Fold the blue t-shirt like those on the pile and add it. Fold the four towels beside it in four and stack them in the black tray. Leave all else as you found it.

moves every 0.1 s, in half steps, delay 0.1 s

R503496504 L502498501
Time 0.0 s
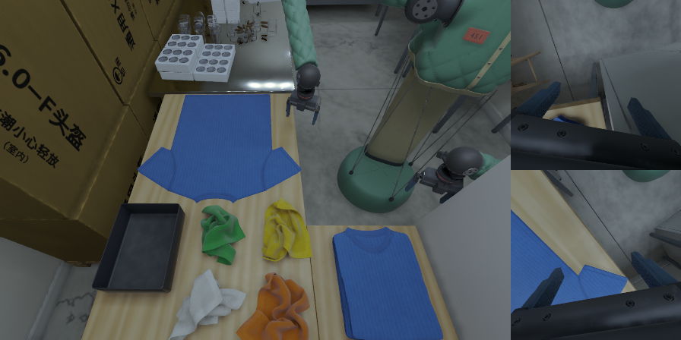C556 R550695449500600500590500456110e541573557 L657705356500600500590500456110e773698364

R507494499
R514490494500500500496
R527488487
R540484480500500500492
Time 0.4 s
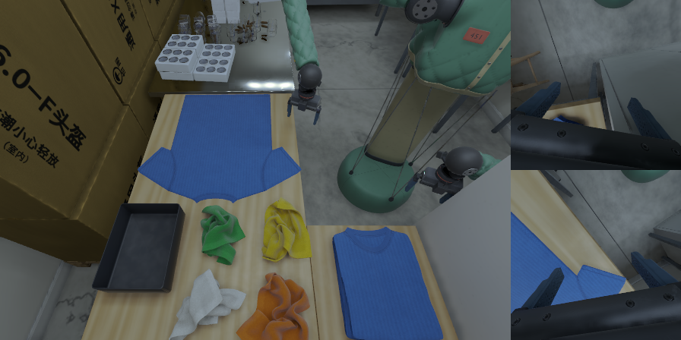C556 R552694448500600500590500456108e541574557 L656706356500600500590500456110e773698364

R541482478
R532484485
R528486490e495568509
R525486491e496556500 L504496502
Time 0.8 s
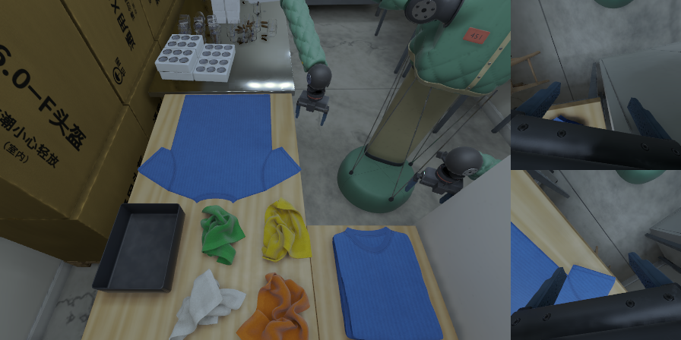C556 R559691443500600500590500456102e539585558 L656706356500600500590500456110e773698364

R526486489499500502496
R539482482
R554476474500500500496
R563472465
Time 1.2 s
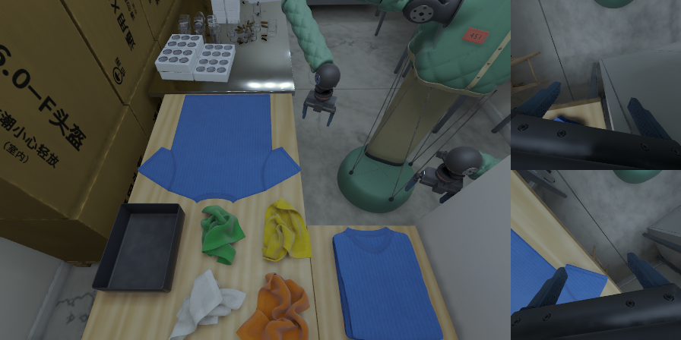C556 R566688440500600500590500456094e538589555 L656705357500600500590500456110e773698364

R566474464500500500496
R563474465
R562472467499500497496
R560472466 L501496503
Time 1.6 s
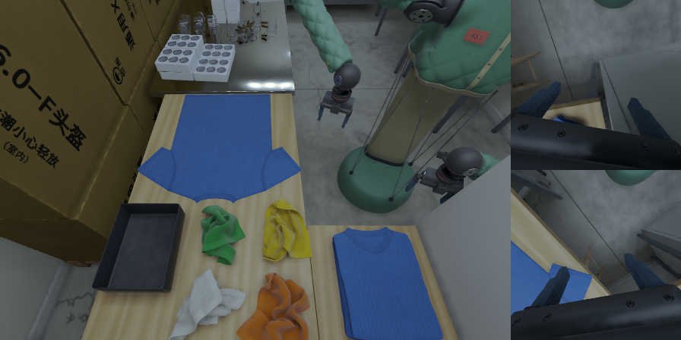C556 R578684432499600501590501456090e536569535 L657706356500600500590500456110e773698364

R562474467498500499496
R566474464e504458410
R561474464500500500496e507464413
R561474464e511462413
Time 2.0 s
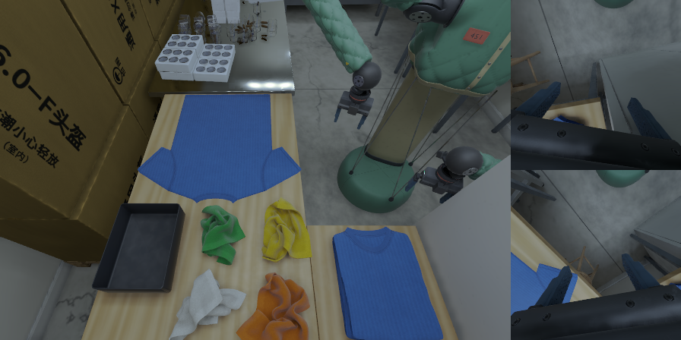C556 R592678425500600500590500456082e537558518 L656705356500600500590500456110e773698364

R562474467500498500496e513466414
R560474466
R560474468498500499497
R554478470
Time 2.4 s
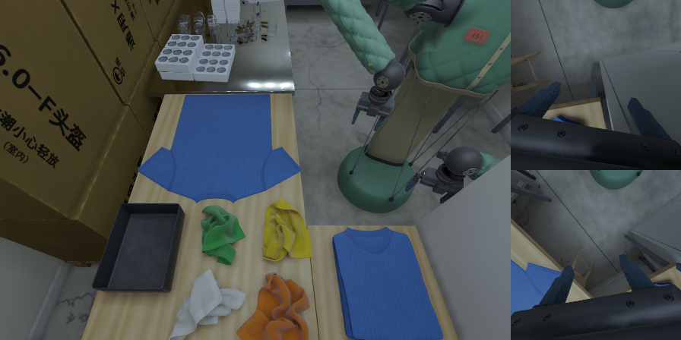C556 R607673416500600500590500456071e540549500 L657705356500600500590500456110e773697364

R548480473
R537484481
R527488487
R514492494
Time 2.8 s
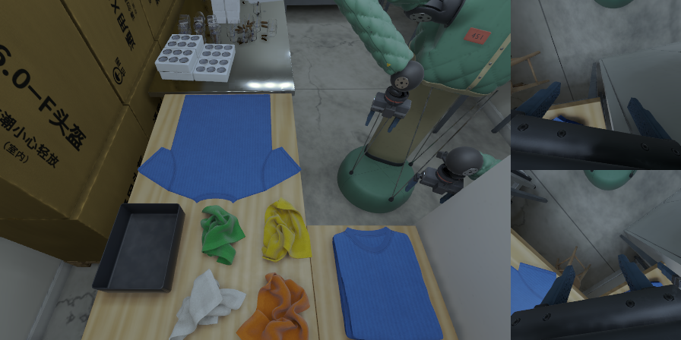C556 R616669410500600500590500456071e544544488 L657705356500600500590500456110e773698364

hold
R504496502
hold
hold
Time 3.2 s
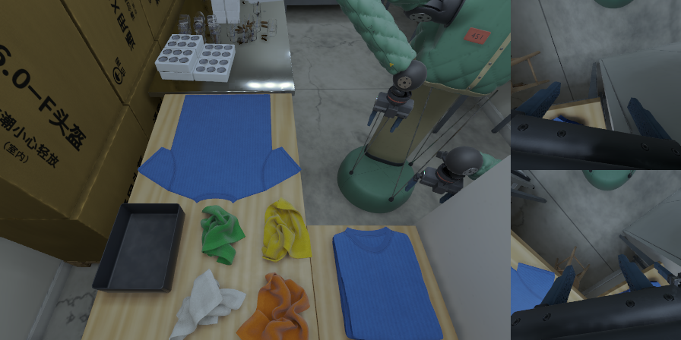C556 R617669410500600500590500456071e545543486 L656705357500600500590500456110e773698364

hold
hold
R504496502
hold
R504496502
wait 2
B500498497
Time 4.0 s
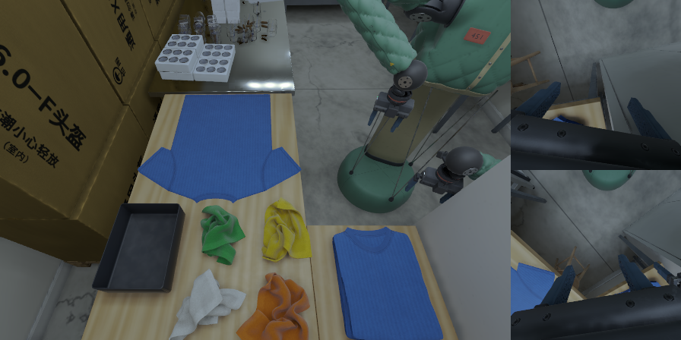C556 R617668410500600500590500456071e545543486 L657705356500600500590500456110e773698364

B501492487
B501482473
B501472458
B501464446
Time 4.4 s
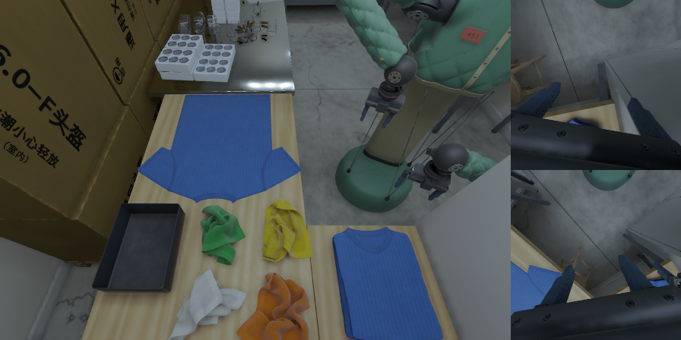C556 R608668418499600500587501451071e541543496 L644706362500600501587501451110e763698363

B501459437
B501456432
B501457433
R510494498502500501500 B501460438
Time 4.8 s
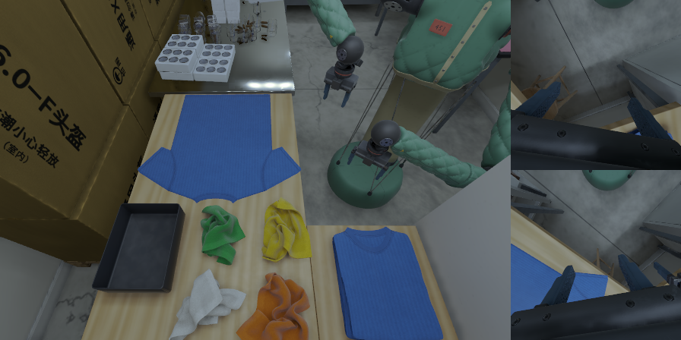C556 R577669452500600499576499435071e528543537 L602706390500600500576500435110e723698367

B501468450
B501475461
R505498494 B501486478
B501495491
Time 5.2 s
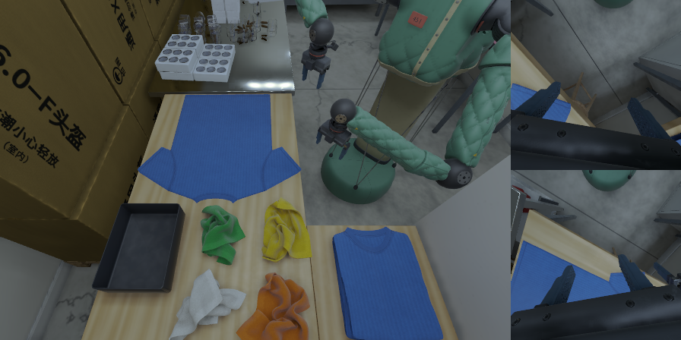C556 R560668479500600500567500425071e523542573 L576705414500600500567500425110e689698375

B503499492
B508501487
B513501479
B517500472
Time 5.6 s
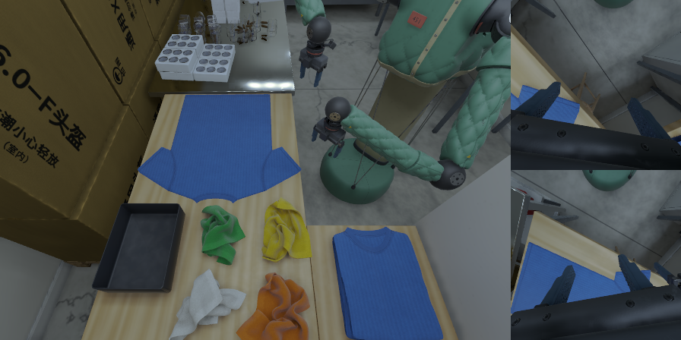C556 R558668481500600500564501423071e523542578 L572705416500600500564500423110e682698375

B521500465
B524500458
B527500453
B530499448
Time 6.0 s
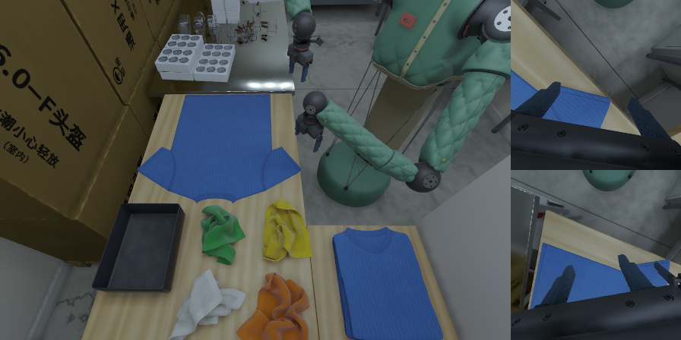C556 R546669493500600500554500416071e523543592 L552706426500600500555500416110e659697373

B532499443
B533499442
B534499441
B535498439
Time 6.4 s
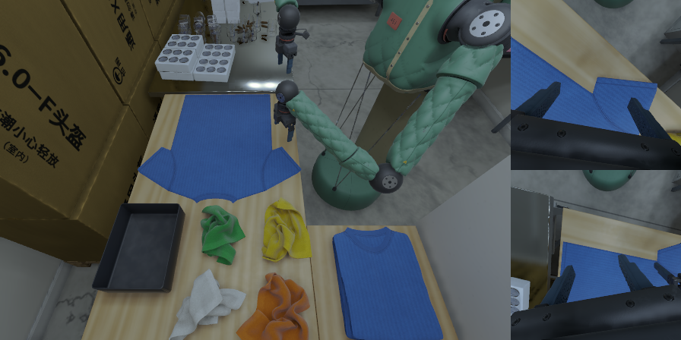C556 R532669510500600500539500408071e527543612 L527706444500600500539500408110e624698373

B534498440
B533499441
B531499445
B530499448
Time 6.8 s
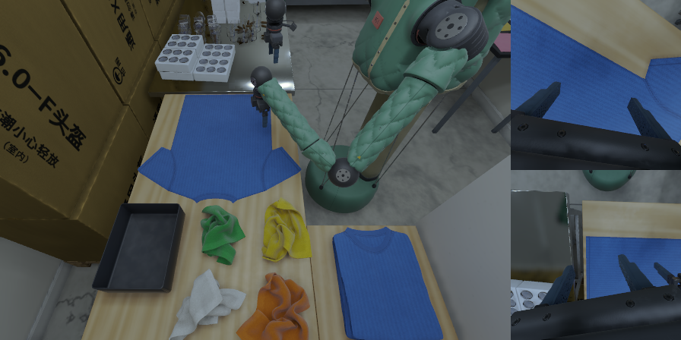C556 R521669532500600500521500402071e535542632 L504706467500600500522500402110e586698379

B528499452
B524499458
B521499463
B517500470
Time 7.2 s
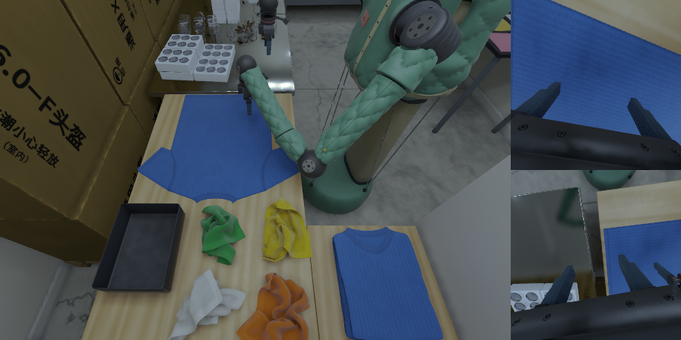C556 R515669549500600500508500400071e544542648 L489706488500600500508500400110e557698390

B513500477
B508500486
B504500494
hold
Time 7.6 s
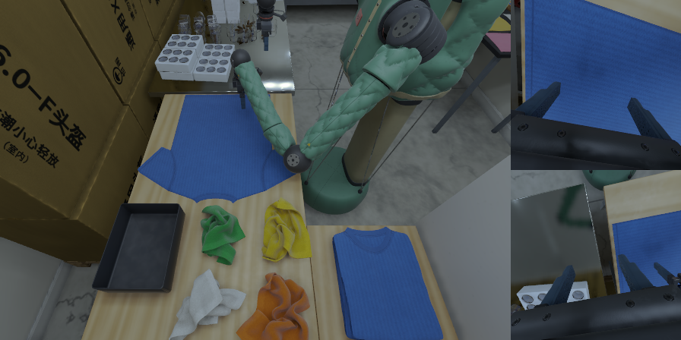C556 R514669557500600500502500400071e549542654 L484705497500600500502500400110e544698396

hold
hold
hold
hold
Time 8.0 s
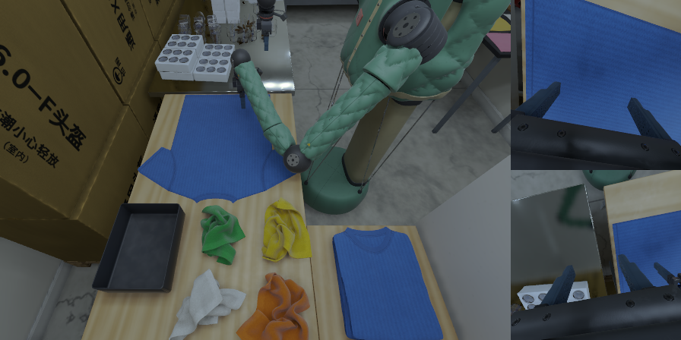C556 R514668556500600500502500400071e549542655 L484705497500600500502500400110e543698396

L502498496
L504498493500502500500
L505500487500504500500
L504500479502508501500
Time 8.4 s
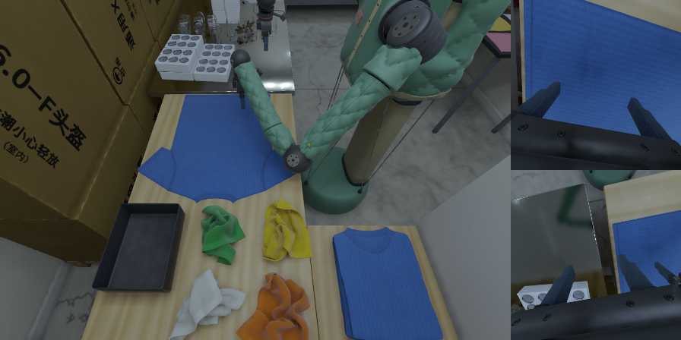C556 R514669557500600500502500400071e549542655 L484706496500600500501500400110e543697396

L505502473501510503500
L505504469499512502500
L506506463500516500500
L509504457500520500500
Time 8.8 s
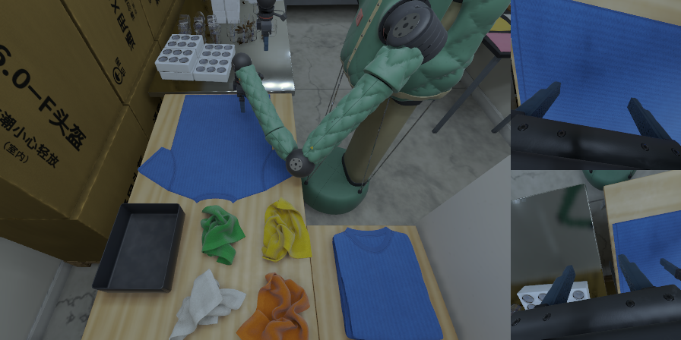C556 R514668556500600500502500400071e549542654 L485707490499600500492500400110e545696390

L511504454499520502500
L512506447501522503500
L514506442501526503500
L518504439499526502500e518472435
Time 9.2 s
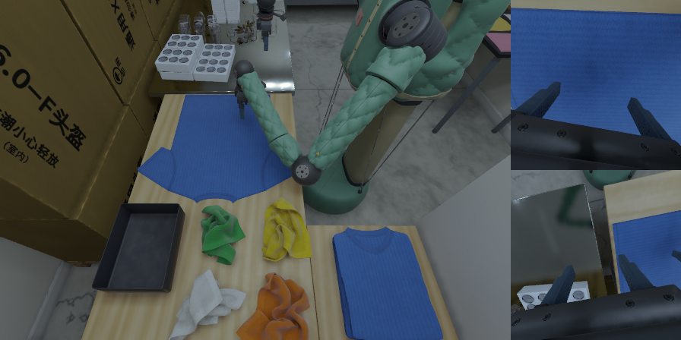C556 R514669556500600500502500400071e549542655 L487709480498600501475500403110e549693379

L519504438499528502500e519468433
L521502434500530500500e523468433
L524502431498530499500e528466433
L528500429497532501500e531462431
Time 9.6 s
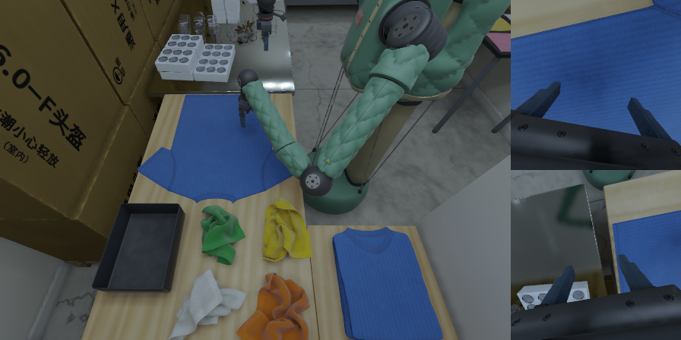C556 R514669556500600500502500400071e549543655 L491710466497600500455499411110e555687363

L529500432499534502500e533460432
L531498431500534500500e536456431
L535494433498534499500e536454435
L535494433498534499500e539452437
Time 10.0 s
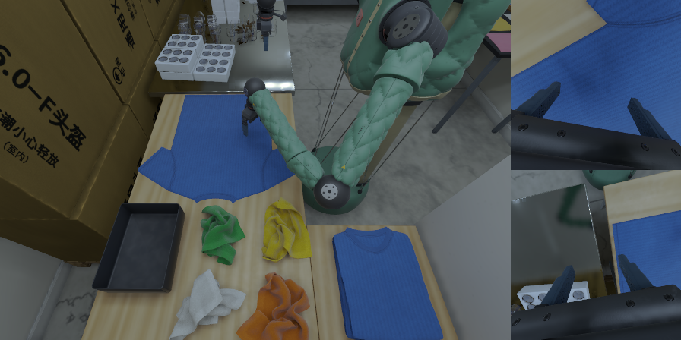C556 R514668556500600500502500400071e549543655 L498710451497600500433498426110e564677347

L538492436500532500500e540452440
L541490438498532499500e541450442
L542490441498534499500e541448447
L542490445499532497500e539448451
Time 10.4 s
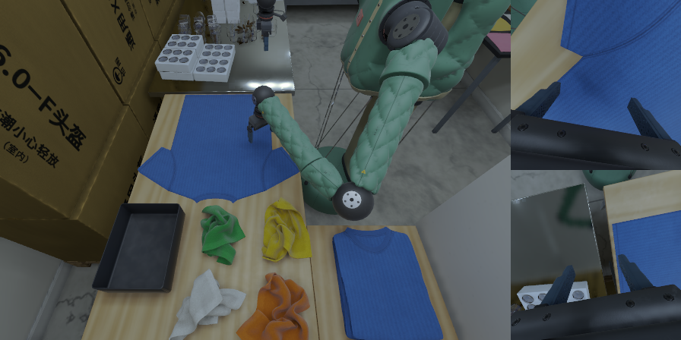C556 R514668556500600500502500400071e549543655 L506708437497600500416497445110e574666332

L541490447499530497500e539450455
L541486451498530499500e539452459
L541486456498528499500e537452463
L539486459499526497500e534456468
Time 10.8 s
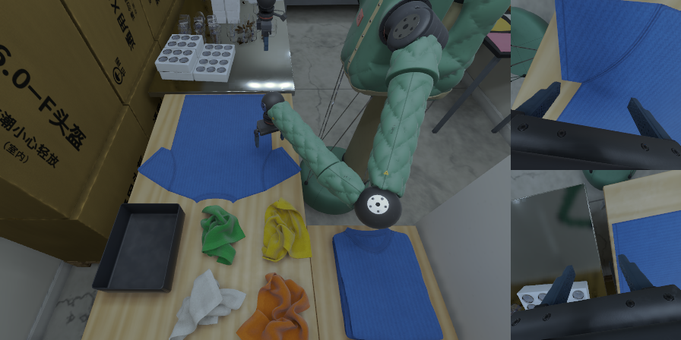C556 R514668556500600500502500400071e549543655 L516706426497600500406497467110e584653321

L535486467501524498500e530458473
L534486468501522498500
L533486472499520497500
L530488477499516497500
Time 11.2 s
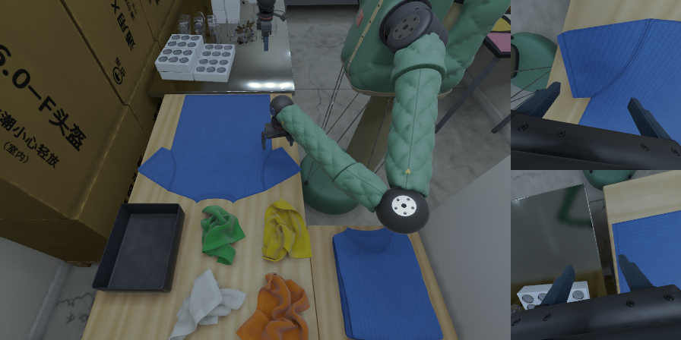C556 R514668556500600500502500400071e549543655 L523704418499600500401499484110e593642314

L525490482500514500500
L521490486500512500500
L517492489500510500500
L512494490500508500500
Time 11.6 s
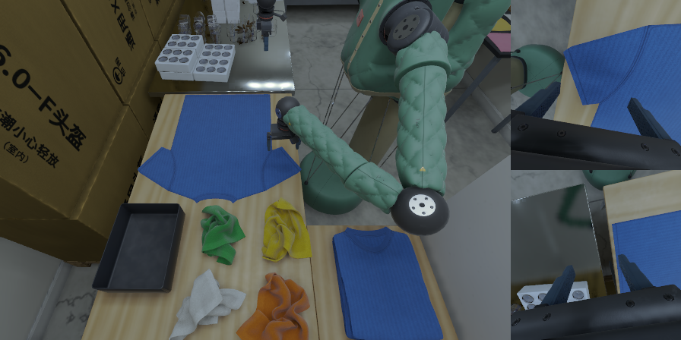C556 R514668556500600500502500400071e549543655 L528702414499600500400499495110e599636310

L509494496
hold
hold
hold
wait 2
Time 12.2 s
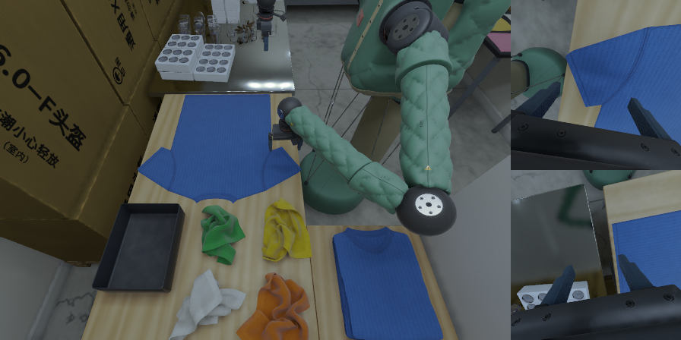C556 R514668556500600500502500400071e549543655 L529702413499600500400499497110e601633309

L503494504
hold
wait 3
R503498504
R501496507
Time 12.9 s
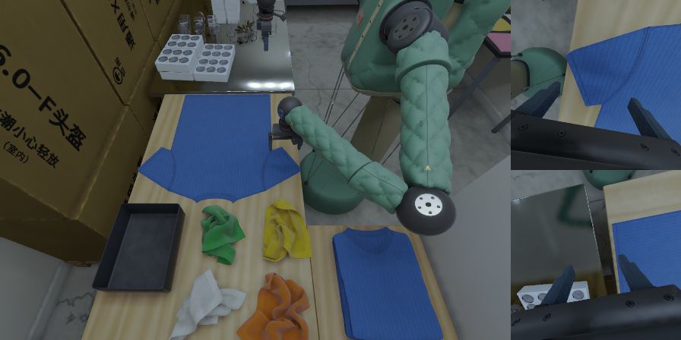C556 R514668556500600500502500400071e549543655 L529701413500600500400500497110e600633309

R502496510500502500500
R500494513
R501494516501502503500
R499494520501504503500e507496504
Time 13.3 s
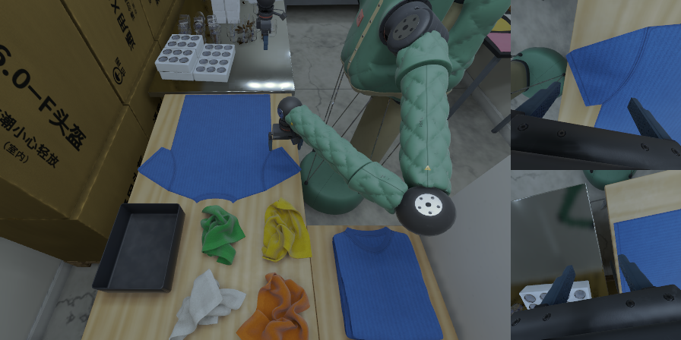C556 R513668558500600500501500400071e550543656 L529701413499600500400500497110e600633309

R500492522e509494505
R499492524502504501500e512496511
R499492529501506503500e517500511
R500490531501506503500e522498514
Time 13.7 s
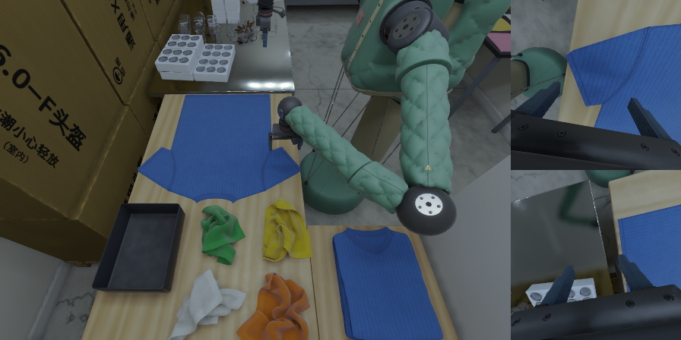C556 R513667563499600501497501400071e554542659 L529701413499600500400500497110e601633309

R500490534501504503500e522498514
R500490534501504503500e524500515
R501490537501506503500e526502516
R500488538501508503500e529502517
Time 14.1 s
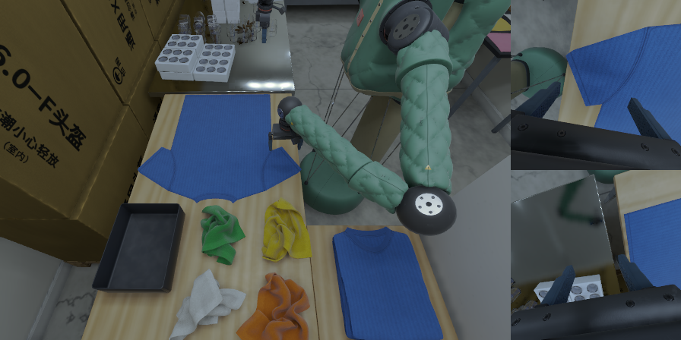C556 R512665570497600502494501400071e561542663 L530701413499600500400499497110e601633309

R502488539502508501500e529502517
R504490540500508500500e531504518
R504490540499508502500e535506520
R505490543498508504500e537508519
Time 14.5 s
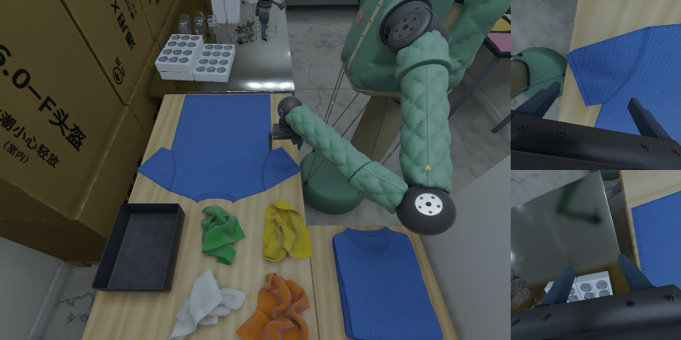C556 R512663578496600502488501401071e570543669 L529701413499600500400499497110e600633309

R507492542499506502500
R507492542499508502500
R508494540499508502500e536512518
R511496540499508502500e537514519
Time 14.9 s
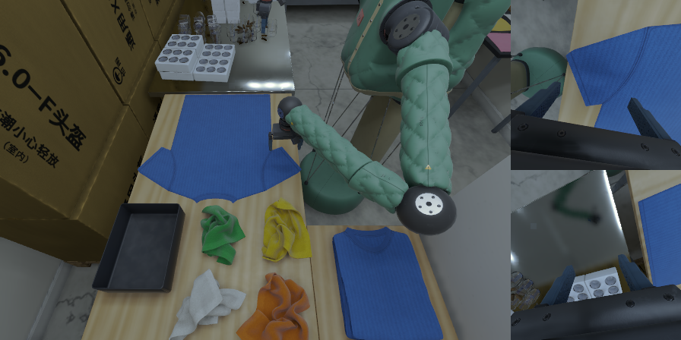C556 R513662588494600501482500402071e582546675 L530701413499600500400499497110e600633309

R513498536496508503500e539520520
R512498533496506503500
R513500532497506501500
R515502528496506500500
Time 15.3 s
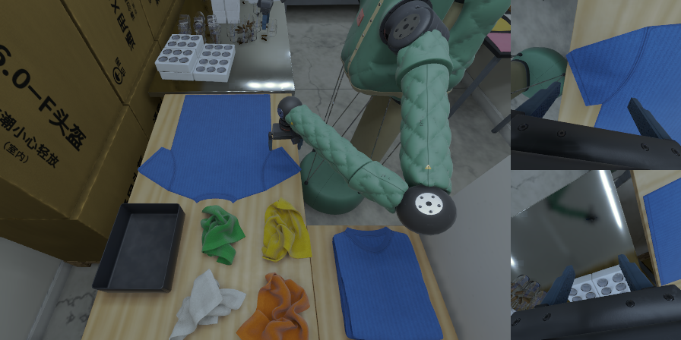C556 R514661594493600498477497403071e593551681 L529701413499600500400499497110e600633309

R516504526493506501500e536534517
R515506523493506501500e533534515
R515508519493506501500e530540516
R515510515493504501500e529546517 L503498499
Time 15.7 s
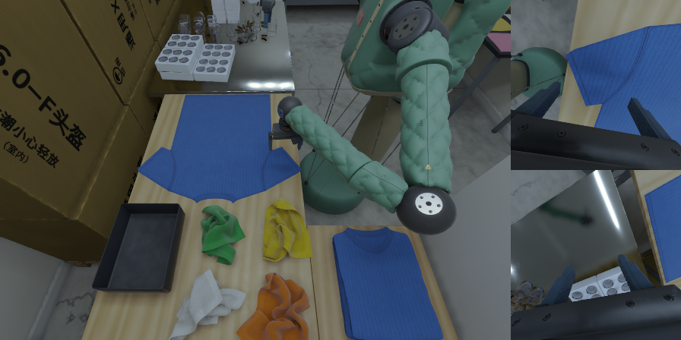C556 R517663601493599493472491404071e603560687 L530701413499600500400499497110e600633309

R514512512493502501500e524550515
R512516508493500501500e521554516
R512518504493498501500e519560515
R512520499493496501500e516568513
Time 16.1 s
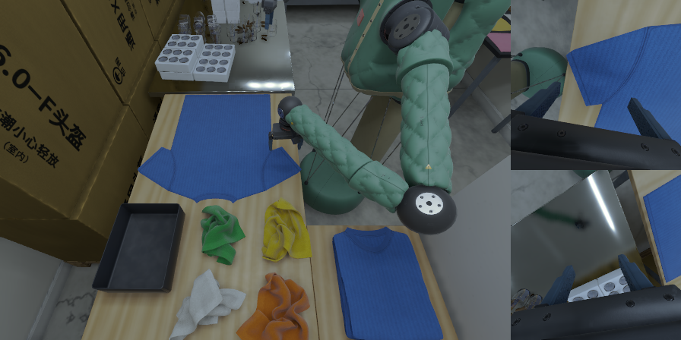C556 R519667603492599487471486405071e611571691 L530701413499600500400499497110e600633309

R511522497493494501500e512574511
R508524493493490501500e511580513
R506526489493488501500e506592510
R505528487495486502500e503592508 Le491500504
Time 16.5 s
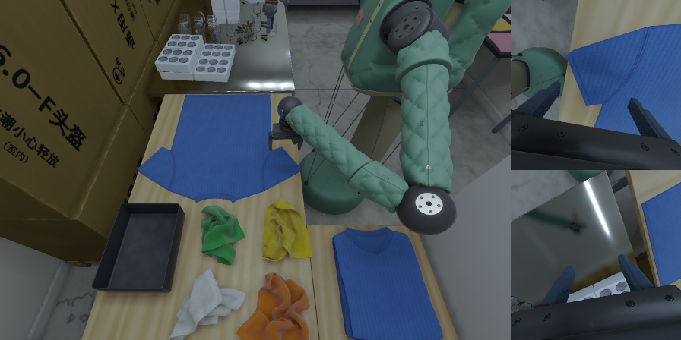C556 R521673602493598481477480405071e615583693 L530701413499600500400499497110e600633309

R502530483495484502500e498594508
R499530479494482503500e490588502 L501496498500500500500
R499532472494480503500e488588501 L503500499
R499528468495480502500e479586496
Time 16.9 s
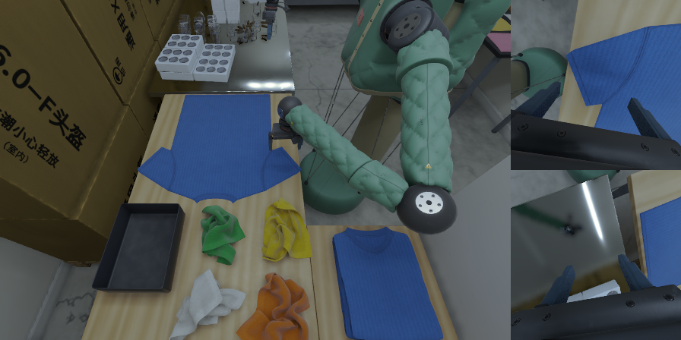C556 R521680598494597476490475404071e615598694 L530702413500600500400500497110e600633309

R495526466496478503500e472582492
R493530458495476504500e465584489
R494526456495476504500e464574488
R494524454495476504500e460564486
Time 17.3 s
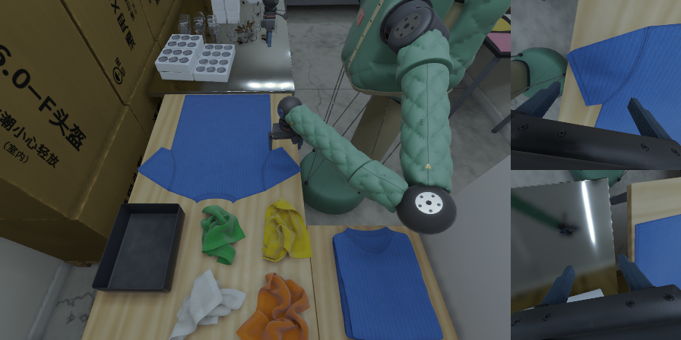C556 R519687590497596471507472404071e611614693 L530701413500600500400500497110e600633309

R494522452496476503500e455560486
R492520451498474504500e449562480
R491520448497472505500e448556480
R491518444497472505500e444552478
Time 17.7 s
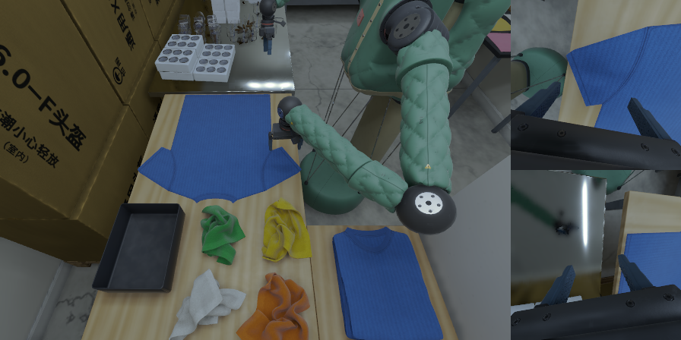C556 R517692580500595469524470408071e602626690 L530701413500600500400500497110e600633309

R492514446499472506500e442544477
R491512444499472506500e439540475
R492510446499472506500e440534473
R492510446502472505500e434532470
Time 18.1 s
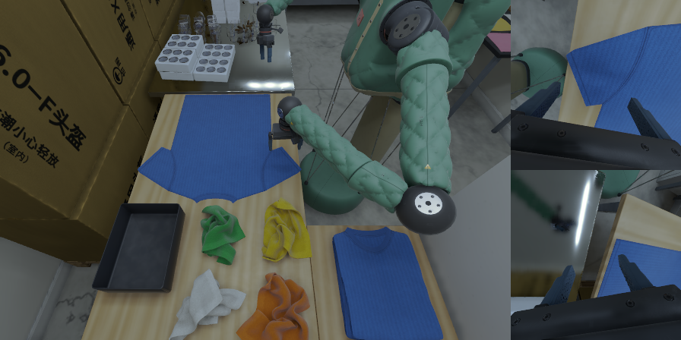C556 R515696566503595468547470417071e591634685 L530701413500600500400500497110e600633309

R493510449503472506500e432526469
R493508449501472507500e434516470
R495506450501470507500e435514469
R495504453503472506500e435512469
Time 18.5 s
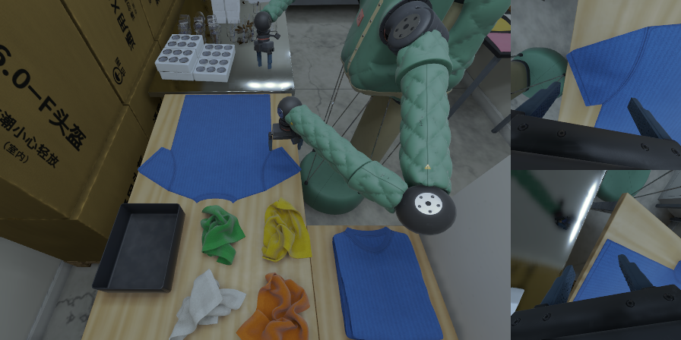C556 R513699555505595470565474429071e578639680 L530701413500600500400500497110e600633309

R496502455503472506500e436508467
R495502457505472507500e436504467
R495502461505474507500e440500469
R496502464506474505500e441498470
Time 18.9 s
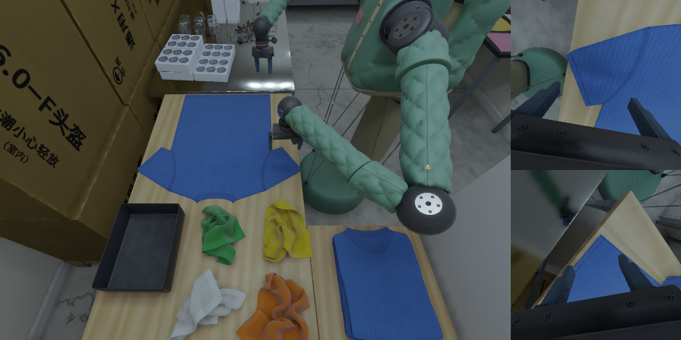C556 R512700545507597475580480444071e565640673 L530701413500600500400500497110e600633309

R496500469506476505500e444494469
R496500469506476505500e444490469
R497500471506476505500e448488471
R498500474506476505500e450488470
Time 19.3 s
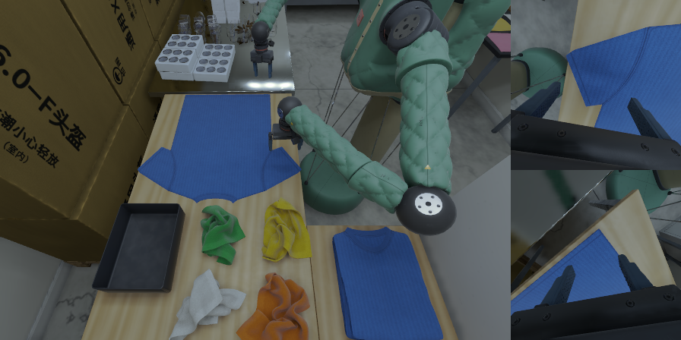C556 R510701538507598480590486460071e553638667 L530701413500600500400500497110e600633309

R498500478506478505500e456486472
R497498480506480505500e456484472
R498498483506480505500e459482474
R498500486507482504500e462486473
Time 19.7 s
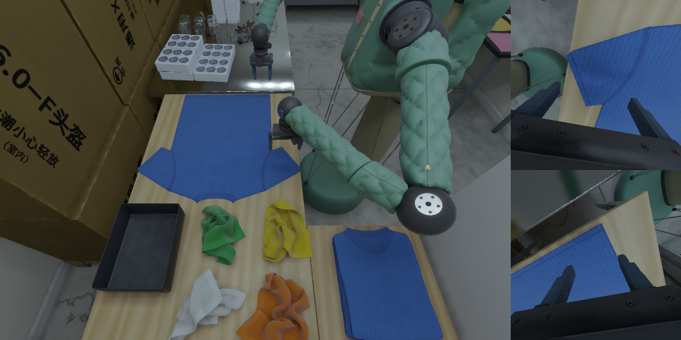C556 R509701532506599486596491475071e543635661 L530702413500600500400500497110e600633309

R498498487507484504500e464484474
R498498487506484505500e465482475
R497498492506484505500e469482477
R499498493507486504500
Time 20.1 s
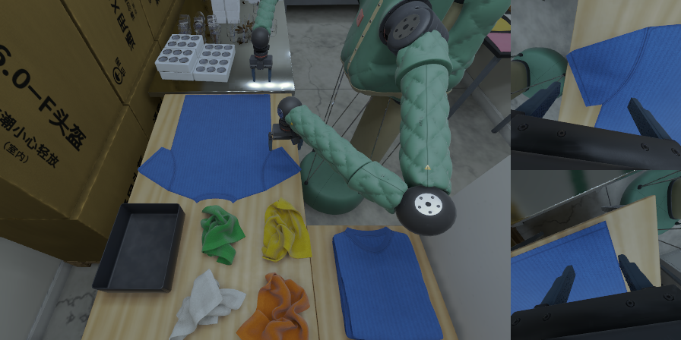C556 R508701529503600492599496487071e536631656 L530701413500600500400500497110e600633309

R498498495505488503500e474484480
R498498495505490503500
R497496496505490503500e479486484
R499498497504492502500
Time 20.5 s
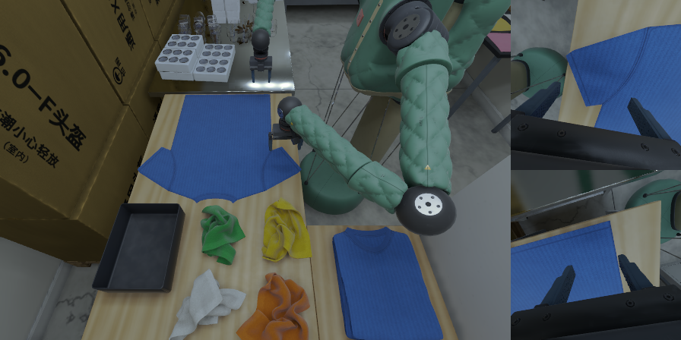C556 R508701528502600497600498496071e531627652 L530701413500600500400500497110e600632309

R498496499504494502500e484488487
R500498500504494502500
R500498500502494501500
R500498500
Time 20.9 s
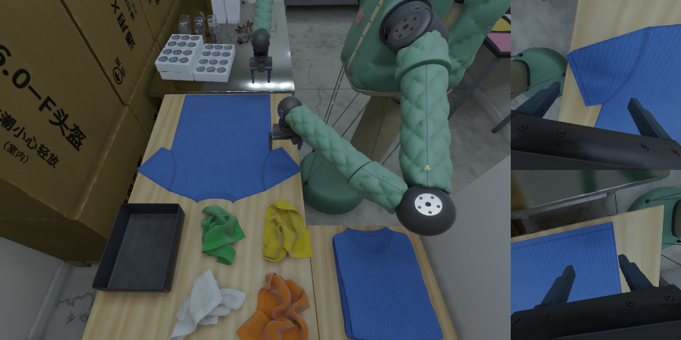C556 R507701527501600500600499501071e528625650 L530701413500600500400500497110e600633309

hold
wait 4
R503498504
hold
R503498504
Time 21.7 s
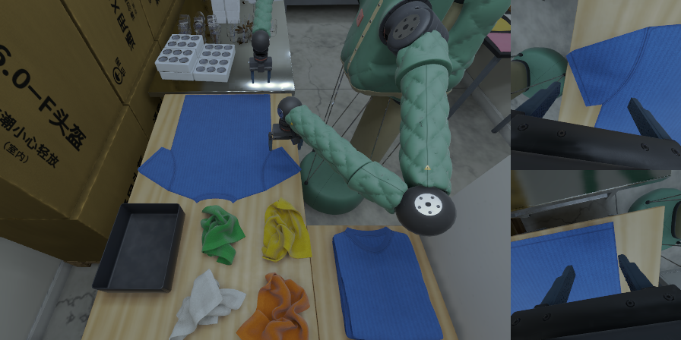C556 R507701527501600500600499502071e528625650 L530701413500600500400500497110e600633309

hold
hold
R504502505501500503497 L504502500500500500497
R505508507501500503494 L507508499500502500490
R509516509500500500500 L511514497
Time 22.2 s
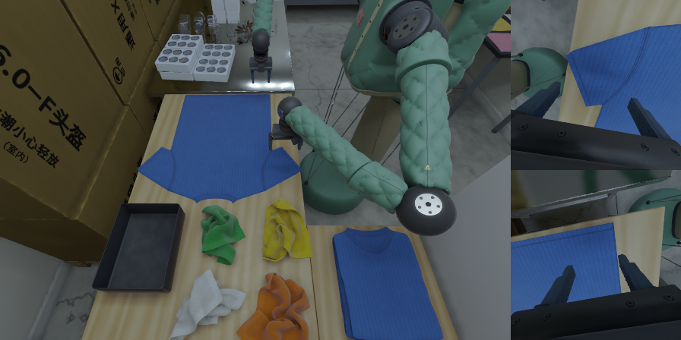C556 R507702528500600500600500502071e528625650 L530702413500600500400500497110e600632309

R514522512498500499495 L513522496500500500490
R517530515500502500500e508510506 L517528493500500500500
R516534517500502500494 L520532492500502500489
R514534516500502500500 L519534494
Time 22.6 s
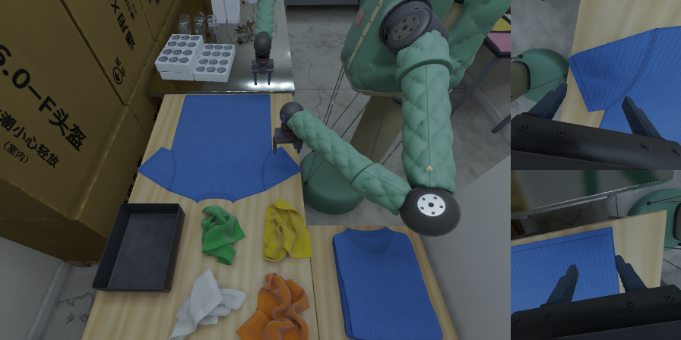C556 R509707530500600500600500501060e530627651 L532707411500600500400500498090e603632309

R515536515500502500495 L519536494500502500488
R516538513 L516536495
R513536514500502500494 L513534496497502501488
R511534510 L511534497
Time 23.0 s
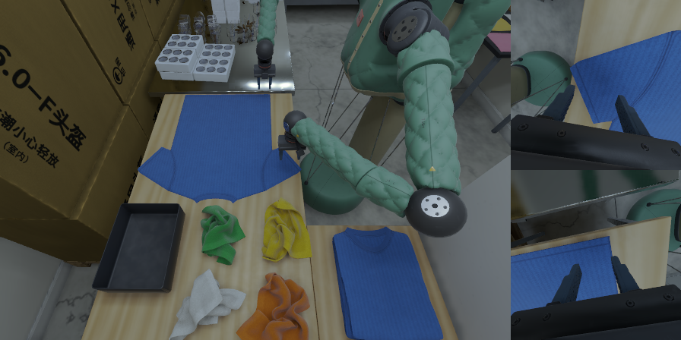C556 R512716533500600500600500500049e533631653 L536716410500600501400500500067e606633308

R507534508500502500497 L510534498500502500495
R504532505 L507532499
R504530502 L504530500500502500500
R504530502 L502528501
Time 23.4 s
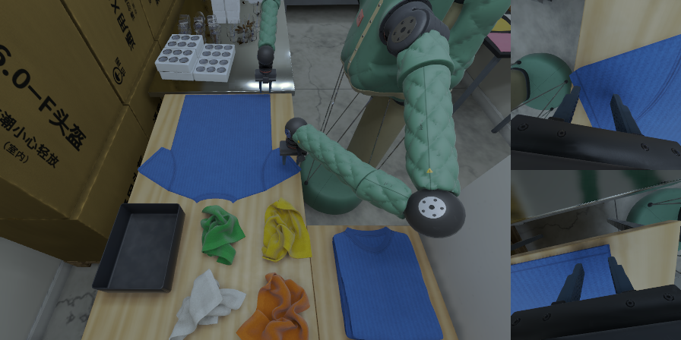C556 R513723534500600500600500499040e535635654 L538724409500600500400500501050e606635309

R501524503e495506493 L501522503
R502520501 L502518501
R502514501 L502514501
R504510502 L502510501
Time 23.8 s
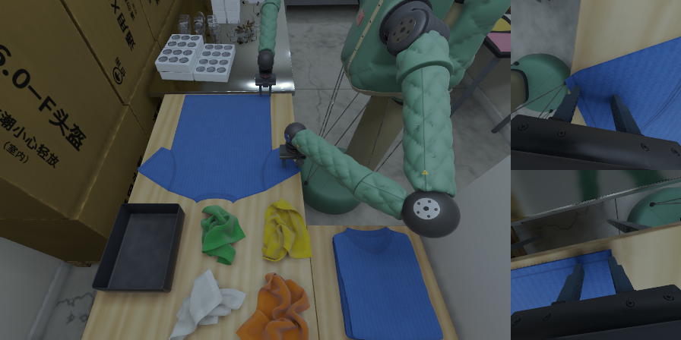C556 R514730534500600500600500499040e535637652 L538730409500600500400500502050e606638310

R504506502 L501506503
hold
hold
R501504503
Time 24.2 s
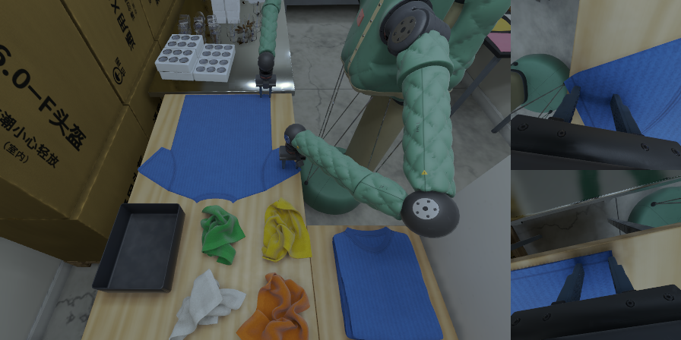C556 R514731534500600500600500499040e535638652 L538731409500600500400500502050e606639310

R501504503500502500495 L502504501500500500494
L501504503
R499504502500500500490 L498504504500500500490
R496504503 L496504503500500500490
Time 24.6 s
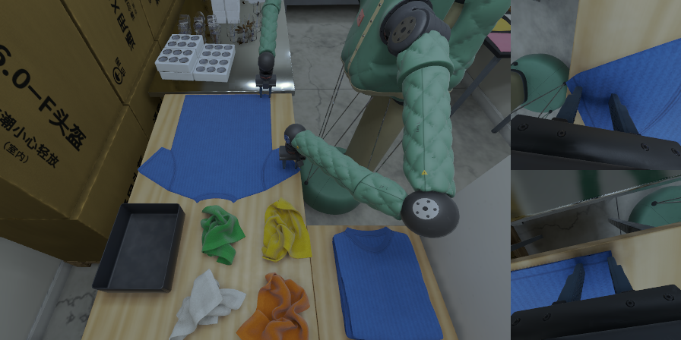C556 R513731534499600500600501498030e535638652 L537731409500600500400500502040e606639310

R498504504499500497493 L495504502500500500490
R496504503 L495504502
R496504503500500500497 L495504502500500500495
R496504503 L495504502
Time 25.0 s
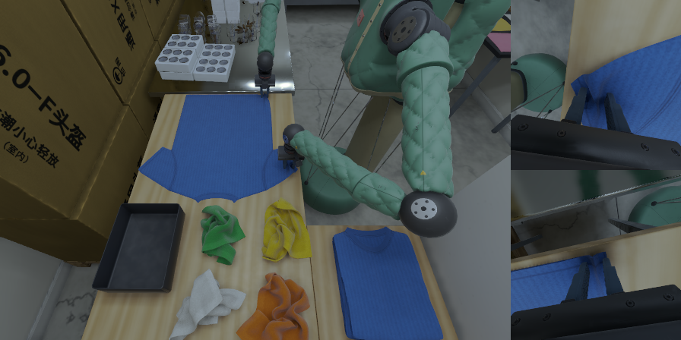C556 R512731534500600500600500498020e535638652 L536731409500600500400500502025e605639310

R499504502500500500495 L496504500500500500490
R496504503 L496504500500500500490
R496504503500500500494 L496504500499500502497
R496504503 L493504501
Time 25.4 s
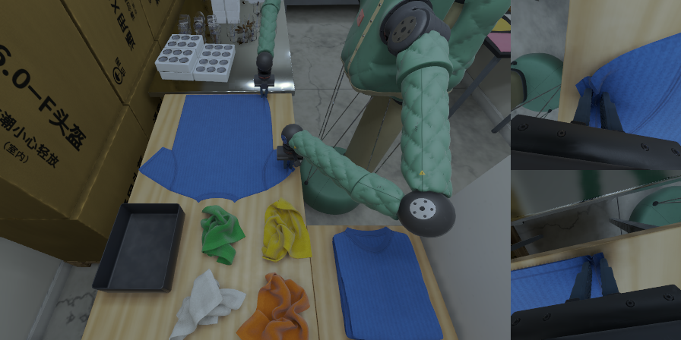C556 R511731534499600500600501499009e534637652 L535731409500600500400500502013e605640310

R499504502 L495504502500500500496
R496504503499500497497 L495504502
R495504502 L494504499500500500495
R496504503 L493504501
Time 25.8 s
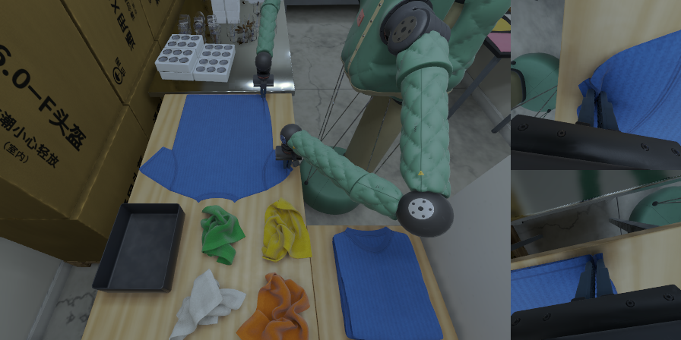C556 R510731534500600500600500499005e534637652 L534731409500600501400500502003e604640311

R496504503 L495504502
R496504503 L496504500
R499504502499502502490
hold
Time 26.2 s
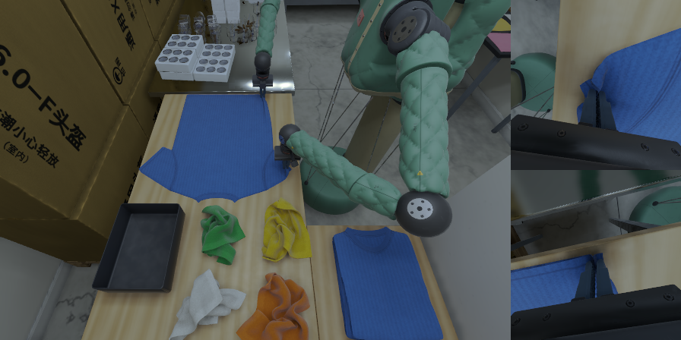C556 R510731534500600500600500499004e534637651 L532731409500600501400500502003e603641311

R501504503500500500500
hold
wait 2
R499502502 L497500501498500499500
R498498504499500497500 L495492502
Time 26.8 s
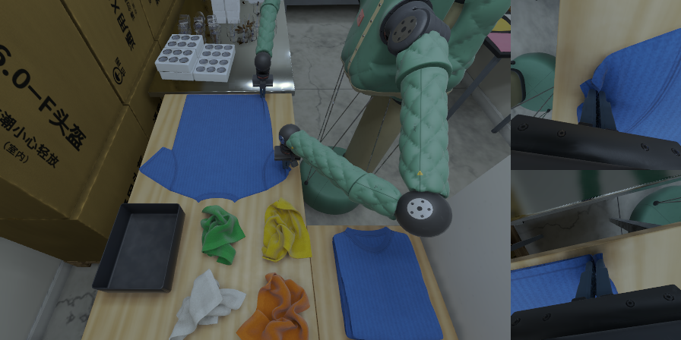C556 R510731534500600500600500498004e534637652 L532731409500600501400500502003e603641311

R496494503500500496500 L492482503499500497500
R496488503499500493500 L489470503499500493500
R496482503499500493500 L485460503500500491500
R494480503500500491500 L481456502500500491500
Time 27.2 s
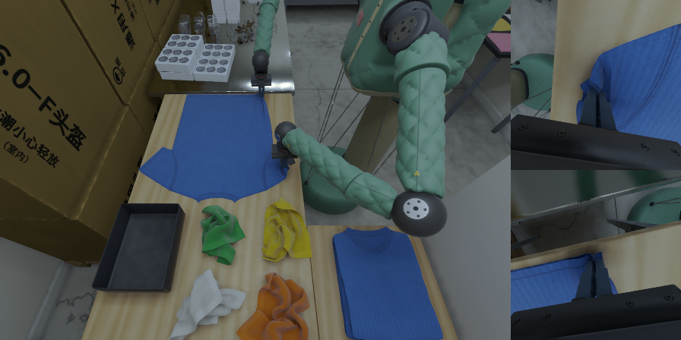C556 R508729534504600500600496499004e533637652 L530727409504600500400504502003e601641311

R492478503499500488500 L474450502498500490500
R490476502499500488500 L470448502499500488500
R486476502500500487500 L462446503498500486500
R483476502498500486500 L458446503498500486500
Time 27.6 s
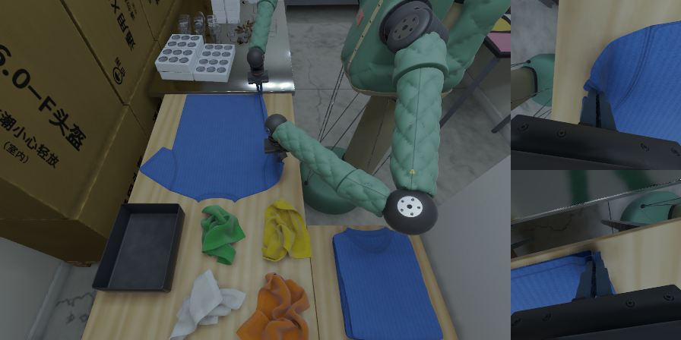C556 R506725534512599500599488499004e532634651 L523716409513599500401513502003e596641312

R480476503498500486500 L453448505498500486500
R480476503498500486500 L451450504500500487500
R481478502498500486500e481490484 L448456505500500487500
R480482503500500487500 L446462504498500486500
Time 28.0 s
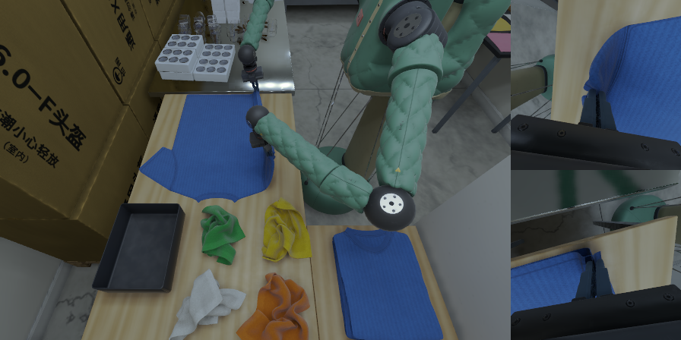C556 R501720535523597499597477499004e530632650 L512705409523597500403523502003e587644316

R478484502500500487500 L442466504498500486500
R477486501498500486500 L442474504498500487500e434514536
R476488503499500484500 L441480505498500487500e429496533
R478490504501500485500 L439484504498500486500e423478532
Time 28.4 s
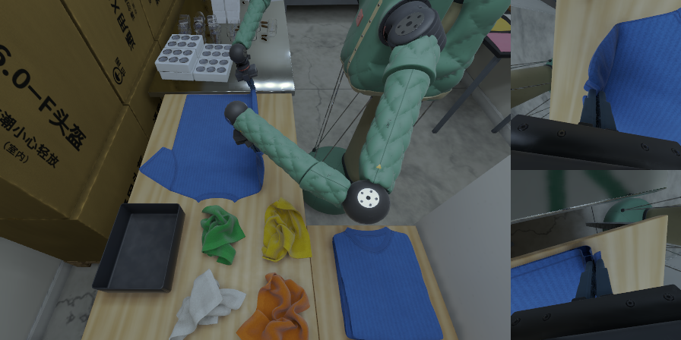C556 R496717535534594499594466499004e527630647 L499699410533594499406533502003e574646322

R478494504500500487500 L437492504498500486500e423470532
R476496503498500486500 L437498504500500487500e423470536
R478500504498500486500 L440504503499500488500e430482540
R478502502500500487500 L442510504499500488500e427482545
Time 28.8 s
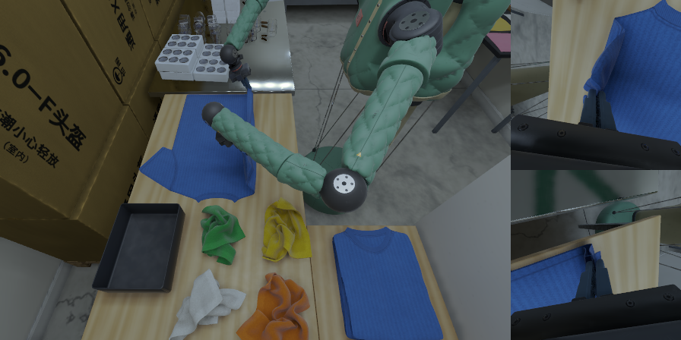C556 R490716535544590499590456499004e524631643 L485699410544590499410544502003e559640328

R478504502500500487500 L444518505498500486500e426476547
R478506502500500487500 L444524503498500487500e429482551
R480510503498500486500 L446530504499500488500e431488554
R481512502498500486500 L448534505500500487500e433498560
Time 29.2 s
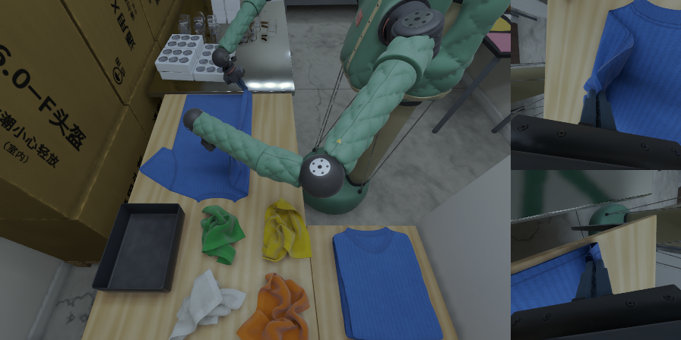C556 R485718535553585499585447499004e521632639 L472704410553585499415553501003e545635336

R483514502500500487500 L453536503498500487500e438506563
R483516502499500488500 L460540504499500488500e440502563
R487516502499500493500 L462542503499500493500e449506559
R489516503 L467542503e458520555
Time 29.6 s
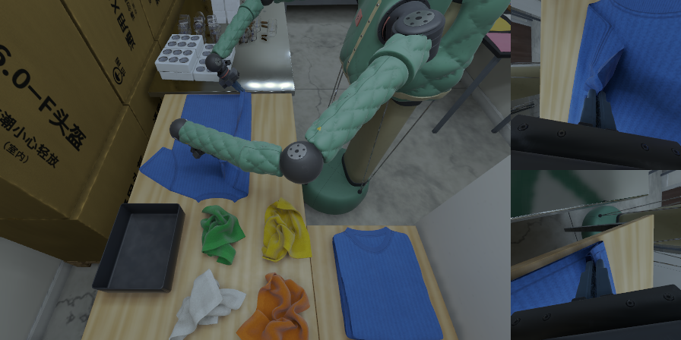C556 R481721535561579498579439499004e518635634 L462712411561579499421561501003e533633346

R492514503 L474540502e468526549
R493512501 L478536502
R495510502 L486532502
R496508503 L489526503
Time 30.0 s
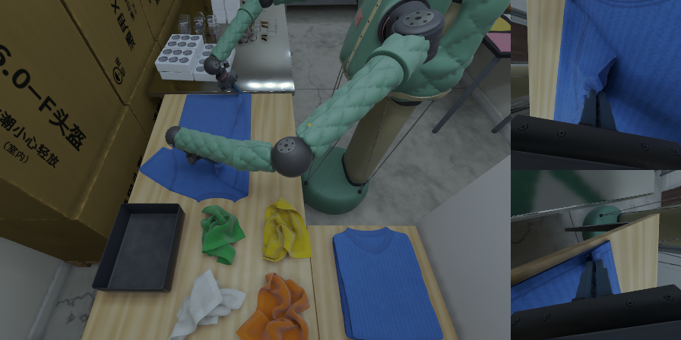C556 R478725535561579498579439499004e517637631 L455722411562579499421562501003e528636354

R497506501 L491516500
R499504502 L495510502
L499504502
R502498501
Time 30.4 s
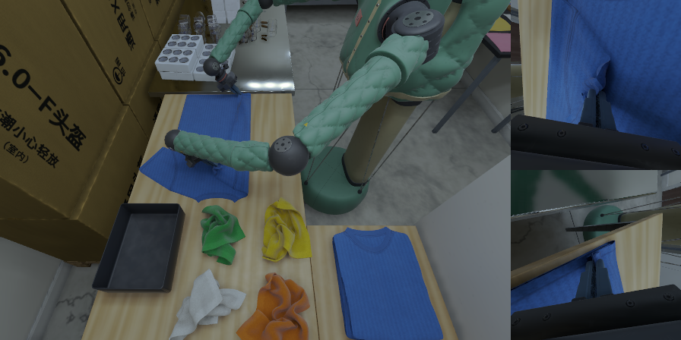C556 R477727536561579498579439499004e517638631 L453727411562579498421562501003e526639357

hold
R502498501
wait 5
R502496501501500503510 L502496501500500504510
R499496502503500508520 L500494500503500508521
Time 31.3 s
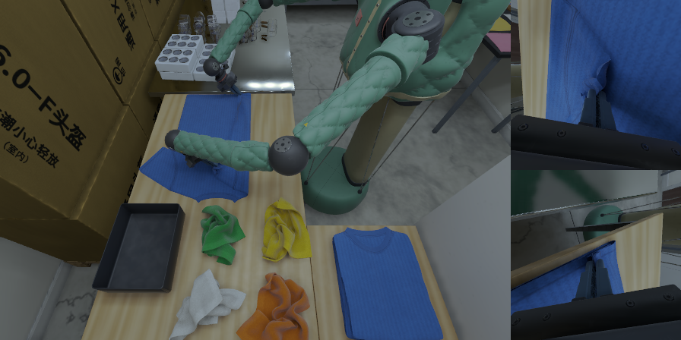C556 R477727535561579498579439499004e517638630 L453727411562579498421562501003e526639357

R497494501502500513500 L497494501502500513500
R497494501501500516505 L496496500501500516519
R495496502500500518500 L496496500500500518500
R492498503500500518500 L495496502500500518500
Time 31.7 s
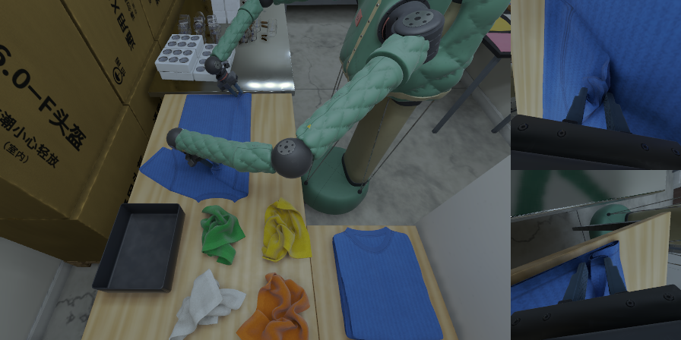C556 R476727535554584499584446498028e518637632 L452726411554584499416554502028e529638354

R493498501500500513500 L492496503500500513500
R495498502502500510500e493496492 L493496501500500509500
R493500501501500512500 L488498501500500509500
R488498501499500515500 L484498501501500512500e489498512
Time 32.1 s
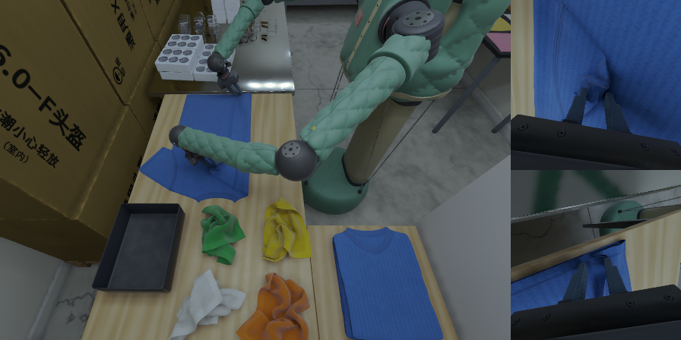C556 R475727536545589499589455498028e518635634 L450726411545589499411545502028e531637351

R485498503500500518500 L480498503501500516500
R483498502501500521503 L476496503502500519500
R479498501501500523500 L473498504502500519500
R477498501501500523500 L468498501501500521500
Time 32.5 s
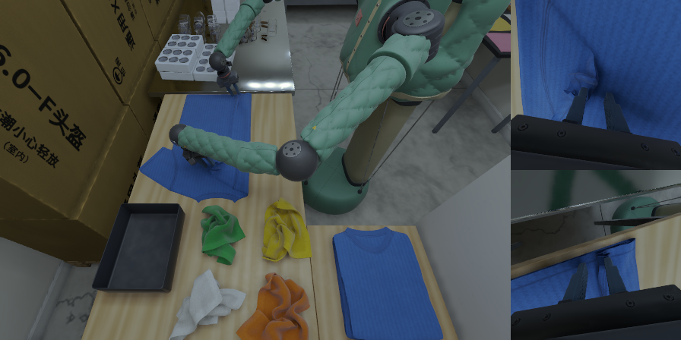C556 R472727536535594499594465498028e519633636 L446727411537593499407537502028e531636350

R477498501500500518500 L468498501500500518500
R474496502501500516500 L465496502501500516500
R473494504501500516500e491494491 L462496503501500516500
R472494501499500515500 L461494502500500513500
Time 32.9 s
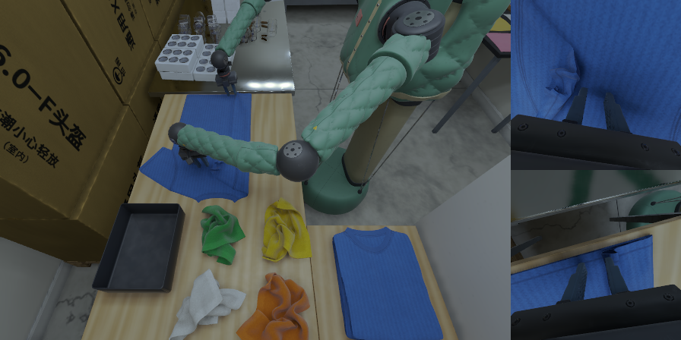C556 R465727536519598500598481498031e520632637 L438727411522598500402522502028e531636350

R470494502500500513500 L461492502500500513500
R469490504502500510503 L461492505502500514504e480502526
R465484507501500507500 L462492503501500512500
R463478510499500506500 L461486505500500509506
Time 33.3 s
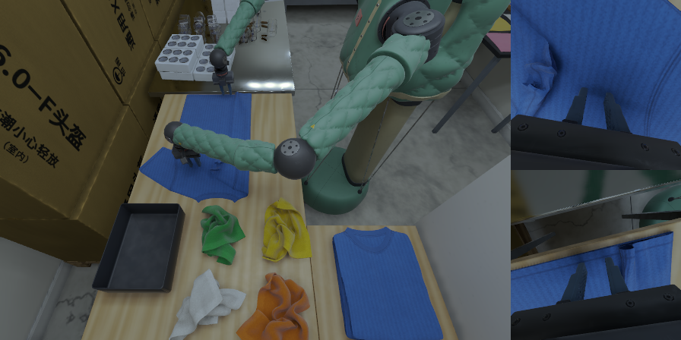C556 R458726536509600500600491498032e519630637 L428726411512599500401512502032e529635352

R459470515500500504500 L463478510500500509500
R457462518500500504503 L465468516499500506504
R453456521500500504500 L465456520499500506500
R450452523500500504500e486480488 L462446525499500506504
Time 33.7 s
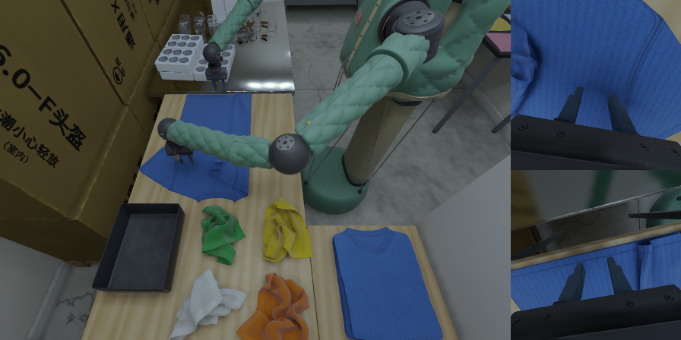C556 R449720539505600500600495498037e518627637 L420722413506600500400506502042e526634355

R448446527500500504500 L463440528500500504500e464484542
R448444527500500504500 L466440530500500504503e467482542
R452448527500500504500 L470440527500500504500e467482542
R458454524500500504503 L475448527500500504500
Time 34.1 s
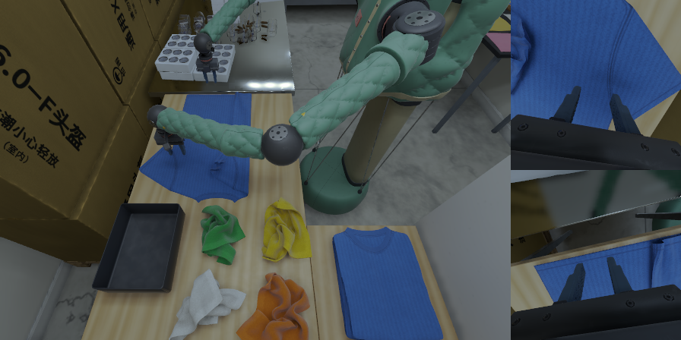C556 R437709544502600500600498498037e517621637 L411711419502600500400502502049e521629360

R468464517501500503500 L483458520
R478472511 L489472512
R491486504 L495484504
L501492503
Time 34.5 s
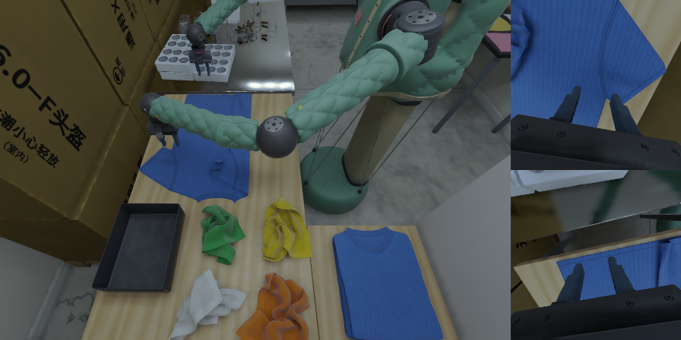C556 R429702548501600500600499498040e516618637 L407703423501600500400501502049e518626363

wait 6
L503496499
hold
L503496499
hold
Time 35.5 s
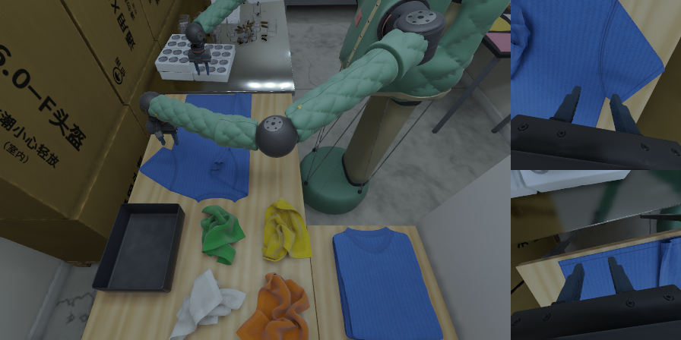C556 R429702548500600500600500498040e516618637 L406701423501600500400501502049e517625363

hold
L512498495501496503500
L522498491501490503500
L537500485501486503500
L548502482503482504497
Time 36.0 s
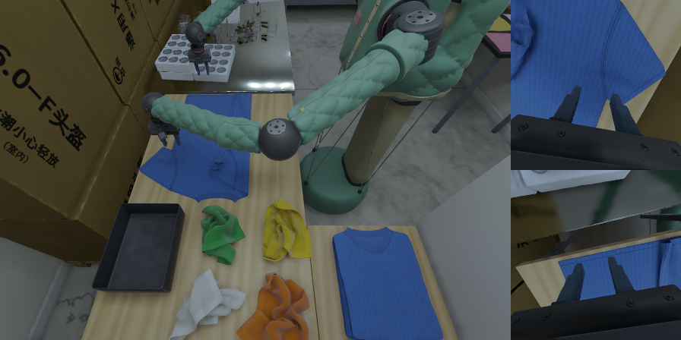C556 R428702548501600500600499498040e516618637 L409702422499600500400499497049e519626361

L558506476503476506500
L562506476503474506500e535508459
L566508473503470506500
L567508476503468506496
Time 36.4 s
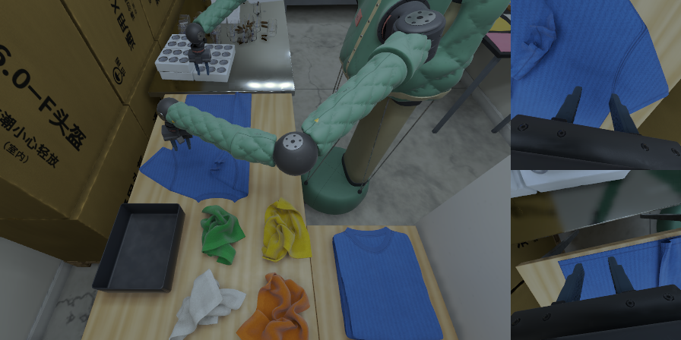C556 R429701548500600500600500498040e516618637 L422703417494600501402495479046e529626349

L567512476504468505500
L566512478504468505497
L562512480503468506500
L559514486502470505500e531506475
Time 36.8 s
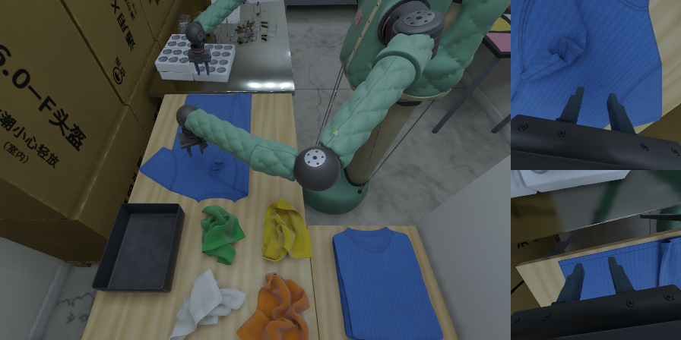C556 R429701548500600500600500498040e516618637 L436706412489599502411491455039e541628337

L558514487502470505500
L557516489503468506496
L556518493505470507500
L553516494504472509500
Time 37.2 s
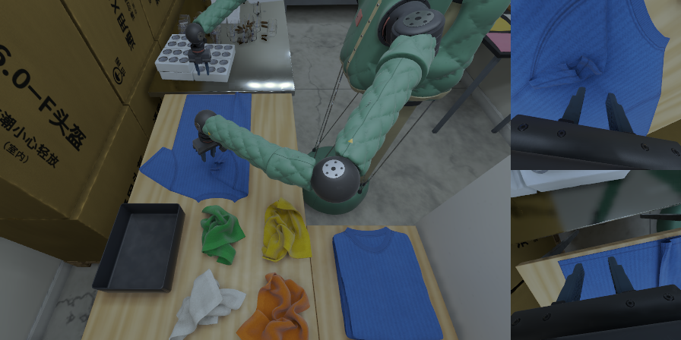C556 R429701548500600500600500498040e516618636 L448711409484599501425488435035e552628329

L555518495504474509500
L556520497506476510496
L555524499507476513500
L550524499507476513500
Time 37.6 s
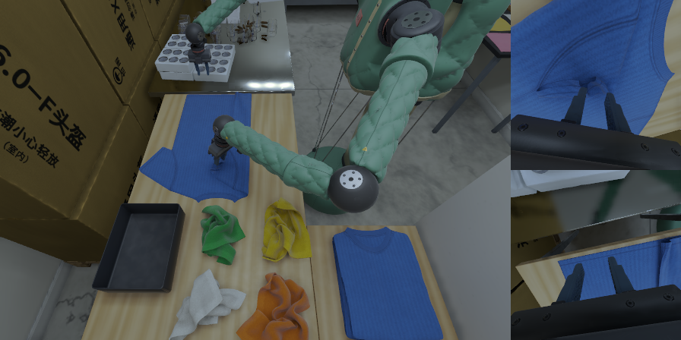C556 R429701548500600500600500498040e516618636 L460715408476597501440486421031e562630323

L541526499508478511500
L532528499506478510500e516514495
L517528502504484509500e501512503
L505524503502490505497e494516508
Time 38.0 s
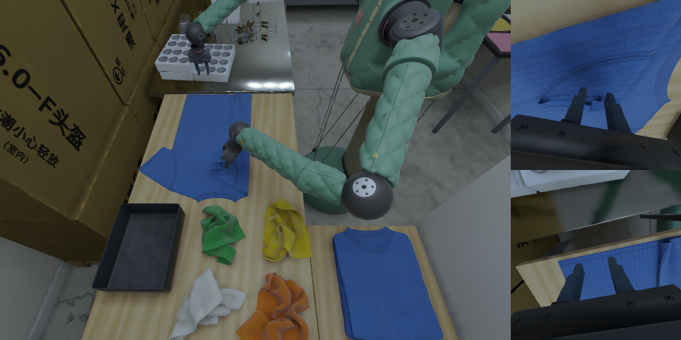C556 R429701548500600500600500498040e516618636 L468722407468595501456486411031e570633320

L501522503501496503500
L499520502
L497514501
L497508501
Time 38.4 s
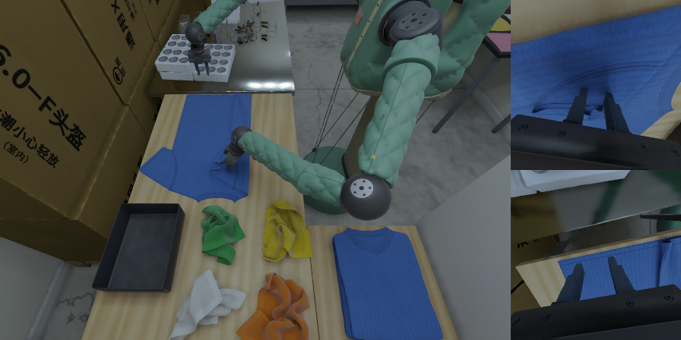C556 R428702548501600500600499498040e516618636 L468727407466594501459486410028e570635320

L494502503
L489498503
L480496503
L471496503
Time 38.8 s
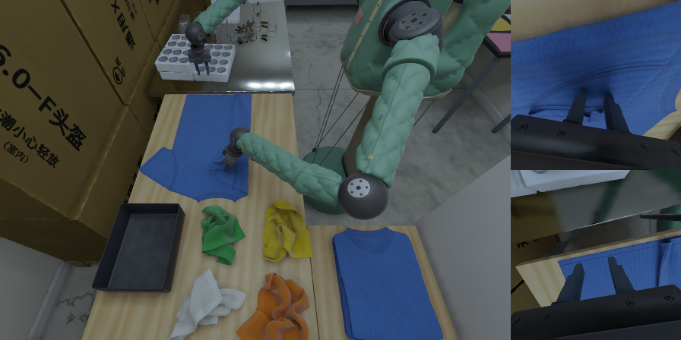C556 R429701548500600500600500498040e516618636 L465729408466594501459486410028e569636321

L466496505
L465496507
L462496507
L461496505
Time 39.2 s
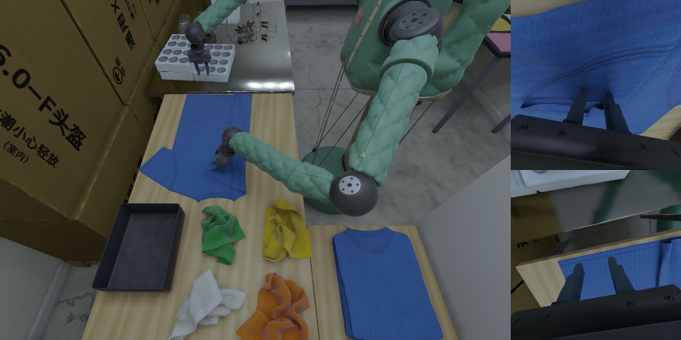C556 R428702548501600500600499498040e516618636 L457728408466594501459486410028e564638324

L461496505e462508525
L461498505e461508527
L461498507499500497500e460508529
L461496507499500493500
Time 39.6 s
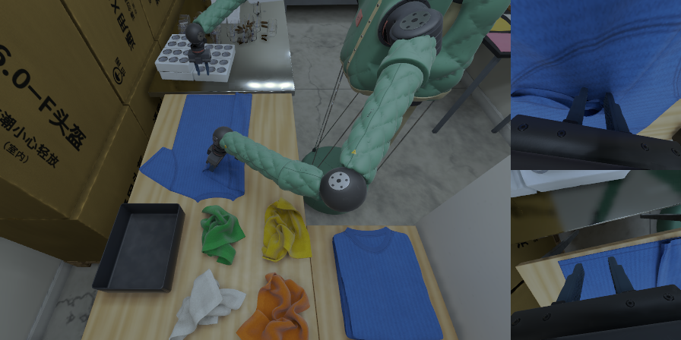C556 R429701548500600500600500498040e516618636 L448729409466594501458486410028e559638328

L460498504499498488500
L460498504498498486500
L460496504499500484500
L461496505500500482500
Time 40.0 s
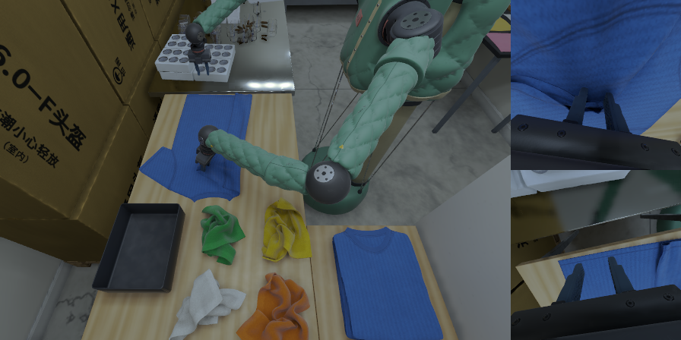C556 R428702548501600500600499498040e516618636 L439729410476597500458490410028e550639334

L461496507498500481500
L463494506498502483500
L465492507498506487500
L469490508498514490500
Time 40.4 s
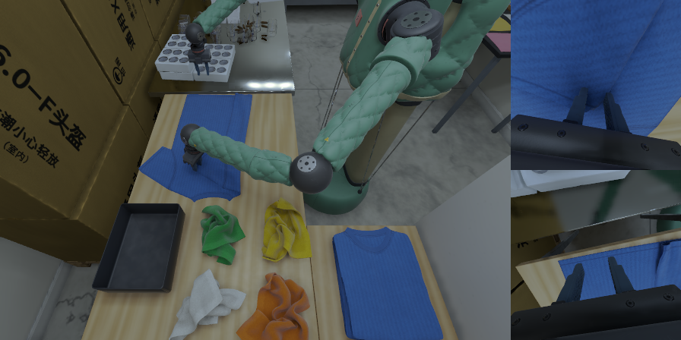C556 R428702548501600500600499498040e516618636 L430729411489599500456495411028e540640342

L470478514498522490500e453494548
L471468517499526493503
L470458523498528495500
L471454525497528494500
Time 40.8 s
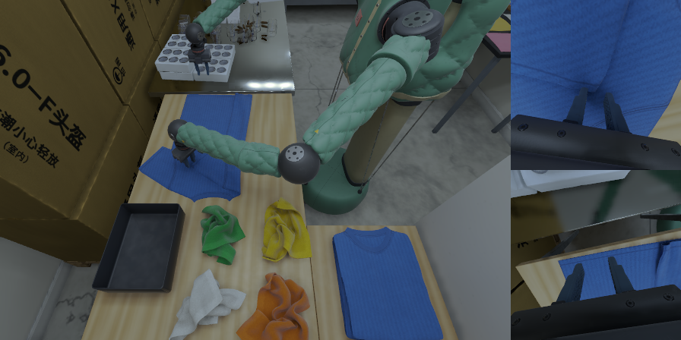C556 R428701548500600500600500498040e516618636 L423724413496600501441498419030e533638349

L469450529498528495500
L466450530498528495500
L461448536499528497500
L461448541500526500500
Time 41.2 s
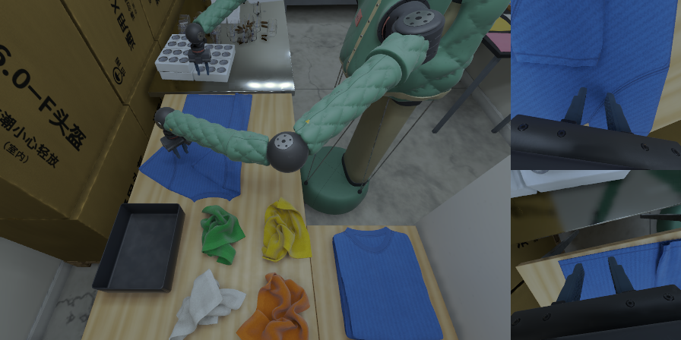C556 R428702548501600500600499498040e516618637 L415714420500600500425500434031e525634356

L460448542499524502500e452482563
L463450541499520502500e453482564
L472460533500516500500e461492558
L481472524500512500500e471496548
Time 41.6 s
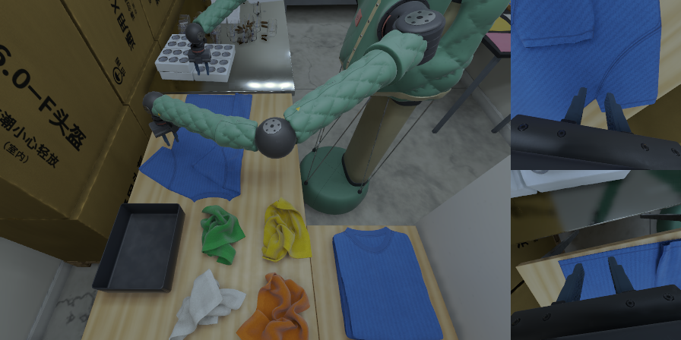C556 R428701548500600500600500498040e516618637 L406704429500600500415500448031e517629365

L490484511
hold
hold
hold
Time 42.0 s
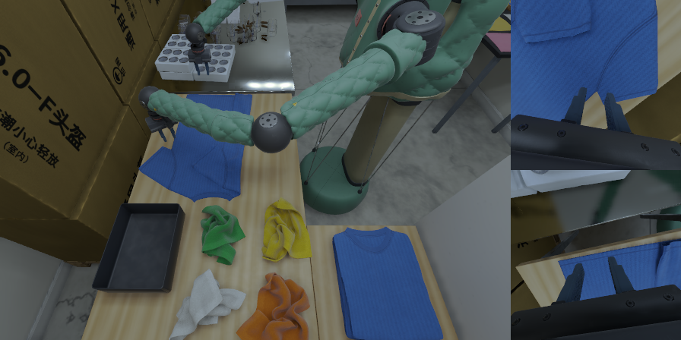C556 R428702548501600500600499498040e516618637 L404701431500600500413500451031e514627369

B501501500
B504506500
B508512499
B512518499
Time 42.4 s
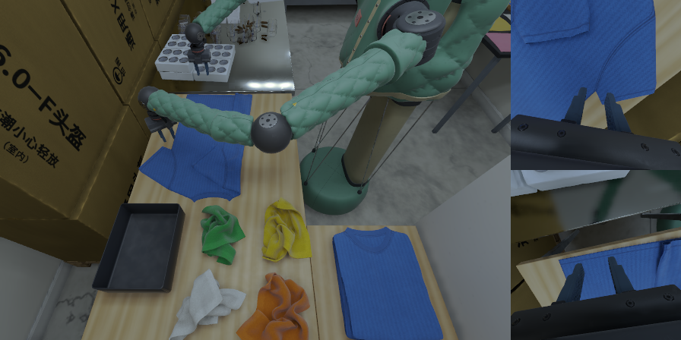C556 R428701547500600500600500498040e515618635 L403701430500600500413500451031e514627367

B515523500
B518527500
B520530499
B521532499
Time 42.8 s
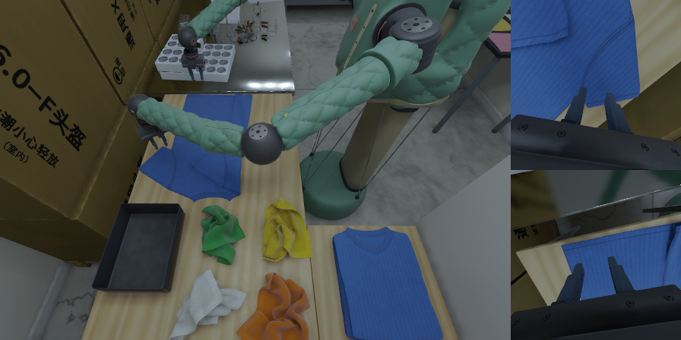C556 R420702536501600500600499498040e509618626 L395702419500600500413500451031e507627358

B522533500
B522531500
B520529500
B518527500
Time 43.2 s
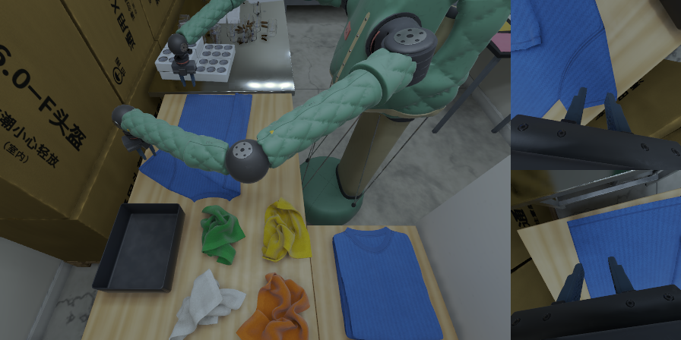C556 R411702522501600500600499498040e500618612 L386702405500600500412500452031e498627344

B515523499
B512518500
B507511500
B503505500
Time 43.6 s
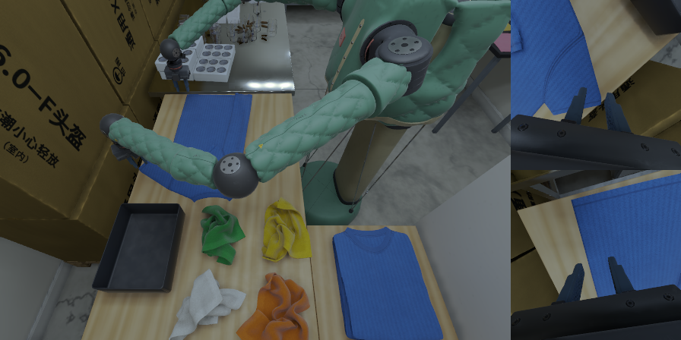C556 R405702513501600500600499498040e494618602 L380702395500600500412500452031e491627334

hold
hold
hold
hold
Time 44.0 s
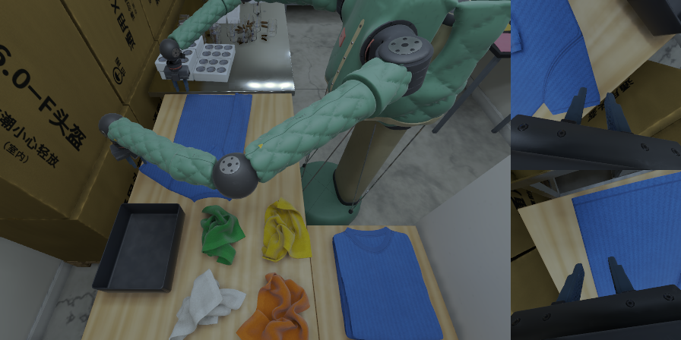C556 R405701513500600500600500498040e493618601 L380701396500600500412500452031e490627332

R500502504 L498504504500502500500
R502506514 L497508510500506500500
R504514527 L493512517500510500500
R504520536500500500497 L488518523500514500500
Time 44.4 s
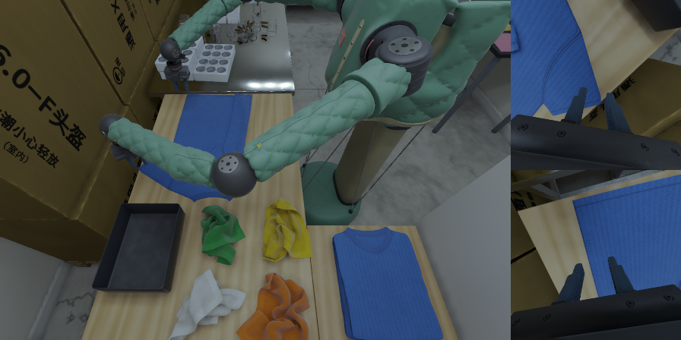C556 R405703515501600500600499498040e494618602 L379703397500600500411500455031e489628334

R500524543 L486524531500518500500
R500528547 L483530532500520500500
R501532546 L483532532500522500500
R502534544500500500496e504518500 L484534530499524502500
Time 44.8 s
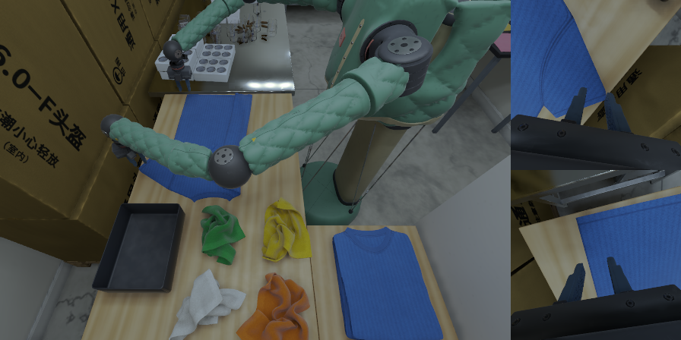C556 R405710525501600500600499498037e497621605 L375710403501600500405501468031e486631342

R501534541e500516496 L485536528501526503500
R501534537501500503500 L487536525502526501500
R501532528 L491534518500526500500
R502534522500498500497 L493534517500526500500
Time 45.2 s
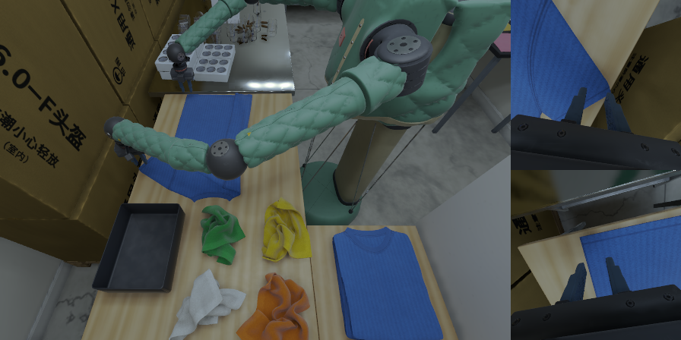C556 R404718533500600500600500498033e500623609 L371718410500600500401500487031e483635351

R502532514 L497530510500520500500
R503530508502500501500 L501530507499516502500
R503526504 L503528504
R504524502 L504526500
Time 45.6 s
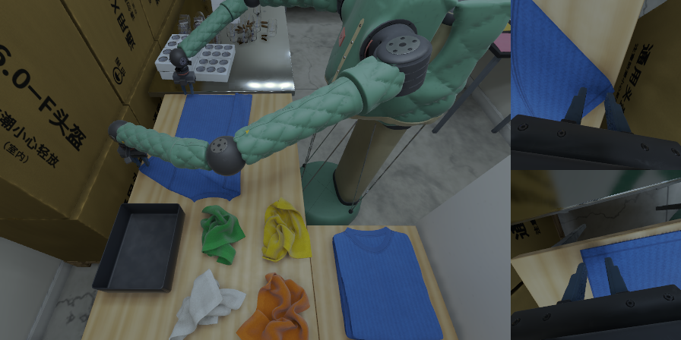C556 R404726537500600500600500498030e501627609 L370726412500600500400500502031e482638357

R504520502 L503520499e491514543
R502516501 L502516501
R501510498 L502508501
R503506499 L503506499500500500497
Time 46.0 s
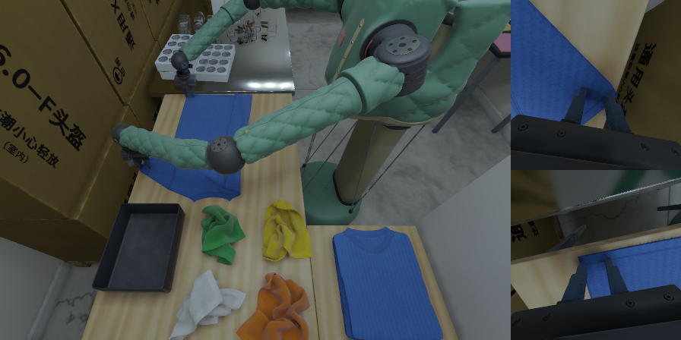C556 R405731537500600500600500498030e501630608 L370731413500600500400500501031e482640359

hold
hold
L503504499500500500496
R502502496
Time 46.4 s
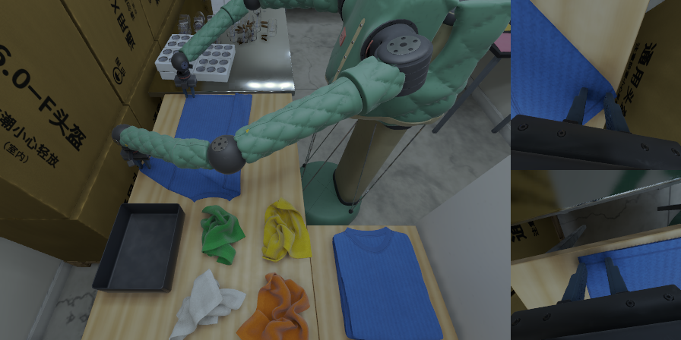C556 R405731537500600500600500498030e501630607 L370731413500600500400500501027e481641360

L504504497501500498503
hold
hold
R504502497500500500493 L505504498500500500494
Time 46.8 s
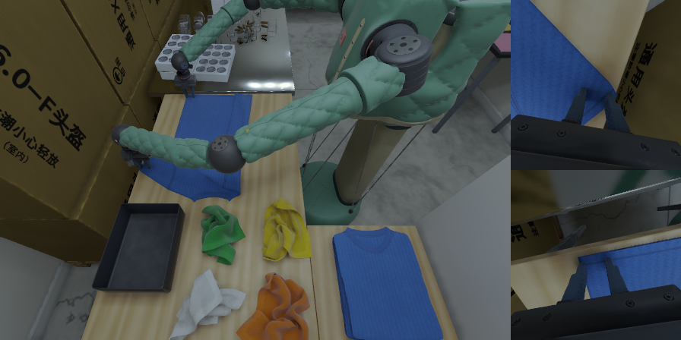C556 R405731537500600500600500498030e501630607 L370731413500600500400500501029e481641360

R506502497500500500490 L508504497500500500490
R508502497 L510504498
R508502497499500502492 L510504498500500500493
R510502498 L508504497
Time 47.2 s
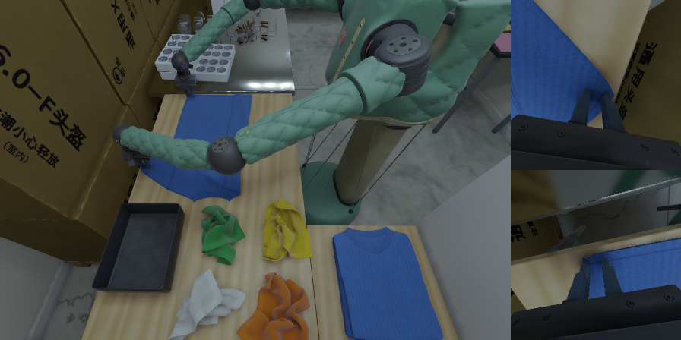C556 R405731537500600500600500498013e501630608 L371731413500600500400500501013e482641359

R510502498500500500497 L508504497500500500497
L510504498
R507502499500500500497 L510504498501500498497
R510502498 L511504497
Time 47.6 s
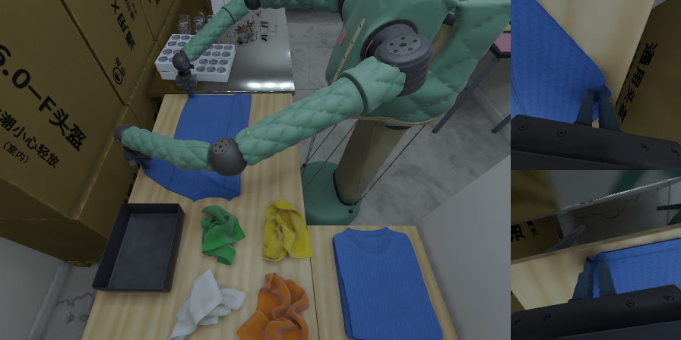C556 R406731537500600500600500498010e502630608 L372731413499600500400499501010e482641357

R510502498e489504487 L509504496498500499495
R510502498 L509504496
R510502498 L508504497
hold
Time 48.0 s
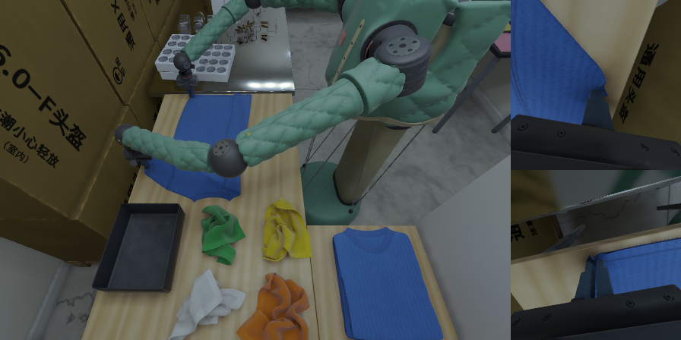C556 R407731537500600500600500498005e502629609 L373731413500600500400500502000e483641356

hold
R504502500
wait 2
L505496498501500498512
L504490497501500498530
L501488498
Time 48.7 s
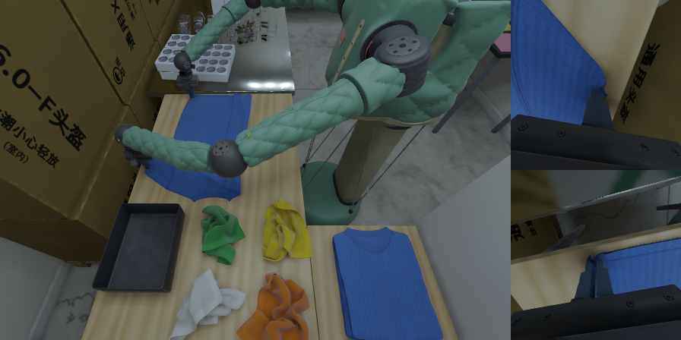C556 R408731537500600500600500498005e502629609 L373730413500600500400500501000e483641356

L500488500500500500540
L502490501
hold
L503496499
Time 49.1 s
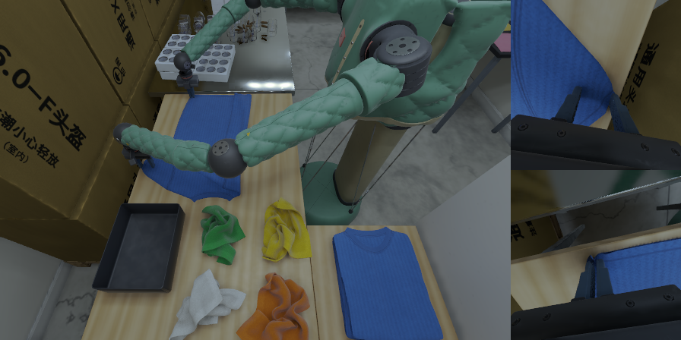C556 R408731537500600500600500498005e502629610 L373729413501600500400501502046e482640356

hold
L503500499
L503504499
L503506499
L504506497
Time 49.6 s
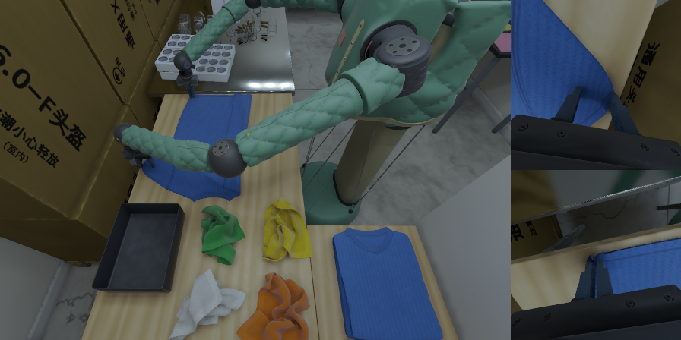C556 R408731537500600500600500498005e502629610 L373730413501600500400501501046e482641356

L502506496
L501504498
hold
L504504497
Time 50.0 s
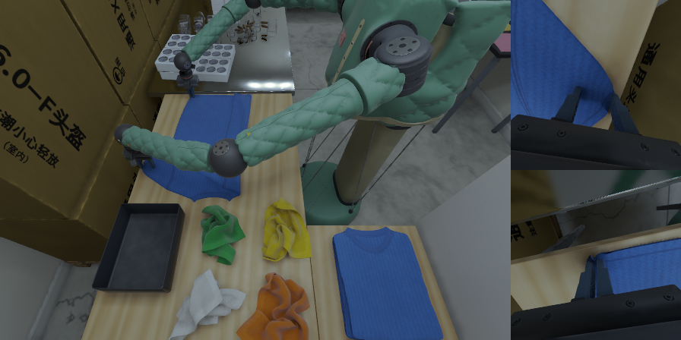C556 R408731537500600500600500498005e502629610 L373731413500600500400500502046e483641357

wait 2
L505504498500500500492
L508504497500500500490
L510504498500500500490
L510504498500500500490
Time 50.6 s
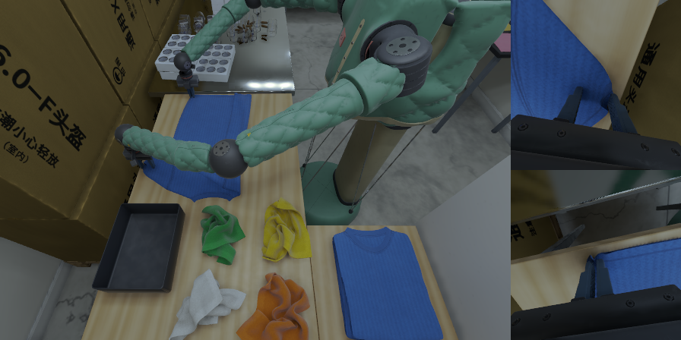C556 R408731537500600500600500498005e502629609 L373731413500600500400500502036e483642356

L510504498500500500490
L511504497501500498490
L510504498501500498495
L512504499500500500490
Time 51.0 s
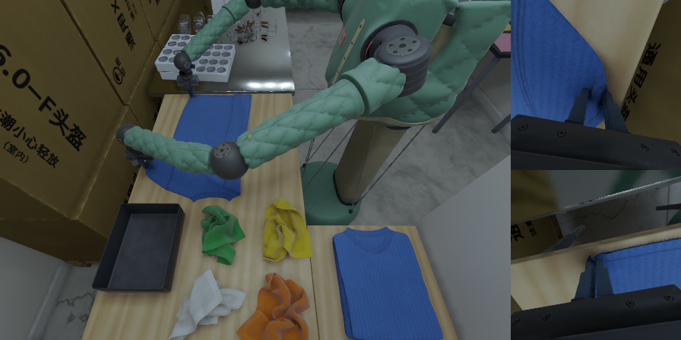C556 R408731537500600500600500498005e502629609 L374731413500600500400500502025e483642355

L512504499e493504521
L510504498500500500495
L510504498
L511504497499500497497
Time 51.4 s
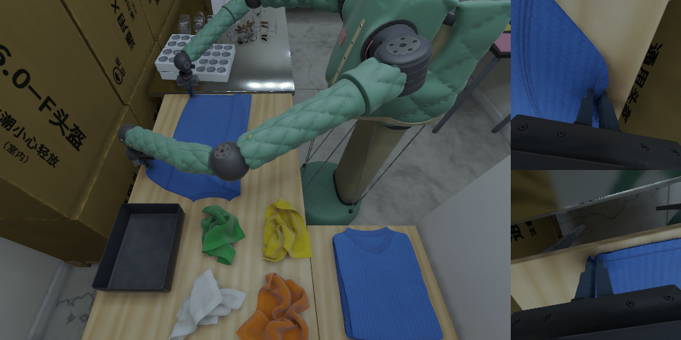C556 R408731537500600500600500498005e502629609 L376731413499600500400499502010e484641353

L511504497
L510504498500500500495
L511504497
L511504497
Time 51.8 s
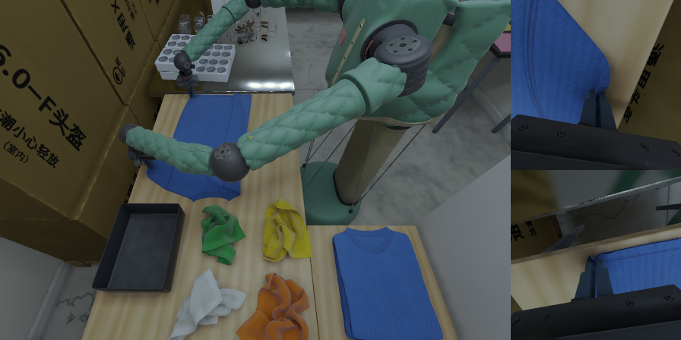C556 R408731537500600500600500498005e502629609 L377731413500600500400500502004e484641352

hold
hold
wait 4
R504500500502500501500 L507498499500500500500
R505496498501500503500 L512492499501500503500
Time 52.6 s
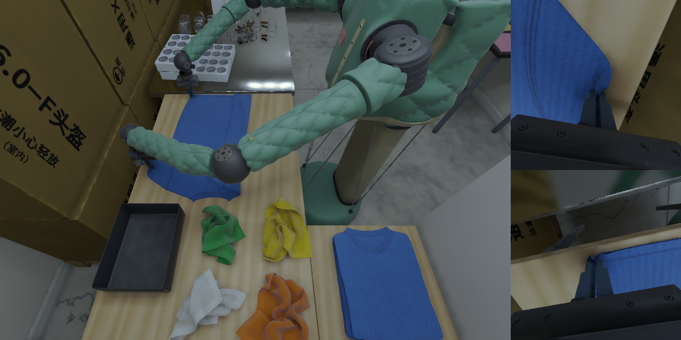C556 R408731537500600500600500498005e502629609 L378731413500600500400500502004e485641351

R507490499500500504500 L514480498500500504500
R510484498501500507500 L517468498501500507500
R513478498502500510500 L522458498502500510500
R514474498501500512500 L529452497501500512500
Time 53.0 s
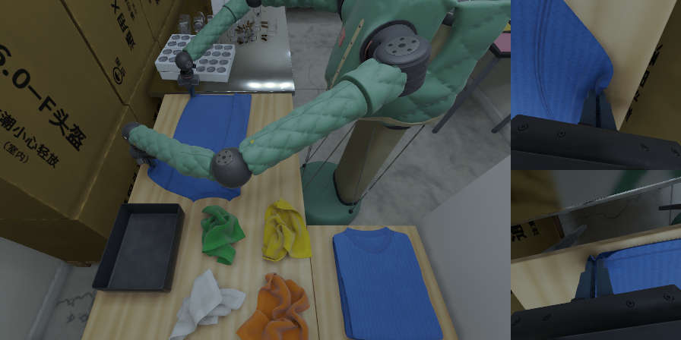C556 R409730537497600500600503498005e504628612 L380727413496600500400496502004e487639346

R516474499500500513500 L531448496501500512500
R517474498500500513500 L538446497501500512500e514482464
R520472497500500513500 L544448498502500514500e516480461
R524472497501500516500 L548446498501500516500
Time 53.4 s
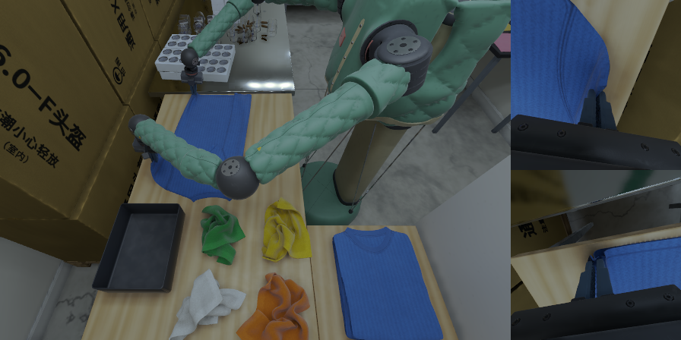C556 R412725537487599500599513498005e508626617 L387717413487599500401487502004e491634334

R526474498501500516500 L551450497502500514500
R528476499501500516500 L556454495502500514500
R528480499502500514500 L559460495501500516500
R529482497500500513500 L560466497501500516500
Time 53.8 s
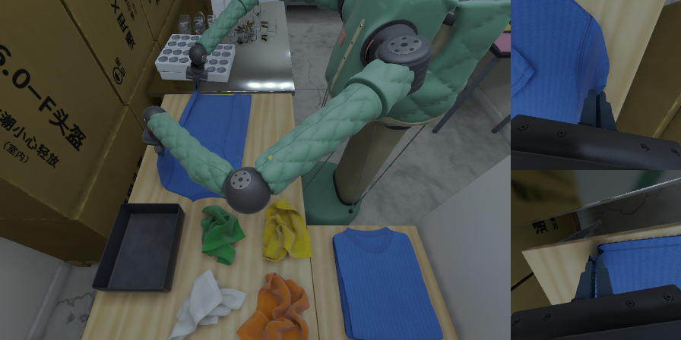C556 R417719537475597500597525498005e515624623 L398706413475597501403475502004e498630322

R529484497499500515500 L563472496502500514500
R529488497501500516500 L564480497502500514500e526494466
R530492498501500516500 L564486497501500516500e527500469
R530494498501500516500 L565492496501500516500e527508474
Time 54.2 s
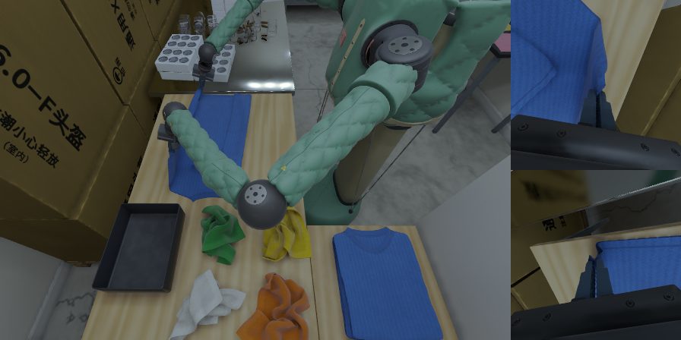C556 R423716537464593500593536498004e521624628 L411700412464593501407464502004e506628311

R530496498502500514500 L565502496502500514500
R532500499501500516495 L567508497501500516500
R530502498501500516500e514510507 L564514497501500516500
R530506500501500516500e514510507 L563520496501500516500
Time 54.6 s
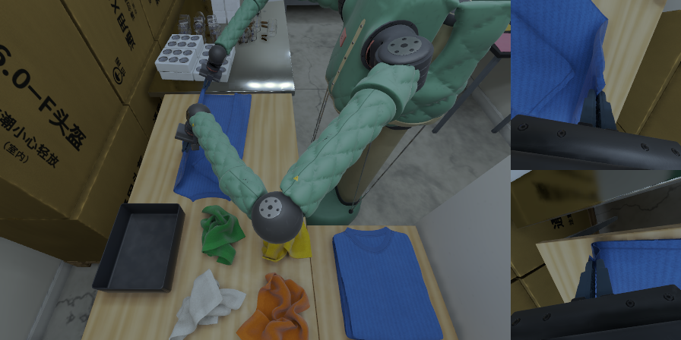C556 R429716537453588501588547499004e527625632 L425700412453588501412453501004e515629304

R528510499501500516500 L558526496501500516500
R528514499501500516500 L557534498501500516500
R526516498501500516500 L556538497501500516500
R523516499502500514500 L551542497502500514500
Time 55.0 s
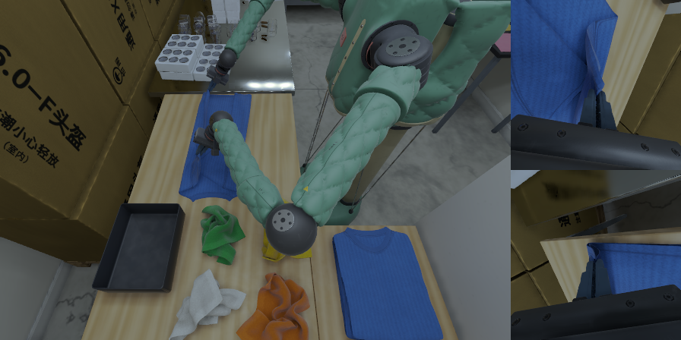C556 R435718537444583501583556499002e532628635 L437705412444583501417444501004e522635299

R522518498501500512500 L545546496501500512500
R519518498 L539546498
R516518499 L532542499e507522504
R512516499 L528540499499500502500e502516505
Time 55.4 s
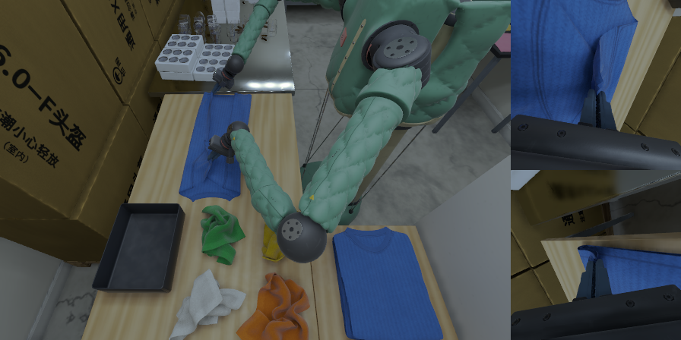C556 R440723536436577501577564499002e535632636 L448716412436577502423436501004e528642297

R512514499 L522534498
R510510498 L517528498
R507506499 L514520498
R505502498 L510514498
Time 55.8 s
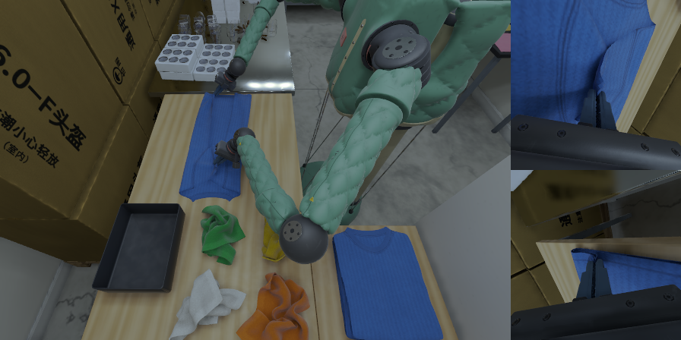C556 R442727537436577501577564499002e536634636 L453724411436577501423436501004e530645297

R503500499
hold
hold
hold
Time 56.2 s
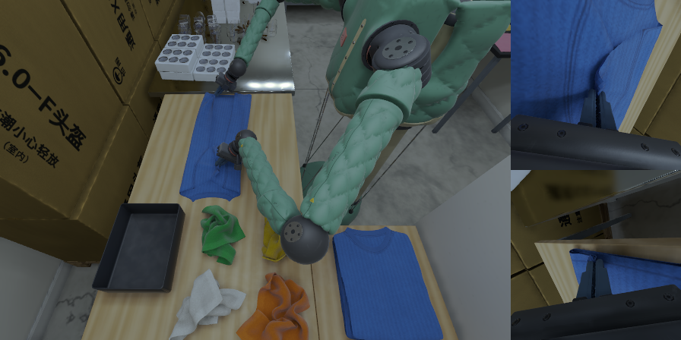C556 R442727537436577501577564499002e536634636 L454726411436577501423436501004e530647297

hold
hold
R502496496 L502498496
R501496494
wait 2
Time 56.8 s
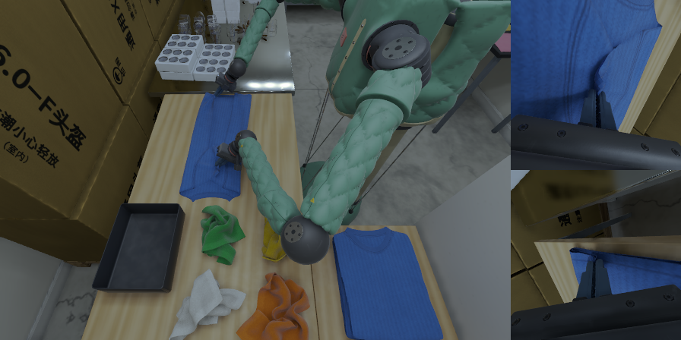C556 R442727536436577501577564499002e535634636 L454726411436577501423436501004e531646297

hold
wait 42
R507496499500500496500 L503496499500500496500
R514496498499500488510 L505496498499500488510
R513496500499500484500 L507496499500500482508
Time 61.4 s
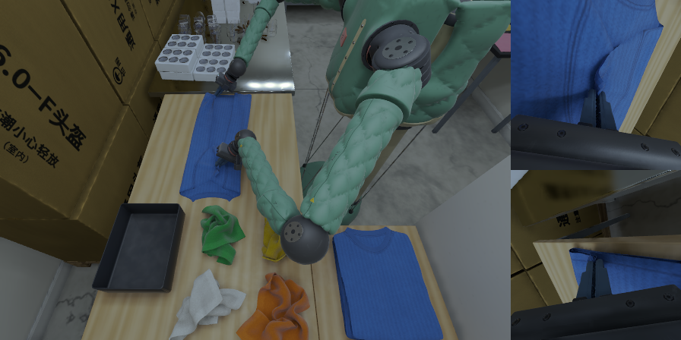C556 R443727536438579501579562499002e535634636 L454726411438578501422438501004e530646297

R510498498499500479520 L507498499500500478518
R507498499499500475500 L507498499499500475500
R507498499500500473500e467480485 L507498499498500474500
R510498498500500470500 L511500497500500470500
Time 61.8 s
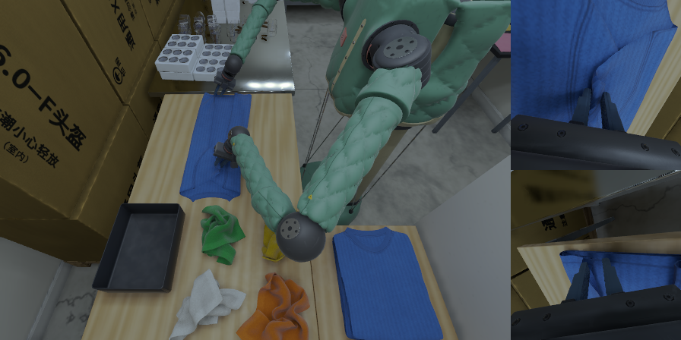C556 R445727536452588501588548498022e533631635 L455726411452588501412452502022e528643298

R513498498500500470500 L515500497500500470500
R512496499500500478500 L514498498499500479500
R512498499500500487500 L513498500500500487500
R513498498499500488500 L516500499499500488500
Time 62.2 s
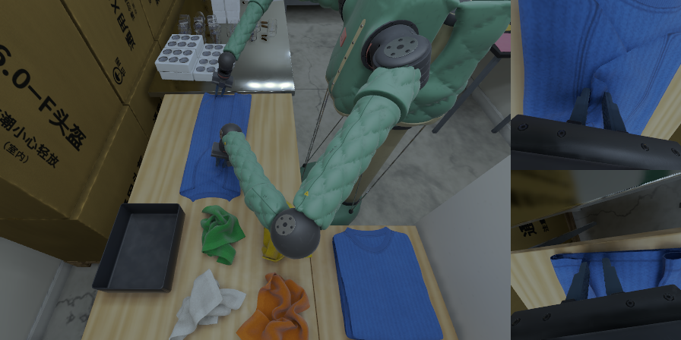C556 R447728536469595501595531499022e529627633 L458727411469595501405469502022e525640299

R516498499498500486500 L519500498498500486500
R519498498498500481500 L523500499498500481500e484492510
R522500498500500478500 L530498500500500478500
R523500499500500478500 L532498499500500478500
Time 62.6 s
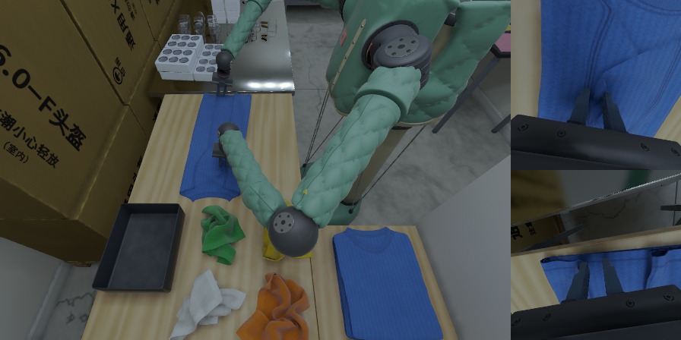C556 R450728536481598500598519499022e527626633 L462727411481598500402481502022e523639300

R525498499499502479500 L535498498499498479500
R525496499498502486500 L537498499498498486500
R523494499498502490500 L538496500499498488500
R523494499500504491500 L538494500500496491500
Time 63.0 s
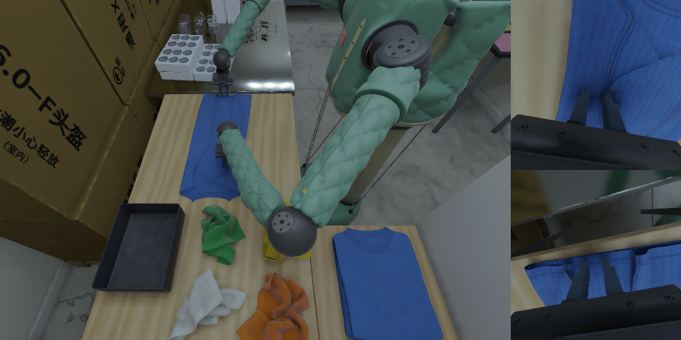C556 R455728536494600500600506497022e526626632 L470727411494600500400494501022e523638300

R523494499500506491500 L530492502499494493500
R525492499501512494500e495496497 L518492505501490494500
R525488499502518496503 L508488511500486496503
R524482501501522498500 L503480520501482498500
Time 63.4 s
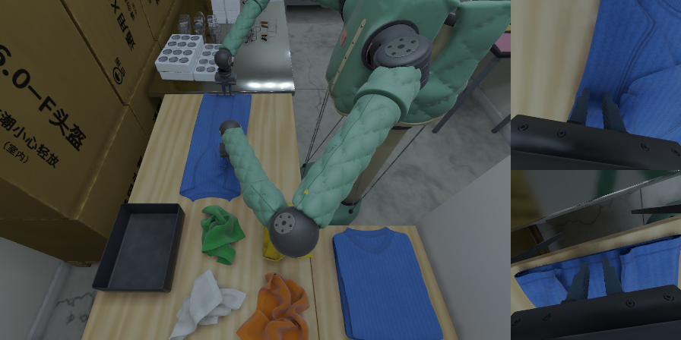C556 R460727536500600500600500490022e527625632 L475726412500600500400500494022e523638299

R523476503500524500500 L500474531500478500504
R525468504499526502500 L498468539500478500500
R526466507500526500500 L498464546500478500500e462502534
R525466508500526500500 L498464551500478500500
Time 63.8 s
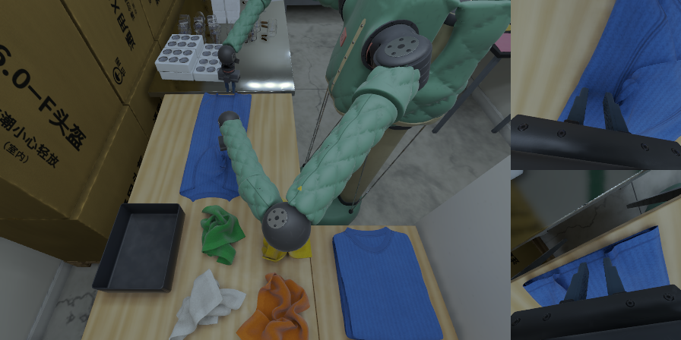C556 R465722537500600500596500471025e531624635 L474720420500600500402500478026e519640303

R524464506500526500503 L496464555500478500503
R525464504500526500500 L495464558500478500500
R523468503500526500505 L495466561500478500500
R521474502500526500500 L495472561500478500500
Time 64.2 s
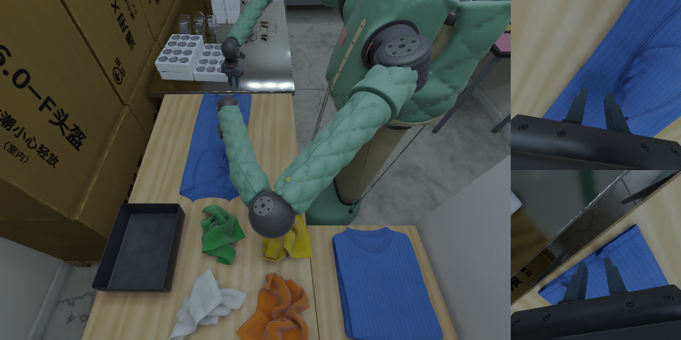C556 R470715538500600500588500453030e536621639 L473712432500600500407500462029e511641311

R520480501500526500500 L495480558500478500503
R519484498500526500500e500494500 L493484557500474500500e462514555
R517486498501526498503 L490488558502472501500e464514556
R517488498501528498500 L487490559501470503500e465516559
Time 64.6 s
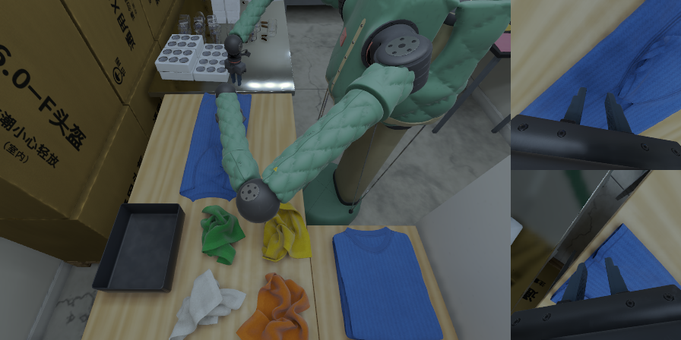C556 R474711539500600500579500438030e539620641 L471709444501600500415501448032e503643322

R518490496500528500500 L487490561499468502504
R515488497499528502500 L483490563500470500500
R515490497500528500504 L479490566500470500500
R516490495500528500500 L477490567502470501500
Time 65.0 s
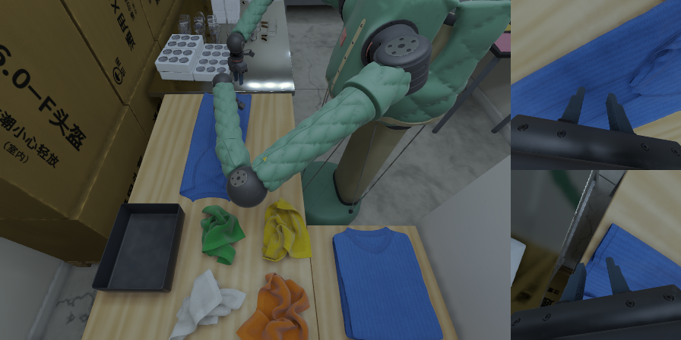C556 R477709539500600500561500421037e541619642 L467707460500600500431500427036e495647335

R516490495500528500500 L474492568502470501503
R514490494500528500500 L473492569500470500500e469512576
R513492493500526500503 L469490572499470502500e469508581
R514494494500526500500 L468492574501470503500e473508583
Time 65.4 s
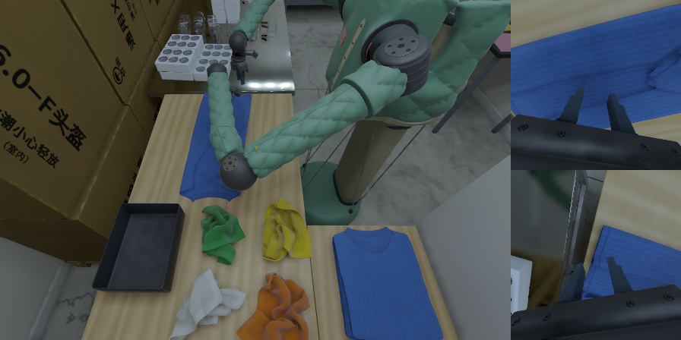C556 R480708538500600500545500411037e542620643 L461706473501600500448500415039e489650350

R514492494500528500500 L467494577502470501503e477512587
R513492493500528500500 L465492576502470501500
R511494492500528500503 L464492578501470503500
R509496491500528500500 L461494579499470502500
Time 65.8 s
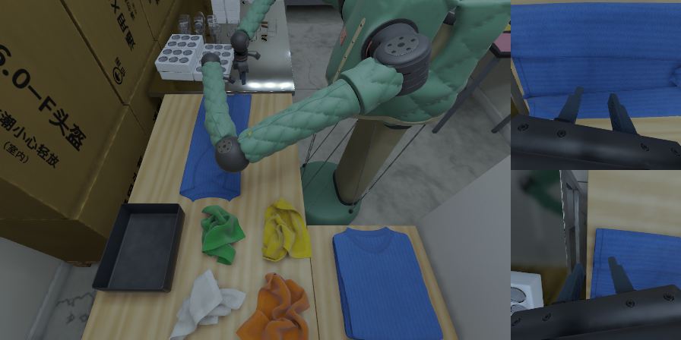C556 R482707537500600500526500403040e543620643 L453705490500600500469500405042e483652367

R507494490500526500500 L462496577500472500503
R507494490500522500500 L466496570502476501500
R506496492500518500500 L472494558501480503500e490496571
R506496492500514500500 L480494544501484503500
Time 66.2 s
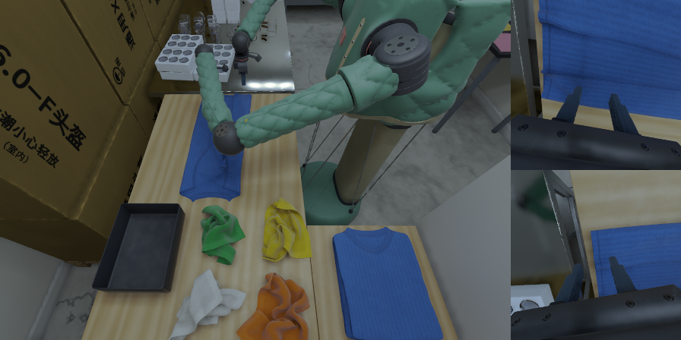C556 R484706536500600500504500400043e543621643 L443705509501600500491500400045e480654386

R505496494500510500500e491498495 L485496528502490501500
L494498511
L499496502500498500500
hold
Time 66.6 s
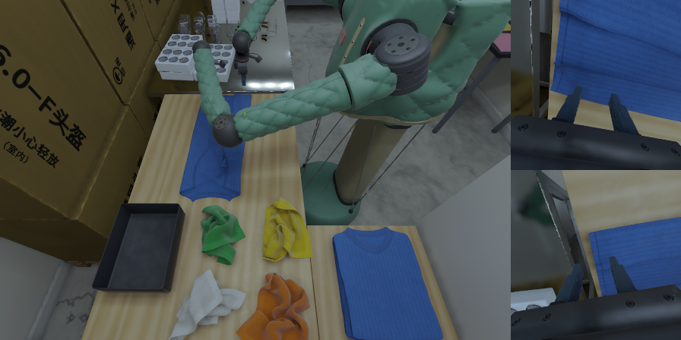C556 R484706535500600500498500400043e542621642 L440704515500600500498500400045e479653394

hold
R501502498 L501502507
R500506496 L498508517499500502500
R500512496497500501500 L493516526497500501500
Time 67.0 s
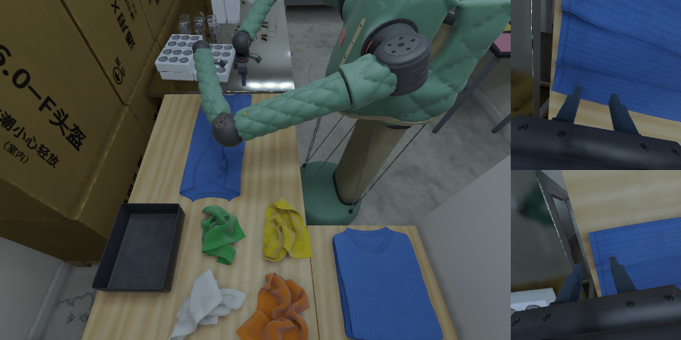C556 R484707535500600500498500400043e543621642 L440705516500600500498500400045e479653395

R500518496496500500500 L491520536497500501500
R501522494496500500500 L489526544497500501500
R499526493496500500500 L488530550496500500500
R499528493496500500500 L488534545495500502500
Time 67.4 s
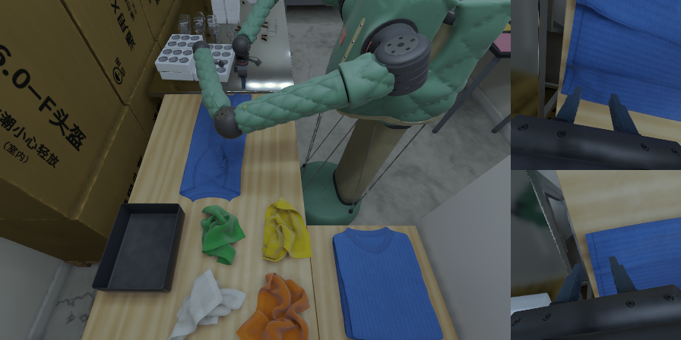C556 R484712534500600496498496400043e542623642 L437711525500600497499497400045e479654405

R499532493495500502500 L490536542495500502500
R501532494495500502500 L491534534495500502500
R500530496495500502500 L494532529495500502500e510500564
R500530496496500500500 L496532516495500502500e509500552
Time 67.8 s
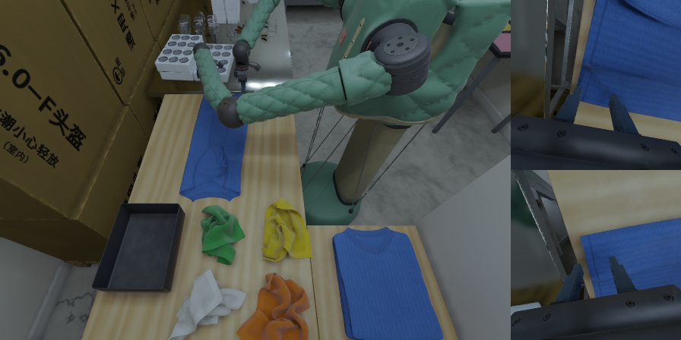C556 R483719533500600492498492400043e542626641 L434719534500600492499492400045e481655419

R502530496496500500500 L497532505496500500500
R502530496 L502530501
R502528496 L503528499
R502522496e490510493 L501524498
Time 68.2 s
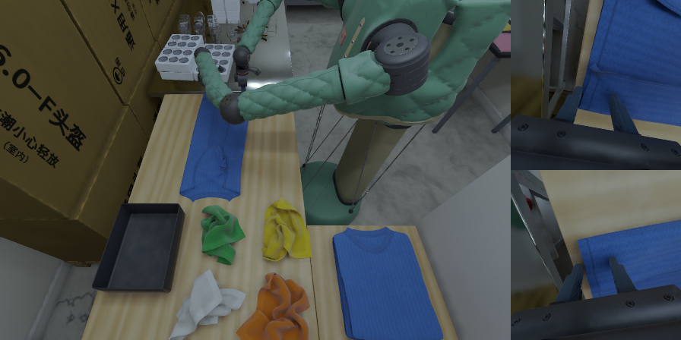C556 R483727533500599490498490401043e543629641 L434727536500599490499490401045e482656425

R503518499e490506493 L501520498
R501512498 L503512499
R501508498 L504510497
R501504498
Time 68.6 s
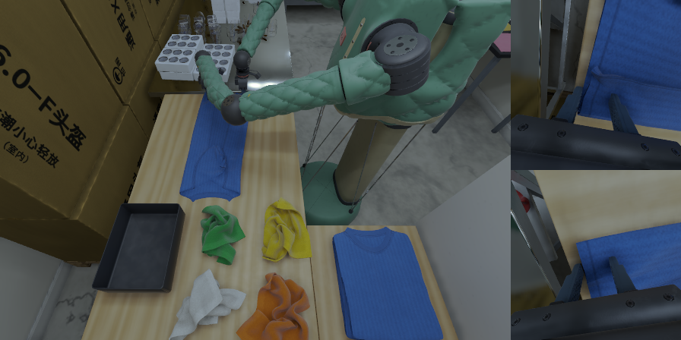C556 R483731533500599490498490401043e542630640 L434730536500599490498490401044e483658425

hold
hold
R503504499498500499500
R501504498498500499495 L502510496498500499493
R502504496 L503508495
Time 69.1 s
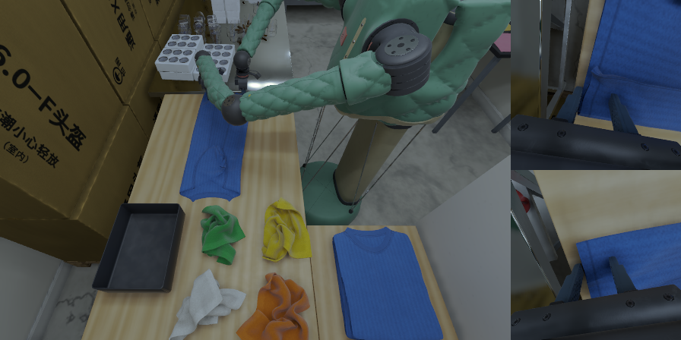C556 R483731533500599490498490401043e542631640 L434730536500600490498490400044e484658426

R502504492500500500493 L503508490497500501490
R503504490 L503508490
R502502492500500500495 L502506488498500499490
R502502492 L503506486498500499490
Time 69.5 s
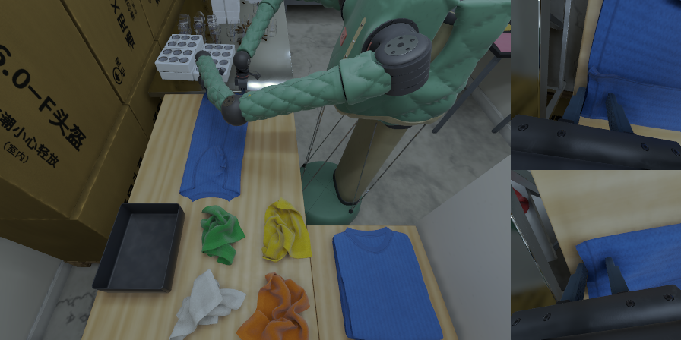C556 R483731532500599490498490401031e541631639 L434730535500600490498490401034e483658425

R504502493500500500494 L502506488499500502497
R505502491 L502506488
R504500493500500500494 L502504488498500499492
R502500492 L502504488
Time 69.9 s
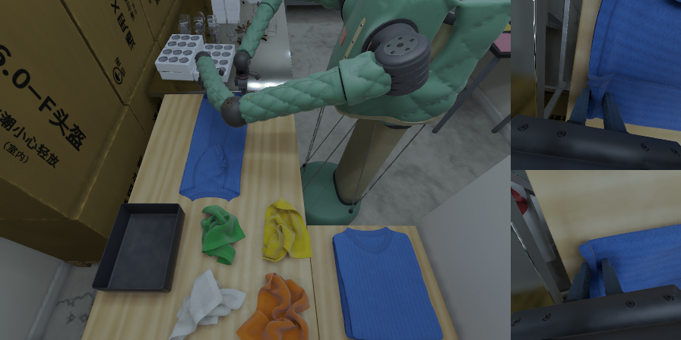C556 R483731531500599490498490401020e540631639 L434730534499600490498490400022e483658423

R502502492500500500495 L503504490500500500495
R502500492 L503502490
R504500493500500500494 L503502490500500500497
R502502492500500500494 L503502490
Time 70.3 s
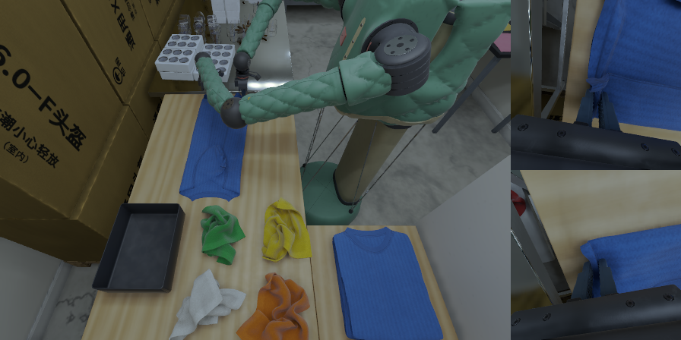C556 R483731529500599489499489401012e539632639 L434730532499600490498490401010e483658422

R502500492 L503502490
R502500492 L503502490
R502500492 L502502492
R503500495
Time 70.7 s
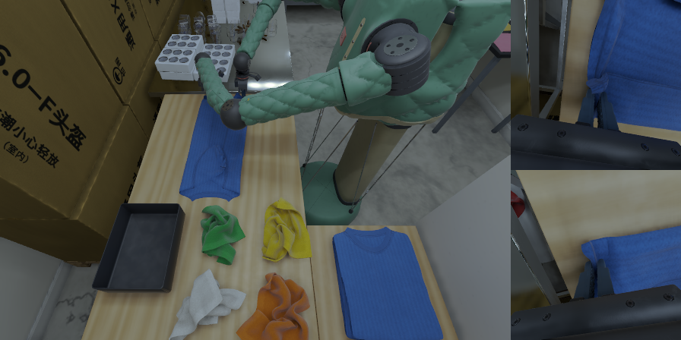C556 R483731528500599489498489401007e539632638 L434730531499600490498490401008e483659420

L503502495
hold
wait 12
R503494495 L502496492
R502486492503500499500 L501488489
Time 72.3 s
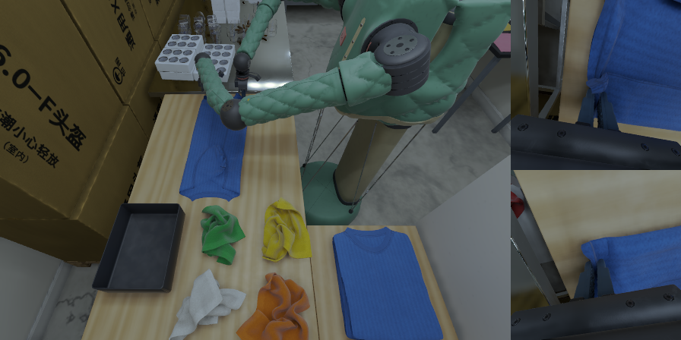C556 R483731528500599489499489401007e539632638 L434730531499600490498490401008e483659420

R501476489 L500476487
R501466485503500499500 L501466485503498499500e492486494
R501456480504500500500 L502456483504500500500
R501450476504500500500e474486489 L500448478504500500500
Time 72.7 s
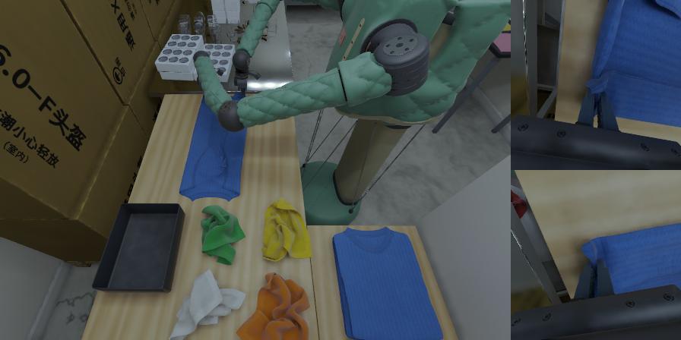C556 R483725525500600491499491400006e537632637 L433725528500600491498491400007e482657416

R500444473504500500500 L501442471504500500500
R499438468504500500500 L500438469504500500500
R500434462504500500500 L499434463504500500500
R500430457507500499500 L499428459505500498500
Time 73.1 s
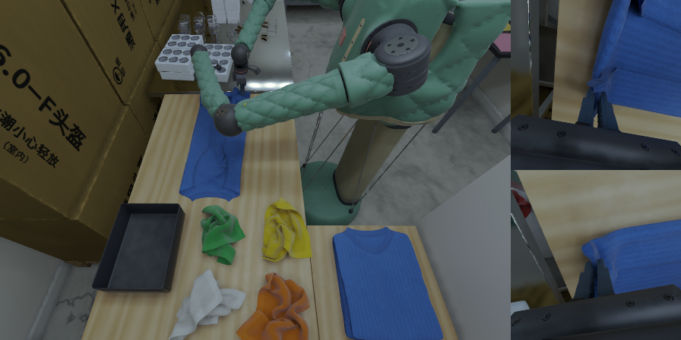C556 R482713519500600494498494400006e532629635 L433713522499600495498495400007e479653408

R497428453507500499500 L498428452505500498500e490476454
R498428447507500499500e444482464 L500428448507500499500e490474450
R499430445507500499500e440480460 L499428445507500499500
R499430441507500499500 L499430441505500498500
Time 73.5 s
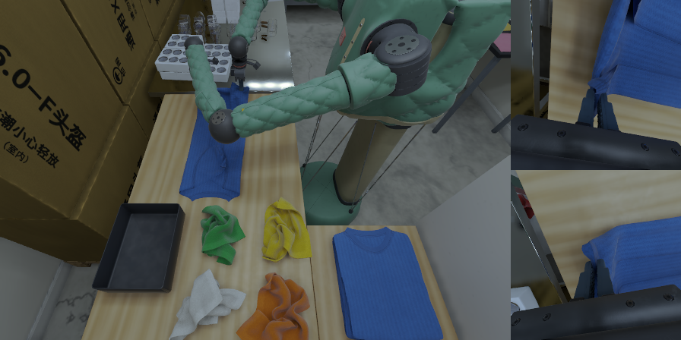C556 R482697509500600499498499400006e521625628 L433697512500600500498500400007e477648395

R498434438507500499500 L498434438505498498500
R497436436506500501500 L497436436507498499500
R497442433506500501500 L497442433506500501500
R497446431507500499500e433480434 L497444431506500501500
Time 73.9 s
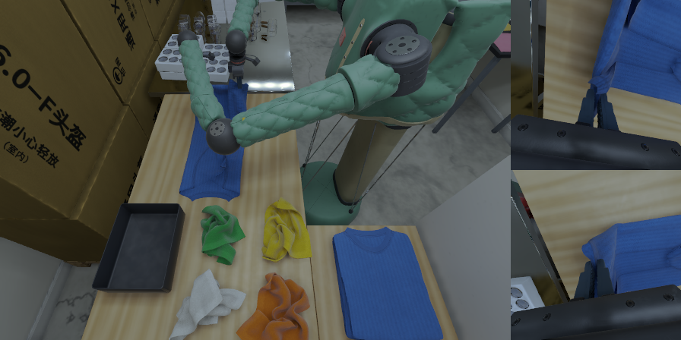C556 R481683495500600504498504400006e507621617 L432683498500600504499504400007e477644380

R498450429507500499500 L498450429507500499500
R497456428507500499500 L498456427505500498500e511486440
R497460424507500499500 L497460424505500498500e513486437
R497464424506500501500 L498464427507500499500
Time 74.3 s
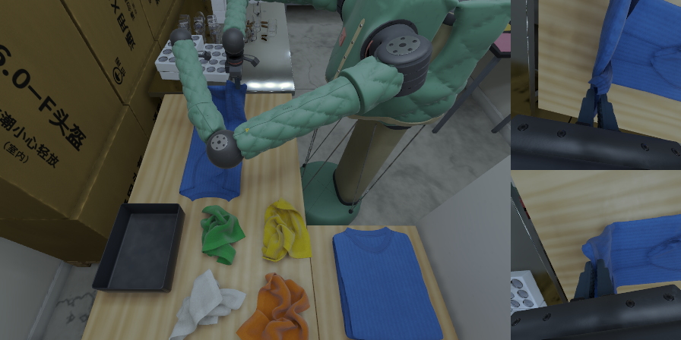C556 R480673480501600509499509400006e493617601 L431673482500600509498509400007e480641364

R498470422506500501500 L497472424507500499500
R498476422506500501500 L498476422506500501500
R499482420506500501500 L497480419506500501500
R498488422507500499500e459496414 L497488419505500498500
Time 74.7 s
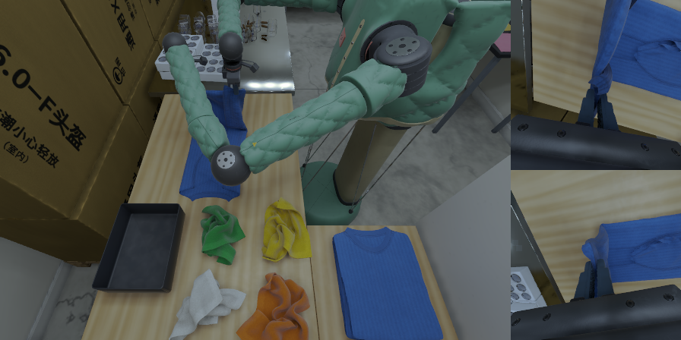C556 R479668462500599514498514401006e481614582 L430668465499599514498514401007e485639349

R498494422e463480411 L498494422505500498500
R496498421504500500500e464454409 L498498422507500499500
R497504424506500501500e469466412 L497504424507500499500
R497510424506500501500e475494406 L497510424504500500500
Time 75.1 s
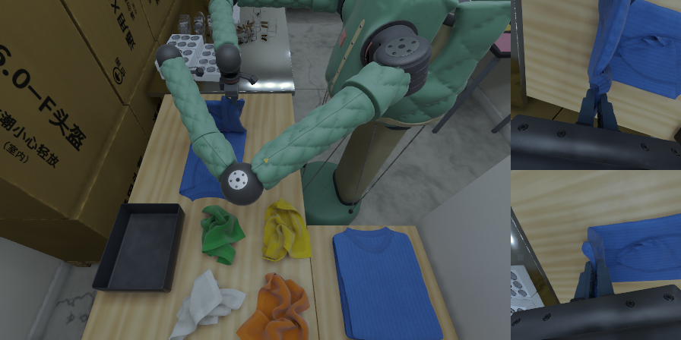C556 R478667445501598519498519402006e473608562 L429667447500598519498519402007e493640334

R498518427506500501500e480512413 L498518427504500500500
R497522428504500500500e484518413 L497522428507500499500
R496526430504500500500 L496526430507500499500
R497532431506500501500 L496532430506500501500
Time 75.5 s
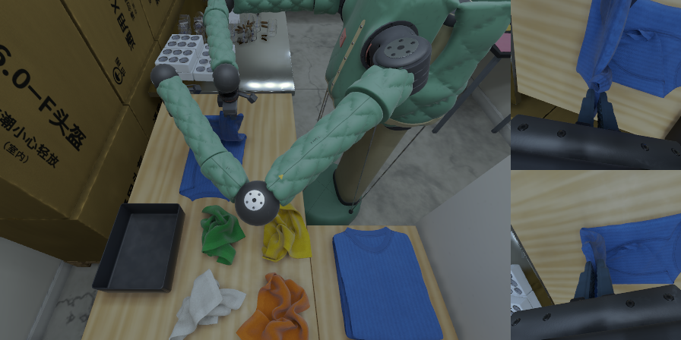C556 R477672428501597524498524403006e469608542 L428672430500597524498524403007e503641321

R498536434506500501500 L497536431506500501500
R498542434506500501500 L498540434506500501500e540512462
R496546437506500501500 L498546438504500500500e536512469
R498550438504500500500 L496552437505500498500e537516472
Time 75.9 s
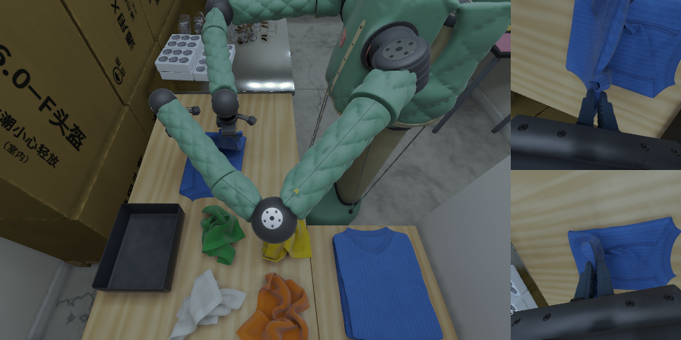C556 R476681413501596529498529404006e467612524 L427681415500596529498529404007e513644310

R499556441504500500500 L497556440507500499500
R497558444506500501500 L497556444506500501500
R498560447 L498562447504498500500
R499564450502498501500e515538431 L499564450
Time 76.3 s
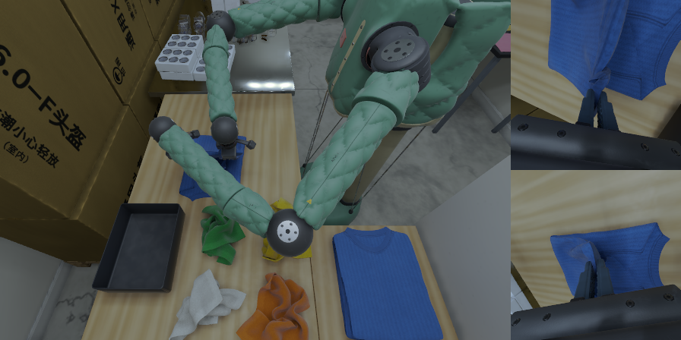C556 R476694399501594533498533406006e469619507 L426694401500594533498533406007e523647303

R498562456502498501500e517536437 L499562454502500501500
R500560462e518538444 L500560462
R500560466e519540447 L500560466
R500556470e519540454 L500556470
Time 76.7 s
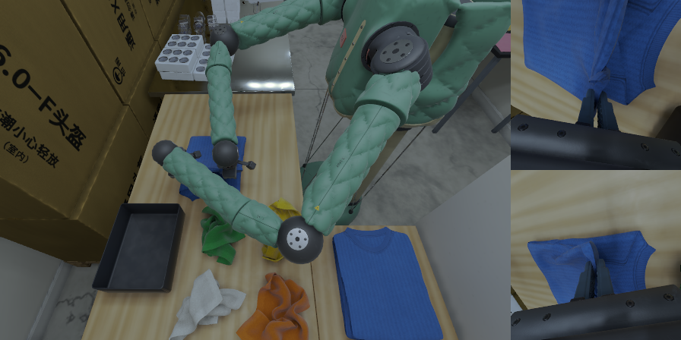C556 R475709389501594535499535406006e472627495 L426709391500594535498535406007e529650300

R499550475e518536460 L500548473
R502542479e518532462 L502542479
R501536485e516528470 L500536482
R500530487 L499528488
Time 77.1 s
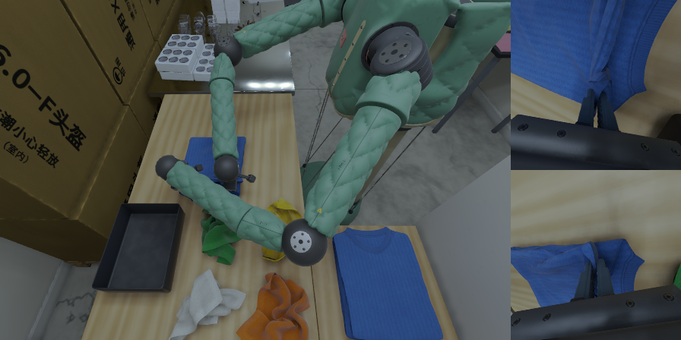C556 R475720383501594534499534406006e476633487 L426720385500594535498535406007e532653300

R502522492 L501520494
R502512496 L501514494
R501504498
L502498501
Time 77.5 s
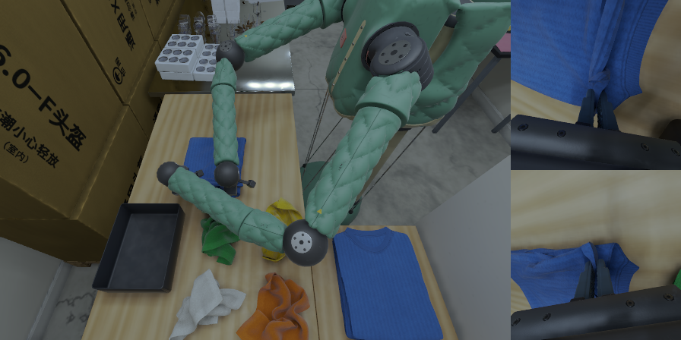C556 R475725382501594534499534406006e478637485 L425725383500594535498535406007e533655300

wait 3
R503496504
R502496505 L503496504
L502496505
hold
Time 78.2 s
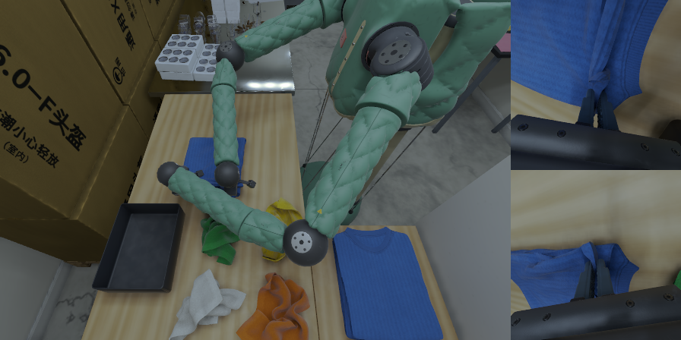C556 R475725382501594534499534406006e478637485 L425725384500594535498535406007e533655300

hold
L502496501
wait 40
R502496501500500500508 L502496501500500500507
R502496501497500501500 L502496501497500501500
R504496502496500500518 L502496501496500500517
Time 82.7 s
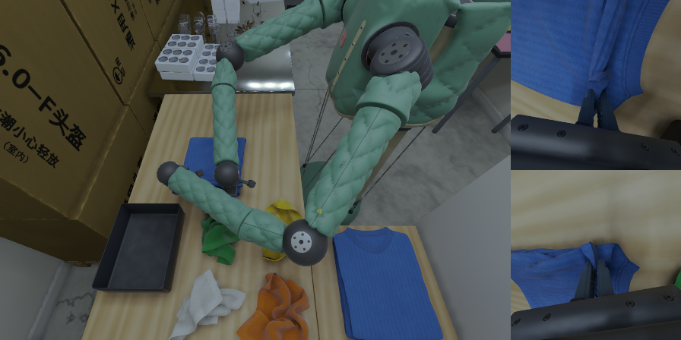C556 R475725382501594534499534406006e478637485 L425725384500594534498534406007e533655300

R502498501491500500500 L503496499491500500500
R500498496488500501500 L502496496487500500500
R502498492486500502500 L502498492484500501500
R504498488482500500500 L502500488484500501500
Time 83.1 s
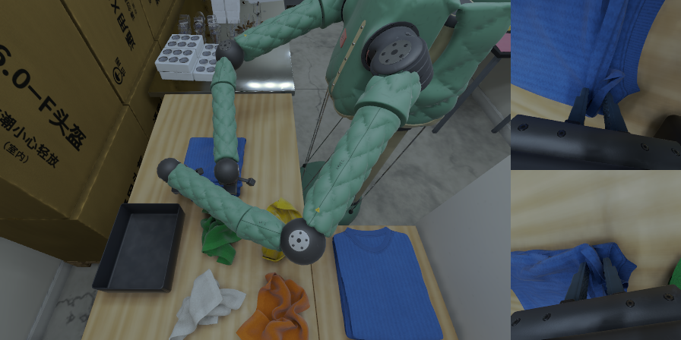C556 R474725381500596527499527404024e477638488 L425725383500596527498527404024e531654301

R502500488484500501500 L500498487484500501500
R500500487487502500500 L500498487486500502500
R502500483487500500500 L501500485488500501500
R501500480486500502500e503506495 L503500481487500500500
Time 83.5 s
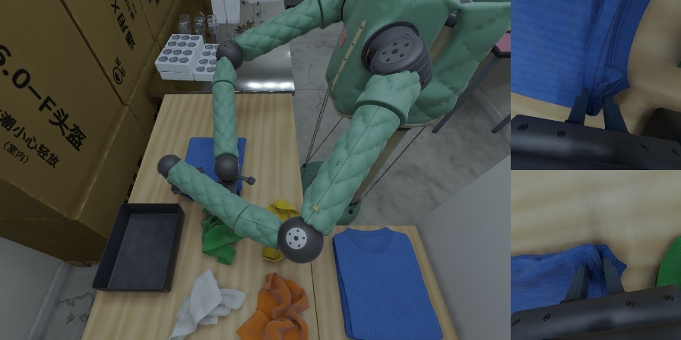C556 R474726378501599516498516401024e477640492 L425726379500599516498516401024e530653301

R502498479486500502500e504508493 L501498480486500502500
R501496480487500500500 L501496480486500502500
R502498479488500501500 L502496479488500501500
R501496476490500502500 L501494476491500500500
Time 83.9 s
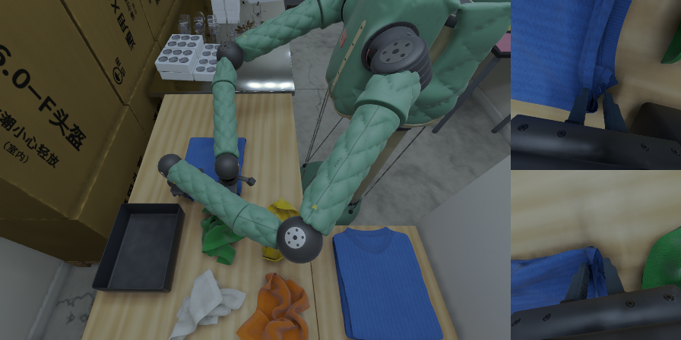C556 R474726373501600506498506400024e477641493 L425726375500600506498506400024e529651301

R501494476491500500500 L501494476491500500500
R501492480493500501503 L501492480491500500503e489490503
R502488488 L502488488e492492503
R502482492497500501504 L500480491498500499504
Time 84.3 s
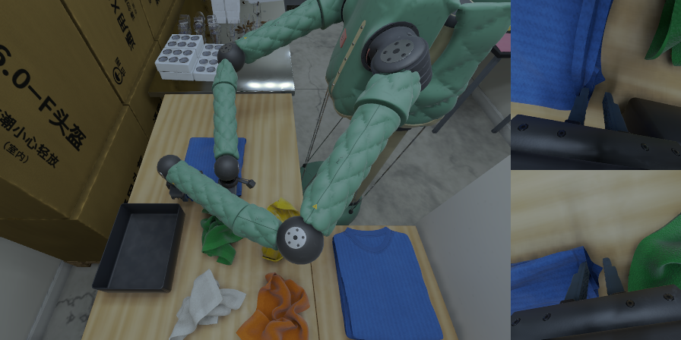C556 R474725368500600501498501400027e478643491 L425725370500600500498500400026e529649300

R503472495 L501472494500500500500
R502466496 L502466496
R502464496 L503466499
R503466499500500500503 L503466499500500500503
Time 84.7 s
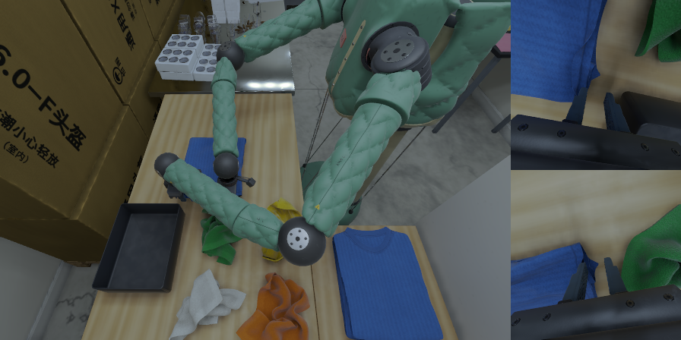C556 R474720366500600500498500400028e477641491 L425720368500600500498500400028e529647298

R504466509e496484500 L505466494
R503466520500500500503 L508466488
R504454531 L513456484
R506442544500500500503 L518444478500500500504
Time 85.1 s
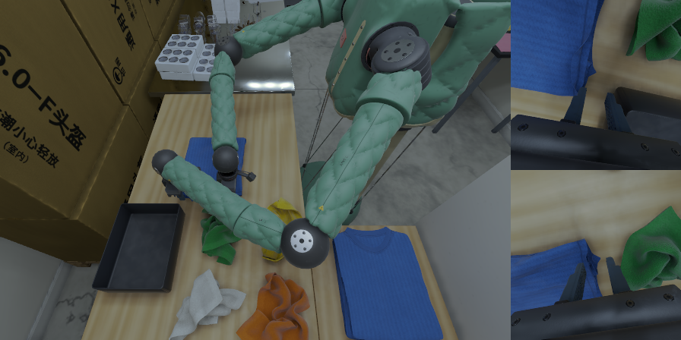C556 R475713368500600500498500400034e475637493 L426713366500600500498500400031e531644296

R506436553 L525440474
R506442557500500500503e486474545 L528442472500500500503
R504452561e489478548 L534448470
R504462563e492486550 L534454470
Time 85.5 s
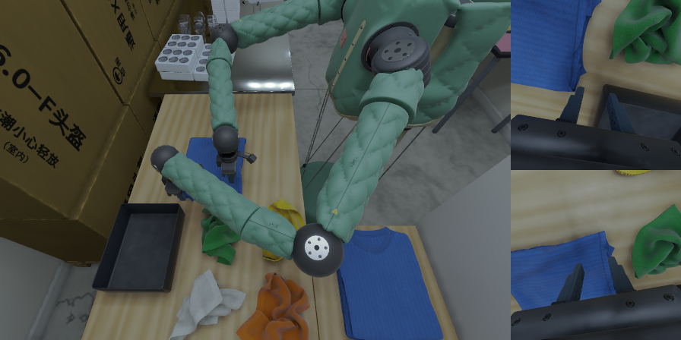C556 R475700380499600499498499400040e472630504 L431701360499600501498500400038e536639290

R503472567e494490555 L535460471
R502480571501500498503e496492556 L539468473498500499504
R500484574 L542472472
R500486579 L545474469500500500503
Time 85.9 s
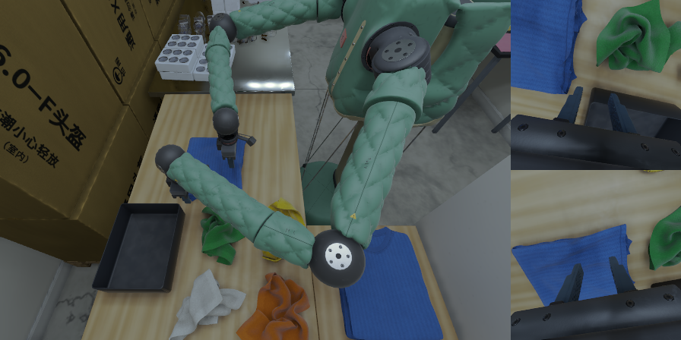C556 R475695395500600500498500400043e469626518 L439693353500600500498500400042e544633284

R499486580 L551476470
R496488586500500500504 L556478470
R494490589e508492576 L560480471
R494492589e510488577 L562484471500500500504
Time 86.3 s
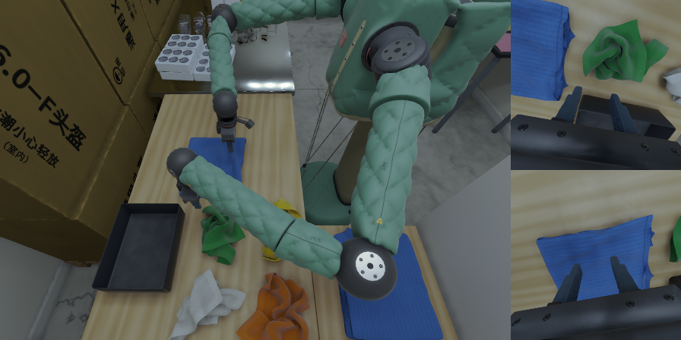C556 R474693413500600499498499400047e470625537 L451689346499600500498500400045e555627278

R493492591 L564486472e547472479
R491494590502500501503 L564490472e549472480
R494496571 L549492480e537478485
R497498550 L536496487
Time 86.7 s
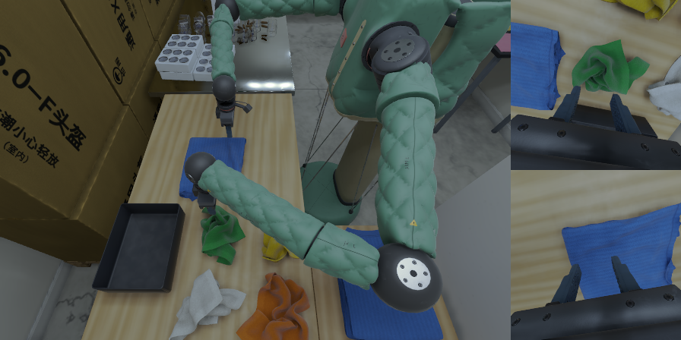C556 R472691432499600500498500400050e473622556 L464687340499600500498500400049e569620272

R499498524 L519498494
L505498498
R502498501
L502496501
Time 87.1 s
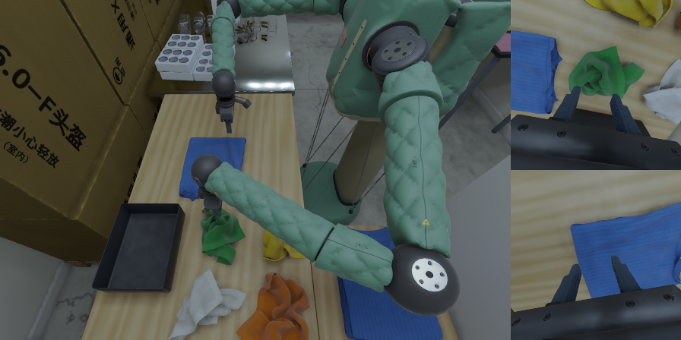C556 R471692436500600500498500400050e474622562 L467687339499600500498500400049e573617270

hold
hold
L503494504
R504496502 L503496504
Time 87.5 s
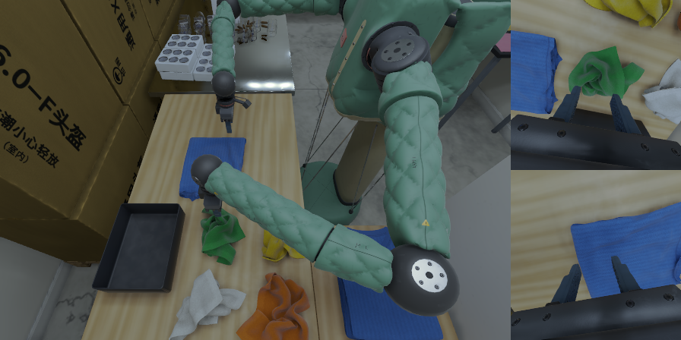C556 R471692436500600500498500400050e474621562 L467687339499600500498500400049e573617270

L504496502
hold
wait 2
R503494504 L503494504
R503486504e498496495 L501486503e488498505
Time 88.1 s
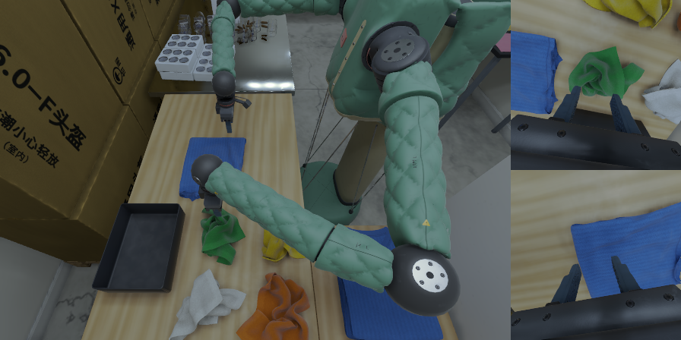C556 R471691436500600500498500400050e474621562 L468686339499600500498500400049e574617270

R502476501e499484493 L502474501e488486505
R502464501e499470493 L504462502e489472503
R504456502e499464493 L504454502e488468505
R504446502e498458495 L502444501e487464504
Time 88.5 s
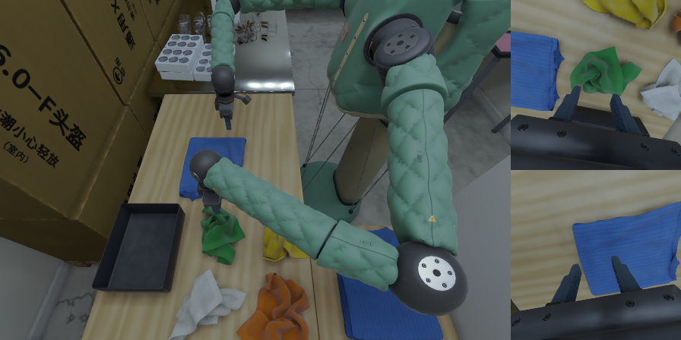C556 R471685436500600500498500400050e474617562 L468681339499600500498500400049e574612270

R502446501e497458492 L501448503e487464504
R501452503e497460492 L503452504e487466504
R501460503e499466493 L504458502e489470503
R502458501e499466493 L502456501e489468503
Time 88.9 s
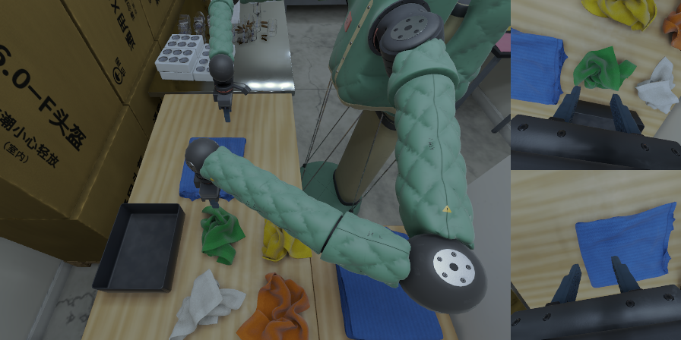C556 R471676436500600500498500400050e474607562 L468671339499600500498500400049e574603270

R504456502e499464493 L502456501e487468504
R504460502e499466493 L504458502e487470504
R503460504e499466493 L504458502e487470504
R503458504e499464493 L503456504e487470504
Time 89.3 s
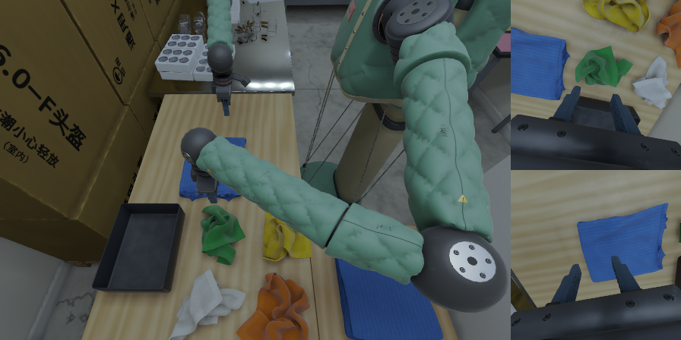C556 R471666436500600500498500400050e474598562 L468661339500600500498500400049e574594270

R502456501e497464492 L501456503e487468504
R502462501e497468492 L502462501e487472504
R504466502e499474493 L504466502e488478505
R503460504e499468493 L504458502e488470505
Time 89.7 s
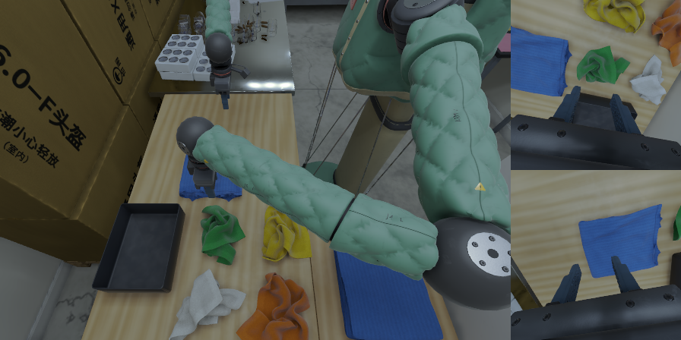C556 R471658436500600500498500400050e474590562 L467653339500600500498500400049e574585270

R501456503e499462493 L504456502e487466504
R504458502e497464492 L503458504e487470504
R504462502e497468492 L503462504e487474504
R502472501e498474490 L502470501e487476504
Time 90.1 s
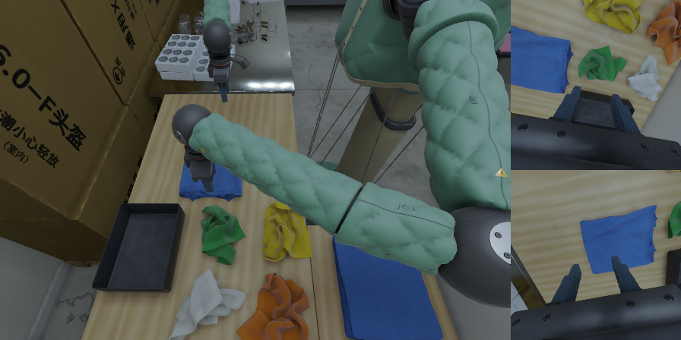C556 R472649436500600500498500400050e474581562 L468644339499600500498500400049e574577270

R501484503e500486491 L502482501e486486506
Re500498496
hold
hold
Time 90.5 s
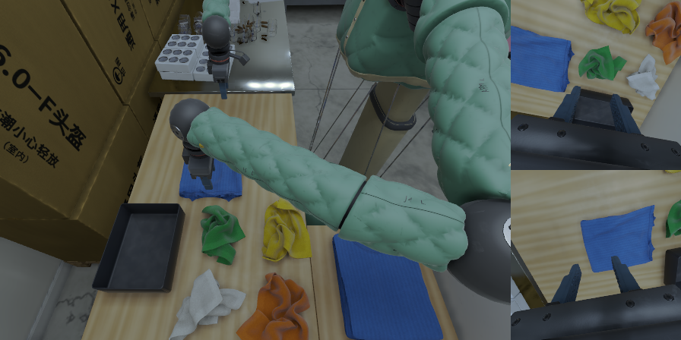C556 R471647437500600500498500400050e475577562 L468642339500600500498500400049e574572270

hold
hold
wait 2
R498498504500496500500
R494500503498492499500
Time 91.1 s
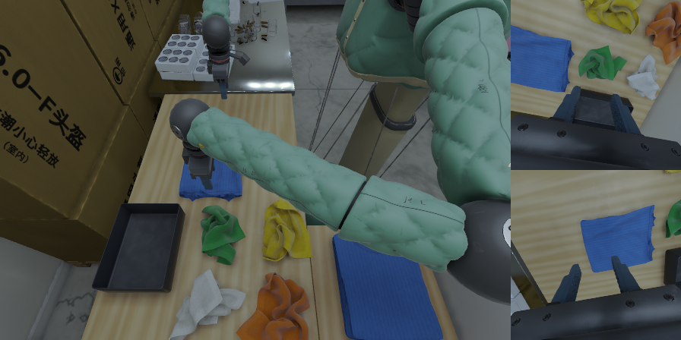C556 R471646437500600500498500400050e475577562 L468642339499600500498500400049e574572270

R490502506498490499500
R486504509500488500500
R484506510500486500500e503518499
R479506510497484501500e504522500
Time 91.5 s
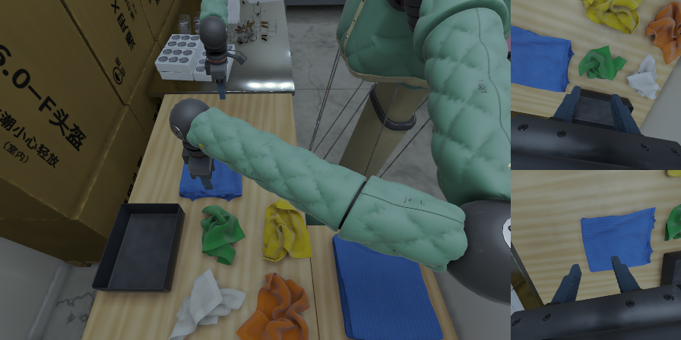C556 R469648437500600499506499400050e475577563 L467642339499600500498500400049e574572270

R476508512497480501500e504516502
R475508514497478501500e504514502
R474512516498476499500e505520503
R468514517497474501500e505520503
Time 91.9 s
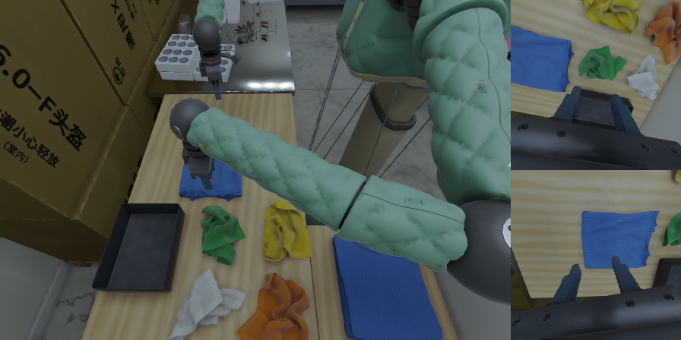C556 R463650439500600498520498402050e476580566 L467642339499600500498500400049e574572270

R465514520497472501500e506520505
R463516524497470501500e507524504
R462518525499468502500e508524506
R462520530498466504500e508522506
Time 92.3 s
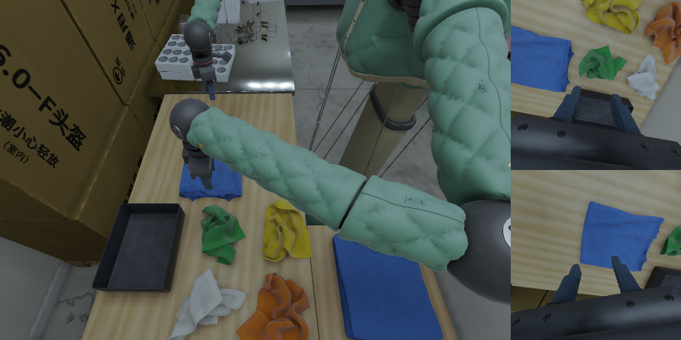C556 R455654443501600496541496409050e478584569 L467642339499600500498500400049e574572270

R459520531496464503500e509522509
R457522534496464503500e510524507
R457524539498462504500e512528508
R458526541498462504500e510524507
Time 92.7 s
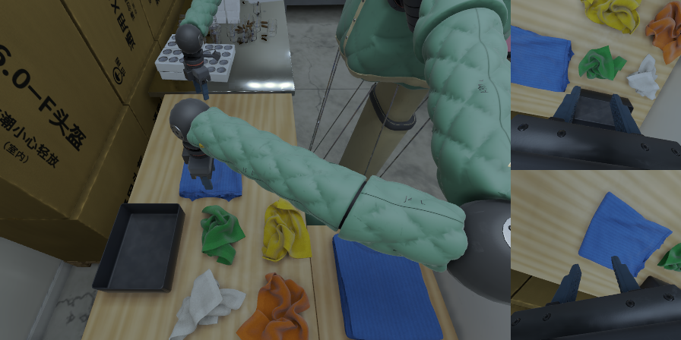C556 R445659449501600495564495423050e481588573 L467642339499600500498500400049e574572270

R459530544499460502500e510524507
R458528546500460504500e511524506
R458528550500460504500e512522508
R459530553500458504500e513526509
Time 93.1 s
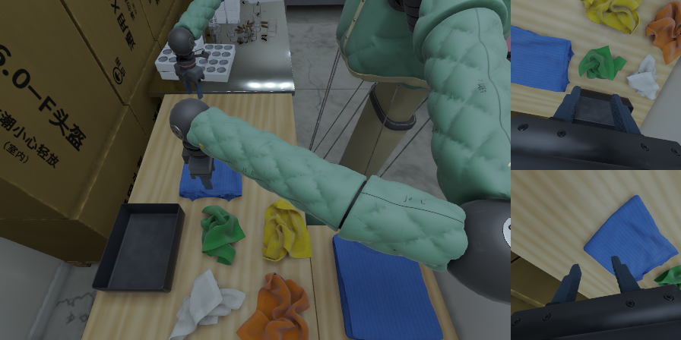C556 R435666458501600494584496446050e484593578 L467641339499600500498500400049e574572270

R461532554500458504500e512526506
R462532557501458503500e512524506
R465534559501458503500e512524506
R470534559501460503500e512524506
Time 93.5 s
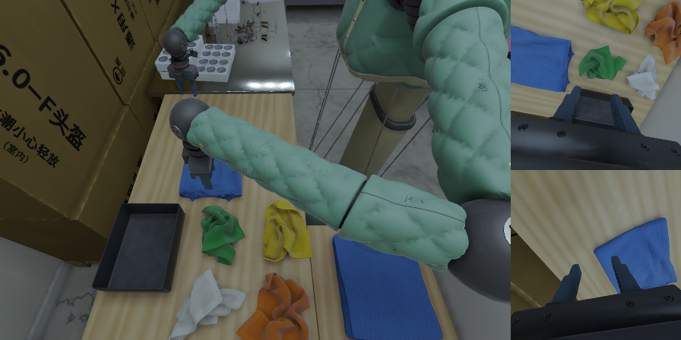C556 R426673470500600495597498475050e488597582 L467641339499600500498500400049e574572270

R470532561501462503500e512522506
R472532562501462503500e512520506
R472530562501462503500e512522504
R478530560501464503500e512520504
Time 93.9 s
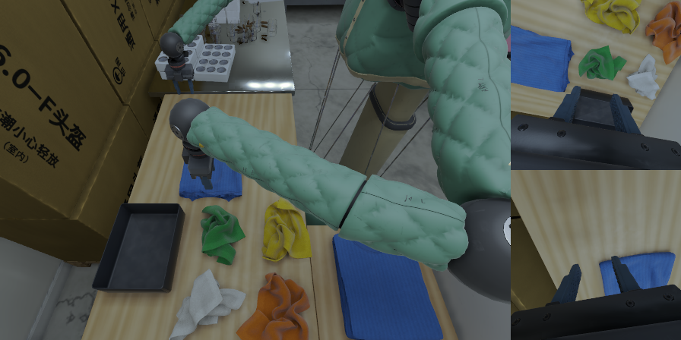C556 R418682483500600495600500506050e492601587 L467642339499600500498500400049e574572270

R479532561503464504500e512520504
R479528561503464504500e508518502
R483528559502466501500e509518500
R487526556502470501500e507516499
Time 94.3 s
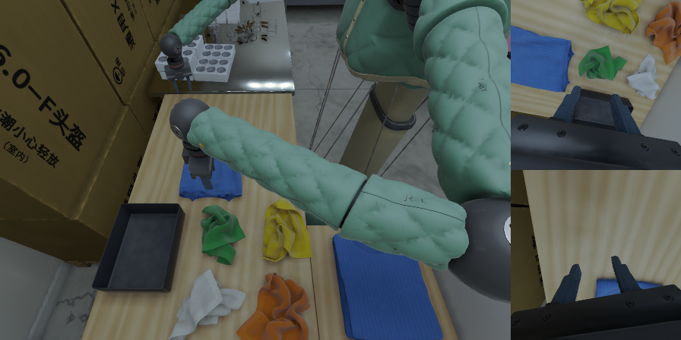C556 R414688494500600496596501530050e496604591 L467642339499600500498500400049e574572270

R489526555504472502500e507514499
R490522549502474501500e505516496
R492518546502476501500e505514496
R494518542502478501500e505512496
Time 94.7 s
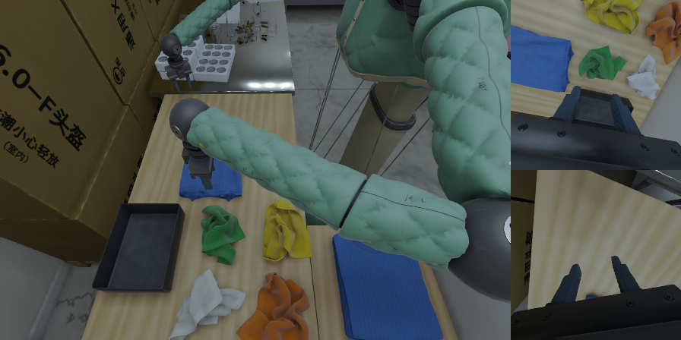C556 R410695508500600498585501553050e499607594 L467641339499600500498500400049e574572270

R494516537502480501500e503512495
R496514534502482501500e501512494
R498510530502486501500
R500508527500490500500
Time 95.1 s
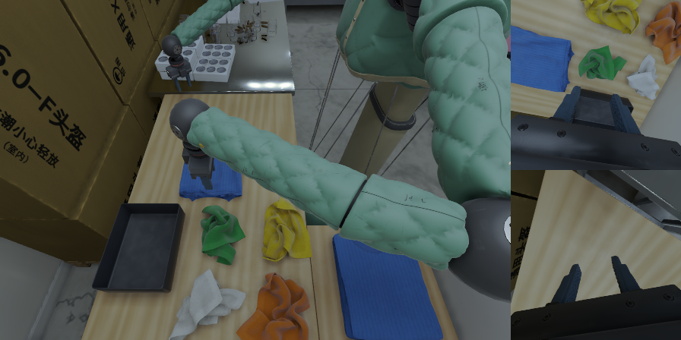C556 R408699516500600499575500566050e501609596 L467642339499600500498500400049e574572270

R501508521500492500500
R502504513502494501500
R503500508502496501500
R501498503500498500500
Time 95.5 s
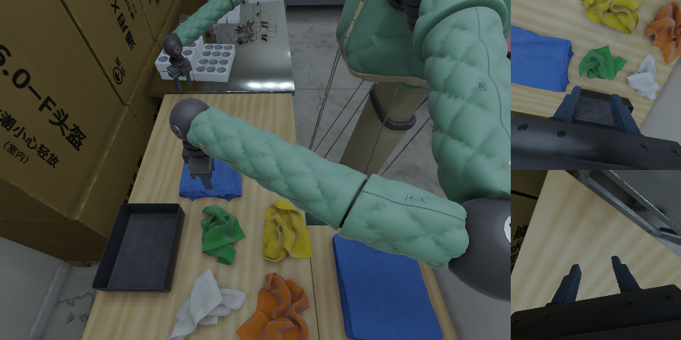C556 R407701520500600500571500571050e502609597 L467641339499600500498500400049e574572270

hold
hold
R503496504
hold
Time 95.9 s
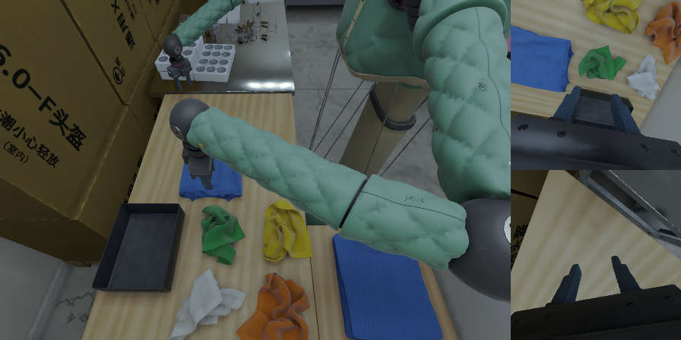C556 R407701520500600500570500571050e502609597 L467642339499600500498500400049e574572270

L503496504
L500498504
L496500507500498500500
R502498501 L494504511
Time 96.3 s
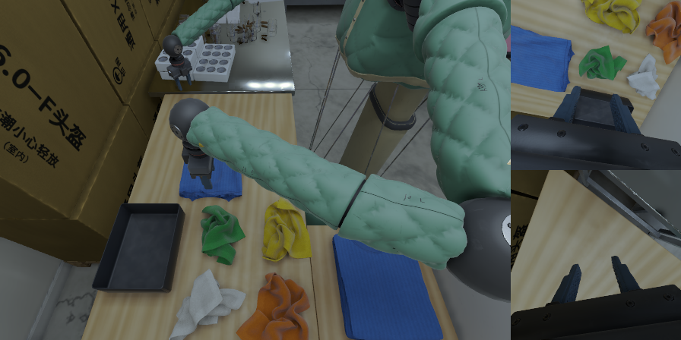C556 R407701520500600500570500571050e502608597 L467642339499600500498500400049e574572270

L490506515497496501500
L488506519496496503500
L484508521496496503500
L483510525498494504500
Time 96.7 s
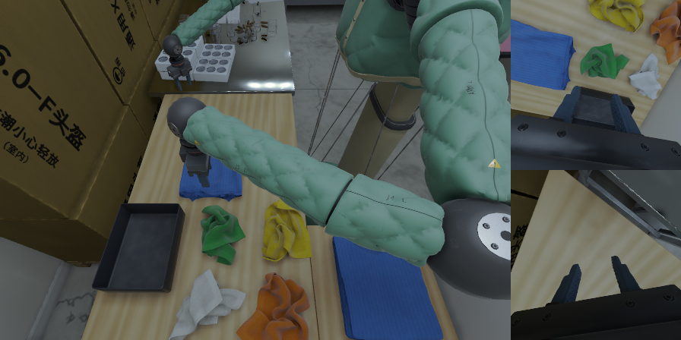C556 R407701520500600500570500571050e502609597 L464644342499600499501499400049e570575272

L481512528497492505500e460540520
L479516532497492505500e456546524
L477520535497492505500e455550526
L473520538497490505500e451550529
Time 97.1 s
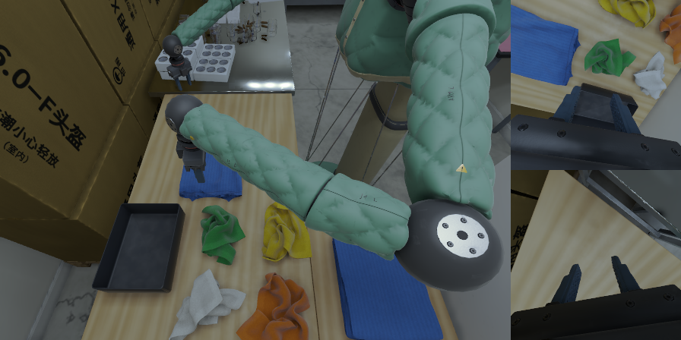C556 R407701520500600500570500571050e502608597 L459648348496600497507497400049e564581274

L473522543497488505500e449552532
L472520546496488507500e450554535
L471524551498486508500e450558539
L471526555498484508500e452562540
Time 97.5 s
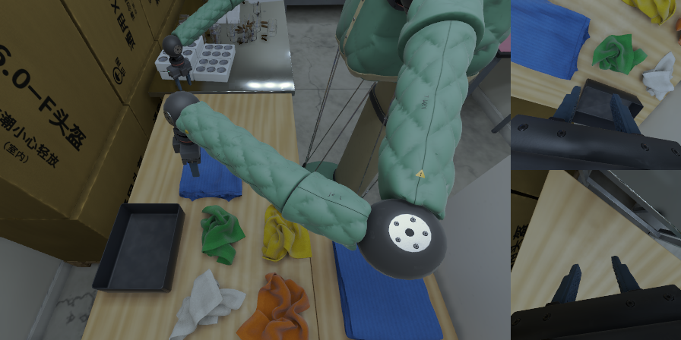C556 R407701520500600500570500571050e502608597 L452653357492599494516495401049e556590280

L471526557498484508500e452566545
L471526559500482509500e454570550
L472526562500482509500e456570554
L474530568502480510500e456572558
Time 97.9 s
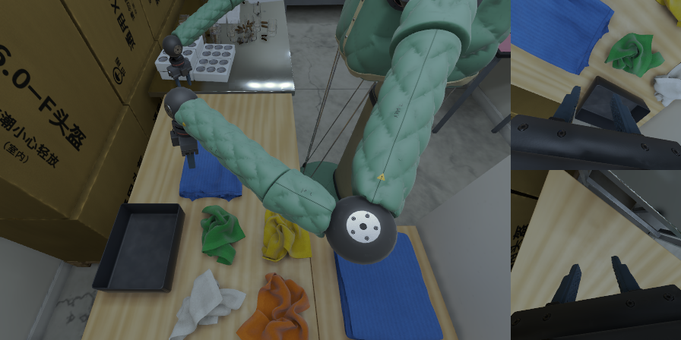C556 R407701520500600500570500571050e502608597 L446659368488599492528496404049e548603288

L476530569502478510500e461574563
L477530571502478510500e462578568
L480528573504476509500e466576570
L482530574506474510500e471576573
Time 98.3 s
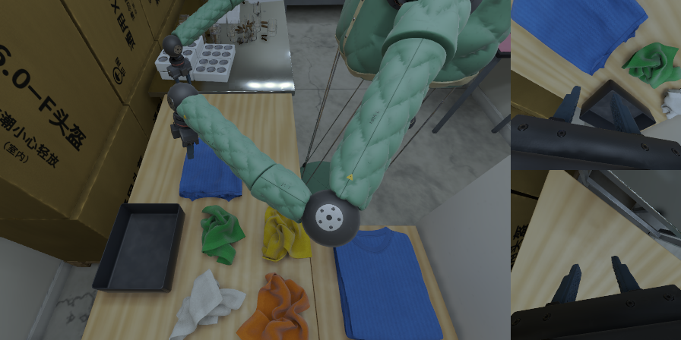C556 R407701520500600500570500571050e502608597 L439667385482598491545500411049e541618300

L484530575506474510500e475576579
L487530577506472510500e477576583
L489528578506470510500e482576587
L494528576507470508500e485574589
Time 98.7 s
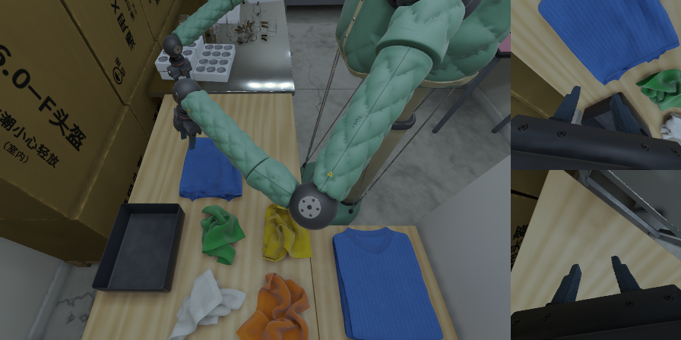C556 R407701520500600500570500571050e502608597 L435674401477597492563508423049e537634314

L496528577507470508500e491572590
L498528573507468508500e495568592
L502526571508468506500e499564592
L504526570511468506500e503562594
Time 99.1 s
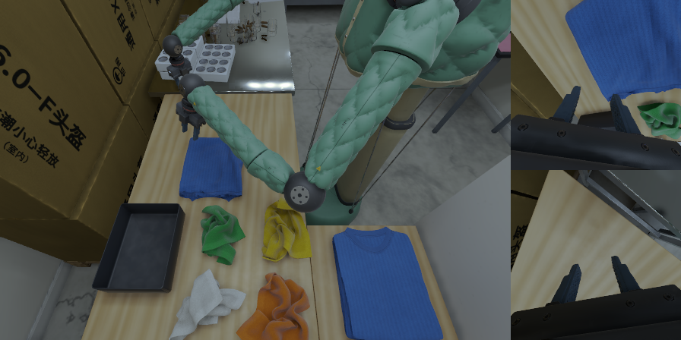C556 R407701521500600500570500571050e502608597 L433681417474596491579516441049e536650332

L507524569511466506500e508560594
L509524565509466505500e510554593
L512524565507466504500e514550595
L515520557507466504500e516544591
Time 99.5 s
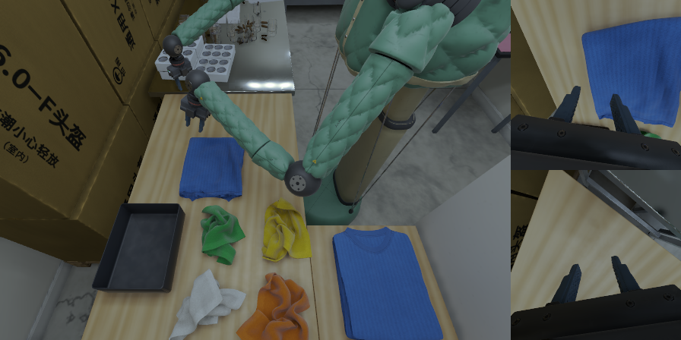C556 R407701521500600500570500571050e502608597 L434687433474596491591522464049e539663352

L518522557508466502500e519540589
L519520555508468502500e518538591
L520520553508468502500e522534588
L521518547506468501500e522528584
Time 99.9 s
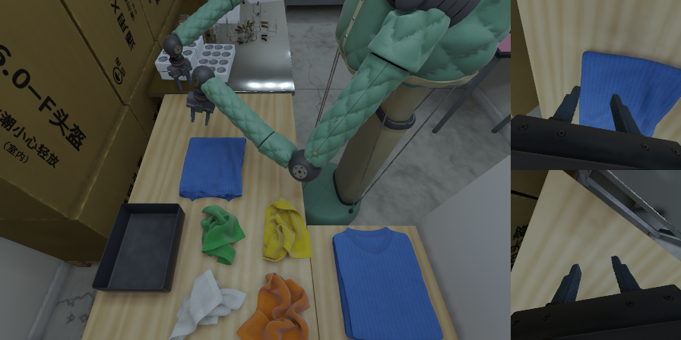C556 R407701521500600500570500571050e502608597 L438692446475596491596524490049e544673371

L523518548507468499500e521524585
L523516543505470498500e520520578
L524514542505472498500e519516575
L524514537505472498500e521512572
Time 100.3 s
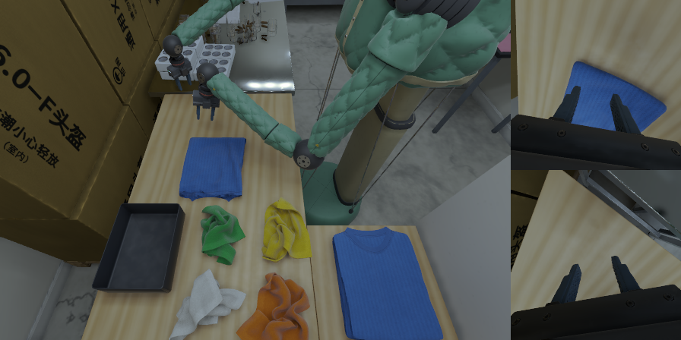C556 R407701521500600500570500571050e502608597 L442697456478597490596523514049e551679388

L523512534504474500500e519510568
L524510533503476499500e517508563
L521508529504478497500e513504561
L520508526504480497500e513502557
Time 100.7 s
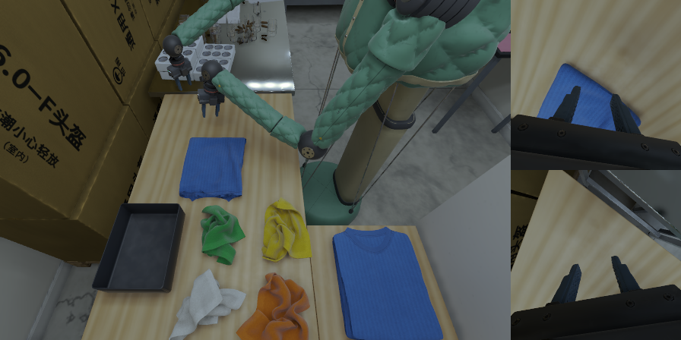C556 R407701521500600500570500571050e502608597 L446700464482598489592521534049e557683401

L520508522501482498500e511502548
L518506521501482498500e508500545
L518506518501484498500e506498541
L517504515501488498500e504498536
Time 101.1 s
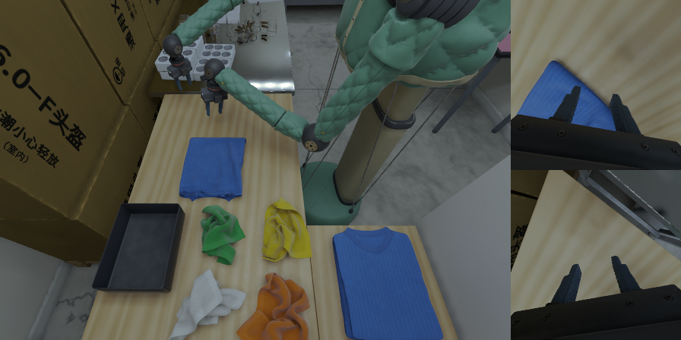C556 R407701521500600500570500571050e502608597 L450702469485598488587519545049e562684412

L514502512501490498500e502498530
L511500510501492498500
L508500506500494500500
L505500503500496500500
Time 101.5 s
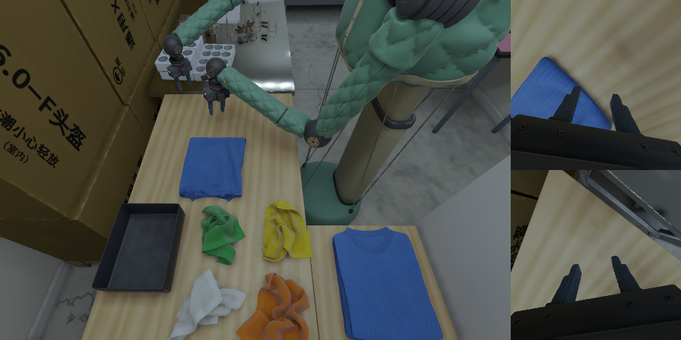C556 R407701521500600500570500571050e502608596 L453703473488598487583517553049e565684418

L504498500
hold
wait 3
L502498496
L501500494
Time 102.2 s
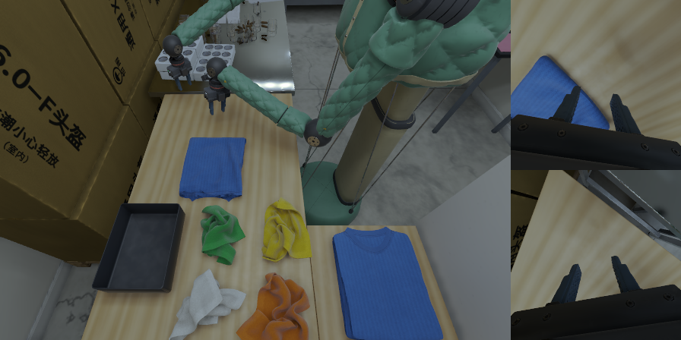C556 R407701521500600500570500571050e502608596 L453704473488598487583517554049e565684419

hold
hold
hold
B500500503
B500498511
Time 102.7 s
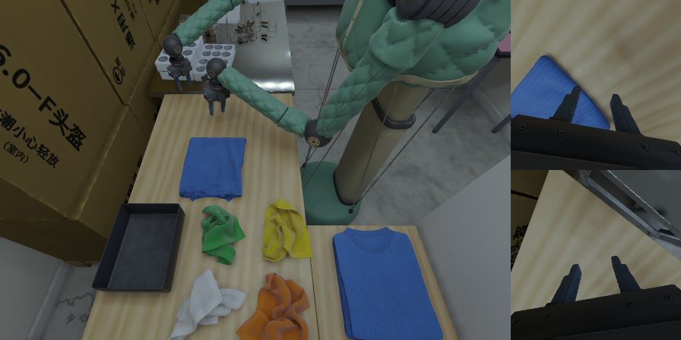C556 R407701521500600500570500571050e502608596 L453704472488598487583517554049e565684418

B499495522
B498492533
B498490543
B497488552
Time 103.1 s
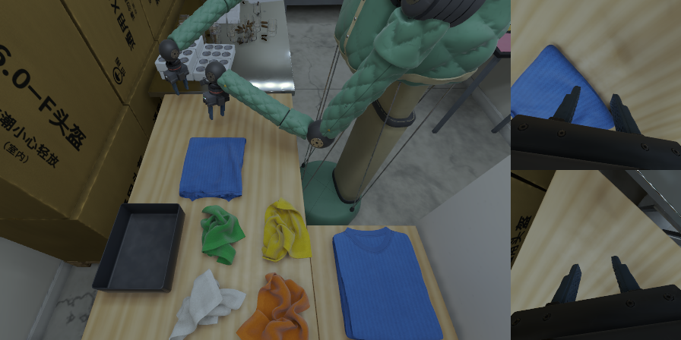C556 R405701512500600500567500575050e494608591 L453704466489598487580517558049e569684417

B497486561
B497485567
B497484573
B497483577
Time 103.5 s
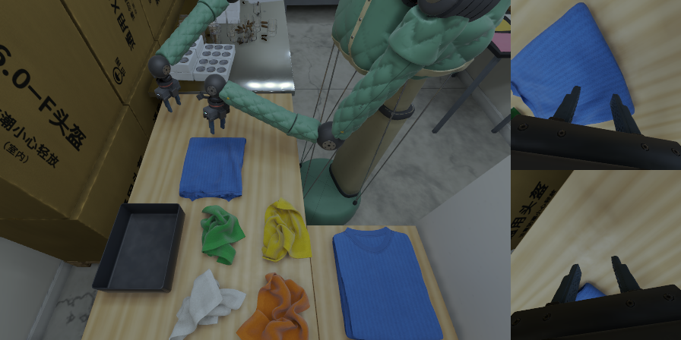C556 R400701475500600500551500586050e474608572 L456704440491598485567517572049e579684414

B497482577
B497482576
B497484573
L503496499 B497485570
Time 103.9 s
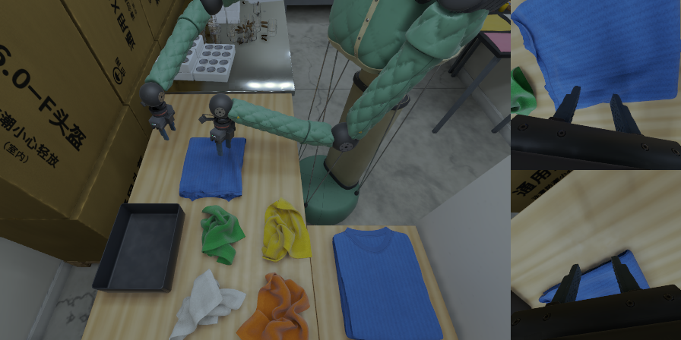C556 R404701431500600500529500596050e453608542 L467704410495598483548517586049e592684414

B497486563
B497487555
B498489547
B498492537
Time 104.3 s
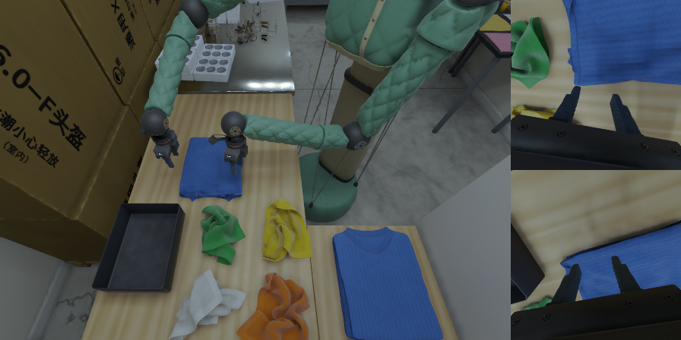C556 R414701399500600500512500599050e442608515 L480704389498598483533517593049e603684415

B499494527
B500497514
hold
hold
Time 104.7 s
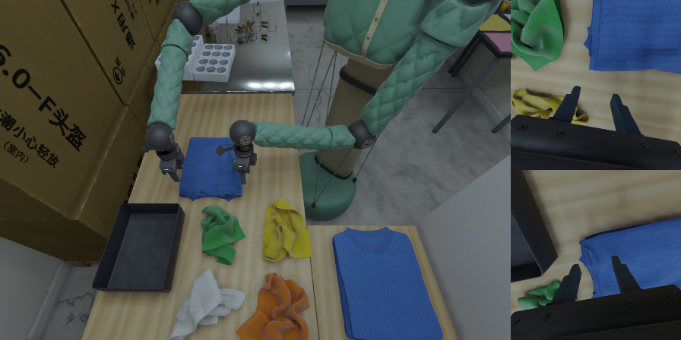C556 R422701382500600500502500600050e438608502 L489704378500598482523517596049e607684417

hold
R504500500 L500500500502500501500
R504508497502500501500 L494506499504500500503
R505516496 L488512498504500500500
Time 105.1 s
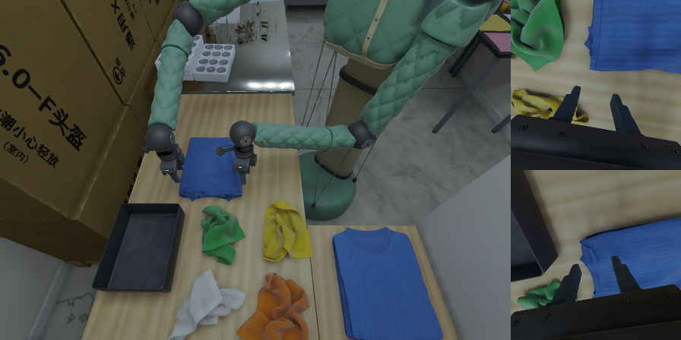C556 R422702381500600500502500600050e439609502 L488704378500599483523517596049e607684417

R505520494503500499503 L482518495507500499500
R504526493504500500500 L479524496509500500500e472488476
R505530491504500500500 L477526497511500501500e473486470
R506532492504500500500 L478528495513500500500e471486469
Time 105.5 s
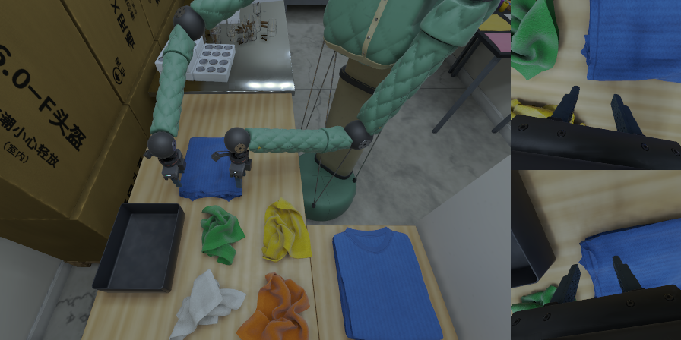C556 R423708380500600503502497600053e440611498 L483710377500599489523510597052e604683415

R506532492504500500500 L479530498515500501503e469486477
R508534493504500500500 L481530497513500500500
R506534497506500501504 L482530500513500500500
R503532499 L488528501515500501500
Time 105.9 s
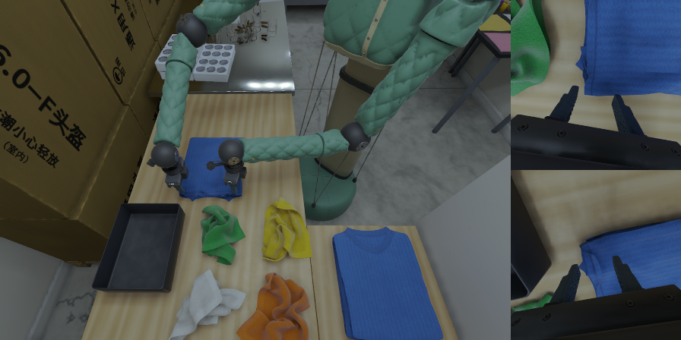C556 R423716378501600507502493600053e443615492 L478717376501600500523500597055e599681412

R504532497504500502505 L492528503515500501503e479488480
R503530499504500500500 L497528501511500501500e484490474
R505528498504500500500 L500528500509500500500e485492485
R504524502504500502500 L502526501509500500500
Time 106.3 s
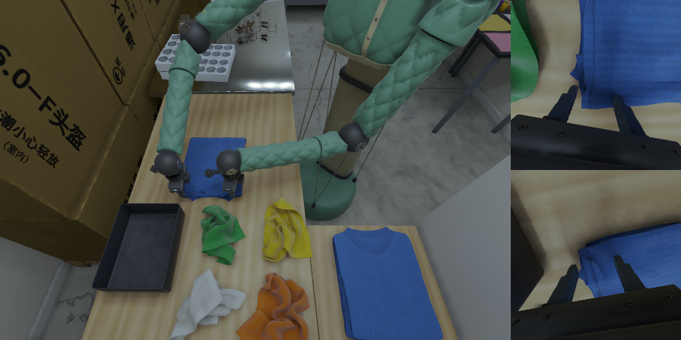C556 R424724378501599510502490599058e446618487 L476724377500600510523491597058e597680410

R503522504504500502500 L504524502506500501500
R502518501 L503518504504500500500
R504514500503500499500 L503516504504500500500
R502510501 L502510501
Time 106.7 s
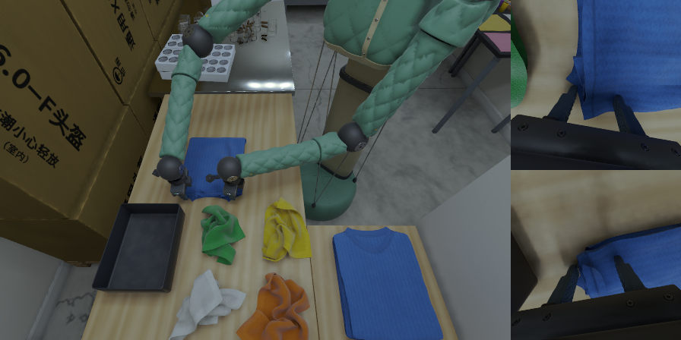C556 R424730378500599513502487599058e448621485 L476729377501599515523486596058e597680410

R502506501502500501500 L503506499
L503506499
hold
hold
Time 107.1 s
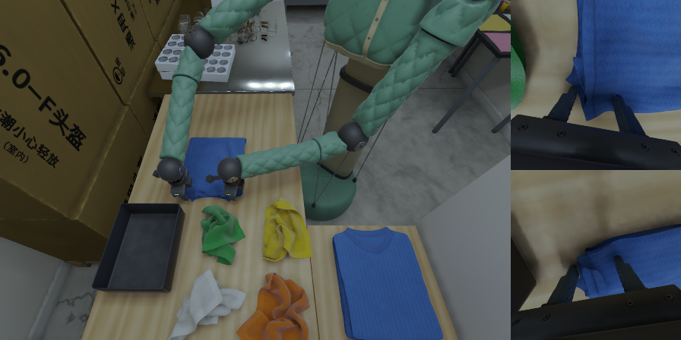C556 R424730378500599514502486599058e449621483 L476730377500599515523485596058e596679410

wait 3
R503504504504500502490 L504506502504500500490
R503504506506500501490 L502506505504500500490
R503504508506500501490 L502506505504500500490
R504504509506500501490 L503504506506500501490
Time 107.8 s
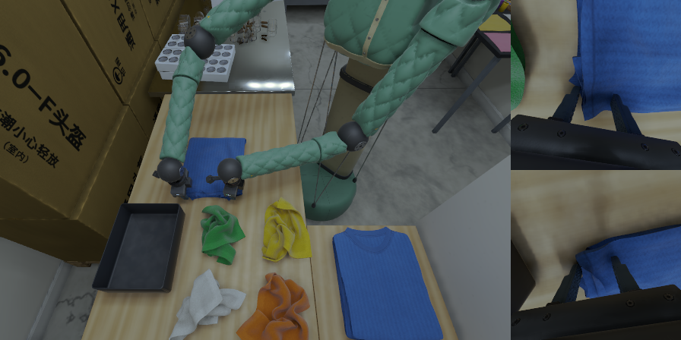C556 R424730378500599515502485599048e449621482 L476730377499599516523484596048e596679410

R503504511507500499500 L504506509506500501500
R503504511507500499490 L503506511505500498490
R503504511506500501500 L502504510505500498490e488492485
R504502509506500501492 L503504508506500501490e493492478
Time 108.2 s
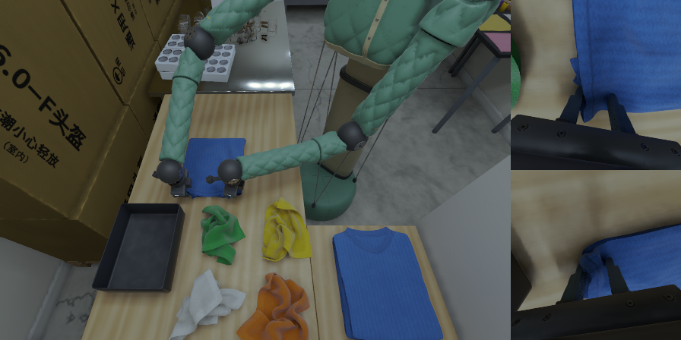C556 R424730380501598519501481598031e450621481 L476730378499598520523481596039e596679411

R503502511506500501500 L503504506506500501490e492494485
R503504508504500500493 L503506508506500501500
R503502508505500498500 L503504508506500501490
R503504508507500499491 L502504510506502501490
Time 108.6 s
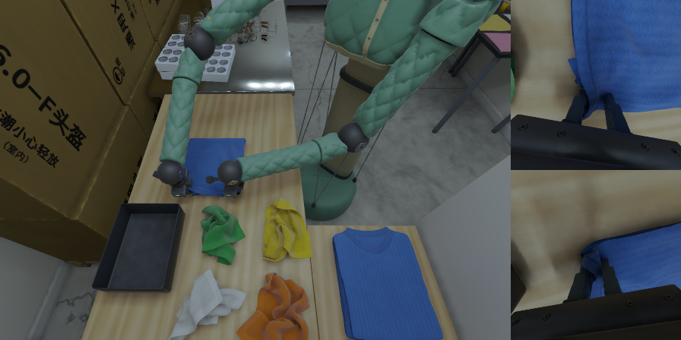C556 R424730381500597523502477597019e450621480 L476730379499597523522478595029e596679409

R503504508 L501504507504500500490
R504504509504500500493 L503504508504500500490
R503504511504500500500 L503504508504500500490
R504508509504500500495 L503504506504500502493
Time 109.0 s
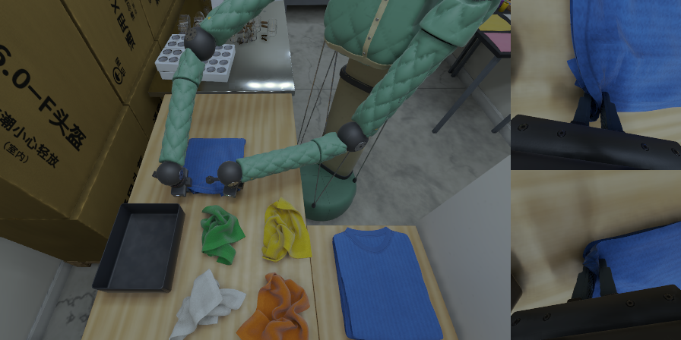C556 R424729382500596527502473596011e450621478 L475730381498596527523474594013e596679410

R504508509502500501495 L503504506502500501493
R504506509500500500495 L503506506500500500495
L503506506500500500495
hold
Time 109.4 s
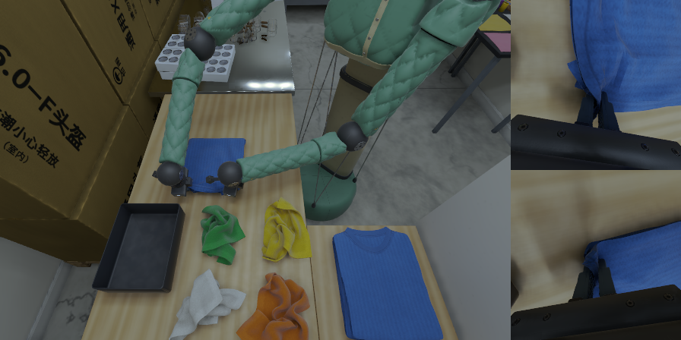C556 R424729383500596529502471596009e450620478 L475730382497596529523472593009e595679410

hold
hold
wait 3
R503500506497500501500 L503500504496500500500
R505490507493500501500 L504490505491500500500
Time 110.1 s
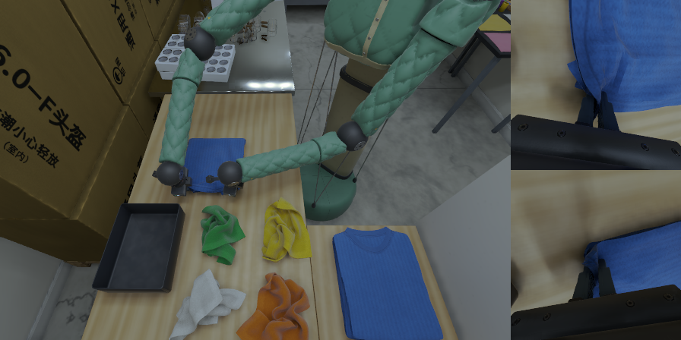C556 R424729383500596528502472596009e450621478 L475729382497596529523472593008e595679411

R504478509488500501500e488490523 L505478507488500498500
R503466508487500500500 L505466507485500499500
R501456507484500501500 L504458505482500500500
R504456505482500500500 L506458505482498500500
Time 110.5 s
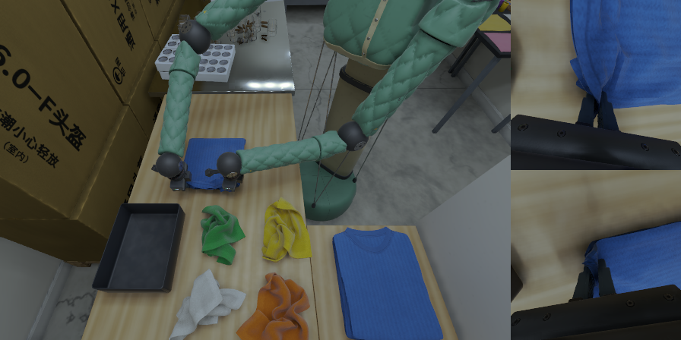C556 R424725385500598520502480598009e446618486 L475724383498598519523482595008e597680411

R503454504482500500500 L504456505482498500500
R503456504484500501500 L504458505485500499500e489494487
R502458505484500501500 L503458504485500499500e488492485
R501458503482500500500 L503458504482500500500e488492489
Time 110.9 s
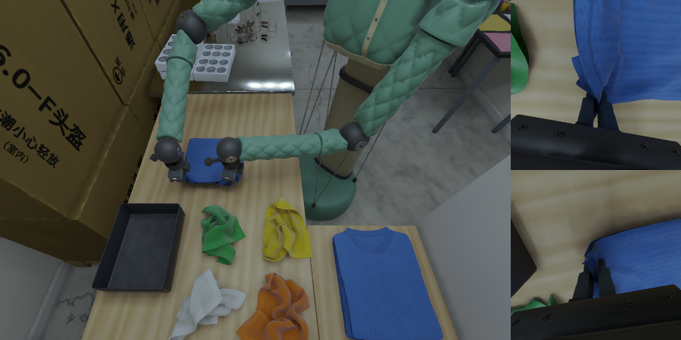C556 R424715386500600507502493600009e442614498 L476715384499600507523494597008e598680411

R500456504482500500500 L503458504482500500500e487492491
R502460505484500501500 L504460505485500499500e487494491
R503466504486500502500 L504466505488500498500e485494490
R504476502491500500500 L504478502491500500500
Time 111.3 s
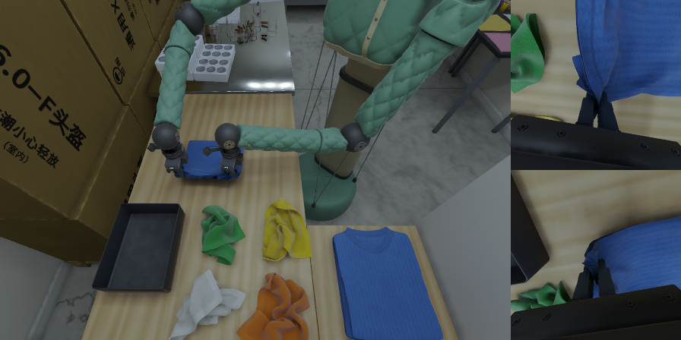C556 R423707387500600494502506600009e439611508 L476707386499600494523506597008e598680410

R502486501496500500500 L504488500496498500500
hold
hold
hold
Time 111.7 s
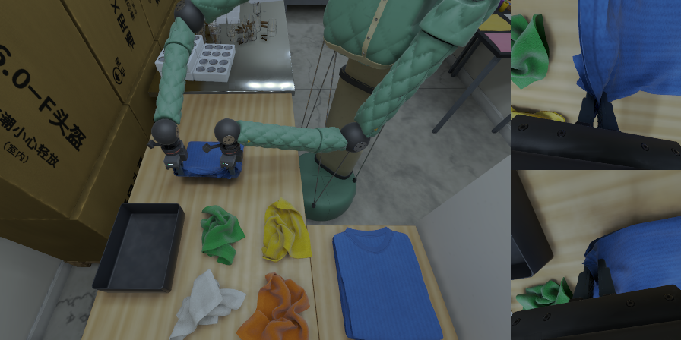C556 R423705387500600491502509600009e439611511 L476705386500600492522508597008e598680410

hold
R504496500
R506496497
hold
hold
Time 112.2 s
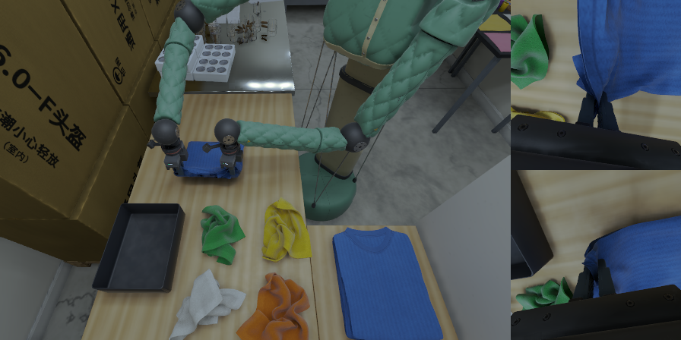C556 R424705387500600491502509600009e439611511 L476705386500600492522508597008e598680410

hold
hold
hold
R504494502497500501500 L503494499497502501500
R503488504495502502500 L503488499495502502500
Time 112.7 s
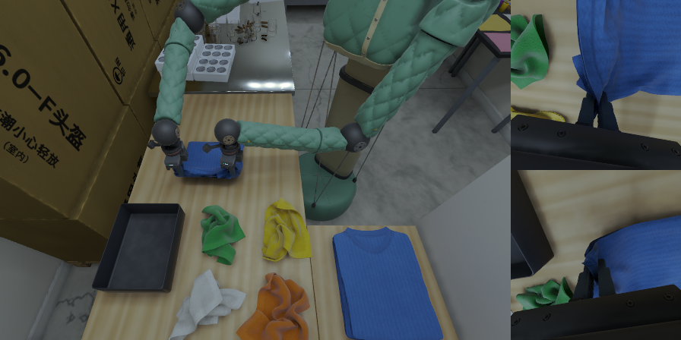C556 R424705386500600491502509600009e439611511 L476705386500600492522508597008e598680410

R503482506493504501500 L504482497492504503500
R504478509490504502500 L505478498490504502500
R504474509487506502500 L505474496486506502500
R503470511486508502500 L503470495483508502500e490494497
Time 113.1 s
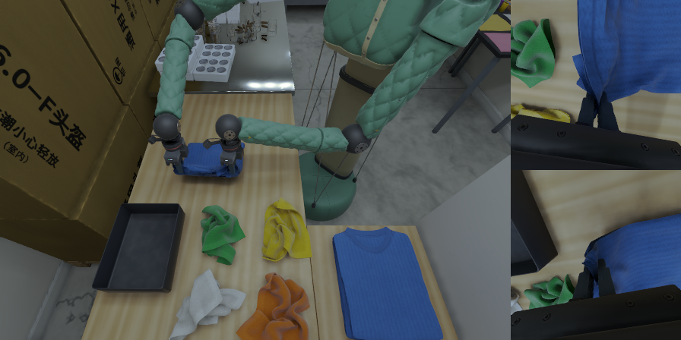C556 R424702388498599485505515599009e438610516 L476702385498599485525515596007e599680408

R505464512483508502500 L504464493483508502500e490496511
R504458513480508503500 L504460493480508503500e491498504
R506454514478510504500 L505456491478510504500e492498503
R508454511476510503500 L504454488478510504500e491498509
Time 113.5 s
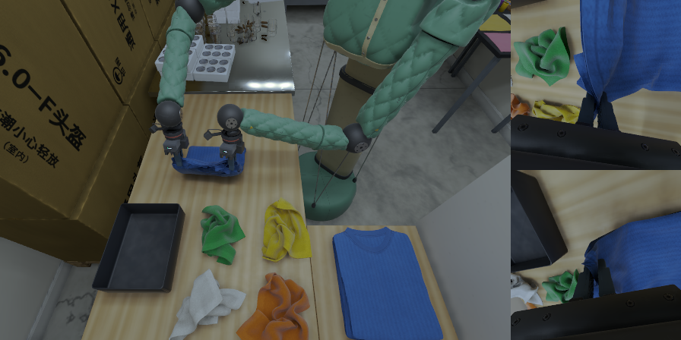C556 R424694391495596472510528595009e438608526 L476694384495596472531529591007e599680409

R506450510476512503500 L504450488476510503500e490498515
R505450507476512503500 L504450488476512503500e489498512
R505448503476510503500 L502450488476512503500
R505448503476510503500 L501448485475510505500
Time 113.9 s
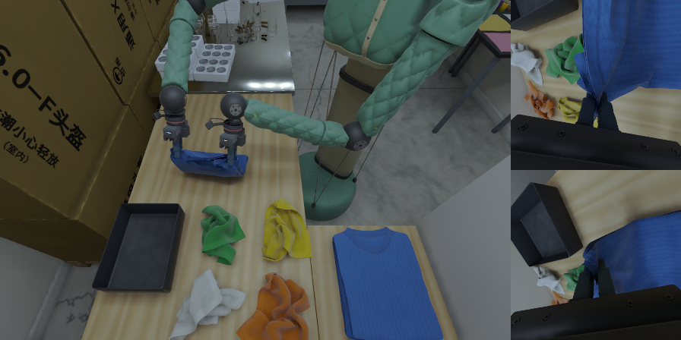C556 R425683393490589456518546587008e438606539 L476684381490589456538544581007e600681412

R504448500479512505500 L501448485478510504500
R506446497481512506500 L503446486479512505500
R505444496483512507500e502494517 L502444483484512505500e494490459
R505442496484512505500 L501440480486512506500e491488457
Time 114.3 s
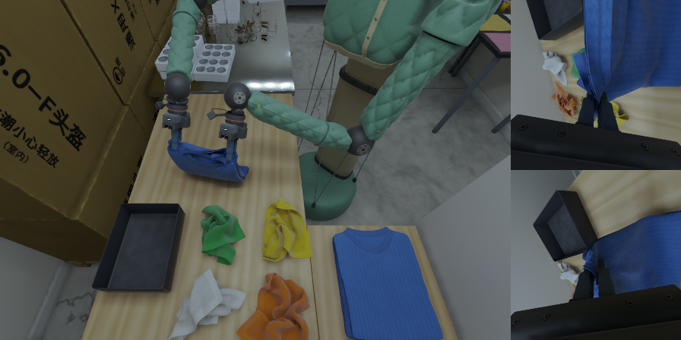C556 R425672393482581444523559578008e439605547 L476672378483581443542558570007e601680405

R507438495486512506500 L499440479486512506500e492486460
R506438497486512506500 L500440478486512506500e492486460
R506440497486512506500 L500440473486512506500e491484457
R508440493486512506500 L500440470486512506500e492484455
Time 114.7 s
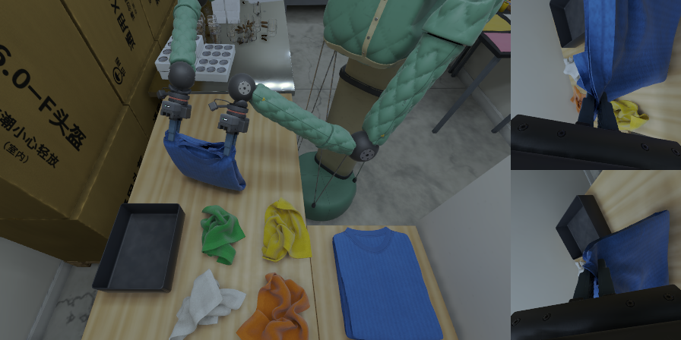C556 R426660392474573437527568568008e440603551 L476660373474573437546567559007e601678396

R509442491487512507500 L497442471487512507500e491482457
R508444493486512506500 L498446470487512507500e494482456
R509448491486512506500 L497448467486512506500e495482457
R507454490486512506500 L496454469486510506500e497482458
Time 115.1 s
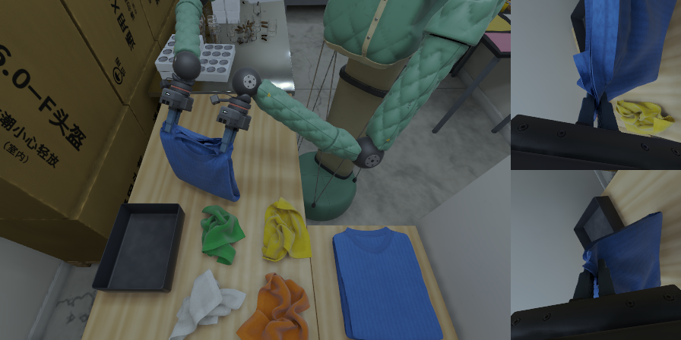C556 R427648390465565433530576558008e441604553 L474648367465566433547574548007e602675386

R507462490487512507500 L493460469487510507500
R506466489490510506500 L494466468490510506500
R506468485494508503500 L495470466494510503500
R505472482496508503500 L495472466496508503500
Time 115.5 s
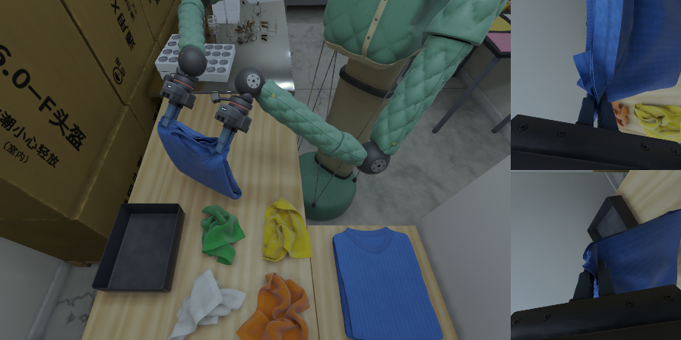C556 R428640388457558431531581550008e441607552 L473640359457559431548579538007e603672378

R505472478497508501500 L494474463497506501500e492482469
R505474473499508502500 L493474461497508501500e492480467
R503474468499508502500 L494472456496508503500e494482468
R503474463497508501500 L494476454498508504500e496482469
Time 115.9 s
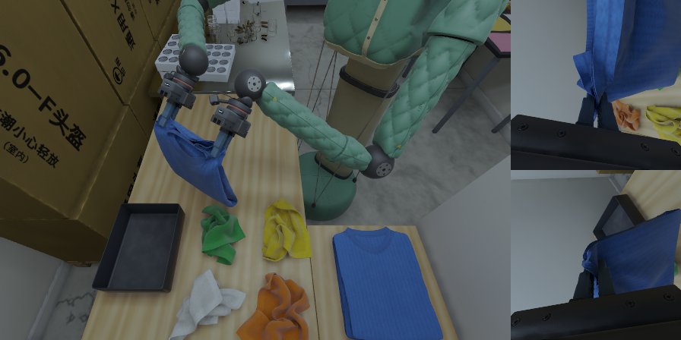C556 R428635382453557433533582547008e441609545 L471635351453557433549580534007e603669372

R501476462496506503500 L495476453497508501500e497480467
R502476461498506504500 L496476451497506501500e496480469
R500478457499508502500 L494478447497506501500e499480468
R499480454497508501500 L493482444499508502500e500480466
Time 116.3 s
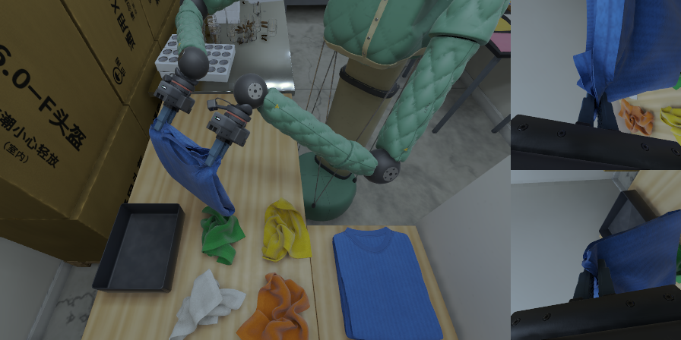C556 R428630373449556435534583544008e440611535 L469630340449556434550581530007e604666365

R500482453496508503500 L493482444498508504500e500480469
R500484453 L495486448496506503500e501482471
R501486455499506502500 L495486448497506501500e500480470
R502490458497508501500 L495488450497506501500e499480472
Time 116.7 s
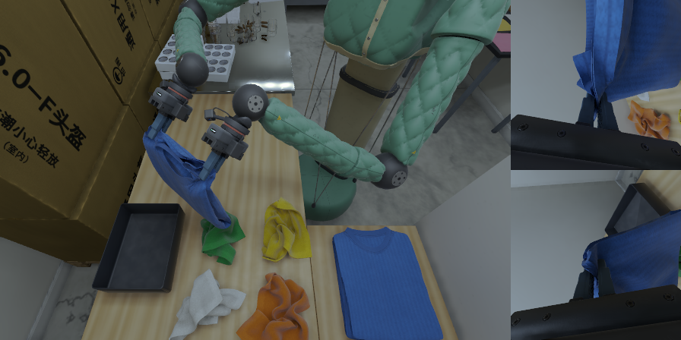C556 R427628364445554436535584542008e440614523 L467628329445554436550582527007e606662358

R501490460497506501500 L496490455499506502500e499482477
R499490463499504502500 L497492458499504502500e499484479
R502492470499504502500 L498494465497504501500
R502496474497504501500 L499494472497504501500
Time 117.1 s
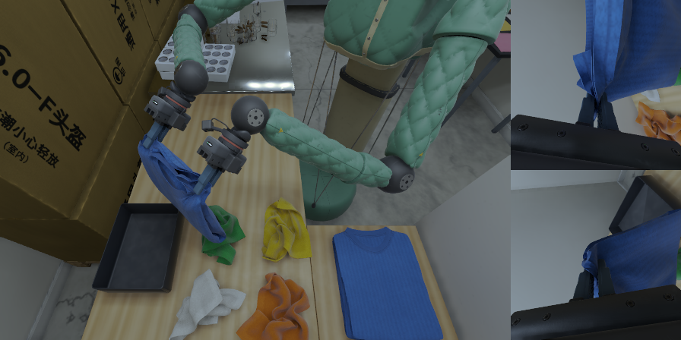C556 R427626355443554438536584539008e441615513 L465627319443554438551582525007e607659353

R503496481 L499496479
R501496489499502502500 L500496487499502502500
R503496495 L501496494
L504496497
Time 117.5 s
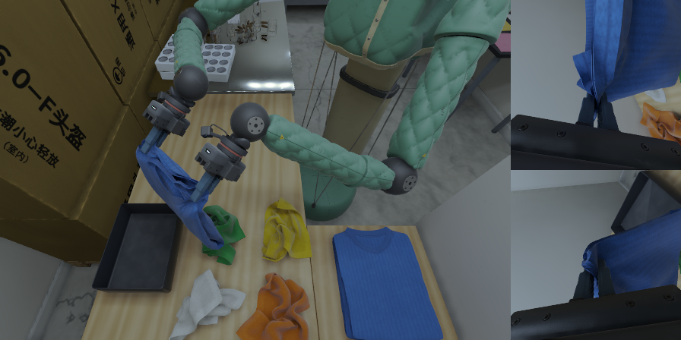C556 R426627350441553439537585538008e442616508 L464626313441553439551583523007e608657351

hold
hold
hold
hold
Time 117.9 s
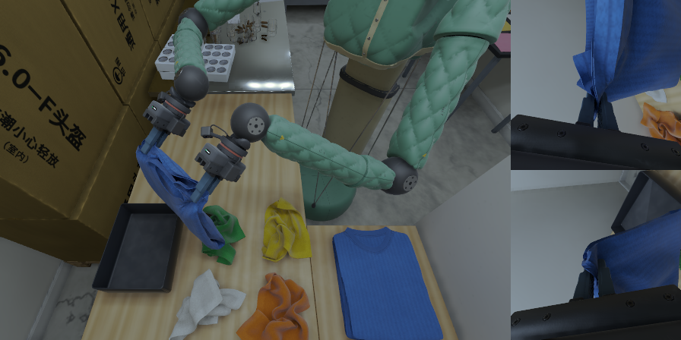C556 R426626350441553439537585538008e442616507 L464626313441553439551583523007e608657351

hold
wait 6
Le486504513
Le474520541
L504496502e466530561
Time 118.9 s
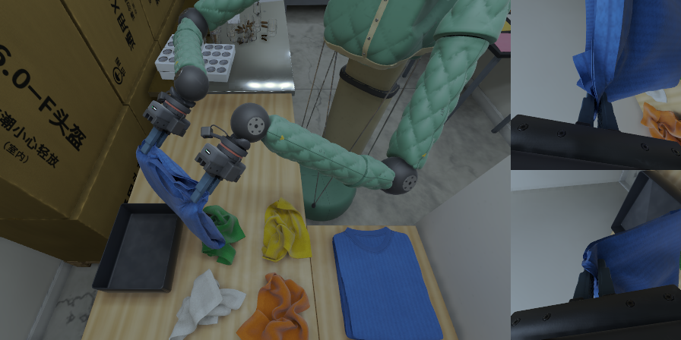C556 R426626350441553439537585538008e442616507 L464626313441553439551583523007e608658352

L503496504e463530567
Le462528568
Le461524570
Le460518569
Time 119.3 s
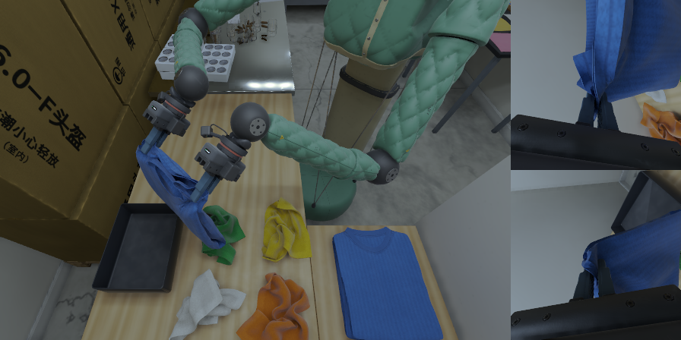C556 R426626350441553439537585538008e442616507 L464626314441553439551583523007e602665366

L504496497e459516571
Le457512570
L504496500e457508570
Le454504571
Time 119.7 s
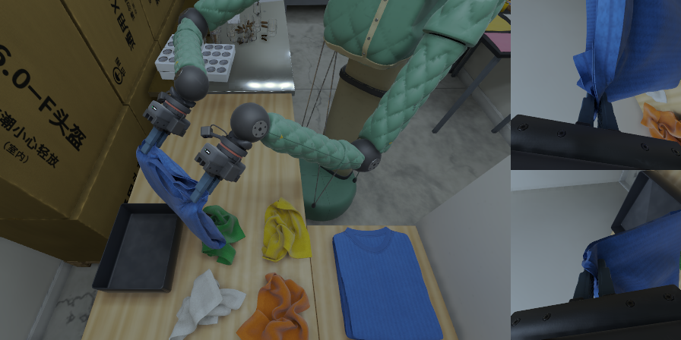C556 R426626350441553439537585538008e442616507 L464626313441553439551583523007e594670382

Le463500550
hold
hold
hold
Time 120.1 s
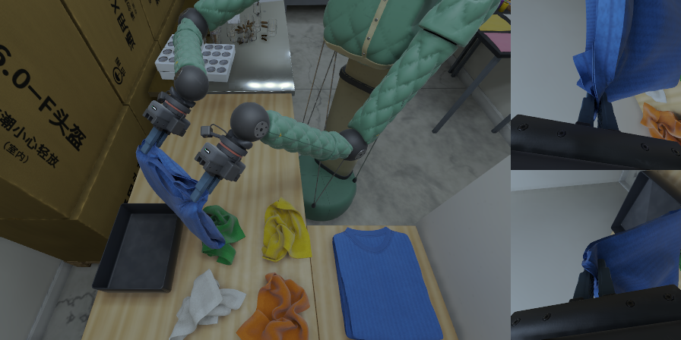C556 R426626350441553439537585538008e442616507 L464626314441553439551583523007e588672394

hold
hold
hold
hold
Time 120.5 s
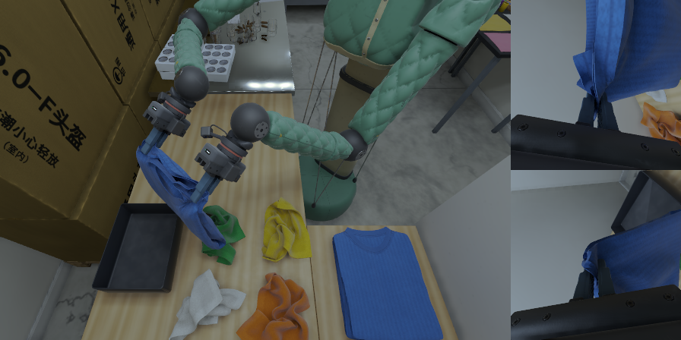C556 R427626350441553439537585538008e442616507 L464626313441553439551583523007e588672393

hold
hold
B499500504
B498499514
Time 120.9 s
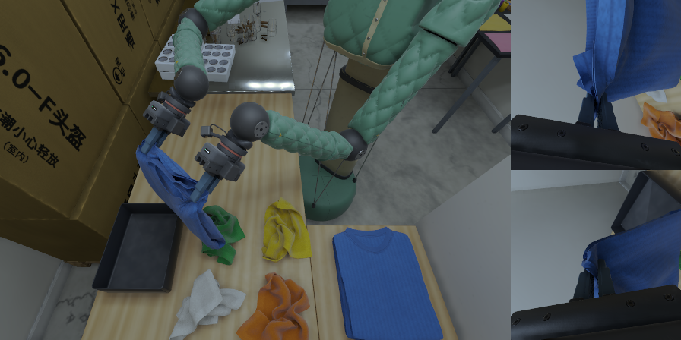C556 R426626350441553439537585538008e442616507 L464626313441553439551583523007e588672393

B496498525
B495497536
B493496546
B491495555
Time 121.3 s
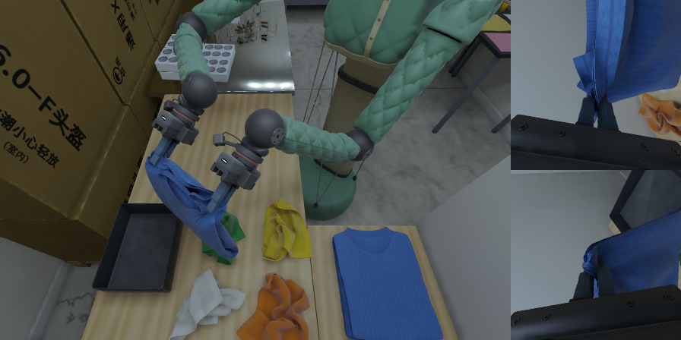C556 R437627338445553435534585540008e441616496 L478626305446553435549583526007e595672393

B490494563
B490494569
B489494573
B488494576
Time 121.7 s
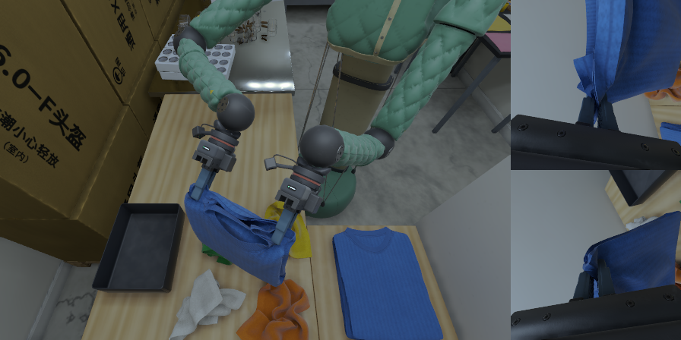C556 R470626312459553426526585546008e444616467 L516626286459553426543583535007e614672395

B488493578
B489493574
B489494574
R501496503 B490495567
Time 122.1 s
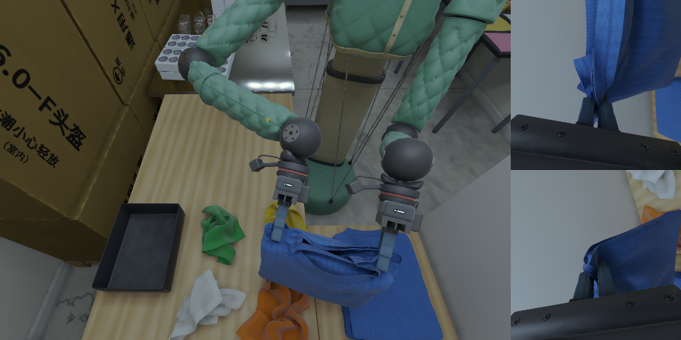C556 R515626288477553418514585551008e454616434 L566626274477553418534583544007e637672403

B491495560
B492495553
B493496543
B495497532
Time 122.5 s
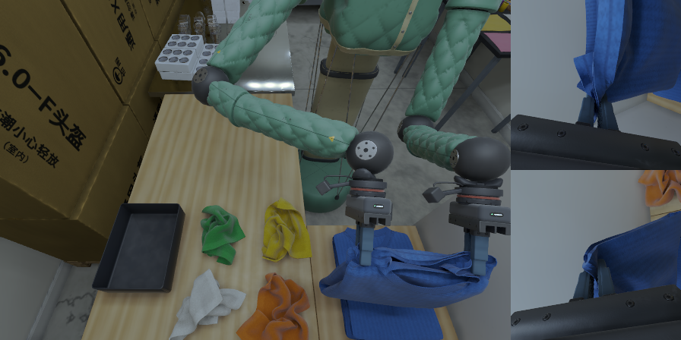C556 R555626277492553415505585552008e468616409 L608626273492553415525583549007e653672413

B497499520
hold
hold
hold
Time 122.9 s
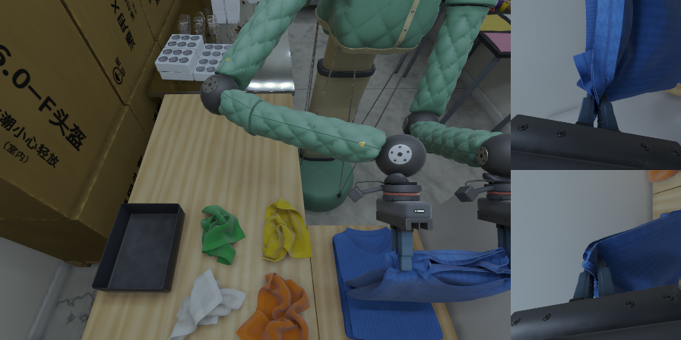C556 R570626275498553415501585553008e474616400 L623626274498553415522583551007e659672417

hold
hold
hold
hold
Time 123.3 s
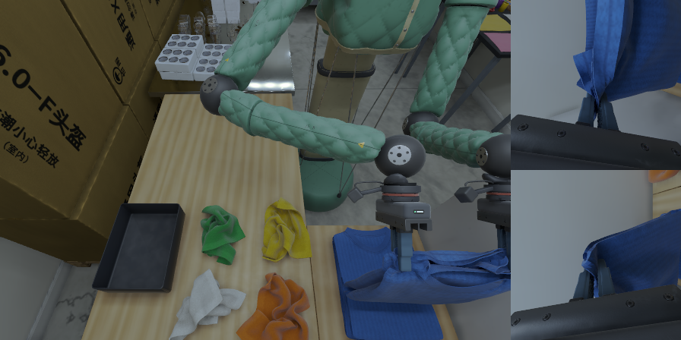C556 R570626275498553415501585553008e474616400 L623626274498553415522583551007e659672417

hold
hold
hold
hold
hold
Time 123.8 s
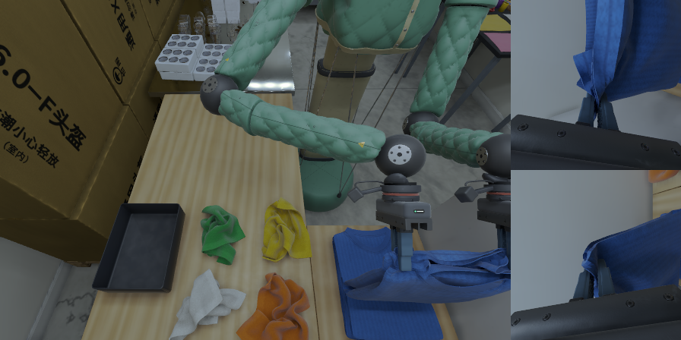C556 R570626275498553415501585553008e474616400 L623626274498553415522583551007e659672417

hold
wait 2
R504498497 L504498497
R506498489 L506500489
R506500480497500501500 L508502480497500501500
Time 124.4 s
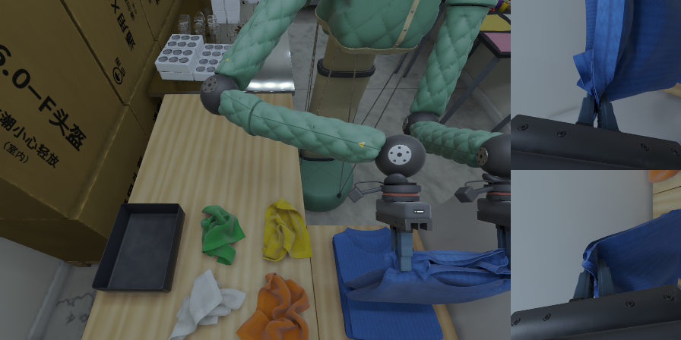C556 R570627275498553415501585553008e474616400 L623626274498553415522583551007e659672417

R508504472 L510504472
R510506467497500501500 L512506468497498501500
R511506465496500500500 L511508465497498501500
R510508467495500502500 L511510465496500500500
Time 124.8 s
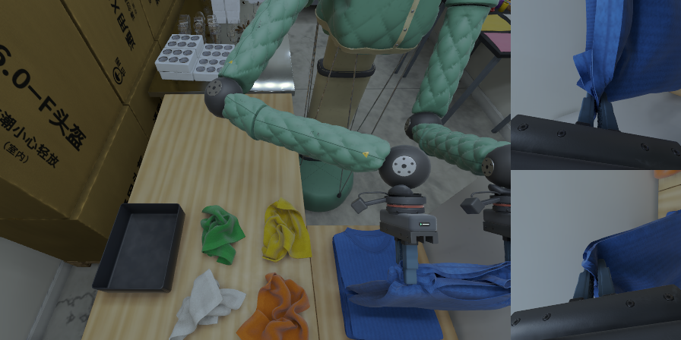C556 R572628268498552414501586552008e478617397 L625628267498552414522584550007e660670414

R509508466 L510508467e511486474
R509510466497500501500 L510510467496500503500e511486474
R508510468496498500500 L508512468496500503500
R506512471 L507514470495498502500
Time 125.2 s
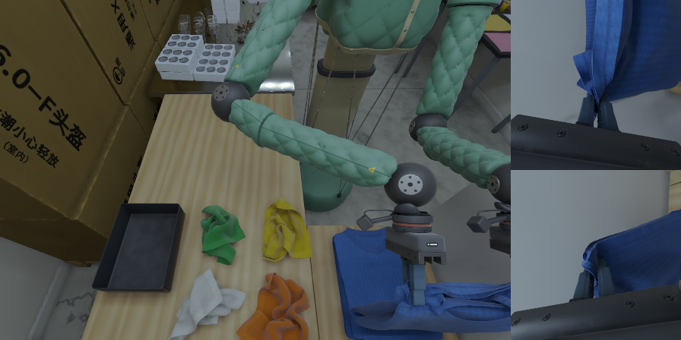C556 R573631260498550413501587550008e483618394 L626631259498549413522585548007e662668411

R503514472496500500500 L505512473
R503516472 L502514474497500501500
R502516474496500503500 L502516474
R502516474 L503520472497500501500
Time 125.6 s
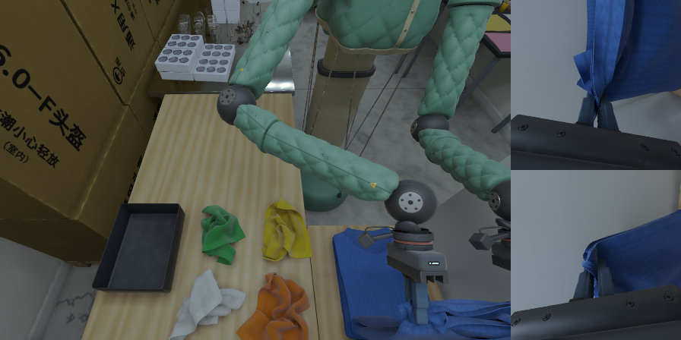C556 R574635253499548412501588547008e487620392 L627635252498547412521586546007e662667408

R502520474497500501500 L503522472
R502522474 L501524476
R500524478 L500524478e502484479
R500524482 L501524480497500501500
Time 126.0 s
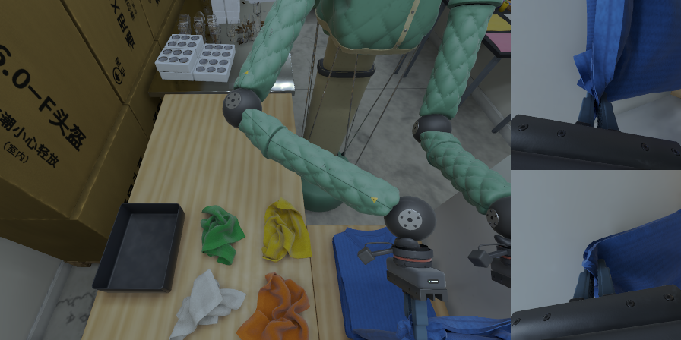C556 R574641247498546411501589546008e491621391 L627641246498547412521587545007e661665406

R502524488497500501500 L502522488
R502524496 L502524496
R503522504 L503522504
R502524513500500500500 L502524513500498500500
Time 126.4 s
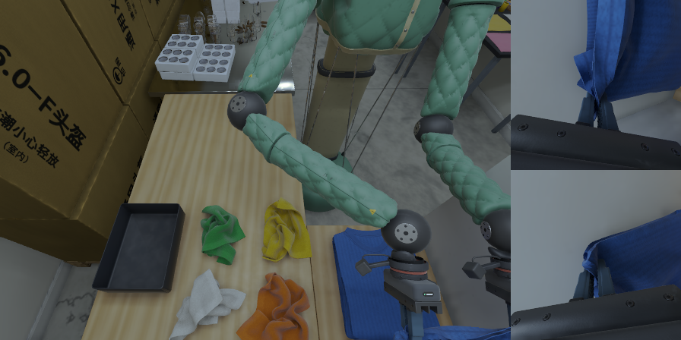C556 R574647243498545411501589545008e494624390 L627647242498546411521587544007e662665406

R502524519502500501500e507506499 L504522518
R502522522502500501500 L504522522502500501500
R503520524502500501500 L503524524
R505524530504500500500 L503524529504500500500
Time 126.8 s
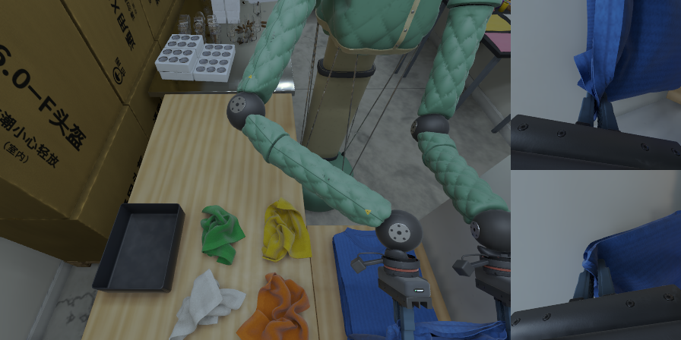C556 R574653246498546411501589546008e493626392 L627653245498546411521587545007e662668410

R505524534 L504524536e505506512
R504522540504498500500 L504522540504498500500e507510517
R503522547504500500500 L504524545506498501500e501512521
R502522548504500500500 L505524547506500501500
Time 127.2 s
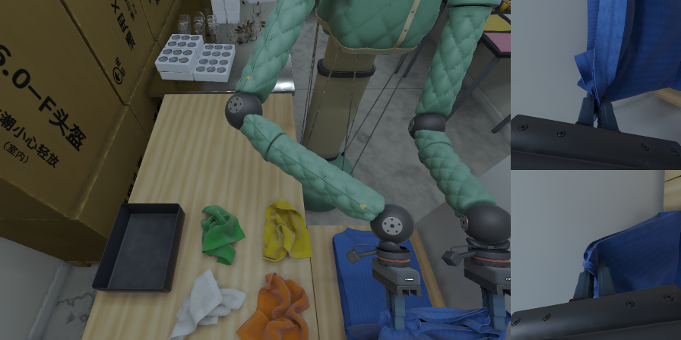C556 R574659253499549413501587549008e491628396 L627659252499549413522585548007e663671416

R504526549506500501500 L504524549504500500500
R503524547506500501500 L505524547504500500500
R505526547506500501500 L506526546506500501500
R504528545506500501500 L504528545506498501500
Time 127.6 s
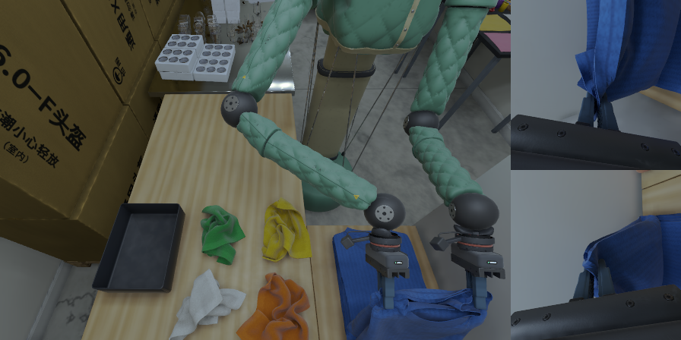C556 R574664264498553415501585553008e487631401 L627665263498553415522583551007e664676424

R505526543506500501500 L504528545506498501500
R502524539504500500500 L505524539506500501500e505508516
R504520536504500500500 L505520534506500501500e508506511
R504514527504500500500 L502514526504500500500
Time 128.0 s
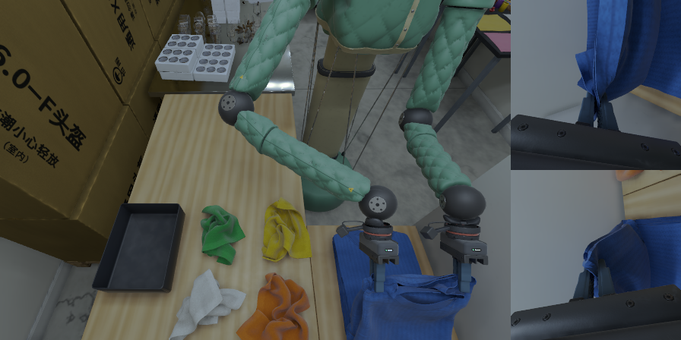C556 R574671273498557418501582557008e484634406 L627671272498557418522581555007e664680432

R502508519 L502510519
R502504510502498501500 L503504511
L503498504
hold
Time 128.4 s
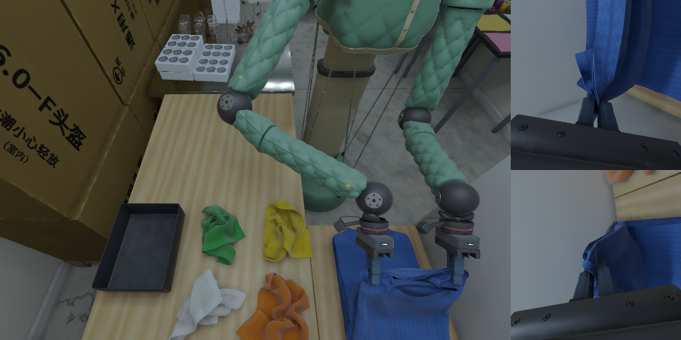C556 R574674277499558419501581558008e483635408 L627674276498558419522579557007e665681435

L502496501502498501500
hold
L504496502500500500500
hold
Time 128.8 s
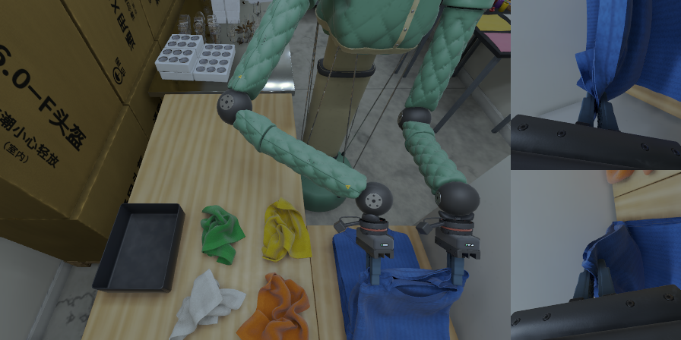C556 R575674277499559419501581559008e483635408 L627674276499559419521579557007e664681435

hold
hold
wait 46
R502498510 L502498510
R502500517502500501500 L502500517
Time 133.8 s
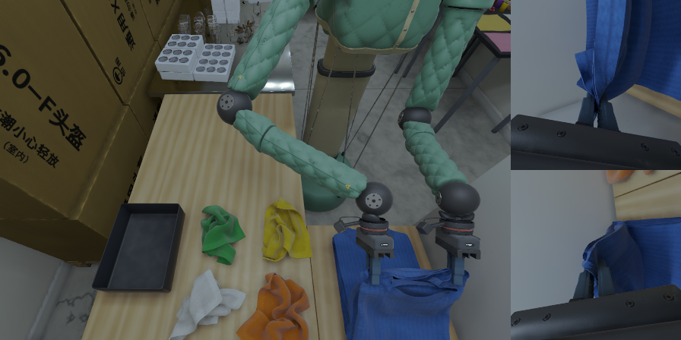C556 R575674277499559419501581559008e483635408 L627674276498559419522579557007e665681435

R502502526 L502504526502500501500
R502506535503500499500 L504506536504500500500
R506510541504500500500e494502508 L505512543504498500500
R504514545504500500500 L504514545504498500500
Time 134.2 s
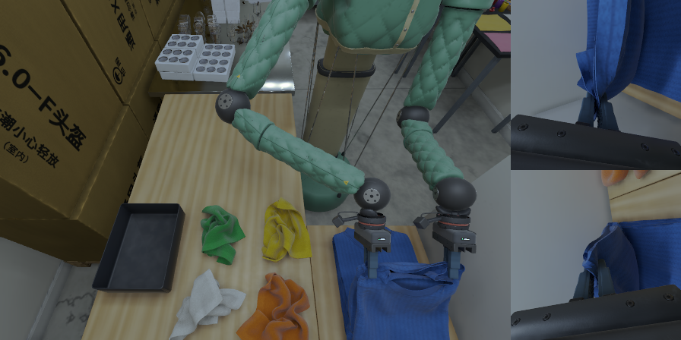C556 R574675282499560420501580560008e481636410 L627675281498560420522578558007e665683439

R503518547504500500500 L503518547504500500500e506508523
R503520547506500501500 L503520547504500500500
R506520546 L506524546506498501500
R504522545504500500500 L505524543506498501500
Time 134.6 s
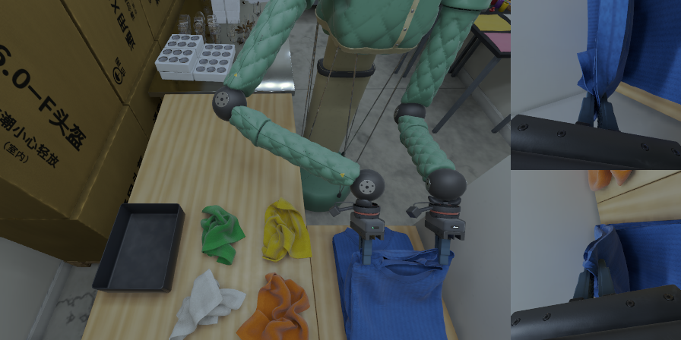C556 R575679290499562422501578562008e478637414 L628679289499562422522577560007e666685448

R502526544506500501500 L505526543506500501500
R502526544506500501500 L505526543506500501500e508506524
R503530542506500501500 L505530543506500501500
R505534543507500499500 L504534540507500499500
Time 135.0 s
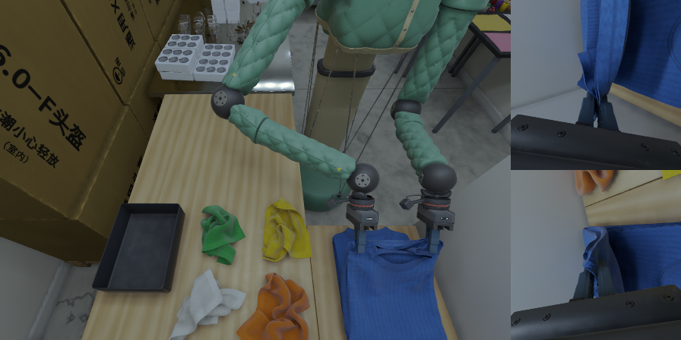C556 R575685301499566425501575566008e476640419 L628685300498566425522574564007e667687456

R505534539507500499500 L503536538507500499500
R504536536506500501500 L501536537506498501500
R503538533506500501500 L503538533506498501500
R501538528506500501500 L503538529507500499500e507502513
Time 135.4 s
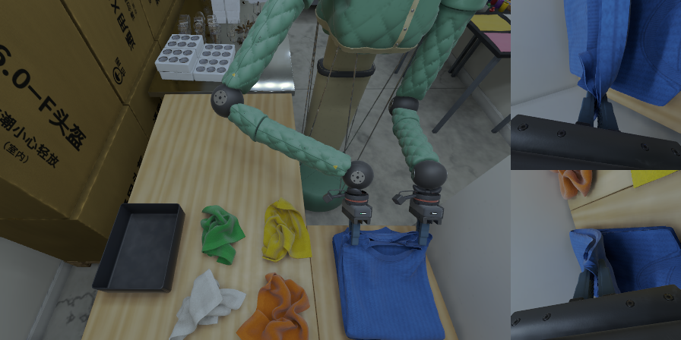C556 R575694309499569428501572569008e475642424 L628694308499569428522571568007e667689464

R502540526509500500500 L504540527507500499500
R503540524509500500500e504506502 L503542524509500500500
R504540522507500499500e504506502 L502542522509500500500
R502538519506500501500 L502540519506500501500
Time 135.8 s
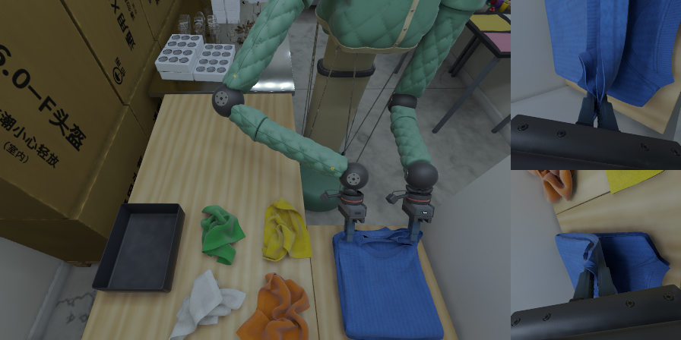C556 R575703315499573432501568573008e476645426 L628703314499573432522567571007e668690469

R501536516506500501500 L502536517506500501500
R502532513504500500500 L502532513
R503522511504498500500 L503522508504500500500
R503514508 L503516506
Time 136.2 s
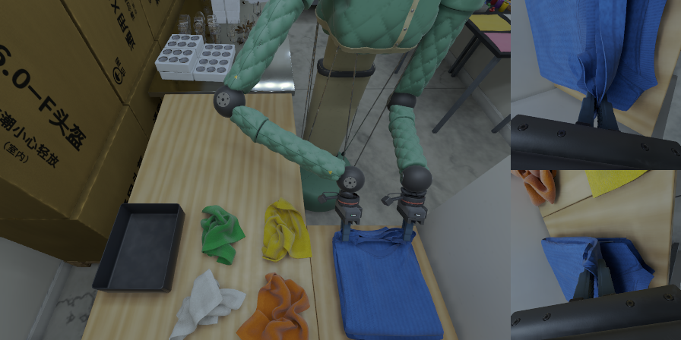C556 R575712318499576435501565576008e477647428 L628712317498576435522564574007e668690472

R501504503 L503504504
R501500503
hold
hold
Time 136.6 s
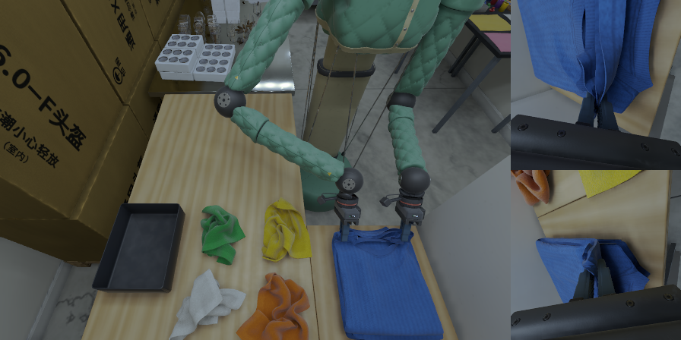C556 R575714318499577436501564577008e477647428 L628714318498577436522563575007e668690472

hold
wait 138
R501504503509500500500 L503504504509498500500
R503508504516502499508 L503510504516500499510
R503508504521500499500 L503508504521500499509e494494459
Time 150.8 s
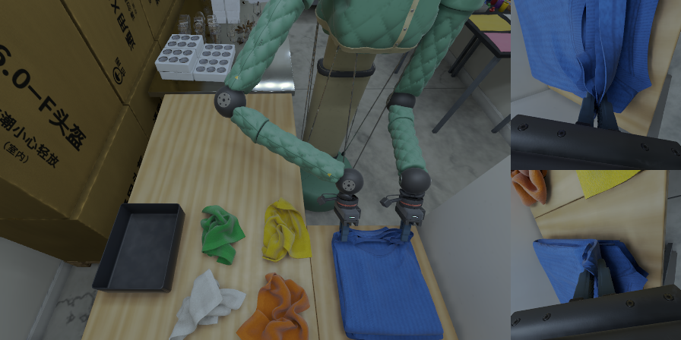C556 R575715319499579439501561579008e477647427 L628715318499579439522560577007e667690471

R502506505522500500514 L503506504523500499521
R502500505522500500500 L503502504523500499500
R503500508523500499500 L501500507523500499500
R503498508523500499500 L502500510523500499500
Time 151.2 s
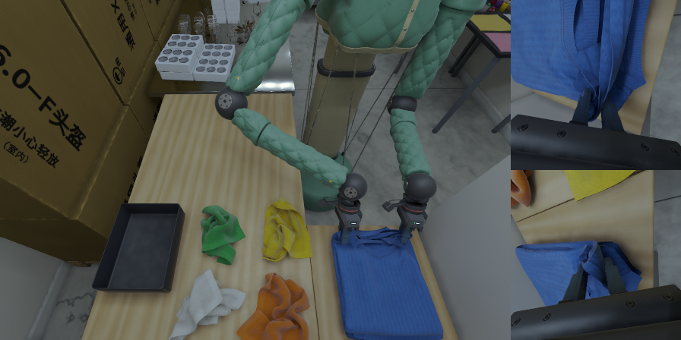C556 R575717319499588453501547588028e479645423 L628717318499588453522546586017e666689465

R503498511522500500500 L501500512522500500500
R502500513516500499500 L502502514518500500500
R502500514512500499500 L502500513512500499500
R501500516513500500500 L502500517512500499500
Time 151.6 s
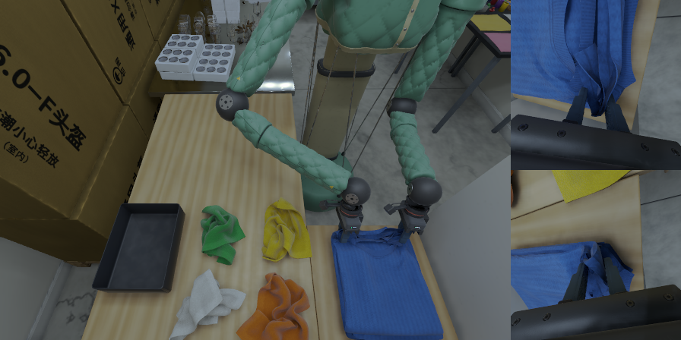C556 R575718321500594466502534594028e480643419 L628718320499594466523533592028e663688459

R503502520515500501500 L502502522515500501500
R503502524516500499500 L503504524518498500500
R502502526516500499500 L503504524516498499500
R500500527516500499500 L502502526514500498500
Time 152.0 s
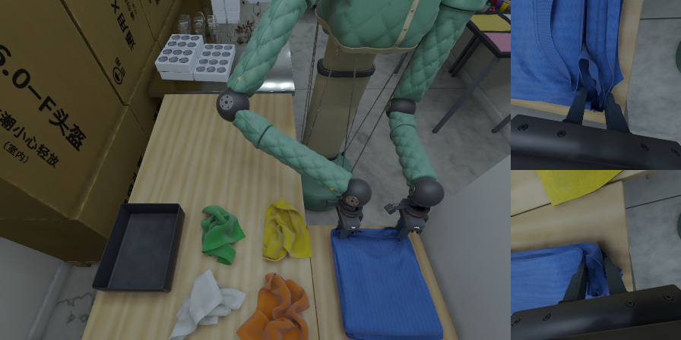C556 R575718326500597477502523597028e481643418 L628718325499597477522522595028e661687458

R501500528513500500500 L503502529512500499500e501498489
R503502529509500500500 L503500529509500500500
R505502530506500501500 L503500529507500499500
R503500529506500501500 L501500528507500499500
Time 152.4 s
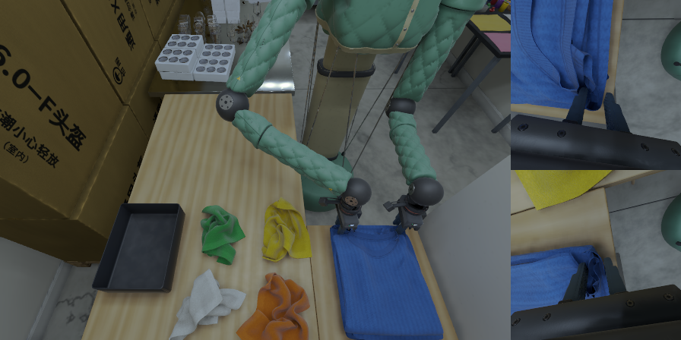C556 R575719332500599485502515599027e480643419 L629719331500599485522515596028e661688459

R502498526505500498503 L502500526506500501503
R501494523503500499500 L501494523
R502488519497500501505 L502488519497500501505
R504476518495500502500 L502476517496500500500
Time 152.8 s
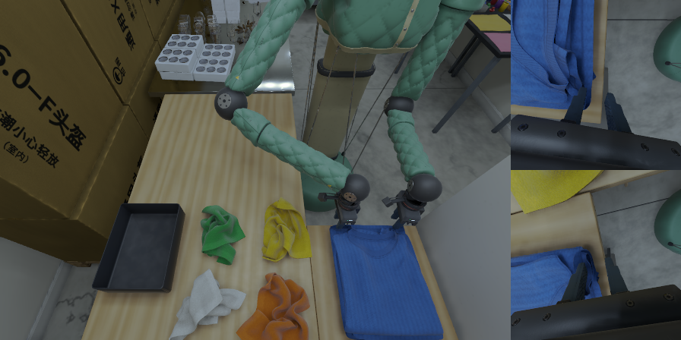C556 R575719337500599488502512599032e479643421 L628719336500599488522512597033e661688462

R503466515493500501503e487488500 L502466517494500499500
R502460510493500501500 L502462510491500500500
R499462506493500501503 L502462505491500500506
R497462501491500500500 L500462500490500502500
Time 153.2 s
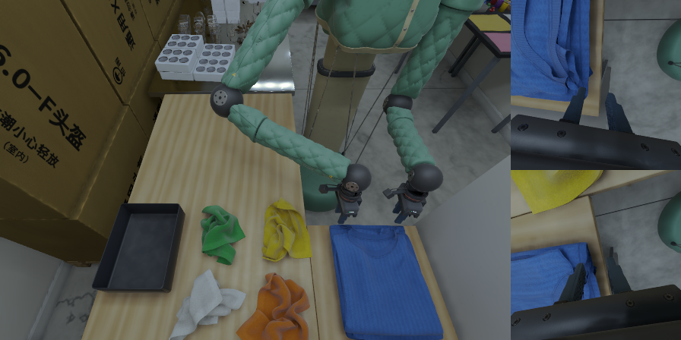C556 R576713339499599483502517599035e475641422 L628713338500599484522516596033e661689466

R492462494488500501503 L496462495490500502503
R483462489488500501500 L492462489488500501500e501498485
R478460486488500501504 L487462486488500501503
R471458483488500501500 L484460483488500501500
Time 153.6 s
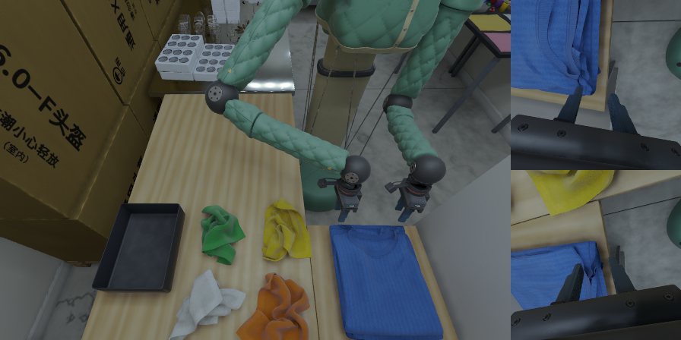C556 R572704337499597475502525597045e471638423 L627704336499597475522525594045e661689466

R465458480488500501503 L482458479488500501503
R463458476488500501500 L480456474488500501500
R459458474488500501500 L479456471488500501500
R465464475491500500500 L481466476491500500500
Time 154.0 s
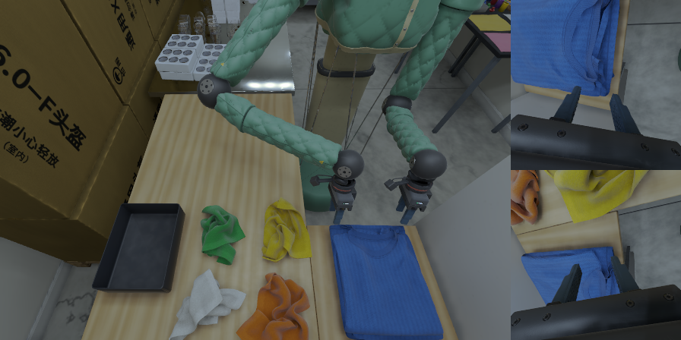C556 R564695332499594466501534594048e465633425 L622695331499594467522533592048e659688463

R475474483493500501500 L487476482493500501500
R490484493 L496484491
R498492499 L501492498498500499503
hold
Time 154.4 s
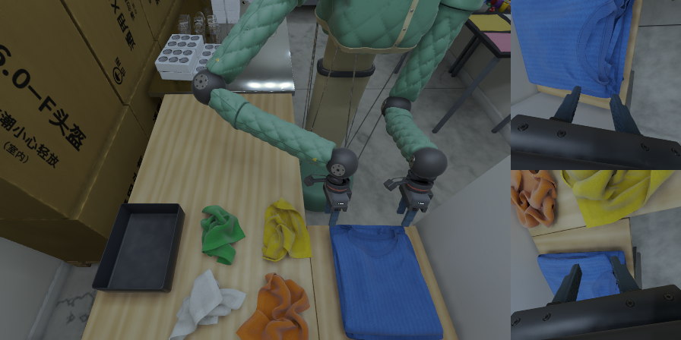C556 R560691328499593462501538593048e462630426 L620691327499593463522536590048e657687459

hold
hold
hold
R499502497502496501500
R495508493504494502500
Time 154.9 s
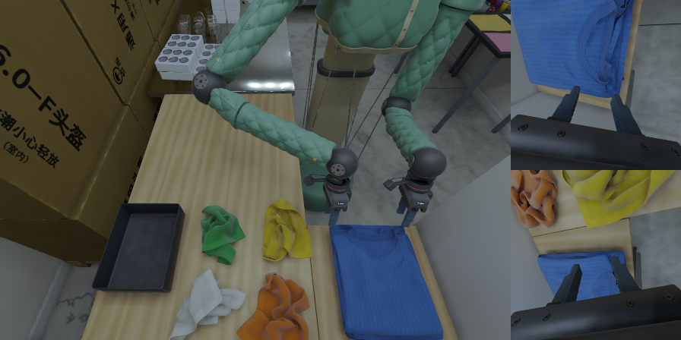C556 R560691328499593462501538593048e461629426 L620691327500593463522536590051e657687459

R489514487505490503500
R485520485506484501500
R481526481508480502500
R478530477512476504500
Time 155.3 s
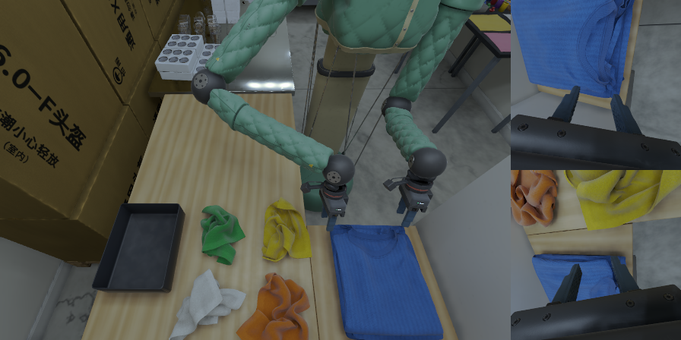C556 R557695325501594466493534594048e461628425 L620691327500593463522536590051e657687459

R476532476512474506500
R474536475512472506500
R478538477513470505500
R480534478513470505497
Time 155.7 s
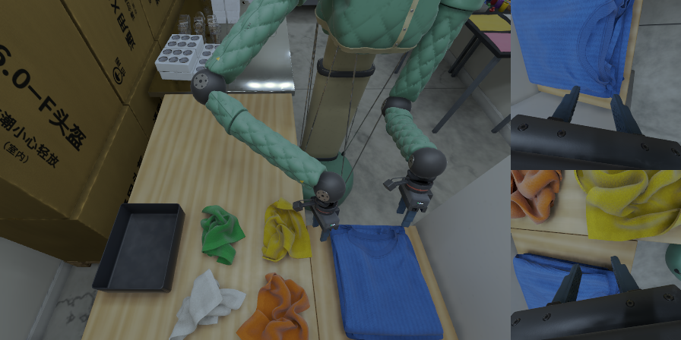C556 R551703320503597475473524593048e462626421 L620691327500593463522536590051e657687459

R481534484513472505500
R482534486513472505500
R484536487512470506500
R488536492512470506500
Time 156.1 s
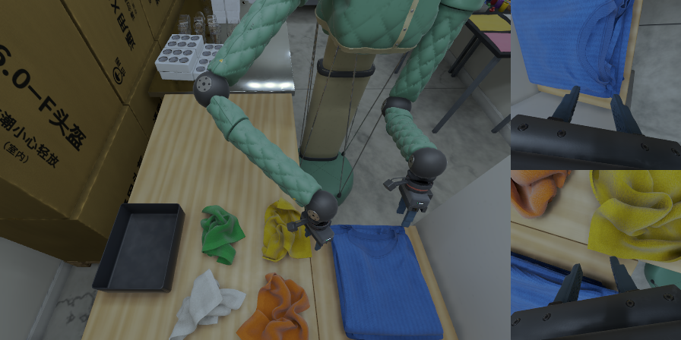C556 R547712315504599487452514587045e466625416 L620691327500593463522536590051e657687459

R491534495512470506500
R494534499513470505500
R499532502512480504500
R499530502505490503500
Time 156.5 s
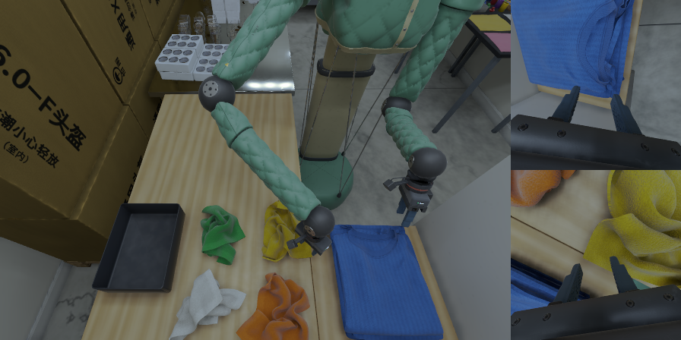C556 R544721313502600497433503574045e471625411 L620691327500593463522536590051e657687459

R501528503501494503500
R501524503
R501520503
R503516504
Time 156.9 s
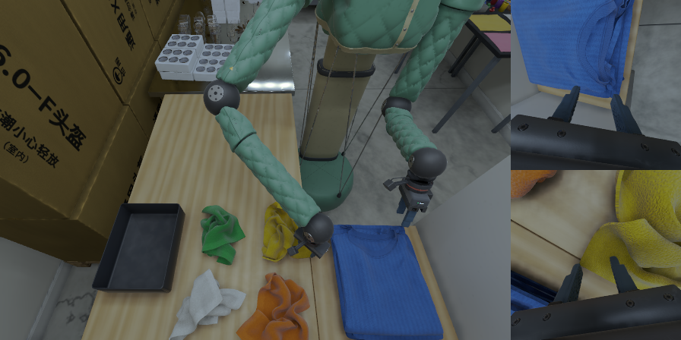C556 R544728313500600500429500570045e474628409 L620691327500593463522536590051e657687459

R502510501
R502506501
R502502501500500500497
R502500501500500500508
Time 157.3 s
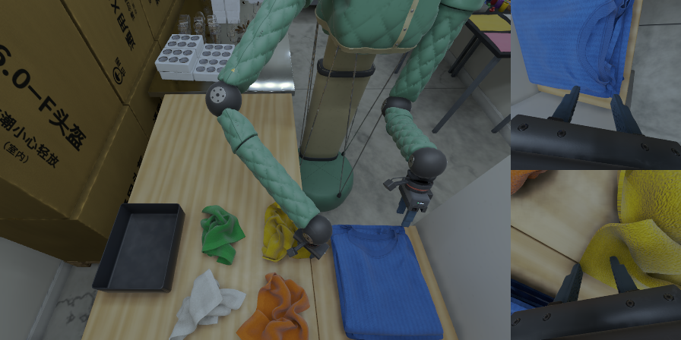C556 R544731314500600500429500571046e475629409 L620691327500593463522536590051e657687459

hold
hold
hold
hold
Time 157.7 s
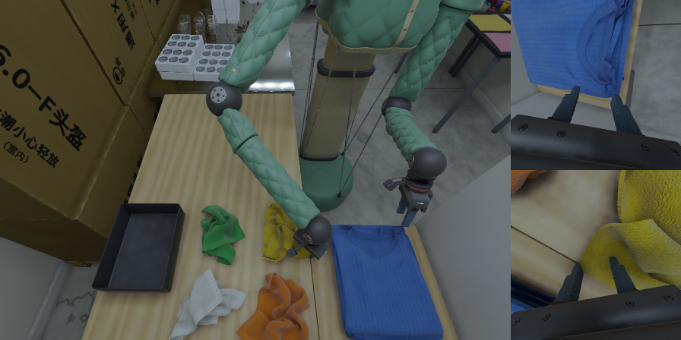C556 R544731313500600500429500571044e475629409 L620691327500593463522537590051e657687459

hold
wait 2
R501500503500500500492
R500500504500500500490
R499500506
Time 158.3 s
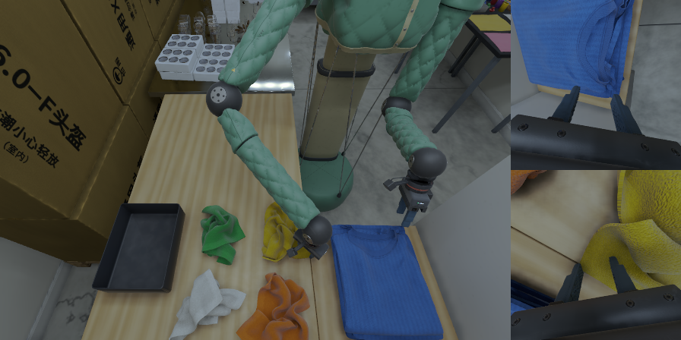C556 R544731314500600500429500571043e475629409 L620691327500593463522536590051e657687459

R499500506498500499490e503498495
R499500506498500499490
R499500506500500500490
R497502505
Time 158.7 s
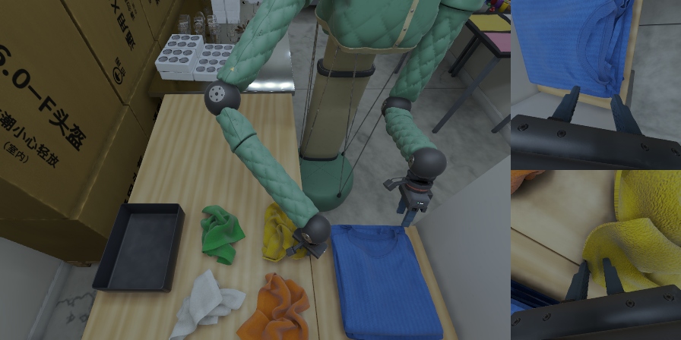C556 R543730314500600500429500571023e474628409 L620691327500593463522536590051e657687459

R497502505500500500495
R496500507
R496502507500500500495
R496502507
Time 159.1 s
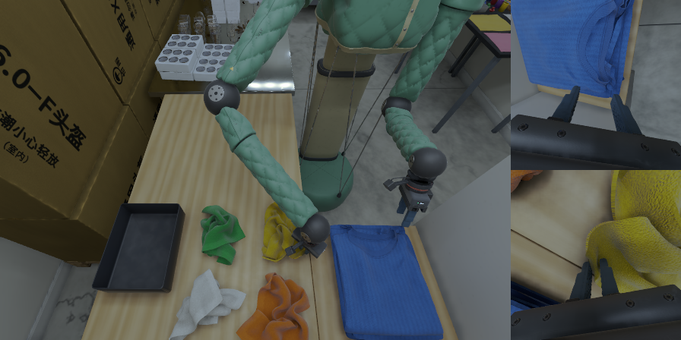C556 R543731315500600500429500571014e474628410 L620691327500593463522536590051e657687459

R496500507499500502497
R496500507
R498502508500500500500
R498500508
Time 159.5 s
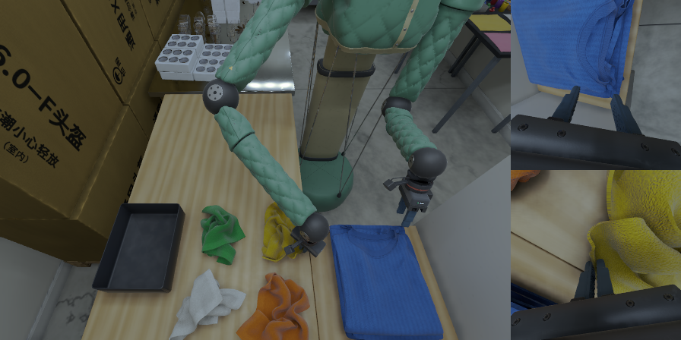C556 R542731315500600500429500571006e473628410 L620691327500593463522536590051e657687459

hold
R500502504500500500490
hold
hold
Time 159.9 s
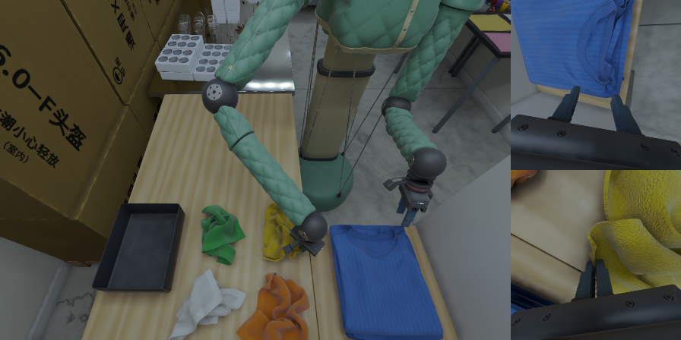C556 R541731316500600500429500571005e472628411 L620691327500593463522537590051e657687459

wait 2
L496498507502502501500
L488498514502502501497e499498493
L477500522503504499500
L468502526505506498500
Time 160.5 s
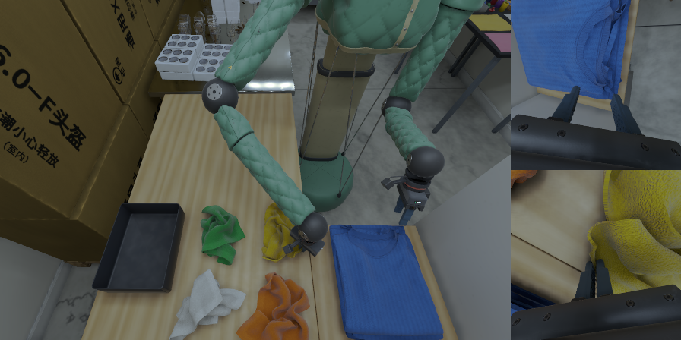C556 R541731316500600500429500571005e472628411 L617691329499593464523536591050e657687460

L461502532505506498500e500498491
L453504539505508498500e500498491
L447506542508508497500e498498490
L441510544510510498500e493498487
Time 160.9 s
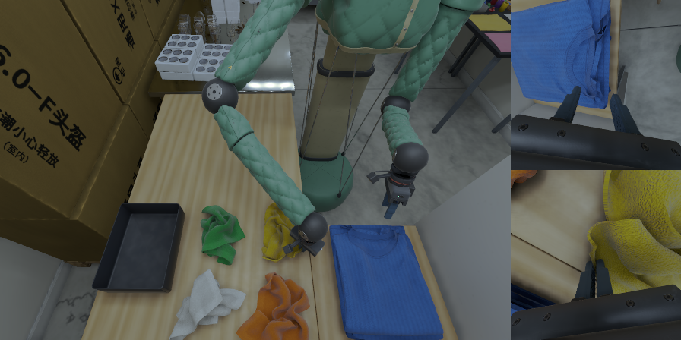C556 R541731316500600500429500571005e472628411 L608693336499595468529531591048e657687461

L441512544510510498497e494496486
L440514546511510497500e491496486
L437514544511510497500e491494482
L438516542510510498500e491494478
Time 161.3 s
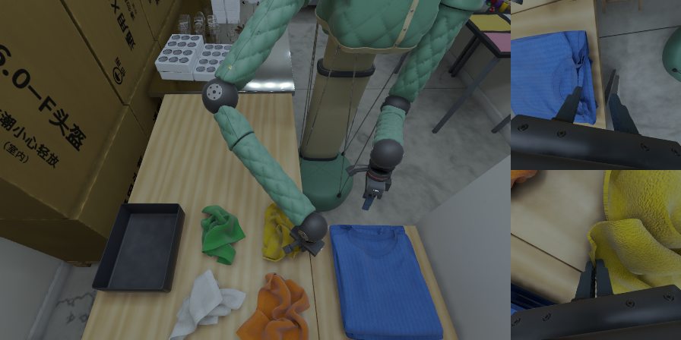C556 R541731316500600500429500571005e472628411 L594696345499597475536523590045e656687460

L439518540510512498500e494494472
L440518537511512497500e495492466
L437518535510510498500e493490462
L432522535509510500500e494490459
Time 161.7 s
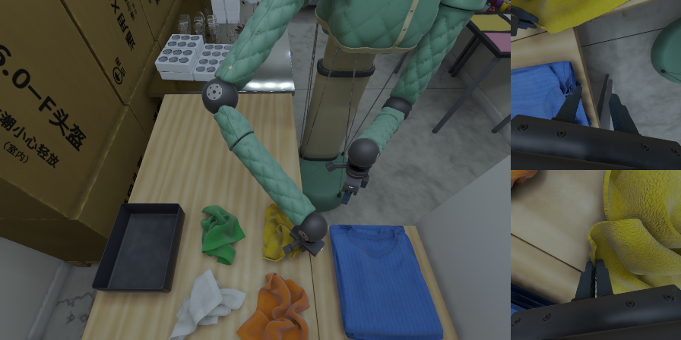C556 R541731316500600500429500571005e472628411 L579700353500599483544515588045e656686456

L428528535509510500500e486490461
L427528532509510500500e485486454
L427530532509510500500e491482444
L431534529509510500500e488480444
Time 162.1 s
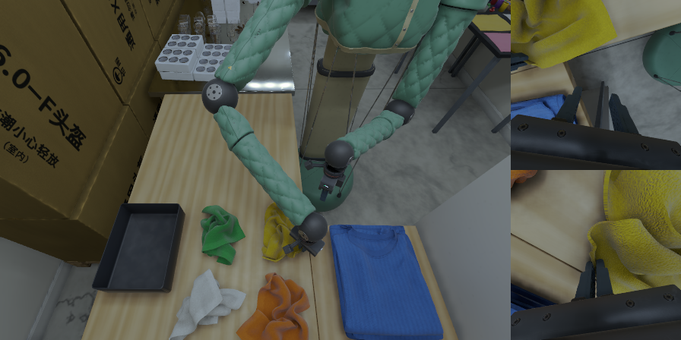C556 R541731316500600500429500571005e472628411 L563707360500599489551509586045e655684448

L433538529509510500500e487478443
L439538527508510502500e480478451
L450538522508510502500e485478451
L460536520507510499500e484480458
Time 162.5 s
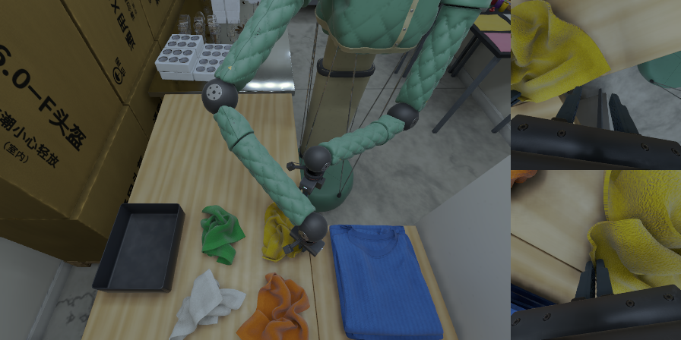C556 R541731316500600500429500571005e472628411 L548716366500600496557504582045e653681438

L477536513507506499500e482488475
L486534511504504500500
L494532508502504501500
L497526505
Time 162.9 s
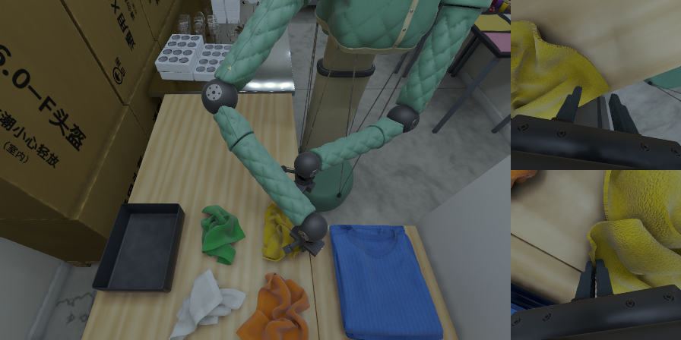C556 R541731316500600500429500571005e472628411 L543725368501600500561500579045e651678433

L501522503
L501520503
L501514503
L501508503
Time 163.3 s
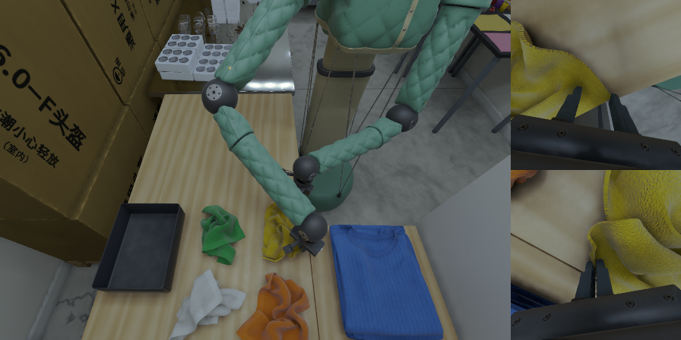C556 R541731316500600500429500571005e472628411 L543730369500600500562500579045e651679435

L501502503500500500497
L501502503500500500496
L502502501500500500508
L504502502502500501503
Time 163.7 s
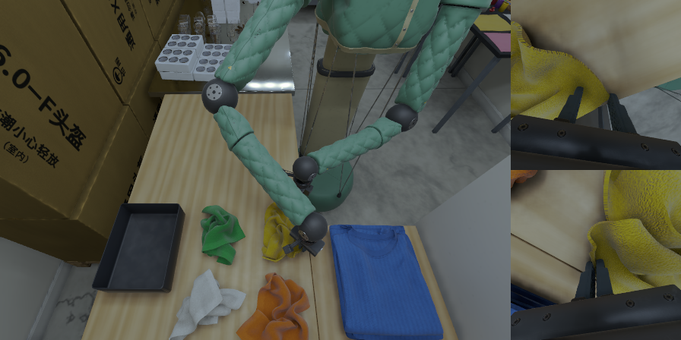C556 R541731316500600500429500571005e472628411 L542731369500600500562500579041e650679435

hold
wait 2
L500500500500500500492
L498500499500500500490
L499502497
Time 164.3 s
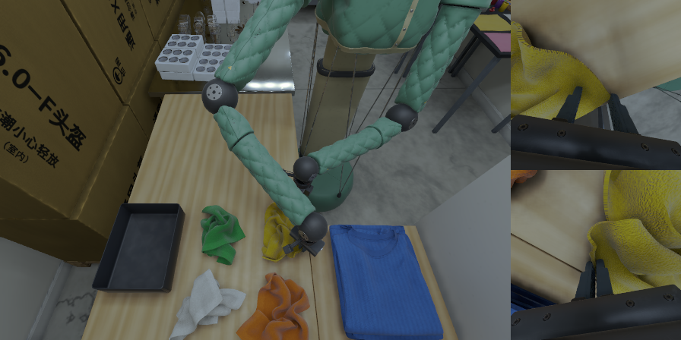C556 R541731316500600500429500571005e472628411 L542731368499600500562500579044e650679435

L499502497
L499500497
L498502499501500498490
L498502499500500500490
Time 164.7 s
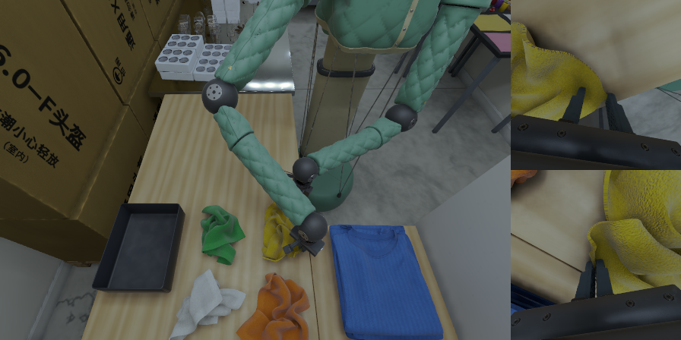C556 R541731316500600500429500571005e472628411 L542731368499600500562500579034e650679434

L500500500500500500490
L501500498e495488479
L499502497500500500493e498486470
L499502497e494490477
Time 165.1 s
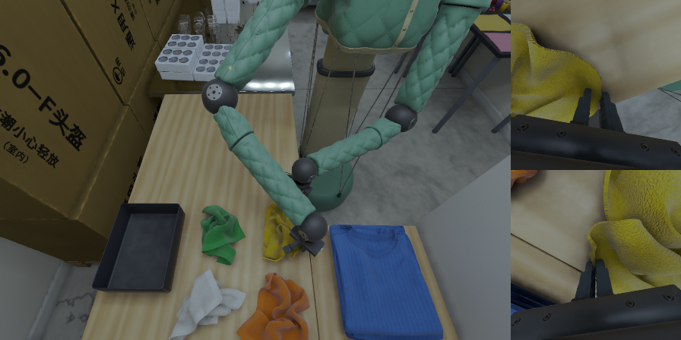C556 R541731316500600500429500571005e472628411 L541731367500600500562500579016e649678433

L499502497500500500497
hold
L500502500500500500495
L499502497
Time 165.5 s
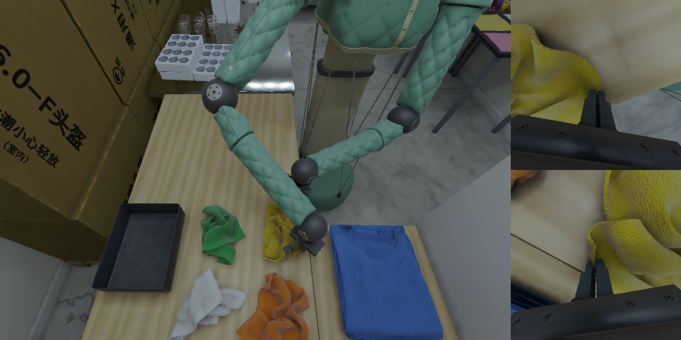C556 R541731316500600500429500571005e472628411 L540731366500600500562500579003e650677431

L499502497
hold
hold
hold
hold
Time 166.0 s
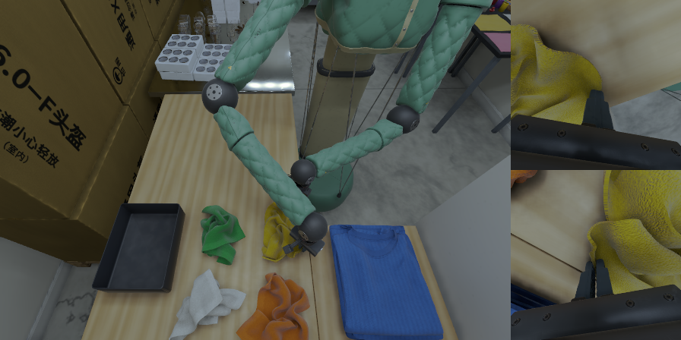C556 R541731316500600500429500571005e472628411 L540730365500600500562500579000e649677430

hold
L502494501500500500520
L504486502500504500533
L503486504499510502500
L503490504499518502538
L504494505499526502500
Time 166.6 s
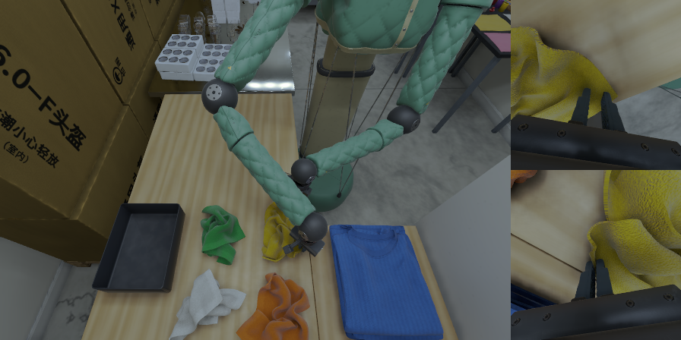C556 R541731316500600500429500571005e472628411 L540729366499600500565500576030e650677430

L504494505498530504500
L504494505498534504500
L503492506498534504500e515488472
L503492506498534504500
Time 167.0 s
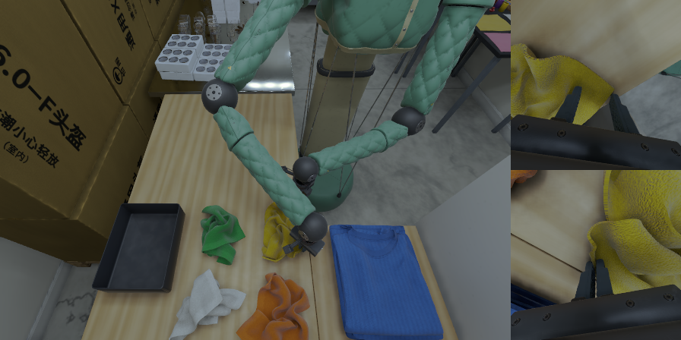C556 R541731316500600500429500571005e472628411 L541728366498600499580502560046e654676427

L506494505498536504500
L505494507500534504500
L503494508500534504500
L503494506498534504500
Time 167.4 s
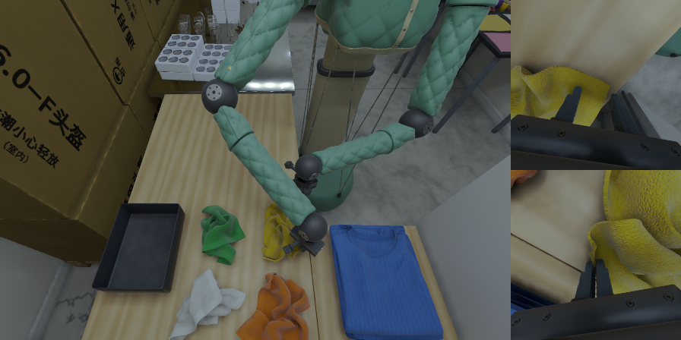C556 R541731316500600500429500571005e472628411 L541727368494600499593505537046e659674422

L504494505498532504500
L504494505501528503500
L504494505501520503500
L503496504499510502500
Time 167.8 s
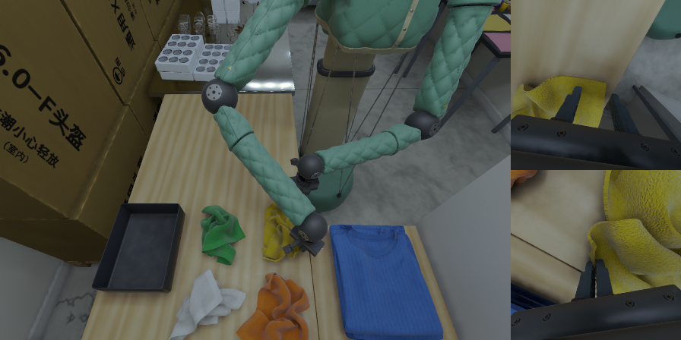C556 R541731316500600500429500571005e472628411 L542726368492600500599508513046e662673419

hold
hold
hold
L502500501500498500500e491494491
L500504500500496500500
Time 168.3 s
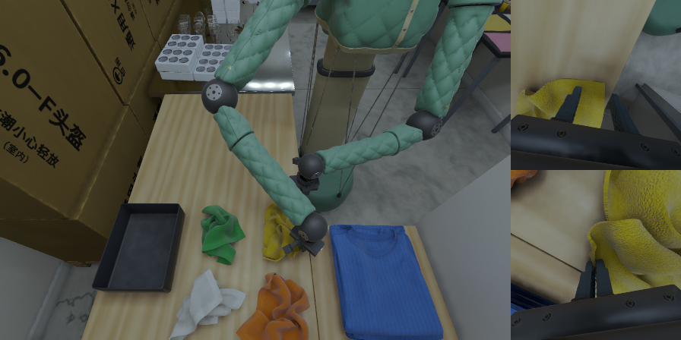C556 R541731316500600500429500571005e472628411 L542726369491600500599509509046e663673418

L499508497500492500500
L499512497500490500500
L501514498498490499500
L500512500497490501500
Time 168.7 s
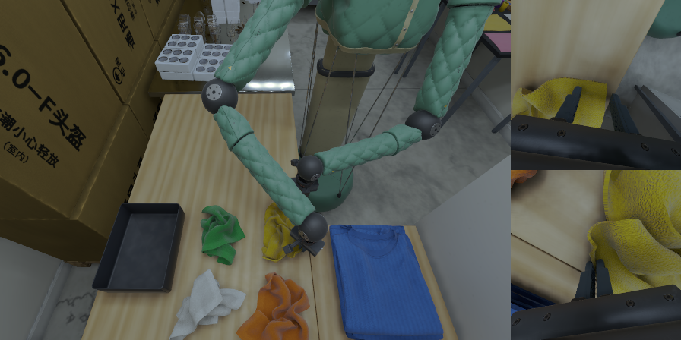C556 R541731316500600500429500571005e472628411 L541729368491600500599508514046e662673419

L498508499499492502500
L500506500500494500500
L500504500
L499504502499500502494
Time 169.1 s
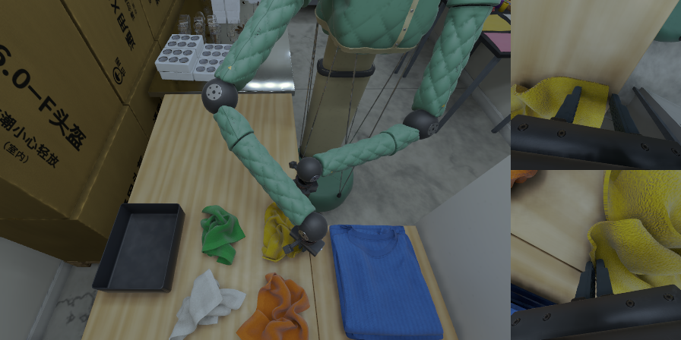C556 R541731316500600500429500571005e472628411 L541731367492600499598508520046e661673420

L497504501
L496504500498500504488
L496504500
L495504502498500504490
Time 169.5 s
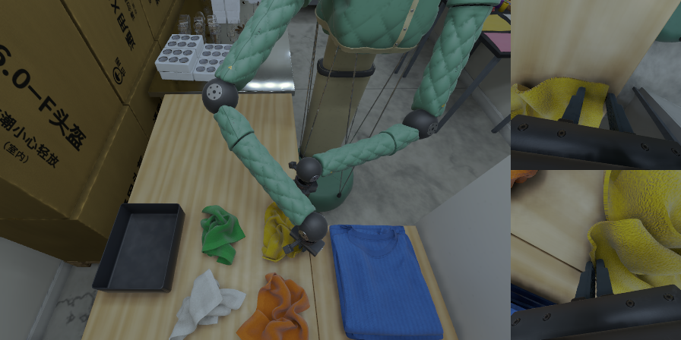C556 R541731316500600500429500571005e472628411 L541731367491600498597509520035e661673420

L493504501499500506490
L493502501499500506496
L493502501
L493502501498500504494
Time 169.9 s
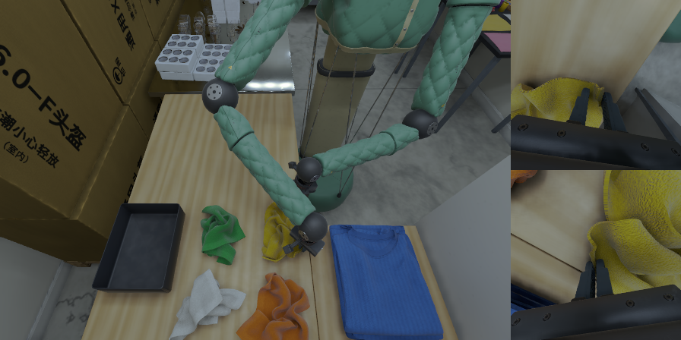C556 R541731316500600500429500571005e472628411 L539731367489599498597511521022e661674421

hold
L496502500500500504494
L496502500
L497502501499500502496
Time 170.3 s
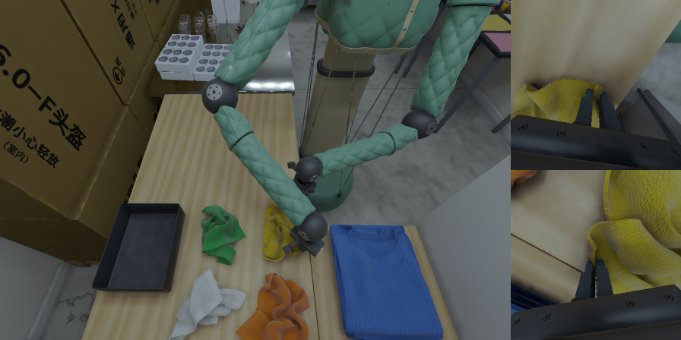C556 R541731316500600500429500571005e472628411 L538731367488599497597513521011e660674421

L496502500498500504500
L496502500
L497502501
L497502501
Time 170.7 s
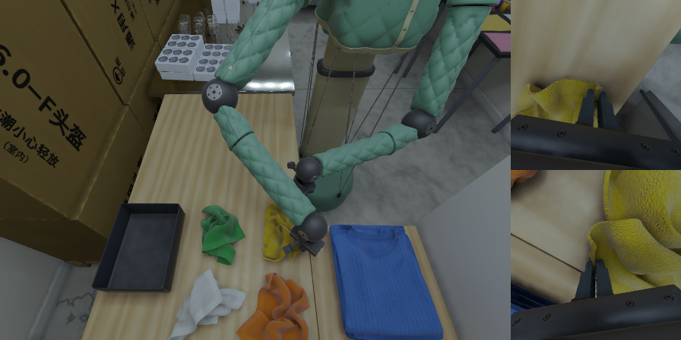C556 R541731316500600500429500571005e472628411 L537731366485599497597515521008e660674421

L497502501
hold
hold
hold
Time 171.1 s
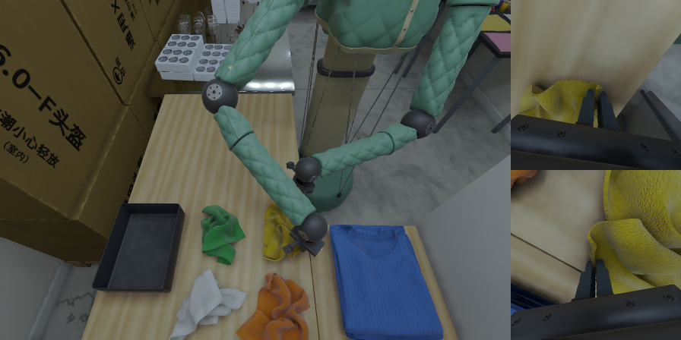C556 R541731316500600500429500571005e472628411 L536731366485599497597516521008e659674421

hold
R500496504 L504496502500502500500
R497490505502502501500 L505490503501504498500
R497482505 L507480504502506496500
R496470503504502500500 L509470505500508496500
R494462503504502500500 L512464506501512494500e499484472
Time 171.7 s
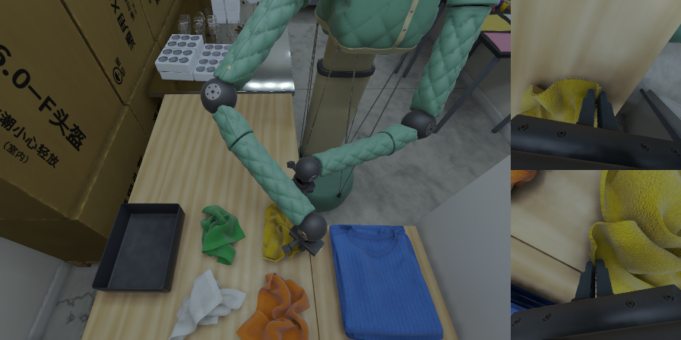C556 R540729316500600501430500571005e471627411 L537729367486599498597514518006e660674420

R492460507504504500500 L513460509501514494500
R491458509506504501500 L514458507501514494500
R490456506506504501500 L514456507501514494500
R488454505507506499500 L515456506502514492500
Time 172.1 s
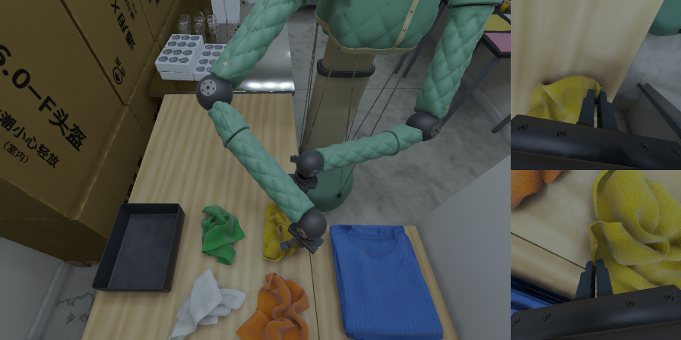C556 R538721317500600505432497573004e468623412 L539721368490600499599510509006e662671416

R487456507507506499500 L515456506500516491500
R486458509505506498500 L515458506499516493500
R488458510505506498500 L516458508498516495500
R489458512507506499500 L517458507499518493500
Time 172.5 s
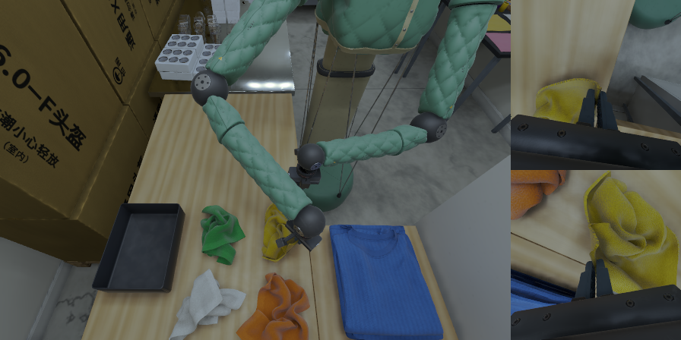C556 R535712318501600509435494575004e465620412 L542712369496600500600504497006e663669411

R489458512507508499500 L517458507501518494500e500478469
R487460511505508498500 L517460507500518496500
R489460512506508497500 L518460505498518495500
R491460513506508497500 L520462506498518495500
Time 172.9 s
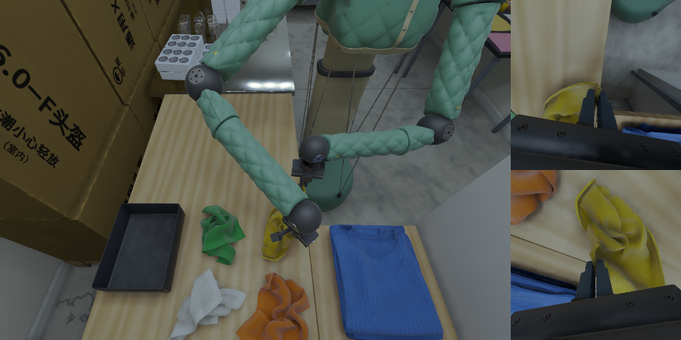C556 R532704320503599513438492578004e461616414 L545703370500600500599500484006e665665406

R491460513505508496500 L521462507497520496500
R493462517505508496500 L526462507497520496500
R494462520505510496500 L526462507497520496500
R497460519505510496500 L528462508499522497500
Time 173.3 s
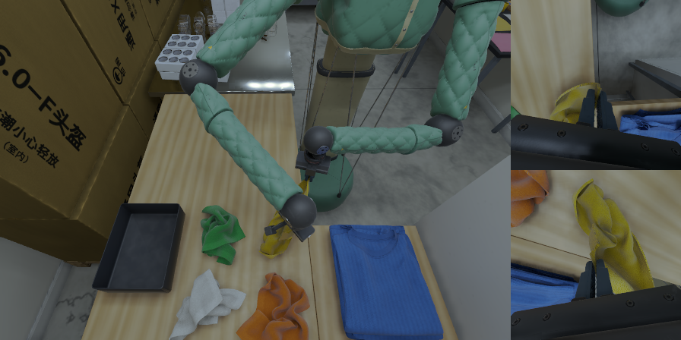C556 R530696323508598517443491581004e457613417 L549696371503600498595496470006e669662402

R500462518505510496500e489486503 L529464506499522497500e518474466
R499464520503510495500 L529464504497522496500e522460453
R501464521503510495500 L530464502497522496500e528448442
R503464524503510495500 L532464503496522498500e533438436
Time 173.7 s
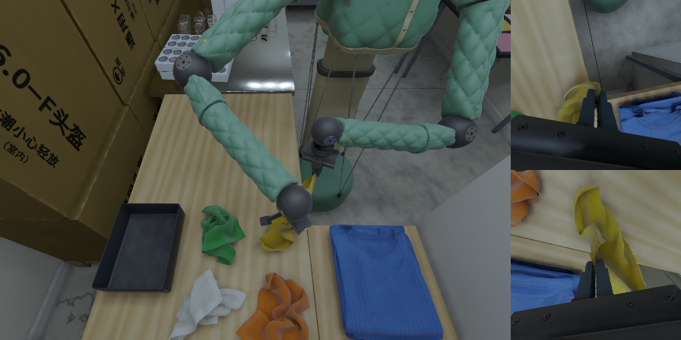C556 R529688327513597519448490585004e453610420 L555688372505600495589494454006e675657395

R501464523503510495500 L532464503496522498500e532436438
R502464522501512494500 L532464503497522496500e530434441
R506466523501512494500 L533466501499524497500e529434445
R505466525502512492500 L533468501498524499500e528446458
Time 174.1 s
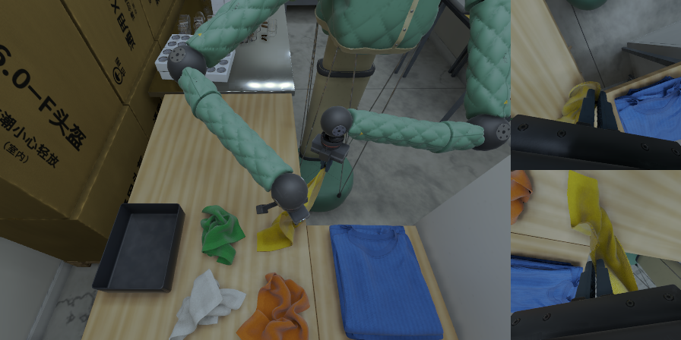C556 R529681331517597519454491588004e448607425 L561681372505600492581491442006e684643382

R505468525502512492500 L534468500498522499500
R505468525501512494500 L532468499496522498500
R508470524499512493500 L530470498496522498500
R508470524499514493500 L531470496498522499500
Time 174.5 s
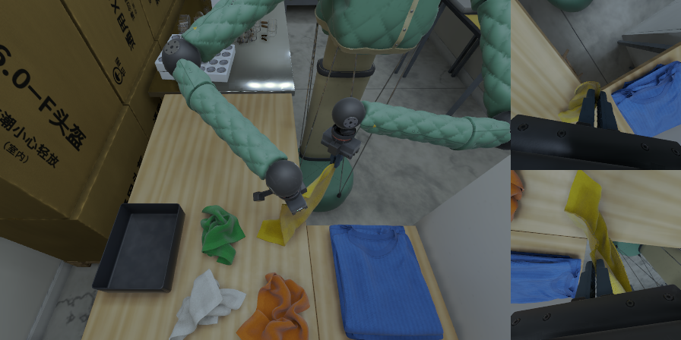C556 R530674337525595518462492592004e444605430 L569674372505599488568488427006e691634375

R508472524498514495500 L530472495498522499500
R509474525498512495500 L529474492496520498500
R509474522499512493500 L526474493496520498500
R509474522499514493500 L529476492498520499500
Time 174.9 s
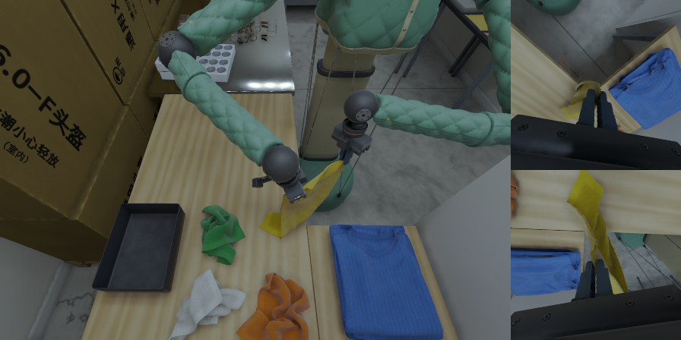C556 R531668342531594514471495596004e440602436 L575668370504599485555486417006e698628372

R509476525498514495500 L529476492497520501500
R511476526498514495500 L527476491496520500500
R512474524498514495500 L527478491496522498500
R512476524498516495500 L528476490498522499500
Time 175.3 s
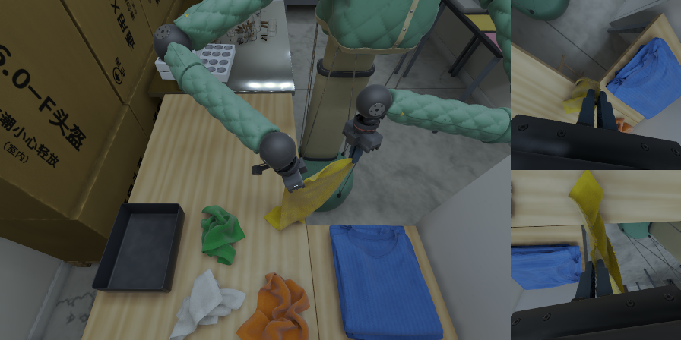C556 R533664347537592510480497598004e437600442 L580664368501598483541484410006e705623370

R516478526497516494500 L527476487497520501500
R516478526497514494500 L526478489497520501500
R517476524497514494500 L526478489497522501500
R518478525496516495500 L524478488496522500500
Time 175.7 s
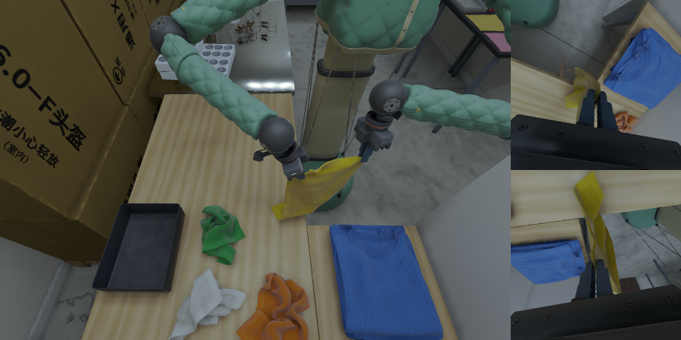C556 R535659352542591504491500600004e433597448 L586659365498598481526482405006e712617369

R518478525496516495500 L526478489496522500500
R520478526496516495500 L524478488497522501500e528468494
R520480526496516495500 L525480486497520501500
R523480525496516495500 L525482486497520501500
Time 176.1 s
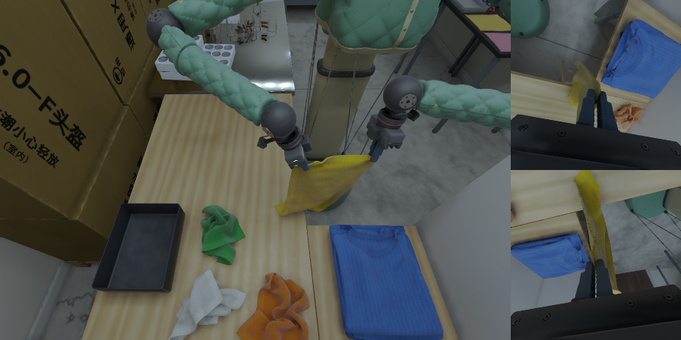C556 R538655356545589497502502600004e430594453 L591655363495598479512479403006e720610368

R525480526496516495500 L523480487497522501500
R526480525496516495500 L523480487497522501500
R526482525495516497500 L523482487497522501500
R527484525493518496500 L523484485497522501500e528494510
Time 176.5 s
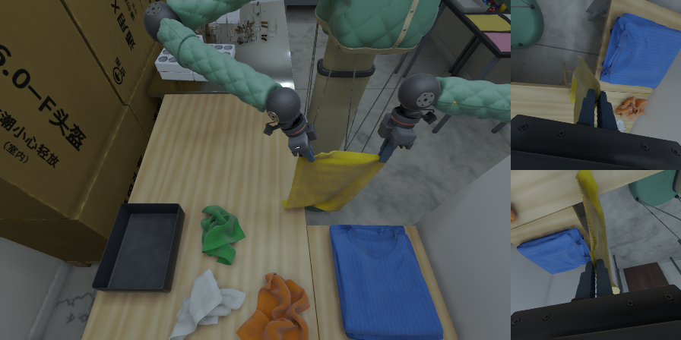C556 R544651362547587488515506599004e429592458 L596651359491597478494477403006e727605369

R528484524493518496500 L522484484497522501500e528500512
R528484524495518497500 L521486486497522501500
R529486522496516498500 L518486487497520501500
R526490520496514498500 L515488488499518502500
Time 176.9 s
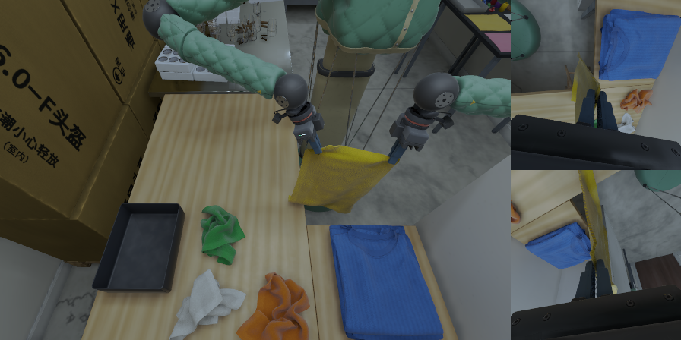C556 R549648367547585477528510595004e428591461 L600648355486597478478475406006e734603371

R521490516496512498500 L514490489500516500500
R517492511496510498500 L510494494500512500500
R512494508 L508494497499506502500
R508496506498504499500
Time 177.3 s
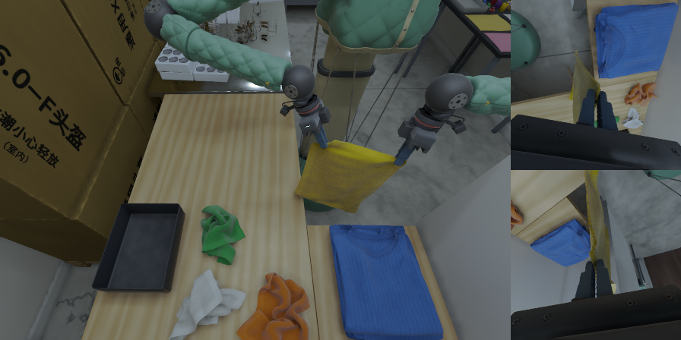C556 R554646370546584471537512592004e428592462 L603646353483596479467475409006e738600372

L504496502500502500500
L501498503
hold
hold
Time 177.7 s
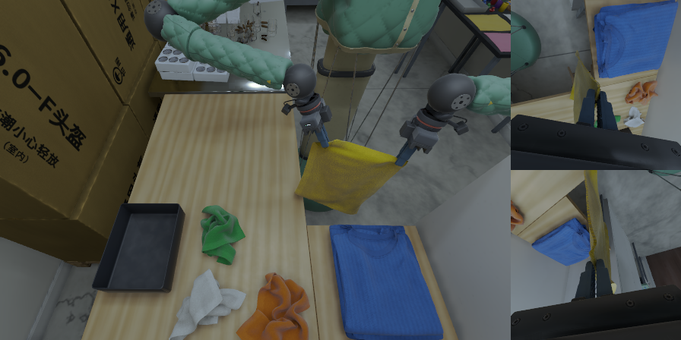C556 R554646371546584470538512592004e428592462 L603646352483596479466474410006e739599373

hold
hold
hold
hold
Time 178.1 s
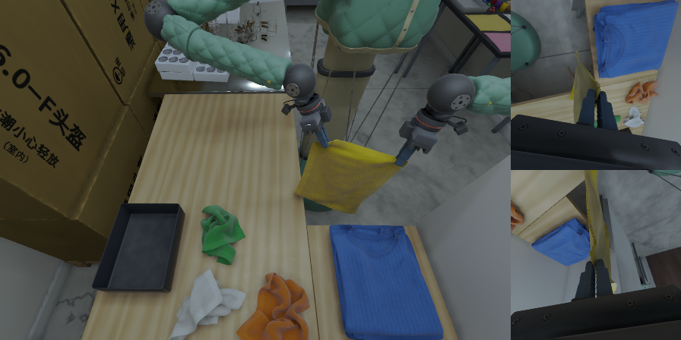C556 R554646371546584470538512592004e428592462 L603646352483596479466474410006e739599373

hold
hold
hold
hold
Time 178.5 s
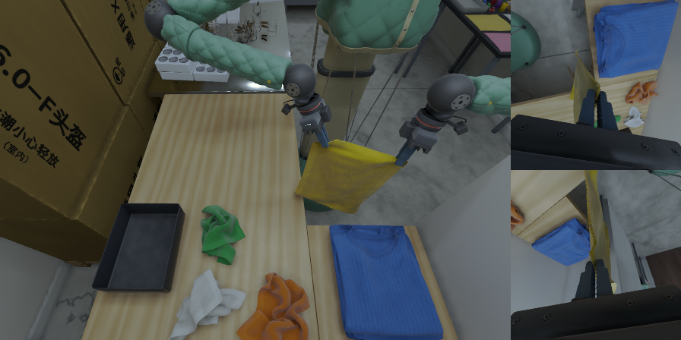C556 R554646371546584470538512592004e428592462 L603646352483596479466474410006e739599373

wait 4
Le491532509
Le487562520
Le484572526
Le483568525
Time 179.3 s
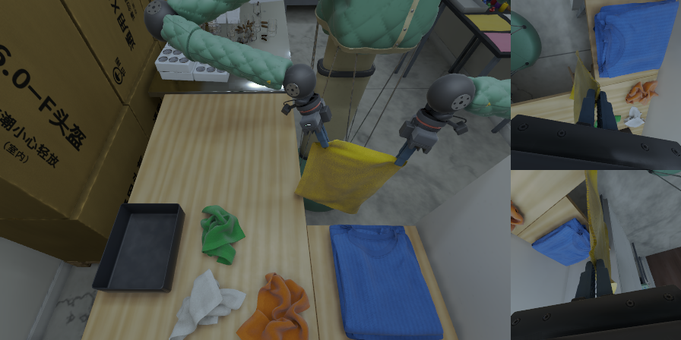C556 R554646371546584470538512592004e428592462 L603646352483596480466475410006e738606375

Le480568526
Le477566526
Le474566529
Le473564531
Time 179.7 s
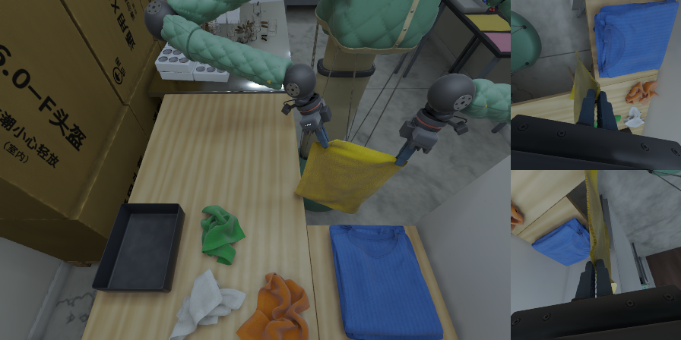C556 R554646371546584470538512592004e428592462 L603646352482596480466475410006e735621381

L501498503e471564530
Le466564532
L504498502498500499500e466560532
L502496501e464556531
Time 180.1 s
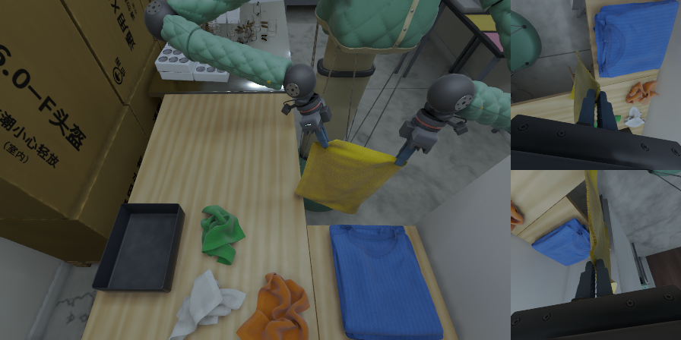C556 R554646371546584470538512592004e428592462 L603646352482596480466475410006e729635389

Le460558533
Le457556534
Le460552533
hold
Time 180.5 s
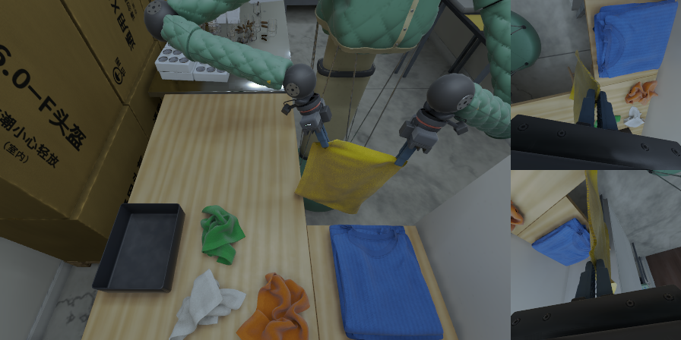C556 R554646371546584470538512592004e428592462 L603646352483596479466474410006e722648396

Le487510504
hold
hold
hold
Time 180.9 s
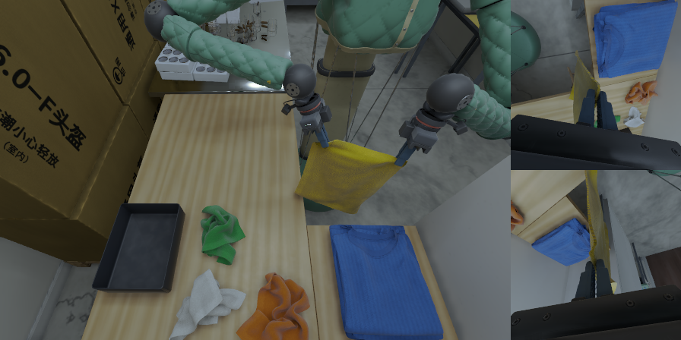C556 R554646371546584470538512592004e428592461 L603646352483596479466474410006e718652400

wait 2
B499500495
B498500485
B498500473
B497500462
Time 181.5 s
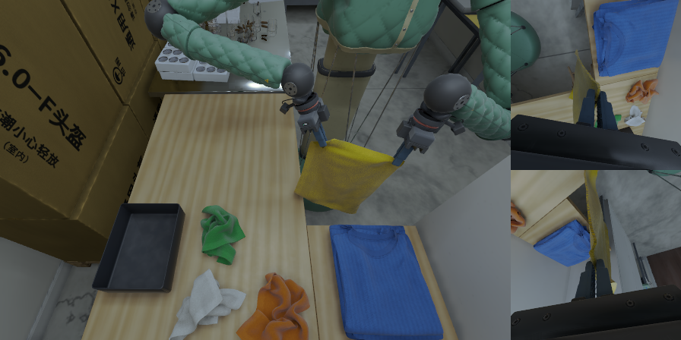C556 R553646372545584470539512591004e427592466 L602646352483596479465474410006e716652398

B495500452
B494499443
R503496504 B494499437
B493500431
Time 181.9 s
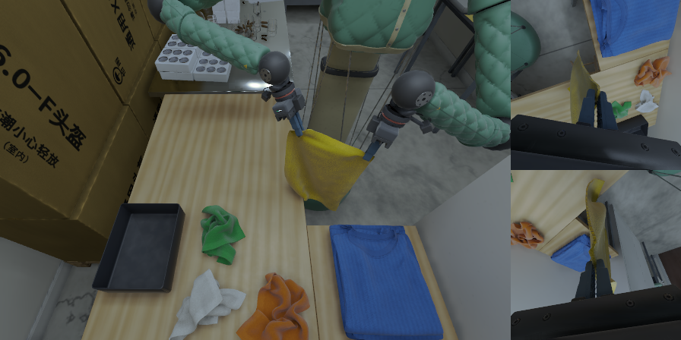C556 R536646383541584464551512585004e423592496 L582646358480596482453474415006e699652386

B493500426
L506498501 B493500423
B492499424
B492499426
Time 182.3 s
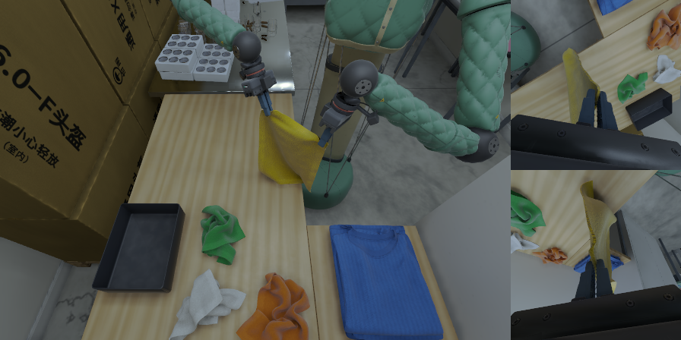C556 R509646410531584455570512570004e426592542 L547646374476596487434474429006e672652374

B493500430
B494500435
B494499443
B495499452
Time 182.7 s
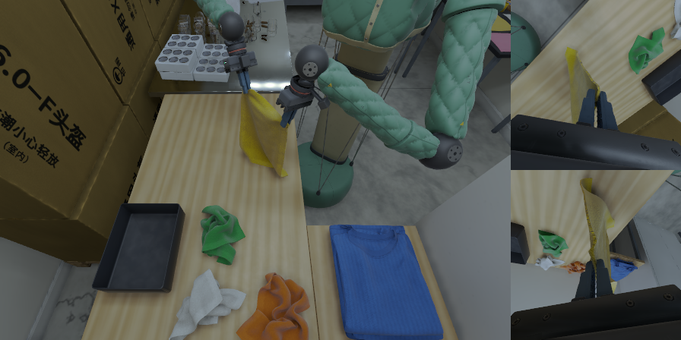C556 R493646436522584450582512556004e439592585 L523646393474596492422474444006e642652368

B496500461
B497500472
B499500483
B501502493
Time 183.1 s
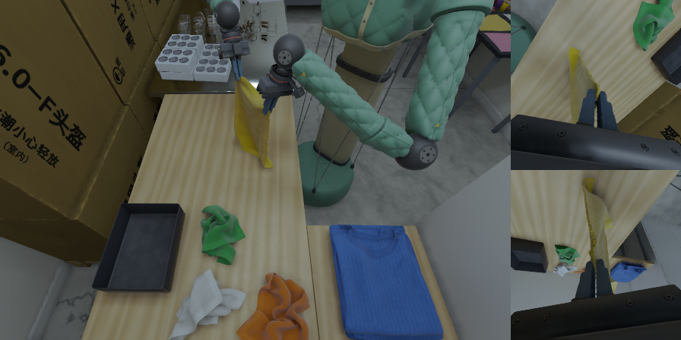C556 R484646456514584447589512543004e450593607 L508646410473596496414474456006e626652368

B504508490
B509519479
B515529468
B520539457
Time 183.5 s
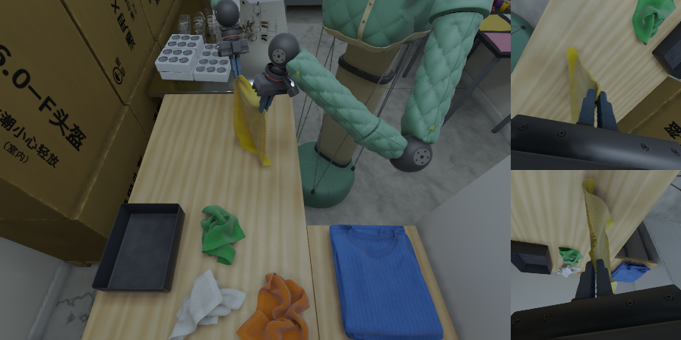C556 R483646458512584447591512539004e455593610 L505646411473596497412474459006e621652364

B524546448
B528551442
B530554439
B530555437
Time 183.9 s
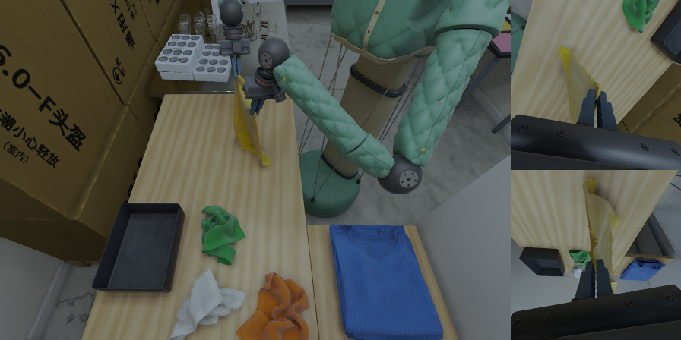C556 R482646458503584446596512525004e478593613 L497646407473596501407474473006e604652343

B529554438
B528551441
B524544448
B520537457
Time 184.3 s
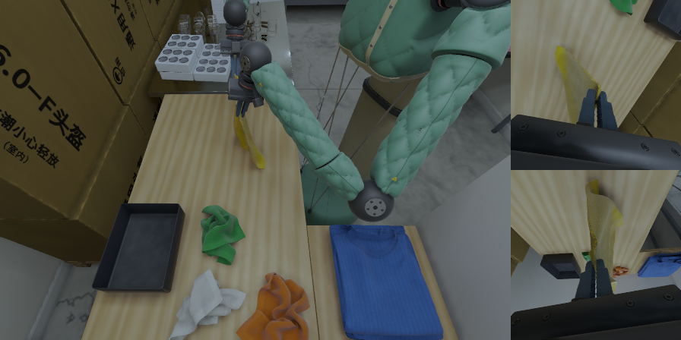C556 R480646459493584446599512506004e506592613 L484646406474596506404474491006e577652324

B515529467
B509519479
hold
hold
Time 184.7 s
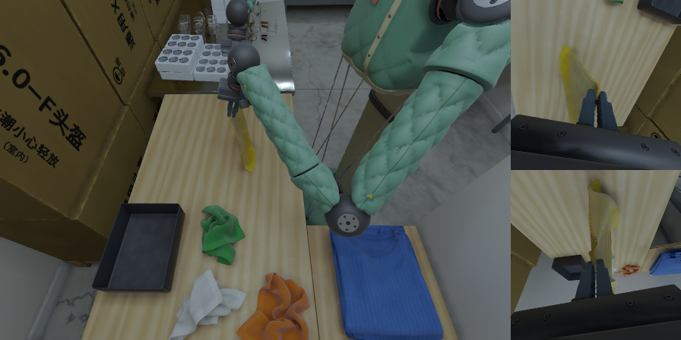C556 R479646459488584447599512496004e521592610 L478647407475596509403474501006e562652316

hold
hold
hold
hold
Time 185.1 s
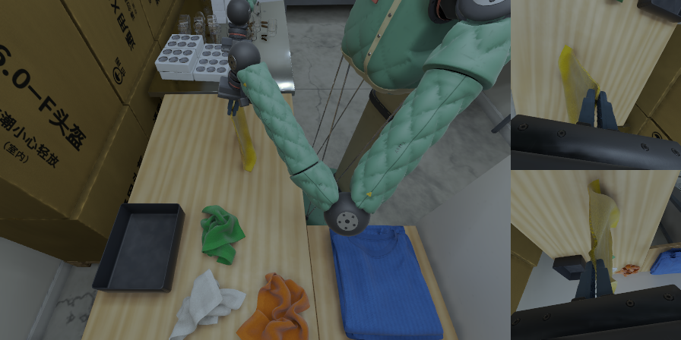C556 R479646461487584447599512495004e522592610 L479646408474596509403474502006e561652316

hold
hold
hold
hold
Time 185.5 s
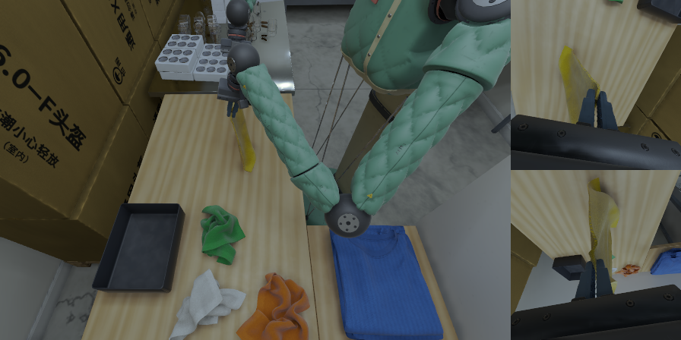C556 R479646459488584447599512496004e521592609 L478647407475596509403474501006e562652315

L503498499
hold
hold
hold
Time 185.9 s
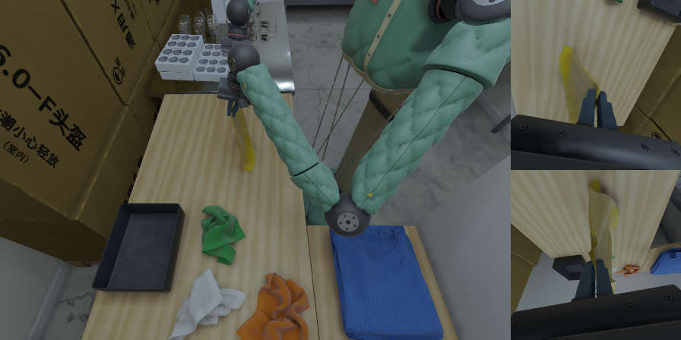C556 R479646460487584447599512495004e521592610 L478646407474596509403474502006e562652315

hold
R504496497
L504496500
hold
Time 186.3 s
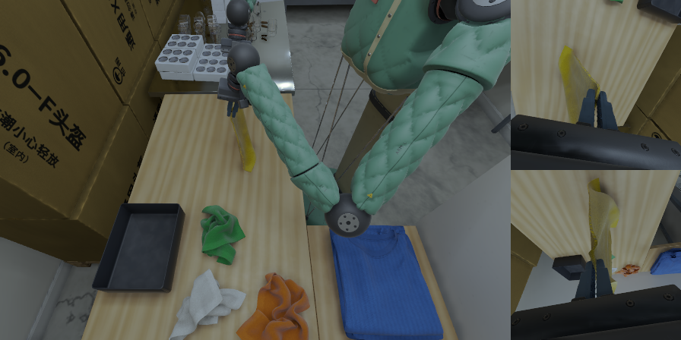C556 R479646460487584447599512495004e521592610 L478647407474596509403474502006e562652315

hold
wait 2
R496500498 L496500498e488490498
R487504500501502498500 L488502498499500497500e478478491
R478508500502502496500 L476506499500500496500e467464485
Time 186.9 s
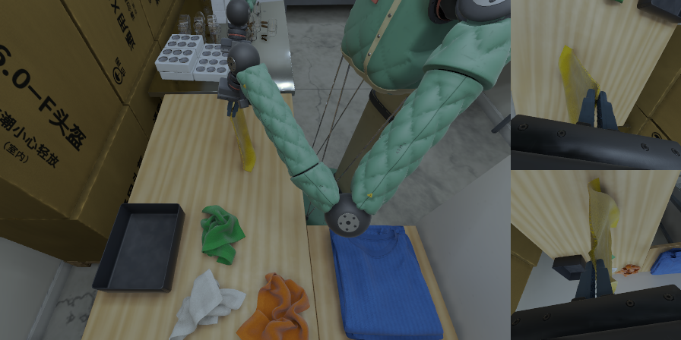C556 R479646460487584447599512495004e521593609 L478647407474596509403474502006e562651315

R468510501503502495500 L469508500498500495500e459456483
R462514500503502495500 L462514500498500495500e455454486
R454516501503504495500 L455516499499500493500e461468502
R454520501504504493500 L454520498499500493500
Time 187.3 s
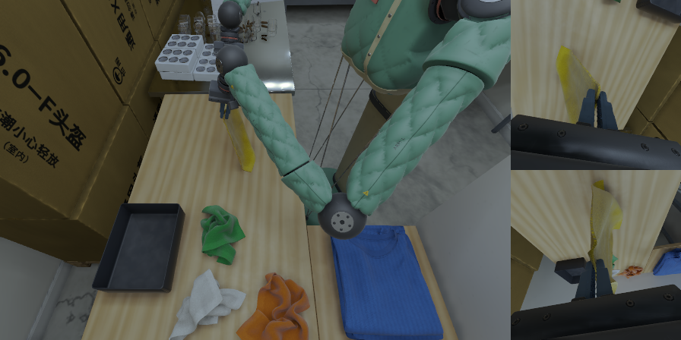C556 R473649460490585448599509495004e518595607 L472649407478597508403478502006e554643311

R454520501502504492500 L455520499497500492500
R454522501502504492500 L454522501497500492500
R454524501505504491500 L453522500499500493500
R455526499505504491500 L455524499499500493500
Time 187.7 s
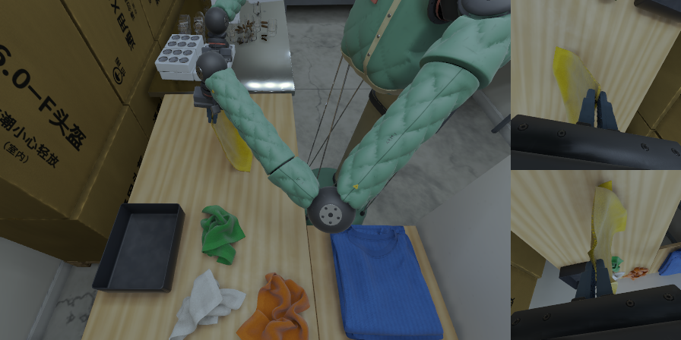C556 R460655460494586450600503493004e515598603 L460655407485599506401485502006e548640314

R457524500504504493500 L456526498499500493500
R457526500504504493500 L455528499497500492500
R459526501504502493500 L459526501497500492500
R459528501503504490500 L460528499499500493500
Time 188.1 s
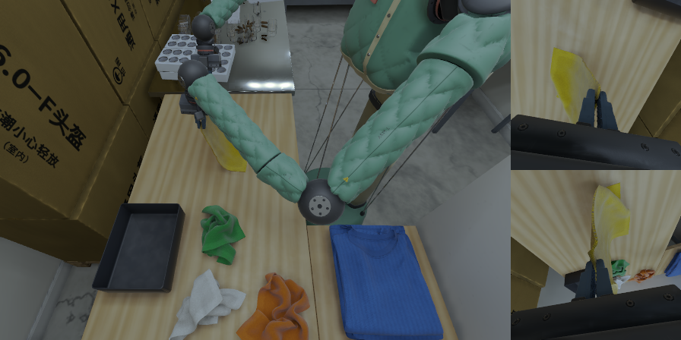C556 R450661460498588453599497490004e510603598 L449661407491599505400491502006e542639320

R462530500503504490500 L462530500499500493500
R460532499504504493500 L462532500499500493500
R460532499504504493500 L462532500499500493500
R463534501504504493500 L462534499499500493500
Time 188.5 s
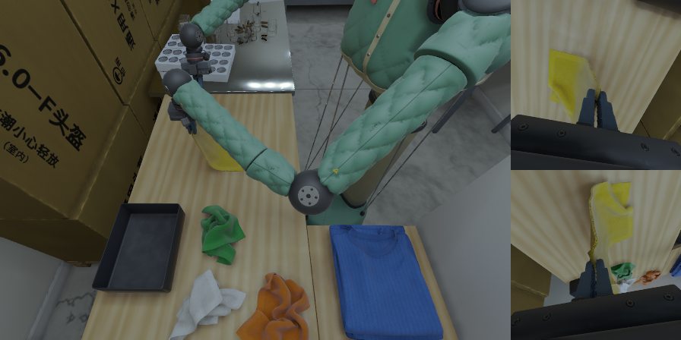C556 R441668461503589455599490488004e506607592 L440668408497600505400497502006e537638326

R463536501505504491500 L461536498498500495500
R463536501505504491500 L464534499498500495500
R466536500504504493500 L469534500499500493500
R473532500504504493500e476518463 L472532501499500493500
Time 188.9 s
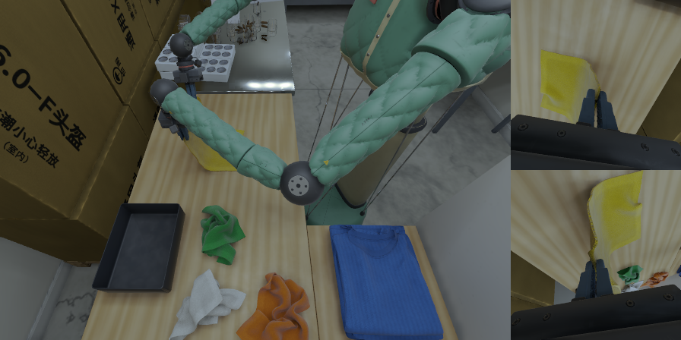C556 R431677461508590457598484485004e503612585 L430677407504600504400503502006e532636332

R478526500503504495500 L476528499498500495500
R484518501502504496500 L485518499499500497500
R491512500502502496500 L492512498
R498502499 L496502498500500500500
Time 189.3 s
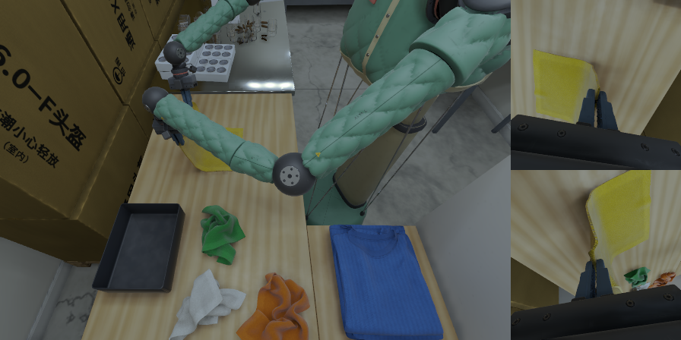C556 R425684461511590459596480482004e500614581 L424684408508600503400508502006e528635338

hold
R503496499 L503496499
hold
hold
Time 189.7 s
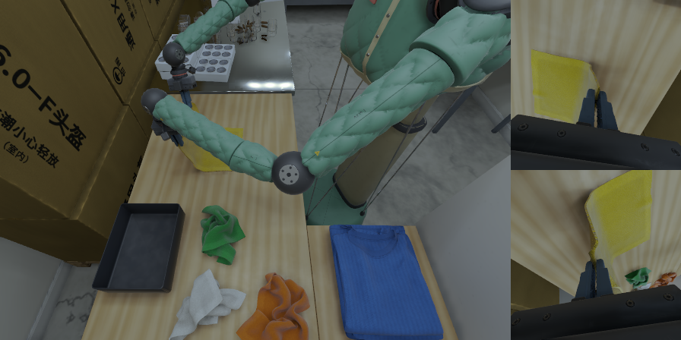C556 R425685461512590459596480482004e499615580 L424685408509600503400508502006e527635339

hold
hold
hold
hold
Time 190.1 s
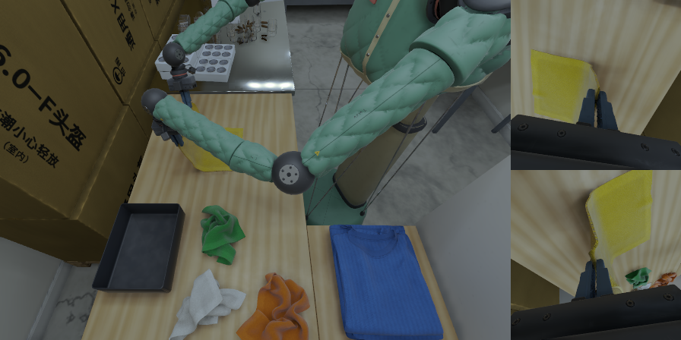C556 R425685461512590459596480482004e499615580 L423685408508600503400508502006e527635339

hold
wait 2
R507498499499498502500 L509498500501500503500
R513500500498496508500 L515500501501500507500
R524502501499494515500 L522502500501500512500
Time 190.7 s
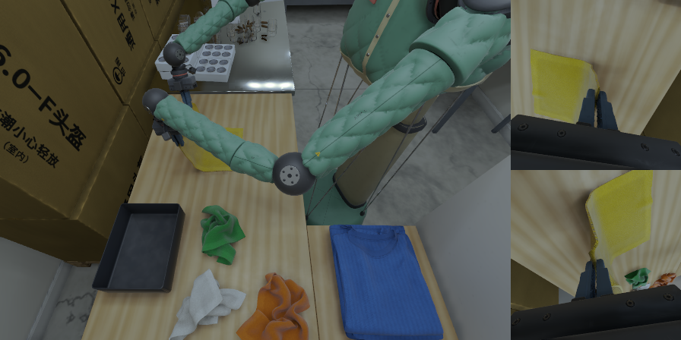C556 R425686461511590459597481484004e500615580 L424686408507600503400507502006e528635338

R530504502498492521500 L531504500501500516500
R537510503496490525500 L538510501501500521500
R541512503498488526500 L539514502501500523500
R544516502499484529500 L543518504501500523500
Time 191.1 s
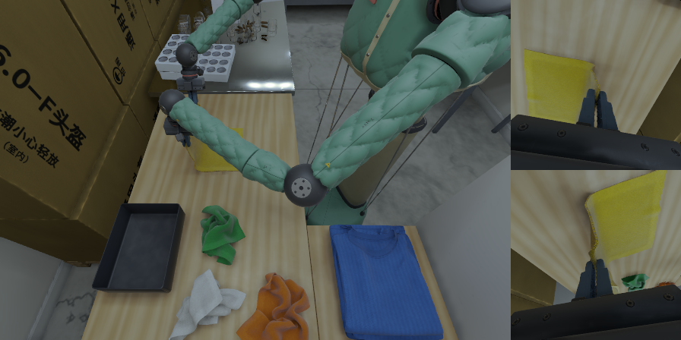C556 R432688462499590457600497491004e505614586 L431687408493600503400493502006e535640332

R544518502500482530500 L544518502501500521500
R545522501501484528500 L546520503501500521500
R544522502504484527500 L546522502501500521500
R545524501505482525500 L545524501502500519500
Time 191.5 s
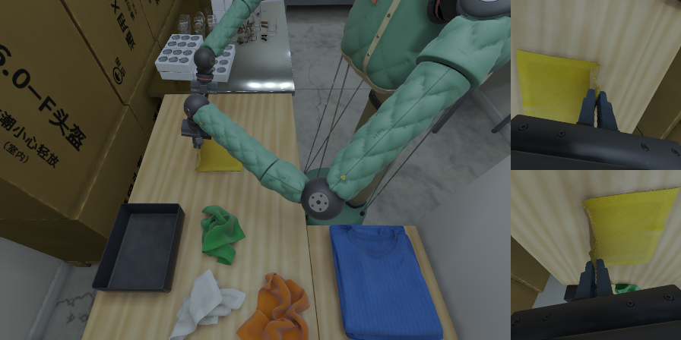C556 R441693463485589456598518503004e512614592 L440692410477597503403477502006e547647325

R545526501506482523500 L543526500501500516500
R545528501506482523500 L543532500499500515500
R542530502506484523500 L542532502499500515500
R542532502507484522500 L543534500500500513500
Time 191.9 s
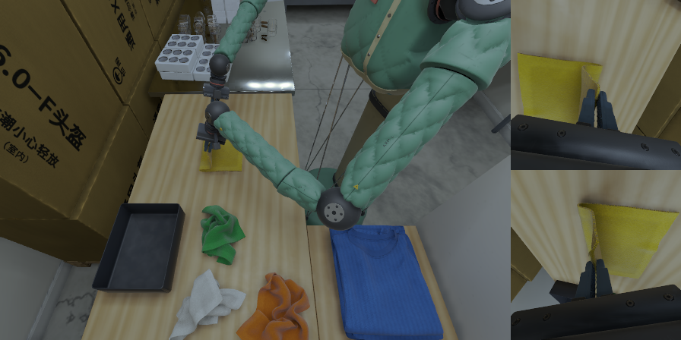C556 R450699464475587457592535517004e517615596 L449699410465594503406465502006e557652320

R541534499508484520500 L543532500500500513500
R539534498509484518500 L539532498500500513500
R538532497509484518500 L537532499500500513500
R538534500509484518500 L537536499501500512500
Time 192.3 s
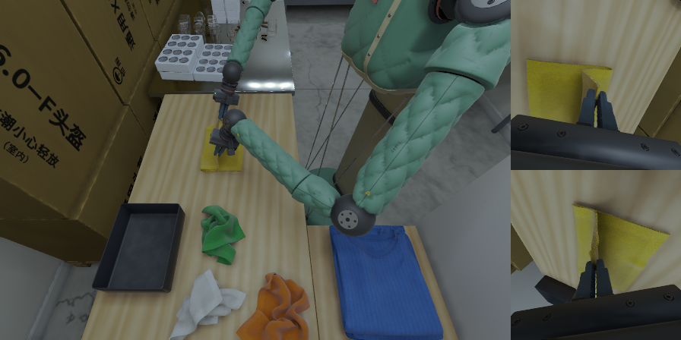C556 R459707464468585458583546530004e521618597 L458707410456590502410456502006e568657317

R536534501510486516500 L535534498501500512500
R536536501510486516500 L532536499499498511500
R534536500510486516500 L533538501499500511500
R532536499511488514500 L530536500500500509500
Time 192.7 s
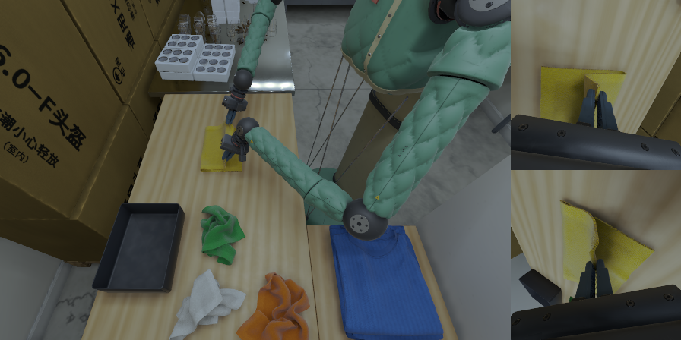C556 R466715464462583460573554542004e525623597 L465715411449586502414449502006e577661316

R530534498511490513500e502520488 L529534497501500507500
R526530498510490512500e500518487 L522530496501500507500
R521526499509490509500 L520528497501500507500
R516518499506494505500 L514518498
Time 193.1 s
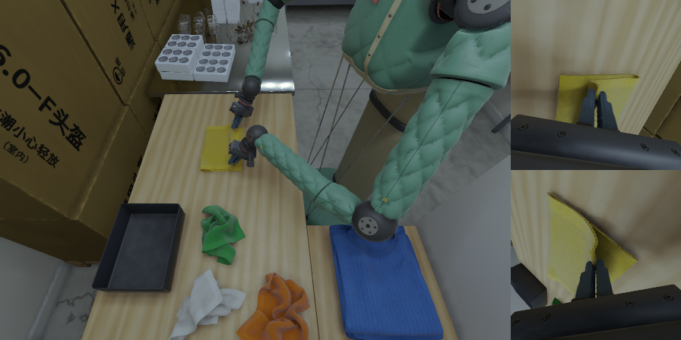C556 R472723464457582463564557552004e528627595 L470723410444583502417444502006e584664315

R513512498504496505500 L512512499
hold
R504498500
hold
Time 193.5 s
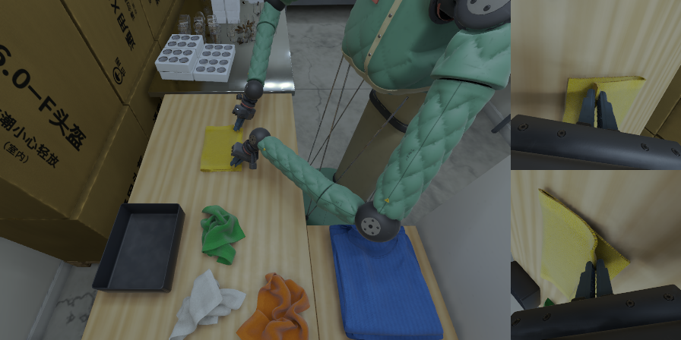C556 R474726464456582464562557555004e529629595 L472726410443582502418443502006e587665315

hold
hold
R501496498501500498510 L503498499500500500508
R503498499505500496500 L503498499499500497500
R503498499506502492517 L503498499500500491520
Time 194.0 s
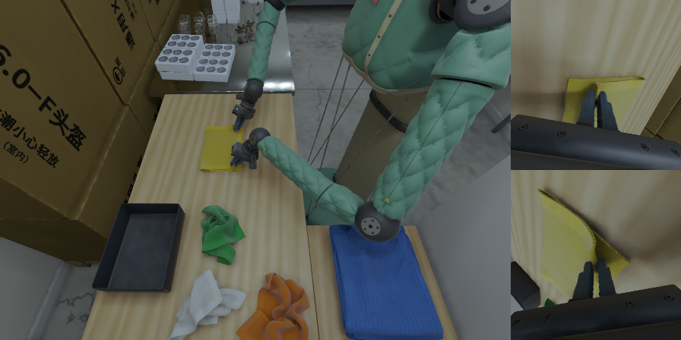C556 R474726464457583464563556555014e528629595 L472726410443582502418443502008e587665315

R504498500508504488500 L503498499500498487500
R504498500510504485500 L505498498499498484500
R508498502514504482500 L510498498500500482500
R511498506514504482500 L513498498498500481500
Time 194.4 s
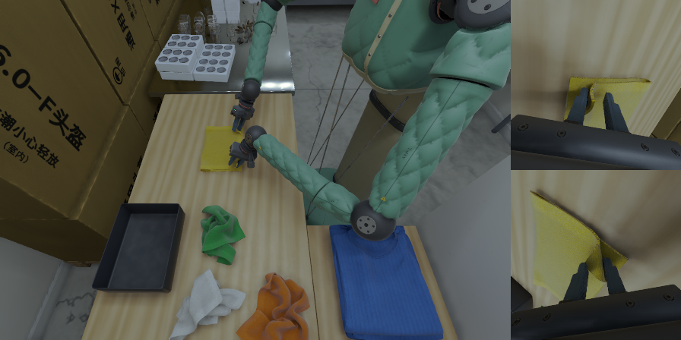C556 R474726464465589471569545556026e525628593 L473726410452588502412452501026e583664316

R516498508515504481500 L517498498498500478500
R518500509516504479500 L521500499499498477500
R520500510516506479500 L521500499499498477500
R520498510516506477500 L522498498499500477500
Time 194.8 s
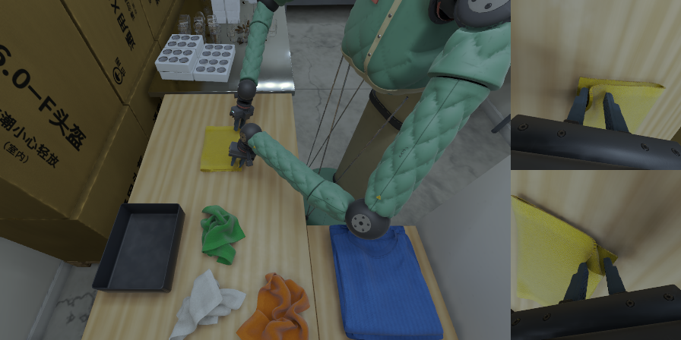C556 R477726466478596483576528558026e520628590 L476726410467594501406467501026e580663317

R517498511516506477500 L522496498500500478500
R515496510516506479500 L522498498500498478500
R518494509515504481500 L523496499499498477500
R520492510511504483500 L523492499498500481500
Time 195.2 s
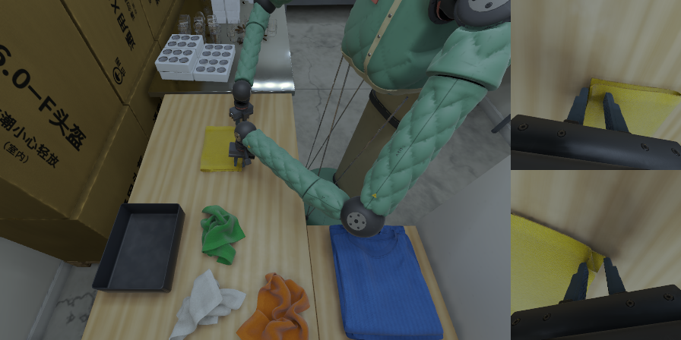C556 R481726469494600495582508557026e516628586 L480726410484599500401484500026e576662318

R518484509507502490500 L522484498498500490500
R517478511 L521478499500498496500
R515478510500502500500 L513480500501494498500
R513478509500504500504 L507482499502490501505
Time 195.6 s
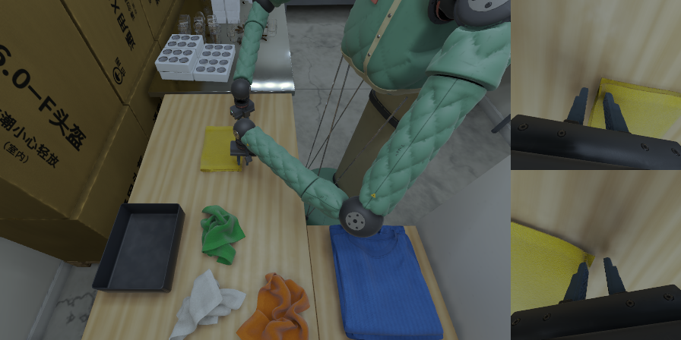C556 R484723471500600500583500556026e515627586 L484723410491600500400491499026e575662318

R511474513500506500500 L503478499502484501500
R512468515500506500508 L503472499502476501508
R514464521500506500500 L505468503502474501500
R517462524500508500504 L504468505503472499504
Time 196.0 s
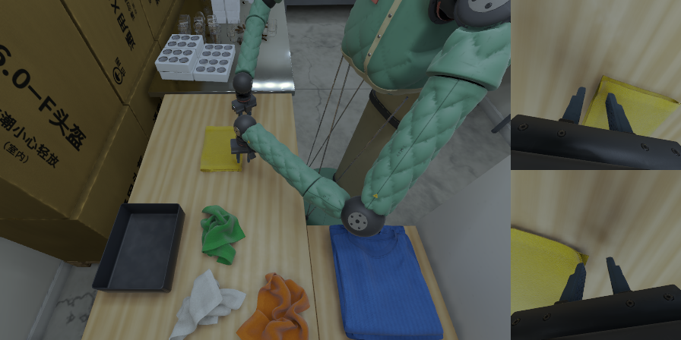C556 R486718475500600499585500552034e516623590 L485718410491600500402491485034e577663319

R514464525500510500500 L502470505503472499500
R511464526500510500500 L503472506502472501504
R509466527500510500500 L503474506502470501500
R505470530501510498503 L502478505503468499503
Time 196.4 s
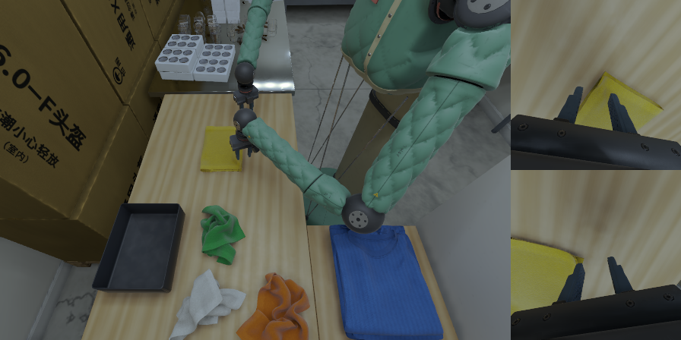C556 R489710481500600499589501546038e519617596 L485712412491600500407492464042e578666322

R503472529501512498500 L499478506501466498500
R502472530502514501500 L497480510501468498504
R504472531500514500500 L496480512501468498500
R504472531500514500500 L494480512501468498503
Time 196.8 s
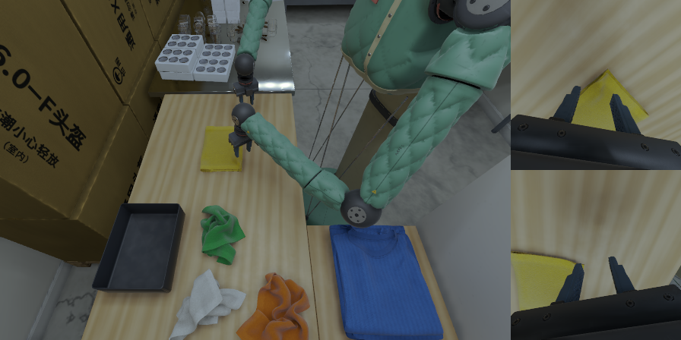C556 R489704488500600500593500537041e522611602 L484708414493600499419494441049e579669328

R503474533500514500500 L490480515501468498500
R500474534500514500500 L488480514501466498503
R500474534500514500500 L488482519501466498500
R502474535500514500503 L485484519501466498504
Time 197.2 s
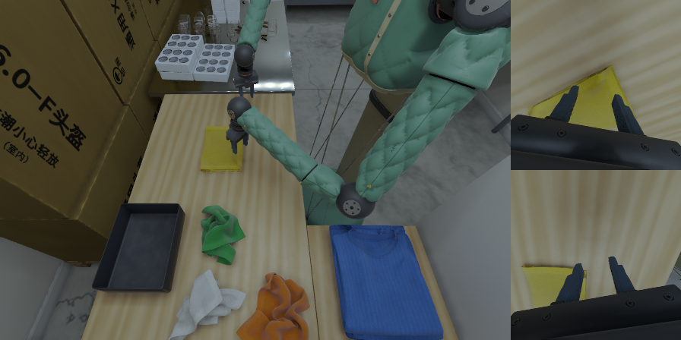C556 R489699496500600499596500527041e525603608 L481704417495600498437496422055e578672336

R501476537500514500500 L483484520501468498500
R500478538502514501500 L480484521503468499503
R499478538502514501500 L479484523503468499500
R499478540500514500500 L478486525501468498503
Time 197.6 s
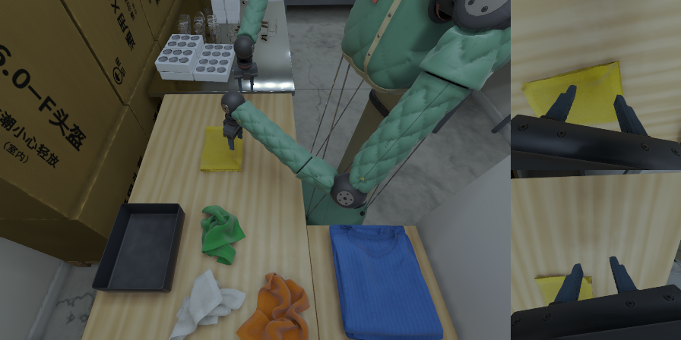C556 R488694504500600500599500516044e529595613 L477701422497600499458498409062e576675346

R499480540500514500500 L475488526501466498500e472500553
R497482541500514500500 L475490526501466498504
R495482540500514500500 L475490527501468498500
R496484538500514500500 L475492526501472498500
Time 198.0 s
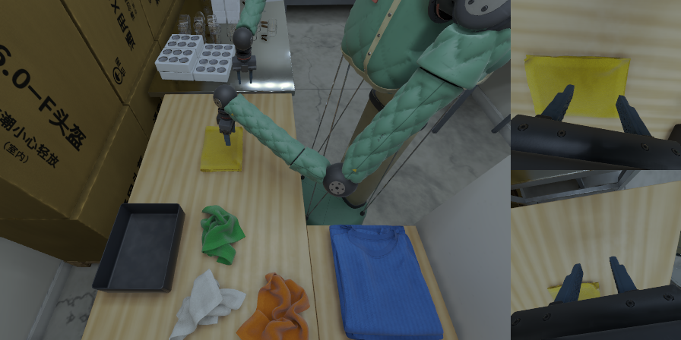C556 R487691513500600500600500505044e533586618 L471699428499600499483499402069e572676357

R496488529500510500500 L481494519500478500500
R499492520500506500500 L488496514502484501500
R502494510 L495496506
L500496500500498500500
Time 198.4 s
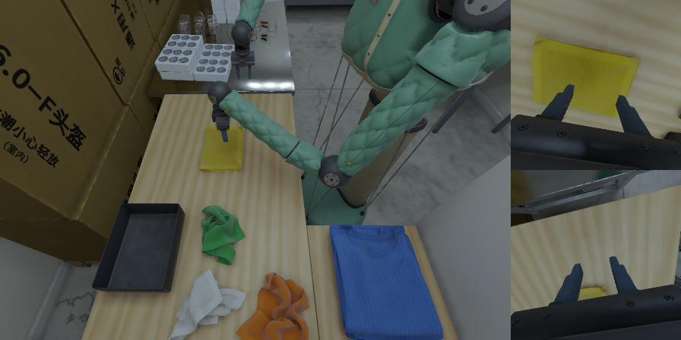C556 R486689520500600500600500499044e536580621 L467699433500600500498500400069e570677366

hold
hold
R494500490500496500503 L503498499
R484502483500492500505 L506500501
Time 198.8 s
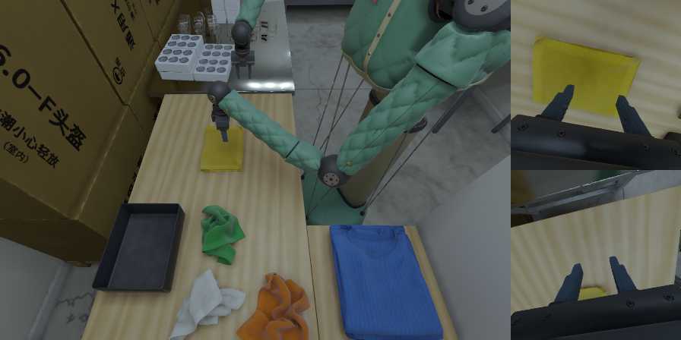C556 R485689520500600500600500499044e536579621 L467699433500600500498500400069e569676366

R472504472502486501500 L508502502501500503500
R461506462502480501508 L511504501
R453508451500472500500 L514506503501500503500
R445510445500468500504e451558456 L516506504
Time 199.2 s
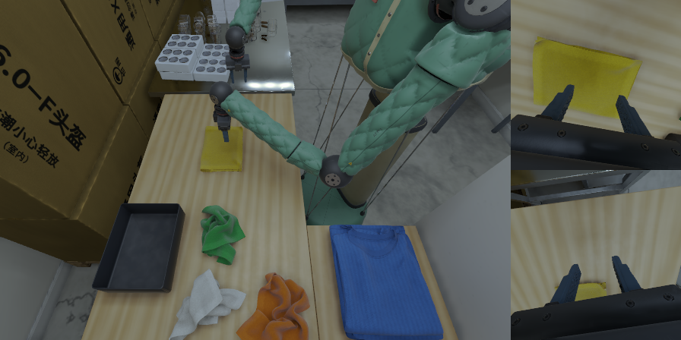C556 R478691513500600500599500512052e532587617 L468700433499600500498500400069e571677366

R441512440500466500500e444556451 L516508504500500504500
R439514435499464502504 L515510506
R442516434499462502500 L515512506500500504500
R446518436500460500504 L515512506500500504500
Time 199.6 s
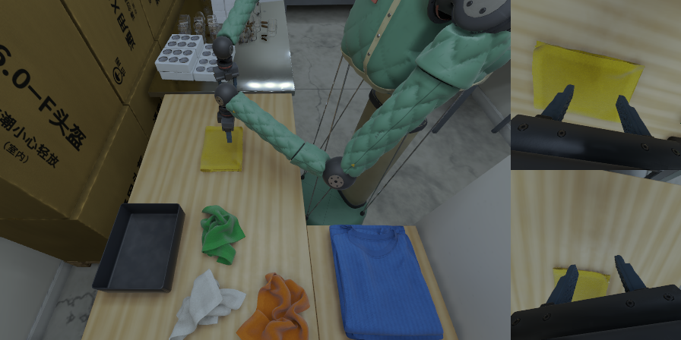C556 R464694499500600499592500538060e521599607 L471703435496600500498500400069e574679365

R450520436502462501500 L515514506500500504500
R452518432501462503503 L515514506
R458520433499460502500 L513516505500500504500
R463520436500460500503 L512518504
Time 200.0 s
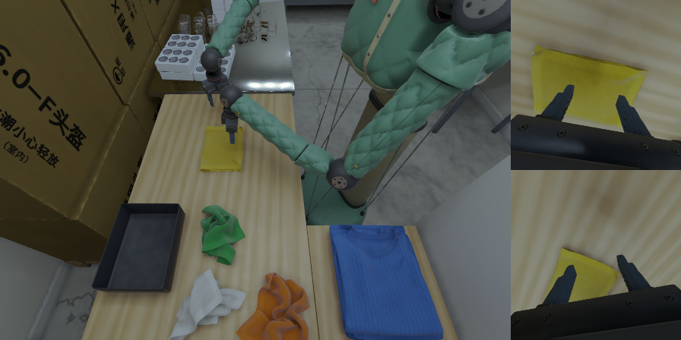C556 R453699484500600500577500564067e510610594 L474706436493600499498499400069e578680365

R471520438500462500500 L512518504500500504500
R475522435498464499500 L510518503502500505500
R480524431497466496500 L507518504
R482524425497466494500 L507518504500500504500
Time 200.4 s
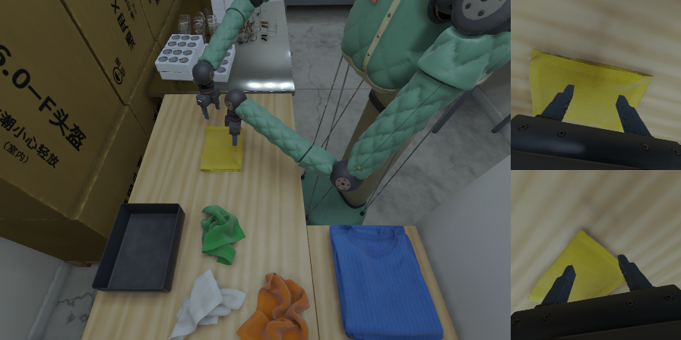C556 R447705470502600499555499583070e502617581 L475711437490600500498500400069e581681365

R484526422497468494500 L507520504500500504500
R484528422497468494500 L507522504500500504500
R487530426497466492500 L505522503500500504500
R489530431497466492500 L504520502500500504500
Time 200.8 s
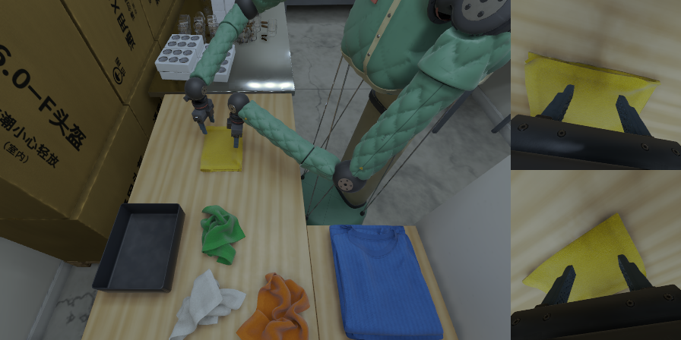C556 R443712453508600498532499595070e494623565 L476716438487599500498499400069e584682365

R492530442497468494500 L504520502500500504500
R496530455497470494500 L503522504
R499530472498476495500 L501522503501500503500
R500530482499480497500 L501522503
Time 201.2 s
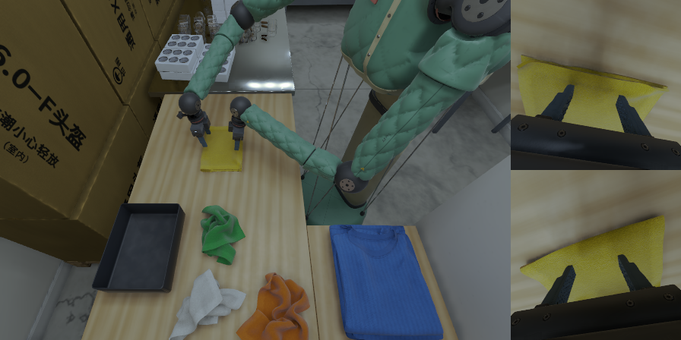C556 R441719442515599499509500600070e489628551 L476722439485599499498499400069e586683365

R503528490498490499500 L500522500
R505526494e496510478 L500520500
R507524495500500500500 L500518500
R504520497 L500514500
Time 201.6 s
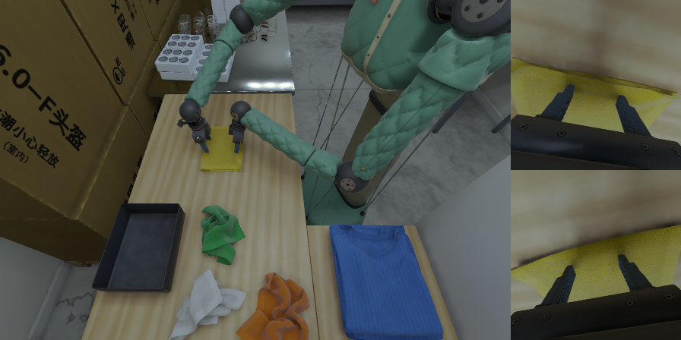C556 R441726440516599499502500600070e488630546 L476727439484599500498499400069e587683365

R505514498 L500510500
R505508498 L501506498
R504502500 L501502498
hold
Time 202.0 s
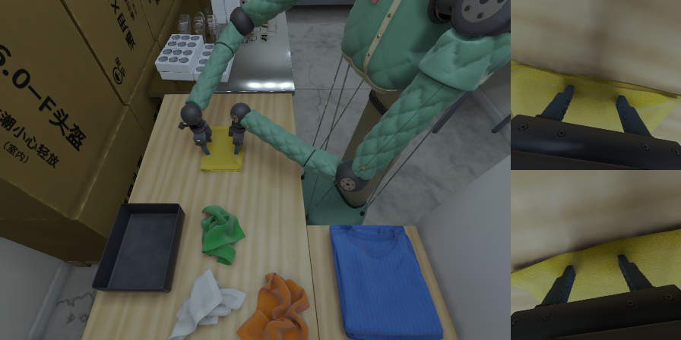C556 R442729440516599499502500600070e489632545 L475729439484599500498500400069e587684366

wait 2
R503500499500500500490 L501500498500500500490
R503500499500500500490 L501500498500500500490
R504500500500500500490 L503500499500500500490
hold
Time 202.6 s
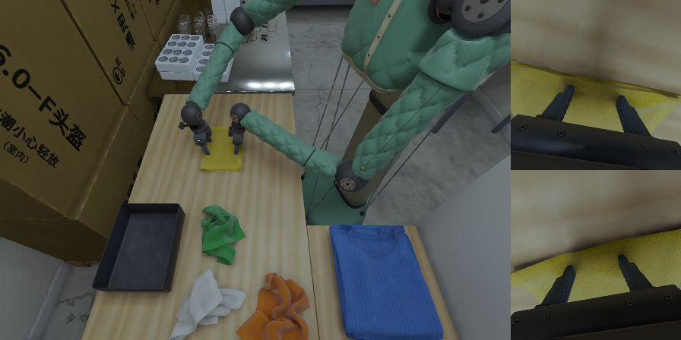C556 R442729440516599499502500600070e489632545 L475729439484599500498500400060e587684366

R503500499500500500503 L504500497500500500504
hold
R503500499500500500490 L503500499500500500490
R503500499500500500490 L503500499500500500490
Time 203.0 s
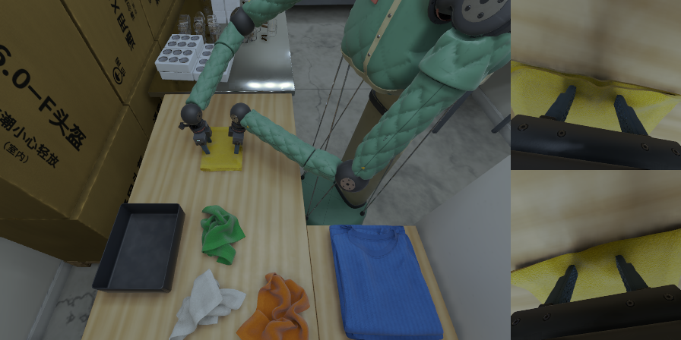C556 R442729440516599499502500600063e489632545 L475729439484599500498500400063e587684366

R503500499500500500490 L503500499500500500490
R504500500500500500503
L504500497500500500504
hold
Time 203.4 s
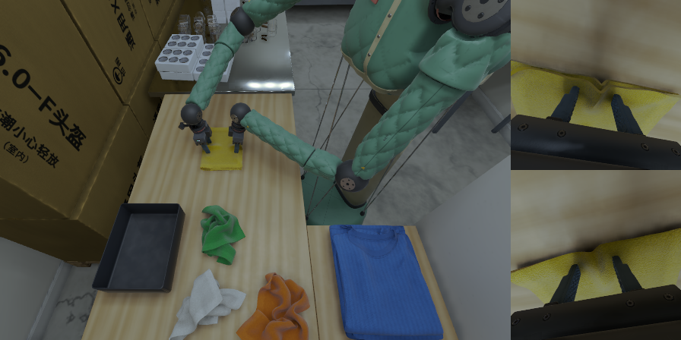C556 R442729440516599499502500600053e489632545 L475729439484599500498500400053e587684366

R503500499500500500490 L501500498500500500490
R503500499500500500490 L501500498500500500490
R503500499500500500490
hold
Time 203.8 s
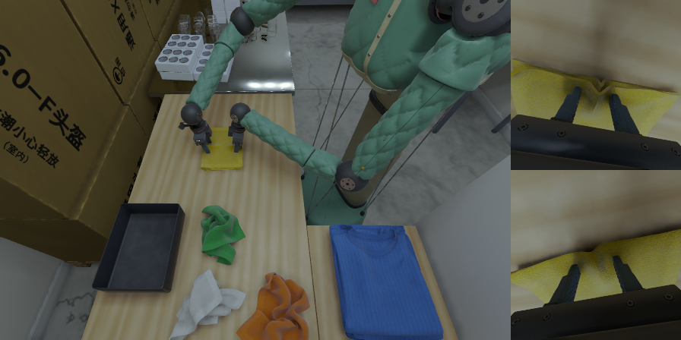C556 R442729440516599499502500600046e489632545 L475729439484599500498500400047e587684366

R503500499500500500494 L504500497500500500493
hold
R503500499500500500490
hold
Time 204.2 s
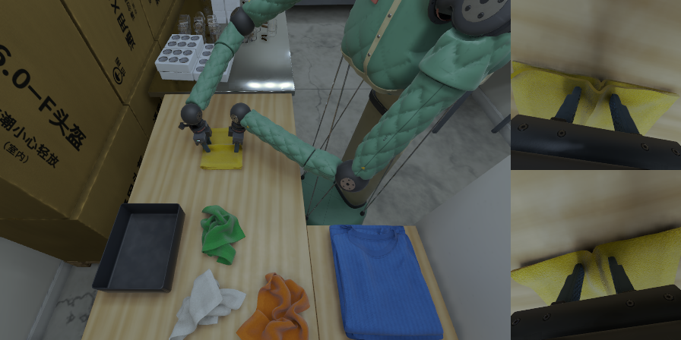C556 R442729440516599499502500600040e489632545 L475729439484599500498500400047e587684366

R504500500500500500509
hold
hold
hold
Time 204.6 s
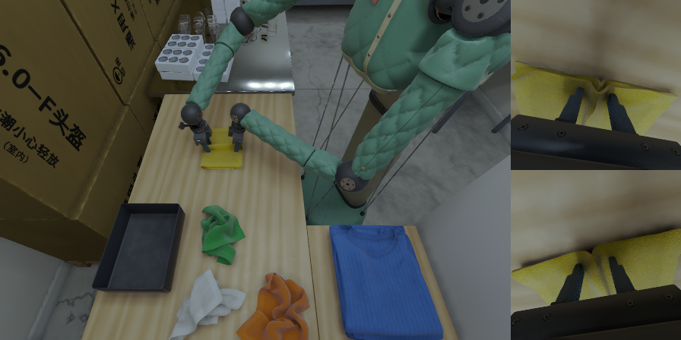C556 R442729440516599499502500600041e489632545 L475729439484599500498500400040e587684366

R503500499500500500490 L503500499500500500493
R503500499500500500490
hold
R503500499500500500503
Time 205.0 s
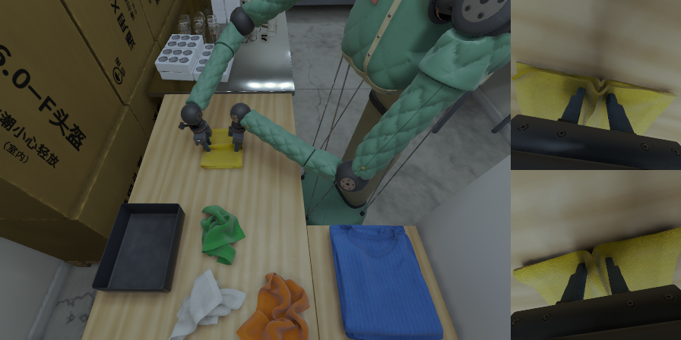C556 R442729440516599499501500600032e489632545 L475729439484599500498500400036e587684366

R503500499500500500495 L504500497500500500493
hold
hold
hold
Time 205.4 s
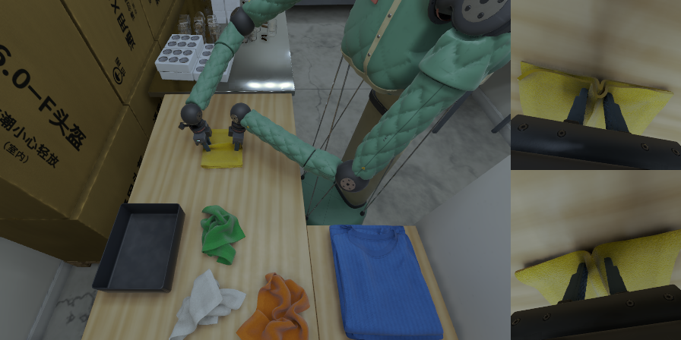C556 R442729440516599499501500600027e489632545 L475729439484599500498500400026e587684366

R504500500500500500490 L503502499500500500492
R504500500500500500490
R503502499500500500494 L504502497500500500493
R503502499
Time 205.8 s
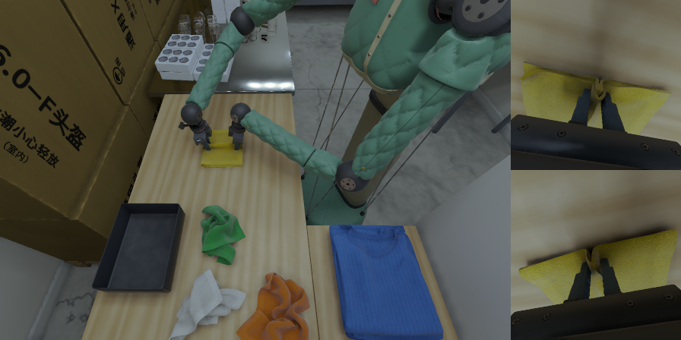C556 R442729440516599499501501600015e489632545 L475729439484599500498500400013e587684366

R503502499500500500493 L501502498500500500493
L503502499500500500493
R502504501
R502504501502502501494 L504502497499500497495
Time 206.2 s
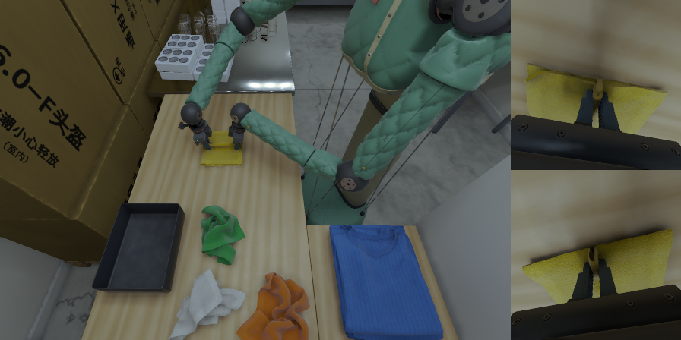C556 R442729439516599499501501600011e489632545 L475729439484599500498500400010e587684366

R502504501502502501494 L504502497499500497495
R502504501499500502495 L504502497500500500500
R502504501499500502495
R503504499502500501495
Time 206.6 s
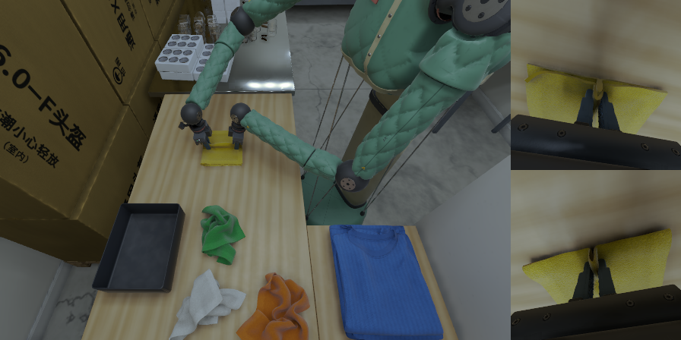C556 R442729440516599499501501600009e489632545 L475729439484599500498500400009e587684366

hold
hold
R502504501499502502500
hold
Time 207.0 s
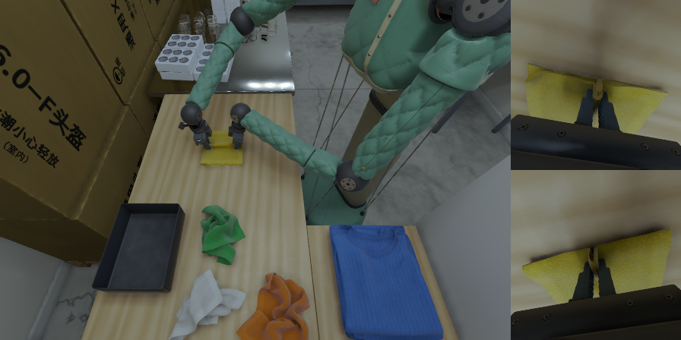C556 R442729439516599500501500600009e489632544 L475729439484599500498500400009e587684366

hold
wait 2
R503498499 L504496497
R502492501 L504490497
R500484500 L504482497498500499500
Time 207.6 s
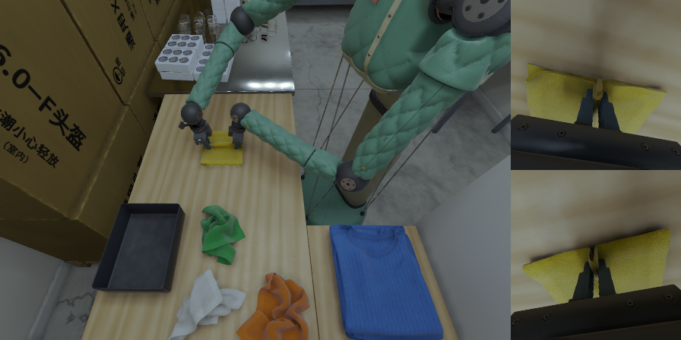C556 R442729440516599499501500600009e489632545 L475729439484599500498500400009e587684366

R501472498 L503472499e481492497
R503464499498502499500 L503462499
R502458501 L504458497497502501500
R503454499497504501500 L504456497496504500500
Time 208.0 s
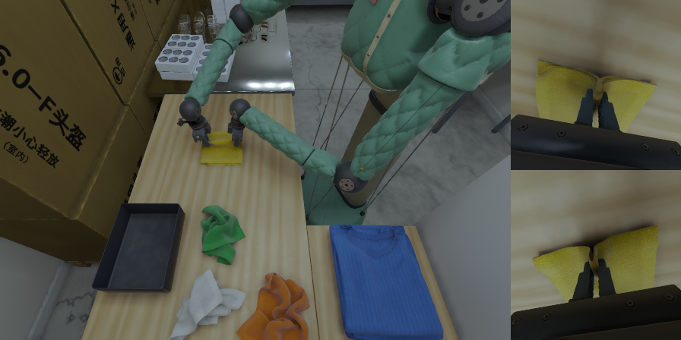C556 R442723440516599499502501600009e488630547 L475723439484599499498499400009e586683365

R501454498496504503500 L502454496496504500500
R500454500496504500500 L501456494496504500500
R500454500496506500500 L501454494496506500500
R501456498496506500500 L501456494496506500500
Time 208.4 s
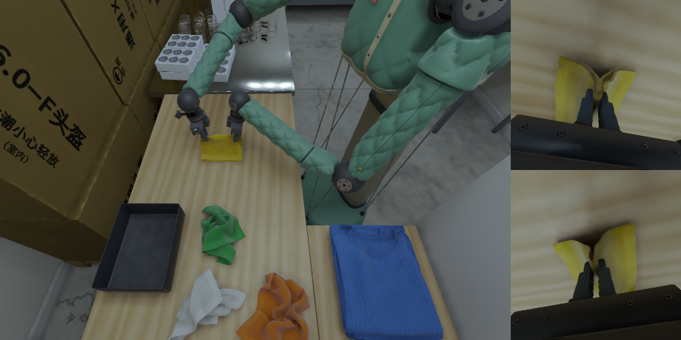C556 R441713440516599495505504600009e488626551 L475713438484599497495496400009e583682364

R500458500496506500500 L500458491496506500500
R502458501496508500500 L500458491494508499500
R503460499496508500500 L502460492493508501500
R501462498495508502500 L500462491493508501500
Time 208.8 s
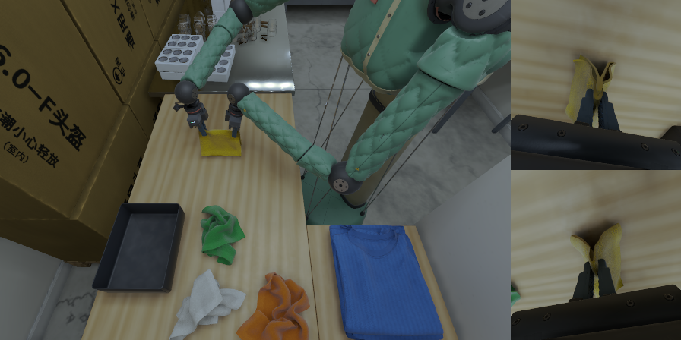C556 R441705440515598491510507599009e488624555 L475704437484599494490493401009e579680362

R498462499495510502500 L498464486493510501500
R499464497493512501500 L496464482495512502500
R497464492493514501500 L494464477493514501500
R498466487493518501500 L493466469493518501500
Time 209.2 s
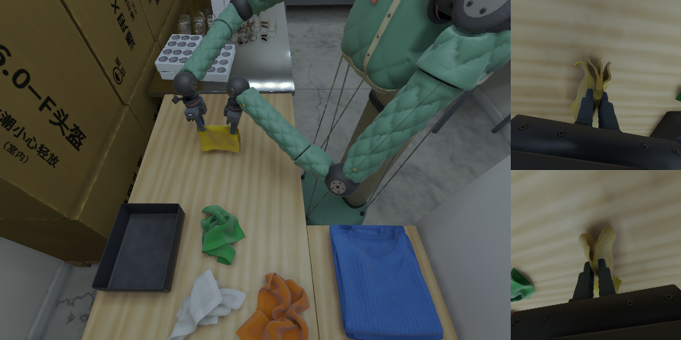C556 R440697440514598486517512598009e489622559 L474697434483598491483488402009e575678359

R496464487492520503500 L489464465493522501500
R493466483492522503500 L485466459492524503500
R492468480492524503500 L483468455492524503500
R493470478491528504500 L481470450492526503500e469466443
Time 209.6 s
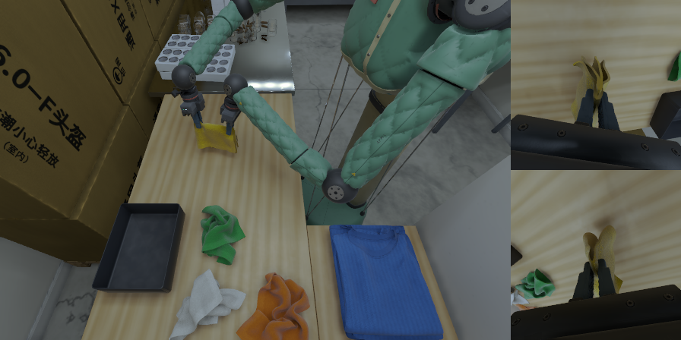C556 R439690436510597478532518593009e490621560 L471690426480597488468482407009e570674350

R491468478491530504500 L479468444491530504500
R491468473491530504500e497502494 L477470441491532504500
R493470469490532506500 L473472439491534504500
R493472469491534509500 L470472437492534507500
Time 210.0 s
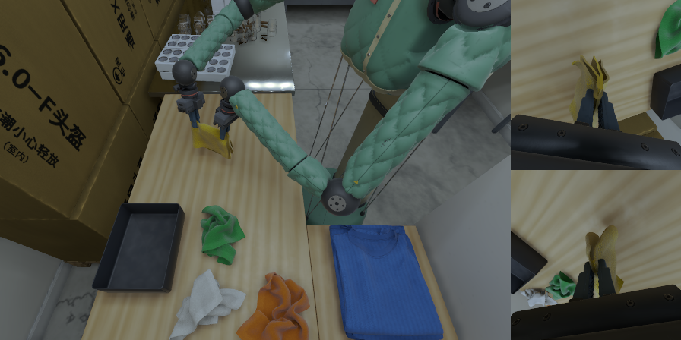C556 R437684431501596471551525583009e490621561 L465684413474596487449475418009e566667337

R494474468491536509500 L468474436492534507500
R494476468492534507500 L469476439492534507500
R498480470493530505500 L470478444494532508500
R499482472494528508500 L474482450494528508500
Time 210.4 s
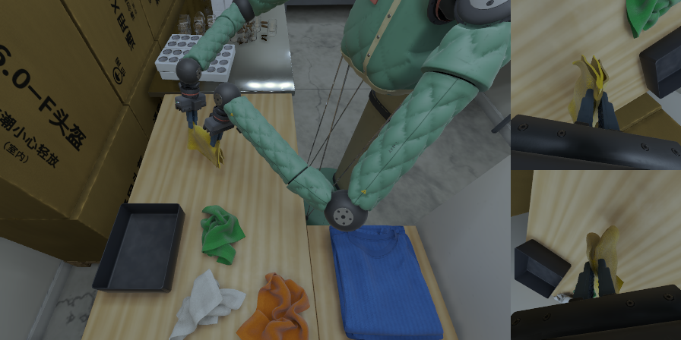C556 R435680425489594467567532568009e491624560 L459679402467594488434468432009e564658322

R498484474495524506500 L478484459495524506500
R498488481497518505500 L485490472495518504500
R502492488498512504500 L490492479498514504500
L497494489
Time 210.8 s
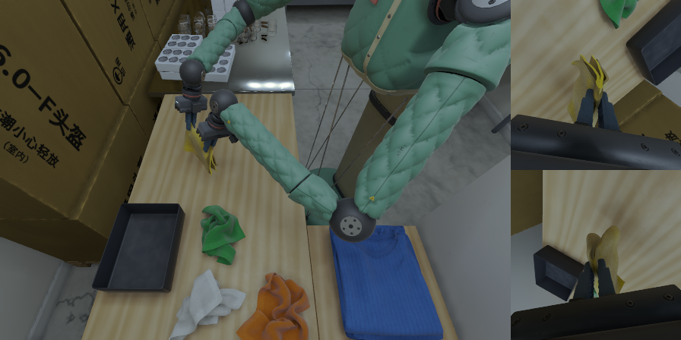C556 R434677420479592466576537553008e491627557 L453677392461592491424462447009e565652312

R504496497499502502500
R503496499
L503498499
hold
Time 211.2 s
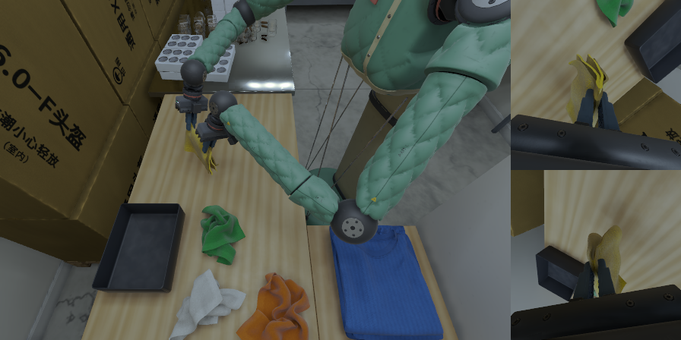C556 R434676420478591466577538552008e492628556 L453676391460591492423462448009e565651311

hold
B502502502
B508506508
B515510514
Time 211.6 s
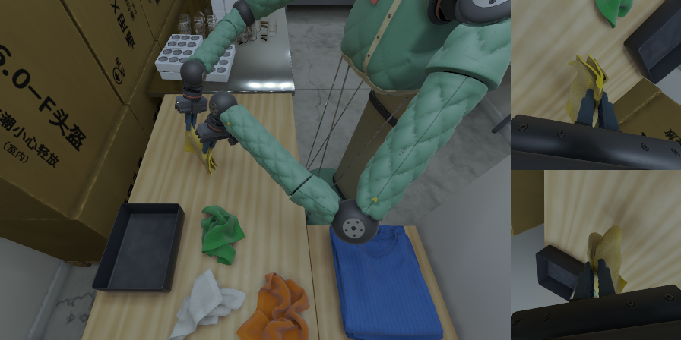C556 R434676418478591466576538552008e491628555 L453676390460591492424462448009e565651310

B520514520
B522516522
B523517522
B520515520
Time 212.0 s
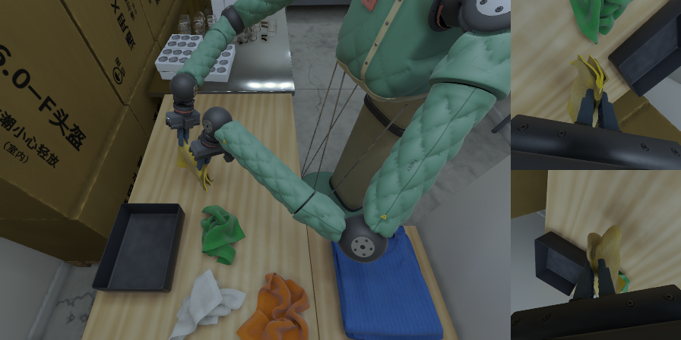C556 R429677396480592465573537557008e479628539 L450677370461592490427463443009e567651299

B514510514
B507505507
hold
hold
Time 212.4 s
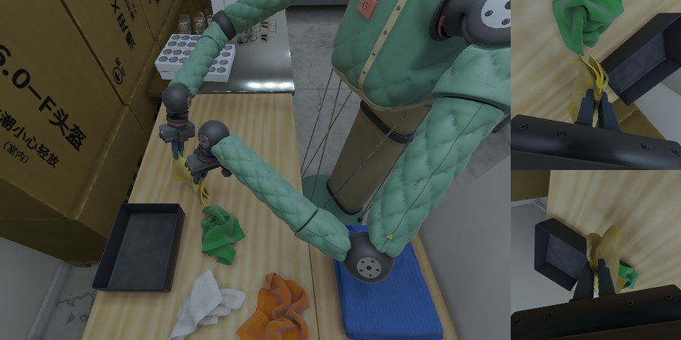C556 R428676385481592464571538559008e471627528 L449676358461592489428463441009e569651290

hold
L497502496500498500500
hold
hold
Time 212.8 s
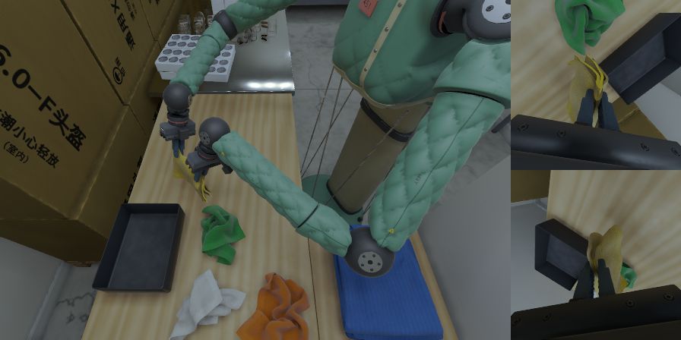C556 R428676386481591464571538559008e471628527 L449676360462592488429462441009e569651291

L504496497
hold
hold
hold
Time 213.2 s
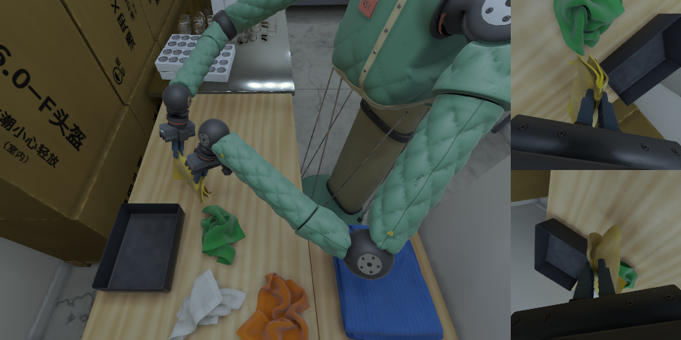C556 R428676385481591464571538559008e471628527 L449676359462592488429462441009e569651291

hold
hold
hold
hold
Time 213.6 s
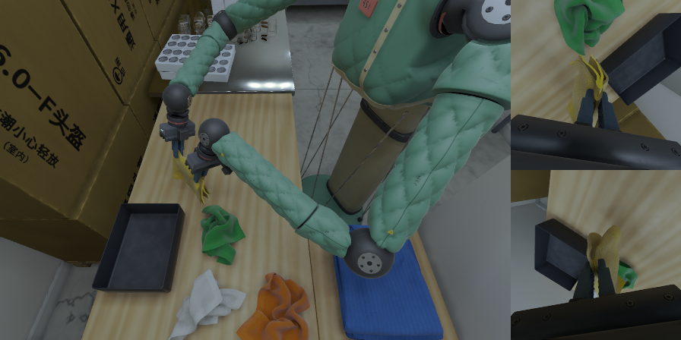C556 R428676386481591464571538559008e471628527 L449676359462592488429462441009e569651291

hold
hold
hold
hold
hold
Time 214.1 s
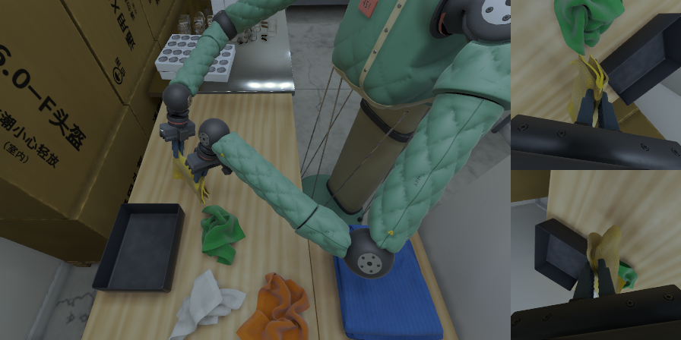C556 R428676386481591464571538559008e471628527 L449676359462592488429462441009e569651291

hold
R497496489500504500500 L494498486500504500500
R490496477499508502500 L482496470500508500500
R480496460499512502500 L467496451500512500500
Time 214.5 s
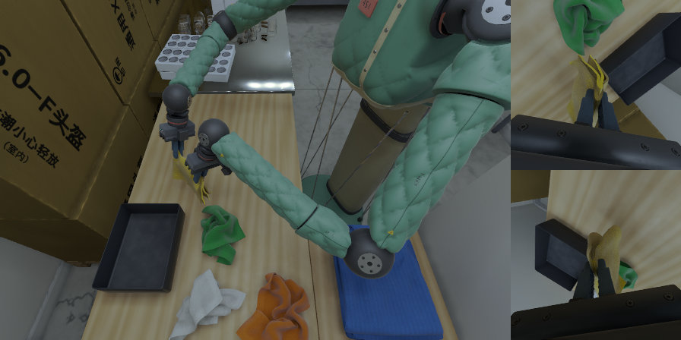C556 R427676385481591464572537558008e471628526 L449676358462592488428462442009e569651290

R470496449502516501500 L455498438499516502500
R463496440502520501500 L446498427501520503500
R458496433499524502500 L438496420500524500500
R458496433499526502500 L434494418500524500500
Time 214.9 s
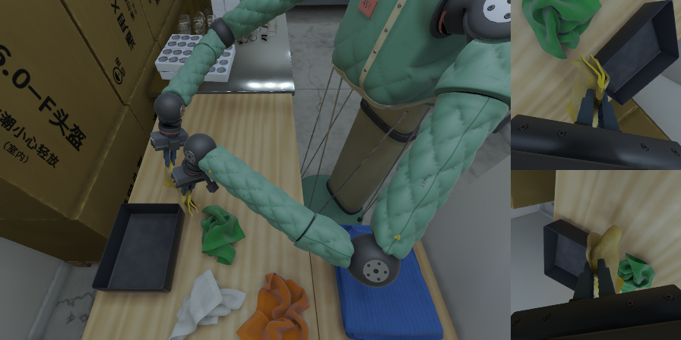C556 R421676374477592467578537550008e468630514 L439677345460591493422462450009e568645284

R460494434499524502500 L435494421499524502500
R459494436499524502500 L434494423499524502500
R461496441499524502500 L438496432500524500500
R461494444499522502500 L437494438500522500500
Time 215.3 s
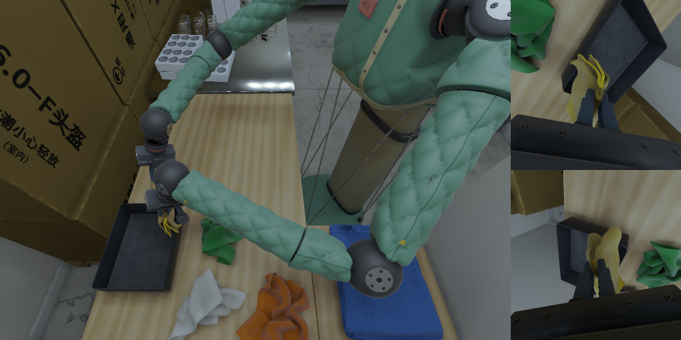C556 R411677359472592472586537535008e465632496 L424677328460592500414462465009e563637280

R461494450500520500500 L437494443499522502500
R461496457500520500500 L442496452499520502500
R464496461499518502500 L443496457497518501500
R465496468499516502500 L449496464498516499500
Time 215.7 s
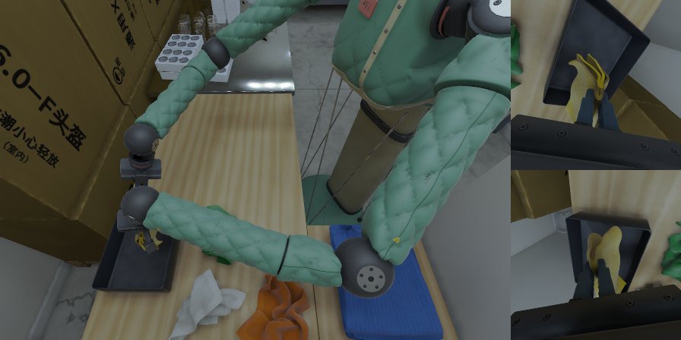C556 R402677347468592477590537522008e464632479 L410677314460591507410462478009e555631280

R464498474498516499500 L449496471500516500500
R464504479498516499500 L448502475498516499500
R463508481499516497500 L447508477497514496500
R460514482500516496500 L443514479498514495500
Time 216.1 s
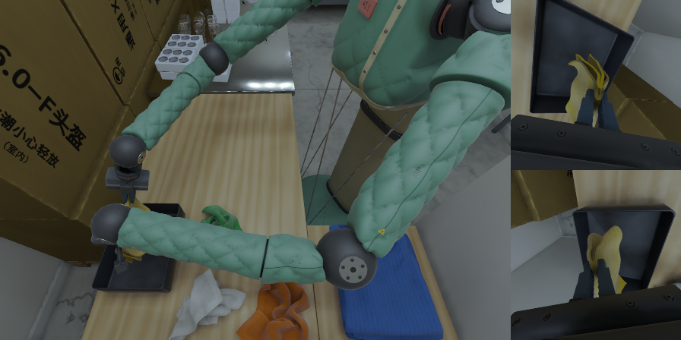C556 R394677340466592480592537512008e464630468 L398677306462592512408463489009e546626284

R462520482500514496500 L448520482498514495500
R467524485500512496500 L455522486498512495500
R474524489500510496500 L464522488500510496500
R483524493499508497500 L475524492499506497500
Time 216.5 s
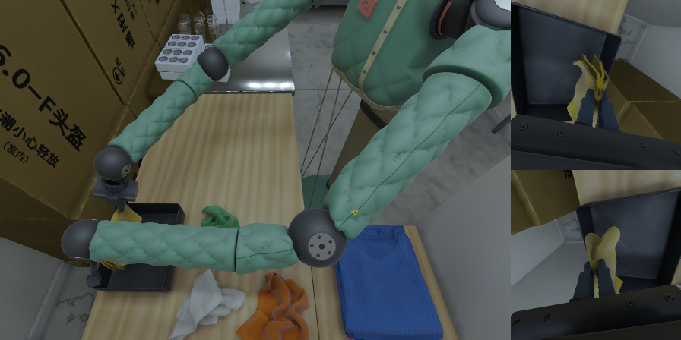C556 R386682336468593484594533503008e464628457 L387682302467593515406467497009e532620293

R489526499498506499500 L487524495498504499500
R497528501 L496526500
R501528503 L502528501
R503532504501502503500 L504532502499502502500
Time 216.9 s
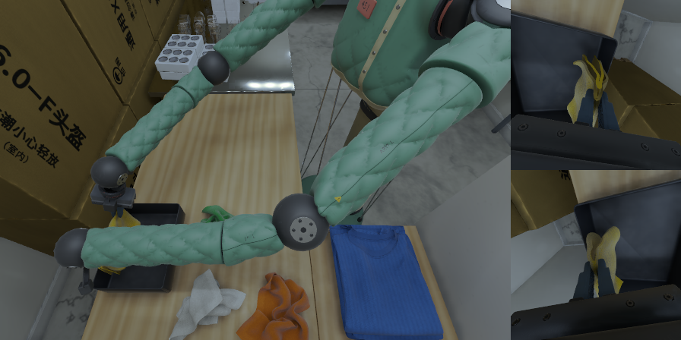C556 R382689334469594484595532499008e466629452 L381689300469594517405468501009e526618300

R501534503e508496463 L504532502498502504500
R501532503500502504500 L504528502
R501524503 L504524502498502504500
R507522504500500504500 L507520504500502504500
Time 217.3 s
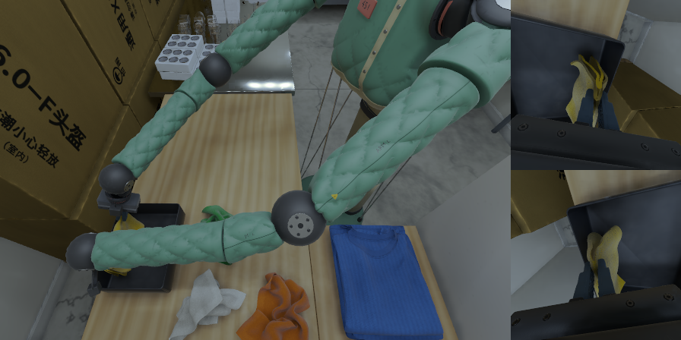C556 R382697334466593485594534499008e467630451 L381697300468593516406467501009e525621303

R510516503499500506500 L512514502499500506500
R517514502499502506500 L518510500499500506500
R522510500499502506500 L522508500501502507500
R527508500499502506500 L527510500501502507500
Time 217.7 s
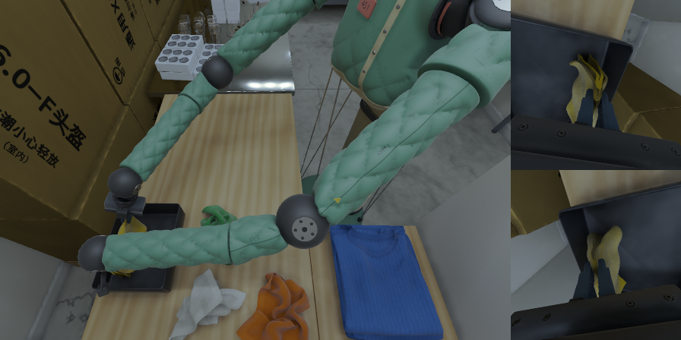C556 R384702334463592485593537499008e469633452 L383702300464592516407463501009e529625302

R530510502501502507500 L531510500499500506500
R530512502 L531508500499500506500e512512495
R529510501500500504500 L530510502499502506500
R529510501 L528510499500502504500
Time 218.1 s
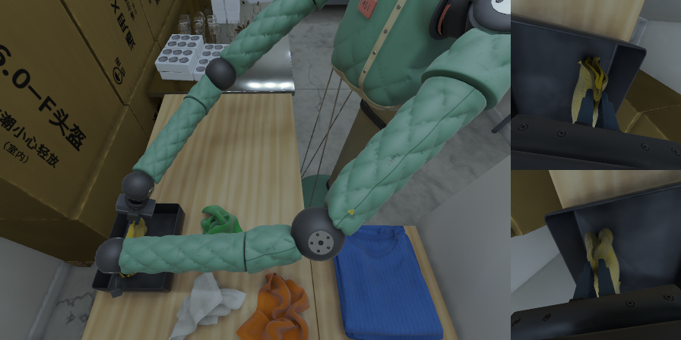C556 R390705334460590485591541498008e471637454 L389705300460590516409459501009e537630296

R526512502 L526512502
R526514502 L526512502500500500500
R524514501499502497500 L526514502499500497500
R524514501500502496500 L524516501498502495500
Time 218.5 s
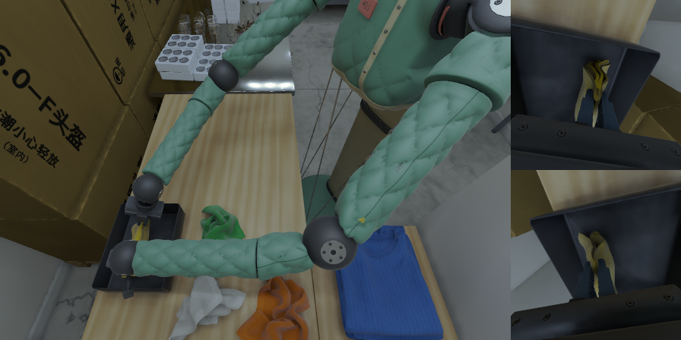C556 R396709334459590485591542499008e473640456 L395709300459590516409458501009e543633293

R524516501499500493500 L524516501499502493500
R523518503499500493500 L524516501500500491500
R521518502500502491500 L522516500500500491500
R521518502498502490500 L520516501498500490500
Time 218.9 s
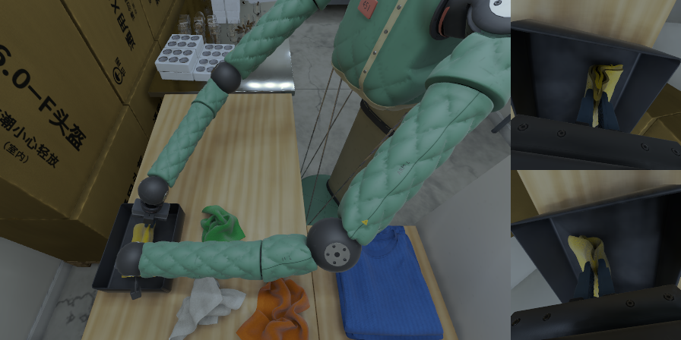C556 R400713334463592485593537499008e475642456 L400713300464592517407463501009e545635292

R519516503498500490500 L520516501498502490500
R516516504500500491500 L519514503498502490500
R517516502500502491500 L517516502498500490500
R516518504498502490500 L515516501498500490500
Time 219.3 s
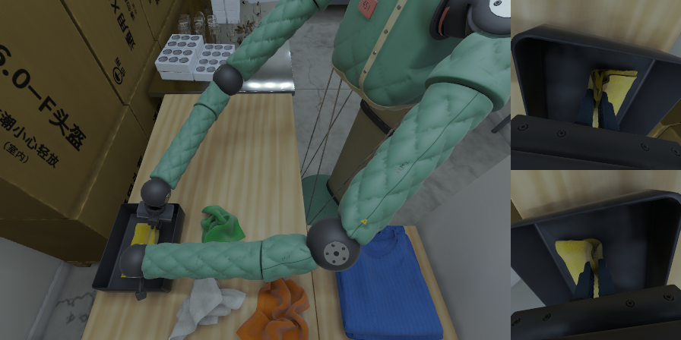C556 R404717333470594485595530499008e476644455 L404718300470594516405470502009e545635293

R514518503498500490500 L515516501499500488500
R512514502498500490500 L512512502498500490500
R510510503500500491500 L510510503499500493500
R508508502501500494500 L508508502499500493500
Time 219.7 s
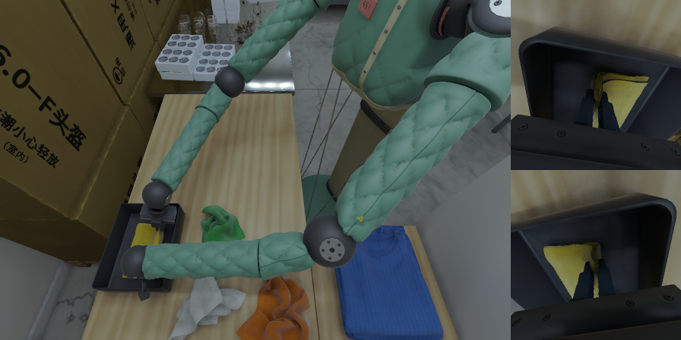C556 R407721334475596485597525498008e478645454 L406721300476596516403475502009e543635295

R505504503500500496500 L506504501
R503500504 L504498500499500497500
R501498503
hold
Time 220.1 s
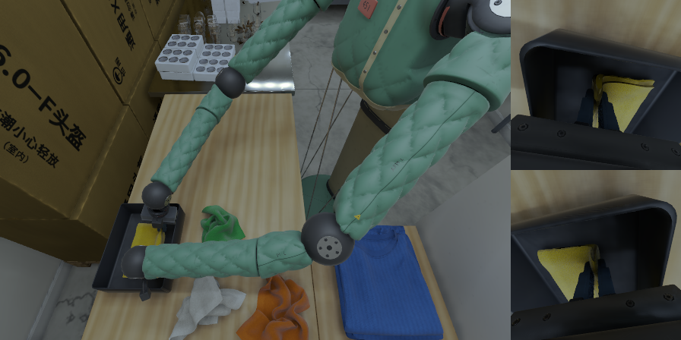C556 R408724334479596485598521499008e478645453 L407724300479597516402479502009e542635296

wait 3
R500496504
R499496506
hold
hold
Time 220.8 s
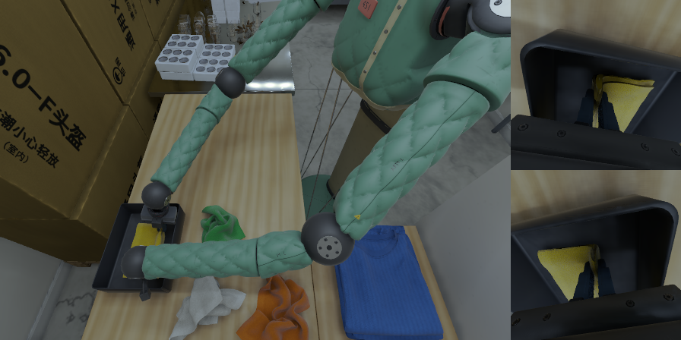C556 R408723334479596485598521499008e478645453 L407724300479597516402479502009e542635296

R503498504
hold
R504500505500502496500 L504498502499500497500
R510502503 L511500501500500496500
R514502503500500496500 L515502501499500493500
R516500504501500494500e499492479 L518500500
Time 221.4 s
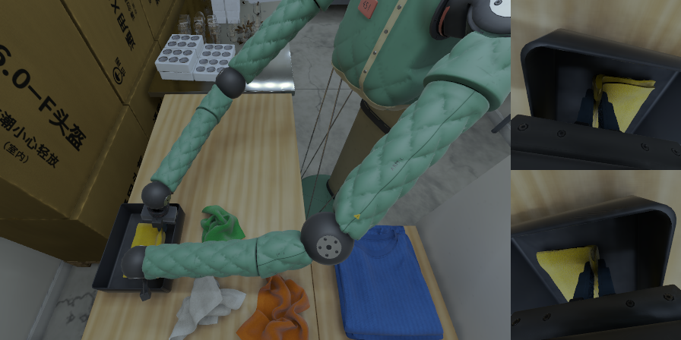C556 R408724334480597485598520498008e479646453 L408724300480597516402479502009e542635296

R514498503501500494510e499490477 L513498500500500496510
R508498502500500496506 L509498500500500496505
R507498504499500493516 L506496501499500493515
R505494503498500490500 L508496502498500490500
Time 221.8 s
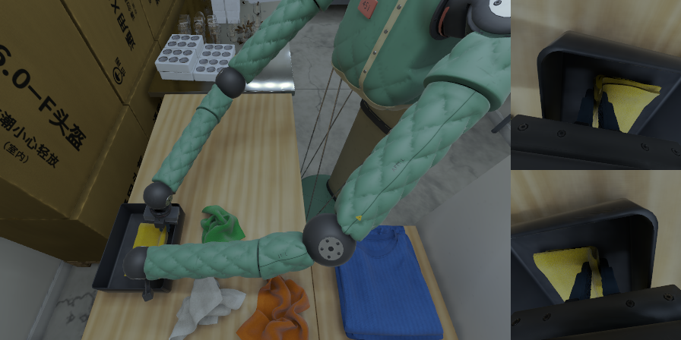C556 R411724334482597485598518499016e479645453 L410725300482597517402482502009e543636295

R506494501499500488500 L508492502499500488500
R509494500500500487500 L510492503500500487500
R511492501500500487500 L510492503498500486500
R512492504500500487500 L512492504498500486500
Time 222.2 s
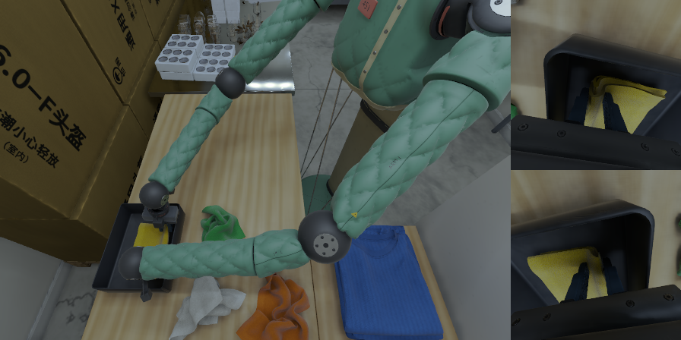C556 R412725334490598484599510498024e479645452 L412724299490598516401489502024e540634297

R512490504499500488500 L512488504499500488500
R510486503499500493500 L511484501499500493500
R506482501 L508482502
R503480504 L504480502
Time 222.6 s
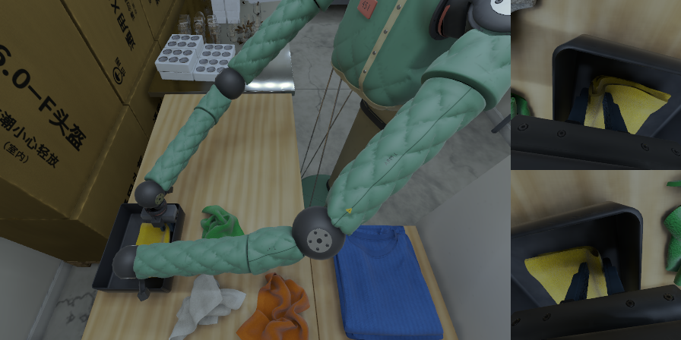C556 R414723334499599485600501498024e478645451 L414723299499599516400499502024e537632298

R501474503 L501474503
R499466502 L500466504
R499458502500500500503 L501458503500500500503
R500456504 L501454503
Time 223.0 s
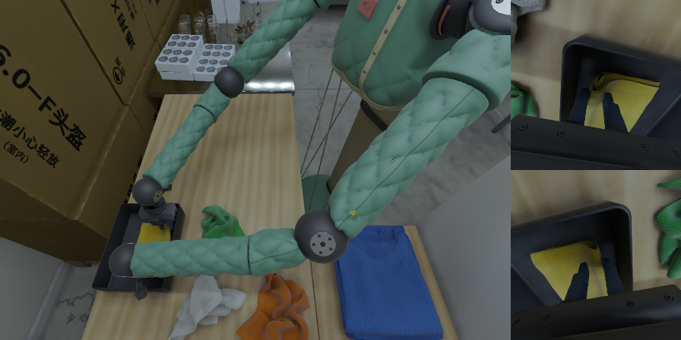C556 R414718334499599485600501498024e477644452 L414718299500599516400499502024e538631296

R503452504501500498508 L502452501498500499508e478476504
R502450505503500499500 L501450498e477474501
R503450508503500499506 L501448494496500500506
R505452512503500499500 L504452493496500500500
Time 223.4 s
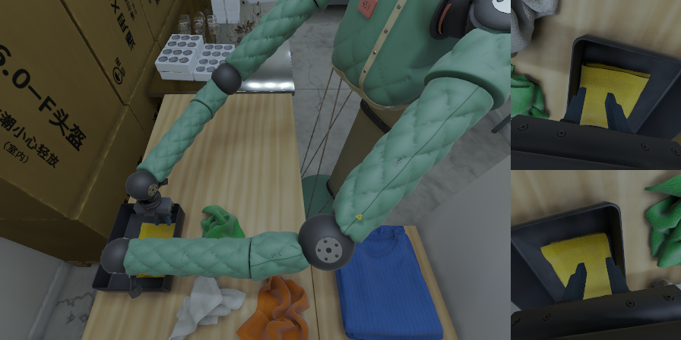C556 R414708334499599486600500498032e475641454 L414708299500599515400500502032e539627291

R503452515504500500505 L505452491496500500505
R503454515504500500500 L503452490
R504460513503500499503 L502458492497500501503
R503468511503500499500 L504468493
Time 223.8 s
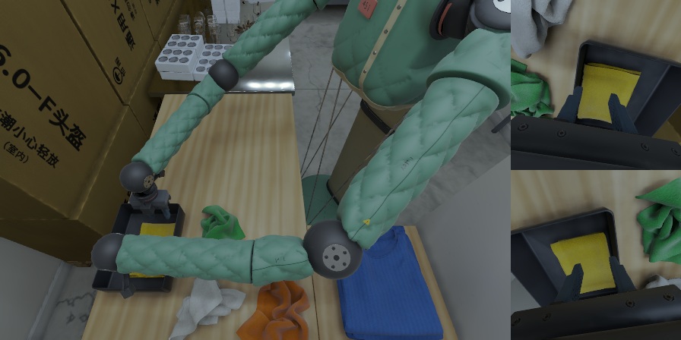C556 R414698337499599489600500498043e472639457 L414698297500599512400500502043e541624287

R503480508 L504480497498500499500
R502490505
L501496503
hold
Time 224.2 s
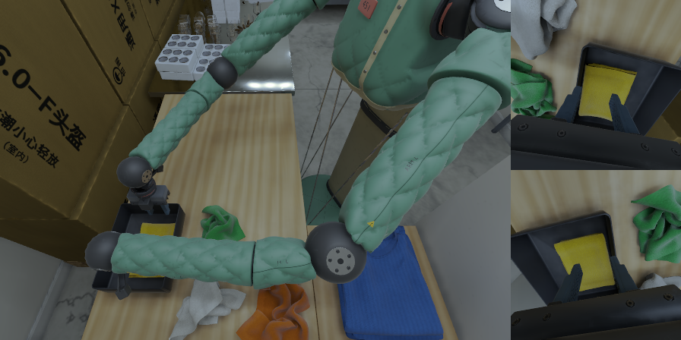C556 R415694338500599490600500498046e471638458 L414694295500599511400500502046e541623285

hold
hold
L503496504
L502496505
L502496505
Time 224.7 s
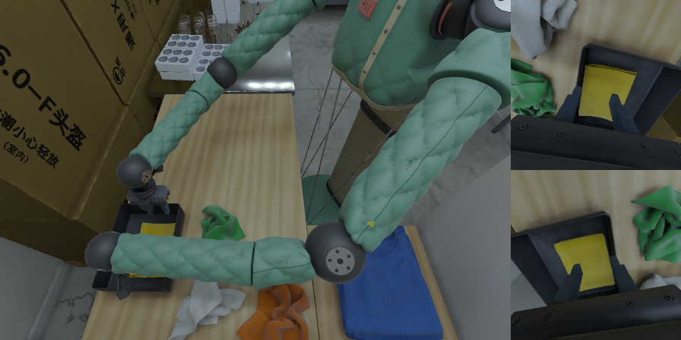C556 R415694338500599490600500498046e471638458 L414694295500599511400500502046e541623285

L502496505
hold
hold
R504496505500496500500 L509494505
R508496506500492500500 L517494507500498500500
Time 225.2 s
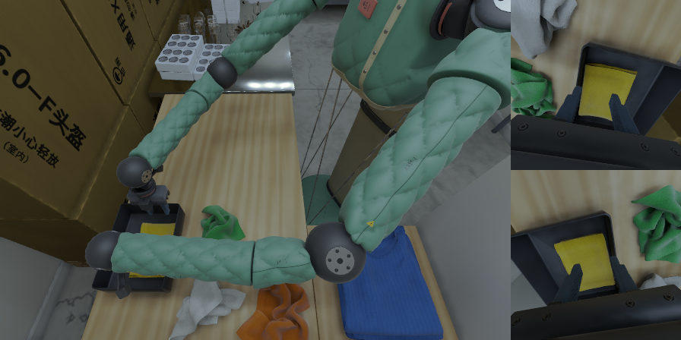C556 R415694338500599490600500498046e471638458 L414694296500599511400500502046e541623285

R511496510500488500500 L525494508497494501500
R514496512501484498500e495490493 L533494510497492501500
R519496512500480496500e494490495 L544494511498492499500
R520496513500476496500e496492495 L549494514496490498500
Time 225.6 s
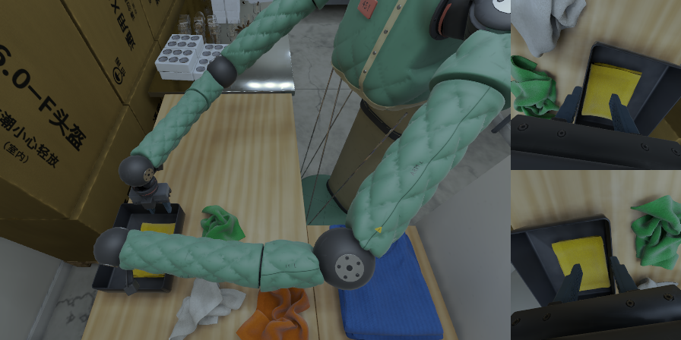C556 R417694340501600490600499507046e471638461 L419693297499600509400500498046e547625282

R521498516501474498500 L552494518496490500500
R522498518501472498500 L552494520496490500500
R524500519502470496500 L558496519496488498500
R523498516500472496500 L555494520496488498500
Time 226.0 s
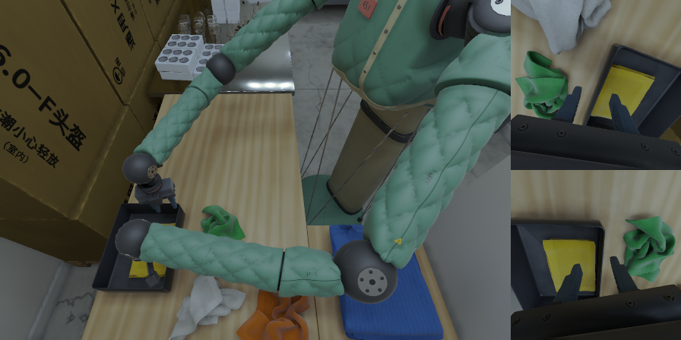C556 R421694343505600492596497527046e470638464 L430693300499600506400500490046e557628276

R523498516500470496500 L556498522496488498500
R523500516502470496500 L553496523498488499500e523508490
R521500516502472496500 L552498522498488499500
R521500516502470496500 L552498522496488500500
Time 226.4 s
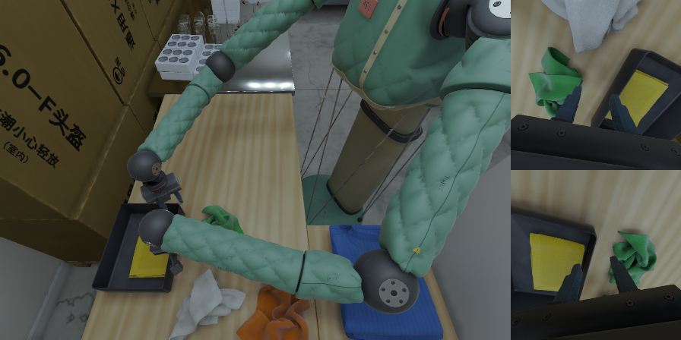C556 R426694346510599494588494548046e469637467 L442692305499600504402500481046e566630272

R521498516500470496500 L551496524496488500500
R519498515500470496500 L550496526496488498500
R519502515497472496500 L546498524498490499500
R519502515496472495500 L545502526497490501500
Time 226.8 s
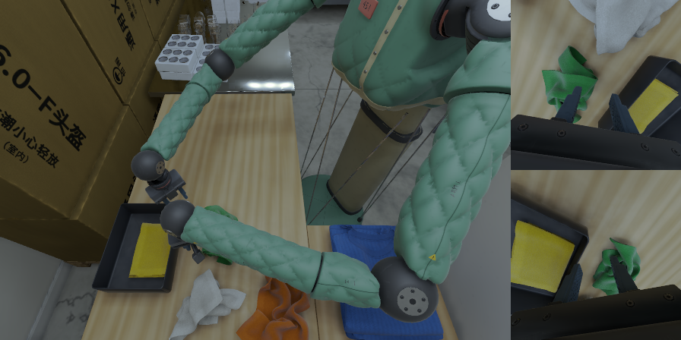C556 R430695349513599498574491566046e468636469 L453692309499600501404500472046e574632269

R518506514495472493500 L544508528498490504500
R520508510493472492500 L543512529498490504500
R520512510490474493500 L542516528499490502500
R520514510490474493500 L541520530499490502500
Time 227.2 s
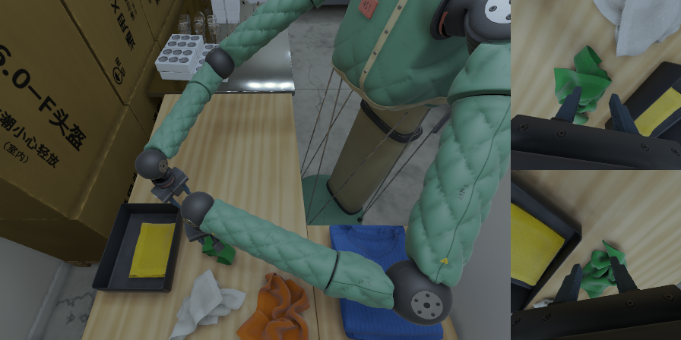C556 R434697351519598497558491581046e468637472 L463695315497600499407497465046e582635268

R519516512493472492500 L542526531498488504500
R517518511493472492500 L541528530498490504500
R517522511492474494500 L541532530498490504500
R517524511492474494500 L536534530499490502500
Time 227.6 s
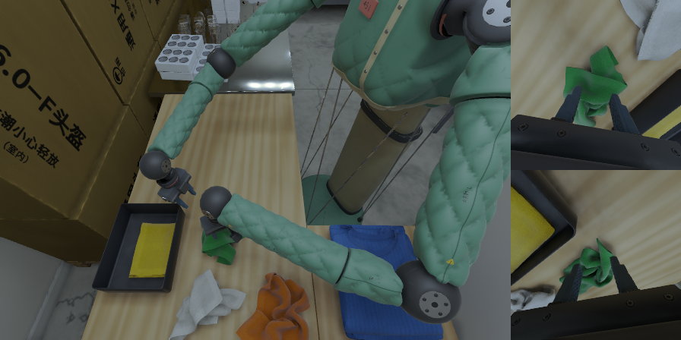C556 R438701353525597496539494592046e469638474 L471700321495600498410495457046e589639269

R514522512492474494500 L534532531499490502500
R513520509492478494500 L530530529498492504500
R512518508494480495500 L527528525498492504500
R510514507496484495500 L522522523499494502500
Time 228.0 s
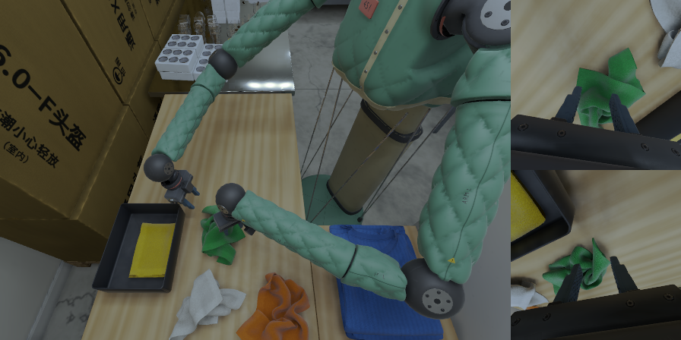C556 R441707355531595496521498598046e470640475 L479708328493600496413492451046e594644271

R506508505497488496500 L516516517500496500500
R504506505498492499500 L510510512500498500500
L506504505
hold
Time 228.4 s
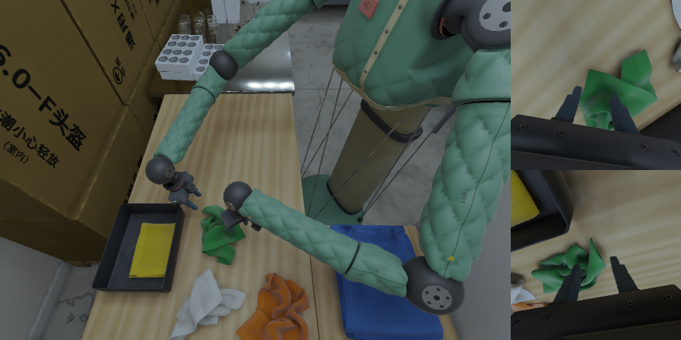C556 R442709355534594497511500599046e471641475 L482713331493600496415492448046e596647273

hold
L501496503
R503498504 L501498503
R503502504 L501504503
R503508504498500499496 L501510503
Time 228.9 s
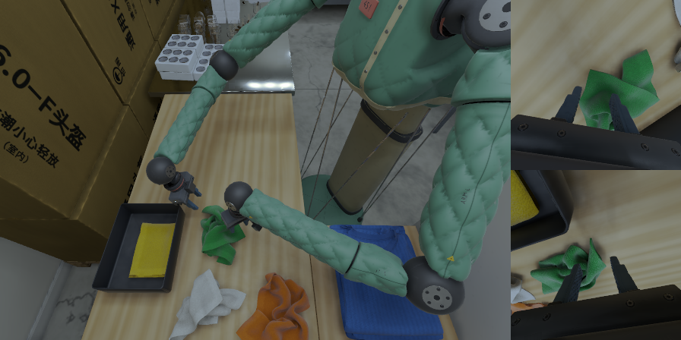C556 R443710356534594497511500599046e471641475 L482713331493600496415491448046e597647273

R505516503498502499500 L498518504500504500500
R509522505500504500494 L498524504499506502497
R509524505 L498528504499506502500
R510526503500502500500 L499528502500506500500
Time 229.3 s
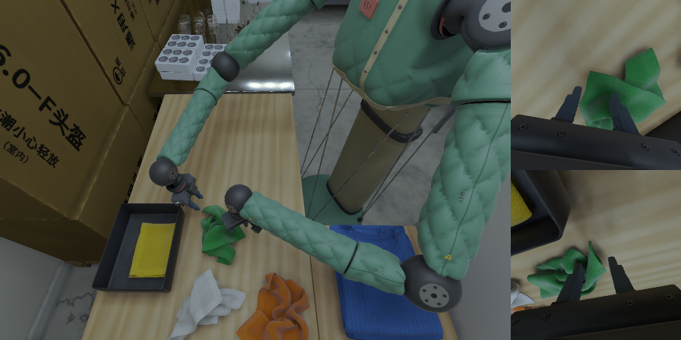C556 R444714356534594496512500599040e472643475 L482718331492600496414491450046e597648274

R510524503500502500500e505504482 L501526503500506500500
R510524503500502500500e505502482 L500524504500506500500
R508524502 L498522504500504500500
R511524501500500500497 L498520504
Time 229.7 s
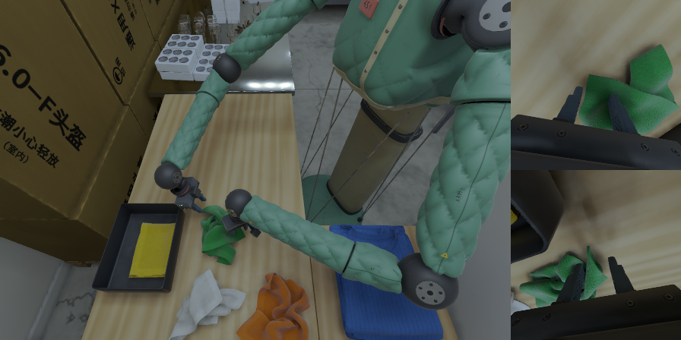C556 R445721356534594496514500599040e474644474 L481725331492600496412491454043e596649275

R511522501 L501520503500502500500
R511522501 L502518501
R511522501 L500514500
R511522501 L499512502
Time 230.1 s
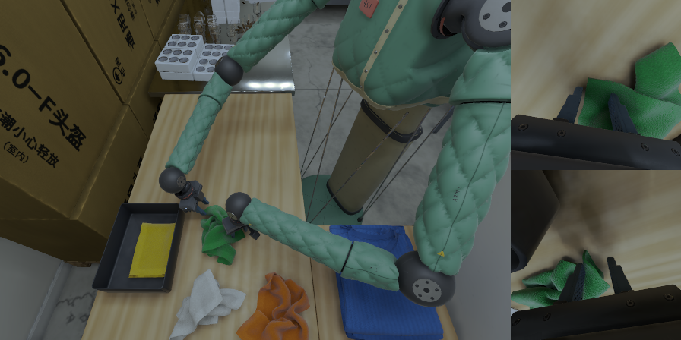C556 R447726356534594496513500599037e476646473 L481729331492600497411492455043e596650276

R508514502 L499508502
R506508501 L500504500
hold
hold
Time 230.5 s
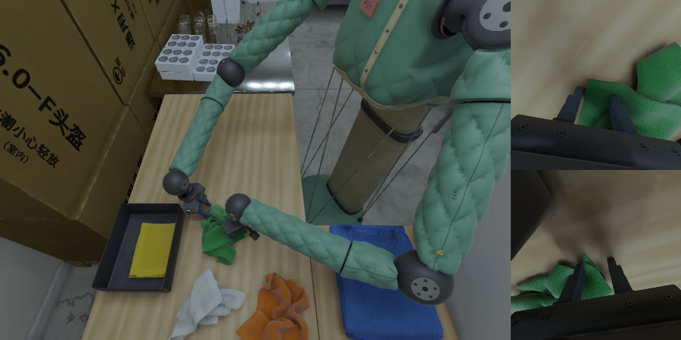C556 R449729356534594496513500599037e477647472 L481731331493600497411492455043e596651277

hold
R500500500500500500496 L498504499498500504494
R500500500500500500491 L496504498498500504488
R500498500 L496504498498500504500
R501498498500500500495 L494502499497500505492
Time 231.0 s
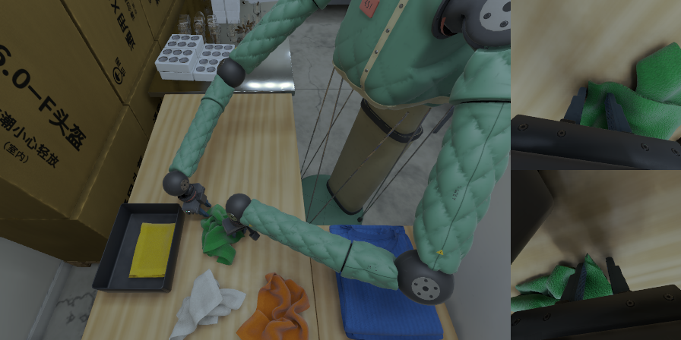C556 R449730355534594496513500599028e477648472 L481731331492600496411491455032e596651277

R501498498 L492502498
R501498498499500502494 L494502499498500504496
L494502499498500504500
R502496501500500500496 L496502500498500504494
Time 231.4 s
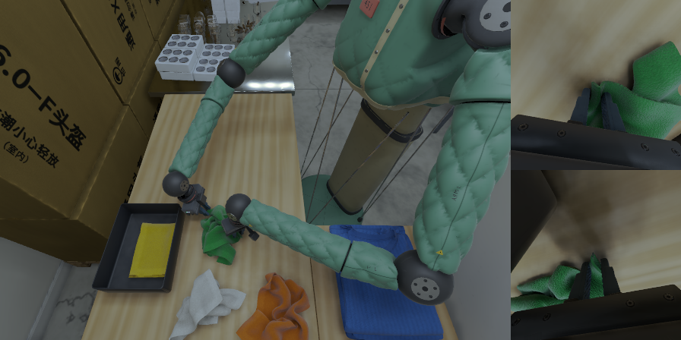C556 R449730354534594495513500599017e477648471 L480731331490599495411489455020e595651277

R501496498 L496502498498500504500
R501496498500500500496 L496502498498500504496
R501498498 L496502498498500504500
R500498500500500500497 L498502499498500504497
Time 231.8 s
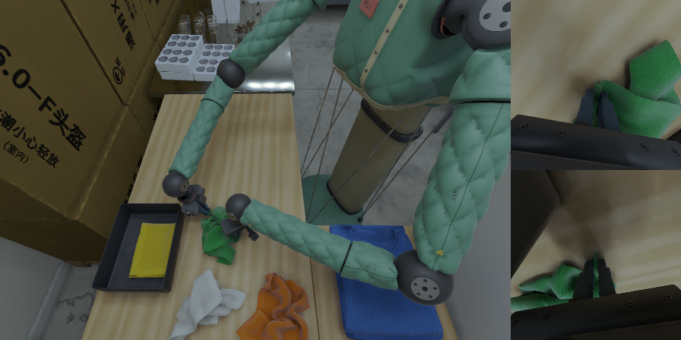C556 R449730354534594496514500599009e477647470 L478731330488599494412487455010e596651277

R500496500 L498502499
R500498500 L498502499499500502500
R501498498 L496502500
L496502500
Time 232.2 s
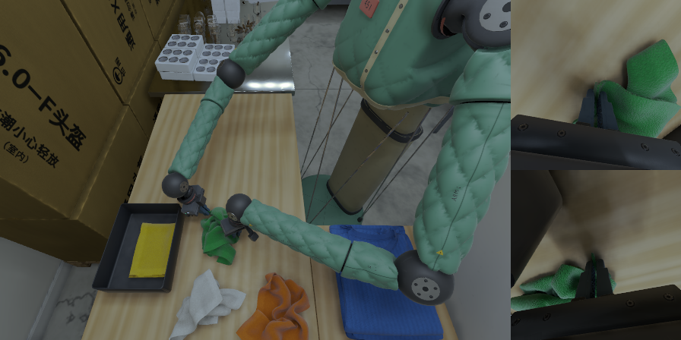C556 R448730353534594496513500599005e477647470 L478731330486599493412484456007e596651277

hold
L500502500
hold
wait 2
R501496503499502502500 L502494501
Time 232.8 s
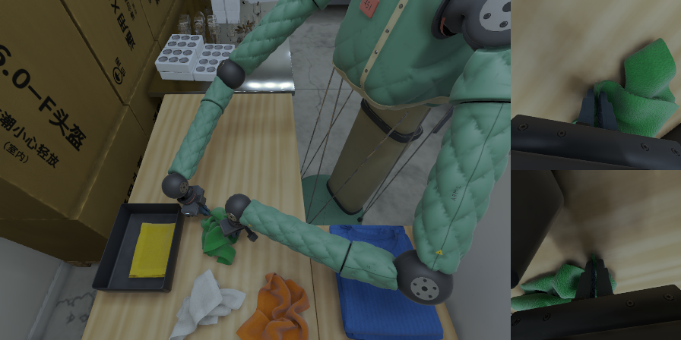C556 R448730353534594496513500599005e477647469 L477731329486599493412484456007e595651277

R500492504 L503484499
R502482505501504503500 L503476499501498498500
R503472508502506505500 L504468500
R502462510501508507500 L506462501504500497500
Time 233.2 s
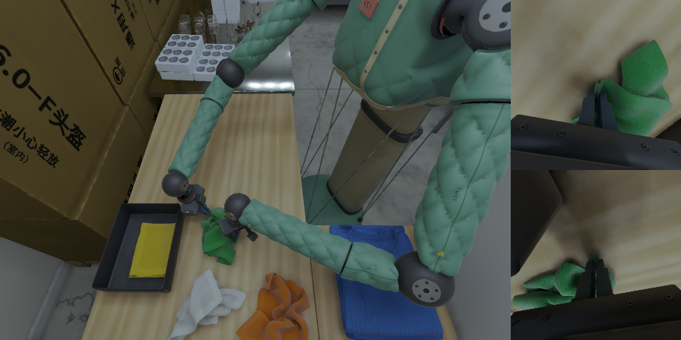C556 R448728353532595495516500599005e477647471 L477727329487599494412485455006e596650276

R502456513501510507500 L506458501
R502452517501512507500 L505452503502502496500
R502448519501512507500 L504446505502502496500
R501444521503514508500 L503442504504502497500
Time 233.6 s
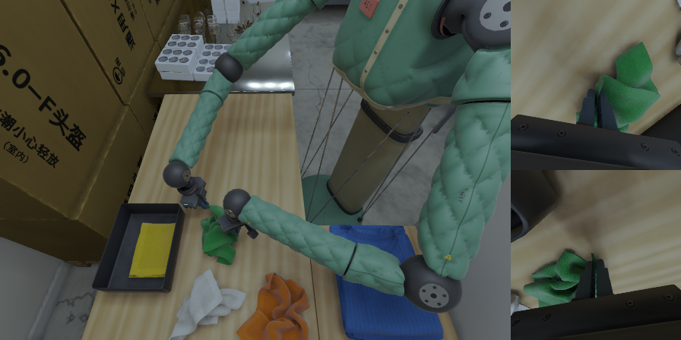C556 R449718356526596494524500597004e475646478 L478718329489599496411488455006e596647274

R502440522502516510500 L502442505504502497500
R504438527502518510500 L502438505504502497500
R505438530503520508500 L502436510502504496500
R505438530503520508500 L501438512501504498500
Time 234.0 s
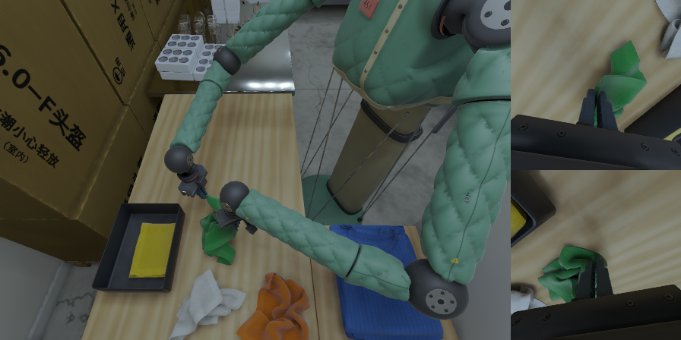C556 R449705361518598492536501593004e473643486 L479705329490600499410491457006e595643270

R506438528501520507500 L499438511501504498500
R507438531501522507500 L497438510501506498500
R508438531503522508500 L494436512500506500500
R508436536503524506500 L496438516502508501500
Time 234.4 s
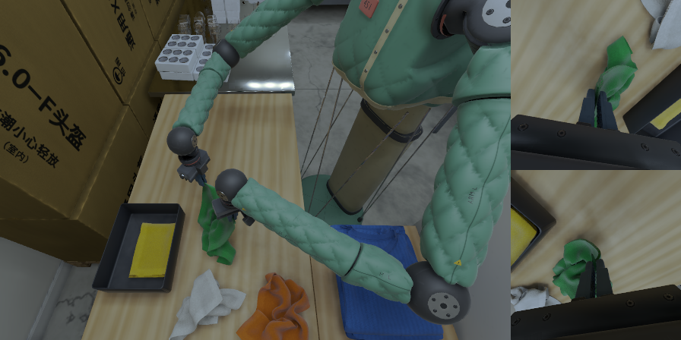C556 R450692367510599491551503586004e472641495 L478692331491600500409492460006e592640268

R509432539502526505500 L493432519502510501500
R511432544501528507500 L491430522500510500500
R512432547501530507500 L489432526501510503500
R513432549502530505500 L487432529501512503500
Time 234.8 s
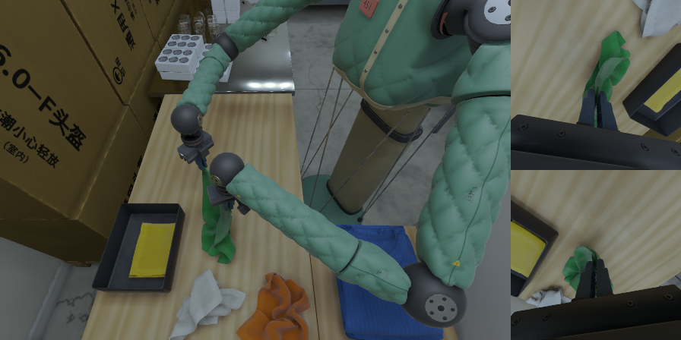C556 R452678376503600491567505574004e471638504 L476678335490599501406491466006e587636267

R514432550502530505500 L488432532501514503500
R514434550502530505500 L487434534501512503500
R515440553502530505500 L486438536501512503500
R515442553502528505500 L485440537503512504500
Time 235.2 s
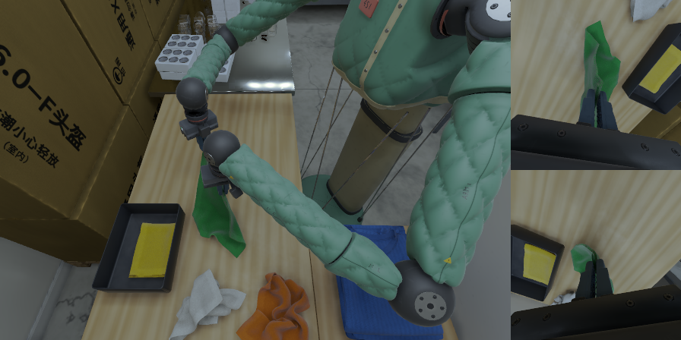C556 R454663387496600492582508556004e472636513 L473663342488599503404489475006e580633267

R515444553502526505500e487464538 L488444541503512504500
R515450549503524504500e477448540 L490450540501512503500
R513454549501524503500e484456539 L489454544502510501500
R512460551501522503500e486450545 L489458546502508501500e451490520
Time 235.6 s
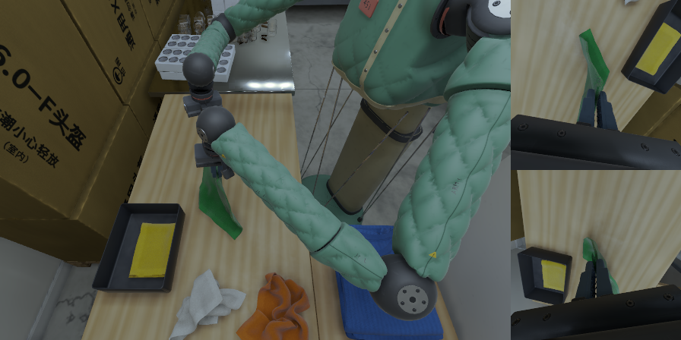C556 R457652398491599494591511539004e470628522 L469652351486599505402487484006e572630269

R513460554501520503500e488450545 L491460547501508503500
R513460554501520503500e498464542 L492460550501510503500
R514462555501518503500e499460545 L493464553502510501500
R513464557501518503500e497444550 L493464553501508503500e446466513
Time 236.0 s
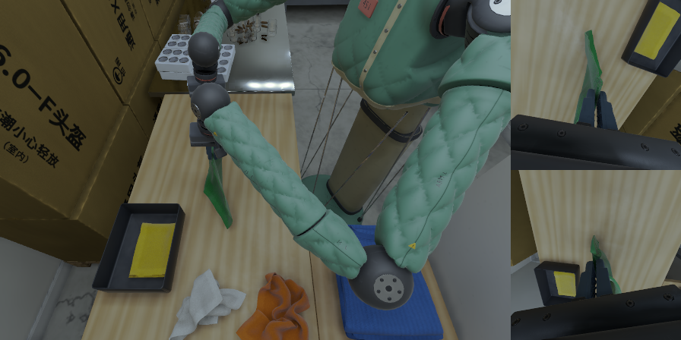C556 R459645408488599496596513526004e468619533 L467645360485599507402486490006e562629273

R512466560501518503500e503454551 L494466555501506503500e446458508
R512468560501516503500 L494466555502506501500e449476521
R513470558501516503500 L495470558504508502500
R511474557501514503500 L495474558503508504500
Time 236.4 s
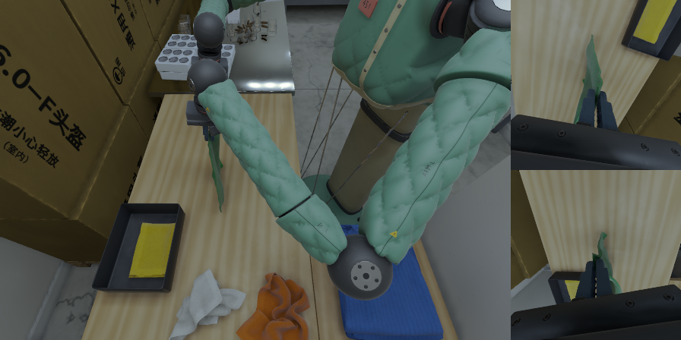C556 R461637423485599498598516512004e470609546 L464637374484598509401485495006e551623277

R510476555502512501500 L496478555501506503500e455478526
R510480550502510501500 L499482549500504500500e455460513
R510482546501510503500 L499482545502504501500e459470517
R507488538499508502500 L500486538502504501500
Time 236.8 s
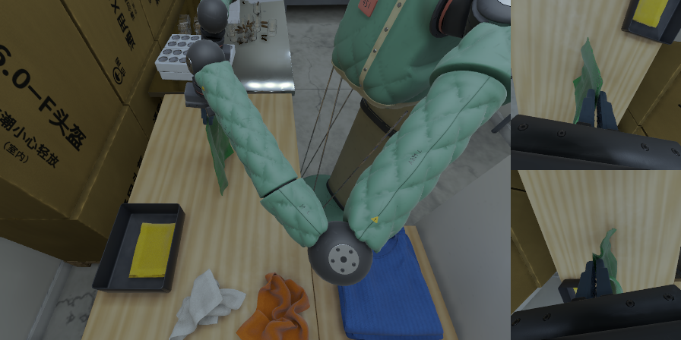C556 R462633436483599500599517503004e475603557 L463633386484598510401484500006e541618282

R507490531500506500500 L500488530
R506492523 L501492523501502503500
R503494515 L502494514
R504496505500502500500 L503496506
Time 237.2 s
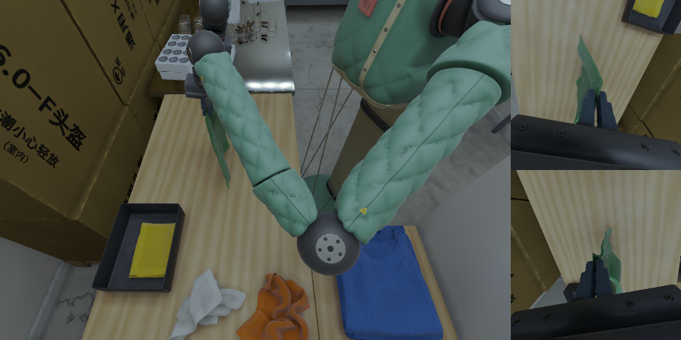C556 R463632442483599500598517499004e479599565 L462631392483598511402483501006e536617286

R504496500
hold
hold
hold
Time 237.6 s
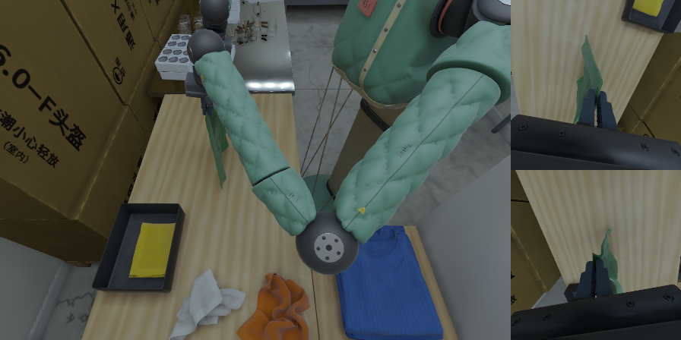C556 R463631443483599500599517498004e479598566 L462631393482598511402482501006e536617286

hold
R505496496 L504496497
hold
hold
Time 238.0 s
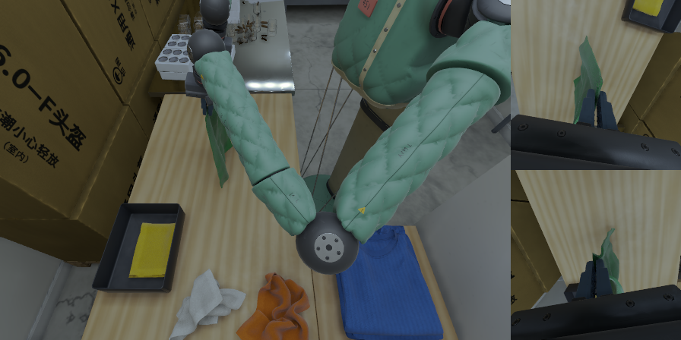C556 R463631442483599500599517498004e479598566 L462631393483598511402482501006e536617286

L504498497
hold
hold
hold
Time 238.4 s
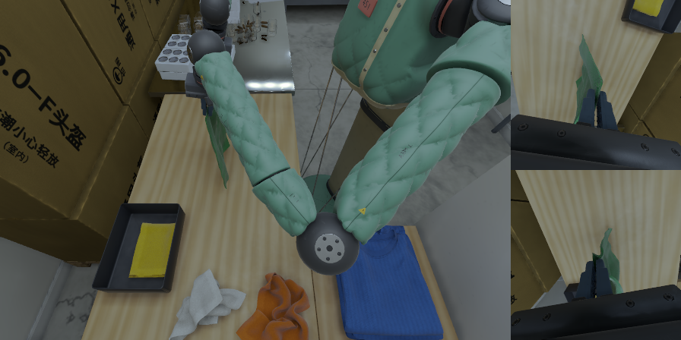C556 R463631442483599500599517498004e479599565 L462631393483598511402482501006e536617286

hold
hold
hold
hold
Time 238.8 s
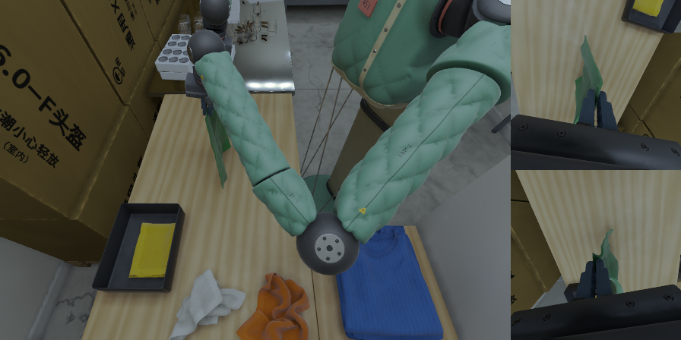C556 R463631442483599500599517498004e479599565 L462631393483598511402482501006e536617286

hold
hold
hold
hold
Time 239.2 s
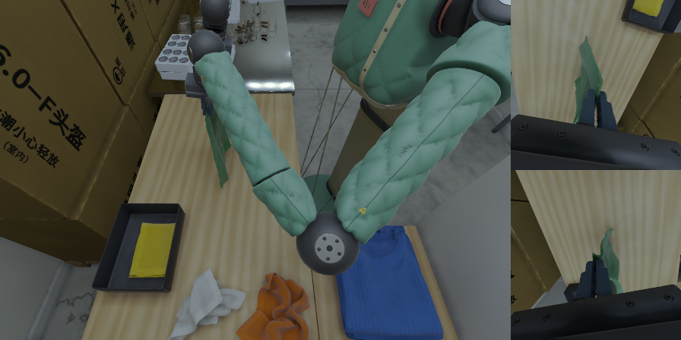C556 R463631442483599500599517498004e479599565 L462631393483598511402482501006e536617286

hold
hold
hold
hold
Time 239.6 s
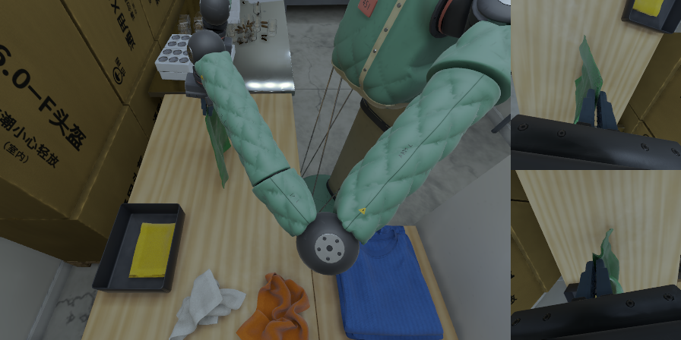C556 R463631442483599500599517498004e479599565 L462631393483598511402482501006e536617286

hold
hold
hold
hold
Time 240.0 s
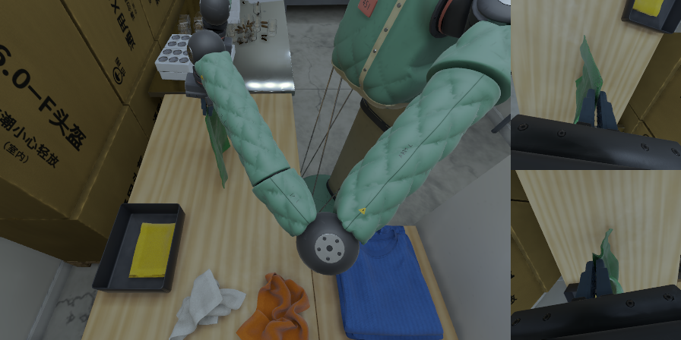C556 R463631442483599500599517498004e479599565 L462631393483598511402482501006e536617286

hold
hold
hold
hold
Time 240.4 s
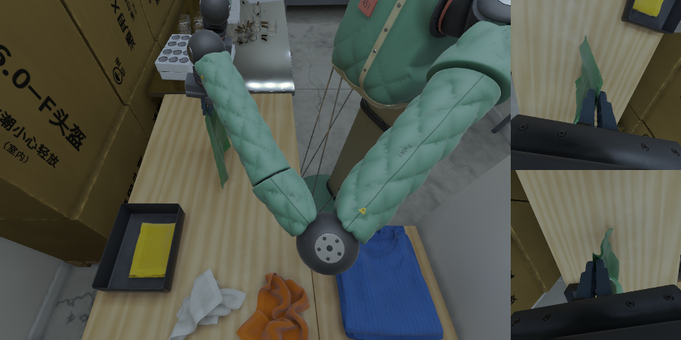C556 R463631442483599500599517498004e479599565 L462631393483598511402482501006e536617286

hold
hold
hold
hold
hold
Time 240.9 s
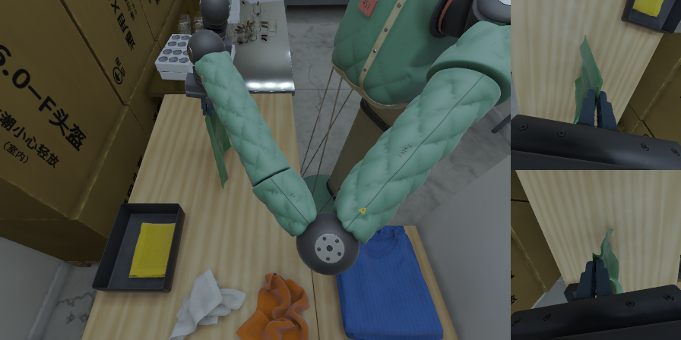C556 R463631442483599500599517498004e479599565 L462631393483598511402482501006e536617286

hold
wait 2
R503498499 L501498498
R502498501 L500502500
R499500502 L498504499
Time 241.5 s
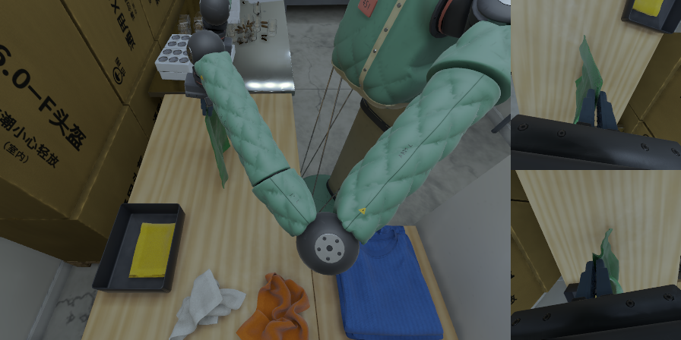C556 R463631442483599500599517498004e479599565 L462632393482598511402482501006e536617286

R496502503 L496506498501502498500
R493506505 L494510499
R488508505501500498500 L489512499498500499500
R487510504 L487514500
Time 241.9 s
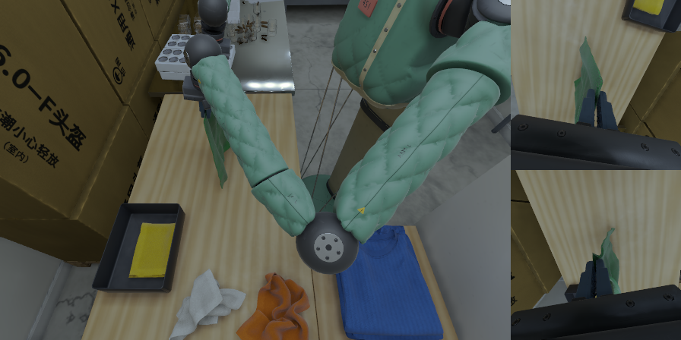C556 R461633444483599500599517498004e480598567 L460634393484598511401483502006e536618287

R486512506 L485518499501500498500
R484516505498500499500 L483520498
R482516504499500497500 L483520498501500498500
R481516502 L482520500
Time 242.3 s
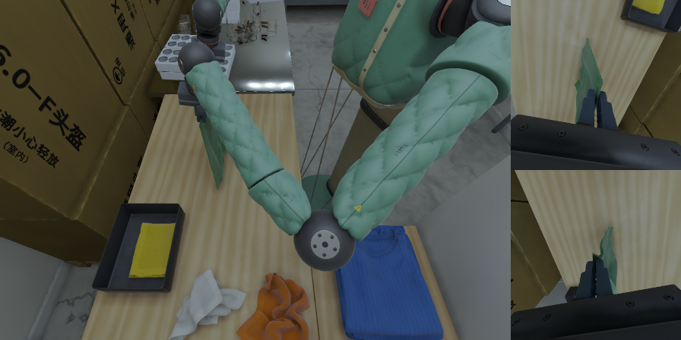C556 R457637445485599500599515498004e481598568 L456639393485598511401485502006e535619288

R479518501501500498500 L479522498499500497500
R477522501499500497500 L477524497
R477522501499500497500 L476524499501500498500
R475522501 L473526500501500498500
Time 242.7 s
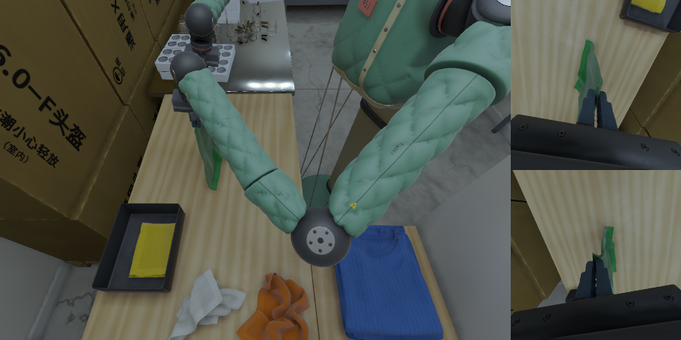C556 R451642445487599500599513498004e482599568 L450645393487599511401487502006e534620290

R473524500501500498500 L470526500499500497500
R469528500499500497500 L470526500499500497500
R466530500499500497500 L469528500499500497500
R468528501500500496500 L467530499499500497500
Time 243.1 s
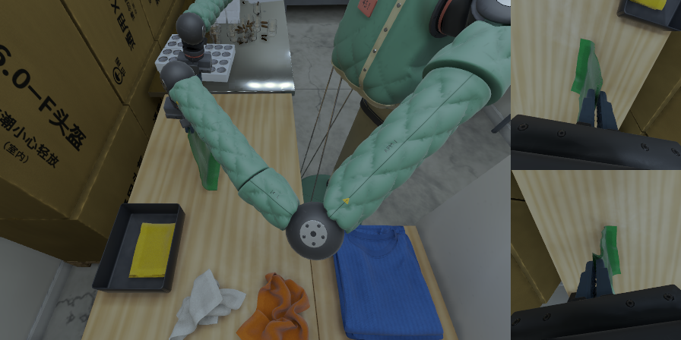C556 R444648445489599500599511498004e482601567 L443651393490599511401489502006e532621294

R468530501 L466532500499500497500
R466532500499500497500 L467532499501500498500
R466532500499500497500 L466530500501500498500
R466530500501500498500 L466530500499500497500
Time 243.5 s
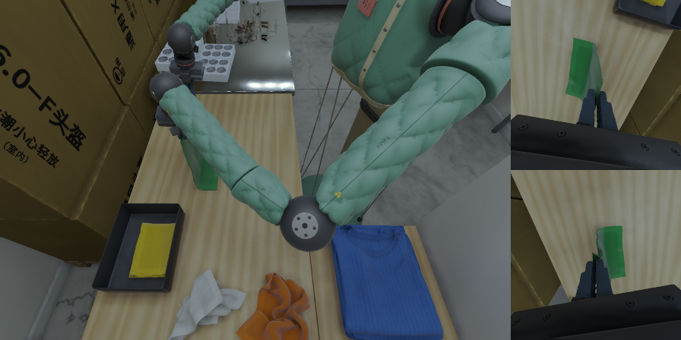C556 R436656446492600500600508499004e481603566 L435659393492599511400492502006e529622298

R466530500501500498500 L467532499500500496500
R466532500499500497500 L467534499
R466534500499500497500 L466534500501500498500
R466534500499500497500 L466534500499500497500
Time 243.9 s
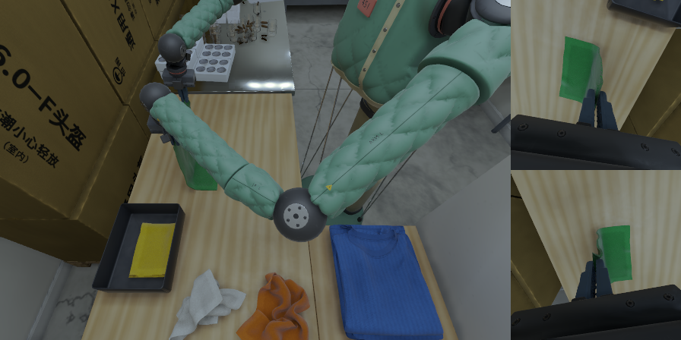C556 R427664446495600500600505499004e480606563 L426667393495599511400495502006e526623304

R464534499499500497500 L466534500499500497500
R466534500501500498500 L466534500499500497500
R467534499501500498500 L466534500
R470530498499500497500 L469530500501500498500
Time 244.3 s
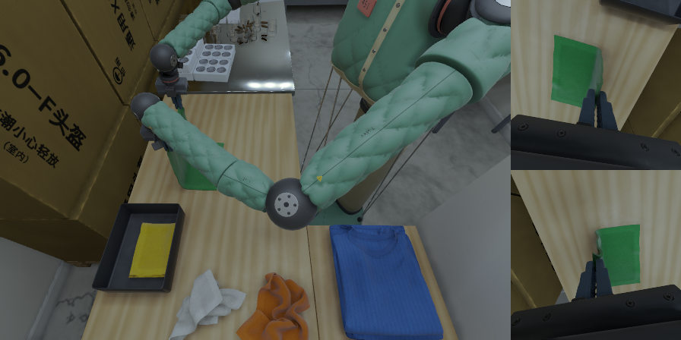C556 R419673446497600500600503499004e479609559 L418676393498599511400498502006e522624310

R472528501 L471528499
R477524501501500498500 L477524501500500500500
R480520499e484508474 L482520500498500499500
R488512498e487506477 L487512500
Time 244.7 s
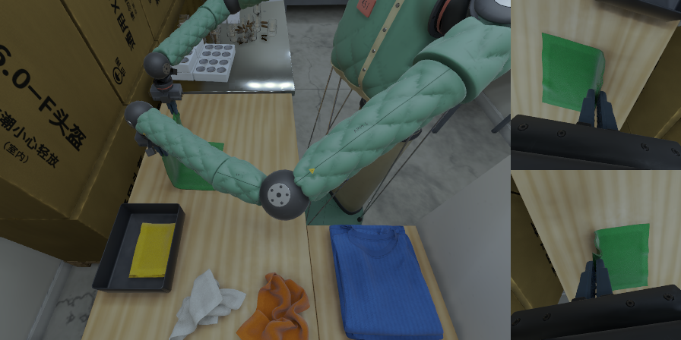C556 R413680446500600500600500499004e478612555 L412682393499599511400499502006e519624317

R491506500500500500500 L492506498500500500500
hold
hold
L503496499
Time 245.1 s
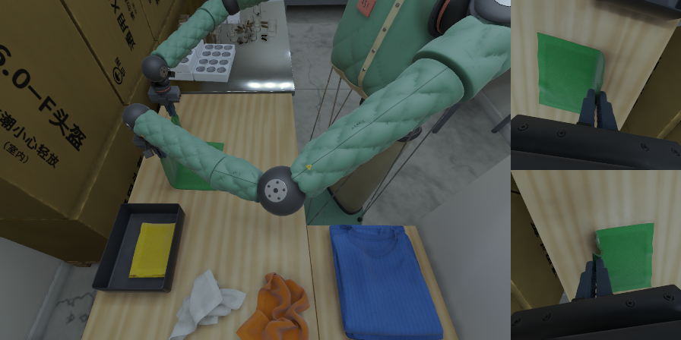C556 R410681446500600500600500499004e477612554 L410684393500599510400500502006e518624319

hold
hold
hold
hold
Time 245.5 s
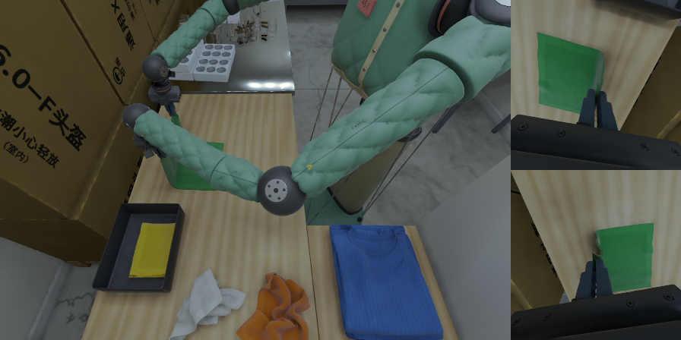C556 R411681446500600500600500499004e477612554 L410684393500599510400499502006e518624319

hold
hold
hold
hold
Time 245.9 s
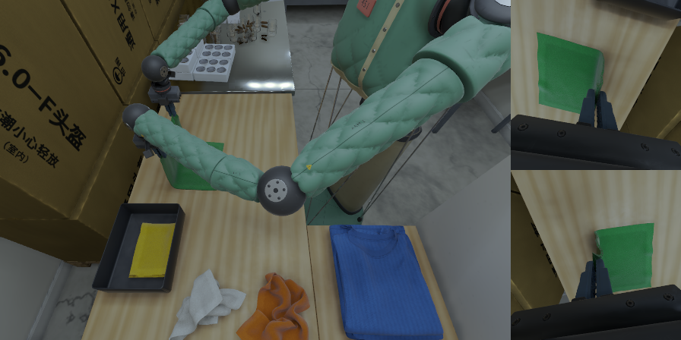C556 R411681446500600500600500499004e477612554 L410684393500599510400499502006e518624319

R507498499 L505496498
R510498498501500503500 L509498500
R517498498500502504500 L514500498501500503500
R522500496500502504500 L517502498501500507500
R529502497501500507500 L521504495501500507500
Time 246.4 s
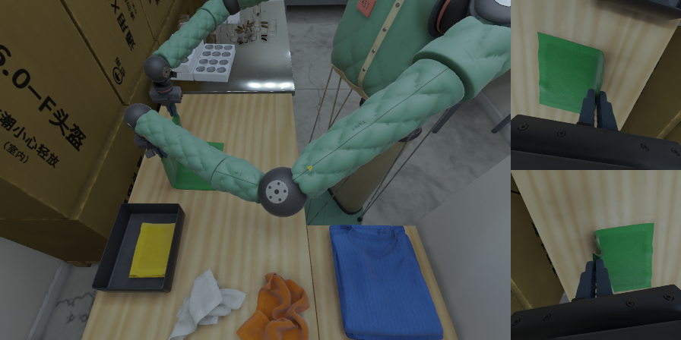C556 R412682446498600500600502498004e478613555 L411685393499599511400499502006e519625318

R531504496500500509500 L524506497501502507500
R534508495500500509500 L526508498500502509500
R537508494502502510500 L527510496502500510500
R537510494501502512500 L529512497501500512500
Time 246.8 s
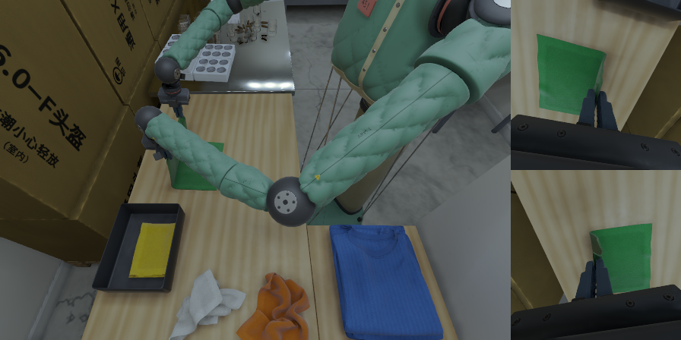C556 R418683446492600500600508498004e480613558 L415687393492599511400492503006e524628313

R539514495501500512500 L530514495501502512500
R538514497501500512500 L529514497501502512500
R536514496501502512500 L530516495501502512500
R539518495501502512500 L532520494501502512500
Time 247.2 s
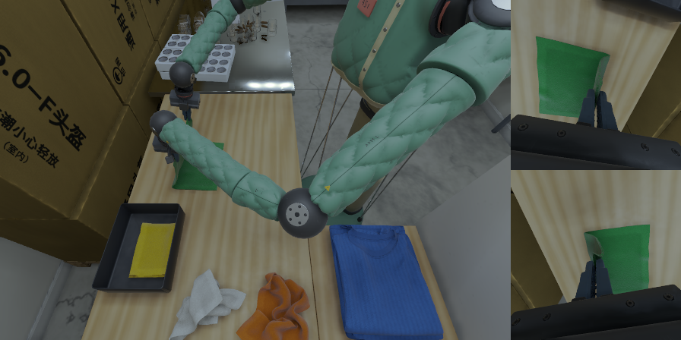C556 R426687445484599501599516497004e483615560 L421690392484598511401484503006e530632308

R539520493500500513500 L531518496502500514500e524516483
R539522493500500513500 L533522497502500514500
R539526495502502514500 L536526496502502514500
R539528495502502514500 L532526494502502514500
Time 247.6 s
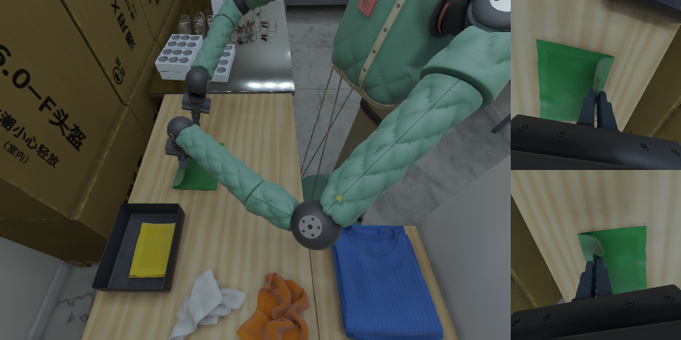C556 R433691444476597501597525497004e487617562 L427694392476596512403475504006e538636302

R539530495502500514500 L531526496502500514500
R536530496502500514500 L530528495500500513500
R533532497500502513500 L529530497500502513500
R531534496500502513500 L527530496502502514500
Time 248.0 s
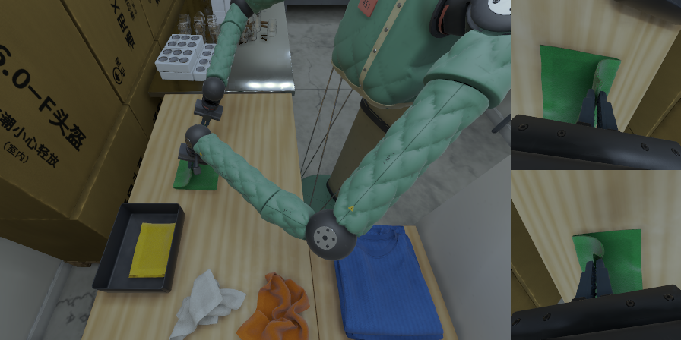C556 R442699443464593502593536496004e490622562 L434702391465593512407464504006e546641298

R528532494501500512500 L526528498502500513500
R528532494501500512500 L524528497502500510500
R527534496501500512500 L523530494500502509500
R526534498502500510500e506522488 L522532496500502509500
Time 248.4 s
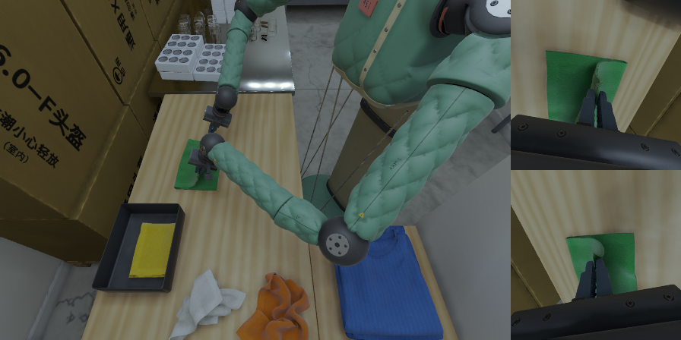C556 R448707443456590502589544495004e494627562 L439709390456589513411455505006e554646296

R524536497502502510500 L522532498502500510500
R522536498500502509500 L520530497502500510500
R522538498500500509500 L518530496502500510500
R520534497503500508500 L517530498500502509500
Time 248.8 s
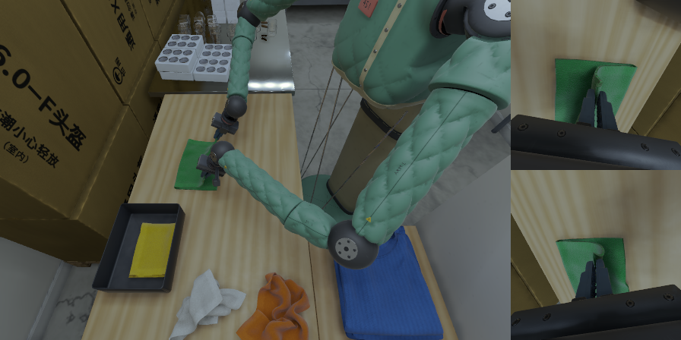C556 R453715442449586503586551495004e497632560 L443716389450586514414449505006e561650295

R517532498501502507500 L516528499500502509500
R513528498501502507500 L512522499501500507500
R510524498501500507500 L510520498502500505500
R508516497 L506512497500500504500
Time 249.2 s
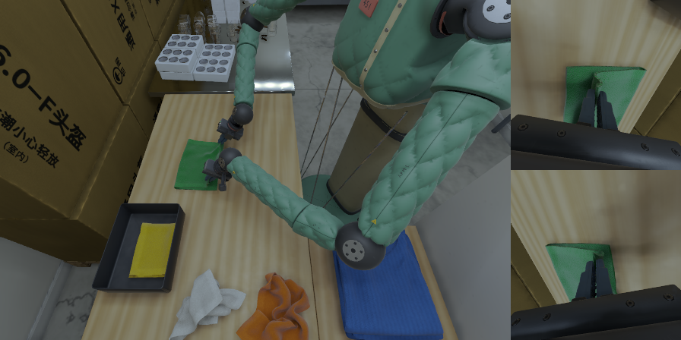C556 R456723442445583504583556494004e500638558 L446723389446583514417444506006e566654296

R507510499 L505508498
R504504500 L504502500501500503500
hold
hold
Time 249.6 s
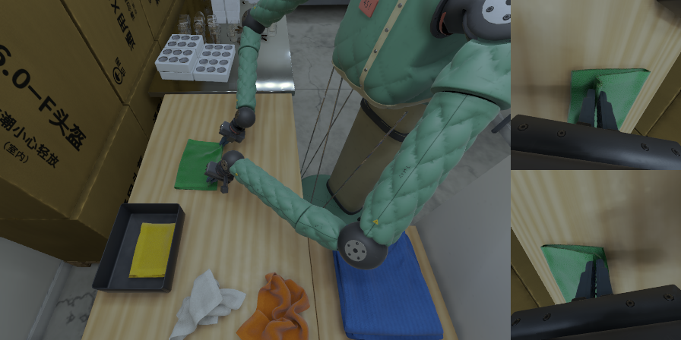C556 R457726442443582504582557495004e501639558 L447726389444581514418442506006e568655296

hold
R501496498499500497510 L501498498498500495508
R503496499499500493522 L503498499498500490520
R504496500499500488500 L503498499499500488500
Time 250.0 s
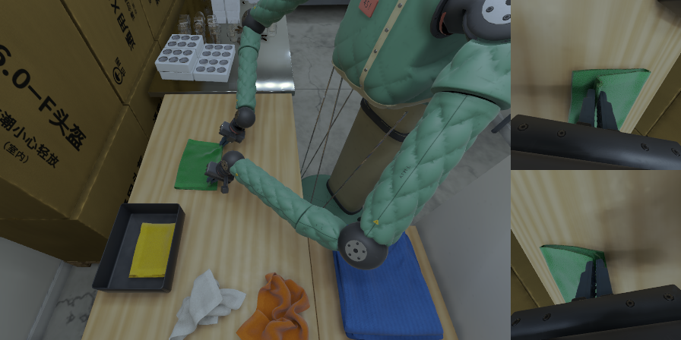C556 R457726442444583504583556494004e501639558 L447726389445582514417444506006e567655296

R507494499498500486500 L505498498499500484500
R510494498499500484500 L510496498498500481500
R510496498499500484500 L514496498498500481500
R510498498499500484500 L517500498498500481500
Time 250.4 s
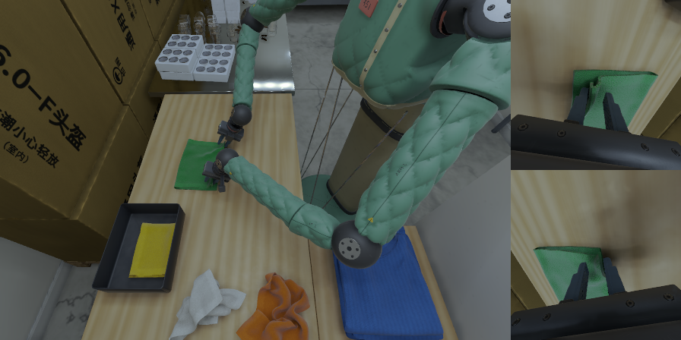C556 R458726442453588503588547494026e500637558 L448726389455588514412454506026e563652296

R512498499498500481500 L516500495498500481500
R513498498498500481500 L518500496498500481500
R511498497498500483500e486490493 L520498497498500478500
R513498498499500484500 L519498498497500480500
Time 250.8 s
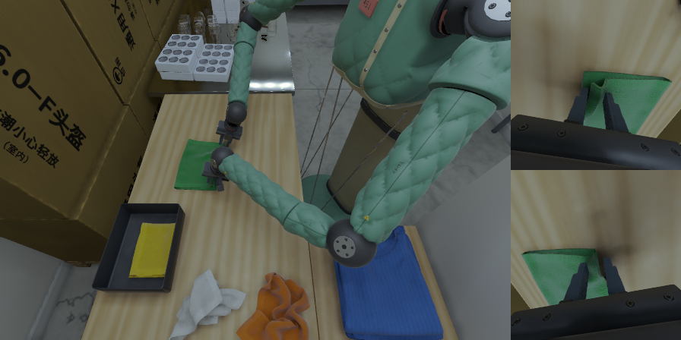C556 R460726442465594502594535494026e499636558 L451726388468594513406467506026e559650296

R512498499499500484500 L517496498498500481500
R510498498498500483500 L519498498498500481500
R510494498498500483500 L518496496498500481500
R512492499498500486500 L520492497499500484500
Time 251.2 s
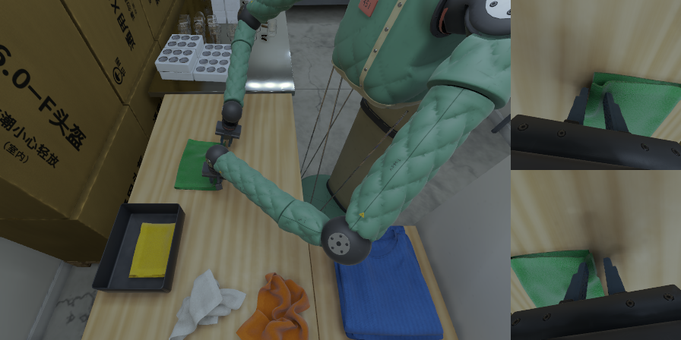C556 R462727441478597501597522493026e497634558 L455726388482598511402482507026e556648297

R512488499499500488500 L518488496499500488500
R510484498 L518484496499500493500
R510482498 L517482498e494492495
R510488498 L513488498
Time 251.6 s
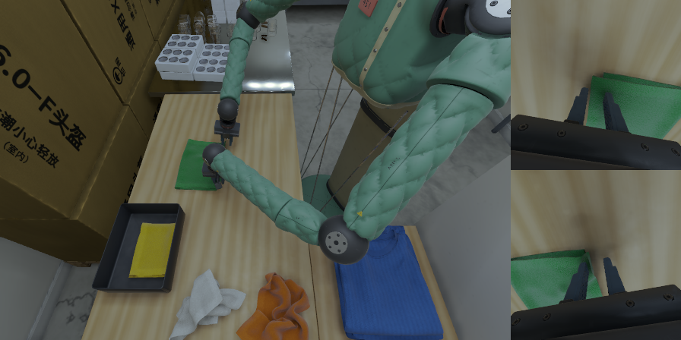C556 R464725441486599501599514493026e496632559 L458725388492599511401491507026e554647297

L505494498
hold
hold
hold
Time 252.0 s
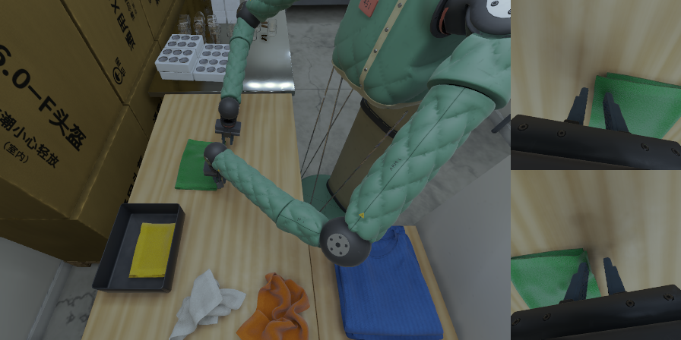C556 R465723441486599501599514493026e496632559 L460723388492599511401491507026e554646296

R500492500501498498503 L503494499500500500503
R497488501499496497507 L504490500500498500507
R493484501499496497500 L504484500501494498500
R491482500497494496510 L506480501502492496510
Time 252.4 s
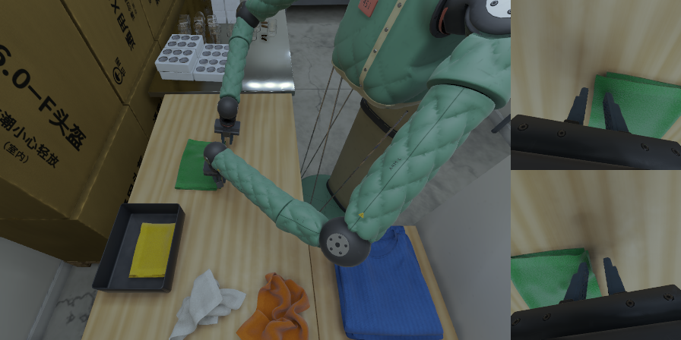C556 R464722441487599500599513495026e495631559 L460723388492599511401491506026e554646296

R488476498497490494500 L506476501500492496500
R485472499497490494513 L506474501500490496513
R480468499497488492500 L505470503500488496500
R478468500497486492504 L507468504500486496504
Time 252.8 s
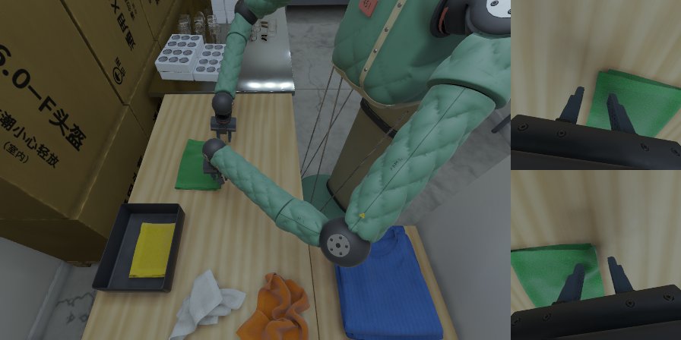C556 R461718441491600497600509501039e493628561 L460718388495599511400495499039e554645295

R474468498497484492500 L509468505503484495500
R475474496497482492503 L509474505503482495503
R473476495497480494500 L509478505502480496500
R473482495497480494503 L508482506501480498503
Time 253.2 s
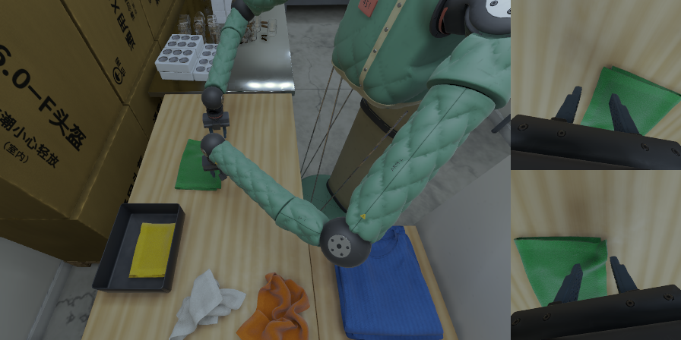C556 R455712441498600495599502513046e490624561 L462712389497599512401499487046e554645295

R472490492497480496500 L508490506501480498500
R472494490498478499504 L507494508500478500504
R472496490497478501500 L506496510500478500500
R470496489497478501503 L506498510502478501503
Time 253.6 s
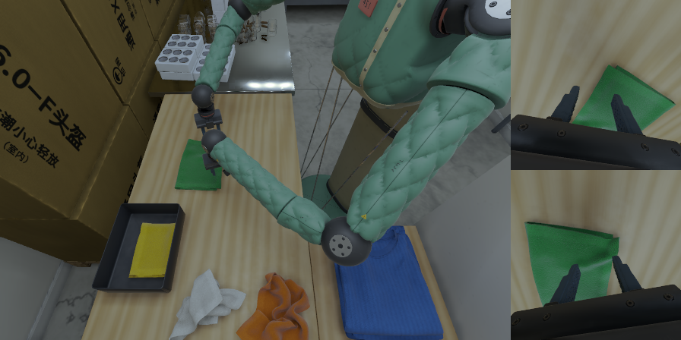C556 R448710439502600493596500529053e487622559 L463710391496599512404500471053e556648297

R470498489498476499500 L506498510502476501500
R469496486498474499503 L505498512502474501503
R469496486498474499500 L502498513500474500500
R473498483498474499504 L502498514500476500504
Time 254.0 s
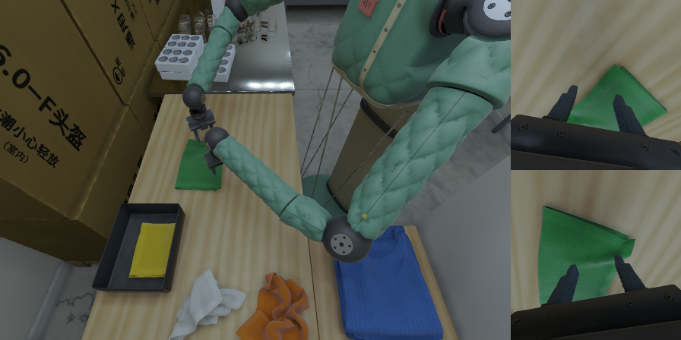C556 R441710437504600492589500546059e483621555 L463710394494599512411500454059e558651299

R471498483498474499500 L501498516501474503500
R469498482498474499503 L500498518501472503503
R471496478498472499500 L499498520500472500500
R473496479498472499503 L495498518500472500503
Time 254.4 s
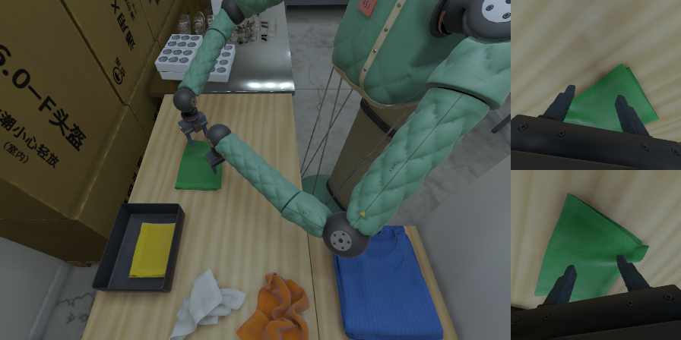C556 R435711434507599491579499561066e479622549 L463710396491599511421500439066e559655304

R471498478498470499500e474500459 L494500520502470501500
R473498475498470499500e473500457 L493498521501470503500
R474498475498470499500 L491498522499470502500
R476498476498468499500 L488500523500470500500e485512537
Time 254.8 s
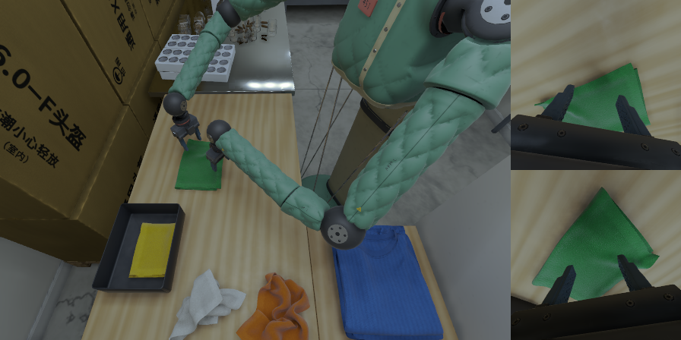C556 R427711428511599492562500579069e475621542 L461711402489599509438500421069e560659310

R477500475500468500500 L485500524502468501500
R478500473500468500500 L484500521501468503500
R481500472498468499500 L484500521499468502500
R482500477500470500500 L481500519499468502500
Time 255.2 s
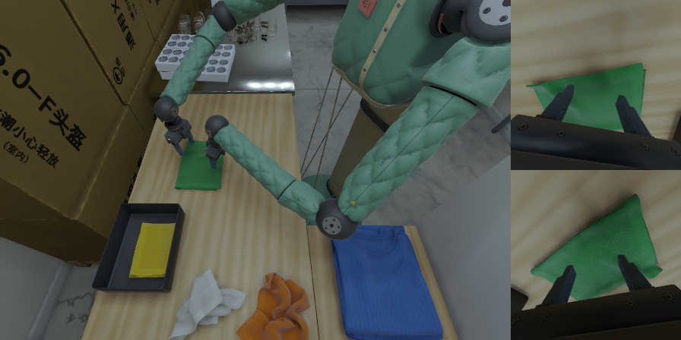C556 R422711422513599494540500592069e470622534 L457711407486599506459500409069e558663318

R484498478500472500500 L481500519500470500500
R488500480500474500500 L483500516500474500500
R491500482500476500500 L484500514501478503500
R492498485500480500500 L486500511501480503500
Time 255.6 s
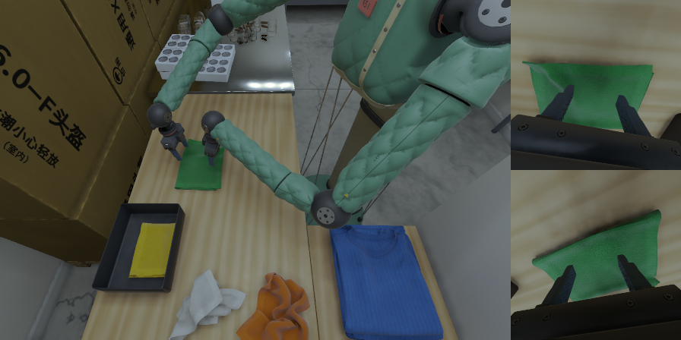C556 R418712418515599497519500598069e467622527 L453712411486599503481500402069e557665327

R495498488500486500500 L490498506499486502500
R499498493500490500500 L494498503500490500500
hold
hold
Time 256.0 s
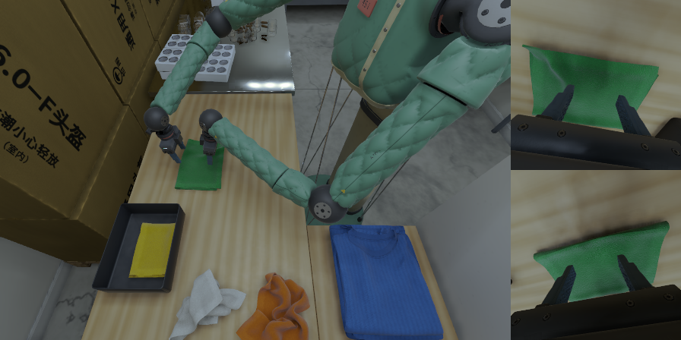C556 R416713415516599499507500600069e465622523 L450713413485599501493500400069e556666331

hold
R503502499 L503502499
R504508497 L503508499
R505516498 L504516500
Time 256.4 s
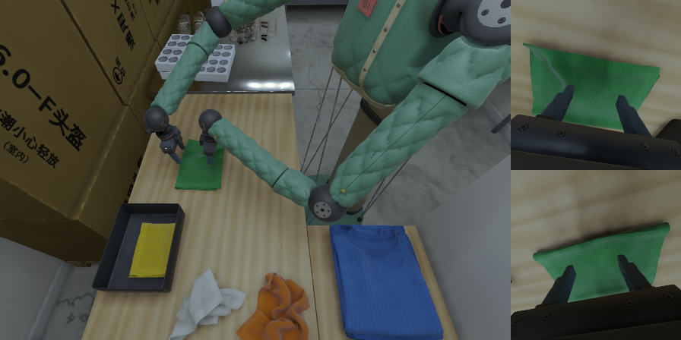C556 R416713415516599499507500600069e465622523 L450713413485599501493500400069e556667332

R504520500 L505520498
R504522500 L504522497
R504522497 L504522497
R504522497 L504524497
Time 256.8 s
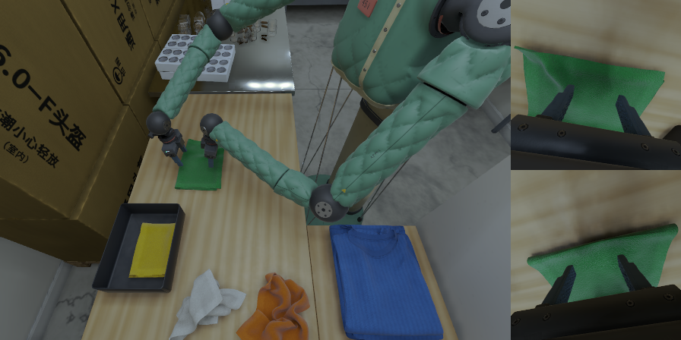C556 R417719415516599499507500600069e466624522 L450719413485599501493500400069e557668332

R505522498 L504522497
R505522498 L504522497499502502500e491498504
R505524498500502500500 L504524497
R505524498e499510477 L504522497
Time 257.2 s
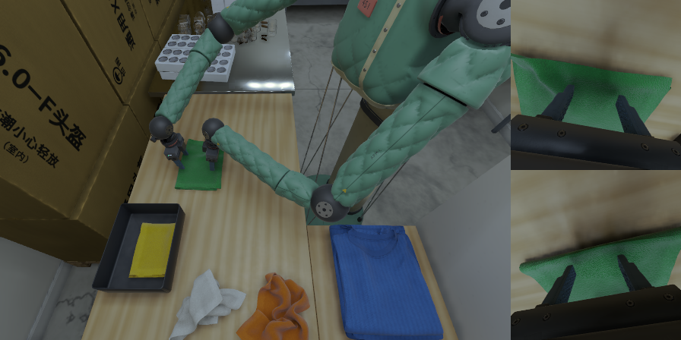C556 R417724415516599499507500600069e467627520 L450725412484599501492500400069e558668333

R504520500 L504520500
R503514499 L503516499
R504510500 L503510499
R503504499 L503504499
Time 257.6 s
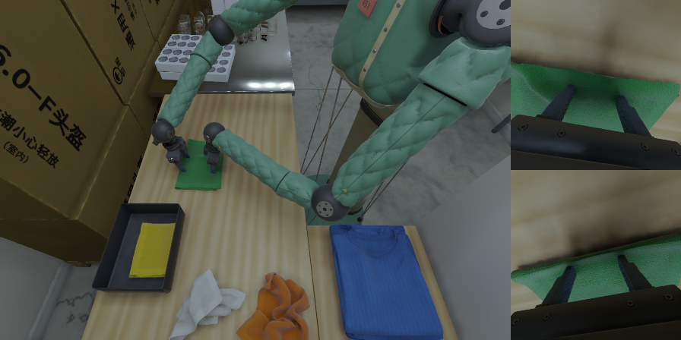C556 R417729415516599499508500600069e468628518 L451729412484599501492500400069e559669333

hold
hold
hold
R503500499500500500491 L503500499500500500492
hold
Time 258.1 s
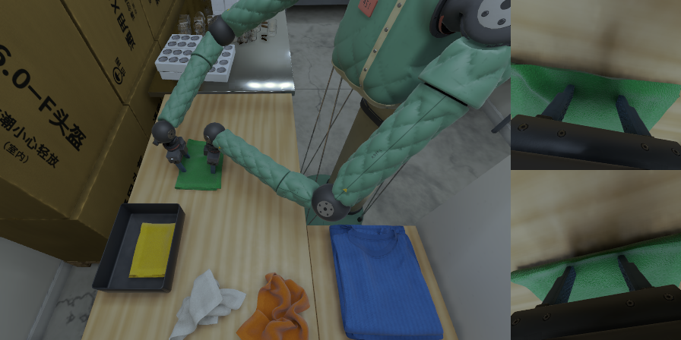C556 R417729415516599498508500600069e468628518 L451729412484599501492500400069e559669333

L503502499500500500492
R503500499502500501503
hold
R503500499500500500494 L504500497500500500493
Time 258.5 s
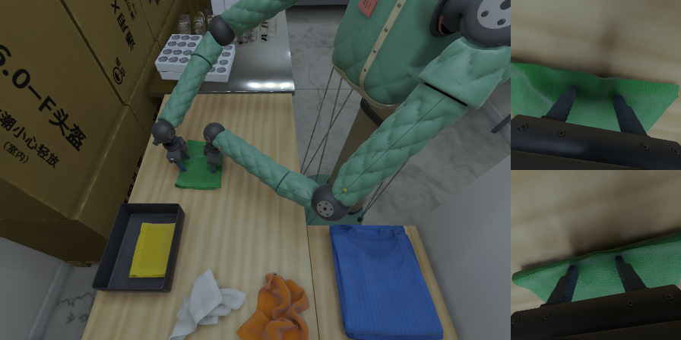C556 R417729415516599499508500600060e468628518 L451729412484599501492500400061e559669333

hold
hold
hold
R503500499500500500492 L503500499500500500492
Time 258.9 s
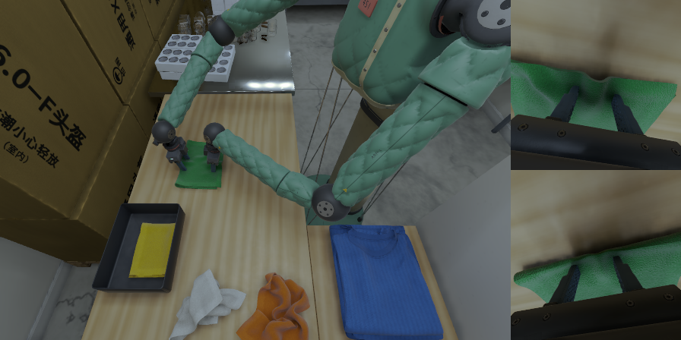C556 R417729415516599498508500600054e468628518 L451729412484599501492500400054e559669333

hold
L503502499500500500503
hold
R503500499502500501493 L504500497500500500490
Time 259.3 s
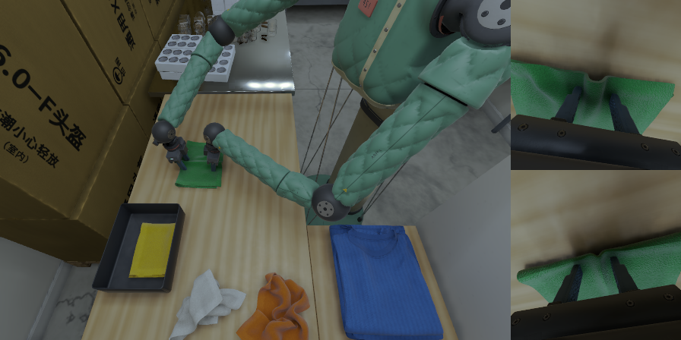C556 R417729415516599498508500600046e468628518 L450729412484599501492500400046e559669333

L504500497500500500490
R504500500500500500500 L503502499500500500490
hold
L504500500500500500503
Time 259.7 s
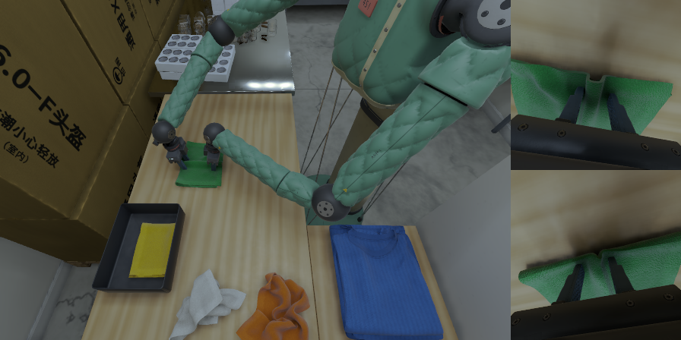C556 R417729415515599499508500600040e468628518 L450729412484599501492500400039e559669333

R503500499
R503500499500500500493 L504502497500500500490
L504502497500500500490
L504500497500500500490
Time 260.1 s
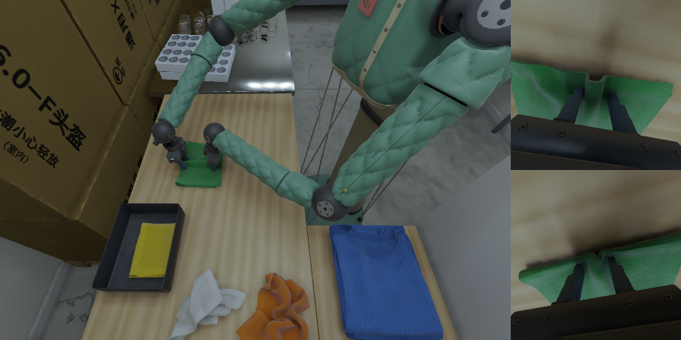C556 R417729415515599499507500600040e468628518 L450729412484599501492500400042e559669333

hold
hold
hold
R503500499500500500493 L503502499498500499494
hold
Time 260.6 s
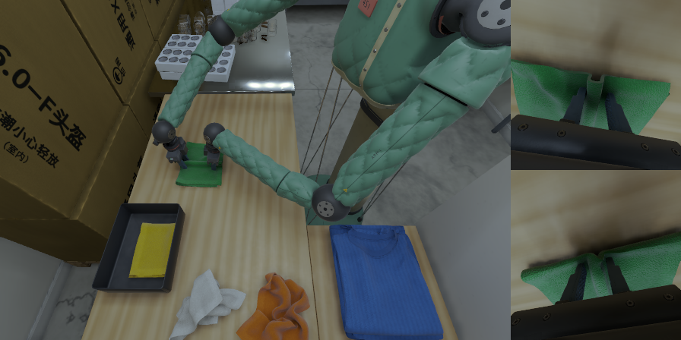C556 R417729415515599498507500600033e468628518 L450729412484599501492500400033e559669333

L503500499500500500494
hold
hold
hold
R503500499500500500492 L504502497500500500491
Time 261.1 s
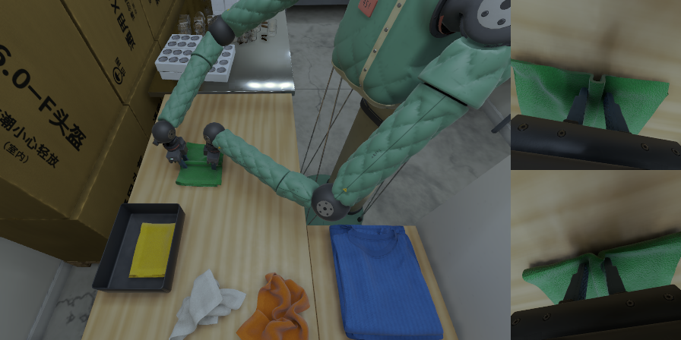C556 R417729415516599498507500600026e468628518 L450729412484599501492500400027e559669334

hold
hold
hold
hold
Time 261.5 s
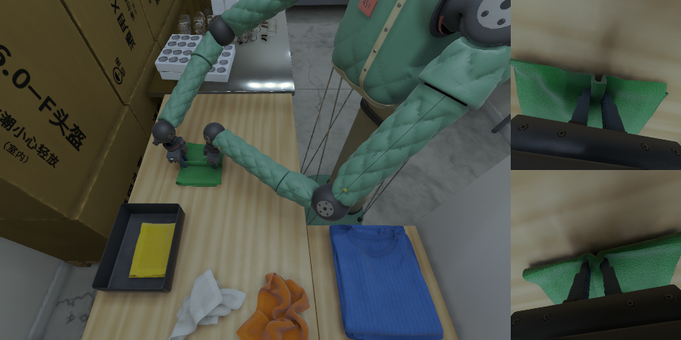C556 R417729415516599498507501600019e468628518 L450729412484599501492500400019e559669334

L504500497
R504500500502500501492 L504500497500500500493
hold
R504500497500500500493
R504500497500500500493
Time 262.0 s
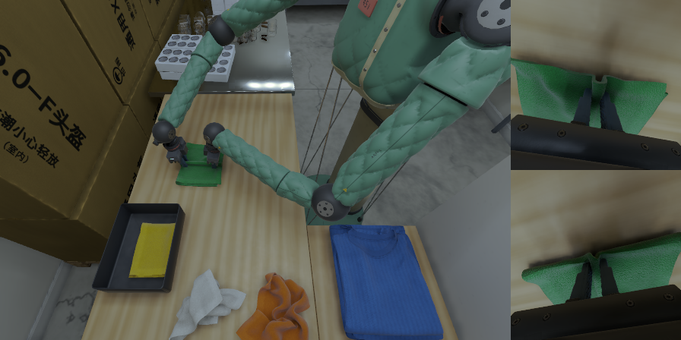C556 R417729415515599499507500600011e468628518 L450729412484599501492500400015e559669333

L504502497500500500492
L504502497500500500492
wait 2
L504502497498500499494
hold
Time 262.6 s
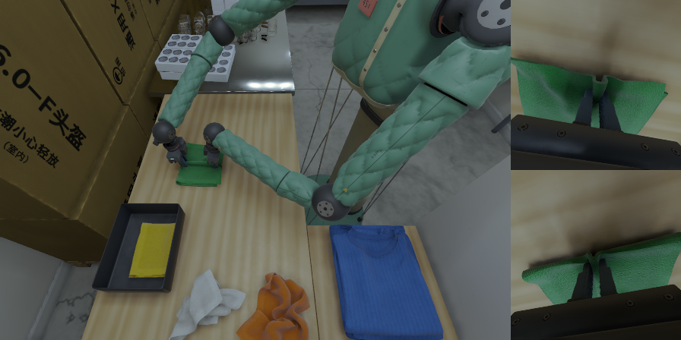C556 R417729415515599499507500600011e468628518 L450729412484599501492500400012e559669333

L504502497500500500500
hold
hold
hold
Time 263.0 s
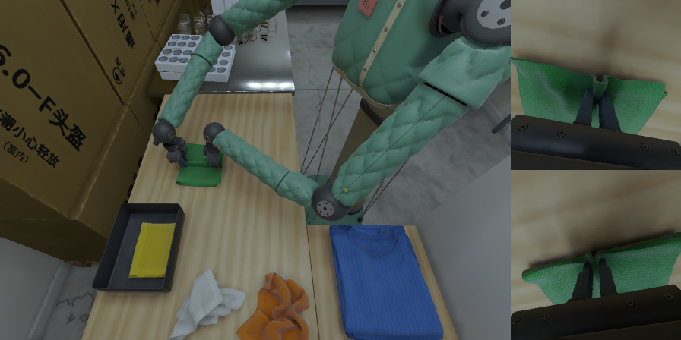C556 R417729415515599499507500600011e468628518 L450729412484599501492500400011e559669333

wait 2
R504494497 L505498498
R504488497 L504492497
R503482499498502499500 L504484497
R503474499 L504478497500502500500
R503466499500502500500 L504470497
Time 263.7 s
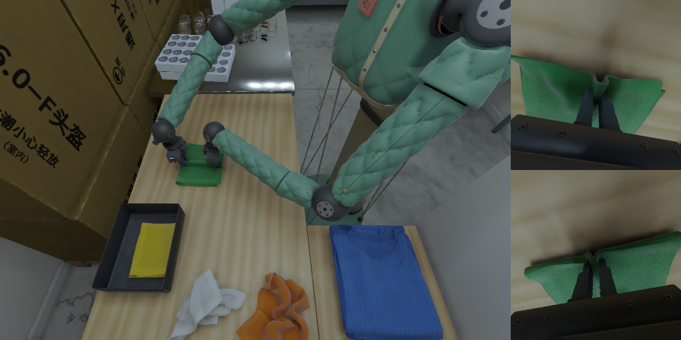C556 R417728415515599499507500600011e468628519 L450728412484599501492500400010e559669333

R503460499 L503462495500502500500
R501456498500504500500 L501456494498504499500
R499454497500506500500 L500454491498506499500
R499452497498506499500 L499452488497506501500e478482486
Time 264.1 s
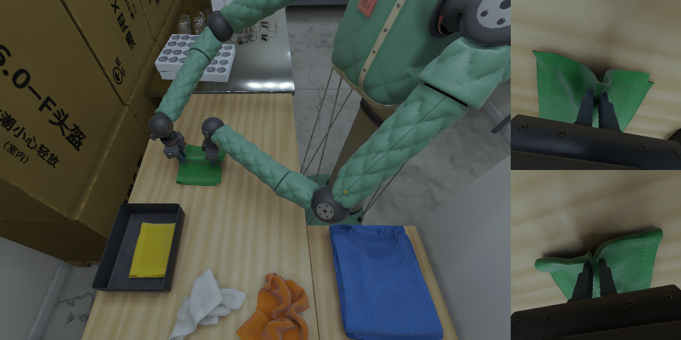C556 R417720415515599498510501600011e467625521 L450720411484599501490500400010e558668331

R500450496497506501500 L500452487497508501500e477480484
R500448496497510501500 L498450486498510499500e477480484
R500448496497510501500 L498448483498510499500
R499450493497510501500 L498450483497510501500
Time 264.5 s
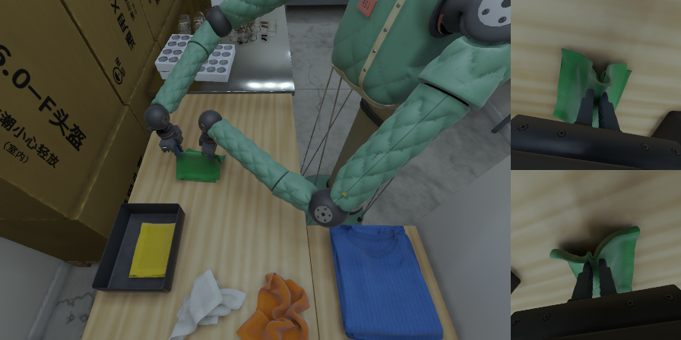C556 R417710414515599496516502599011e466621525 L450710409484599500484498401010e555664326

R497450492497512501500 L497450480497512501500
R497452489497514501500 L494452472496514500500
R494452486496516500500 L491454466496516500500
R491450478495520502500e490490488 L485452456495520502500
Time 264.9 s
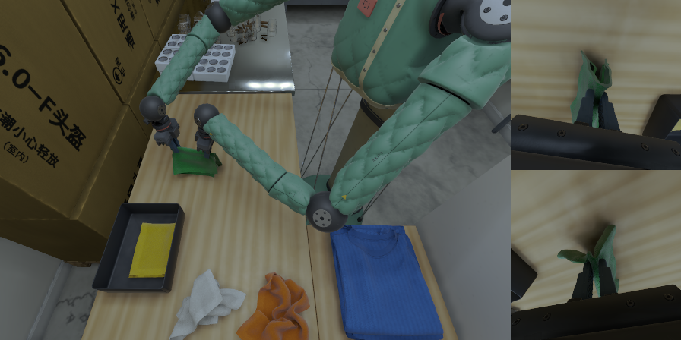C556 R416700412514599492524504597011e465619527 L448699404484599500475496403010e552660321

R488450471494522503500 L482450448494522503500
R486454466494524503500 L479452437494524503500
R486454461492526503500 L475454431492528503500
R485456459493528505500 L472458429492528503500
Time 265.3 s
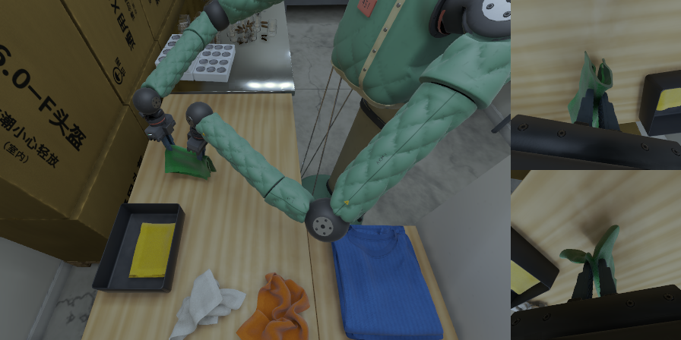C556 R413689406511598486540509591011e464616526 L444689393482598498460491409010e549652311

R483458455493530505500 L469458425491528504500
R484464453493528505500 L465464423493528505500
R485468451492528507500 L465468423493530505500
R485474451494528508500 L467474424493528505500
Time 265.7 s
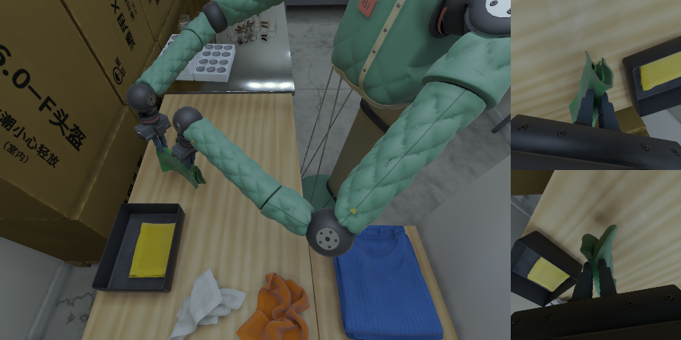C556 R410682398505598479556514581011e463617522 L438682379479598496444485418010e547643300

R486480452495526506500 L465482428495526506500
R486486452495524506500 L464488430495526506500e492464467
R485490451496524507500 L467490429495524504500e494464468
R485490447496526507500 L463490424495524504500
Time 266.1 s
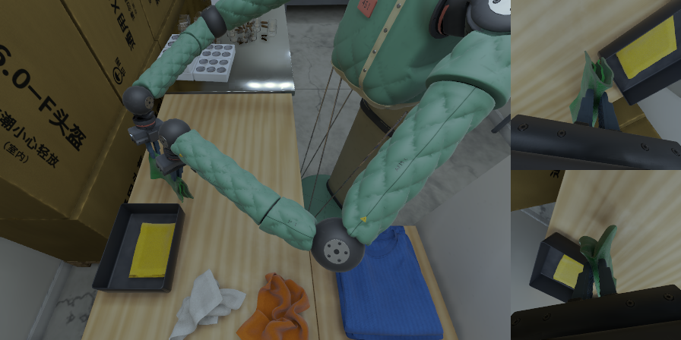C556 R406678387496597474571521568011e461619516 L429678363474597497429479433010e547634290

R485490443496526507500 L462494422496526507500
R485492438496526507490 L460494421496526507500
R485492438496526507500e489508429 L460494421496526507500
R485494438496524507500 L459492422496526507500
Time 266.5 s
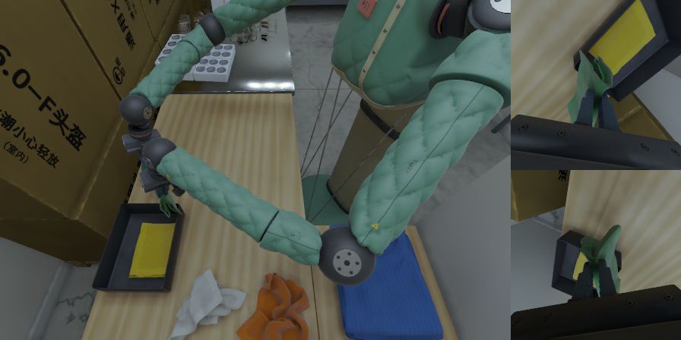C556 R402676373486595473582527550010e460622505 L420676345470595500417474450010e548628283

R487494439498524508500 L459494422496524507500
R485494443499524506500 L460496425496522507500
R483494442499524506500 L458496429497522505500
R482494448499522506500 L459496436498522504500
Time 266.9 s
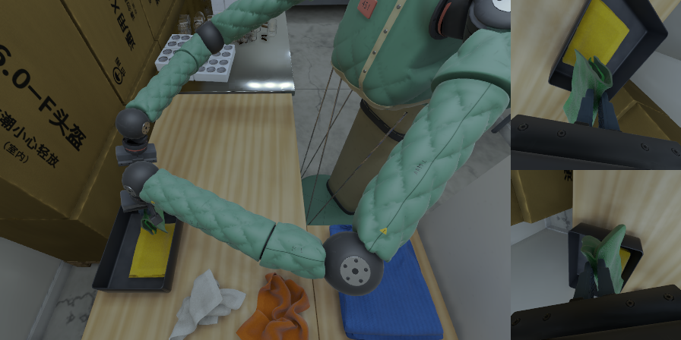C556 R399676361477594474588531535007e459623492 L411676330466594503412469465010e548622279

R484496453500520504500 L461496444498520504500
R485498460499518502500 L464496452498518504500
R484498465499518502500 L464496457499516502500
R484500469500518500500 L466500462500514500500
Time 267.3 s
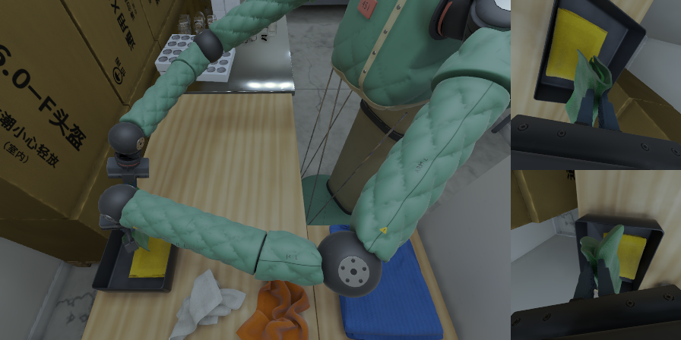C556 R395675348471593478592534520007e459623479 L401675315464593509408466481009e545618279

R483502471500516500500 L468504466500514500500
R484504474500514500500 L469506468497514501500
R486506479500512500500 L472506472498510499500
R488506480501512498500 L474508475498510499500
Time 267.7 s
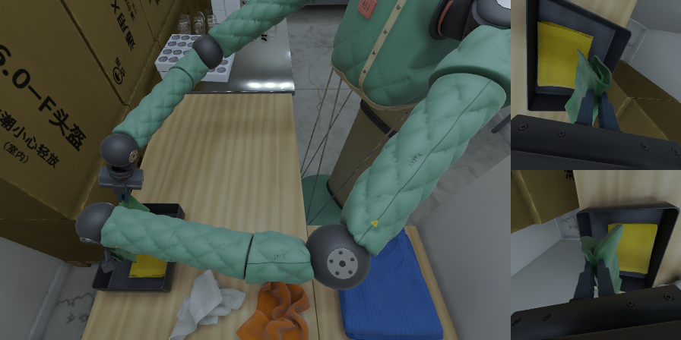C556 R391676340468593481594534509007e459623468 L394676307466593513406466492009e539616282

R488508485501510498500 L477508479498510499500
R489508490501508498500 L481506484499506497500
R490508493501508498500 L483504489499506497500
R491506495501506498500 L486504493
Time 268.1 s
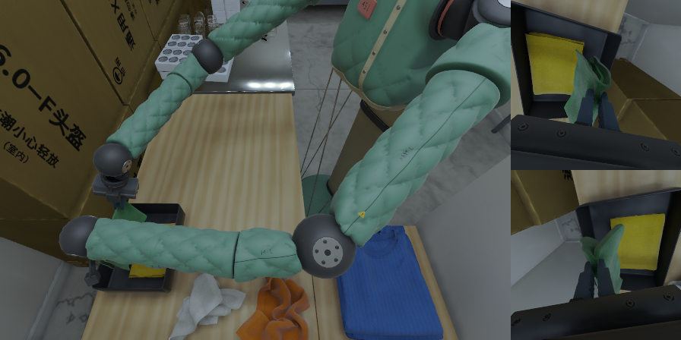C556 R388678336468593484595532503007e460622460 L388678302468593516405468498009e534614286

R495504497499506497500 L490504493498504499500
R496502500 L494502495
L496500498
R500498504
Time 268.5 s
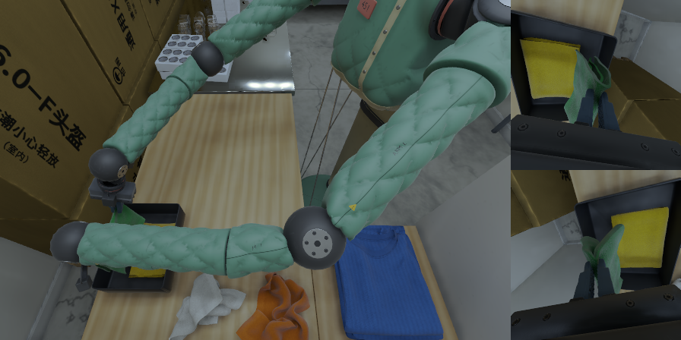C556 R386680334469594484595531499007e461622457 L385680300469594517405469502009e530613290

R502498505 L502498501498500499500
hold
hold
hold
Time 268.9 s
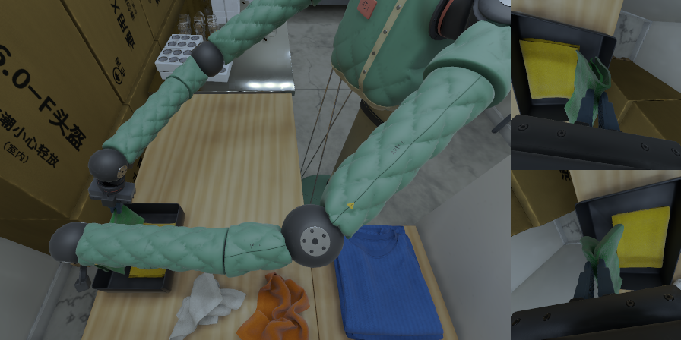C556 R386680334469594484595531499007e461622456 L385680300470594516405469502009e529612290

hold
hold
hold
hold
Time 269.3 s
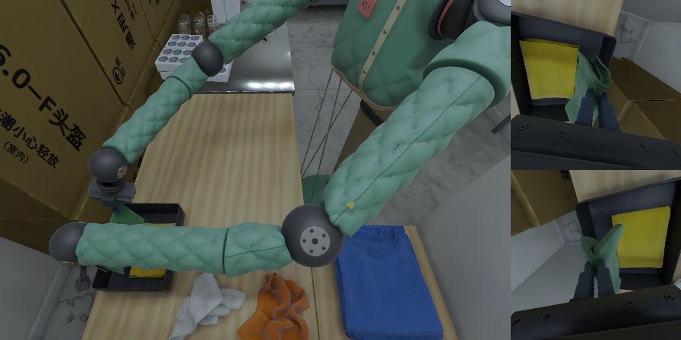C556 R385680334469594484595531499007e461622456 L385680300470594516405469502009e529612290

hold
hold
hold
hold
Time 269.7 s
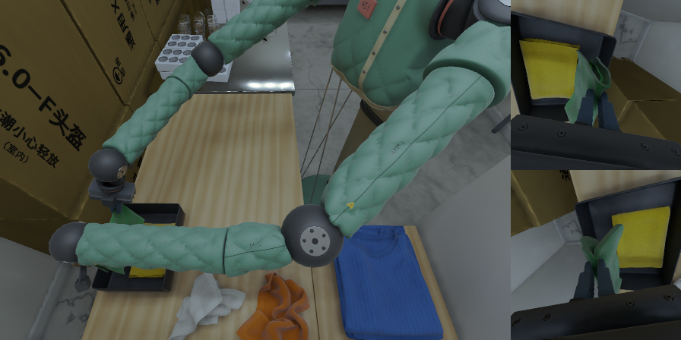C556 R386680334469594484595531499007e461622456 L385680300470594516405469502009e529612290

hold
hold
hold
hold
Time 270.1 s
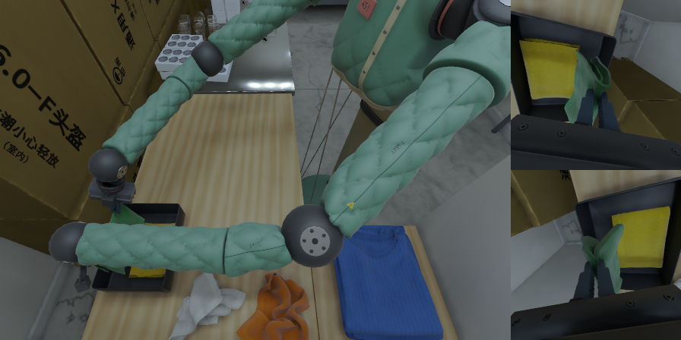C556 R386680334469594484595531499007e461622456 L385680300470594516405469502009e529612290

hold
hold
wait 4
R499502506 L499500502
R496506507 L496506503499500502500
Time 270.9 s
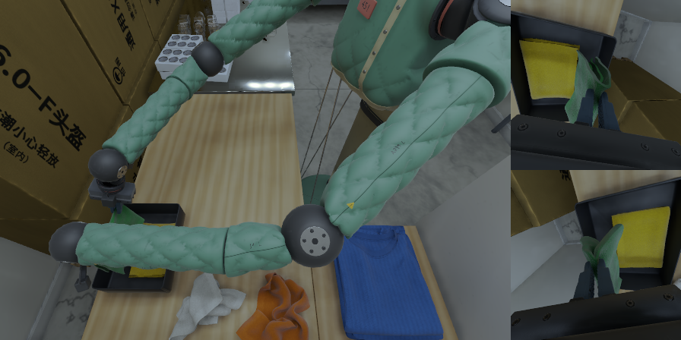C556 R386680334469594484595531499007e461622456 L385680300470594516405469502009e529612290

R492514507502502501500 L495512502
R489520508501502503500 L492518503501500503500
R489522508500500504500 L489522503500500504500
R491526509500500504500 L491526504498498504500
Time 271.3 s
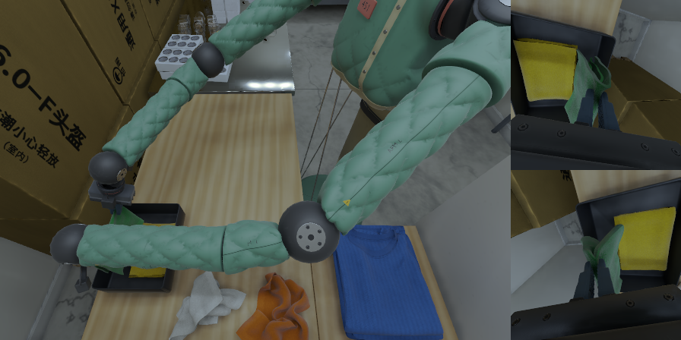C556 R383683334468594485595532499007e461623455 L383683300469593517405468502009e528613293

R494530508500502504500 L494528503497498505500e467498546
R496530507500502504500 L496528503499500506500
R498526508502500505500 L499524502499500506500
R501524507502500505500 L503524504500500504500
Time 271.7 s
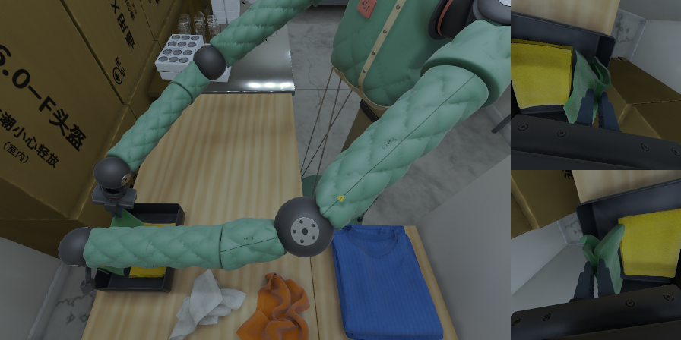C556 R381689334465592485594535498007e463624454 L381689301465592517407465502009e526614296

R508520506501500507500 L510520503500498504500
R514518507e507506483 L517516502499498506500
R524516506499500506500e506508488 L526516502500500509500
R531514505501502507500 L534514500501500507500
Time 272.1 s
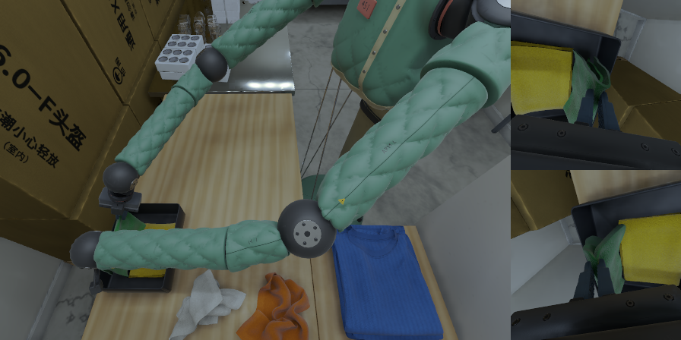C556 R383695334461591485592539499007e464627455 L382695301462591516408461502009e529618295

R538514504501500507500 L538512500500500504500
R541514503502500505500 L538512500500500504500
R538516504 L538516501
R534518504 L534516500501498503500
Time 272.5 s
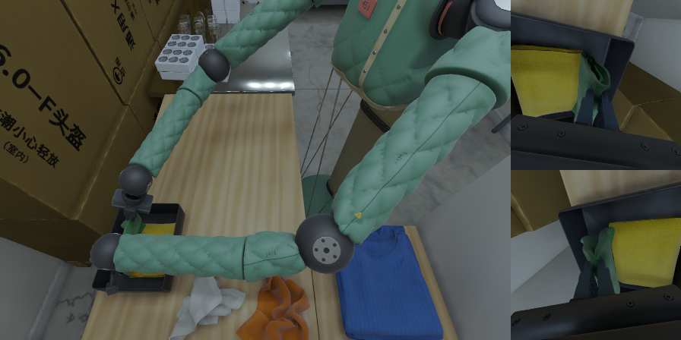C556 R389698334458589485590543499007e465630458 L388698301459590517409458502009e538623289

R529520504 L531518500
R529520506 L530520500
R529520506500500500500 L529522501498500499500
R527522505 L529522501499500497500
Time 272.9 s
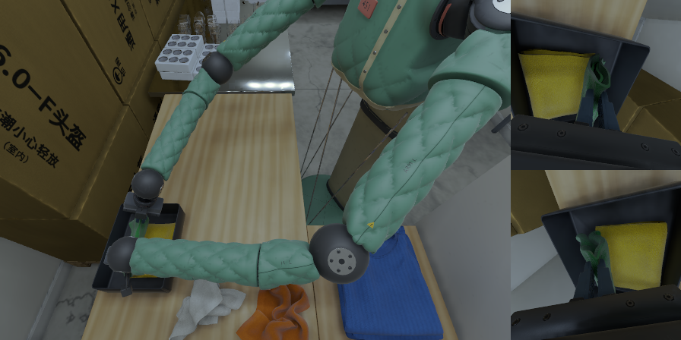C556 R397702334457589485590543499007e468634459 L396702301457589517410456502009e545627285

R527524505499500497500 L527522500499500497500
R527524505500500496500 L527522500499498497500
R524524506 L524524501500498496500
R522524505500500496500 L524524501498500495500
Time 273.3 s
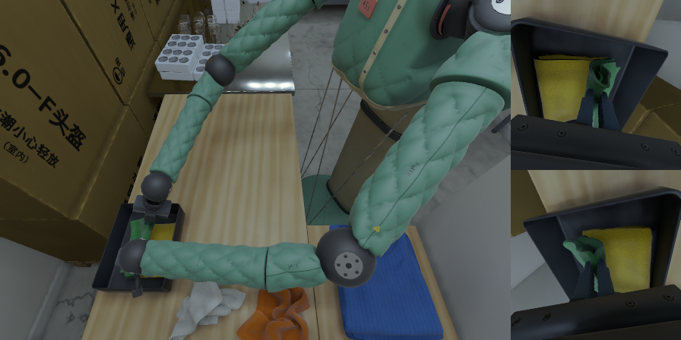C556 R401707334459590485591542499007e470637460 L401707301459590517409458502009e549629284

R522524505501500494500 L522524500498500495500
R521524504501500494500 L522524500499498493500
R520524506499500493500 L520522501500498491500
R518520505500500491500 L518520500499500493500
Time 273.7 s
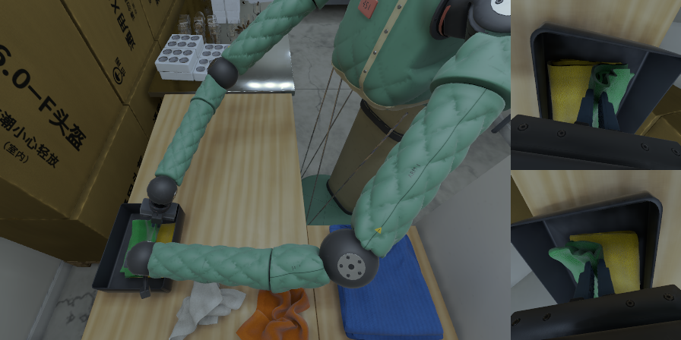C556 R406713334463591485593538499007e472639459 L406713300463591517407462502009e550631284

R515516506500500491500 L515518501497500492500
R513514505499502493500 L513516500497500492500
R508512506500502496500 L510510503
R508508506500500496500e500496478 L508506502500498496500
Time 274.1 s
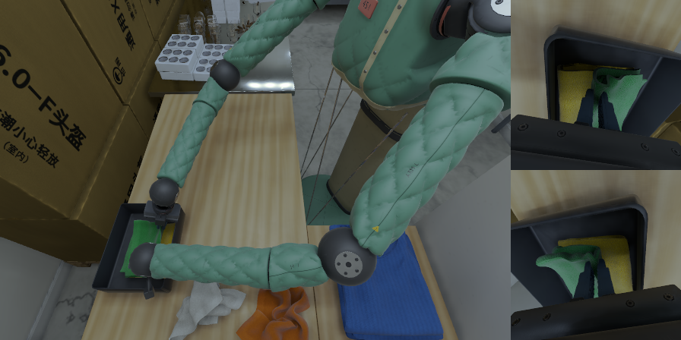C556 R409717334467593485594533499007e474641459 L408717300468593517406467502009e549631285

hold
L504500502
hold
hold
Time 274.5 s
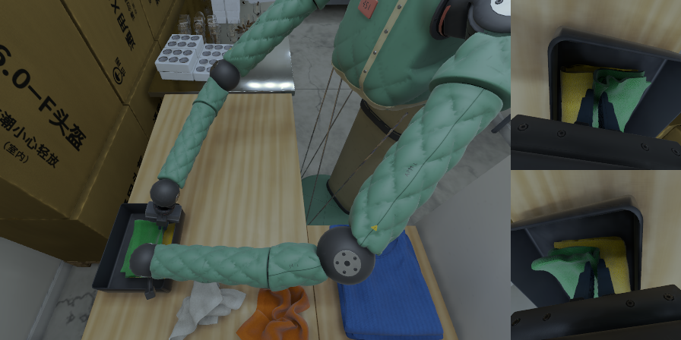C556 R410719334468594484595532498007e473641459 L409719300470594517405469502009e549632286

hold
R505500507502500496500 L508500502499500497500
R510502507501500494500 L512502502498500495500
R511502506500500491500 L513502500499498493500
R513502505500500491510 L513502500499498493510
R511502506502500492507 L511502501499500493505
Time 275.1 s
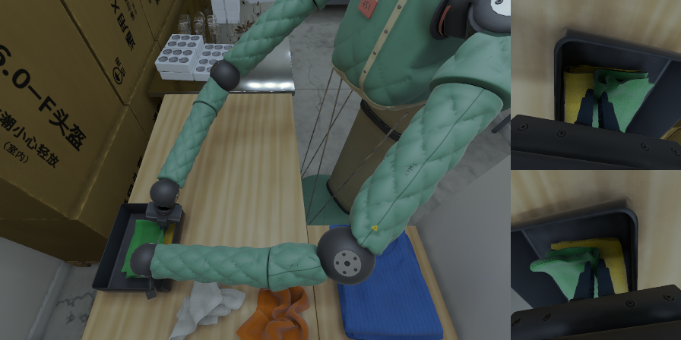C556 R411719334472595484596529498007e474641459 L411719300472595517404472502009e549632286

R508502506502500492517 L509500500499500493511
R504500505500500491500 L505498503499498493500e465492525
R503500504498500490500 L503498504498498490500
R505498503498500490500 L505498503498500490500
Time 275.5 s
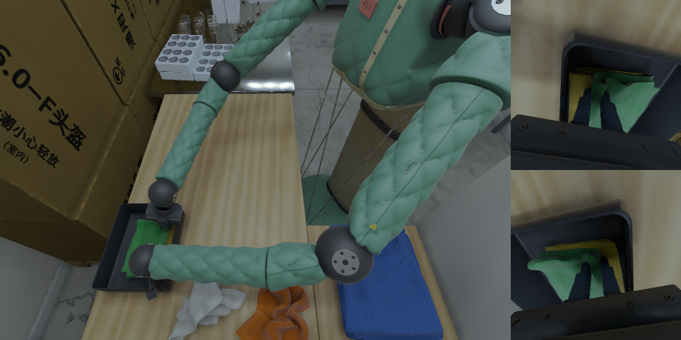C556 R413720334477596485597523498017e474641458 L412720300477596516403476502023e548630286

R507498504500500491500 L507498504500500491500
R508496502500500491500 L507496504500500491500
R509494500500500491500 L507494504498500490500
R508494502500500491500 L508494502498500490500
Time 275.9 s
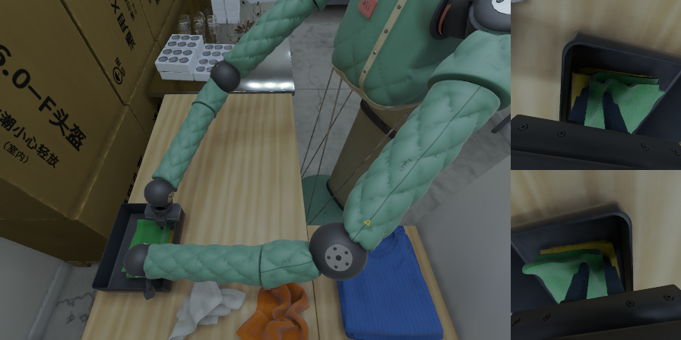C556 R414720334484598485599516498024e474641457 L413720300484597516401483502024e544629288

R508492502498500490500 L508490502500500491500
R508486502497500492500 L508486502500500491500
R505480503500500491500 L506480501498500490500
R503472504500500491500 L504472502498500490500
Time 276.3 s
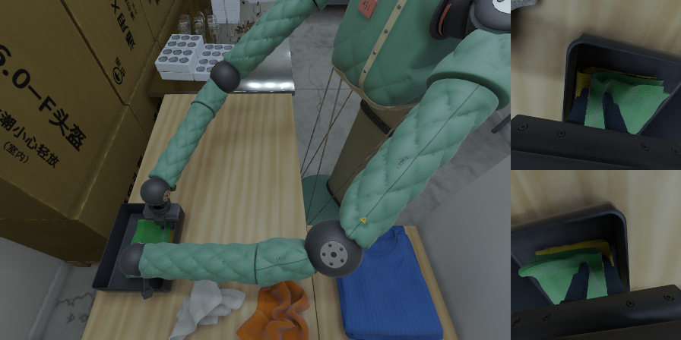C556 R415719334491598484600509498024e474641457 L414719300491598516400490502024e542628289

R502464501500500491500 L503464504500500491503
R501456503500500491500 L501454503500500491500
R502446501499500493508 L501448503499500493508
R501444503498500495500 L503446504500500496500
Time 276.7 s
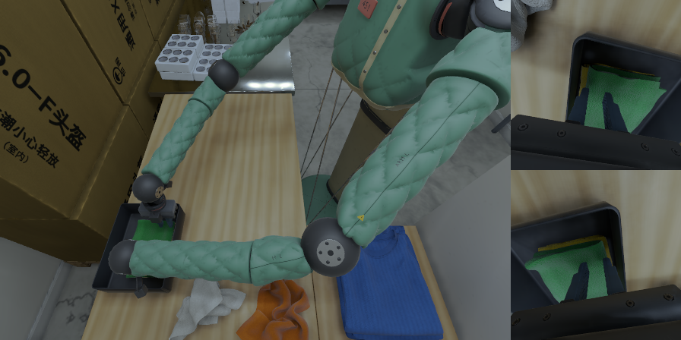C556 R415712334497599485600502498024e472639456 L414712300498599516400498502027e540624288

R501446503499500497516 L503446504499500497508
R501448503 L502444501e478476502
R501452503500500500504 L501448503500500500504
R501458503e488480485 L502460501
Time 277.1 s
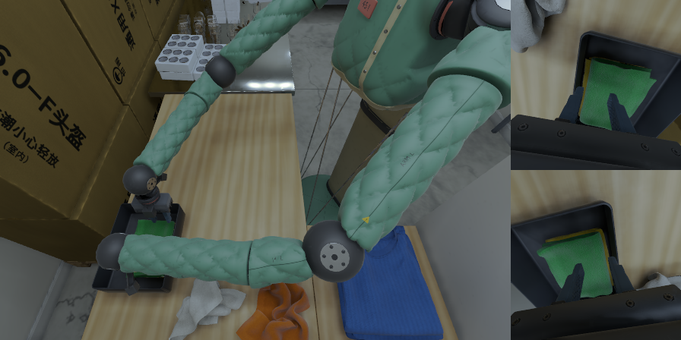C556 R415701334500599484600500498040e470636458 L415701300500599515400500502040e540620284

R501468503 L501470503
R501478503 L501478503
R503488504 L501486503
hold
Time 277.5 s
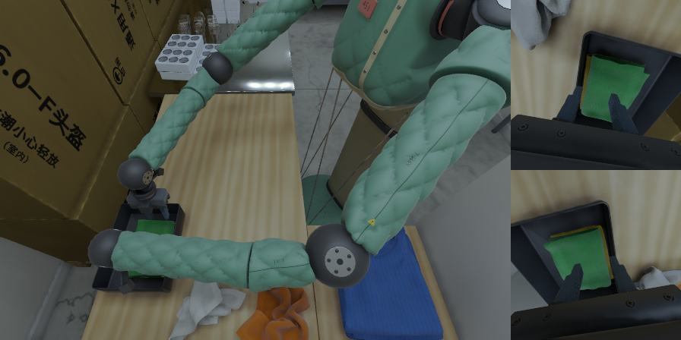C556 R415694334500599484600500498044e467634459 L414694300500599516400500502044e540617282

L503494504500500500503
L503496504
hold
hold
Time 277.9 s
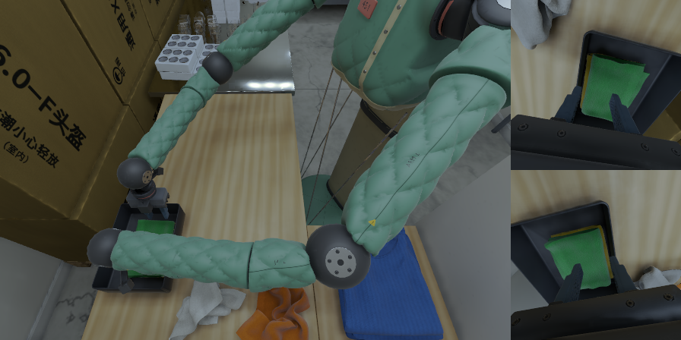C556 R415694334500599484600500498044e467633460 L414694300500599516400500502047e540617282

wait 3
R500496504 L500496504
hold
L502494505
hold
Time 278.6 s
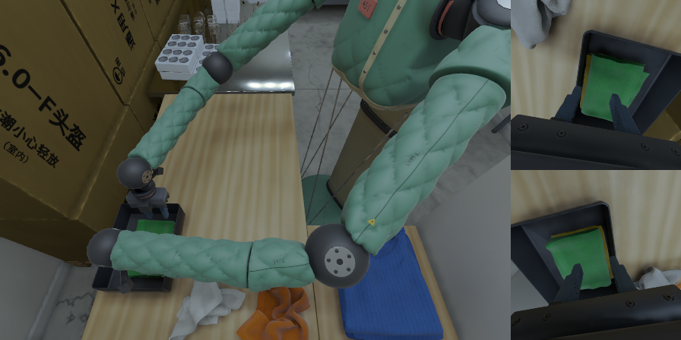C556 R415694334500599484600500498044e467633460 L414694300500599516400500502047e540617282

hold
hold
L501496503e481518533
Le484536544
Le485544551
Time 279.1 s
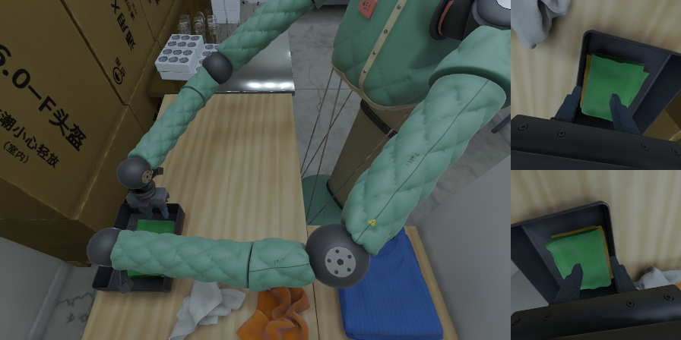C556 R415694334500599484600500498044e467633460 L414694300500599516400500502047e541619283

Le485540551
Le482538552
Le481534553
Le479530554
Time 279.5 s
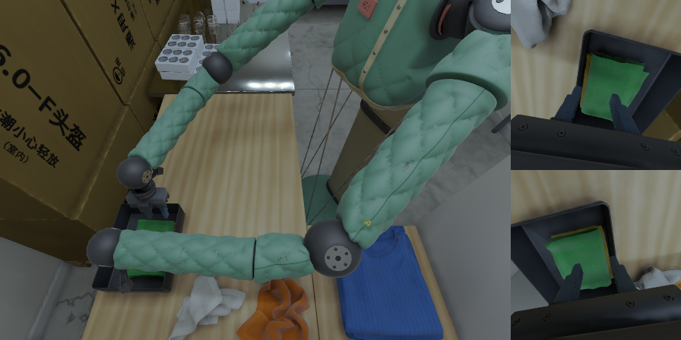C556 R415694334500599484600500498044e467634460 L414694300500599516400500502047e542629289

Le478526552
hold
hold
hold
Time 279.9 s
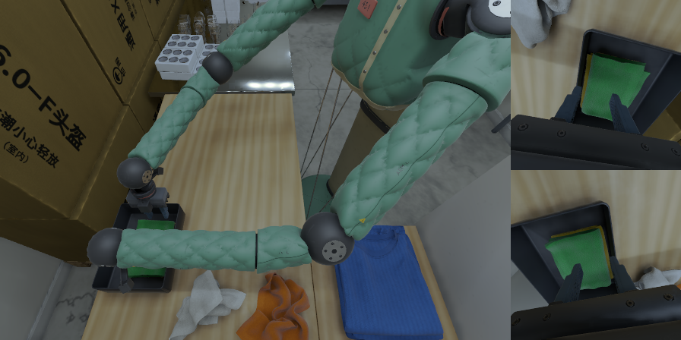C556 R415694334500599484600500498044e467634460 L414694301500599516400500502047e542636296

hold
R505496503 L507494499497496501500
R511496506 L514490498497494501500
R518494505 L523488494498490499500
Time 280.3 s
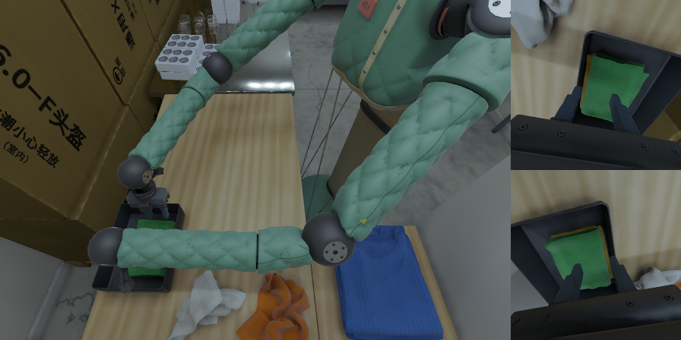C556 R415694334500599484600500498044e467634460 L415694300500599515400500500047e543636295

R522494505 L532486490496484498500
R527494505 L541484485494480499500
R529494504 L546482485494478499500
R532492503497500501500 L549484483494476499500
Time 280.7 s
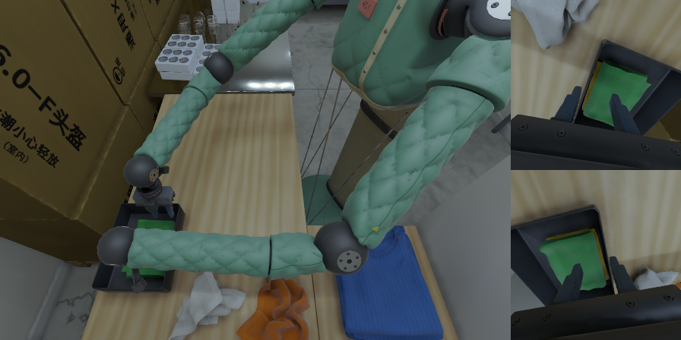C556 R420693335500599484600500498044e468635462 L423691297499599511401500487047e550638291

R533492506 L549486485495476497500
R533494506 L551488484493474496500
R534494504498500499500 L551488484492474498500
R533494506 L553492485492476498500
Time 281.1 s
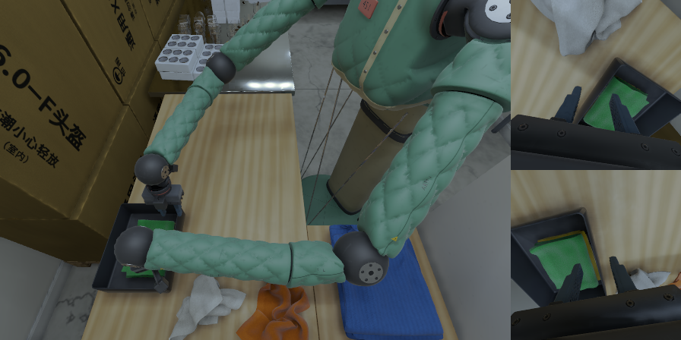C556 R427692336499599483600500498044e469638465 L434688293499600506405501468047e560642286

R533492506 L551492484494476499500
R536492505 L553494485495474497500
R536494505498500499500 L555496486495474497500e530516500
R534494504 L552498486495476502500
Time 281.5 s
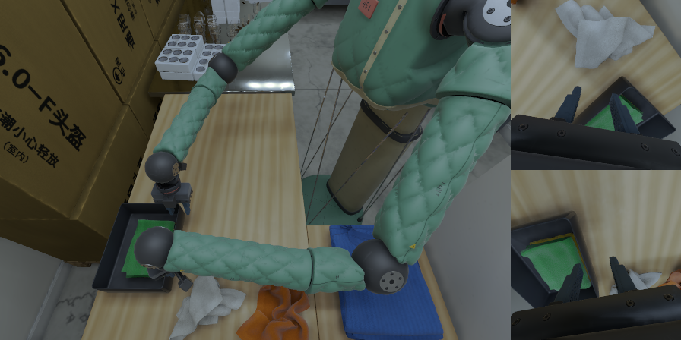C556 R435691336499598482600500498044e471640468 L445688289499600501413500451047e571645282

R533494506 L552500486495476504500
R534492504 L552500486497476505500
R536494505497500501500 L552504486497474505500
R536494505 L552506486497474505500
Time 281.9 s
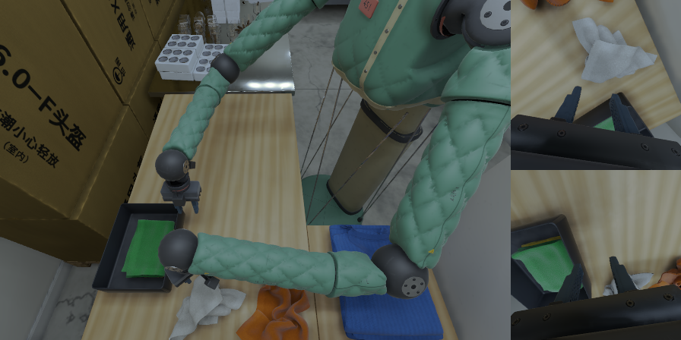C556 R442690337500598481600500498044e472642470 L457688286496600498424495435047e583649281

R533494506 L551506488497476505500
R531494505e501502498 L551508488497476505500
R533494506498498499500 L553512489497476505500
R530492507 L550512490498478504500
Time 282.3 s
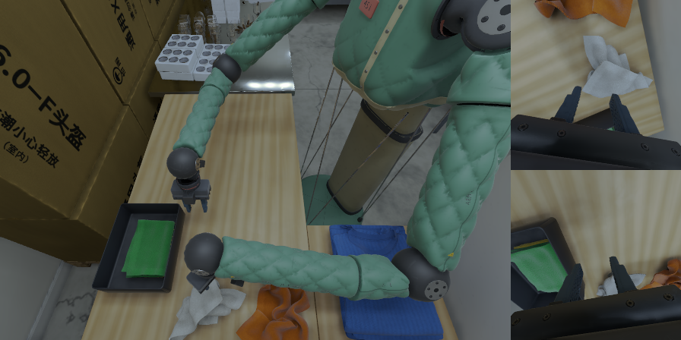C556 R449690338499598481600500498044e474644473 L468691283492600494438491422047e596653279

R531492505498500499500 L548512489498478504500
R527494505 L541510490497480505500
R525496504 L537512494498482504500
R519496503 L527508496497486501500
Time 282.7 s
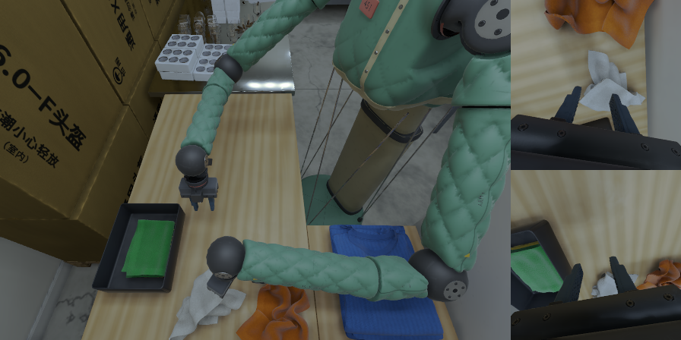C556 R455689339500598480600500498044e475645475 L478694280490599491452488413047e608656279

R512496504 L517504498497492501500
R505496503 L509500500
hold
L501496503500500500500
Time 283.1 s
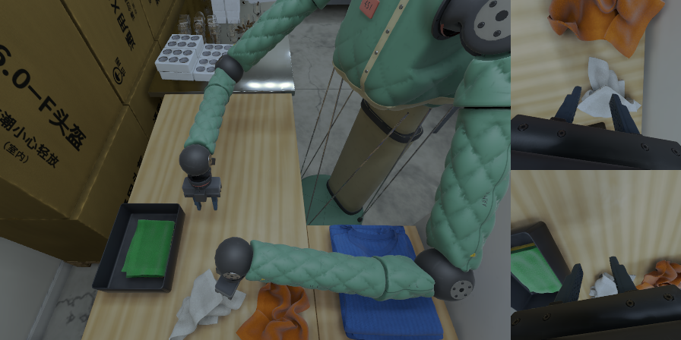C556 R458689339500598480600500498044e475646475 L481695280490599490457487411047e612657280

hold
hold
L504498502502496501500
L503500499502490501500
L503502499503486499500
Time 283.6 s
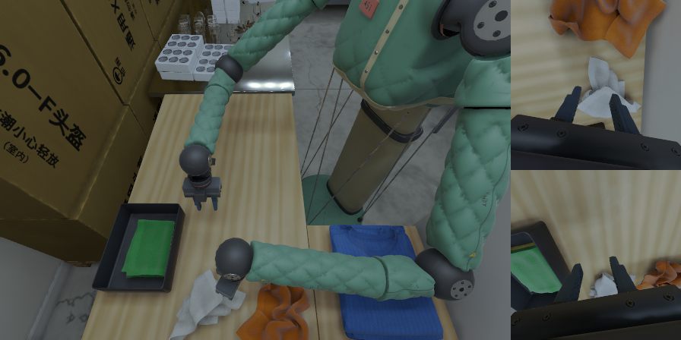C556 R458689339500598480600500499044e475646475 L481696279490599491459487410047e612657280

L503504499504480500500
L504508497506474501500
L504512497506472501500
L505512496506468501500
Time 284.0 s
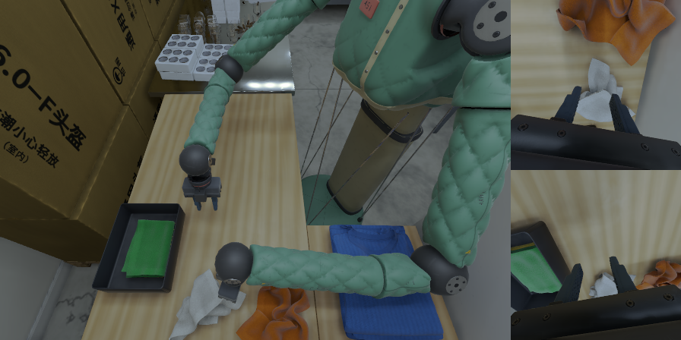C556 R457689339500598480600500498044e475646475 L481697278491599493474491404047e612659283

L505514496506468501500
L504514497506468501500
L504512497506468501500
L504514497506468501500
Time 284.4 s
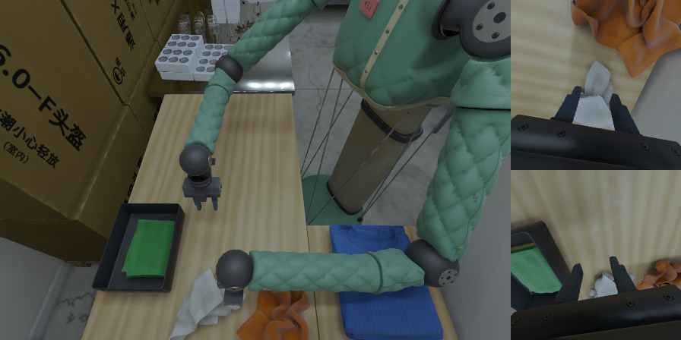C556 R458689339500598480600500498044e475646475 L482701277492600496499496400047e612663288

L503516499506468501497
L501514498506468501500
L503514499506468501500
L503514499506468501500
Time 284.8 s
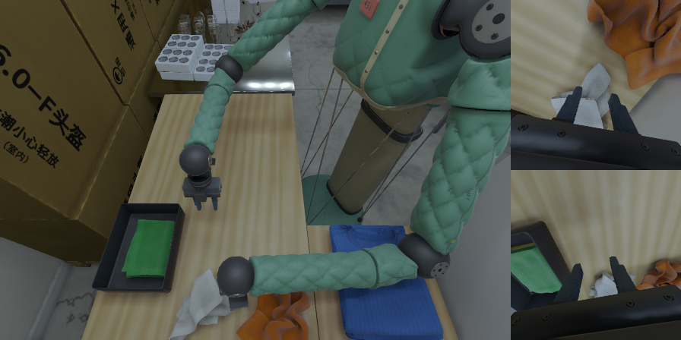C556 R457689339500598480600500498044e475646475 L482705276492600499520501402044e612667294

L502516501508468502500
L501516503508468502500
L504516502507468499500
L504516502504468497500e479516536
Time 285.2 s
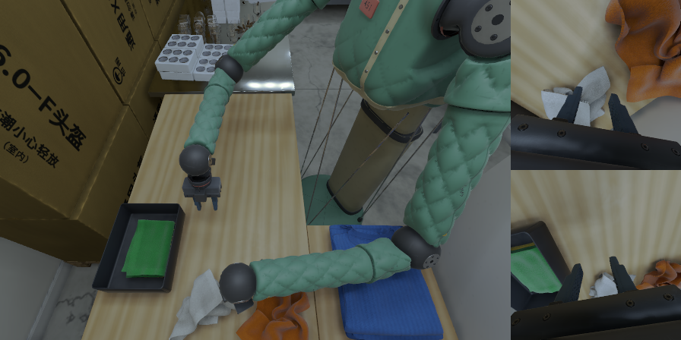C556 R458689339500598480600500498044e475646475 L483710276490599504546508412044e611671300

L502518501501468498500
L501518503503470499500
L502520501503470499500
L504522502501468498500
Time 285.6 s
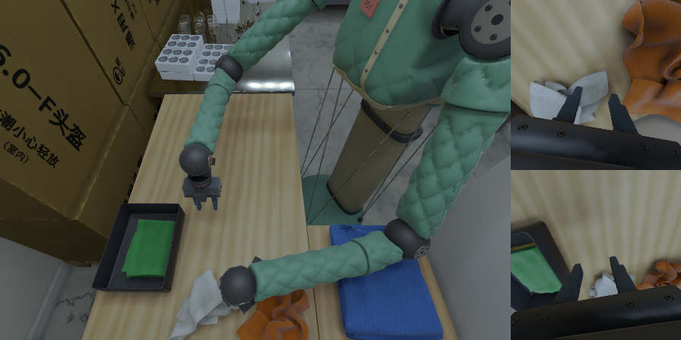C556 R457689339500598480600500498044e475646475 L483714276491599504566509426044e609675307

L504520502501468498500
L501520503501470498500
L502520501501470498500
L502520501501468498500
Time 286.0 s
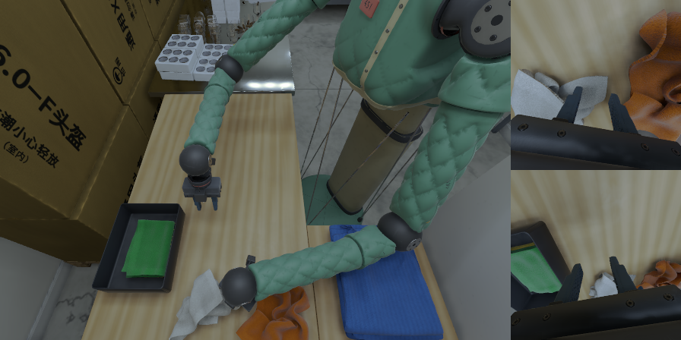C556 R458689339500598480600500498044e475646475 L483720276492600503582509444044e608678314

L501520503501470498500
L501522503501480498500
L501522503501490498500
L501520503500496500500
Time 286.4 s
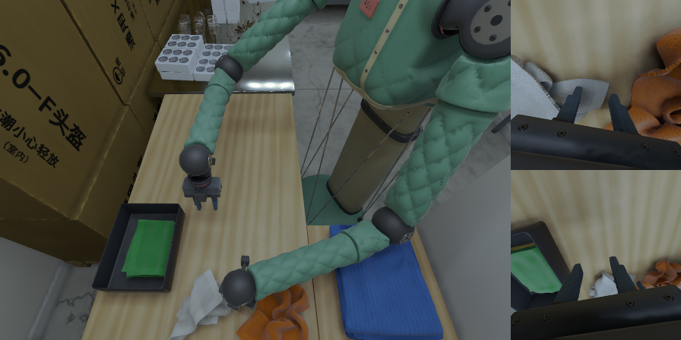C556 R457689339500598480600500498044e475646475 L483725276493600503591508460044e606680320

L499518502
L500518504
L500514504
L498510504
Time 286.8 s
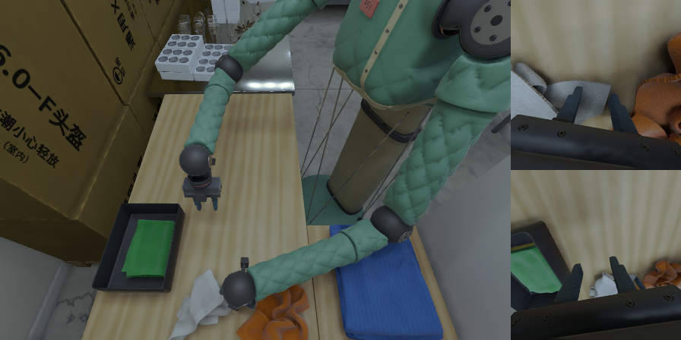C556 R458689339500598480600500498044e475646475 L483730276492600503592508461044e605681321

L500506504
hold
hold
hold
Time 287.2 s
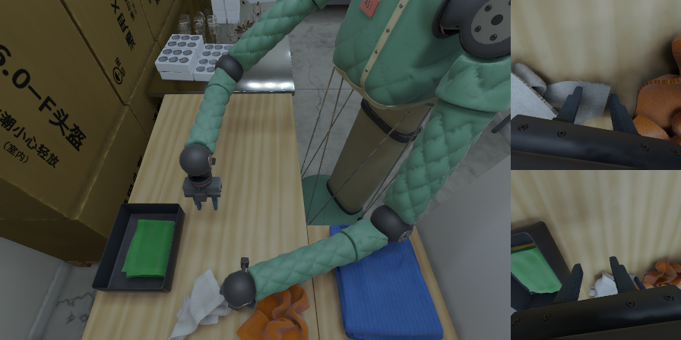C556 R458689339500598480600500499044e475646475 L483731276492600503592509461044e605681321

L500504504500500500490
L497504505502500501490
L497504505502500501490
L498504504502500501490
L497504505502500501490
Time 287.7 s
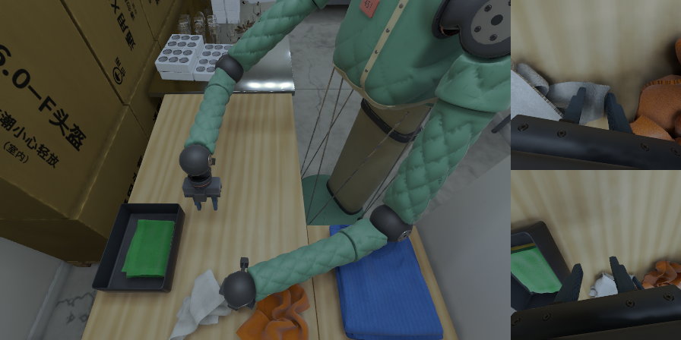C556 R457689339500598480600500498044e475646475 L482731276490599504591511461034e605681322

L500504504500500500497
L497504505500500500500
L497504505502500501493
L497504505
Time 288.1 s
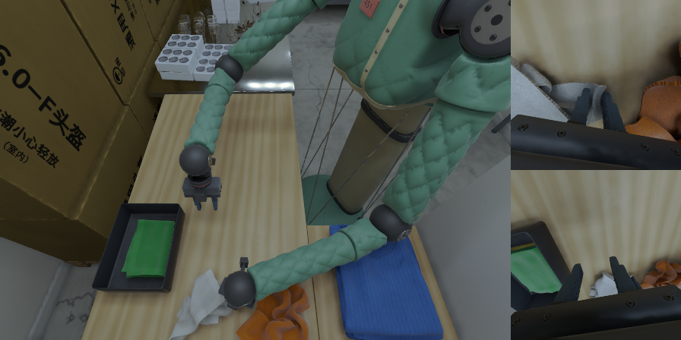C556 R458689339500598480600500498044e475646475 L481731276489599504591512461021e605681322

L500506504502500501496
L497506505
L497504505502500501496
L497504505
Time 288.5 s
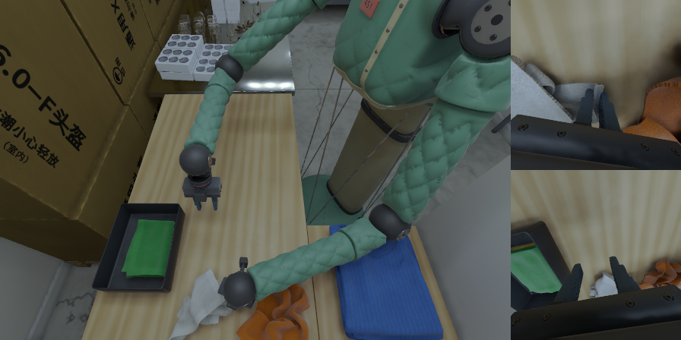C556 R458689339500598480600500499044e475646475 L480730277487599505591514461011e604681322

L497506505502500501500
hold
L497504505500500500500
hold
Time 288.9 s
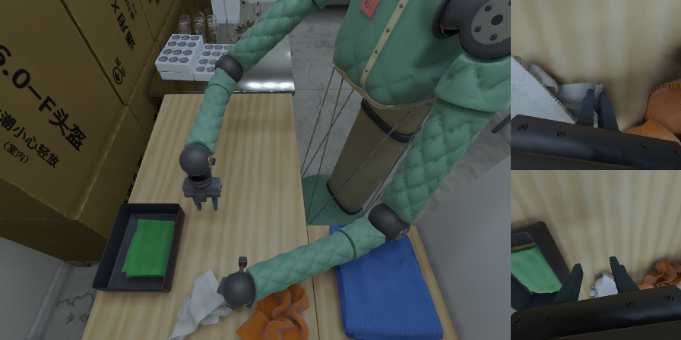C556 R458689339500598480600500499044e475646475 L479730277486599506591516461007e604681323

hold
hold
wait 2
R502496510 L500502504500502500500
R501496516497500501500 L502498505500504500500
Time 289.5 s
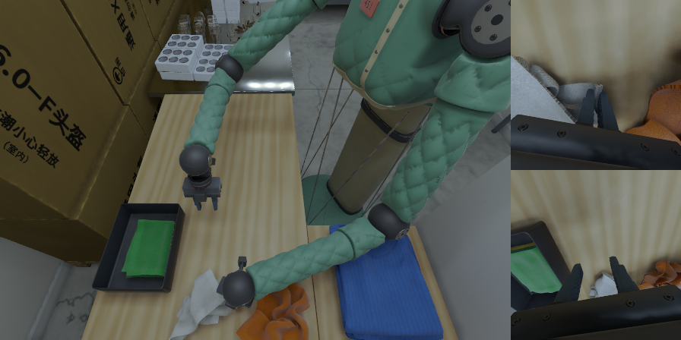C556 R458689339500598480600500498044e475646475 L479730277486599506591516461007e604681323

R500496527 L503492508500508500500
R499494536496500500503 L502484510500510500500
R498492544496500500500 L501476512497512501500
R499492549496500500500 L502470513497516501500
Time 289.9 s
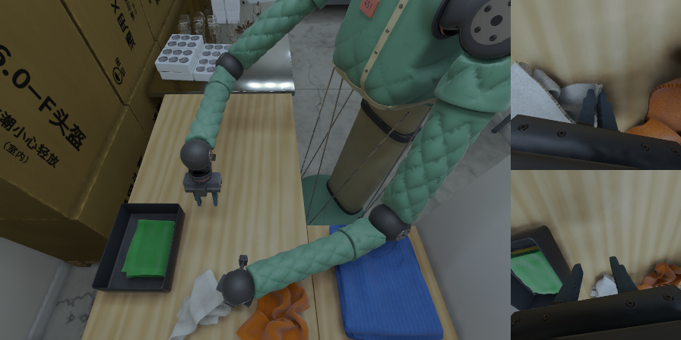C556 R457689343500598478600500498044e476646481 L479729278486599506589516458006e604681322

R498492555496500500500 L503464515497518501500
R500492556496500500500 L503462515498518504500
R499490558494500499500 L502462517498518504500
R498492560493500501500 L502460519497518501500
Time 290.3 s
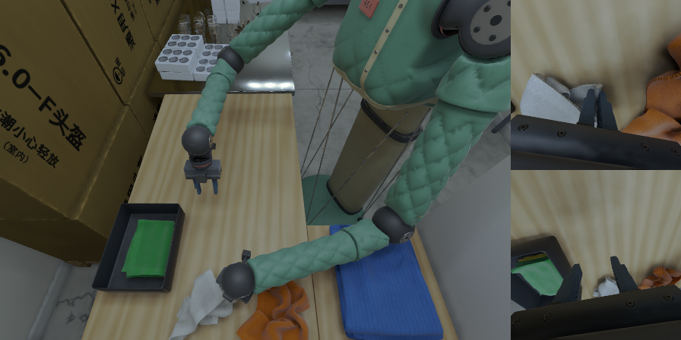C556 R456687355499597474600500499047e476646493 L479722281485599506582516446006e607680320

R495492561493500501500 L501460521497518501500
R497492557494500499500 L501458521496518503500
R499492554496500500500 L502458522496520503500
R497490553496500500500 L502458522496520503500
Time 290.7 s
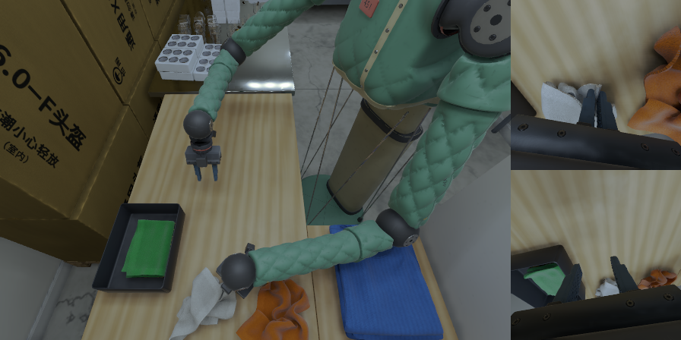C556 R455686366499595470600500498047e479646508 L479715285484599506575516436006e608679317

R498490551496500500500 L501456521496524503500
R498492551493500501500 L501454521494530503500
R499492549493500501500 L500452522491532504500
R500490547496500500500 L499450524491532504500
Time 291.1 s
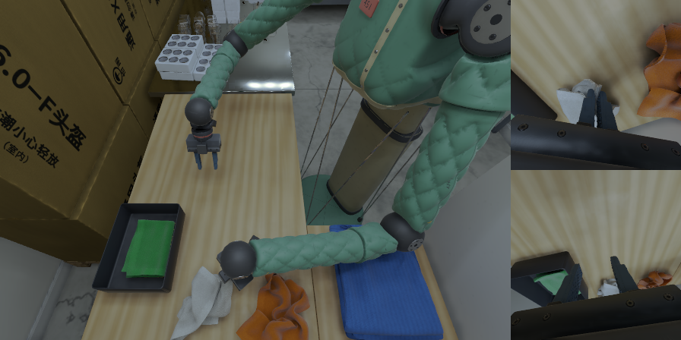C556 R454684379499594465600500498047e481644521 L479705290483598505560514421006e609677312

R499492545496500500500 L498448526491532504500
R498492542493500501503 L498446526491532504500
R499490540493500501500 L499448529493532505500
R502490539494500499500 L496446529493532505500
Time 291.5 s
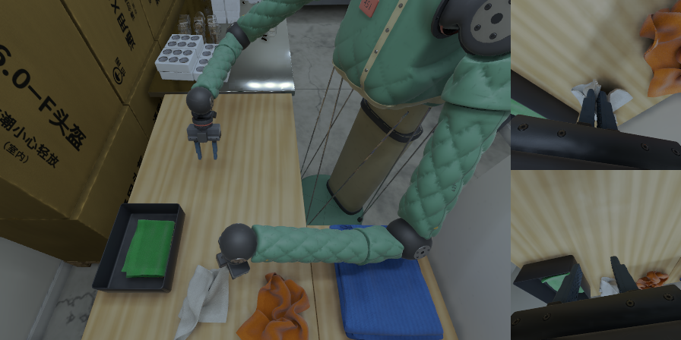C556 R454683387499592462600500498047e484641532 L478695294481598502541510409006e610674306

R501490537494500499500 L496444529491534504500
R500492534496500500500 L495444531491532504500
R500492534496500500500 L495444531490532506500
R500490534493500501500 L495444531492532507500
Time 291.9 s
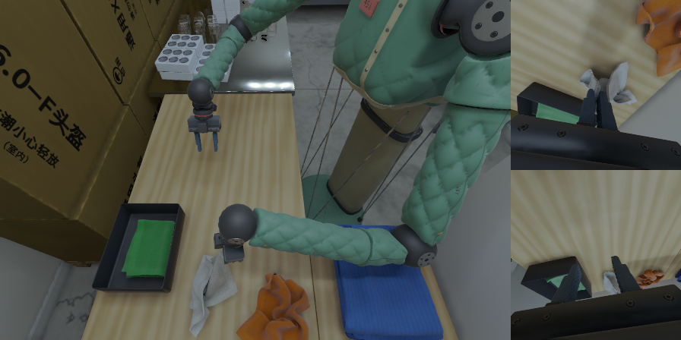C556 R453681396499590457600500498050e487638542 L477683301478598501517505402005e608671300

R499490533493500501500 L496444534493532505500
R502490530496500500503 L495446536491532504500
R502490530496500500500 L494448533491532504500
R501490532493500501500 L493448535491534504500
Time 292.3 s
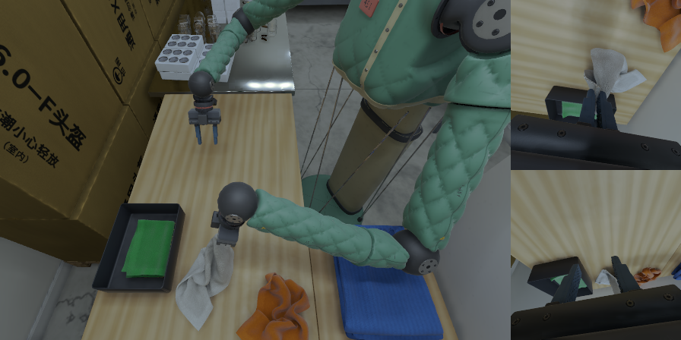C556 R453679404499588453600500498050e490634550 L475670309473596499490497401005e605666294

R501490532493500501500 L492448537493534505500
R502490530493500501500 L494450537493532505500
R500490530 L495452536491530504500
R501490528496500500500 L494456537491530504500
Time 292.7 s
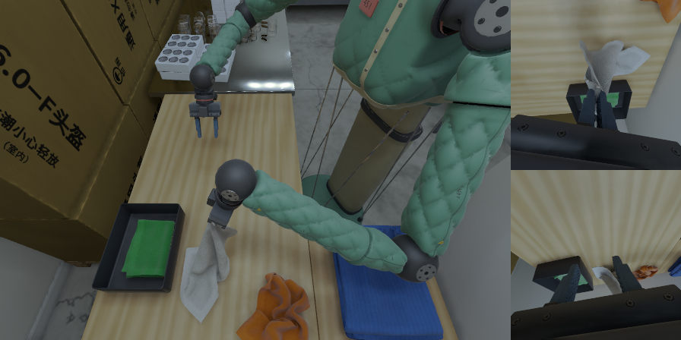C556 R452678411499586449600500498053e494630559 L473660317470595500466489407005e599662289

R502490526493500501500 L492458537492530507500
R502490526493500501500 L493458539492528507500
R501490528494500499500 L492456541491528504500
R502490526496500500503 L490456542491528504500
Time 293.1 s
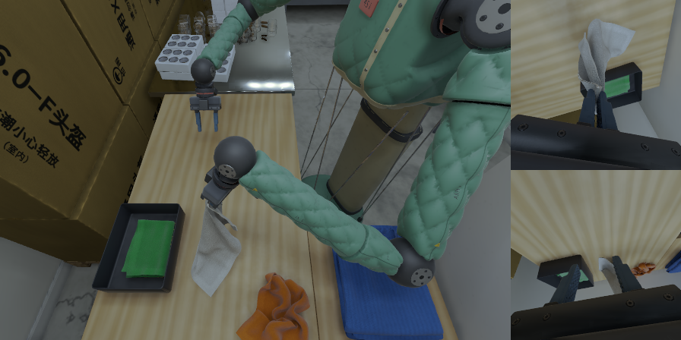C556 R452676417499583445600500498053e497625566 L470650326466594500447481418005e593658286

R501490523495500502500 L490458542492528507500
R502490522493500501500 L490460542492528507500
R503490524494500499500 L489460544490528506500
R502488522496500500500 L489460546491526504500
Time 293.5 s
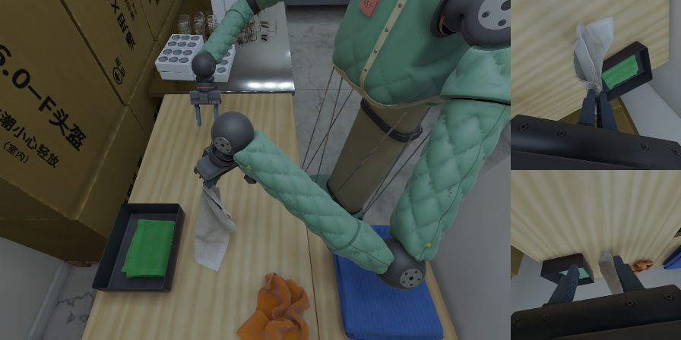C556 R452675423499581441600500498056e500621572 L467641336462593501431473433005e585654285

R501488521495500502500 L489460548493528505500e450486510
R502490519493500501500 L486462549492528507500e451486513
R503492520494500499500 L485462551492528507500
R502490517495500502503 L485460551492528507500
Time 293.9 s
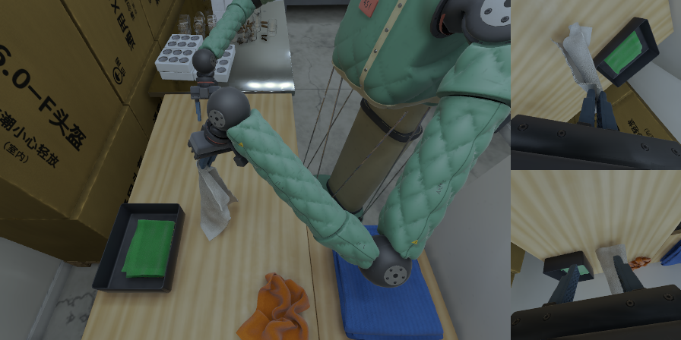C556 R452673428499578437600500498056e502616578 L464634346459591503420466451005e575650286

R502488517495500502500 L484462553490528506500
R502488517494500499500 L484462553490528506500e441464501
R504490513494500499500e502484510 L484464553493528505500e445460498
R502490513495500502500 L485466551493528505500e448470509
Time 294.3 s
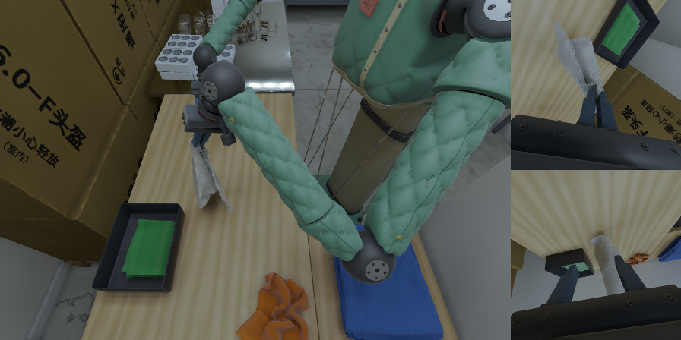C556 R451671432499575434600500498059e505612582 L459626358456590505413459471005e564644286

R502488510495500502500 L486468549493526505500
R505490507496500500500 L488472545493522505500
R503492506496500500500 L490476540493520505500
R504494505 L491480534495516504500
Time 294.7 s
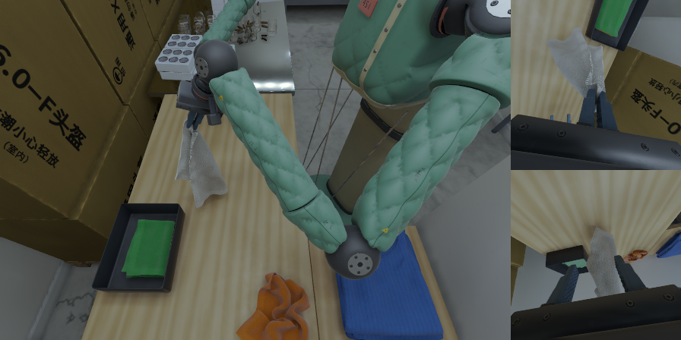C556 R451670434499572431600500498059e506608585 L455619369454589508411455491005e554638288

R504494502497500501500 L494484524496512503500
R504494500 L499488515497508501500
R504496500 L502492505
hold
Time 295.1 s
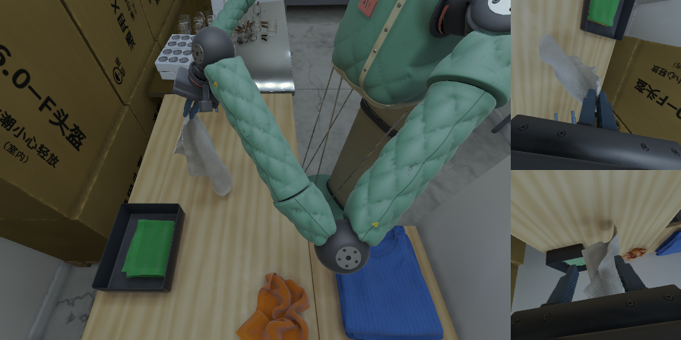C556 R451669436498571429600500498059e507606586 L453616375453588509412453501005e548635290

hold
hold
hold
R504498497 L504498497
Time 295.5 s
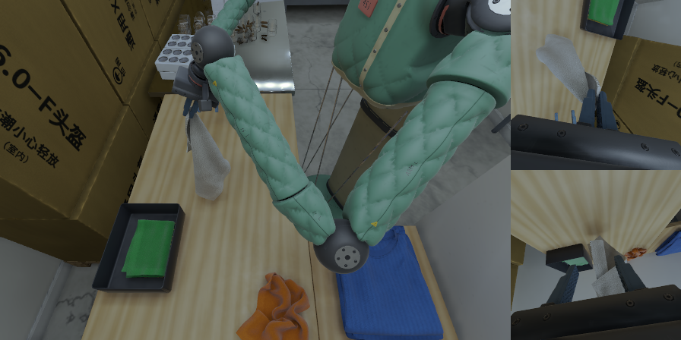C556 R452669436498571429600500498059e507606586 L453616375454588509412453501005e548635290

L505498496
R504496497
R504496497
hold
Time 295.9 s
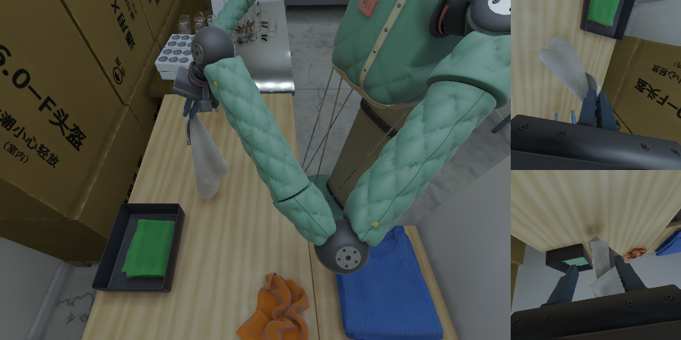C556 R452669435498571429600500498059e507606586 L453616375454588509412453501005e548635290

hold
hold
hold
hold
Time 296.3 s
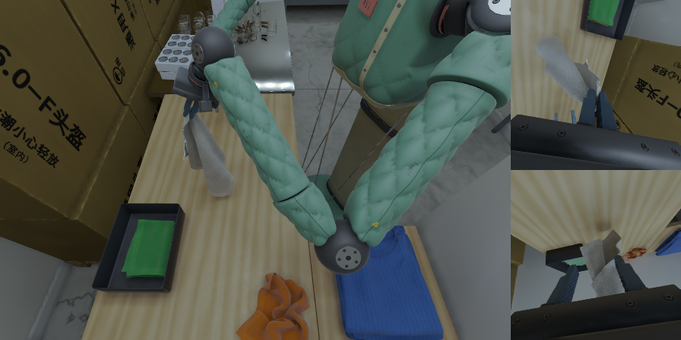C556 R452669435498571429600500498059e506606586 L453616375454588509412453501005e548635290

hold
hold
hold
hold
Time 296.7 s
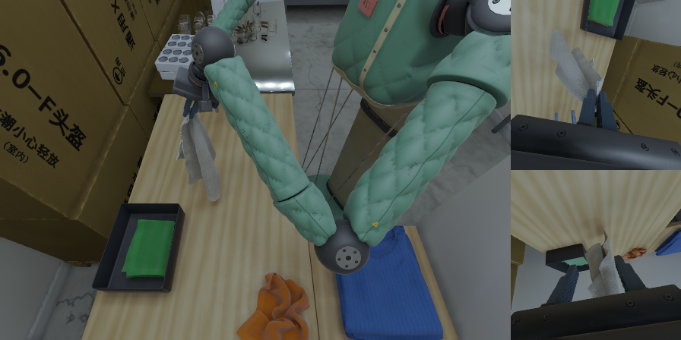C556 R452669435498571429600500498059e506606586 L453616375454588509412453501005e548635290

hold
hold
hold
hold
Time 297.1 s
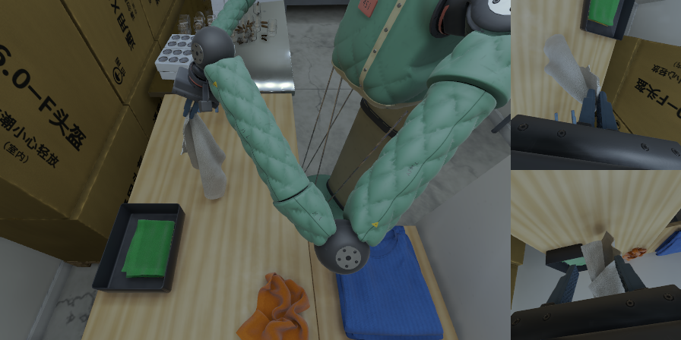C556 R452669435498571429600500498059e506606586 L453616375454588509412453501005e548635290

hold
hold
hold
hold
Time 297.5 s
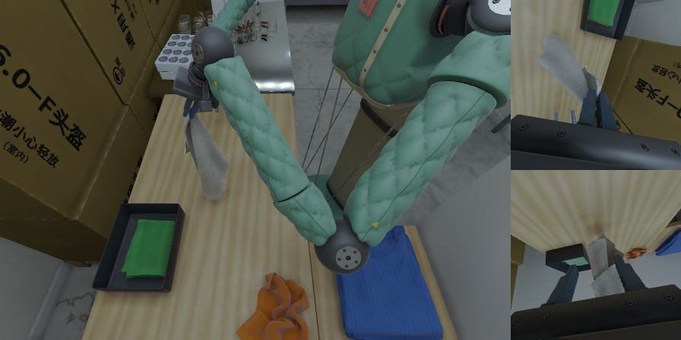C556 R452669435498571429600500498059e506606586 L453616375454588509412453501005e548635290

hold
hold
hold
hold
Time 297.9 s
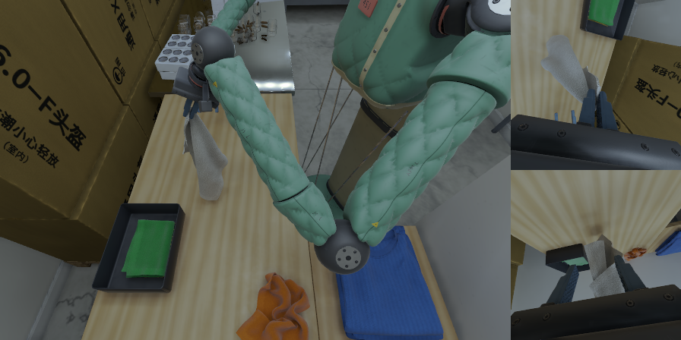C556 R452669435498571429600500498059e506606586 L453616375454588509412453501005e548635290

hold
hold
hold
hold
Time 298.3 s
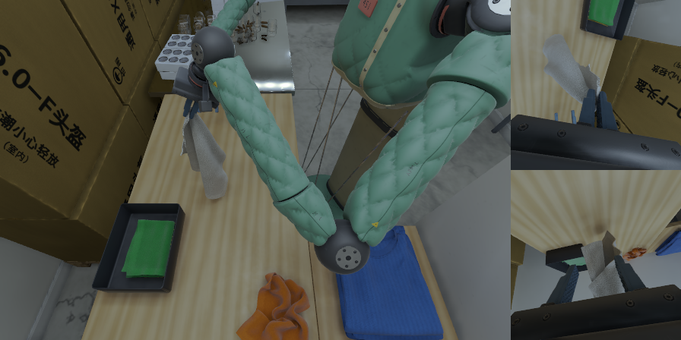C556 R452669435498571429600500498059e506606586 L453616375454588509412453501005e548635290

hold
hold
hold
hold
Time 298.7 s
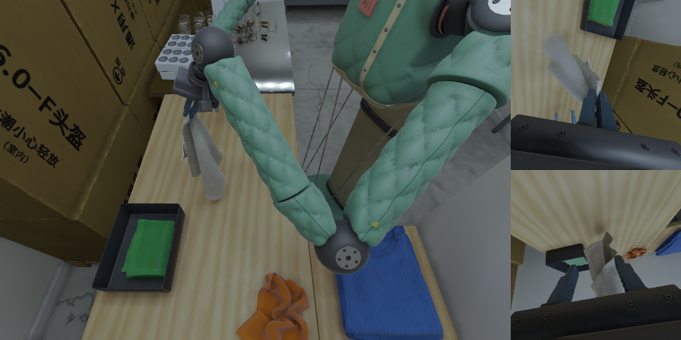C556 R452669435498571429600500498059e506606586 L453616375454588509412453501005e548635290

hold
hold
hold
hold
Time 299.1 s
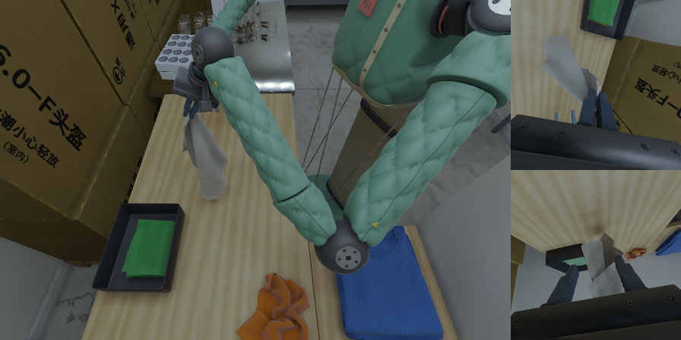C556 R452669435498571429600500498059e506606586 L453616375454588509412453501005e548635290

hold
hold
hold
hold
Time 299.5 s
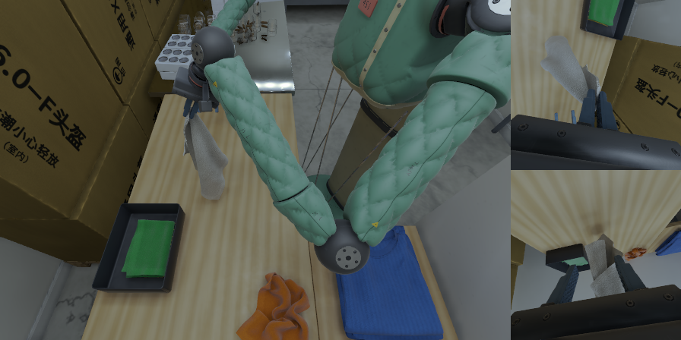C556 R452669435498571429600500498059e506606586 L453616375454588509412453501005e548635290

hold
hold
hold
hold
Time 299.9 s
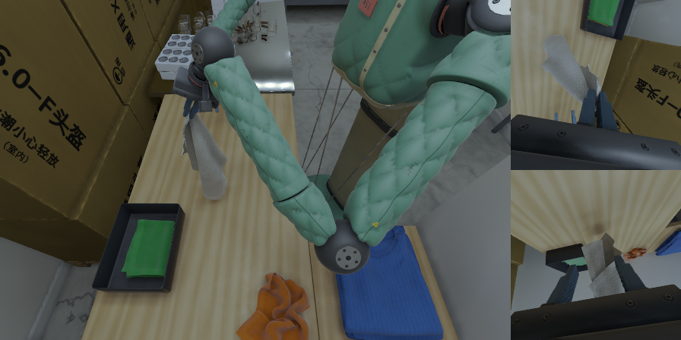C556 R452669435498571429600500498059e506606586 L453616375454588509412453501005e548635290

hold
hold
hold
hold
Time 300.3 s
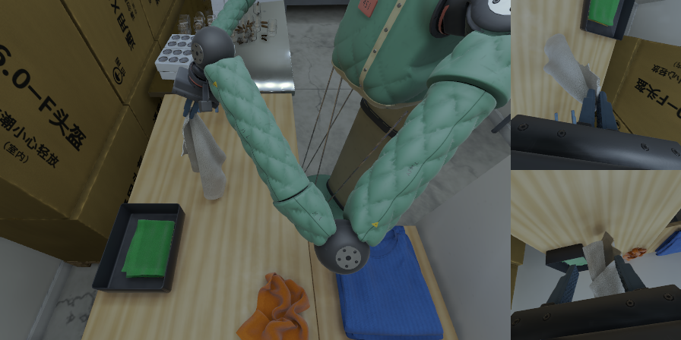C556 R452669435498571429600500498059e506606586 L453616375454588509412453501005e548635290

hold
hold
hold
hold
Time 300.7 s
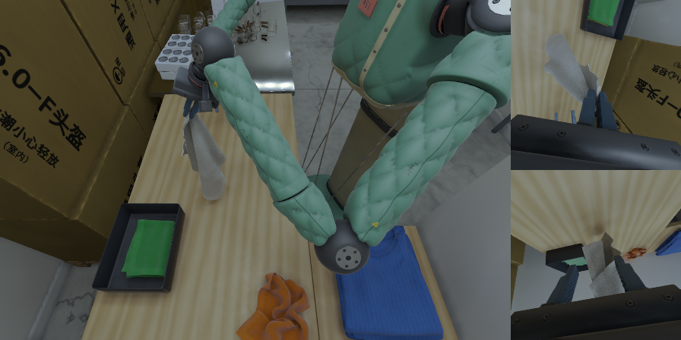C556 R452669435498571429600500498059e506606586 L453616375454588509412453501005e548635290

hold
hold
hold
hold
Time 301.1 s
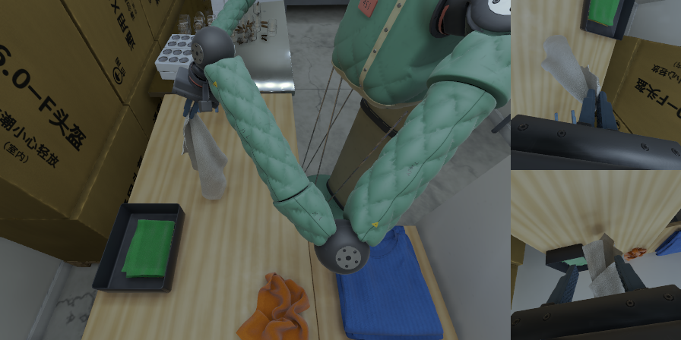C556 R452669435498571429600500498059e506606586 L453616375454588509412453501005e548635290

hold
hold
hold
hold
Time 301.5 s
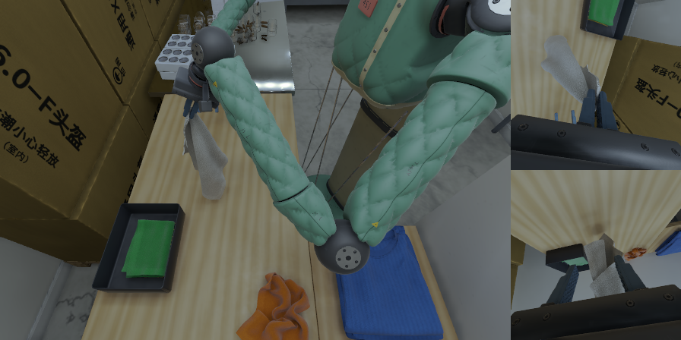C556 R452669435498571429600500498059e506606586 L453616375454588509412453501005e548635290

hold
hold
hold
hold
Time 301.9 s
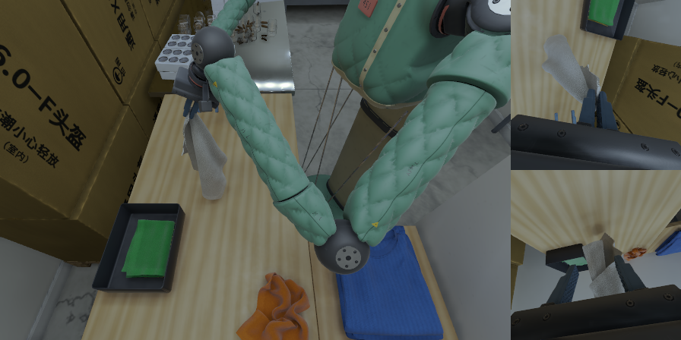C556 R452669435498571429600500498059e506606586 L453616375454588509412453501005e548635290

hold
hold
hold
hold
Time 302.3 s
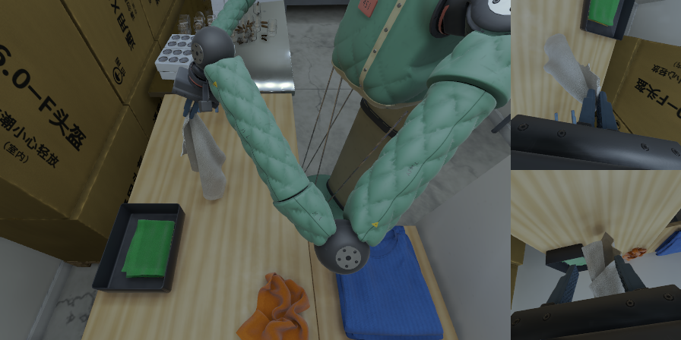C556 R452669435498571429600500498059e506606586 L453616375454588509412453501005e548635290

hold
hold
hold
hold
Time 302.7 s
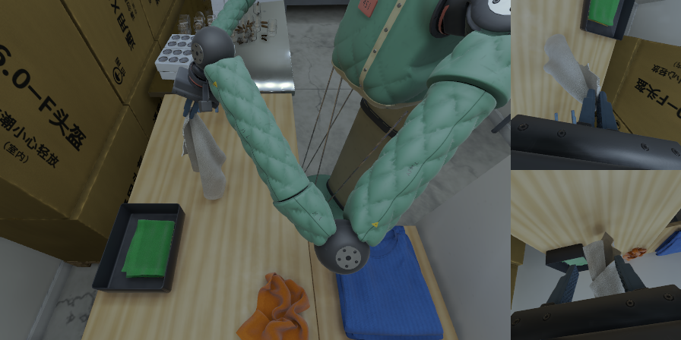C556 R452669435498571429600500498059e506606586 L453616375454588509412453501005e548635290

hold
hold
hold
hold
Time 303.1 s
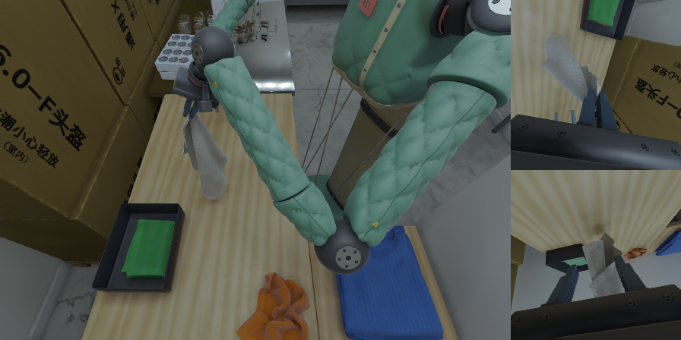C556 R452669435498571429600500498059e506606586 L453616375454588509412453501005e548635290

hold
hold
hold
hold
hold
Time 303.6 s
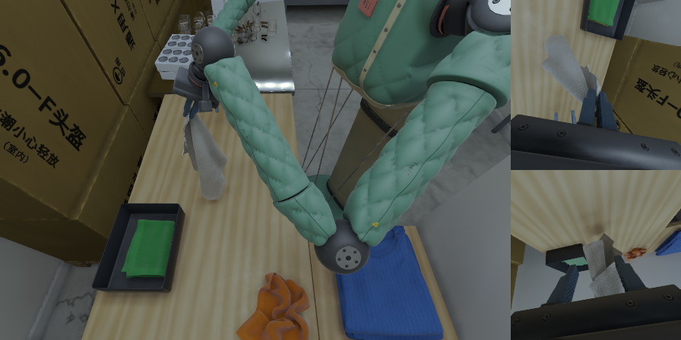C556 R452669435498571429600500498059e506606586 L453616375454588509412453501005e548635290

hold
hold
hold
hold
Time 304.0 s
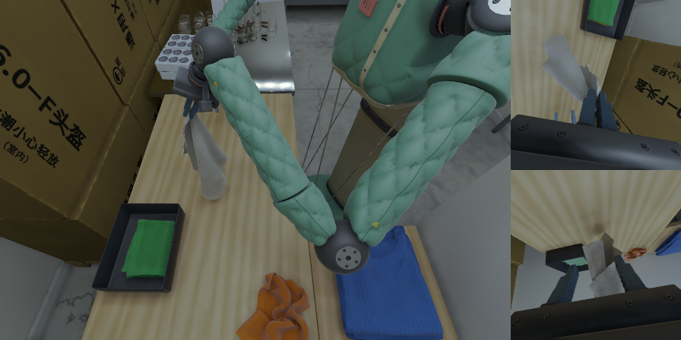C556 R452669435498571429600500498059e506606586 L453616375454588509412453501005e548635290

hold
hold
hold
hold
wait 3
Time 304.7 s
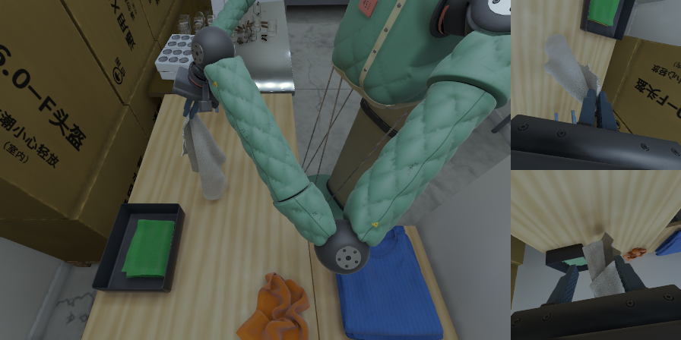C556 R452669435498571429600500498059e506606586 L453616375454588509412453501005e548635290

hold
hold
hold
hold
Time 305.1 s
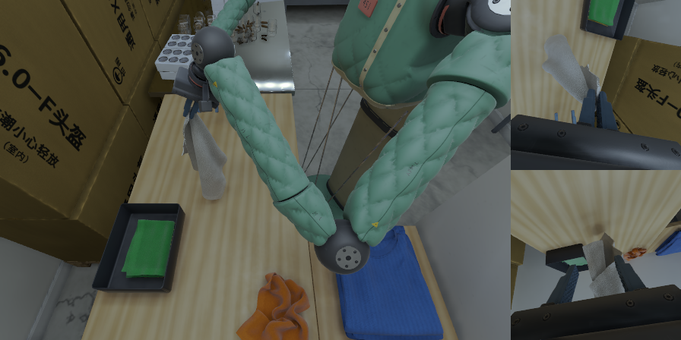C556 R452669435498571429600500498059e506606586 L453616375454588509412453501005e548635290

hold
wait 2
L503496499499504502500
L503496499499506502500
L503496499496506503500
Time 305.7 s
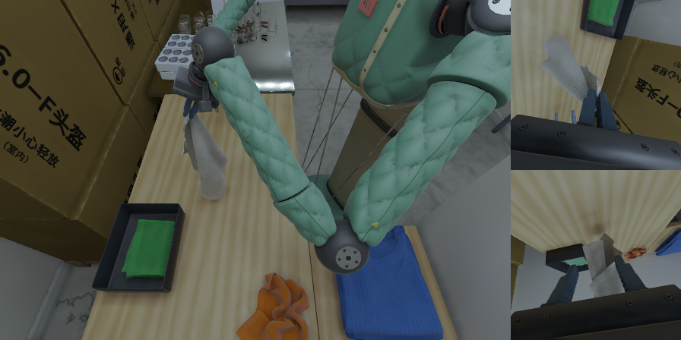C556 R452669435498571429600500498059e506606586 L453616375453588510412453502005e549635289

L504496500496508503500
L504496502494512503500
L503496504493514505500
L503496504493516505500
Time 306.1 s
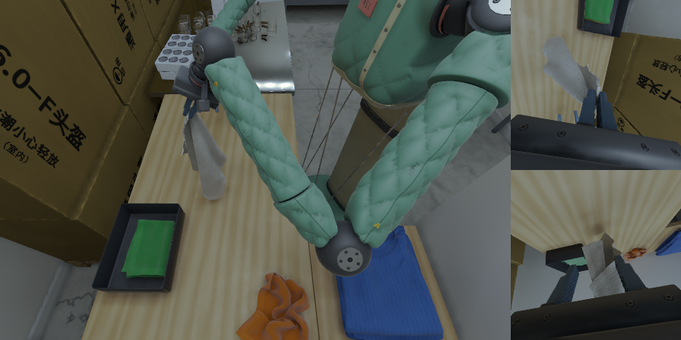C556 R452669435498571429600500498059e506606586 L453616376452587510413451510005e549634288

L503494504493518505500
L503494504491522504500
L503496504490522506500
L502496505490524506500
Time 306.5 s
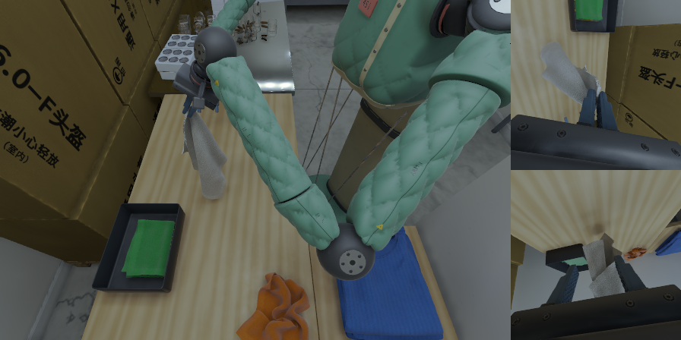C556 R452669435498571429600500498059e506606586 L453616377451586511417450525005e548631285

L502494505489524508500
L502494505489526508500
L503496506489526508500
L502496505489526508500
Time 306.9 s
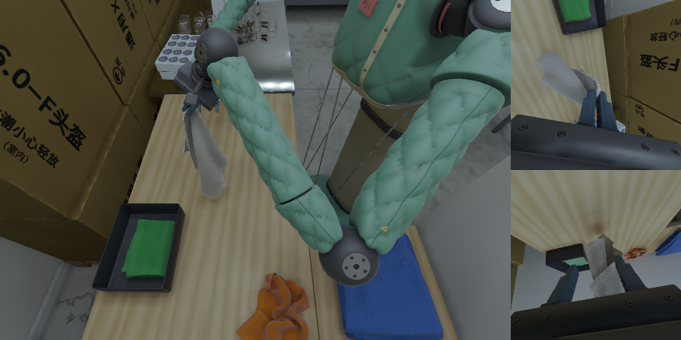C556 R452669435498571429600500498059e507606586 L452616378448585513426448544005e549627282

L502496505487526507500e496488495
L502494505487526507500
L502496505487528507500
L502496505486526509500
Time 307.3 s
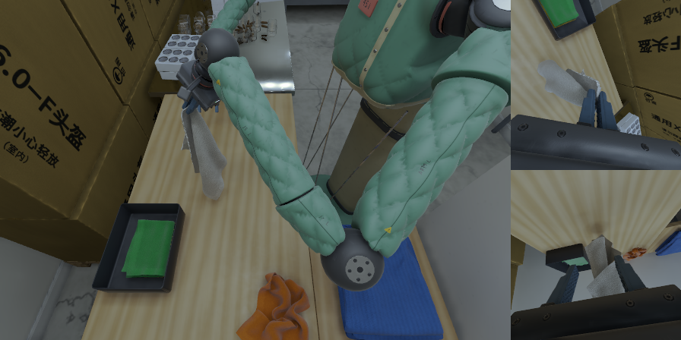C556 R452669435498571429600500498059e507606586 L452615380447583516440450562005e549624280

L503496506486524509500
L502496505486524509500
L502496505486526509500
L502496505486526511500
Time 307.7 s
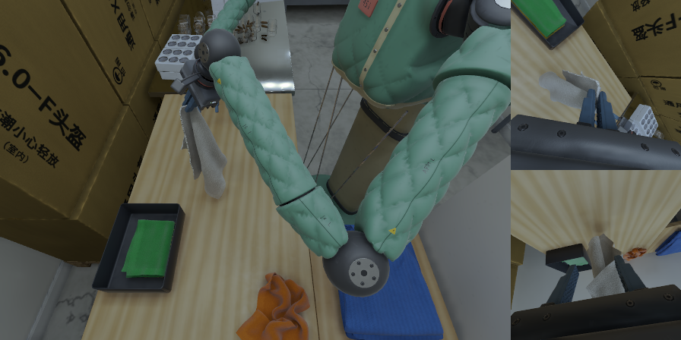C556 R452669435498571429600500498059e507606586 L452615381445582517454454576005e548620277

L503496504486524511500
L502498505486524509500
L502496505486524509500
L503496506486522509500
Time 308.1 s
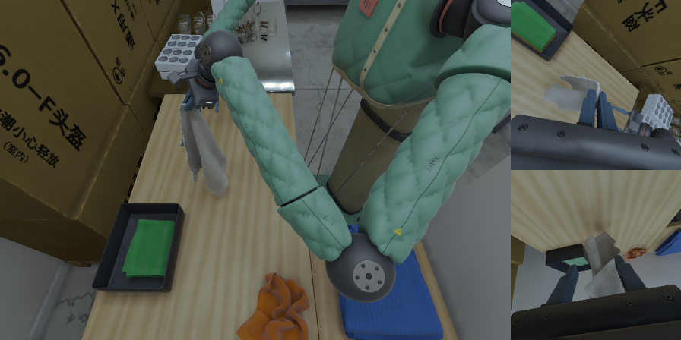C556 R452669435498571429600500498059e507606586 L451615382443580519475461589005e548616274

L504498505487520507500
L503496504489520508500
L503498504490518506500
L503498504490516506500
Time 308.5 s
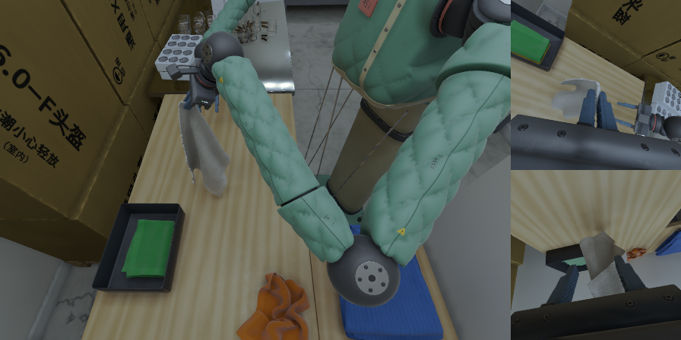C556 R452669435498571429600500498059e507606586 L451615384441578520492469595005e548613272

L503496504492514507500
L504496502494512503500
L504498502494510503500e496502503
L502498501496508503500
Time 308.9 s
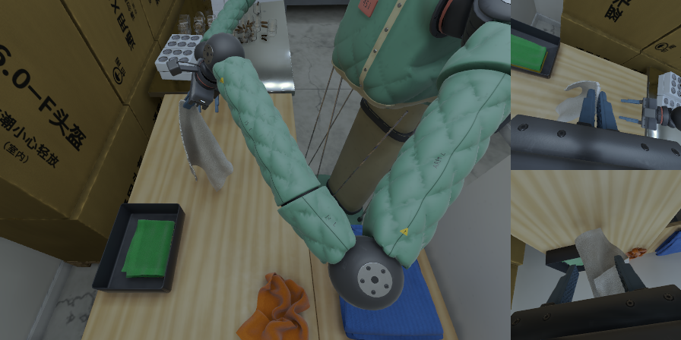C556 R452669435498571429600500498059e507606586 L451615385441578522504476597005e548610271

L504496500499504502500
L503494499499502502500
hold
hold
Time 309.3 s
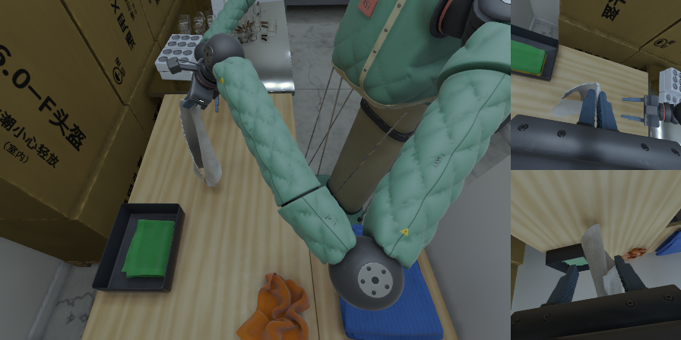C556 R452669435498571429600500498059e507606586 L451615385440577522508478597005e548610271

hold
hold
hold
hold
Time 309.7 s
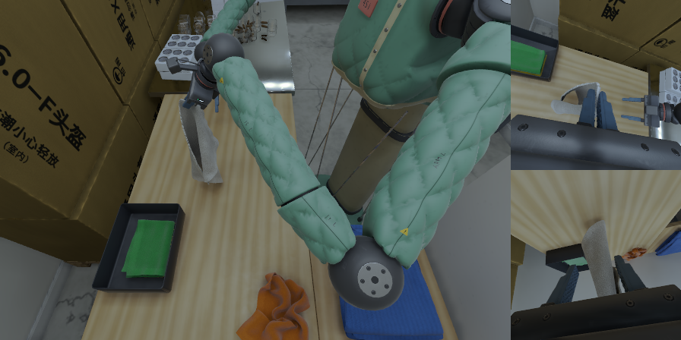C556 R452669435498571429600500498059e507606586 L451615385440577522508478597005e548610271

hold
hold
hold
hold
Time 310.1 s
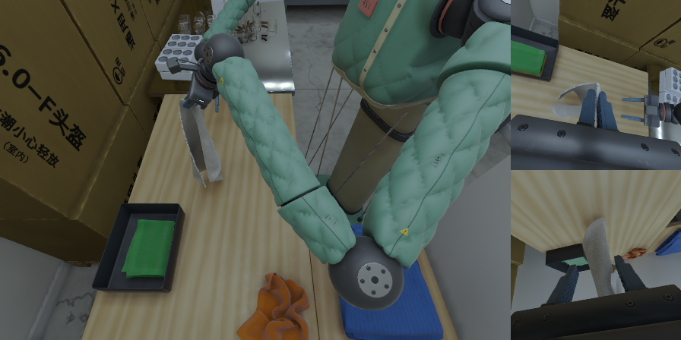C556 R452669435498571429600500498059e507606586 L451615385440577522508478597005e548610271

hold
hold
hold
hold
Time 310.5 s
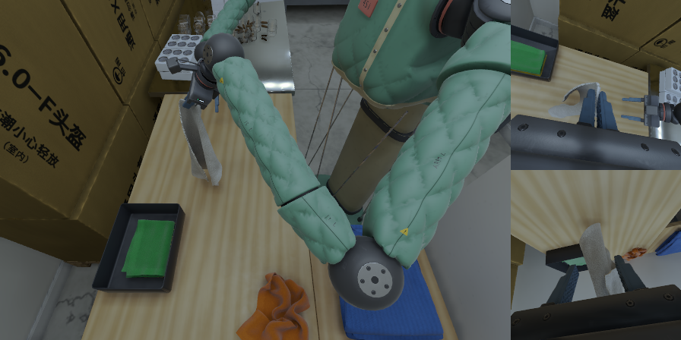C556 R452669435498571429600500498059e507606586 L451615385440577522508478597005e548610271

hold
hold
hold
hold
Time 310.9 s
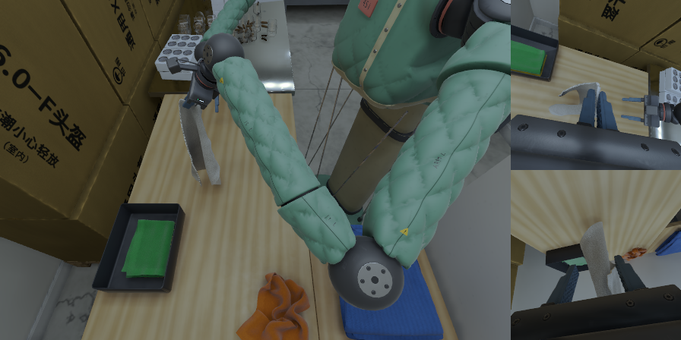C556 R452669435498571429600500498059e507606586 L451615385440577522508478597005e548610271

hold
hold
hold
hold
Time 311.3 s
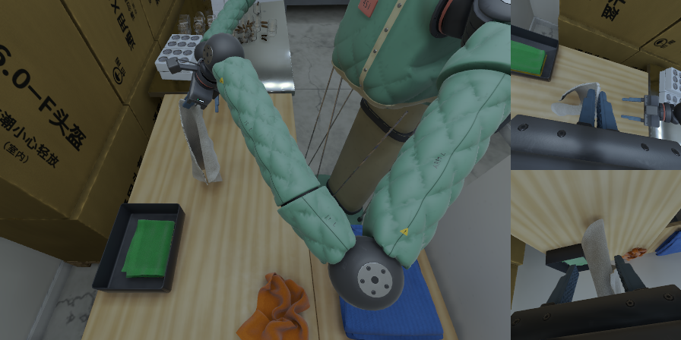C556 R452669435498571429600500498059e507606586 L451615385440577522508478597005e548610271

hold
hold
hold
hold
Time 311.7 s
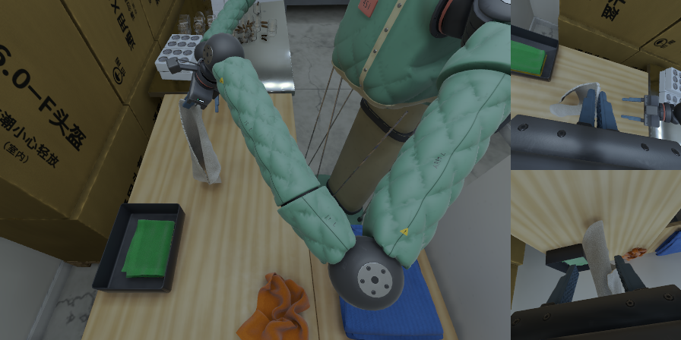C556 R452669435498571429600500498059e507606586 L451615385440577522508478597005e548610271

hold
hold
hold
hold
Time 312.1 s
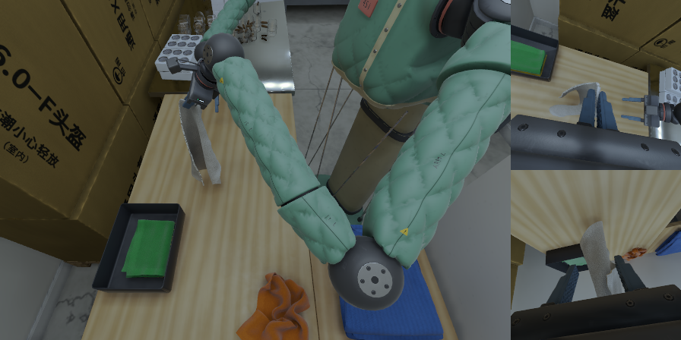C556 R452669435498571429600500498059e507606586 L451615385440577522508478597005e548610271

hold
hold
hold
hold
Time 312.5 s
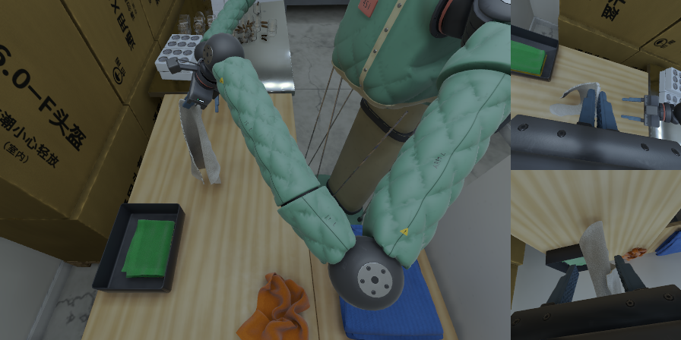C556 R452669435498571429600500498059e507606586 L451615385440577522508478597005e548610271

hold
hold
hold
hold
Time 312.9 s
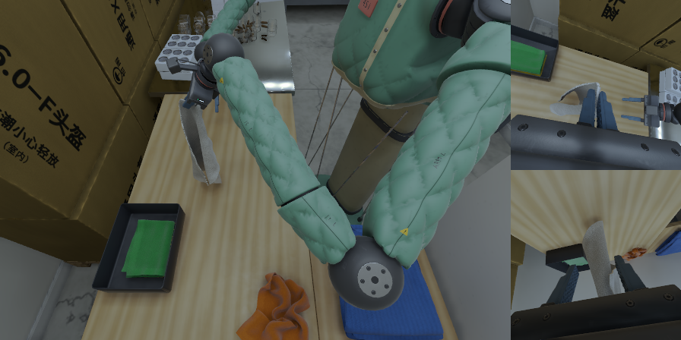C556 R452669435498571429600500498059e507606586 L451615385440577522508478597005e548610271

hold
hold
hold
hold
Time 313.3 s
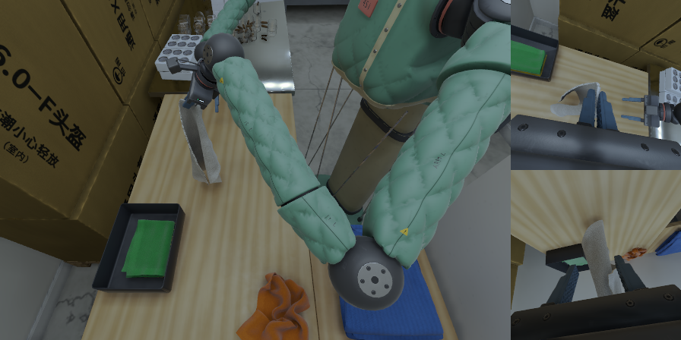C556 R452669435498571429600500498059e507606586 L451615385440577522508478597005e548610271

hold
hold
hold
hold
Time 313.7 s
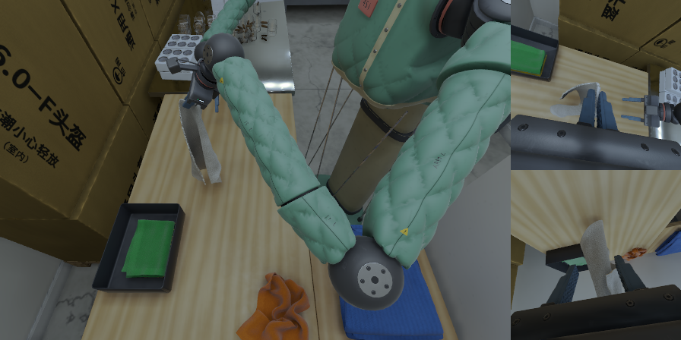C556 R452669435498571429600500498059e507606586 L451615385440577522508478597005e548610271

hold
hold
hold
hold
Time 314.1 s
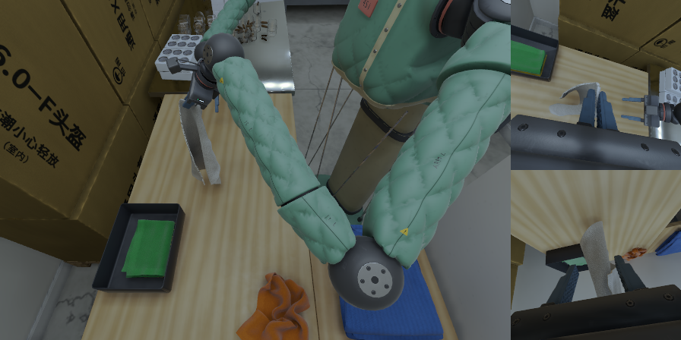C556 R452669435498571429600500498059e507606586 L451615385440577522508478597005e548610271

hold
hold
hold
hold
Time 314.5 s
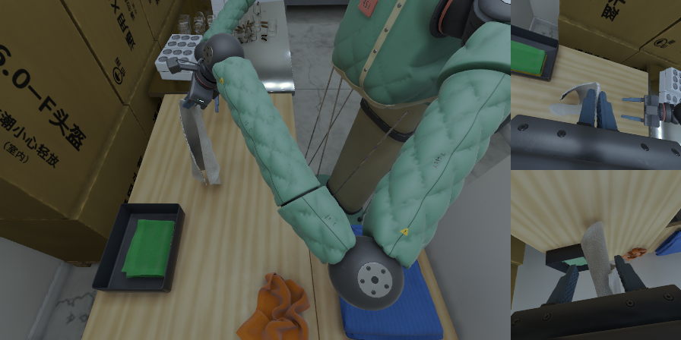C556 R452669435498571429600500498059e507606586 L451615385440577522508478597005e548610271

hold
hold
hold
hold
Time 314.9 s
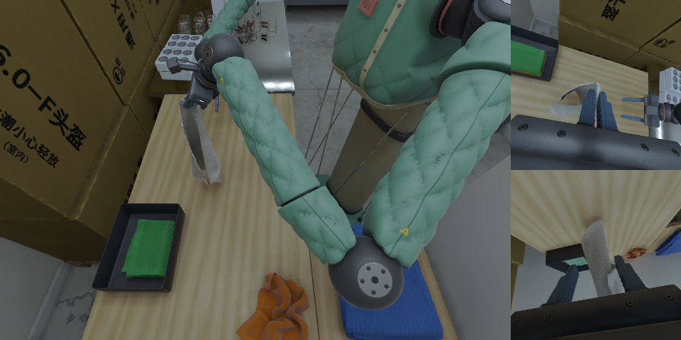C556 R452669435498571429600500498059e507606586 L451615385440577522508478597005e548610271

hold
R503494495498498499500
R501492489498494499497
R500490482497492501500
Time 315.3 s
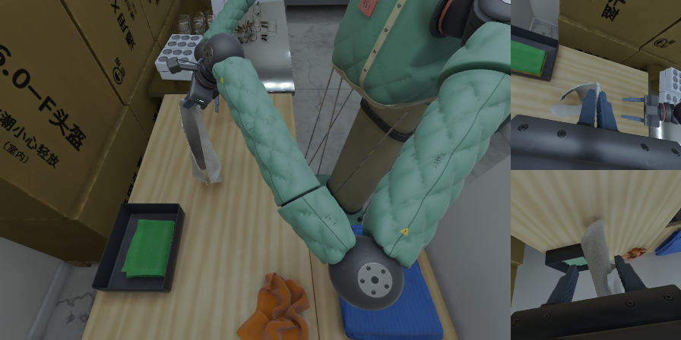C556 R452669435499571429600500499059e506607586 L451615385440577522508478597005e548610271

R500486478496490500500 L504498497
R500484473494488499500
R501482471494486499495
R501480467494484499500
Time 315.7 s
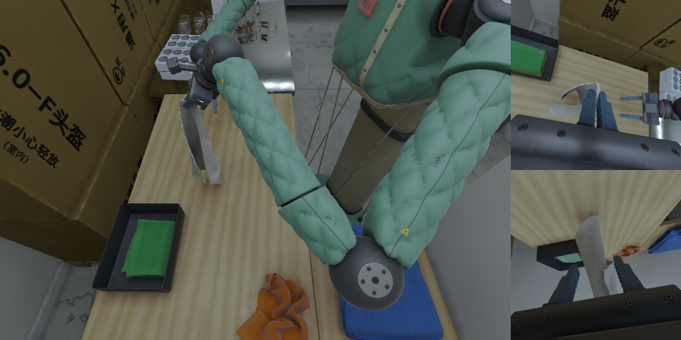C556 R451667430505568427600499506056e504610582 L451615385440577522508478597005e548610271

R500480469494484499497
R500480466494484499500
R501480467494484499497
R501480467494482499500
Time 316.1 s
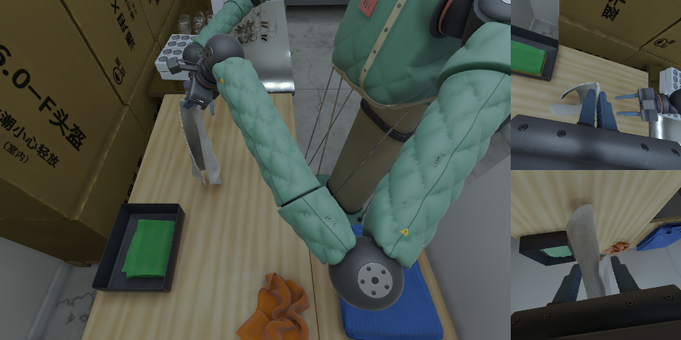C556 R451663424514565425599499517048e501616576 L451615385440577522508478597005e548610271

R500480469494484499500
R500482469494484499500
R500482470494484499496
R501482471494486499500
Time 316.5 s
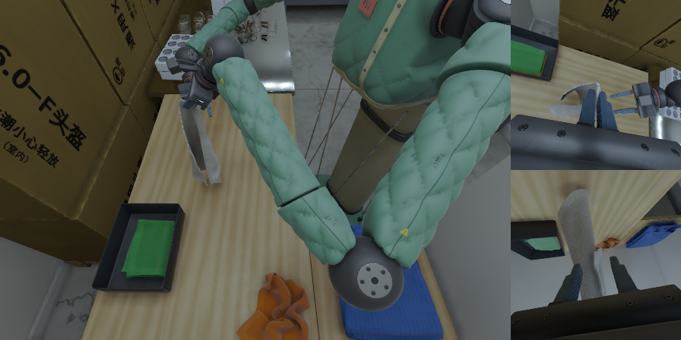C556 R450660417524561425596499529045e497621569 L451615385440577522508478597005e548610271

R501484476496490500500
R502488483497492501500
R504492488497494501500 L504496500
hold
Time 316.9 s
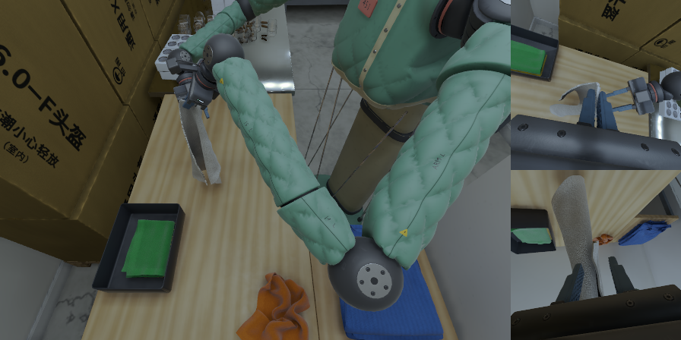C556 R450657412532558425592500539041e494625564 L451615385440577522508478597005e548610271

hold
hold
hold
hold
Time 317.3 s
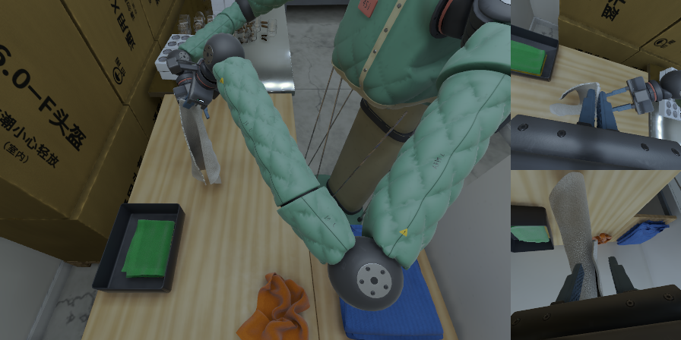C556 R450656411533557425591500541041e493625563 L451615385440577522508478597005e548610271

hold
hold
R502498496500500500496
R504502493500500500492
R506506489
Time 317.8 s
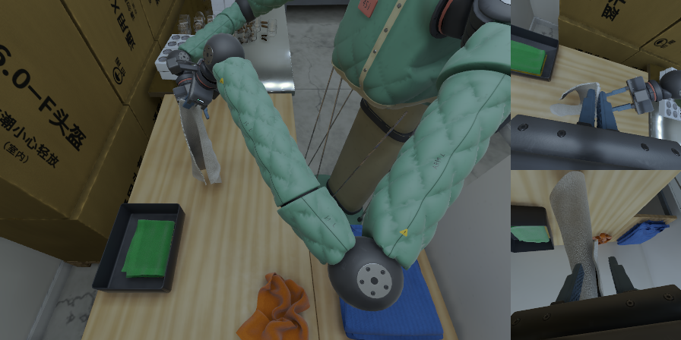C556 R450657410533557425591500541037e493626563 L451615385440577522508478597005e548610271

R507508486500498500493
R509510482
R510512480500498500495
R510514480
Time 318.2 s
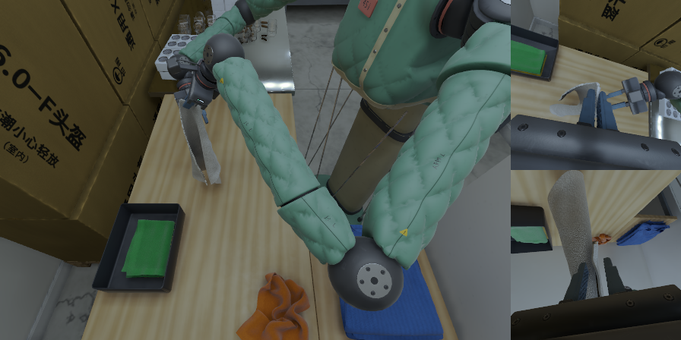C556 R451659407534557425591500542021e493628560 L451615385440577522508478597005e548610271

R510514480
R510512480
R511512479
R511512479
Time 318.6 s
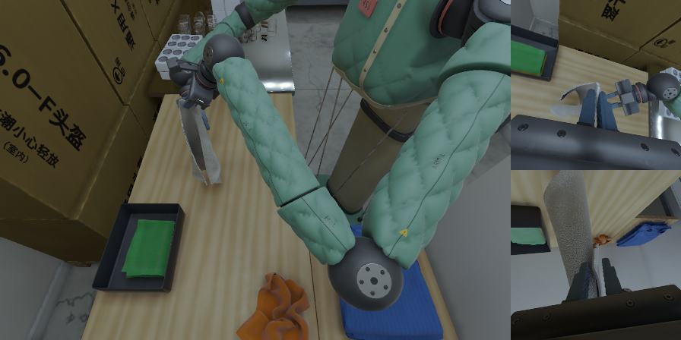C556 R453663403534557425591500542021e493631557 L451615385440577522508478597005e548610271

R511512479
R510512480
R511510483
R509506487
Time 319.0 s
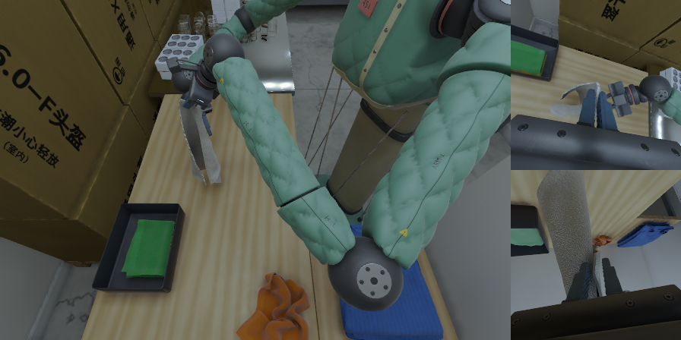C556 R455666399534557425591500542021e492634554 L451615385440577522508478597005e548610271

R507502490
hold
hold
R503498499
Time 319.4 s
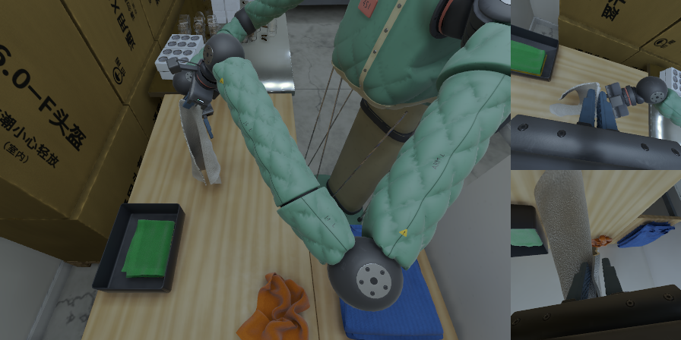C556 R455667397534557425591500542021e492635552 L451615385440577522508478597005e548610271

hold
hold
hold
hold
hold
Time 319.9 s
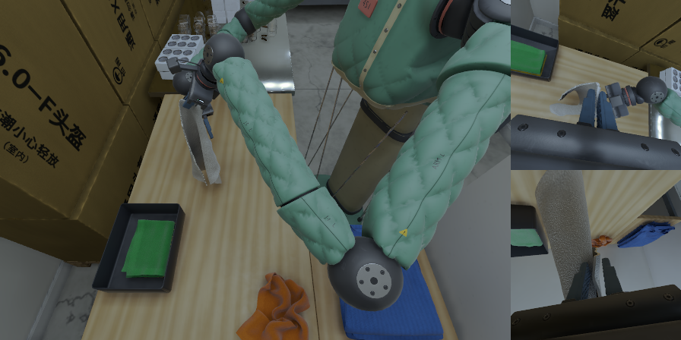C556 R455667397534557425591500542021e492635552 L451615385440577522508478597005e548610271

hold
hold
hold
R503496499502500501494
hold
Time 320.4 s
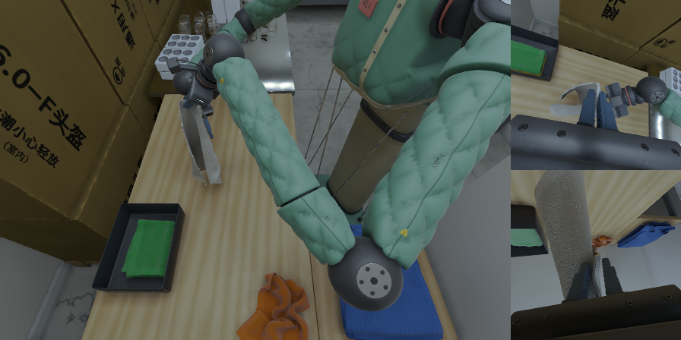C556 R455667397534557425591500542021e493635552 L451615385440577522508478597005e548610271

R504498497
hold
R504498497500500500494
Re492500489
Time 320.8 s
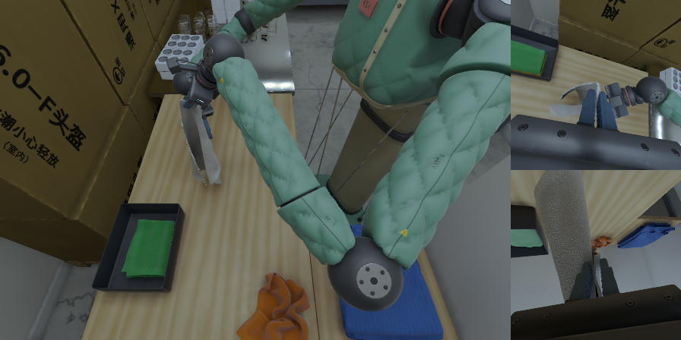C556 R456668397534558426591500542015e492635552 L451615385440577522508478597005e548610271

hold
R503498499
R503498499500500500497
R504498497
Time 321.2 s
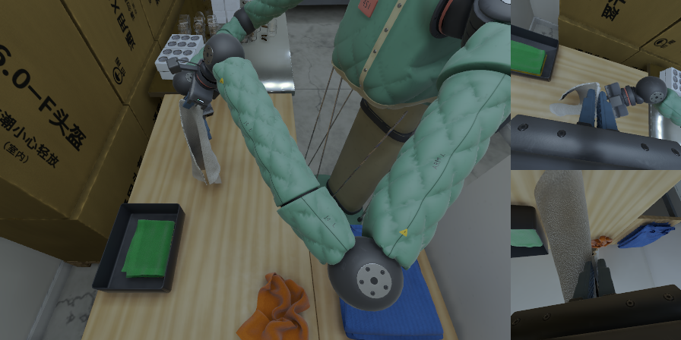C556 R456668397534558426591500542003e492635552 L451615385440577522508478597005e548610271

R504498497500500500504
R505498498500500500495
hold
R504498497
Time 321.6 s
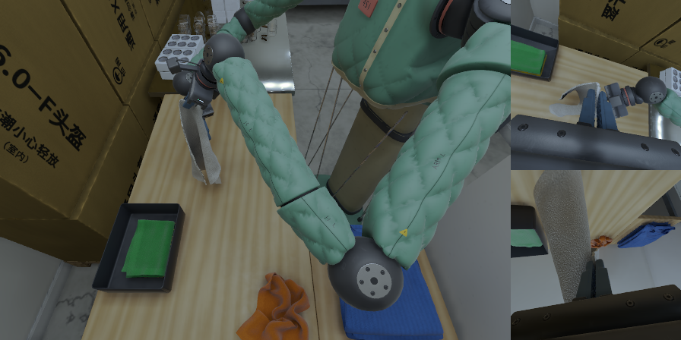C556 R456668397534557426591500542002e492635552 L451615385440577522508478597005e548610271

hold
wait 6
R503496504502500501500 L504496500500498500500
R504494509504500502500 L504496500501496498500
R506492514505502503500 L504498500502492496500
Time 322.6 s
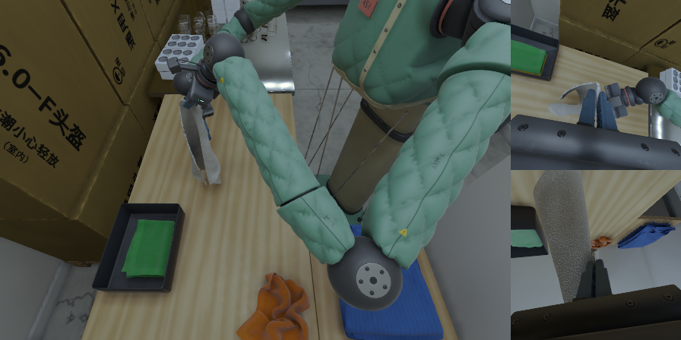C556 R456668397534558426591500542002e492635552 L451615385440577522507478597005e547610272

R506492519507504504500 L507498499505488496500
R505488525509506505500 L509498500505486494500
R508486529510506503500 L508498502506484492500
R508484533512506504500 L508498502506482492500
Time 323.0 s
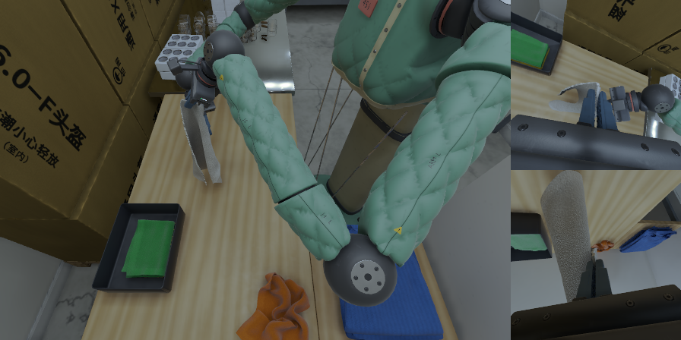C556 R456666401530562428592500539002e492631556 L451615385442579519498475597005e546611273

R509482534512508506500 L508498502508480493500
R507480538514508507500 L508498502509478491500
R507480538515508506500 L509500500508476488500
R507478535515508506500 L509500500507476490500
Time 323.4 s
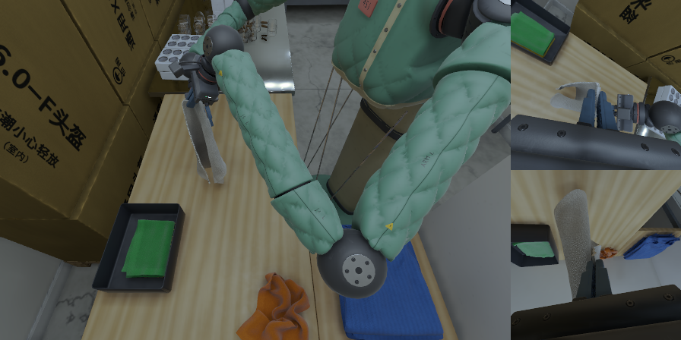C556 R457663409524570433594501534002e493624563 L452616386444581516482470594005e544614276

R508478533513508505500 L510502503509478491500
R508476533515510506500 L510504503510478489500
R508476533514510507500 L508504502508478488500
R507476531514508507500 L508502502507476490500
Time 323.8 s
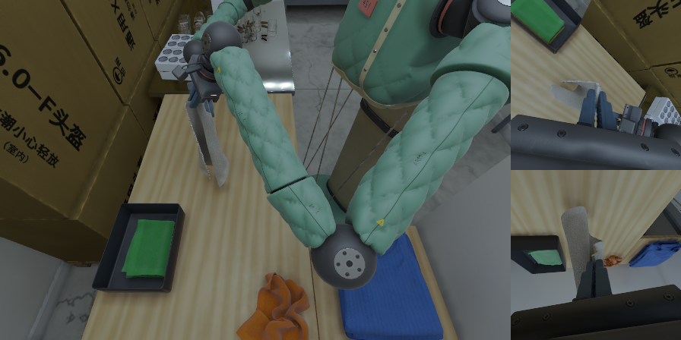C556 R458658418515579440596502527002e493616569 L454617387449585512461465585005e542617280

R507476531515508506500 L510502503507476490500
R507476531515510506500 L511504501509476491500
R507476531514510507500 L511506501509478491500e496526525
R509474527514508507500 L510506503510478489500
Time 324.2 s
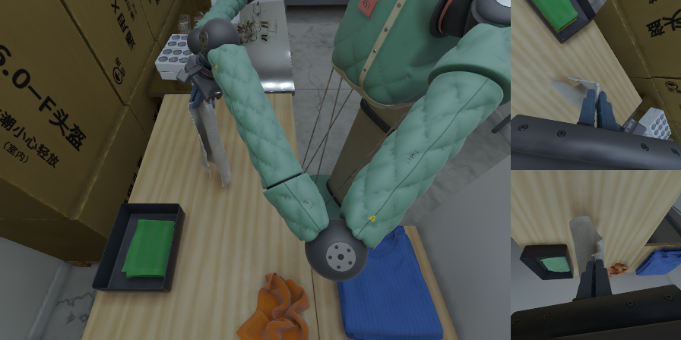C556 R459654425509585447598504522002e493610573 L455618388453588509446464576005e540620284

R507474526515508506500 L508504502508476488500
R505476525515510506500 L508506502507476490500
R508476524515510506500 L510508503509478491500
R508474524515508506500 L510508503509478491500e494500508
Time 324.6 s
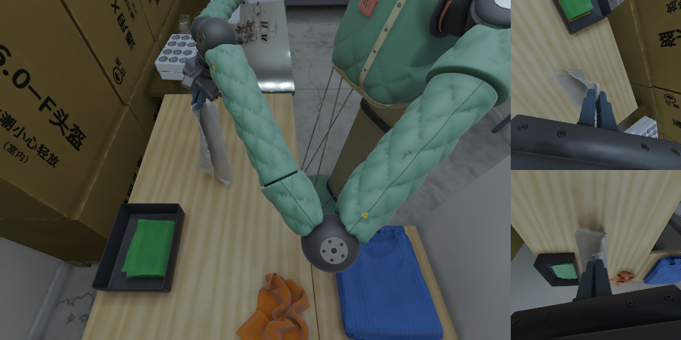C556 R460649431500591458599507515002e493605576 L456620389459591507430464561005e540624289

R507474522512508506500 L509508500507476490500e488478494
R505474521514508507500 L509508500508476488500e487470486
R506474519515508506500 L510510503510478489500e489474490
R507474517515510506500 L508510502509478491500e492488498
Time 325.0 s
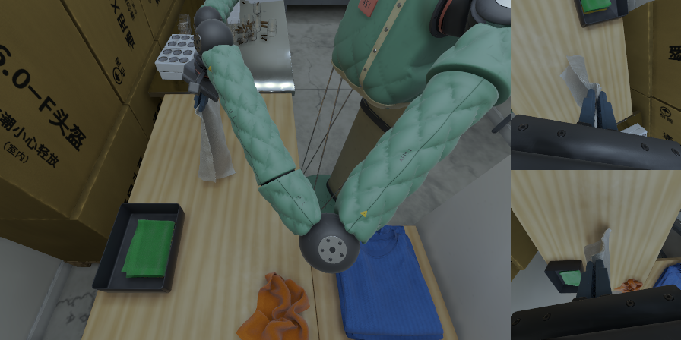C556 R460643437493594468599510510002e492601577 L458623389465594507417466545005e538622288

R507474517514510507500 L508512502509478491500e494490499
R506474514514508507500 L510510503510478489500e493484496
R505474516514508507500 L511510501510476489500e495494502
R507476513513508505500 L509512500507478490500
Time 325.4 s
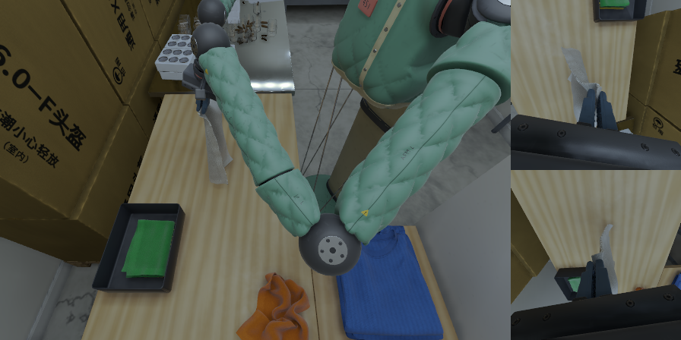C556 R461638441487597479599515505002e489599576 L459626390471595508409470528005e537618286

R506476510513508505500 L508512502507480490500
R504478509512508506500 L508510502509482491500e498500504
R503480506511508506500 L508510502508482493500e496480491
R505482503509506505500 L507508499505484494500e496486495
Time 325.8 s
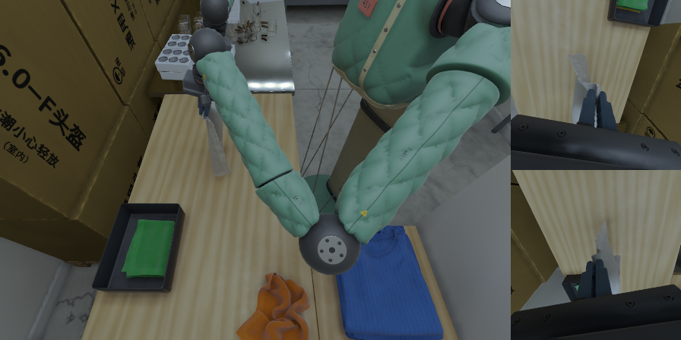C556 R461634443482598489598518501002e486599573 L460629391477597510404475512005e538620287

R505484503509504505500 L507506499505488496500
R504488502505504503500 L506504501504492497500
R504492500504502502500 L504502500502494496500
R504494500 L504500500
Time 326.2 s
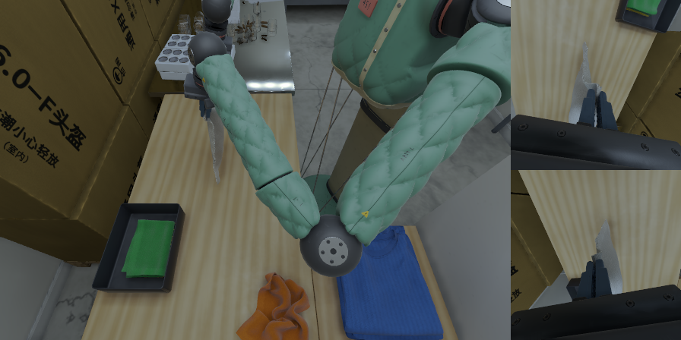C556 R462632444479598494598521498002e484600570 L461631391479597511402478503005e538619286

R503496499
R503496499500502500500
hold
hold
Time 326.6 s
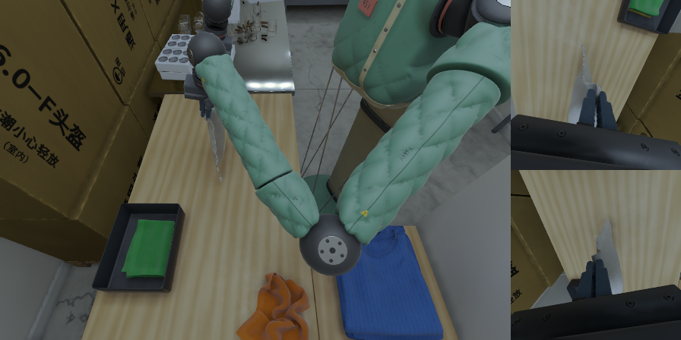C556 R462631444479598495598521498002e483600570 L461632391480597511402479502005e538620286

hold
hold
hold
hold
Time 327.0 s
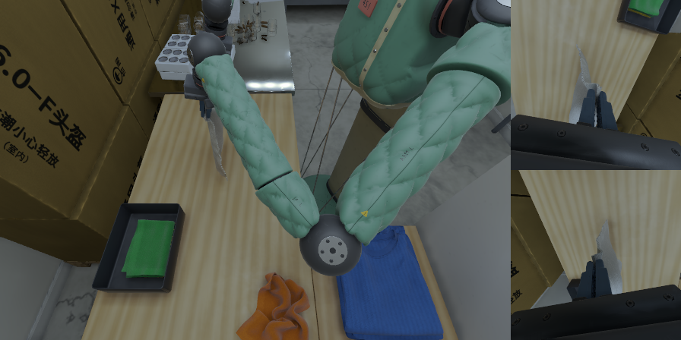C556 R462631444479598495598521498002e483600570 L461631391480597511402479502005e538620286

hold
hold
hold
hold
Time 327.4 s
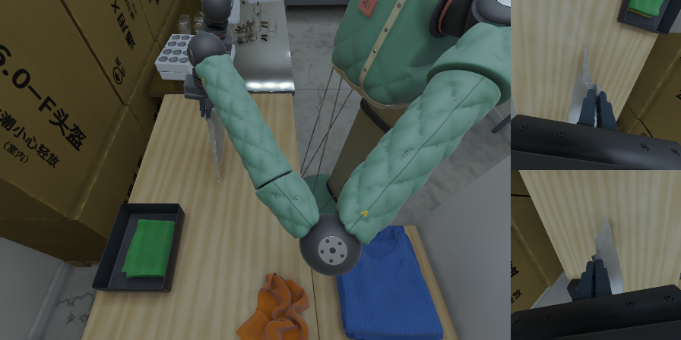C556 R462631444479598495598521498002e483600570 L461631391480597511402479502005e538620286

hold
hold
hold
hold
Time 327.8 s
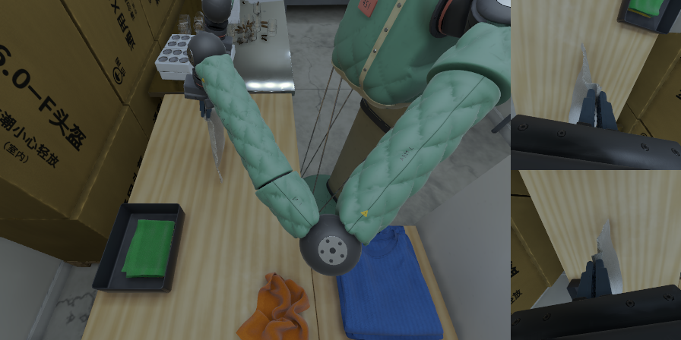C556 R462631444479598495598521498002e483600570 L461631391480597511402479502005e538620286

hold
hold
hold
hold
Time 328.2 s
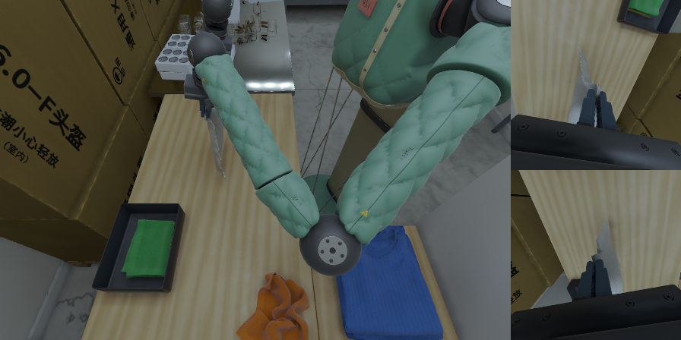C556 R462631444479598495598521498002e483600570 L461631391480597511402479502005e538620286

hold
hold
hold
hold
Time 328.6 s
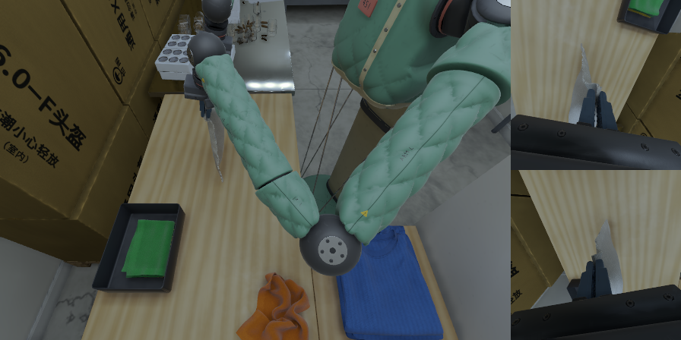C556 R462631444479598495598521498002e483600570 L461631391480597511402479502005e538620286

hold
hold
hold
hold
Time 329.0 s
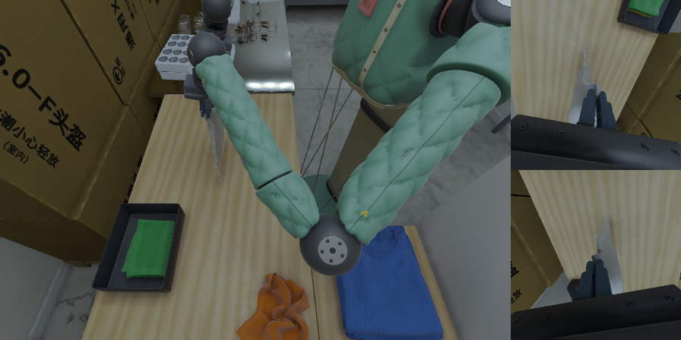C556 R462631444479598495598521498002e483600570 L461631391480597511402479502005e538620286

hold
hold
hold
hold
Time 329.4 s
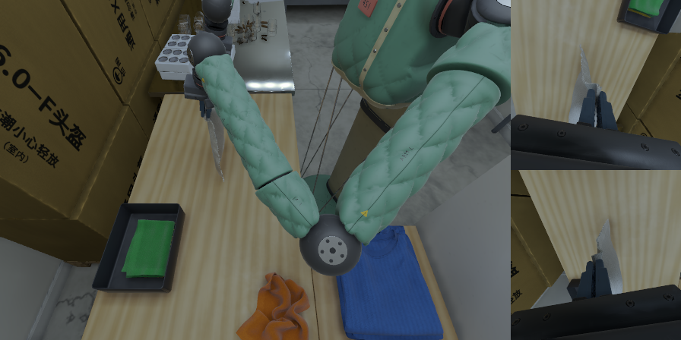C556 R462631444479598495598521498002e483600570 L461631391480597511402479502005e538620286

hold
hold
hold
hold
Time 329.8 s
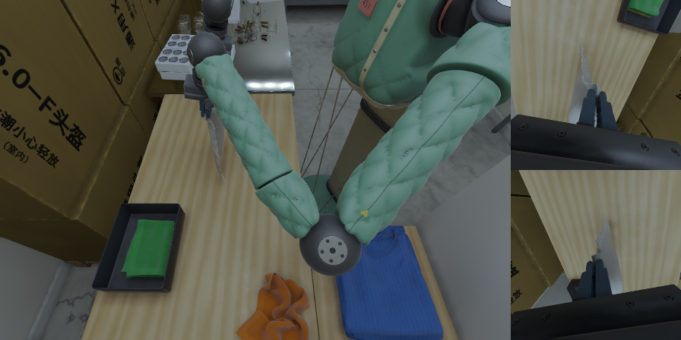C556 R462631444479598495598521498002e483600570 L461631391480597511402479502005e538620286

hold
hold
hold
hold
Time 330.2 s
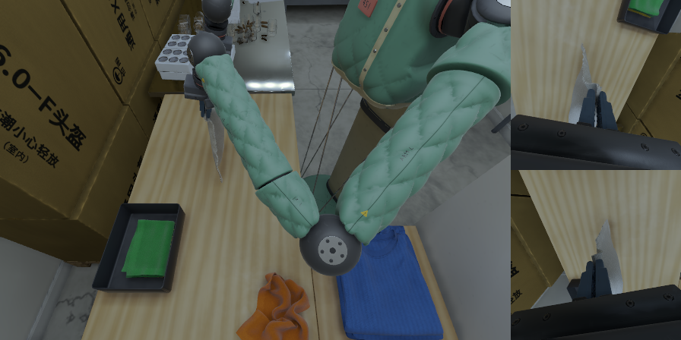C556 R462631444479598495598521498002e483600570 L461631391480597511402479502005e538620286

hold
hold
hold
hold
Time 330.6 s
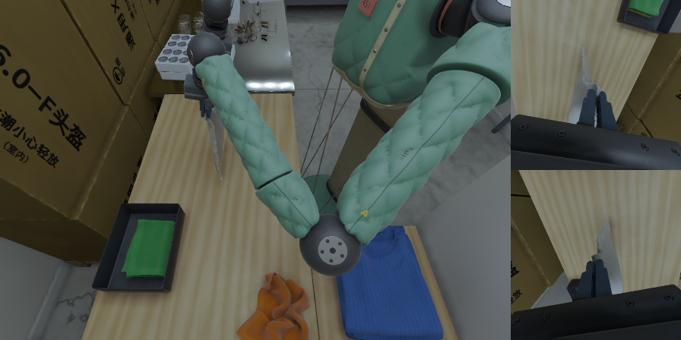C556 R462631444479598495598521498002e483600570 L461631391480597511402479502005e538620286

hold
hold
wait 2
R501498498 L503498499
R500498500 L501500498
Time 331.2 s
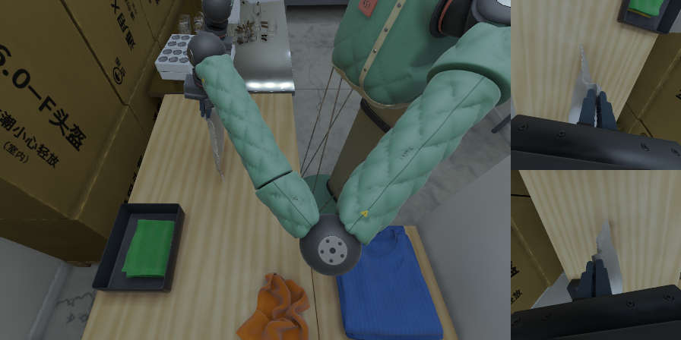C556 R462631444479598495598521498002e483600570 L461632391480597511402479502005e538620286

R500500500503500499500 L498504499501500498500
R497502501 L496508498
R495506502504502497500 L495510497501500498500
R492508503 L492512498499500497500
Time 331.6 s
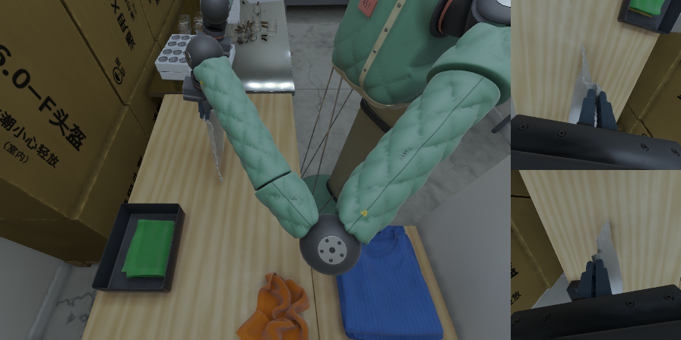C556 R461632445480598497598520498002e483600569 L459633391481597511402480502005e538620286

R490510502502500496500 L489516499499500497500
R487512502502500496500 L489516499500500496500
R486516502504502497500 L487518500
R484516501504502497500 L483520498499498497500
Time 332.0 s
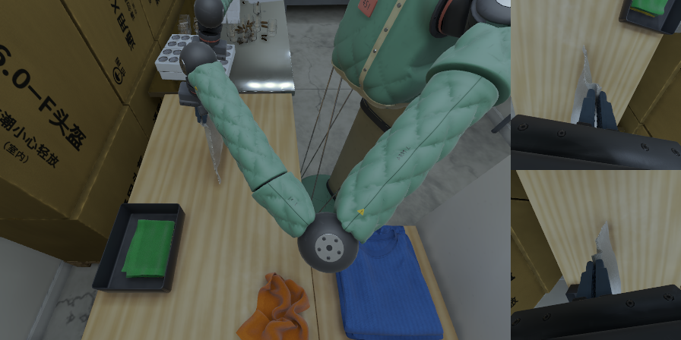C556 R457636445483599499599517498002e483601569 L456637391484598511401483502005e537621288

R483518502502500496500 L483522498500498496500
R481518502502500496500 L480522499
R479518501 L480522499501500498500
R479520501499500497500 L479524498499500497500
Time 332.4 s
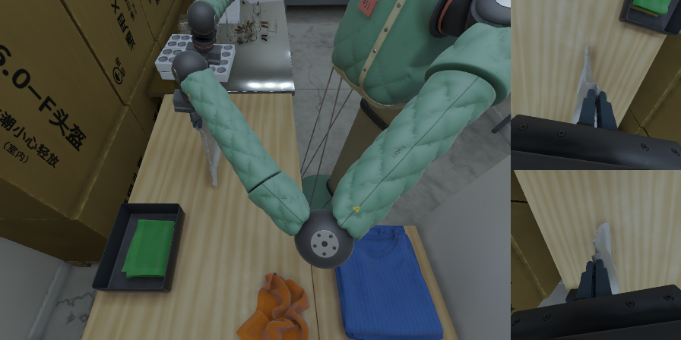C556 R453640446486599501599514498002e483602568 L452643391486598511401486501005e536622290

R477524501500500496500 L476526499500500496500
R474526502 L473526500
R470528500499502497500 L470528500499500497500
R469528500 L469530500499500497500
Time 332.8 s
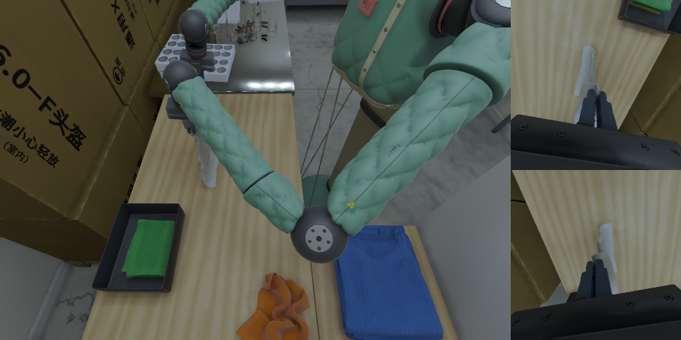C556 R446647446489599501599511499002e483604567 L445650391489599511401489502005e535623293

R467528499499500497500 L467530499499500497500
R467530499499500497500 L469530500501500498500
R469530500499500497500 L469528500501500498500
R468530501499500497500 L467530499499500497500
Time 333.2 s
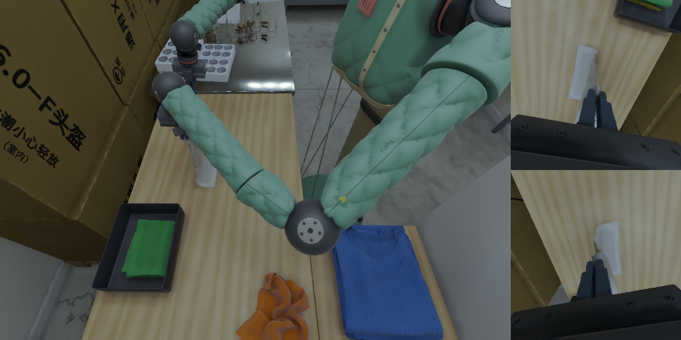C556 R438654446491600500600509498002e483606566 L437657391492599511400491502005e532624297

R468530501499500497500 L466530500499500497500
R468532501502500496500 L468532501501500498500
R469534500502502496500 L469532500501500498500
R467534499499502497500 L467534499500500496500
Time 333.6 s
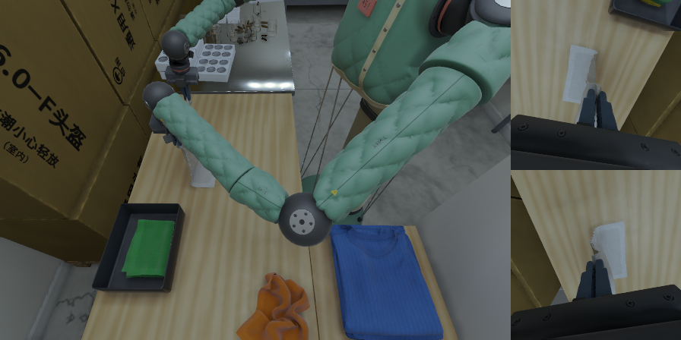C556 R430662446494600500600506499002e482608563 L429665391494599511400494502005e529625302

R466534500499500497500 L466534500
R466534500 L468534501499500497500
R467534499499500497500e485514472 L468534501
R469534500499500497500 L467532499501498498500
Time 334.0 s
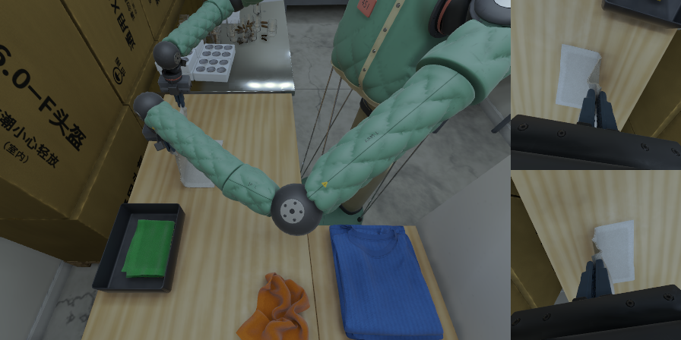C556 R422670446497600500600503498002e481612560 L421673391497599511400497502005e525626308

R468532501501500498500 L469532500501500498500
R472528501501502498500 L473530500499500497500
R478522500499500497500 L478524500
R482518500 L482518500
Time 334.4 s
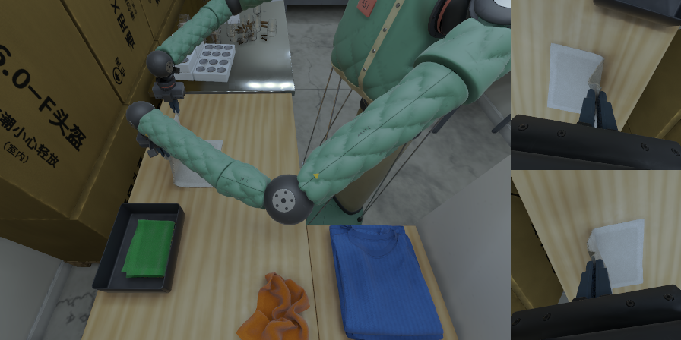C556 R415678447499600500600501498002e480614556 L414681391500599511400499502005e521626315

R488514498 L487512500500500500500
R494508499501502498500 L493506501
R498502499 L498500499
hold
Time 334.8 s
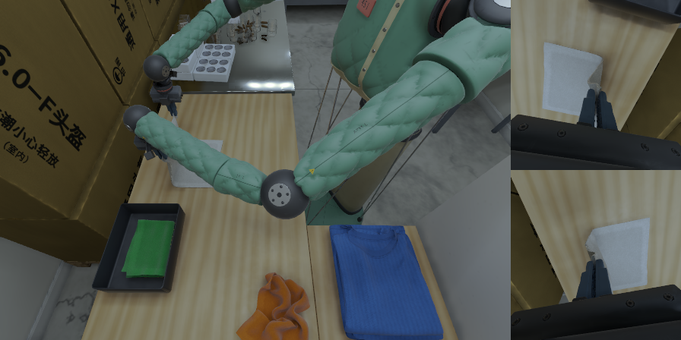C556 R412681447500600500600500498002e479615554 L411684391500599511400500502005e520626318

hold
hold
L503498499
hold
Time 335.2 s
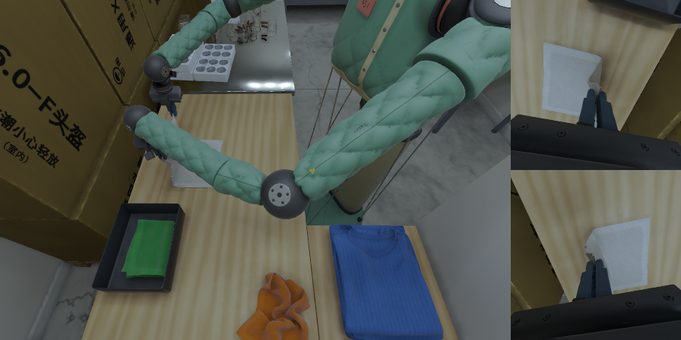C556 R412682447500600500600500498002e479616554 L411684391500599511400499502005e520626318

hold
hold
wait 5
R507496499 L505496498
R510498498501500503500 L507498499
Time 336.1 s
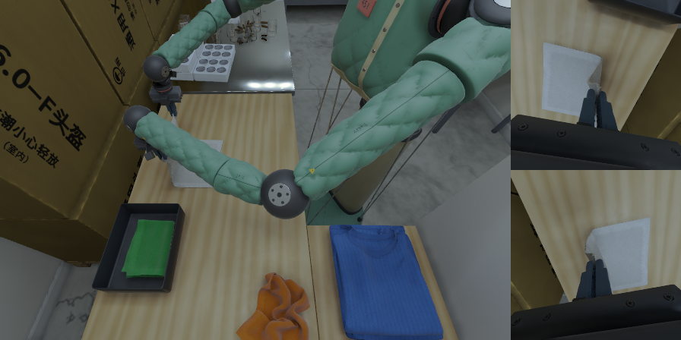C556 R412682447500600500600500498002e479616554 L411685391500599510400499502005e520626318

R514500498500500504500 L510500498500500504500
R519500498500500504500 L514500498501500507500
R525502499501500507500 L519502498501502507500
R528504499500502509500 L521506499501502507500
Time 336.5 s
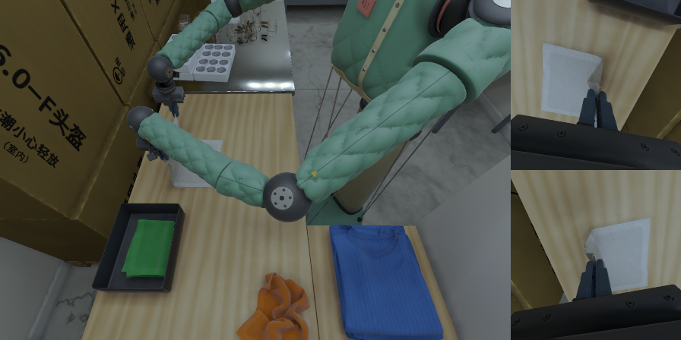C556 R414682446497600500600503498002e480616555 L412685391497599510400497502005e522627316

R528506499500502509500 L521510499500500509500
R530510500500502509500 L521512499502500510500
R531512496502500510500 L523512499502502510500
R531514496501502512500 L526512498501502512500
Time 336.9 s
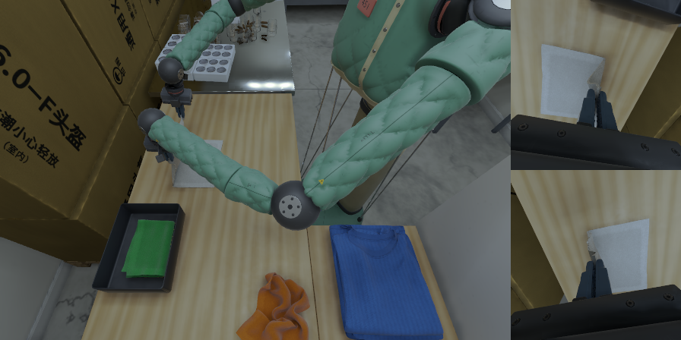C556 R420684447490600500599510497002e483616559 L416688391490599511401490502005e526630312

R533514497501502512500 L525514499501502512500
R534516500501500512500 L526516498501500512500
R532518499500502513500 L526516498501500512500
R532520499500502513500 L527520500502502514500
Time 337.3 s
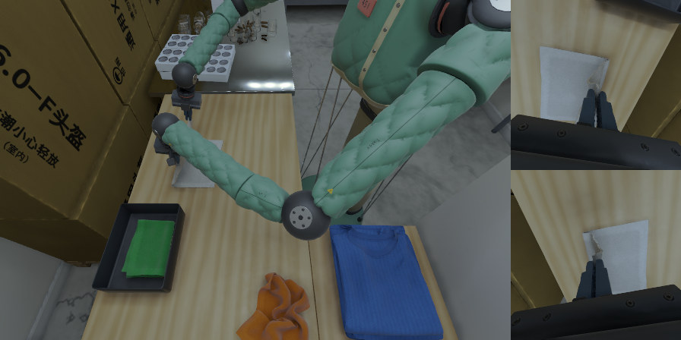C556 R427688446482598501598518497002e486618561 L421691391482598511402481503005e532634307

R534524500502500514500 L528524499502502514500
R535526498502500514500 L529526497502500514500
R533528497502502514500 L528526499502500514500
R532530499501502516500 L528528499502502514500
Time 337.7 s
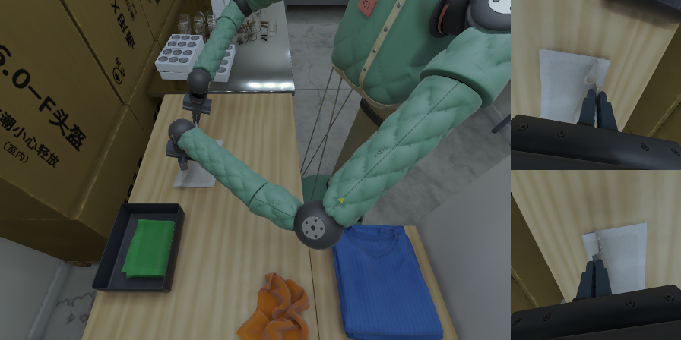C556 R433694446472596501596528496002e490620563 L427697391472595512404471504005e540639303

R530530500501500516500 L525528499500502513500e524516492
R530530500502500514500 L524528497500500513500
R528530499500502513500 L523528499502500514500
R525532499500502513500 L523530499502502513500
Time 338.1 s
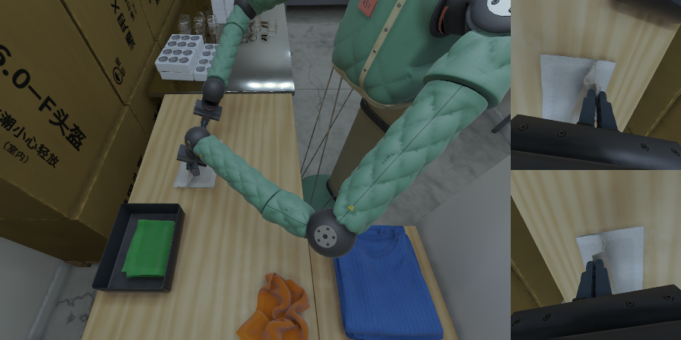C556 R440701446462592502592538496002e494624564 L432703391462592512408462505005e547643300

R523532499501500512500 L522528498501500512500
R523534499502500510500 L519530498502500510500
R523534499502500510500 L518530500502500510500
R522534498502500510500e507520490 L519532498500500509500
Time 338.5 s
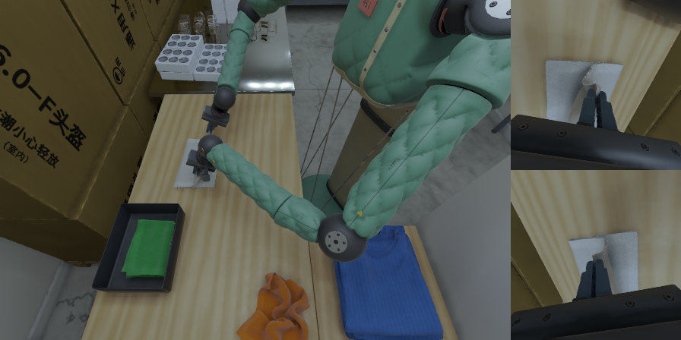C556 R445709446454589503589546495002e498629564 L436711391455588513411454505005e554648299

R521536499502500510500 L517532498500500509500
R518534500500500509500 L515530497500500509500
R518534500500500509500 L514530498500500509500
R516532499500500509500 L513528498500500509500
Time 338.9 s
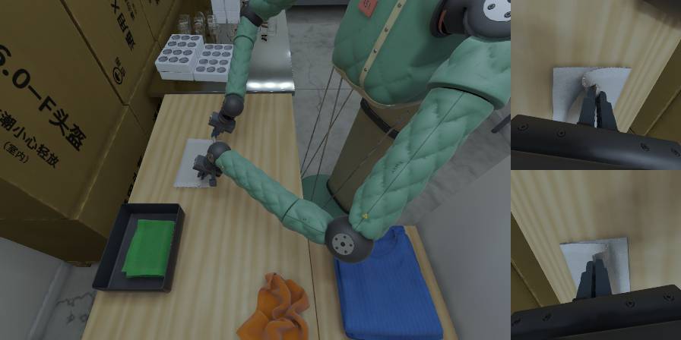C556 R448716446449586503586551496002e501633563 L439717390450585513414449505005e560652299

R513528498501500507500 L512524499501500507500
R510522498501500507500 L509520500502500505500
R509516500 L505512498502500505500
R504510500501500503500 L505508498
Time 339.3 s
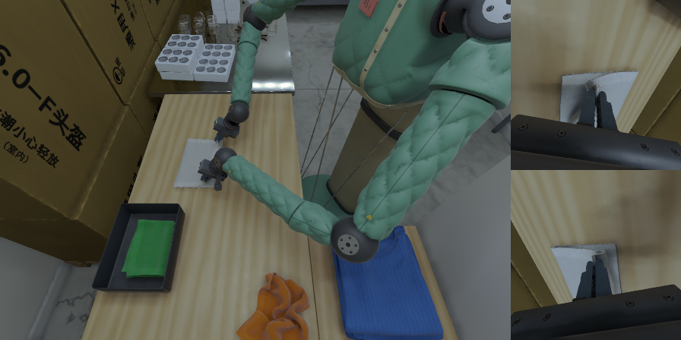C556 R451724446444583503583556495002e503637561 L441724390445582513417444505005e564656300

R503502499
hold
hold
hold
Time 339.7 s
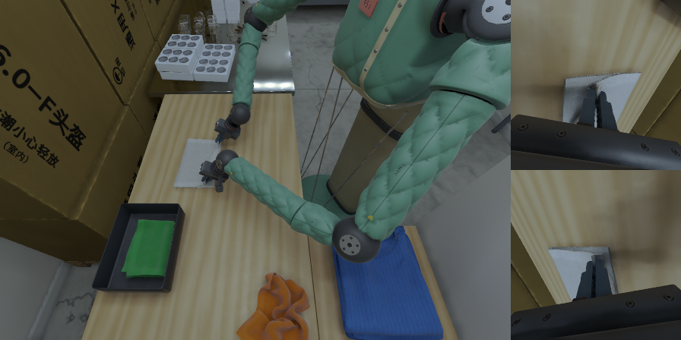C556 R452726446443582503582557496002e504638561 L442726390444581514418443504005e566656300

hold
R503490499 L503490499
R503480499500500500500 L503482499
R501470498499500497500 L500472500499500497500
R498460499500500496500 L499466502499500493500
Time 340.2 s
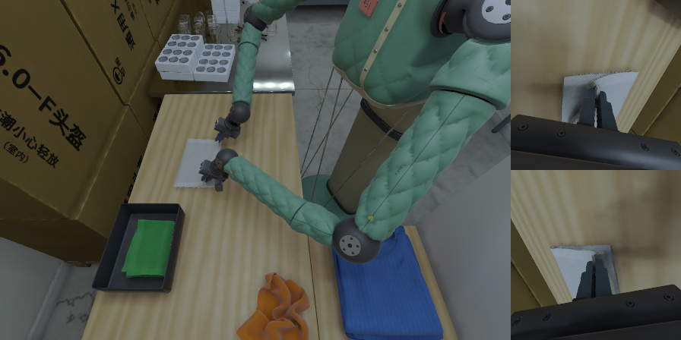C556 R452723446443582503582557496002e504637562 L442723390444582513418443504005e565656300

R495452502501500494500 L497458501499500493500
R493448501499500493500 L496454500499500493500
R491448500499500493500e477472506 L491450500499500493500
R489446499499500493500 L491452500499500493500
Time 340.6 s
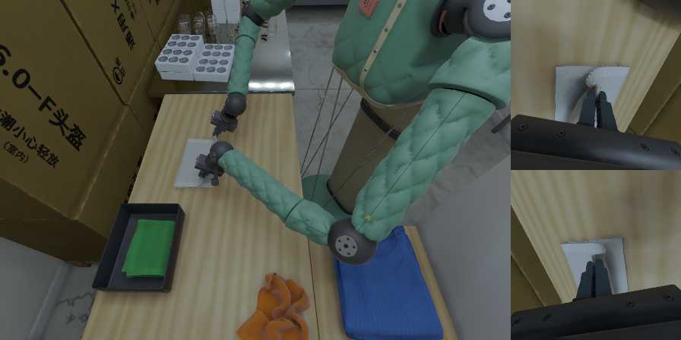C556 R450714446448585503585552495002e501633564 L440715390449585513415448505005e561652298

R484446501500500491500 L487450500500500491500
R482448500500500491500 L486452502500500491500
R478448502499500488500 L479452501499500488500
R472448501499500484500 L476454499499500484500
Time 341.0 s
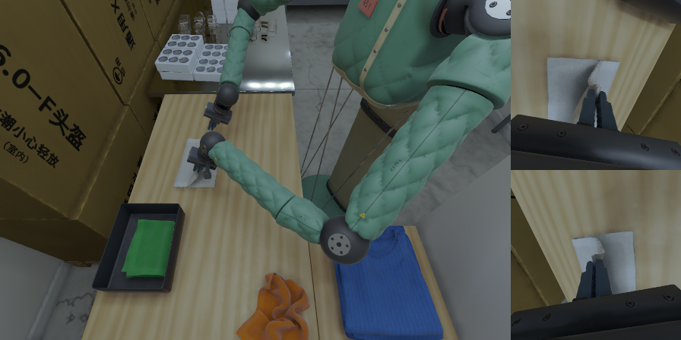C556 R446703447454589503589546495002e497627565 L437705391455588513412454505005e555648297

R463450501498500481500 L469452500498500481500
R454450501498500481500 L462454500498500481500
R450454501498500481500 L458458498498500481500
R450460501498500481500 L457462500498500481500
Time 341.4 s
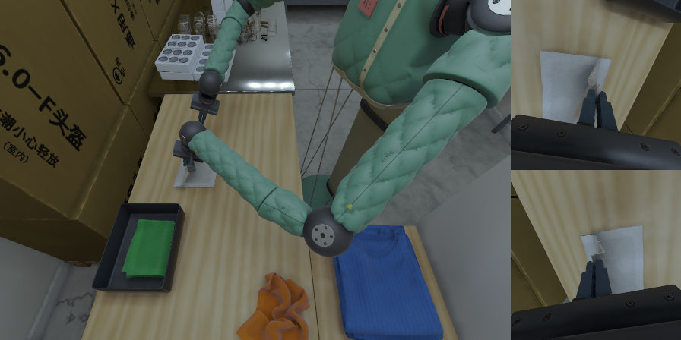C556 R436692447466594502594534495002e492621565 L429695391467594512406466505005e544641300

R454470501498500483500 L462472500499500484500
R457476500499500484500 L463478501499500484500
R460482499500500487500 L467484499498500486500
R457484500500500487500 L466486500499500488500
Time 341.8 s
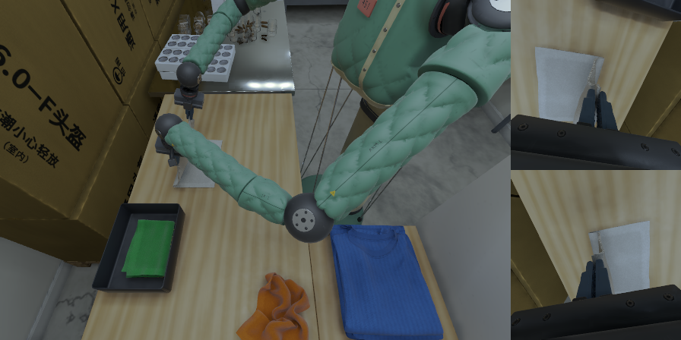C556 R426687447479598501598521495002e487617563 L419690391480597512402479505005e533634307

R459486501500500487500 L468488501499498488500
R462488500499500488500 L469488500499500488500
R468492501498500490500 L471492499498500490500
R473492500498500490500 L476494499498500490500
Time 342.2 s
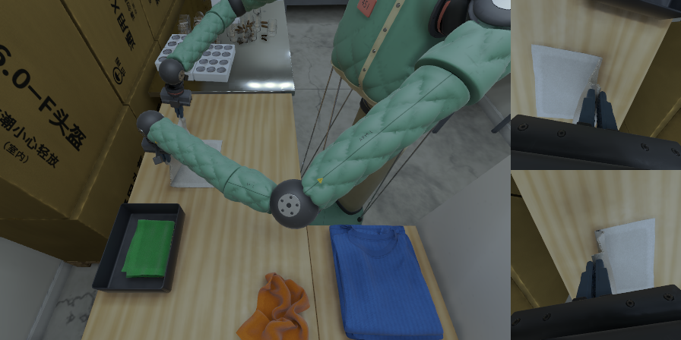C556 R416685447488599501599512495002e483617559 L411689391489599511401488505005e525630314

R480492499499500493500 L485494499499500493500
R489496499500500496500 L494496499
R500498500500500500500
R509496500501500503500 L507496499501500503500e491494509
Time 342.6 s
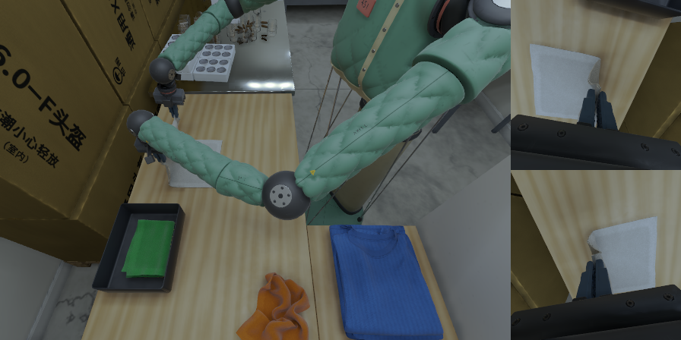C556 R412684447493600500600507495002e481617556 L408688391493599511400492505005e521627318

R516498499502500505500 L514498498500500504500
R519500498501500507500 L517498498500500509500
R522502498500500509500 L519500498502500510500
R526502498501500512500 L523504499501500512500
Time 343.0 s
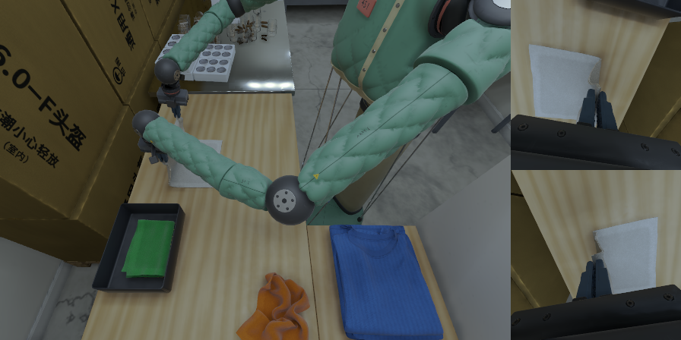C556 R415685447488599500599512495002e482617557 L410689391488599511401488505005e522628315

R530504498502500514500 L525506499500500513500
R532506499502500514500 L528506499502500514500
R532508499500500513500 L529506497502500514500
R532510499502500514500e509506505 L530508500502500514500
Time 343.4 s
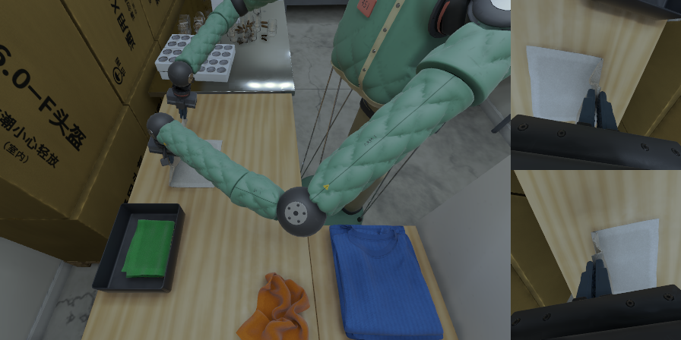C556 R420686447479598501598521495002e485617561 L415690391480597511402479505005e529632309

R535512498502500514500e507506504 L530510500502500514500
R533512497501500516500 L530510500502500514500
R535514498501500516500 L532514499502500514500
R535518498501500516500 L532516499502500514500
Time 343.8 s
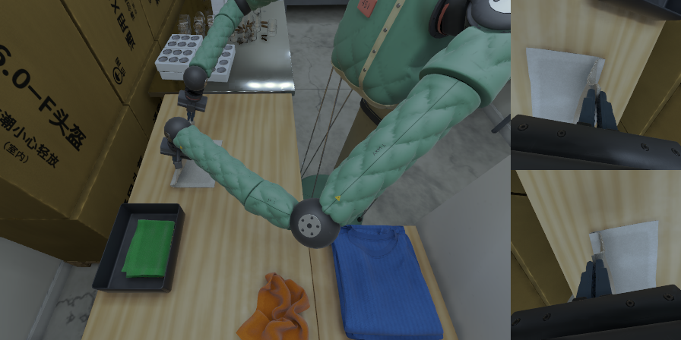C556 R428690447467594502594533495002e488618564 L422693391468594512406467505005e536636304

R538522497501500516500 L533520497502500514500
R538524497502500514500 L532522499502500514500
R537528499502500514500 L533526497501500516500
R535528498501500516500 L532526499501500516500
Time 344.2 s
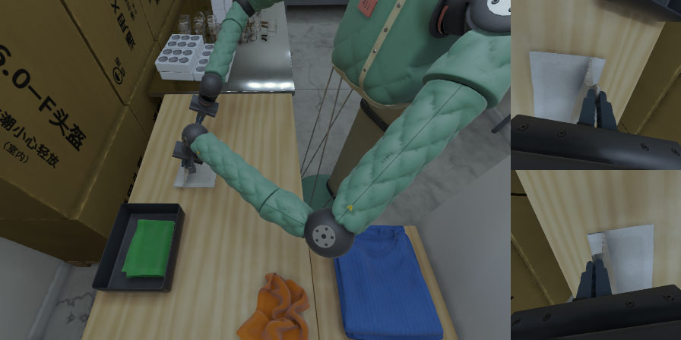C556 R436696447457590502590543495002e492621565 L428699391458590512410457505005e545641300

R535530498501500516500 L530528498502500514500
R532530499503500515500 L530526500502500514500
R530532500502500514500 L528528499502500514500
R526530498502500514500 L523528499502500514500
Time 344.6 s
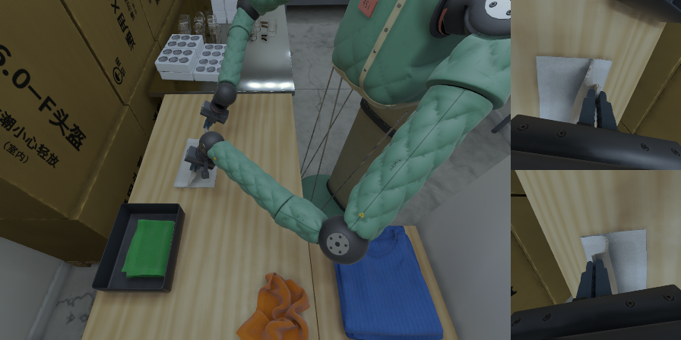C556 R443703447447585503585553496002e496626565 L435705391448584513415447504005e554647297

R525530499502500514500 L523528499502500513500
R525532499501500512500 L521526499501500512500
R522532498501500512500 L520530497501500512500
R522534498501500512500 L520532497501500512500
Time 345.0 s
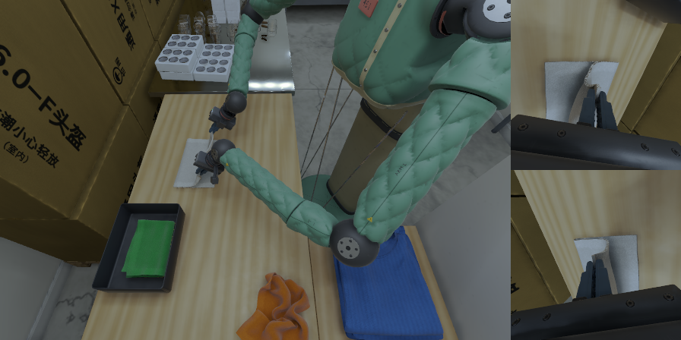C556 R447710447440580503579561496002e501631565 L439712391440579514421439504005e562652297

R521534499502500510500 L520532497502500510500
R521534499500500509500 L516528499502500510500
R517532498500500509500e506518488 L514528498500500509500
R514530498502500510500 L513526500500500509500
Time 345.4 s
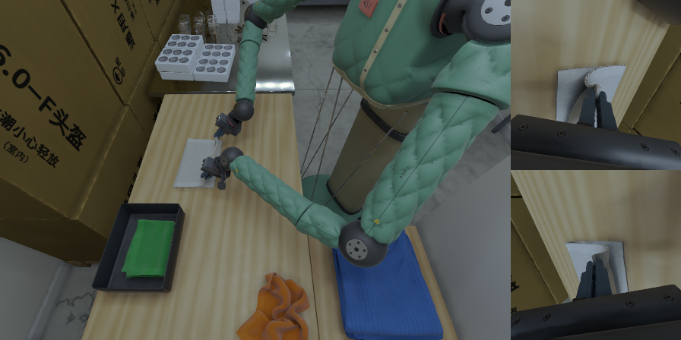C556 R451718447435576503576565496002e504636563 L442718390435575514425434504005e569657298

R512526499501500507500 L512522499501500507500
R510520498499500506500 L508518497501500507500
R507514499 L507514499
R505508498500500504500 L504508500500500504500
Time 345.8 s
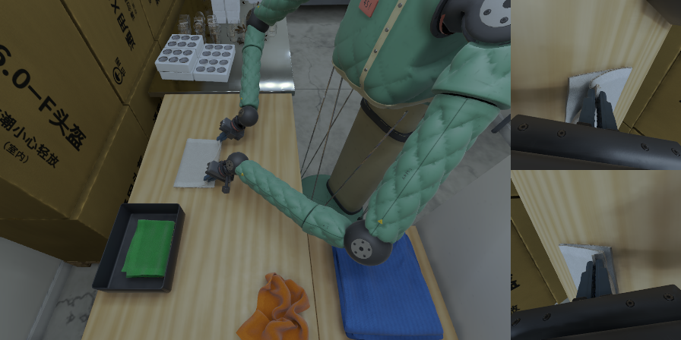C556 R453725447430572503572570496002e506640562 L444725390431571514429430504005e574660299

R503502499
L503498499
R503496499502500501500
R503496499
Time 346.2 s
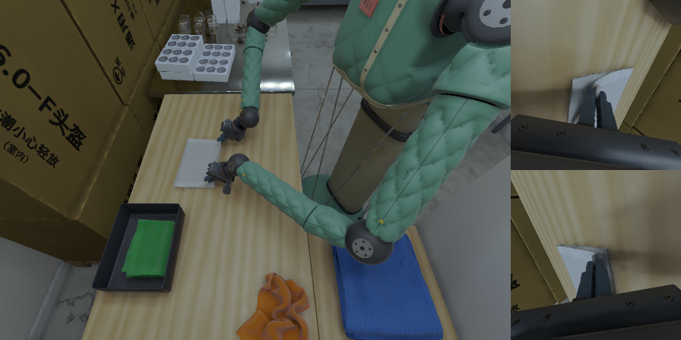C556 R454726447429571503571571496002e507641561 L444725390430570514430429504005e575661300

hold
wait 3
R504496500 L505498498
R507496499 L510498498
R512498499 L512496499
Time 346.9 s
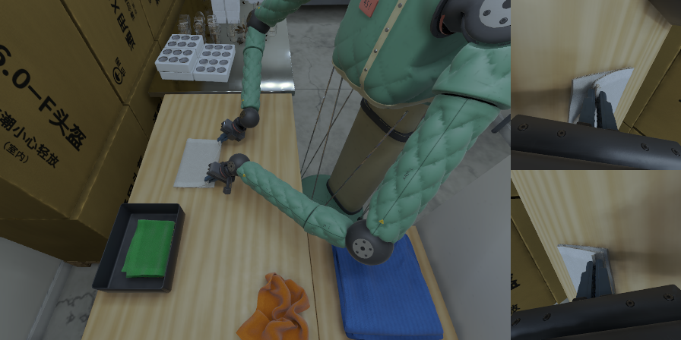C556 R454726447429571504571571496002e507641561 L445725390430570514430429504005e575661300

R513498500 L512496499
R513496500 L513498498
R513496500 L514498498
R513498500 L514498498
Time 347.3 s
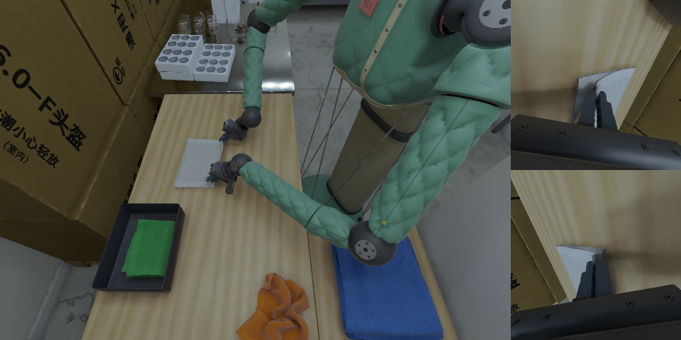C556 R456725447429571504571571496002e508641561 L447725390430570514430429504005e577662299

R513498500 L513496498
R513498500 L513496498
R509498500 L510498498
hold
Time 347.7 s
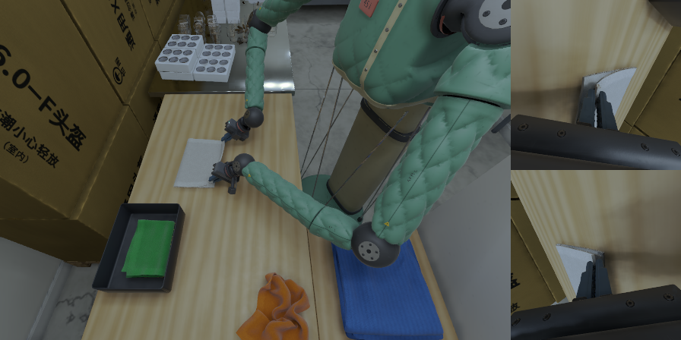C556 R459726447429571504571571497002e509641562 L450725390430570514430429504005e579662298

R503496499
L503496499
hold
R503496499500500500511 L503498499501500498509
R503496499498500495500 L503498499501500494500
R503498499498500490523 L503498499498500490521
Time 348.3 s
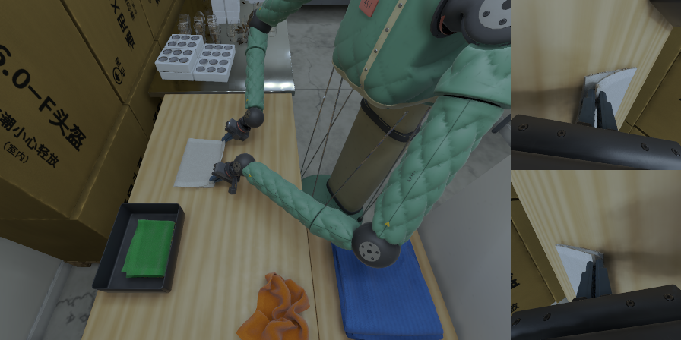C556 R459726447430571504571570496002e509641562 L450725390431571514429430503005e579662298

R504498497498500486500 L504500497498500486500
R506498497500500482500 L505502498498500481500
R510498498499500479500 L510500498499500477500
R512500499499500477500 L514500498499500475500
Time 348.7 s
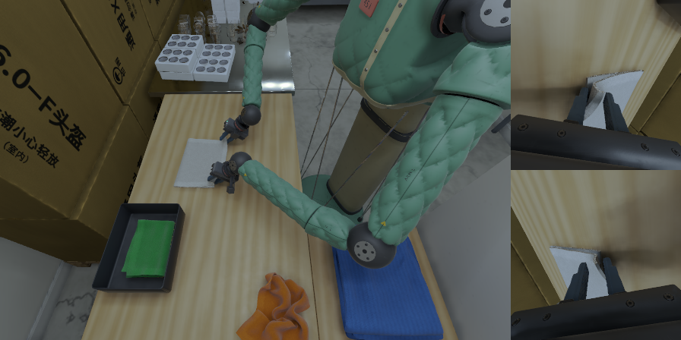C556 R459726447438578503578563496025e507640563 L450726390438578513422437504026e574659297

R512500499498500478500 L516500499499500477500
R512500499498500481500 L516500499498502478500
R512500499498500481500 L518500500498500478500
R512498499499500479500 L519498498499500479500
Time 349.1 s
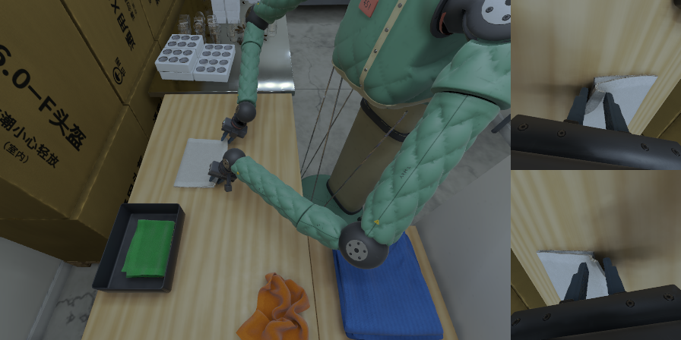C556 R462727447451587502587549495025e506637563 L453727390453587513412452505026e568655296

R512496499499500479500e482488495 L519498498499500479500
R512496499498500481500e482488495 L517496498498500481500
R510496498498500481500 L516496499498500481500
R512498499498500481500 L519498498498500478500
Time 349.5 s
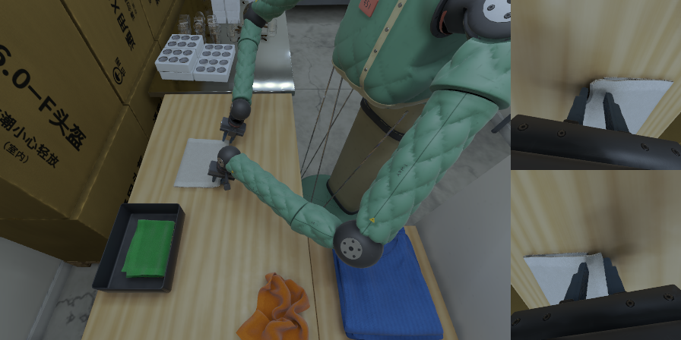C556 R464726447465594502593535495025e503634564 L456727390467594512406466505026e564653296

R512498499498500481500 L519498498498500478500
R512496499498500481500 L517496498499500479500
R510490498500500487500 L517490498499500484500
R512486499500500491500 L517486498500500491500
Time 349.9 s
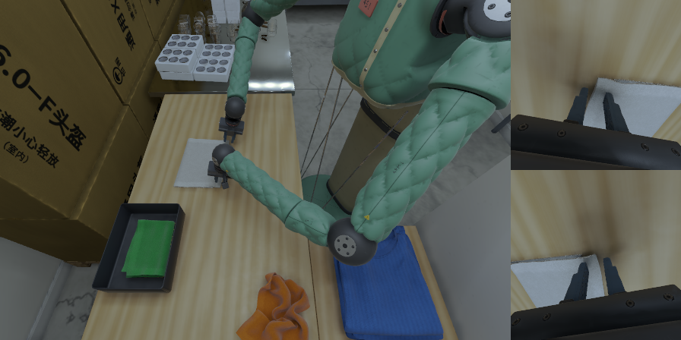C556 R466727447479598501598521495025e501633564 L460727390482598511402482505026e560651298

R514484498 L519484498
R512484499 L518484500
R507488499 L513488500
Le487494502
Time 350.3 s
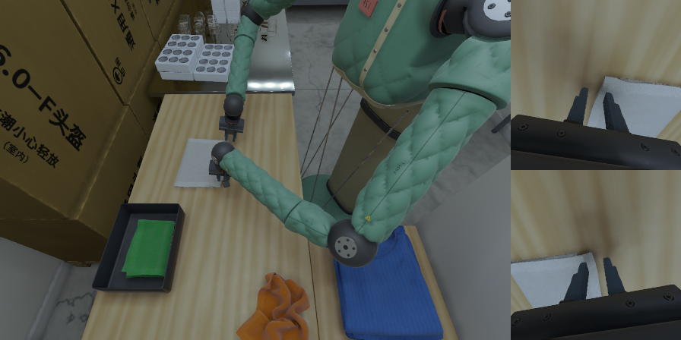C556 R468724447483598501598517495025e501632564 L463724390486598512401486505026e561651296

hold
hold
R503498499
R503496499500500500503 L503496499500500500503
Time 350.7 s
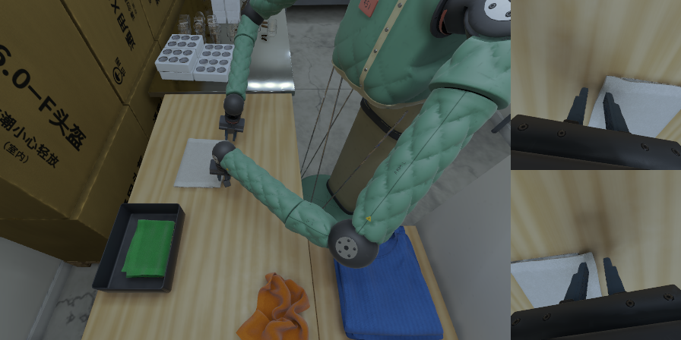C556 R468724447483598501598517495025e501632564 L464724390486598511401486505026e560650296

R501494498500498500500 L503494499
R498492499499498497506 L503490499499498497506
R494488499498496495500 L503486499500496496500
R489482499497494494503 L504482500500494496500
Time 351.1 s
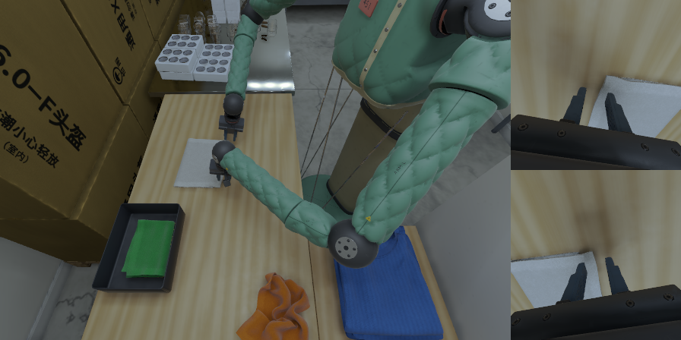C556 R467723447484599501599516496031e500631565 L464723390487599511401487504032e560650296

R486476497497490492500 L504476500501492494500
R484474496497488492503 L504474500500490491505
R478472495497488489500 L504472500500488491500
R478472495497488489503 L505472503502486492503
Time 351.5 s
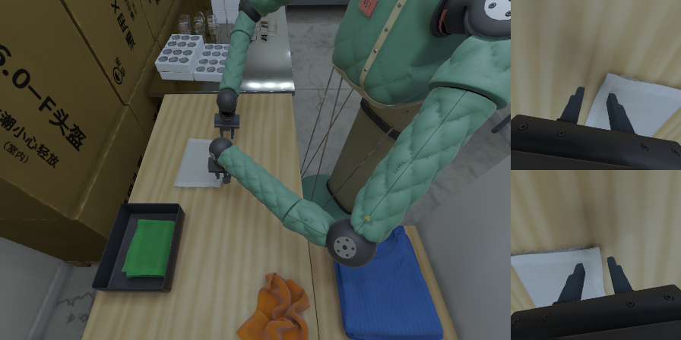C556 R464719447489599498599511502037e498628565 L464719390492599511400492499037e559649296

R473470495497484489500 L504472505502484492500
R474474493498482490503 L506476505501484494503
R471480492497482492500 L506480505500482496500
R471486492497482494503 L506486505502480496503
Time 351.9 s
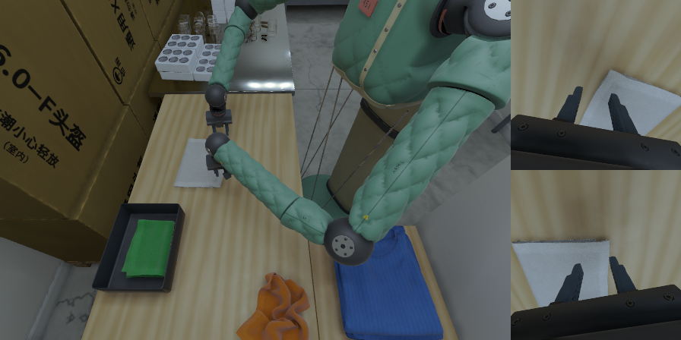C556 R458713446498600495599503514043e494624565 L465714391496599511401498487043e558650297

R469490491496480498500 L505490507502480496500
R470494489498478499503 L505494507503478499503
R465496484498476499500 L505496512502476501500
R462496482497474501503 L504498513500474500503
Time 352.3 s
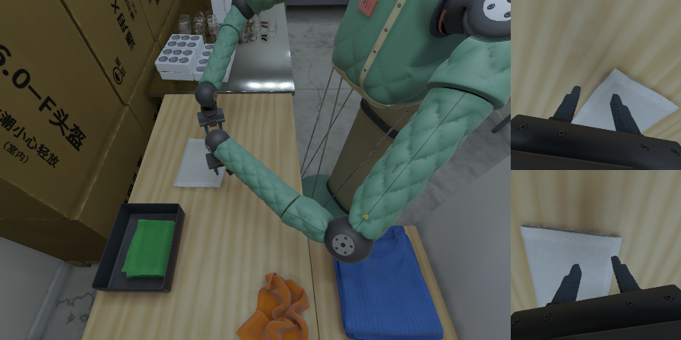C556 R450712443502600493596500529049e490623562 L465712392497599512404500471049e559652299

R461498480497470501500 L502500517500470500500
R459498479498468499503 L500500518501468503503
R458498476496466498500 L498498521501468503500
R459496474496466498503 L495498522502466501503
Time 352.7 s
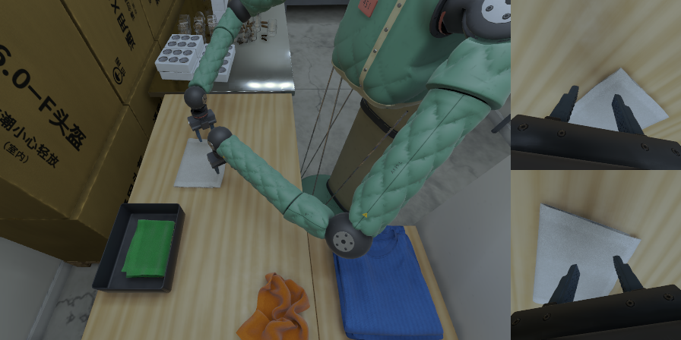C556 R441712439505600492587500550055e486623556 L465712396493599511413500450055e561656303

R460498473498466499500 L492498523502466501500
R461498471498466499503 L492498525501464503503
R466498471498466499500 L491500527501464503500e490516540
R467498472498464499503 L487498525500464500503
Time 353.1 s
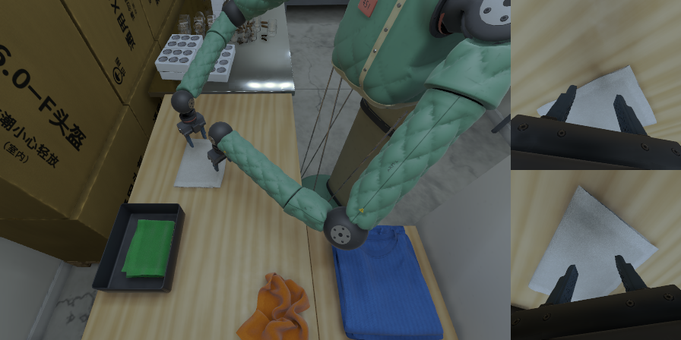C556 R432712433509599491571500570061e480624548 L463712402490599510429500430061e562661310

R472498472498466499500 L484498526500466500500
R475498474498466499503 L483500525501468503503
R479498476498468499500 L484500523501470503500
R481498476500470500500 L483498520499470502500
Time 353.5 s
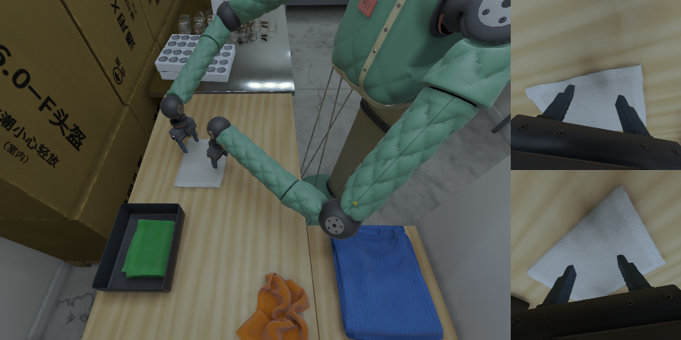C556 R425713427512599493550500587067e475624540 L459713407487599507450500414067e561665319

R482498477500474500500e476498456 L484498519499472502500
R485500481500476500500 L485500515500474500500
R490500484500478500500 L488500514502478501500
R493500487500482500503 L490500511501482503503
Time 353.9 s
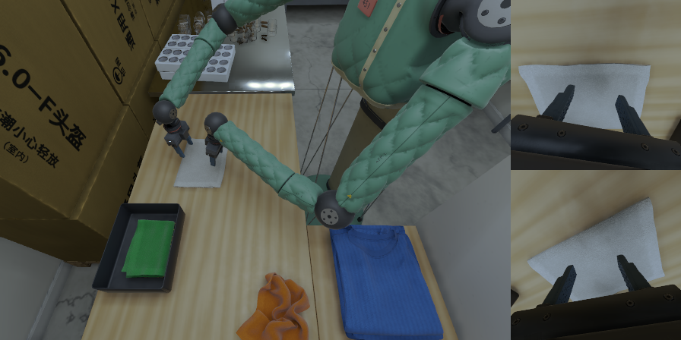C556 R421713422514599495530500595067e471624532 L455713411486599504470500405067e560667327

R495502488500484500500 L493502510499486502500
R497506489500486500500 L494506508500486500500
R496508491500488500500 L495510506500488500500
R496512491500488500500 L494514508500488500500
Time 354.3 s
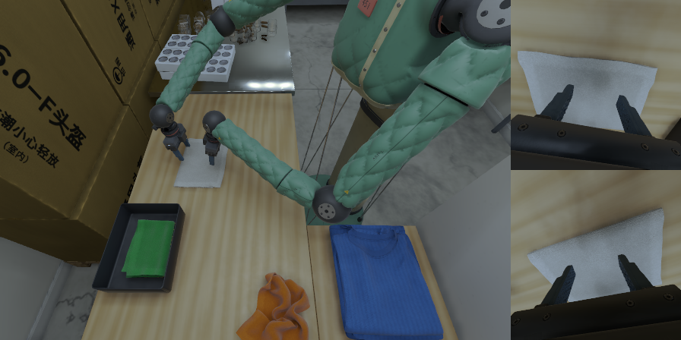C556 R419715420515599497518500598070e469624528 L453715414485599503482500402070e559669332

R497516494500490500500 L495516506500488500500
R498518495500492500500 L497518505500490500500
R499518493499492502500 L498518504499492502500
R500518496501494503500 L499516502
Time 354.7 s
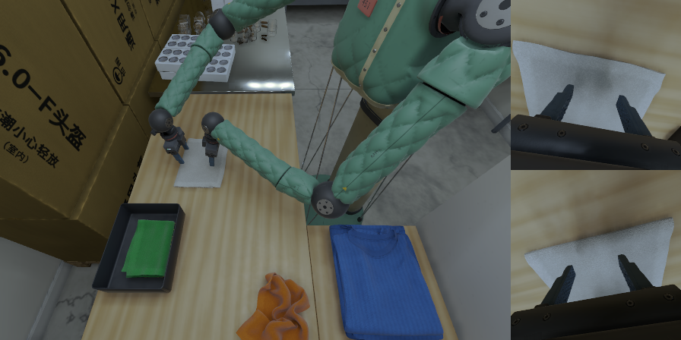C556 R418719419516599498510500599070e468625525 L451719415485599501490500400070e559670337

R501516498 L500518500502498501500
R504516497500498500500 L500518500
R503516499 L502516501500498500500
R503516499 L503514499
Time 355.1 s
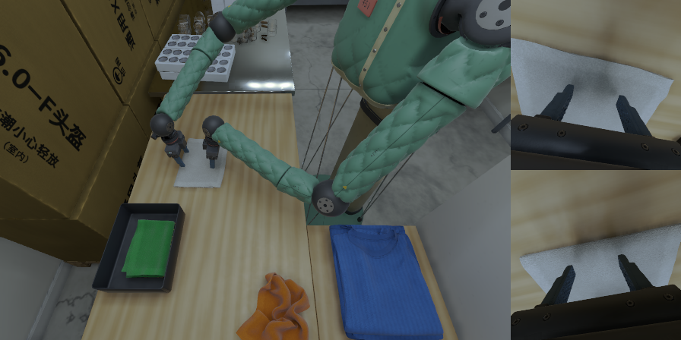C556 R417723418515599499507500600070e469627523 L450724416484599501493500400070e560671338

R503516499 L503516499
R503514499 L503514499
R503510499 L503510499
R503508499 L503508499
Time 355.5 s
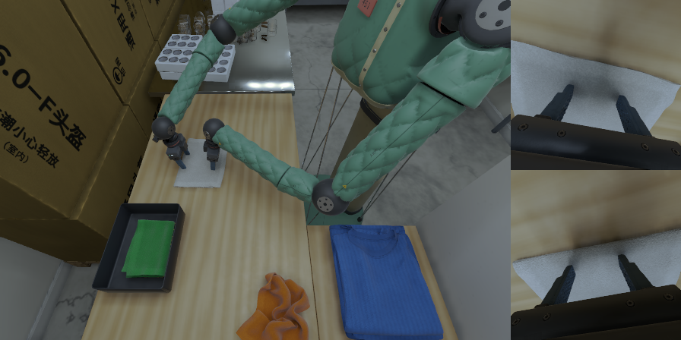C556 R417728418516599499507500600070e469629521 L450728416485599501493500400070e560672339

R503506499500500500497 L503506499
R503502499500500500496 L504504497
R503500499500500500509
hold
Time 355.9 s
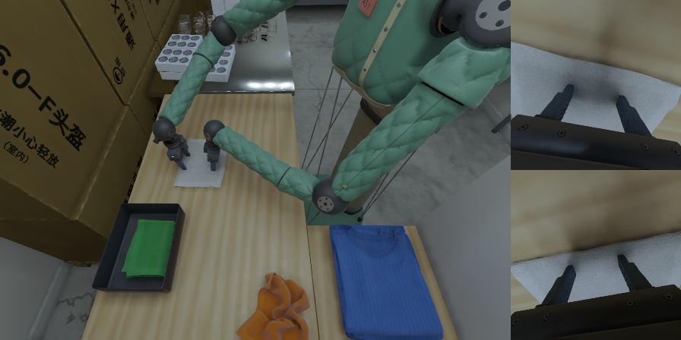C556 R417729418516599499507500600066e470630520 L450729416484599501493500400070e561672340

hold
hold
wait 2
R502500501502500501490 L503500499500500500490
R502500501502500501490 L503500499500500500490
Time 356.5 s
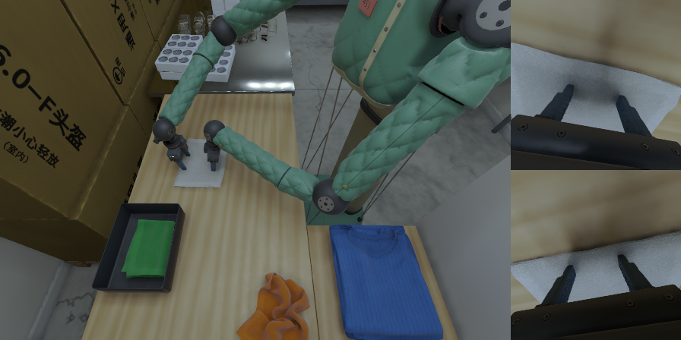C556 R417729418516599498507500600069e470630520 L450729416484599501493500400070e561672340

R504498500500500500500 L503502499500500500490
R504498500500500500503
hold
R502500501
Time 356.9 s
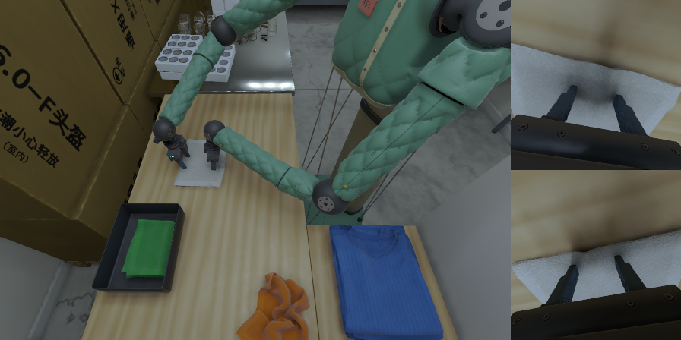C556 R417729418516599499507500600059e470630520 L450729416484599501493500400061e561672340

R502500501500500500490 L504500497500500500493
R503498499500500500490
hold
R503500499500500500503
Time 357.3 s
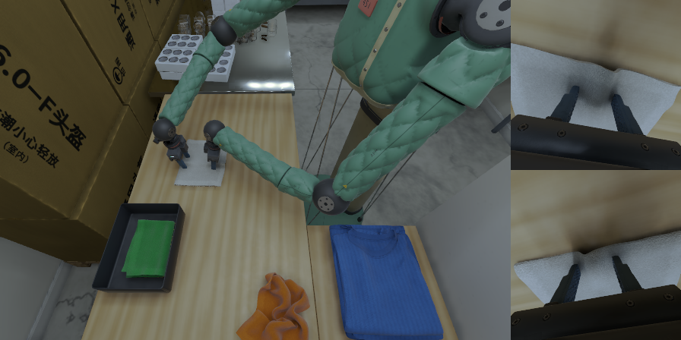C556 R417729418516599499507500600052e470630520 L450729416484599501493500400054e561672340

R504500500500500500495 L501500498500500500493
hold
hold
hold
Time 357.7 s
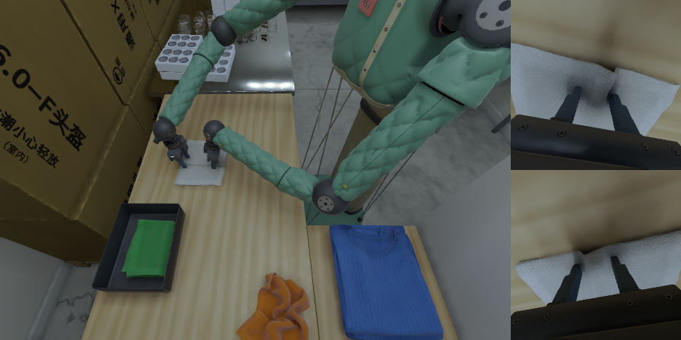C556 R417729418516599499507500600048e470630520 L450729416485599501493500400047e561672340

R502500501500500500492 L504500497499500502493
hold
L503502499500500500500
R503498499500500500493 L503502499500500500493
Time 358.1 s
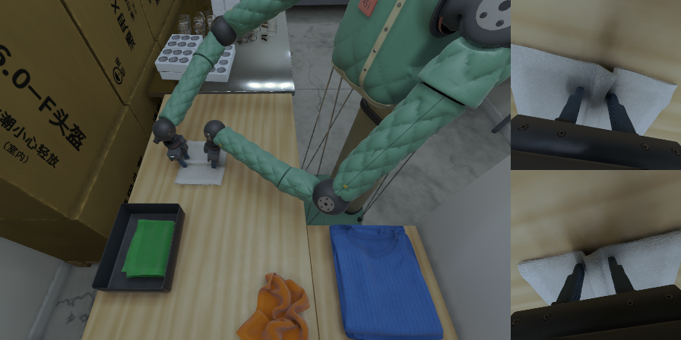C556 R417729418516599499507500600040e470630520 L450729416484599501493500400040e561672340

hold
hold
R502500501500500500492 L504500497500500500492
hold
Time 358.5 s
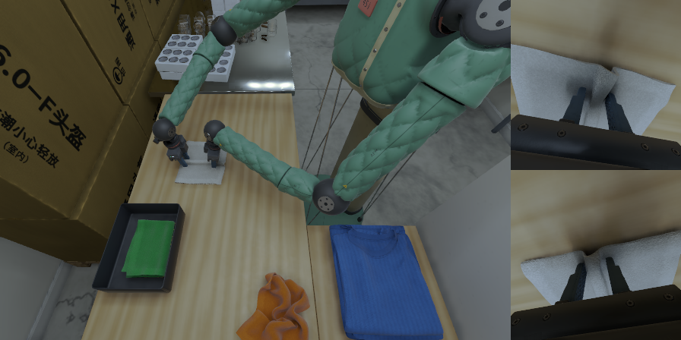C556 R417729418516599499507500600033e470630520 L450729416484599501493500400033e561672340

hold
R503500499502500501493 L503500499500500500493
hold
hold
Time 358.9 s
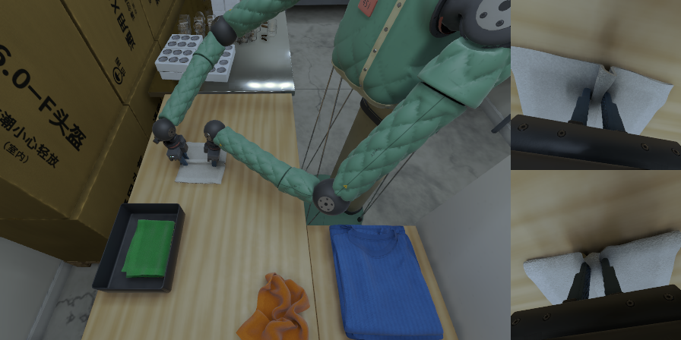C556 R417729418516599499507500600019e470630520 L450729416484599501493500400019e561672339

R504498500500500500492 L503500499500500500492
hold
R502500501
R502500501500500500493 L503500499500500500493
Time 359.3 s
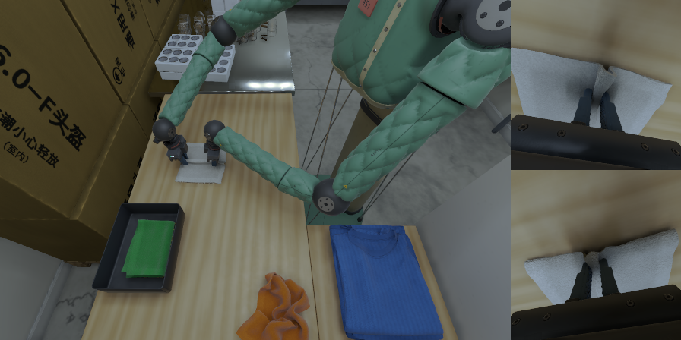C556 R417729418516599499507500600015e470630520 L450729416484599501493500400015e561672340

hold
R503500499499500502494 L503502499501500498494
R503500499499500502494 L503502499501500498494
R502500501500500500494 L504500500500500500495
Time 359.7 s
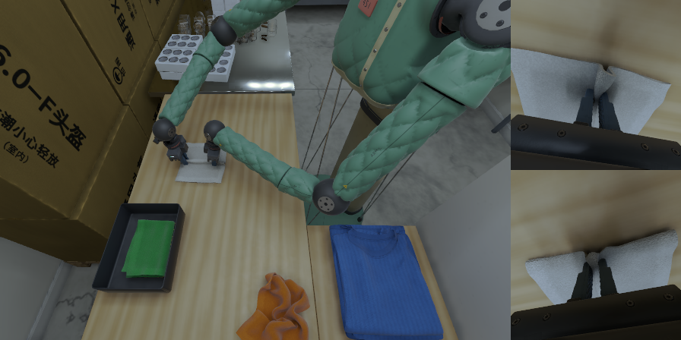C556 R417729418515599499507500600012e470630520 L450729416484599501493500400011e561672340

L504500500500500500495
L503502499500500500495
Le487494500
hold
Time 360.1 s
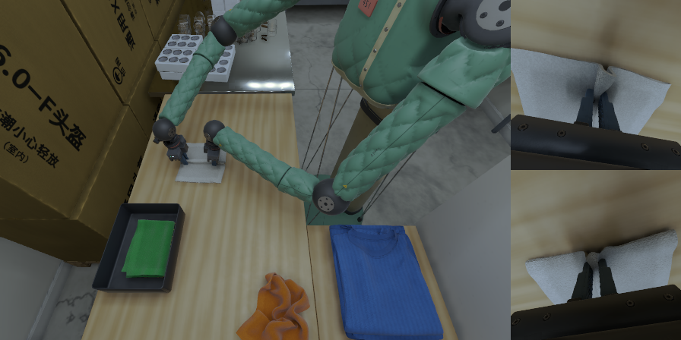C556 R417729418516599499507500600011e470630520 L450729416484599501493500400010e561672340

hold
hold
R502494501 L504496500
R502488501 L503490499
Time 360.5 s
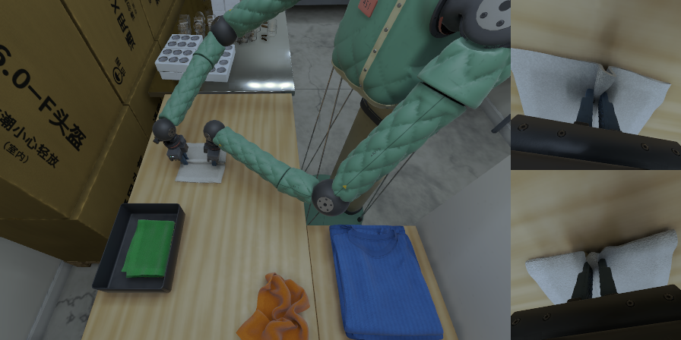C556 R417729418516599499507500600011e470630520 L450729416484599501493500400010e560671339

R503482499 L503484499
R503474499500502500500 L504476497500502500500
R501468498 L505468496
R501462498499504502500 L503460495500504500500
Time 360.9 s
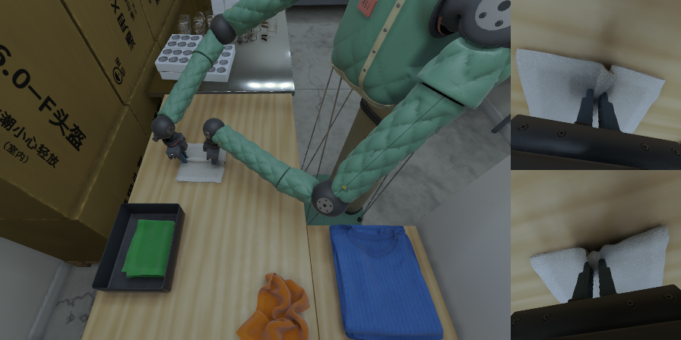C556 R417726418516599499508500600010e469629522 L450726415484599501492500400009e560671338

R501456498499504502500 L503458495498504499500
R501452498500506500500 L502454492498506499500
R499450497498508499500e488482501 L501452489500508500500
R497446496497508501500 L498448486500508500500
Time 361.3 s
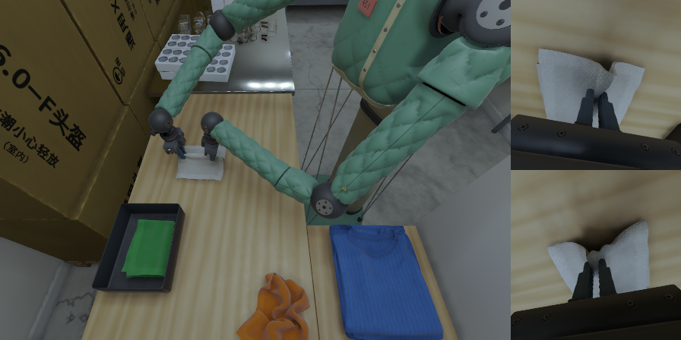C556 R417717418515599498511501599010e469626525 L450717414484599501489499401009e558669336

R498446495497508501500 L499450484497508501500
R498448495497510501500 L499450484497510501500
R498448495497512501500 L498448481497512501500
R497448492497514501500 L498448478496514500500
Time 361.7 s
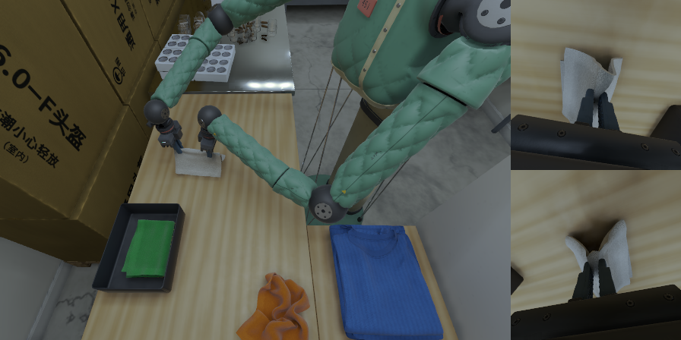C556 R417706417515599494518503598010e467622528 L449706411484599500482497402009e556667331

R496448487497516501500 L494452472496514500500
R493450483497518501500 L492452464496516500500
R491450478495520502500 L486452452495520502500
R488450471494522503500 L482452448495522502500e471460456
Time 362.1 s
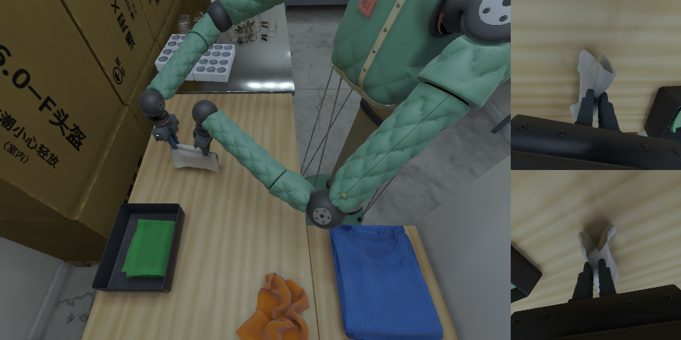C556 R415696414514599490530506595010e467619530 L447695404483599499470494405009e552662325

R486450466494524503500 L479452440495524502500
R485452460493526505500 L475452431492526503500
R485454456493528505500 L472456424491528504500
R482456452493530505500 L470458424491528504500
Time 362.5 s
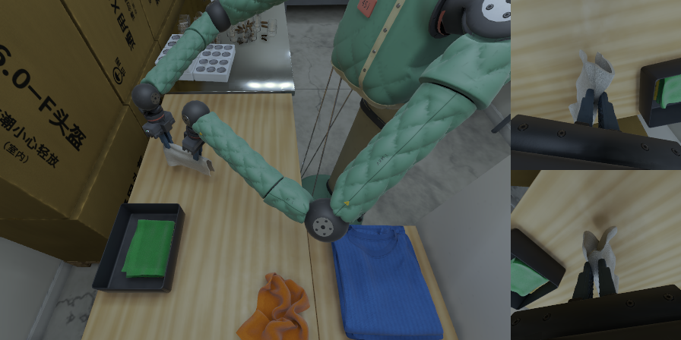C556 R412686406508598483546511588010e465618528 L441686390481598497453488413009e549653313

R482460452493530505500 L467464424493528505500
R482466452492530507500 L465468423493528505500
R483474451492528507500 L464472425493528505500
R483478451495528506500 L465478423495526504500
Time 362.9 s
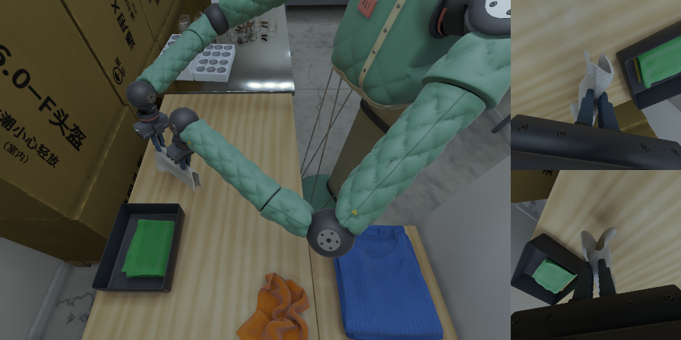C556 R408679395501597476564518575009e464619523 L434679374476597496436481425009e547644301

R483482451496528507500 L464484425495526504500
R484486449496526507500 L464488427495526506500
R482488448496526507500e488508444 L463490424495524506500
R482488443496526507500e488508437 L462492422495524506500
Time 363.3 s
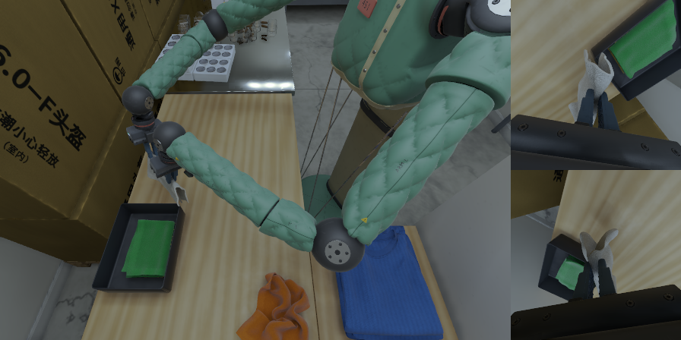C556 R405676384492596473576523561009e463621515 L425676358472596498423476440009e547636292

R482490439496526507500e489510431 L457490417496526507500
R482492439496526507500 L458490420496526507500
R480490438496526507500 L457492422496524507500
R480490438498526508500 L456492421496524507500
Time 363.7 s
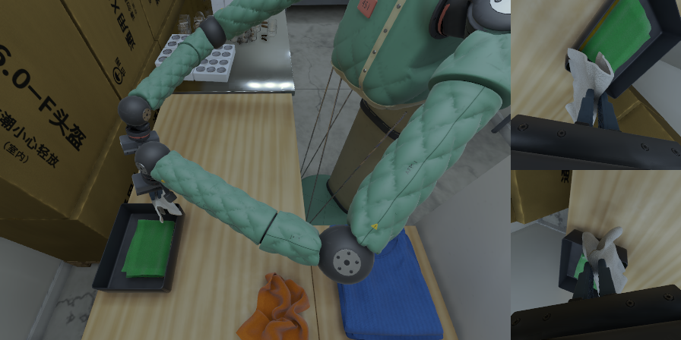C556 R401675371483595473585528544009e461623504 L416674341468595501415471457009e548630285

R480490438498526508500 L456494423496524507500
R480492442499526506500 L456492428497522505500
R482494448500524504500 L458494433497522505500
R482496452500520504500 L459496440498520504500
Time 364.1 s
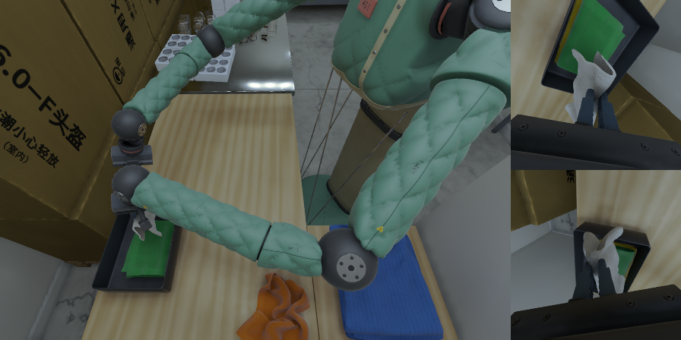C556 R396673357474593475590532528009e460624490 L406673325464593506410467472009e547624281

R482496457500520504500 L460496448499518502500
R481496463501518503500 L462496456499516502500
R481498468500516500500 L465500459499516502500
R482500470500516500500 L466500462499514502500
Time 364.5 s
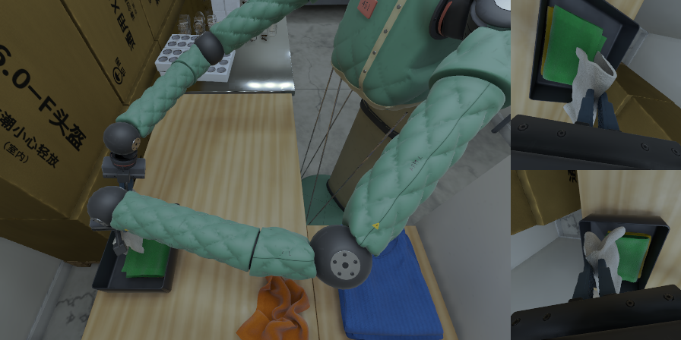C556 R392673347469593479593534516009e459624477 L397674314464593511407466485009e542620282

R483504473502516501500 L468502466497512501500
R483504476502514501500 L470506471497512501500
R484504483499512502500 L473506475497510501500
R486504484499510502500 L474506477500508500500
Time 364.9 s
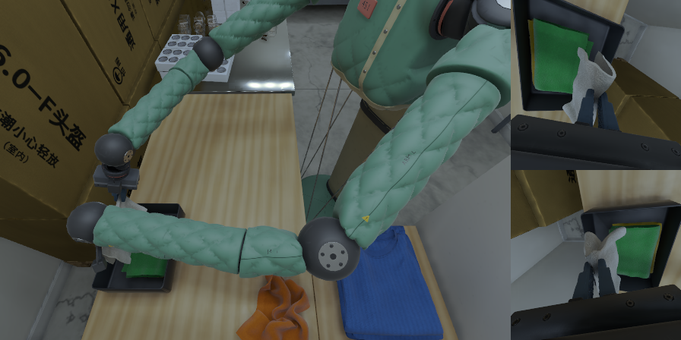C556 R388675341468593482594534506009e460624467 L390675307465593514406466495009e537617285

R488506489500508500500 L478506482500508500500
R488504492500508500500 L485506485497506501500
R491504495 L488504489497504501500
R493502496502506501500 L488502492
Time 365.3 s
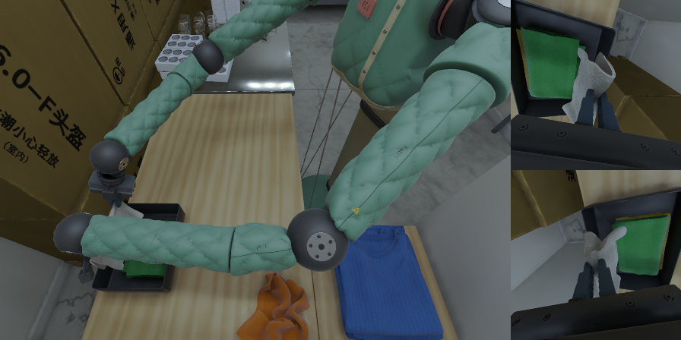C556 R385677337466593484594534501009e460623461 L385677304466593516406466500009e532615289

R496502500 L492500494498502499500
R497500501 L496500495
R500500504500502500500 L499500497499502502500
L501498498
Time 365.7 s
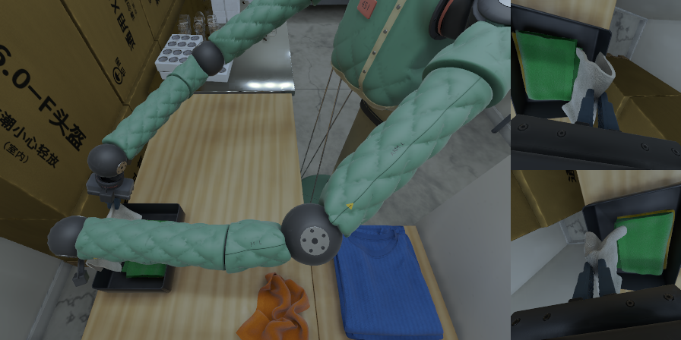C556 R384677336466593485594534499009e461623459 L383677303467593517406466501008e529614292

R502498505
hold
hold
hold
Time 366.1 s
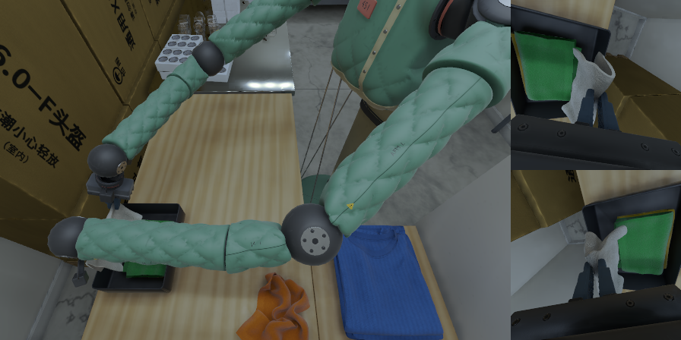C556 R384677336466593485594534499009e461623459 L383677303466593517406465502008e529614291

hold
hold
hold
hold
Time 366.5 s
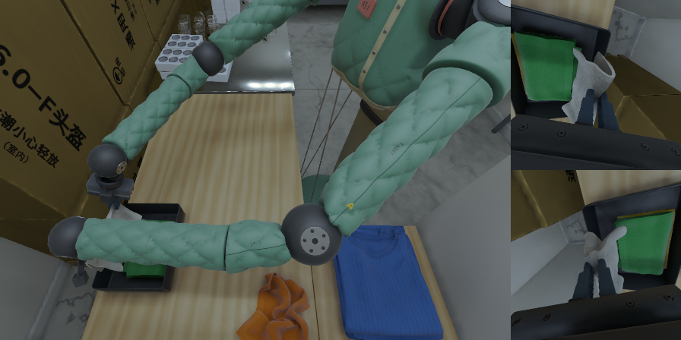C556 R384677336466593485594534499009e461623458 L383677303466593517406465502008e529614291

hold
hold
hold
hold
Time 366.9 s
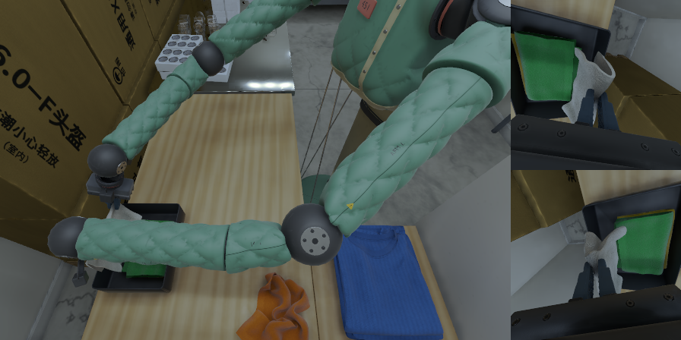C556 R384677336466593485594534499009e461623458 L383677303466593517406465502008e529614291

hold
hold
hold
hold
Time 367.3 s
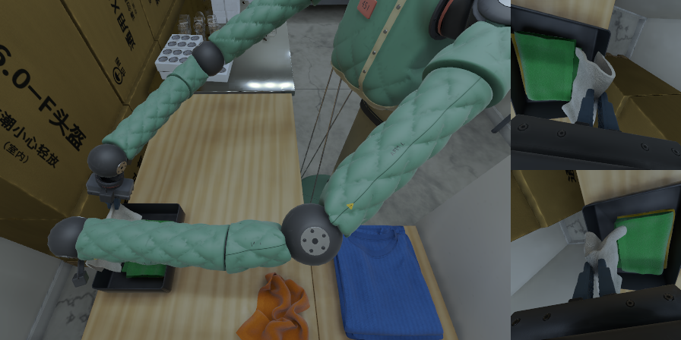C556 R384677336466593485594534499009e461623458 L383677303466593517406465502008e529614291

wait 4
R499502506 L500502500
R495506506 L496506498
R493510505501500503500 L494510499499498502500
R491514504500500504500 L494514499500498504500
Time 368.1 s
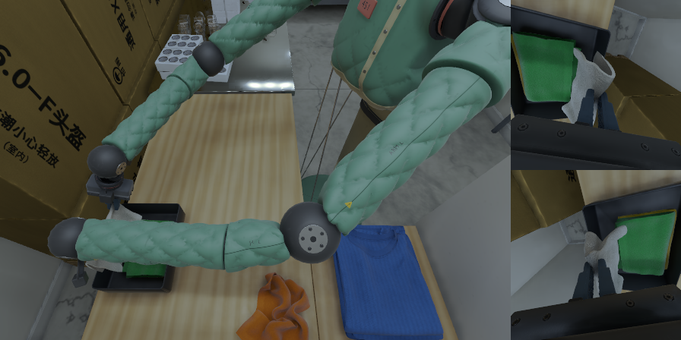C556 R383678336466593485594534499009e461623458 L382678303466593517406465502009e529614292

R493518505502502505500 L494518499499500506500
R495520504502502505500 L495520497e472494537
R497522505502500505500 L496520498499500506500
R498522504499500506500 L501520498499498506500
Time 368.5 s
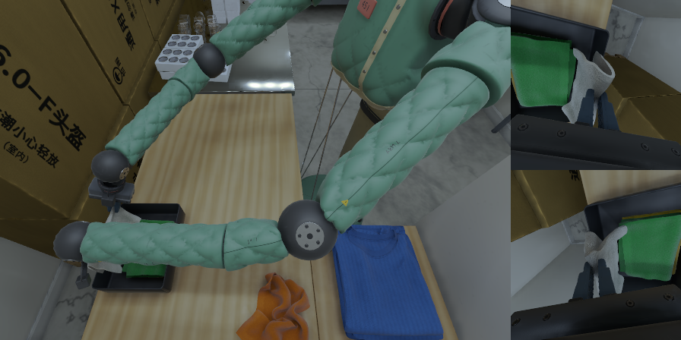C556 R381682336463592485593538499009e462624457 L380683302463591517407463502008e528615294

R503520504499500506500 L508522497499498506500
R509518505501500507500 L511518497498500508500
R521516504501502507500 L522518498498500508500
R531516505501502507500e507510490 L530516498501498507500
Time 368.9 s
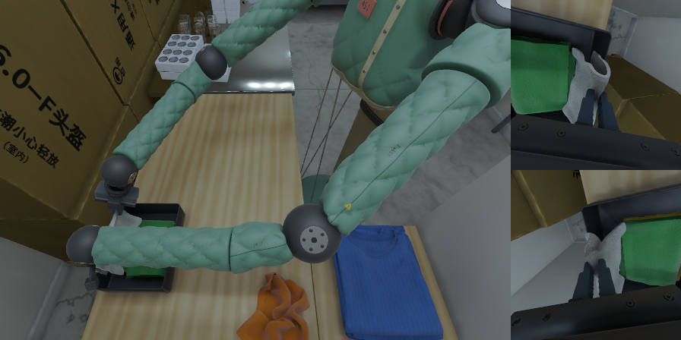C556 R382688335458589485591542499009e463626457 L381688302458589517410457502008e531618293

R538516504501500507500 L539516498501498507500
R538514504501500507500 L541516499498500508500
R541518503502500505500 L540516496499500506500
R538518504502500505500 L539518498500500504500
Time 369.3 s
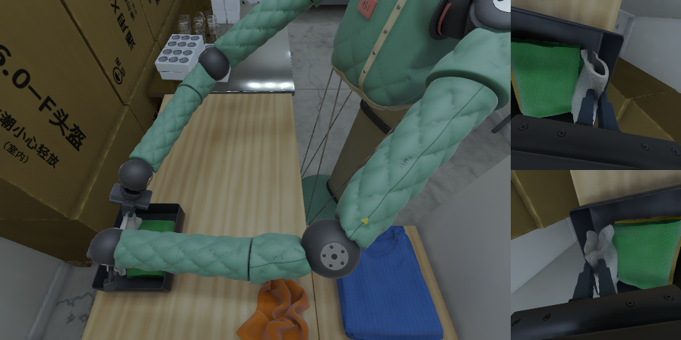C556 R389691335454587485589546499009e465630461 L388691302454587517412453502008e540624287

R534520504 L535520498500500504500
R529520504501502503500 L531522500
R529522504 L530522498499498502500
R531524505 L530522498
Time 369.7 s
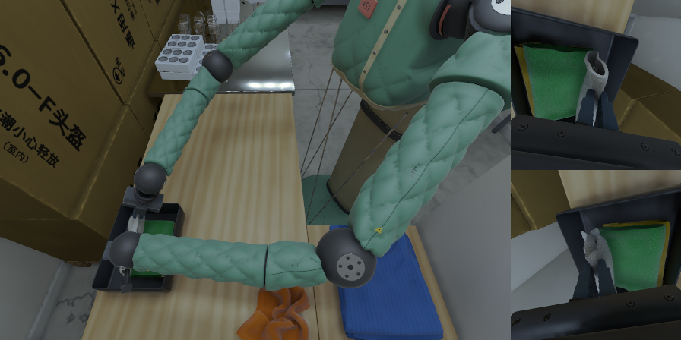C556 R396695335451586485587549499009e467634463 L395696302452586517413451502008e548628284

R529522504 L528522499499500502500
R527522505501500503500 L528522499
R527524505 L528524499
R527526505 L528526499
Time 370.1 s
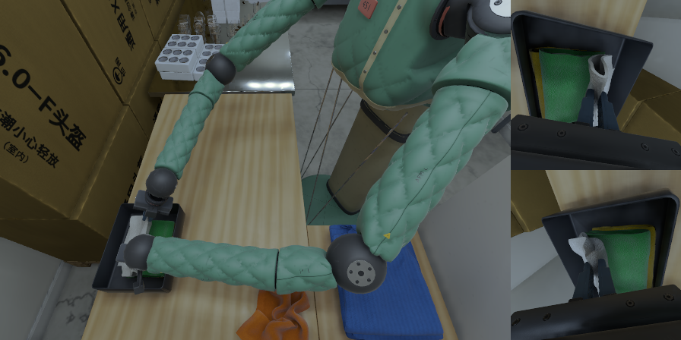C556 R403702335450586485587550499009e469637463 L402702302451586517413450502008e554631282

R525526504 L525526499
R525526504499500497500 L523528499500498500500
R522526505 L523526499
R521524504502502496500 L522524498499500497500
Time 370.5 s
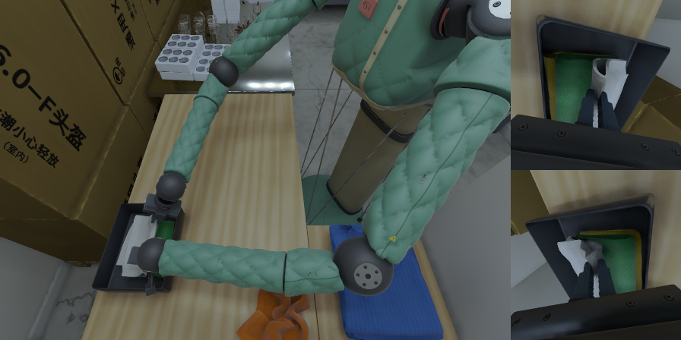C556 R408707335451586485587549499009e472641464 L407708302452586517413451501008e558634281

R518520505502502496500 L519520498
R515518506 L516518499499498497500
R511514506499500497500 L512514499499498497500
R508508506e499496484 L507508499
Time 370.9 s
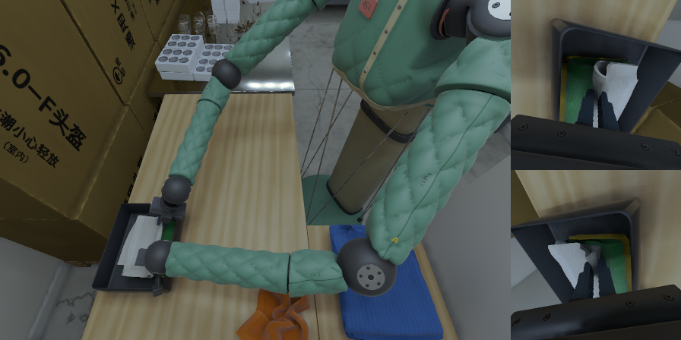C556 R411712335453587485588548499009e474643463 L410712302453587517412452502008e560636281

L507504499
R502500505
L503498499
hold
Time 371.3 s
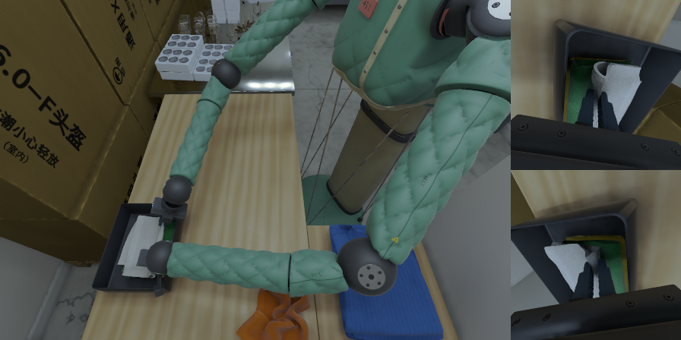C556 R412713335453587485588547499009e474643464 L411713302453587517412453502008e561637281

hold
R506498505501500498500 L507500499499500497500
R509498505500500496500 L510500498498500495500
R511500506501502494500 L512500499499498493500
R512502506500502491500 L513502500498498490500
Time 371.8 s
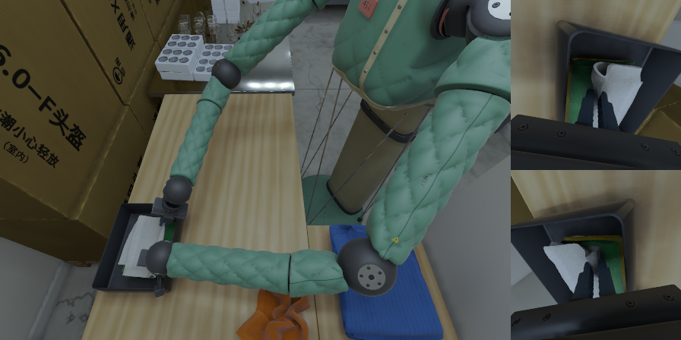C556 R413713335455588485589546499009e474643464 L412713302455588517411454502008e560636281

R513502505499500488500 L514504498499500488500
R511500506500500487510 L512502499498500487506
R506500505501500485505 L507502499498498486500
R503500506501500485515 L505500498498498486516
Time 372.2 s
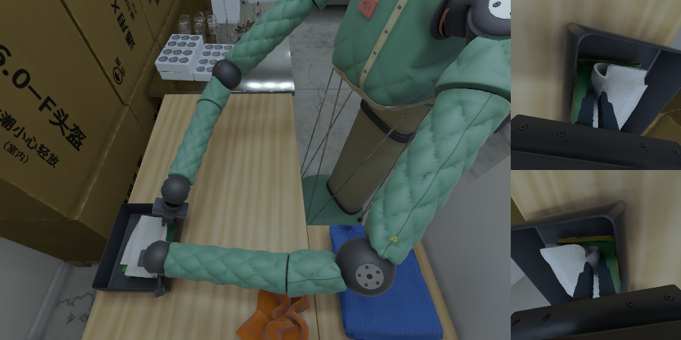C556 R415714335461591485592539498009e474643463 L414714302462591517408461502008e559635281

R503500504499500484500 L503500499498500486500
R501500503498500486500 L503500504498500486500
R503498504499500484500 L504498505499500484500
R505496503500500482500 L505496503498500481500
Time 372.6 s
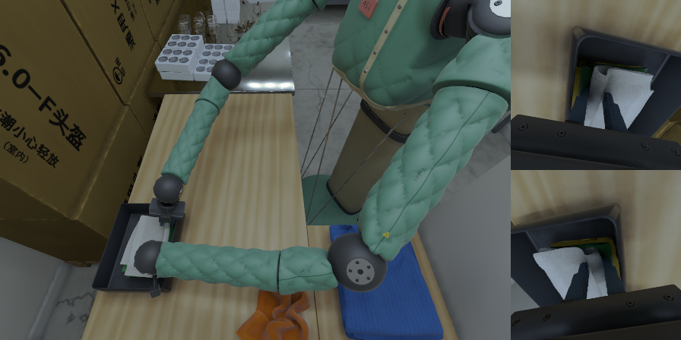C556 R415715335472595485596528499024e474643462 L414715301472594516404471502024e554633283

R506496501499500484500 L505494503498500483500e449482528
R506496501498500486500 L507496504498500486500
R508492502500500487500 L506492501500500487500
R508488502500500487500 L508488502500500487500
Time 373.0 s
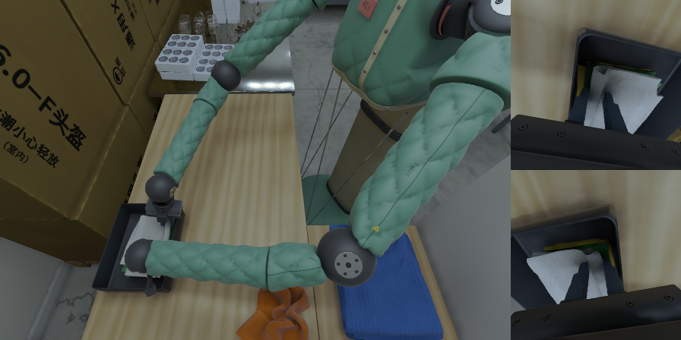C556 R416715335484597485599516498024e474642460 L415715301484597516401483502024e548630285

R508484502499500488500 L508484502499500488500
R507478504498500490500 L508478502498500490500
R505470503499500493500 L505468503498500490500
R505464503500500491504 L505462503500500491504
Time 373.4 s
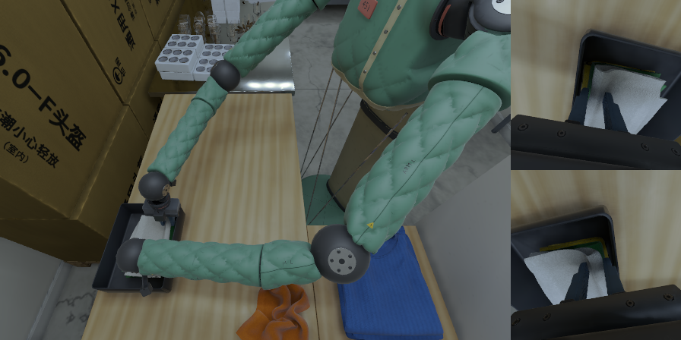C556 R417712335493599485600507498024e474641459 L416712301493598516400492502024e545628286

R505456503500500491500 L505456503500500491500
R507452504500500491512 L508452502500500491512
R508448502 L508446502
R511448501499500497507 L510448503498500499507
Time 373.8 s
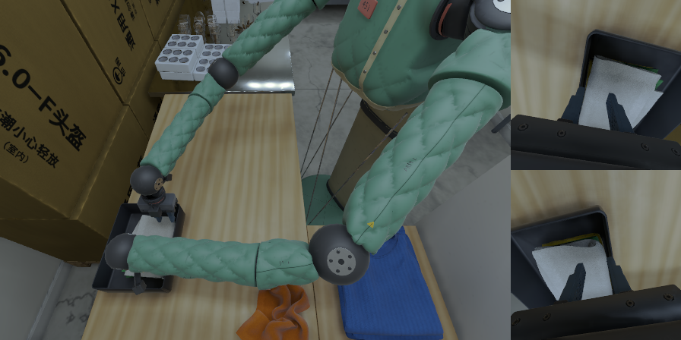C556 R418704335499599485600501498036e472639460 L417704301499599516400499502036e543624284

R511452501 L511454501
R511458501500500500503e490482488 L510458503500500500503
R508472502 L508472502
R505482503 L506482501
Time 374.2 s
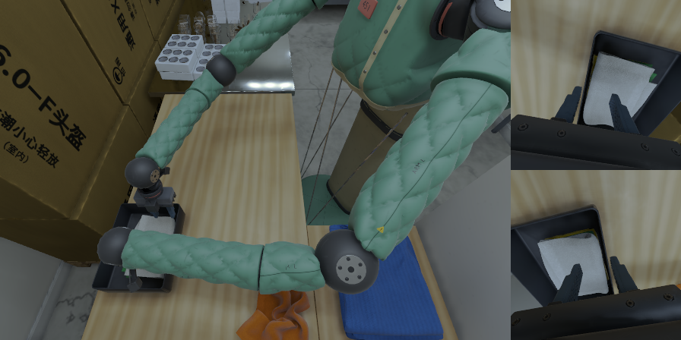C556 R420694335500599484600500498046e470637461 L419694301500599516400499502046e546621280

hold
hold
hold
R503496504
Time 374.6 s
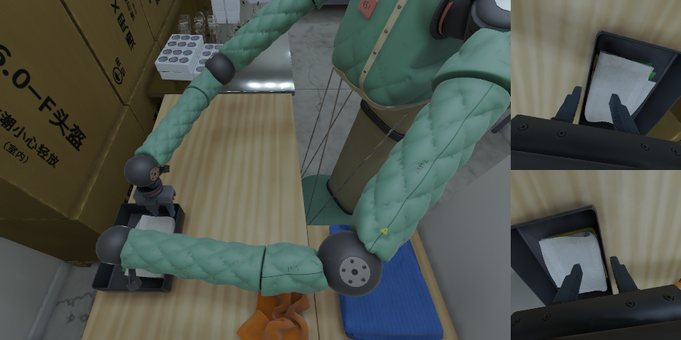C556 R421692335500599485600500498046e469636462 L420692301500599516400499502046e546620279

hold
L503496504
L502496505
R502496505 L501494507
hold
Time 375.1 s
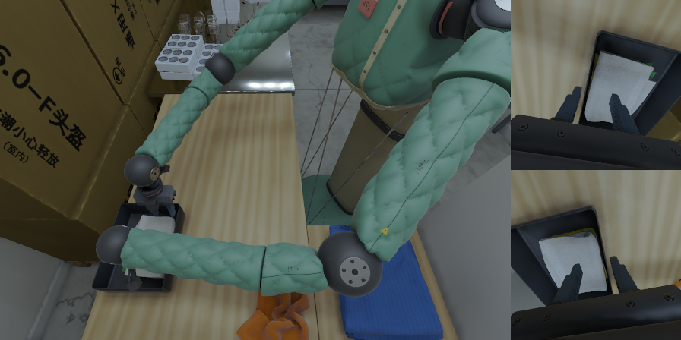C556 R421692335500599485600500498046e469636462 L420692301500599516400499502046e546621279

R500496504
hold
hold
hold
Le482514527
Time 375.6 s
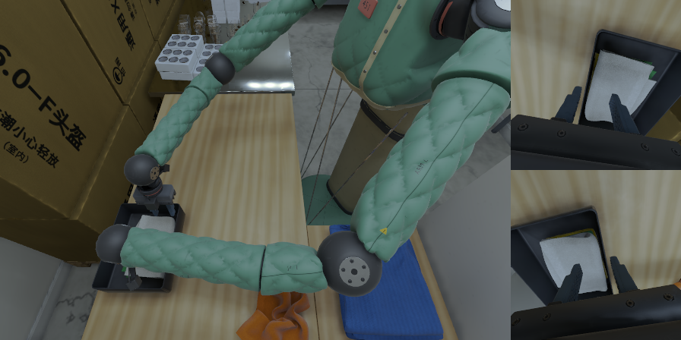C556 R421692336500599485600500498046e469636462 L420692302500599516400499502046e546621279

Le483530536
L502498505e484538544
Le484534544
hold
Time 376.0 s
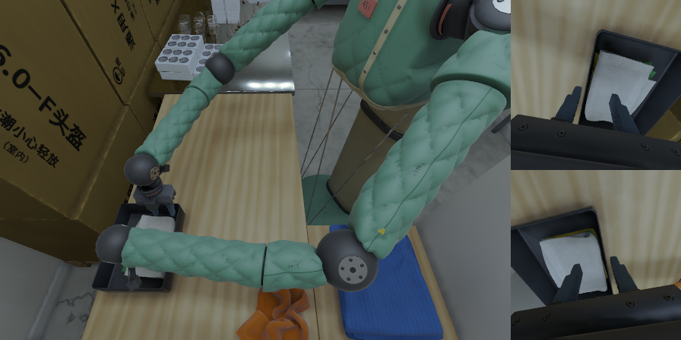C556 R421692336500599485600500498046e469636462 L420692302500599516400499502046e547626283

hold
hold
R505496507 L507496499498498499500
R508494515497500501500 L513494496498496499500
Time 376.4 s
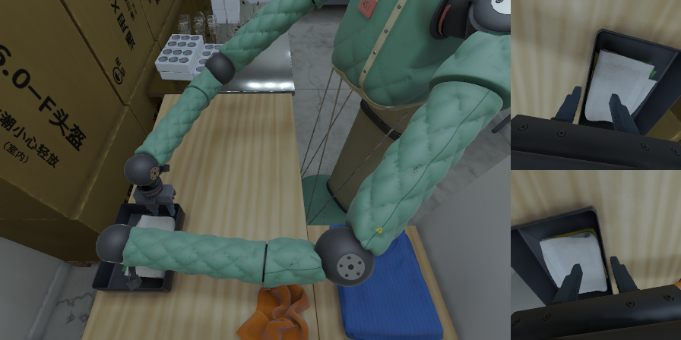C556 R421692336500599485600500498046e469636462 L420692302500599516400499502046e547628284

R512490524496500500500 L520494492496492500500
R516486533496500500500 L525492491494490499500
R519484541493500501500 L529492488492490498500
R522484545493500501500 L533492484491488500500
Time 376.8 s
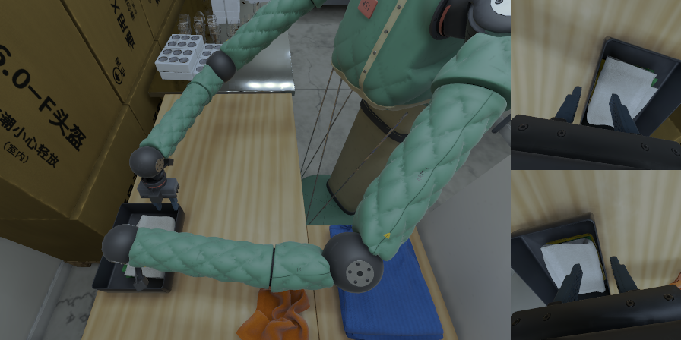C556 R423690341499598482600500498046e469638469 L424691299500599512400500496046e551629282

R524484553494500499500 L540494480489484499500
R525482556491500500500 L543494477489484499500
R526484559491500500500 L544494476490484497500
R526482559491500500500 L545496474488482496500
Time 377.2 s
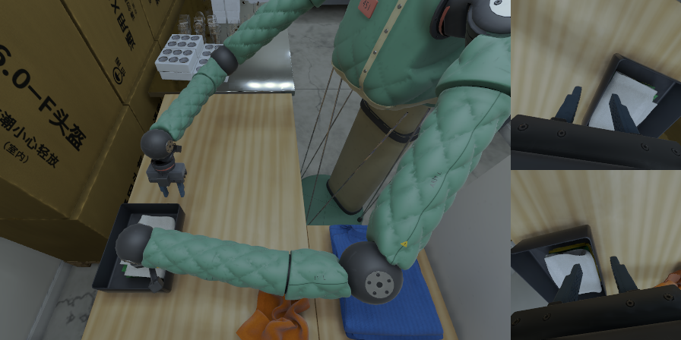C556 R428687353499597476600501498046e471641484 L433690294500600504401500484046e559630277

R526482563491500500500 L545496474488482498500
R526482563491500500500 L544496476489484499497
R524484562492500498500 L542496475489484499497
R524484562492500498500 L543496473488482498497
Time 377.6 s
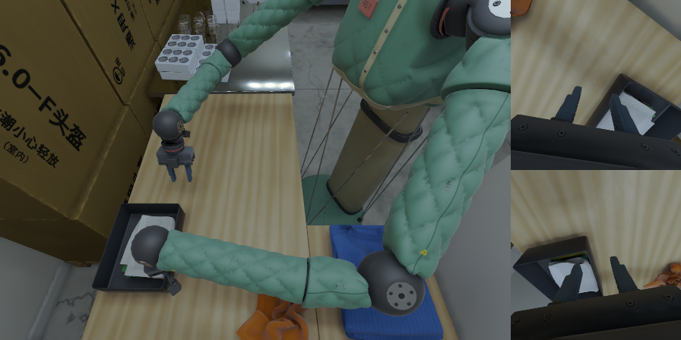C556 R434683366499595469600500498046e474643500 L443690288501600496404500471043e567630272

R522484561491500500500 L543496473488482496500
R521484563491500500500 L544498471490484497500
R522484566489500499500 L544498471490484497500
R520482565488500501500 L542500472493484496500
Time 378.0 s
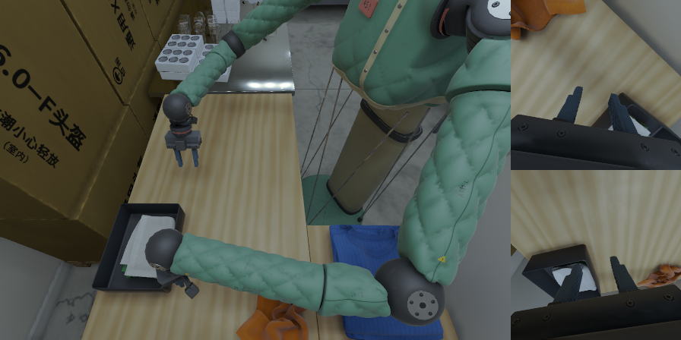C556 R438680380499593463600500498046e479643517 L452690282504599488409499459043e575630267

R521484563487498500500 L542504472494484495500
R520484565487498500500 L544512471495484493500
R520484565486500502500 L542516470495484493500
R520484566486500502500 L541518469494484495500
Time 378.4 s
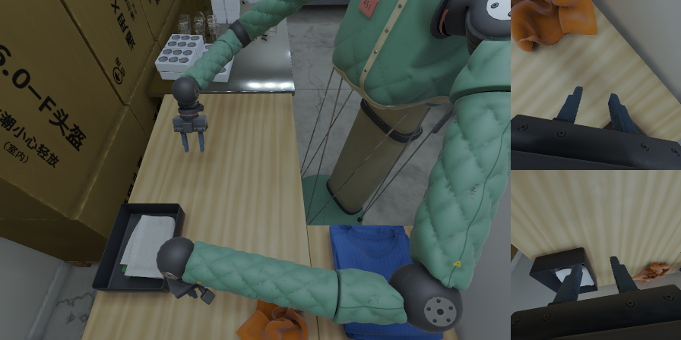C556 R442677394499589454600500499046e486641535 L461692275510598484415501448043e581630265

R521486567485500499500 L541524469496486495500
R520484566485500499500 L542528468497486494500
R520484566487500500500 L543532466495484493500
R520484566487500500500 L542534468494484495500
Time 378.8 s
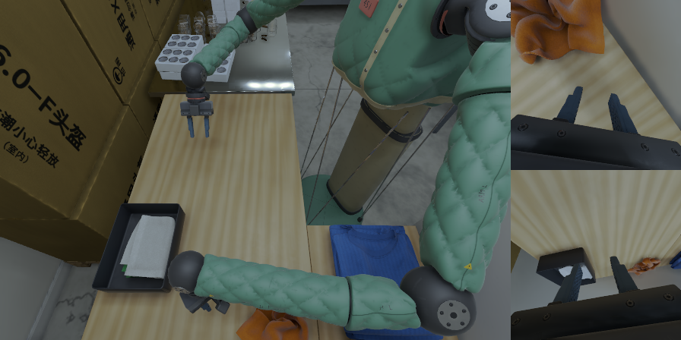C556 R446674409499583444600500498046e494635554 L470698268517597482421502438043e586631263

R519486568486500502500 L541536469494486495500
R518486566486500502500 L537536467496486495500
R517486563487500500500 L537538467496486495500
R513488557489500499500 L534534470496488495500
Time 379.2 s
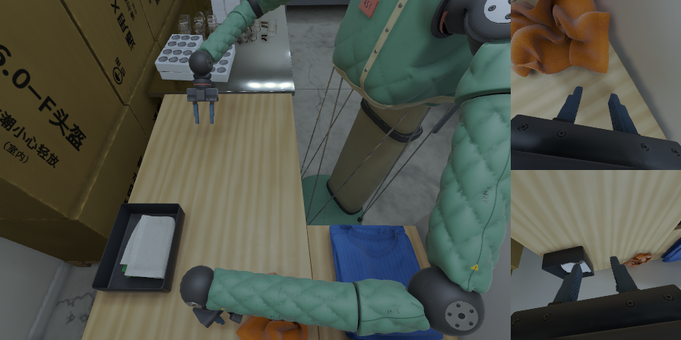C556 R450671423498576436600500498046e503625572 L479707261523595481429503430043e591632263

R511490548491500500500 L526530475496490495500
R511490540491500500500 L522524480497492496500
R508492529493500501500 L517518484499494497500
R505494521496500500500 L513512489498496499500
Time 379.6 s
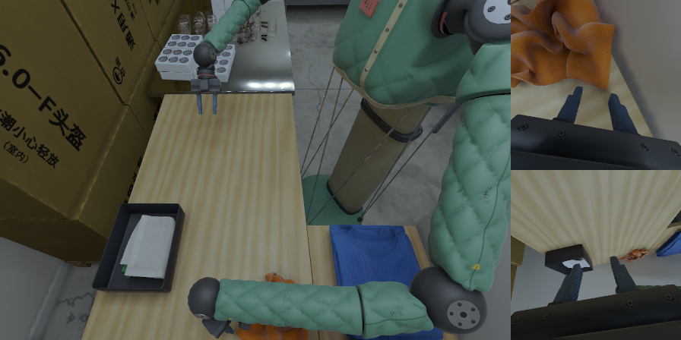C556 R451669434499572430600500498046e509615583 L484714256527594481434504425043e593634263

R506496510 L507504495
hold
hold
hold
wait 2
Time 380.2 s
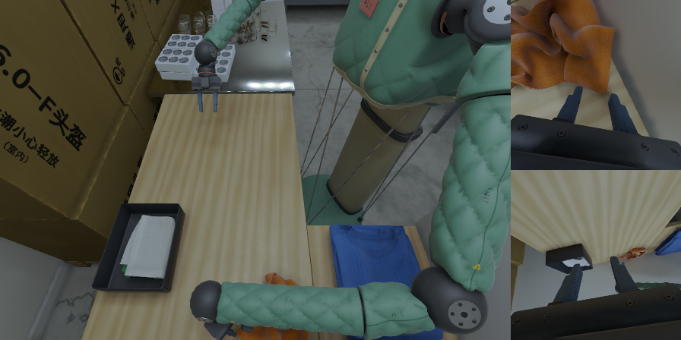C556 R452669436499571429600500498046e511612586 L485715255528594480435503424043e594634263

R504498497 L504498497
hold
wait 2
L504504497
L504510493499500497500
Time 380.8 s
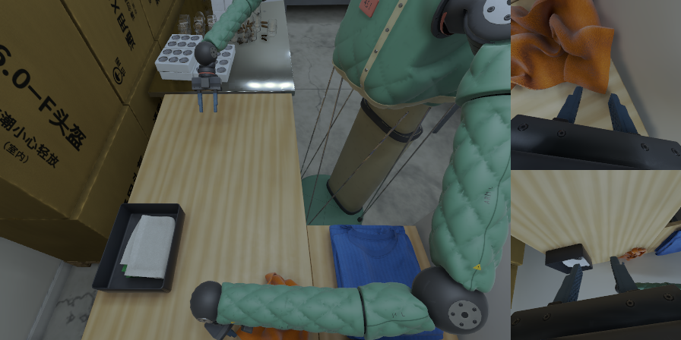C556 R452669435499571429600500498046e511612585 L485715255528594480435503424043e594634263

L506516489
L506518488500500496500
L509522487498500495500
L508522488498500495500
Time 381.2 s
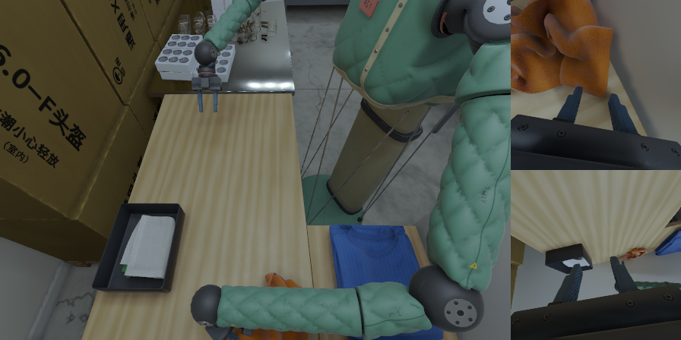C556 R452669435499571429600500498046e511612585 L486719253530593480435505424043e593635264

L510520489498500495500
L509518491498500495500
L508518493
L508518493
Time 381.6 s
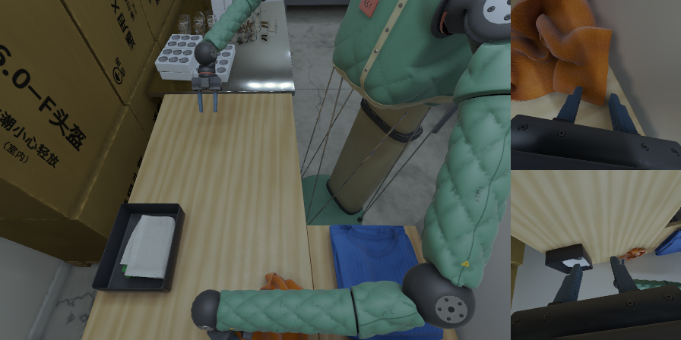C556 R452669435499571429600500498046e511612585 L488724251534592479436507424043e590636266

L510516494
L510516494500500500500
L510514494
L506512497
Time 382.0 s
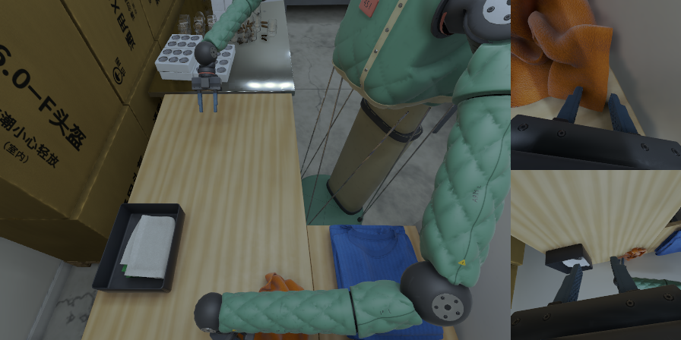C556 R452669435499571429600500498046e511612585 L489728249535591479436507424043e591637267

L505508498
L505504498
hold
hold
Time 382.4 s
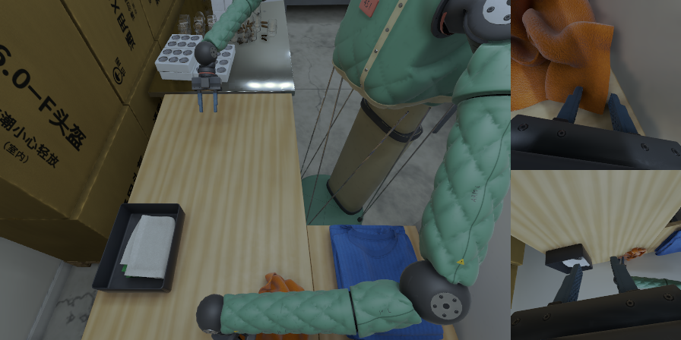C556 R452669435499571429600500498046e511612585 L490730249535591479436507424043e591638267

hold
L506502501501500498494
L508502502501500498489
L507504504501500498500
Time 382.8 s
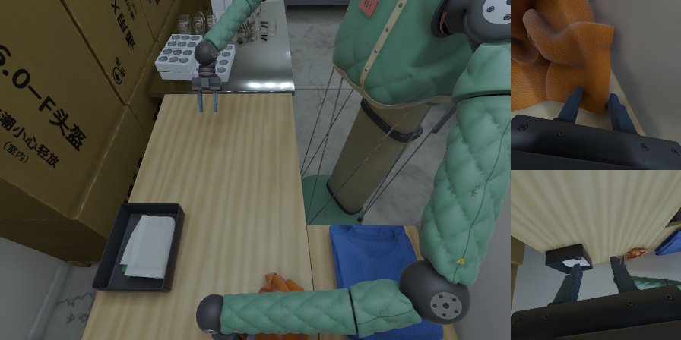C556 R452669435499571429600500498046e511613585 L490730249535591479436508424033e590638267

L507502504501500498492
L509502505503500499500
L507504504503500499496
L505502503
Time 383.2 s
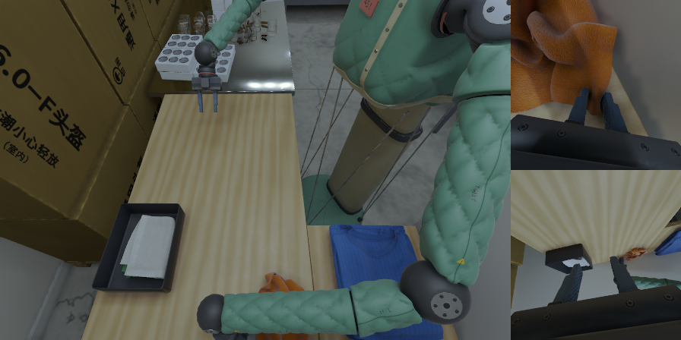C556 R452669435499571429600500498046e511612585 L491730250536591480436509424024e591638267

L505502503501500498495
L506502505504500497500
L506504505503500499495
L506502505503500499500
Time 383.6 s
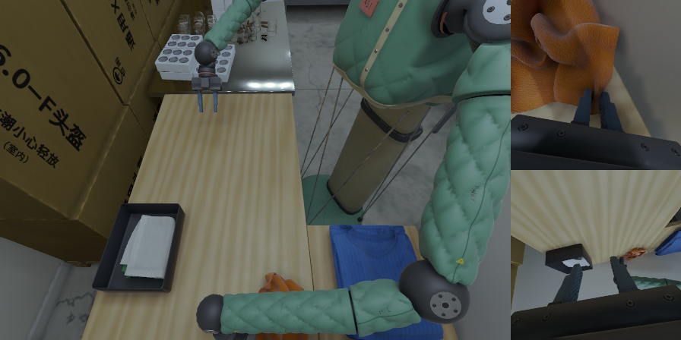C556 R452669435499571429600500498046e511613585 L491730251538591482436512424011e590638267

L507502504503500499497
L507504504503500499500
L507504504501500498500
L507502504
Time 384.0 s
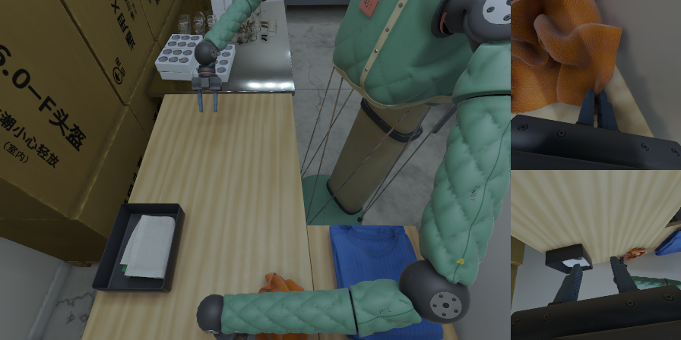C556 R452669435499571429600500498046e511613585 L492730251539591483436513424007e591638267

L506502505
L507504504
hold
hold
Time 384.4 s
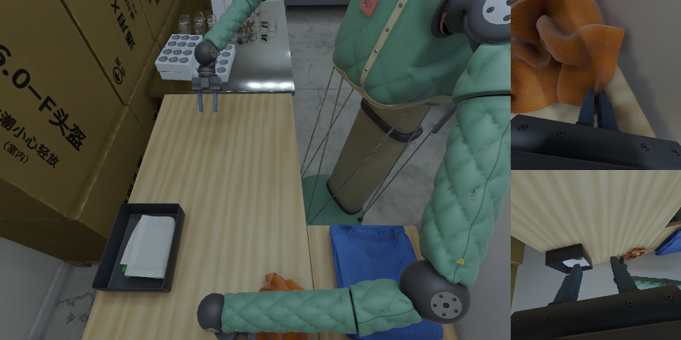C556 R452669435499571429600500498046e511612585 L493730252539590483436513424007e591638268

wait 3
L504500502502500501500
L503498504501500503500
L502496505499498506500
L503492508499498506500
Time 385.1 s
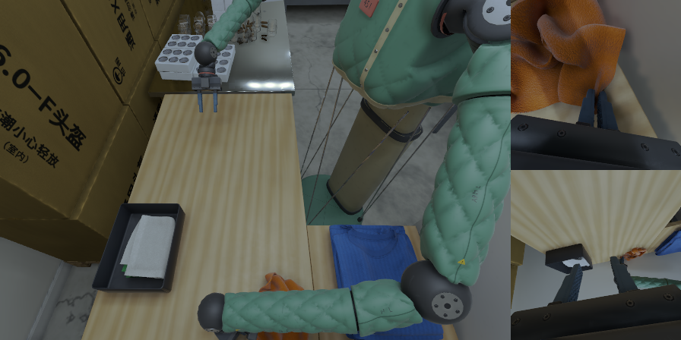C556 R452669435499571429600500498046e511613585 L492730253538591483436513424006e592638267

L502488510501500507500
L498484512502498510500
L497482514500498513500
L495480518500498513500
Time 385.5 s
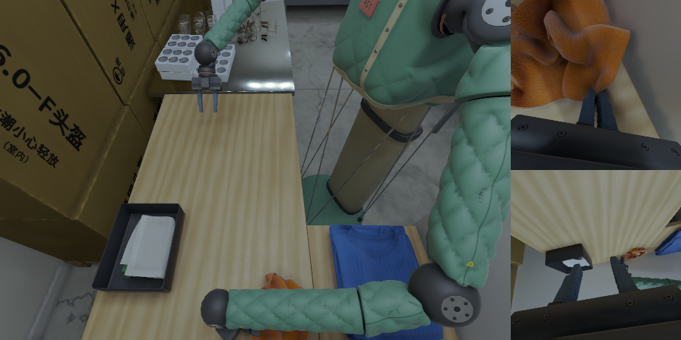C556 R452669435499571429600500498046e511612585 L492727255532593484437509423006e595638266

L495476518500496513500
R501498498 L494474520499496515500
L492472523501498516500
L491468527500498518500
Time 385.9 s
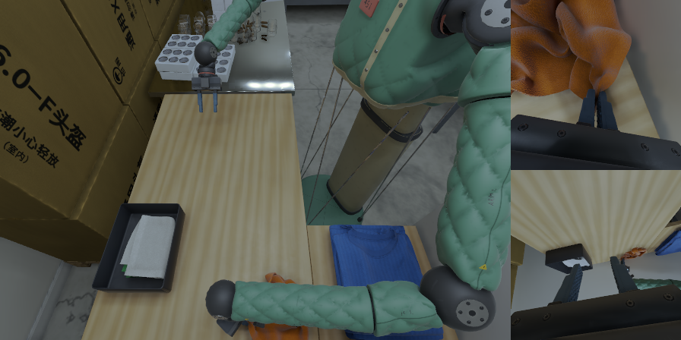C556 R452669435499571429600500498046e511613585 L490722259522596484438501422006e600638264

L491466527500496518500
L492464529500496518500
L490460533502496517500
L491458536505494516500e506498497
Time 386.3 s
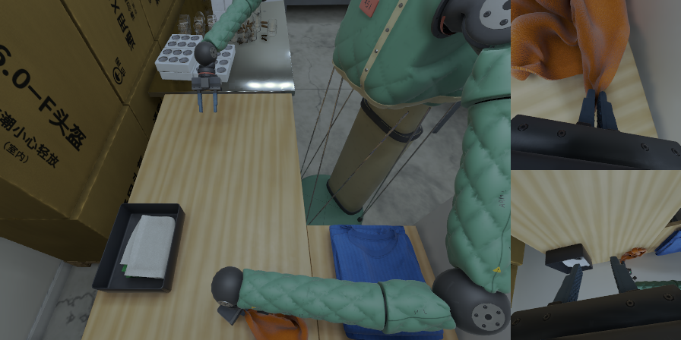C556 R452669435499571429600500498046e511613585 L487715266509598484440492420006e606637263

L490456537507494513500e499498497
Re492504494 L487454538508494511500
L485450542511494510500
L484448544511492510500
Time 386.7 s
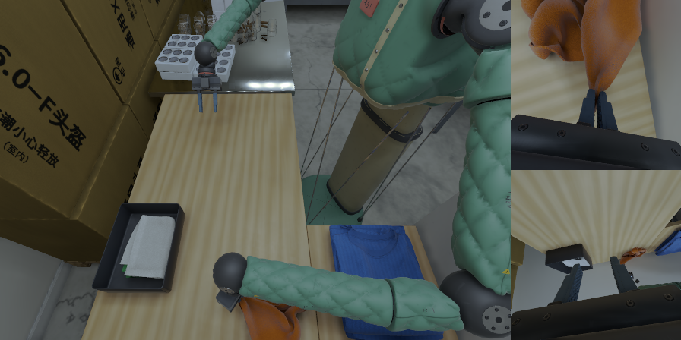C556 R452669435499571429600500498046e510612585 L484705274500599489445491417006e609636262

L483446545511492510500
L482444547512494508500
L481442549512494508500
L481442549509494509500
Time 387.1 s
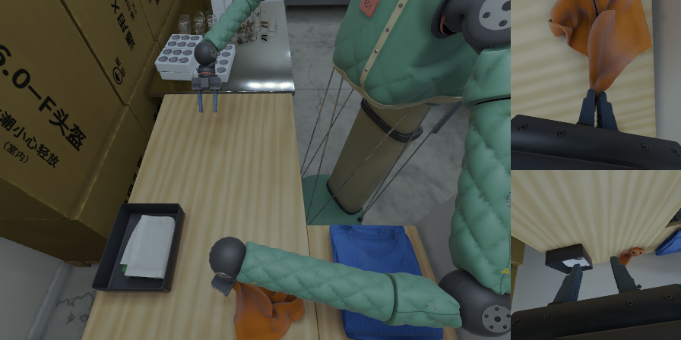C556 R452669435499571429600500498046e510612585 L480693284494600497449494414006e608637262

L480440548511494510500
L479440550511492510500
L480442552511492510500
L480442552511494510500
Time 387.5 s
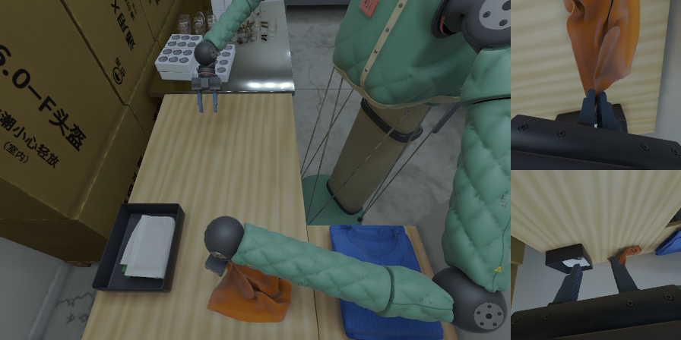C556 R452669435499571429600500498046e510612585 L475681295486599503455497411006e605638264

L481442553512494508500
L481442553512494508500
L481444553511494510500
L484448553509492509500
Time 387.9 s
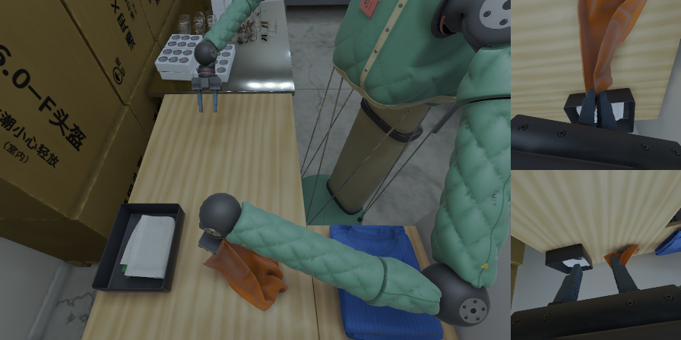C556 R452669435499571429600500498046e510612585 L469668307479597511459501409006e600640266

L483448554510492507500
L486450553510494507500
L488452554508494506500
L488452557509494505500
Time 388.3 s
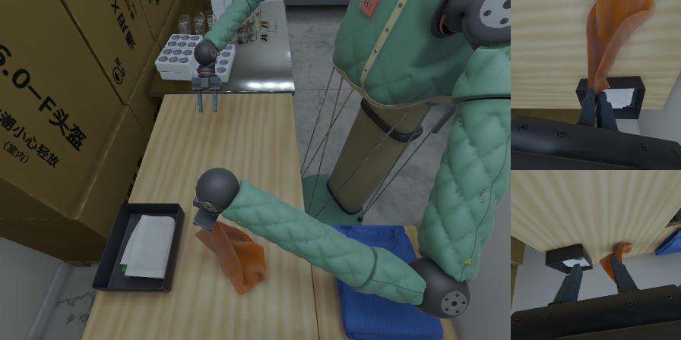C556 R452669435499571429600500498046e510612585 L465658320473595516464505407006e595643270

L487452559509494505500
L487452559509494505500
L487450561508494506500
L487454559508492506500
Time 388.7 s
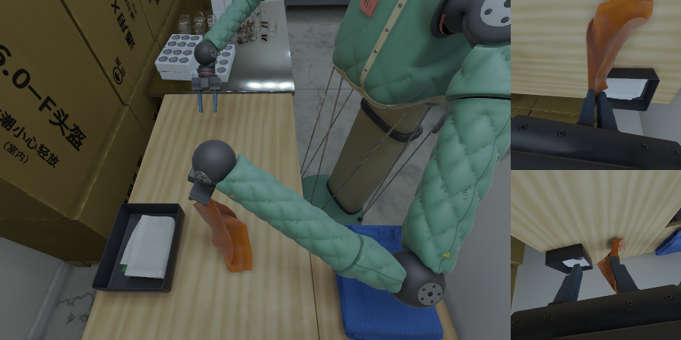C556 R452669435499571429600500498046e510612585 L462647333469593520468510406006e587645275

L489454560509492505500
L490452562509494505500
L490454562509494505500
L489456564509494505500
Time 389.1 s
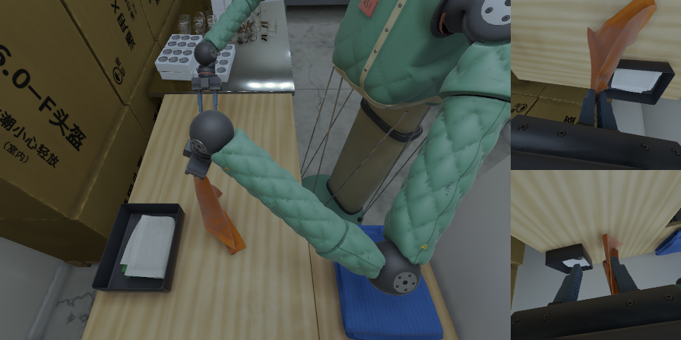C556 R452669435499571429600500498046e510612585 L458637347464590524473514405006e578647281

L490458562507494504500
L491458561507494504500
L491460561508494506500
L492462559508494506500
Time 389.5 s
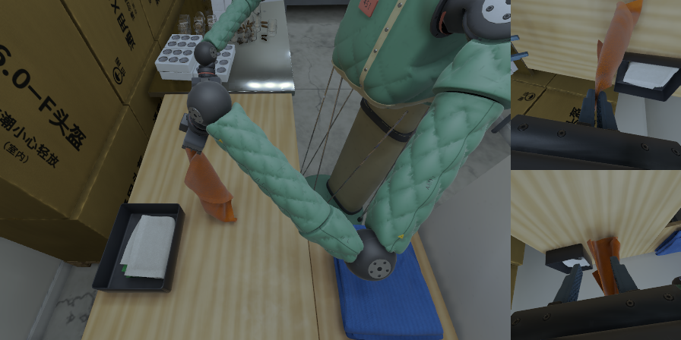C556 R452669435499571429600500498046e510612585 L455629361460588527477519405006e568649288

L494464555507496504500
L494466551505496503500
L494470546505496503500
L495474545505496503500
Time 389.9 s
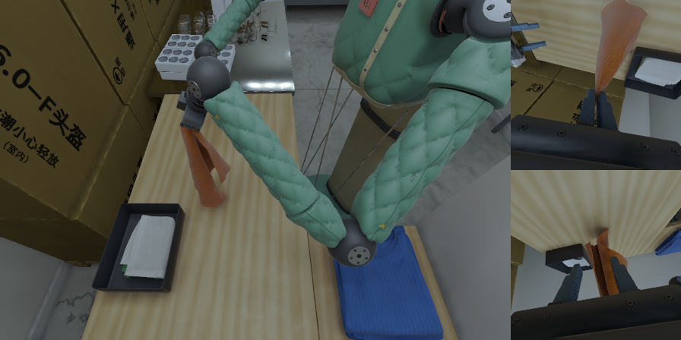C556 R452669435499571429600500498046e510612585 L453622373457585529480522405006e559650296

L498476539505496503500
L499478533504496505500
L499480529
L500484522504498502500
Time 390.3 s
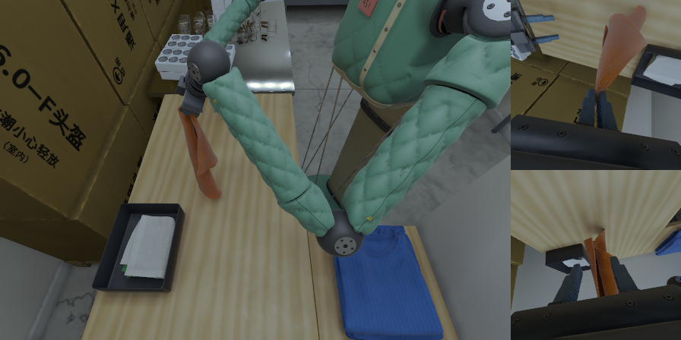C556 R452669435499571429600500498046e510612585 L451618381454583531482525405006e554650302

L501488516
L501490512502498501500
L502492505
hold
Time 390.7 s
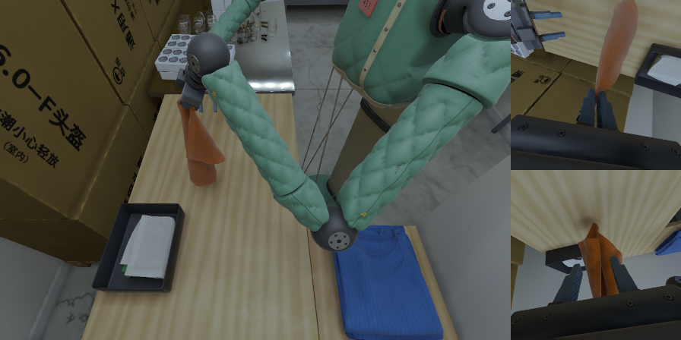C556 R452669435499571429600500498046e510612585 L450615385453583531483526405006e551650305

hold
hold
hold
L504496497
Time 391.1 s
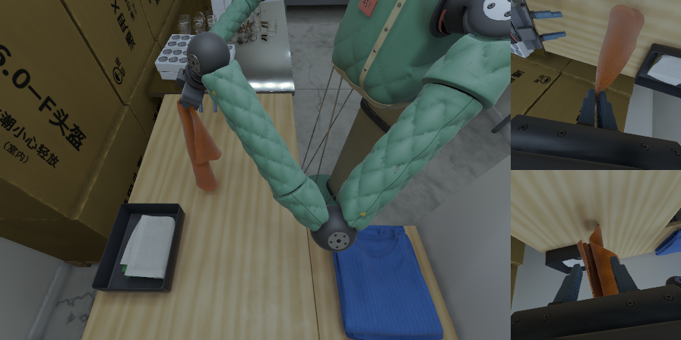C556 R452669435499571429600500498046e510612585 L450615385453583531483526405006e550650305

hold
hold
L504498497
hold
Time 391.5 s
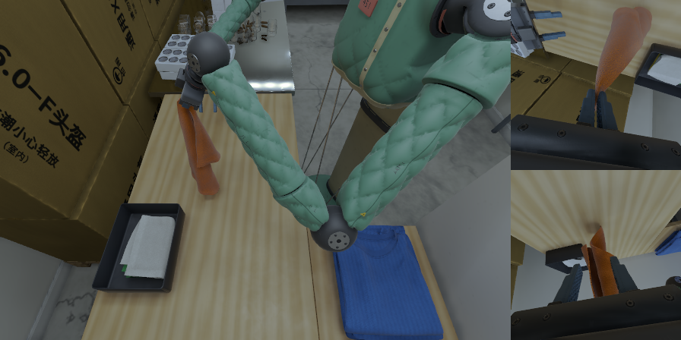C556 R452669435499571429600500498046e510612585 L450615385453583531483526405006e550650305

hold
hold
hold
hold
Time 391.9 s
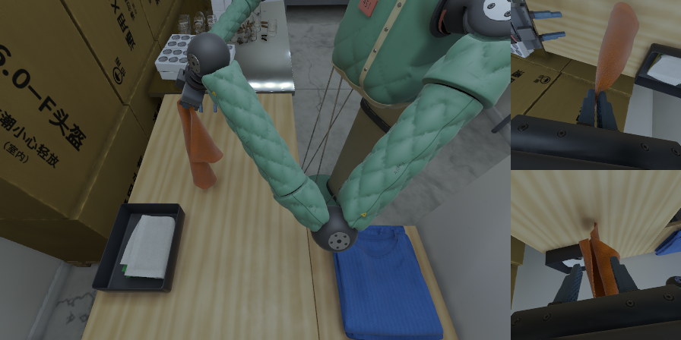C556 R452669435499571429600500498046e510612585 L450615385453583531483526405006e551650305

hold
hold
hold
hold
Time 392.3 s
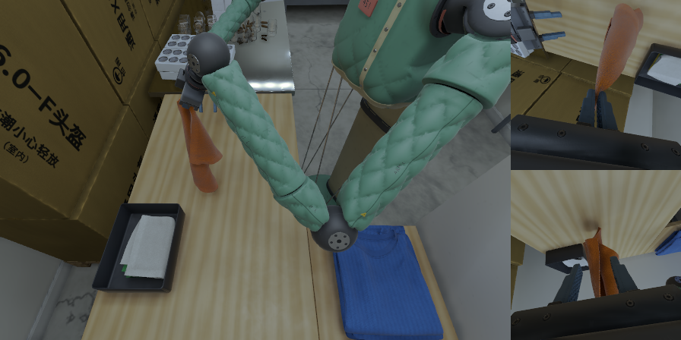C556 R452669435499571429600500498046e510612585 L450615385453583531483526405006e551650305

hold
hold
hold
hold
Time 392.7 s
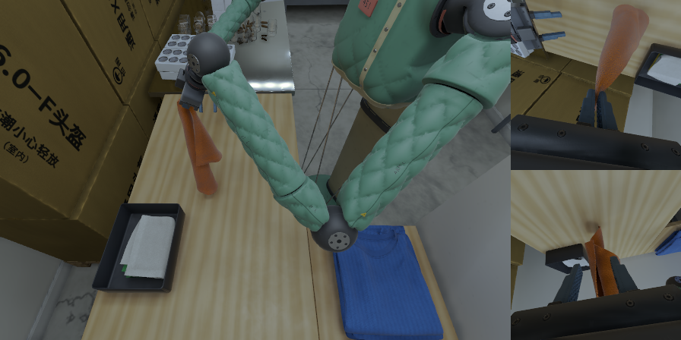C556 R452669435499571429600500498046e510612585 L450615385453583531483526405006e551650305

hold
hold
hold
hold
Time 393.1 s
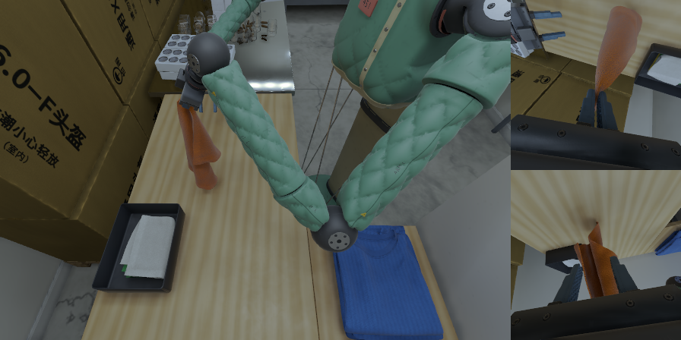C556 R452669435499571429600500498046e510612585 L450615385453583531483526405006e551650305

hold
hold
hold
hold
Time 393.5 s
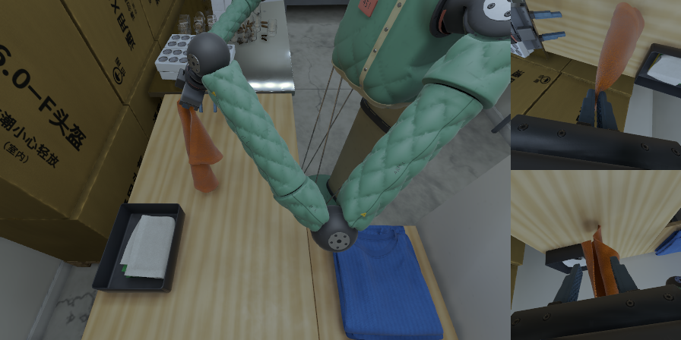C556 R452669435499571429600500498046e510612585 L450615385453583531483526405006e551650305

hold
hold
hold
hold
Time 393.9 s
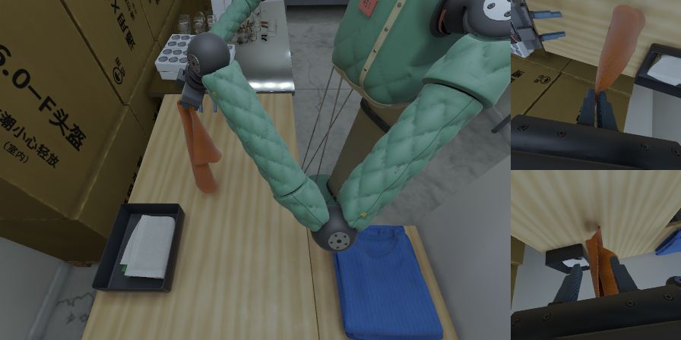C556 R452669435499571429600500498046e510612585 L450615385453583531483526405006e551650305

hold
hold
hold
hold
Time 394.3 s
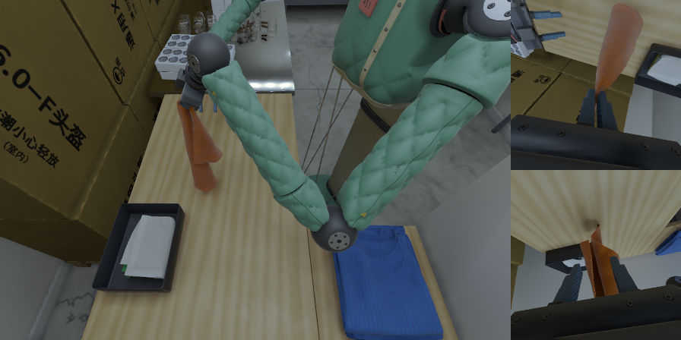C556 R452669435499571429600500498046e510612585 L450615385453583531483526405006e551650305

hold
hold
hold
hold
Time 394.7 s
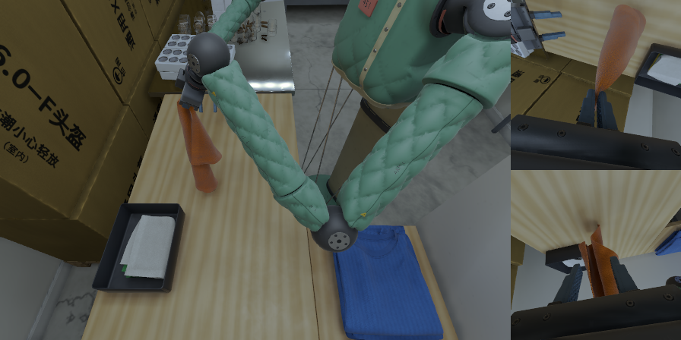C556 R452669435499571429600500498046e510612585 L450615385453583531483526405006e551650305

hold
hold
hold
hold
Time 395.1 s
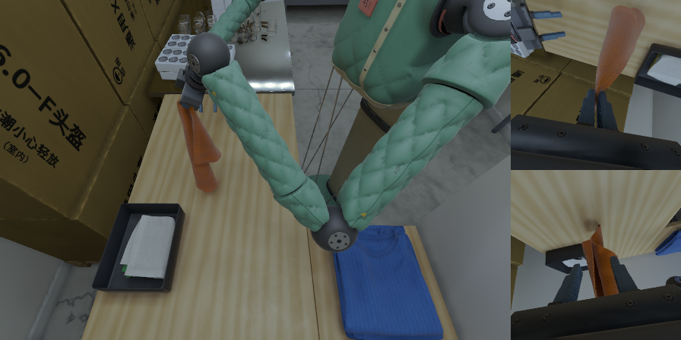C556 R452669435499571429600500498046e510612585 L450615385453583531483526405006e551650305

hold
hold
hold
hold
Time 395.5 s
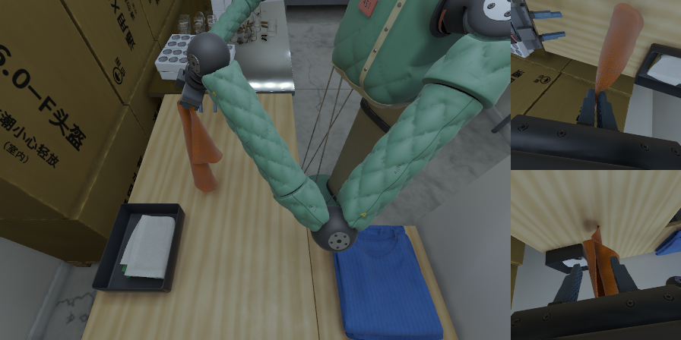C556 R452669435499571429600500498046e510612585 L450615385453583531483526405006e551650305

hold
hold
hold
hold
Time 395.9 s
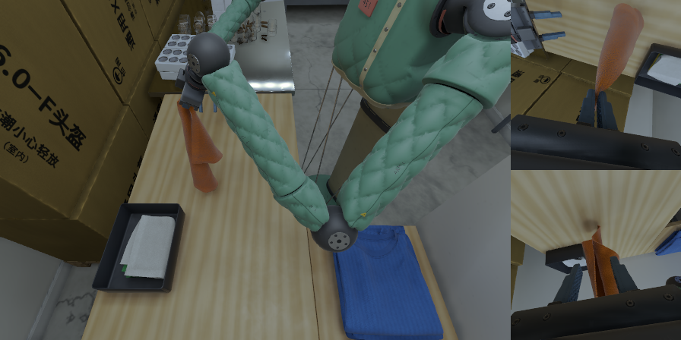C556 R452669435499571429600500498046e510612585 L450615385453583531483526405006e551650305

hold
hold
hold
hold
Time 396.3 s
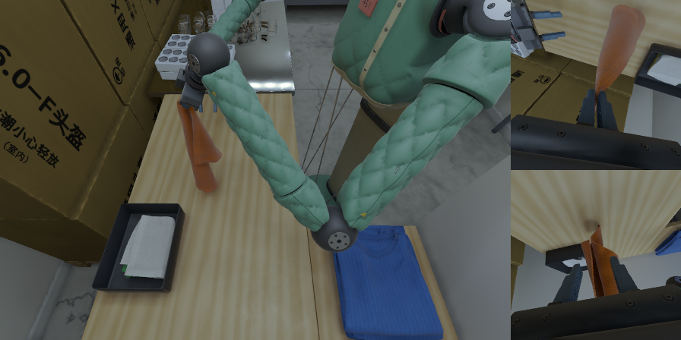C556 R452669435499571429600500498046e510612585 L450615385453583531483526405006e551650305

hold
hold
hold
hold
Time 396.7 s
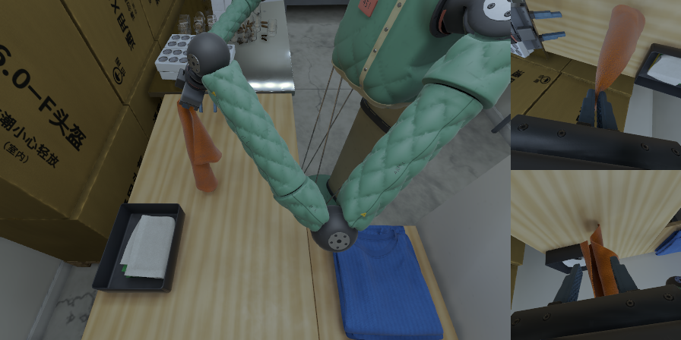C556 R452669435499571429600500498046e510612585 L450615385453583531483526405006e551650305

hold
hold
hold
hold
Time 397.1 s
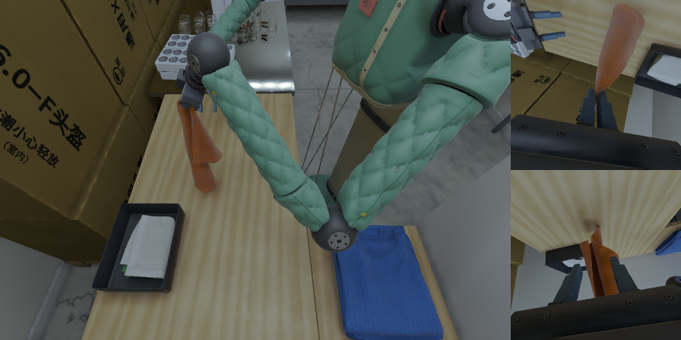C556 R452669435499571429600500498046e510612585 L450615385453583531483526405006e551650305

hold
hold
hold
hold
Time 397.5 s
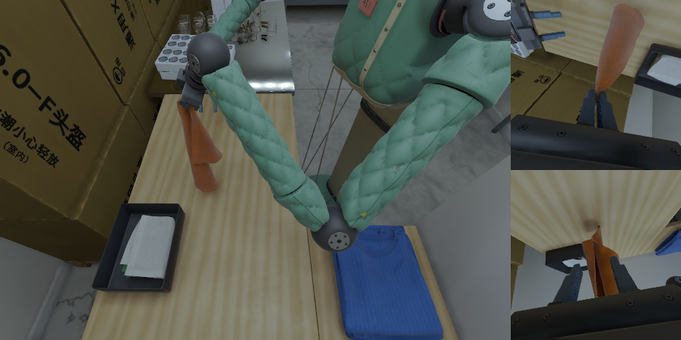C556 R452669435499571429600500498046e510612585 L450615385453583531483526405006e551650305

hold
hold
hold
hold
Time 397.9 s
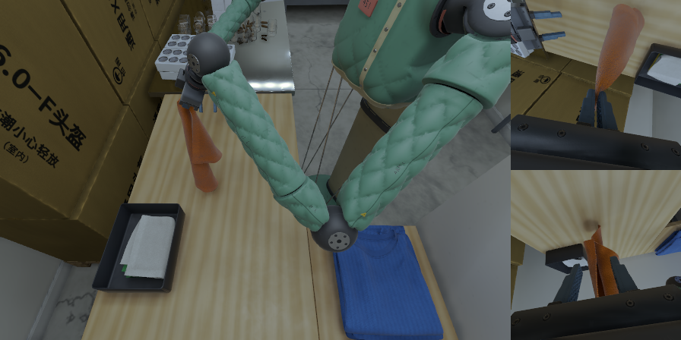C556 R452669435499571429600500498046e510612585 L450615385453583531483526405006e551650305

hold
hold
hold
hold
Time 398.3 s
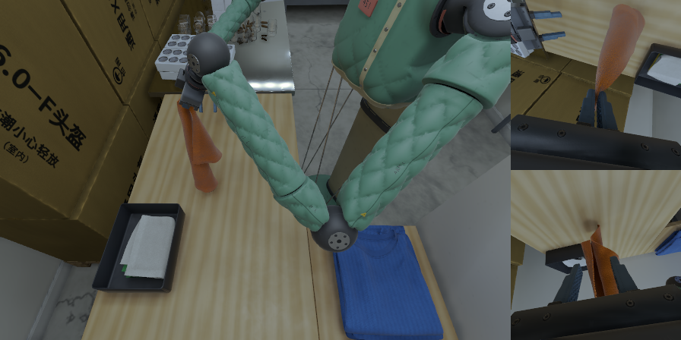C556 R452669435499571429600500498046e510612585 L450615385453583531483526405006e551650305

hold
hold
hold
L504496500499502502500
L504496500499504502500
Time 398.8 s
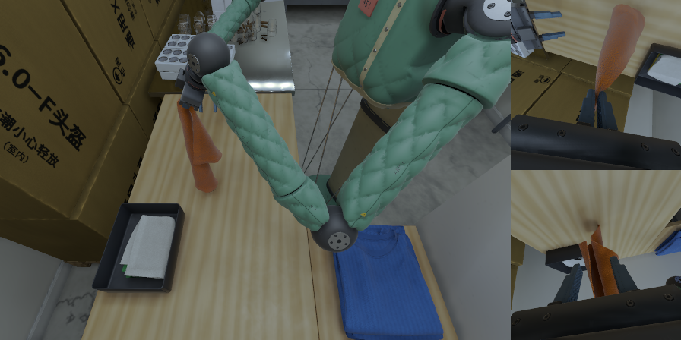C556 R452669435499571429600500498046e510612585 L450615385453583531483526405006e551650305

L504496497497506501500
L504496497496508503500
L503496499495510504500
L504498500494512503500
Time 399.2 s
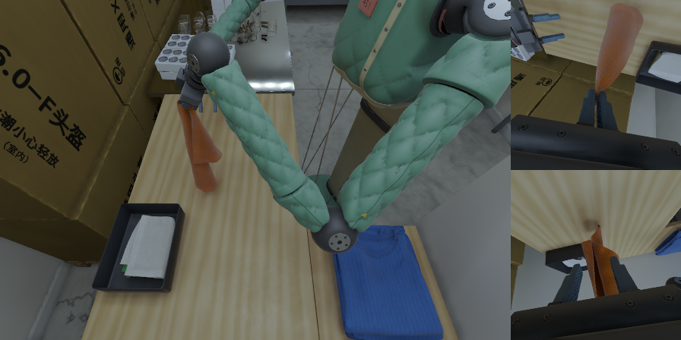C556 R452669435499571429600500498046e510612585 L450615385453583531479524405006e550649304

L504496500494516503500
L503496499494518503500
L504496497493518505500
L504496497490520506500
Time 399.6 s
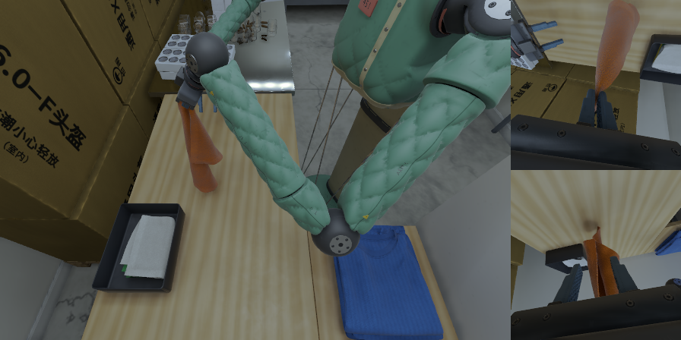C556 R452669435499571429600500498046e510612585 L450615385455583533467519407006e550647301

L504496497490522506500
L503496499490522506500
L503496499489524508500
L504494497487524507500
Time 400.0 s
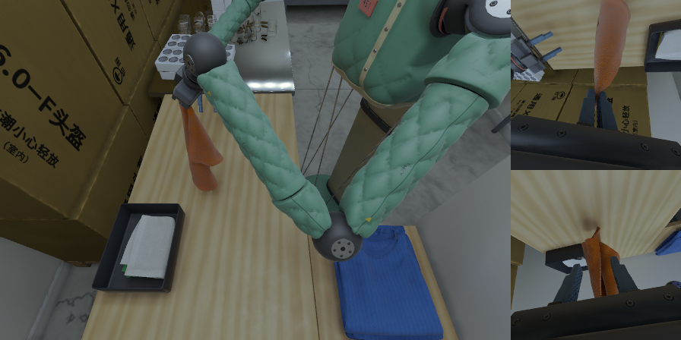C556 R452669435499571429600500498046e510612585 L450615385456583533452510413006e549643298

L504496497487524507500
L504496500487526507500e490484493
L504494500489528508500
L503494499489528508500
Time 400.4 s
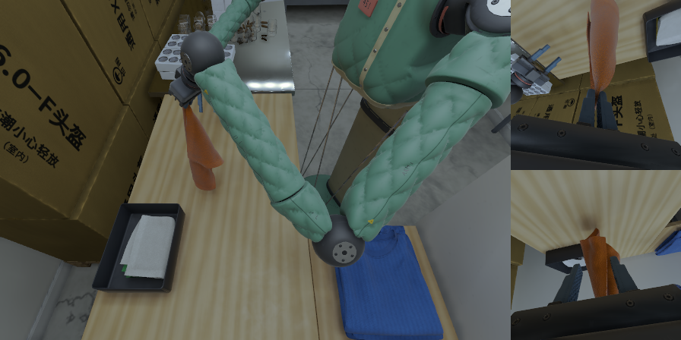C556 R452669435499571429600500498046e510612585 L450615385458584533438500421006e548639294

L504496497487526507500
L504498497487526507500
L503496499489528508500
L503496499489528508500
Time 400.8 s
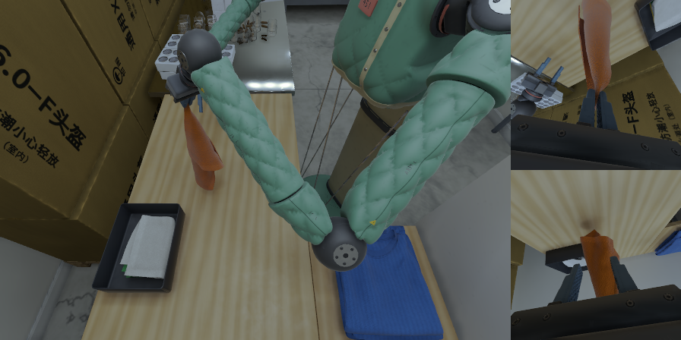C556 R452669435499571429600500498046e510612585 L450615385461585534422488438006e547635291

L504496500489528508500
L504496500491528509500
L504496497491528509500
L504496497489528508500
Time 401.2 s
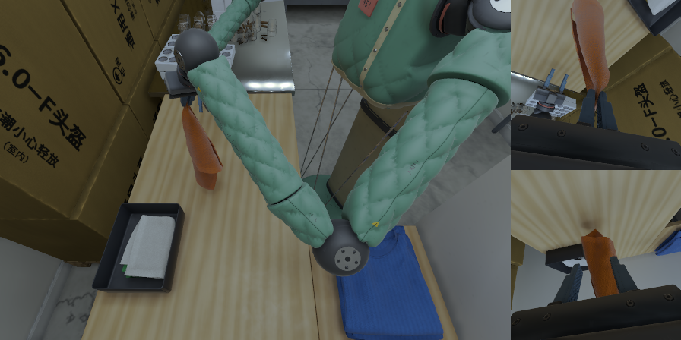C556 R452669435499571429600500498046e510612585 L450614385463586535412479458006e546631288

L503496499489528508500
L503494499491528509500
L504496500491528509500
L505496498491526509500
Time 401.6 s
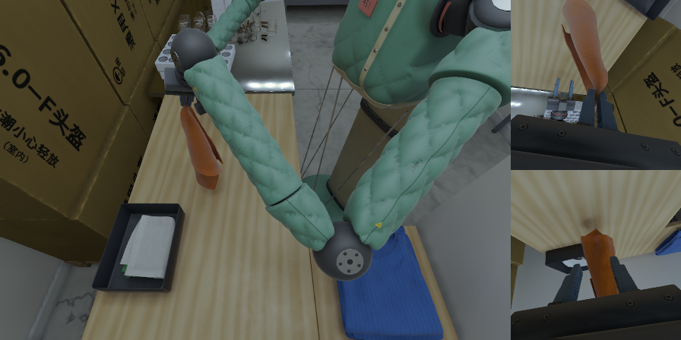C556 R452669435499571429600500498046e510612585 L450614385465587536407471480006e545627285

L504496497492526507500
L504496497492526507500
L503496499492524507500
L503496499492522507500
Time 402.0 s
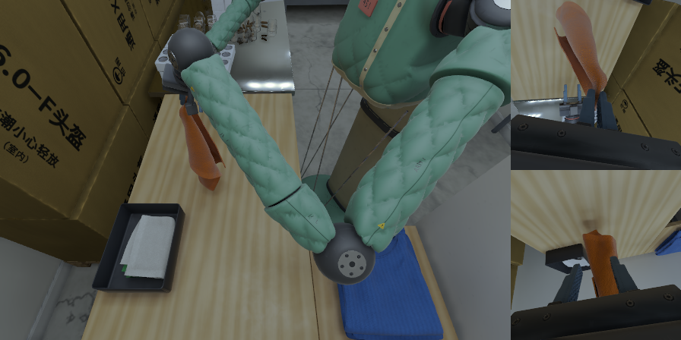C556 R452669435499571429600500498046e510612585 L450614385468587537406465501006e545624283

L504496497493520505500
L504496497493518505500
L503496499495516506500
L504496500495514504500
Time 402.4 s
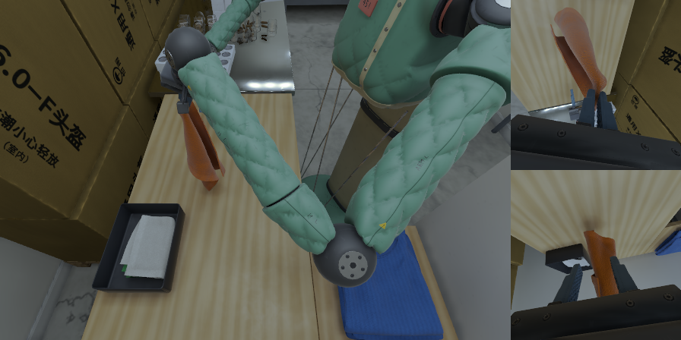C556 R452669435499571429600500498046e510612585 L450614385469588536409461518006e544621281

L505498498495512504500
L504498497496510503500
L503496499497506501500
L504496500499504502500
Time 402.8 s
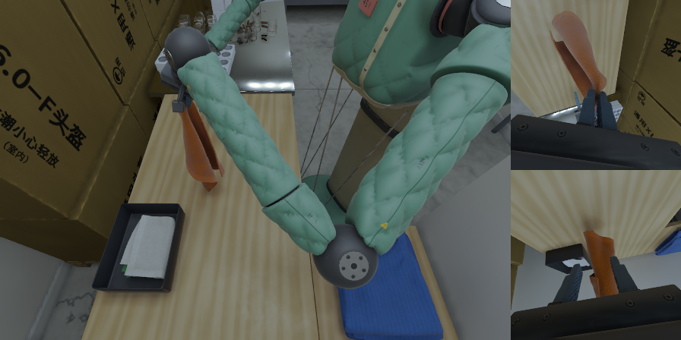C556 R452669435499571429600500498046e510612585 L451614385470588536413459527006e544619281

L504496500499504502500
hold
hold
hold
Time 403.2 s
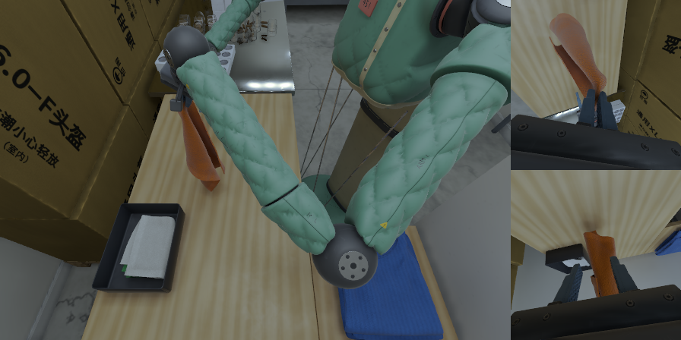C556 R452669435499571429600500498046e510612585 L450614385471589536414459530006e543619280

hold
hold
hold
hold
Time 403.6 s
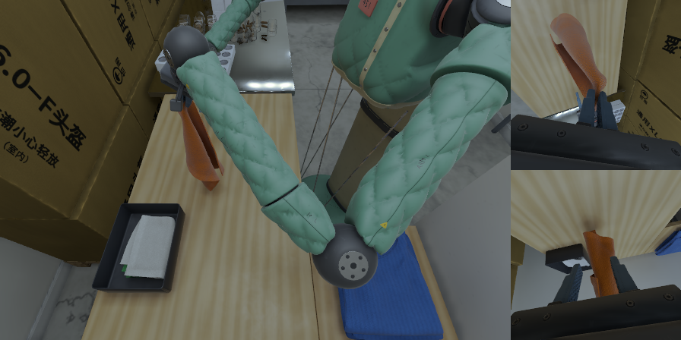C556 R452669435499571429600500498046e510612585 L451614385471589536414459530006e543619280

hold
hold
hold
hold
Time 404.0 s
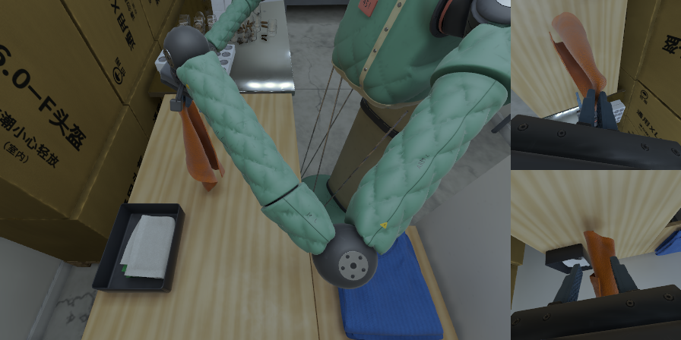C556 R452669435499571429600500498046e510612585 L450614385471589536414459530006e543619280

hold
hold
hold
hold
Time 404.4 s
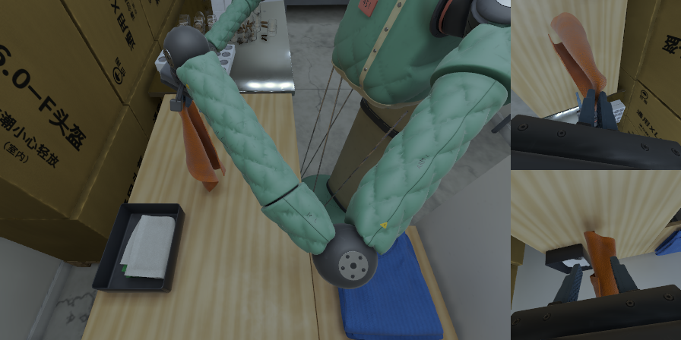C556 R452669435499571429600500498046e510612585 L451614385471589536414459530006e543619280

hold
hold
hold
hold
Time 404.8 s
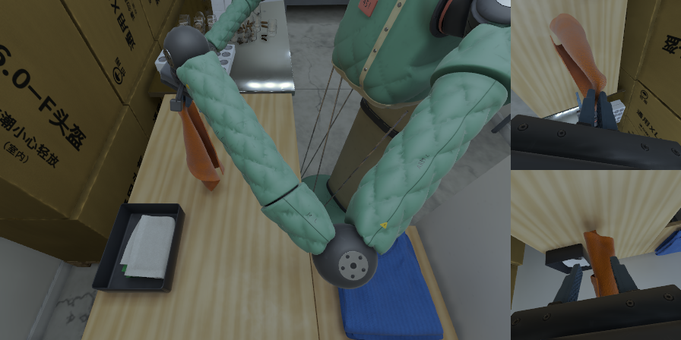C556 R452669435499571429600500498046e510612585 L451614385471589536414459530006e543619280

hold
L503500499
R500498500 L503504499
R497498501499502502500 L503506499
R496498500499504502500 L503510499
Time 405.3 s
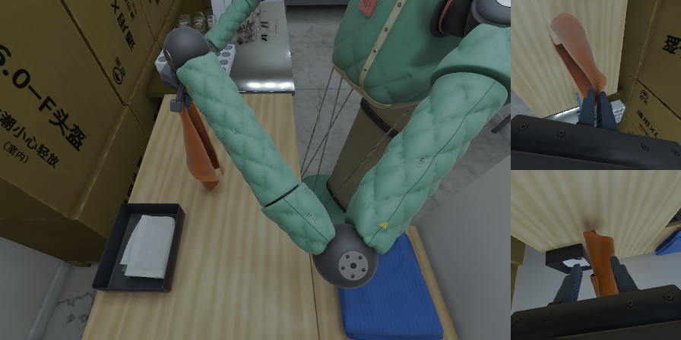C556 R451669435499571429600500498046e510612585 L450615385471589536414459530006e543619281

R496498500498506499500 L501514498
R493500501498506499500 L500516500
R490500502497506501500 L496516503
R488500501497506501500 L494518503
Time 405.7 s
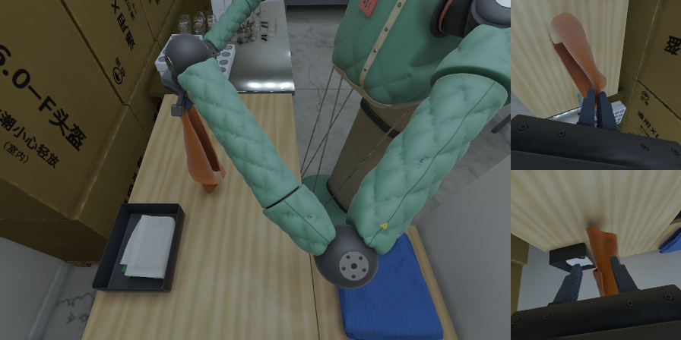C556 R450669436496570429600500494046e511612585 L450618385471589536414459530006e544620281

R488500501499506502500 L494516503
R488500501499506502500 L494514503
R489500503497508501500 L491512504
R489500503497508501500 L488512505
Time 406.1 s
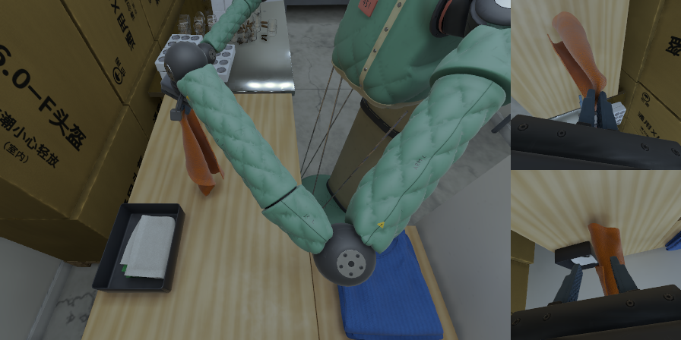C556 R446670436492569428599500490046e511613585 L448622386471589536414459530006e544622282

R488500501497506501500 L486510506
R488500501497506501500 L483508507
R487500502500508500500 L479506510
R487500502500508500500 L477506510
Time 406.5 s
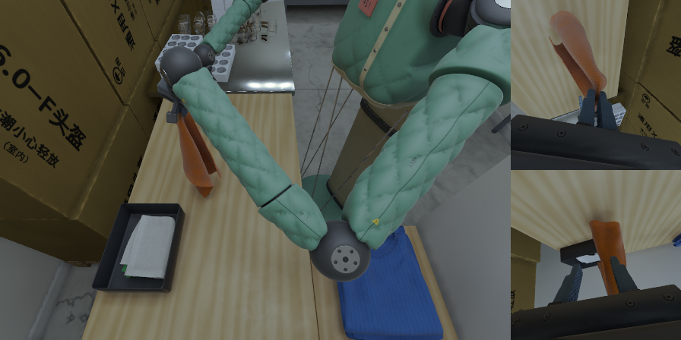C556 R443671437489567427599500485046e512614585 L444626388471589536414459530006e542623284

R488500501497506501500 L474508511
R490500502497506501500 L472506510e476506528
R490500502497508501500 L471504512
R490500502497508501500 L470504514
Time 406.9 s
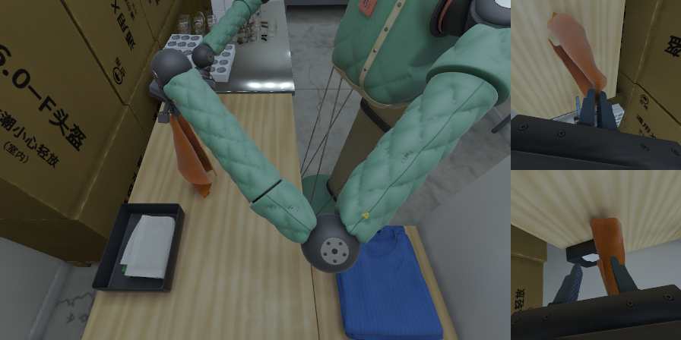C556 R440672437485566427598500480046e512615585 L437628391471589536414459530006e539623289

R490500502499506502500 L470502514
R491500500499504502500 L473500513
R493498501497504501500 L477498510
R496498500498504499500 L480496508
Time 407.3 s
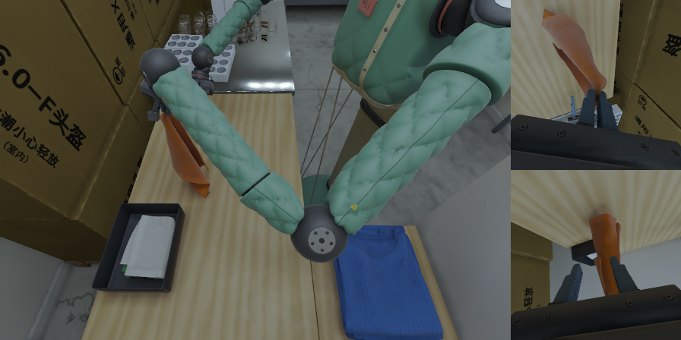C556 R437672438481565426597500475046e513616585 L430629394471589536414460530006e534623293

R497498501500504500500 L485496508
L491496504
L497496501
hold
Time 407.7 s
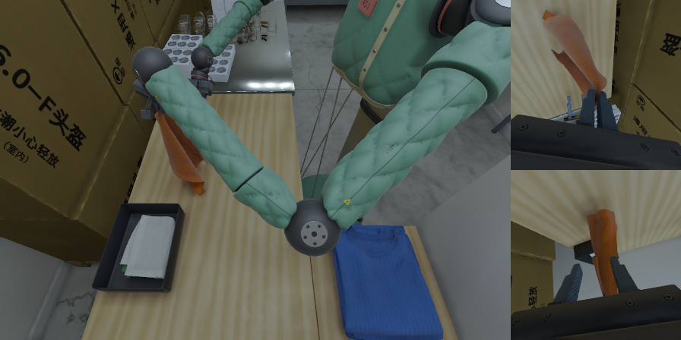C556 R436673438479564426596500473046e513616585 L426629396471589536414459530006e531622296

hold
hold
hold
hold
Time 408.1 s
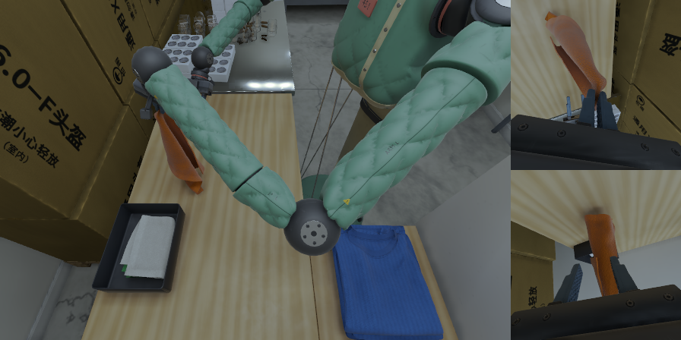C556 R436673438479564426596500473046e513616585 L426629396471589536414459530006e531622296

hold
hold
hold
hold
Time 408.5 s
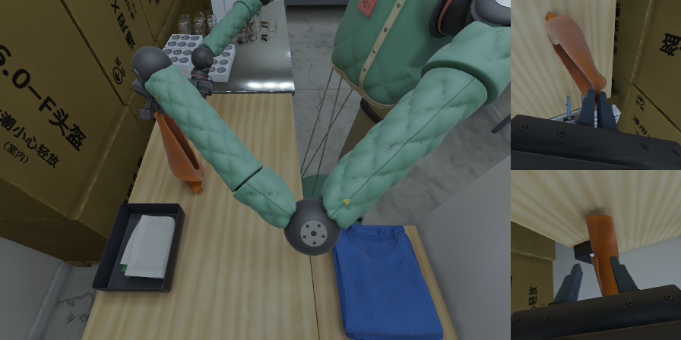C556 R436673438479564426596500473046e513616585 L426629396471589536414459530006e531622296

hold
hold
hold
hold
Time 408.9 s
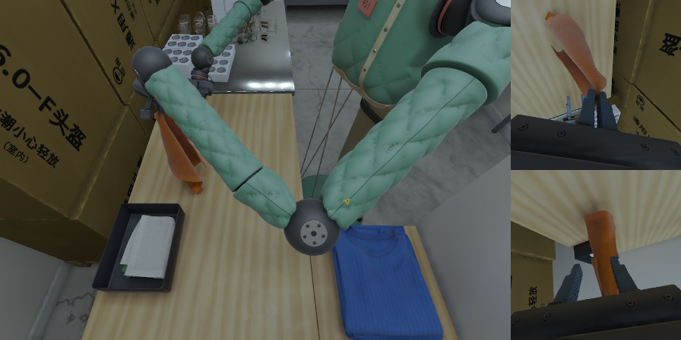C556 R436673438479564426596500473046e513616585 L426629396471589536414459530006e531622296

hold
hold
hold
hold
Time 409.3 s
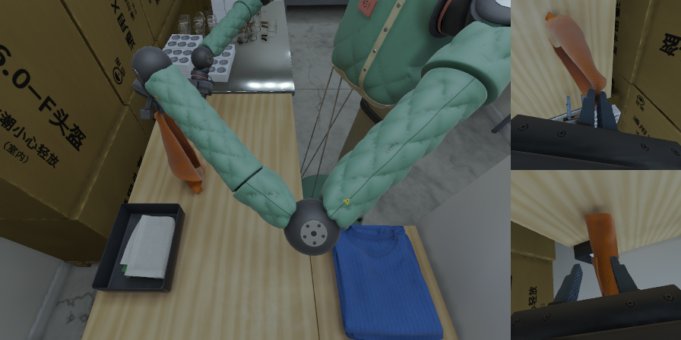C556 R436673438479564426596500473046e513616585 L426629396471589536414459530006e531622296

hold
hold
hold
hold
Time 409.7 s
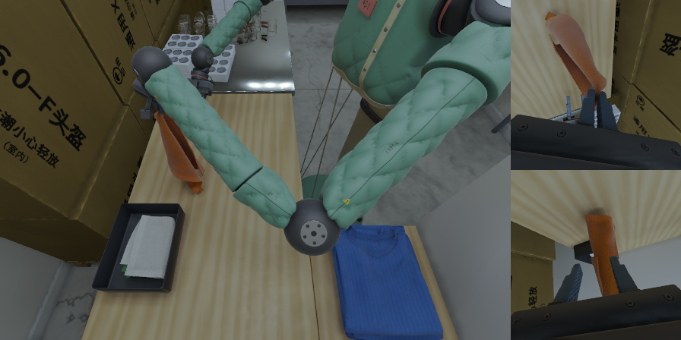C556 R436673438479564426596500473046e513616585 L426629396471589536414459530006e531622296

hold
hold
hold
hold
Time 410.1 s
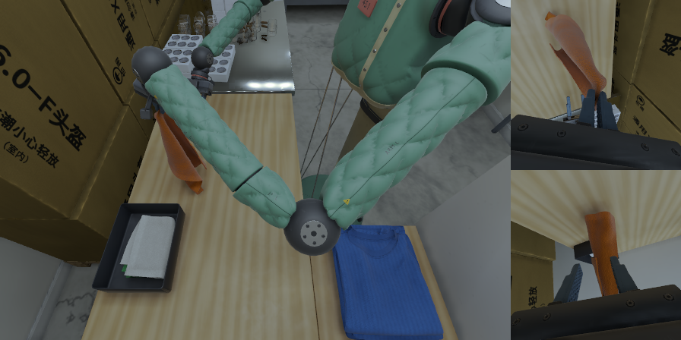C556 R436673438479564426596500473046e513616585 L426629396471589536414459530006e531622296

hold
hold
hold
hold
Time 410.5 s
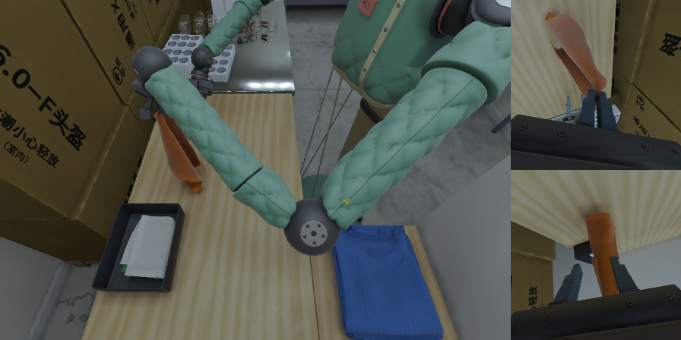C556 R436673438479564426596500473046e513616585 L426629396471589536414459530006e531622296

hold
hold
hold
hold
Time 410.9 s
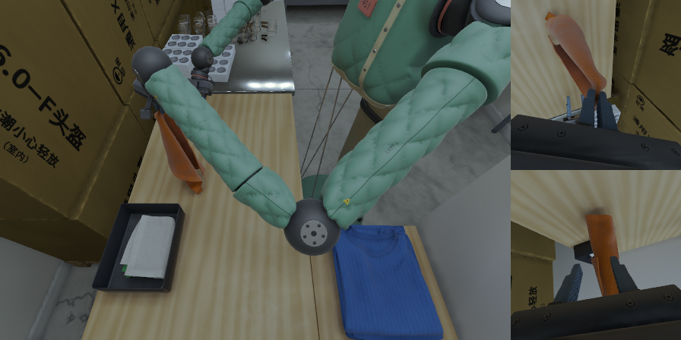C556 R436673438479564426596500473046e513616585 L426629396471589536414459530006e531622296

hold
hold
hold
hold
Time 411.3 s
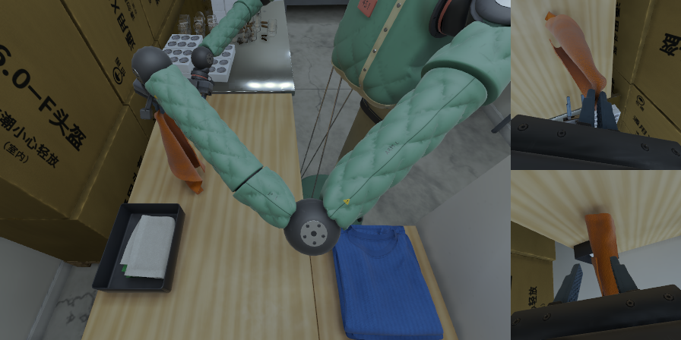C556 R436673438479564426596500473046e513616585 L426629396471589536414459530006e531622296

hold
hold
hold
hold
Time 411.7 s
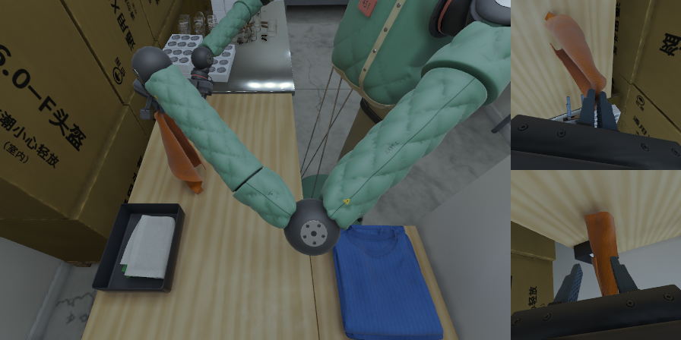C556 R436673438479564426596500473046e513616585 L426629396471589536414459530006e531622296

hold
hold
hold
hold
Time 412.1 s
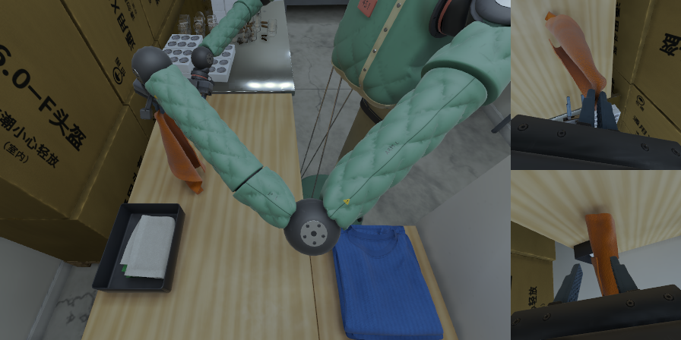C556 R436673438479564426596500473046e513616585 L426629396471589536414459530006e531622296

hold
hold
hold
R501496494499502502500
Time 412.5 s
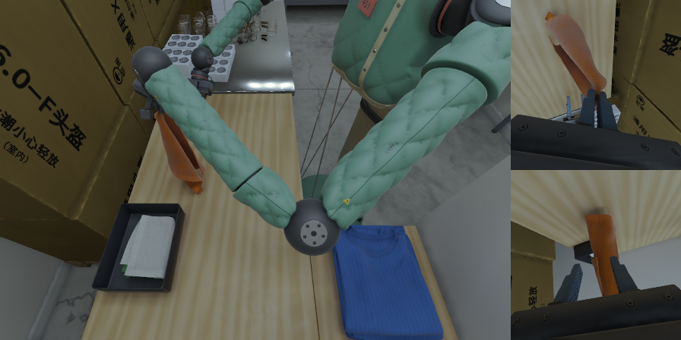C556 R436673438479564426596500473046e513616585 L426629396471589536414459530006e531622296

R501496489499506502497
R501496480499510502500
R499496475497514501500
R500494469497516501500
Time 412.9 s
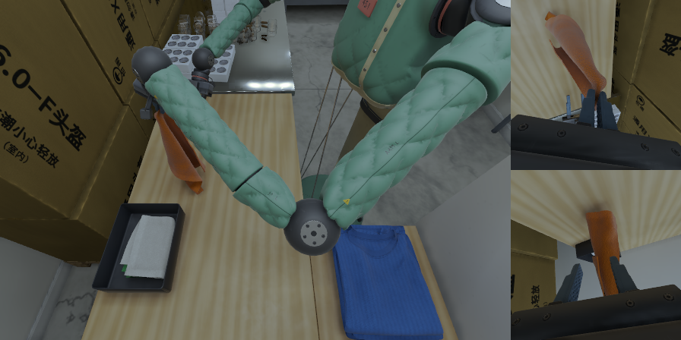C556 R435672436476564427595500469043e514619583 L426629396471589536414459530006e531622296

R500494466498518504497
R498494465496518503500
R501496464497518501500
R499492463496518503500
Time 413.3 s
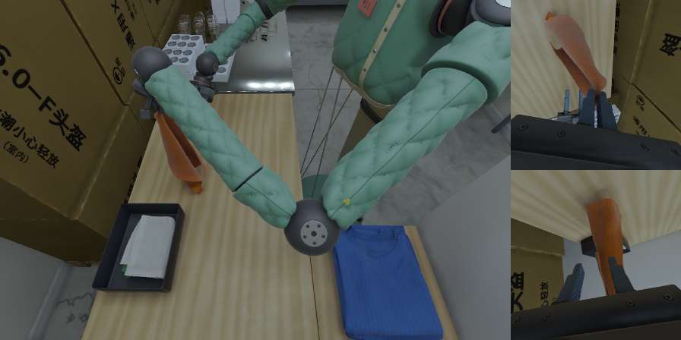C556 R435672430467562429591501458040e517631577 L426629396471589536414459530006e531622296

R498494465496518503496
R499494468496520503500
R500494466496520503500
R500494469498516504500
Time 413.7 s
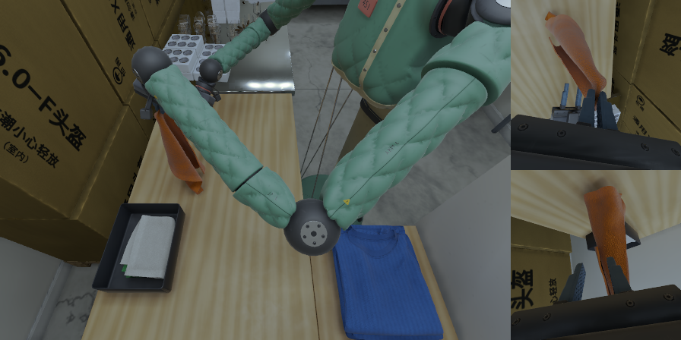C556 R434671421455559433583500444036e522646567 L426629396471589536414459530006e531622296

R500496473499514502500
R500496482497512501500
R500496487499508502497
hold
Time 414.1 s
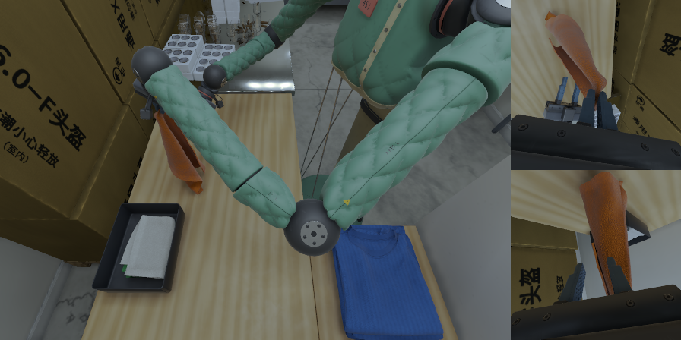C556 R433671416447558438576500435036e527657557 L426629396471589536414459530006e531622296

hold
hold
hold
hold
R504496497
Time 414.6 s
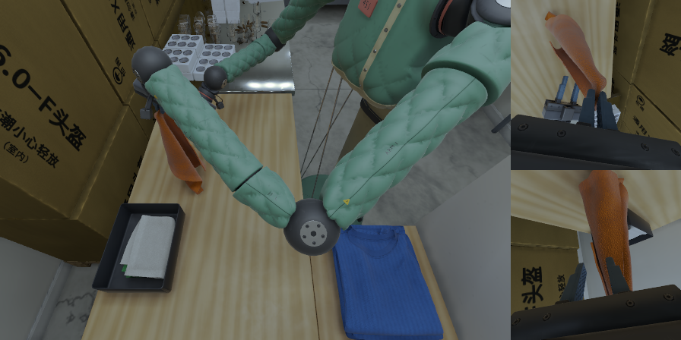C556 R433671415446558438575500434033e528658555 L426629396471589536414459530006e531622296

hold
hold
hold
hold
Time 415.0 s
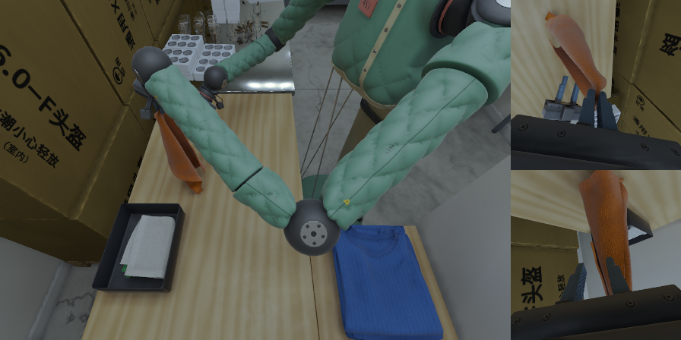C556 R433671415446558438575500434033e528658555 L426629396471589536414459530006e531622296

hold
hold
hold
R501498498
R497502496500500500496
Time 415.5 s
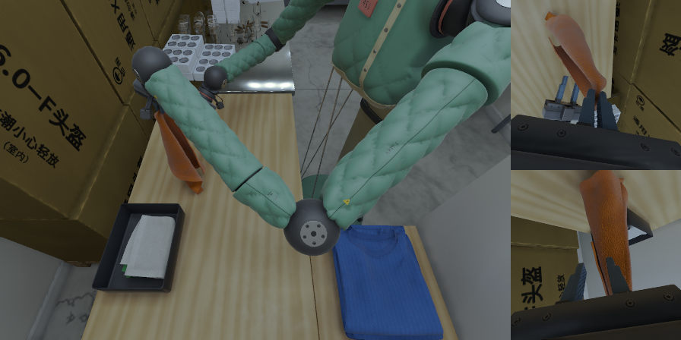C556 R433671415446558438575500434033e528658555 L426629396471589536414459530006e531622296

R493506492
R490508488500502500492
R487510486
R485510485500502500496
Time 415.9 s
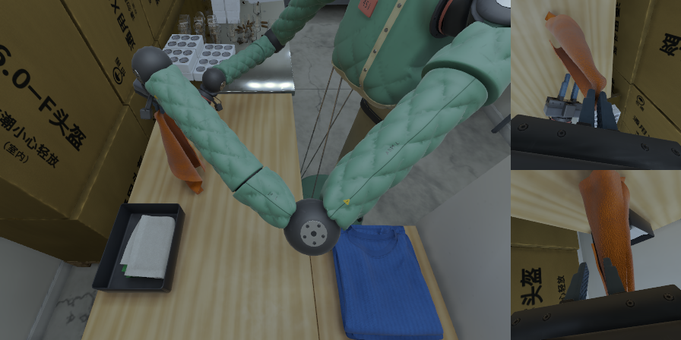C556 R431672414446558439575500434025e527659553 L426629396471589536414459530006e531622296

R485512485
R486514484
R486514484
R486512484
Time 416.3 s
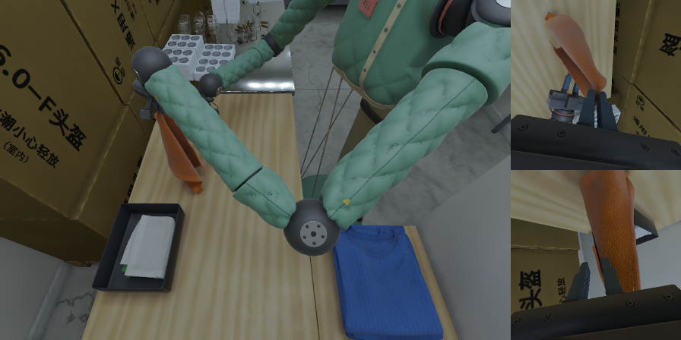C556 R427676410446558439575500433021e525662549 L426629396471589536414459530006e531622296

R486512484
R488514485
R489512483
R492508485
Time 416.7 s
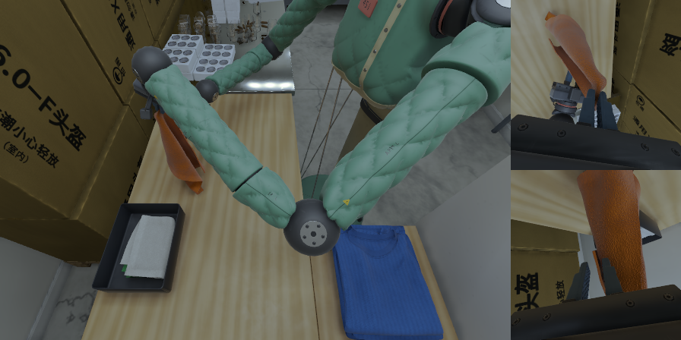C556 R423680407446558439574500433021e523663544 L426629396471589536414459530006e531622296

R495506488
R497502492
R500500496
hold
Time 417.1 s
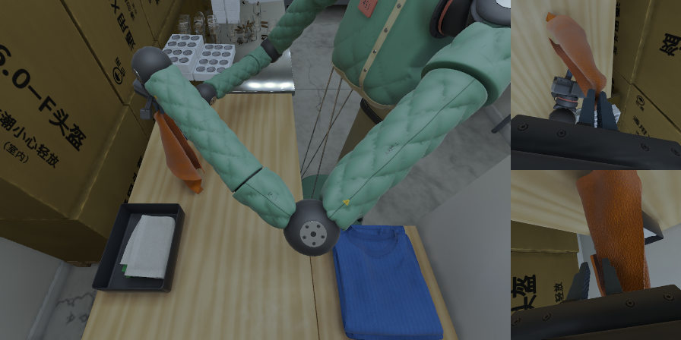C556 R421682404445558439575500433021e522664542 L426629396471589536414459530006e531622296

hold
hold
hold
hold
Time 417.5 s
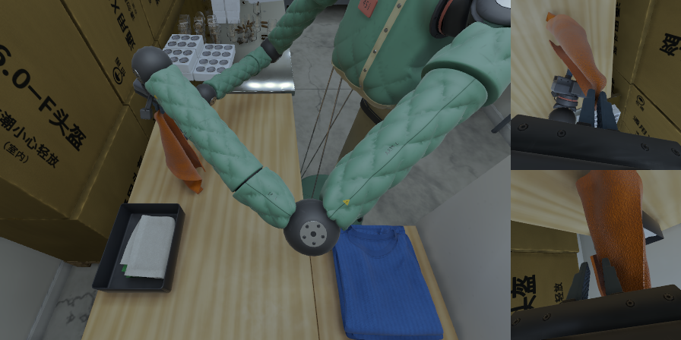C556 R421682404445558439574500433021e522665541 L426629396471589536414459530006e531622296

hold
hold
hold
hold
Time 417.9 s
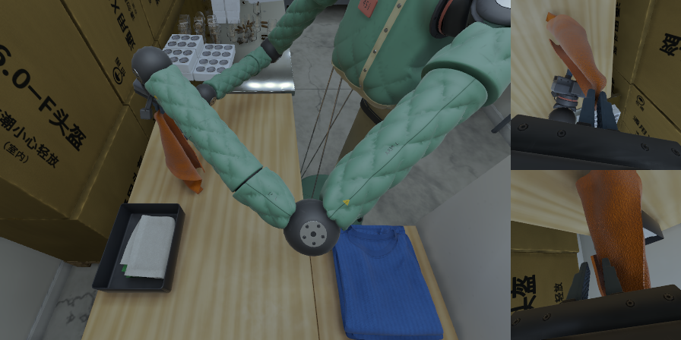C556 R421682404445558439574500433021e522665541 L426629396471589536414459530006e531622296

hold
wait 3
R503496499500500500494
hold
R500498500
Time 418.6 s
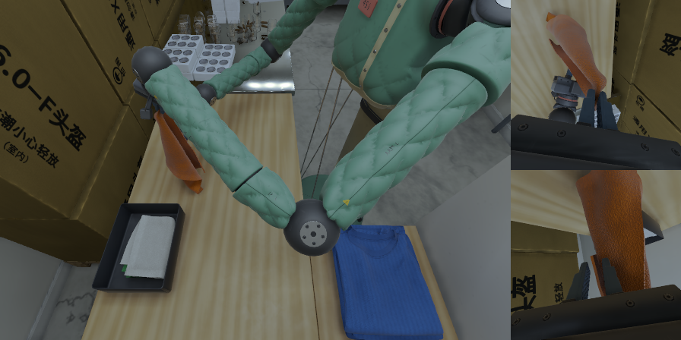C556 R421682404446558439574500433021e522665541 L426629396471589536414459530006e531622296

hold
R503496499
R504496497500500500495
hold
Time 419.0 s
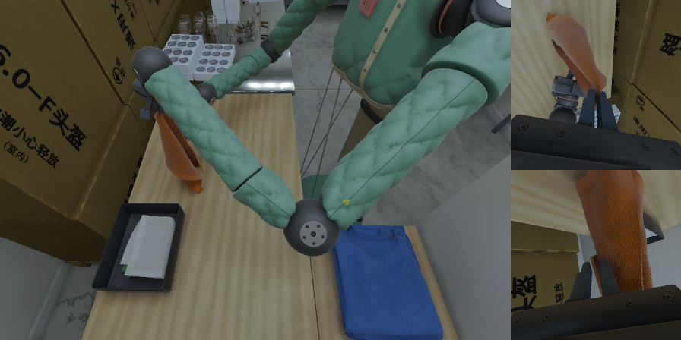C556 R421682404446558439574500433015e522664541 L426629396471589536414459530006e531622296

R503498499500500500496
R500498500
R500498500500500500495
hold
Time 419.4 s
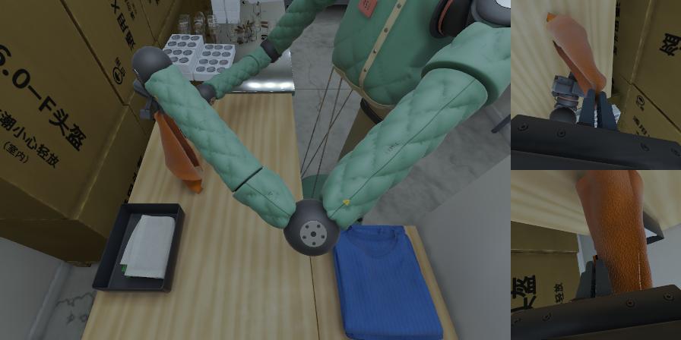C556 R421682404446558439574500433003e522664541 L426629396471589536414459530006e531622296

hold
R503496499
hold
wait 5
R504492502502500501500 L507496499498504504500
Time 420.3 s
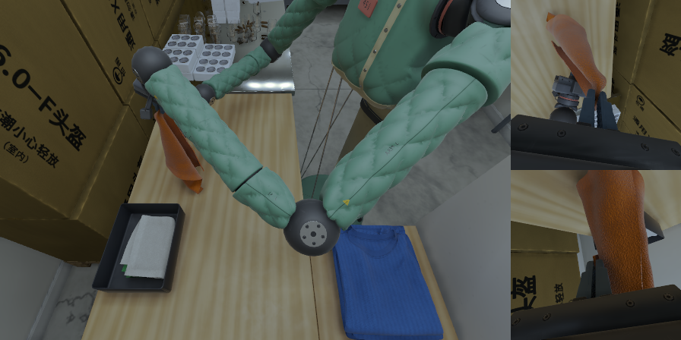C556 R421682404446558439575500433002e522664541 L426629396471589536414459530006e531622296

R503488506504498502500 L509494500495510504500
R506484510504496502500 L512492499493516505500
R508482515506494501500 L515490501491520509500
R510476519509490500500 L520488501490522511500
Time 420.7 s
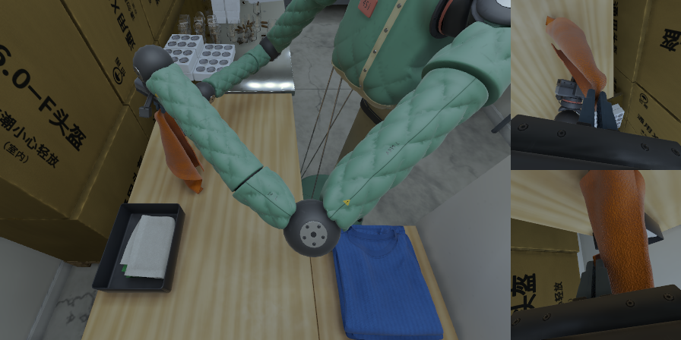C556 R421681405446558439575501434002e521663543 L426629396471589535416458535006e530621295

R511472522511488501500 L521488499491522509500
R512470524511488501500 L524486501491522509500
R515470528513486500500 L526486502488522510500
R517466529513486500500 L528486503488524510500
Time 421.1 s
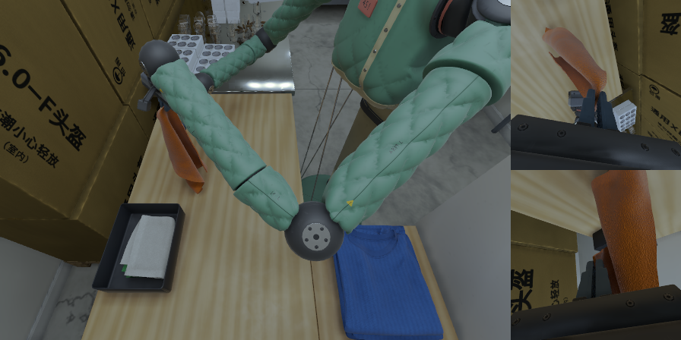C556 R423676411451562440580506441002e516655551 L431627396470589533428456553006e531618292

R515464528515484501500 L529486504489524508500
R517466527515484501500 L529486501489522508500
R517466529513484500500 L529486501487522507500
R517466527513484500500 L530488502487522507500
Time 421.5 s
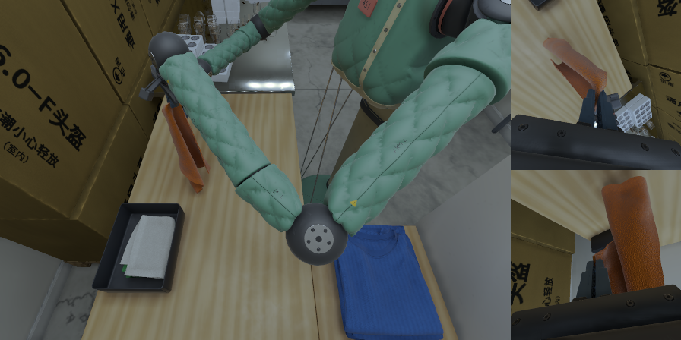C556 R425669417457569442586513451002e509643560 L436624397470590531442457569006e531614289

R517466527515484501500 L529488504489522508500
R518464525515484501500 L530488502489522508500
R519466524515484501500 L530490502487522507500
R518466525515484501500 L530492502487524507500
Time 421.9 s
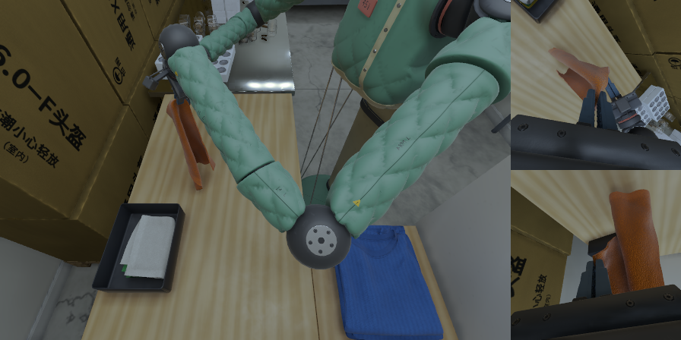C556 R428663423462574444591518462002e504632567 L441623398469591528455461580006e531610287

R520468526513486500500 L530494502487524507500
R519468524515484501500 L530494502487524507500
R520470522515484501500 L529494504487522507500
R520470522515484501500 L529496504487522507500
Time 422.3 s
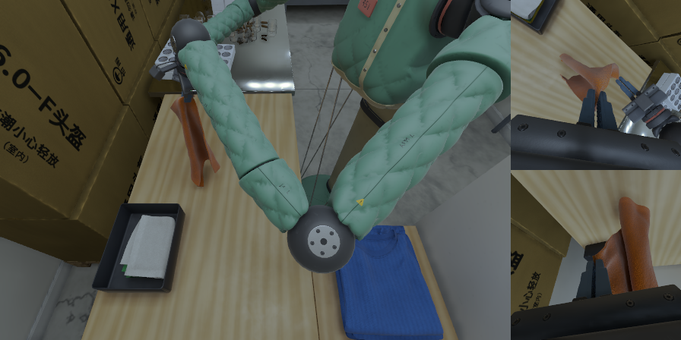C556 R432655429468580449595522476002e501623572 L448622399469592523474468591006e531606285

R520470522515484501500 L530498502488524505500
R520472522515484501500 L530498502488524505500
R523474521513484500500 L529500501488522505500
R523474521513484500500 L530504502488522505500
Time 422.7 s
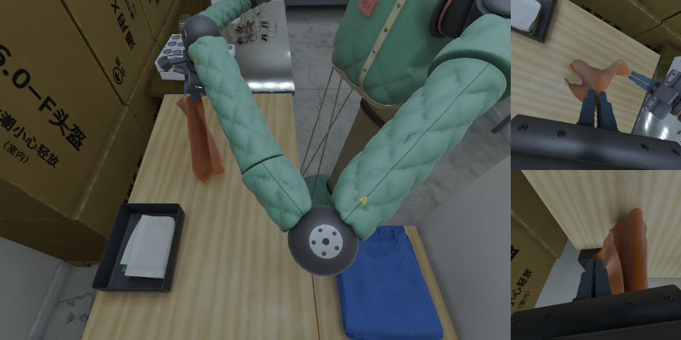C556 R436649435473585455596525490002e498615575 L454622400469593520492476597006e530603283

R521472520515484501500 L530504502488524505500
R522476518515486501500 L529504504488524505500
R522476518515486501500 L529504504488522505500
R523476516515484501500 L530506502487522504500
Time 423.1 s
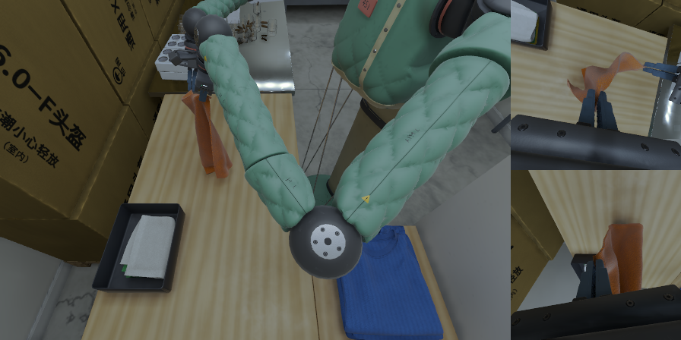C556 R440644439477590462596526504002e497608578 L460623401468593517510486598006e531600281

R523476516515484501500 L530508502487524504500
R523478516513484500500 L528508503487524504500
R523478516513484500500 L529508504487524504500
R524478515515484501500 L529508504489522503500
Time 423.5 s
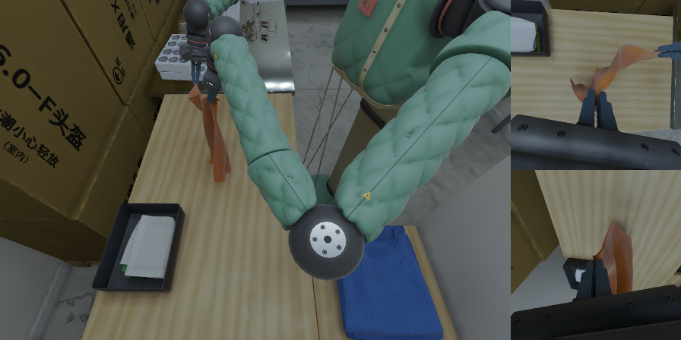C556 R445640444480593469595526518002e495603579 L465626402468594513528496596006e530597281

R524478515515484501500 L530510502487522502500
R522478514513486500500 L529510501487524502500
R523480512512486502500 L526510502487524502500
R521482511512488502500 L524508501489524503500
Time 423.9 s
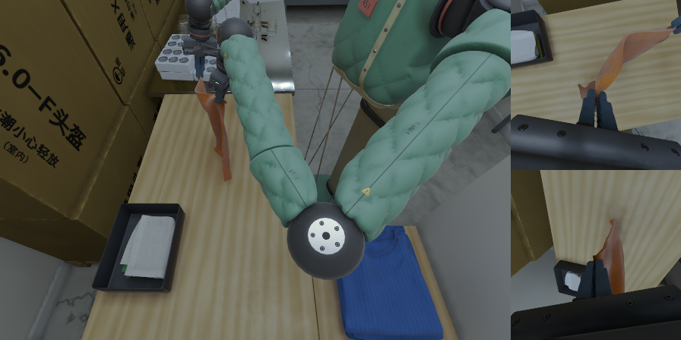C556 R449636447483596477592524532002e494600579 L471628403468594510545506589006e529594280

R517482511511490501500 L523508503489524503500e496496503
R516484508509490500500 L520506501489524503500e495496504
R515486506507492499500 L518506500490522502500
R511488506506494501500 L513504500491518500500
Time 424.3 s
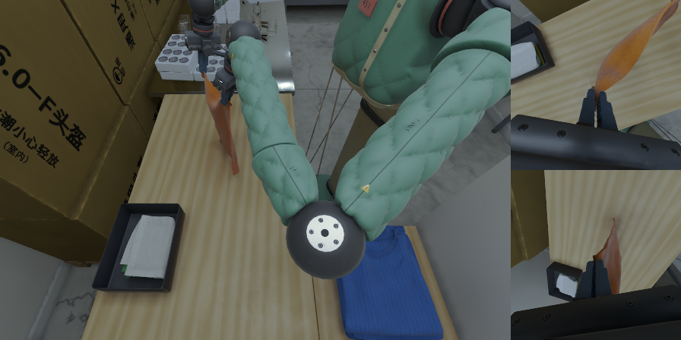C556 R452633450483597483589522541002e493598579 L475631404467594508560515579006e529592280

R507492504504496500500 L509500500495512502500
L505498498497506501500
R504496500500498500500
R503496499
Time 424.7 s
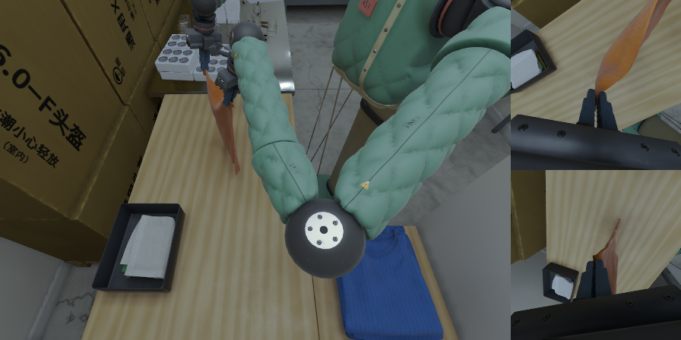C556 R454631451484598486587521544002e492598579 L477632404467594507567518572006e528591280

hold
hold
hold
hold
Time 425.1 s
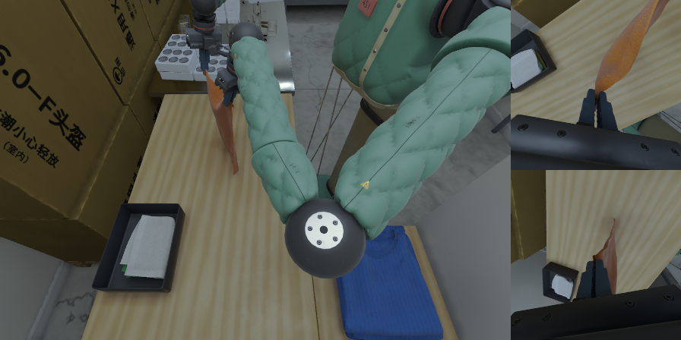C556 R454631451484598486587521545002e492597579 L477632404467594506567518572006e528591280

hold
hold
hold
hold
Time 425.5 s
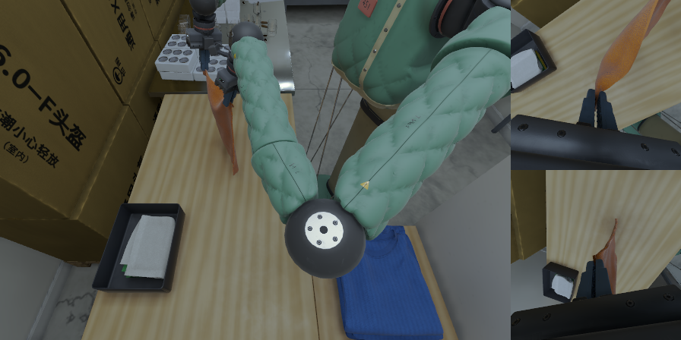C556 R453631451484598486587521545002e492597579 L477632404467594506567518572006e528591280

hold
hold
hold
hold
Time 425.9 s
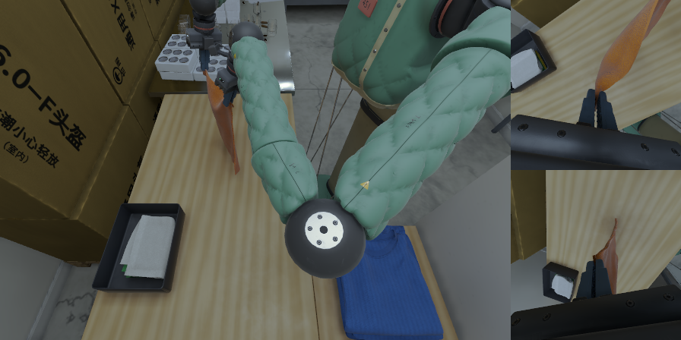C556 R454631451484598486587521545002e492597579 L477632404467594506567518572006e528591280

hold
hold
hold
hold
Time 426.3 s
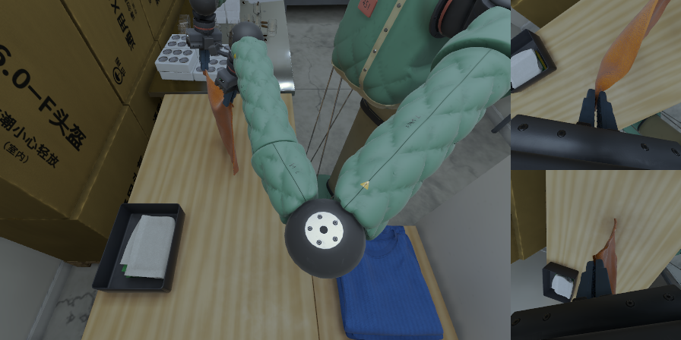C556 R453631451484598486587521545002e492597579 L477632404467594506567518572006e528591280

hold
hold
hold
hold
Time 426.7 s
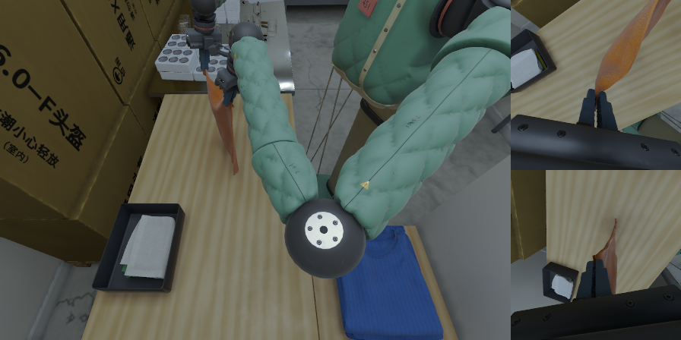C556 R453631451484598486587521545002e492597579 L477632404467594506567518572006e528591280

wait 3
L503498499
R501496498502500501500 L501500498
R497498496503500499500 L500504496
R496502495504500497500 L498506495
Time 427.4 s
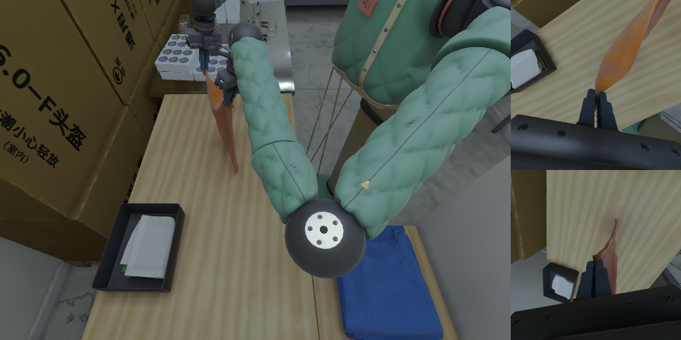C556 R453631451484598486587521545002e492597579 L476632404467594506567518572006e528591280

R493504496504500500500 L495510493503498499500
R491506495504500500500 L494512490
R491510495505500498500 L492514489501498498500
R488512494505500498500 L490516488501496498500
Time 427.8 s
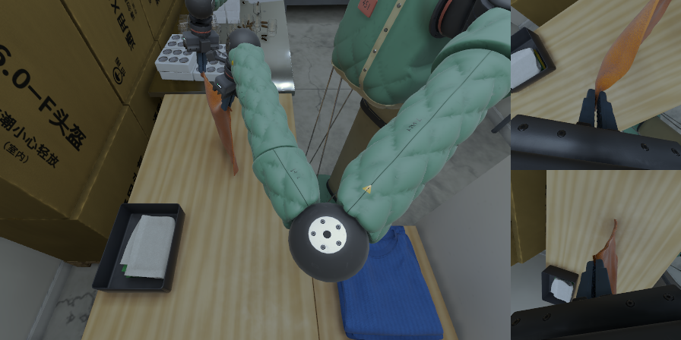C556 R451633450485598489587519545002e490600576 L475635403468594507566517573006e530592279

R485514494505500498500 L488518489
R484516492504500497500 L484518487503498499500
R482516491504500497500 L484520487503498499500
R480518490 L484522487503496499500
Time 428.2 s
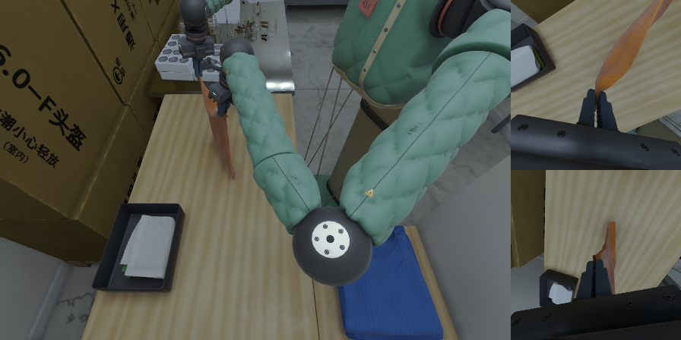C556 R447637449486599493588515545002e488603573 L472639400469595507565515574006e531594278

R481518488501500498500 L482524486501496498500
R480520487502500496500 L480524487502498496500
R475524487 L478526486504498497500
R474526484502500496500 L474528484503496499500
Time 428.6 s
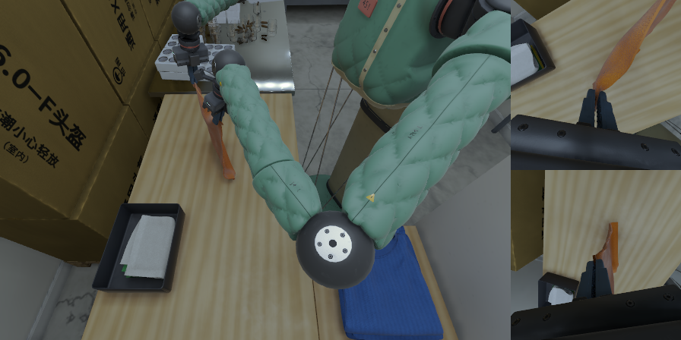C556 R441642446489599494588512545002e486607568 L466646397471595508563513576006e533597277

R474528484 L473530483501496498500
R472530485503500499500 L473532483501498498500
R470532484502500496500 L471532483503498499500
R469532482 L469532482504496497500
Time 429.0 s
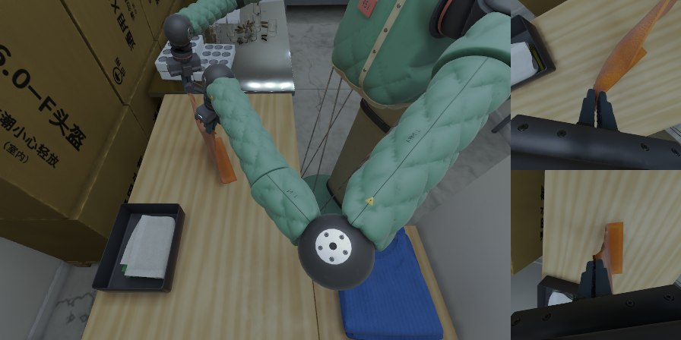C556 R435650443491600496589510545002e483611563 L459653394472596509562511578006e534599277

R471532483501498498500 L469534482502496496500
R471534483504500497500 L471534483501496498500
R471534483 L471534483503496499500
R471534483501500498500 L471534483504496497500
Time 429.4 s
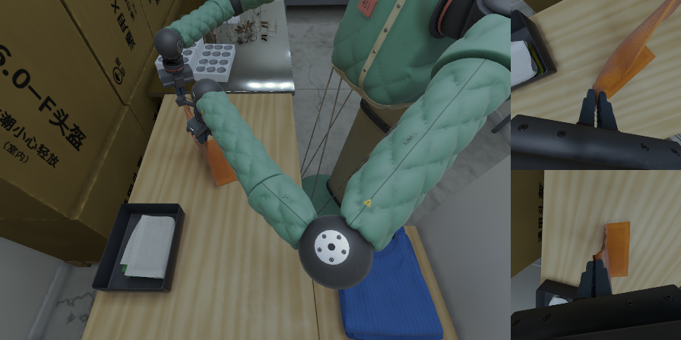C556 R427658439494600497589507545002e481615557 L452661390474596510560508580006e535602278

R471534483501498498500 L471534483504496497500
R471536483502500496500 L471536483503496499500
R468536483502500496500 L471538483501496498500
R468536483 L471538483502494496500
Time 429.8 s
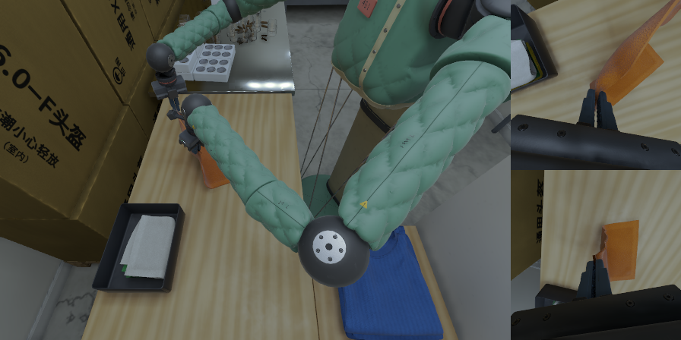C556 R420667435496600498589504545002e479620550 L444670386476596511557505582006e535606280

R470536484501500498500 L470536484504494497500
R471536483502500496500 L471536483503494499500
R473534483 L473534483501496498500
R477530484501500498500 L476530485501496498500
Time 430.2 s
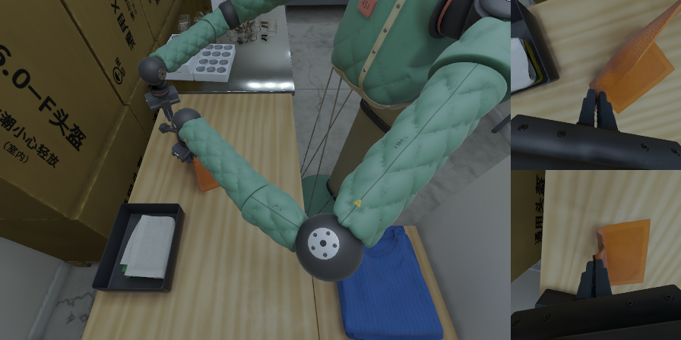C556 R412676432499600499589502546002e476623543 L437679382478597512554502584006e535609282

R480526487 L479526489503496499500
R483520489503500499500 L483522489
R489514494 L488514492500498500500
R494508495 L494508495
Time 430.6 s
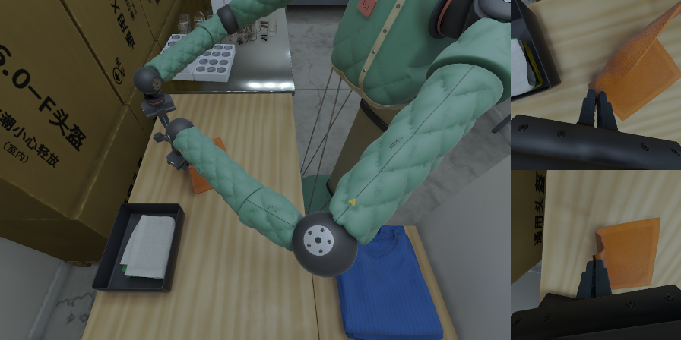C556 R407682429500600500589500546002e475626537 L432685380479597512552501585006e534612285

R497502496 L499502497500498500500
L501500498
hold
hold
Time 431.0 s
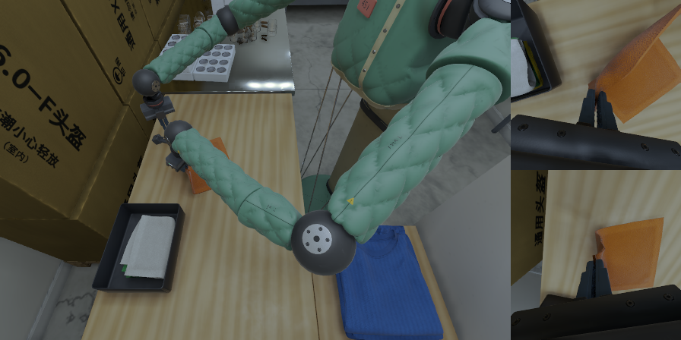C556 R406683429499600500589500546002e474626536 L431687379479597512551501586006e533612285

hold
hold
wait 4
R506498501 L505496498
R510498503499500502500 L508498502499502502500
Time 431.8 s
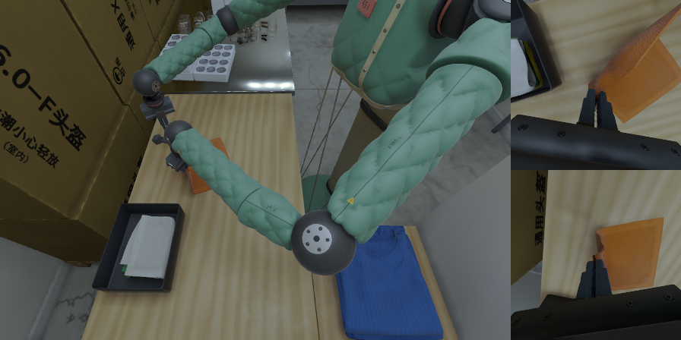C556 R406683429499600500589500546002e474626536 L431687379479597512551501586006e533612286

R516500504498500504500 L512500504498504504500
R521502507497502505500 L513500505497504505500
R526504511496502507500 L517502507497504505500
R528504512495502509500 L520504508497506505500
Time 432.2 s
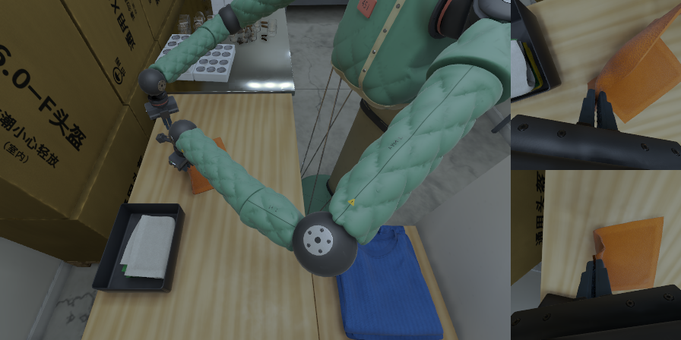C556 R410684430496600498589504545002e476627539 L433687380476597511554503584006e534613285

R530506511495502509500 L521508507496508507500
R532510512494502511500 L523510508495508509500
R535512516494502511500 L526512511495508509500
R536512514494502511500 L526510511494508508500
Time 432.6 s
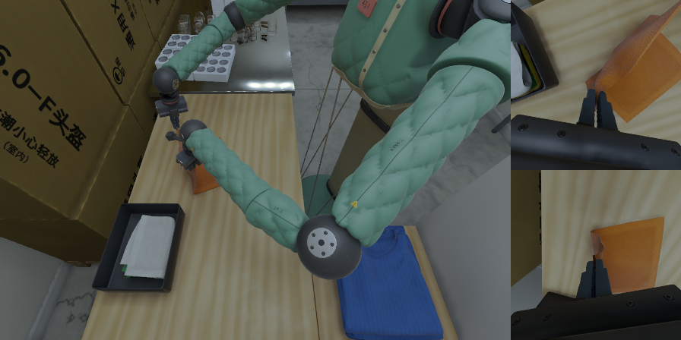C556 R416686433488599494589513543002e482627547 L438690382471595509558509581006e536614284

R536514514495502513500 L528512512493508510500
R537514515495502513500 L528514512493510510500
R538516518494502512500 L529514513493510510500
R539518516493502514500 L532516512492508512500
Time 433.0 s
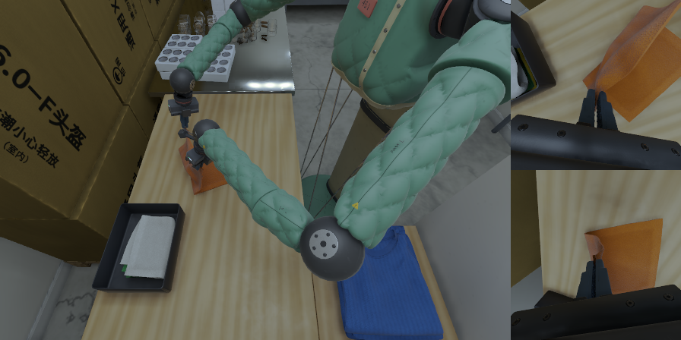C556 R423690437479597491588523541002e488627555 L443693385466594506562518576006e538616283

R541520517494502515500 L536520514493508514500e512524506
R541522517494500515500 L536524514491510513500e512526508
R541526517494500515500 L536526514492510512500
R540528518495502513500 L532524512492510512500
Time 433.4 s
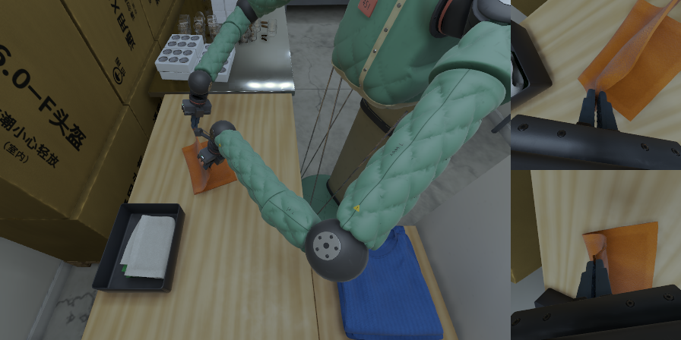C556 R431695440470594487586533539002e496627564 L449698388458591503565527571006e540620284

R539528516494502512500 L534526513492510512500
R535528516493502514500 L531528514492508512500
R534528513494502515500 L528528512492508512500
R532530512495502513500 L528528510492508512500
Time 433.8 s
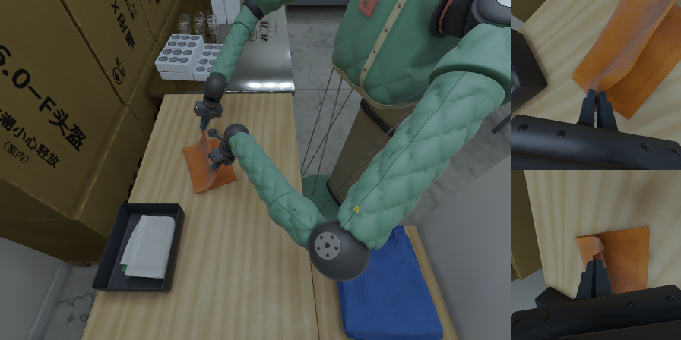C556 R440702445459590482582544536002e503627570 L457705392450586500567538564006e543624285

R528530510496502512500 L527528509492508512500
R526532511496502512500 L524528510493506510500
R526534511496500512500 L522530509494506508500
R524534510494500511500 L521530507494506508500
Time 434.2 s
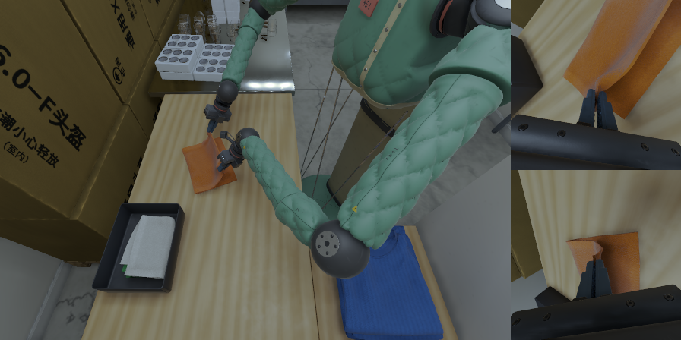C556 R445710448452585480579552533002e510630574 L462712395443582498567547557006e545628286

R523534508494502511500 L519530507495504509500
R523536508496502512500 L519532507495504509500
R520536508497500510500 L520532506494506508500
R517530507497500510500 L514526503494504508500
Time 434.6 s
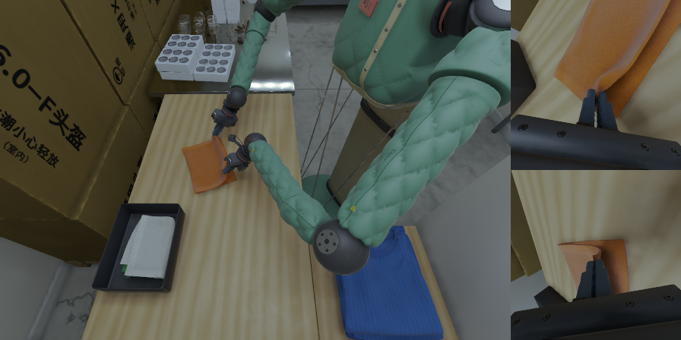C556 R449717449446581478575559531002e517633575 L465718396439579497566553553006e547633289

R513526505498500508500 L512522504495504506500
R512524504497502505500 L512520504495504504500
R506514501497502505500 L506514501498502504500
R506510501 L504508500498502504500
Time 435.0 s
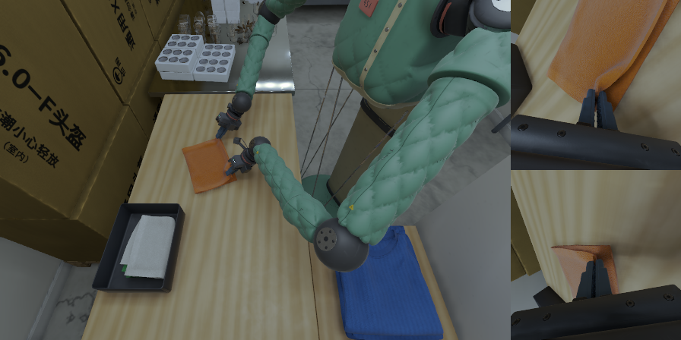C556 R452725451441577476572563529002e521636576 L468725397435576496565558548006e548636291

L504502500
hold
hold
hold
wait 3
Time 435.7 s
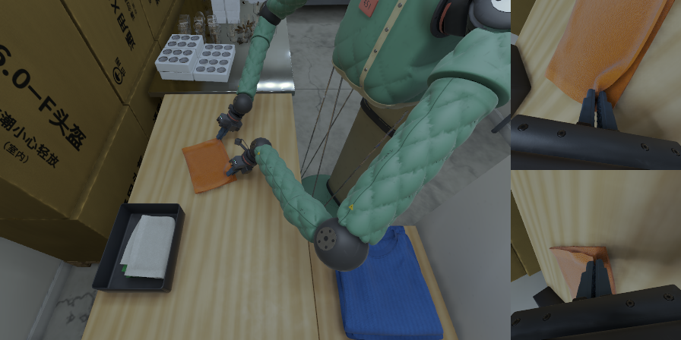C556 R453726451441577476571564529002e523637575 L468726397434575496565559548006e549637291

L500496500
hold
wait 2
R503498499502500496512 L503498499503498495508
R503498499504500493524 L503498499505494491520
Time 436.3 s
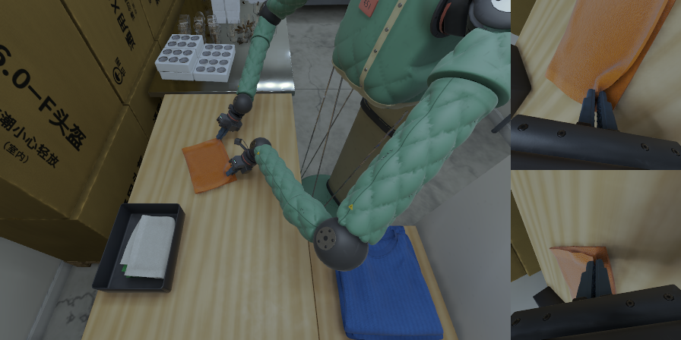C556 R453726451441577476571564529002e523637575 L468725398434575496565559548006e548637292

R503496499504500488500 L504500500506494488500
R507498499506500485500 L506500501508494484500e495500504
R511498501507500483500 L509498500507492481500
R512498504507500481500 L513500500508490480500
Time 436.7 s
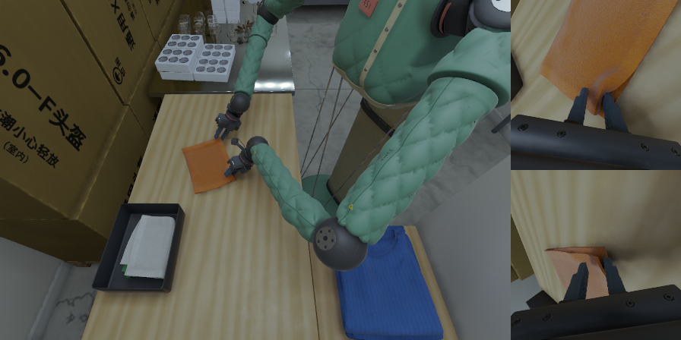C556 R453726451447582479577557531026e519636574 L468726398442581497568551553026e548637291

R510498503507500483500 L515500501508490480500
R510500503506500485500 L515502501507492481500
R511500501507500483500 L514500503508494484500
R510496503507500483500 L514498503509494482500
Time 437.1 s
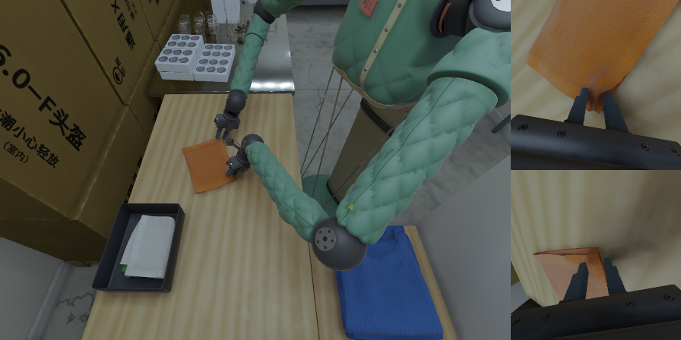C556 R455726452458589483583545533026e515634574 L471727398455589499570537561026e547636291

R510496503507500486500 L517498502507492481500
R508498502507500486500 L515498501507492483500
R508498502506500485500 L515498501508492484500
R508496502506500485500 L515496501508492484500
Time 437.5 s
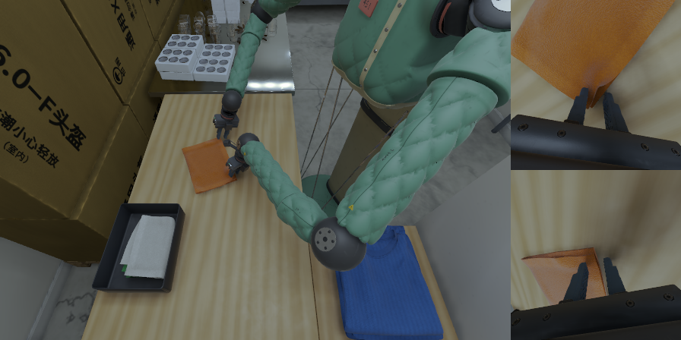C556 R456727453469594488588533535026e512633572 L473727399467594502571523566026e547635291

R511496501506500485500 L517496502507492483500
R511496501506498485500 L515498501507494483500
R509492500504500488500 L515494501506496488500
R509486500504500493500 L515488501504496493500
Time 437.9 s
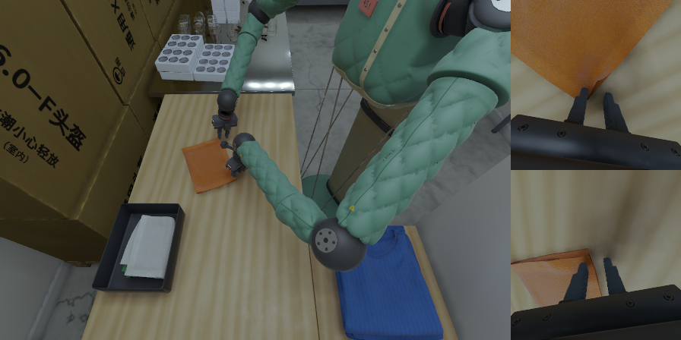C556 R458726453481598492591521537026e509633570 L476727399479598506569510572026e547635291

R511484501 L517484502502498496500
R510484503 L515482501
L509488500
R504494502
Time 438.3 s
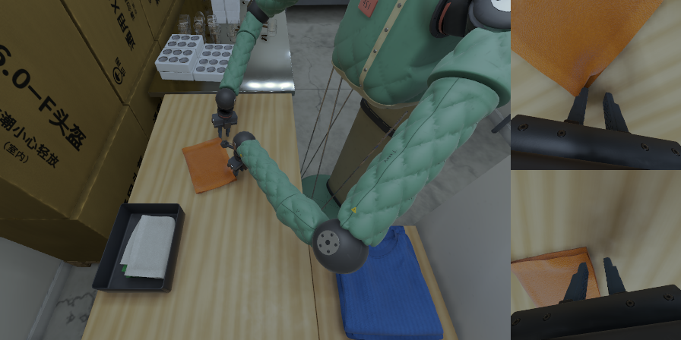C556 R459724453484598494591518537026e508631571 L479724400482598508568506573026e547634290

hold
hold
R501494498501502498503 L500494500501498498503
R499490497499502497505 L498490499501496498506
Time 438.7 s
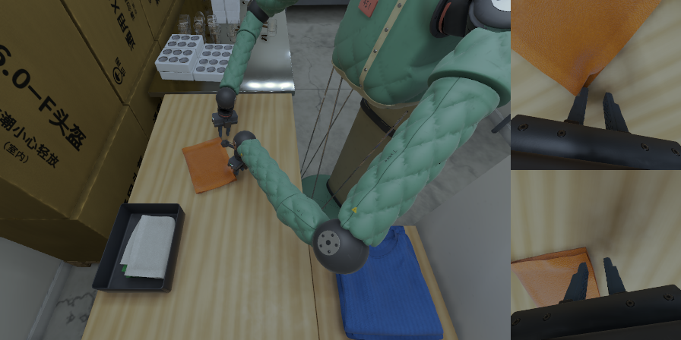C556 R460723454484598494591517537026e508631571 L479724400482598508568506573026e547634289

R497488496500502496500 L494486499502494496500
R497484496501502494503 L489484499505490496500
R496478495499504493500 L486480497505488494500
R493474496500508491500 L484476496505486491505
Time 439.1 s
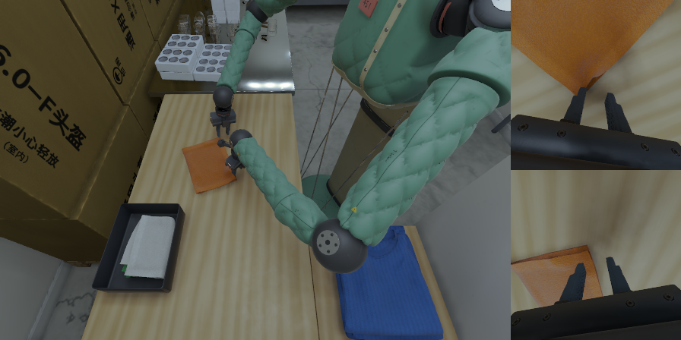C556 R459721453488599494593513535034e507631570 L477721400485598509564502577032e547634290

R496474495500508491500 L479474498506484489500
R496474495499510488505 L477474497506482489503
R496474495499512488500 L475474496506482489500
R497474494500512491503 L474476498504482488503
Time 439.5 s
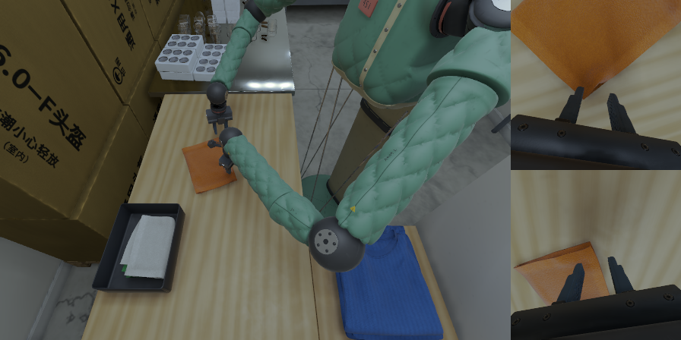C556 R457716453494600494595507529039e505630569 L472717400491599512555495583040e545633290

R497478492499512493500 L472478497503482490500
R497482492499514493500 L473482500502480492500
R501488494498514495500 L472488497502480492500
R502492492496514498505 L472494497501480494505
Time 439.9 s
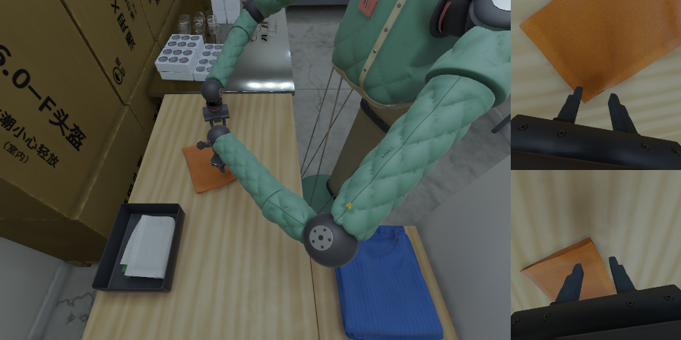C556 R456712451501600494598500518042e503630568 L465712399498599514540489591043e542632292

R503496490496518500500 L471496499502480496500
R506498489497520501503 L470496500502480496503
R509498487498524499500e499512488 L467498499501480494500
R509496487498526499503 L464496499499480493500
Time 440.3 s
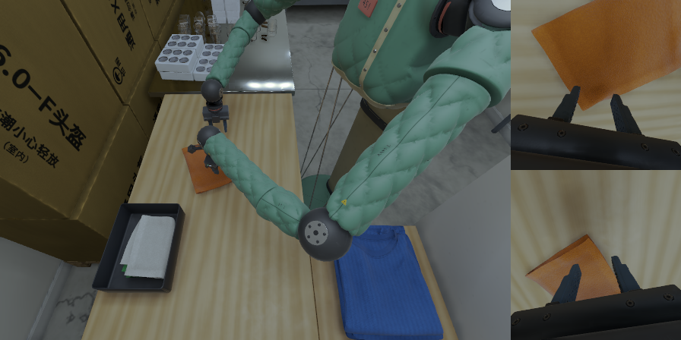C556 R456712449500600491600500504050e505632568 L458712399500599515525486596051e540633296

R510498485497528501500 L463496501499480493500
R511500483497530501500 L461498505500482496505
R512498481497532501500 L461498505498482495500
R511496479497532501505 L465498507499482493503
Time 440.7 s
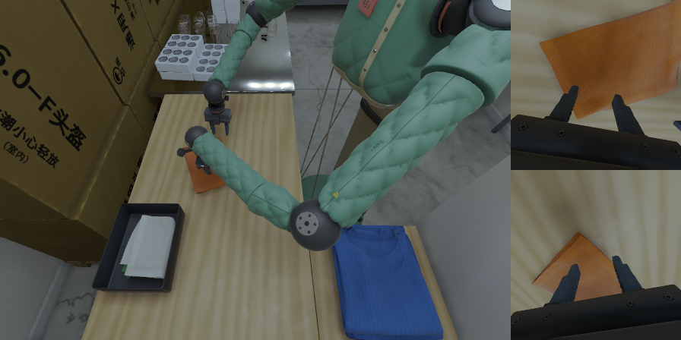C556 R458712446498599490598500482053e506634567 L449712399503599515510485598056e536633302

R512498477497532501500 L465498507499482493500
R511498474499534502503 L465498511497482494503
R509498473499536502500 L467498512497484494500
R509500473497536501503 L470498514497484494500
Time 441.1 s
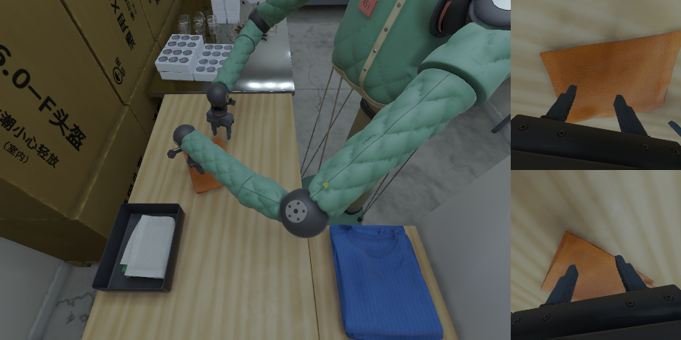C556 R460712441495599489590500457061e509640563 L441712402507599514495487599062e530633309

R507500474496534503500 L473498513496484495500
R505498473498534504500 L475498514496486495505
R504498475499532502500 L478500511496488495500
R503500472499530502505 L480498512496486495503
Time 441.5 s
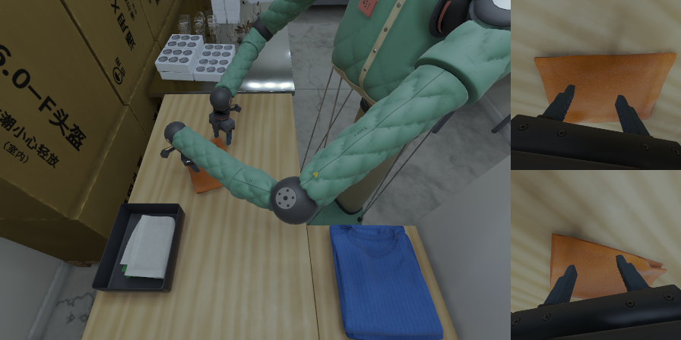C556 R461712435491599489576500435064e513647559 L434713404510599512484490598067e525633317

R499500475499528502500 L484498514496488495500
R500500478500526500500 L486498511495490497500
R499500479500522500500 L488500510496490498500
R498500481501520503500 L491500509496490498500
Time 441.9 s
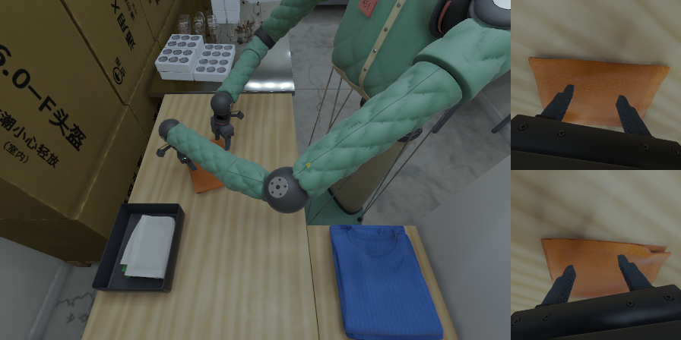C556 R461713430489599490562499422069e516654552 L431713407513599510476494597070e521632324

R498500483499518502500 L494500508496492498500
R498500487500514500500 L495500506498492499500
R499504488500512500500 L495504504498492499500
R498510487500514500500 L497508505496494498500
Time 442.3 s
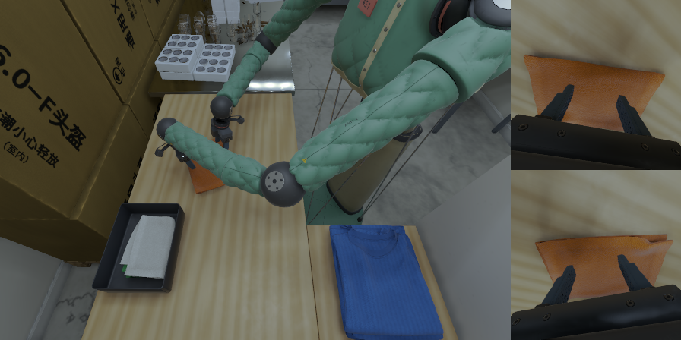C556 R460714427487599492550500413069e517658547 L428715409514599509468496595070e519632328

R497514489502512501500 L497512505496494498500
R499516488502510501500 L497516505497494501500
R500516491500510500500 L498518504497494501500
R499518493499508502500 L501518503
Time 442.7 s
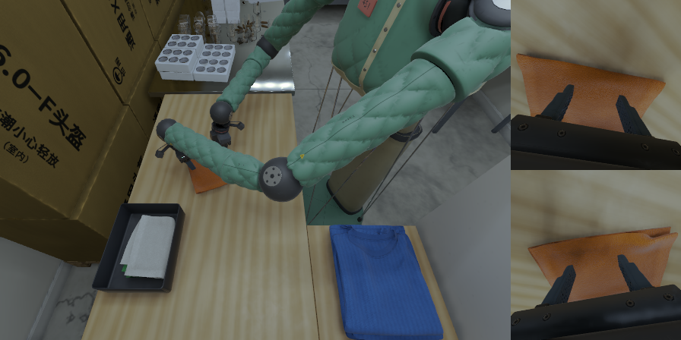C556 R459717425486599494543500410069e518661543 L427718410514599507464499593070e519633333

R499518493499506502500 L501518503500498500500
R502518496 L502516501500498500500
R503516499 L502514501
R503516499 L503516499
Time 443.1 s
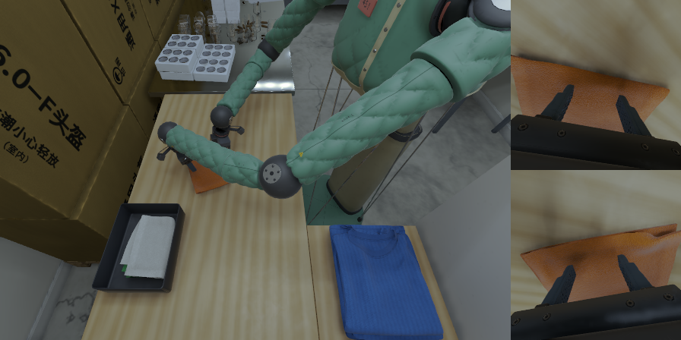C556 R458722424486599494539500408069e520663541 L427723411515599507462500592070e519635336

R503516499 L503514499
R503516499 L501514498
R503514499 L502512496
R503510499 L504510497
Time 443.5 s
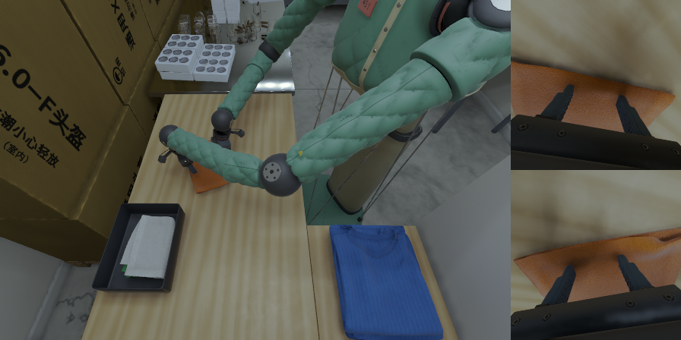C556 R458727423486599494539500408069e521664540 L426727411515599507462499592070e519636338

R501508498 L504508500
R501508498 L504508500
R503504499 L503506499
R503502499
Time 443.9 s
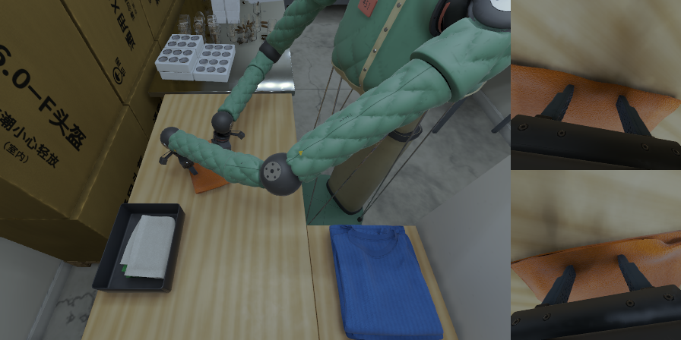C556 R458729423486599494539500408069e522665540 L426729411515599507462499592070e519637339

L503502499
hold
hold
R503500499500502500490 L503502499500500500490
R503500499500502500490 L503502499500500500490
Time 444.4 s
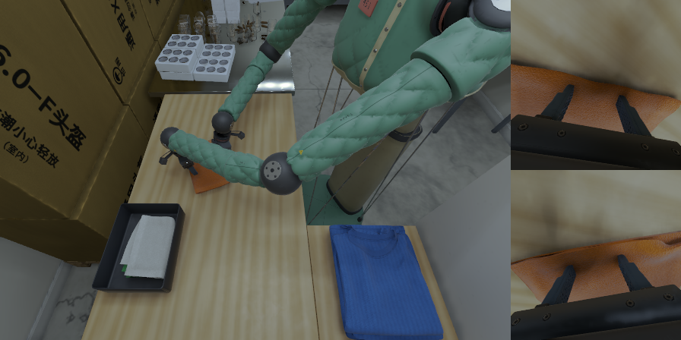C556 R458729423485599494539500408069e522665540 L426729411515599506462500592070e519637339

R503500499500500500496 L503502499500500500490
R500500500500500500503
L503502499500500500503
hold
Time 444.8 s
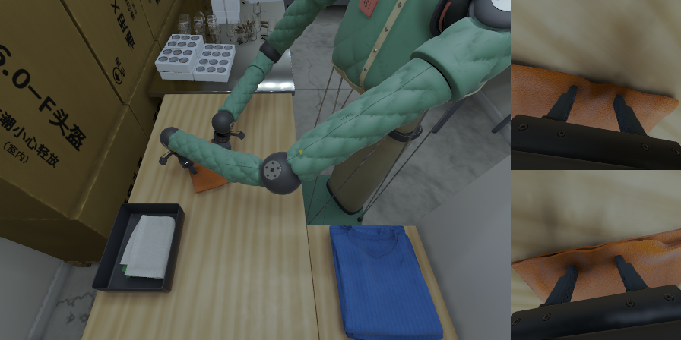C556 R458729424486599494538500408062e522665540 L426729411515599506462500592060e519637340

hold
R503498499500500500490 L503502499500500500494
R503498499500500500490
R503500499502500501496
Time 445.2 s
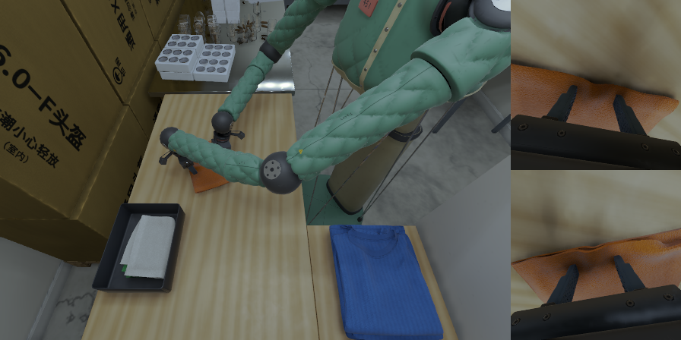C556 R458729424486599494538500408053e522665540 L426729411515599506462500592060e519637340

R501500498502500501503
hold
hold
R503500499500500500490 L504502500499500502492
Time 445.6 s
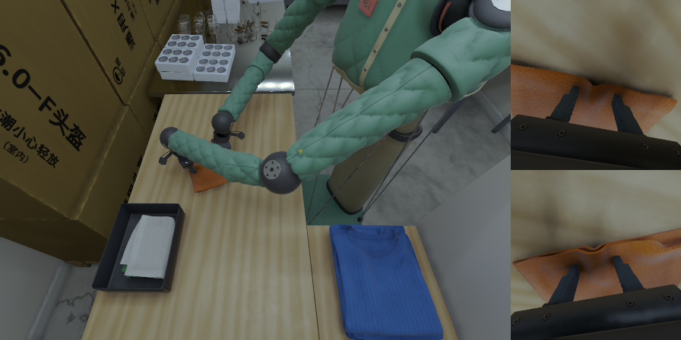C556 R458729423486599494538500408056e522665539 L426729411515599506462500592054e519637340

R503500499500500500490
R503500499500500500490
hold
R503500499500500500503
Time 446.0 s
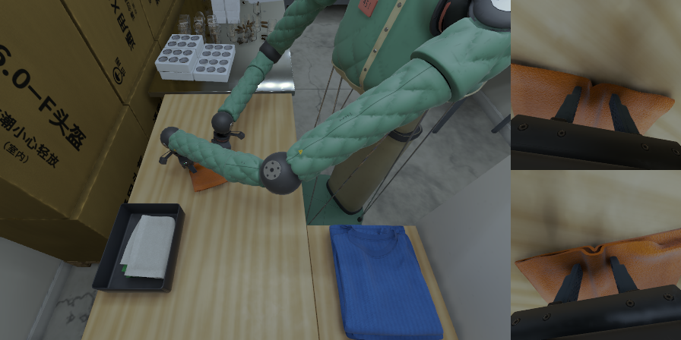C556 R458729423486599494538500408046e522665539 L426729411514599506462500592046e519637340

hold
R503500499500500500495 L505502498501500498494
hold
L504502500500500500500
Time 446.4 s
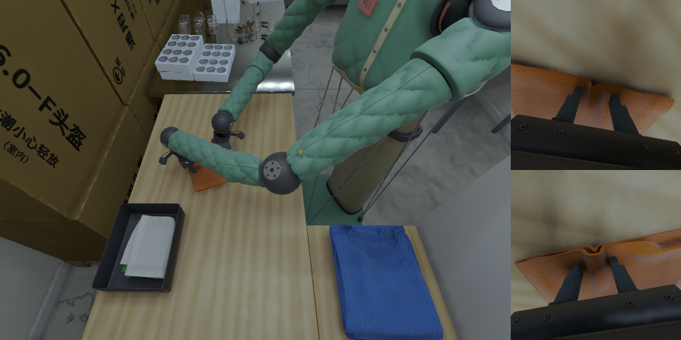C556 R458729423486599494538500408041e522665539 L426729411515599506462500592041e519637340

hold
R502500501500500500490 L504502500500500500492
R502500501500500500490
R503500499500500500504
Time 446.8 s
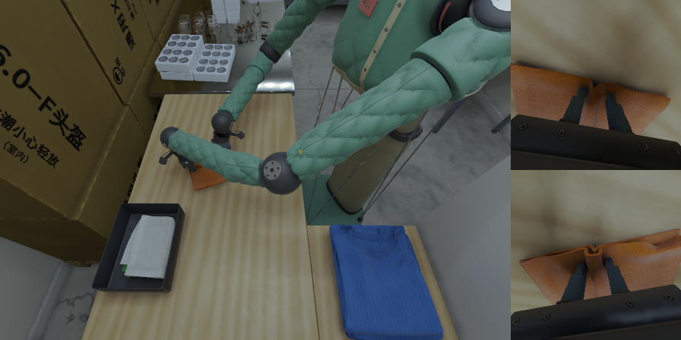C556 R458729424486599494538500408031e522665539 L426729411515599506462500592033e519637340

hold
R503500499502500501496 L505502498500500500492
hold
L503502499
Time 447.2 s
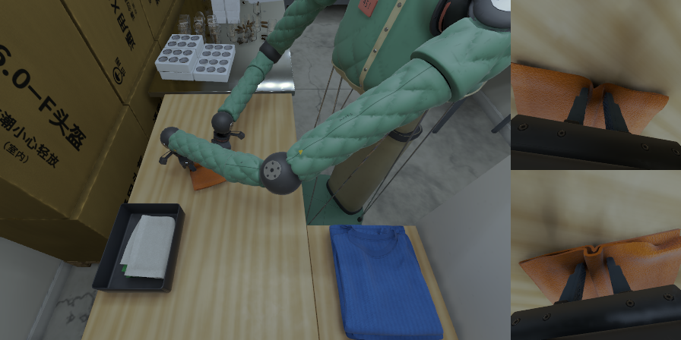C556 R458729424486599495538500408034e522665539 L426729411514599506462500592026e519637340

hold
R503500499500500500490 L504502500500500500493
R503500499500500500490
R502500501500500500503
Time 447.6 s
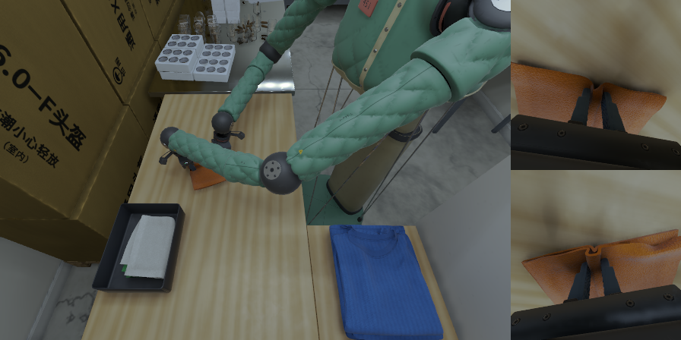C556 R458729423486599494538500408018e522665539 L426729411515599506462500592020e519637340

hold
R503498499500500500494 L504502497500500500492
R501500498500500500490
R501500498500500500490
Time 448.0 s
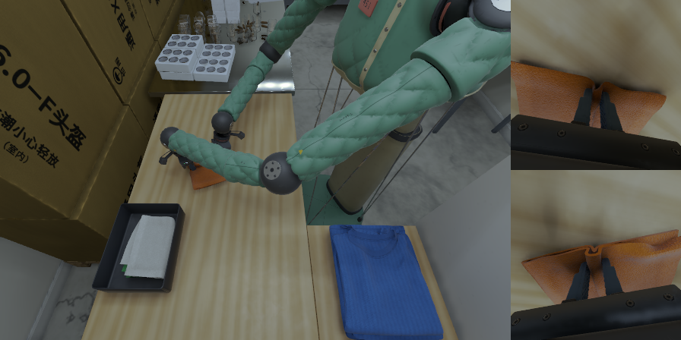C556 R458729424486599494538500408021e522665539 L426729411515599506462500592015e519637340

hold
R503500499500500500493 L503502499500500500493
hold
hold
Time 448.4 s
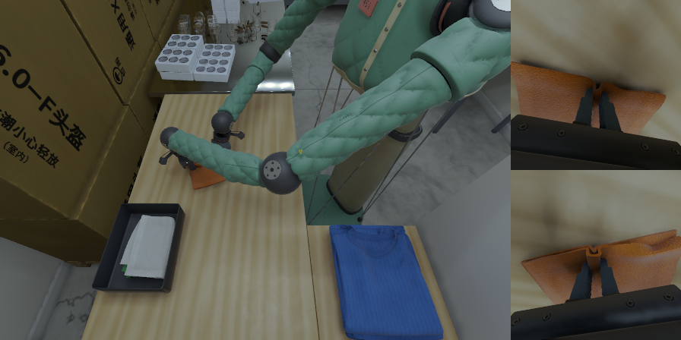C556 R458729423486599494538500408012e522665539 L426729411515599506462500592012e519637340

hold
R502500501500500500494 L504502500502500501494
R503500499500500500494
R503500499500500500494 L503500499500500500495
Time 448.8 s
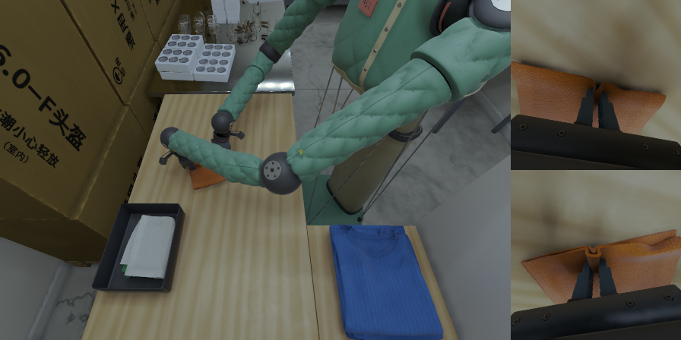C556 R458729424486599494538500408011e522665539 L426729411515599507461500592010e519637340

R503500499500500500494 L503500499500500500495
R503500499500500500494 L504502500500500500495
R503500499502500501495
R503500499502500501495
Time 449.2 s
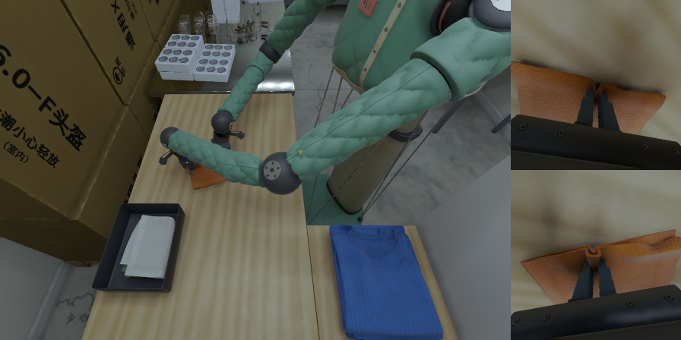C556 R458729423486599494538500408010e522665539 L426729411515599506461500592009e519637340

R503500499500500500495
hold
hold
R503494499 L503496499
R503488499 L503490499
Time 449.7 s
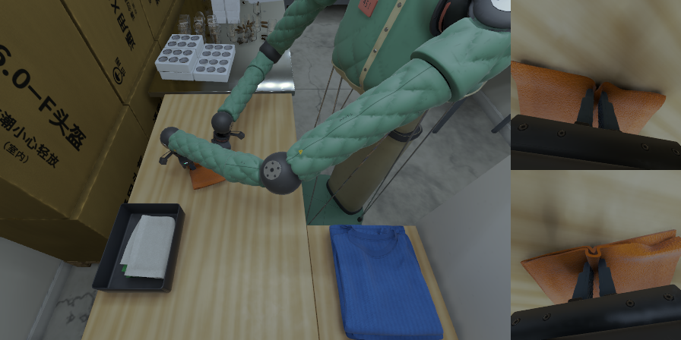C556 R458729423486599494538500408010e522665539 L426729411515599506461500592009e519637340

R502482501 L503484499
R503476499500498500500 L504474497
R503468499 L504466497502500501500
R503464499502498501500 L503464495
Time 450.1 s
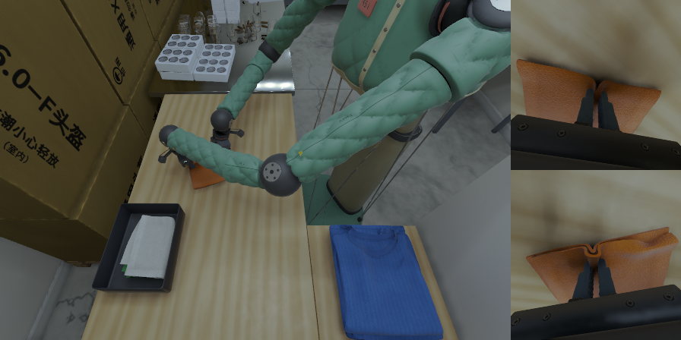C556 R458725423486599494539500408009e521665540 L426726411515599506461500592009e519636338

R501460498502496501500 L502458492502498501500
R500456496502496501500 L501454494502496501500
R500452496502496501500 L502452492502496501500
R500450496502494501500 L501450489502494501500
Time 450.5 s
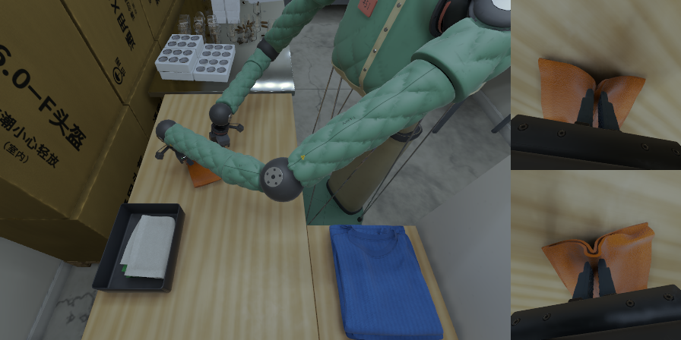C556 R458718423486599494541501409009e519663541 L426718410514599507459499591009e519634333

R498448495502492501500e469486495 L502448488502494501500
R497448494504492502500e467486494 L503448486504492502500e493482483
R495448493504492502500 L502448483504492502500
R496450491504490500500 L501448480504492502500
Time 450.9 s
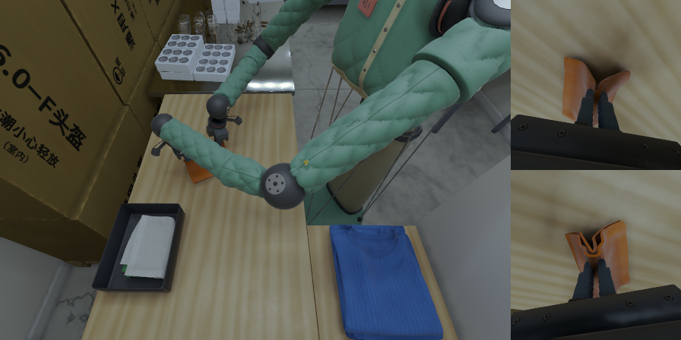C556 R456706422485599495546503411009e514660541 L426706406513599509454497589009e519631326

R494450486504488502500 L499450477504488502500
R488446480504488502500 L494448468504486502500
R482446475504486502500 L491448461505486503500
R476446467505482503500 L487446451505482503500
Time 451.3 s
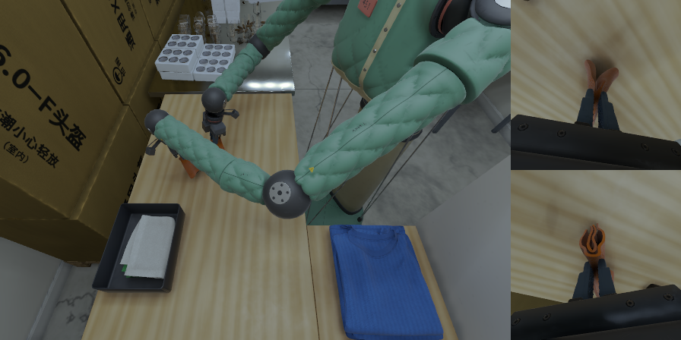C556 R454695418484599496553505416009e508658538 L425695401510599513447495585009e521628319

R471448460505482503500 L485446443505480503500
R468448454504480505500 L480448435505480503500
R463450449504478505500 L477450432506478505500
R461454448506478505500 L480454431506478505500
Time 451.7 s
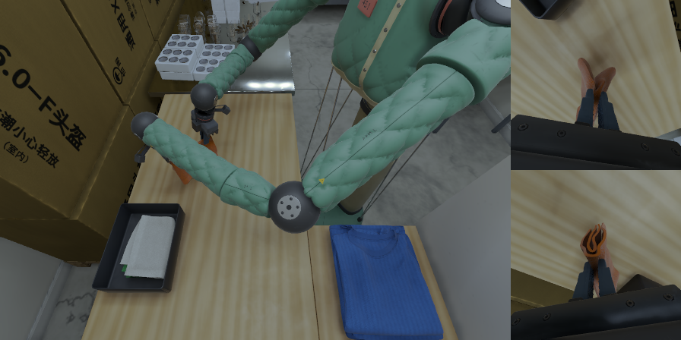C556 R447684409482598497565510425009e497655529 L421684387506598518436490576009e524625309

R459456445505478507500 L477458427506478505500
R457462444503478506500 L475462426506476505500
R460470448504480505500 L478470430504478505500
R460474448504480505500 L479474433503478506500
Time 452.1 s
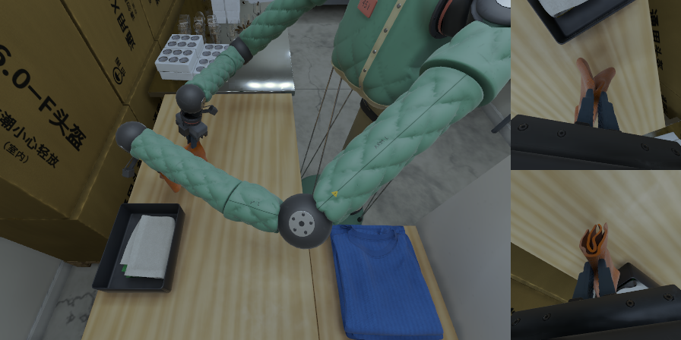C556 R439677399479598498575514435009e487651518 L416677374500598522426485565009e528622300

R461480446503480506500 L479480433503480506500
R461484446503480506500 L479486433503480506500
R460486443503480506500 L476486429503480506500e503488486
R457486439503480506500 L476488429503480506500
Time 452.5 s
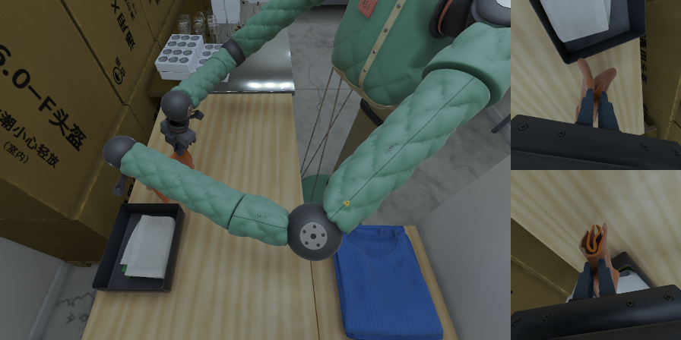C556 R429673387476597497583519447009e479647506 L411673358492597524418481553008e532621294

R457488439503482506500 L476488429503480506500
R455488438503482508500 L475488426503478506500
R454488436501480507500 L474488428503480506500
R454488438502480505500 L473490430503480508500
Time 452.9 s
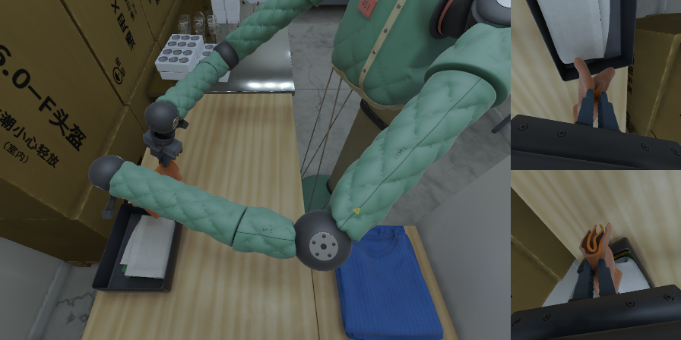C556 R418671371472596496589525462009e472642494 L404671340484596524411475538008e535619289

R455490438502482505500 L472490432503480508500
R456492441501482507500e475470435 L473490434502482505500
R456492446501484507500e478470439 L474492441502484505500
R456492450500484504500 L474492446502484505500
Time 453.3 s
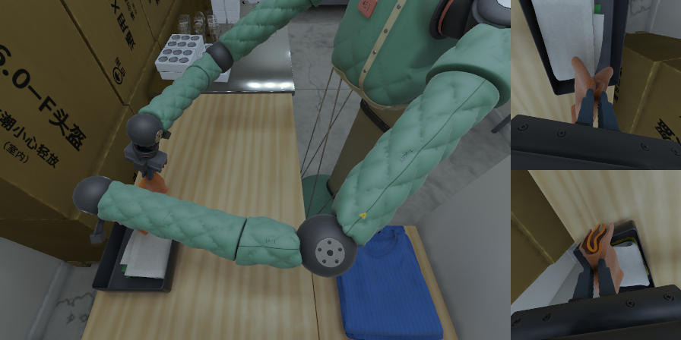C556 R407670358469595493592529475009e467636482 L398670325477594523408471526008e536617287

R460494455500484504500 L476496451500484504500
R464496461500486504500 L477496457500484504500
R463498463500488504500 L478498459500486504500
R464500465500488504500 L478500464500488504500
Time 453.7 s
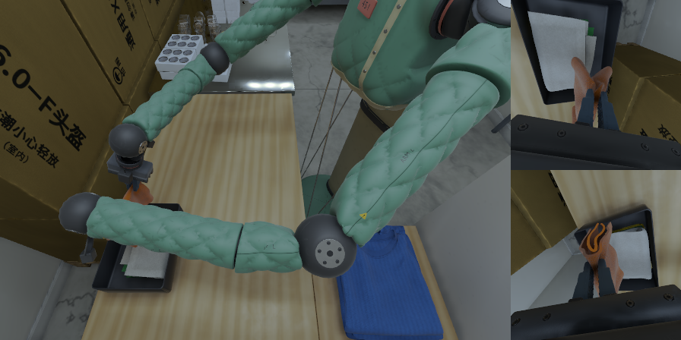C556 R398669347467594490594531485009e464631472 L392670314472594521406468515008e535616286

R467502467500488504500 L479502467501488503500
R469502473499490502500 L482502470501488503500
R472504476499492502500 L482502475499490502500
R474502480501492503500 L484502478499490502500
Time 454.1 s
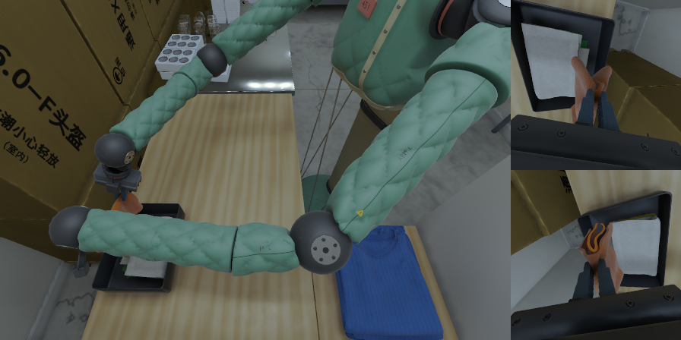C556 R391671340467593487594533492009e463628463 L387671306468593519406467508008e533615288

R478502482501492503500 L485502481499492502500
R482502486499494502500 L487502486499494502500
R485504490 L489502490501494503500
R488502494499496502500 L493500492501494503500
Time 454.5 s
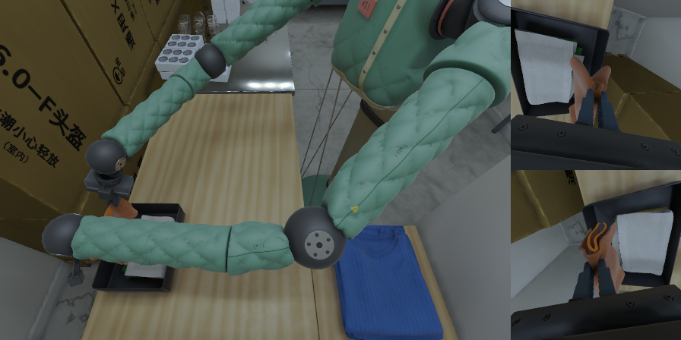C556 R385672336466593486594534497009e462625458 L384673302467593517406466504008e531614290

R493500496 L497500494
R496498498500498500500 L496498498500498500500
hold
hold
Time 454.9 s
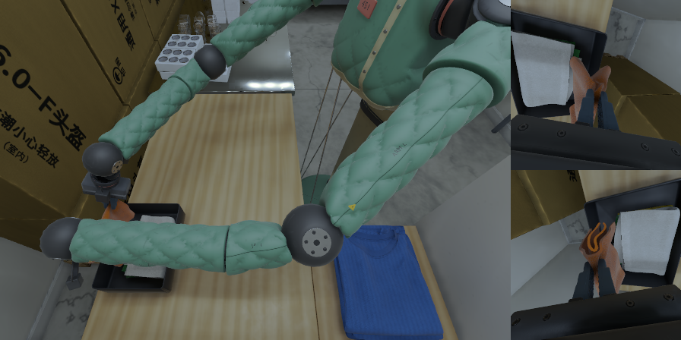C556 R384673334466593485594534498009e462625456 L382674301466593517406465502008e530614291

R501496503
L504496502500498500500
hold
hold
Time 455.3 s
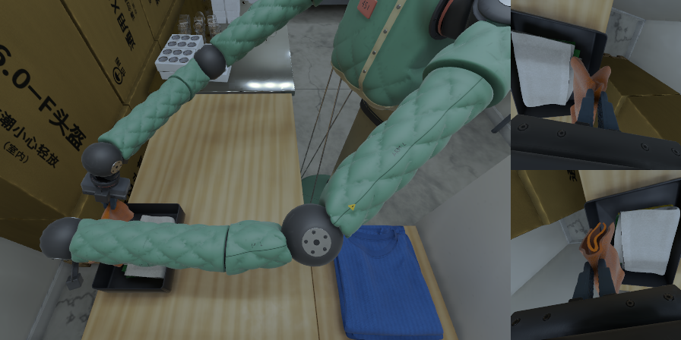C556 R383673334466593485594534498009e462624455 L383674300466593516406466502008e529614291

L501494503
R502496505
hold
hold
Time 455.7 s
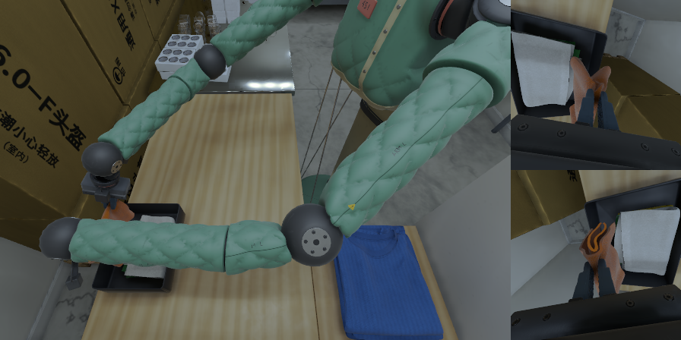C556 R383673334466593485594534498009e462624455 L382674300466593517406466502008e529613291

hold
R501496503
hold
hold
R503496504
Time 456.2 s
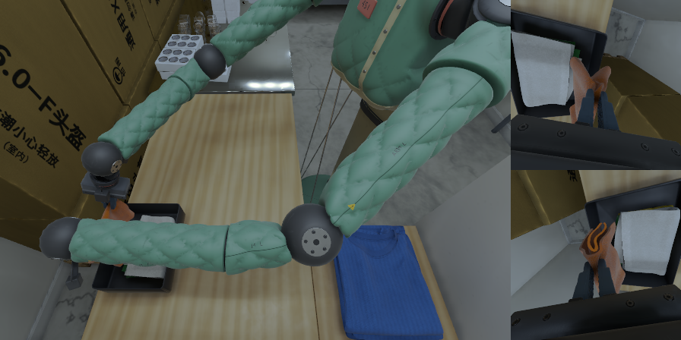C556 R383673334466593485594534498009e462624456 L382674300466593517406466502008e529613291

hold
hold
hold
hold
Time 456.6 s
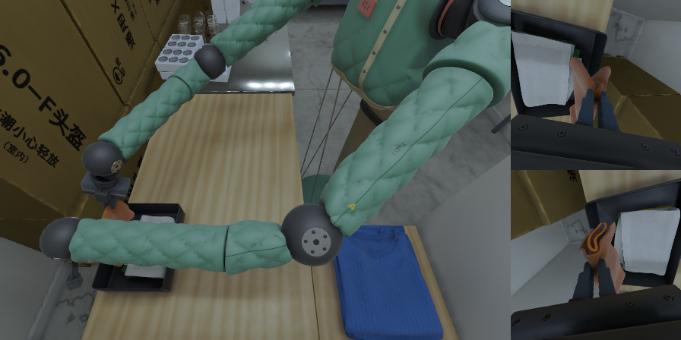C556 R383673335466593485594534498009e462624456 L382674300466593517406466502008e529613291

hold
hold
hold
hold
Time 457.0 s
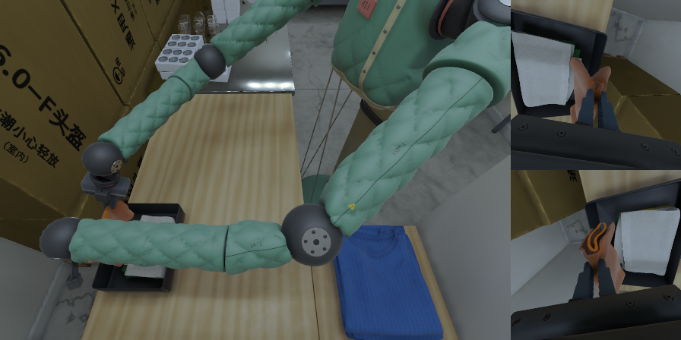C556 R383673335466593485594534498009e462624456 L382674300466593517406466502008e529613291

hold
hold
R499500502 L499498502
R496504503499500502500 L496502503501498503500
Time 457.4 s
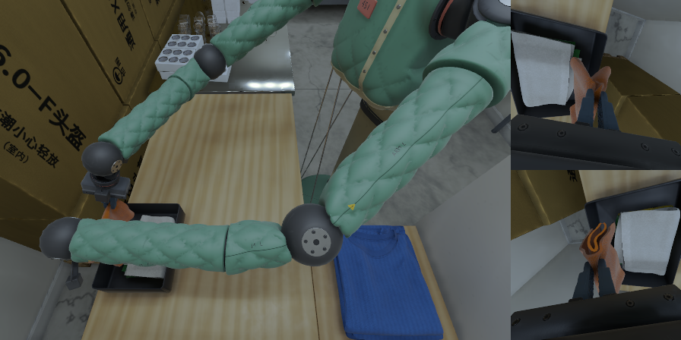C556 R383673335466593485594534498009e462624456 L382674300466593517406466502008e529613291

R494508503500500504500 L494508503
R491512504 L494512503500498504500
R491514504500498504500 L494514503499500506500
R494516503499498506500 L495516502499500506500
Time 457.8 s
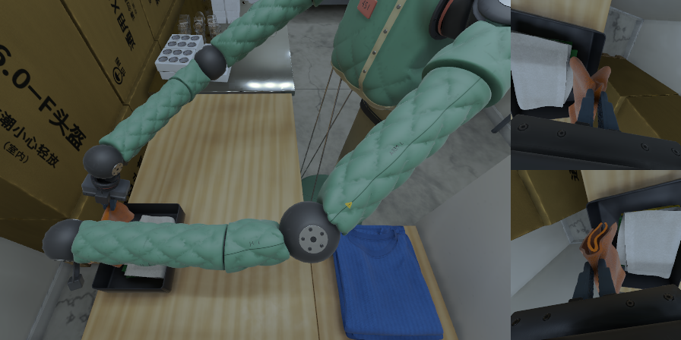C556 R381676335464592485593536498009e463625455 L381677300464592516407464501008e529614293

R498520504501500507500 L496518503501498507500
R501520503501500507500 L499518502501498507500
R505520503501500507500 L504516502501500507500e484502523
R510518503499500506500 L510514503501500507500
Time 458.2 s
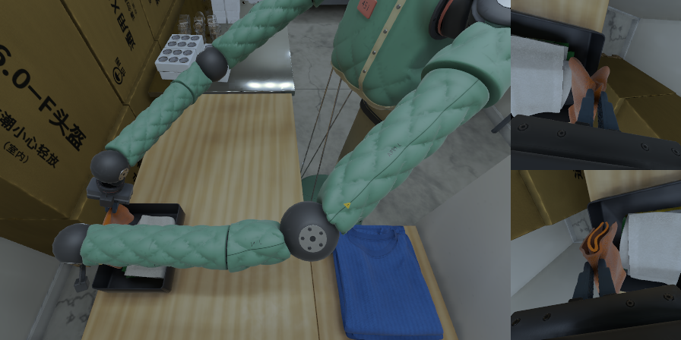C556 R381681335460590485591541499009e464627455 L380682301460590517409460501008e529617294

R520514501501500507500 L522514500500498509500
R529512501501500507500e507508490 L530514502500498509500
R538512500501500507500e507508495 L536512501501500507500
R542514502499500506500e512516495 L540512501501500507500
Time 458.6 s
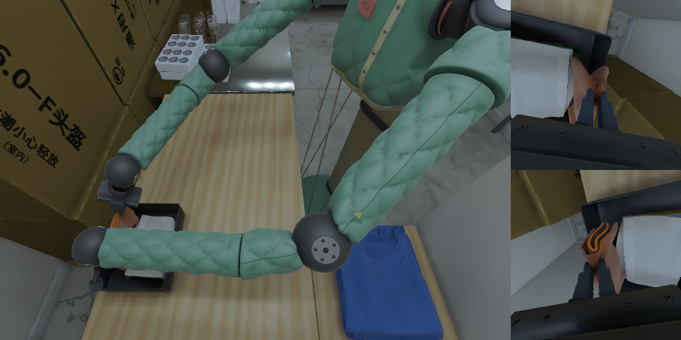C556 R385685335455588486589545498009e465630457 L384686300456588516411455501008e536621290

R540516501499500506500 L540514501501500507500
R538516501500500504500 L538516501502500505500
R532516503501500503500 L533516501500500504500
R530518502501500503500 L530518502
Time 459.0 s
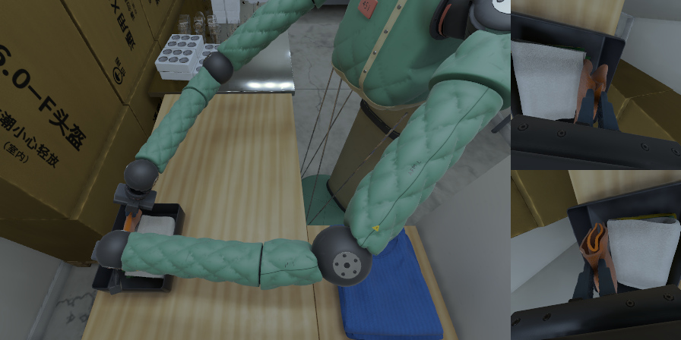C556 R394689334452586485587548498009e468634461 L393690300452586517413451501008e545626284

R526518502 L526518502501500503500
R527520500 L528520503501500503500
R529522501499498502500 L528520503
R528522503 L527518500
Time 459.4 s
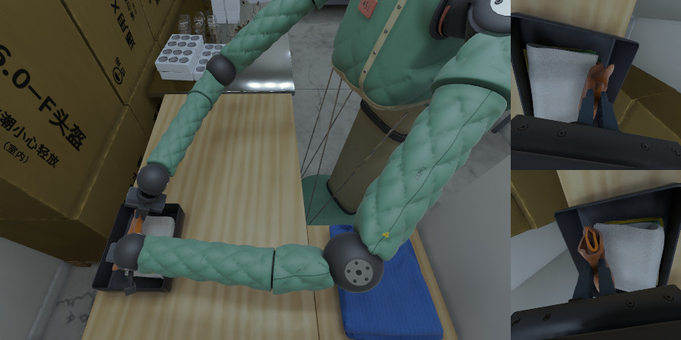C556 R400694334451586486587549499009e470638462 L399695300451586517413450501008e552630282

R525522504 L527520500501500503500
R526522502 L526522502
R524524501 L524524501
R524524501 L524526501500500500500
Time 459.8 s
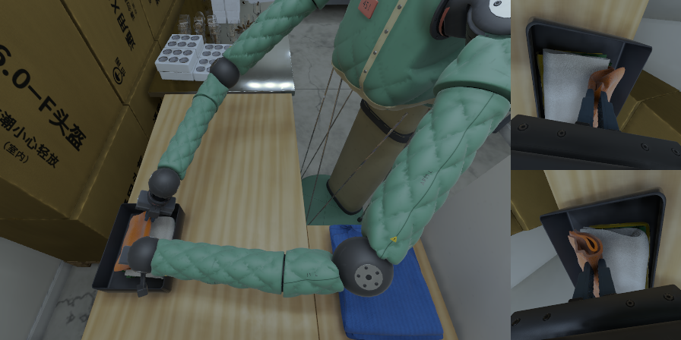C556 R405700334451586485587550499009e473641463 L404700300451585517414450501008e557633280

R521522502501500498500 L521522502499500497500
R520522501500500496500 L519520503
R517520502 L517518502499500497500
R515516501499500497500 L515516501
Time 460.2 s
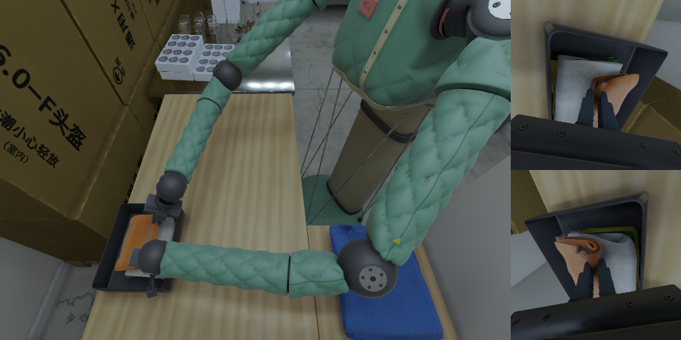C556 R409706334452587485588548499009e475644463 L409707300452586517413452501008e560635280

R511508501 L510508503
R508504502 L507506504500500500500
R505502503 L505500503
hold
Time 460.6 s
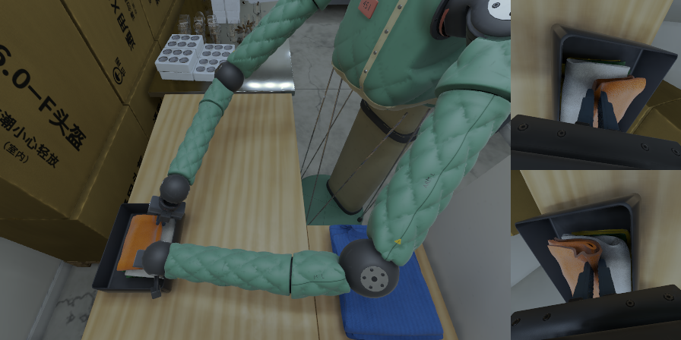C556 R411709334453587485588547499009e477646463 L411709300453587517412452501008e561636280

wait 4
L500494504
hold
L502496505
hold
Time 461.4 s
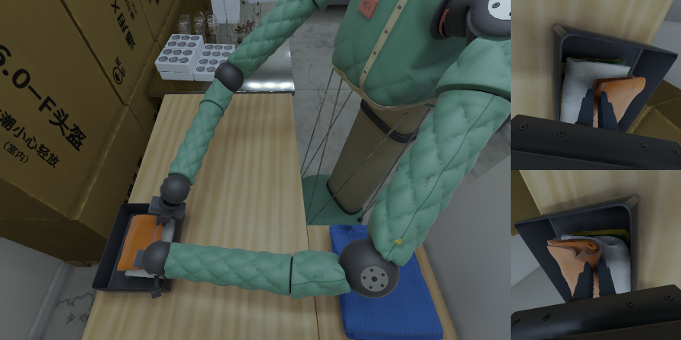C556 R411709334453587485588547499009e477646463 L410709300453587517412452501008e561636280

hold
hold
R506498501499500497500 L506498501499500497500
R509500500500500496500 L509500500500500496500
R512500499499500493500 L512500499499500493500
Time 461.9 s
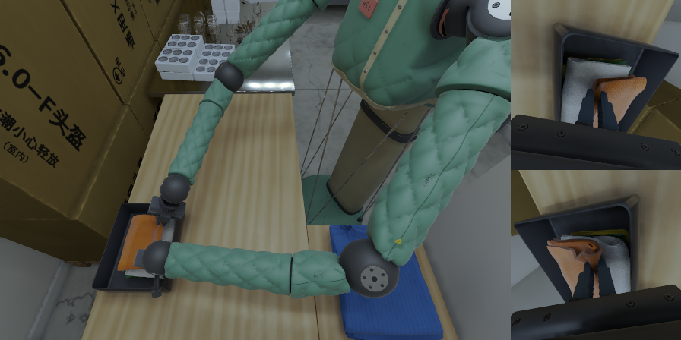C556 R412709334454587485588547498009e477646463 L411709300454587517412453501008e561636280

R513500498500500491500 L513500498500500491500
R513500498499500488500 L513500498499500488500
R511500497500500487510 L513500498498500486510
R506500501498500486505 L507500499498500486506
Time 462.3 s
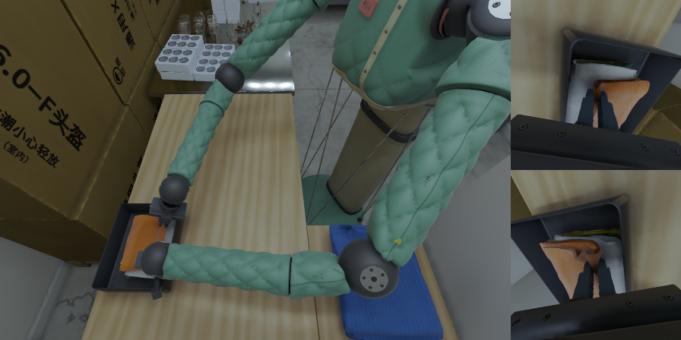C556 R414710333459590485591541498009e477646461 L413710299459590517409459502008e560635280

R504498502498500486515e494488477 L502500501498500486516
R500500504498500486500 L501498503499500484500
R501498503500500487500 L502496501499498484500
R503500504499500484500 L505498503499500484500
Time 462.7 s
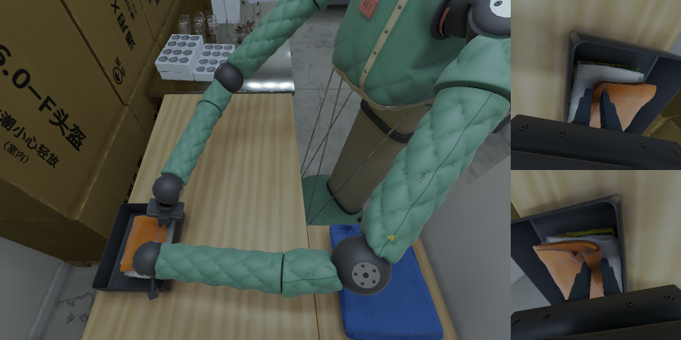C556 R415710333468593485595532498017e476645460 L414711299468593517406467502014e555633281

R505496503499500484500 L505496503499500484500
R507496504499500484500 L505494503499500484500
R508494502499500484500 L506494501498500486500
R506492501498500486500 L507492504498500486500
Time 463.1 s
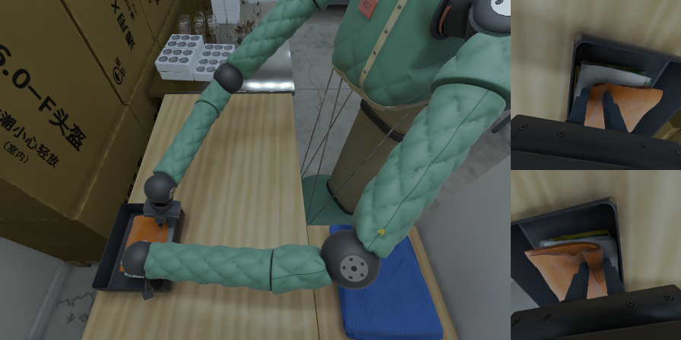C556 R415711333481597485598519498024e476644458 L414711299481597517402481502024e550630284

R509490500500500487500 L508488502498500486500
R508486502499500488500 L508484502499500488500
R505478503498500490500 L506478501498500490500
R507470504500500491500 L506470501500500491500
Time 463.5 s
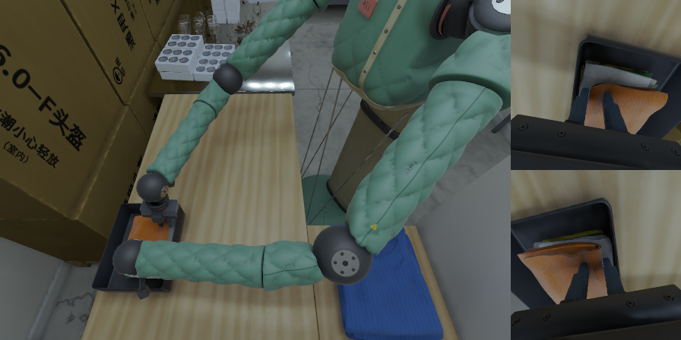C556 R417709333491598485600509498024e476643456 L416709299491598516400491502024e546628285

R507462504500500491504 L505460503500500491504
R505454503500500491500 L508454502498500490500
R504450502499500493512 L507450504497500492508e469474508
R508448502500500496500 L508448502500500496500e477476501
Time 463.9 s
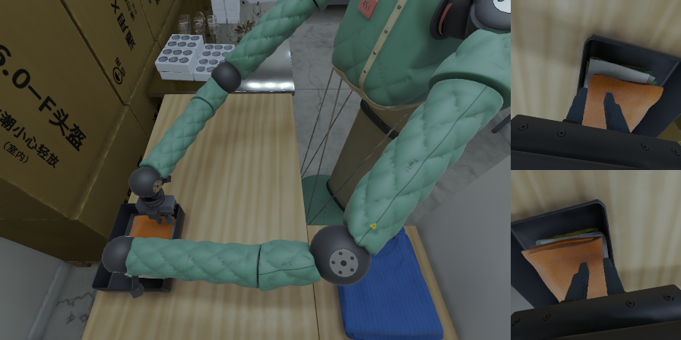C556 R418702333497599485600502498028e474642456 L417702299498599516400498502028e544625284

R511448501499500497507 L509448500501500498507
R511454501 L512454502
R510460503500500500503 L509458505500500500503
R507470504 L508470502
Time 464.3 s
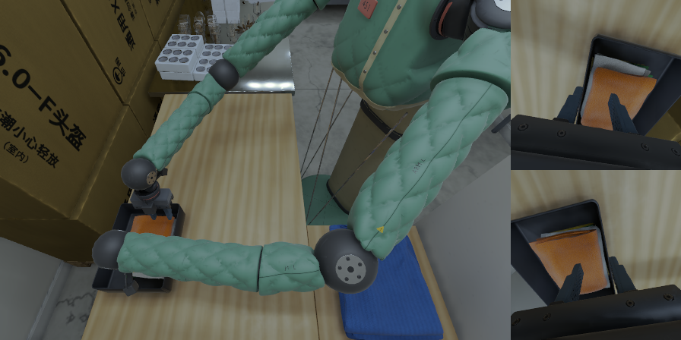C556 R419692333500599484600500498043e472640457 L418693299500599516400500502043e545621280

R505482503 L505482503
R503492504 L503490504
hold
hold
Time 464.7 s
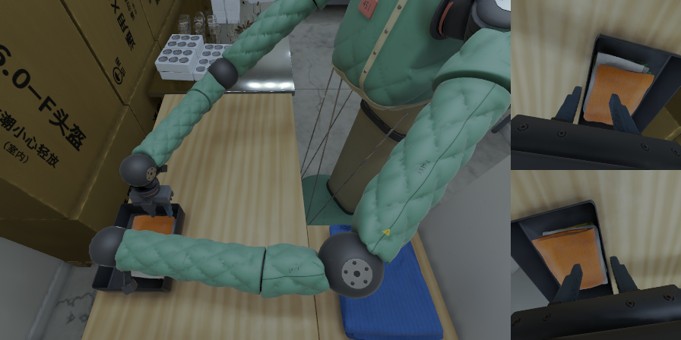C556 R420687333500599485600500498046e472639458 L419688299500599516400500502046e546620278

hold
R510492512 L511492506500500500503
R518486523500500500505 L518488509500500500506
R529480535 L526480516
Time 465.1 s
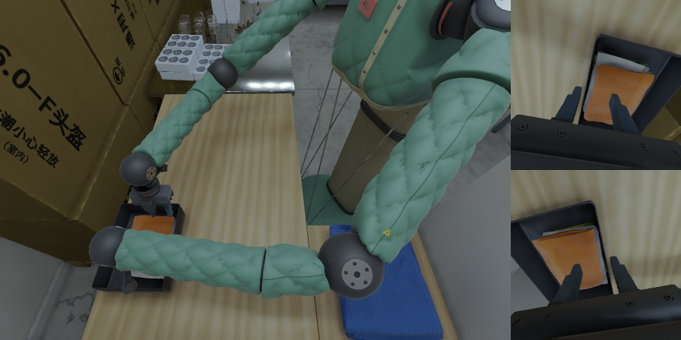C556 R421687333500599485600500498046e472639459 L420687299500599516400500502046e547620278

R538476544500498500510 L535476520500500500506
R540476552e499506545 L541474521
R543472556500500500504 L544472523500500500505
R545472557 L543472522
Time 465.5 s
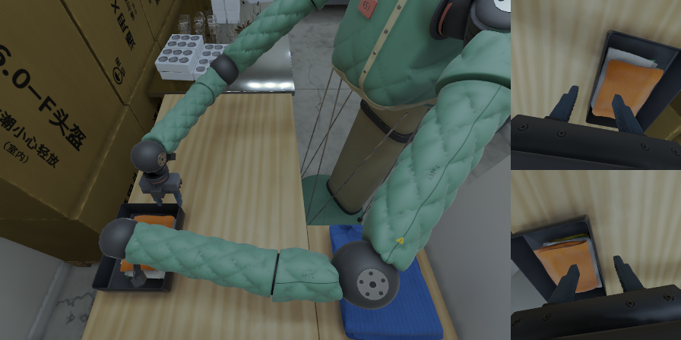C556 R428683342499599485600501499056e472642470 L427683303500599516400500502056e553620274

R545472557501500498505 L543472522500500500504
R543474556 L543472522
R545474557498500499505 L543472522501500498505
R544472559 L543472522e513494489
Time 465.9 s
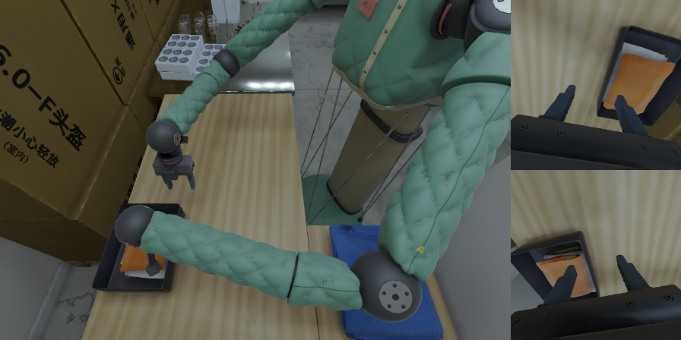C556 R437677355499599485600500498065e473644483 L436677307499599516400499502065e560621269

R544472559501500498504 L543470525500500500505
R545472557 L544470523
R543472556500500500504 L543472522501500498503
R540476552 L539474520
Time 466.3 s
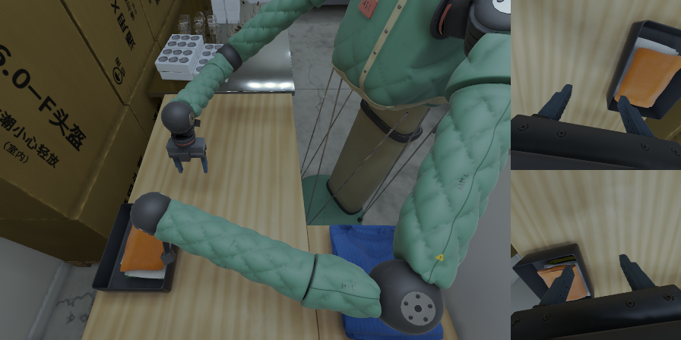C556 R447671367499599484600500498074e475645496 L446672312499599515400499501075e567619264

R538476549 L536476521
R530480538 L529480517
R520488526 L520486510
R511494514 L511494506
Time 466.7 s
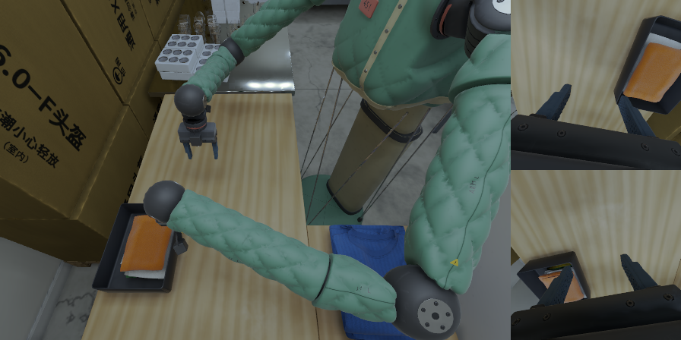C556 R455667377499599484600501498078e477645506 L453667316500599516400500501078e571619262

L505496503500500500503
hold
R502496501
hold
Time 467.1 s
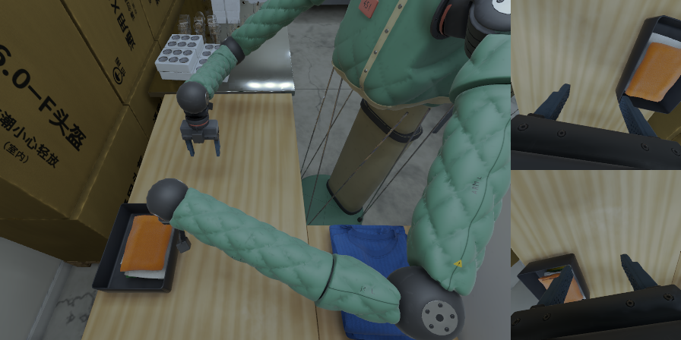C556 R456666379499599484600500498078e478645508 L454666316500599516400500501081e572619261

hold
hold
L501498503
L501498503
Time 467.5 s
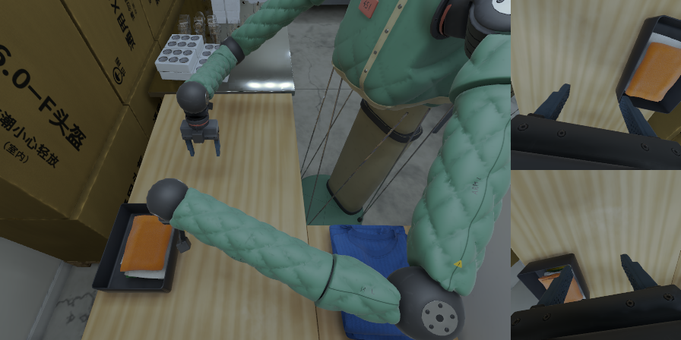C556 R456666379499599484600500498078e478645508 L454666316500599516400500501081e572619261

hold
hold
hold
hold
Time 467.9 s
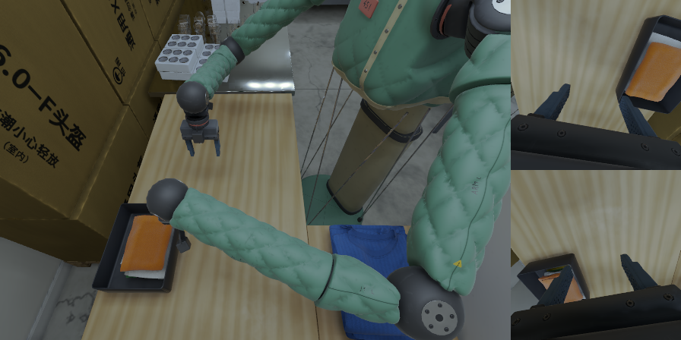C556 R456666379499599484600500498078e478645508 L454666316500599516400500501081e572619261

done
